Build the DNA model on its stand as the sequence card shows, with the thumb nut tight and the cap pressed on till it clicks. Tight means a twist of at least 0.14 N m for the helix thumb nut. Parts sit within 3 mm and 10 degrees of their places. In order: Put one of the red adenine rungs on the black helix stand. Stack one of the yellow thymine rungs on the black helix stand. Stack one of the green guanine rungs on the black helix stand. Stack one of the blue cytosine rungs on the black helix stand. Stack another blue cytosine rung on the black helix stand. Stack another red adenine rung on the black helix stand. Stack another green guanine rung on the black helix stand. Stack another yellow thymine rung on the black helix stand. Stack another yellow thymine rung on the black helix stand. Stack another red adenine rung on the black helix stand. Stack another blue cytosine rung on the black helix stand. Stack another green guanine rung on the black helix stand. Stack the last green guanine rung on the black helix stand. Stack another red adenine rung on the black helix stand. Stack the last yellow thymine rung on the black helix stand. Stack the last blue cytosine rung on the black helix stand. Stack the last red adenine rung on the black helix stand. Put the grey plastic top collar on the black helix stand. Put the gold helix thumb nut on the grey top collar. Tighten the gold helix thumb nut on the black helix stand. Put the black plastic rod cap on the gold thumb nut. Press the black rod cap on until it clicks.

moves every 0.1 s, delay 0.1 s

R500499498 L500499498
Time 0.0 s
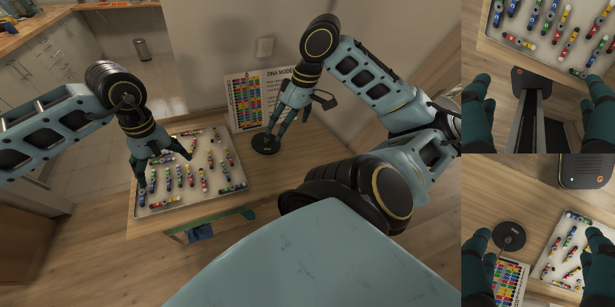C552 R542580342500600500423500436112t519434631i519566631m481566631r481434631e601558306 L453588309500600500577500564112t519566631i519434631m481434631r481566631e406544250 E460552

R500496499 L500497498
R500489499e500491501 L500490498e501491501
R500481499e500482501 L500481499e501482501
R500474498e500476501 L500474499e501475501
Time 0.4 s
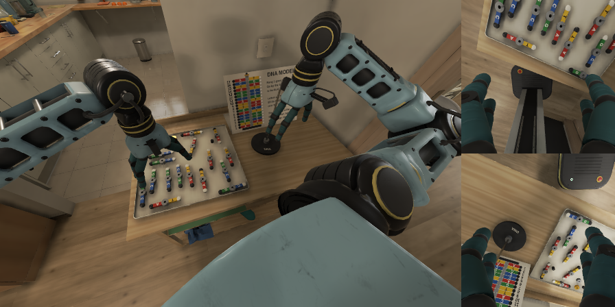C552 R542579342500600500423500436112t519434631i519566631m481566631r481434631e600558306 L453587309500600500577500564112t519566631i519434631m481434631r481566631e406544249 E460552

R500472497e499474501 L500472498e501474501
R500475498e500474499 L500476498e500475501
R499484498e501480499 L500484498e500483501
hold
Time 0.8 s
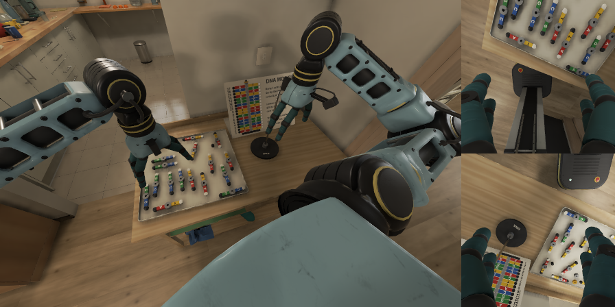C552 R542579342500600500423500436112t519434631i519566631m481566631r481434631e600559306 L453587309500600500577500564112t519566631i519434631m481434631r481566631e406545250 E460552

hold
hold
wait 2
L502500497500501497500
L506502495499502493500e496499496
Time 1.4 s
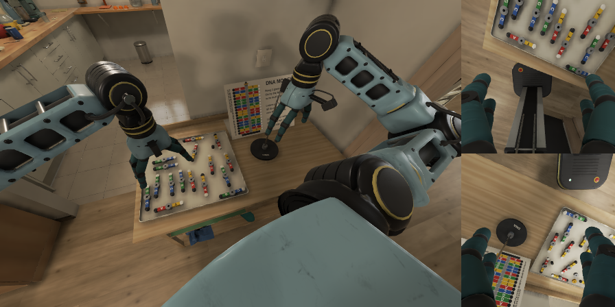C552 R542580342500600500423500436112t519434631i519566631m481566631r481434631e601558306 L453588309500600500577500564112t519566631i519434631m481434631r481566631e406544250 E460552

L511504492497504488500e494498494
R500499499 L515504489496505484500e492497492
L520503486496505478500e489500490
L524500485496504472500e487500488
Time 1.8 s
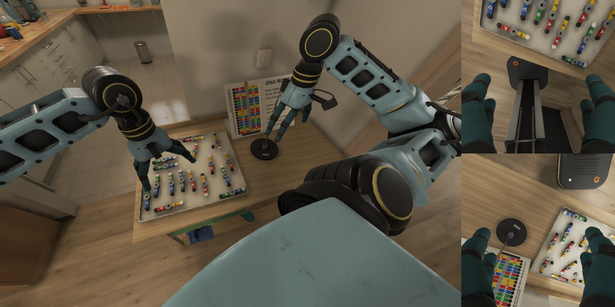C552 R542580342500600500423500436112t519434631i519566631m481566631r481434631e601558306 L457589307512599497579493561112t519566631i519434631m481434631r481566631e404543248 E460552

L528495485496502466500e484502484
L529488488497498461500e483501482
R500499498 L528479493499493457500e481500478
L522470501501487455500e480500475
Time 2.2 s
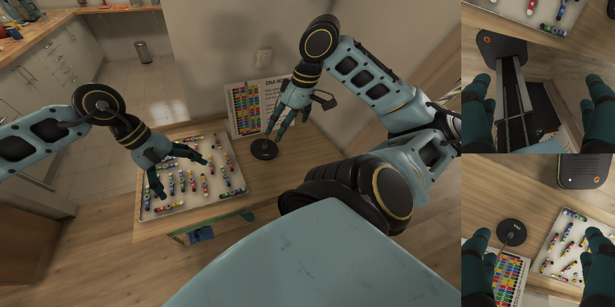C552 R542580342500600499423500436112t519434631i519566631m481566631r481434631e601558306 L467588303547588492573466559112t519566631i519434631m481434631r481566631e399543243 E460552

L512462512502480453500e479500471
L498457524503472453500e479503469
L478458537502462455500e480502467
L455464547500454459500e480504463
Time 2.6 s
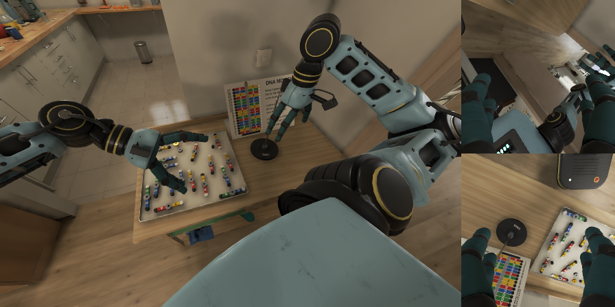C552 R542580342500600500423500436112t519434631i519566631m481566631r481434631e601558306 L474575306586550508532435569112t519566631i519434631m481434631r481566631e392543233 E460552

L429478552496446465500e482506463
L406498549490441471500e483505459
L388523537482438477500e485505457
L378549517474439482500e488504458
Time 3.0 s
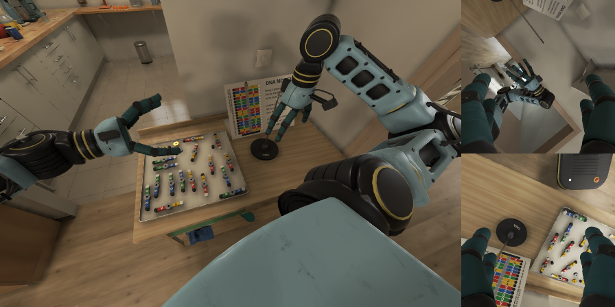C552 R542580342500600499423500436112t519434631i519566631m481566631r481434631e601558306 L453565325579513559459439568112t519566631i519434631m481434631r481566631e386544221 E460552

L379572492465442485500
L391589465458449487500e493505458
L411592443454456488500e495508458
L432579432454465491500e497510461
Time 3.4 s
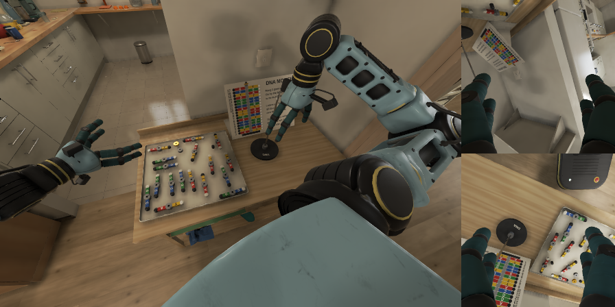C552 R542579342500600499423500436112t519434631i519566631m481566631r481434631e601558306 L411587327528531591411473537112t519566631i519434631m481434631r481566631e382545206 E460552

L451558429456473495500e499511467
L463539430460480498500e501509473
Re500500501 L473527430463485499500e501509475
L480518431465489499500e502508478
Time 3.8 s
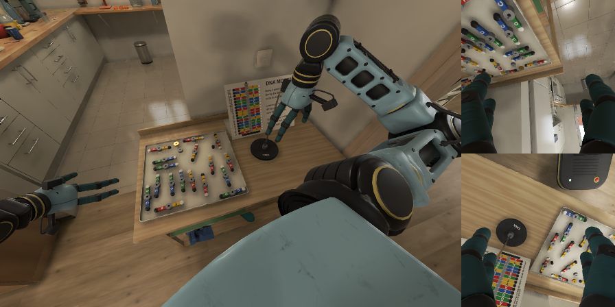C552 R542580342500600500423500436112t519434631i519566631m481566631r481434631e601558306 L390611304501572569401493509112t519566631i519434631m481434631r481566631e382549193 E460552

L486512433468491498500e502506480
L490507437471493497500e502504483
L494503444475495497500e502503486
L497500452479497497500e502502489
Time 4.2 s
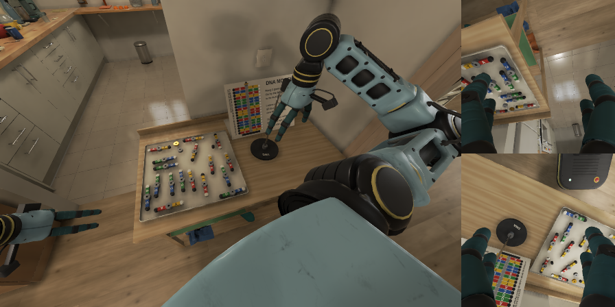C552 R542579342500600500423500436112t519434631i519566631m481566631r481434631e601558306 L383616280497593537400497499112t519566631i519434631m481434631r481566631e383551184 E460552

L498499461483498498500e501502491
L499498470487499498500e501501494
L500498481491499499500e500501497
L500499490495500499500
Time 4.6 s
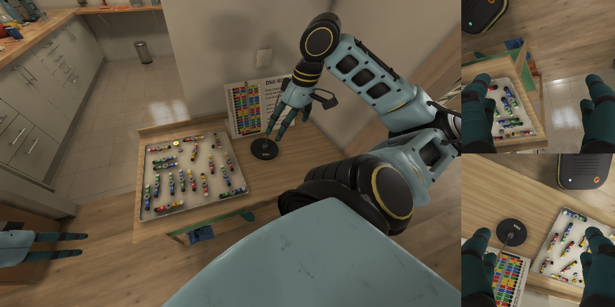C552 R542579342500600500423500436112t519434631i519566631m481566631r481434631e601558306 L383616265499599516400499496112t519566631i519434631m481434631r481566631e384551180 E460552

hold
hold
hold
hold
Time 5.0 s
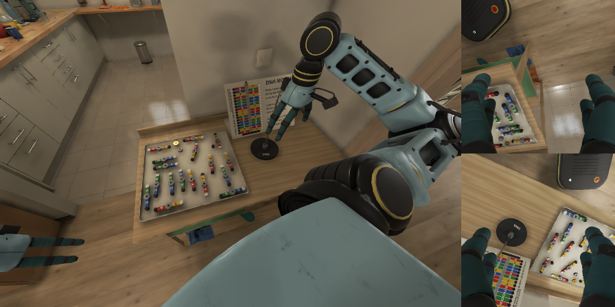C552 R542579342500600500423500436112t519434631i519566631m481566631r481434631e601557306 L383616262500599512400500497112t519566631i519434631m481434631r481566631e384551180 E460552

hold
L501499498
hold
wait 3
B500497495
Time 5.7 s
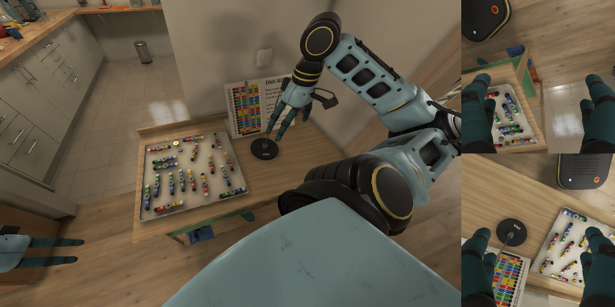C552 R542579342500600500423500436112t519434631i519566631m481566631r481434631e601557307 L383616262500599512400500497112t519566631i519434631m481434631r481566631e384551179 E460552

B500492486
B499487475
B499482464
B499476454
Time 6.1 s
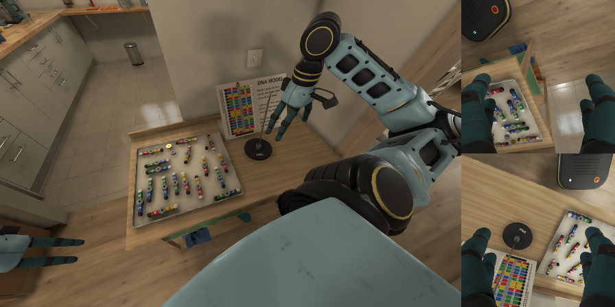C552 R543579342501600500423500436112t519434631i519566631m481566631r481434631e600557308 L383616262500599512400501497112t519566631i519434631m481434631r481566631e385551178 E460552

B498471445
B498468438
B498465432
B497462428
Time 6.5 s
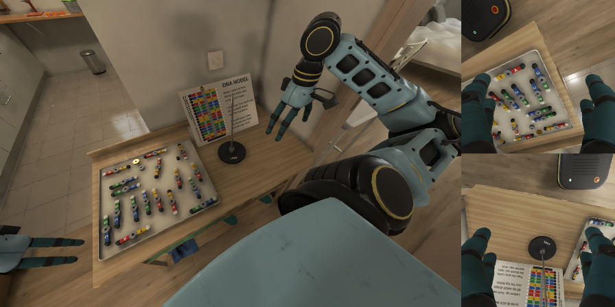C552 R542579342500600500423500436112t519434631i519566631m481566631r481434631e597557307 L383616262500599512400500497112t519566631i519434631m481434631r481566631e384551175 E460552

B496460425
B496460423
B497460422
B497461424
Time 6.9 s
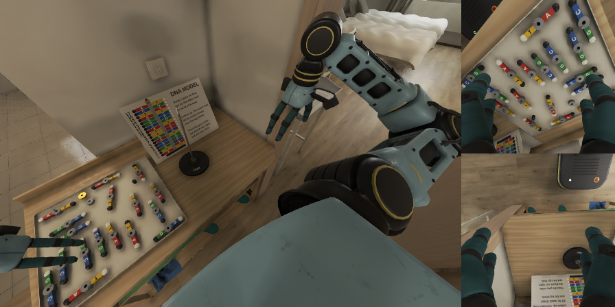C552 R542579342500600500423500436112t519434631i519566631m481566631r481434631e597558307 L383616262500599512400500497112t519566631i519434631m481434631r481566631e384551174 E460552

B497462428
B497465433
B497468439
B498472447
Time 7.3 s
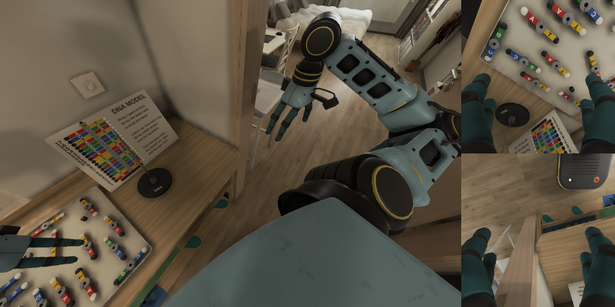C552 R542579342500600499423500436112t519434631i519566631m481566631r481434631e597558307 L383616262500599512400500497112t519566631i519434631m481434631r481566631e384551175 E460552

B499477456
B499482465
B499488475
B500493487
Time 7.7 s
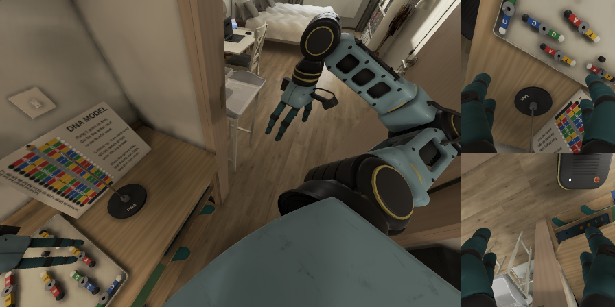C552 R542579342500600499423500436112t519434631i519566631m481566631r481434631e599557306 L382616262500599512400500496112t519566631i519434631m481434631r481566631e383551177 E460552

hold
hold
hold
hold
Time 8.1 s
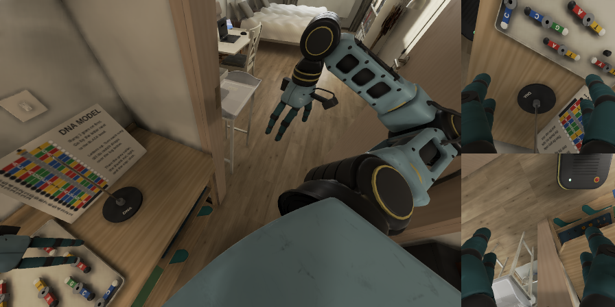C552 R542579342500600500423500436112t519434631i519566631m481566631r481434631e601557307 L383616262500599512400500496112t519566631i519434631m481434631r481566631e384551179 E460552

hold
E501500
E513500
E536501
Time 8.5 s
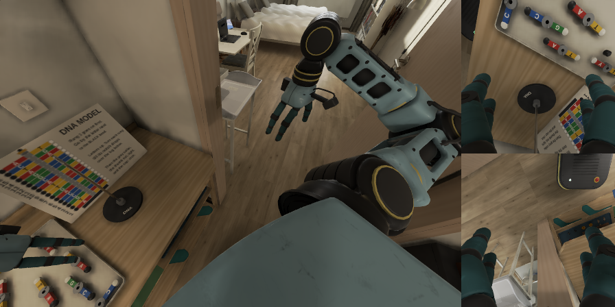C552 R543579342500600500423500436112t519434631i519566631m481566631r481434631e601557306 L383616263500599512400500497112t519566631i519434631m481434631r481566631e384551180 E460552

E567501
E598502
E624502
E643503
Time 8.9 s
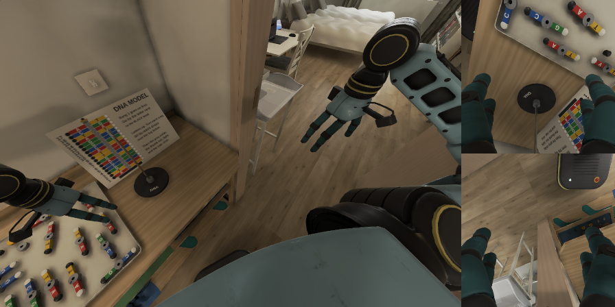C552 R574579324500600499407500462112t519434631i519566631m481566631r481434631e619557272 L397616296503599511404500527112t519566631i519434631m481434631r481566631e373551217 E478552

E652503
E651503
E640502
E620502
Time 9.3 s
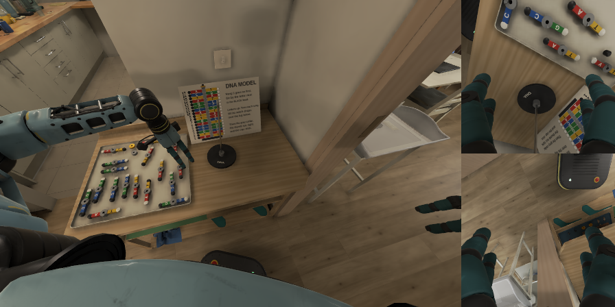C553 R614578259500600499404500526112t519434631i519566631m481566631r481434631e618557191 L457615345510599507440500580112t519566631i519434631m481434631r481566631e390551296 E515553

E592502
E558501
hold
hold
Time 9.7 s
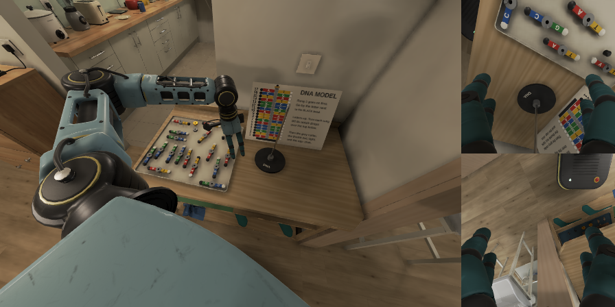C553 R615578214500600500421500561112t519434631i519566631m481566631r481434631e593557149 L503615352512599503475500597112t519566631i519434631m481434631r481566631e422551333 E538553

hold
hold
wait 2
L488503499500493500500t500498500i500502500m500502500r500498500
L477506499500485500500t500488500i500512500m500512500r500488500
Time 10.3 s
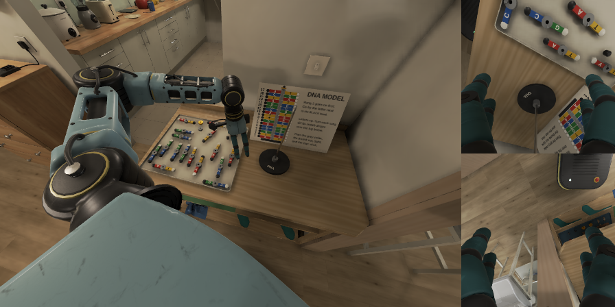C553 R615578211500600500422500563112t519434631i519566631m481566631r481434631e592557147 L506615352512599503477500597112t519566631i519434631m481434631r481566631e425551334 E539553

L464510498500476500500i500512500m500512500
L456512498500468500500t500489500i500511500m500511500r500489500
L452513497500461500500t500489500i500511500m500511500r500489500
L450514497500456500500t500489500i500511500m500511500r500489500
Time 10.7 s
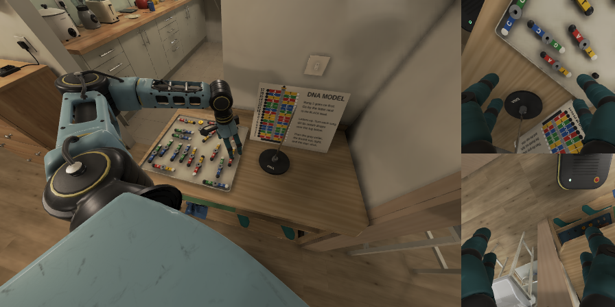C553 R615578211500600500422500563112t519434631i519566631m481566631r481434631e591557147 L495618352511599506453500588093t519554631i519445631m481445631r481555631e416552329 E539553

L451514498500453501500t500489500i500511500m500511500r500489500
L453514498500452501500t500489500i500511500m500511500r500489500
L455514498500452500500t500489500i500511500m500511500r500489500
L456513498500452500500t500489500i500511500m500511500r500489500
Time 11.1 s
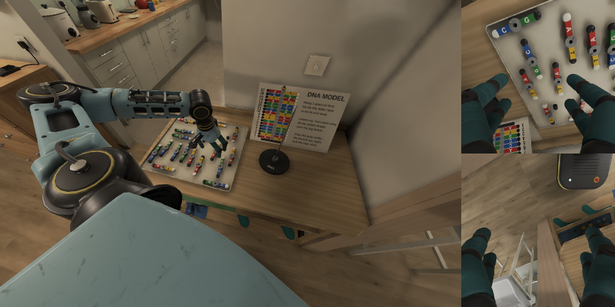C553 R615578211500600500422500563112t519434631i519566631m481566631r481434631e592557147 L478623351506599511413500550068t519541631i519457631m481457631r481543632e405553319 E539553

L457513497500452500500t500488500i500511500m500511500r500489500e483500476
L457513498500452501500t500488500i500512500m500512500r500488500e485501476
L457513498500452501500t500488500i500512500m500512500r500488500e487502476
L457513498500452500500t500494499i500512499m500512499r500488499
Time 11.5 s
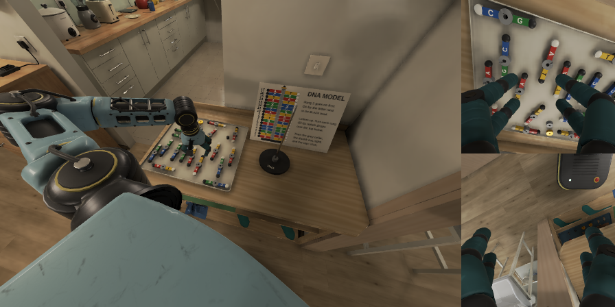C553 R615578211500600500422500563112t519434631i519566631m481566631r481434631e592557147 L463628351500599512400500493042t519527632i519469632m481469632r481531632e398552310 E539553

L456514498500453500500t500496499i500506499m500506499r500494499
L454516498500453500500t500497499i500503499m500503499r500497499
L452518498500453501500t500493498i500508497m500508497r500492497
Re501500500 L451521498500453501500t500498500i500505499m500505499r500495499e492501482
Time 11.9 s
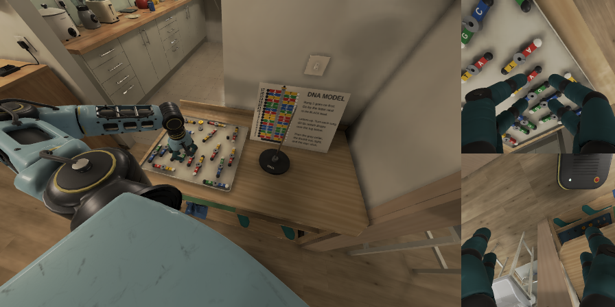C553 R615578211500600500422500563112t519434631i519566631m481566631r481434631e592557147 L447633350493599510421501439025t519520631i519479631m481479631r481521631e393552302 E539553

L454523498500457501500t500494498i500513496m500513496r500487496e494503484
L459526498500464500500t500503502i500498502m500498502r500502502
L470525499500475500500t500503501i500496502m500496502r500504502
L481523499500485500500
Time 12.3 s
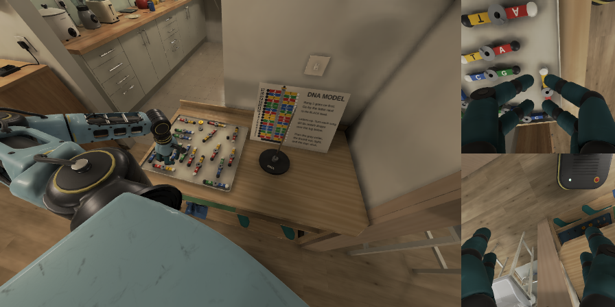C553 R615578211500600500422500563112t519434631i519566631m481566631r481434631e592557147 L431642350489599504463500407011t519515630i519488629m481488629r481512629e391553297 E539553

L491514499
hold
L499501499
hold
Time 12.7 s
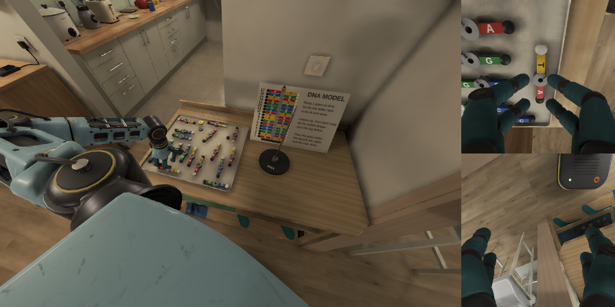C553 R615578211500600500422500563112t519434631i519566631m481566631r481434631e592557147 L426648349488599502475500403021t519519631i519482631m481482631r481518631e391553297 E539553

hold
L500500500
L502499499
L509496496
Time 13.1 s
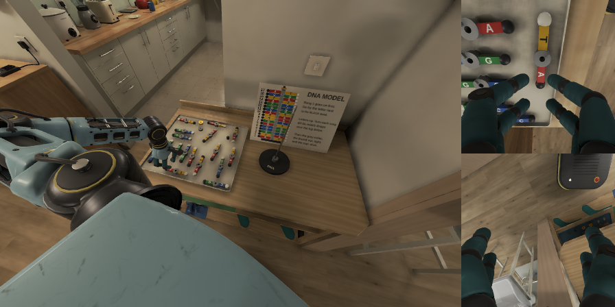C553 R615578211500600500422500563112t519434631i519566631m481566631r481434631e592557147 L426648350488599503475500403021t519519631i519481631m481481631r481519631e391553298 E539553

L519492492501501500500
L530491488500502500500
L536493485500503500500
L531501488
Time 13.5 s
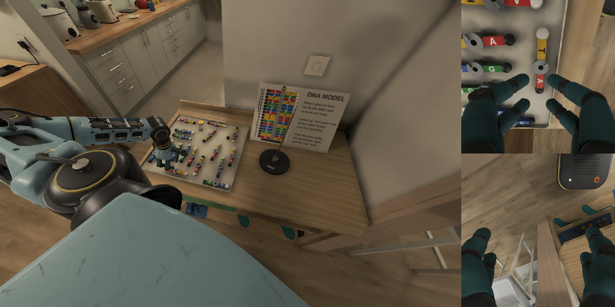C553 R615578211500600500422500563112t519434631i519566631m481566631r481434631e592557147 L432646347488599503474500403021t519519631i519481631m481481631r481519631e392553298 E539553

L522508491500502500500
L511509495
hold
hold
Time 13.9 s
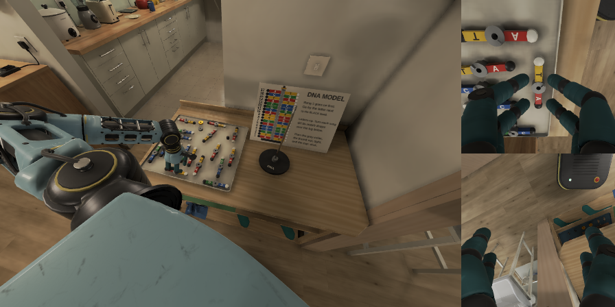C553 R615579211500600500422500563112t519434631i519566631m481566631r481434631e592557147 L440647344488599504472500404021t519519631i519481631m481481631r481519631e394553304 E539553

hold
hold
L500508500
L500517500
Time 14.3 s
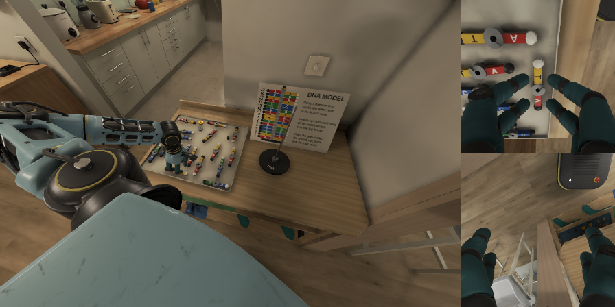C553 R615578211500600500422500563112t519434631i519566631m481566631r481434631e592557147 L441648344488599504472500404021t519519631i519481631m481481631r481519631e394553304 E539553

L500526500
L501530500
L501528499
L500522499
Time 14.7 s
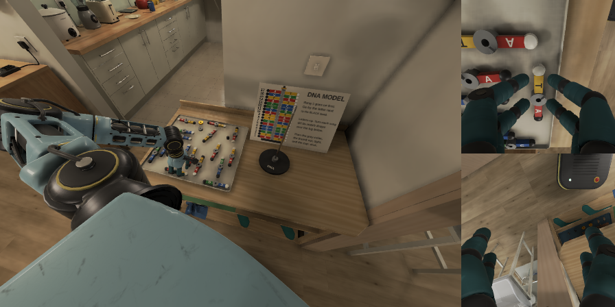C553 R615578211500600500422500563112t519434631i519566631m481566631r481434631e592557147 L441656344488599503472500404022t519519631i519481631m481481631r481519631e397554309 E539553

L500512499
L500505499
hold
hold
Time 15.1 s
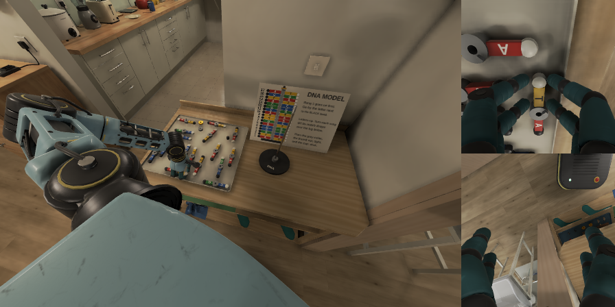C553 R615579211500600500422500563112t519434631i519566631m481566631r481434631e592557147 L441661344488599504472500404021t519519631i519481631m481481631r481519631e400555313 E539553

hold
Lt500496500i500504500m500505500r500495500
hold
Lm500505500r500495500
Lt500496500i500505500m500505500r500495500
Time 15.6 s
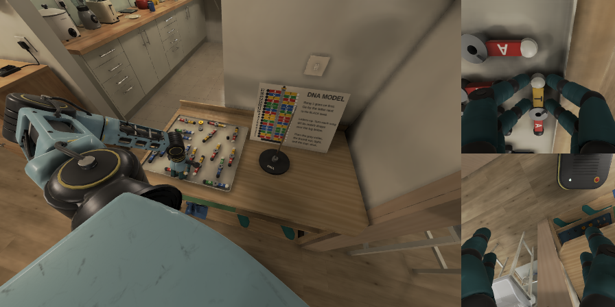C553 R615579211500600500422500563112t519434631i519566631m481566631r481434631e592557147 L441661344489599504472500404018t519516631i519482631m481484631r481516631e399554313 E539553

Lt500501500i500499500m500505500r500495500
Lt500498499i500504498m500504498r500496498
Lt500493497i500513495m500512494r500488494
Lt500487495i500521492m500520490r500480490
L499500500t500486494i500522490m500522489r500478489
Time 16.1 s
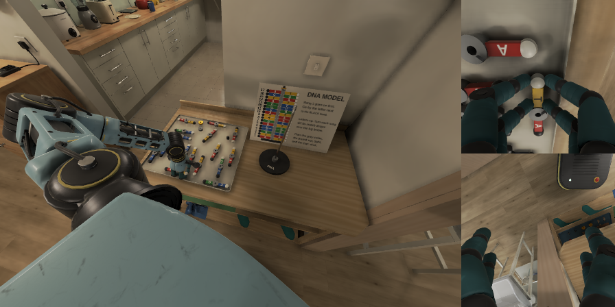C553 R615579211500600500422500563112t519434631i519566631m481566631r481434631e592557147 L441661344489599504472500404014t519515630i519484630m481487631r481513631e399555313 E539553

L500490500i500520491
L501477500500501500500
L505460501500506500500t500492497i500514495m500515494r500485494
L511448501500514500500t500490496i500516493m500517492r500483492
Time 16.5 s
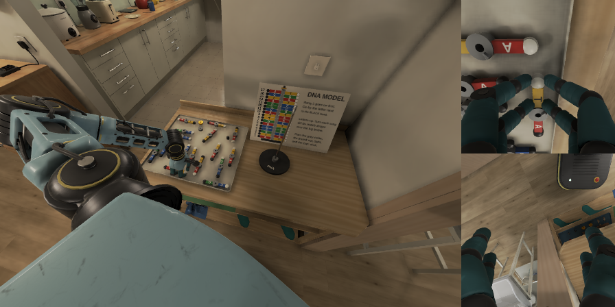C553 R615578211500600499422500563112t519434631i519566631m481566631r481434631e592557147 L441657344489599504471500404013t519514630i519485630m481488631r481512631e398554310 E539553

L520438502500524501500t500489496i500518493m500519491r500481491
L530434504500533501500t500487495i500521491m500521489r500479489
L539435506500540501500
L546439508500544500500i500520491e508502514
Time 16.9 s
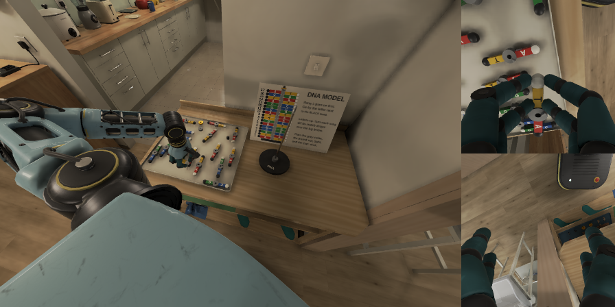C553 R615578211500600500422500563112t519434631i519566631m481566631r481434631e592557147 L449635345490599507444501417013t519514630i519485630m481488631r481512631e395552305 E539553

L550444508499547500500e514504524
L552447508499548500500
L552450508500549501500
L552451507500549500500
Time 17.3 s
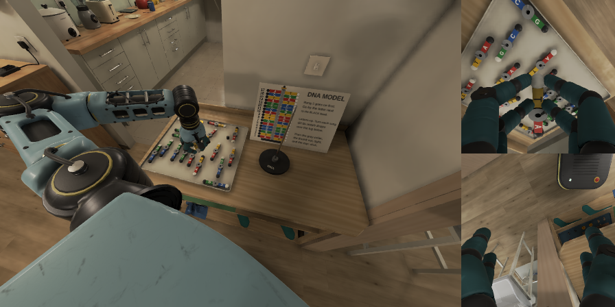C553 R615578211500600500422500563112t519434631i519566631m481566631r481434631e592557147 L467616348495599511408500460013t519514630i519485630m481488631r481512630e398552311 E539553

L551452506500549500500
L551452505500549500500
L550452504500548500500
L551452504500548500500
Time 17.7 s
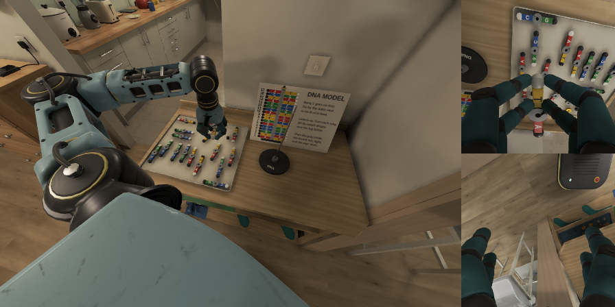C553 R615578211500600500422500563112t519434631i519566631m481566631r481434631e592557147 L485599351502599512402499518013t519514630i519485630m481488631r481512630e409550323 E539553

L552452504500549499500e544484528
L555453504500549499500e549480526
L560456505500548499500e556479524
L565461505501546499500e563480521
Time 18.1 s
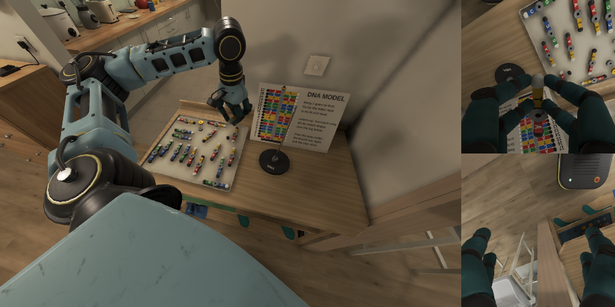C553 R615578211500600500422500563112t519434631i519566631m481566631r481434631e592557147 L504582353508599508429500570013t519514630i519485630m481488631r481512630e424545334 E539553

L570469506501543499500e567483516
L571477507501540499500e570485510
L567485507501533499500
L560491506501524499500
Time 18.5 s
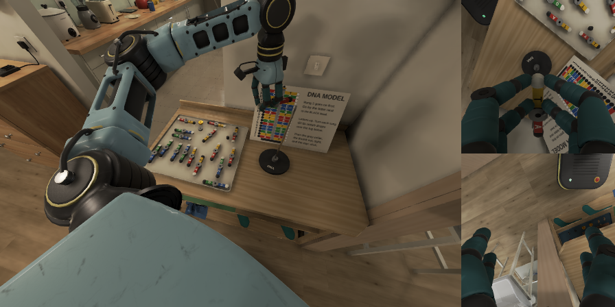C553 R615578211500600500422500563112t519434631i519566631m481566631r481434631e591557147 L528572355510599502474501596013t519514630i519485630m481488631r481512630e447539340 E539553

L547496504501514498500
L534499503
L519500502
L507500502501500499500
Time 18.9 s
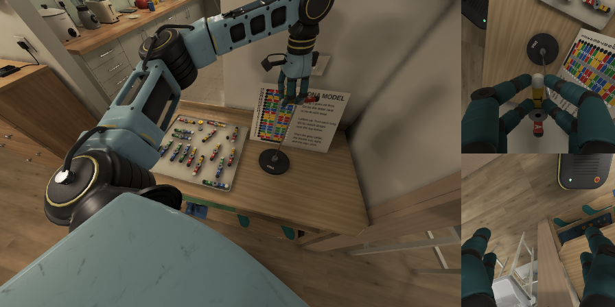C553 R615578211500600500422500563112t519434631i519566631m481566631r481434631e591557147 L545570357511599500491501600013t519514630i519485630m481488631r481512630e465536339 E539553

Lt500490496i500517492m500518491r500482492
Lt500492497i500514494m500515493r500486494
hold
hold
hold
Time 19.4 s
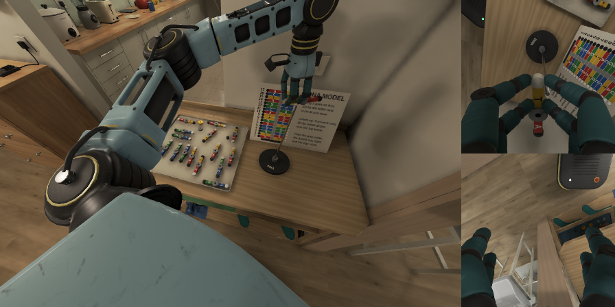C553 R615578211500600500422500563112t519434631i519566631m481566631r481434631e591557147 L546570357512599501491500600013t519514630i519485630m481488631r481512631e468536339 E539553

L497501503
L496503507
L495506511500501501500
L495509512500502501500
L496513509500502501500
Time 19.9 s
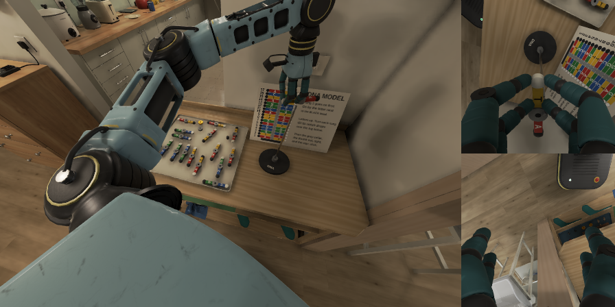C553 R615578211500600500422500563112t519434631i519566631m481566631r481434631e591557147 L545572360511599501491500600013t519514630i519485630m481488631r481512631e468537339 E539553

L497514504501502501500
L498513501
L498510500
hold
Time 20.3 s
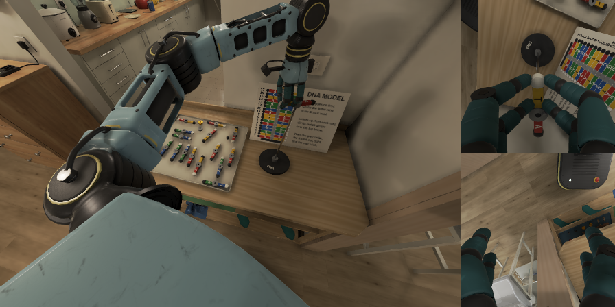C553 R615578211500600500422500563112t519434631i519566631m481566631r481434631e591557146 L545576362510599501494499600013t519514630i519485630m481488631r481512631e467539339 E539553

hold
hold
hold
L498509499
L497519499499500500500
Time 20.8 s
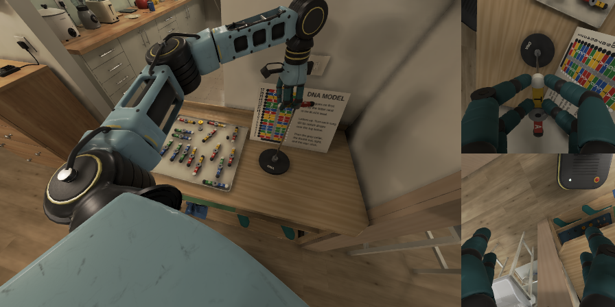C553 R615578211500600500422500563112t519434631i519566631m481566631r481434631e591557147 L545578362510599501494499600013t519514630i519485630m481488631r481512631e467540340 E539553

L497532499e494510502
L498540500
L498545500t500491497i500515494m500516493r500484493
L498548500t500489496i500517492m500518491r500482491
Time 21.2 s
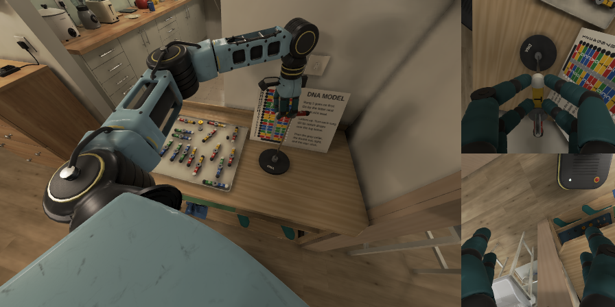C553 R615578211500600500422500563112t519434631i519566631m481566631r481434631e591557147 L544589362510600500494500600013t519514630i519485630m481488631r481512631e466543340 E539553

L499550500t500488495i500520491m500520490r500480490
L500551500t500487495m500521489r500479490
L500551499
L499550499
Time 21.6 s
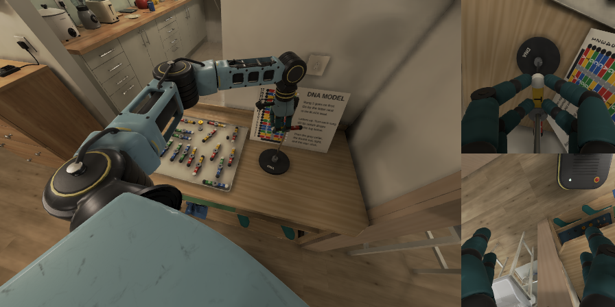C553 R615578211500600500422500563112t519434631i519566631m481566631r481434631e591557147 L545607362510600500494500600013t519514630i519485630m481488631r481512631e465551341 E539553

L499550499e502519498
L499550500e503518497
L499550500e507518497
L499550500
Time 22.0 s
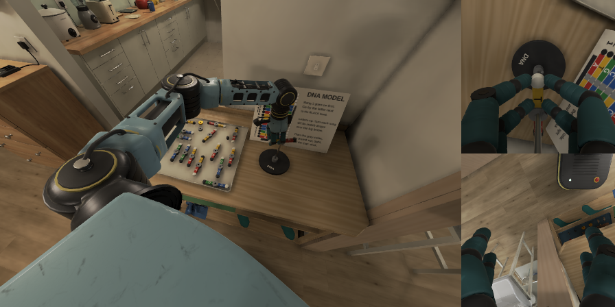C553 R615579211500600500422500563112t519434631i519566631m481566631r481434631e591557146 L545626362510600500494501600013t519514630i519485630m481488630r481512631e466558340 E539553

L499550499
L499549499
L498544500
L499538500
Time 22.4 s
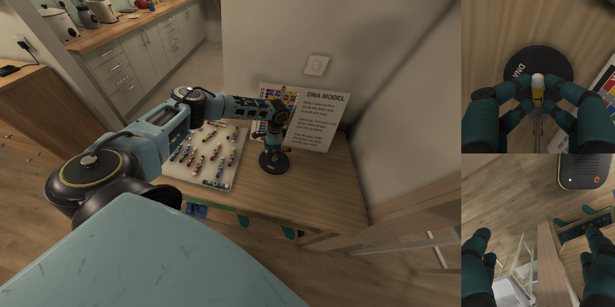C553 R615578211500600500422500563112t519434631i519566631m481566631r481434631e591557147 L545643362510600500494501600013t519514630i519485630m481488630r481512631e469565339 E539553

L499529500
L499521499
L498511500t500489496i500518492m500519491r500481491
Lt500492497i500514494m500515493r500486493
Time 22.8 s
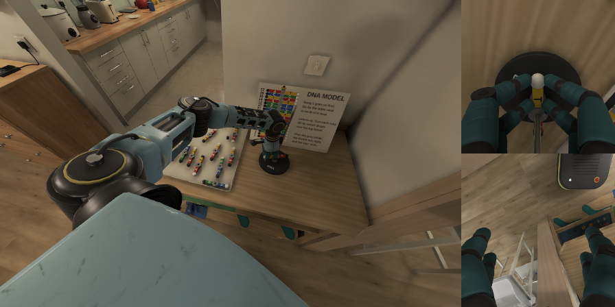C553 R615578211500600500422500563112t519434631i519566631m481566631r481434631e591557147 L545653362510600500494501600013t519514630i519485630m481488630r481512631e472571337 E539553

hold
Lt500490496i500516493m500517492r500483492
L499500500t500492497i500514494m500515493r500485494
Lt500494498i500511496m500511495r500489496
Lt500498500i500504499m500504499r500496499
L499499500t500501500i500499500m500499500r500501500
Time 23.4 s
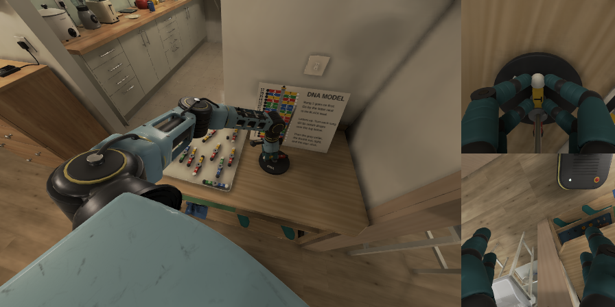C553 R615578211500600500422500563112t519434631i519566631m481566631r481434631e591557147 L545654362510599500494500600013t519514630i519485630m481487630r481513631e472572336 E539553

L499498500t500503500i500497500m500497500r500503500
L499496500
L497487499
L492478499i500500499m500498500r500502500
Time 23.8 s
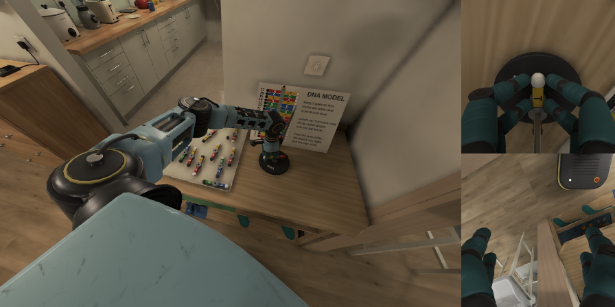C553 R615578211500600500422500563112t519434631i519566631m481566631r481434631e591557147 L545653362510600500494500600019t519517631i519482631m481485631r481515631e472571336 E539553

L476476497t500501500i500499500m500497500r500503500e472484510
L458481495500498500500
L440488493500490500500i500499501
L429493491500481500500
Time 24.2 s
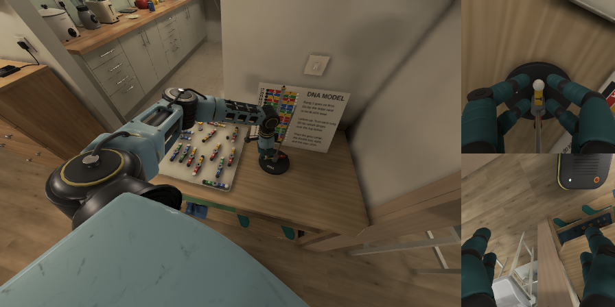C553 R615578211499600500422500563112t519434631i519566631m481566631r481434631e591557147 L536645361510599502492499600021t519518631i519482630m481482631r481518631e462567340 E539553

L423495488499472500500t500501500m500499500r500501500
L422495486499467500500
L422494485499463500500
L423494484499461500500
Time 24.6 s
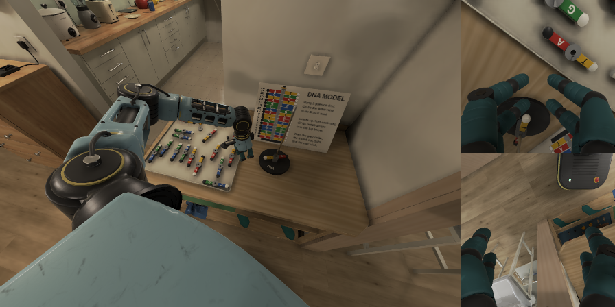C553 R615578211500600500422500563112t519434631i519566631m481566631r481434631e592557146 L510643357510599505460499591022t519519631i519481631m481481631r481519631e437563338 E539553

L423495483499460500500
L423496483499460500500
L423497484500461500500
L425499485500464500500
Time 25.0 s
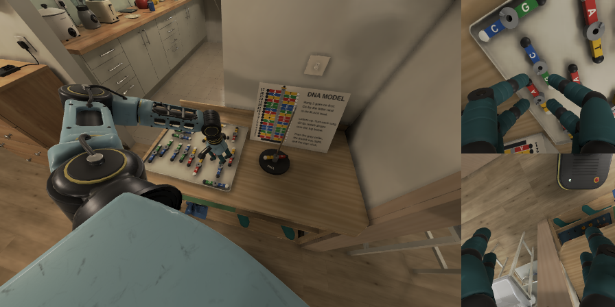C553 R615578211500600500422500563112t519434631i519566631m481566631r481434631e592557147 L483641351508599510422500562022t519519631i519481631m481481631r481519631e414558327 E539553

L432505486500470500500
L442510488499477500500
L460516491499485500500
L476518494500491501500
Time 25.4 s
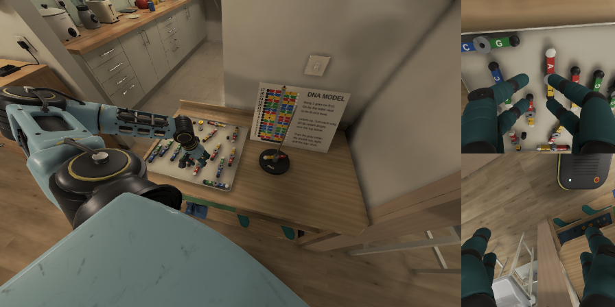C553 R615578211500600500422500563112t519434631i519566631m481566631r481434631e592557147 L461644347505599512405501532022t519519631i519481631m481481631r481519631e400551313 E539553

L489514497500496501500
hold
hold
hold
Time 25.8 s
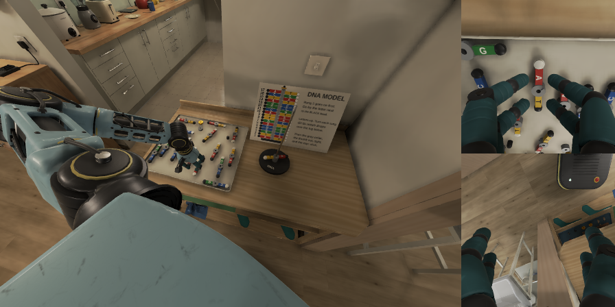C553 R615578211500600500422500563112t519434631i519566631m481566631r481434631e592557147 L456648346503599512404500527022t519519631i519481631m481481631r481519631e398550311 E539553

hold
L499507500
L499516500
L499525500
L499529499
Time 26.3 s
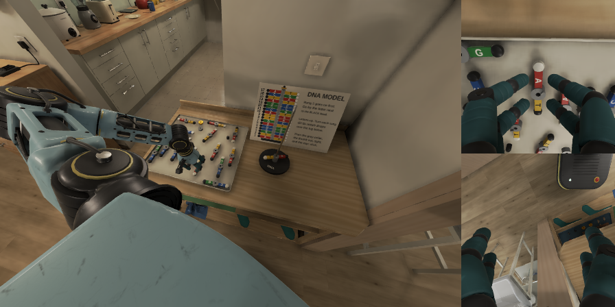C553 R615578211500600500422500563112t519434631i519566631m481566631r481434631e592557147 L456651346503599512404500527022t519519631i519481631m481481631r481519631e399550312 E539553

L500527499
L499521499
L500512499
hold
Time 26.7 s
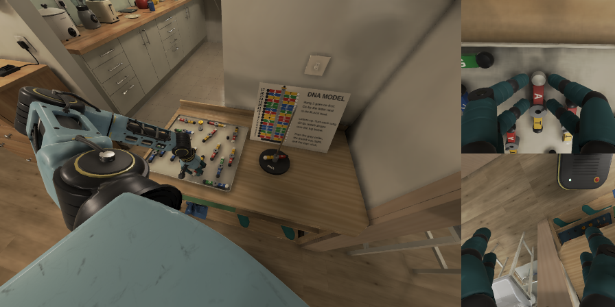C553 R615578211500600500422500563112t519434631i519566631m481566631r481434631e592557147 L456660346503599512404500527022t519519631i519481631m481481631r481519631e403554317 E539553

hold
hold
L499501499500501500500i500499500
hold
hold
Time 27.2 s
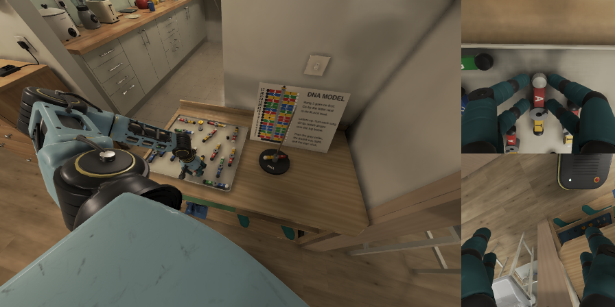C553 R615578211500600500422500563112t519434631i519566631m481566631r481434631e592557147 L456661346504599512404500527021t519519631i519482631m481481631r481519631e403554317 E539553

Lt500496500i500503500m500504500r500496500
hold
Lr500496500
Lt500496500i500504500m500504500r500496500
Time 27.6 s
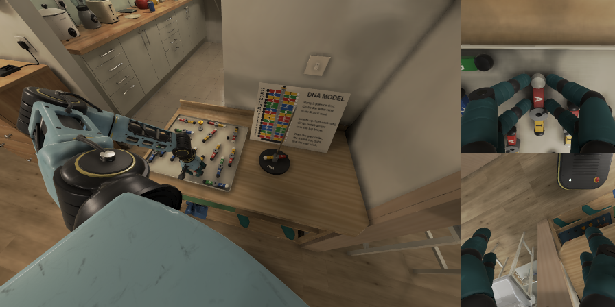C553 R615578211500600500422500563112t519434631i519566631m481566631r481434631e592557147 L456661346504599511404500528017t519516631i519483631m481484631r481516631e403554317 E539553

Lt500501500i500499500m500504500r500496500
Lm500504500r500496500
Lt500499500i500501500m500501500r500499500
Lt500493498i500510497m500508496r500491496
Lt500488496i500518493m500517492r500483492
Lt500486494i500523490m500522489r500478489
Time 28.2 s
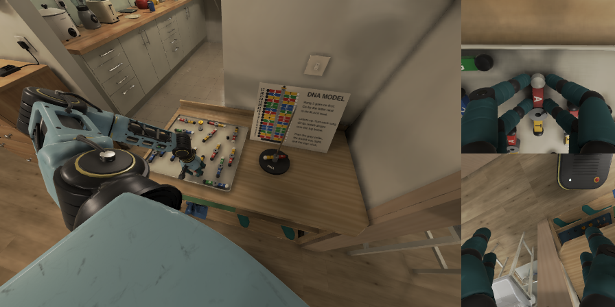C553 R615578211500600500422500563112t519434631i519566631m481566631r481434631e592557147 L456661346504599512404500528016t519515631i519484631m481486631r481514631e403554317 E539553

L499499500
L499489500m500520490
L500477500i500521491
L503461500500501500500e487490483
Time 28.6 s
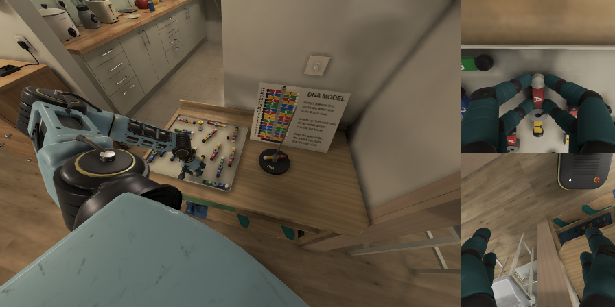C553 R615578211500600500422500563112t519434631i519566631m481566631r481434631e592557147 L456660346504599511404500528013t519514630i519485630m481488630r481512630e403554317 E539553

Re501503502 L508449501500503500500e485490480
Re499499499 L515439502500505500500e489492481
L523434503500508500500e493495489
L531434504500509500500
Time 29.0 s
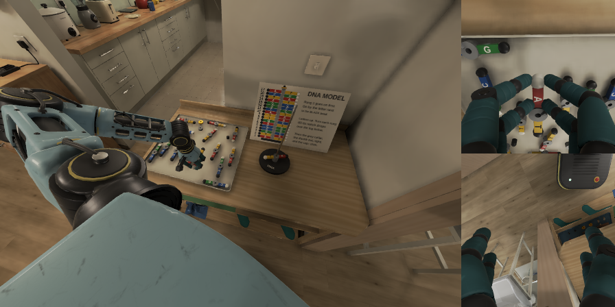C553 R615578211500600500422500563112t519434631i519566631m481566631r481434631e592557147 L459644347504599512405500530013t519514630i519485630m481488630r481512630e398550311 E539553

L538435506500510500500
L544438507500511500500
L547439507500512500500
L549440507500512500500
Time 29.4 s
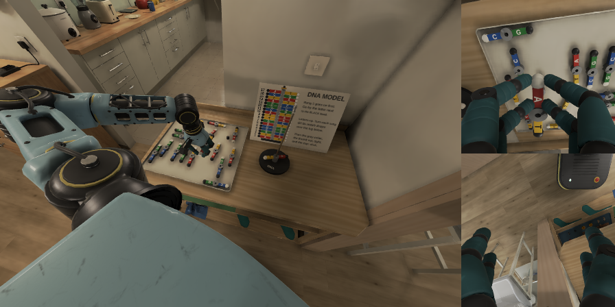C553 R615578211500600500422500563112t519434631i519566631m481566631r481434631e592557147 L471621349505599512409500541013t519514630i519485630m481488630r481512630e400550313 E539553

L549440507500513500500
L549441507499513500500
L550441507500513499500
L551442507500513499500e550489533
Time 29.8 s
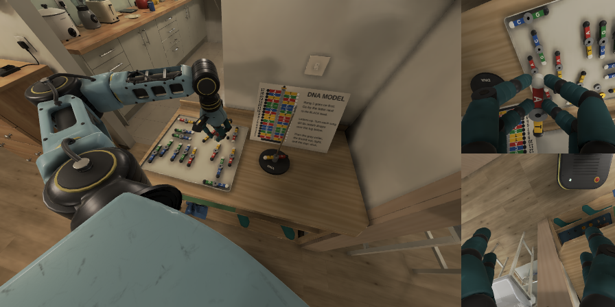C553 R615578211500600500422500563112t519434631i519566631m481566631r481434631e592557147 L488600351506599510416500554013t519514630i519485630m481488630r481512630e411551325 E539553

L552443507500512499500e555485530
L557449507500512500500e562482527
L562456508500511500500e566482522
L567465509501510500500
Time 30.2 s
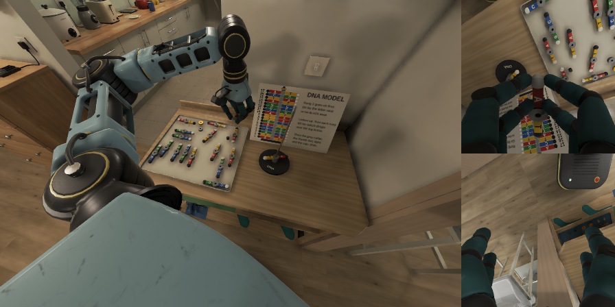C553 R615579211500600500422500563112t519434631i519566631m481566631r481434631e592557146 L507582354508599509425500566013t519514630i519485630m481488630r481512630e430547337 E539553

L569474509501509499500
L565484509501508499500
L557490508501506499500i500521489r500480490
L544495506
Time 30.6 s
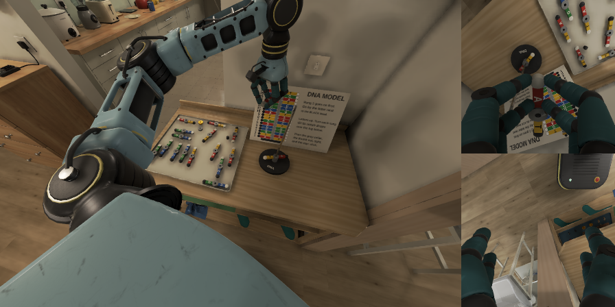C553 R615578211500600499422500563112t519434631i519566631m481566631r481434631e591557147 L530571358508599507433500574013t519514630i519485630m481488630r481512630e454541341 E539553

L532498504
L519500502
hold
hold
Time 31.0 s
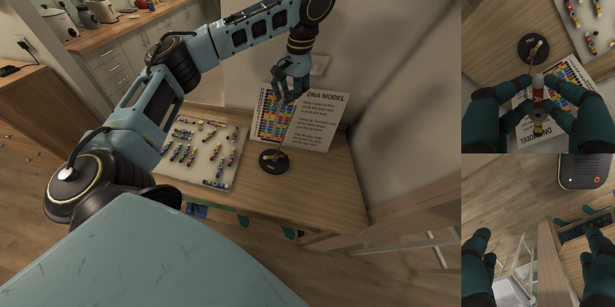C553 R615578211500600500422500563112t519434631i519566631m481566631r481434631e591557147 L543570360508599507435500576012t519514630i519486630m481488630r481512630e467539340 E539553

hold
hold
L501501497
L503502493
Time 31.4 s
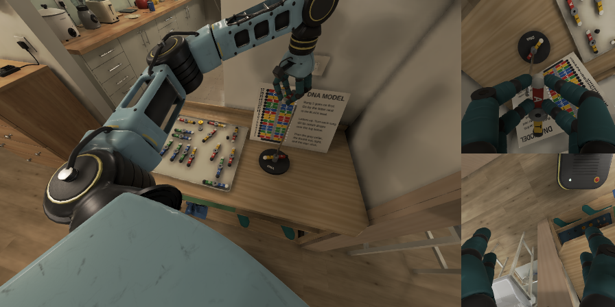C553 R615578211500600500422500563112t519434631i519566631m481566631r481434631e591557146 L544570360509599508435500576012t519514630i519486630m481488630r481512630e468540339 E539553

L506505489500501500500
L506509488
L505512491499501500500
L502514495
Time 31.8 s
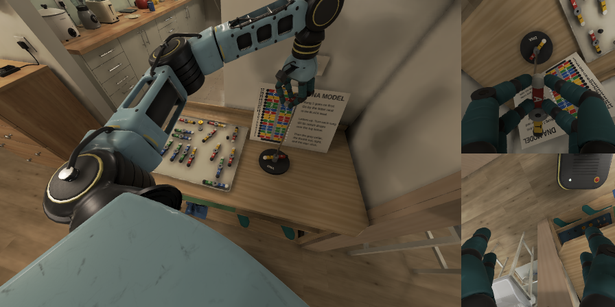C553 R615578211500600500422500563112t519434631i519566631m481566631r481434631e591557147 L546572357509599508435500576012t519514630i519486630m481488630r481512630e469540339 E539553

L499513498
L498510500
L498505500500500500500
hold
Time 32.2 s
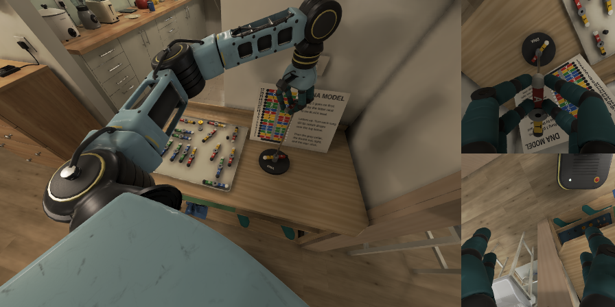C553 R615578211500600500422500563112t519434631i519566631m481566631r481434631e591557146 L547577356509599507436500577012t519514630i519486630m481488630r481512630e469543340 E539553

hold
L499500500
hold
L498501500
L497508499e499500501
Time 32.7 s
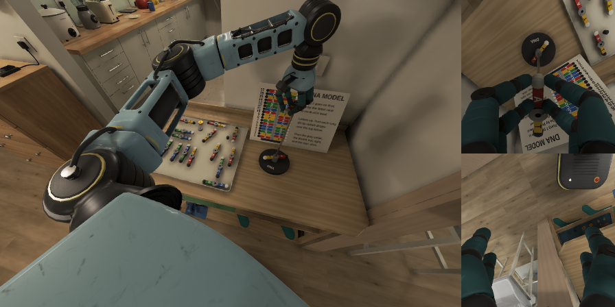C553 R615578211500600500422500563112t519434631i519566631m481566631r481434631e591557147 L547577356509599507436500577012t519514630i519486630m481488630r481512630e469543340 E539553

L497518499
L497529499
L498537499
L499543499
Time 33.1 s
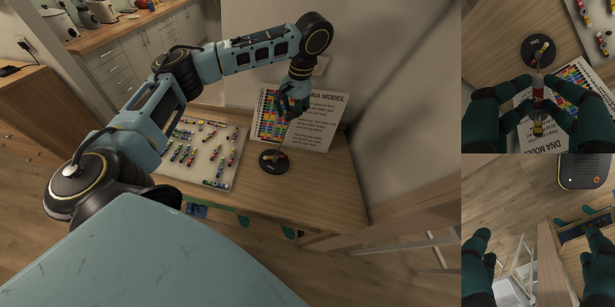C553 R615579211500600500422500563112t519434631i519566631m481566631r481434631e591557146 L547585356509599507436500577012t519514630i519486630m481488630r481512630e468545340 E539553

L499547500
L499548500
L499548500500500500500e500517500
L499548500
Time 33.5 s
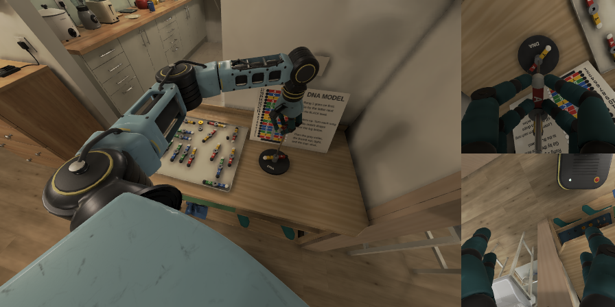C553 R615579211500600500422500563112t519434631i519566631m481566631r481434631e591557146 L547601356508599507436500577012t519514630i519486630m481488630r481512630e467552341 E539553

L499548500
L499548500i500522489m500519491r500481491
L499548500
L499549500
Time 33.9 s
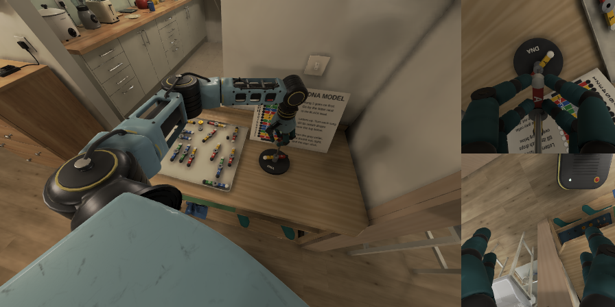C553 R615578211500600500422500563112t519434631i519566631m481566631r481434631e591557147 L547618356508599507436500577012t519514630i519486630m481488630r481512630e467558340 E539553

L499548500
L499548500
L499546500
L499541500e508515495
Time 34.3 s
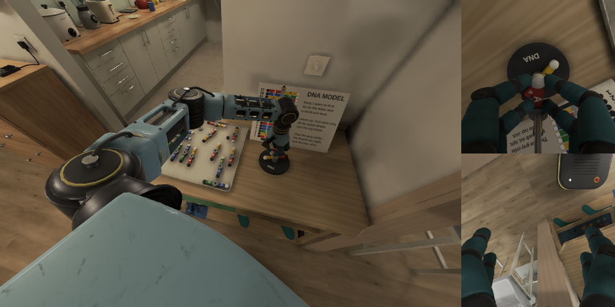C553 R615578211500600500422500563112t519434631i519566631m481566631r481434631e591557147 L547636356508599507436500577012t519514630i519486630m481488630r481512630e468566339 E539553

L499535500
L499526500
L499519500
L499511500
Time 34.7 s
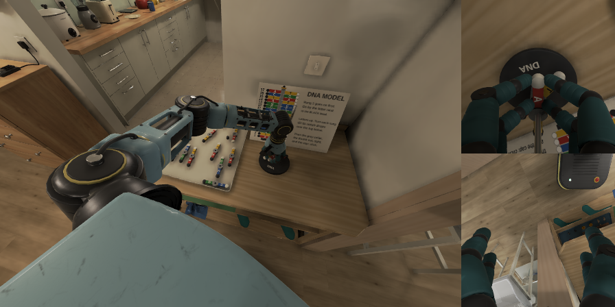C553 R615578211500600500422500563112t519434631i519566631m481566631r481434631e591557147 L547648356508599507436500577012t519514630i519486630m481488630r481512630e471571337 E539553

hold
hold
hold
Lt500493497i500511495m500510496r500490496
L500499500t501500500i500499500m500501500r500501500
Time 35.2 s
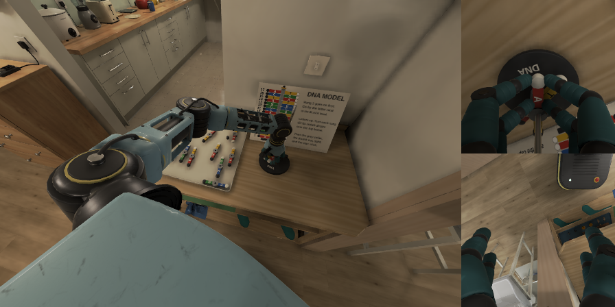C553 R615578211500600500422500563112t519434631i519566631m481566631r481434631e591557147 L547649356508599507436500577012t519514630i519486630m481488630r481512630e471572337 E539553

L500498500t500502500i500498500m500498500r500502500
L499496500t500503500i500498500m500497500r500503500
L497488499
L493479497
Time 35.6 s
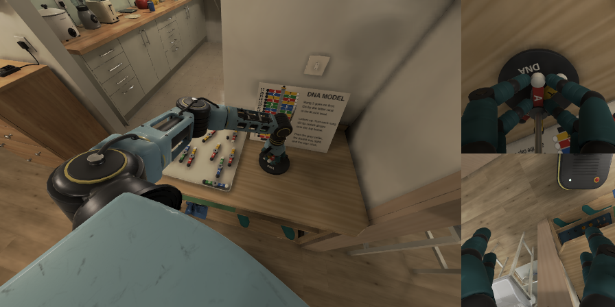C553 R615578211500600500422500563112t519434631i519566631m481566631r481434631e591557147 L547649356508599507436500577018t519517630i519483630m481485631r481515631e471572337 E539553

L479476492m500497500r500503500
L463480488500499500500i500499500
L447488488499492500500t500501501i500499501
L439495492499482500500m500498501
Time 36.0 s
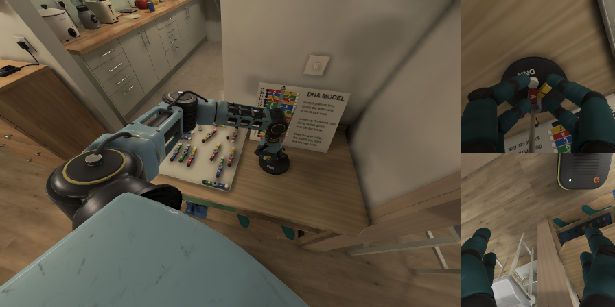C553 R615578211499600500422500563112t519434631i519566631m481566631r481434631e591557147 L539641353509599508435500576019t519517630i519482630m481483631r481518631e462568339 E539553

L439499499499470500500t500501501i500499501e449492499
L444501504499462501500i500499500r500501500e458491497
L451501508499456501500e465494495
L456501510499454501500e470496494
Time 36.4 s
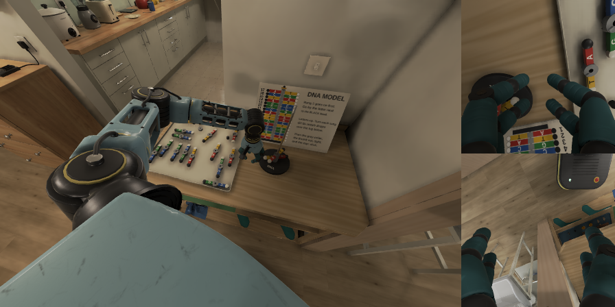C553 R615578211500600500422500563112t519434631i519566631m481566631r481434631e592557147 L519641353506599510412501548021t519519631i519481631m481481631r481519631e444566339 E539553

L459500512499454500500
L461500513500454500500
L463501513500454500500
L465500513500454501500
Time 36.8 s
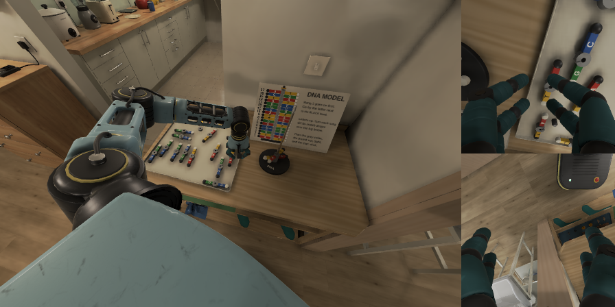C553 R615579211500600500422500563112t519434631i519566631m481566631r481434631e591557147 L505641358500599511400501493022t519519631i519481631m481481631r481519631e434565337 E539553

L466501513500454501500
L467500514500454501500
L467500513500454500500
L468500513500454500500
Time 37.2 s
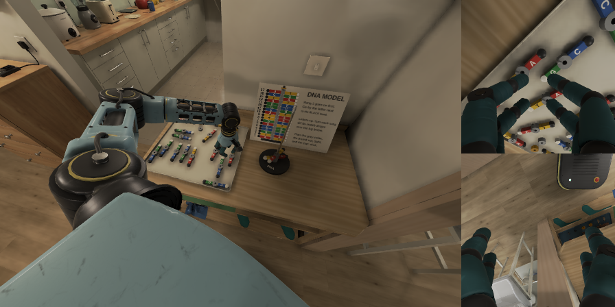C553 R615579211500600500422500563112t519434631i519566631m481566631r481434631e591557147 L493642363494599509420500441022t519519631i519481631m481481631r481519631e428564335 E539553

L468500513500454500500
L467500513500454501500
L467499512500454500500
L467499513500455500500e490492496
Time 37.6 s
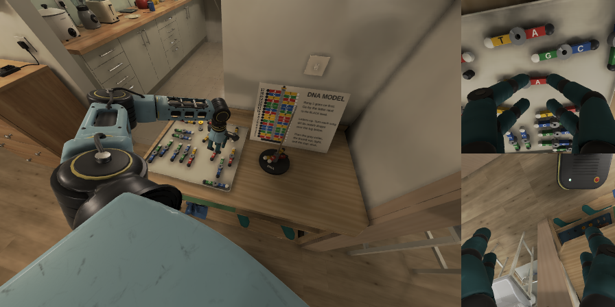C553 R615578211500600500422500563112t519434631i519566631m481566631r481434631e592557147 L482642367490599504464500407022t519519631i519481631m481481631r481519631e423563332 E539553

L467499513500455500500
L466499513500454501500
L465499513500454501500
L465499514500454501500
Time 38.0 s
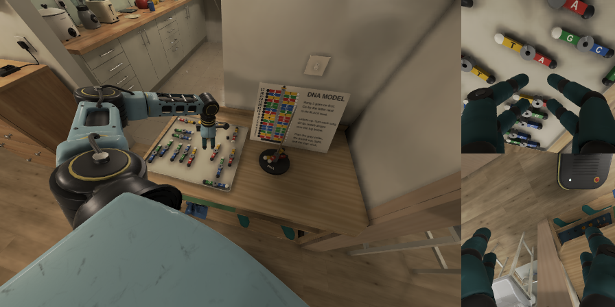C553 R615578211500600500422500563112t519434631i519566631m481566631r481434631e592557147 L470641372489599497520500402022t519519631i519481631m481481631r481519631e419560330 E539553

L463500515500455500500
L462500515500455500500
L459501516500455500500
L458503516500456501500
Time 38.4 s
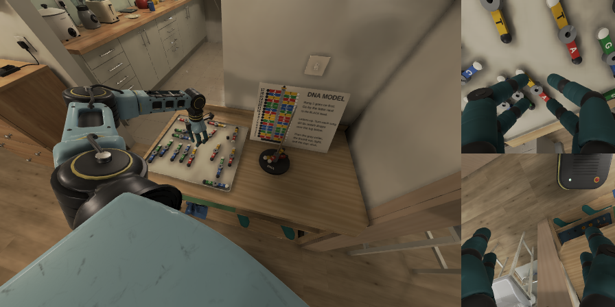C553 R615578211500600500422500563112t519434631i519566631m481566631r481434631e592557147 L457641377492599492569499428022t519519631i519481631m481481631r481519631e415559328 E539553

L459507515500460501500
L464510513500466501500
L473514510501477500500
L483515506501486500500
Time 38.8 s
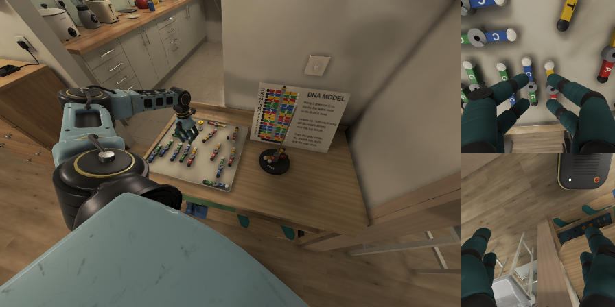C553 R615578211500600500422500563112t519434631i519566631m481566631r481434631e592557147 L444644382497599488595499467022t519519631i519481631m481481631r481519631e413559327 E539553

L491511502
hold
hold
hold
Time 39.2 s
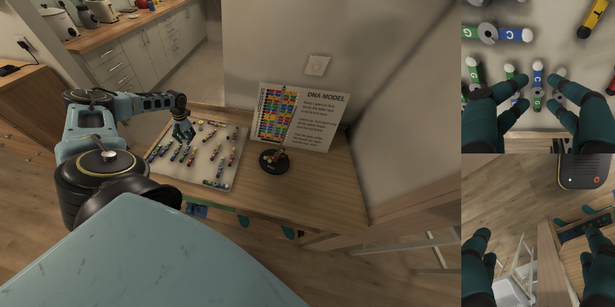C553 R615578211500600500422500563112t519434631i519566631m481566631r481434631e592557147 L441648384498599488597499475022t519519631i519481631m481481631r481519631e414560327 E539553

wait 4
L501499499
hold
hold
hold
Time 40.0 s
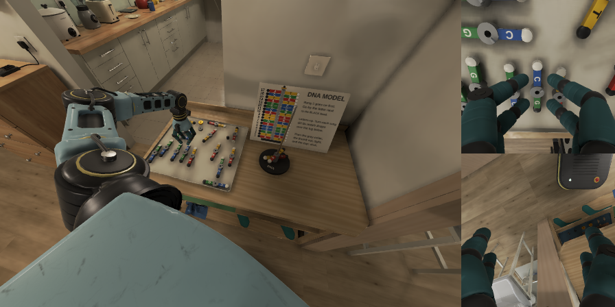C553 R615578211500600500422500563112t519434631i519566631m481566631r481434631e592557147 L441648384498599488597500475022t519519631i519481631m481481631r481519631e414560327 E539553

L499508499
L499516499
L499525498
L499529498
L499527499
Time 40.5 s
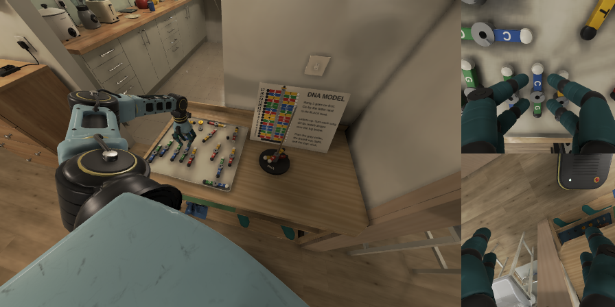C553 R615578211500600500422500563112t519434631i519566631m481566631r481434631e592557147 L441653384498599488597499475022t519519631i519481631m481481631r481519631e416562328 E539553

L499521499
L499513499
hold
hold
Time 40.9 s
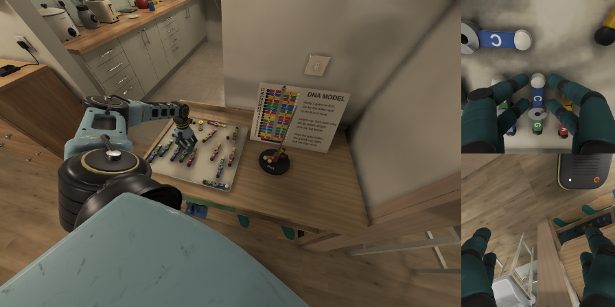C553 R615578211500600500422500563112t519434631i519566631m481566631r481434631e592557146 L440661383498599488597499475022t519519631i519481631m481481631r481519631e419566329 E539553

Lt500501500
hold
Lt500495500i500504500m500506499r500496500
Lt500496500
Lt500495500r500496500
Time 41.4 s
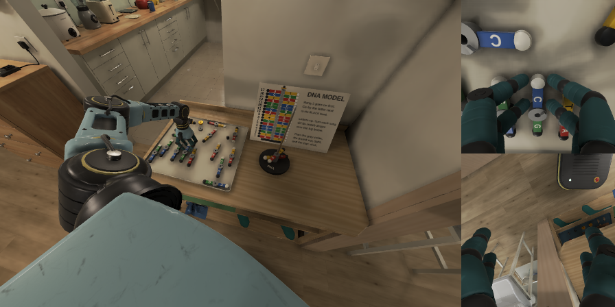C553 R615578211500600500422500563112t519434631i519566631m481566631r481434631e592557147 L441661384498599489597499475019t519517631i519482631m481483631r481518631e419566329 E539553

Lt500495500i500504500m500505500r500496500
Lt499500500i500499500m500504500r500496500
Lt500501500m500499500r500496500
Lt500496498i500506498m500505498r500496498
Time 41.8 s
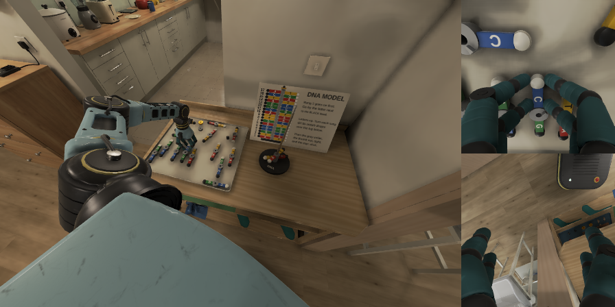C553 R615578211500600500422500563112t519434631i519566631m481566631r481434631e592557147 L441661384498599489597499475016t519515631i519483631m481487631r481514631e418566329 E539553

Lt500490496i500514495m500513494r500488494
Lt500485494i500522491m500522490r500481491
Lt500485494i500523490m500522489r500480490
L500499499
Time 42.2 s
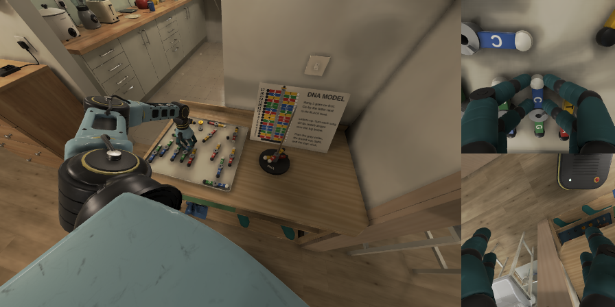C553 R615578211500600500422500563112t519434631i519566631m481566631r481434631e592557147 L440661384497599489597500475013t519513630i519484630m481488631r481513630e419566329 E539553

L501489498
L502477498499501500500
L506460497500507500500
L512448496500516500500t500488496i500520492m500519491r500482492
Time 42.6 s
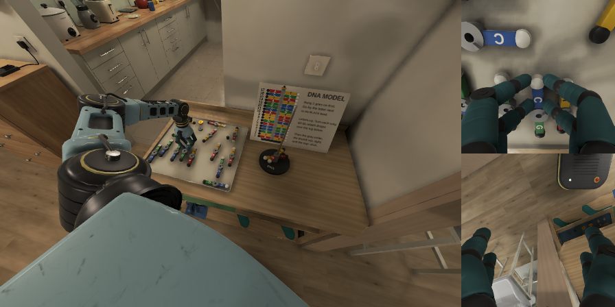C553 R615578211500600499422500563112t519434631i519566631m481566631r481434631e592557146 L441657383497599489597500474012t519513630i519485630m481488630r481513630e417564328 E539553

L521439493500527500500t500487494i500522490m500521489r500480490
L530434491499535500500
L538436489499542500500
L544440487499546500500
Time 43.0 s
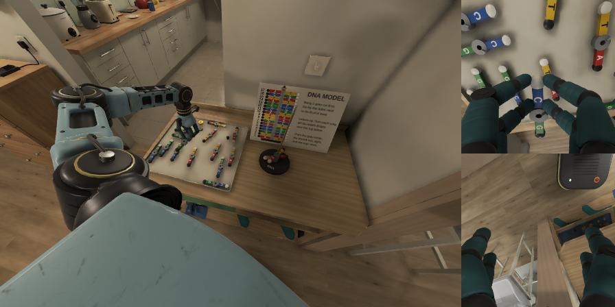C553 R615578211500600499422500563112t519434631i519566631m481566631r481434631e592557147 L449635381494599491583500444012t519513630i519485631m481488630r481513630e412558326 E539553

L547447486499548501500
L549451485499548501500e514496512
L549455485499548500500e517495513
L548456486500548500500
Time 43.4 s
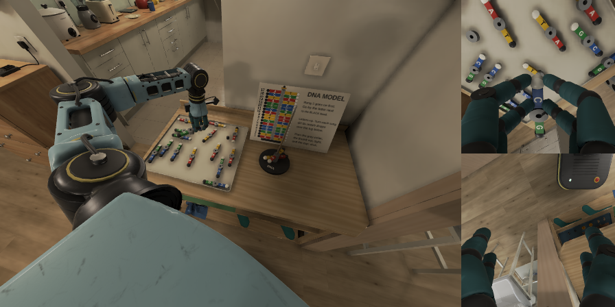C553 R615578211500600499422500563112t519434631i519566631m481566631r481434631e592557147 L465617377489599496539500408012t519513630i519485631m481488630r481513630e414555327 E539553

L546458486500548500500
L545459486500548500500
L545459486499548500500
L545459486499548500500
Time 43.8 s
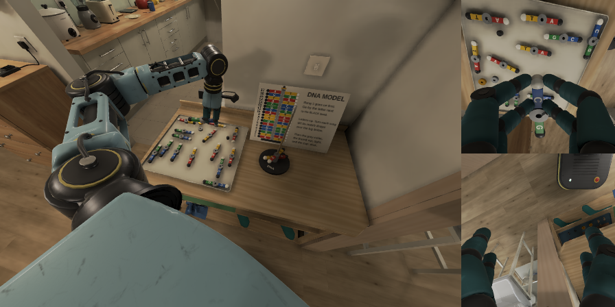C553 R615579211500600500422500563112t519434631i519566631m481566631r481434631e592557147 L482602372489599503481501402012t519513630i519485631m481488630r481513630e421554332 E539553

L545459486500548500500
L545459486500547500500e533489514
Re499497498 L547460485500547500500e536487513
Re501501501 L550461485500547500500e539484511
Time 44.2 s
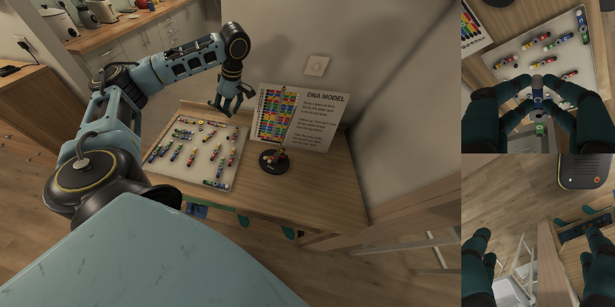C553 R615579211500600500422500563112t519434631i519566631m481566631r481434631e591557146 L498588368492599509430500429012t519513630i519485631m481488630r481513630e431553337 E539553

L555464483500548500500e543478509
L560466483500548500500e547473506
L565472481500546500500e553475503
L567478481500542499500e554479499
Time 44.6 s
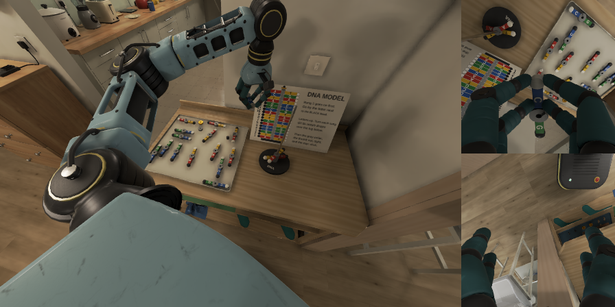C553 R615578211500600499422500563112t519434631i519566631m481566631r481434631e591557146 L518575362497599512402499480012t519513630i519485631m481488630r481513630e446545341 E539553

L564486481501535499500e554486496
L557492483501526499500
L545496487501516499500
L532499491
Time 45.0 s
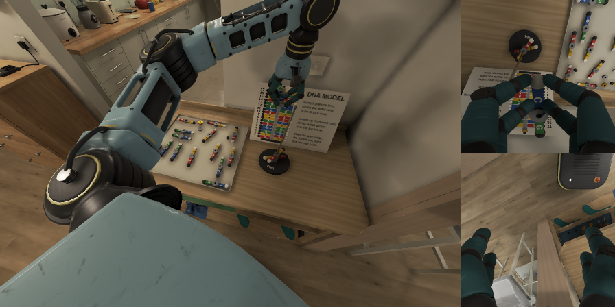C553 R615578211500600500422500563112t519434631i519566631m481566631r481434631e591557147 L540570356501599512402499520012t519513630i519485631m481488630r481513630e465538340 E539553

L518500495
hold
Lt500492497i500516493m500515493r500487494
hold
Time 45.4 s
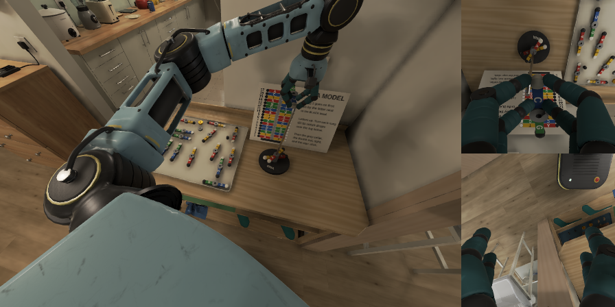C553 R615578211500600500422500563112t519434631i519566631m481566631r481434631e591557147 L547570355502599512403499524012t519513630i519485631m481488630r481513630e473538338 E539553

L498500500500500499500
L499500499i500516494r500486494
L502501498
L506503497499501499500
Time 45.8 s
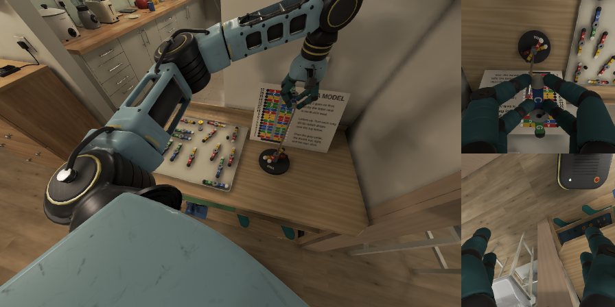C553 R615578211500600500422500563112t519434631i519566631m481566631r481434631e591557146 L547570354503599512403500524013t519513630i519485631m481488630r481513630e473538338 E539553

L509507496498502500500
L511510496498503500500
L508513497498503500500
L504515498
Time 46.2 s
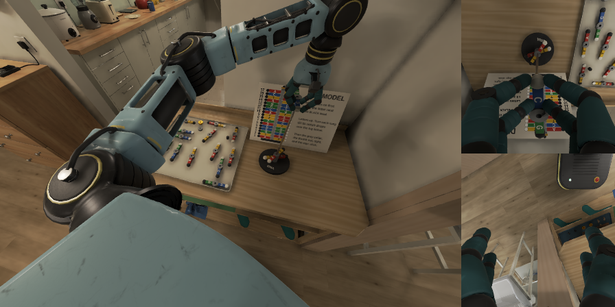C553 R615578211500600500422500563112t519434631i519566631m481566631r481434631e591557147 L551573353503599510404500526013t519513630i519485631m481488630r481513630e476539337 E539553

L500513499
L498510500
hold
L498503500500501500500
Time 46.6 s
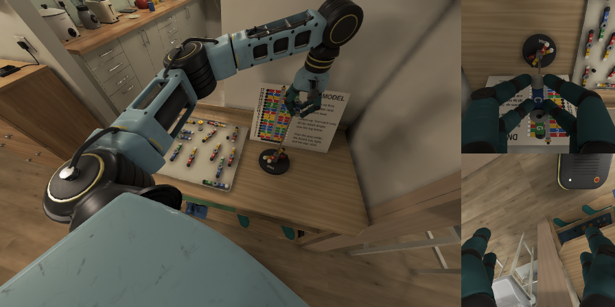C553 R615578211500600500422500563112t519434631i519566631m481566631r481434631e591557147 L552577353504600509404501527013t519513630i519485631m481488630r481513630e476541338 E539553

hold
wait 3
L498499500
L497499500
hold
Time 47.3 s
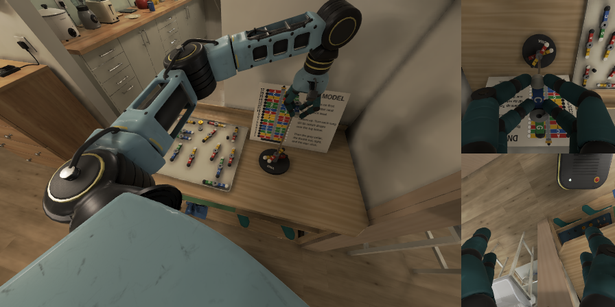C553 R615578211500600500422500563112t519434631i519566631m481566631r481434631e591557147 L552578353503600509404501528013t519513630i519485631m481488630r481513630e476541338 E539553

hold
hold
L498509499
L498520498
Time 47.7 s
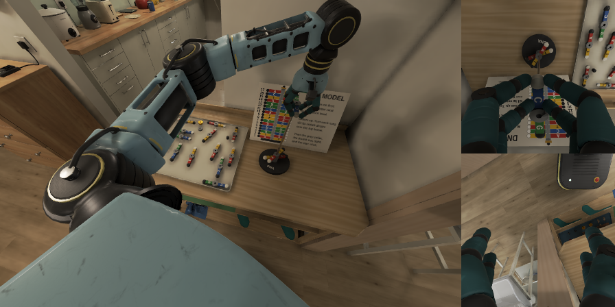C553 R615578211500600500422500563112t519434631i519566631m481566631r481434631e591557147 L552578353503600509404501528013t519513630i519485631m481488630r481513630e476541338 E539553

L498533499
L499540499e496515503
L498546500
L498549500t500490497i500518492m500517492r500484493
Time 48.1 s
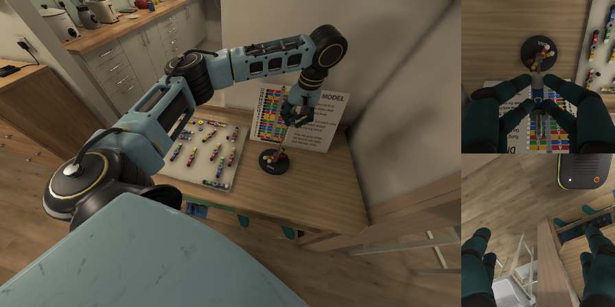C553 R615579211500600500422500563112t519434631i519566631m481566631r481434631e591557146 L552590353503600509404500528013t519513630i519485631m481488630r481513630e475546339 E539553

L498551500t500489496i500520491m500519491r500482492
L499551501t500487495i500522489m500521489r500480490
L499551500
L499551500
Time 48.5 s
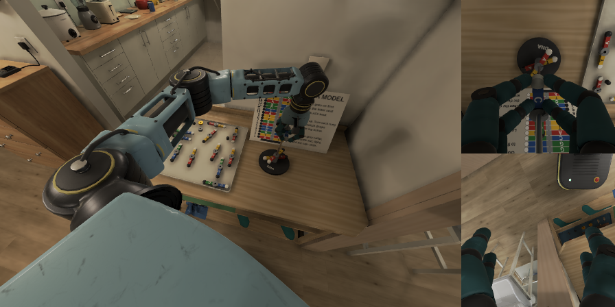C553 R615579211500600500422500563112t519434631i519566631m481566631r481434631e591557146 L552609353503600509404500528012t519513631i519485630m481488630r481513630e474554339 E539553

L499551500e502521497
L499551500e505518497
L499551500
L499549500
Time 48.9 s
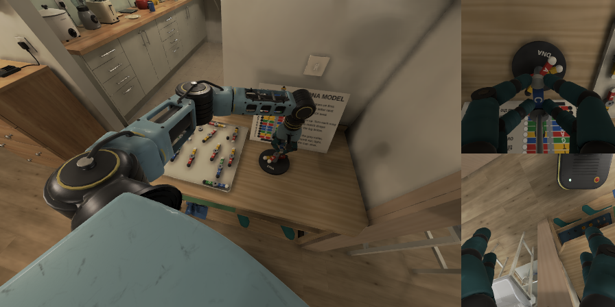C553 R615579211500600500422500563112t519434631i519566631m481566631r481434631e591557146 L552626353503600509404500528012t519513631i519485630m481489630r481513630e475561338 E539553

L499545500
L499539500
L499530500
L499521499
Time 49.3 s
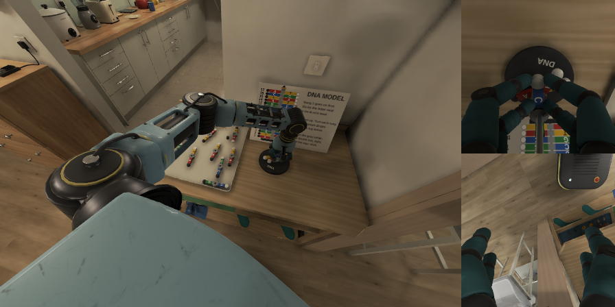C553 R615578211500600500422500563112t519434631i519566631m481566631r481434631e591557147 L552642353503600509404500528012t519513631i519485630m481489630r481513630e477568336 E539553

L499511500
hold
Lt500488495i500519491m500518491r500482492
Lt500487495i500521490m500520490r500479491
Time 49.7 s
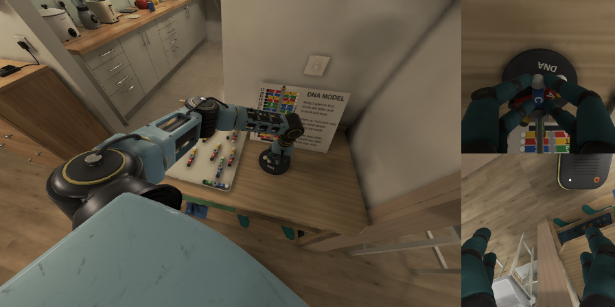C553 R615578211500600500422500563112t519434631i519566631m481566631r481434631e591557147 L552646353503600509404501528012t519513631i519485630m481489630r481513630e477570335 E539553

L499501500500500500500
Lt500490496i500517493m500516493r500484493
L499500500t500497499i500506498m500505498r500494498
Lt500501500i500499500m500499500r500501500
L499499500t500503500i500497500m500497500r500503500
L498496500t500503500i500497500m500497500r500503500
L498487498
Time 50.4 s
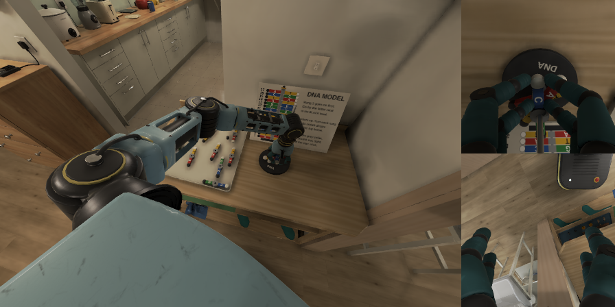C553 R615578211500600500422500563112t519434631i519566631m481566631r481434631e591557147 L552646353503600509404501528016t519515631i519483631m481487630r481515631e477570335 E539553

L495478495
L482476487t500502500m500497500r500501500
L465480481500499500500m500496500r500501500e464488512
L446489485500497500500r500502500
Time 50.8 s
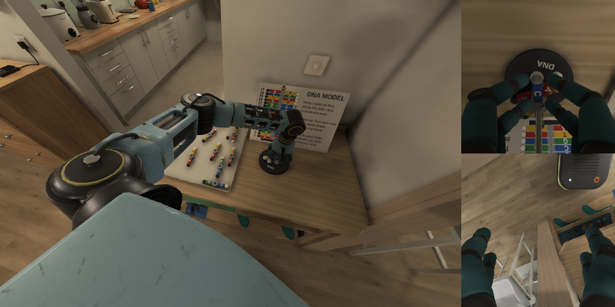C553 R615578211500600500422500563112t519434631i519566631m481566631r481434631e591557146 L550640351504599509404501528020t519517631i519481631m481485630r481517631e473568337 E539553

L433497494499493501500
L426503506499481501500
L425505515499469501500
L427505520499460501500
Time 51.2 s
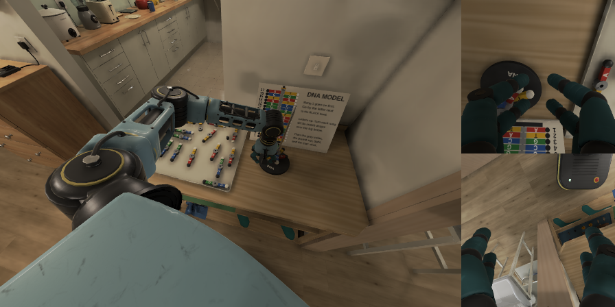C553 R615579211500600500422500563112t519434631i519566631m481566631r481434631e591557146 L530638348503599510402501519022t519519631i519481631m481481630r481519631e453565340 E539553

L430505522499455501500m500500501
L434505523499453501500
L437505523500453501500e462490489
L441504522500453501500
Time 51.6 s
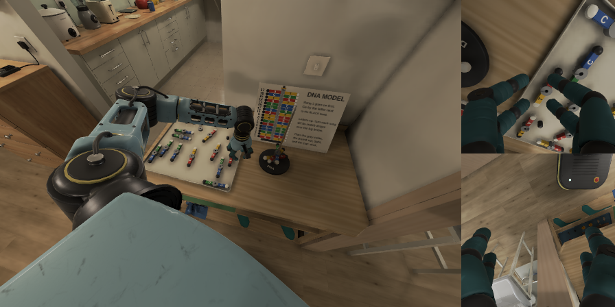C553 R615579211500600500422500563112t519434631i519566631m481566631r481434631e591557146 L505640356498600510405501468022t519519631i519481631m481481631r481519631e434564337 E539553

L443503521500453501500
L445502521500453501500
L446502521500453501500
L447502520500453501500
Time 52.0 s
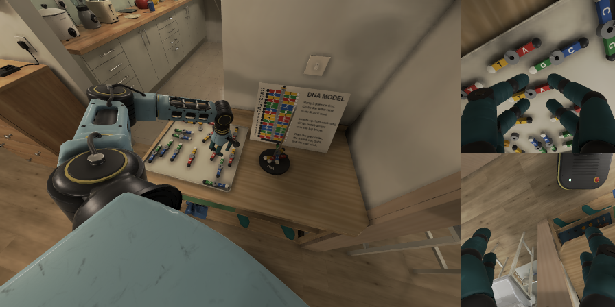C553 R615578211500600500422500563112t519434631i519566631m481566631r481434631e592557147 L485641364493600506438500421022t519519631i519481631m481481631r481519631e422560333 E539553

L447501521500453501500
L447501520500453501500
L446501521500454501500
L445500521500454501500
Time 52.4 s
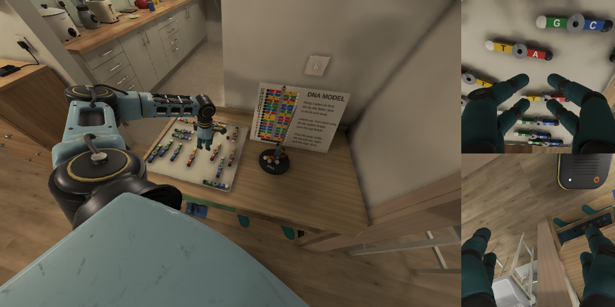C553 R615578211500600500422500563112t519434631i519566631m481566631r481434631e592557147 L466642371490599500492499400022t519519631i519481631m481481631r481519631e415558328 E539553

L444500522500453501500
L442499522500453501500
L439500522500454501500
L436501524500454501500
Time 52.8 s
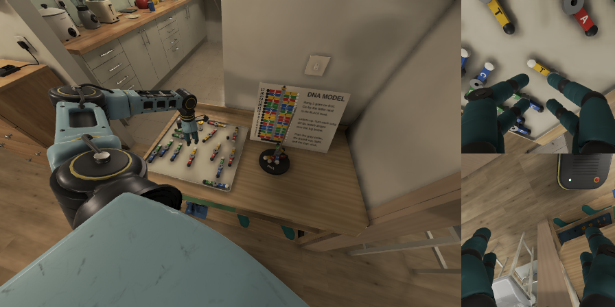C553 R615578211500600500422500563112t519434631i519566631m481566631r481434631e592557147 L447642379491599494548499412022t519519631i519481631m481481631r481519631e411557325 E539553

L435503525500456501500
L439507523500461501500
L447511520501469501500
L462514513501480501500
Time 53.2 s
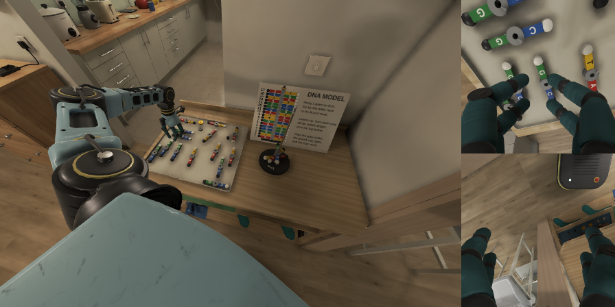C553 R615578211500600500422500563112t519434631i519566631m481566631r481434631e592557147 L425643387495599488586498449022t519519631i519481631m481481631r481519631e412558325 E539553

L476515508501489501500
L488511503
hold
hold
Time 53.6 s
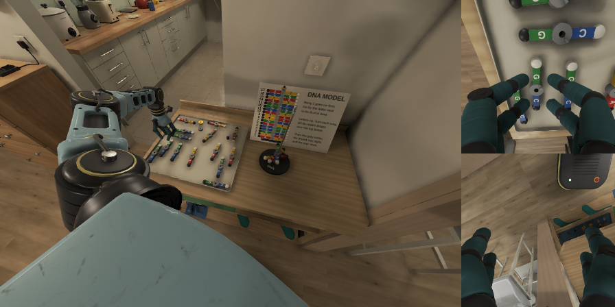C553 R615578211500600500422500563112t519434631i519566631m481566631r481434631e592557146 L414648391497599488594499467022t519519631i519481631m481481631r481519631e416562328 E539553

hold
hold
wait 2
L501499499
L502499499
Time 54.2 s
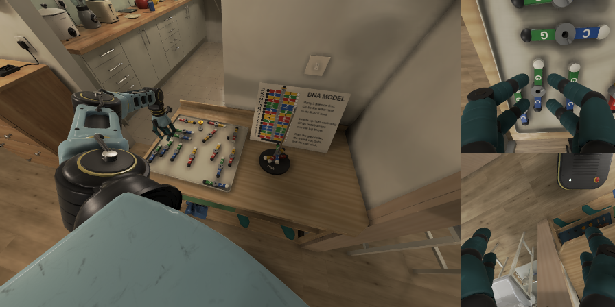C553 R615578211500600500422500563112t519434631i519566631m481566631r481434631e592557146 L414649391496599488594499467022t519519631i519481631m481481631r481519631e416562328 E539553

hold
hold
hold
L500507499
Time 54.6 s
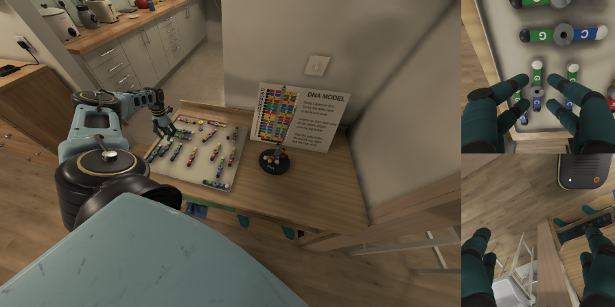C553 R615578211500600500422500563112t519434631i519566631m481566631r481434631e592557147 L414648391496599488594499467022t519519631i519481631m481481631r481519631e416562328 E539553

L499516499
L499525499e515512507
L499529500
L500526500
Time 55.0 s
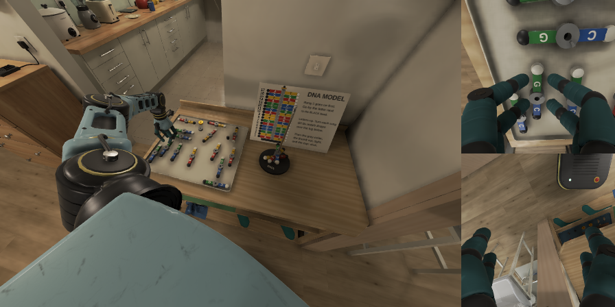C553 R615578211500600500422500563112t519434631i519566631m481566631r481434631e592557147 L414655391497599488594499467022t519519631i519481631m481481631r481519631e419565329 E539553

L500520500
L500512499
hold
hold
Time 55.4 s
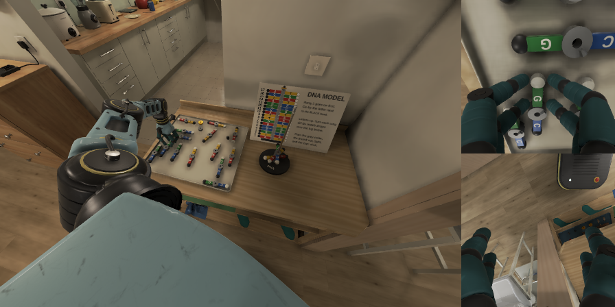C553 R615578211500600500422500563112t519434631i519566631m481566631r481434631e592557147 L414661392497599488594499467021t519519631i519481631m481481631r481519631e424570331 E539553

hold
Lt499501501
Lt499496501i500504501m500506500r500496501
hold
Lt500495500
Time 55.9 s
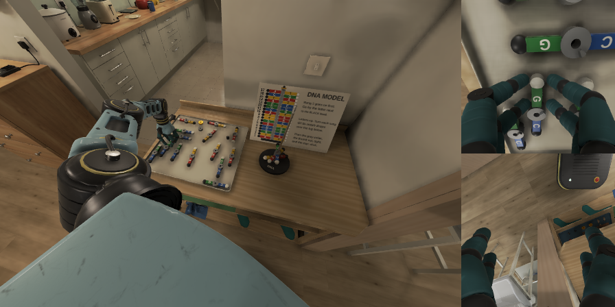C553 R615578211500600500422500563112t519434631i519566631m481566631r481434631e592557147 L414661392497599489594499467019t518517631i519482631m481483631r481518631e424570332 E539553

Lt500494500i500505500m500506500r500495500
Lt500499500i500501500m500506500r500494500
Lm500501500r500497500
Lt500493497i500510496m500509496r500491496
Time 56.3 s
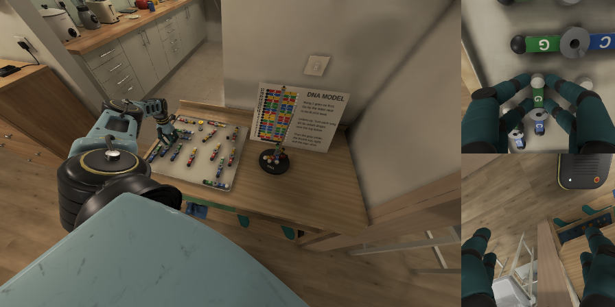C553 R615579211500600500422500563112t519434631i519566631m481566631r481434631e592557147 L414661392497599489594499467016t518515632i519484632m481487632r481514632e424570332 E539553

Lt500487494i500518492m500517491r500483491
L499501498t500483492i500524488m500524487r500477488
L500491498t500484493i500523489m500523488
L502478497499501500500
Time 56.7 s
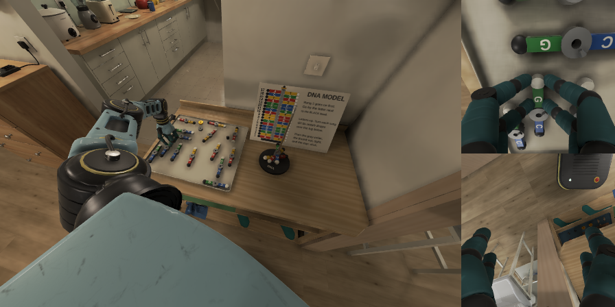C553 R615578211500600500422500563112t519434631i519566631m481566631r481434631e592557147 L414661392496599489594500467012t518513630i519485631m481488631r481513631e424570331 E539553

L507462496500505500500
L514450494500510500500
L525442491500516500500
L536439489500521500500
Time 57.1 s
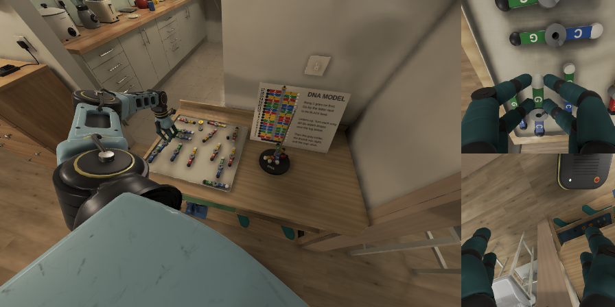C553 R615578211500600499422500563112t519434631i519566631m481566631r481434631e592557146 L418648390495599489591500459012t518513630i519485631m481488631r481513631e416562328 E539553

L546441486499526500500
L552445484499529500500
L557450483499531500500
L560454482499532499500
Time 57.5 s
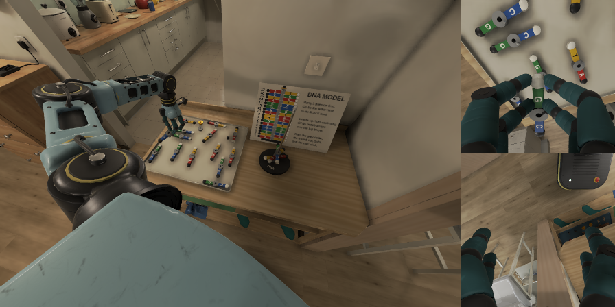C553 R615578211500600499422500563112t519434631i519566631m481566631r481434631e592557147 L434628386492599491574500433012t518513630i519485631m481488631r481513631e409554323 E539553

L563457481499534499500
L563458480499536500500
L564459481499537500500
L564459480499538500500
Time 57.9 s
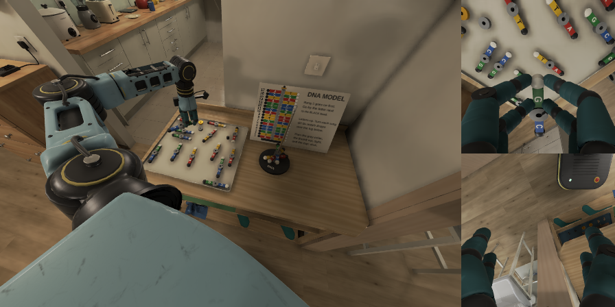C553 R615578211500600499422500563112t519434631i519566631m481566631r481434631e592557147 L456613380489599496541501409012t518513630i519485631m481488631r481513631e410553325 E539553

L564459481499538499500e527496521
L564459480499539500500e531494522
L563459480500538500500
L563460480500538500500
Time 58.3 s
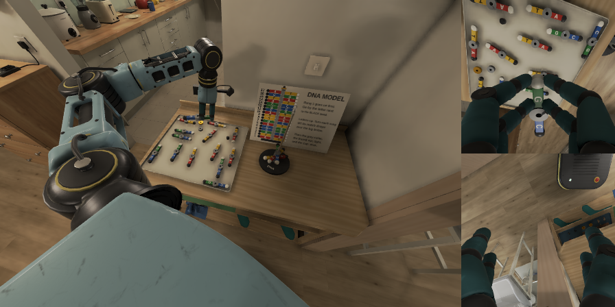C553 R615579211500600499422500563112t519434631i519566631m481566631r481434631e592557146 L478599374488599501495500400012t518513630i519485631m481488631r481513631e419552331 E539553

L563460481500537499500
L563461481499537499500
L564463480499536500500e552481514
L565465479500534500500e552471509
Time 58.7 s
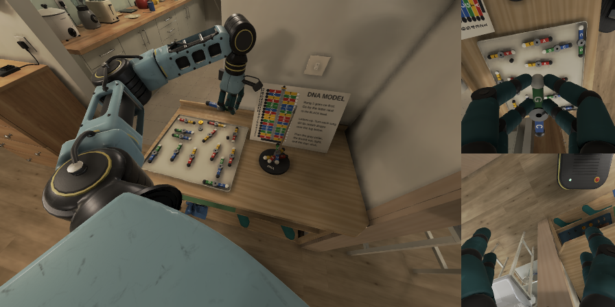C553 R615578211500600499422500563112t519434631i519566631m481566631r481434631e592557146 L501585367490599506451500413012t518513630i519485631m481488631r481513631e434549338 E539553

L566469479500532499500e553467504
L567472479501531499500e555468499
L568478479501528499500e559475495
L568483480501526499500e561482491
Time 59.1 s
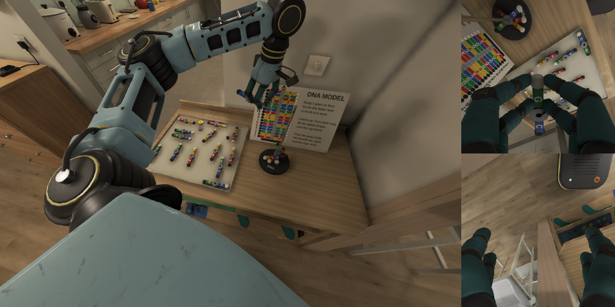C553 R615578211500600500422500563112t519434631i519566631m481566631r481434631e591557147 L525574360492599509421499439012t518513630i519485631m481488631r481513631e453539341 E539553

L563489481500521499500e558489488
L556493483500516499500
L543497487500509499500
L531499490
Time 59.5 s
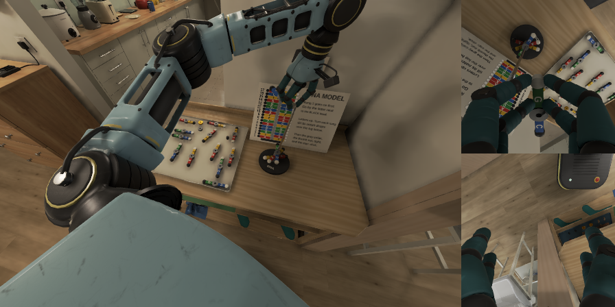C553 R615579211500600500422500563112t519434631i519566631m481566631r481434631e591557146 L547570354494599511408499460012t518513630i519485631m481488631r481513631e474534337 E539553

L517500495
Lt500486494m500523487
hold
L498500500501500499500
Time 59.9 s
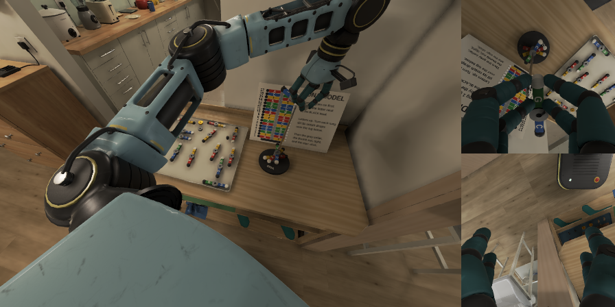C553 R615579211500600500422500563112t519434631i519566631m481566631r481434631e591557147 L553570352495599511408499461012t518513631i519485631m481489631r481513631e482533334 E539553

hold
hold
L502501501500501499500
L506504502
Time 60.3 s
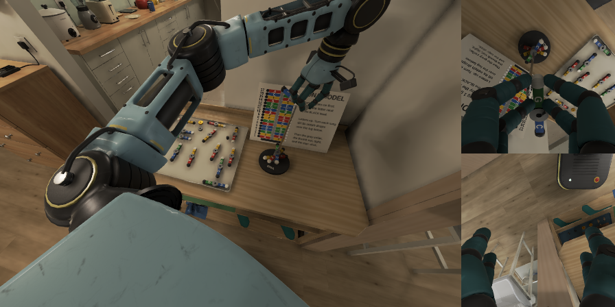C553 R615579211500600500422500563112t519434631i519566631m481566631r481434631e591557146 L553570352495599511408500461012t518513631i519485631m481489631r481513631e482533334 E539553

L510507503499502499500
L512510503499503499500
L508513503499503499500
L503514501
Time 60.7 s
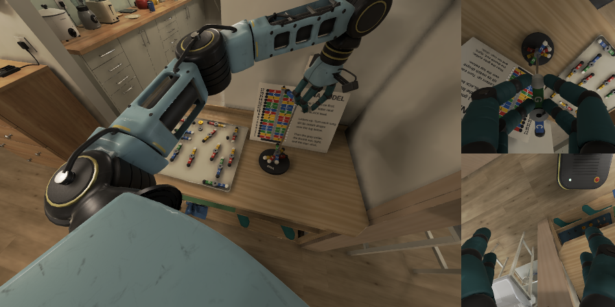C553 R615579211500600500422500563112t519434631i519566631m481566631r481434631e591557146 L557573353496599510407500464012t518513631i519485631m481489631r481513631e485535333 E539553

L499513501500502500500
L498510500500501500500
hold
hold
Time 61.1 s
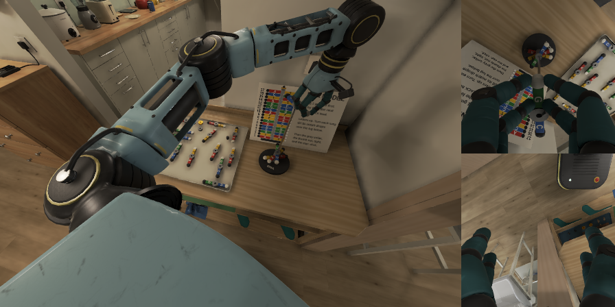C553 R615578211500600500422500563112t519434631i519566631m481566631r481434631e591557146 L558577354497599510406500466012t518513631i519485631m481489631r481513631e486537333 E539553

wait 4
L498500500
L497500500
hold
hold
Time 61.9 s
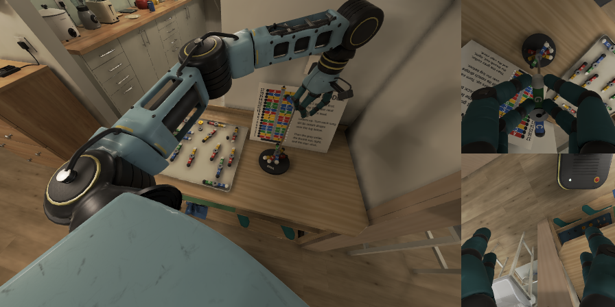C553 R615579211500600500422500563112t519434631i519566631m481566631r481434631e591557147 L558578354497599510406500466012t518513631i519485631m481489631r481513631e485537333 E539553

hold
L498508499
L499518498
L499530498
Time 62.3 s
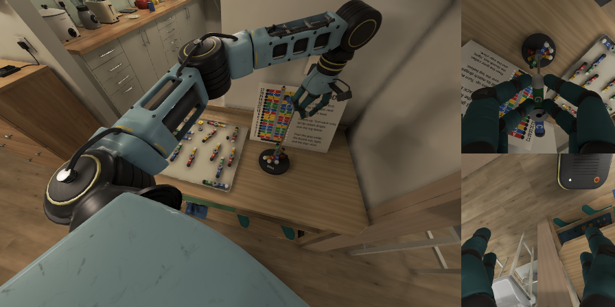C553 R615579211500600500422500563112t519434631i519566631m481566631r481434631e591557147 L558579354497599510406500466012t518513631i519485631m481489631r481513631e485538333 E539553

L499538499e498515504
L498544500e497517504
L498547500e497517503
L498548500e498520502
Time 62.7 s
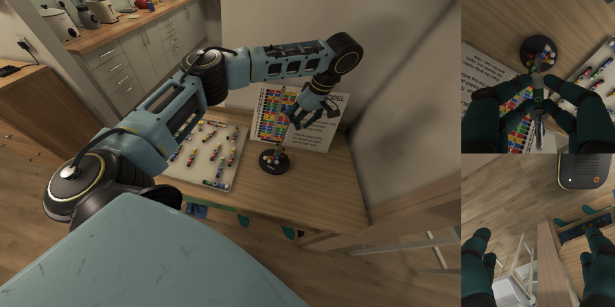C553 R615579211500600500422500563112t519434631i519566631m481566631r481434631e591557146 L558593353496599510406500466012t518513631i519485631m481489631r481513631e484543335 E539553

Re501499501 L498548500
L498548500
L498548500
L498549500
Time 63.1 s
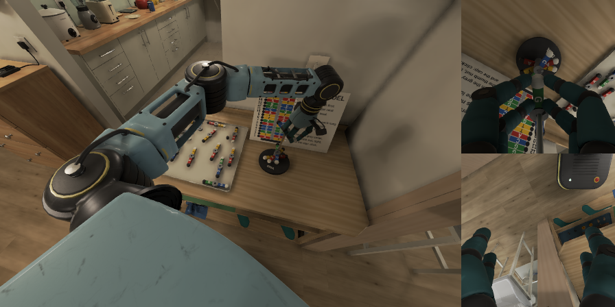C553 R615579211500600500422500563112t519434631i519566631m481566631r481434631e591557147 L558610353496599510406500466012t518513631i519485631m481489631r481513631e484549335 E539553

L499548500
L499548500
L499546500
L498542500
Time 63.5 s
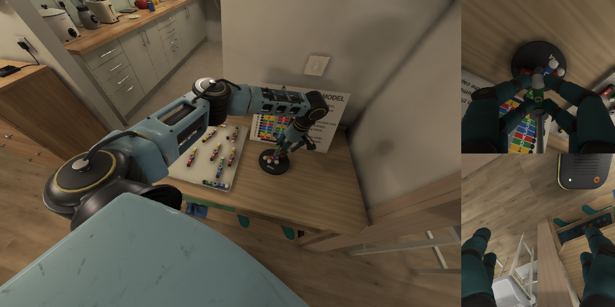C553 R615579211500600500422500563112t519434631i519566631m481566631r481434631e591557146 L558628354496599510406500466012t518513631i519485631m481489631r481513631e485558334 E539553

L498535500
L499527500
L499519499
L499511499
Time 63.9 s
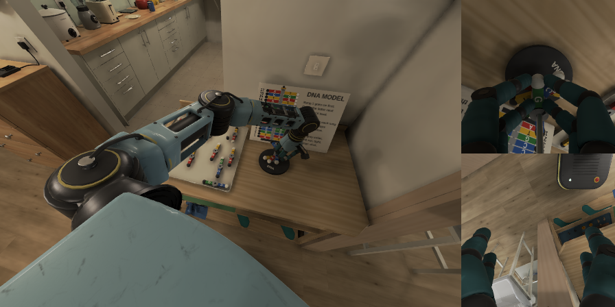C553 R615579211500600500422500563112t519434631i519566631m481566631r481434631e591557147 L558640354496599510406500466012t518513631i519485631m481489631r481513631e487565332 E539553

hold
hold
hold
hold
L498500500t500493498i500512496m500512495r500488495
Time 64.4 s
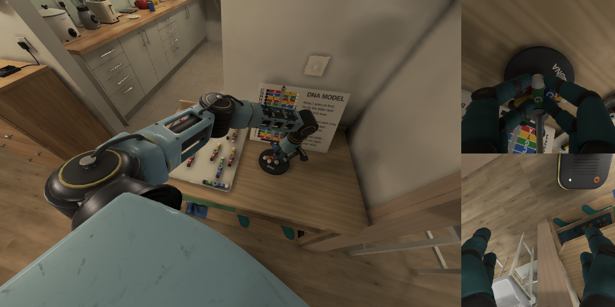C553 R615579211500600500422500563112t519434631i519566631m481566631r481434631e591557147 L558642354497599510406500466012t518514631i519485631m481489631r481513631e488566332 E539553

L498499500t500501500i500501500m500499500r500499500
Lt500502500i500498500m500498500r500502500
L499496500t500504500i500496500m500496500r500504500
L499488499
L499479495
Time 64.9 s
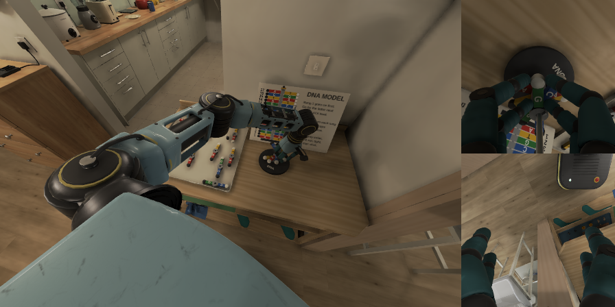C553 R615579211500600500422500563112t519434631i519566631m481566631r481434631e591557147 L558641353497599510406500466019t518517631i519482631m481486631r481516631e487566332 E539553

L493476482i500500499m500496500r500502500
L484480469i500501500r500502500e479488512
L466489463t500501500i500501500e467491516
L450498464499501500500i500500501e456494517
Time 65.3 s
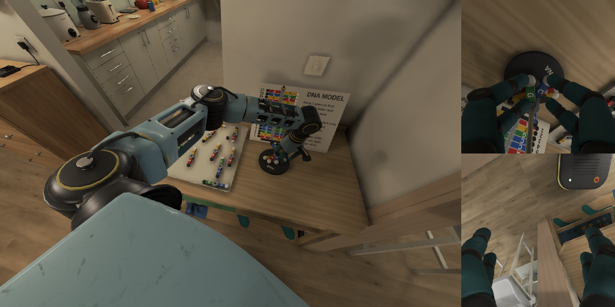C553 R615579211499600500422500563112t519434631i519566631m481566631r481434631e591557146 L555634347497599511406501466021t518518631i519482631m481482631r481518631e483562335 E539553

L437507475499505500500e444497516
L430511488499510501500i500499500e439498512
L426513499499515501500e435498507
L425513504500519501500e431497501
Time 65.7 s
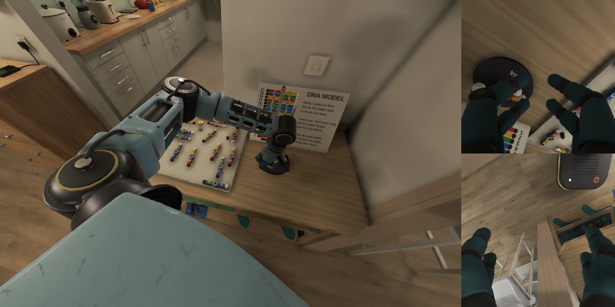C553 R615579211499600500422500563112t519434631i519566631m481566631r481434631e591557147 L534636339498599511404502473022t518519631i519481631m481481631r481519631e464560341 E539553

L425511506500521501500e429495495
L425509506500522501500e429493488
L426507506500521501500
L428507506500520501500
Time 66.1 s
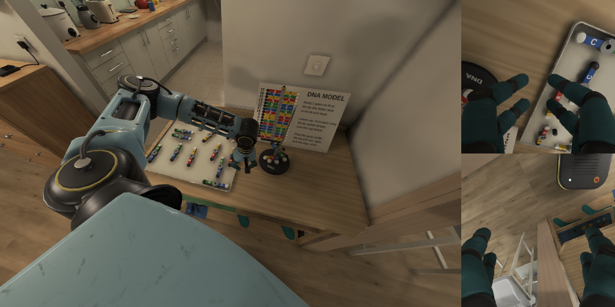C553 R615578211499600500422500563112t519434631i519566631m481566631r481434631e591557147 L508639341501599512400502498022t518519631i519481631m481481631r481519631e439558339 E539553

L436511506500517501500
L447515505500513501500
L464519503500508501500
L479519502500504501500
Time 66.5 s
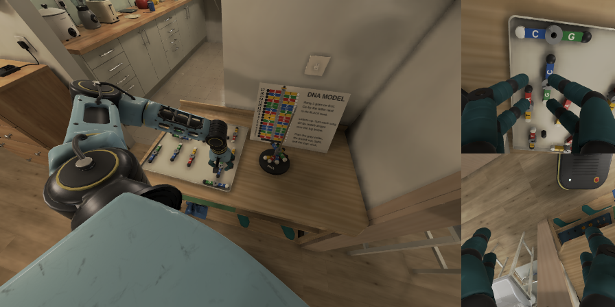C553 R615578211500600500422500563112t519434631i519566631m481566631r481434631e592557147 L488644343504599512402501518022t518519631i519481631m481481631r481519631e418557330 E539553

L490513501
L496506500
hold
hold
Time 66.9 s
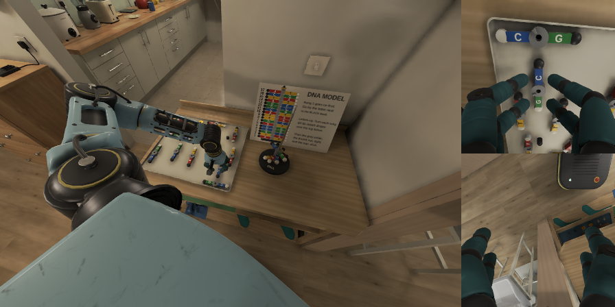C553 R615578211500600500422500563112t519434631i519566631m481566631r481434631e592557147 L484648344503599511402501520022t518519631i519481631m481481631r481519631e415557328 E539553

hold
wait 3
L501500500
hold
hold
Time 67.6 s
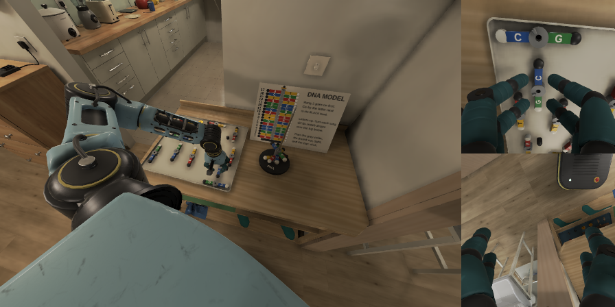C553 R615578211500600500422500563112t519434631i519566631m481566631r481434631e592557147 L484648344503599512402501520022t518519631i519481631m481481631r481519631e415557328 E539553

hold
L499507499
L499516498
L499525498
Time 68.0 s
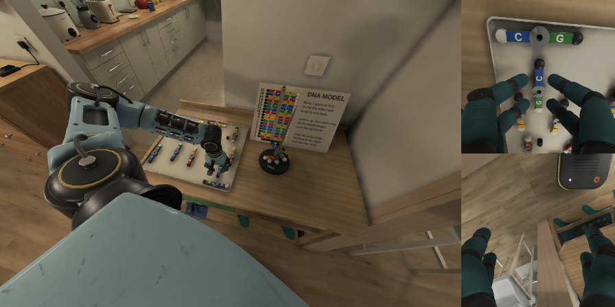C553 R615578211500600500422500563112t519434631i519566631m481566631r481434631e592557147 L484650344503599512402501520022t518519631i519481631m481481631r481519631e416558329 E539553

L498529499
L499526499
L499521499
L499512499
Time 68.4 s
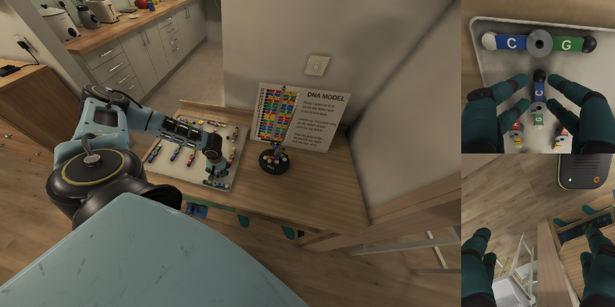C553 R615578211500600500422500563112t519434631i519566631m481566631r481434631e592557147 L484659344503599511402500520022t518519631i519481631m481481631r481519631e419560331 E539553

hold
hold
hold
Lt500496500i500505500m500505500r500495500
hold
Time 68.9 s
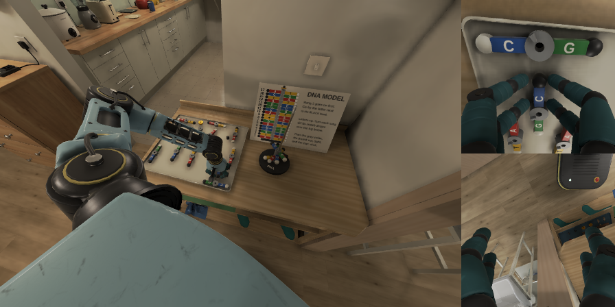C553 R615578211500600500422500563112t519434631i519566631m481566631r481434631e592557147 L484661344503599512402501520022t518519631i519481631m481481631r481519631e421562331 E539553

Lt500496500m500505500r500495500
Li500502500m500505500r500495500
Lt500501500i500499500m500505500r500495500
Lt500499500i500501500m500501500r500499500
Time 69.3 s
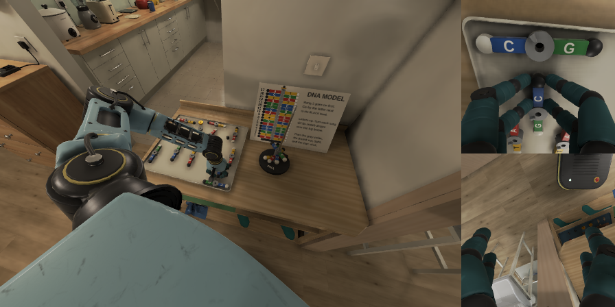C553 R615578211500600500422500563112t519434631i519566631m481566631r481434631e592557147 L484661344503599511402501520017t518516631i519484631m481486631r481514632e421562332 E539553

Lt500494498i500510496m500509496r500491496
Lt500488496i500518493m500517492r500483492
L499499499t500485493i500523489m500522488r500477488
L499490499t500486494m500521489
L500477500i500521490
L501462501500505500500
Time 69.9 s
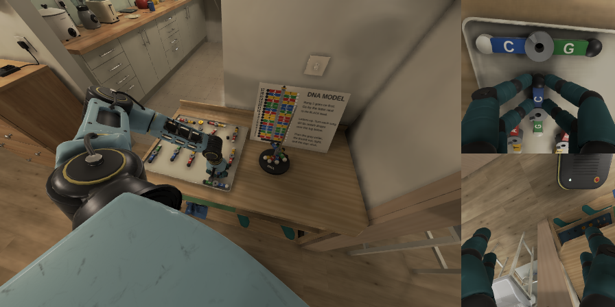C553 R615578211500600500422500563112t519434631i519566631m481566631r481434631e592557147 L484660343503599511402501520013t518514630i519486630m481488631r481512631e420561331 E539553

L503449501500511500500
L507439502500520500500
L512432504500528501500
L518429506500535501500
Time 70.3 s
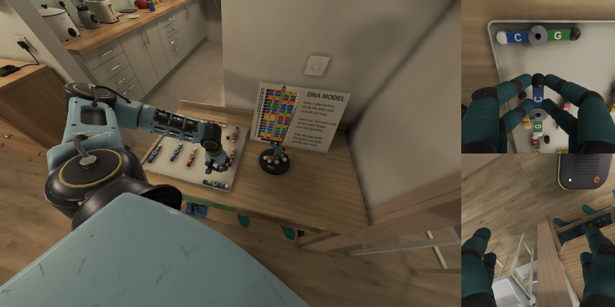C553 R615578211500600500422500563112t519434631i519566631m481566631r481434631e592557147 L485644344505599511405501531013t518514630i519486630m481488631r481512631e414557328 E539553

L523428507500539500500
Re500500499 L526429508500542500500e510485508
L528430509500543500500
L530430510500545500500
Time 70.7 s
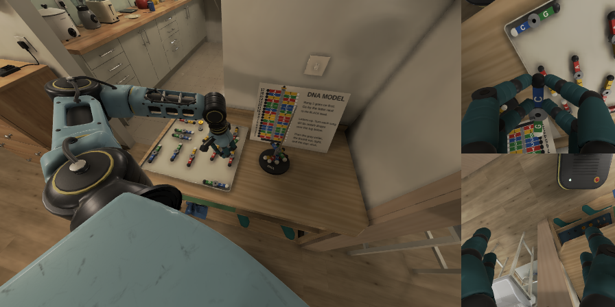C553 R615578211500600500422500563112t519434631i519566631m481566631r481434631e592557147 L493619346509599509428500569013t518514630i519486630m481488631r481512631e414552328 E539553

L531431509500546500500
L531431510500546500500
L533432510500545500500
L540437512500544499500e546475517
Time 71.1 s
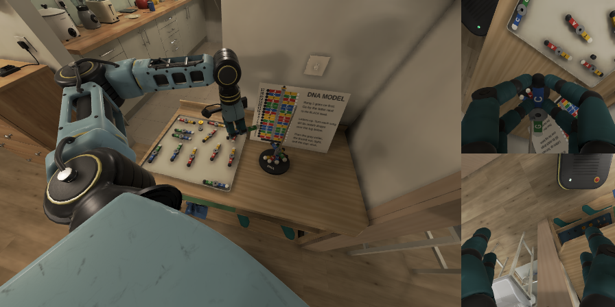C553 R615578211500600500422500563112t519434631i519566631m481566631r481434631e592557147 L503595350512599503474500597013t518514630i519486630m481488631r481512631e422547333 E539553

L548444514500542499500
L556456517501539499500
L562468519501535499500
L561481518501528499500
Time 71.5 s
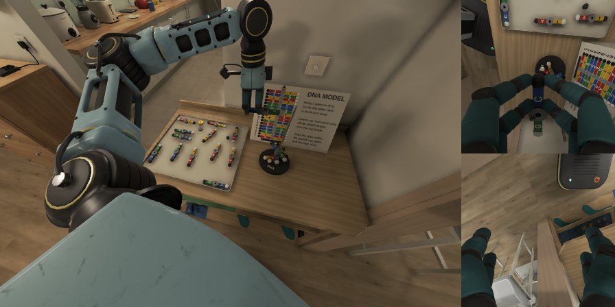C553 R615578211500600500422500563112t519434631i519566631m481566631r481434631e592557147 L519575355512599496525501597013t518514630i519486630m481488631r481512631e441538339 E539553

L555490516501520499500
L543496512501512499500
L531498508
L517499505
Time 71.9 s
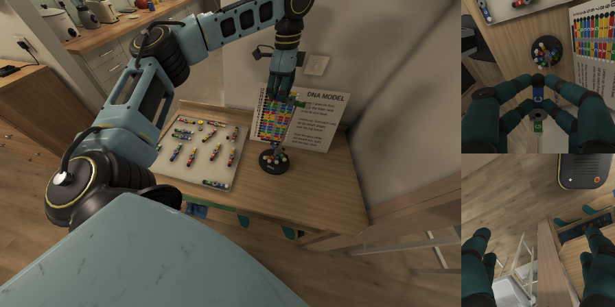C553 R615578211500600500422500563112t519434631i519566631m481566631r481434631e591557146 L539570361510599492551501586013t518514630i519486630m481488631r481512631e463535339 E539553

hold
hold
L499500500
hold
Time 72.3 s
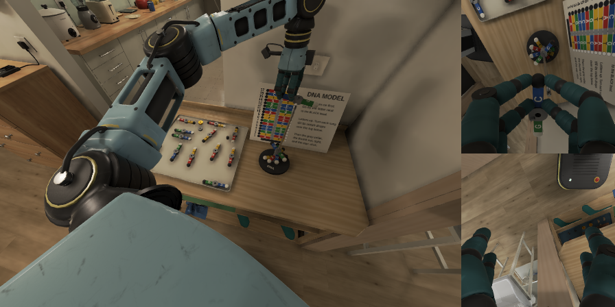C553 R615578211500600500422500563112t519434631i519566631m481566631r481434631e591557146 L544570363510599493553500585013t518514630i519486630m481488631r481512631e469535338 E539553

L499500500
L501501502501500500500
L502503506
L504506510501500501500
L505509512e515500497
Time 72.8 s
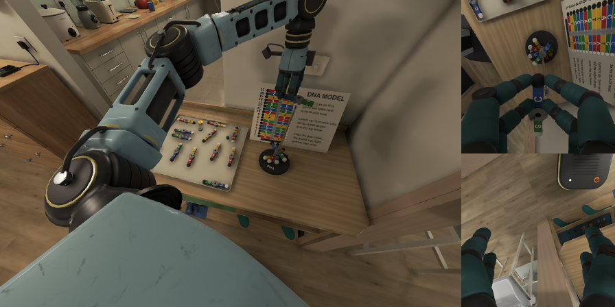C553 R615578211500600500422500563112t519434631i519566631m481566631r481434631e591557146 L544571364511599494553500585013t518514630i519486630m481488631r481512631e470535338 E539553

L504513509501500501500e511502498
L502514504e505504500
L499513501e500504501
L498509500
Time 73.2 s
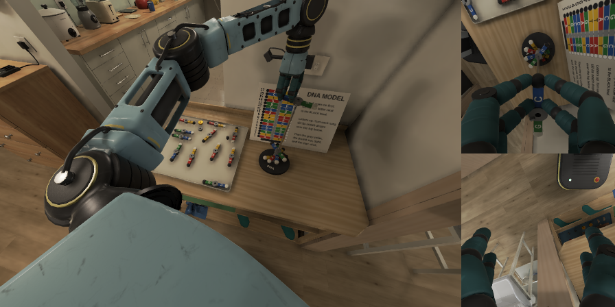C553 R615579211500600500422500563112t519434631i519566631m481566631r481434631e591557146 L546575367509599494553500585013t518514630i519486630m481488631r481512631e473536337 E539553

L498505500
hold
hold
hold
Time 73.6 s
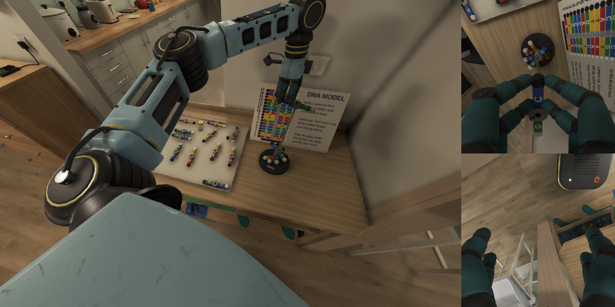C553 R615578211500600500422500563112t519434631i519566631m481566631r481434631e591557146 L546577367509599495553500585013t518514630i519486630m481488631r481512631e473537338 E539553

hold
hold
L498500499
L497500499
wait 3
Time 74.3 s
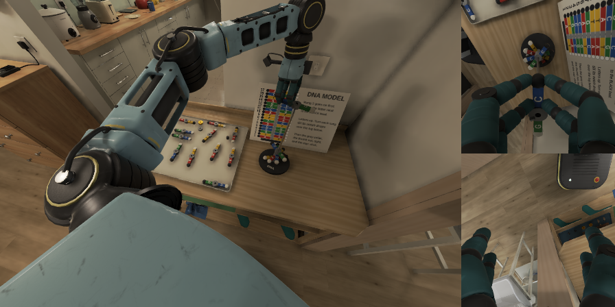C553 R615578211500600500422500563112t519434631i519566631m481566631r481434631e591557146 L546578367509599495553500585013t518514630i519486630m481488631r481512631e472537338 E539553

L498509500
L497520501
L497533501
L497541501
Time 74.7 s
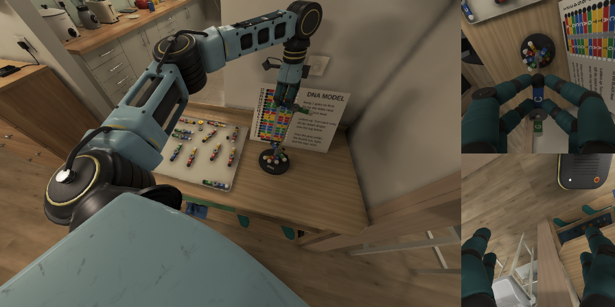C553 R615578211500600500422500563112t519434631i519566631m481566631r481434631e591557147 L546582367509599495553500585013t518514630i519486630m481488631r481512631e471538339 E539553

L497548500
L497551500
L498552500e500521502
L498553500e502520501
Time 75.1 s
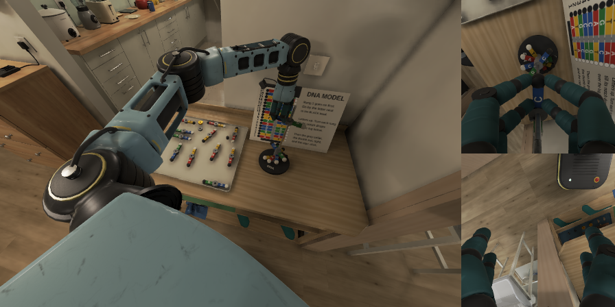C553 R615578211500600500422500563112t519434631i519566631m481566631r481434631e591557147 L546599367509599495553500585013t518514630i519486630m481488631r481512631e470545340 E539553

L498553500e504520500
L498553500e504521499
L498552500
L498551500
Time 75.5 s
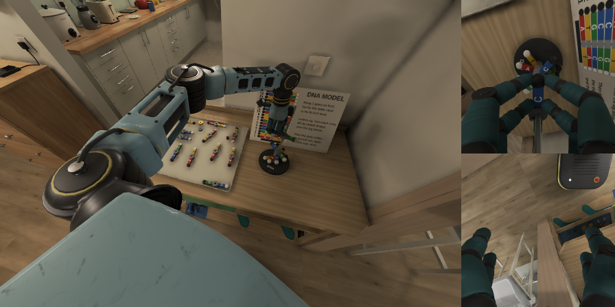C553 R615579211500600500422500563112t519434631i519566631m481566631r481434631e591557146 L546618367509599494553500585013t518514630i519486630m481488631r481512631e471553340 E539553

L498547500
L498541500
L498531500t500488496m500522489
L498522500
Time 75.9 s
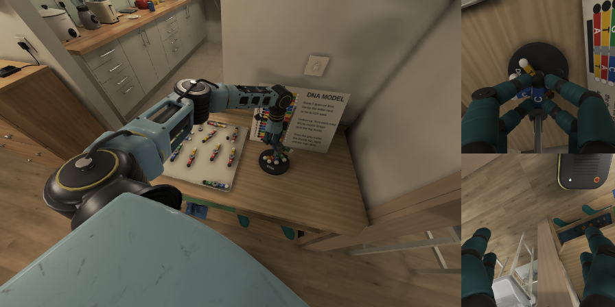C553 R615579211500600500422500563112t519434631i519566631m481566631r481434631e591557146 L546634367509599494553500585013t518514630i519486630m481488631r481512631e473561339 E539553

L498512500
hold
hold
hold
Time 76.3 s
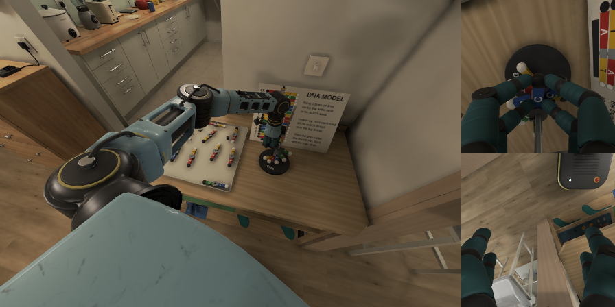C553 R615579211500600500422500563112t519434631i519566631m481566631r481434631e591557146 L546638367509599495553500585013t518514631i519486630m481488631r481512631e474564338 E539553

Lt500494498i500511496m500511495r500489495
L498499500t500501500i500501500m500499500r500499500
L498498500t500502500i500498500m500498500r500502500
L498496500t500503500i500497500m500497500r500503500
L497488501
L494479502
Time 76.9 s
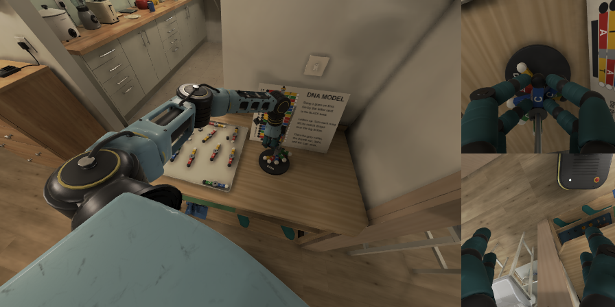C553 R615579211500600500422500563112t519434631i519566631m481566631r481434631e591557146 L546637367509599495553500585018t518517631i519483631m481485631r481515631e473563338 E539553

L481477507i500499500m500497500r500503500e482485507
L465480512500498500500i500499500m500497500r500503500
L448489515499489500500t500501500i500499500m500497500
L438497515499478500500
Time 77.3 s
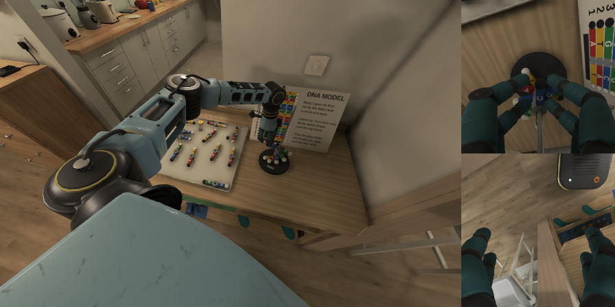C553 R615579211500600500422500563112t519434631i519566631m481566631r481434631e591557147 L538630370509599496551499586020t518518631i519482631m481482631r481518631e467558340 E539553

L437504510499467500500r500501500
L441509504499460500500
L447512499499456500500
L452514495499455500500
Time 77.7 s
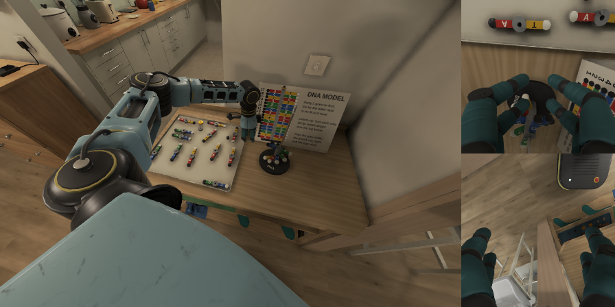C553 R615578211500600500422500563112t519434631i519566631m481566631r481434631e591557146 L518631374511599499513499599022t518519631i519481631m481481631r481519631e447557341 E539553

L454514494499455500500e461497490
L455513493500455500500
L455510493500455500500
L454510493500455500500
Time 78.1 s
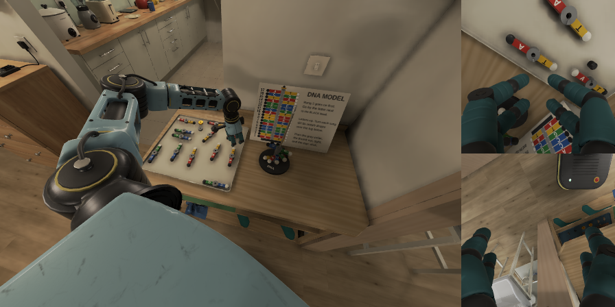C553 R615578211500600500422500563112t519434631i519566631m481566631r481434631e591557146 L501636372510599506459499591022t518519631i519481631m481481631r481519631e432557337 E539553

L453509493500455499500
L452510493500457499500
L454513493500461500500
L460517494499467500500
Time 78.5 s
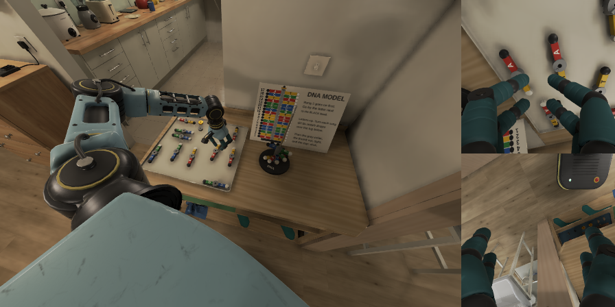C553 R615578211500600500422500563112t519434631i519566631m481566631r481434631e592557147 L485640370507599511418500557022t518519631i519481631m481481631r481519631e420556331 E539553

L471520496499477500500
L483520498500487500500
L492514499
hold
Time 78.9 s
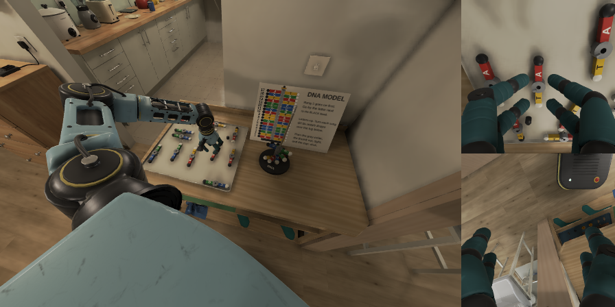C553 R615578211500600500422500563112t519434631i519566631m481566631r481434631e592557147 L476647369504599512406500534022t518519631i519481631m481481631r481519631e414557328 E539553

hold
L499500498500500500500
hold
L500501499
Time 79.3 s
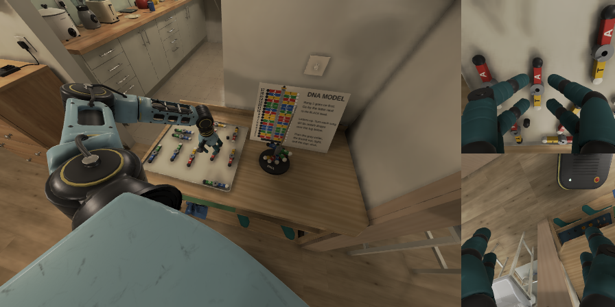C553 R615578211500600500422500563112t519434631i519566631m481566631r481434631e592557147 L475648369504599512406500533022t518519631i519481631m481481631r481519631e414557328 E539553

L500507499
L500516499
L499525499
L499529498
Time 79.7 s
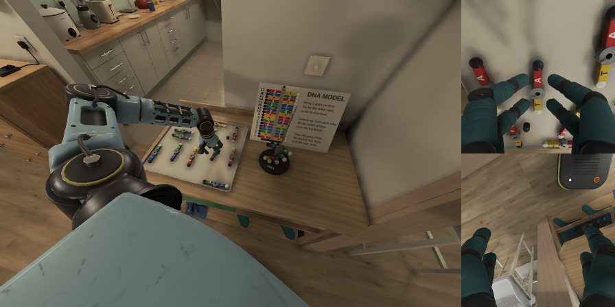C553 R615578211500600500422500563112t519434631i519566631m481566631r481434631e592557147 L475651368504599512406500533022t518519631i519481631m481481631r481519631e415558328 E539553

L499527498
L500521498
L499512499
hold
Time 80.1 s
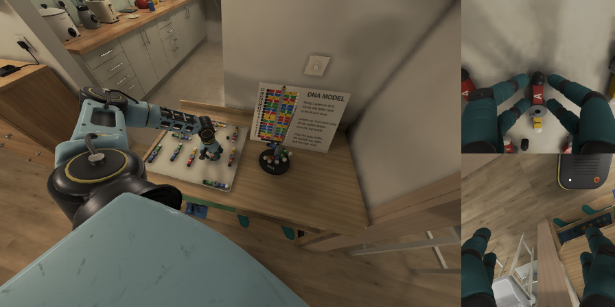C553 R615578211500600500422500563112t519434631i519566631m481566631r481434631e592557147 L475660368504599511406500533022t518519631i519481631m481481631r481519631e419561330 E539553

hold
hold
Li500499500
L500500500
L501500500
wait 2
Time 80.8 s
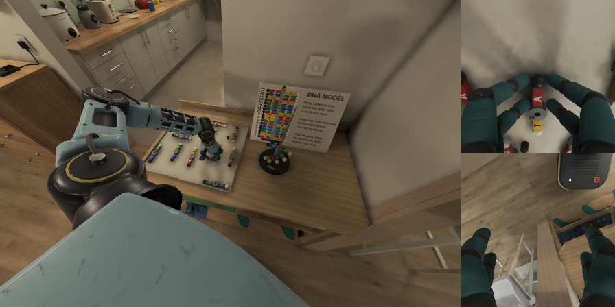C553 R615578211500600500422500563112t519434631i519566631m481566631r481434631e592557147 L475661368504599512406500533022t518519631i519481631m481481631r481519631e419561331 E539553

Li500499501
hold
Lt500500501
Lt500496500i500504500m500504500r500495500
Lt500495500i500505500
Lt500494500m500504500
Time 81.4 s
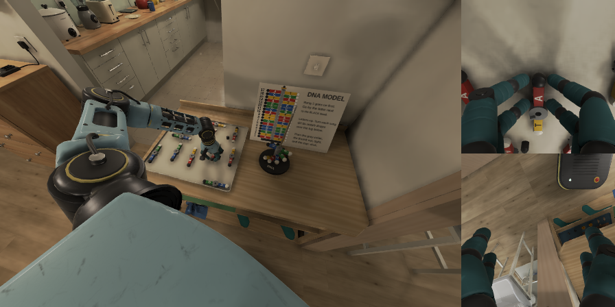C553 R615578211500600500422500563112t519434631i519566631m481566631r481434631e592557147 L476661368504599512406500533019t518518631i519482631m481483631r481517631e419562331 E539553

Lt501500500i500501500m500504500r500495500
Lt500501500m500504500r500495500
Lm500504500r500495500
Lt500495498i500506498m500504498r500496498
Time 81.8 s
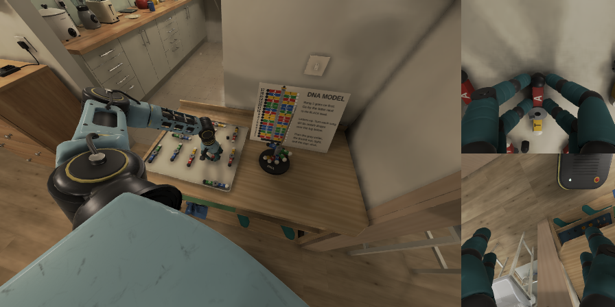C553 R615578211500600500422500563112t519434631i519566631m481566631r481434631e592557147 L476661368504599512406500533017t519517631i519483631m481486631r481513631e419562331 E539553

Lt500489496i500515494m500512494r500487494
Lt500484494i500523490m500520490r500479489
Lt500485494i500523489m500522489r500478489
L499499500i500523489m500521490
L499489499
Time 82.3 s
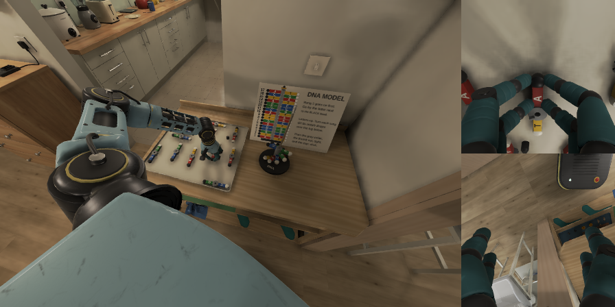C553 R615578211500600500422500563112t519434631i519566631m481566631r481434631e592557147 L476661368504599512406500533013t519514630i519485631m481487630r481512631e419562331 E539553

L500477499
L503460499500503500500
L506448499500507500500
L511437499500513500500
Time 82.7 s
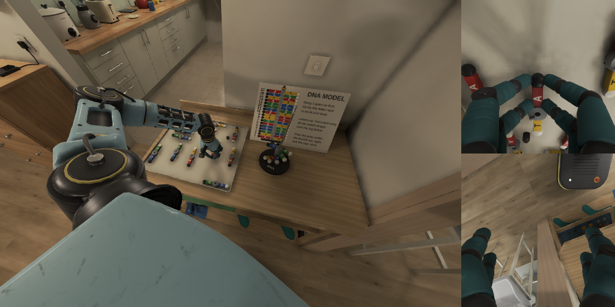C553 R615578211500600500422500563112t519434631i519566631m481566631r481434631e592557146 L476654368504599512406500534013t519514630i519485631m481487630r481512631e417559329 E539553

L517431499500517500500
L524428499499521500500
L529429499499523500500e507487507
L534430499499525500500e515488512
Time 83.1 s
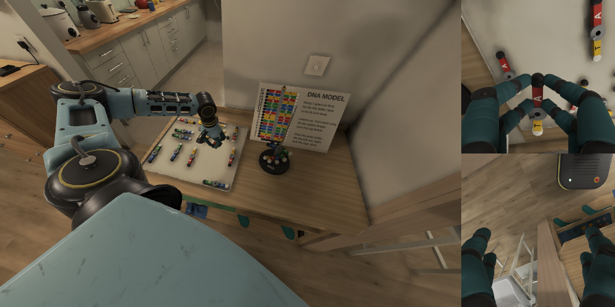C553 R615578211500600500422500563112t519434631i519566631m481566631r481434631e592557147 L481631368507599511414500550013t519514630i519485631m481487630r481512631e413555327 E539553

L537431499500526500500e520487515
Re500500499 L538432498500527501500e526486517
L538432498500528501500e531485518
L539431498500528500500e536482518
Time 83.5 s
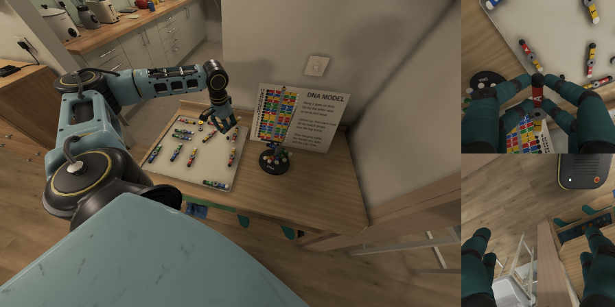C553 R615579211500600500422500563112t519434631i519566631m481566631r481434631e591557146 L494607368509599509433500574013t519514630i519485631m481487630r481512631e419551331 E539553

L541432498500527500500e540479517
L546438498500526500500e547476516
L553446497500525500500e556478515
L562458497500523499500e563480512
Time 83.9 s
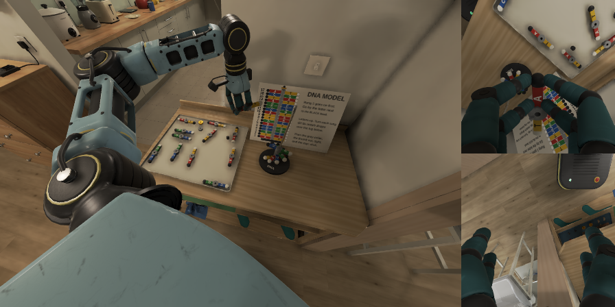C553 R615578211500600500422500563112t519434631i519566631m481566631r481434631e591556146 L508584368511599505461500592013t519514630i519485631m481487630r481512631e432543337 E539553

L568469497500521499500e568483507
L566481497500517499500e565486501
L559489497501512499500
L546496497501507499500
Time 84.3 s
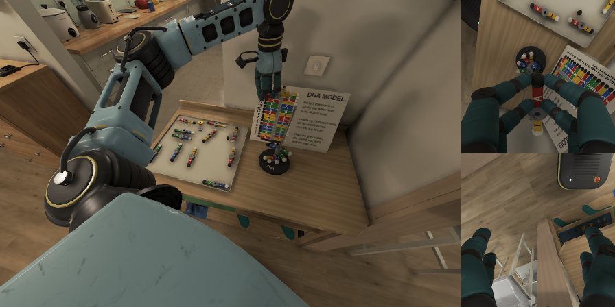C553 R615579211500600500422500563112t519434631i519566631m481566631r481434631e591556146 L530571367512599501486501599013t519514630i519485631m481487630r481512631e455537340 E539553

L533498498
L518500499
hold
L501500500
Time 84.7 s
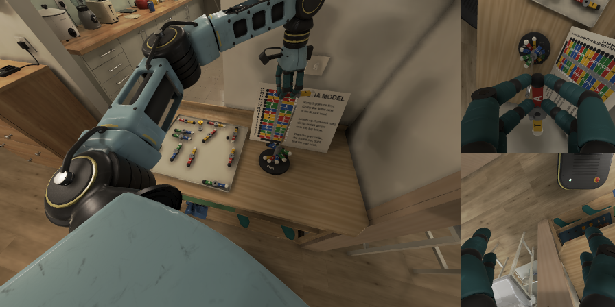C553 R615578211500600500422500563112t519434631i519566631m481566631r481434631e591557146 L544570366512599501492500600013t519514630i519485631m481487630r481512631e468535338 E539553

L499500500
hold
L499500499
L499501496
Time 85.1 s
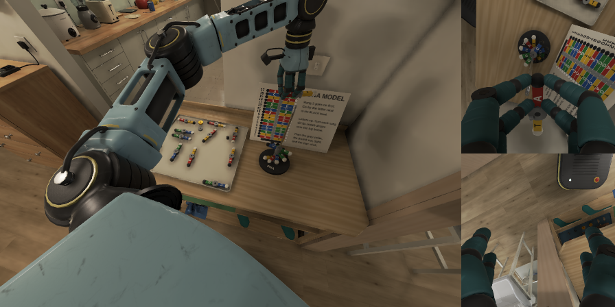C553 R615578211500600500422500563112t519434631i519566631m481566631r481434631e591557146 L545570366512599501492500600013t519514630i519485631m481487630r481512631e469535338 E539553

L498503492
L498506488
L498508486500500501500
L498512489
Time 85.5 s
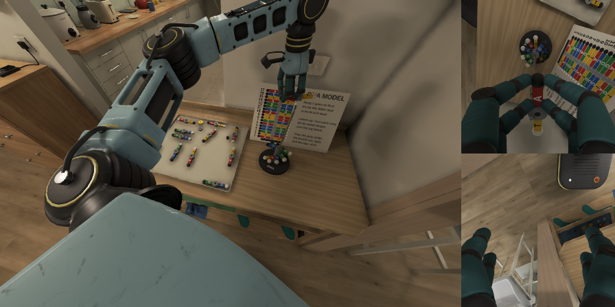C553 R615578211500600500422500563112t519434631i519566631m481566631r481434631e591557146 L545572364512599501492500600013t519514630i519485631m481487630r481512631e468536339 E539553

L498514494
L499513498i500524488r500480490
L499510499
hold
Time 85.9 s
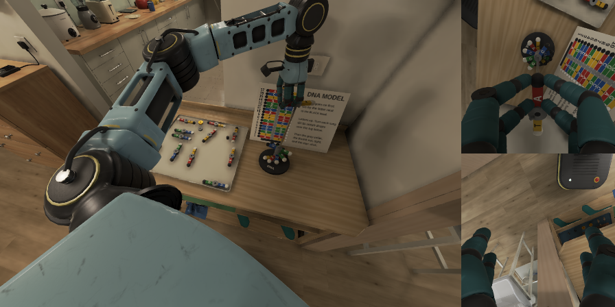C553 R615578211500600500422500563112t519434631i519566631m481566631r481434631e591557146 L545576362511599501492500600013t519514630i519485631m481487630r481512631e467538339 E539553

L498502499
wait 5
L498499500
hold
hold
L497509499
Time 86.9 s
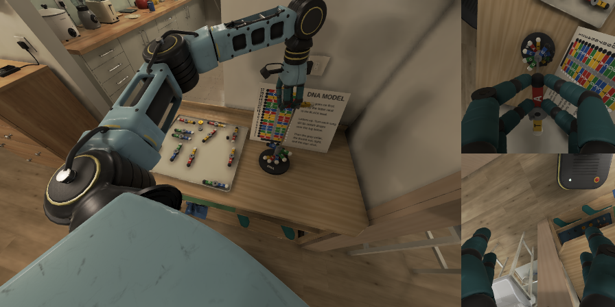C553 R615578211500600500422500563112t519434631i519566631m481566631r481434631e591557146 L545577362511599501492500600013t519514630i519485631m481487630r481512631e466539340 E539553

L497519499
L497531500
L497538500e496514503
Re502503502 L497544500e495514502
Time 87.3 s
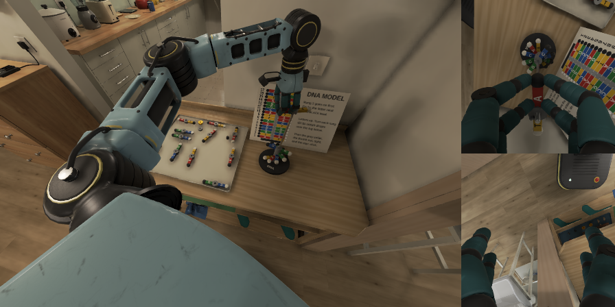C553 R615578211500600500422500563112t519434631i519566631m481566631r481434631e591557146 L544585362511599501492500600013t519514630i519485631m481487630r481512631e465541340 E539553

L497547500
L498549500
L499550500
L499550500
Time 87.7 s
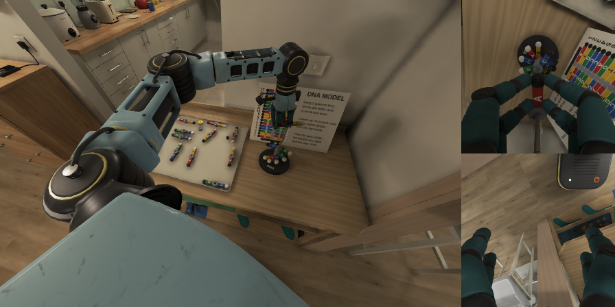C553 R615578211500600500422500563112t519434631i519566631m481566631r481434631e591557147 L544601362511599501492500600013t519514630i519485631m481487630r481512631e464547341 E539553

L499550500
L498549500
L498548500
L498543499e504516498
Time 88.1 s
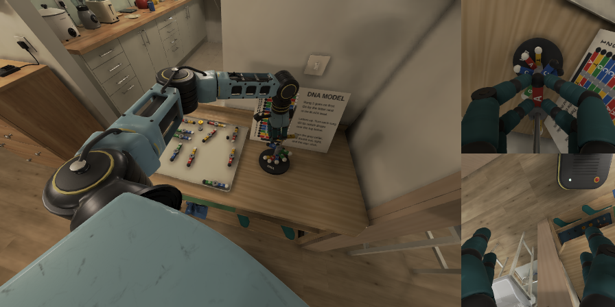C553 R615578211500600500422500563112t519434631i519566631m481566631r481434631e591557147 L545619362511599501492500600013t519514630i519485631m481487630r481512631e465554341 E539553

L498537499e505513498
L499527500
L498520500
hold
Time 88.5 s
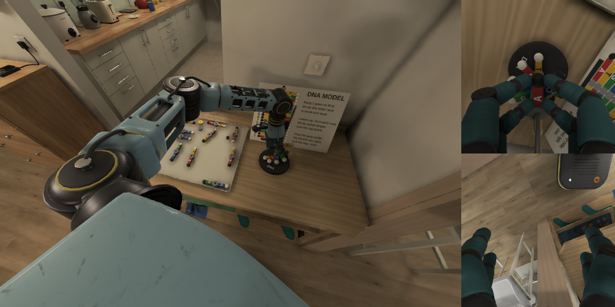C553 R615578211500600500422500563112t519434631i519566631m481566631r481434631e591557147 L545632361511599501492500600013t519514630i519485631m481487630r481512631e466560340 E539553

hold
L499501500
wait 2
Lt500489496i500518492m500515494r500485494
L499499500t500496499i500506498m500505498r500495498
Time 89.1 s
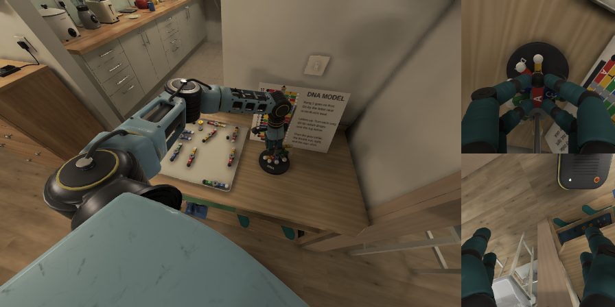C553 R615578211500600500422500563112t519434631i519566631m481566631r481434631e591557147 L545633362511599501492500600013t519514630i519485631m481487630r481512631e467561340 E539553

Lt500501500i500499500m500499500r500501500
L498496499t500503500i500497500m500497500r500503500
L497488499t500503500i500497500m500497500r500503500
L493480499
L480477496i500499500m500498500r500504500
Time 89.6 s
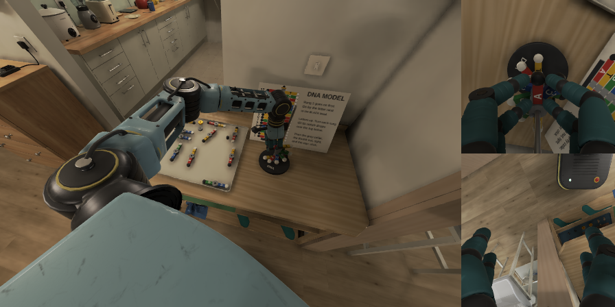C553 R615578211500600500422500563112t519434631i519566631m481566631r481434631e591557147 L544631361511599501492500600019t519517631i519482631m481484631r481515631e466560340 E539553

L464480493500501500500t500501500m500498500
L447489488500502500500t500501500m500498500r500503500
L437497484499504500500t500501500e438494497
L433507478499506500500t500501500e437495492
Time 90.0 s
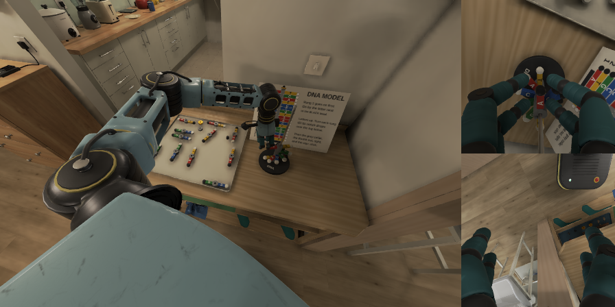C553 R615578211499600500422500563112t519434631i519566631m481566631r481434631e591557147 L531625359512599502493499600021t519518631i519481631m481482631r481518631e454557341 E539553

L432514474499508501500
L434520471499509501500
L436522470499510501500
L436522468499511500500
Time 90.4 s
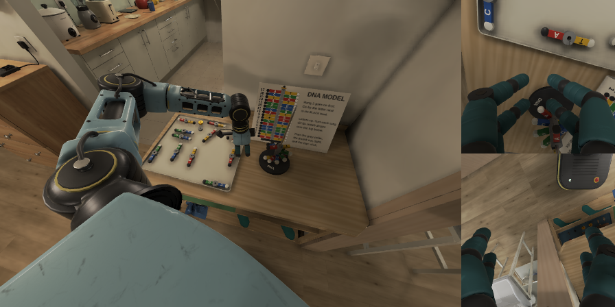C553 R615578211500600500422500563112t519434631i519566631m481566631r481434631e592557147 L509630350512599501503499600022t519519631i519481631m481482631r481519631e431556337 E539553

L436520467499511500500
L436519467499510501500
L439518469499509501500
L447520473499508501500
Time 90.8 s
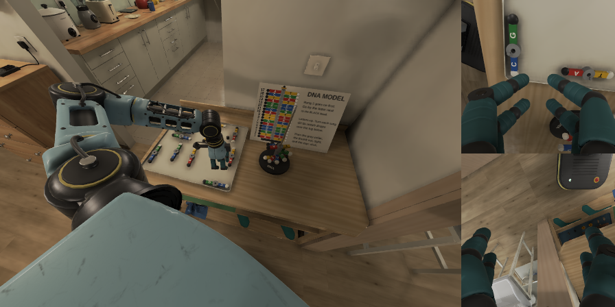C553 R615578211500600500422500563112t519434631i519566631m481566631r481434631e592557147 L487637339513599499515499599022t519519631i519481631m481481631r481519631e412556326 E539553

L457522478499506500500
L472523485
L484521491
L492514496500501501500
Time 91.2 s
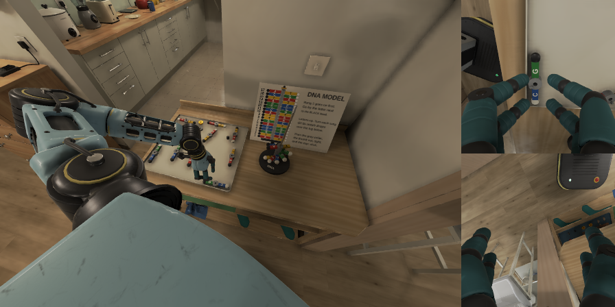C553 R615578211500600500422500563112t519434631i519566631m481566631r481434631e592557147 L473645332513599498522500598022t519519631i519481631m481481631r481519631e402553316 E539553

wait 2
L500500499500500500500
hold
Lt500496500i500505500m500504500r500495500
L499504500500500501500
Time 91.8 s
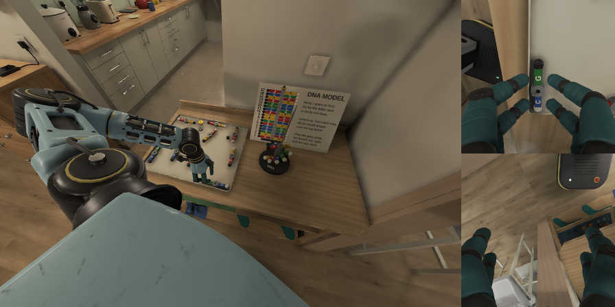C553 R615578211500600500422500563112t519434631i519566631m481566631r481434631e592557147 L472648331512599497522500597022t519519631i519481631m481481631r481519631e402553316 E539553

L499509500501500502500t500496500i500505500
L499514500501500504500t500496500i500505500m500504500r500495500
L500518499501500506500t500496500i500505500m500504500r500495500
L500520499501500506500t500496500m500504500
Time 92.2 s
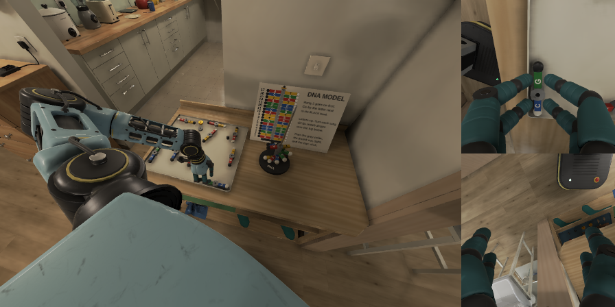C553 R615578211500600500422500563112t519434631i519566631m481566631r481434631e592557147 L472650332510600498522500597012t519514631i519486631m481485631r481514631e404554318 E539553

L500519499501500504500t500499499i500503499m500502499r500497499
L499516500501500502500t500494498i500510496m500509497r500490496
L499512500t500498500i500504499m500503500r500497499
L500506503t500494498i500510496m500509496r500490496
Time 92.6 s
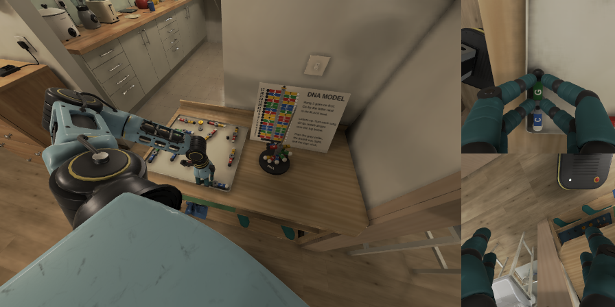C553 R615578211500600500422500563112t519434631i519566631m481566631r481434631e592557147 L472657331504600499522500597003t519510630i519492630m481490630r481508630e408558322 E539553

L501502507t500493497i500510495m500511495r500489495
L502502510t500502501i500495502m500498501r500504502
L502502510t500503502i500494502m500497502
L501502507t500503502i500493503
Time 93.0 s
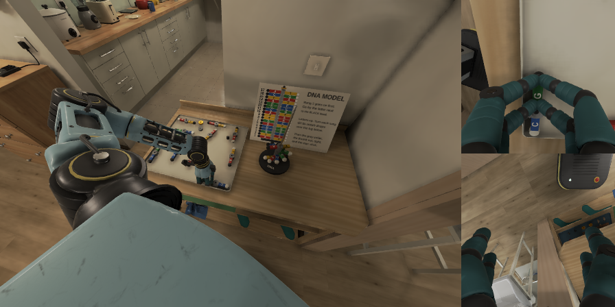C553 R615578211500600500422500563112t519434631i519566631m481566631r481434631e592557147 L472659334503600499522500597000t519507629i519494629m481493629r481505629e409558324 E539553

Li500494503
Li500499501
Li500501500m500497502
Li500502499
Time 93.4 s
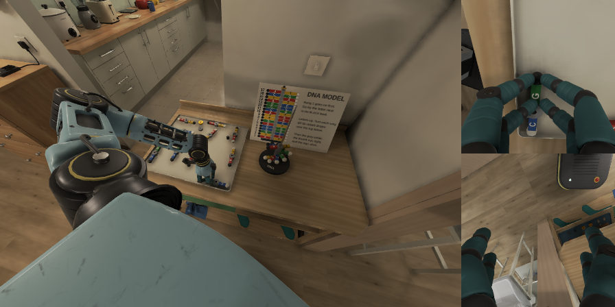C553 R615578211500600500422500563112t519434631i519566631m481566631r481434631e592557147 L473659335504600499523500597006t519510631i519488632m481492630r481510631e410558324 E539553

Lt500502500i500500499m500494502r500503500
L499497500500500498500t500509500i500491499m500485502r500509500
L499492500499500496500i500492500m500482502r500509500
L500488500499500494500m500483502
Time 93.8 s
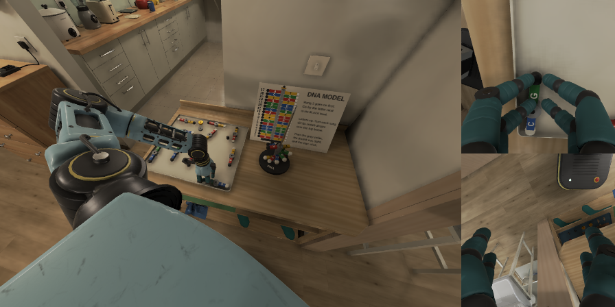C553 R615578211500600500422500563112t519434631i519566631m481566631r481434631e592557147 L472658335505600499523500597014t519515631i519485631m481486631r481514631e409558324 E539553

L500486499499500494500m500495500
L500489498499500495500i500499500m500503500
Lm500505499
hold
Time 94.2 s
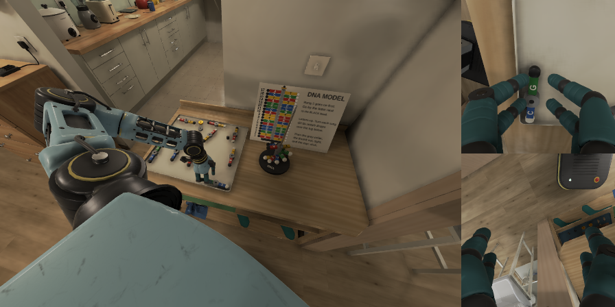C553 R615578211500600500422500563112t519434631i519566631m481566631r481434631e592557147 L473654335511599497522500597022t519519631i519481631m481478632r481519631e406556321 E539553

hold
hold
Lm500501500
L499502499500501500500
L499509497500504500500
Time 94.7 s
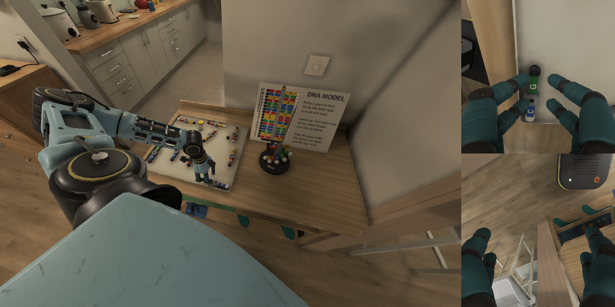C553 R615578211500600500422500563112t519434631i519566631m481566631r481434631e592557147 L473654335512599497523500597022t519519631i519481631m481480631r481519631e406556320 E539553

L499516496500507500500
L500519497500508500500
L500517498500507500500
hold
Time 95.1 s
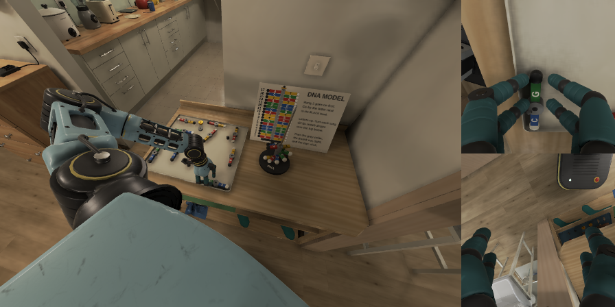C553 R615578211500600500422500563112t519434631i519566631m481566631r481434631e592557147 L473659334511599496530500595022t519519631i519481631m481481631r481519631e407557322 E539553

L499504499
hold
Li500499500
hold
Lt500495500i500504500m500505500r500494500
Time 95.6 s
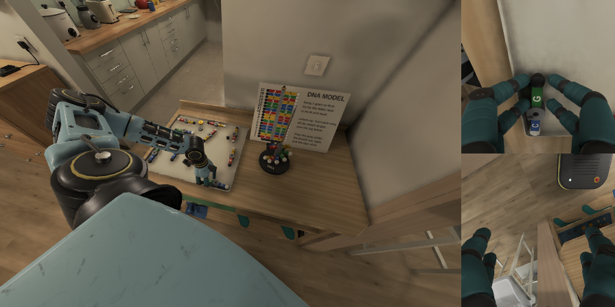C553 R615578211500600500422500563112t519434631i519566631m481566631r481434631e592557147 L473661334511599496532500595021t519519631i519482631m481481631r481519631e409558323 E539553

hold
Lt500495500i500505500m500505500
Lt500499500i500500501m500505500r500494500
Li500499500m500501500r500494500
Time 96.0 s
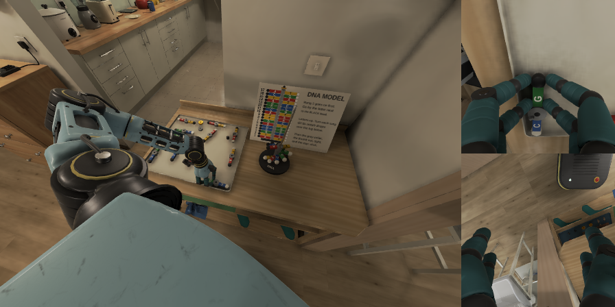C553 R615578211500600500422500563112t519434631i519566631m481566631r481434631e592557147 L473661334511599496533500595016t519516632i519484631m481485631r481514631e408558323 E539553

Lt500497499i500504499m500503499r500497499
Lt500491497i500512495m500512495r500489495
Lt500486494i500521491m500521490r500482490
L499497499t500484493i500524489m500523488r500478488
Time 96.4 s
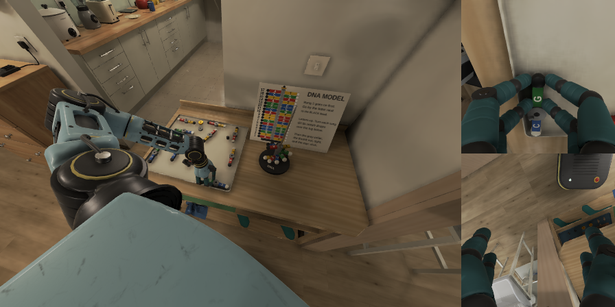C553 R615578211500600500422500563112t519434631i519566631m481566631r481434631e592557147 L473661334511599496532500595014t519515631i519485631m481486631r481512631e409558323 E539553

L500487500
L501473500t500486494
L504456501500497500500m500522489
L507444502500492500500
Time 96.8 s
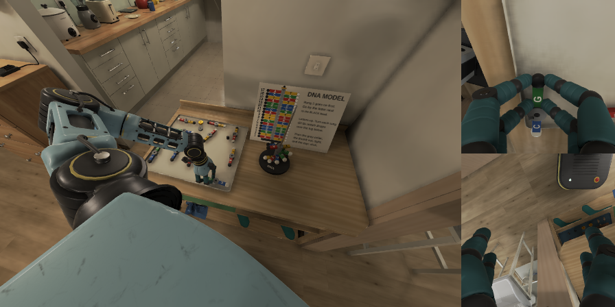C553 R615578211500600499422500563112t519434631i519566631m481566631r481434631e592557147 L473655334511599496532500595013t519514630i519486631m481487631r481511631e407557321 E539553

L514434504500488500500
L520429506500484500500
L528428509499481500500
L533430511499479500500
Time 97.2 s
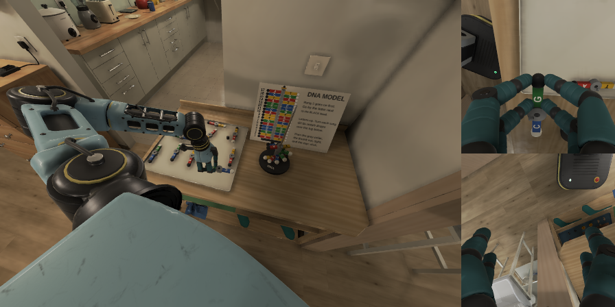C553 R615578211500600500422500563112t519434631i519566631m481566631r481434631e592557147 L479632336512599499517499599013t519514630i519486631m481487631r481511631e403552317 E539553

L538432513499478500500
Re501500500 L540433514500477500500e529495528
L541433514500476500500e536492530
L541432514500476500500e540485530
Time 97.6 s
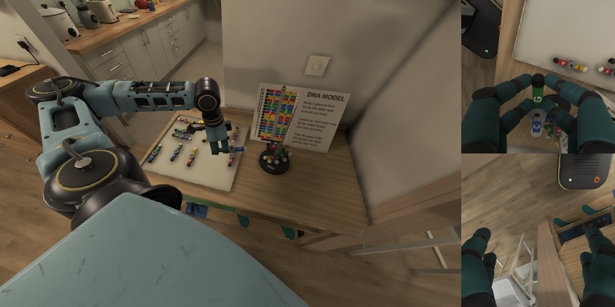C553 R615578211500600500422500563112t519434631i519566631m481566631r481434631e592557147 L492608341512599501490500600013t519514630i519486631m481487631r481511631e409552323 E539553

L542433513500476499500
L544434514500476499500
L549440516500476500500
L555448519500478500500
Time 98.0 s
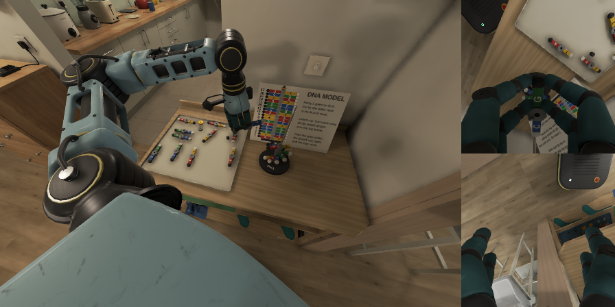C553 R615578211500600500422500563112t519434631i519566631m481566631r481434631e592558147 L507585347511599505462500592013t519514630i519486631m481487631r481511631e423546334 E539553

L562460521500480500500
L566471522500482499500e571479509
L563481521501485499500e567483503
L555489519502489499500e558487498
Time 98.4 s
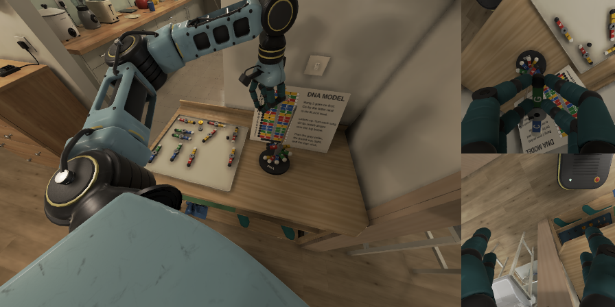C553 R615578211500600500422500563112t519434631i519566631m481566631r481434631e592558147 L528572354509599506441501581013t519514630i519486631m481487631r481511631e447539340 E539553

L543495515502493499500
L530498511
L516499506
hold
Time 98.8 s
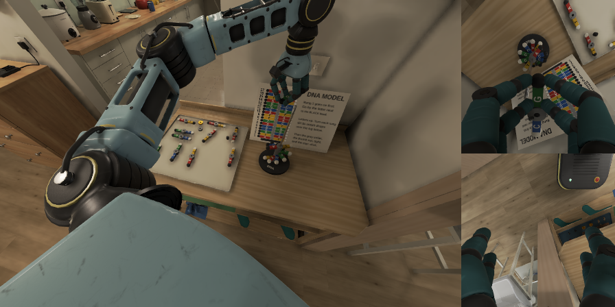C553 R615579211500600500422500563112t519434631i519566631m481566631r481434631e591558147 L543570360508599507435500576013t519514630i519486631m481487631r481511631e465535339 E539553

hold
L499500500
hold
L500500499
L502501496
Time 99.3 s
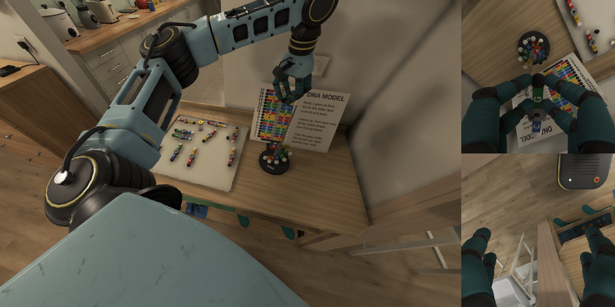C553 R615579211500600500422500563112t519434631i519566631m481566631r481434631e591558147 L544570360509599508435500576013t519514630i519486631m481487631r481511631e467535339 E539553

L504503493499500500500
L506507490499499500500
L507510489499498500500
L504513492499498501500
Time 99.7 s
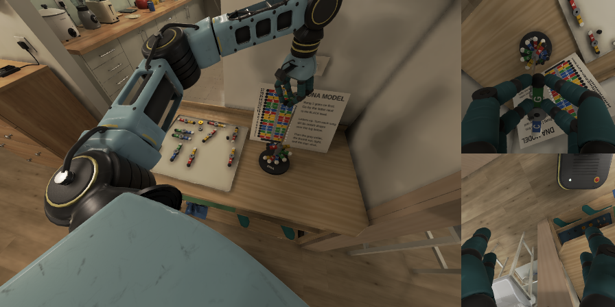C553 R615579211500600500422500563112t519434631i519566631m481566631r481434631e591558147 L546571358509599507435500576013t519514630i519486631m481487631r481511631e468536339 E539553

L501514496
L499513498
L499509499
hold
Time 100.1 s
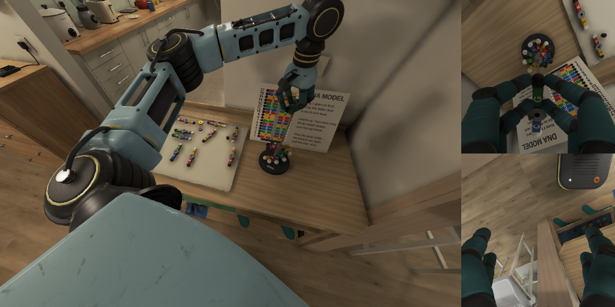C553 R615579211500600500422500563112t519434631i519566631m481566631r481434631e591558147 L547576356507599507433500575013t519514630i519486631m481487631r481511631e469538339 E539553

hold
L498500500t500487495
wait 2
L498508499
L497518498
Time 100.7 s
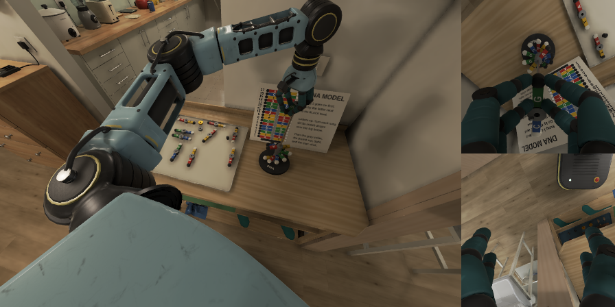C553 R615579211500600500422500563112t519434631i519566631m481566631r481434631e591558147 L547577356508599507433500575013t519514630i519486631m481487631r481511631e469538339 E539553

L497528498
L498535499e495511502
Re501497501 L498541499
L498544499
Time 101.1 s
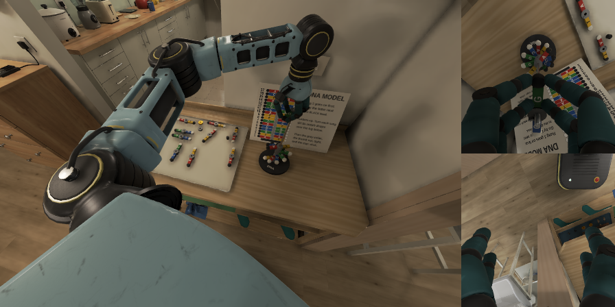C553 R615578211500600500422500563112t519434631i519566631m481566631r481434631e591558146 L547586356508599507433500574013t519514630i519486631m481487631r481511631e467542340 E539553

L499546499
L499547500
L499547500
L499547500
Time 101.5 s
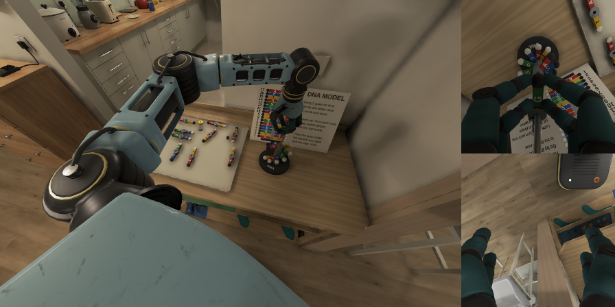C553 R615578211500600500422500563112t519434631i519566631m481566631r481434631e591557146 L547602356507600507433500575013t519514630i519486631m481487631r481511631e467548340 E539553

L499546500
L499544500
L499539499
L499533499e503513498
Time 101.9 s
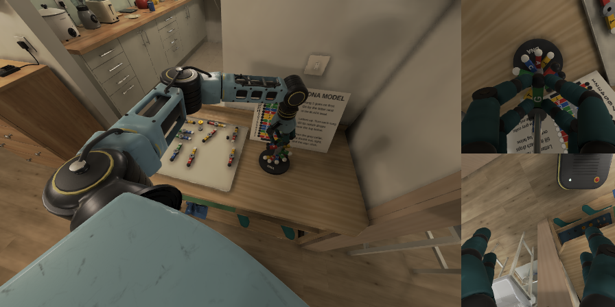C553 R615578211500600500422500563112t519434631i519566631m481566631r481434631e591557147 L547618356507600506433500575013t519514630i519486631m481487631r481511631e468555340 E539553

L499525499e503509498
L499517499e503504499
L499510499e501504499
Le502501500
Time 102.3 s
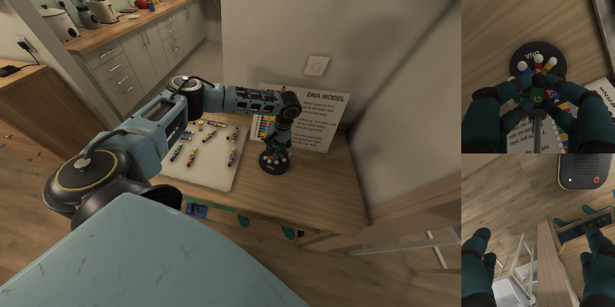C553 R615579211500600500422500563112t519434631i519566631m481566631r481434631e591557146 L547629356508600506433500575013t519514630i519486631m481487631r481512631e469559340 E539553

hold
hold
hold
L499500500t500490496i500517492m500517492r500483492
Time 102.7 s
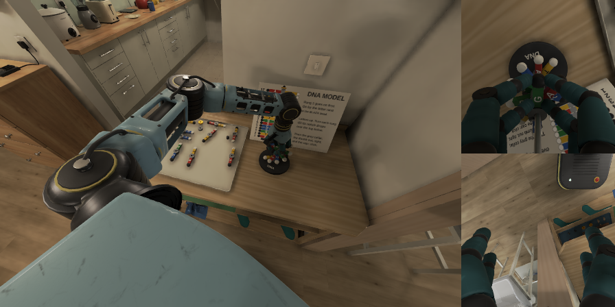C553 R615578211500600500422500563112t519434631i519566631m481566631r481434631e591557147 L547629356508599507433500575013t519514630i519486631m481487631r481512631e469559340 E539553

L499499500t500497499i500506498m500506498r500494498
L499498500t500501500i500499500m500499500r500501500
L499496500t500503500i500497500m500497500r500503500
L497487498t500503500i500497500m500497500r500503500
L493479497
L478477494t500501500m500497500r500504500
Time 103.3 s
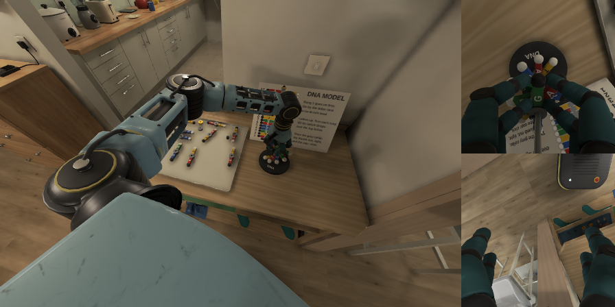C553 R615578211500600500422500563112t519434631i519566631m481566631r481434631e591557147 L547628356508599507433500575018t519517631i519483631m481485631r481515631e468558340 E539553

L461481494i500499500
L445492503i500499500m500498500
L435503514499499500500t500501500
L432513525499497500500m500499500r500501500
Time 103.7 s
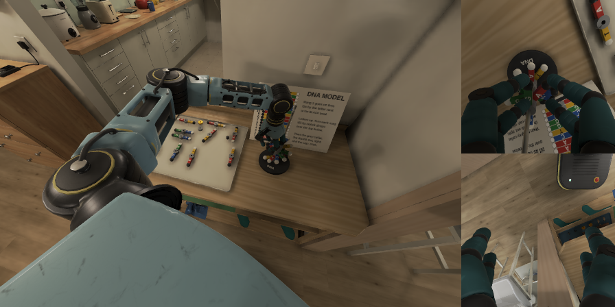C553 R615578211499600500422500563112t519434631i519566631m481566631r481434631e591557147 L536621355508599507433500575021t519518631i519482631m481482631r481518631e456555342 E539553

L434518533500495501500e450501492
L436521538500494501500e457502490
L438521540500494500500e462501489
L438520540500494500500
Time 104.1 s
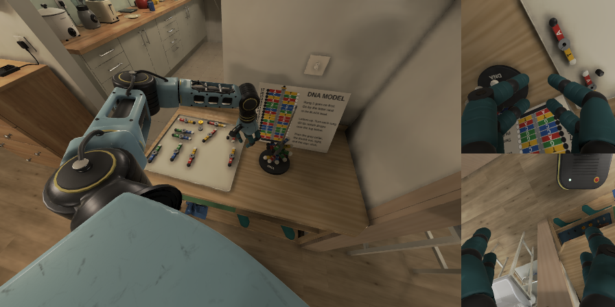C553 R615578211500600500422500563112t519434631i519566631m481566631r481434631e592557147 L514627365508599507430501571022t519519631i519481631m481481631r481519631e438556339 E539553

L438518541501493500500
L438517541501493500500
L438517542501493500500
L439517541501494500500
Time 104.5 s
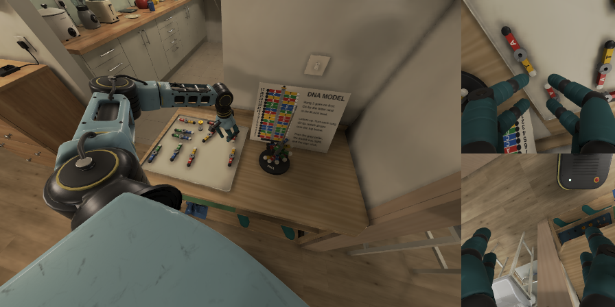C553 R615578211500600500422500563112t519434631i519566631m481566631r481434631e592557147 L492634380508599508424501566022t519519631i519481631m481481631r481519631e426557335 E539553

L441517540501494500500
L448519535502495500500
L456521528502496500500
L470522519e507506504
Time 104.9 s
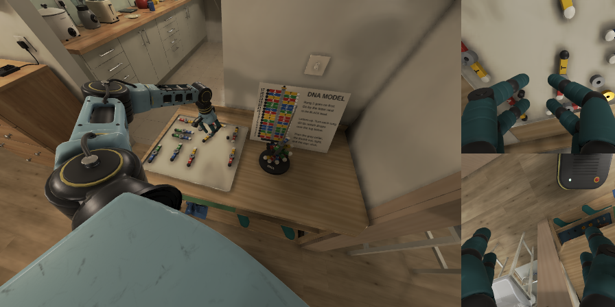C553 R615578211500600500422500563112t519434631i519566631m481566631r481434631e592557147 L472640394508599509420501560022t519519631i519481631m481481631r481519631e423559333 E539553

L483520511
L493513505501499501500
hold
hold
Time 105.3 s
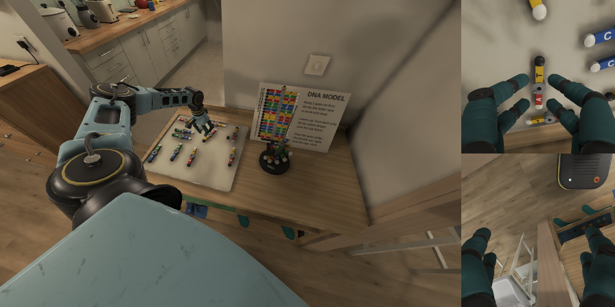C553 R615578211500600500422500563112t519434631i519566631m481566631r481434631e592557146 L463647400508599510419501558022t519519631i519481631m481481631r481519631e425560334 E539553

L500500499
hold
L500501499
L500507499
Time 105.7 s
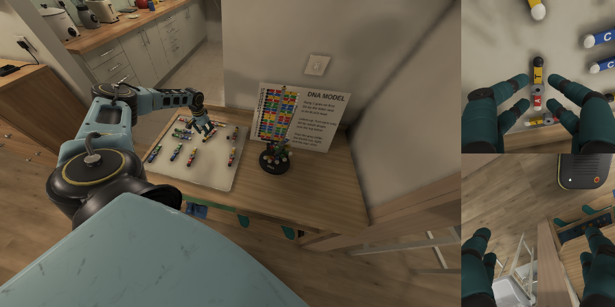C553 R615578211500600500422500563112t519434631i519566631m481566631r481434631e592557147 L463648400507599510418500558022t519519631i519481631m481481631r481519631e425561334 E539553

L499515498
L499524497500501500500
L498529497
L499527498
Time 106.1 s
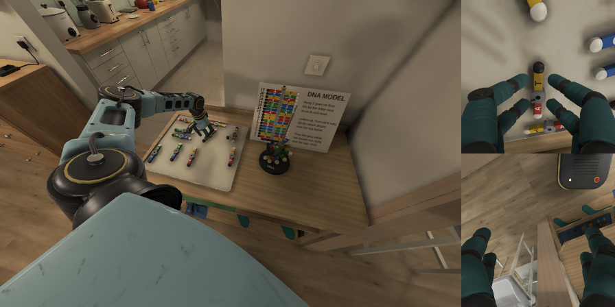C553 R615578211500600500422500563112t519434631i519566631m481566631r481434631e592557147 L463654399507599510419500558022t519519631i519481631m481481631r481519631e427563334 E539553

L499521499
L500512499
hold
hold
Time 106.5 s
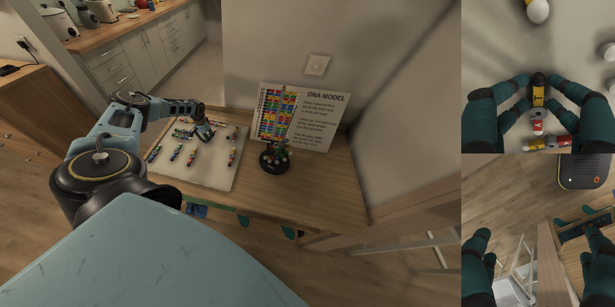C553 R615578211500600500422500563112t519434631i519566631m481566631r481434631e592557147 L463661399507599510419500559022t519519631i519482631m481481631r481519631e430566335 E539553

hold
hold
L499501499t500496500i500504500m500505500r500494500
hold
hold
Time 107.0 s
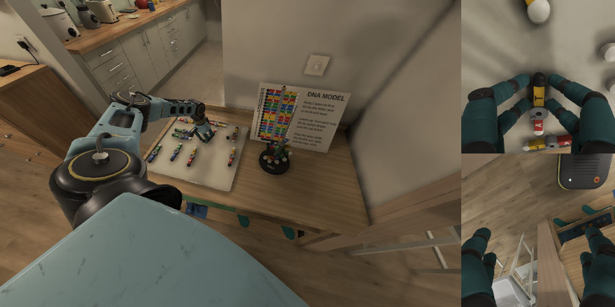C553 R615578211500600500422500563112t519434631i519566631m481566631r481434631e592557147 L463661399507599510419500559020t519518631i519483631m481483631r481517631e430567335 E539553

Lt500496500i500501500m500505500r500494499
Lt500501500i500499500m500505500r500494500
Lt500499500i500501500m500501500r500498499
Lt500495498i500510497m500509496r500490496
Lt500489496i500518493m500517492r500482491
Lt500486494i500523489m500522488r500477488
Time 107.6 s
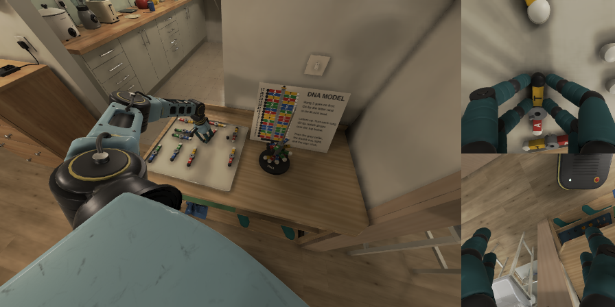C553 R615578211500600500422500563112t519434631i519566631m481566631r481434631e592557147 L463661399507599510419500559016t519516631i519484631m481487631r481513631e430567335 E539553

Li500521490
L499495500
L500484499m500521490
L502468498
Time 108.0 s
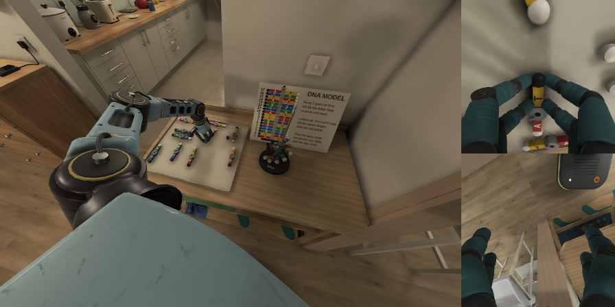C553 R615578211500600500422500563112t519434631i519566631m481566631r481434631e592557147 L463660399507599510419500559013t519515630i519486630m481488630r481512631e430566335 E539553

L506453496500499499500
L512441493500497499500
L519433488500496500500
L527431484500495500500e488477497
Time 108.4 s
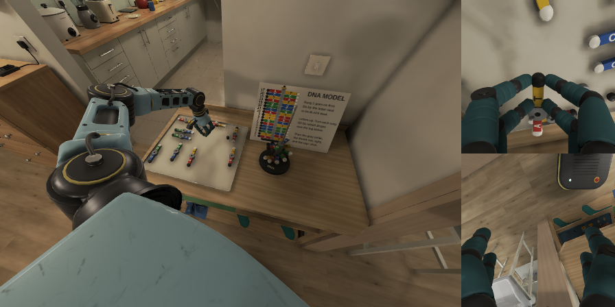C553 R615578211500600500422500563112t519434631i519566631m481566631r481434631e592557147 L466644398508599510418500557013t519515630i519486630m481488630r481512631e424560333 E539553

L534433481499494500500e495482498
L540436478499493500500e502484503
L545439475499492500500
L547440474499492500500
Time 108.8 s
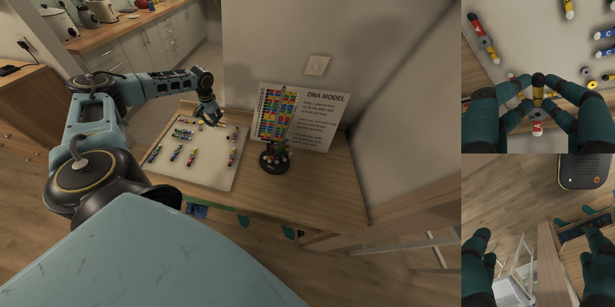C553 R615578211500600499422500563112t519434631i519566631m481566631r481434631e592557147 L478621391507599511414500551013t519515630i519486630m481488630r481512631e420554332 E539553

L547441473499492500500
L548442473499492500500
L548442473499492500500
L548442473499492500500
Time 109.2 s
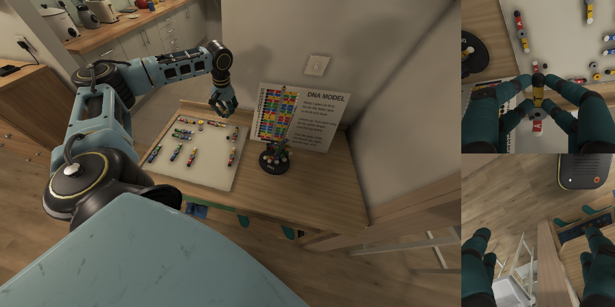C553 R615578211500600499422500563112t519434631i519566631m481566631r481434631e592557147 L495600382506599512409500542013t519515630i519486630m481488630r481512631e425550335 E539553

L549443473499492500500
L551447471500492500500e543477510
L555453469500493500500
L559461467500493500500
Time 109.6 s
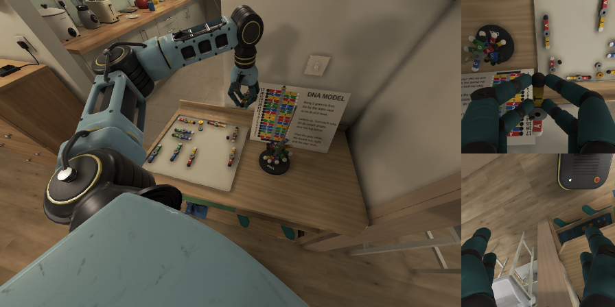C553 R615578211500600499422500563112t519434631i519566631m481566631r481434631e592557146 L513581373504599512405500532013t519515630i519486630m481488630r481512631e438543339 E539553

L562470466500494500500
L561479466500495499500
L556487468500496499500e551486494
L546493473e544490493
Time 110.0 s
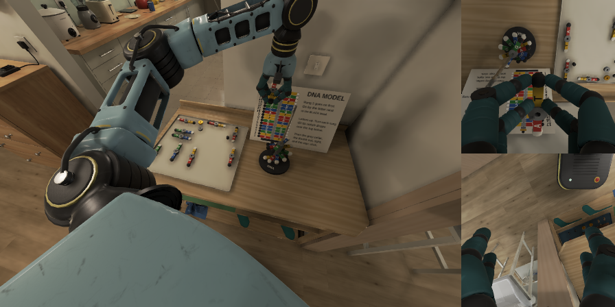C553 R615578211500600499422500563112t519434631i519566631m481566631r481434631e591557147 L534571361503599512403500525013t519515630i519486630m481488630r481512631e457537340 E539553

L535497480
L523499487
L511500493
hold
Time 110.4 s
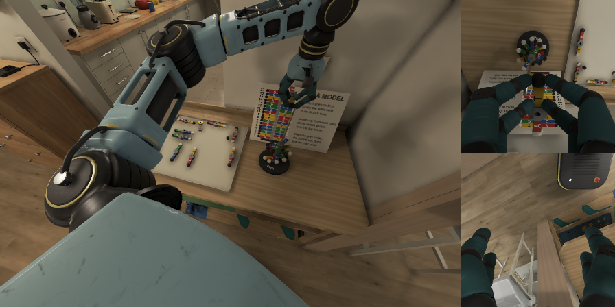C553 R615579211500600500422500563112t519434631i519566631m481566631r481434631e591557147 L547570355503599512403500524013t519515630i519486630m481488630r481512631e470534338 E539553

hold
hold
hold
L502502499
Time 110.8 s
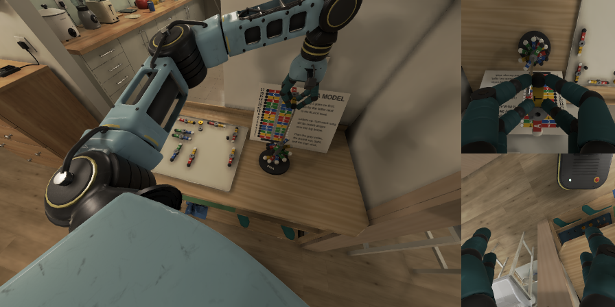C553 R615579211500600500422500563112t519434631i519566631m481566631r481434631e591557146 L547570354503599512403500524013t519515630i519486630m481488630r481512631e472534338 E539553

L506504499500499500500
L510507498
L512510497499499500500
L508513498499499500500
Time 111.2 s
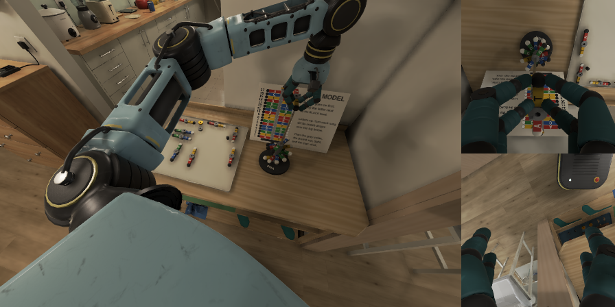C553 R615579211500600500422500563112t519434631i519566631m481566631r481434631e591557146 L550572354503599512403500523013t519515630i519486630m481488630r481512631e474535337 E539553

L504514499
L500513500500499500500
L498510500
hold
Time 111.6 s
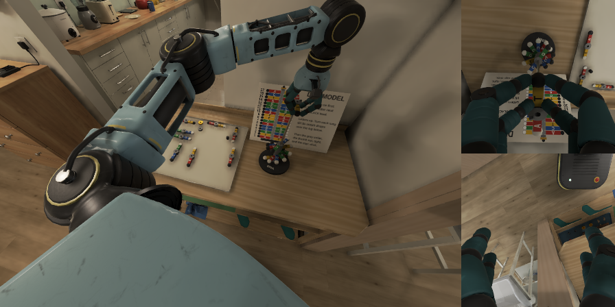C553 R615579211500600500422500563112t519434631i519566631m481566631r481434631e591557146 L552577354502599511402500522013t519515630i519486630m481488630r481512631e476537337 E539553

hold
hold
hold
L498509499
L498519498
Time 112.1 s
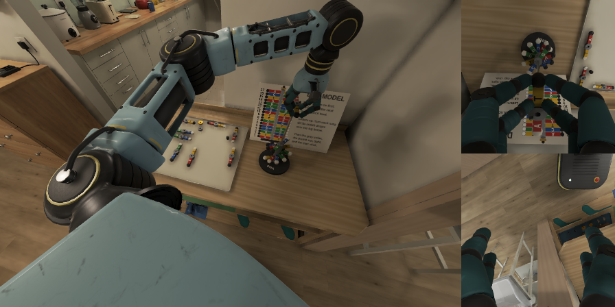C553 R615579211500600500422500563112t519434631i519566631m481566631r481434631e591557146 L552578354502599511402500522013t519515630i519486630m481488630r481512631e476538337 E539553

L498532498
L498539499e496513503
L498545499
L498548499
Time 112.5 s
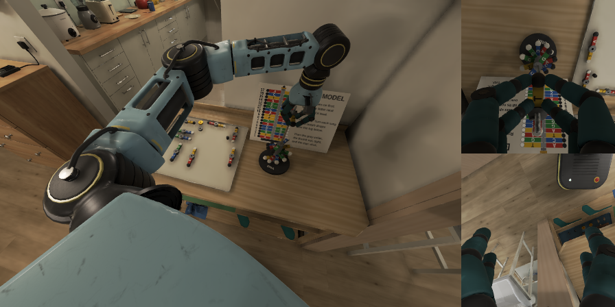C553 R615578211500600500422500563112t519434631i519566631m481566631r481434631e591557146 L552589353502599511402500522013t519515630i519486630m481488630r481512631e475541338 E539553

L499549500
L499550500
L499550500
L498549500
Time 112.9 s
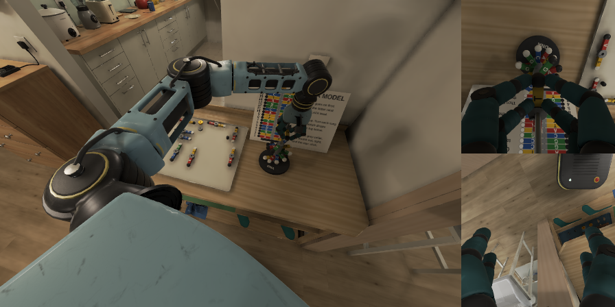C553 R615578211500600500422500563112t519434631i519566631m481566631r481434631e591557146 L552607353502599511402500522013t519515630i519486630m481488630r481512631e474548339 E539553

L498544500
L498537500
L499527500e503510498
L498519500e502506499
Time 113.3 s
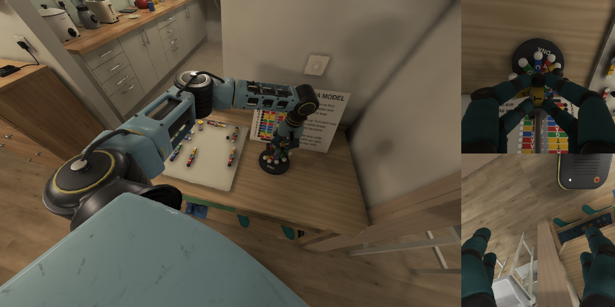C553 R615578211500600500422500563112t519434631i519566631m481566631r481434631e591557146 L552622353502599511402500522013t519515630i519486630m481488631r481512631e475556339 E539553

L498511499t500488496i500520491m500522489
hold
hold
L499500500
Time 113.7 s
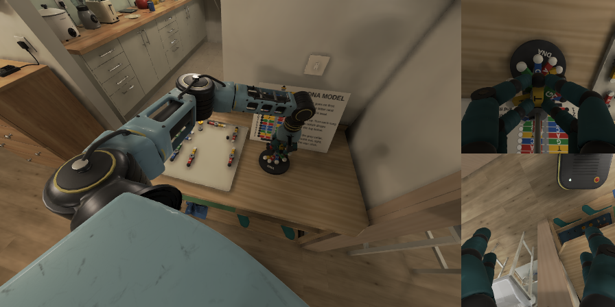C553 R615578211500600500422500563112t519434631i519566631m481566631r481434631e591557147 L552626353503599511402500522013t519515630i519486630m481488630r481512631e475557338 E539553

hold
Lt500491497i500515494m500517492r500483492
Lt500497499i500505498m500506498r500494498
L499499500t500501500i500499500m500499500r500501500
L499498500t500503500i500497500m500497500r500503500
L498496500
L498488498
L496480495m500498500r500502500
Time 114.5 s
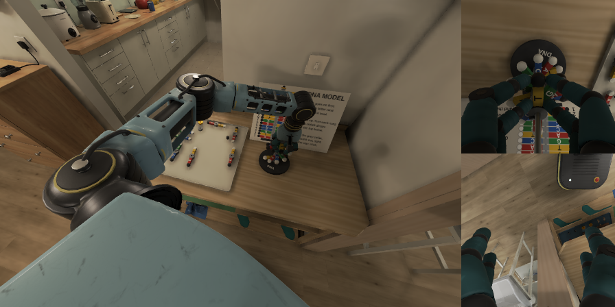C553 R615578211500600500422500563112t519434631i519566631m481566631r481434631e591557147 L552625353502599511402500522019t519517631i519483630m481485631r481515631e475557338 E539553

L487477487m500497500r500504500
L474479479t500501500
L457485476500499500500i500499500m500498500
L442488481499497500500i500499501e447490508
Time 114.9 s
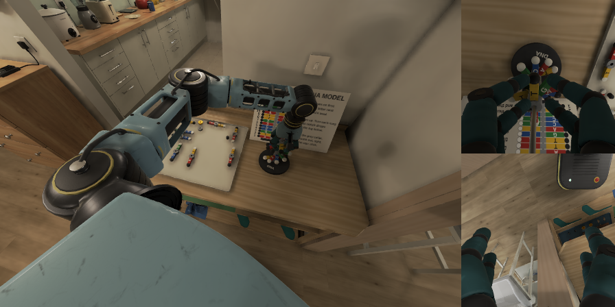C553 R615578211499600500422500563112t519434631i519566631m481566631r481434631e591557147 L548618349503599511402500522020t519518630i519482630m481483631r481518631e470554340 E539553

L434489495499489501500
L431488508499479501500m500499500
L432488518499471501500
L432489523499467501500
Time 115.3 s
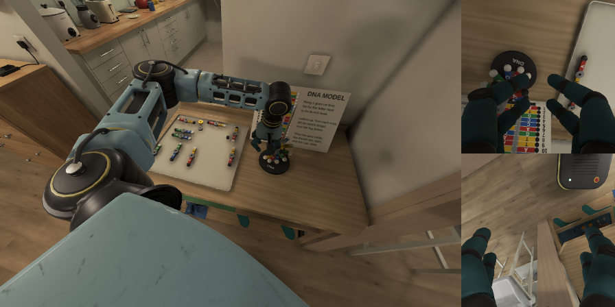C553 R615578211500600500422500563112t519434631i519566631m481566631r481434631e592557147 L528613346502599512401501511022t519519631i519481631m481482631r481519631e450551342 E539553

L433492525499466501500
L435496525499467501500t500500501
L442503521500472501500e459499484
L452510517500478501500
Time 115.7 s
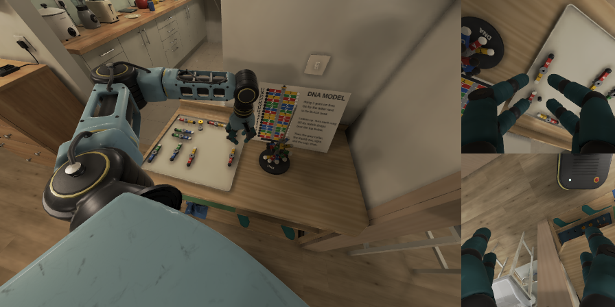C553 R615578211500600500422500563112t519434631i519566631m481566631r481434631e592557147 L505610355498599511404501471022t519519631i519481631m481481631r481519631e430551337 E539553

L467516511500485501500
L481518507500492501500
L492513503
hold
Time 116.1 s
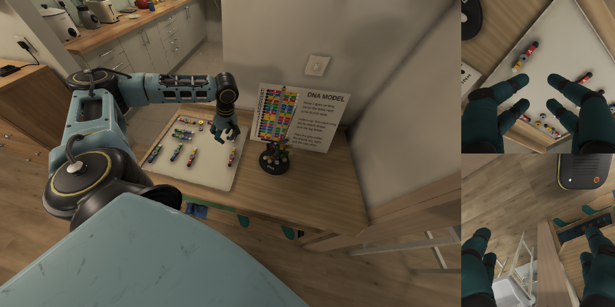C553 R615579211500600500422500563112t519434631i519566631m481566631r481434631e592557147 L492616360495599510412501452022t519519631i519481631m481481631r481519631e422552333 E539553

hold
hold
hold
L499500499
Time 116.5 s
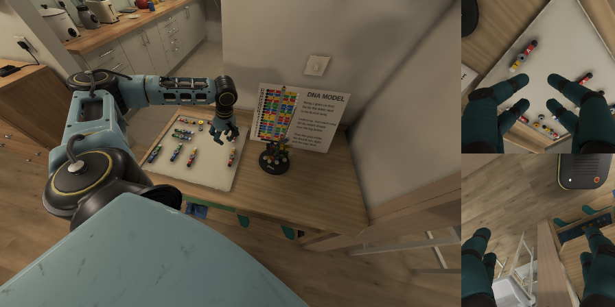C553 R615579211500600500422500563112t519434631i519566631m481566631r481434631e591557147 L491618360495599510413500451022t519519631i519481631m481481631r481519631e421552333 E539553

hold
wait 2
B500503496
B500513483
B501526466
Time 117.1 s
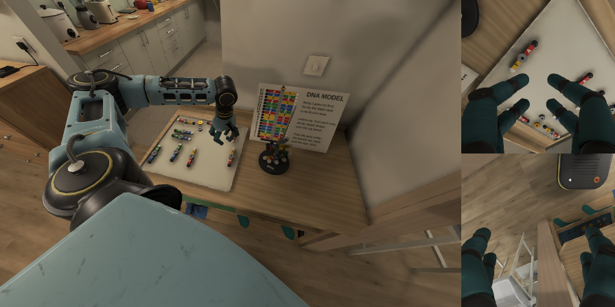C553 R615579211499600500422500563112t519434631i519566631m481566631r481434631e592557147 L491618360494599510413500451022t519519631i519481631m481481631r481519631e421552332 E539553

B502538452
B503546442
B504551436
B504550436
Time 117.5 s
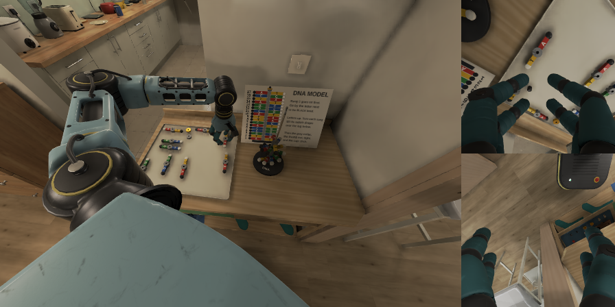C553 R615578212500600500422500563112t519434631i519566631m481566631r481434631e596557148 L491618360495599510413500451022t519519631i519481631m481481631r481519631e421553329 E539553

B503545442
B502537453
B502525467
B501512484
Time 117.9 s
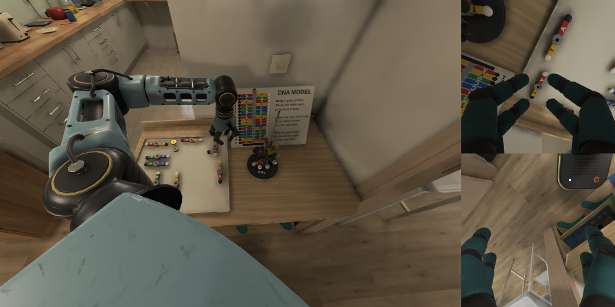C553 R615578211500600499422500563112t519434631i519566631m481566631r481434631e595557146 L492618360495599510413500451022t519519631i519481631m481481631r481519631e422552330 E539553

hold
hold
hold
hold
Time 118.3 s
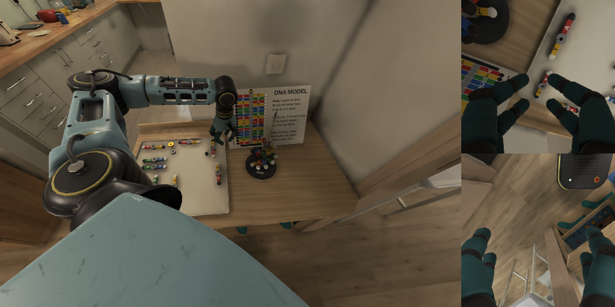C553 R615579211500600500422500563112t519434631i519566631m481566631r481434631e591557147 L491618360494599510413500452022t519519631i519481631m481481631r481519631e421552333 E539553

hold
hold
hold
hold
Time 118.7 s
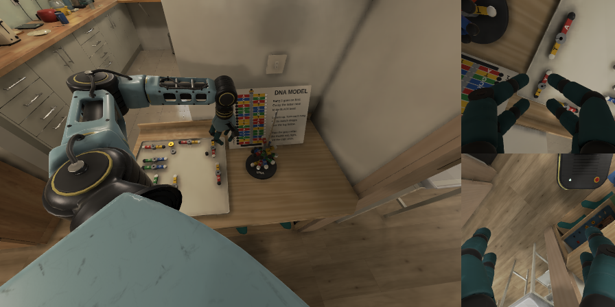C553 R615578211500600500422500563112t519434631i519566631m481566631r481434631e592557146 L491618360495599510413500451022t519519631i519481631m481481631r481519631e422552332 E539553

L488502502500498500500
L475505506500494500500
L459508511500490500500
L448511514500486500500
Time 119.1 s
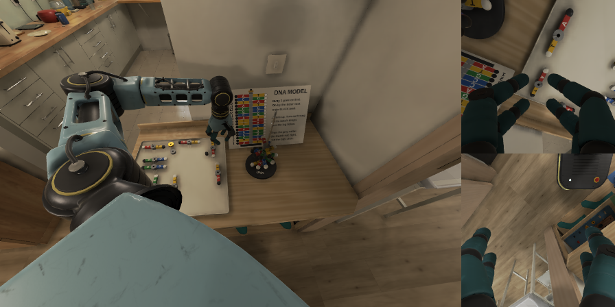C553 R615579211500600500422500563112t519434631i519566631m481566631r481434631e591557147 L486619361494599510415500448022t519519631i519481631m481481631r481519631e419553331 E539553

L438514517500481500500
L432516519501476500500
L428516520501473501500
L426517520500471501500
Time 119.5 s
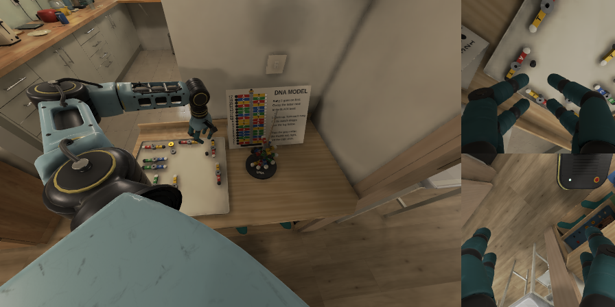C553 R615579211500600500422500563112t519434631i519566631m481566631r481434631e592557147 L465624368493599508430501429022t519519631i519481631m481481631r481519631e408553323 E539553

L426517520500471501500
L426518520500470501500
L426518520501470501500
L427519520501471501500
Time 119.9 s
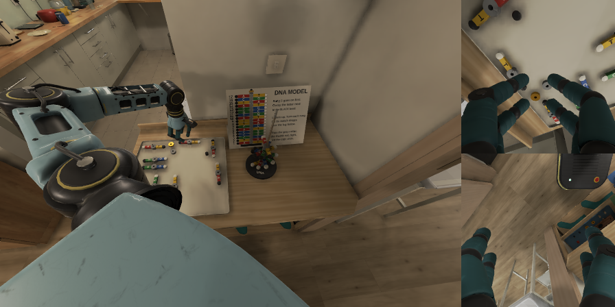C553 R615579211500600500422500563112t519434631i519566631m481566631r481434631e592557147 L439631375490599504459499409022t519519631i519481631m481481631r481519631e401552315 E539553

L428520519501473501500e499503498
L430522519501476501500e503505503
L439524517501480501500
L449525514501484501500
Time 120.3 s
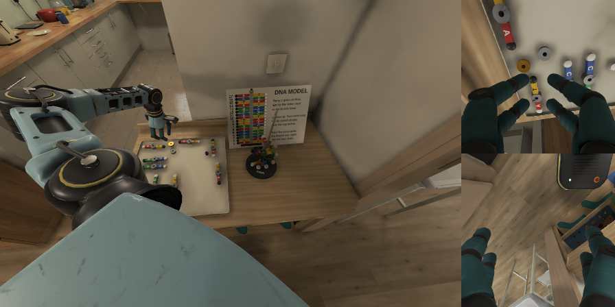C553 R615578211500600500422500563112t519434631i519566631m481566631r481434631e592557147 L414638382489599500491499400022t519519631i519481631m481481631r481519631e401552314 E539553

L466525510501490501500
L479521506501494501500
L491514502
hold
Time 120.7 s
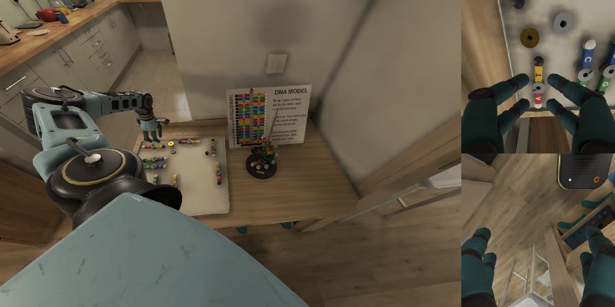C553 R615578211500600500422500563112t519434631i519566631m481566631r481434631e592557147 L402646385488599499504499400022t519519631i519481631m481481631r481519631e404554318 E539553

hold
hold
hold
hold
hold
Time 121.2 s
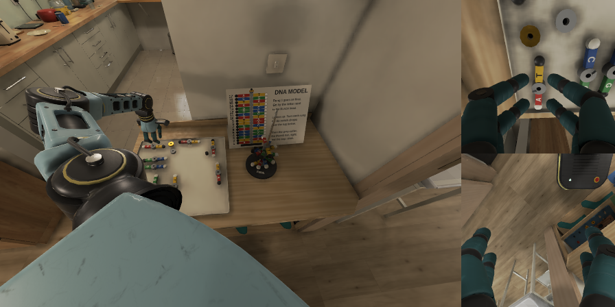C553 R615578211500600500422500563112t519434631i519566631m481566631r481434631e592557147 L401647385488599499504500400022t519519631i519481631m481481631r481519631e405555319 E539553

L501499499
hold
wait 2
L501507499
L502516499
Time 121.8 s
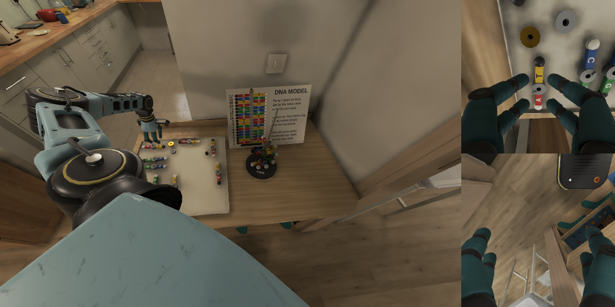C553 R615578211500600500422500563112t519434631i519566631m481566631r481434631e592557147 L402647385488599499504500400022t519519631i519481631m481481631r481519631e405555319 E539553

L503525498500501500500
L503529498e514507513
L502527498e514507512
L501521499e513506511
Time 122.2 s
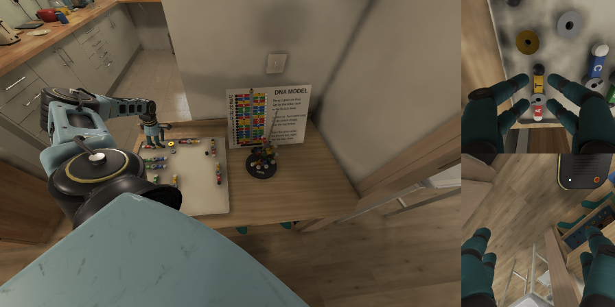C553 R615578211500600500422500563112t519434631i519566631m481566631r481434631e592557147 L403655385488599499503499400022t519519631i519481631m481481631r481519631e408557322 E539553

L500512499
L499505499501500500500
hold
hold
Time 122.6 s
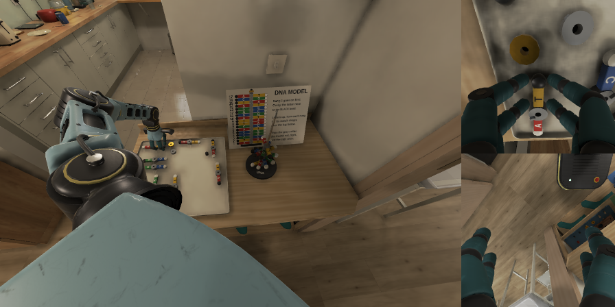C553 R615579211500600500422500563112t519434631i519566631m481566631r481434631e592557146 L403661385488599499503500400022t519519631i519481631m481481631r481519631e412559325 E539553

hold
Lt500494500i500505500m500504500r500495500
hold
Lt500494500i500506500m500504500r500495500
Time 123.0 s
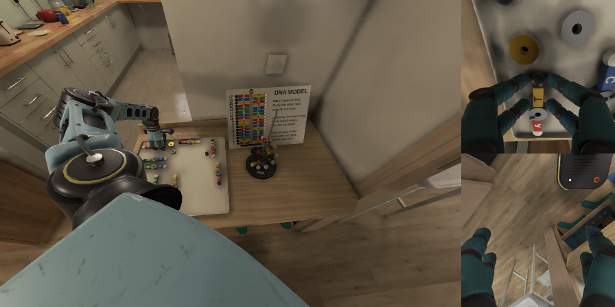C553 R615579211500600500422500563112t519434631i519566631m481566631r481434631e592557147 L403661385488599500503500400018t519517632i519483631m481482631r481517631e411559325 E539553

L500500500t500499499i500501499m500504500r500495500
Li500501499m500504500r500495500
Lt500500499m500504500r500495500
Lt500495499i500507498m500504499r500495498
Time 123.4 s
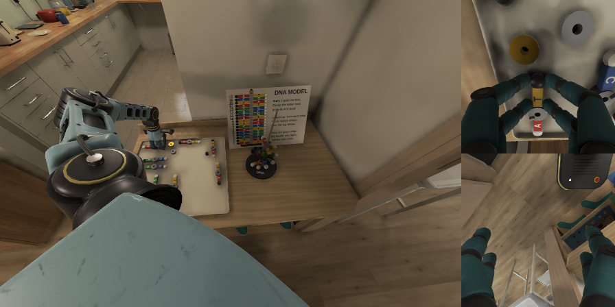C553 R615579211500600500422500563112t519434631i519566631m481566631r481434631e592557147 L403661385488599500503500400016t519516631i519483631m481486631r481513632e412559325 E539553

Lt500489496i500516494m500512495r500487494
Lt500484494i500523490m500520490r500479489
Lt500484493i500524489m500521489r500478488
L500498499t500485494r500479489
L500489499
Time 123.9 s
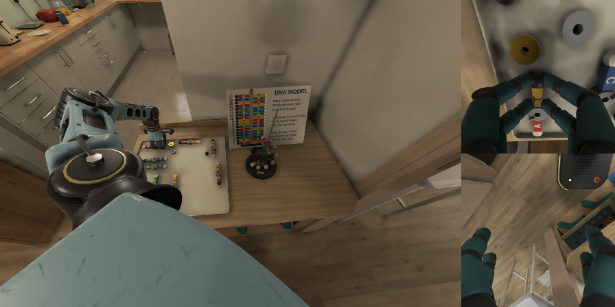C553 R615579211500600500422500563112t519434631i519566631m481566631r481434631e592557147 L403661385488599500503500400012t519513631i519485631m481487631r481511631e412559325 E539553

L502477498
L507462497500502500500
L514451494500504500500
L524443492500506500500
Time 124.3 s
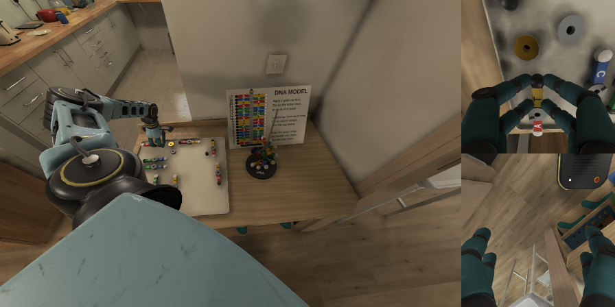C553 R615578211500600499422500563112t519434631i519566631m481566631r481434631e592557146 L404655385488599500502500400012t519513631i519485631m481487630r481511631e407556321 E539553

L534440489500507500500
L544442487500509500500
L550445485499510500500
L556451483499511500500
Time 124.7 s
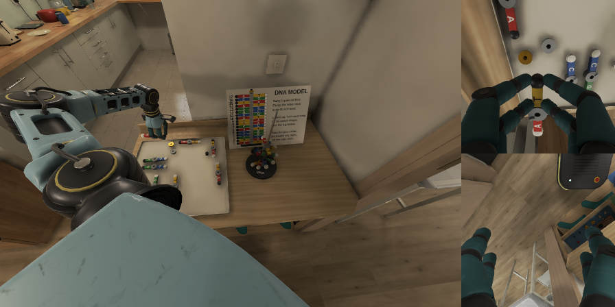C553 R615578211500600499422500563112t519434631i519566631m481566631r481434631e592557147 L415635382488599502494501400012t519513631i519485631m481487630r481511631e400552313 E539553

L559455482499512500500
L561458481499512500500
L562459481499513500500
L563459481499513500500
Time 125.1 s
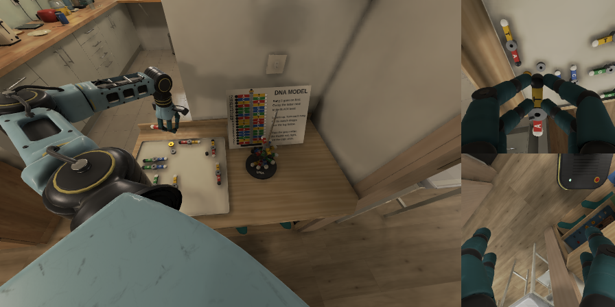C553 R615579211500600499422500563112t519434631i519566631m481566631r481434631e592557147 L435618376488599504480501402012t519513631i519485631m481487630r481511631e399551312 E539553

L563459481499513500500
L563459480499514500500
L563460480499514499500
L563460480499514499500
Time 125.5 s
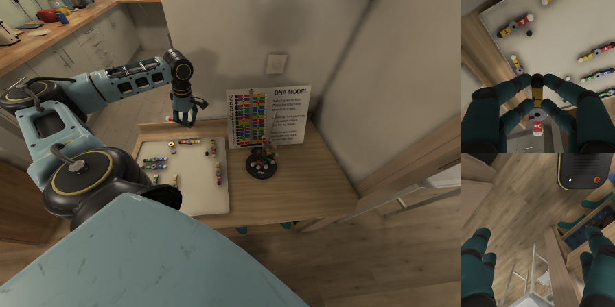C553 R615579211500600499422500563112t519434631i519566631m481566631r481434631e592557147 L457604370488599505464501407012t519513631i519485631m481487630r481511631e404551318 E539553

Re500500499 L563460480499514499500e536491531
L563460480499514500500
L562460480500513500500
L563462480500513500500
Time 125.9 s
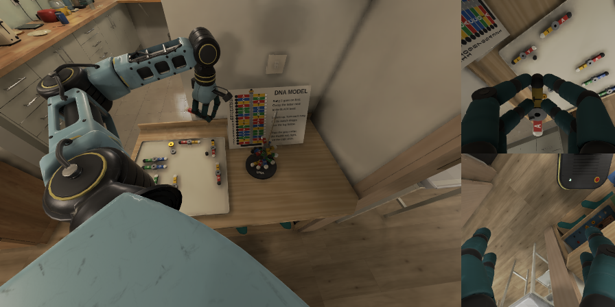C553 R615579211500600499422500563112t519434631i519566631m481566631r481434631e592557147 L479590363490599507449500414012t519513631i519485631m481487630r481511631e416548329 E539553

L565465480499512500500
L567470479499512500500e560482520
L568475478500511499500e560475513
L569479478500511499500e561469506
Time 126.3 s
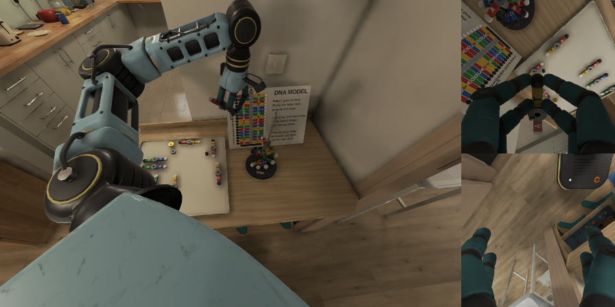C553 R615579211500600499422500563112t519434631i519566631m481566631r481434631e591557146 L502577357490599507437499423012t519513631i519485631m481487630r481511631e435543338 E539553

L568483479500509499500e560470500
L562488481500507499500e556477496
L554493483501506499500
L542497487
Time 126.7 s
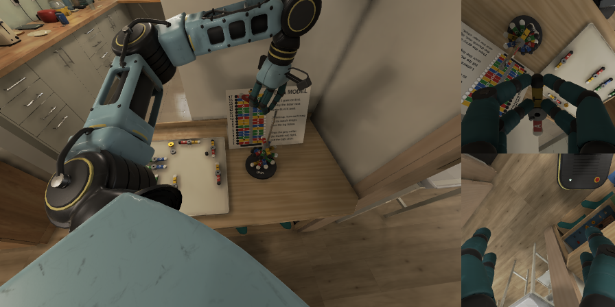C553 R615579211500600500422500563112t519434631i519566631m481566631r481434631e591557147 L526571349490599508428499430012t519513631i519485631m481487630r481511631e456533339 E539553

L531499490
L517500495
hold
L500500500
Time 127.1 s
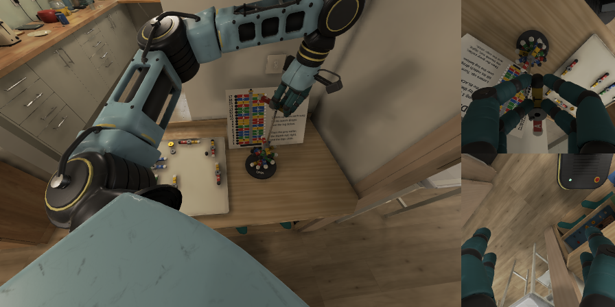C553 R615579211500600500422500563112t519434631i519566631m481566631r481434631e591557147 L539570346491599509426499433012t519513631i519485631m481487630r481511631e468531337 E539553

L498500500500500499500
Lt500487495m500521489
hold
hold
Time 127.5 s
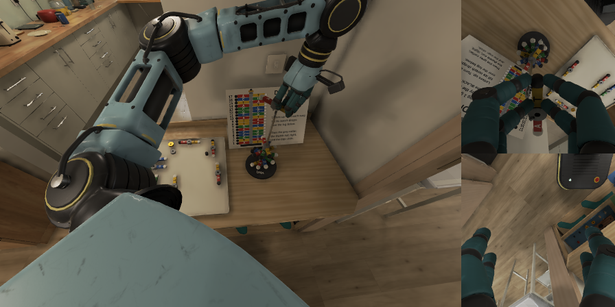C553 R615578211500600500422500563112t519434631i519566631m481566631r481434631e591557146 L539570345492599509426500433012t519513631i519485631m481487630r481511631e469531337 E539553

hold
L497499501
hold
hold
L498500500
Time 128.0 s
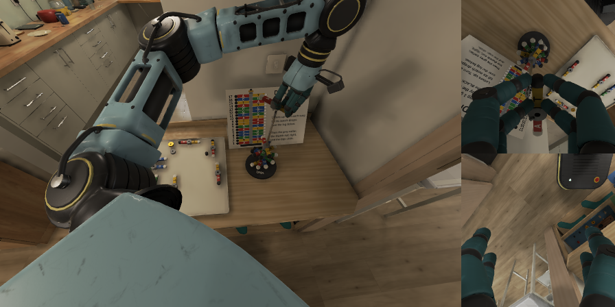C553 R615579211500600500422500563112t519434631i519566631m481566631r481434631e591557146 L539570346492599509426500433012t519513631i519485631m481487630r481511631e468531337 E539553

hold
hold
L501501502
L504502505
L507505508499500499500
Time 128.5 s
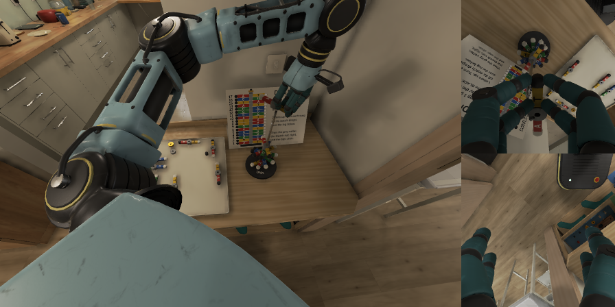C553 R615579211500600500422500563112t519434631i519566631m481566631r481434631e591557147 L540570346492599509426500433012t519513631i519485631m481487630r481511631e469531337 E539553

L509509509
L507512506
L503514503
L499513501
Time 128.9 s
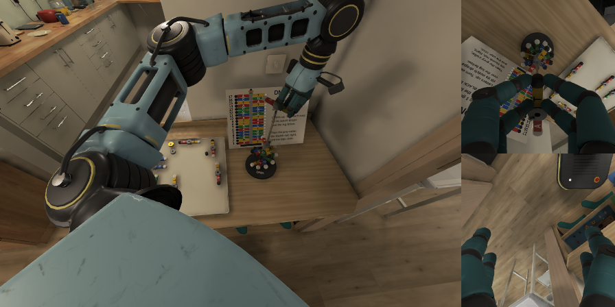C553 R615579211500600500422500563112t519434631i519566631m481566631r481434631e591557146 L543574349492599508426500433012t519513631i519485631m481487630r481511631e471533337 E539553

L498510500
L498505500500500499500
hold
hold
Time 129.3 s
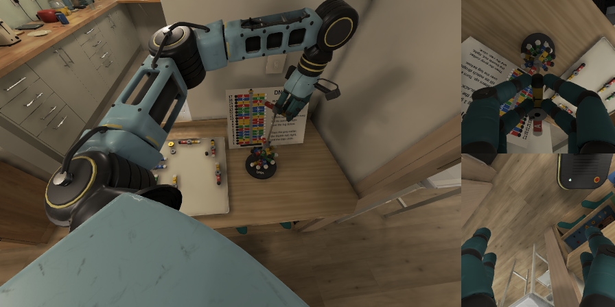C553 R615579211500600500422500563112t519434631i519566631m481566631r481434631e591557146 L543577349493599508426500433012t519513631i519485631m481487630r481511631e471534338 E539553

hold
L499508499
L499518498
L499529498
L499536499e499512503
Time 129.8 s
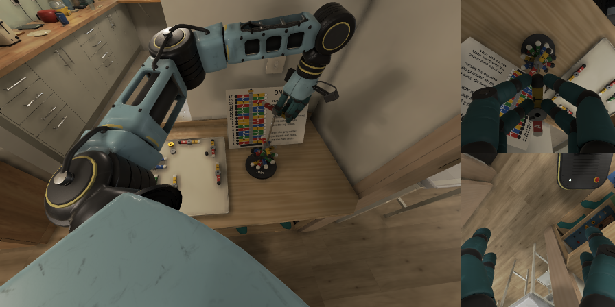C553 R615579211500600500422500563112t519434631i519566631m481566631r481434631e591557147 L543580349493599508426500433012t519513631i519485631m481487630r481511631e471536338 E539553

L500542499
L499545499
L499546499
L499546500
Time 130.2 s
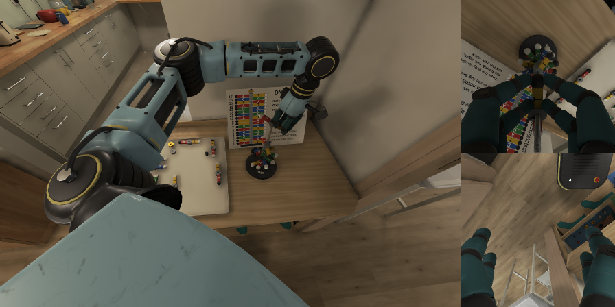C553 R615578211500600500422500563112t519434631i519566631m481566631r481434631e591557146 L543594349493599508426500433012t519513631i519485631m481487630r481511631e471541339 E539553

L499546500
L498544500
L498540500e502515500
L498534500
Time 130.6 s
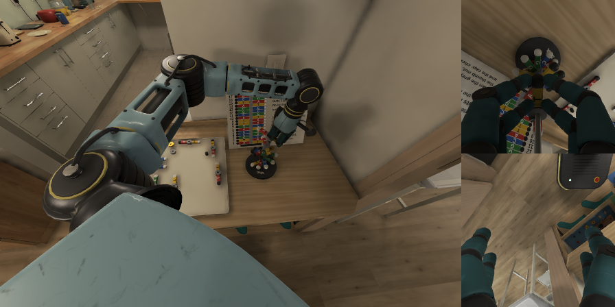C553 R615579211500600500422500563112t519434631i519566631m481566631r481434631e591557146 L543610349493599508426500433012t519513631i519485631m481487630r481512631e471548340 E539553

L498525499
L498517499
L499509500
hold
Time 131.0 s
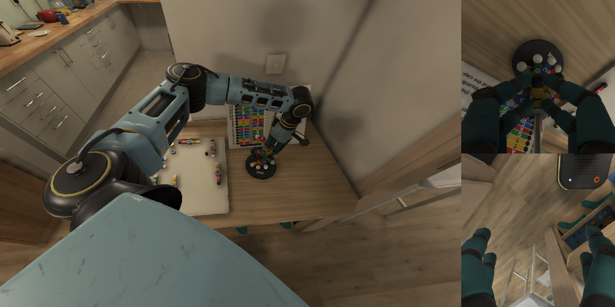C553 R615579211500600500422500563112t519434631i519566631m481566631r481434631e591557146 L543621349493599508426500433012t519513631i519485631m481487630r481511631e471552340 E539553

hold
hold
Lt500493498i500512496m500511495r500489495
L499499500t500501500i500501500m500499500r500499500
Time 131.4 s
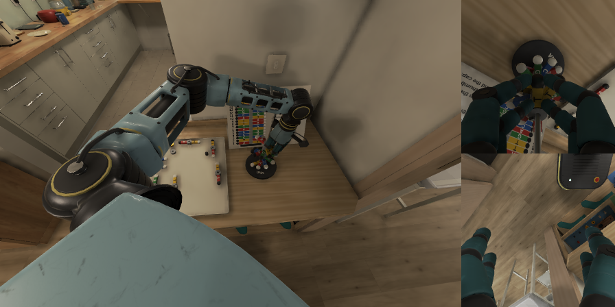C553 R615579211500600500422500563112t519434631i519566631m481566631r481434631e591557147 L543622349493599508426500433012t519513631i519485631m481487630r481512631e471553340 E539553

L498498500t500502500i500498500m500498500r500502500
L499496499t500504500i500496500m500496500r500504500
L500487498
L501478493
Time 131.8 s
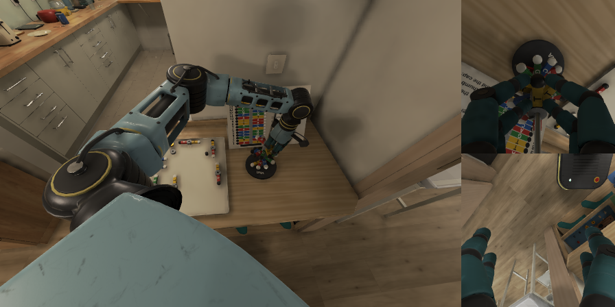C553 R615579211500600500422500563112t519434631i519566631m481566631r481434631e591557146 L543621349493599508426500433018t519517631i519482631m481484630r481515631e471553340 E539553

L501476477t500502500m500498500r500503500
L496480461r500503500
L478488456e484490503
L456496461500496500500
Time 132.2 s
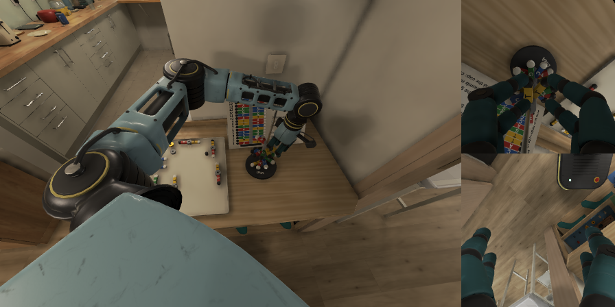C553 R615579211500600500422500563112t519434631i519566631m481566631r481434631e591557146 L543613340493599509426501433022t519519631i519481631m481482630r481518631e471550340 E539553

L437504476499484501500m500499501r500501500
L427511491499470501500
L425516500499459501500
L428519503499454501500
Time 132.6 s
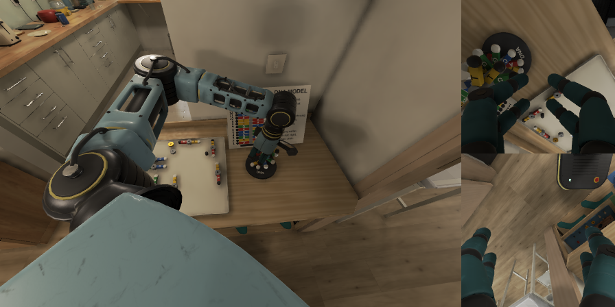C553 R615578211500600500422500563112t519434631i519566631m481566631r481434631e591557147 L522615333492599507443502418023t519519631i519481631m481481631r481519631e455548342 E539553

L432521503499452501500
L436520502499451501500
L439520502499451501500
L441519502499451501500
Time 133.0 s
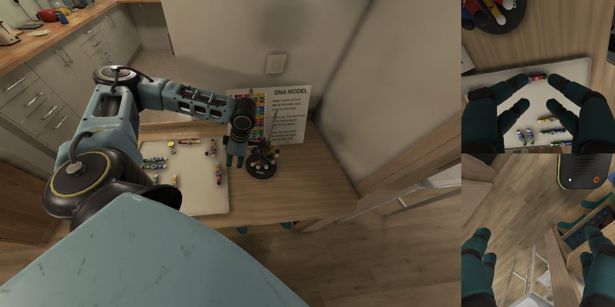C553 R615578211499600500422500563112t519434631i519566631m481566631r481434631e591557147 L499622334490599501497501400023t519519631i519481631m481481631r481519631e432552338 E539553

L442518502499451501500
L443517502499451501500
L442517501500451501500
L442516501500452501500
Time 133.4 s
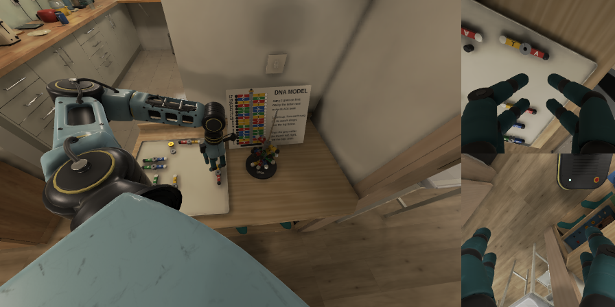C553 R615578211500600500422500563112t519434631i519566631m481566631r481434631e592557147 L479628335491599493554499416023t519519631i519481631m481481631r481519631e413554327 E539553

L440516501500452501500
Re500500501 L438517501499452501500e463497450
L435519501499452501500
L434521500500453501500
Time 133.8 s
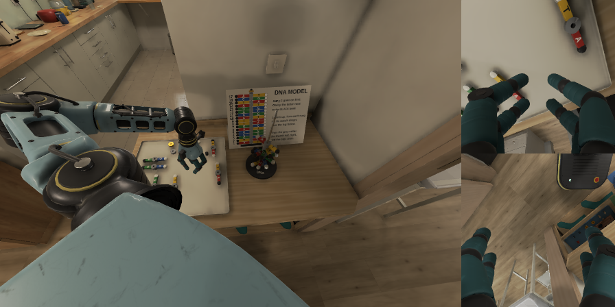C553 R615579211500600500422500563112t519434631i519566631m481566631r481434631e592557147 L458634335496599489592499461023t519519631i519481631m481481631r481519631e398552311 E539553

L438523499500459501500
L446525499500466501500
L461525500500477501500e493500483
L476523500500487501500e497503494
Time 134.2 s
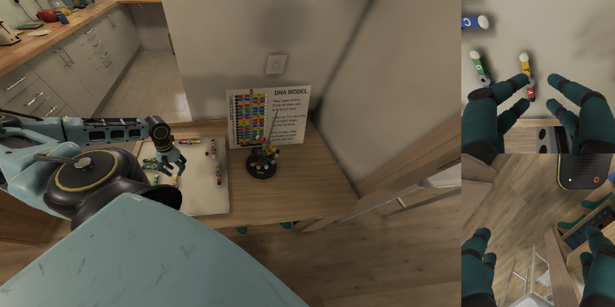C553 R615579211500600500422500563112t519434631i519566631m481566631r481434631e592557147 L438643335502599487600499509023t519519631i519481631m481481631r481519631e391551295 E539553

Re500499500 L488515500
hold
L499501500
hold
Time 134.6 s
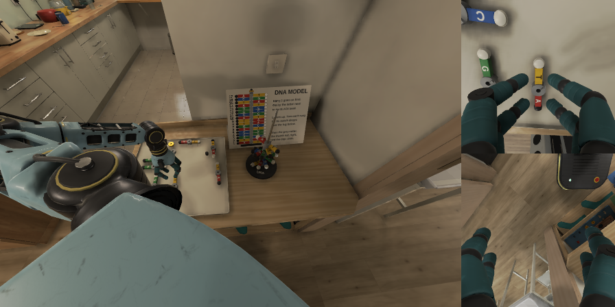C553 R615578211500600500422500563112t519434631i519566631m481566631r481434631e592557147 L433648335502599487599500517023t519519631i519481631m481481631r481519631e390551294 E539553

hold
hold
hold
L502500500
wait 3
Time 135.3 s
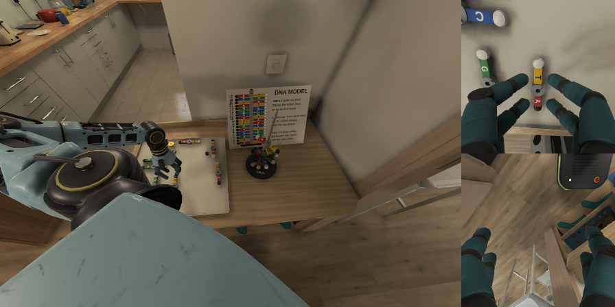C553 R615578211500600500422500563112t519434631i519566631m481566631r481434631e592557147 L433648335502599488599500516023t519519631i519481631m481481631r481519631e390551294 E539553

hold
L500507499
L499516500
L499525500
L499530501
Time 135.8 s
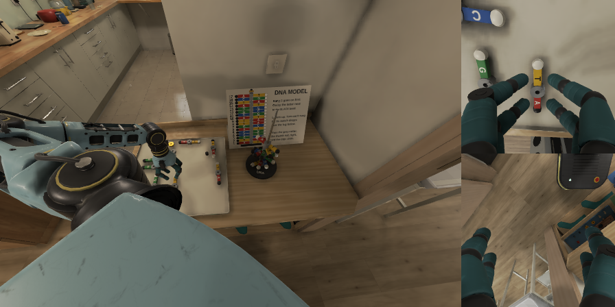C553 R615578211500600500422500563112t519434631i519566631m481566631r481434631e592557147 L434650335502599488599500516023t519519631i519481631m481481631r481519631e391551296 E539553

L500527500
L500521500
L500512500
hold
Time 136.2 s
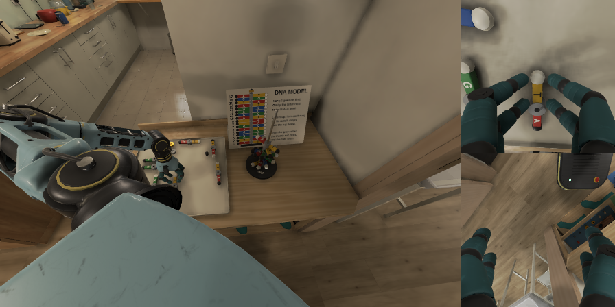C553 R615578211500600500422500563112t519434631i519566631m481566631r481434631e592557147 L433660335502599487599500516023t519519631i519481631m481481631r481519631e394553302 E539553

hold
L499501499
Li500501500
Lt500495500i500506500m500506500r500495500
hold
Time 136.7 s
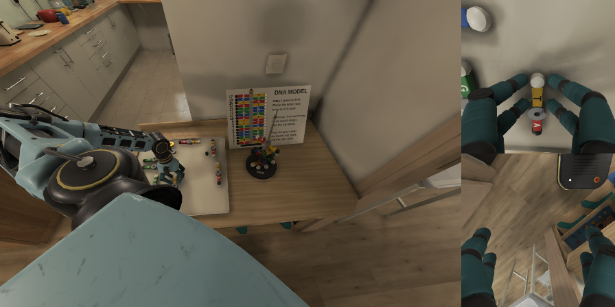C553 R615578211500600500422500563112t519434631i519566631m481566631r481434631e592557147 L433661336502599488599500516023t519519631i519481631m481481631r481519631e394553304 E539553

Lt500495500m500506500
Lt500499500i500501500m500506500r500495500
Lm500506499r500495500
Lt500498499i500503499m500503499r500499500
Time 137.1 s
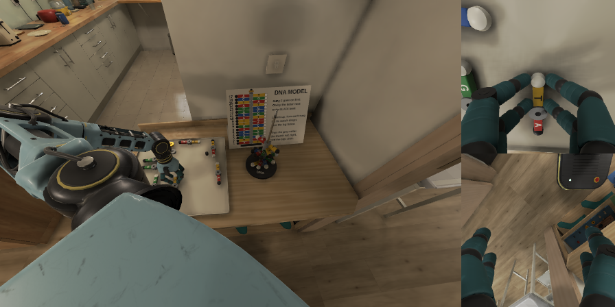C553 R615578211500600500422500563112t519434631i519566631m481566631r481434631e592557147 L433661336502599488599500516017t519516632i519483632m481487632r481514631e394553303 E539553

Lt500492497i500512496m500511495r500491496
Lt500487495i500520492m500519491r500483492
L500499500t500484493i500524488m500523487r500478488
L501490500i500524489m500523488
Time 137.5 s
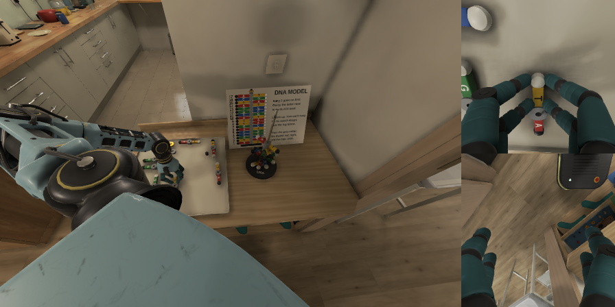C553 R615578211500600500422500563112t519434631i519566631m481566631r481434631e592557147 L433661336502599488599500516013t519514631i519485631m481488631r481513631e394553303 E539553

L502477501500502500500i500523489r500479489
L504464501500511500500m500522489
L508455503500522500500
L512451505500534500500
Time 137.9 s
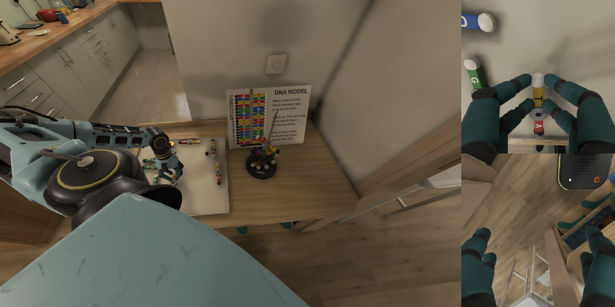C553 R615578211500600500422500563112t519434631i519566631m481566631r481434631e592557147 L434652336501599488600500509013t519514630i519485631m481488631r481513630e392552299 E539553

L516451506500542500500
L520455507500546500500
L522458509499548500500
L523462510499548500500
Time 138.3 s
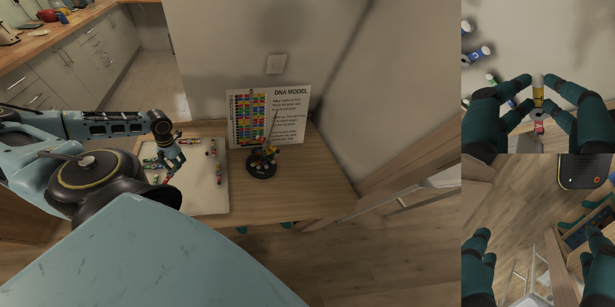C553 R615578211500600500422500563112t519434631i519566631m481566631r481434631e592557147 L440636338495599490592500461013t519514630i519485631m481488631r481513630e391549297 E539553

L524465510499549500500e505504515
L525469509500548500500
L525471510500549500500
L525472510500548500500
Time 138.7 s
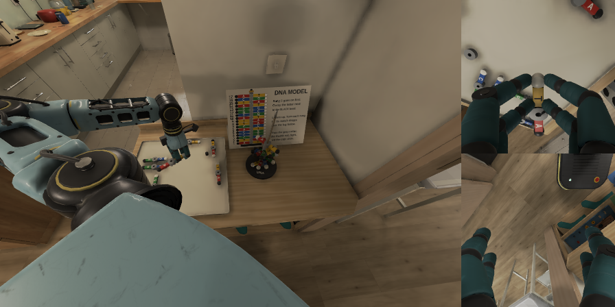C553 R615579211500600500422500563112t519434631i519566631m481566631r481434631e592557147 L448624342490599494554500416013t519514630i519485631m481488631r481513630e393550302 E539553

L525473509500548500500
L525474508500548500500
L524475507500548500500
L524475506500547500500
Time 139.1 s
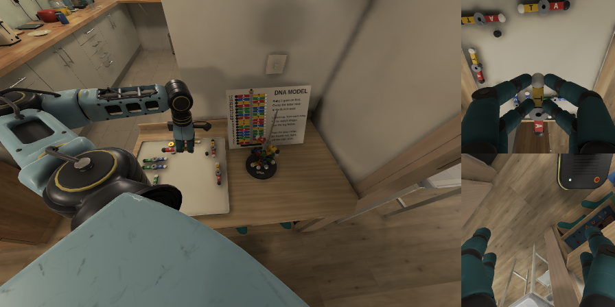C553 R615579211500600500422500563112t519434631i519566631m481566631r481434631e592557147 L457615346488599501498500400013t519514630i519485631m481488631r481513630e397550308 E539553

L523475505500547500500
L522474505500548500500
L522474504500548500500
L523474503500548500500
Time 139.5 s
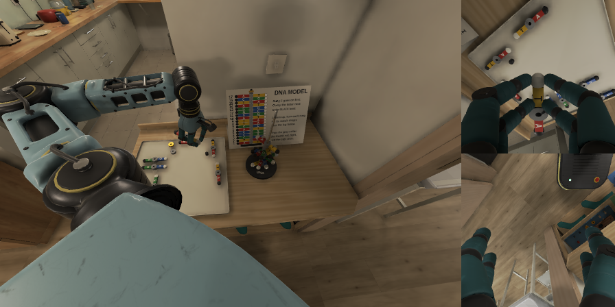C553 R615579211500600500422500563112t519434631i519566631m481566631r481434631e592557147 L466606348490599507443500418013t519514630i519485631m481488631r481513630e400550314 E539553

L523474502500547500500
L522474501500547500500
L522474501500548500500
L522473500500548500500
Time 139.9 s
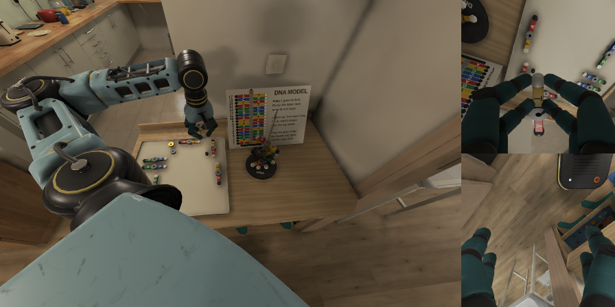C553 R615579211500600500422500563112t519434631i519566631m481566631r481434631e592557147 L474596349496599511407500463013t519514630i519485631m481488631r481513630e404550318 E539553

L522473499500548500500
L522473498500547500500
L523473498500547499500
L525474499500548499500e518494514
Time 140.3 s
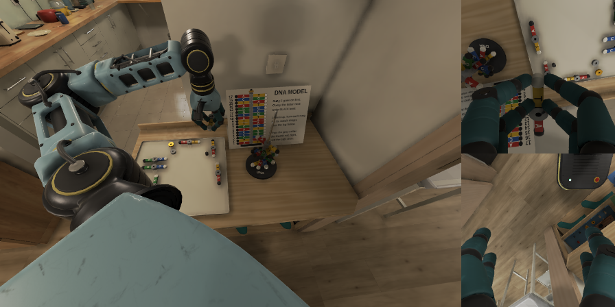C553 R615579211500600500422500563112t519434631i519566631m481566631r481434631e592557147 L482587349502599512402500521013t519514630i519485631m481488631r481513630e408549323 E539553

L527475499500548500500e521492516
L530476500501548500500t499486494r500479489e524491517
L533478501501548500500
L537480502501548499500
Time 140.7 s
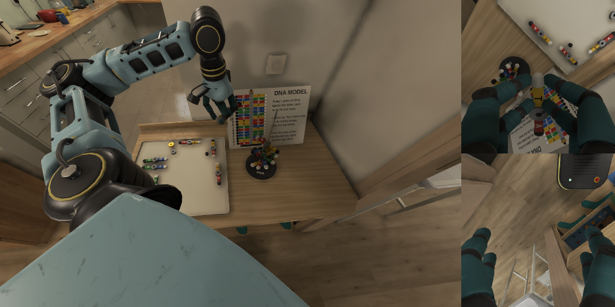C553 R615579211500600500422500563112t519434631i519566631m481566631r481434631e592557147 L493578349508599508430500572013t519514630i519485631m481488631r481513630e416547329 E539553

L540482503500548499500
L543485504500547499500
L546488505500546499500
L548492506501541499500
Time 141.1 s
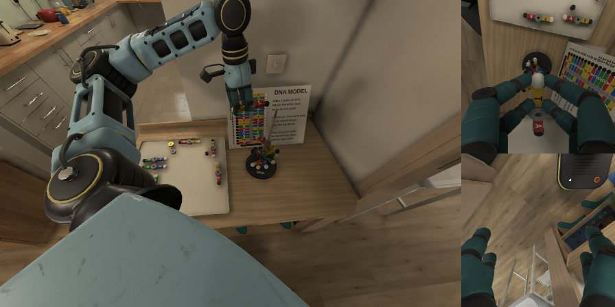C553 R615578211500600500422500563112t519434631i519566631m481566631r481434631e592557147 L507572350512599501482501598013t518514630i519485631m481488631r481512630e428544336 E539553

L546495507501534499500e546492511
L540497506501521499500
L531499505501510499500
L518500503
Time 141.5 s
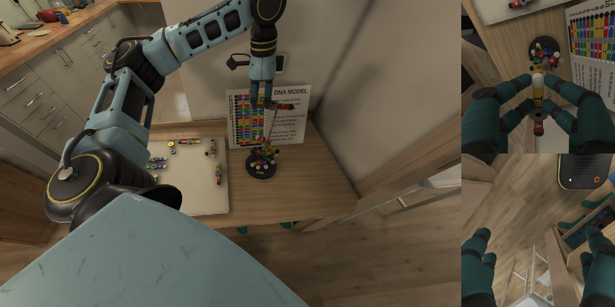C553 R615579211500600500422500563112t519434631i519566631m481566631r481434631e591557146 L523570353511599497519501598013t518514630i519485631m481488631r481512630e444542340 E539553

hold
hold
hold
hold
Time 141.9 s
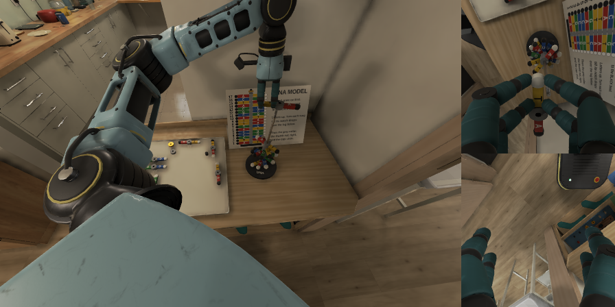C553 R615579211500600500422500563112t519434631i519566631m481566631r481434631e591557146 L526570353512599497520500598013t518514630i519485631m481488631r481512630e449541341 E539553

hold
Lt500487495m500522488
L498499499
hold
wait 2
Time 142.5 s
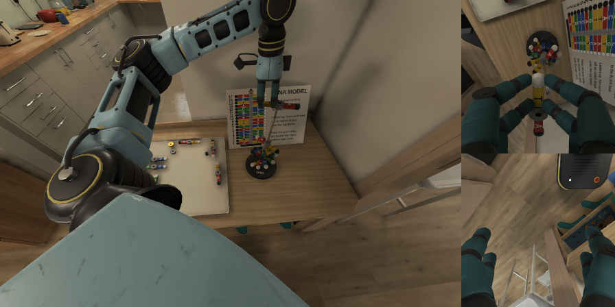C553 R615579211500600500422500563112t519434631i519566631m481566631r481434631e591557146 L526570353512599498520500598013t519514631i519485631m481488631r481512630e449541341 E539553

hold
L499501503
L500503507500501501500
L501507511
L501510513501501501500
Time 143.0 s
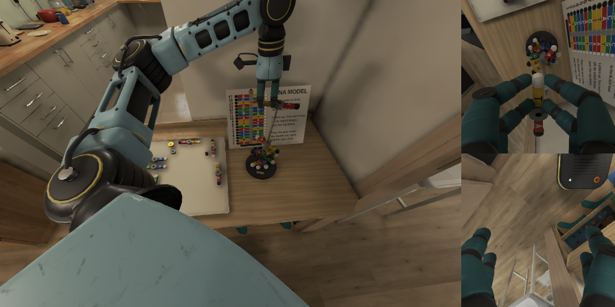C553 R615579211500600500422500563112t519434631i519566631m481566631r481434631e591557147 L526571355512599497520500598013t519514631i519485631m481488631r481513630e449542341 E539553

L501513510501501501500
L500514505
L499513501
L498510499
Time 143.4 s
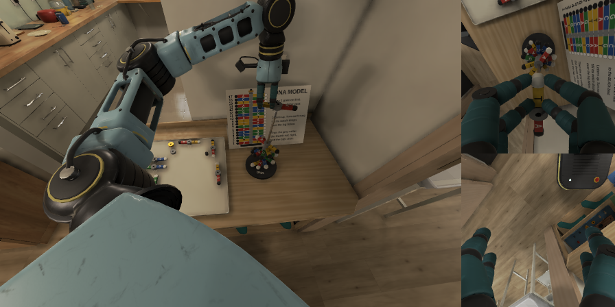C553 R615579211500600500422500563112t519434631i519566631m481566631r481434631e591557146 L527575358510599498522500598013t519514631i519485631m481488631r481513630e450543341 E539553

hold
L499502500
hold
hold
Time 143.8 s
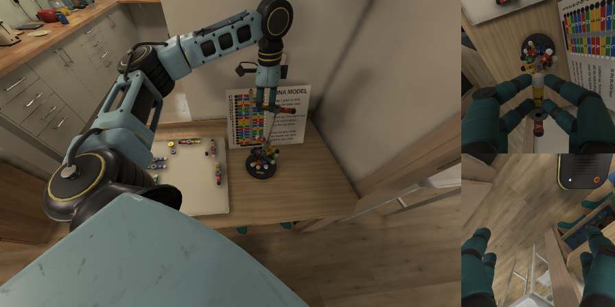C553 R615579211500600500422500563112t519434631i519566631m481566631r481434631e591557146 L527578358510599498522500598013t519514631i519485631m481488631r481512630e450544341 E539553

hold
L498509500
L497520500
L497532500
L497540500
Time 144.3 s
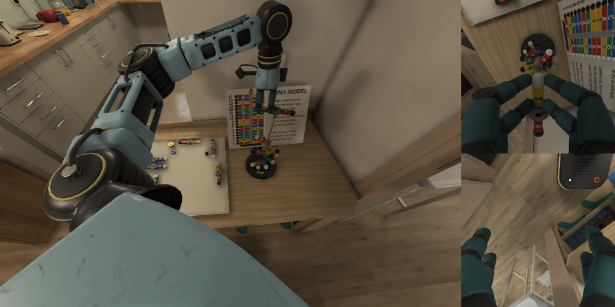C553 R615579211500600500422500563112t519434631i519566631m481566631r481434631e591557147 L527581358510599498522500598013t519514631i519485631m481488631r481512630e449545341 E539553

L497547500
L497550500e496516500
L498551500e498514500
L498550499500500500500
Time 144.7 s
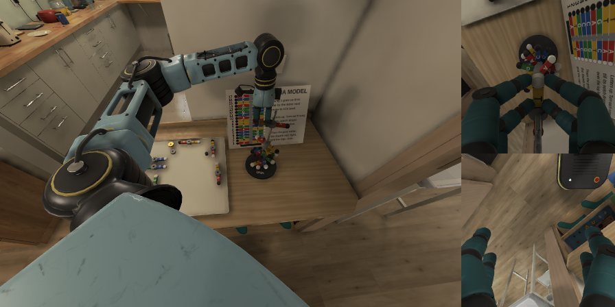C553 R615579211500600500422500563112t519434631i519566631m481566631r481434631e591557147 L527596358510599498522500598013t519514631i519486631m481488631r481512630e447551341 E539553

L498545499
L498539499
L498530500
L498521500
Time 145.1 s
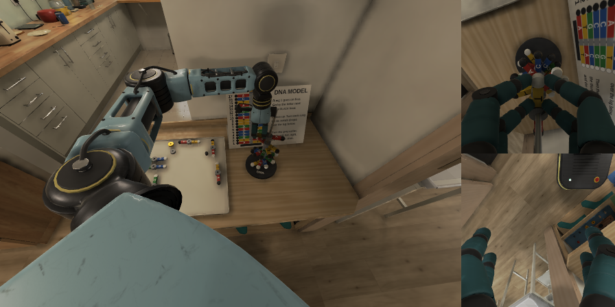C553 R615578211500600500422500563112t519434631i519566631m481566631r481434631e591557147 L527612358510599498522500598013t519514631i519486631m481488631r481512630e447556341 E539553

L498512500
hold
hold
hold
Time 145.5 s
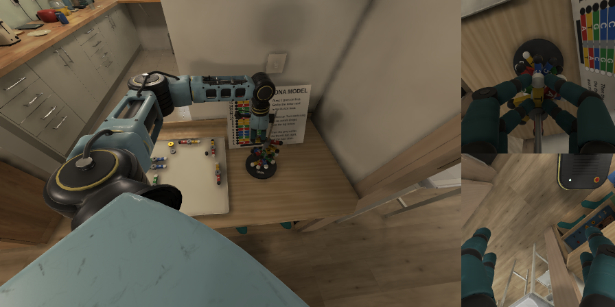C553 R615578211500600500422500563112t519434631i519566631m481566631r481434631e591557147 L527617358510599498522500598013t519514631i519486631m481488631r481512630e447558341 E539553

Lt500490496i500517493m500517492r500483492
L498499500t500497499i500506498m500506498r500494498
L498498500t500501500i500499500m500499500r500501500
L498496500t500503500i500497500m500497500r500503500
L497487500t500503500i500497500m500497500r500503500
L492479500
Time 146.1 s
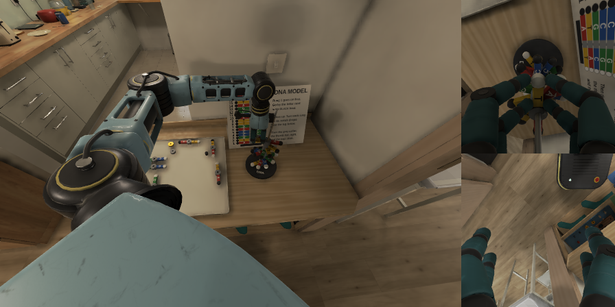C553 R615578211500600500422500563112t519434631i519566631m481566631r481434631e591557147 L527617358510599498522500598018t519517631i519483631m481486631r481515631e447558341 E539553

L477476501m500496500r500503500
L461480501500498500500t500501500i500499500
L445490500500487500500r500502500
L437499498500475500500
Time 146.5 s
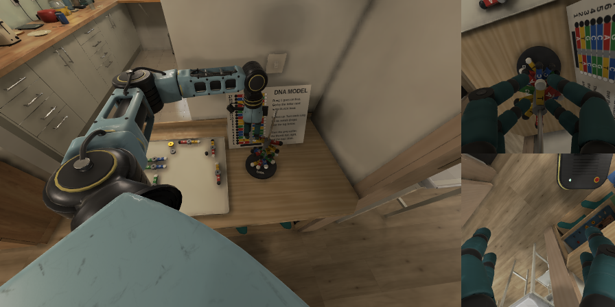C553 R615578211499600500422500563112t519434631i519566631m481566631r481434631e591557147 L518609359510599498520499598021t519518631i519482631m481482631r481518631e440555340 E539553

L437505495499463500500m500499500r500501500
L441509494499457500500
L447511493499454501500
L451512493499453501500
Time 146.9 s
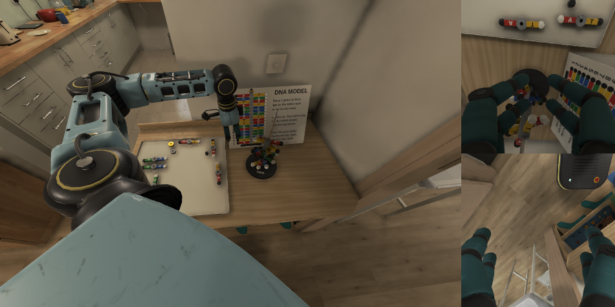C553 R615578211500600500422500563112t519434631i519566631m481566631r481434631e592557147 L497611358511599503476499597022t519519631i519481631m481481631r481519631e421554332 E539553

L454511493499453500500
L456511493500454500500
L457511493500454500500
L459511493500454500500
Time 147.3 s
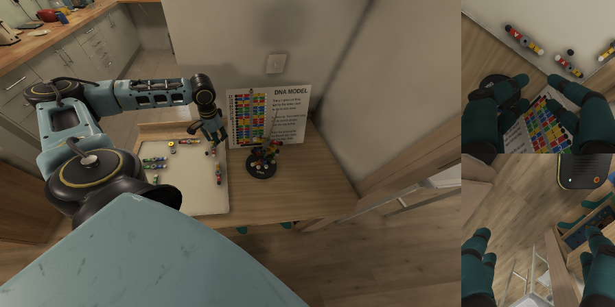C553 R615578211500600500422500563112t519434631i519566631m481566631r481434631e592557147 L481615355508599508427500569022t519519631i519481631m481481631r481519631e408552323 E539553

L460510493499453500500
L462510493499453500500
L463510492500454501500
L463510492500454501500e485496479
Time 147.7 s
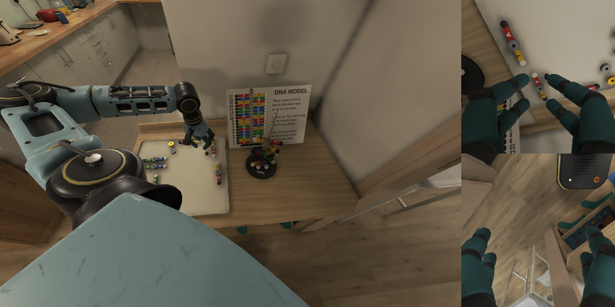C553 R615578211500600500422500563112t519434631i519566631m481566631r481434631e592557147 L467619353502599511402500518022t519519631i519481631m481481631r481519631e400549314 E539553

L464510492500454500500e486499478
L464509492500453500500e487497478
L465510491500454500500e490496480
L465509490500454500500e491496480
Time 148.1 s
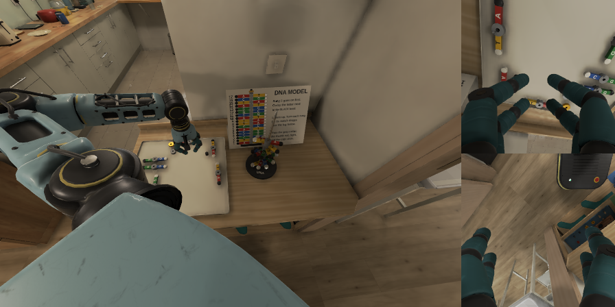C553 R615579211500600500422500563112t519434631i519566631m481566631r481434631e592557147 L455623351496599511407500462022t519519631i519481631m481481631r481519631e395549306 E539553

L465509490500454500500
L465508490500453501500
L465509490500453501500
L465509489500454501500
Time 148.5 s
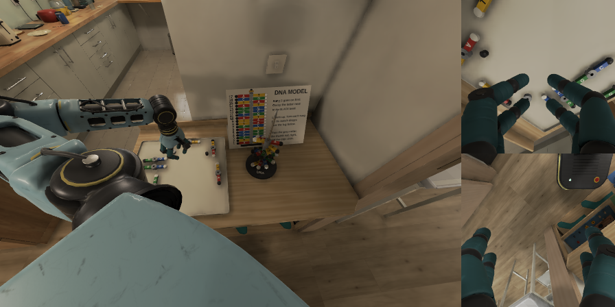C553 R615578211500600500422500563112t519434631i519566631m481566631r481434631e592557147 L442626347491599507443500418022t519519631i519481631m481481631r481519631e392547298 E539553

L465509488500454500500e493498478
L464508487500454500500
L464508487500453500500
L464508487500454501500
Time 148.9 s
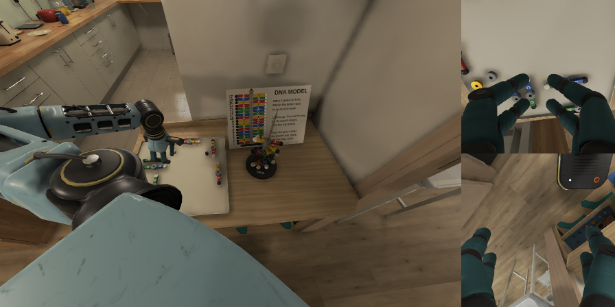C553 R615578211500600500422500563112t519434631i519566631m481566631r481434631e592557147 L430629343489599500496500400022t519519631i519481631m481481631r481519631e390545291 E539553

L463509486500454501500e496498479
L462509485500454501500e496499477
L462509484500454500500e496500474
L461510483500454500500e497499475
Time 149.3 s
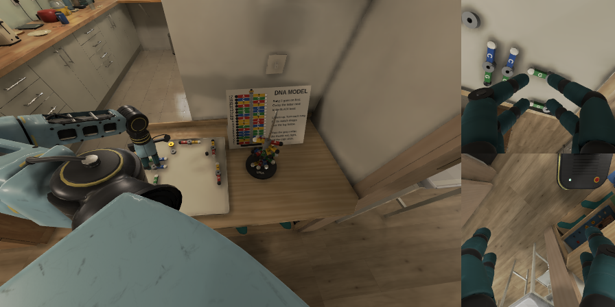C553 R615579211500600500422500563112t519434631i519566631m481566631r481434631e592557147 L417633338490599494551500414022t519519631i519481631m481481631r481519631e388544283 E539553

L459510482500454500500e498501475
L458512481500454501500e499502477
L456514481500454501500e500503479
L456516480500455501500
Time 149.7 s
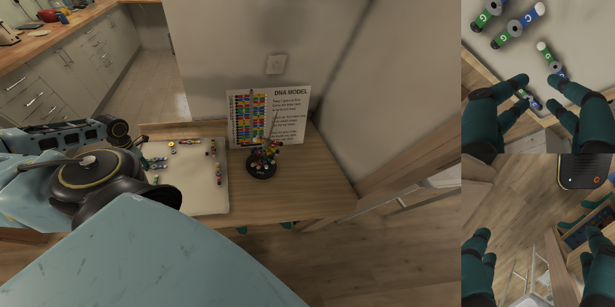C553 R615579211500600500422500563112t519434631i519566631m481566631r481434631e592557147 L402637332495599490589500455022t519519631i519481631m481481631r481519631e387545274 E539553

L457517481500460500500e501497489
L462519483500466500500e500497495
L471520488500476501500
L481519492500485501500
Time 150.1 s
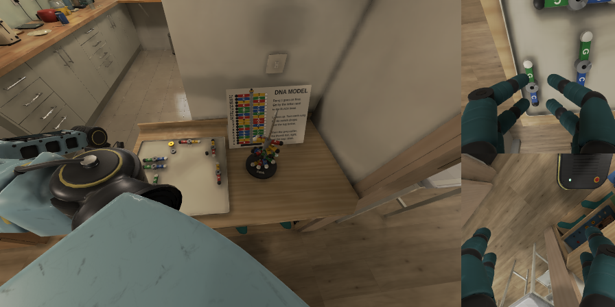C553 R615578211500600500422500563112t519434631i519566631m481566631r481434631e592557147 L388643326501599488600499501022t519519631i519481631m481481631r481519631e388544270 E539553

L491513496
hold
hold
hold
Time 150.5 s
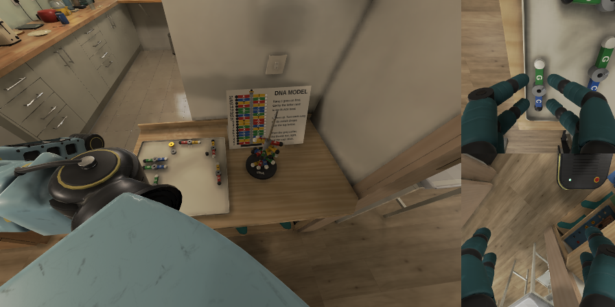C553 R615579211500600500422500563112t519434631i519566631m481566631r481434631e592557147 L385648324501599488599500511022t519519631i519481631m481481631r481519631e387546270 E539553

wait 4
L501500500
hold
hold
hold
L501504500501500500500t500496500i500505500m500505500r500496500
L501509500502500500500e500499505
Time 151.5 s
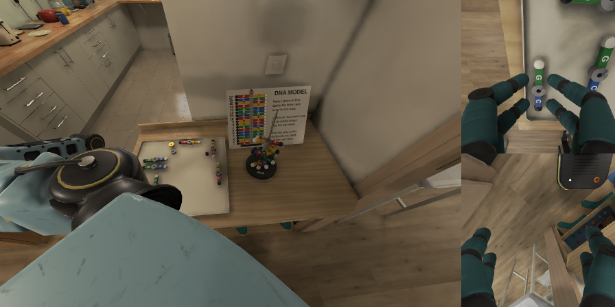C553 R615579211500600500422500563112t519434631i519566631m481566631r481434631e592557147 L385648324501599488599500510022t519519631i519481631m481481631r481519631e387546271 E539553

L501515500504500500500t500496500i500505500m500505500e500497508
L500519500506500501500t500496500i500505500m500506500r500496500e500499507
L500520501506501501500t500496500i500505500r500496500
L500519500505501501500t500496500r500496500
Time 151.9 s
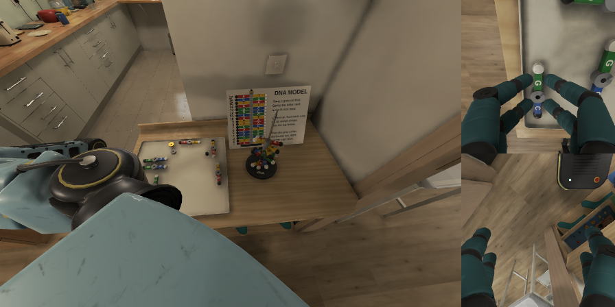C553 R615579211500600500422500563112t519434631i519566631m481566631r481434631e592557147 L385653324501600492599500510012t519514631i519486631m481486631r481515631e387546273 E539553

L500515500503500500500t500499500i500503499m500503499r500498500
L501512500t500494498i500510496m500510496r500491497
L504507500t500498499i500504498m500504498r500497499
L508503501t500494497i500509496m500509496r500491496
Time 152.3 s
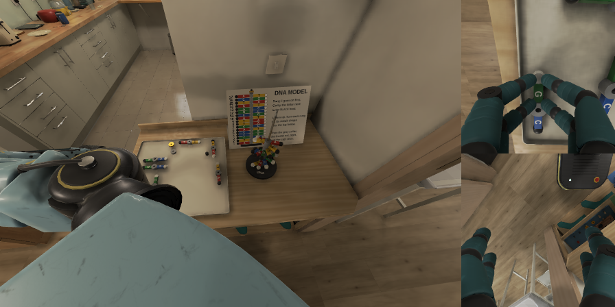C553 R615579211500600500422500563112t519434631i519566631m481566631r481434631e592557147 L385659324500600496600500510003t519510631i519491630m481491630r481510630e387548274 E539553

L512501501t500501502i500496502m500496502r500502502
L515501501t500502501i500497501m500497501r500502501
L513501501t500499500i500503499m500502499r500497499
L511501501t500501500i500498501m500497501r500501501
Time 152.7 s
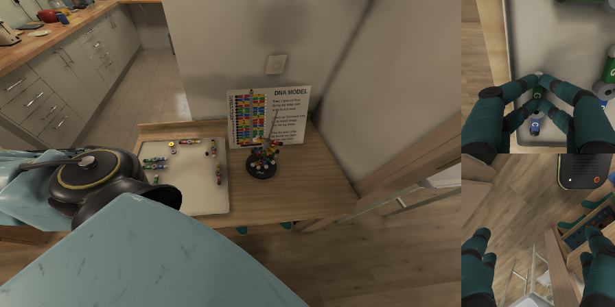C553 R615579211500600500422500563112t519434631i519566631m481566631r481434631e592557147 L388659325500600497600500510001t519509631i519492630m481493630r481509630e387548275 E539553

L507501501
Li500496502m500496502r500502501
Lm500496502
Li500497501
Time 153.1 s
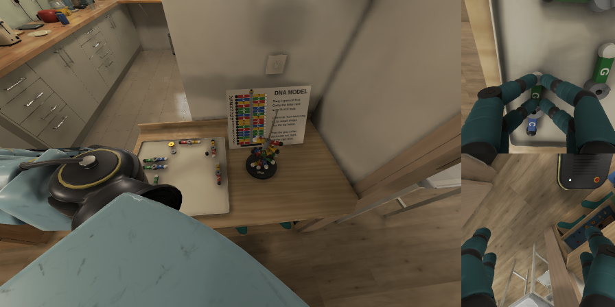C553 R615579211500600500422500563112t519434631i519566631m481566631r481434631e592557147 L391659325500600497600500510003t519510631i519491630m481491630r481509631e387547276 E539553

Li500498501
L500501500t500506500i500494500m500490501r500507500
L500496500497500499500t500509500i500492500m500486501r500509500
L499491501495500499500m500485501
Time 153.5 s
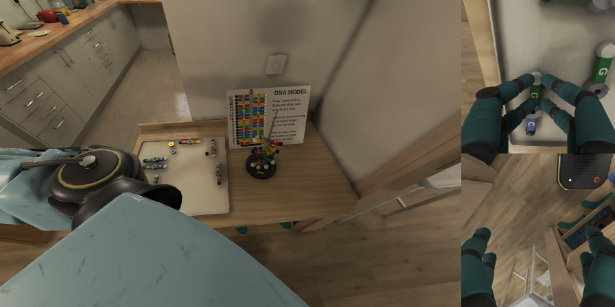C553 R615579211500600500422500563112t519434631i519566631m481566631r481434631e592557147 L391659325500600496600500510010t519513631i519487632m481488631r481512631e387547276 E539553

L499487501493500499500m500491500r500505500
L500487500494500500500m500500499
L500491499496500500500m500504499
Lm500504500
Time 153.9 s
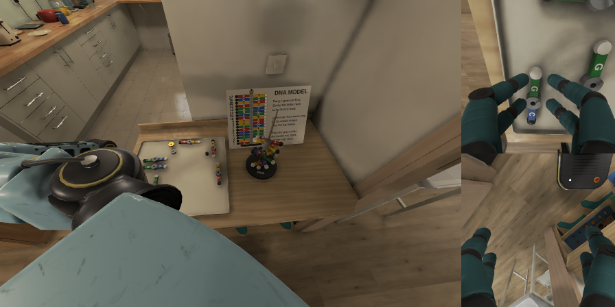C553 R615579211500600500422500563112t519434631i519566631m481566631r481434631e592557147 L391655325501599489600500510022t519519631i519481631m481477631r481519631e387546277 E539553

hold
hold
L498508499499503500500
L497515498499506500500
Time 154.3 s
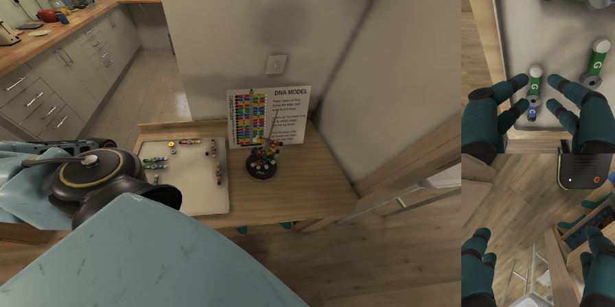C553 R615579211500600500422500563112t519434631i519566631m481566631r481434631e592557147 L391654325501599488600500510022t519519631i519481631m481481631r481519631e387546277 E539553

L497520498500507500500
L498518499500506500500
L499512499500504500500e500509504
Le500505501
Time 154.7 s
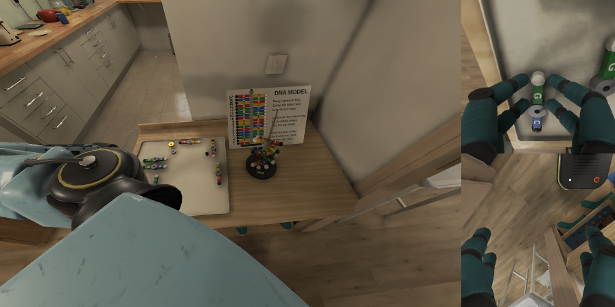C553 R615579211500600500422500563112t519434631i519566631m481566631r481434631e592557147 L390661324500599487600500502022t519519631i519481631m481481631r481519631e388548281 E539553

hold
hold
hold
Lt500496500i500505500m500505500r500495500
hold
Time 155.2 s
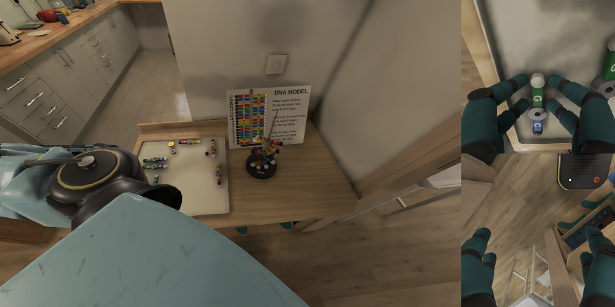C553 R615579211500600500422500563112t519434631i519566631m481566631r481434631e592557147 L390661324500599488600500501022t519519631i519481631m481481631r481519631e387549281 E539553

Lt500496500i500505500m500505500r500495500
Lt500496500i500506500m500505500r500495500
Lt500501500i500501500m500505500r500495500
Lt500499500i500502500m500501500r500499500
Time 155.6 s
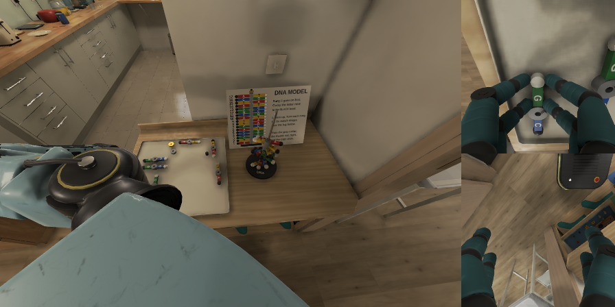C553 R615579211500600500422500563112t519434631i519566631m481566631r481434631e592557147 L390661324500599488600500501016t519515631i519483632m481486632r481514631e387549281 E539553

Lt500494498i500511496m500509496r500491496
Lt500488495i500519492m500517492r500483492
L500499500t500485493i500525488m500523488r500478488
L501490500i500523489
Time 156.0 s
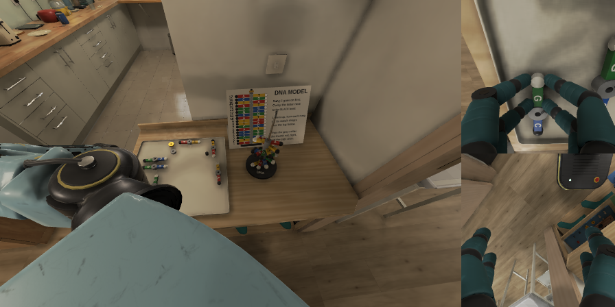C553 R615579211500600500422500563112t519434631i519566631m481566631r481434631e592557147 L390661324500599488600500501013t519514631i519485631m481487631r481512631e387549281 E539553

L502477501500501500500r500479489
L507462503500508500500
L514451506500517500500
L525445512500529500500e502479486
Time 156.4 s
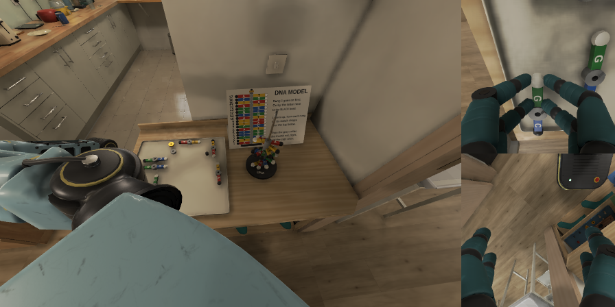C553 R615578211500600500422500563112t519434631i519566631m481566631r481434631e592557147 L392652325499599488600500496013t519513630i519485631m481487631r481512630e388545278 E539553

L534443517500538500500e502483490
L540446520499544500500
L543451522499546500500
L546459522499547500500
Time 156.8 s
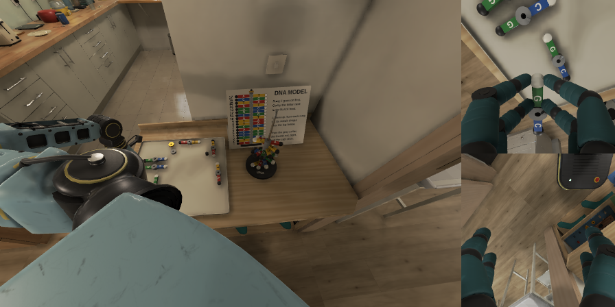C553 R615579211500600500422500563112t519434631i519566631m481566631r481434631e592557147 L403633331494599490588501452013t519513630i519485631m481487631r481512630e388539274 E539553

L546464522499547499500
L546468522499547499500e501503521
L545470521499548499500e501507523
L545471519500548500500e503508526
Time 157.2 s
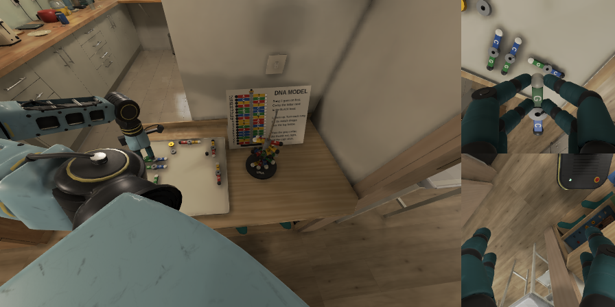C553 R615579211500600500422500563112t519434631i519566631m481566631r481434631e592557147 L419620339489599494548500412012t519513630i519485631m481487631r481512630e389537280 E539553

L544471517500548500500e503506525
L544472515500547500500e504507526
L544472513500547499500e505508526
L543472512500547499500e507510528
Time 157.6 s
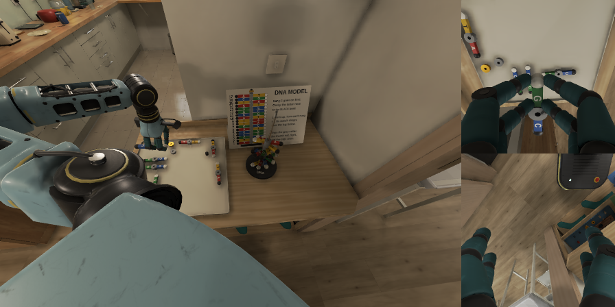C553 R615578211500600500422500563112t519434631i519566631m481566631r481434631e592557147 L434610345487599501492500400013t519513630i519485631m481487631r481512630e390539288 E539553

L543472510500548499500
L543472508500548500500
L543472507500547500500
L543472505500547500500
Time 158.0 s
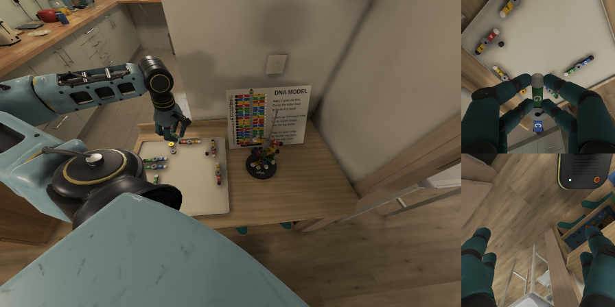C553 R615579211500600500422500563112t519434631i519566631m481566631r481434631e592557147 L449600349490599508438500421012t519513630i519485631m481487631r481512630e392542298 E539553

L543472504500547500500
L544472503500547500500
L544472501500547499500
L545472500500547499500
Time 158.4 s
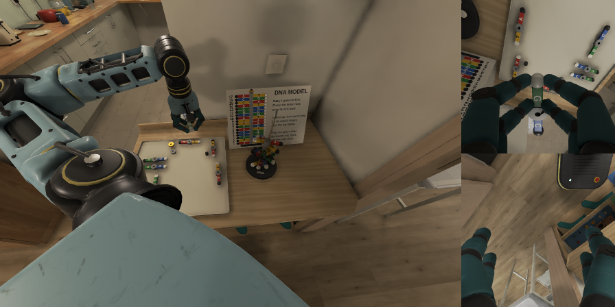C553 R615579211500600500422500563112t519434631i519566631m481566631r481434631e592557147 L465590350496599512405500468012t519513630i519485631m481487631r481512630e398546310 E539553

L547472500500546500500
L550473501500546500500
L553474502500547500500
L556476503500547499500e550505537
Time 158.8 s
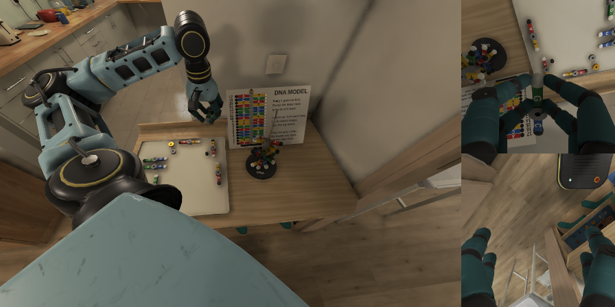C553 R615579211500600500422500563112t519434631i519566631m481566631r481434631e592557147 L482580351502599512403500524012t519513630i519485631m481487631r481512630e409549324 E539553

L560478505500547499500e555502534
Re499498498 L564481507500546499500e561499530
Re500499499 L567485508500544499500e562493524
Re502503502 L564489509501537499500t500488495i500523489r500480490e557486517
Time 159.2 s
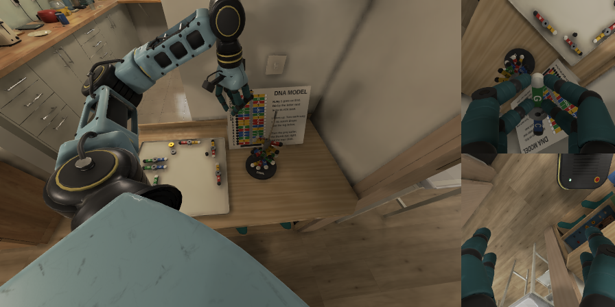C553 R615579211500600500422500563112t519434631i519566631m481566631r481434631e591556146 L504573353509599507432501573012t519513630i519485631m481487631r481512630e428551336 E539553

L557492510502528499500e550484511
L544496509502517499500e540487506
L532499507
L517500504
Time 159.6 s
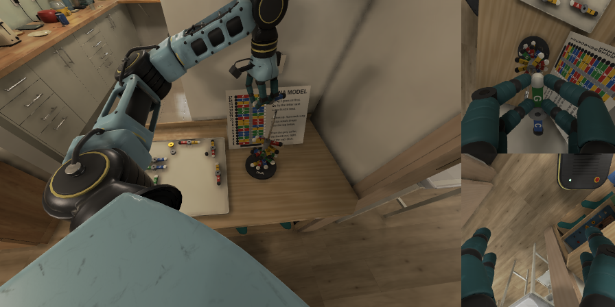C553 R615579211500600500422500563112t519434631i519566631m481566631r481434631e591557146 L523571356510599504459500591013t519513630i519485631m481487631r481512630e446546341 E539553

L507500502
hold
hold
hold
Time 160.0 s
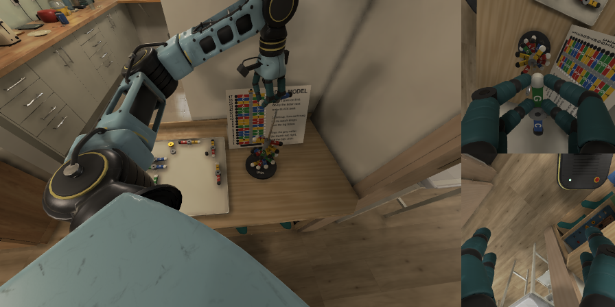C553 R615579211500600500422500563112t519434631i519566631m481566631r481434631e591557146 L527570357511599505459500591013t519513630i519485631m481487631r481512630e451545341 E539553

hold
hold
L498499500
L497499500
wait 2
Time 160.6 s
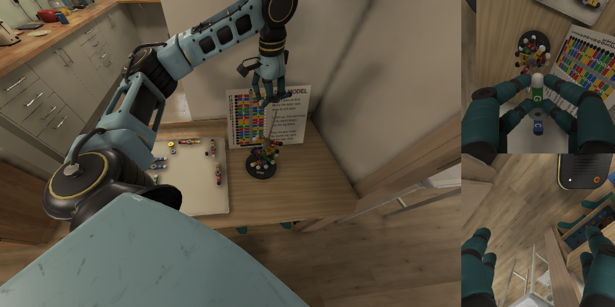C553 R615579211500600500422500563112t519434631i519566631m481566631r481434631e591557146 L526570357511599505459500591013t519513630i519485631m481487631r481512630e451545341 E539553

L498500499
hold
hold
L500501496
L502502492
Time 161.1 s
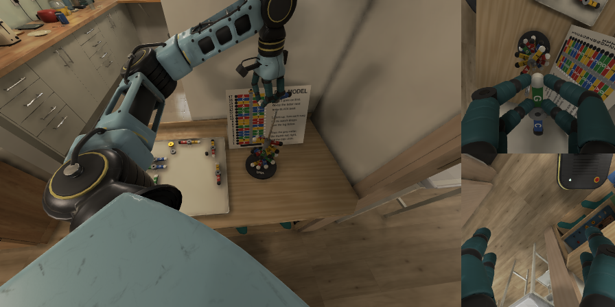C553 R615579211500600500422500563112t519434631i519566631m481566631r481434631e591557146 L526570357511599505459500591013t519513630i519485631m481487631r481512630e450546341 E539553

L503505487500501500500
L504508485
L503512489
L501515494499501500500m500523488
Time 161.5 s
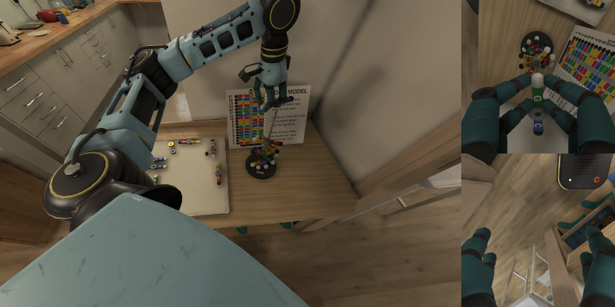C553 R615579211500600500422500563112t519434631i519566631m481566631r481434631e591557146 L528573353511599505460500592013t519513630i519485631m481487631r481512630e451546341 E539553

L499514498
L498510499
hold
L498502499
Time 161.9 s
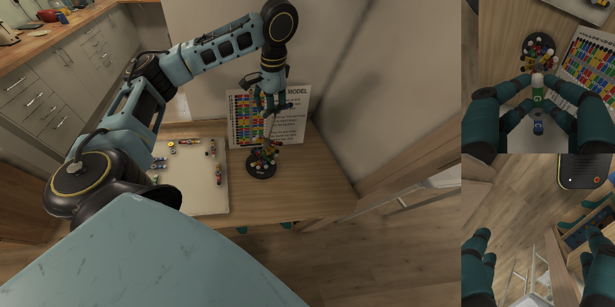C553 R615579211500600500422500563112t519434631i519566631m481566631r481434631e591557146 L528577352511599504461501592013t519513630i519485631m481488631r481512630e450548341 E539553

hold
L499500499
hold
L499501499
L498508499
L497517499
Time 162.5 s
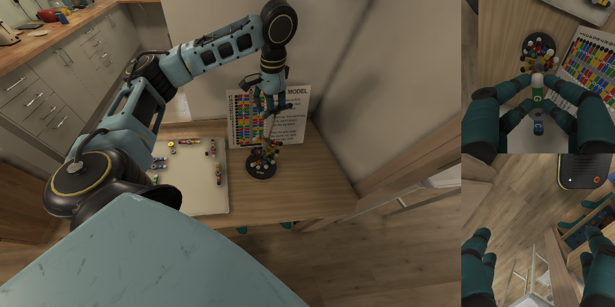C553 R615579211500600500422500563112t519434631i519566631m481566631r481434631e591557146 L528578352511599504461501592013t519513630i519485631m481488631r481512630e450549341 E539553

L497528499
L497536498
L498542499
L498546499e495513499
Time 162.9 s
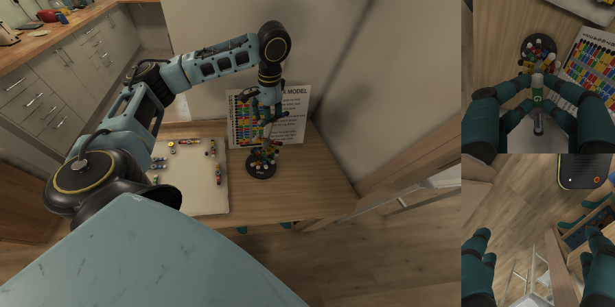C553 R615579211500600500422500563112t519434631i519566631m481566631r481434631e591557146 L527588352511599504460501592013t519513630i519485631m481488631r481512630e448552341 E539553

L498547499
L498545499
L499540499
L499535499
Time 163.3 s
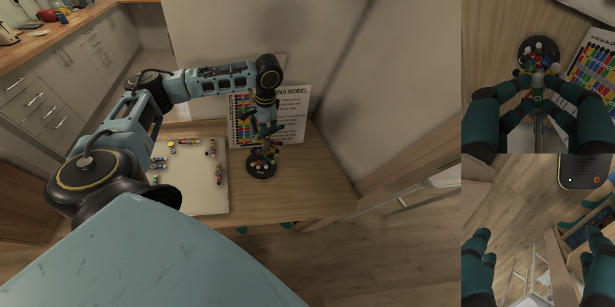C553 R615578211500600500422500563112t519434631i519566631m481566631r481434631e591557146 L528604352511599504460501592013t519513630i519485631m481488631r481512630e446557341 E539553

L499526499
L499518499501500500500
L499510499
hold
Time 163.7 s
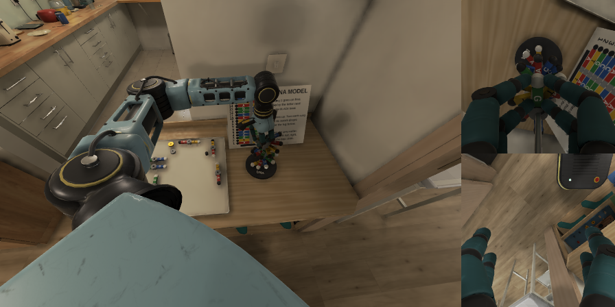C553 R615578211500600500422500563112t519434631i519566631m481566631r481434631e591557146 L528613352511599504460500592013t519513630i519485631m481488631r481512630e446561340 E539553

L498501499
hold
Lt500489496i500524488
Lt500491497i500518492m500517492r500484493
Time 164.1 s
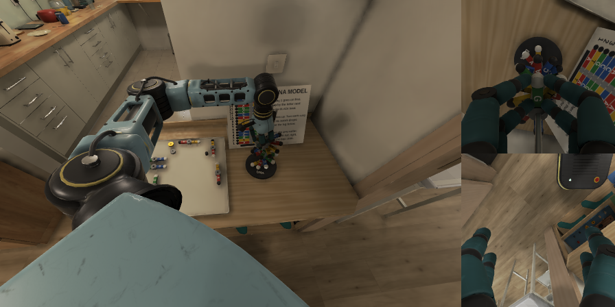C553 R615578211500600500422500563112t519434631i519566631m481566631r481434631e591557146 L528613352511599505460500592013t519513630i519485631m481488631r481512630e445561340 E539553

Lt500497499i500506498m500506498r500494498
L499499499t500501500i500499500m500499500r500501500
L499498499t500503500i500496500m500497500r500503500
L499496499m500497500r500503500
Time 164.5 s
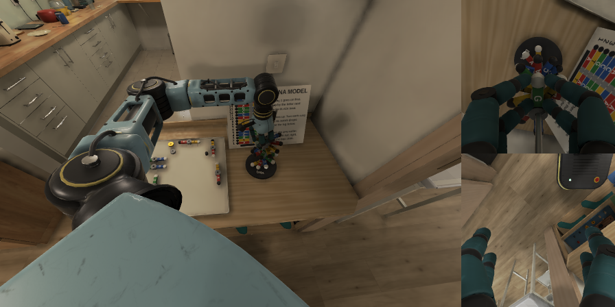C553 R615578211500600500422500563112t519434631i519566631m481566631r481434631e591557146 L528613352511599505460500592016t519515631i519484631m481486631r481514631e445561340 E539553

L497487499
L492478498m500497500r500503500
L476476494t500501500m500497500
L458481491500498500500m500497500
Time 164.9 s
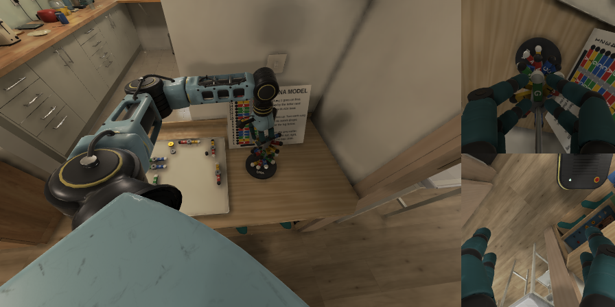C553 R615578211500600500422500563112t519434631i519566631m481566631r481434631e591557146 L526608352511599505461500592020t519517631i519481631m481484631r481517631e445560340 E539553

L440492490500487500500t500502500r500502500
L429503491499474500500
L426513495499463501500
L429519498499456501500
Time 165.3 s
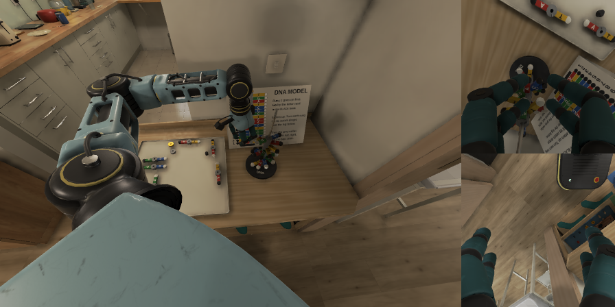C553 R615578211500600500422500563112t519434631i519566631m481566631r481434631e591557146 L506606349511599507444500583022t519519631i519481631m481481631r481519631e428557336 E539553

L434522501499453501500
L439522503499451501500
L443522503499451501500
L445521504500452501500
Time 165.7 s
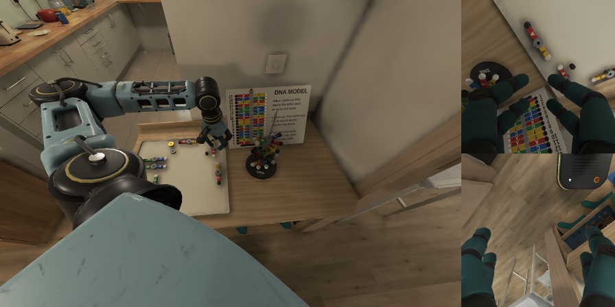C553 R615578211500600500422500563112t519434631i519566631m481566631r481434631e592557147 L484614350505599511408500539022t519519631i519481631m481481631r481519631e409553324 E539553

L446521503500452500500
L447520503500452500500
L448519503500452500500
L448519503500452501500e485492477
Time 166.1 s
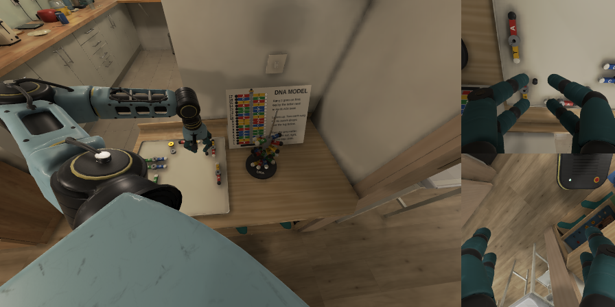C553 R615578211500600500422500563112t519434631i519566631m481566631r481434631e592557147 L465622351498599511402501481022t519519631i519481631m481481631r481519631e400548313 E539553

L448519502500453501500
L447519502500453501500
L444520501500452501500
L442521501500452501500
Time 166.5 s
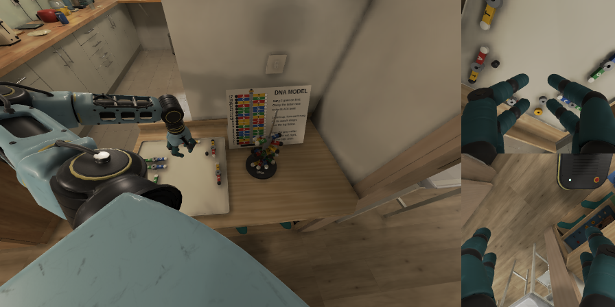C553 R615578211500600500422500563112t519434631i519566631m481566631r481434631e592557147 L446629352492599508429500430022t519519631i519481631m481481631r481519631e395545305 E539553

L439522501501452501500
L438525501501454501500e494497486
L442527501501459500500
L450528501501467500500
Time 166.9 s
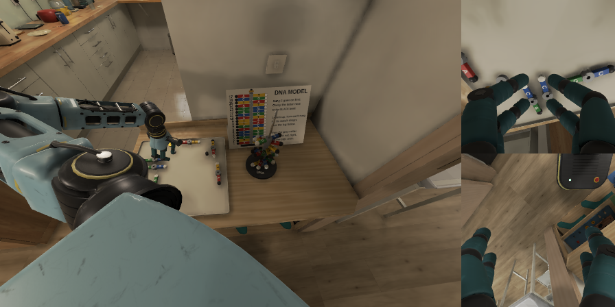C553 R615579211500600500422500563112t519434631i519566631m481566631r481434631e592557147 L425637353488599502479500402022t519519631i519481631m481481631r481519631e393542300 E539553

L465527500500477500500
L478523500500487501500
L490515499
hold
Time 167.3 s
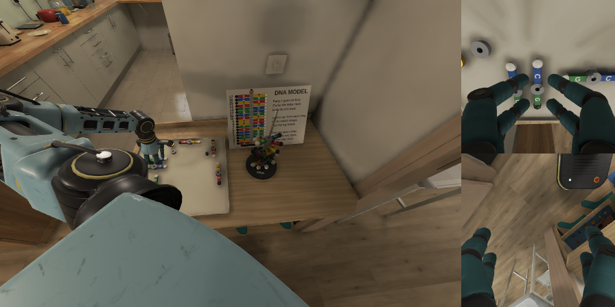C553 R615579211500600500422500563112t519434631i519566631m481566631r481434631e592557147 L413647353488599499506499400022t519519631i519481631m481481631r481519631e393544300 E539553

hold
hold
L501500500
hold
L501504500
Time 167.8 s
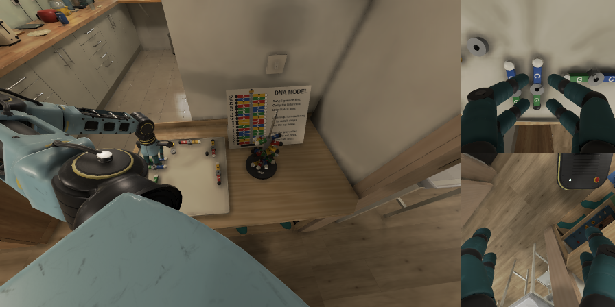C553 R615579211500600500422500563112t519434631i519566631m481566631r481434631e592557147 L413648353488599499507500400022t519519631i519481631m481481631r481519631e393544301 E539553

L501512500
L501521500
L500528500500501500500
L500529500
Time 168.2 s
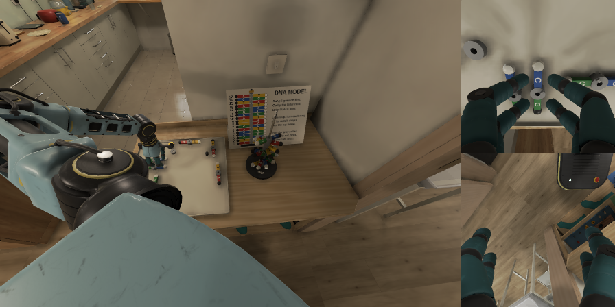C553 R615579211500600500422500563112t519434631i519566631m481566631r481434631e592557147 L413652353488599499507500400022t519519631i519481631m481481631r481519631e394545303 E539553

L500525499
L501517499
hold
hold
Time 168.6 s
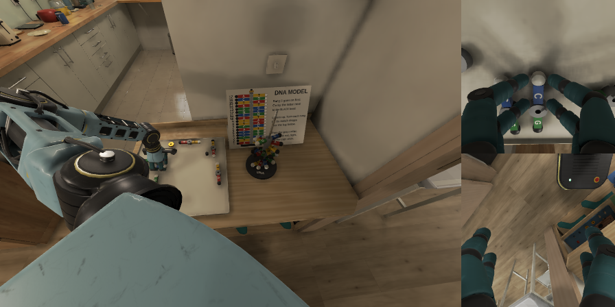C553 R615579211500600500422500563112t519434631i519566631m481566631r481434631e592557146 L413661353488599499506499400022t519519631i519481631m481481631r481519631e397549309 E539553

hold
hold
hold
Lt500496500i500504500m500505500r500495500
hold
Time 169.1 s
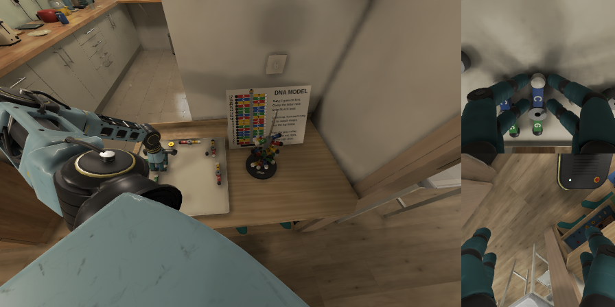C553 R615579211500600500422500563112t519434631i519566631m481566631r481434631e592557147 L413661353488599499506500400022t519519631i519481631m481481631r481519631e397549309 E539553

Li500504500m500505500r500495500
Lt500496500i500505500m500505500r500495500
Lt500501500i500499500m500505500r500495500
Lt500501500i500501500m500501500r500499500
Lt500495498i500510496m500509496r500491496
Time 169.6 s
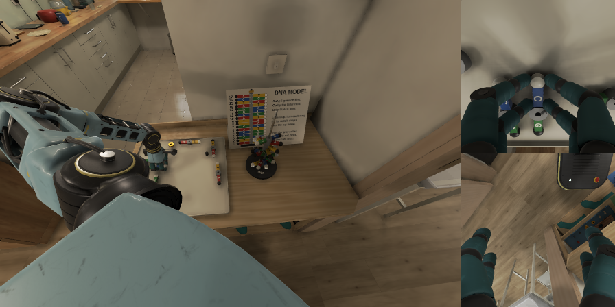C553 R615579211500600500422500563112t519434631i519566631m481566631r481434631e592557147 L413661353488599499506500400016t519515631i519483631m481486632r481514631e397549309 E539553

L499501500t500488496i500518493m500517492r500483492
Lt500485494i500523490m500523489r500478489
Li500521490
L500494499m500521489r500479489
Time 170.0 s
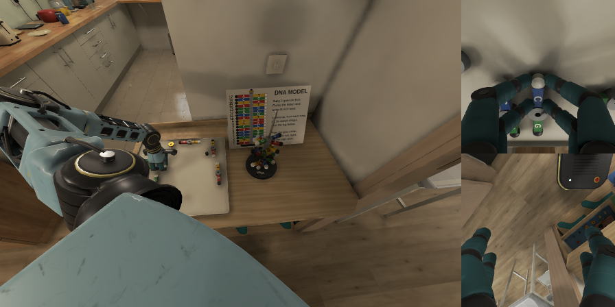C553 R615579211500600500422500563112t519434631i519566631m481566631r481434631e592557147 L413661353488599499506500400013t519514630i519485630m481488631r481512631e397549309 E539553

L501483499
L504468499500503500500
L509454499500508500500e488487475
L517443499500514500500
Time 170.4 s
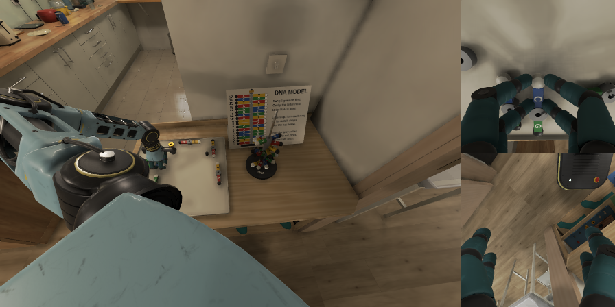C553 R615579211500600499422500563112t519434631i519566631m481566631r481434631e592557146 L414656353488599499505500400013t519514630i519486630m481488631r481512631e396547306 E539553

L527437500500521500500
L537436500500527500500
L546439500500531500500
L553442500499534500500
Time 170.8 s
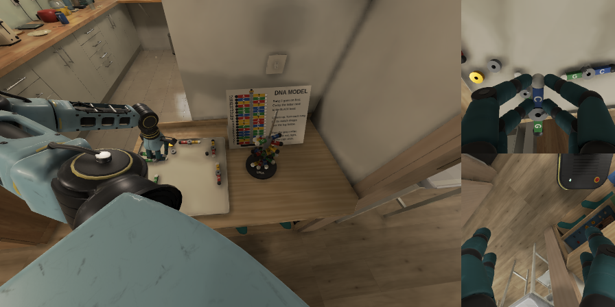C553 R615579211500600500422500563112t519434631i519566631m481566631r481434631e592557147 L422635353488599503482501402012t519514630i519486630m481488631r481512631e392541297 E539553

L557446500499536500500e503507510
L560449499499537500500
L561450499500539500500
L561450498500540500500
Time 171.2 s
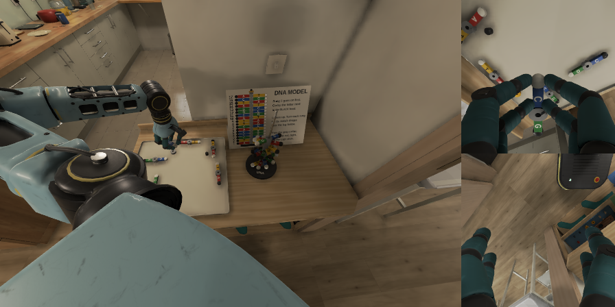C553 R615579211500600500422500563112t519434631i519566631m481566631r481434631e592557147 L441616353490599507443500418012t519514630i519486630m481488631r481512631e393542299 E539553

L561450498500541500500
L561450497499541500500
L561450497499541500500
L562451497499540499500
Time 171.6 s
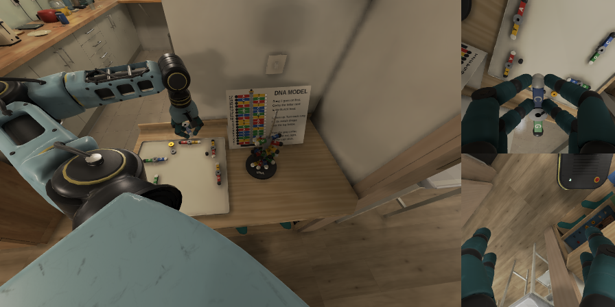C553 R615579211500600500422500563112t519434631i519566631m481566631r481434631e592557147 L463599353494599511411500454012t519514630i519486630m481488631r481512631e398546311 E539553

L563453497500539499500
L565456497500538499500
L568461496500537500500
Re500499500 L571468496500534500500e568496537
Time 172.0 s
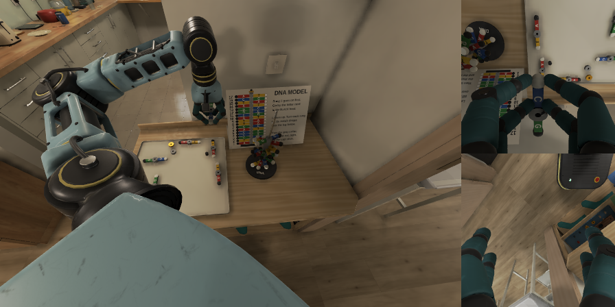C553 R615579211500600500422500563112t519434631i519566631m481566631r481434631e592557147 L485582352500599512400500500012t519514630i519486630m481488631r481512631e414551328 E539553

L574474495500532499500e567483528
L572481496500527499500e561474519
L566487497501522499500e555476512
L554492497501515499500
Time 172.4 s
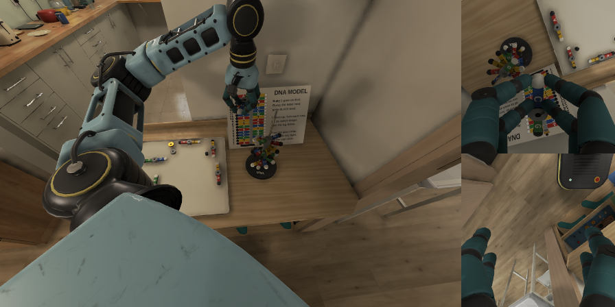C553 R615579211500600499422500563112t519434631i519566631m481566631r481434631e591557146 L510572351504599510407500538012t519514630i519486630m481488631r481512631e437547339 E539553

L542496498
L528499498501503499500
L514500499
hold
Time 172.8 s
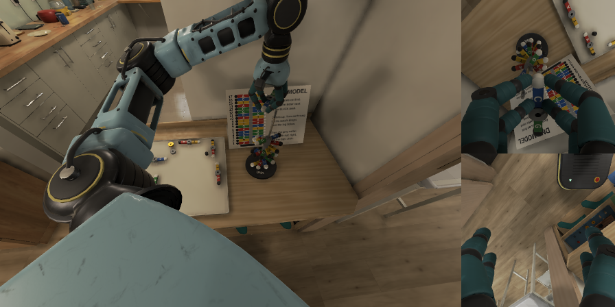C553 R615579211500600500422500563112t519434631i519566631m481566631r481434631e591557146 L526570351505599510413500549012t519514630i519486630m481488631r481512631e451542341 E539553

hold
hold
hold
L502501498
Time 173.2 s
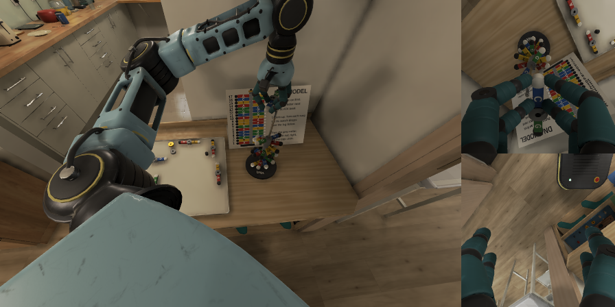C553 R615579211500600500422500563112t519434631i519566631m481566631r481434631e591557146 L528570351506599511413500549012t519514630i519486630m481488631r481512631e453542341 E539553

L506502495
L509505493
L510509492499501500500
L507512494
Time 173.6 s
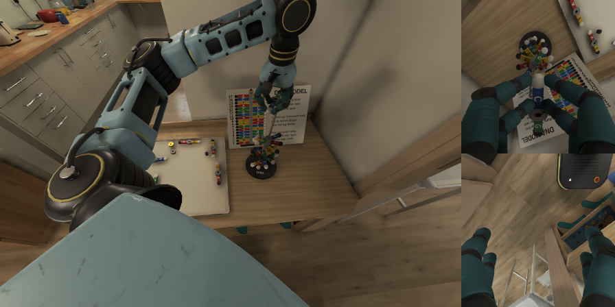C553 R615579211500600500422500563112t519434631i519566631m481566631r481434631e591557146 L530571350506599511413500549012t519514630i519486630m481488631r481512631e454542341 E539553

L503514496
L500513498
L499510500
L498505500
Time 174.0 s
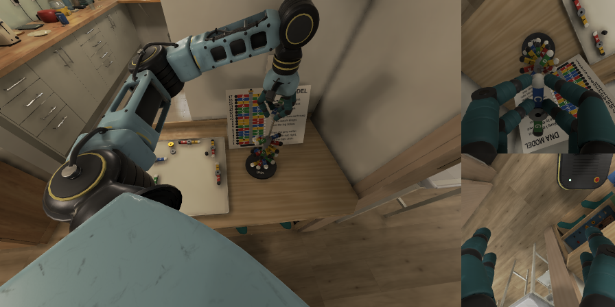C553 R615579211500600500422500563112t519434631i519566631m481566631r481434631e591557146 L532576348506599510413500550012t519514630i519486630m481488631r481512631e455544341 E539553

L498502500
hold
hold
hold
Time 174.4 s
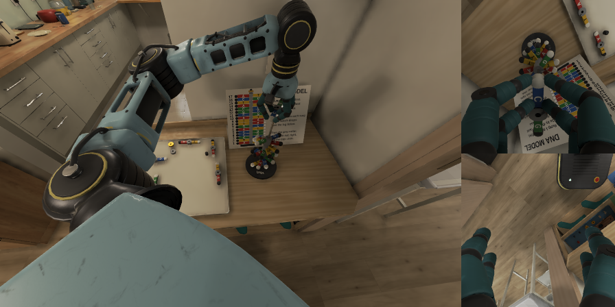C553 R615579211500600500422500563112t519434631i519566631m481566631r481434631e591557146 L532578348506599510413500550012t519514630i519486630m481488631r481512631e455545341 E539553

L498509499
L498520498
L498533498
L499542499
L499548499
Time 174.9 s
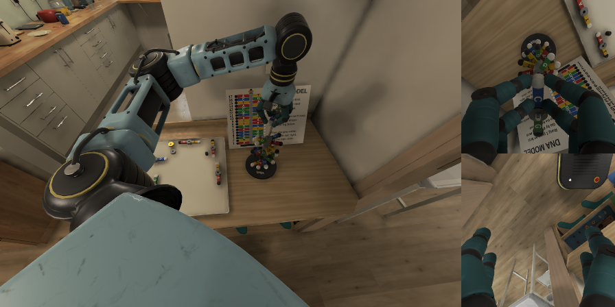C553 R615579211500600500422500563112t519434631i519566631m481566631r481434631e591557146 L532584348506599510413500550012t519514630i519486630m481488631r481512631e454548342 E539553

L499550499e495515500
L499546500e495515499
Re501499501 L499540500e498514499
L499530500e498512499
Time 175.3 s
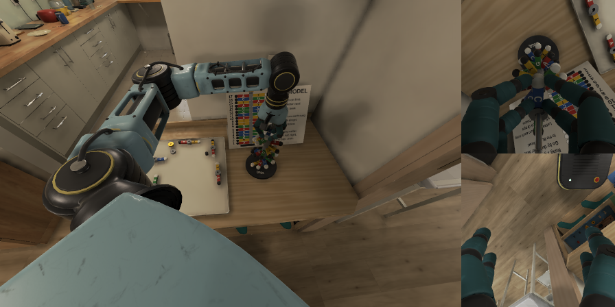C553 R615579211500600500422500563112t519434631i519566631m481566631r481434631e591557146 L532601348505599510413500550012t519514630i519486630m481488631r481512631e453554342 E539553

L499522500e501507500
L499511500e501503500
hold
hold
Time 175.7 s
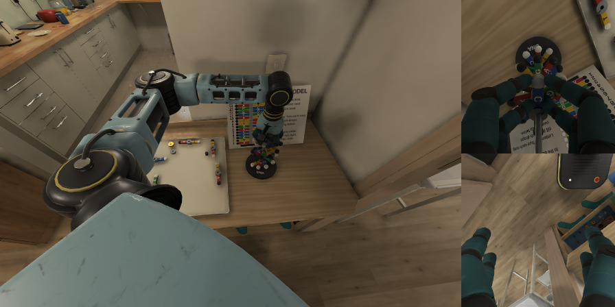C553 R615578211500600500422500563112t519434631i519566631m481566631r481434631e591557146 L532609348506599509413500550012t519514630i519486630m481488631r481512631e452556341 E539553

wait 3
Lt500489495i500517492m500516492r500483492
Lt500496499i500507498m500506498r500493498
L499498499t500501500i500499500m500499500r500501500
L499496499t500503500i500497500m500497500r500503500
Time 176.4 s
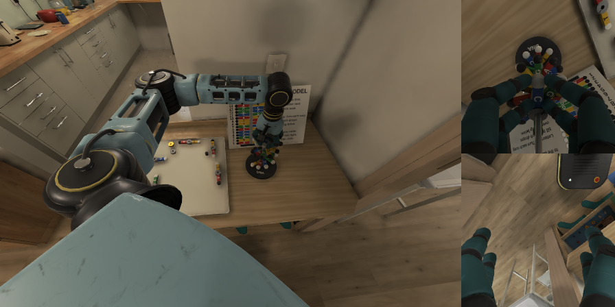C553 R615578211500600500422500563112t519434631i519566631m481566631r481434631e591557146 L532610348506599510413500550014t519514630i519485631m481487631r481513631e452557341 E539553

L498487498t500503500i500497500r500503500
L493478495
L478476488m500496500r500503500
L460482482r500503500
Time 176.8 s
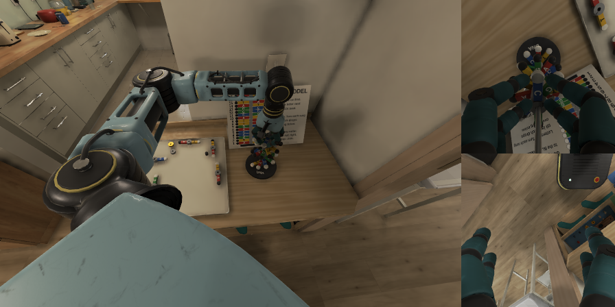C553 R615579211500600500422500563112t519434631i519566631m481566631r481434631e591557146 L531605347506599510413500550020t519517630i519482631m481485631r481516631e451555341 E539553

L442496485500495500500t500501500
L430509493499488501500t500501501
L425519503499478501500i500499500m500499500r500501500
L424524509499469501500
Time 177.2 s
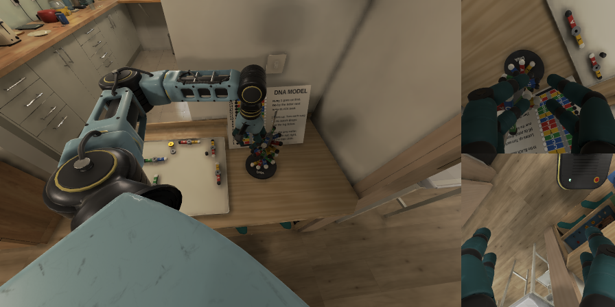C553 R615578211500600500422500563112t519434631i519566631m481566631r481434631e591557147 L511604343506599511409501543021t519518631i519482631m481482631r481518631e435554339 E539553

L425527513499461501500
L426528514499457501500
L427528515500454501500
L428527515500452501500
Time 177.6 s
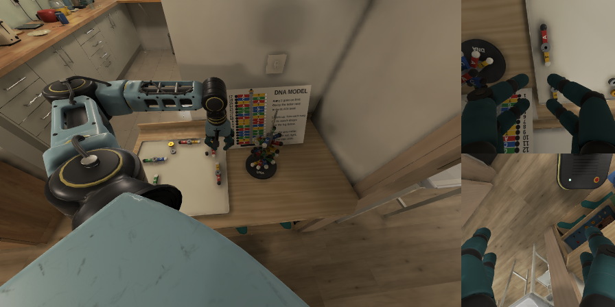C553 R615578211500600500422500563112t519434631i519566631m481566631r481434631e592557147 L485613348501599511400501497022t519519631i519481631m481481631r481519631e413553327 E539553

L430526516500451501500
L431525516500451501500
L431525516500452501500e478492471
L430525515501452501500
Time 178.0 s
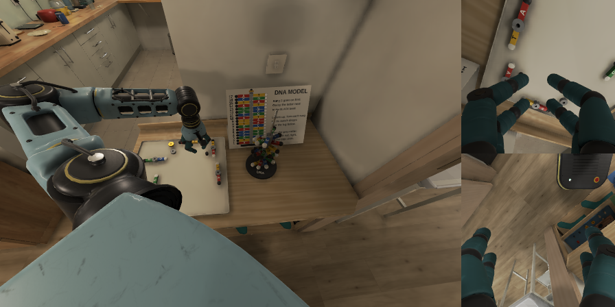C553 R615578211500600500422500563112t519434631i519566631m481566631r481434631e592557147 L461623354494599509419500441022t519519631i519481631m481481631r481519631e400549314 E539553

L429525516501452501500
L428526516500453501500
L428527516500455501500
L430528516501459501500
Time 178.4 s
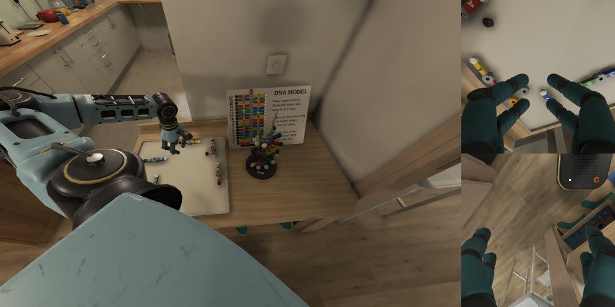C553 R615579211500600500422500563112t519434631i519566631m481566631r481434631e592557147 L436633359490599503465499406022t519519631i519481631m481481631r481519631e395547306 E539553

L437529514501465501500
L448529512501473501500
L464527508501482501500
L478523505501490501500
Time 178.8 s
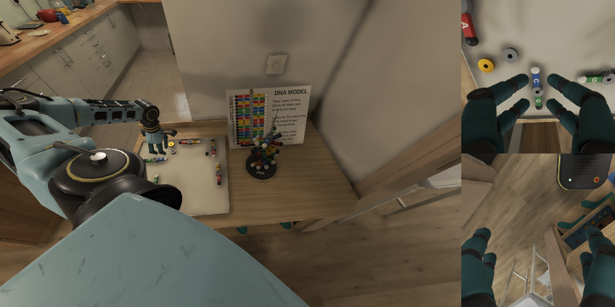C553 R615579211500600500422500563112t519434631i519566631m481566631r481434631e592557147 L415643364489599499506499400022t519519631i519481631m481481631r481519631e395547305 E539553

L490515503
hold
hold
L500500499500500500500
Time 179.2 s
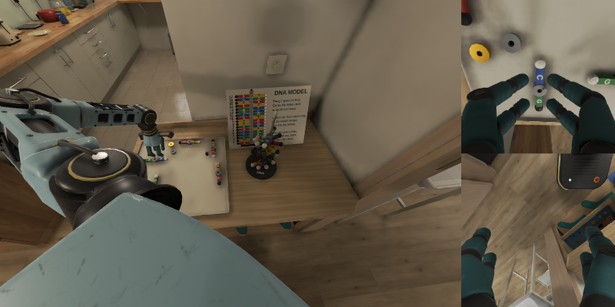C553 R615579211500600500422500563112t519434631i519566631m481566631r481434631e592557146 L410648365488599499512500401022t519519631i519481631m481481631r481519631e396549308 E539553

hold
hold
L501507499
L501516498500501500500
L501525498
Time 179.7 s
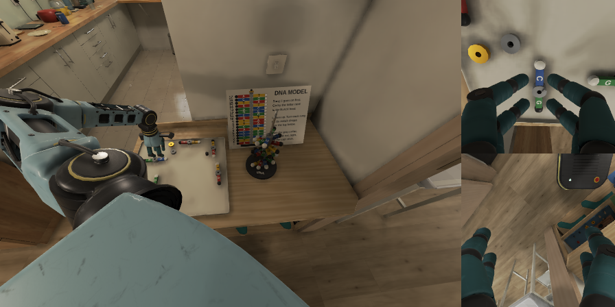C553 R615579211500600500422500563112t519434631i519566631m481566631r481434631e592557147 L411650365488599498512500401022t519519631i519481631m481481631r481519631e397549308 E539553

L501529498
L500527499
L500521499501501500500
L500512499
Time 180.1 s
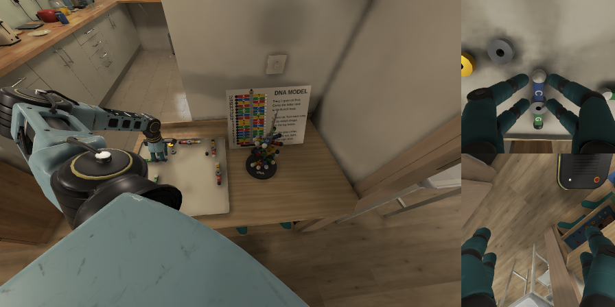C553 R615579211500600500422500563112t519434631i519566631m481566631r481434631e592557146 L411660365488599498512499401022t519519631i519481631m481481631r481519631e400552313 E539553

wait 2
Lt500501500
hold
Lt500496500i500504500m500505500r500495500
hold
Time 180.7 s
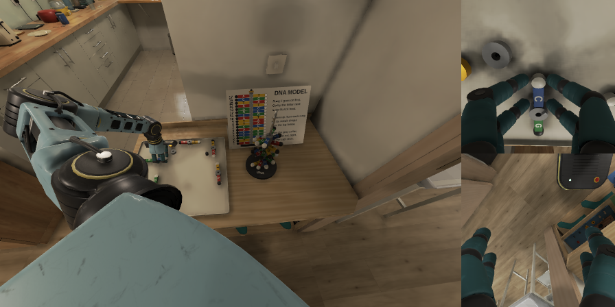C553 R615579211500600500422500563112t519434631i519566631m481566631r481434631e592557147 L411662365488599499511500401021t519518631i519481631m481481631r481519631e401553314 E539553

Li500504500r500495500
Lt500500501i500502500m500505500r500495500
Lt500501500i500499500m500505500r500495500
Lt500499500i500501500m500501500r500499500
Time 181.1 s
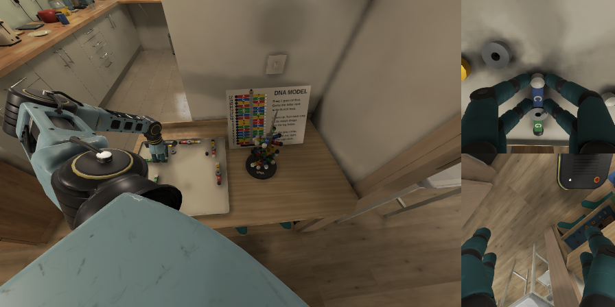C553 R615579211500600500422500563112t519434631i519566631m481566631r481434631e592557147 L411661365488599499511500401017t519516631i519483631m481486631r481514632e401553314 E539553

Lt500493498i500509497m500508497r500491497
Lt500488495i500518493m500516492r500483492
L499500500t500484493i500523489m500522488r500477488
L500491500t500486494i500522490
L502478499e491494488
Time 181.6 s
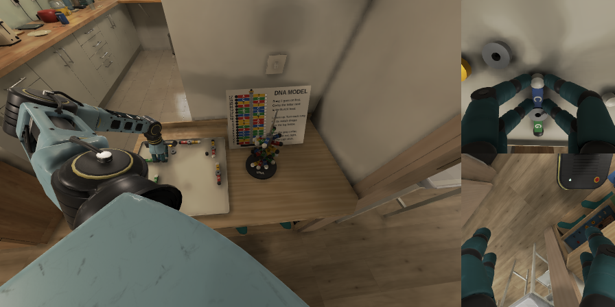C553 R615579211500600500422500563112t519434631i519566631m481566631r481434631e592557147 L411661365488599499511500401013t519513630i519485631m481488631r481512631e401553314 E539553

L506462498500503500500e486491480
L512451496500506500500e485490476
L521442495500511500500e486489475
L531439494500515500500
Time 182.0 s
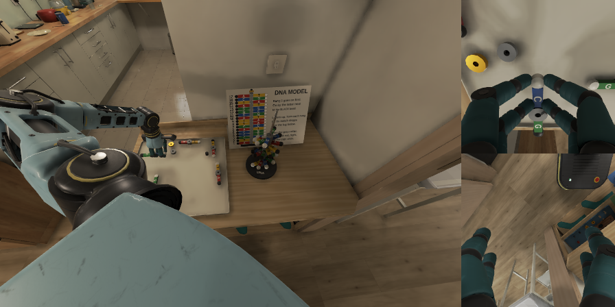C553 R615578211500600499422500563112t519434631i519566631m481566631r481434631e592557147 L414648364488599500506501400013t519513630i519485631m481488630r481512631e397549308 E539553

L540439493499519500500
L548443492499521500500
L553447492499523500500
L557451491499524500500
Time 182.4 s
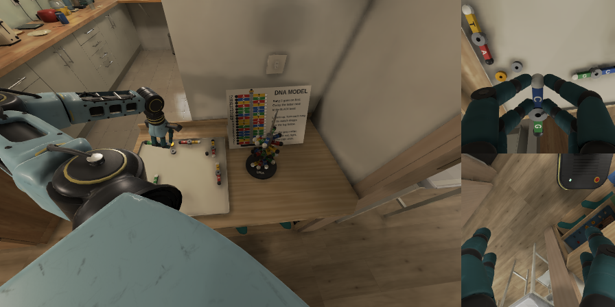C553 R615579211500600499422500563112t519434631i519566631m481566631r481434631e592557147 L428627362488599503484501401012t519513630i519485631m481488630r481512631e394546302 E539553

L559453490499526500500
L560454490499526500500
L560454490500527500500
L560454490500528500500
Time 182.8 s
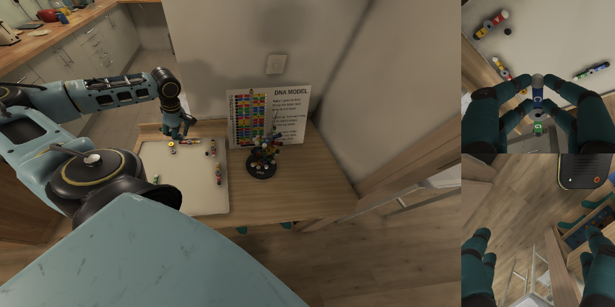C553 R615579211500600499422500563112t519434631i519566631m481566631r481434631e592557147 L449610359489599506455500411012t519513630i519485631m481488630r481512631e396547306 E539553

L560454490499528500500
L560454490499528500500
L560454489499527500500
L561455489500527499500
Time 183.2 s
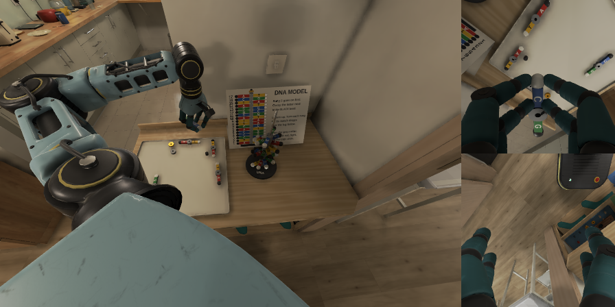C553 R615579211500600500422500563112t519434631i519566631m481566631r481434631e592557147 L470594356491599509428500431012t519513630i519485631m481488630r481512631e404549318 E539553

Re500499500 L562457489500527499500e550498539
L564460489500526499500e556493536
L566464488500525500500e562491533
L568469488500523500500e562482526
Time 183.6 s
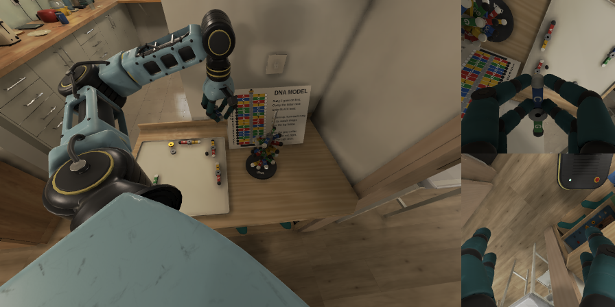C553 R615579211500600499422500563112t519434631i519566631m481566631r481434631e592557147 L492580353495599511410500457012t519513630i519485631m481488630r481512631e420550332 E539553

L570475487500522500500e561471518
L570481488500519499500e560468511
L564487489501516499500e556470505
L556492490501512499500e550477501
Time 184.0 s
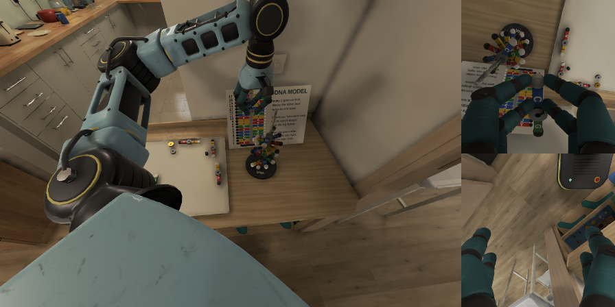C553 R615579211500600499422500563112t519434631i519566631m481566631r481434631e591557146 L516572349497599511402499481012t519513630i519485631m481488630r481512631e442541340 E539553

L544495492e539483498
L532498494
L518499497
hold
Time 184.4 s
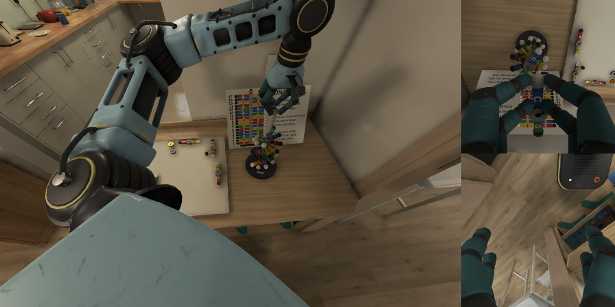C553 R615579211500600500422500563112t519434631i519566631m481566631r481434631e591557147 L531570347498599512401499489012t519513630i519485631m481488630r481512631e457535340 E539553

hold
L499500499
hold
hold
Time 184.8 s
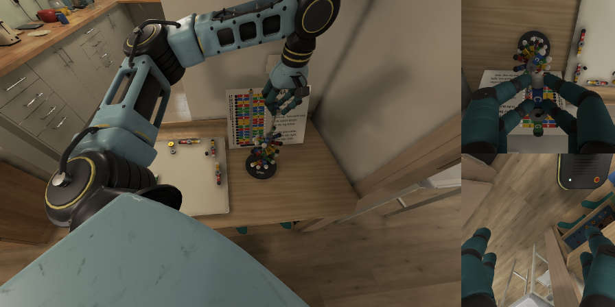C553 R615578211500600500422500563112t519434631i519566631m481566631r481434631e591557146 L533570346499599512401500489012t519513630i519485631m481488630r481512631e459534340 E539553

L503501500500501499500
L506503501
L510506501499501500500
L512509501499501500500
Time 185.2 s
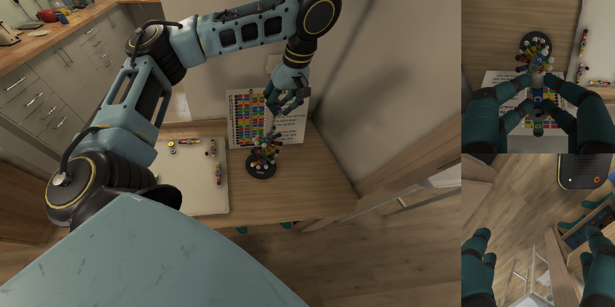C553 R615578211500600500422500563112t519434631i519566631m481566631r481434631e591557147 L534571347499599512401501490012t519513630i519485631m481488630r481512631e460534340 E539553

L509512500499501500500
L504514500499501499500
L500513500
L498510500
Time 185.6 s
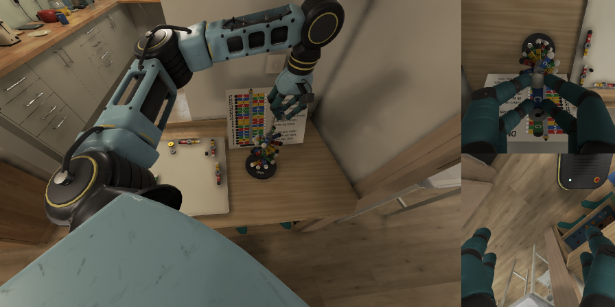C553 R615579211500600500422500563112t519434631i519566631m481566631r481434631e591557146 L538575347499599510400500491012t519513630i519485631m481488630r481512631e463536340 E539553

hold
Li500522489m500520490r500479489
hold
L499500499
hold
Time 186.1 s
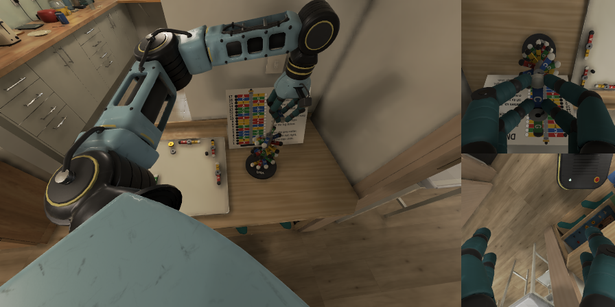C553 R615578211500600500422500563112t519434631i519566631m481566631r481434631e591557146 L538577347500599510400501491012t519513630i519485630m481488630r481512631e462537340 E539553

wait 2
L499508498
L499518498
L499530498
L499537498
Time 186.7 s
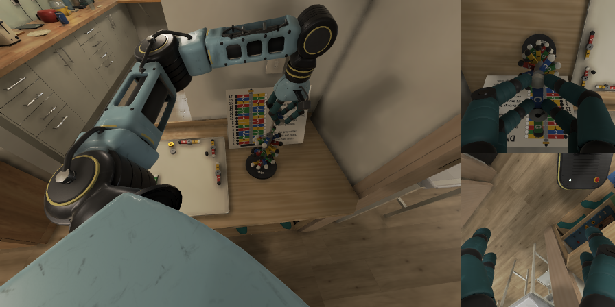C553 R615578211500600500422500563112t519434631i519566631m481566631r481434631e591557146 L538580347500599510400501491012t519513630i519485630m481488630r481512631e462539340 E539553

L499542499
L499544499e499515502
L499540499
L499535500
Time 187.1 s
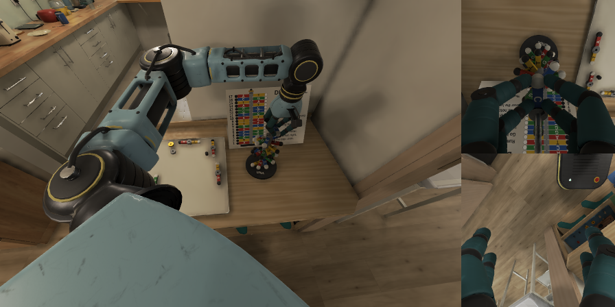C553 R615578211500600500422500563112t519434631i519566631m481566631r481434631e591557146 L538594346500599510400501491012t519513630i519485630m481488630r481512631e461544341 E539553

L499526500
L498518500
L498510500500500500500
hold
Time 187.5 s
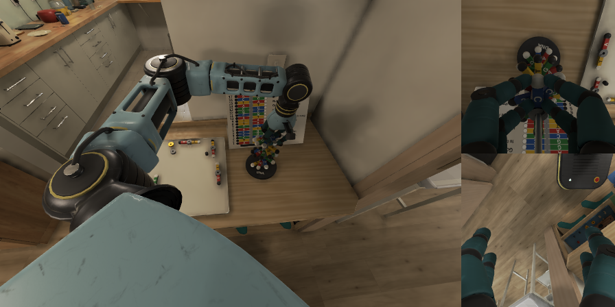C553 R615579211500600500422500563112t519434631i519566631m481566631r481434631e591557146 L538605347500599510400501491012t519513630i519485630m481488630r481512631e461548341 E539553

L499501500
hold
hold
Lt500493498i500512496m500510496r500489496
L499499500t500501500i500501500m500499500r500500501
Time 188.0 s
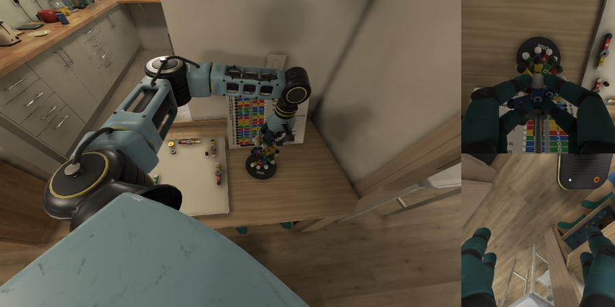C553 R615579211500600500422500563112t519434631i519566631m481566631r481434631e591557147 L538606347499599510400500491012t519513630i519485630m481488630r481512631e461549342 E539553

L499498500t500502500i500498500m500498500r500502500
L499496499t500503500i500496500m500497500r500504500
L499488498
L497479494m500498500
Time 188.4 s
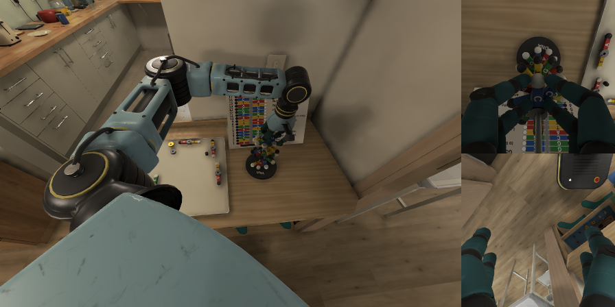C553 R615579211500600500422500563112t519434631i519566631m481566631r481434631e591557146 L538606347499599510400500491017t519516631i519483631m481485631r481515631e461549341 E539553

L489476482t500501500i500501500m500497500r500503500
L477480472t500501500i500501500
L459488474t500502500i500501500e464495500
L445495486500499501500i500499500e450498498
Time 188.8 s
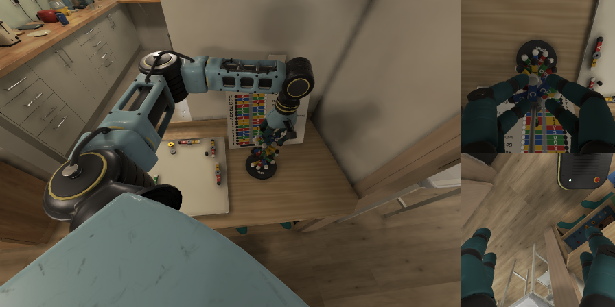C553 R615579211500600500422500563112t519434631i519566631m481566631r481434631e591557146 L535599342500599511400501491020t519518631i519482631m481483631r481518631e458546341 E539553

L439504508499493501500m500499500r500501500e444502494
L440513528499485501500
L442522540499477501500
L444528543500472501500
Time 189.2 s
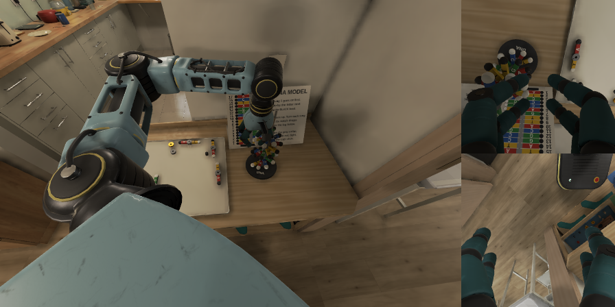C553 R615579211500600500422500563112t519434631i519566631m481566631r481434631e591557147 L516599342499599511401501484022t519519631i519481631m481481631r481519631e440547340 E539553

L446532543500469501500
L446534542500466501500
L446536541501464501500
L446537541501463501500
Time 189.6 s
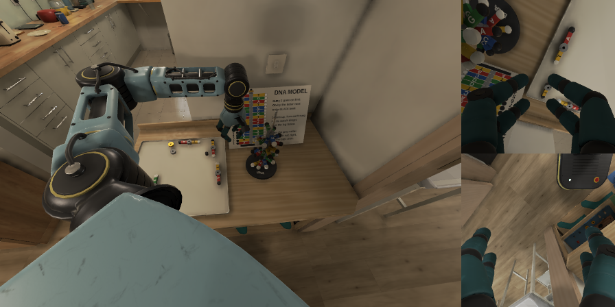C553 R615578211500600500422500563112t519434631i519566631m481566631r481434631e591557146 L497609357495600509413500450022t519519631i519481631m481481631r481519631e425551335 E539553

L447536541501462501500
L446535542501462501500
L446535542501463501500
L446535542501464501500e498504499
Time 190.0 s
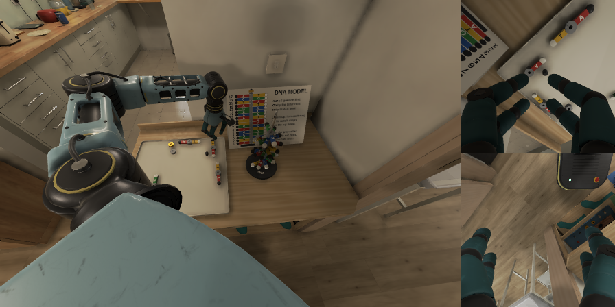C553 R615578211500600500422500563112t519434631i519566631m481566631r481434631e592557146 L479622372491599505444499417023t519519631i519481631m481481631r481519631e419554331 E539553

L447536541501466501500e503505501
L449536539502469501500e508506505
L455536534502475501500
L463534528502480501500
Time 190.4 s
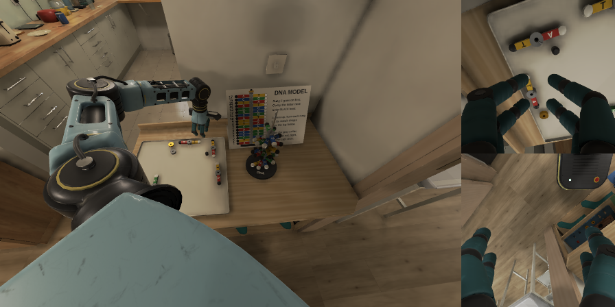C553 R615579211500600500422500563112t519434631i519566631m481566631r481434631e591557146 L461635386489599500483498401023t519519631i519481631m481481631r481519631e419556331 E539553

L475530519502487501500
L485525511502493500500
L493516504
L497507501501499500500
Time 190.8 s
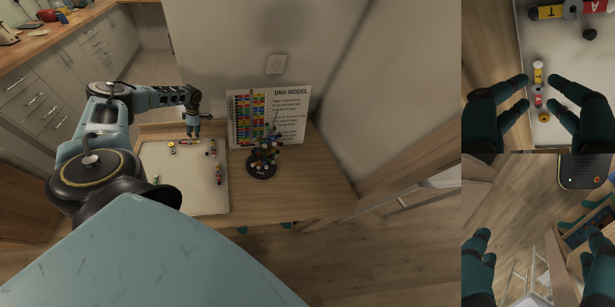C553 R615579211500600500422500563112t519434631i519566631m481566631r481434631e591557146 L451646394488599499502499400023t519519631i519481631m481481631r481519631e424560333 E539553

hold
hold
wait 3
L501499498
hold
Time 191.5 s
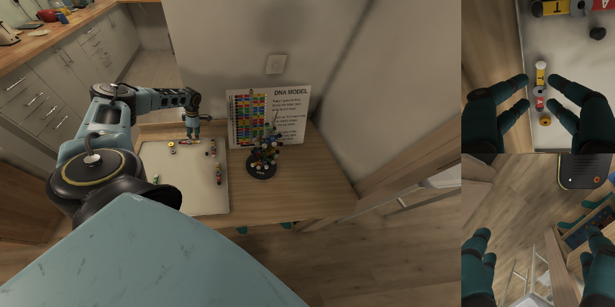C553 R615579211500600500422500563112t519434631i519566631m481566631r481434631e591557146 L450648395488599499503500400023t519519631i519481631m481481631r481519631e425560333 E539553

hold
hold
L499504499500500499500t500496500i500504500m500504500r500494500
L499509498500500498500
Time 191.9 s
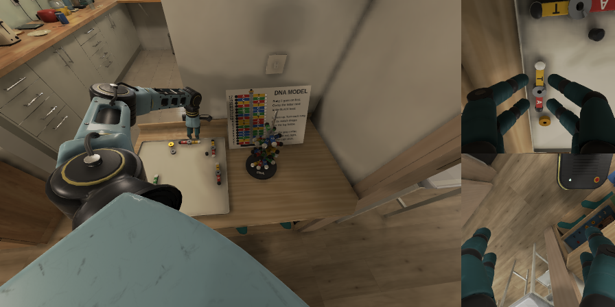C553 R615579211500600500422500563112t519434631i519566631m481566631r481434631e591557146 L450648394488599500503500400022t519519631i519481631m481481631r481519631e424560333 E539553

L499515498500500496500t500496500i500504500m500504500
L500518498501501494500t500496500i500504500m500504500r500494499
L500520498500501494500t500496500i500504500m500504500
L499519498500500495500t500496500i500504500m500504500r500497500
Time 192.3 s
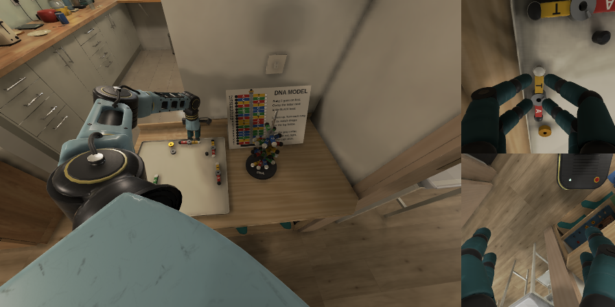C553 R615579211500600500422500563112t519434631i519566631m481566631r481434631e591557146 L450654394493600500502500400013t519514631i519485631m481486631r481512631e425562333 E539553

L499515498500500497500t500499500i500502500m500501500r500498500
L499511498t500495498i500509497m500508497r500491497
L500506495t500498500i500504499m500504499r500496499
L500503492t500493497i500511495m500511495r500489495
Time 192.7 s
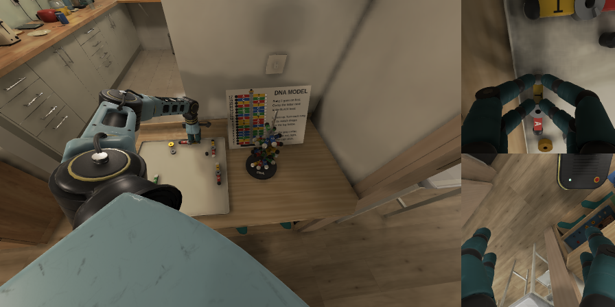C553 R615579211500600500422500563112t519434631i519566631m481566631r481434631e591557146 L450659393496600499502499400003t519510630i519491630m481491630r481507630e426565333 E539553

L500500488t500500501i500501500m500501500r500499500
L500500485t500496498i500508497m500507497r500492497
L500500486t500492496i500514494m500513494r500487493
L500500488t500493496i500512494m500512494r500488494
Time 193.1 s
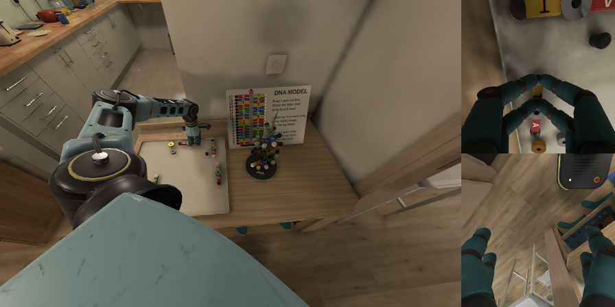C553 R615579211500600500422500563112t519434631i519566631m481566631r481434631e591557146 L451659390497600500502500400001t519509630i519492630m481492630r481506630e423564332 E539553

Lt500494497i500511495m500510495r500490495
Lt500495498m500510496
Lt500494497i500512494m500511495r500489494
Lt500493497i500513494m500512494r500488494
L499500499
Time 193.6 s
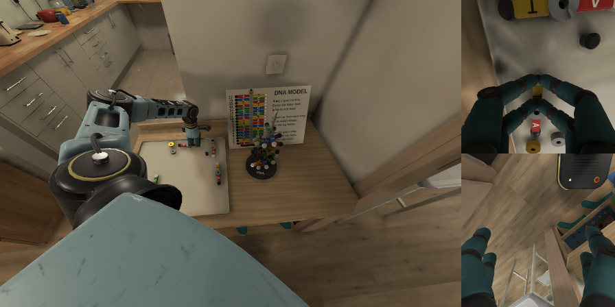C553 R615579211500600500422500563112t519434631i519566631m481566631r481434631e591557146 L451659388497600500502500400001t519508629i519492630m481492630r481506630e421563331 E539553

Lt500494497i500512494m500511494
L499495499500500503500t500498499i500507497m500506497r500494497
L499489499500500505500t500505501i500497500m500497500r500505500
L500486500500500507500t500510501i500490501m500490501r500512501
L500486501500500506500t500511502i500487502m500489502r500513502
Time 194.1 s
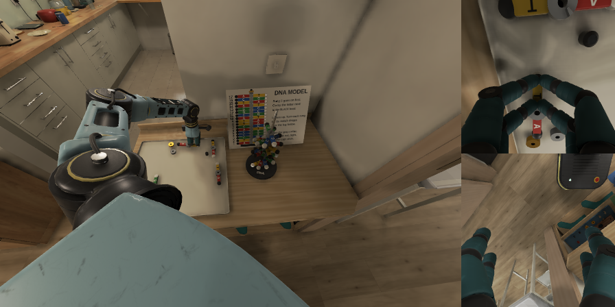C553 R615579211500600500422500563112t519434631i519566631m481566631r481434631e592557146 L450657387493600499502500400001t519510630i519493629m481491629r481507629e421562331 E539553

L500490500500500504500
hold
L499498499500500501500r500502500
hold
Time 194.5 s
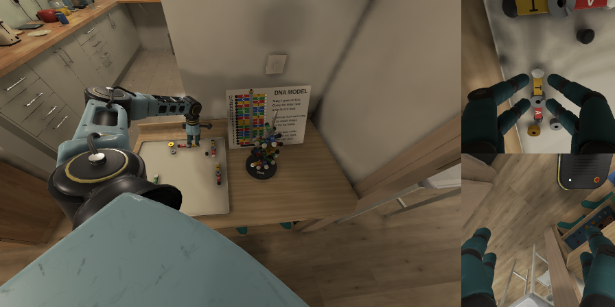C553 R615579211500600500422500563112t519434631i519566631m481566631r481434631e591557146 L450654388488599499502500400022t519519631i519481631m481482631r481518631e421561332 E539553

hold
L499508500
L498515500
L498520499500499500500e510504504
L499518499e510505505
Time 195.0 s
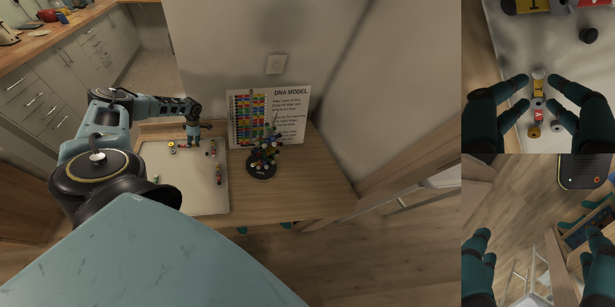C553 R615579211500600500422500563112t519434631i519566631m481566631r481434631e592557146 L450657388488599499502500400022t519519631i519481631m481481631r481519631e423562332 E539553

L499511499501499500500
L500505499
hold
hold
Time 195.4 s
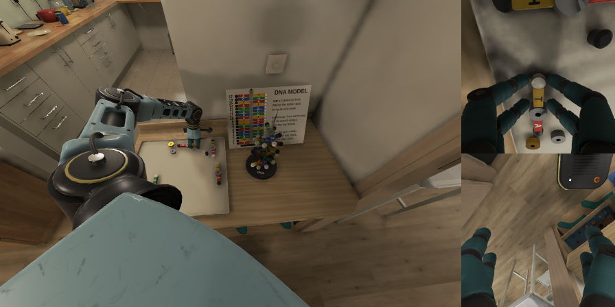C553 R615578211500600500422500563112t519434631i519566631m481566631r481434631e592557147 L450661388488599499503500400022t519519631i519481631m481481631r481519631e425563333 E539553

hold
Lt500496500i500504500m500505500r500495500
hold
Lt500495500i500504500m500505500r500495500
Lt500495500i500504500m500505500r500495500
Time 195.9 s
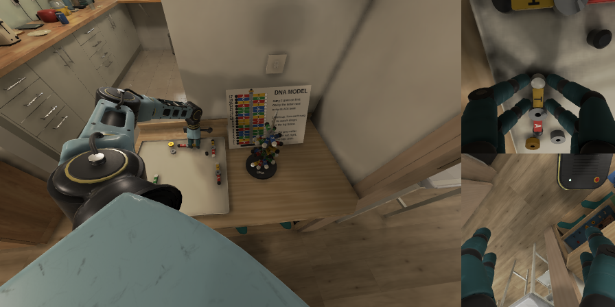C553 R615578211500600500422500563112t519434631i519566631m481566631r481434631e592557147 L450661388488599500503500400018t519517631i519483631m481484631r481516631e425563333 E539553

Lt500501500i500499500m500505500r500495500
Lt500498499i500504499m500504499r500496499
Lt500492497i500513496m500512495r500488495
Lt500487494i500520491m500520490r500480490
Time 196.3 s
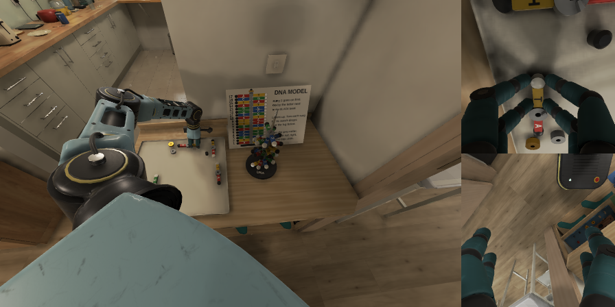C553 R615578211500600500422500563112t519434631i519566631m481566631r481434631e592557147 L450661388488599500503500400016t519516631i519484631m481487632r481513632e425563333 E539553

L499499499t500485494i500522490m500522488r500478488
L499489499
L501476498t500487495
L505459496500502500500
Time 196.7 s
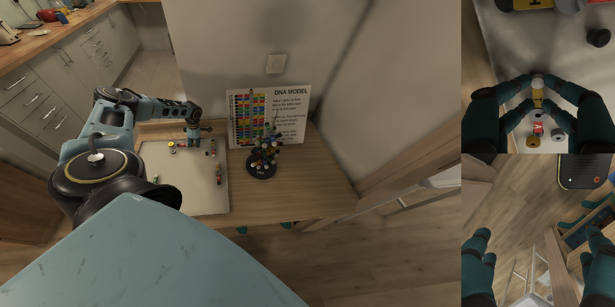C553 R615578211500600499422500563112t519434631i519566631m481566631r481434631e592557146 L450659388488599500503500400012t519513630i519485631m481488631r481512631e424563333 E539553

L509446494500505500500
L517436491500509500500
L525432487499511500500
L535433483499513500500
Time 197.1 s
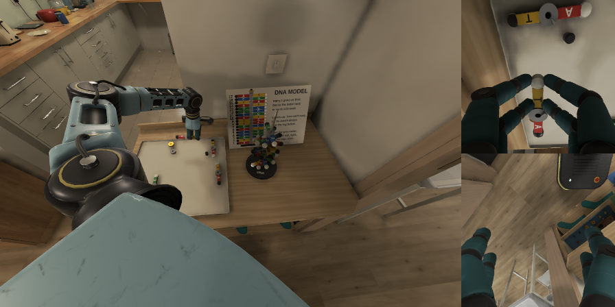C553 R615578211500600500422500563112t519434631i519566631m481566631r481434631e592557147 L454640386488599501496501400012t519514630i519485631m481488631r481512631e417557330 E539553

L541435480499515501500
L546439478499516501500
L549441476499517501500
L550442475499517500500e518489513
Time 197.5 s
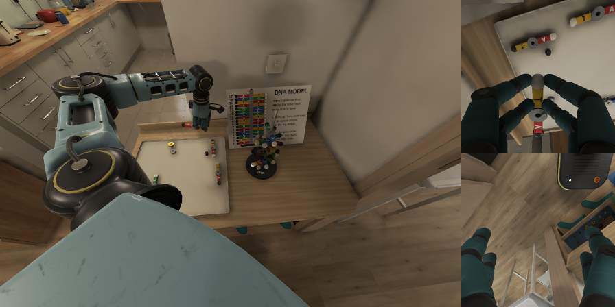C553 R615578211500600499422500563112t519434631i519566631m481566631r481434631e592557147 L469618379488599503478501402012t519513630i519485631m481488631r481512631e416553329 E539553

L551442474499518500500e523486513
L551442475499518500500e528484515
L551443475499518500500
L551443475499518500500
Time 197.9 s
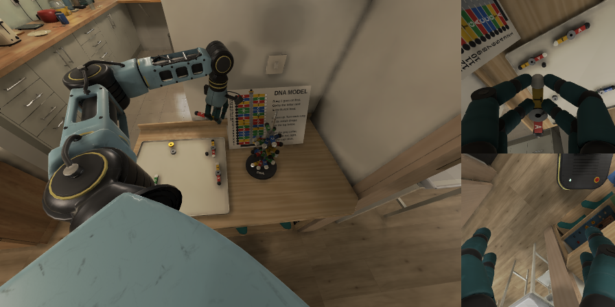C553 R615579211500600499422500563112t519434631i519566631m481566631r481434631e591557146 L487598371489599506458501409012t519513630i519485631m481488631r481512631e423549333 E539553

L553445474500518500500
L556450472500517500500
L560457470500516500500e553477510
L564466468499515500500e556472505
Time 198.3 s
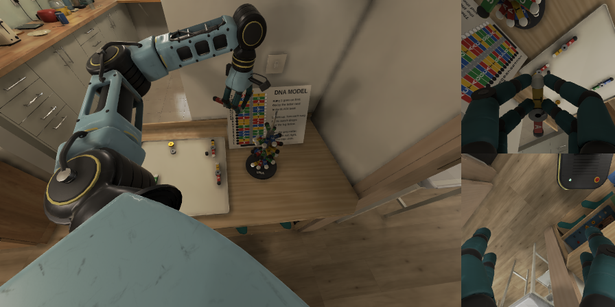C553 R615578211500600499422500563112t519434631i519566631m481566631r481434631e592557146 L506579362490599508440501420012t519513630i519485631m481488631r481512631e436543338 E539553

L565475467499514500500e559474501
L562484469500511500500e555476496
L555491472500508499500e549480493
L543495478e539486492
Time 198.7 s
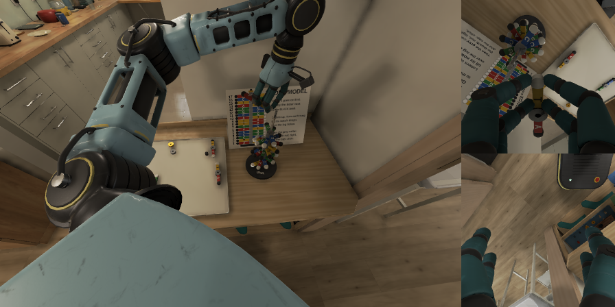C553 R615579211500600500422500563112t519434631i519566631m481566631r481434631e591557146 L528571351490599509428499431012t519513630i519485631m481488631r481512631e456534340 E539553

L531498484e529492493
L517500491500501499500
hold
hold
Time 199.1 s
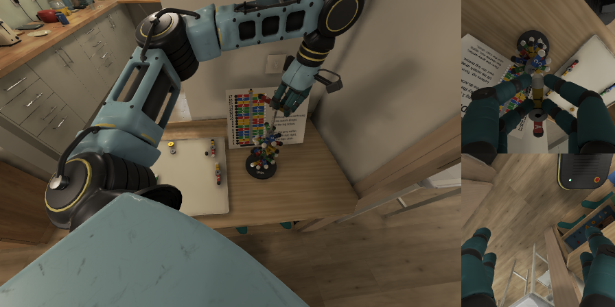C553 R615578211500600500422500563112t519434631i519566631m481566631r481434631e591557147 L539570346491599509426499433012t519513630i519485631m481488631r481512631e468530337 E539553

hold
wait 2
L498499500
L497499501
hold
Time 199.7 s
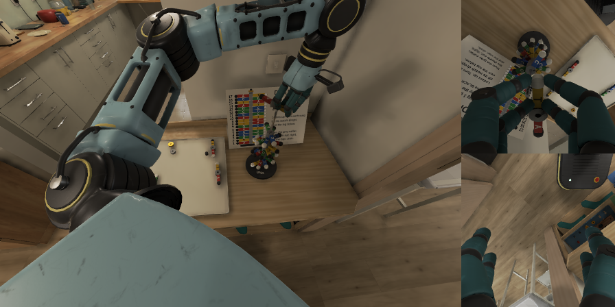C553 R615578211500600500422500563112t519434631i519566631m481566631r481434631e591557147 L539570346492599509426500433012t519513630i519485631m481488631r481512631e468530337 E539553

hold
hold
hold
L502501501
L505503504
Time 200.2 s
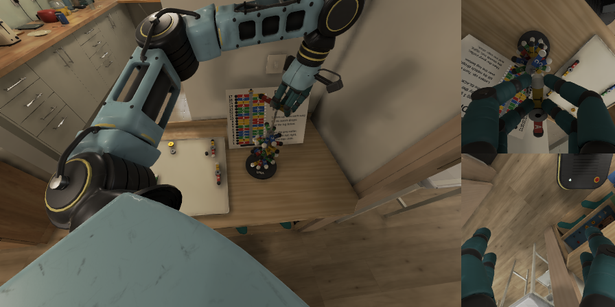C553 R615578211500600500422500563112t519434631i519566631m481566631r481434631e591557146 L539570346492599509426500433012t519513630i519485631m481488631r481512631e468530337 E539553

L509506507500501499500
L510509508499501498500
L507512506
L503514503499501499500
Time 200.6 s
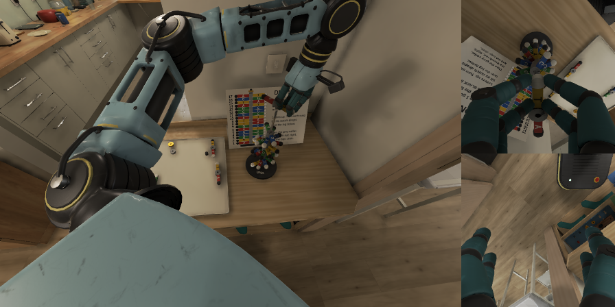C553 R615578211500600500422500563112t519434631i519566631m481566631r481434631e591557147 L542572348492599508425500433012t519513630i519485631m481488631r481512631e471531337 E539553

L500513500
L498510500
L498506500
hold
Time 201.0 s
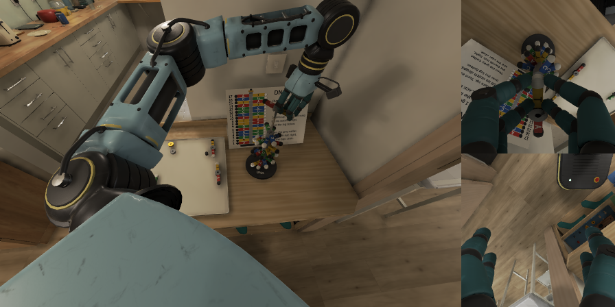C553 R615578211500600500422500563112t519434631i519566631m481566631r481434631e591557146 L543577349493599508425500434012t519513630i519485631m481488631r481512631e471533337 E539553

hold
hold
L499507499
L499516498
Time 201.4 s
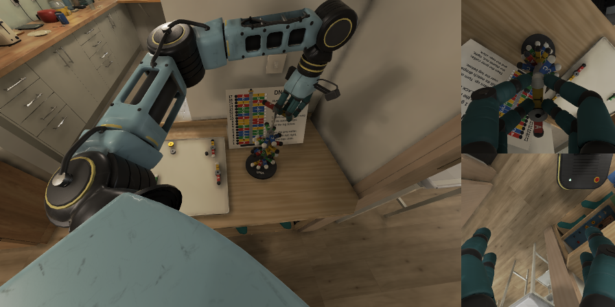C553 R615578211500600500422500563112t519434631i519566631m481566631r481434631e591557146 L543578349493599508425500434012t519513630i519485631m481488631r481512631e471533337 E539553

L499526498
L499531499
L500536499
L500537499e499514503
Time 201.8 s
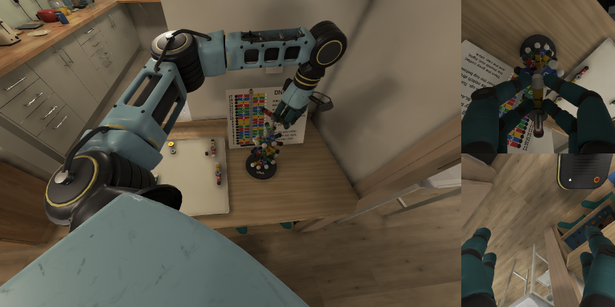C553 R615578211500600500422500563112t519434631i519566631m481566631r481434631e591557146 L543587349493599508425500434012t519513630i519485631m481488631r481512631e471537338 E539553

L499534499e499511502
L499529500
L498522500
L498515500
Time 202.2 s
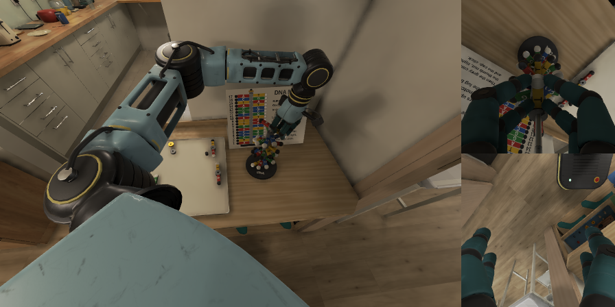C553 R615578211500600500422500563112t519434631i519566631m481566631r481434631e591557146 L543599349493599507425500434012t519513630i519485631m481488631r481512631e471541339 E539553

L498508500
hold
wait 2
Lt500494498i500511495m500511495r500489495
Lt500500501i500501500m500501500r500501500
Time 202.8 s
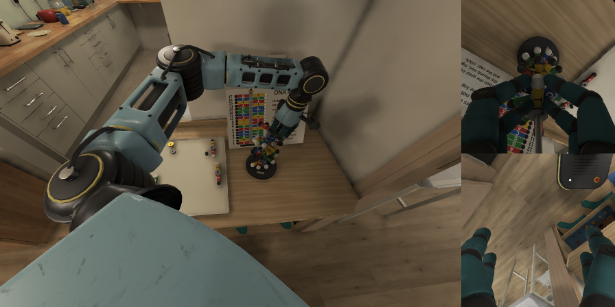C553 R615578211500600500422500563112t519434631i519566631m481566631r481434631e591557146 L543602349493599507425500434012t519513630i519485631m481488631r481512631e470543340 E539553

L498498500t500502500i500498500m500498500r500502500
L499495500t500503500i500497500m500497500r500503500
L500487498
L500479494i500498500
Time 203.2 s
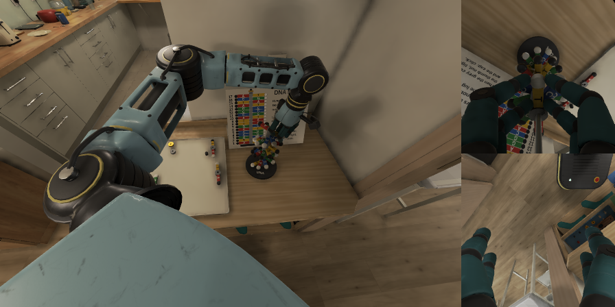C553 R615578211500600500422500563112t519434631i519566631m481566631r481434631e591557146 L543601349493599507425500434017t519516631i519483631m481486631r481515631e470543340 E539553

L498477480i500499500m500497500r500503500
L493480465t500501500m500497500
L477487458m500497500e481490502
L459495461t500501500
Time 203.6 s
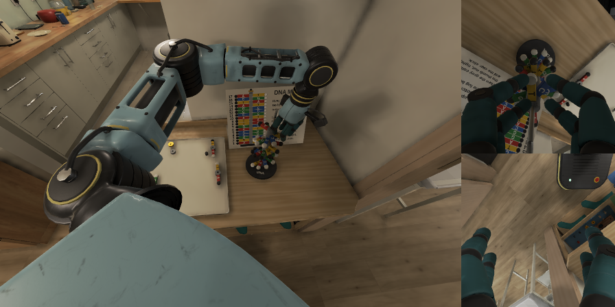C553 R615578211500600500422500563112t519434631i519566631m481566631r481434631e591557146 L543594343493599508425500434020t519517631i519481631m481483631r481517631e469540339 E539553

L443503482500503500500t500501500r500501500
L435511504499507500500
L436522522499510501500
L440532531499513501500
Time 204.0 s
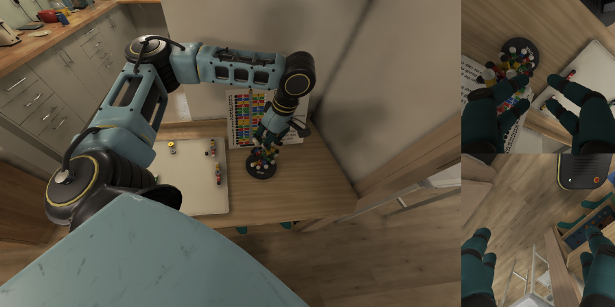C553 R615579211499600500422500563112t519434631i519566631m481566631r481434631e591557147 L526594336495599509422502437021t519519631i519481631m481481631r481519631e453540341 E539553

L446541535500515502500
L451545536500516502500e455518489
L453547536501517501500e461516487
L454548537501517501500e464513486
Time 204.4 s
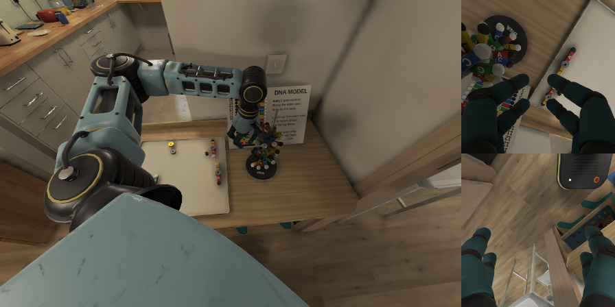C553 R615579211500600500422500563112t519434631i519566631m481566631r481434631e591557146 L508607347495599509413500451021t519519631i519481631m481481631r481519631e434547338 E539553

L453548537501517500500
L453547538501517500500
L454548537502516500500
L456548535502515501500
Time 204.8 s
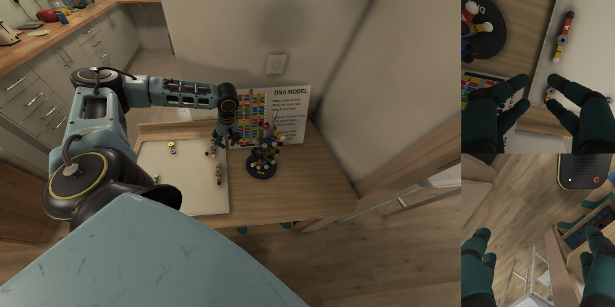C553 R615579211500600500422500563112t519434631i519566631m481566631r481434631e591557146 L492624360497599510405500470022t519519631i519481631m481481631r481519631e422552333 E539553

L462546530502512501500
L469542524501510500500
L480535516501506500500
L488527509
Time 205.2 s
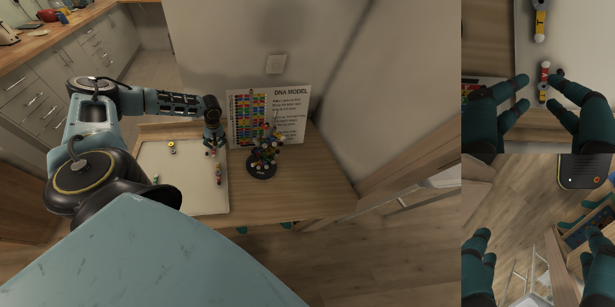C553 R615578211500600500422500563112t519434631i519566631m481566631r481434631e592557146 L479641371499599511401500485022t519519631i519481631m481481631r481519631e418555331 E539553

L494517504
L497507501501501500500
hold
hold
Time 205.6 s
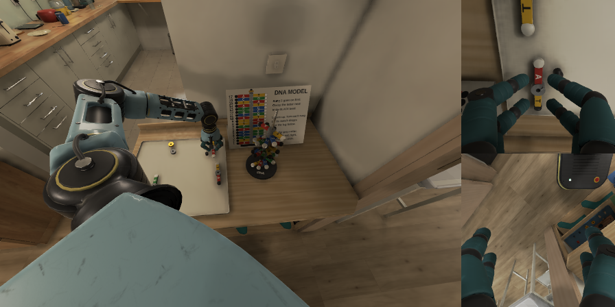C553 R615579211500600500422500563112t519434631i519566631m481566631r481434631e591557146 L476648374499599512401500488022t519519631i519481631m481481631r481519631e419557331 E539553

hold
hold
L500500499
L501500499
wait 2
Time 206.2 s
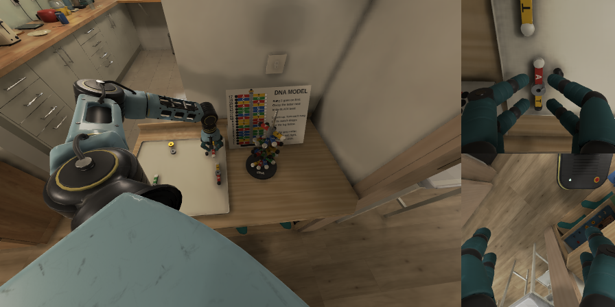C553 R615579211500600500422500563112t519434631i519566631m481566631r481434631e592557146 L476648374499599512401500489022t519519631i519481631m481481631r481519631e419557331 E539553

hold
L500507499
L500516499
L500525500e513505507
L500529500
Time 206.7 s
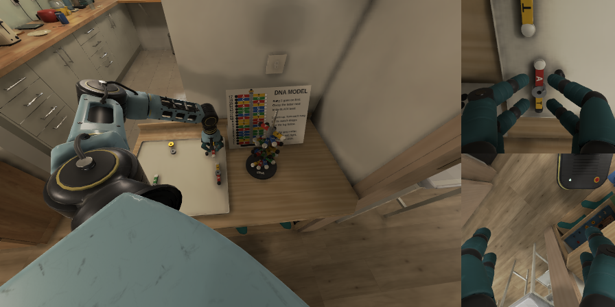C553 R615579211500600500422500563112t519434631i519566631m481566631r481434631e592557147 L476650374499599512401500489022t519519631i519481631m481481631r481519631e421558332 E539553

L500527500
L500521499
L499513499
hold
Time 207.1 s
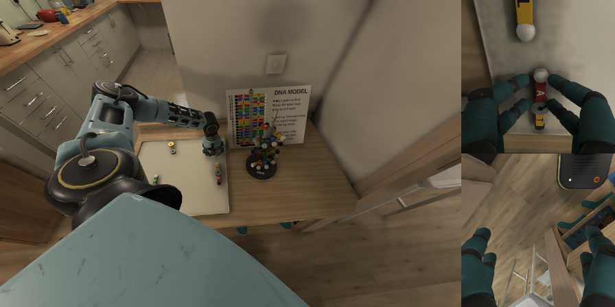C553 R615579211500600500422500563112t519434631i519566631m481566631r481434631e591557146 L476660374498599512401500489022t519519631i519481631m481481631r481519631e425560334 E539553

hold
hold
hold
Lt500496500i500504500m500505500r500495500
hold
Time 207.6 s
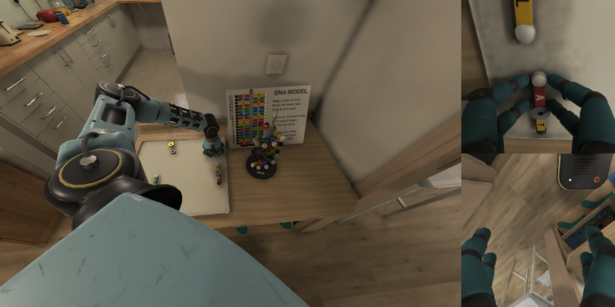C553 R615579211500600500422500563112t519434631i519566631m481566631r481434631e591557147 L476661374499599512401500489021t519519631i519481631m481481631r481519631e426560334 E539553

hold
Lt500501500i500499500m500505500r500495500
Lm500505500r500495500
Lm500502500r500501500
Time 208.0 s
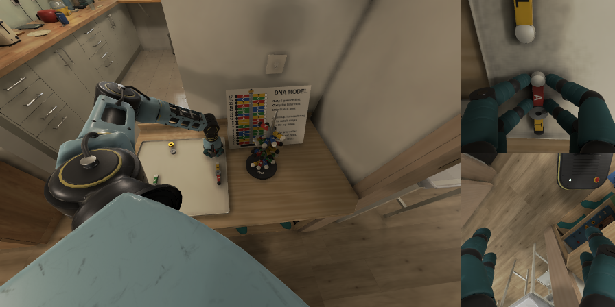C553 R615579211500600500422500563112t519434631i519566631m481566631r481434631e591557147 L476661374499599512401500489018t519516631i519483631m481486631r481514631e426560334 E539553

Lt500495499i500508498m500507497r500492497
Lt500489496i500517494m500516492r500484492
Lt500485494i500523490m500522489r500477489
L499500499r500478489
L499494499i500520491
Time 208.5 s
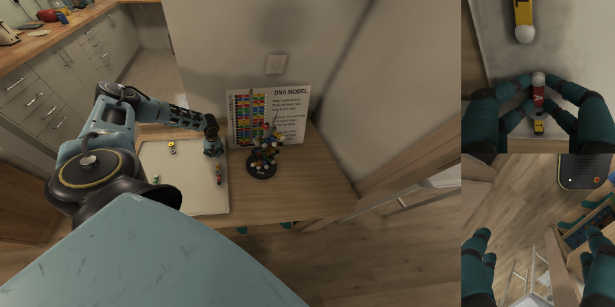C553 R615579211500600500422500563112t519434631i519566631m481566631r481434631e592557147 L476661374499599512401500489014t519515630i519485630m481488630r481513631e426560334 E539553

L500483499
L502468499500498500500
L505453498500494500500
L509441498500489500500
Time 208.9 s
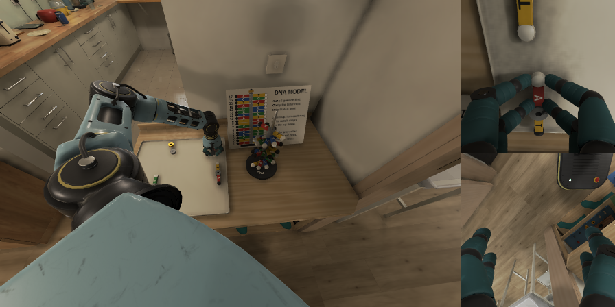C553 R615579211500600500422500563112t519434631i519566631m481566631r481434631e591557146 L477656374499599512401500488013t519515630i519485630m481488630r481513631e423559333 E539553

L514432497500484500500
L521428495500480500500
L528428493500477500500e509484507
L534430492499474500500e520482510
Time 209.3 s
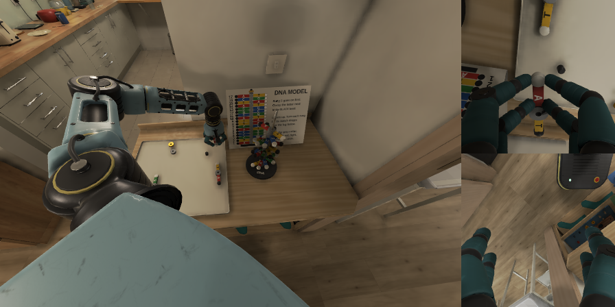C553 R615579211500600500422500563112t519434631i519566631m481566631r481434631e592557147 L481634373497599512404501471013t519515630i519485630m481488630r481513631e419554331 E539553

L538431492499472500500
L540431492499471500500
L540431491500471500500
L540431490500471500500
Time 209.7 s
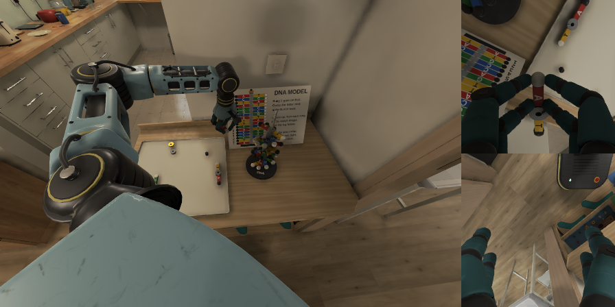C553 R615579211500600499422500563112t519434631i519566631m481566631r481434631e591557146 L494610370494599510418501442013t519515630i519485630m481488630r481513631e427548335 E539553

L540432490500471500500e543473510
L544436490499471500500
L550441489499472500500
L558451487500474500500
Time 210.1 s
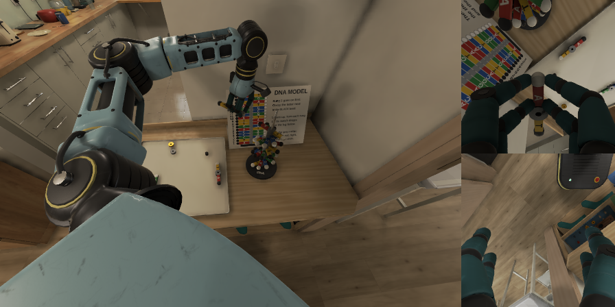C553 R615578211500600500422500563112t519434631i519566631m481566631r481434631e591557146 L508586368490599507444501417013t519514630i519485630m481488630r481513631e441539339 E539553

L565463485500476500500
L567476484500480500500
L563486485500484500500e567489485
L552493487501490500500
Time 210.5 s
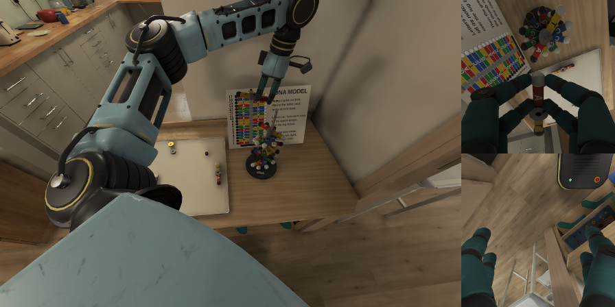C553 R615578211500600499422500563112t519434631i519566631m481566631r481434631e591557146 L529572363488599503471499404013t519514630i519485630m481488630r481513631e464532338 E539553

L540497491501495499500
L525499494501498499500
L512500497
hold
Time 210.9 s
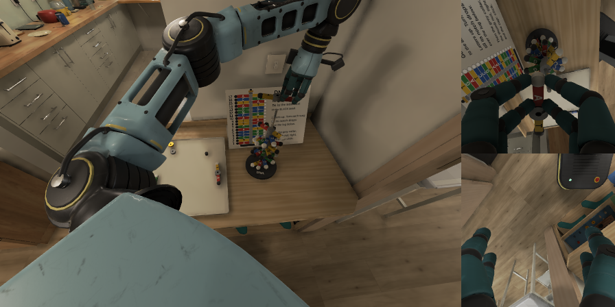C553 R615579211500600500422500563112t519434631i519566631m481566631r481434631e591557146 L545570360488599502480499402013t519514630i519485630m481488630r481513631e481531333 E539553

hold
hold
hold
hold
hold
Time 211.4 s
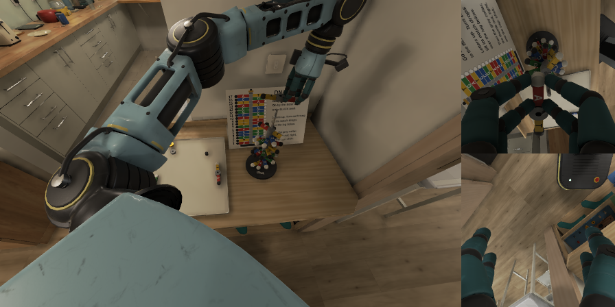C553 R615579211500600500422500563112t519434631i519566631m481566631r481434631e591557146 L547570359488599502480500402013t519514630i519485630m481488630r481513631e482531333 E539553

Li500521490m500520490r500479490
L497500500
hold
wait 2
L497501496
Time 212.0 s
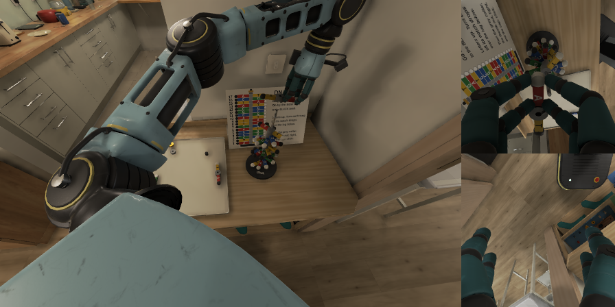C553 R615579211500600500422500563112t519434631i519566631m481566631r481434631e591557146 L546570359488599502480500402013t519515630i519485630m481488630r481513631e482531333 E539553

L497503492500501499500
L496506487
L495508486500501499500
L496512489500501499500
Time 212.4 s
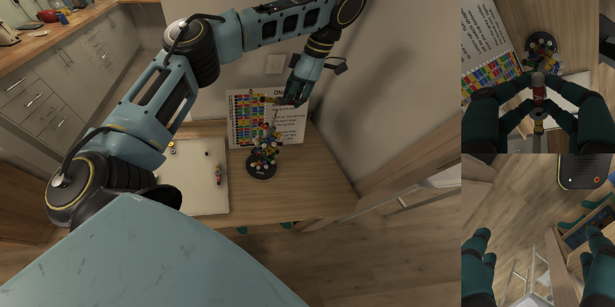C553 R615579211500600500422500563112t519434631i519566631m481566631r481434631e591557146 L546572357489599503479500402013t519515630i519485630m481488630r481513631e480531334 E539553

L497514494499501499500
L498513498
L498510500
L498506500
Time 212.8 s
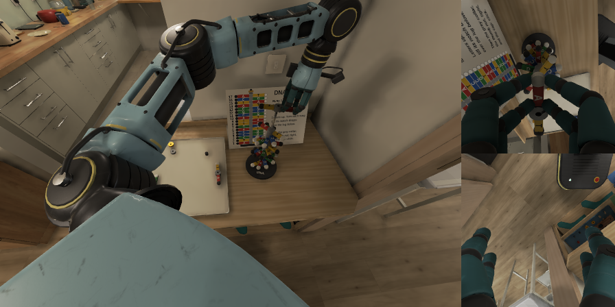C553 R615579211500600500422500563112t519434631i519566631m481566631r481434631e591557146 L546577354490599502478500402013t519515630i519485630m481488630r481513631e477533336 E539553

hold
hold
hold
L499509499
L500519499
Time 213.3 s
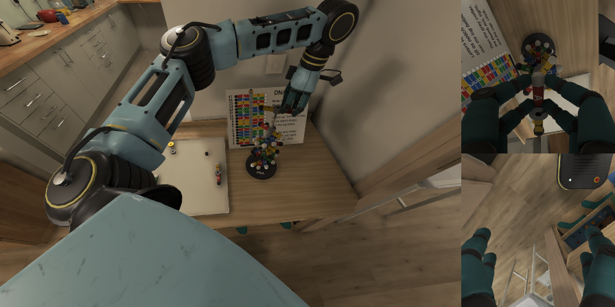C553 R615579211500600500422500563112t519434631i519566631m481566631r481434631e591557146 L545578354490599502478500402013t519515630i519485630m481488630r481513631e477534336 E539553

L500530499e500511503
L500536500e499512503
L499537500
L499534500
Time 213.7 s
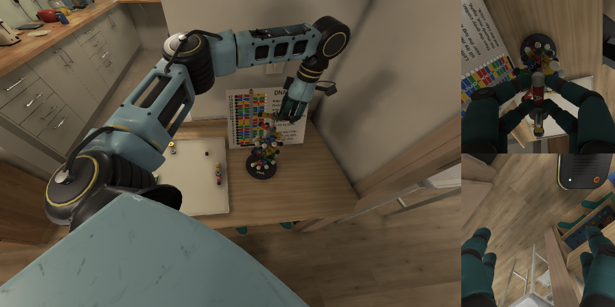C553 R615579211500600500422500563112t519434631i519566631m481566631r481434631e591557146 L546587354489599502478500402013t519515630i519485630m481488630r481513631e477537337 E539553

L499526500
L498519500
L498510499
hold
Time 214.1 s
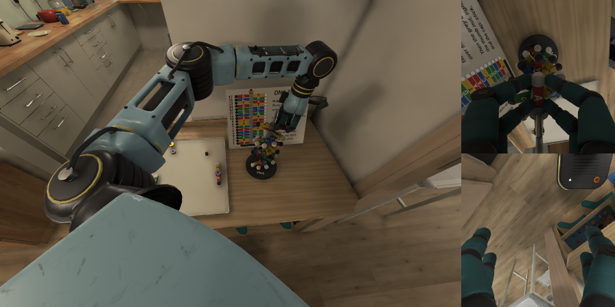C553 R615579211500600500422500563112t519434631i519566631m481566631r481434631e591557146 L546597355490599502478500402013t519514630i519485630m481488630r481513631e476542338 E539553

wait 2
Lt500494498i500511496m500510496r500489496
L499499500t500499500i500499500m500501500r500501500
L499498500t500502500i500498500m500498500r500502500
L499496500t500502500i500498500m500498500r500502500
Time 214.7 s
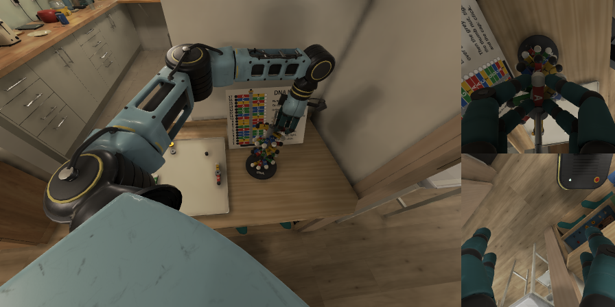C553 R615579211500600500422500563112t519434631i519566631m481566631r481434631e591557146 L545598354490599502478500402015t519515630i519485630m481488631r481513631e476542338 E539553

L500487499
L503478496
L510476482m500496500r500503500
L514481466t500501500i500499500
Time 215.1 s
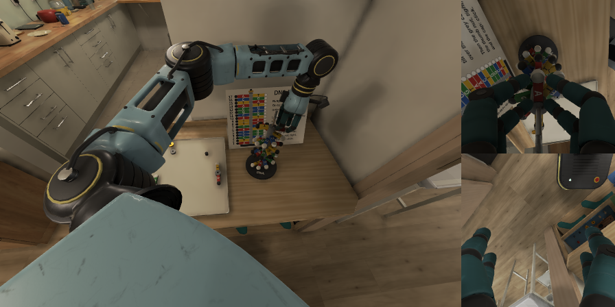C553 R615579211500600500422500563112t519434631i519566631m481566631r481434631e591557146 L546594354490599502478500402018t519517630i519483630m481486631r481515631e476541337 E539553

L504488451m500496500r500503500e501489497
L486495445501499500500t500502501
L459502455500493500500i500499501
L438507472499487500500m500499500
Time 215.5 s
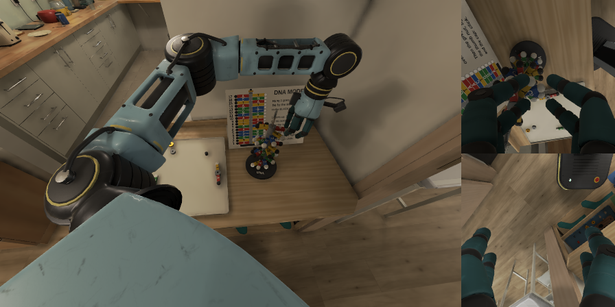C553 R615579211499600500422500563112t519434631i519566631m481566631r481434631e591557146 L548589340490599503478501402020t519518630i519482631m481482631r481518631e476537337 E539553

L427514488498480500500
L424520498498477501500
L425525503499474501500
L426527506499472501500e429514492
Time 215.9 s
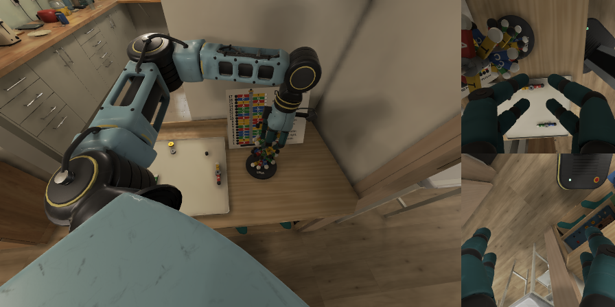C553 R615578211500600500422500563112t519434631i519566631m481566631r481434631e591557147 L526593333491600501498501400022t519519631i519481631m481481631r481519631e455539341 E539553

L427530508499469502500
L427530508499468501500
L427531508499467501500
L426531507499467501500
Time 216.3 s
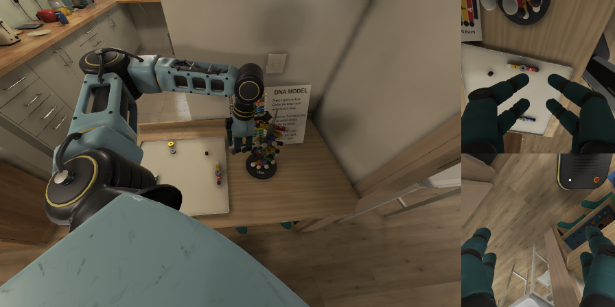C553 R615578211499600500422500563112t519434631i519566631m481566631r481434631e591557147 L501603335491600497533501406022t519519631i519481631m481481631r481519631e429545336 E539553

L426532506499466501500
L426531504499466501500
L426531502499465501500
L426530501500466502500
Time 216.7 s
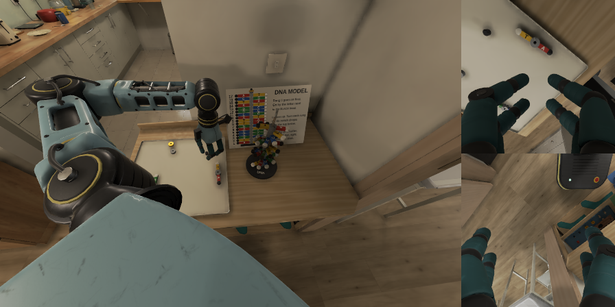C553 R615578211500600500422500563112t519434631i519566631m481566631r481434631e592557147 L476614338493599492568499426022t519519631i519481631m481481631r481519631e406552321 E539553

L426530499500467502500
L426529498500468501500e471505438
L426529497500469501500e477503440
L426530495500470501500e484502445
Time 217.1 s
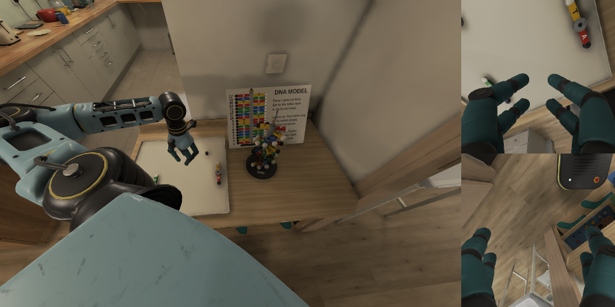C553 R615578211500600500422500563112t519434631i519566631m481566631r481434631e592557147 L451624338496599489591499459022t519519631i519481631m481481631r481519631e392555300 E539553

L427532495500472501500e489499453
L429533495500474501500e493500461
L437533495500479501500e497502474
L448532496500483501500e498503482
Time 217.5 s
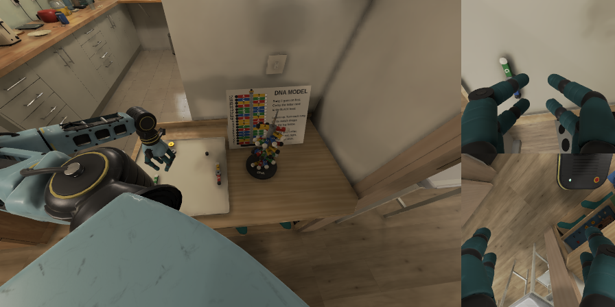C553 R615579211500600500422500563112t519434631i519566631m481566631r481434631e592557147 L426636337500599488600499493022t519519631i519481631m481481631r481519631e388556283 E539553

L463529497500489501500e500505493
L476524498500493501500
L488515499
L495507499501499501500
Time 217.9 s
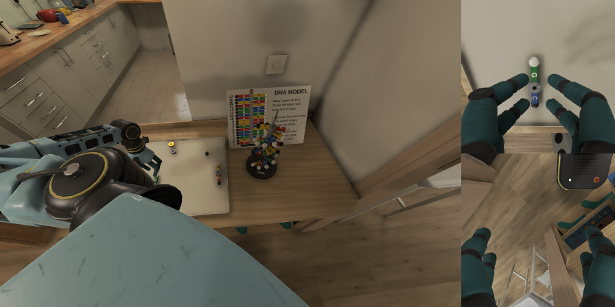C553 R615579211500600500422500563112t519434631i519566631m481566631r481434631e592557147 L412647336502599487600499509022t519519631i519481631m481481631r481519631e388557279 E539553

hold
hold
hold
hold
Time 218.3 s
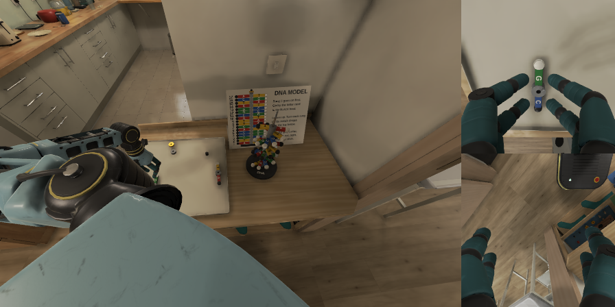C553 R615579211500600500422500563112t519434631i519566631m481566631r481434631e592557147 L410648336502599488599500510022t519519631i519481631m481481631r481519631e388558279 E539553

hold
L501500500
L502500500
hold
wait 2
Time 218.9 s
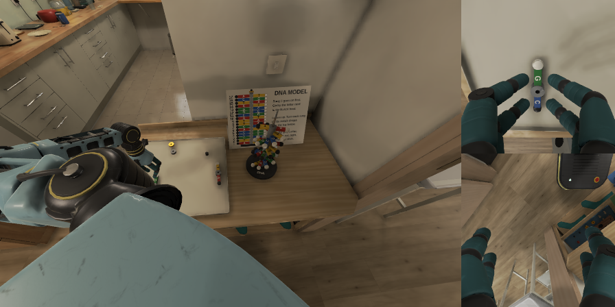C553 R615579211500600500422500563112t519434631i519566631m481566631r481434631e592557147 L411648336501599488599500510022t519519631i519481631m481481631r481519631e388558279 E539553

L500508500
L500516500
L500525500500501500500
L500529500
L500527501
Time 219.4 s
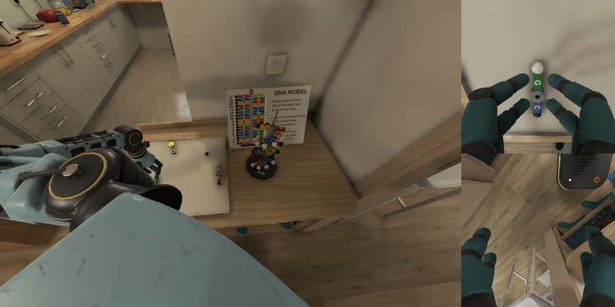C553 R615579211500600500422500563112t519434631i519566631m481566631r481434631e592557147 L411653336501599488600500510022t519519631i519481631m481481631r481519631e388559282 E539553

L500521500e503508511
L500513500
hold
hold
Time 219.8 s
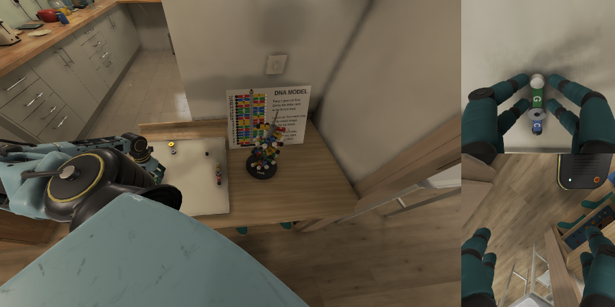C553 R615579211500600500422500563112t519434631i519566631m481566631r481434631e592557147 L411661336501599488600500509022t519519631i519481631m481481631r481519631e389561286 E539553

hold
hold
Lt500495500i500505500m500505500r500495500
hold
Lt500495500
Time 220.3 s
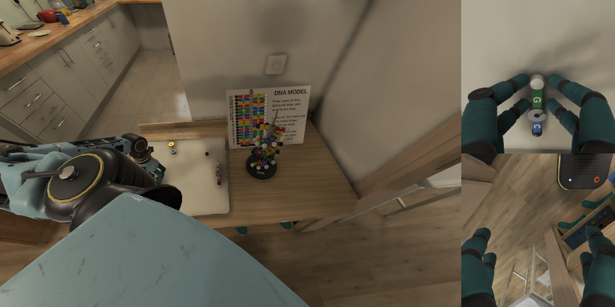C553 R615579211500600500422500563112t519434631i519566631m481566631r481434631e592557147 L411662337501599489600500509021t519519631i519481631m481482631r481518631e389561286 E539553

Lt500495500i500505500m500505500r500495500
Lt500500499i500501500m500505500r500495500
Lm500501500r500498500
Lt500494498i500510497m500508497r500492497
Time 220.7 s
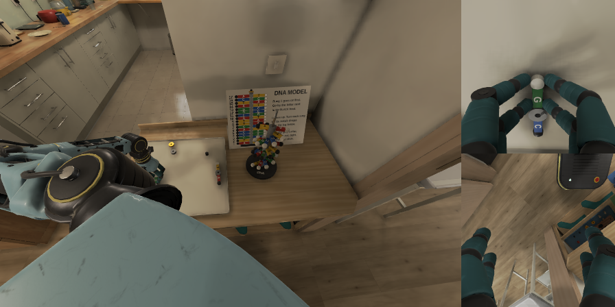C553 R615579211500600500422500563112t519434631i519566631m481566631r481434631e592557147 L411661337501599489600500509015t519515631i519483632m481486631r481513631e389561286 E539553

Lt500487496i500518493m500516493r500484493
Lt500484493i500525488m500523488r500478488
Lt500486494
L500495499r500479489
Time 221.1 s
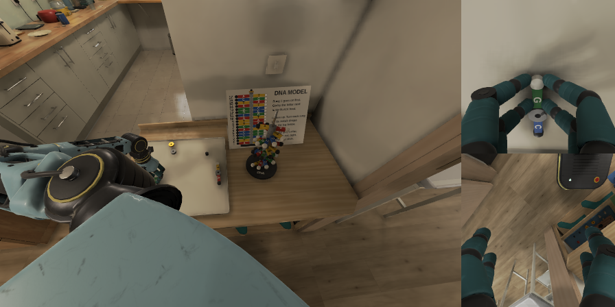C553 R615579211500600500422500563112t519434631i519566631m481566631r481434631e592557147 L411662337501599489600500509012t519512630i519485631m481487631r481512631e389561286 E539553

L501484499i500523490
L505468500499502500500t500489496i500520491m500519491r500482491
L512454502500504500500t500491497i500518493m500517493r500485493e497491486
L521444504500508500500t500489495i500520491m500519491r500482491e497490487
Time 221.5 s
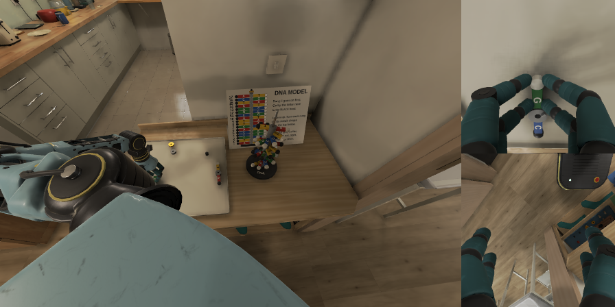C553 R615579211500600500422500563112t519434631i519566631m481566631r481434631e592557147 L411657336501599488600500509011t519512630i519485631m481487631r481512631e388559283 E539553

L532438506500511500500t500487495i500522490m500521490r500480490e499492496
L542438509499514500500t500486494i500523489m500522489r500479489e501493510
L551442511499516500500e503497522
L558447512499517500500e506500534
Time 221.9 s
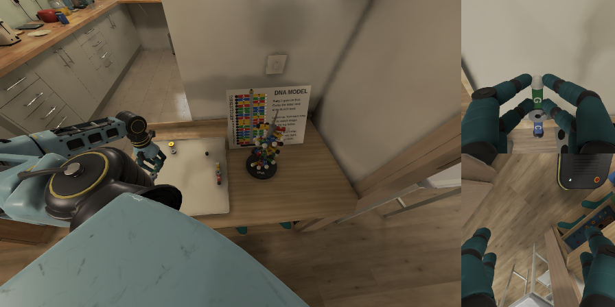C553 R615579211500600500422500563112t519434631i519566631m481566631r481434631e592557147 L421636339500599489600500497011t519512630i519485631m481487631r481512631e388556281 E539553

L562451513499518500500
L564454513499519500500
L565455513499520500500
L566455513499521500500
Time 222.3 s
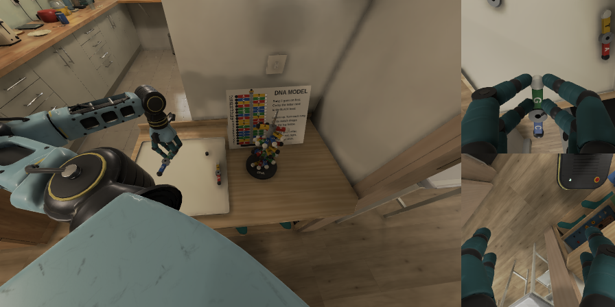C553 R615579211500600500422500563112t519434631i519566631m481566631r481434631e592557147 L442618343497599489597500476011t519512630i519485631m481487631r481512631e391555295 E539553

L567455513500522499500
L567455513500522499500
L566455513500521499500
L566455513500521500500
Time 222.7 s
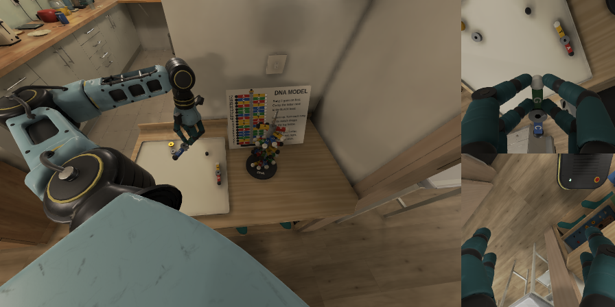C553 R615579211500600500422500563112t519434631i519566631m481566631r481434631e592557147 L465603348494599490587500451011t519512630i519485631m481487631r481512631e402552316 E539553

L566456512500521500500
L566457512500521499500e563476538
L567459512500520499500
L568462513501519499500
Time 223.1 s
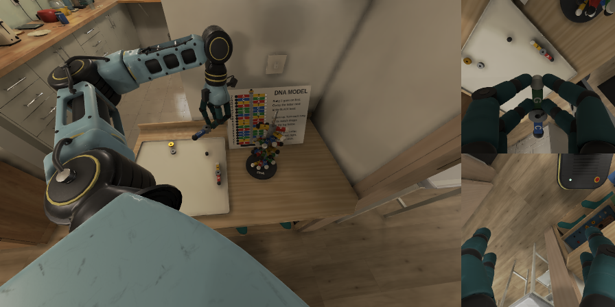C553 R615579211500600499422500563112t519434631i519566631m481566631r481434631e591557146 L488587353491599491572500431011t519512630i519485631m481487631r481512631e422545333 E539553

L570467513501518499500
L572472514501517499500
L574478514501516499500
L571484513501514499500
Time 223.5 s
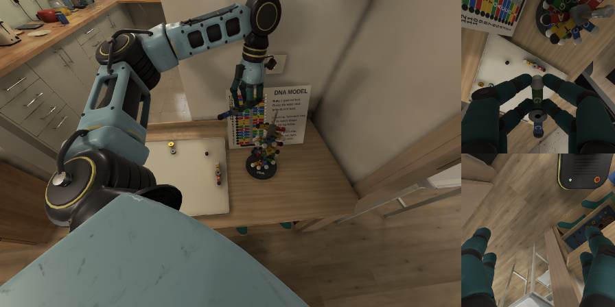C553 R615579211500600500422500563112t519434631i519566631m481566631r481434631e591557146 L513575358489599493555500416011t519512630i519485631m481487631r481512631e447537340 E539553

L564490512501511499500e575488488
L553494511501508499500
L540497509
L526499506
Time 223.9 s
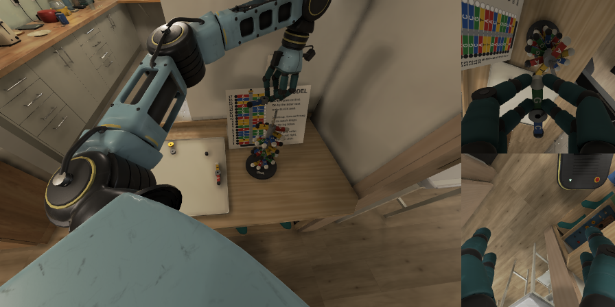C553 R615579211500600500422500563112t519434631i519566631m481566631r481434631e591557146 L536570363488599493542499409011t519512630i519485631m481487631r481512631e474533337 E539553

hold
L503501502
Lt499491496i501517493m501515493r501486494
Li501517493m501515493r501486494
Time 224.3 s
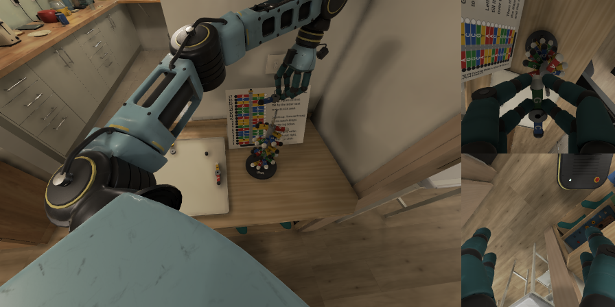C553 R615579211500600500422500563112t519434631i519566631m481566631r481434631e591557146 L543570364489599494541500409011t519512630i519485631m481487631r481512631e482533333 E539553

Li501517493m501515493r501486494
Li501517493m501515493r501486494
hold
L496499500
hold
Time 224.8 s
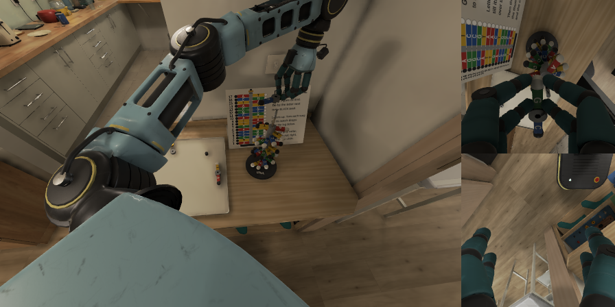C553 R615579211500600500422500563112t519434631i519566631m481566631r481434631e591557146 L543570365489599495541500409012t518513630i519485631m481487631r481512631e483533333 E539553

hold
hold
hold
L500501496
L503503492
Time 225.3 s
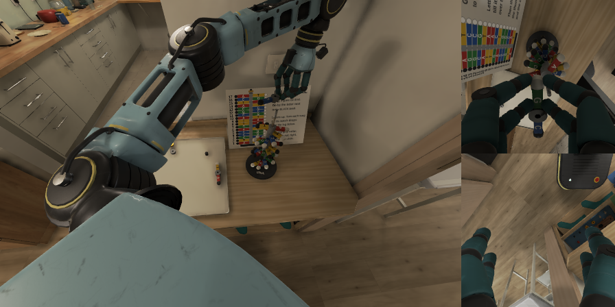C553 R615579211500600500422500563112t519434631i519566631m481566631r481434631e591557146 L543570365489599495541500409012t518513630i519485631m481487631r481512631e482533333 E539553

L505506488501501499500
L507508487501501498500
L505512490501501498500
L502514494500501498500
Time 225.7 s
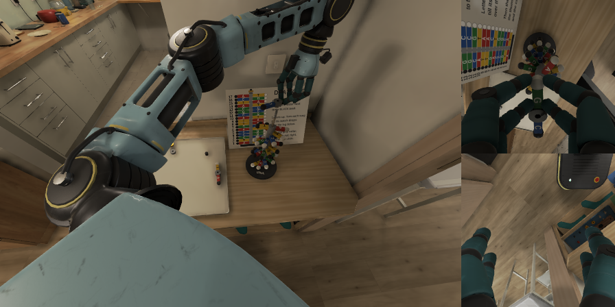C553 R615579211500600500422500563112t519434631i519566631m481566631r481434631e591557146 L545573361490599496540501408012t518513630i519485631m481487631r481512631e482534334 E539553

L499514498
L498510499
L498506500
hold
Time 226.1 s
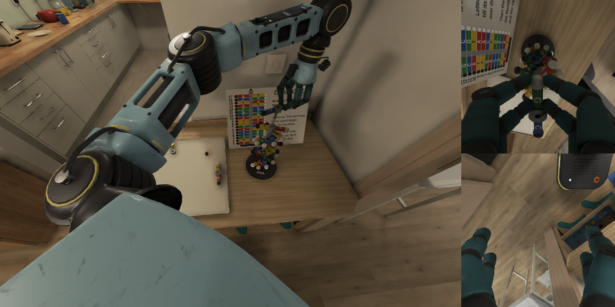C553 R615579211500600500422500563112t519434631i519566631m481566631r481434631e591557146 L546577360491600496539500408012t518513630i519485631m481487631r481512631e480536335 E539553

hold
hold
L499507500
L500515500
L500524500
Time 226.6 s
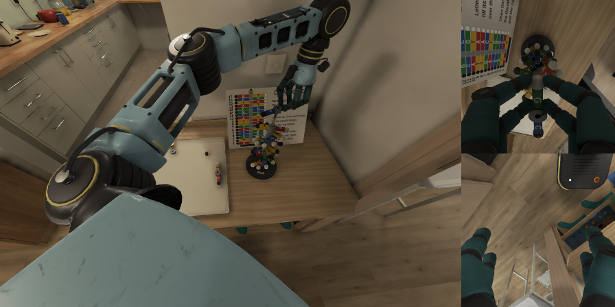C553 R615579211500600500422500563112t519434631i519566631m481566631r481434631e591557146 L546578360491600496539500408012t518513630i519485631m481487631r481512631e480537335 E539553

L499529500e498510503
L499530500t500489496m500516493r500485494
L499527500t500490496m500515494r500486494
L499520500
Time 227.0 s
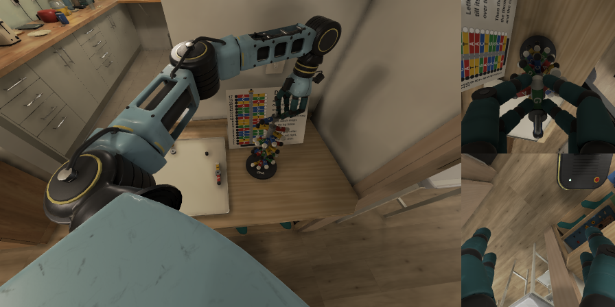C553 R615579211500600500422500563112t519434631i519566631m481566631r481434631e591557146 L546588360491599496539500408012t518513630i519485631m481487631r481512631e480540336 E539553

L498515500t500488495i500519492m500517492r500484493
L498508500t500490495i500517493m500515493r500486494
Lt500489495i500518492m500516493
Lt500490496i500517493m500515494
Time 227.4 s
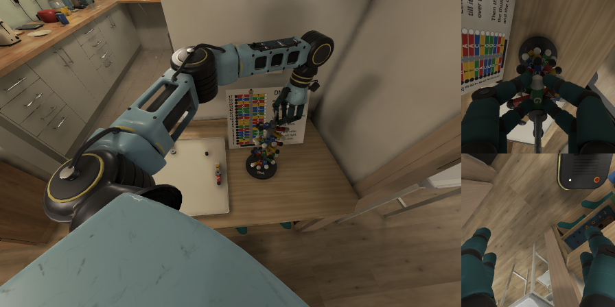C553 R615579211500600500422500563112t519434631i519566631m481566631r481434631e591557146 L546594360491600496539500408011t518513630i519485631m481487631r481512631e479543337 E539553

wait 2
Lt500495498i500509497m500508497r500493497
Lt500499500i500499500m500500499r500501500
L499498499t500502500i500498500m500498500r500502500
L499495500t500504500i500496500m500496500r500504500
L500487500
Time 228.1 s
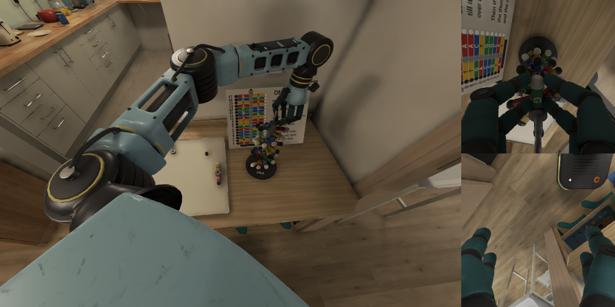C553 R615579211500600500422500563112t519434631i519566631m481566631r481434631e591557146 L546594360491600496539500408015t519514630i519483631m481485631r481514631e478543337 E539553

L504479500t500502500m500497500r500503500
L518477493t500501500i500499500r500503500
L531480483t500501501m500498500
L532488464t500502501r500502500
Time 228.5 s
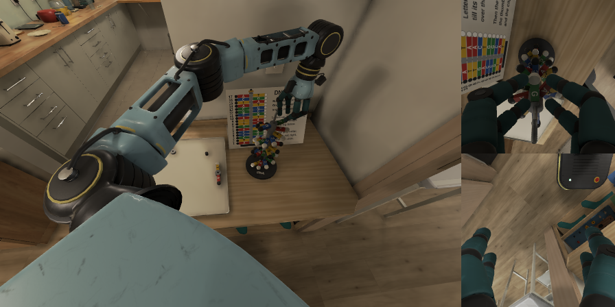C553 R615579211500600500422500563112t519434631i519566631m481566631r481434631e591557146 L550587359491600496539500408020t519517630i519481631m481482631r481518631e482541335 E539553

L522494448501502500500e511493493
L495498441501510500500
L467499444500519500500
L443503455499528500500
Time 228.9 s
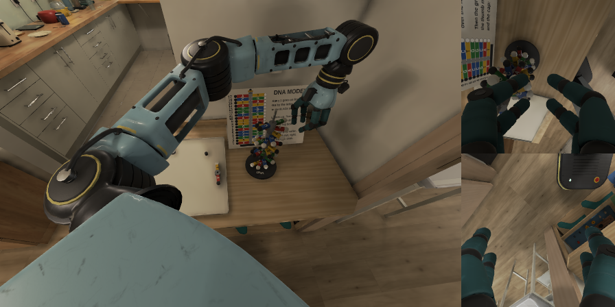C553 R615579211499600500422500563112t519434631i519566631m481566631r481434631e590557147 L555585342490600498533501406022t519519631i519481631m481481631r481519631e485538333 E539553

L432508468498534501500
L431521481498538501500
L434535490499541502500e441514510
L439546497499544502500
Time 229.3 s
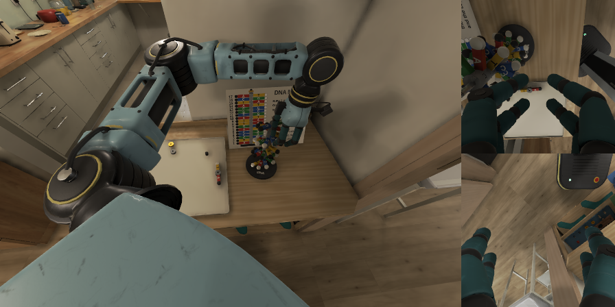C553 R615578211500600500422500563112t519434631i519566631m481566631r481434631e591557147 L534589332491600502492501400022t519519631i519481631m481481631r481519631e466540340 E539553

L442553501499545502500
L444556503499546502500
L445557503500546502500
L447557503500545501500
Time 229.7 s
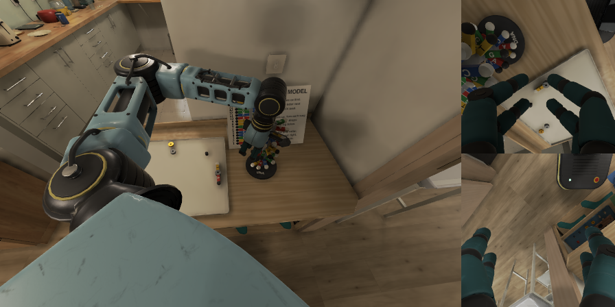C553 R615579211499600500422500563112t519434631i519566631m481566631r481434631e591557146 L514608332492599507441501419022t519519631i519481631m481481631r481519631e446548341 E539553

L447556503500543501500
L448556504500540501500
L450555503500537501500
L457552502500531501500
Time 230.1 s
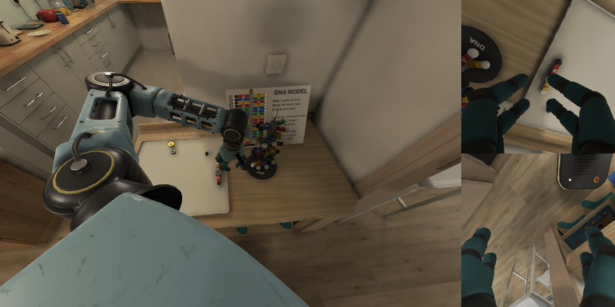C553 R615579211500600500422500563112t519434631i519566631m481566631r481434631e591557147 L496629334495599511409500459022t519519631i519481631m481481631r481519631e427555335 E539553

L466547502501524500500
L478539501501516500500
L487530501501509500500
L494517500500504500500
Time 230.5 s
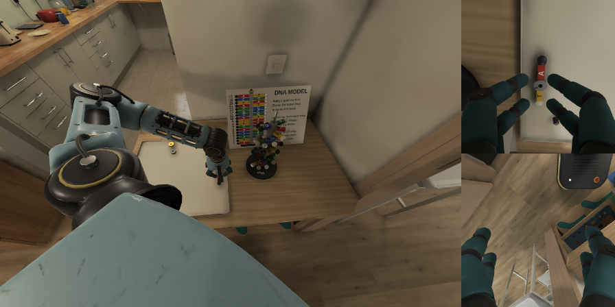C553 R615579211500600500422500563112t519434631i519566631m481566631r481434631e592557147 L486645335498599512401500486022t519519631i519481631m481481631r481519631e417558330 E539553

L497507499
hold
hold
hold
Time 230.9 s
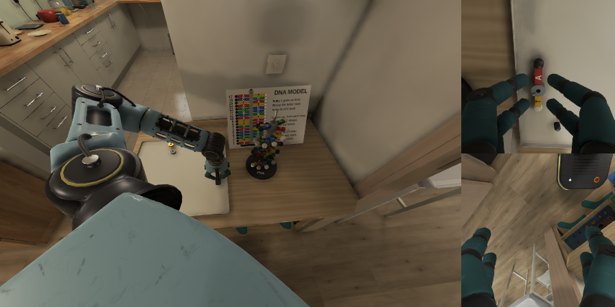C553 R615579211500600500422500563112t519434631i519566631m481566631r481434631e592557147 L484648335499599512401500488022t519519631i519481631m481481631r481519631e417559329 E539553

hold
hold
L501500500
hold
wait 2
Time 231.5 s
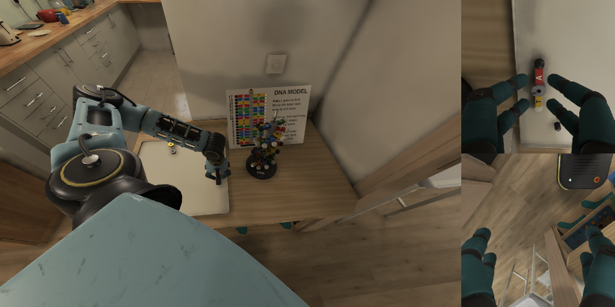C553 R615579211500600500422500563112t519434631i519566631m481566631r481434631e592557147 L485648335499599512401500488022t519519631i519481631m481481631r481519631e417559330 E539553

L499507500e504499503
L499516499
L499525499
L499529499
L498527499
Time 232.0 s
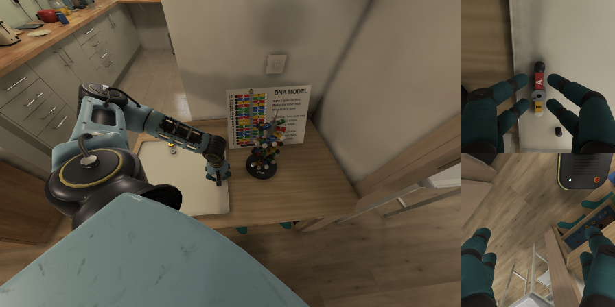C553 R615578211500600500422500563112t519434631i519566631m481566631r481434631e592557147 L485653335498599512401500488022t519519631i519481631m481481631r481519631e420560331 E539553

L499521499
L499512499
L499505499
hold
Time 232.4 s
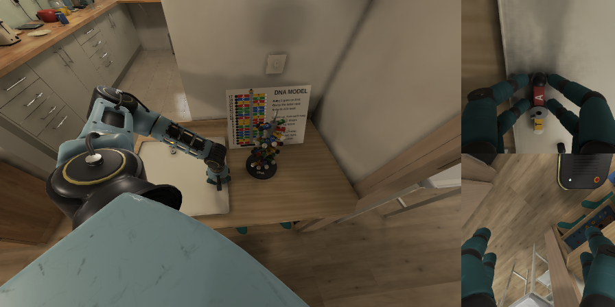C553 R615578211500600500422500563112t519434631i519566631m481566631r481434631e592557147 L485661335499599512401500488022t519519631i519481631m481481631r481519631e423562332 E539553

hold
Lt500495500i500505500m500505500r500495500
hold
Lt500495500i500505500r500495500
Lt500499500i500501500m500505500r500495500
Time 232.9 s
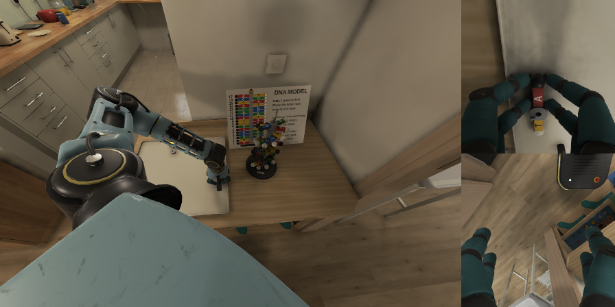C553 R615579211500600500422500563112t519434631i519566631m481566631r481434631e592557147 L485661335499599512401500488017t519516631i519483631m481484631r481516631e423563333 E539553

Lm500505500r500495500
Lm500502500r500499500
Lt500493498i500510497m500508497r500492497
Lt500487495i500518492m500516492r500484492
L499499500t500483492i500524488m500522488r500477488
L499489500t500485493i500523489m500521489
L500476500500501500500
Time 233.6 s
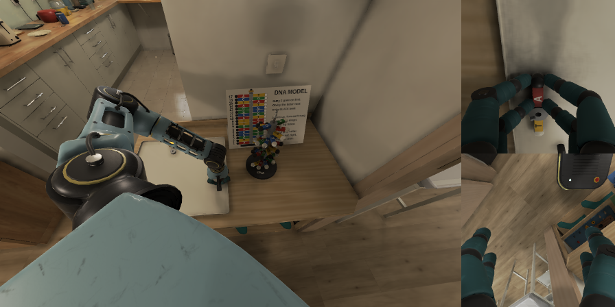C553 R615579211500600500422500563112t519434631i519566631m481566631r481434631e592557147 L485661335499599512401500488013t519514631i519485631m481488631r481512631e423563333 E539553

L501459501500503500500
L503446502500505500500
L507435505500508500500
L510428508500511500500
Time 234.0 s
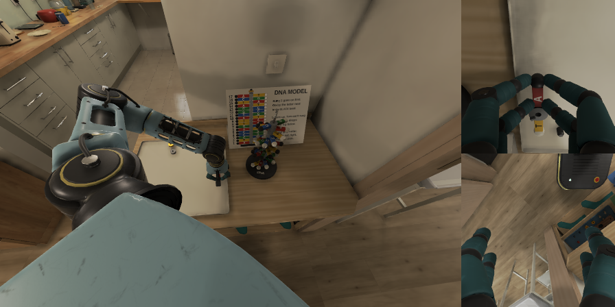C553 R615578211500600500422500563112t519434631i519566631m481566631r481434631e592557147 L485649335499599512400500491012t519513630i519485631m481488631r481512631e418559330 E539553

L514425511500513500500
L517424513500515501500
Re500500499 L519424513500516501500e508482506
L520424511500517501500
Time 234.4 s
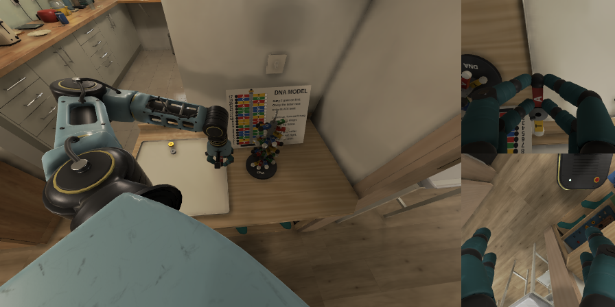C553 R615578211500600500422500563112t519434631i519566631m481566631r481434631e592557147 L490623339501599512400501505012t519513630i519485631m481488631r481512631e414553328 E539553

L518423507500517500500
L516422503500517500500
L518423501500517500500
L524426501500516500500
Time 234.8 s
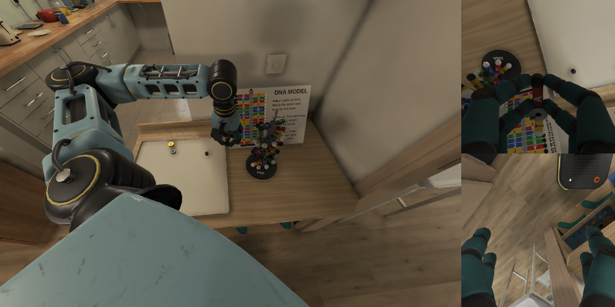C553 R615578211500600500422500563112t519434631i519566631m481566631r481434631e591557147 L496596342503599512403500525012t519513630i519485631m481488631r481512631e418547331 E539553

L538439506500515500500
L552454512500514500500e555473518
L559472516500511500500
L556484517501508500500
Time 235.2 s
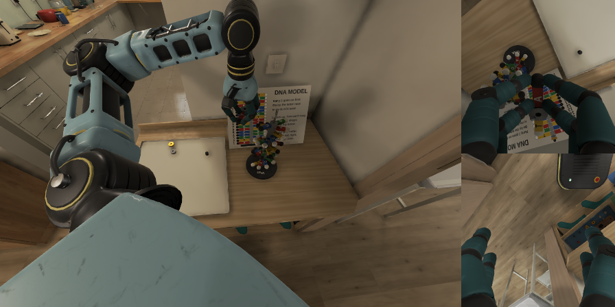C553 R615578211500600500422500563112t519434631i519566631m481566631r481434631e592557147 L509574344505599511410500543012t519513630i519485631m481488631r481512631e432539336 E539553

L545493514501505500500
L533497511
L519498506
L508499503
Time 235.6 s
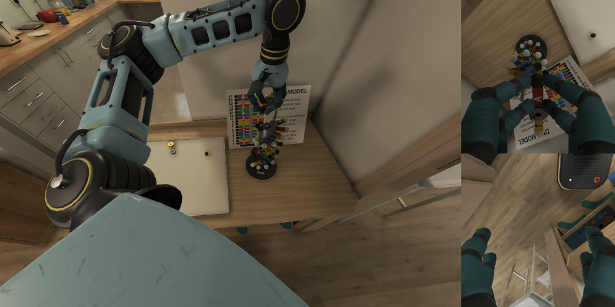C553 R615579211500600500422500563112t519434631i519566631m481566631r481434631e591557146 L525570350505599510413499549012t519513630i519485631m481488631r481512631e448534339 E539553

hold
hold
L499500500500500499500
L500500499
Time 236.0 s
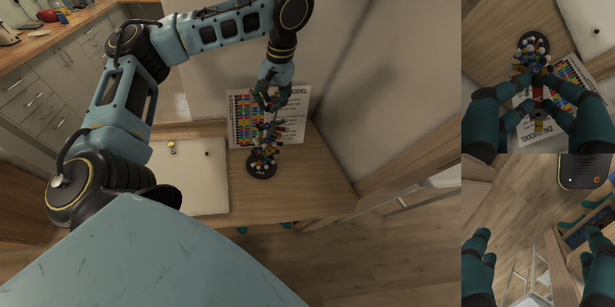C553 R615579211500600500422500563112t519434631i519566631m481566631r481434631e591557146 L528570351506599511413500550012t519513630i519485631m481488631r481512631e451534339 E539553

L502501497
L505503495500501499500
L509506493500502500500
L511509492499502500500
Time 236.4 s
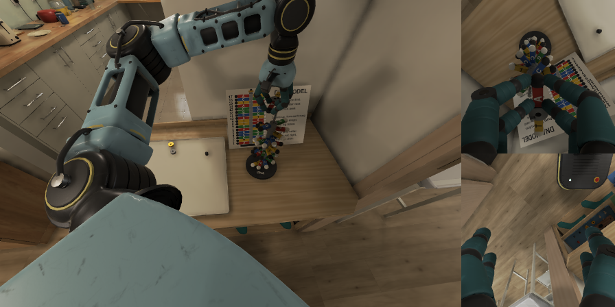C553 R615579211500600500422500563112t519434631i519566631m481566631r481434631e591557146 L529571350506599511413500550012t519513630i519485631m481488631r481512631e451534340 E539553

L508512494499502500500
L504514497
L500513498
L498510499
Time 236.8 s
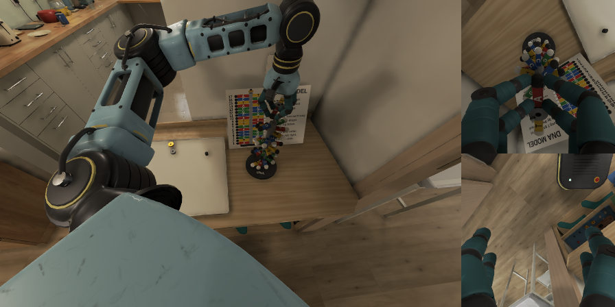C553 R615579211500600500422500563112t519434631i519566631m481566631r481434631e591557146 L532575348506599510414500552012t519513630i519485631m481488631r481512631e453536340 E539553

hold
hold
hold
hold
hold
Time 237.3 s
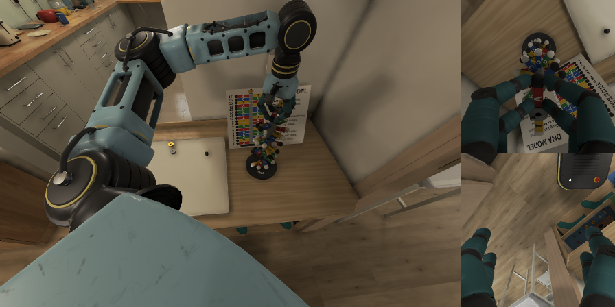C553 R615579211500600500422500563112t519434631i519566631m481566631r481434631e591557146 L532577348506599509415501552012t519513630i519485631m481488631r481512631e453537340 E539553

hold
hold
L498500499t500487495m500521489
hold
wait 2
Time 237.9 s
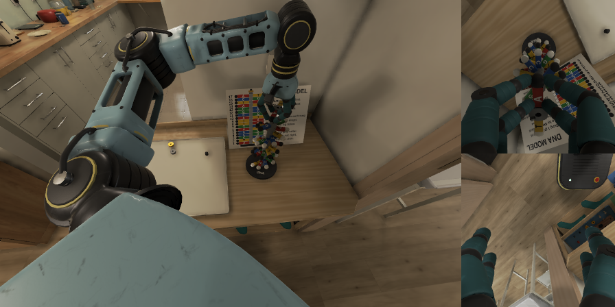C553 R615579211500600500422500563112t519434631i519566631m481566631r481434631e591557146 L532577348506599509415501552013t519513631i519485631m481488631r481512631e453537340 E539553

L498508498e499500500
L498517498
L498525498
L498528499
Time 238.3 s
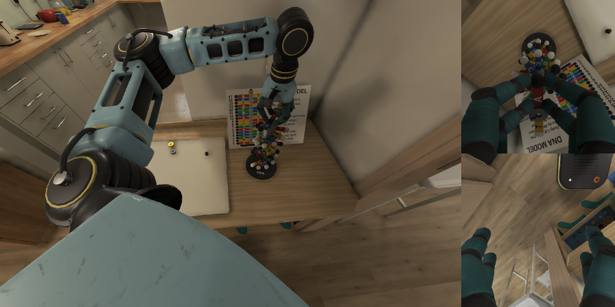C553 R615579211500600500422500563112t519434631i519566631m481566631r481434631e591557146 L532581348506599510415501552013t519513631i519485631m481488631r481512631e452537340 E539553

L499524499500501500500
L499518499
L499511499
hold
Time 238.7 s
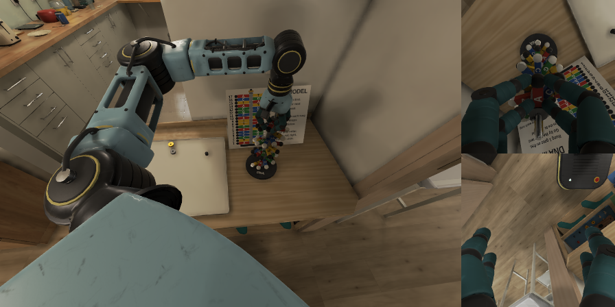C553 R615579211500600500422500563112t519434631i519566631m481566631r481434631e591557146 L532589348506599510415500553013t519513631i519485631m481488631r481512631e452541341 E539553

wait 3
L499499499t500493497i500512495m500511495r500489495
Lt500501500i500501500m500499500r500499500
L499498499t500502500i500498500m500498500r500502500
L498495499t500504500i500496500m500496500r500504500
L497486497t500509500i500490500m500489500r500510500
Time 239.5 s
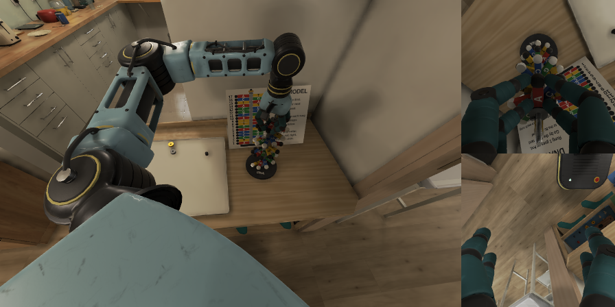C553 R615579211500600500422500563112t519434631i519566631m481566631r481434631e591557146 L532590348506599510415500553016t519515631i519483631m481486631r481514631e452541341 E539553

L493478495t500509500i500490500r500510500
L479477489i500495500
L461483486500498500500t500502500e466495495
L444498491499492501500r500501500e450503492
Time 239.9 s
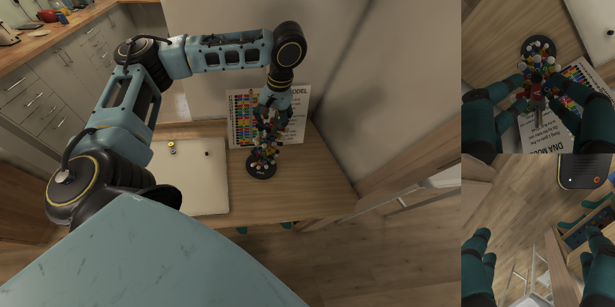C553 R615579211500600500422500563112t519434631i519566631m481566631r481434631e591557146 L529584346507599510415500553034t519524631i519475631m481477631r481523631e450539340 E539553

L434513500499484501500e441510487
L434525509498472501500
L440529514498461501500
L448530516498454501500
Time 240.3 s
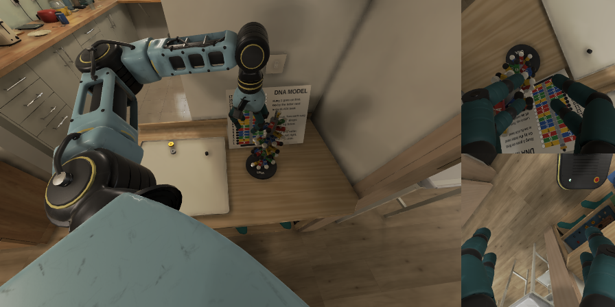C553 R615578211500600500422500563112t519434631i519566631m481566631r481434631e591557147 L510586345505599510407501537033t519524631i519475631m481475631r481525631e431542337 E539553

L454529516498451501500
L457527515498451501500
L459526515498451500500
L461525515499452500500
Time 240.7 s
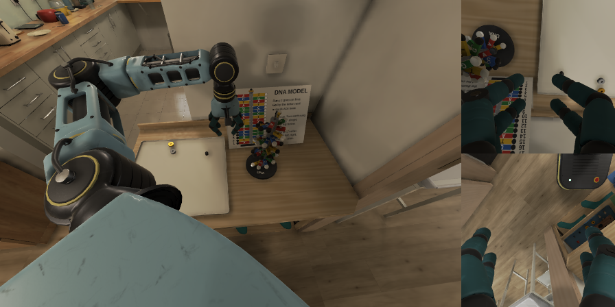C553 R615578211500600500422500563112t519434631i519566631m481566631r481434631e592557147 L492596351499600509402501481033t519524631i519475631m481475631r481524631e418547331 E539553

L463524515499452500500
L464523514499452500500
L465523514499452500500
L465522514499452499500
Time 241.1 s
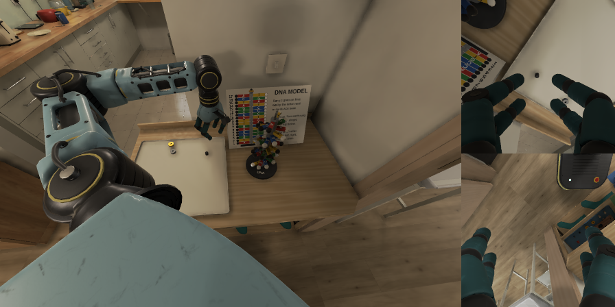C553 R615578211500600500422500563112t519434631i519566631m481566631r481434631e592557147 L479605356495600505430500429033t519524631i519475631m481475631r481524631e411550325 E539553

L465522513500452499500
L465522513500452499500
L465522513500452499500
L465522513500452499500
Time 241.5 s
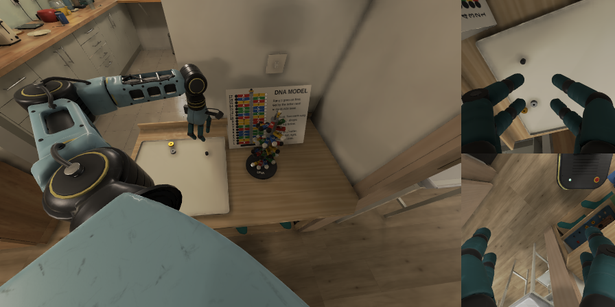C553 R615578211500600500422500563112t519434631i519566631m481566631r481434631e592557147 L467613361495600501482500402033t519524631i519475631m481475631r481524631e405552320 E539553

L465522513501452499500
L465522513501452499500
L464522514501452499500
Re499500500 L463523514501452499500e493503491
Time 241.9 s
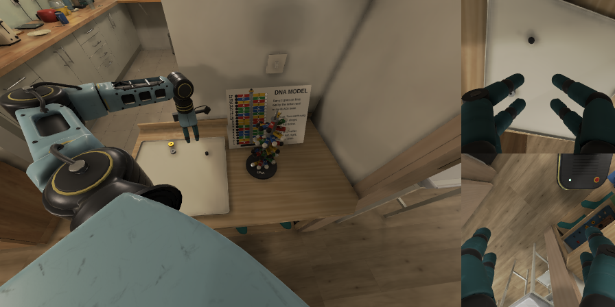C553 R615578211500600500422500563112t519434631i519566631m481566631r481434631e592557147 L455621366497600498540499408033t519524631i519475631m481475631r481524631e402552316 E539553

L462524514501452500500e495503492
L462525514502452500500e496503494
L461526515502452500500e497502496
L459529515502452500500
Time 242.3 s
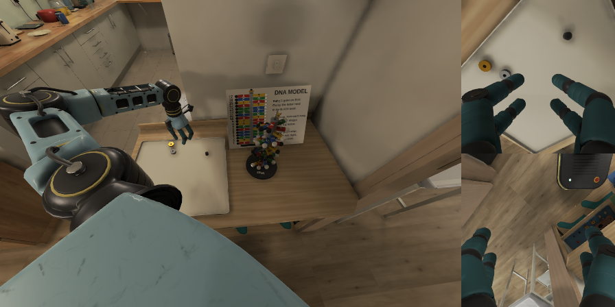C553 R615579211500600500422500563112t519434631i519566631m481566631r481434631e592557147 L442630372499600497584499446033t519524631i519475631m481475631r481524631e400553313 E539553

L458531516502453500500
L460533515502457500500
L465533513502464500500
L475531509502474501500
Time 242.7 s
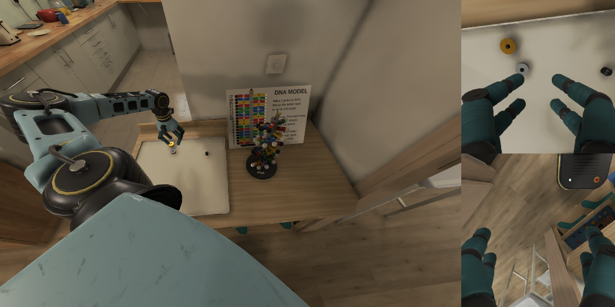C553 R615578211500600500422500563112t519434631i519566631m481566631r481434631e592557147 L428641377501600498600499501033t519524631i519475631m481475631r481524631e401554314 E539553

L484525506502485501500
L492516503501493501500
hold
hold
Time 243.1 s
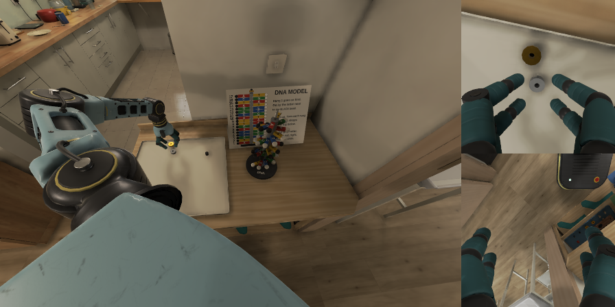C553 R615578211500600500422500563112t519434631i519566631m481566631r481434631e592557146 L421651380501600500597500525033t519524631i519475631m481475631r481524631e404555318 E539553

hold
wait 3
L502500498
hold
hold
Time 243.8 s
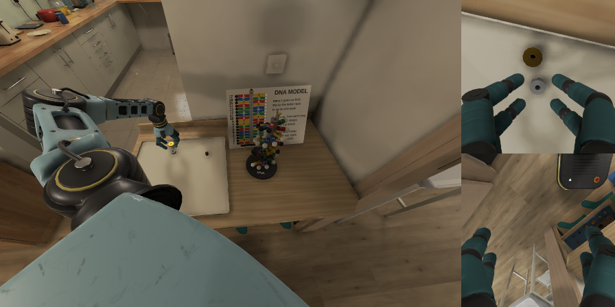C553 R615578211500600500422500563112t519434631i519566631m481566631r481434631e592557147 L421651380500600500597500526033t519524631i519475631m481475631r481524631e404555318 E539553

L500499499
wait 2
L500501496500503500500
L500502493500506500500
L500504489500510500500
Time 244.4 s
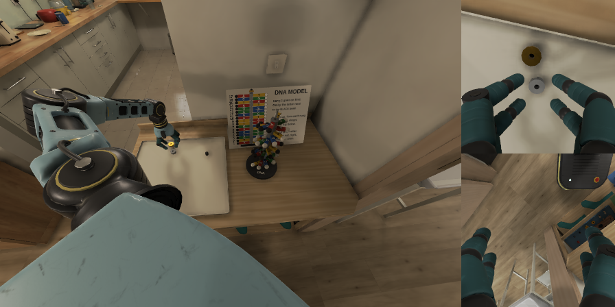C553 R615578211500600500422500563112t519434631i519566631m481566631r481434631e592557147 L421652380500600500597500525033t519524631i519475631m481475631r481524631e404555318 E539553

L499506488500513500500
L500509487500517500500
L500510487500518500500
L500512489500517499500
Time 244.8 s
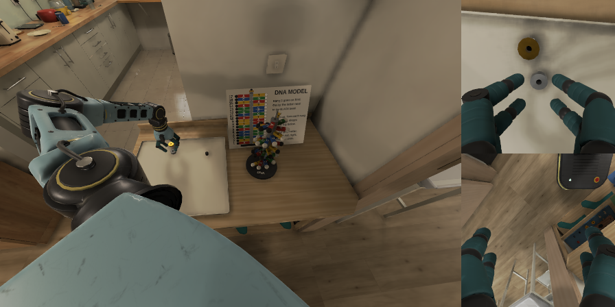C553 R615578211500600500422500563112t519434631i519566631m481566631r481434631e592557147 L421654376500600500599500510033t519524631i519475631m481475631r481524631e403555317 E539553

L499514490500514500500
L500516493500509500500
L500515495
L500510497
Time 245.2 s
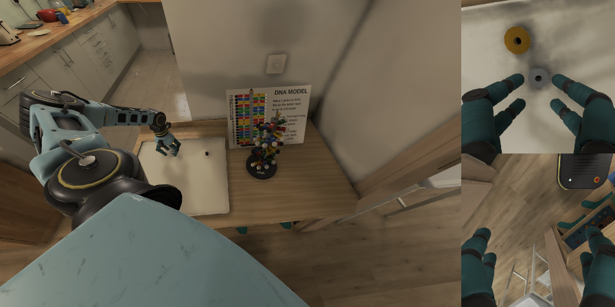C553 R615578211500600500422500563112t519434631i519566631m481566631r481434631e592557147 L421659373500600500600500492033t519524631i519475631m481475631r481524631e403555317 E539553

hold
hold
hold
Lt500495500i500505500m500505500r500495500
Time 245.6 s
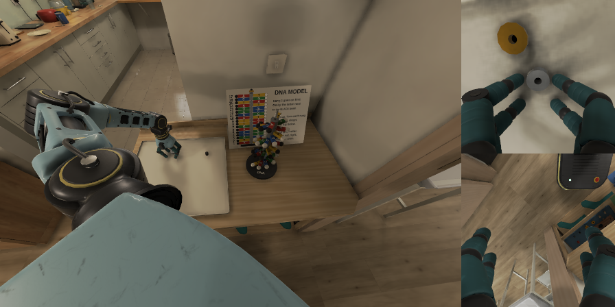C553 R615578211500600500422500563112t519434631i519566631m481566631r481434631e592557147 L421662372500600500600500491033t519524631i519475631m481475631r481524631e404555318 E539553

hold
Li500505500r500495500
Lt500495500i500505500m500505500r500495500
Lt500499500i500501500m500502500r500498500
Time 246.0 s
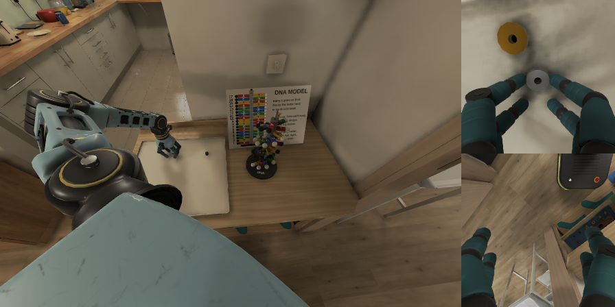C553 R615578211500600500422500563112t519434631i519566631m481566631r481434631e592557147 L421662372500600500600500491026t519520631i519479631m481480631r481520631e404555318 E539553

Lt500496499i500507498m500505499r500494498
Lt500492497i500514495m500510496r500489496
Lt500489496i500518493m500514494r500485494
L500498499r500489495
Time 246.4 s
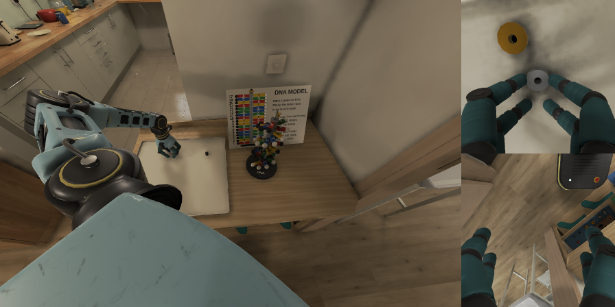C553 R615578211500600500422500563112t519434631i519566631m481566631r481434631e592557147 L421662372500600500600500491023t519519631i519480631m481487629r481512629e404555318 E539553

L501488499t500489496i500518494m500508497r500492497
L502476499500501500500r500496499
L505461499500505500500
L511449498500510500500
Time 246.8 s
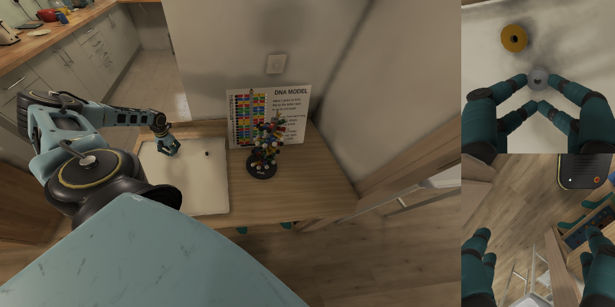C553 R615578211500600499422500563112t519434631i519566631m481566631r481434631e592557146 L422656372500600500600500490022t519518630i519480631m481493627r481506627e402555316 E539553

L520439497500517500500
L529435496500523500500
L539435495500528500500
L546438494500531500500
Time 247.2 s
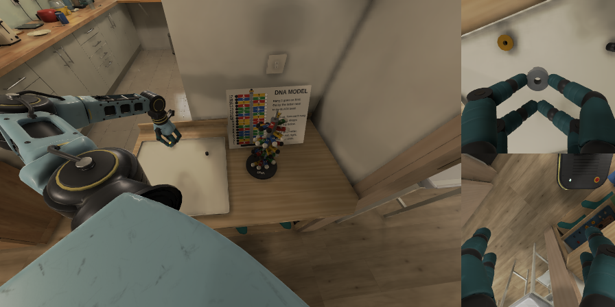C553 R615578211500600499422500563112t519434631i519566631m481566631r481434631e592557147 L430636372500600501595500470022t519518630i519480631m481493627r481506627e397552309 E539553

L551442493499534500500
L555446493499536500500
L557447493499537500500
L559448493499538500500
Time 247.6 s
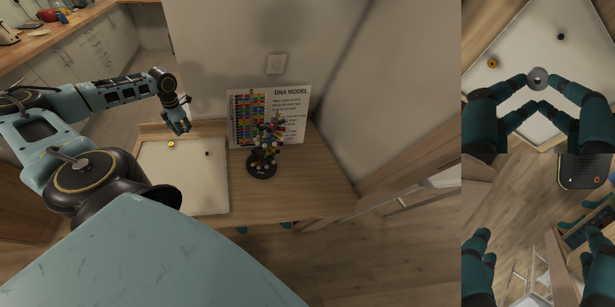C553 R615578211500600499422500563112t519434631i519566631m481566631r481434631e592557147 L447615370500600501575501434022t519518630i519480631m481493627r481506627e398551310 E539553

L559448492499539500500
L558447492499540500500
L558447492499540500500
L558448492500539500500e539489533
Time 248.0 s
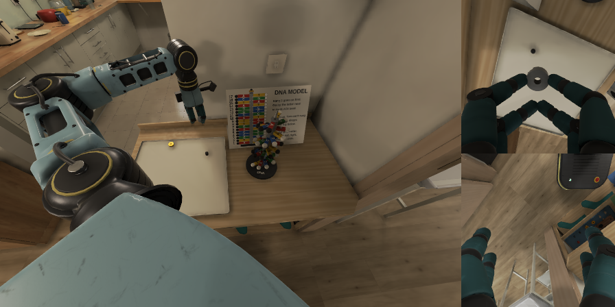C553 R615578211500600499422500563112t519434631i519566631m481566631r481434631e592557147 L468597367500600500537501407022t519518630i519480631m481493627r481506627e405550320 E539553

L560449492500538499500e544483532
L562451491500538499500
L564456491500536500500
L567462491500534500500
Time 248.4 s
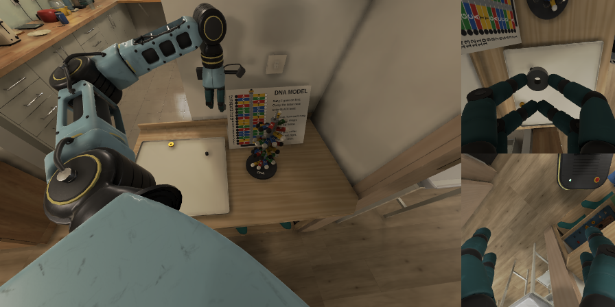C553 R615579211500600499422500563112t519434631i519566631m481566631r481434631e592557146 L489580365500600500491500400022t519518630i519480631m481493627r481506627e420546331 E539553

L571471490500531500500
L572478490500528499500
L567485491500523499500
L559491492500517499500
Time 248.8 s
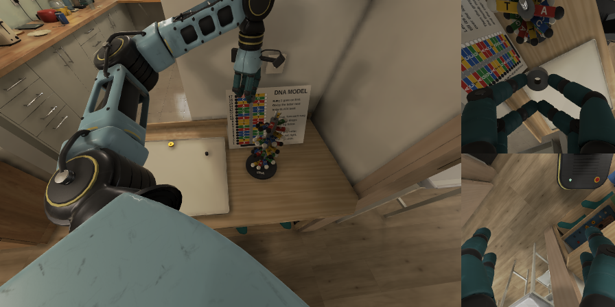C553 R615579211500600499422500563112t519434631i519566631m481566631r481434631e591557146 L514570362500600500456500410022t519518630i519480631m481493627r481506627e442540339 E539553

L546496493501510499500
L534499495501505499500
L519500497e518495498
hold
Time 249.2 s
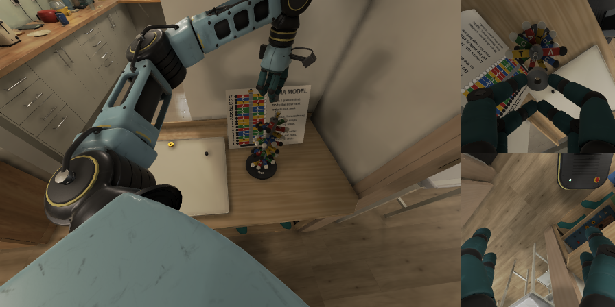C553 R615579211500600500422500563112t519434631i519566631m481566631r481434631e591557146 L530568360500600500445500417022t519518630i519480631m481493627r481506627e458537340 E539553

hold
hold
hold
hold
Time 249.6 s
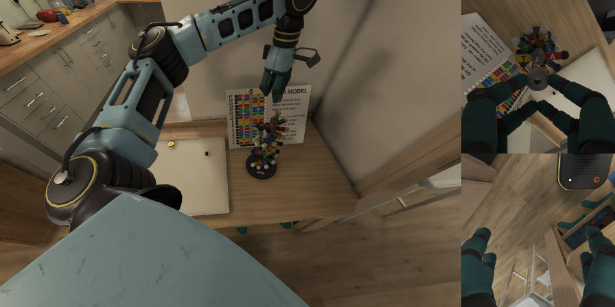C553 R615578211500600500422500563112t519434631i519566631m481566631r481434631e591557146 L531568360500600500445500417022t519518630i519480631m481493627r481506627e460536340 E539553

hold
hold
L497500500
hold
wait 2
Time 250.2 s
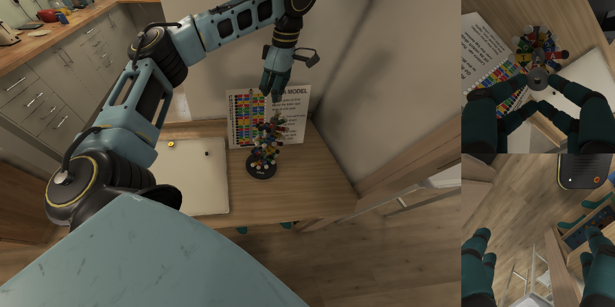C553 R615578211500600500422500563112t519434631i519566631m481566631r481434631e591557146 L531568360500600500445500417022t519518630i519480631m481493627r481506627e460536340 E539553

hold
L500503499
L502507497
L504513496
L505516496
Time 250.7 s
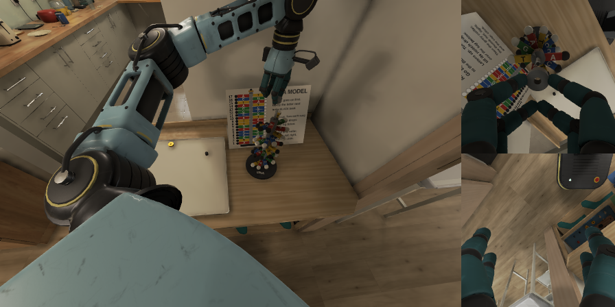C553 R615578211500600500422500563112t519434631i519566631m481566631r481434631e591557146 L531570360500600500445500417022t519518630i519480631m481493627r481506627e460537340 E539553

L503518497
L501518498
L499514499t500490497i500519493
L499511499
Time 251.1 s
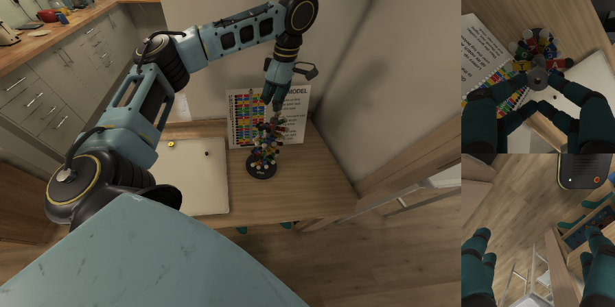C553 R615578211500600500422500563112t519434631i519566631m481566631r481434631e591557146 L533576359500600500445500417022t519518630i519480631m481493627r481506627e460539340 E539553

hold
hold
hold
hold
L498506500
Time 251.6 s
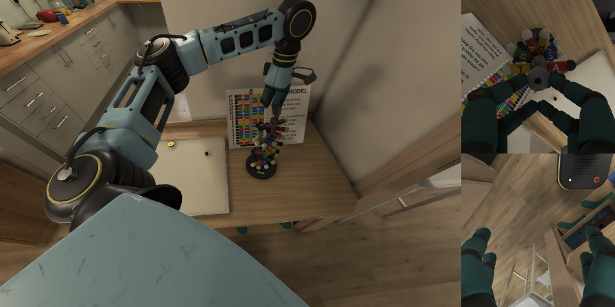C553 R615578211500600500422500563112t519434631i519566631m481566631r481434631e591557146 L533578359500600500445500417022t519519631i519481631m481493627r481506627e460540341 E539553

L498513500
L498518500
L498519499
L498516499
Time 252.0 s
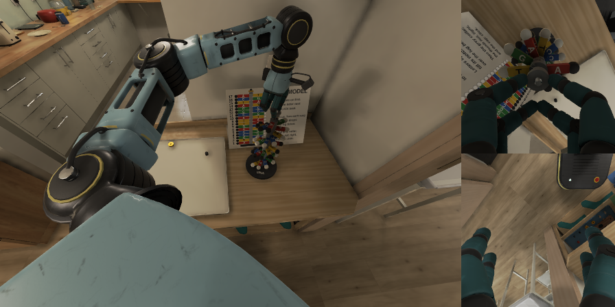C553 R615578211500600500422500563112t519434631i519566631m481566631r481434631e591557146 L533583359500600500445500417022t519519631i519481631m481493627r481506627e459542341 E539553

L498512499
L499507500
hold
hold
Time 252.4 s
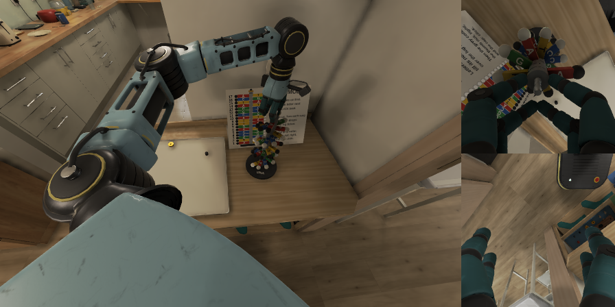C553 R615578211500600500422500563112t519434631i519566631m481566631r481434631e591557146 L533587359500600500445500417022t519519631i519481631m481493627r481506627e459544341 E539553

hold
Lt500492498i500514495m500503499r500497499
Lt500497500i500505499m500501500r500499500
Lt500501500i500499500m500499500r500501500
Lt500503500i500496500m500497500r500503500
Lt500505500i500495500m500495500r500505500
Lt500507500i500493500m500488502r500514502
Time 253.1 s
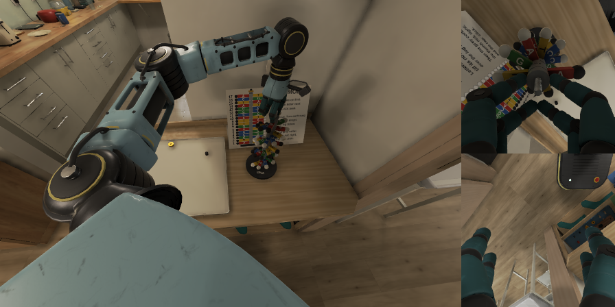C553 R615578211500600500422500563112t519434631i519566631m481566631r481434631e591557147 L533587359500600500445500417026t519521631i519479631m481492627r481507627e459544341 E539553

L498499499t500507500i500495500m500487503r500515503
Li500496500m500488503r500513503
Li500499500m500492502r500508502
L499498500t500498500i500501500
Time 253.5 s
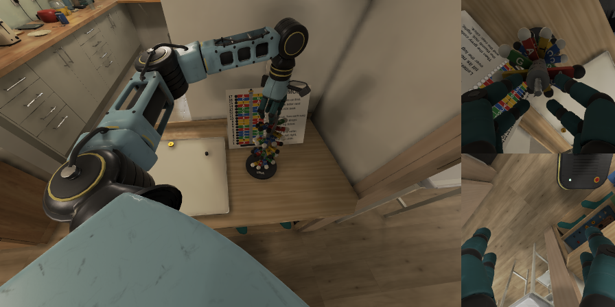C553 R615578211500600500422500563112t519434631i519566631m481566631r481434631e591557146 L533587359500600500445500417039t519528631i519473631m481480630r481521630e459544341 E539553

L499495500m500497501r500503501
L498487500
L496476500r500501500
L490464501500499501500e500484498
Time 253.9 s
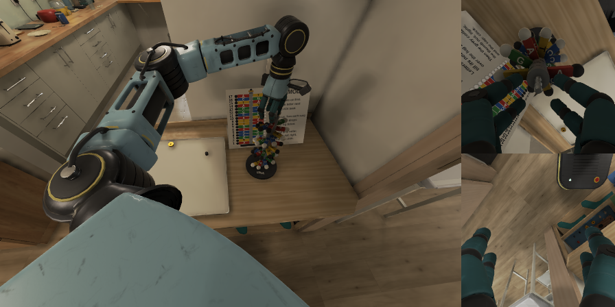C553 R615578211500600500422500563112t519434631i519566631m481566631r481434631e591557146 L533585359500600500445500417037t519526631i519474631m481475631r481525631e459544341 E539553

L481457503500498501500e492480497
L464460507500492501500
L447472511501486502500
L435491514501480503500
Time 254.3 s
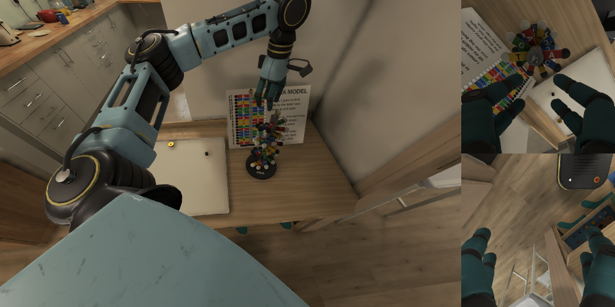C553 R615579211500600500422500563112t519434631i519566631m481566631r481434631e591557146 L527572360500600500448500415036t519526631i519474631m481475631r481525631e455538341 E539553

L430508516501476504500
L430522516501474504500
L432530515501472505500
L435536514500470505500
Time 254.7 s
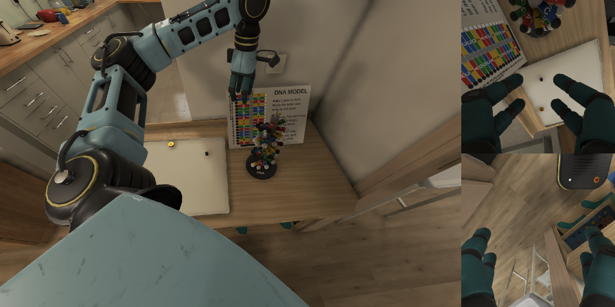C553 R615578211500600500422500563112t519434631i519566631m481566631r481434631e591557146 L504572365497600501472500404036t519526631i519474631m481475631r481525631e438541339 E539553

L437540513500468506500
L439543513499467506500
L440544513499467506500
L440544513499467505500
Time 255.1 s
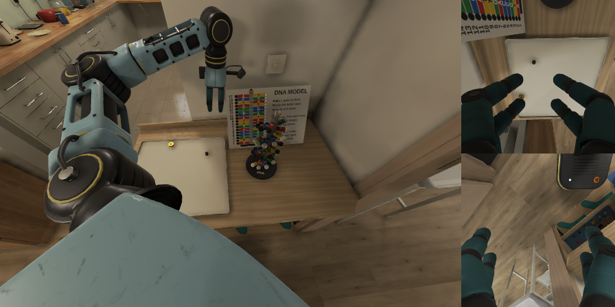C553 R615578211500600500422500563112t519434631i519566631m481566631r481434631e591557146 L482586370491600499510500400036t519526631i519474631m481475631r481525631e422547333 E539553

L441544513499466505500
L441544513498466505500
L442545512498467505500
L442546512498468505500
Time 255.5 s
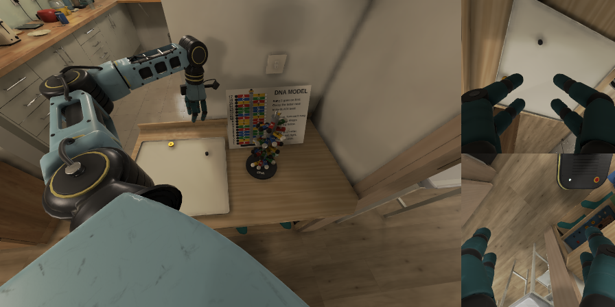C553 R615578211500600500422500563112t519434631i519566631m481566631r481434631e592557146 L461602375487599491549499413036t519526631i519474631m481475631r481525631e413551327 E539553

L442546513498469504500
L442546513497470503500
L443547513497471503500
L445548512498473503500
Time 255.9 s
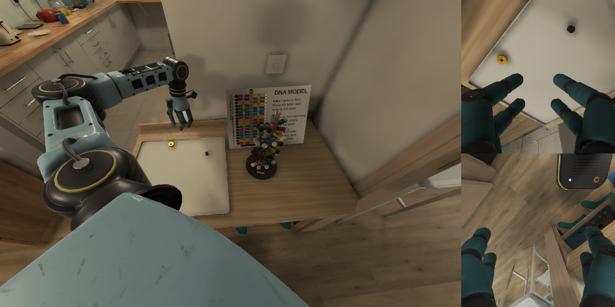C553 R615578211500600500422500563112t519434631i519566631m481566631r481434631e592557146 L441619380487597482579499438036t519526631i519474631m481475631r481525631e410553324 E539553

L449549512498476502500
L456546510499480502500e517510513
L465542508499485501500
L476533506501490501500
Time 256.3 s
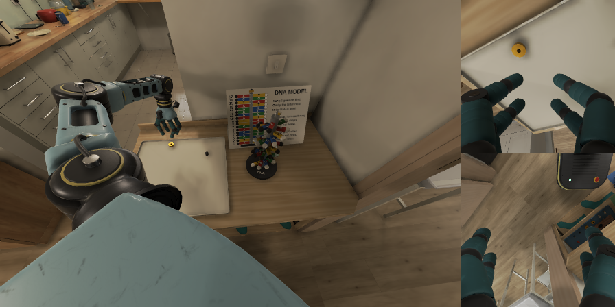C553 R615578211500600500422500563112t519434631i519566631m481566631r481434631e592557146 L423636384491596474594499465036t519526631i519474631m481475631r481525631e414556327 E539553

L486526503501495501500
L495515501
L499507500
L500501500501500500500
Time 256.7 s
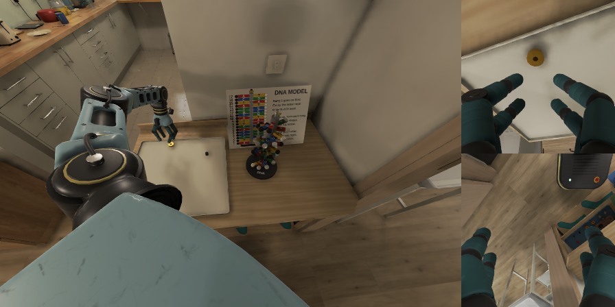C553 R615578211500600500422500563112t519434631i519566631m481566631r481434631e592557146 L416646385493596472597500474036t519526631i519474631m481475631r481525631e420561331 E539553

hold
hold
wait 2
L501499499
L501499498
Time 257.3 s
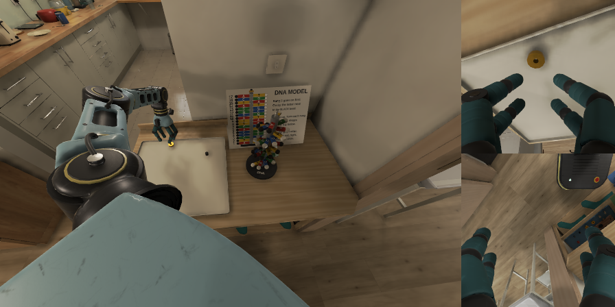C553 R615578211500600500422500563112t519434631i519566631m481566631r481434631e592557146 L416647385493596473597500474036t519526631i519474631m481475631r481525631e420561331 E539553

hold
hold
hold
L498507499
L497516499
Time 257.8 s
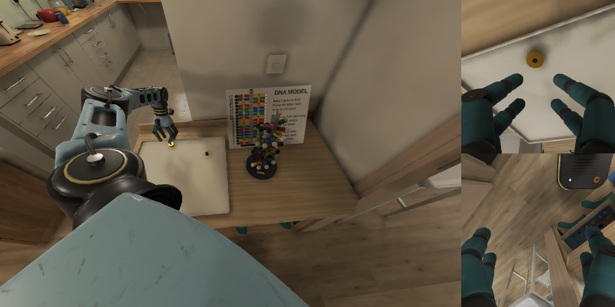C553 R615578211500600500422500563112t519434631i519566631m481566631r481434631e592557146 L416647385493596473597500474036t519526631i519474631m481475631r481525631e420561331 E539553

L496525498
L497530498
L498528498
L498522499
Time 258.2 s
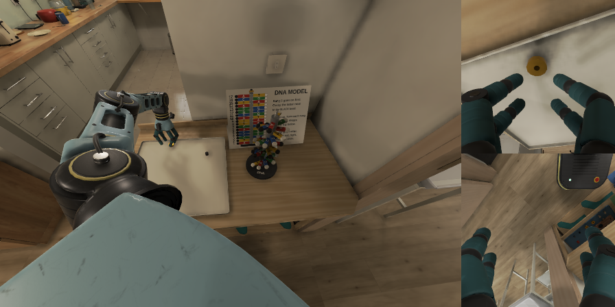C553 R615578211500600500422500563112t519434631i519566631m481566631r481434631e592557146 L415654385493596473597500475036t519526631i519474631m481475631r481525631e424566332 E539553

L499512499
hold
L500501499
hold
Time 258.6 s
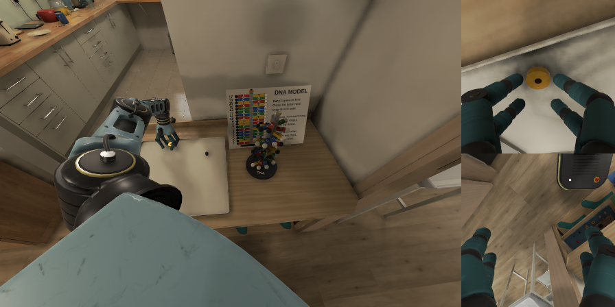C553 R615578211500600500422500563112t519434631i519566631m481566631r481434631e592557146 L415660385493596473597500474036t519526631i519474631m481475631r481525631e428571333 E539553

hold
Lt500495500i500505500m500505500r500495500
hold
Lt500495500i500505500m500505500
Lt500495500i500505500m500505500r500495500
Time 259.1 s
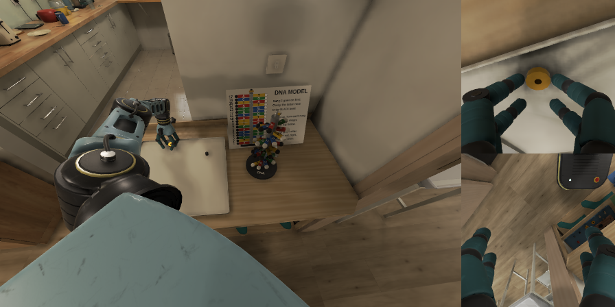C553 R615578211500600500422500563112t519434631i519566631m481566631r481434631e592557146 L415660385493596473597500474030t519523631i519477631m481478631r481522631e429571333 E539553

Lt500498499i500503499m500502499r500498499
Lt500495498i500509497m500508497r500493497
Lt500491496i500515494m500513495r500488495
Lt500490497i500517494m500514495r500486495
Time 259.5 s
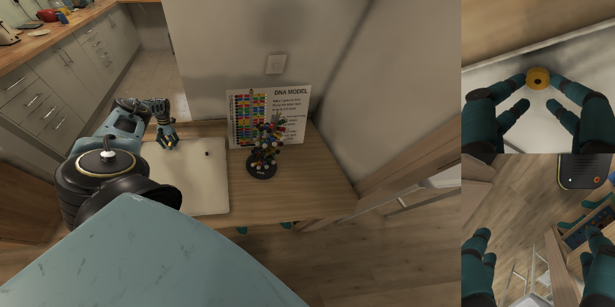C553 R615578211500600500422500563112t519434631i519566631m481566631r481434631e592557146 L415660385493596473597500474026t519521631i519479631m481482630r481518630e429571333 E539553

L500497499t500490497
L500488499t500490497
L502476499
L506462497500501500500
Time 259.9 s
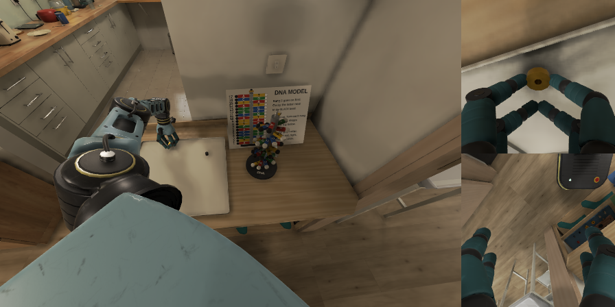C553 R615578211500600500422500563112t519434631i519566631m481566631r481434631e592557146 L415659385493596473597500474024t519520630i519480630m481493626r481507626e427570333 E539553

L511451495
L521442492500502500500
L530438489500503500500
L539438487500504500500
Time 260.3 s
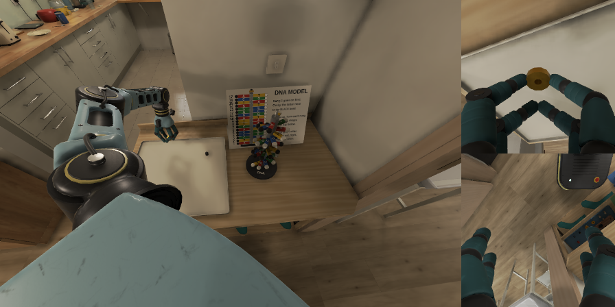C553 R615578211500600499422500563112t519434631i519566631m481566631r481434631e592557146 L419644384492596474596500473023t519520630i519480630m481493626r481507626e417559329 E539553

L546441485499505500500
L551445484499505500500
L555449483498505499500
L557451483498505499500
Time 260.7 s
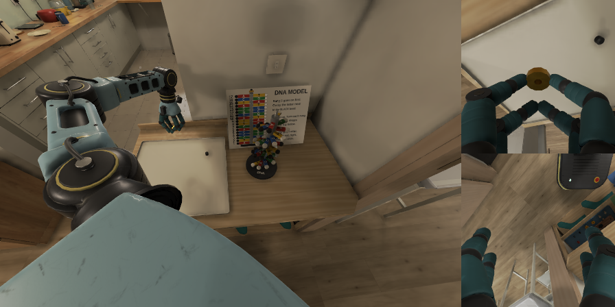C553 R615579211500600499422500563112t519434631i519566631m481566631r481434631e592557147 L434623379490596475595501467023t519520630i519480630m481493626r481507626e410553324 E539553

L558452482498506500500
Re500500499 L558453481499506500500e517491513
L559453481499506500500
L559453481499506499500
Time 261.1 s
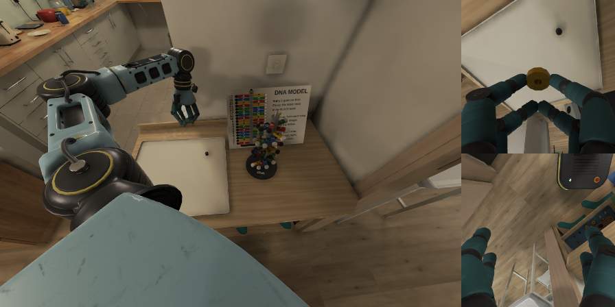C553 R615579211500600499422500563112t519434631i519566631m481566631r481434631e592557146 L454606374489596475592501461023t519520630i519480630m481493626r481507626e413551327 E539553

L558453482499506500500
L558453481499506500500
L559453481499506500500
L560456481499506499500e543481517
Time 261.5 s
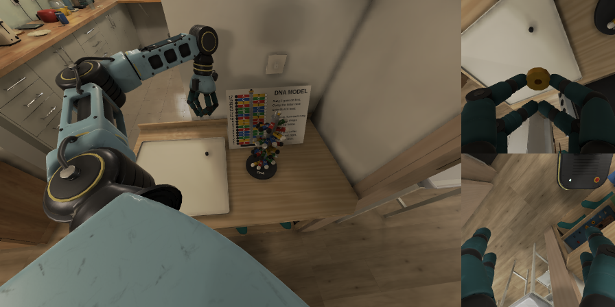C553 R615579211500600499422500563112t519434631i519566631m481566631r481434631e592557146 L474590368487596476589501454023t519520630i519480630m481493626r481507626e422547333 E539553

L561459481499506499500e547475514
L563464480499505500500e552473511
L565468479500505500500e555473507
L568475478500504499500e557469501
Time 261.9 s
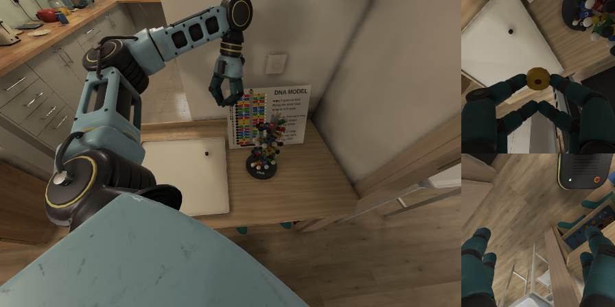C553 R615579211500600499422500563112t519434631i519566631m481566631r481434631e591557146 L496575361485596476585500448023t519520630i519480630m481493626r481507626e439540339 E539553

L568481478500504499500e558466494
L562487480500503499500e556470490
L554492483e551481490
L542496487
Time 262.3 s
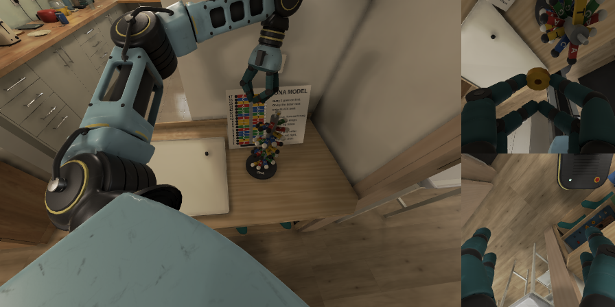C553 R615579211500600499422500563112t519434631i519566631m481566631r481434631e591557146 L520568354483596477583501444023t519520630i519480630m481493626r481507626e459528338 E539553

L530499490500501499500
L517501494
hold
hold
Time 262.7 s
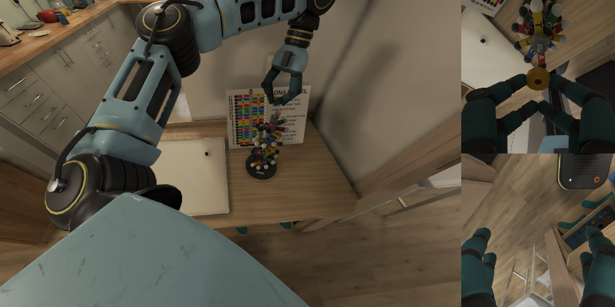C553 R615579211500600500422500563112t519434631i519566631m481566631r481434631e591557146 L532567350483596477582501443023t519520630i519480630m481493626r481507626e471527335 E539553

hold
hold
hold
hold
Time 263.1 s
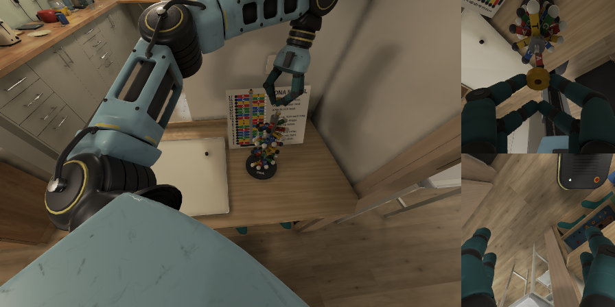C553 R615579211500600500422500563112t519434631i519566631m481566631r481434631e591557146 L533567350484596477582500443023t519520630i519480630m481493626r481507626e471527335 E539553

L497500501
hold
hold
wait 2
L499503501
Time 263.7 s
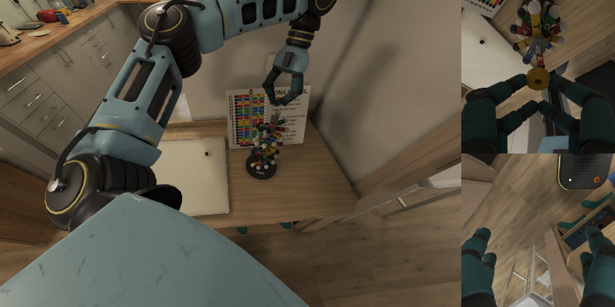C553 R615579211500600500422500563112t519434631i519566631m481566631r481434631e591557146 L533567350484596477582500443023t519520630i519480630m481493626r481507626e471527335 E539553

L500507503
L501512505501500499500
L502516506
L501517504
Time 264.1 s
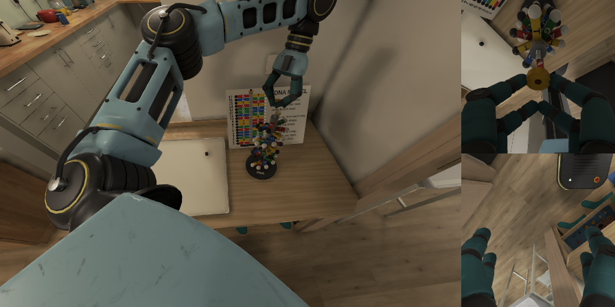C553 R615579211500600500422500563112t519434631i519566631m481566631r481434631e591557146 L533571352484596478582500443023t519520630i519480630m481493626r481507626e471528336 E539553

L500517502
L499514500
L498510500
hold
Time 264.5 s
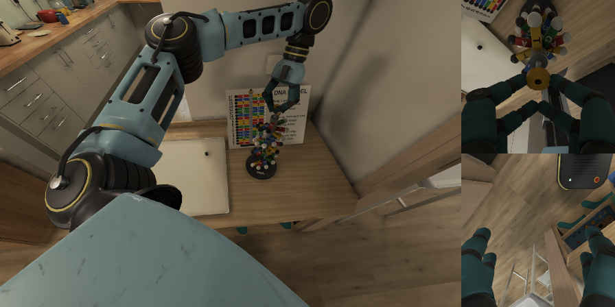C553 R615579211500600500422500563112t519434631i519566631m481566631r481434631e591557146 L534576353484596478582500443023t519520630i519480630m481493626r481507626e471530336 E539553

hold
hold
hold
L498505499
L499510499
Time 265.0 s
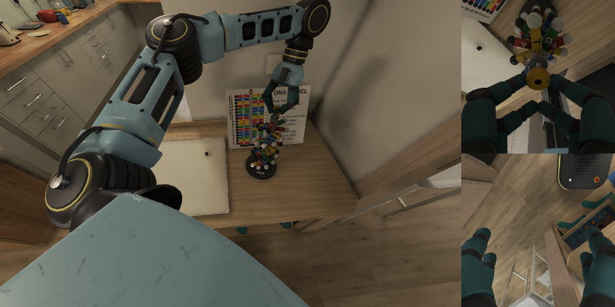C553 R615579211500600500422500563112t519434631i519566631m481566631r481434631e591557146 L534577353485596478582500443023t519520630i519480630m481493626r481507626e471531337 E539553

L499512499
L498510500
hold
hold
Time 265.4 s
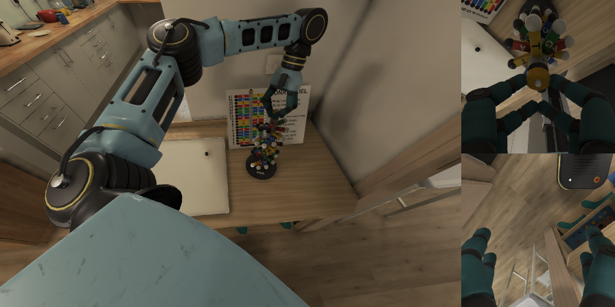C553 R615579211500600500422500563112t519434631i519566631m481566631r481434631e591557146 L534581352485596478582500443023t519520630i519480630m481493626r481507626e471533337 E539553

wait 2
Lt500492498i500512496m500502500r500498500
Lt500497499i500504499m500501500r500499500
Lt500501500i500499500m500499500r500501500
Lt500503500i500497500m500497500r500503500
Lt500505500i500495500m500495500r500505500
Lt500507500i500492500m500486502r500514502
Li500495500m500485503r500515503
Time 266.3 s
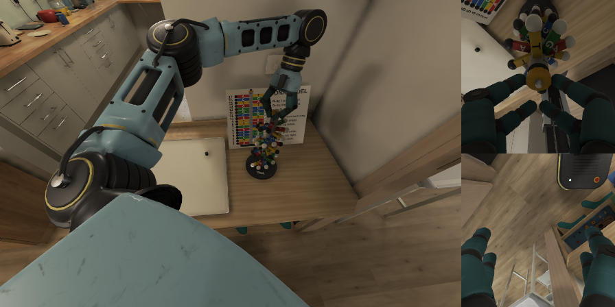C553 R615579211500600500422500563112t519434631i519566631m481566631r481434631e591557146 L534581353485596478582500443031t519524631i519477631m481490627r481510627e471533337 E539553

Lt500502500m500486503r500513503
L499500500r500509502
L500500501504500497500m500495502r500505502
L502501503508500494500m500497501e490494500
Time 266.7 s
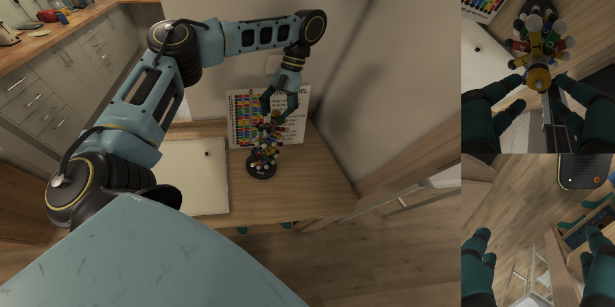C553 R615579211500600500422500563112t519434631i519566631m481566631r481434631e591557146 L534582353485596478582500443039t519528631i519473631m481475630r481525630e471533337 E539553

L502501505511500492500
L502501505512500491500
L503501506513500491500
L503501505512500491500
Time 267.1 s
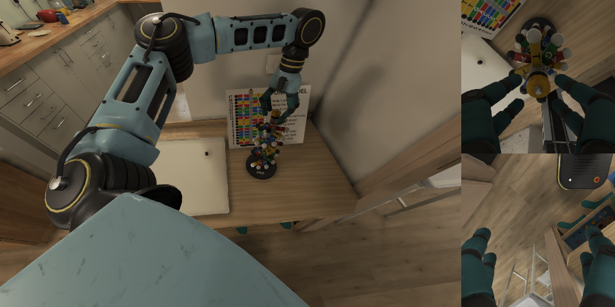C553 R615578211500600500422500563112t519434631i519566631m481566631r481434631e591557146 L536582355494599491582500443039t519527631i519473631m481473631r481527631e466531338 E539553

L502501504508500494500
hold
L499499500
hold
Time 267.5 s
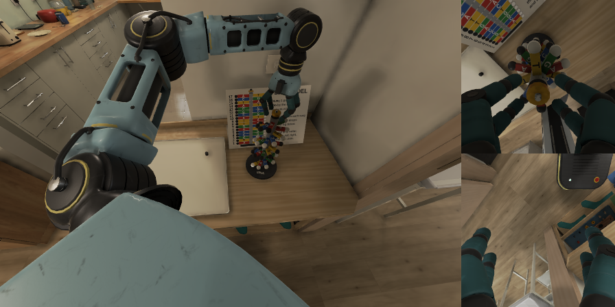C553 R615578211500600500422500563112t519434631i519566631m481566631r481434631e591557146 L537582356500600500582500442039t519527631i519473631m481473631r481527631e462530338 E539553

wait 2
L498500500500499500500t500495500i500505500m500505500r500495500
L498500500500497500500t500490500i500510500
L498500500500495500500r500495500
L498500500500490500500t500496500i500504500m500505500r500495500
L498499500500474500500t500498500i500503500m500504500r500495500
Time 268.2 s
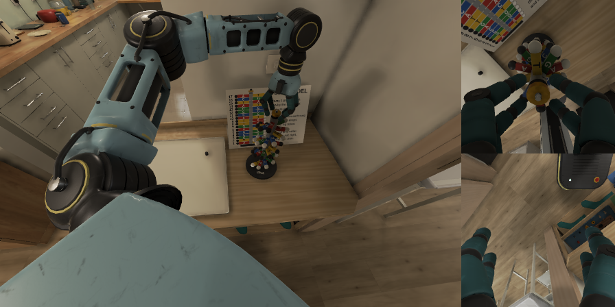C553 R615578211500600500422500563112t519434631i519566631m481566631r481434631e591557146 L537582356500600500583500445024t519519631i519480631m481478631r481522631e462530338 E539553

L499499500500459500500m500504500e501495498
L499499499500464500500t500498500i500504499m500503499r500496499
Lt500499500i500501500m500502500r500499500
Lt500498500i500504499m500504499r500495499
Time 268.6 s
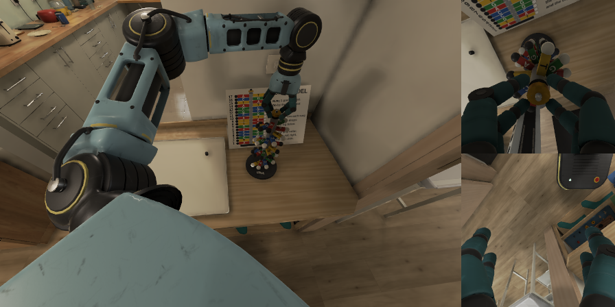C553 R615579211500600500422500563112t519434631i519566631m481566631r481434631e591557146 L537582356500600500598500479019t519517631i519483631m481482631r481518631e462529338 E539553

Lt500501500i500499500m500499500r500501500
Lt500498499i500504499m500504499r500495499
Lt500496501i500503501m500503501r500496501
Lt500497501i500503501m500503501r500496501
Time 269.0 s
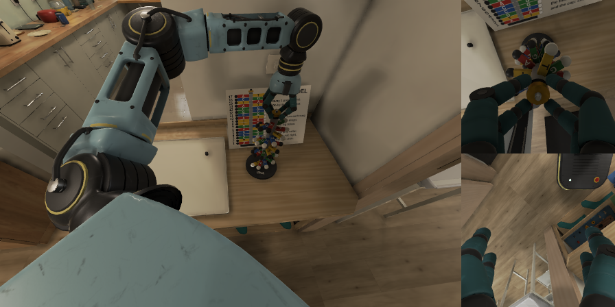C553 R615579211500600500422500563112t519434631i519566631m481566631r481434631e591557146 L537582356500600500599500485016t519517630i519484630m481483630r481516630e462529338 E539553

Lt500497501i500502501m500503501r500497501
Lt500495500i500504500m500504500r500495500
Lt500494500i500505500m500505500r500494500
Lt500494500m500505500r500494500
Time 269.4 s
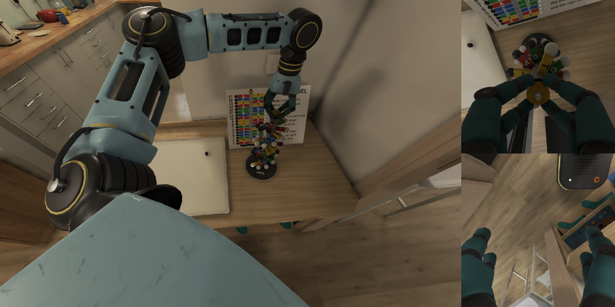C553 R615579211500600500422500563112t519434631i519566631m481566631r481434631e591557146 L537582356500600500599500485009t519512631i519488631m481487631r481511631e462529338 E539553

L498500500t500494500i500504500m500505500r500494500
Li500505500m500506499
Lt500498499i500504499m500505499r500497498
Lt500494497i500507497m500508497r500491496
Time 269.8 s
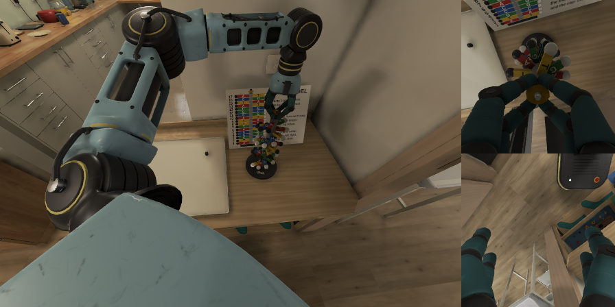C553 R615579211500600500422500563112t519434631i519566631m481566631r481434631e591557146 L537582356500600500599500485000t519507632i519491632m481491632r481508633e462529338 E539553

Lt499491496i500512495m500512495r500486494
Lt499489495i500515493m500515493r500483492
L499500500500503499500
L498500500500522499500
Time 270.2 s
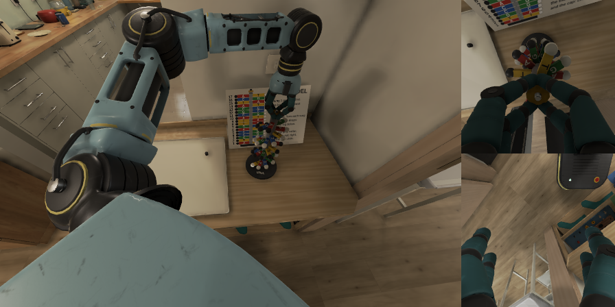C553 R615579211500600500422500563112t519434631i519566631m481566631r481434631e591557146 L537582356500600500599500485000t519504630i519493631m481493631r481506632e462529338 E539553

L498499500500544500500i500513494
L498500500500559500500e501504501
L498500500501564500500
L498499500500566500500
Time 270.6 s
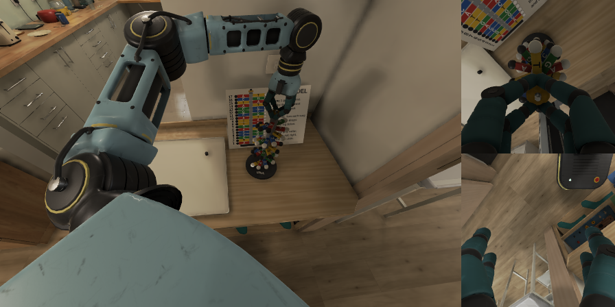C553 R615579211500600500422500563112t519434631i519566631m481566631r481434631e591557146 L537582356500600500578500437000t519503630i519494631m481493631r481506632e462530338 E539553

L498499500500566500500
L498500500500566500500e501506502
L498499500500566499500
L498500500500567499500e500503501
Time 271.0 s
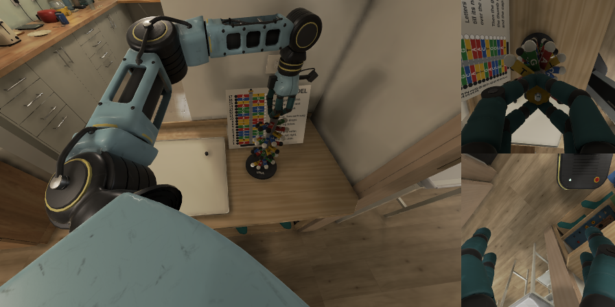C553 R615579211500600500422500563112t519434631i519566631m481566631r481434631e591557146 L537582356500600500509500400000t519503630i519494631m481493631r481506632e462532339 E539553

L498500500500567500500
L498499500500566500500
L498499500500566500500e502504501
L499500500500566500500
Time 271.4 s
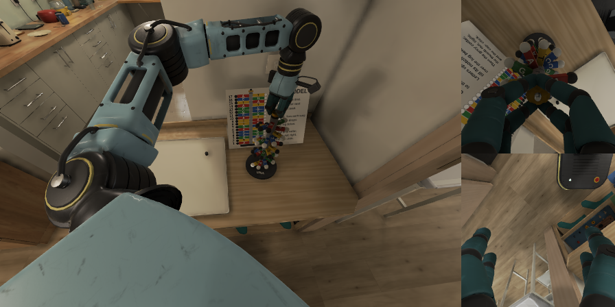C553 R615579211500600500422500563112t519434631i519566631m481566631r481434631e591557146 L537582356500600500434500425000t519503630i519494631m481493631r481506632e462534339 E539553

L498500500500567500500
L498499500500566500500e501504501
L499499500500566500500
L499500500500566500500
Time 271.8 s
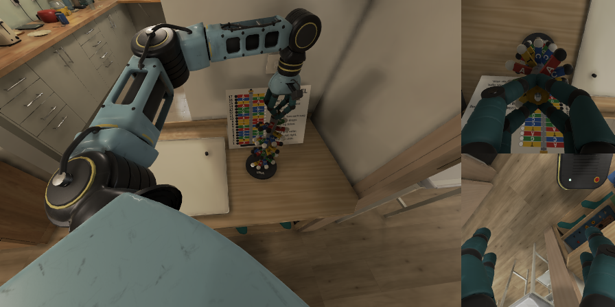C553 R615579211500600500422500563112t519434631i519566631m481566631r481434631e591557146 L537583356500600500400500497000t519503630i519494631m481493631r481506632e462535340 E539553

L499500500500567500500e501502500
L498500500500567500500
L499499500500566500500
L499500500500566500500
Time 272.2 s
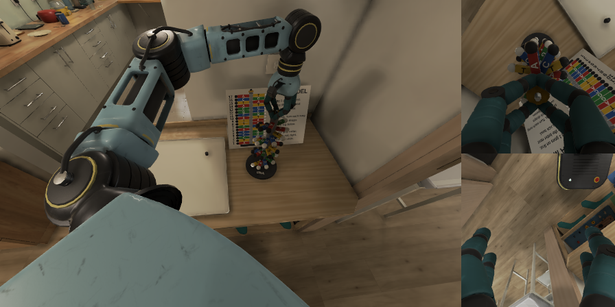C553 R615579211500600500422500563112t519434631i519566631m481566631r481434631e591557146 L537583356500600500429500570000t519503630i519494631m481493631r481506632e462536340 E539553

L499500500500566500500e501502500
L498499500501567500500
L498499500501567500500
L498499500500566500500
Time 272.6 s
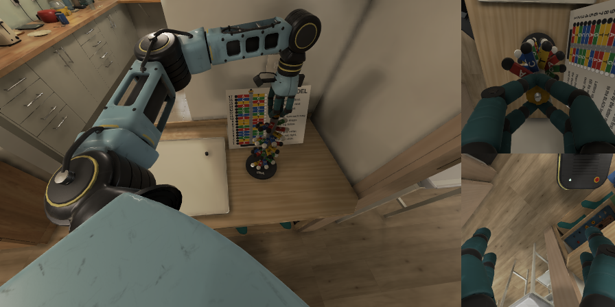C553 R615579211500600500422500563112t519434631i519566631m481566631r481434631e591557146 L537583356500600500502500600000t519503630i519494631m481493631r481506632e462538340 E539553

L498500500500566500500e501502500
L498500500500566500500
L498499500501563500500
L498499500500544500500
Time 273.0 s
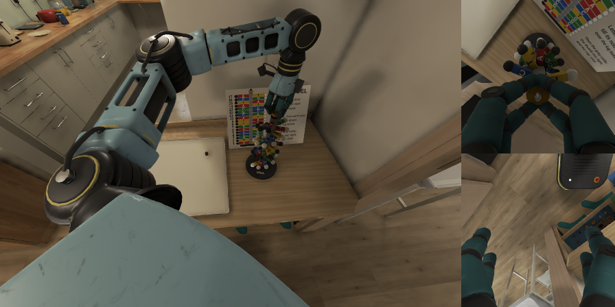C553 R615579211500600500422500563112t519434631i519566631m481566631r481434631e591557147 L537583356500600500574500568000t519503630i519494631m481493631r481506632e462539340 E539553

hold
L498500500500507500500
hold
hold
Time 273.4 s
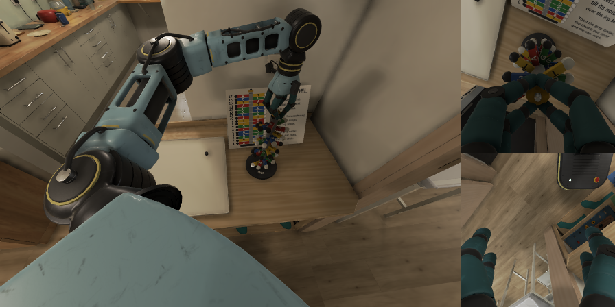C553 R615579211500600500422500563112t519434631i519566631m481566631r481434631e591557146 L537583356500600500590500544000t519503630i519494631m481493631r481506632e462539340 E539553

L498499500500499499500i500512494
L498499500500498500500t499498498i500507496m500507496r500491495
L498499500500495500500t499507500i500497499m500497499r500502498
L498499500500490500500t499513501i500490500m500491500r500510499
L498499500500473500500t499513501i500489500m500490500r500511499e499495499
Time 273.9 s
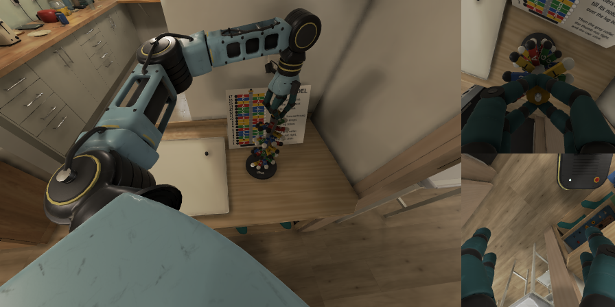C553 R615579211500600500422500563112t519434631i519566631m481566631r481434631e591557146 L537583356500600500589500546000t519505630i519493631m481493631r481507631e462539340 E539553

L498499500500454500500t500512501i500489501m500490501r500511500
L498500500500441500500t500505500i500495500
L499500499500437500500t500501500i500499500m500498500r500502500
L499500499500436500500t500498500i500501500r500499500e501497499
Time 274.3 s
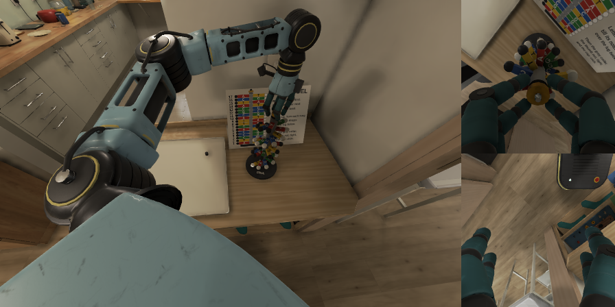C553 R615579211500600500422500563112t519434631i519566631m481566631r481434631e591557146 L537583356500600500559500581021t519519631i519482631m481482631r481518631e462539340 E539553

L499499499500435500500m500501500
L499499500500435500500
L499499500500435500500e501496499
L499500500500435500500
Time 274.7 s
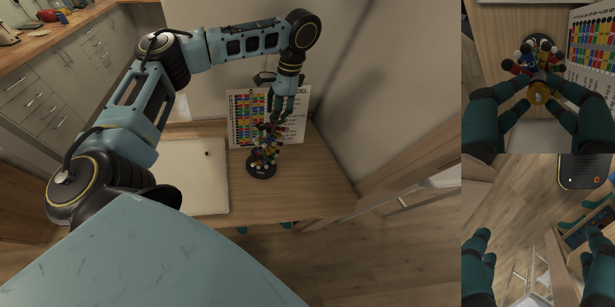C553 R615578211500600500422500563112t519434631i519566631m481566631r481434631e591557146 L537582356500600500484500599018t519517631i519483631m481482631r481517631e462537340 E539553

L498500500500435500500
L498500499500435499500e499495499
L498499499500435499500
L499499499500435499500
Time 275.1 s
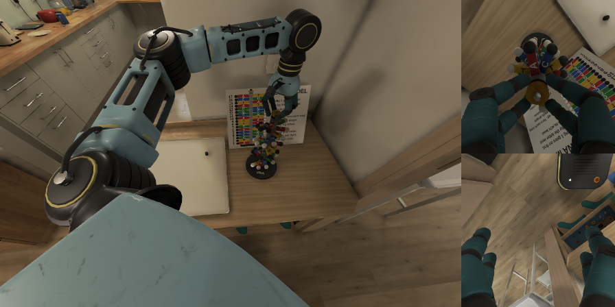C553 R615579211500600500422500563112t519434631i519566631m481566631r481434631e591557146 L537583356500600500418500557018t519517631i519483631m481483631r481517631e462536340 E539553

L499499500500435500500
L499500500499435500500e501496499
L498500500499435500500
L498500500500435499500
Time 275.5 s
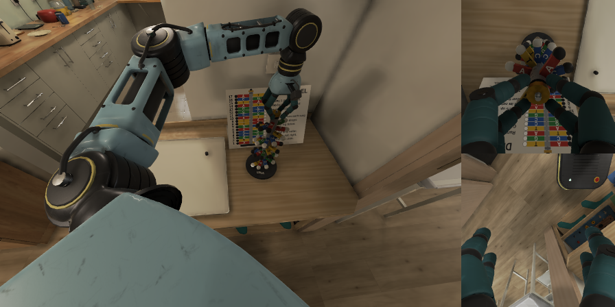C553 R615578211500600500422500563112t519434631i519566631m481566631r481434631e591557146 L537583356500600500402500481018t519517631i519483631m481483631r481517631e462535339 E539553

L498499499500435499500
L499499499500435500500e501495498
L499499500500435500500
L499499500500435500500
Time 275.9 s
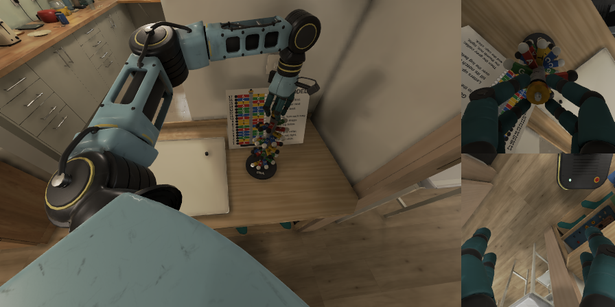C553 R615579211500600500422500563112t519434631i519566631m481566631r481434631e591557146 L537583356500600500445500417018t519517631i519483631m481483631r481517631e462534339 E539553

L498499500500435500500e500496499
L498500499500435499500
L498500499500435499500e500492498
L498500499500435500500
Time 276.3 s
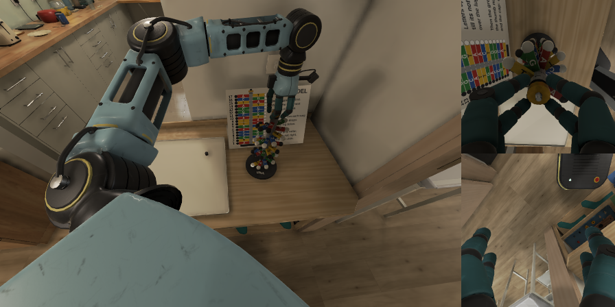C553 R615579211500600500422500563112t519434631i519566631m481566631r481434631e591557146 L537583356500600500521500402018t519517631i519483631m481483631r481517631e462532339 E539553

L499499500500435500500
L499499500500435500500
L499499500500439500500
L498500500500457500500e501495498
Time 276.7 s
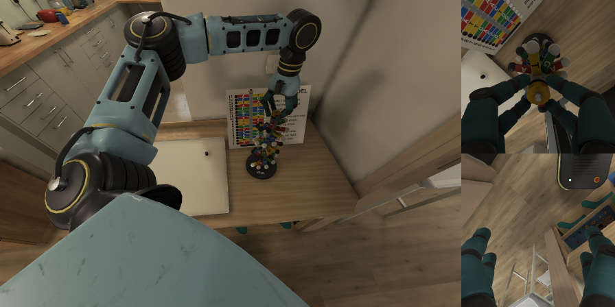C553 R615579211500600500422500563112t519434631i519566631m481566631r481434631e591557146 L537583356500600500585500447018t519517631i519483631m481483631r481517631e462530338 E539553

L498500500500478500500
hold
L499499499
hold
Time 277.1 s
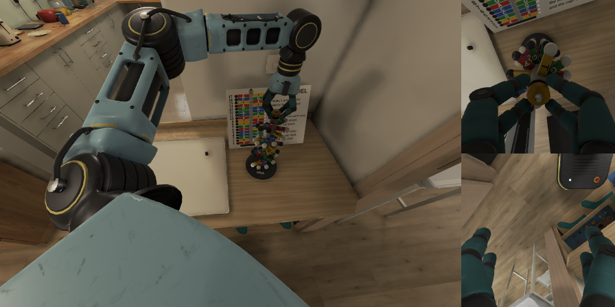C553 R615578211500600500422500563112t519434631i519566631m481566631r481434631e591557146 L537583356500600500598500482018t519517631i519483631m481483631r481517631e462529338 E539553

Lt500495500i500505500m500505500r500496501
hold
Lt500495500m500505500
Lt500495500i500505500m500505500r500495500
Lt500495500i500505500m500505500r500494500
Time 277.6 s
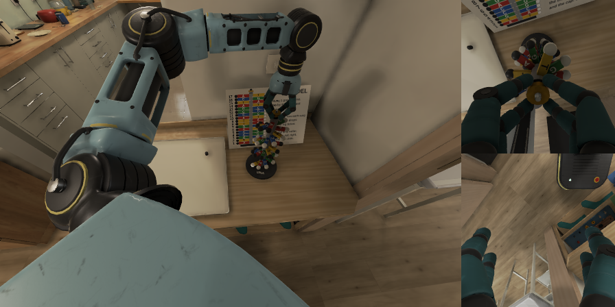C553 R615578211500600500422500563112t519434631i519566631m481566631r481434631e591557146 L537582356500600500598500482009t519512631i519487631m481487631r481514631e462529338 E539553

Lt500495500m500505500r500494500
Lt500495500i500505500m500506500r500494500
Lt500495500i500505500m500506500r500494500
L498500500t500498499i500503499m500504498r500496498
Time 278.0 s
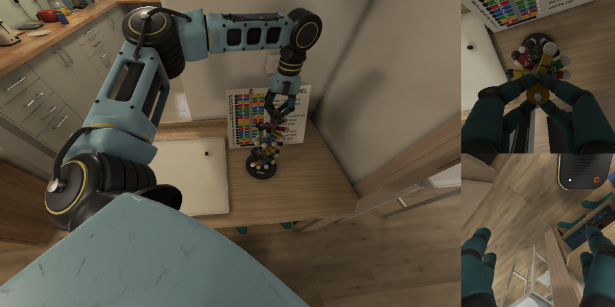C553 R615578211500600500422500563112t519434631i519566631m481566631r481434631e591557146 L537582356500600500598500482002t519508632i519490631m481490632r481510632e462529338 E539553

Lt500493497i500509496m500510495r500490495
Lt500490496i500514494m500515493r500485493
Lt500489495i500515493m500516492r500483492
L498499500500503500500m500515493
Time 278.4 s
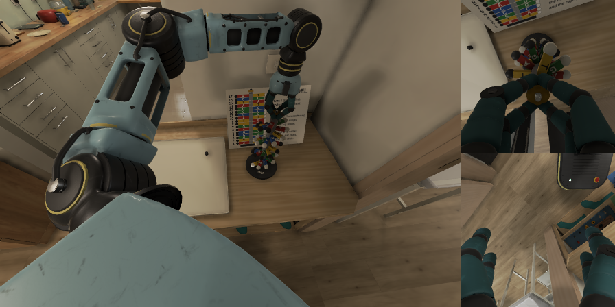C553 R615578211500600500422500563112t519434631i519566631m481566631r481434631e591557146 L537583356500600500598500482000t519506631i519493631m481493631r481507631e462529338 E539553

L498499500500522500500
L498499500500544500500t499492497i500512495m500512495r500489495
L498499500500559500500t499493497
L499499500500564499500t499492496i500513494m500512494r500487494e501505502
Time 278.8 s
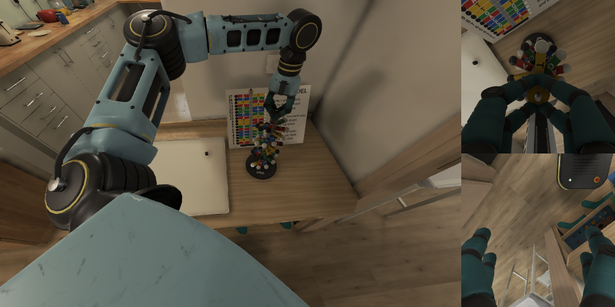C553 R615578211500600500422500563112t519434631i519566631m481566631r481434631e591557146 L537583356500600500587500451000t520504631i519493631m481495631r481505631e462530338 E539553

L499500500500565499500i500514493m500513493
L499500500500566500500r500486493
L499499500500566500500e501504501
L499499500500566500500
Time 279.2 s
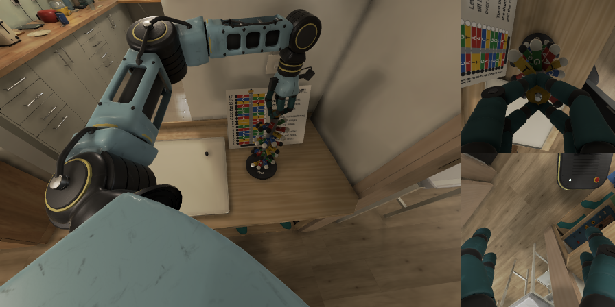C553 R615579211500600500422500563112t519434631i519566631m481566631r481434631e591557146 L537583356500600500526500403000t520503630i519494631m481496630r481505631e462532339 E539553

L499499500500566500500
L499499500500566500500e501505501
L499499500500566500500
L498499500500566500500e500501500
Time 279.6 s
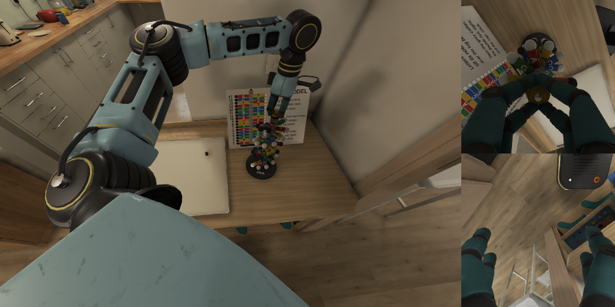C553 R615579211500600500422500563112t519434631i519566631m481566631r481434631e591557146 L537583356500600500448500415000t520503630i519494631m481496630r481505631e462534339 E539553

L498499500500566500500
L498499500500566500500
L498499500500566500500
L498499500500566500500e502504501
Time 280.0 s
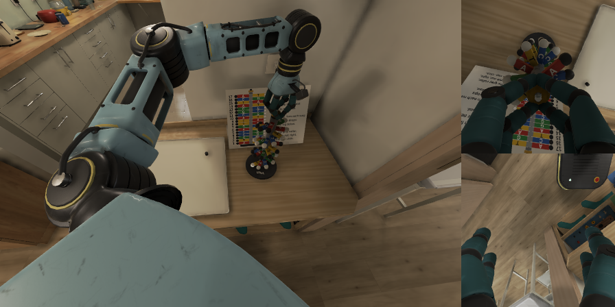C553 R615579211500600500422500563112t519434631i519566631m481566631r481434631e591557146 L537583356500600500402500478000t520503630i519494631m481496630r481505631e462535339 E539553

L498499500500566500500
L498499500500566500500
L498499500500566500500e501502500
L498499500500566500500
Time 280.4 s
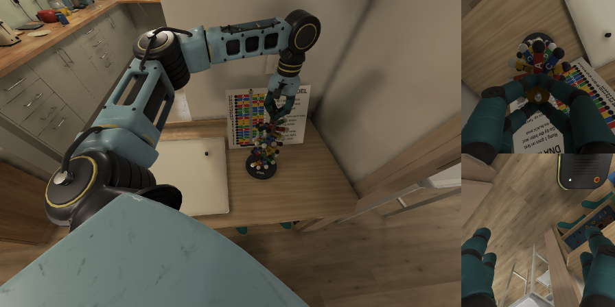C553 R615579211500600500422500563112t519434631i519566631m481566631r481434631e591557146 L537583356500600500417500556000t520503630i519493631m481496630r481505631e462537340 E539553

L498499500500566500500
L498499500500566500500e501502500
L498499500501566500500
L498499500501566500500
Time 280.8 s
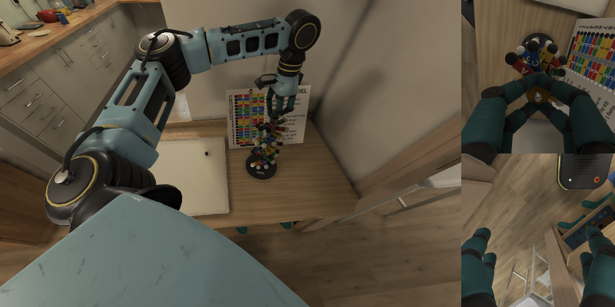C553 R615579211500600500422500563112t519434631i519566631m481566631r481434631e591557146 L537583356500600500483500599000t520503630i519493631m481496630r481505631e462538340 E539553

L498499500500566500500e501502500
L498499500500566500500
L498499500500566500500
L498499500500562499500
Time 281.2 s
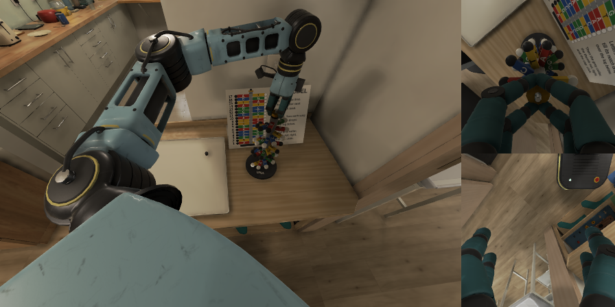C553 R615578211500600500422500563112t519434631i519566631m481566631r481434631e591557147 L537583356500600500559500580000t520503630i519493631m481496630r481505631e462538340 E539553

L498499500500544499500e499499500
hold
hold
hold
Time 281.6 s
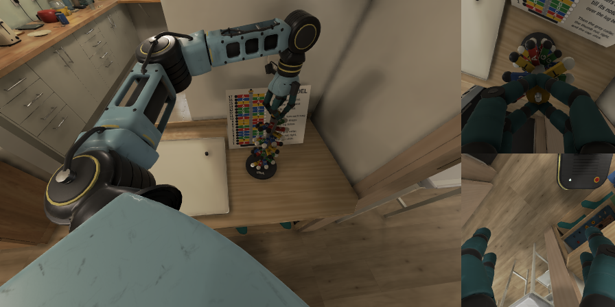C553 R615579211500600500422500563112t519434631i519566631m481566631r481434631e591557146 L537583356500600500590500544000t520503630i519494631m481496630r481505631e462539340 E539553

hold
L498499500500499500500t499493497i500513494m500512495
L498499500500498500500t499498498i500508496m500506496r500493496
L498499500500495500500t499507500i500497499m500496499r500503499
L498499500500490500500t499513501i500490500m500488500r500511500
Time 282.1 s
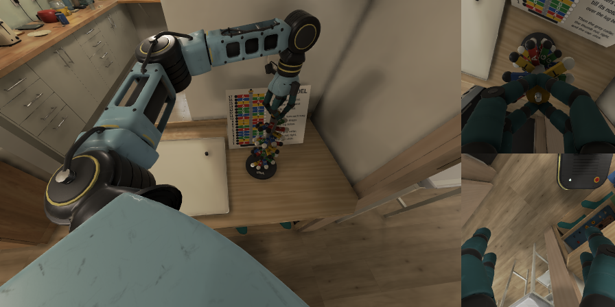C553 R615579211500600500422500563112t519434631i519566631m481566631r481434631e591557146 L537583356500600500589500545000t520504630i519493631m481495631r481506631e462539340 E539553

L498499500500473500500t499513501i500489500m500488501r500512500
L499499500500455500500t499511501i500489501m500488501r500512501
L499500500500441500500t500504500i500494500m500493500r500509500
L499500500500436500500t499500500i500499500m500498500r500502500e501497499
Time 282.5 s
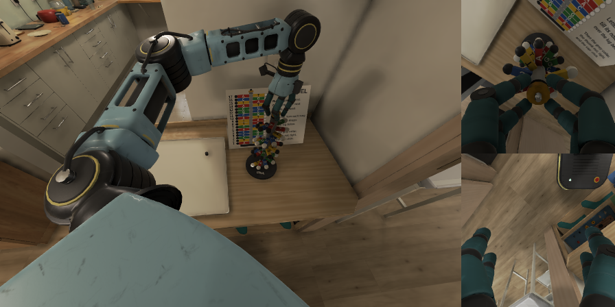C553 R615579211500600500422500563112t519434631i519566631m481566631r481434631e591557146 L537583356500600500567500574020t519518631i519483631m481483631r481517631e462539340 E539553

L498500500500435500500t500498500m500501500r500499500
L498499499500435500500
L498499499500435500500r500498500
L499499500500435500500e501496499
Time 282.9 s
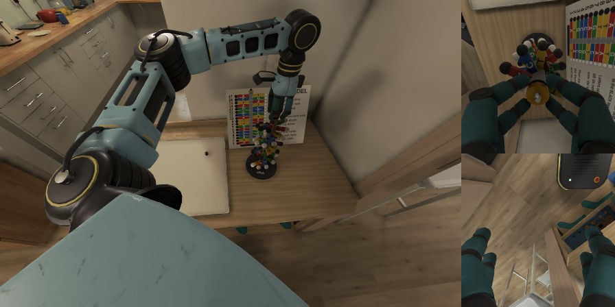C553 R615578211500600500422500563112t519434631i519566631m481566631r481434631e591557146 L537583356500600500494500600019t518517631i519483631m481483631r481518631e462538340 E539553

L499500500500435500500
L499500500500435500500
L498500499500435499500e499495499
L498500499500435499500
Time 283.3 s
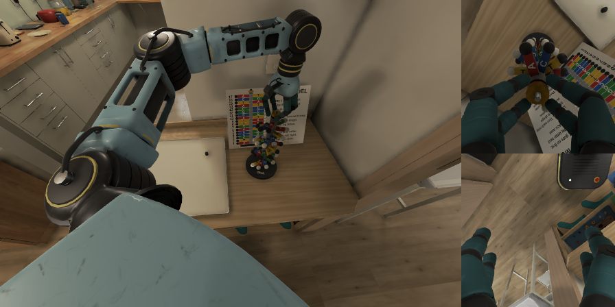C553 R615579211500600500422500563112t519434631i519566631m481566631r481434631e591557146 L537583356500600501424499565018t519517631i519483631m481483631r481517631e462537340 E539553

L498499500499435499500
L499499500499435499500
L499499500500435500500e501496499
L499500500500435500500
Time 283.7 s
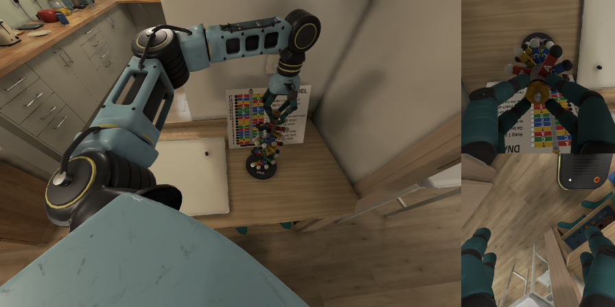C553 R615579211500600500422500563112t519434631i519566631m481566631r481434631e591557146 L537583356500600500400500491018t519517631i519483631m481483631r481517631e462536340 E539553

L499499499500435500500
L498500499500435499500e500495499
L498499499500435499500
L498499500500435499500
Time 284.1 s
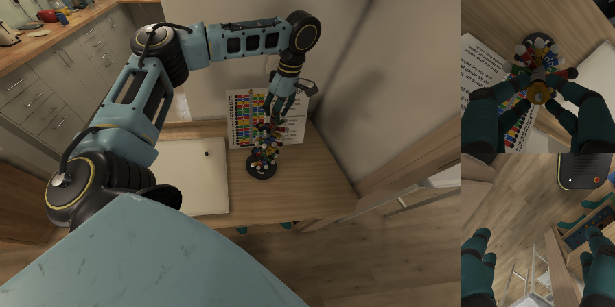C553 R615579211500600500422500563112t519434631i519566631m481566631r481434631e591557146 L537583356500600501437500423018t519517631i519483631m481483631r481517631e462535339 E539553

L499499500500435500500e501495498
L499500500499435500500
L499500499500435500500
L498499499500435499500e499493498
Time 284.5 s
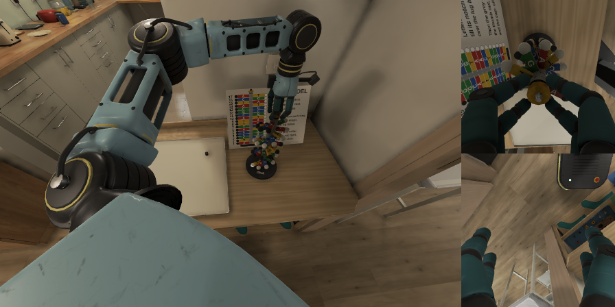C553 R615579211500600500422500563112t519434631i519566631m481566631r481434631e591557146 L537583356500600500511500401018t519517631i519483631m481483631r481517631e462533339 E539553

L498499499500435500500
L498499500500435500500
L499500500500435500500
L499500500500439500500e501495498
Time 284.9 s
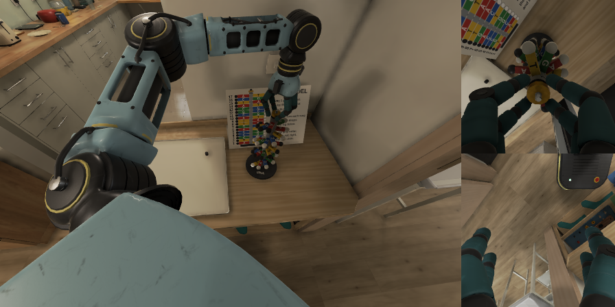C553 R615579211500600500422500563112t519434631i519566631m481566631r481434631e591557146 L537583356500600500579500439018t519517631i519483631m481483631r481517631e462531338 E539553

L499500500500457500500
hold
hold
hold
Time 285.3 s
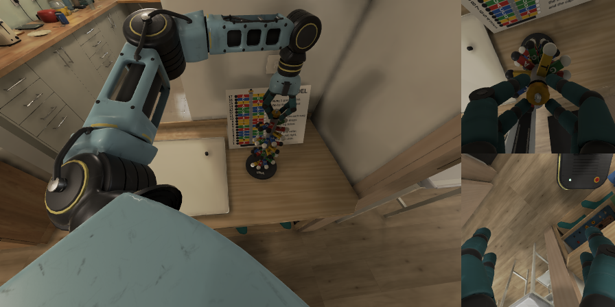C553 R615579211500600500422500563112t519434631i519566631m481566631r481434631e591557146 L537583356500600500598500481018t519517631i519483631m481483631r481517631e462529338 E539553

hold
Lt500495500i500505500m500505500r500495500
hold
Lt500495500m500505500r500495500
Lt500495500i500505500m500505500r500495500
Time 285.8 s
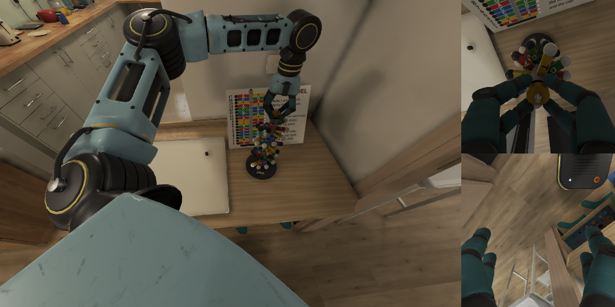C553 R615579211500600500422500563112t519434631i519566631m481566631r481434631e591557146 L537583356500600500598500482010t518513631i519486631m481487631r481514631e462529338 E539553

Lt500495500i500505500m500505500r500497500
Lt500495500m500505500r500500499
Lt500495500i500505500m500506500r500501500
Li500505500m500506500
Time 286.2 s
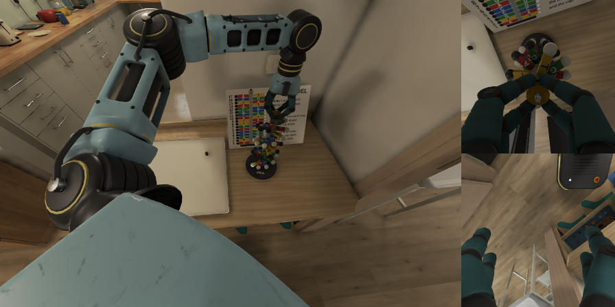C553 R615579211500600500422500563112t519434631i519566631m481566631r481434631e591557146 L537583356500600500598500481002t519508632i519490631m481490632r481512631e462529338 E539553

Lt500498499i500502500m500503499r500498500
Lt500494497i500507497m500508496r500492497
Lt500490496i500512495m500513494r500486495
Lt500489495i500514493m500516492r500485494
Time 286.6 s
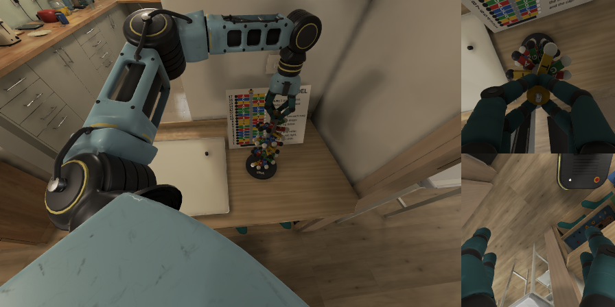C553 R615579211500600500422500563112t519434631i519566631m481566631r481434631e591557146 L537583356500600500598500481000t519507631i519493631m481492632r481511631e462529338 E539553

L498499500500503499500t500491496i500511495m500513494r500490496
L498499500500522499500t499493497i500509496m500510495r500493497
L499499500500543500500
L499499500500558500500t499495498m500509496e501504501
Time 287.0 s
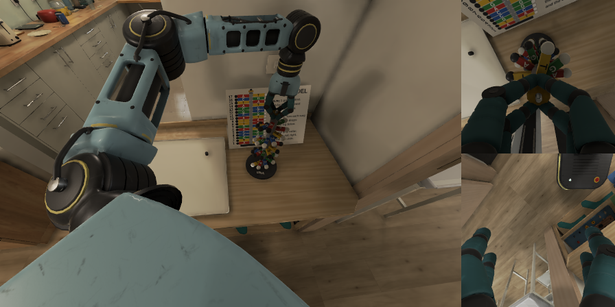C553 R615579211500600500422500563112t519434631i519566631m481566631r481434631e591557146 L537583356500600500594500467000t519503630i519495631m481494631r481508630e462530338 E539553

L499499499500564500500t499494497i500509495m500510495r500491496
L499499499500566500500t499493497i500511495m500512495r500490496
L499499499500566500500i500512494m500513494r500489495
L498499499500566499500e499503501
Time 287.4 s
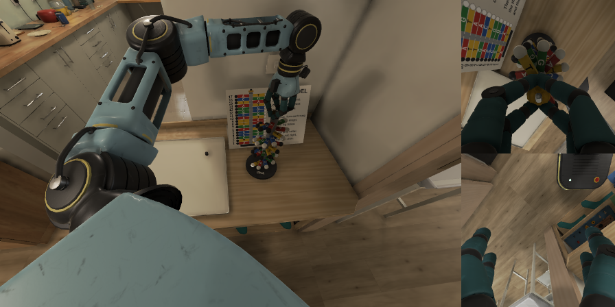C553 R615579211500600500422500563112t519434631i519566631m481566631r481434631e591557146 L537583356500600500545500410000t519503630i519494631m481495631r481508630e462532338 E539553

L498499499500566499500
L498499499500566500500
L498499499500566500500
L498499499500566500500e502504501
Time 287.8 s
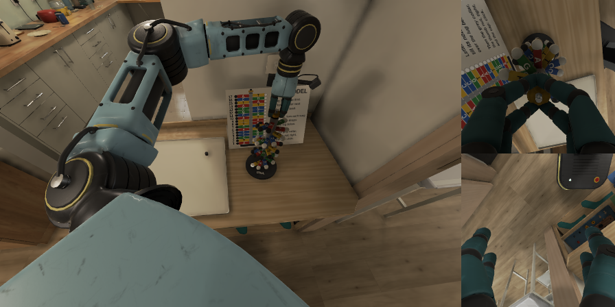C553 R615579211500600500422500563112t519434631i519566631m481566631r481434631e591557146 L537583356500600500466500406000t520502630i519494631m481495631r481508630e461533339 E539553

L498499500500566500500
L498499500500566500500
L498499500500566500500e501502500
L498499500500566500500
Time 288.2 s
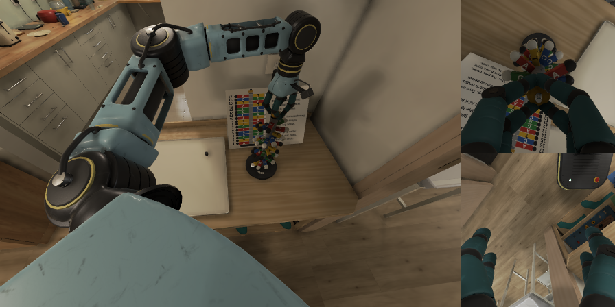C553 R615579211500600500422500563112t519434631i519566631m481566631r481434631e591557146 L537583356500600500409500459000t520502630i519494631m481495631r481508630e462535340 E539553

L498499500500566500500
L498499500500566500500
L498499500500566500500e501502500
L498499500500566500500
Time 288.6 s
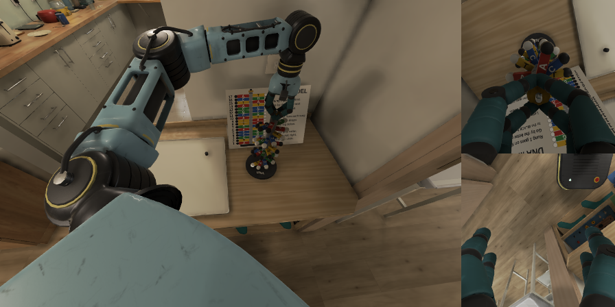C553 R615579211500600500422500563112t519434631i519566631m481566631r481434631e591557146 L537583356500600500408500538000t520502630i519494631m481495631r481508630e462536340 E539553

L498499500500566500500
L498499501500566500500
L498499501500566499500e501503501
L498499501501566499500
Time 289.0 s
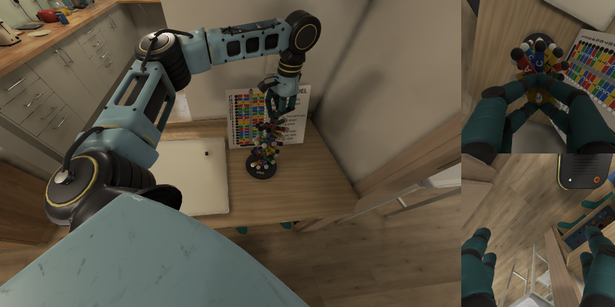C553 R615578211500600500422500563112t519434631i519566631m481566631r481434631e591557147 L537583356500600500464500593000t520502630i519494631m481495631r481508630e462538340 E539553

L498499500501566500500
L498499500501566500500e501501500
L499499501500565500500
L499499501500566500500
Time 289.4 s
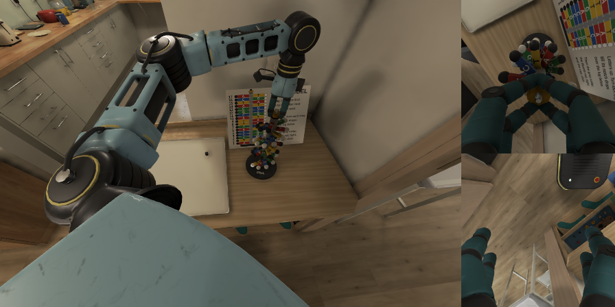C553 R615579211500600500422500563112t519434631i519566631m481566631r481434631e591557146 L537583356500600500542500591000t520502630i519494631m481495631r481508630e462539340 E539553

L499499500500562500500
L499499500501544499500e499499500
hold
hold
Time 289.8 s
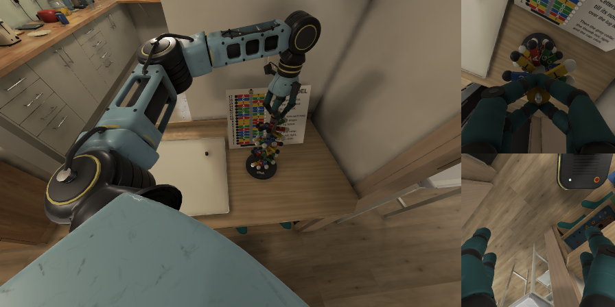C553 R615579211500600500422500563112t519434631i519566631m481566631r481434631e591557146 L537583356500600500589500546000t520502630i519494631m481495631r481508630e462540340 E539553

L499499500500501500500
hold
hold
L499499500500499500500
L499499500500498500500t499499498i500507496m500506496r500494497
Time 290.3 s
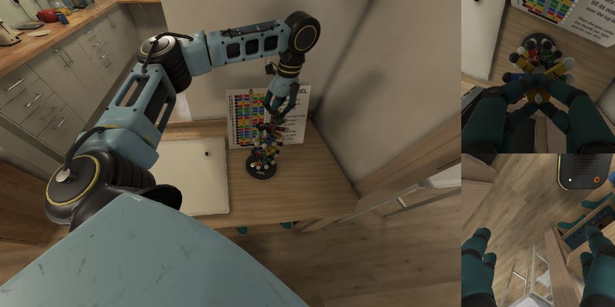C553 R615579211500600500422500563112t519434631i519566631m481566631r481434631e591557146 L537584356500600500590500544000t520502630i519494631m481495631r481508630e462539340 E539553

L499499500500496500500t499508500i500497499m500496499r500503500
L499499500500490500500t499514501i500490500m500489500r500509501
L499499500500473500500t499514501i500488501m500488501r500510501
L498499500500454500500t499512501i500488501m500488501r500510501
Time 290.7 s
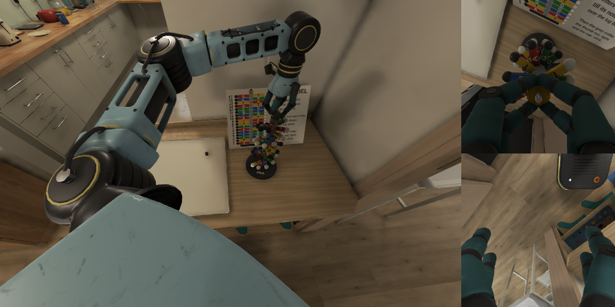C553 R615579211500600500422500563112t519434631i519566631m481566631r481434631e591557146 L537584356500600500587500548001t519508630i519492630m481492630r481510630e462539340 E539553

L498499500500441499500t500504501i500493501r500504501
L498499500500437499500t500501500i500498500m500498500r500501500e501497500
L498500499500435500500t500498500i500501500m500501500r500499500
L499500499500435500500
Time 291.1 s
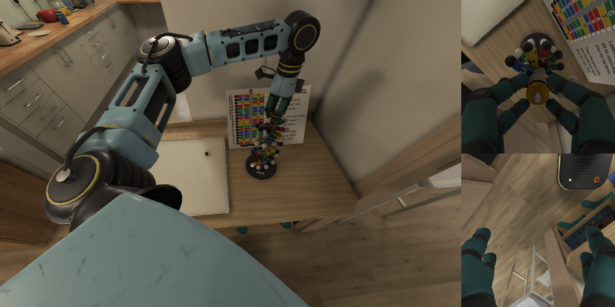C553 R615579211500600500422500563112t519434631i519566631m481566631r481434631e591557146 L537583356500600500542499591022t519519632i519481631m481481631r481518631e462539340 E539553

L499500499500435500500e501496499
L499500500499435500500i500501500
L498499500499435500500
L498499500500435500500e501496499
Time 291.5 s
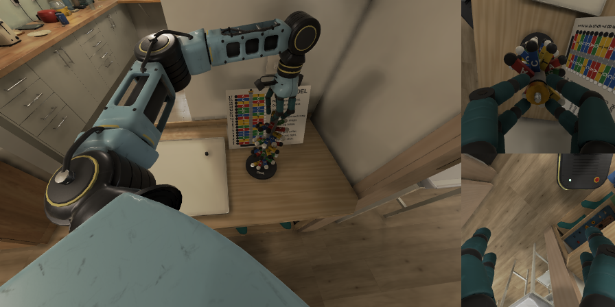C553 R615579211500600500422500563112t519434631i519566631m481566631r481434631e591557146 L537584356500600501465499594019t518517631i519482631m481482631r481517631e462538340 E539553

L498499500500435500500
L499500499500435499500
L499500499500435499500e500496499
L499500499500435499500
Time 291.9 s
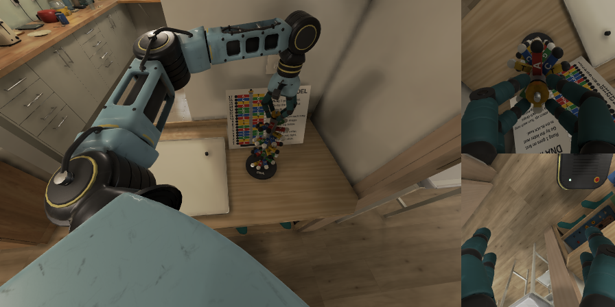C553 R615579211500600500422500563112t519434631i519566631m481566631r481434631e591557146 L537583356500600500408500540018t518517631i519483631m481483631r481517631e462537340 E539553

L498499500499435500500
L498499500499435500500e502496499
L498499500500435500500
L499500499500435500500
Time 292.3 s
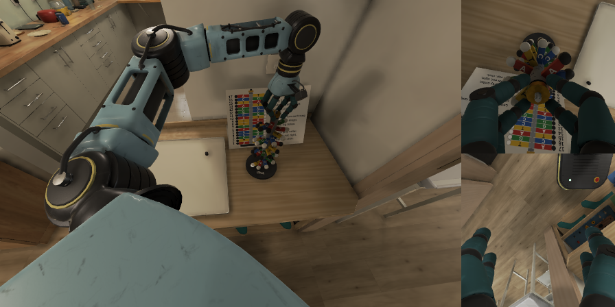C553 R615579211500600500422500563112t519434631i519566631m481566631r481434631e591557146 L537583356500600500407500462018t518517631i519483631m481483631r481517631e462535340 E539553

L499499499500435499500e500495499
L499499500500435499500
L498499500500435500500
L498500499500435500500e500494498
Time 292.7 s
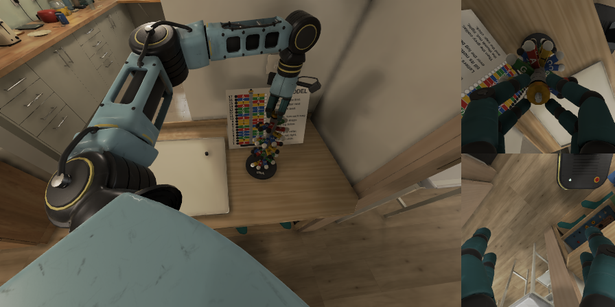C553 R615579211500600500422500563112t519434631i519566631m481566631r481434631e591557146 L537583356500600500462500407018t518517631i519483631m481483631r481517631e462534339 E539553

L498500499500435500500
L499499500500435500500
L499499500500435500500
L499499500500435500500e501494498
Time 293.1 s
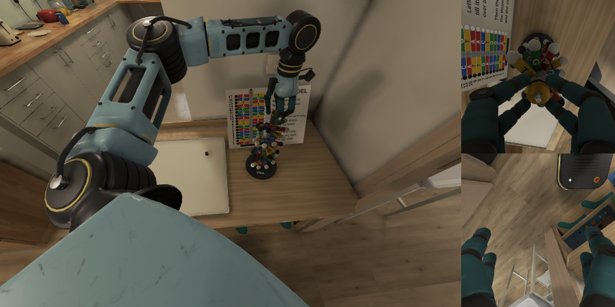C553 R615579211500600500422500563112t519434631i519566631m481566631r481434631e591557146 L537583356500600500540500408018t518517631i519483631m481483631r481517631e462532339 E539553

L498500499500436499500
L498500499500439500500
L498500499500457500500
L499499500500478500500
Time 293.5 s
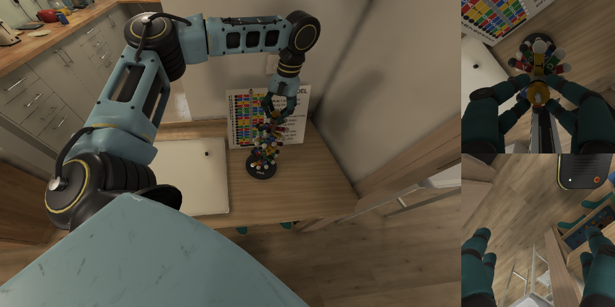C553 R615579211500600500422500563112t519434631i519566631m481566631r481434631e591557146 L537583356500600500593500463018t518517631i519483631m481483631r481517631e462530338 E539553

hold
hold
hold
Lt500495500i500505500m500505500r500495500
hold
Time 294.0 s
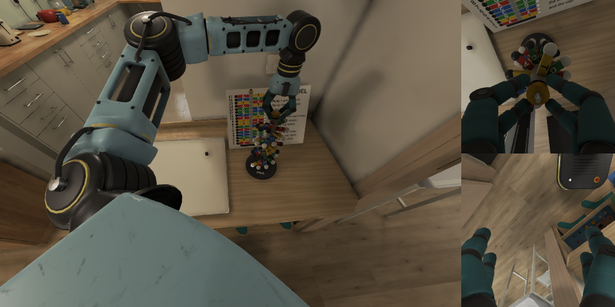C553 R615579211500600500422500563112t519434631i519566631m481566631r481434631e591557146 L537583356500600500598500482018t518517631i519483631m481483631r481517631e462530338 E539553

Lt500495500i500505500m500505500r500495500
Lt500495500i500505500m500505500r500495500
Lt500495500i500505500m500505500r500495500
Lt500495500i500505500m500505500r500495500
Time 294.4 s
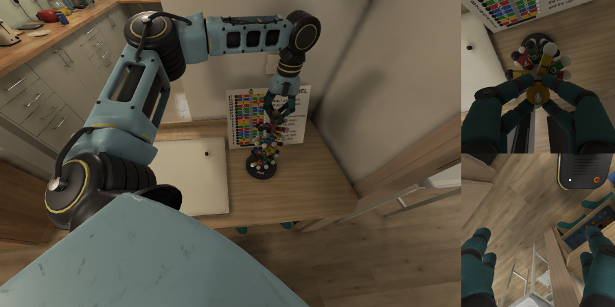C553 R615579211500600500422500563112t519434631i519566631m481566631r481434631e591557146 L537583356500600500598500481007t518511631i519488631m481488631r481512631e462530338 E539553

Lt500494500i500505500m500506500r500494500
Li500506500m500506500r500494500
Lt500496498i500506498m500506498r500494498
Lt500492496i500512495m500512495r500488495
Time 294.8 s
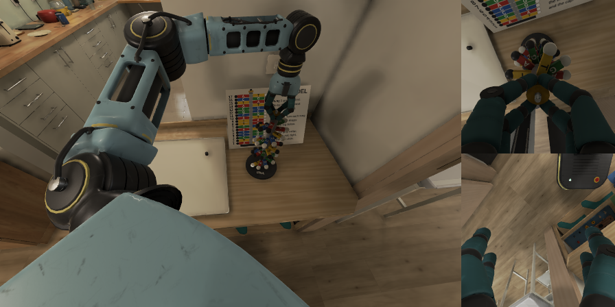C553 R615579211500600500422500563112t519434631i519566631m481566631r481434631e591557146 L537583356500600500598500481000t519507632i519492632m481491633r481509632e462530338 E539553

Lt500490495i500514493m500515493r500485493
Lt500489495i500516492m500516492r500484492
L498500500500503500500i500515493
L498500500500522500500r500486493
L498499500500544500500e501501500
L499499500500559500500
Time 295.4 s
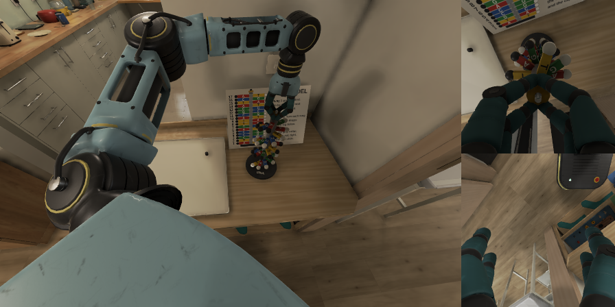C553 R615579211500600500422500563112t519434631i519566631m481566631r481434631e591557146 L537583356500600500596500474000t520504630i519495631m481494631r481506631e462531338 E539553

L499499500501564500500
L499499500500565499500
L498499500500566500500e500504501
L499499500500566500500
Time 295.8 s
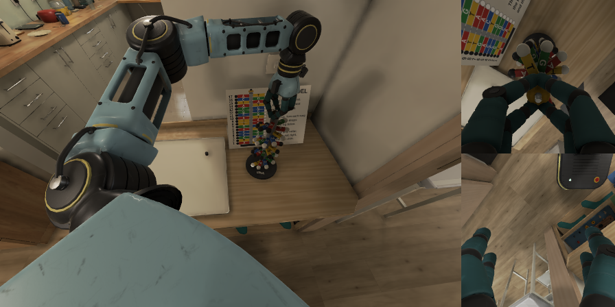C553 R615579211500600500422500563112t519434631i519566631m481566631r481434631e591557146 L537583356500600500553500415000t520503630i519494631m481495631r481506631e462532339 E539553

L499499500500566500500
L498499500500566500500e501504501
L498499500500566500500
L498499500500566500500
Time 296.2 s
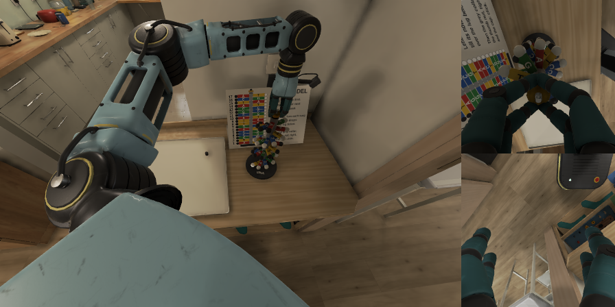C553 R615578211500600500422500563112t519434631i519566631m481566631r481434631e591557146 L537583356500600500476500403000t520503630i519495631m481495631r481506631e462534339 E539553

L498499500500566500500e501503501
L498499500500566500500
L498499500500566500500
L498499500500566500500e501502500
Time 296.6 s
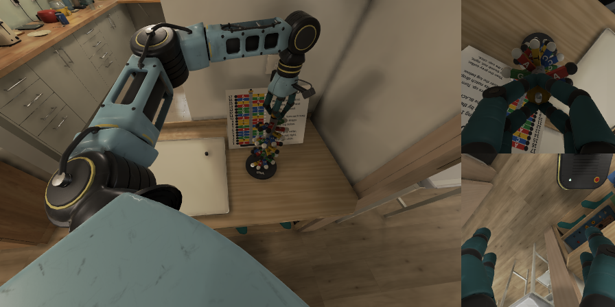C553 R615579211500600500422500563112t519434631i519566631m481566631r481434631e591557146 L537584356500600500413500451000t520503630i519494631m481495631r481506631e461535340 E539553

L498499500500566500500
L498499500500566500500
L498499500500566500500
L498499500501566500500e500502500
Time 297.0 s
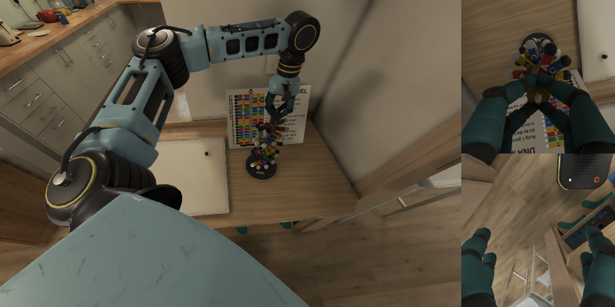C553 R615579211500600500422500563112t519434631i519566631m481566631r481434631e591557146 L537583356500600500404500529000t520503630i519494631m481495631r481506631e462536340 E539553

L498500500501566500500
L498499500500566500500
L498499500500566500500
L498499500500566500500e500501500
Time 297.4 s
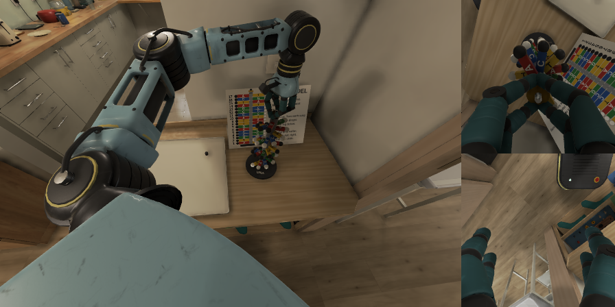C553 R615578211500600500422500563112t519434631i519566631m481566631r481434631e591557147 L537583356500600500455500589000t520503630i519494631m481495631r481506631e462537340 E539553

L498499500501566500500
L498499500501566500500
L498499500500566500500
L498499500500566500500e501501500
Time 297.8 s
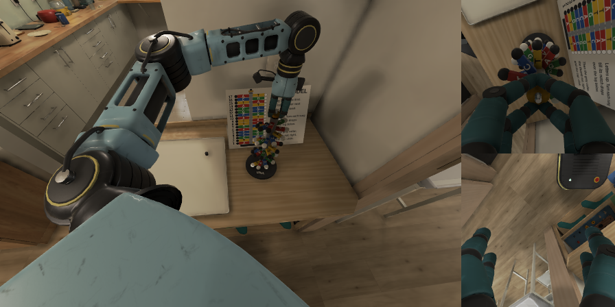C553 R615579211500600500422500563112t519434631i519566631m481566631r481434631e591557146 L537583356500600500533500594000t520503630i519494631m481495631r481506631e462539340 E539553

L498499500500563500500
L498499500500544499500
hold
L498499500500507500500
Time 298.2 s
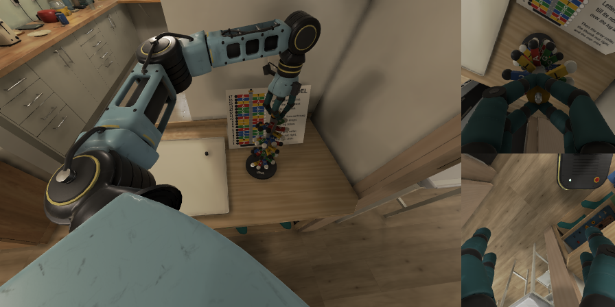C553 R615579211500600500422500563112t519434631i519566631m481566631r481434631e591557146 L537583356500600500588500548000t520503630i519494631m481495631r481506631e462539340 E539553

hold
hold
L499499500500499499500m500512494
L498499500500498499500t499498498i500508495m500507496r500492495
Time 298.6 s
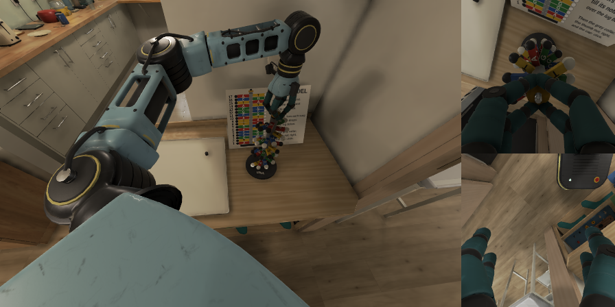C553 R615579211500600500422500563112t519434631i519566631m481566631r481434631e591557146 L537584356500600500590500543000t520503630i519494631m481495631r481506631e462539340 E539553

L498499500500495500500t499507500i500497498m500496499r500503498
L499499500500490500500t499513501i500490500m500489500r500510500
L499499500500473500500t499513501i500488500m500488500r500511500
L498499500500454500500t499512501i500488501m500488501r500511501e499496499
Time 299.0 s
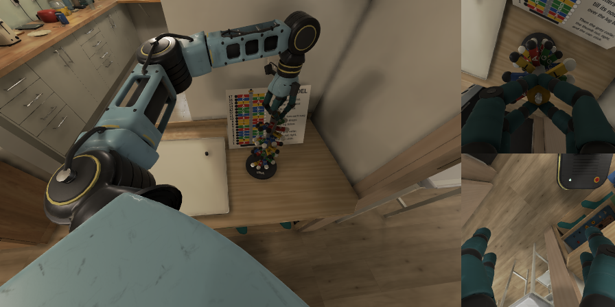C553 R615579211500600500422500563112t519434631i519566631m481566631r481434631e591557146 L537584356500600500588500548001t519509630i519492630m481492630r481509630e462540340 E539553

L498500500500440500500t500504500i500491500m500493500
L498500500500435500500i500498500m500498500r500502500
L499499499500434500500t500498500i500501500m500501500r500499500
L499500499500434500500e500496499
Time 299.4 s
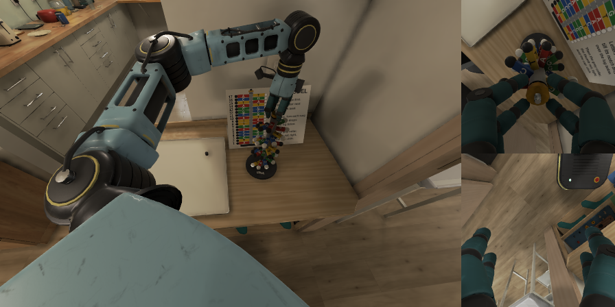C553 R615579211500600500422500563112t519434631i519566631m481566631r481434631e591557146 L537583356500600500542500591022t519518631i519480631m481481631r481519631e462539340 E539553

L499500499500434500500i500502500
L499499500500434500500
L498499500500434500500
L498499500500434499500e499495499
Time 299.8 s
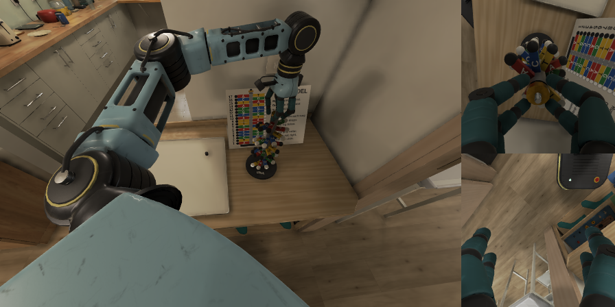C553 R615579211500600500422500563112t519434631i519566631m481566631r481434631e591557146 L537584356500600501463499593018t519517631i519483631m481483631r481517631e462538340 E539553

L498500500500434499500
L499499500500434499500
L499500499499434500500
L499500499499434500500e501497499
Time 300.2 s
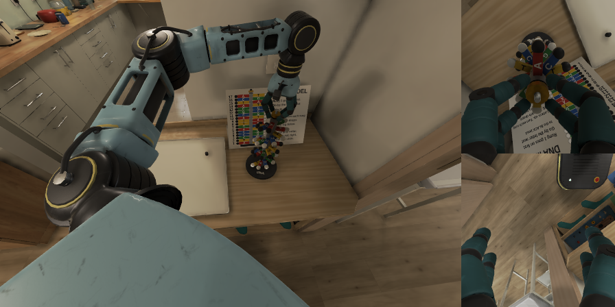C553 R615579211500600500422500563112t519434631i519566631m481566631r481434631e591557146 L537584356500600501407500537018t519517631i519483631m481483631r481517631e462536340 E539553

L499500499499434500500
L498499500500434499500
L498499500500434499500e500495499
L498499500500434500500
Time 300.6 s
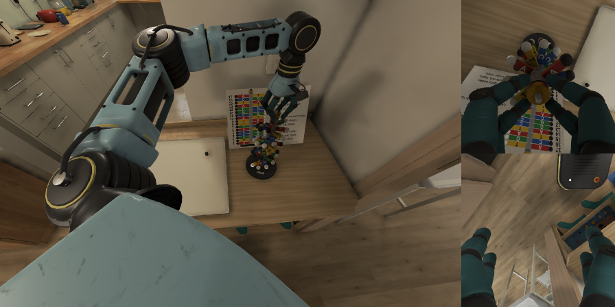C553 R615579211500600500422500563112t519434631i519566631m481566631r481434631e591557146 L537584356500600500409500459018t519517631i519483631m481483631r481517631e462536340 E539553

L499499499500433500500
L499499499500433500500e502496499
L499500500500434500500
L498500500500438499500
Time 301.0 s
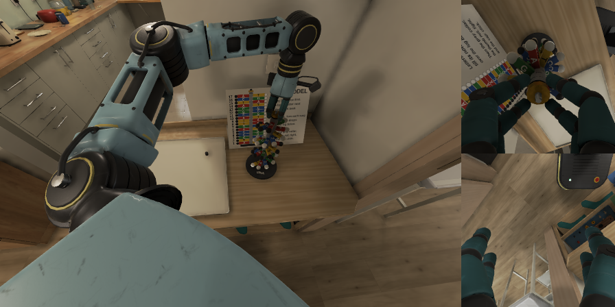C553 R615579211500600500422500563112t519434631i519566631m481566631r481434631e591557146 L537583356500600500468500405018t519517631i519483631m481483631r481517631e462534339 E539553

L498500500500457500500e500496499
L498499499500478500500
hold
hold
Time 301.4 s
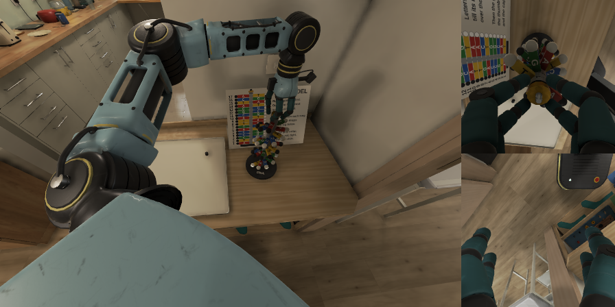C553 R615579211500600500422500563112t519434631i519566631m481566631r481434631e591557146 L537584356500600500524500403018t519517631i519483631m481483631r481517631e462533339 E539553

hold
Lt500495500i500504500m500505500r500495500
hold
Lt500495500i500504500
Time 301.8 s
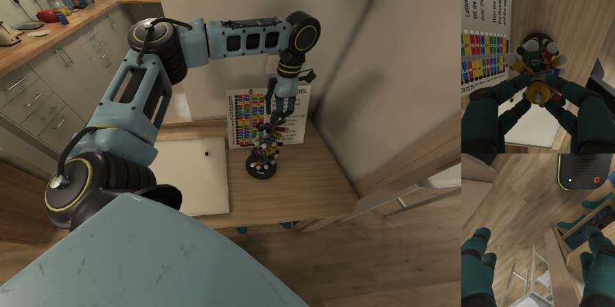C553 R615579211500600500422500563112t519434631i519566631m481566631r481434631e591557146 L537584356500600500525500403015t519515631i519484631m481484631r481515631e462533339 E539553

Lt500495500i500504500m500505500r500495500
Lt500497500i500504500m500505500r500495500
Lt500500499i500504500r500495500
Lt500501499i500504500m500499500r500495500
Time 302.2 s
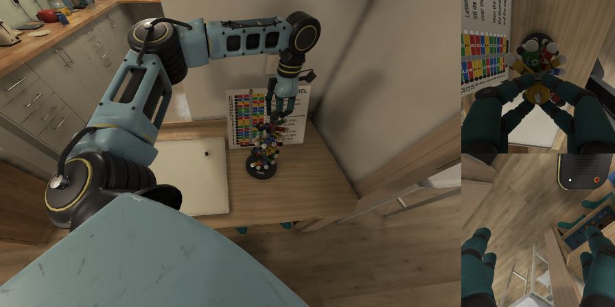C553 R615579211500600500422500563112t519434631i519566631m481566631r481434631e591557146 L537584356500600500525500403006t519511632i519489631m481488631r481510631e462533339 E539553

Li500504501r500501500
Lt500495499i500503499m500506498r500496498
Lt500492498i500507497m500512496r500491496
L499500500500503500500i500507496r500490496
L498500500500521500500i500507496r500491496
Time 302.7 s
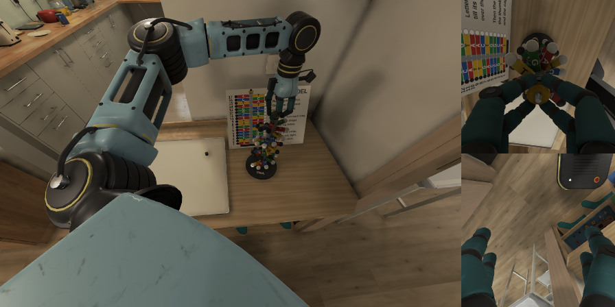C553 R615579211500600500422500563112t519434631i519566631m481566631r481434631e591557146 L537584356500600500525500403003t519510631i519491631m481490631r481509631e462533339 E539553

L499500500500542499500
L499499500500557499500m500506497e501504501
L499499500500562500500t499496498i500507496m500507496r500491495
L499499500501564500500t499495498i500509496m500509496r500489495
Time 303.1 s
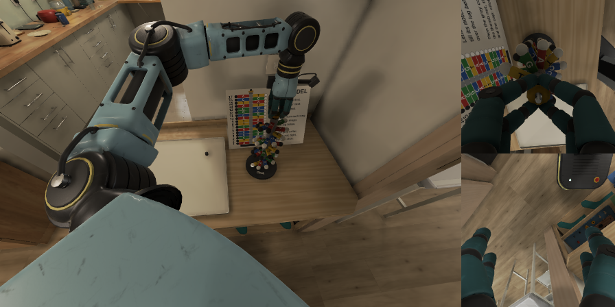C553 R615579211500600500422500563112t519434631i519566631m481566631r481434631e591557146 L537584356500600500485500401000t519507630i519492630m481493630r481508631e462534339 E539553

L498499499501564500500t499494497i500510495m500510495r500488494e501503501
L498499500500564500500
L498499500500564500500
L498499500500564500500r500489495e500502500
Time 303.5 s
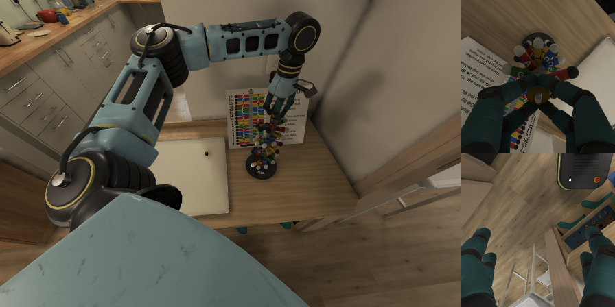C553 R615579211500600500422500563112t519434631i519566631m481566631r481434631e591557146 L537584356500600501420500440000t519507630i519492630m481494630r481507630e462535339 E539553

L498499500500564500500
L498499500500564500500
L499499500500562500500
L498499500500552500500e501501500
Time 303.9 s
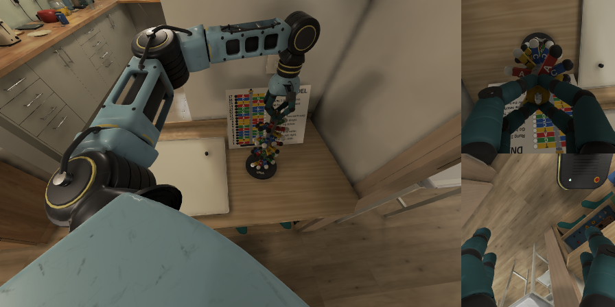C553 R615578211500600500422500563112t519434631i519566631m481566631r481434631e591557146 L537584356500600500401500514000t519506629i519492630m481494630r481507630e462536340 E539553

L498499500500540500500
L498499500500531500500
L498499500500528500500t500497499i500508497m500507497r500491496
L498499500500527500500t500498499i500507497m500506497r500492496
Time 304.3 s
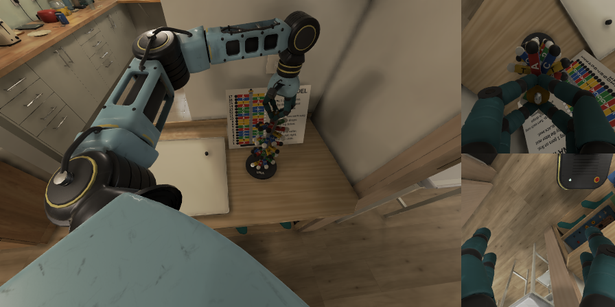C553 R615578211500600500422500563112t519434631i519566631m481566631r481434631e591557146 L537584356500600500423500564000t519506629i519492630m481494630r481507630e462537340 E539553

L498499500500526500500t499497499i500509496m500507497r500491496
L498499500501522500500i500510495m500508496r500489495
L498499500501516500500t499497499i500511495m500508496r500488495
L498499500500512500500
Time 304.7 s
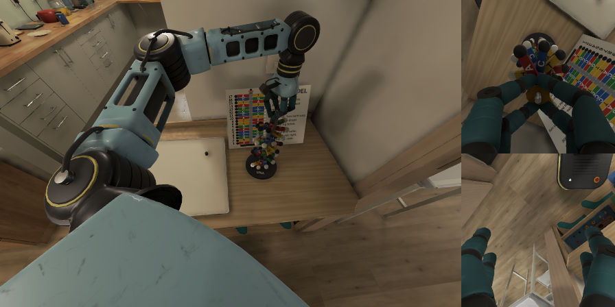C553 R615578211500600500422500563112t519434631i519566631m481566631r481434631e591557146 L537584356500600500446500584000t519505629i519490630m481495629r481508630e462538340 E539553

L498500500500499500500i500512495
hold
hold
hold
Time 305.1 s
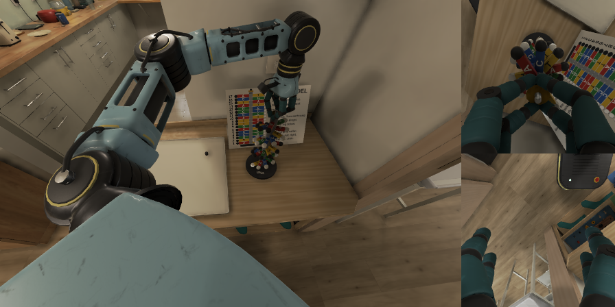C553 R615578211500600500422500563112t519434631i519566631m481566631r481434631e591557146 L537584356500600500450500587000t520505629i519491630m481496629r481508631e462538340 E539553

hold
L498499500t499497498
Lt499501500i500507497m500503498r500493497
L498498500t499509501i500498499m500493500r500503499
L498495500t499514502i500491501m500486502r500511501
L497486500t499515502i500489501m500485502r500512501
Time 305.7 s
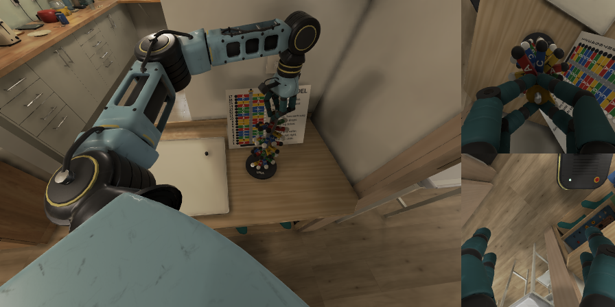C553 R615578211500600500422500563112t519434631i519566631m481566631r481434631e591557146 L537584356500600500449500586003t520508629i519489630m481494629r481509630e462538340 E539553

L494475500t499512502i500490501m500484503r500511501
L485465502t500504500i500494500m500491501r500505500
L473461505500502500500i500499500m500497500
L454470509499507500500m500501500e465492499
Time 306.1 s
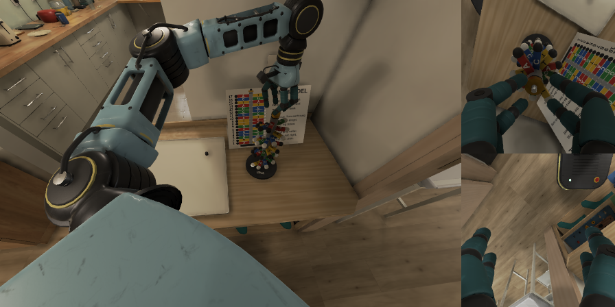C553 R615578211500600500422500563112t519434631i519566631m481566631r481434631e591557146 L534575357500600501450500586027t519521631i519479631m481478631r481520631e461536340 E539553

L439486513499513500500t500499500e449500498
L432508515500518500500
L433528515500521500500
L441544512500524501500
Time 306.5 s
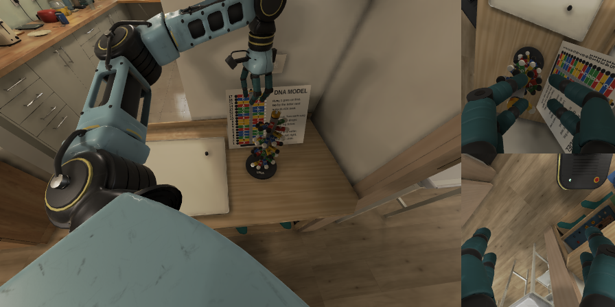C553 R615578211500600500422500563112t519434631i519566631m481566631r481434631e591557146 L514571361501600501464500593024t519520631i519480631m481479631r481520631e445535339 E539553

L450555510500526501500
L456561509500527501500
L460564508500527501500
L461566507500527501500
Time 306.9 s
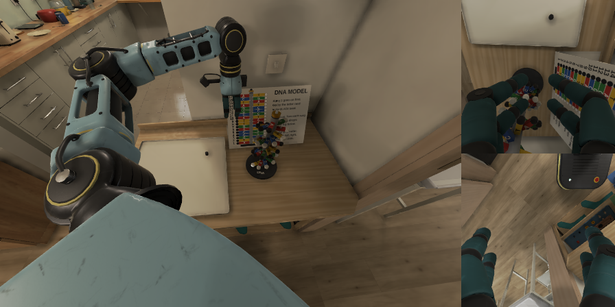C553 R615578211500600500422500563112t519434631i519566631m481566631r481434631e591557146 L497591366501600500495500600024t519520631i519480631m481480631r481520631e428544336 E539553

L462566507500527500500
L463566507500527500500
L464566507501526500500
L465567506501525500500
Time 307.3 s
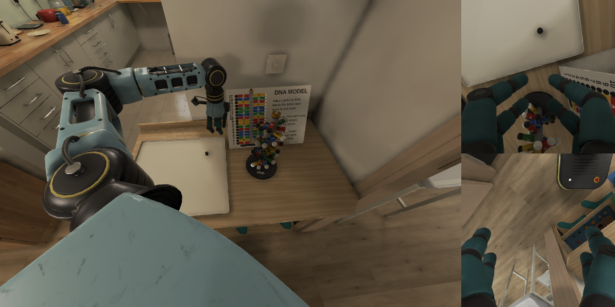C553 R615578211500600500422500563112t519434631i519566631m481566631r481434631e592557147 L484614368501600499528501596024t519520631i519480631m481480631r481520631e419551331 E539553

L467566506501522500500e492508495
L472561505501518500500e497505498
L479553504501514500500e502505501
L486541502501509500500e505507503
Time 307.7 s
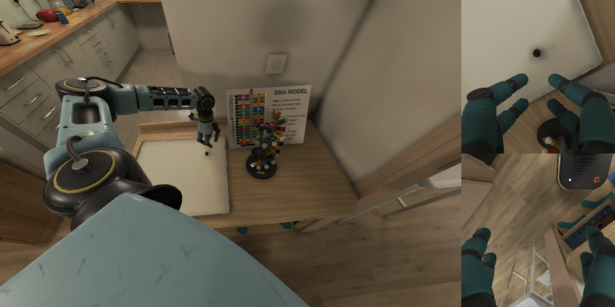C553 R615578211500600500422500563112t519434631i519566631m481566631r481434631e592557146 L473637371500600499552501586024t519520631i519480631m481480631r481520631e415554329 E539553

L492530501501505500500
L497517500
hold
hold
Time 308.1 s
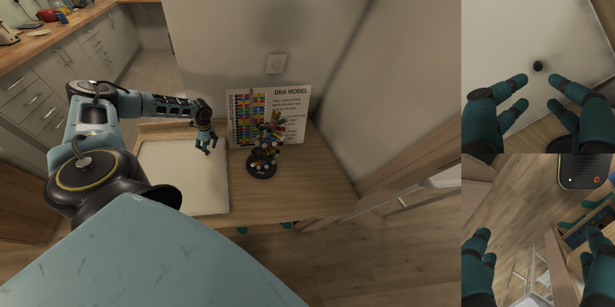C553 R615578211500600500422500563112t519434631i519566631m481566631r481434631e592557146 L470647371500600500557500582024t519520631i519480631m481480631r481520631e417556330 E539553

hold
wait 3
L501499499
hold
hold
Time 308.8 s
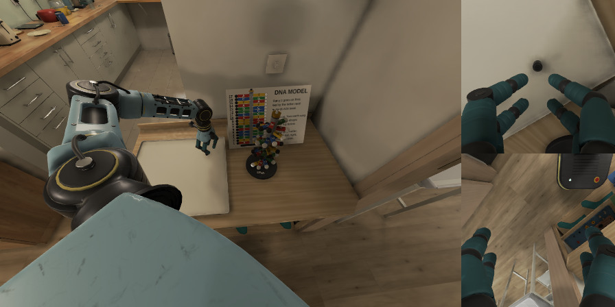C553 R615578211500600500422500563112t519434631i519566631m481566631r481434631e592557147 L471648371500600500557500582024t519520631i519480631m481480631r481520631e417556330 E539553

hold
L499508499
L499516499
L499525499
L499529499
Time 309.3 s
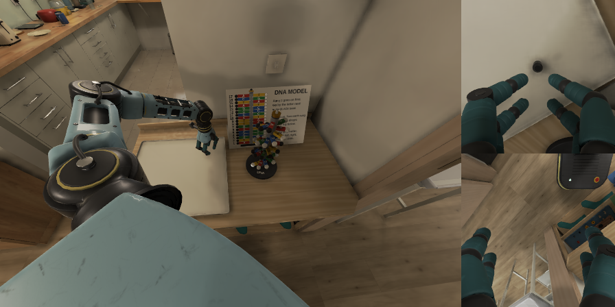C553 R615578211500600500422500563112t519434631i519566631m481566631r481434631e592557147 L471650371500600500557500582024t519520631i519480631m481480631r481520631e418557330 E539553

L499528499
L499521499
L499512499
L499505499
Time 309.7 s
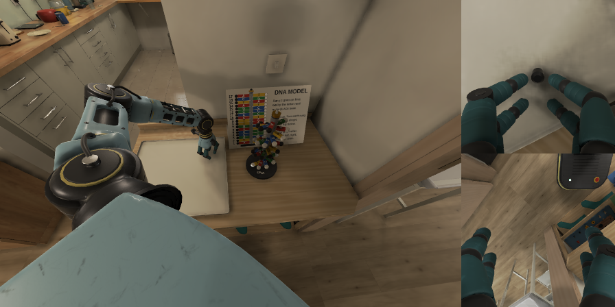C553 R615578211500600500422500563112t519434631i519566631m481566631r481434631e592557146 L471660371500600500557500582024t519520631i519480631m481480631r481520631e422560332 E539553

hold
hold
Lt500495500i500505500m500506500r500495500
hold
Lt500495500i500505500m500506500r500495500
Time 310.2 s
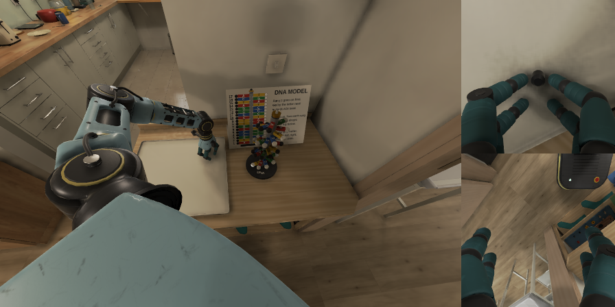C553 R615578211500600500422500563112t519434631i519566631m481566631r481434631e592557147 L471661371500600500557500582023t519519631i519481631m481480631r481519631e422561332 E539553

Lt500495500i500506500m500506500r500495500
Lt500499500i500502500m500502500r500499500
Lt500497498i500507497m500506497r500495498
Lt500493497i500512495m500510495r500490496
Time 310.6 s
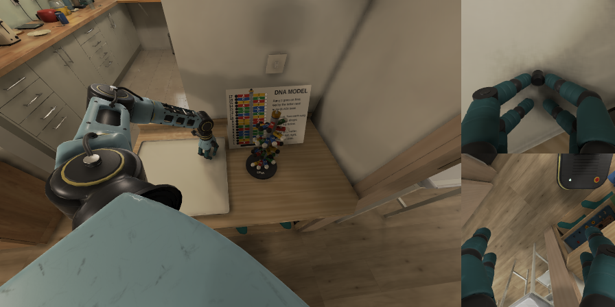C553 R615578211500600500422500563112t519434631i519566631m481566631r481434631e592557147 L471661371500600500557500582014t519515631i519485632m481487631r481514631e422561332 E539553

Lt500491496i500515493m500513494r500487494
L500498499
L500488499t500490496i500514494r500493497
L501475499
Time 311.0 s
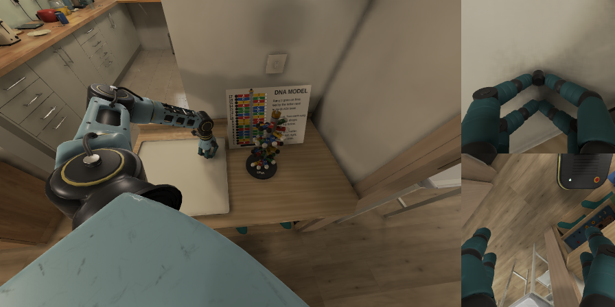C553 R615578211500600500422500563112t519434631i519566631m481566631r481434631e592557147 L471661371500600500557500582012t519514630i519486631m481495628r481507628e422561332 E539553

L503459499
L506446498
L512435496
L519429494
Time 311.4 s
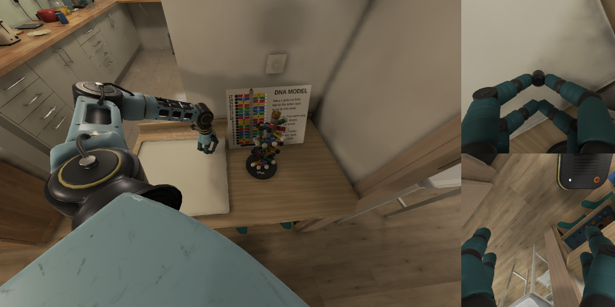C553 R615578211500600500422500563112t519434631i519566631m481566631r481434631e592557146 L472649371500600500557499582012t519514630i519486631m481495628r481507628e418557330 E539553

L526428492
L532429491
Re500500499 L537431489e516485511
L540431489499501500500
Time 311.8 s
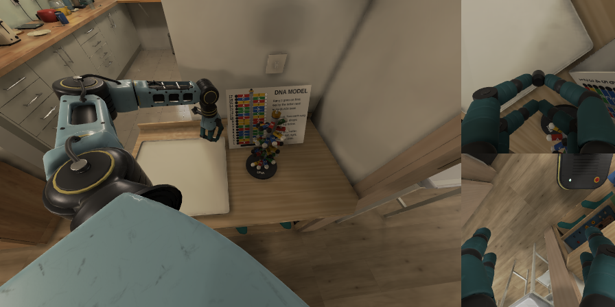C553 R615578211500600500422500563112t519434631i519566631m481566631r481434631e592557147 L480624369500600501557499582012t519514630i519486631m481495628r481507628e416553329 E539553

L541432488
L541432488
L541432488
L542433488
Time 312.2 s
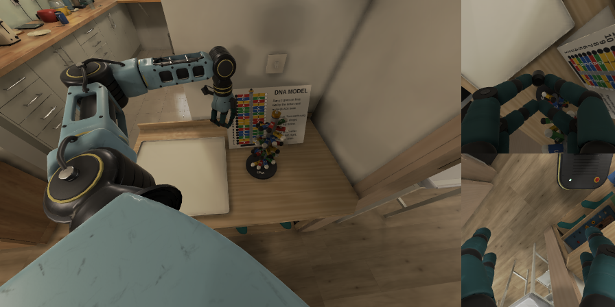C553 R615578211500600499422500563112t519434631i519566631m481566631r481434631e592557147 L494600365501600501557499582012t519514630i519486631m481495628r481507628e424547334 E539553

L548438486e546474513
L555445484
L562457482
L567468481
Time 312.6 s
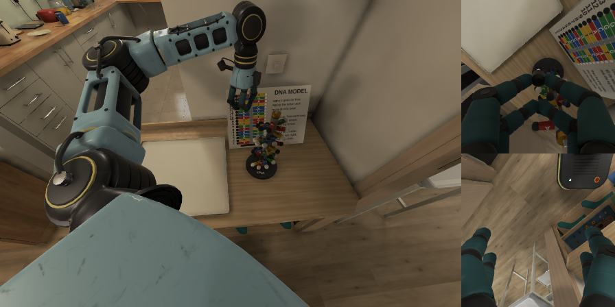C553 R615578211500600500422500563112t519434631i519566631m481566631r481434631e592557146 L511578361500600500557500582012t519514630i519486631m481495628r481507628e439539339 E539553

L565480481
L559488483e557487495
L547495486
L534498489
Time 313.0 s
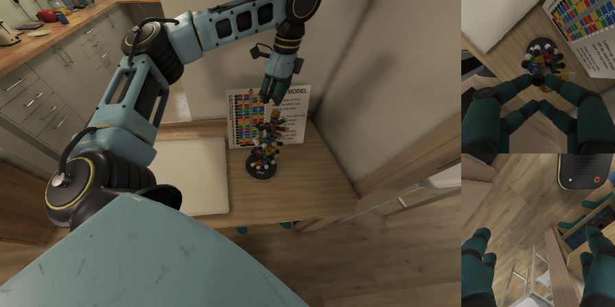C553 R615578211500600499422500563112t519434631i519566631m481566631r481434631e591557146 L533569355499600500558501582012t519514630i519486631m481495628r481507628e460533339 E539553

L519500493
hold
hold
hold
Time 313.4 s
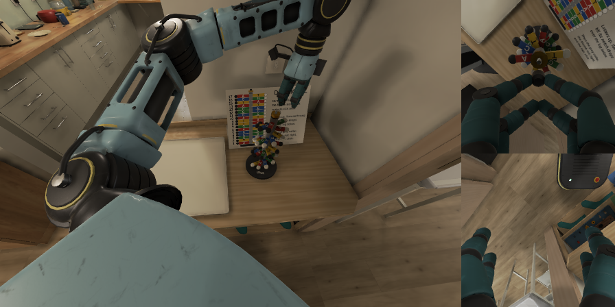C553 R615579211500600500422500563112t519434631i519566631m481566631r481434631e591557146 L543569352500600500557500582012t519514630i519486631m481495628r481507628e469532338 E539553

hold
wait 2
L498499500
L497499501
hold
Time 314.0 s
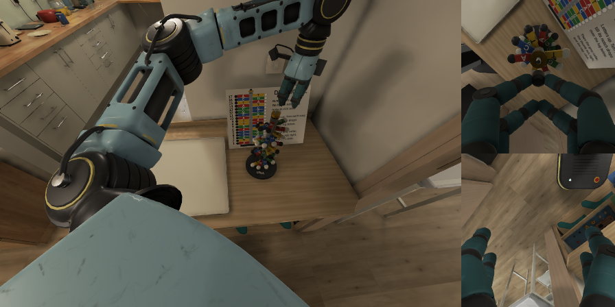C553 R615579211500600500422500563112t519434631i519566631m481566631r481434631e591557146 L543569352500600500557500582012t519514630i519486631m481495628r481507628e469532338 E539553

hold
L498500499
hold
hold
L497503501
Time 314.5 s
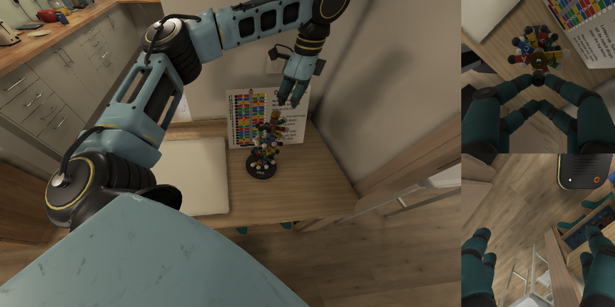C553 R615579211500600500422500563112t519434631i519566631m481566631r481434631e591557146 L542569352500600500557500582012t519514630i519486631m481495628r481507628e469532338 E539553

L495506502
L494511503
L493514503
L494516503
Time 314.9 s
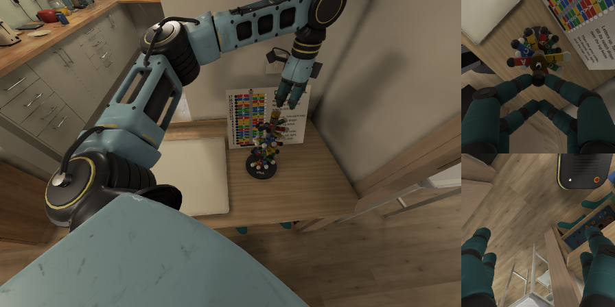C553 R615579211500600500422500563112t519434631i519566631m481566631r481434631e591557146 L541572353500600500557500582012t519514630i519486631m481495628r481507628e468533338 E539553

L496516501
L498513500
L499509499
L499505499
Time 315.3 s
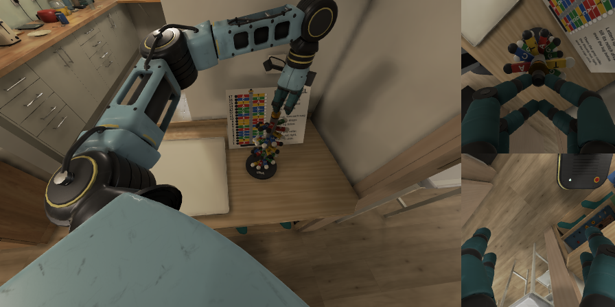C553 R615579211500600500422500563112t519434631i519566631m481566631r481434631e591557146 L541577353500600500557500582012t519514630i519486631m481495628r481507628e466536339 E539553

hold
hold
hold
L498501500
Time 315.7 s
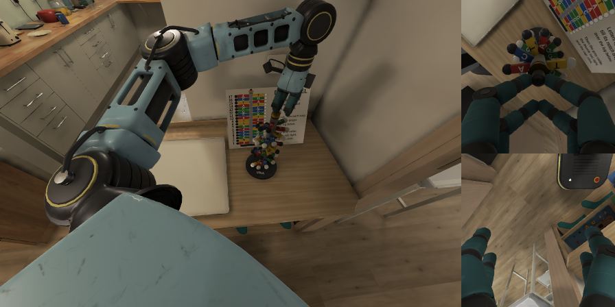C553 R615579211500600500422500563112t519434631i519566631m481566631r481434631e591557146 L541578353500600500557500582012t519514630i519486631m481495628r481507628e466536339 E539553

L498502500
hold
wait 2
Lt500495499i500507498m500503499r500497499
Lt500501500i500499500m500499500r500499500
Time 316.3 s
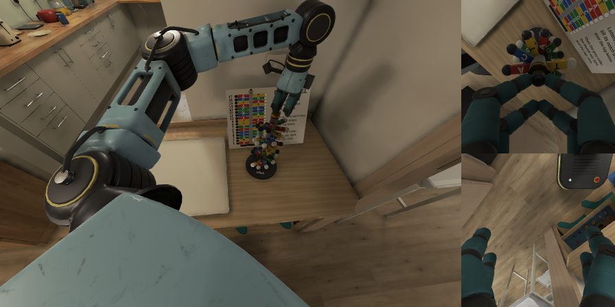C553 R615579211500600500422500563112t519434631i519566631m481566631r481434631e591557146 L541579353500600500558500582012t519514630i519486631m481495628r481507628e466537339 E539553

Lt500502500i500498500m500498500r500502500
Lt500504500i500496500m500496500r500504500
hold
hold
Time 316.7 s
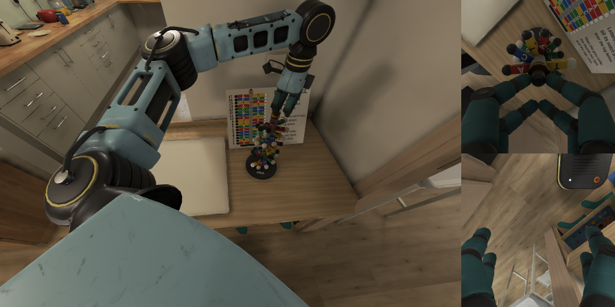C553 R615579211500600500422500563112t519434631i519566631m481566631r481434631e591557146 L541579353500600500558500582016t519516631i519484631m481492628r481509628e466537339 E539553

Lm500494501r500505501
Li500499500m500492502r500506502
L499498500m500492502r500507502
L499497500
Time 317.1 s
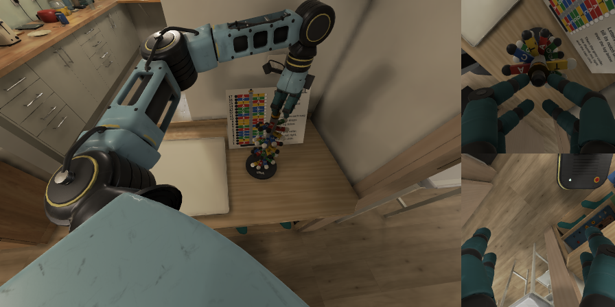C553 R615579211500600500422500563112t519434631i519566631m481566631r481434631e591557146 L541579353500600500557500582021t519519631i519482631m481486629r481514630e466537339 E539553

L499494500m500497501
L498491500m500498501
L498488500
L498487500
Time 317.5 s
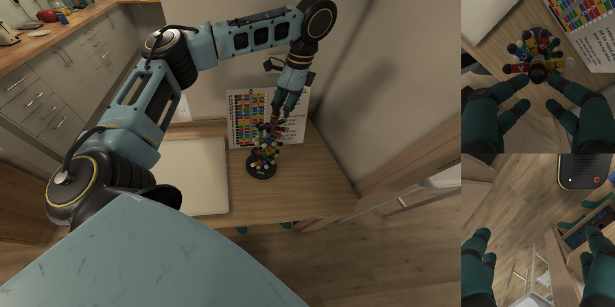C553 R615579211500600500422500563112t519434631i519566631m481566631r481434631e591557146 L541576353500600500557500582021t519519631i519481631m481482631r481518631e466536339 E539553

L499489500
L499493500
hold
L498499499
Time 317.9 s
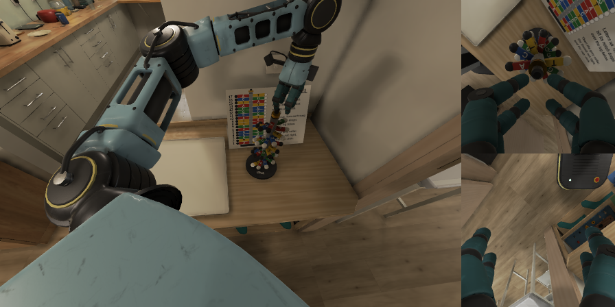C553 R615579211500600500422500563112t519434631i519566631m481566631r481434631e591557146 L541573354500600500557500582021t519519631i519481631m481481631r481518631e467535339 E539553

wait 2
Lt500496500i500505500m500505500r500496500
hold
Lt500496500i500505500
Lt500496500i500505500m500505500r500496500
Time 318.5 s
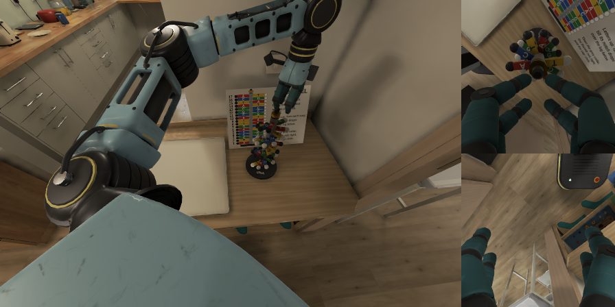C553 R615579211500600500422500563112t519434631i519566631m481566631r481434631e591557146 L541573353500600500557500582014t519515631i519485631m481485631r481515631e467535339 E539553

Lt500496500i500505500m500505500r500496500
Lt500496500i500505500m500505500
Lt500496500i500505500m500505500r500496500
Lt500496500i500505500m500505500r500496500
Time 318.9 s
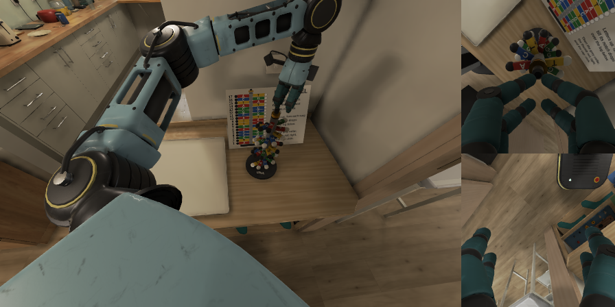C553 R615579211500600500422500563112t519434631i519566631m481566631r481434631e591557146 L541573353500600500557500582005t519511631i519490631m481490631r481511631e467535339 E539553

Lt500496500i500505500m500505500
Lt500496500m500504500r500496500
L498501500t500496500r500496500e500496499
L498503500r500496500e501499500
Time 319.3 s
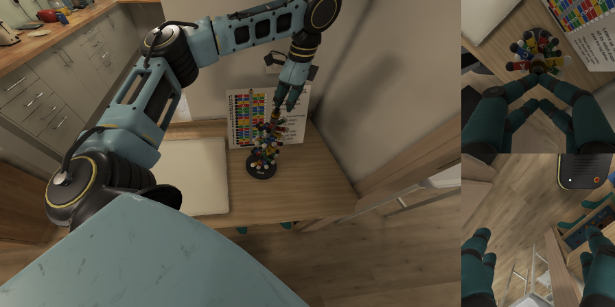C553 R615579211500600500422500563112t519434631i519566631m481566631r481434631e591557146 L541573353500600500557500582000t519507631i519494632m481494631r481508631e467535339 E539553

L498504500t500497499i500506498m500505498r500496499e501500500
L499505500t500496498i500508497m500507497r500495498
L499504500500500500500
L499504499
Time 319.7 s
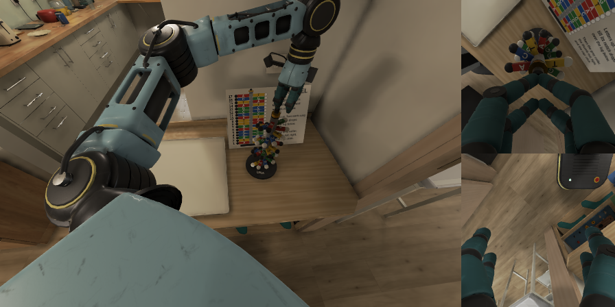C553 R615578211500600500422500563112t519434631i519566631m481566631r481434631e591557146 L541574354500600500557500582000t519506631i519494632m481495631r481507631e467534339 E539553

L498505500
L499506500t500495498i500509496m500508496r500493497
Lt500492496i500513493m500513493r500488494
Lt500494498i500511496m500510496r500492496
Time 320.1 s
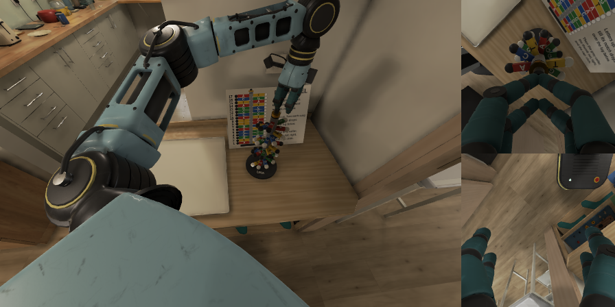C553 R615578211500600500422500563112t519434631i519566631m481566631r481434631e591557147 L541575354500600500557500582000t519507631i519495631m481495631r481507631e467535339 E539553

L499505500i500510496
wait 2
L495497497499500500500m500509496
L490489493t500503500i500500499m500499499r500501499
L479484484t500519501i500481501m500480501r500518501
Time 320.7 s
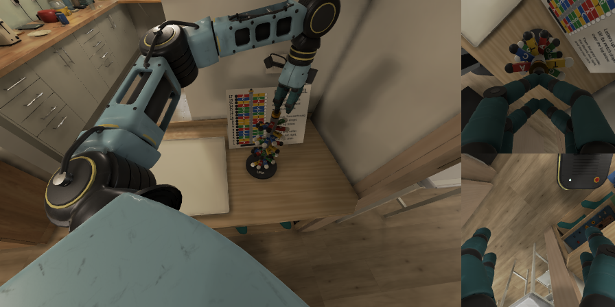C553 R615578211500600500422500563112t519434631i519566631m481566631r481434631e591557147 L540575354500600501558500582000t519507632i519495631m481496631r481507631e467534339 E539553

L467483474t500527500i500470500m500470500r500529500
L454487464t500525500i500469500m500469500r500528500e457497502
L448493458t500516499e452500500
L445499456i500490499m500490499e450503497
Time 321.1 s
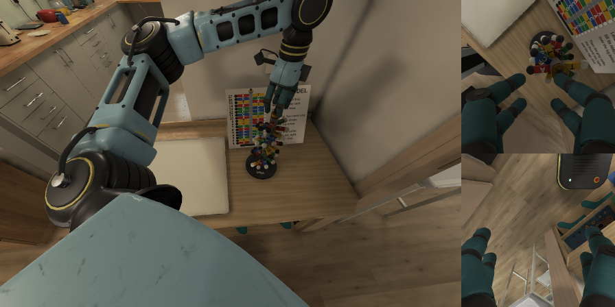C553 R615578211500600500422500563112t519434631i519566631m481566631r481434631e591557146 L531570345500600501558499582042t519531632i519472632m481472632r481530632e456533339 E539553

L446503457e452507495
L451504461e457506493
L458504466
L467504473
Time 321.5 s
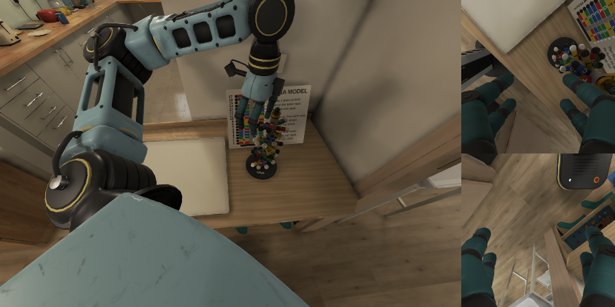C553 R615578211499600500422500563112t519434631i519566631m481566631r481434631e591557146 L513570331501600501557499582059t519538632i519462631m481462631r481538631e439535338 E539553

L476503480
L485502489
L493501495
hold
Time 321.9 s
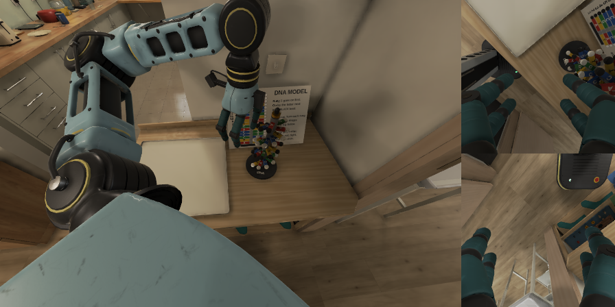C553 R615579211500600500422500563112t519434631i519566631m481566631r481434631e592557147 L504572323500600500557499582060t519538632i519462631m481462631r481538631e431537336 E539553

hold
hold
hold
hold
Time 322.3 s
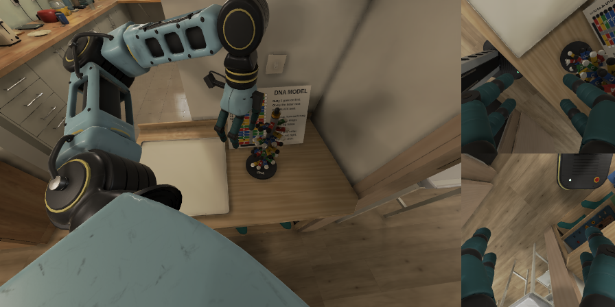C553 R615579211500600500422500563112t519434631i519566631m481566631r481434631e591557146 L503572323500600500557500582060t519538632i519462631m481462631r481538631e431537336 E539553

hold
hold
hold
hold
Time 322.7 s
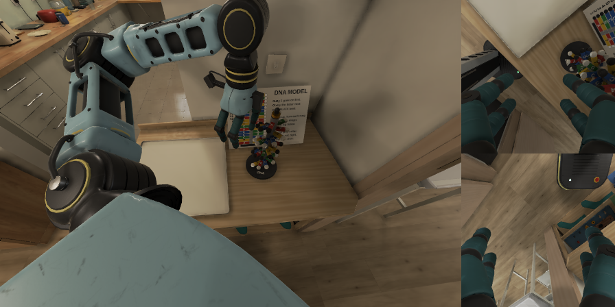C553 R615579211500600500422500563112t519434631i519566631m481566631r481434631e591557147 L503572323500600500557500582060t519538632i519462631m481462631r481538631e431537336 E539553

hold
hold
hold
hold
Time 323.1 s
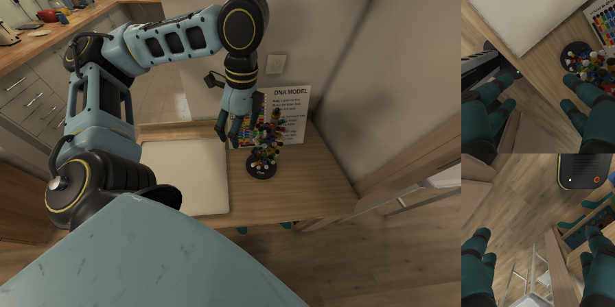C553 R615579211500600500422500563112t519434631i519566631m481566631r481434631e591557147 L503572323500600500557500582060t519538632i519462631m481462631r481538631e431537336 E539553

done
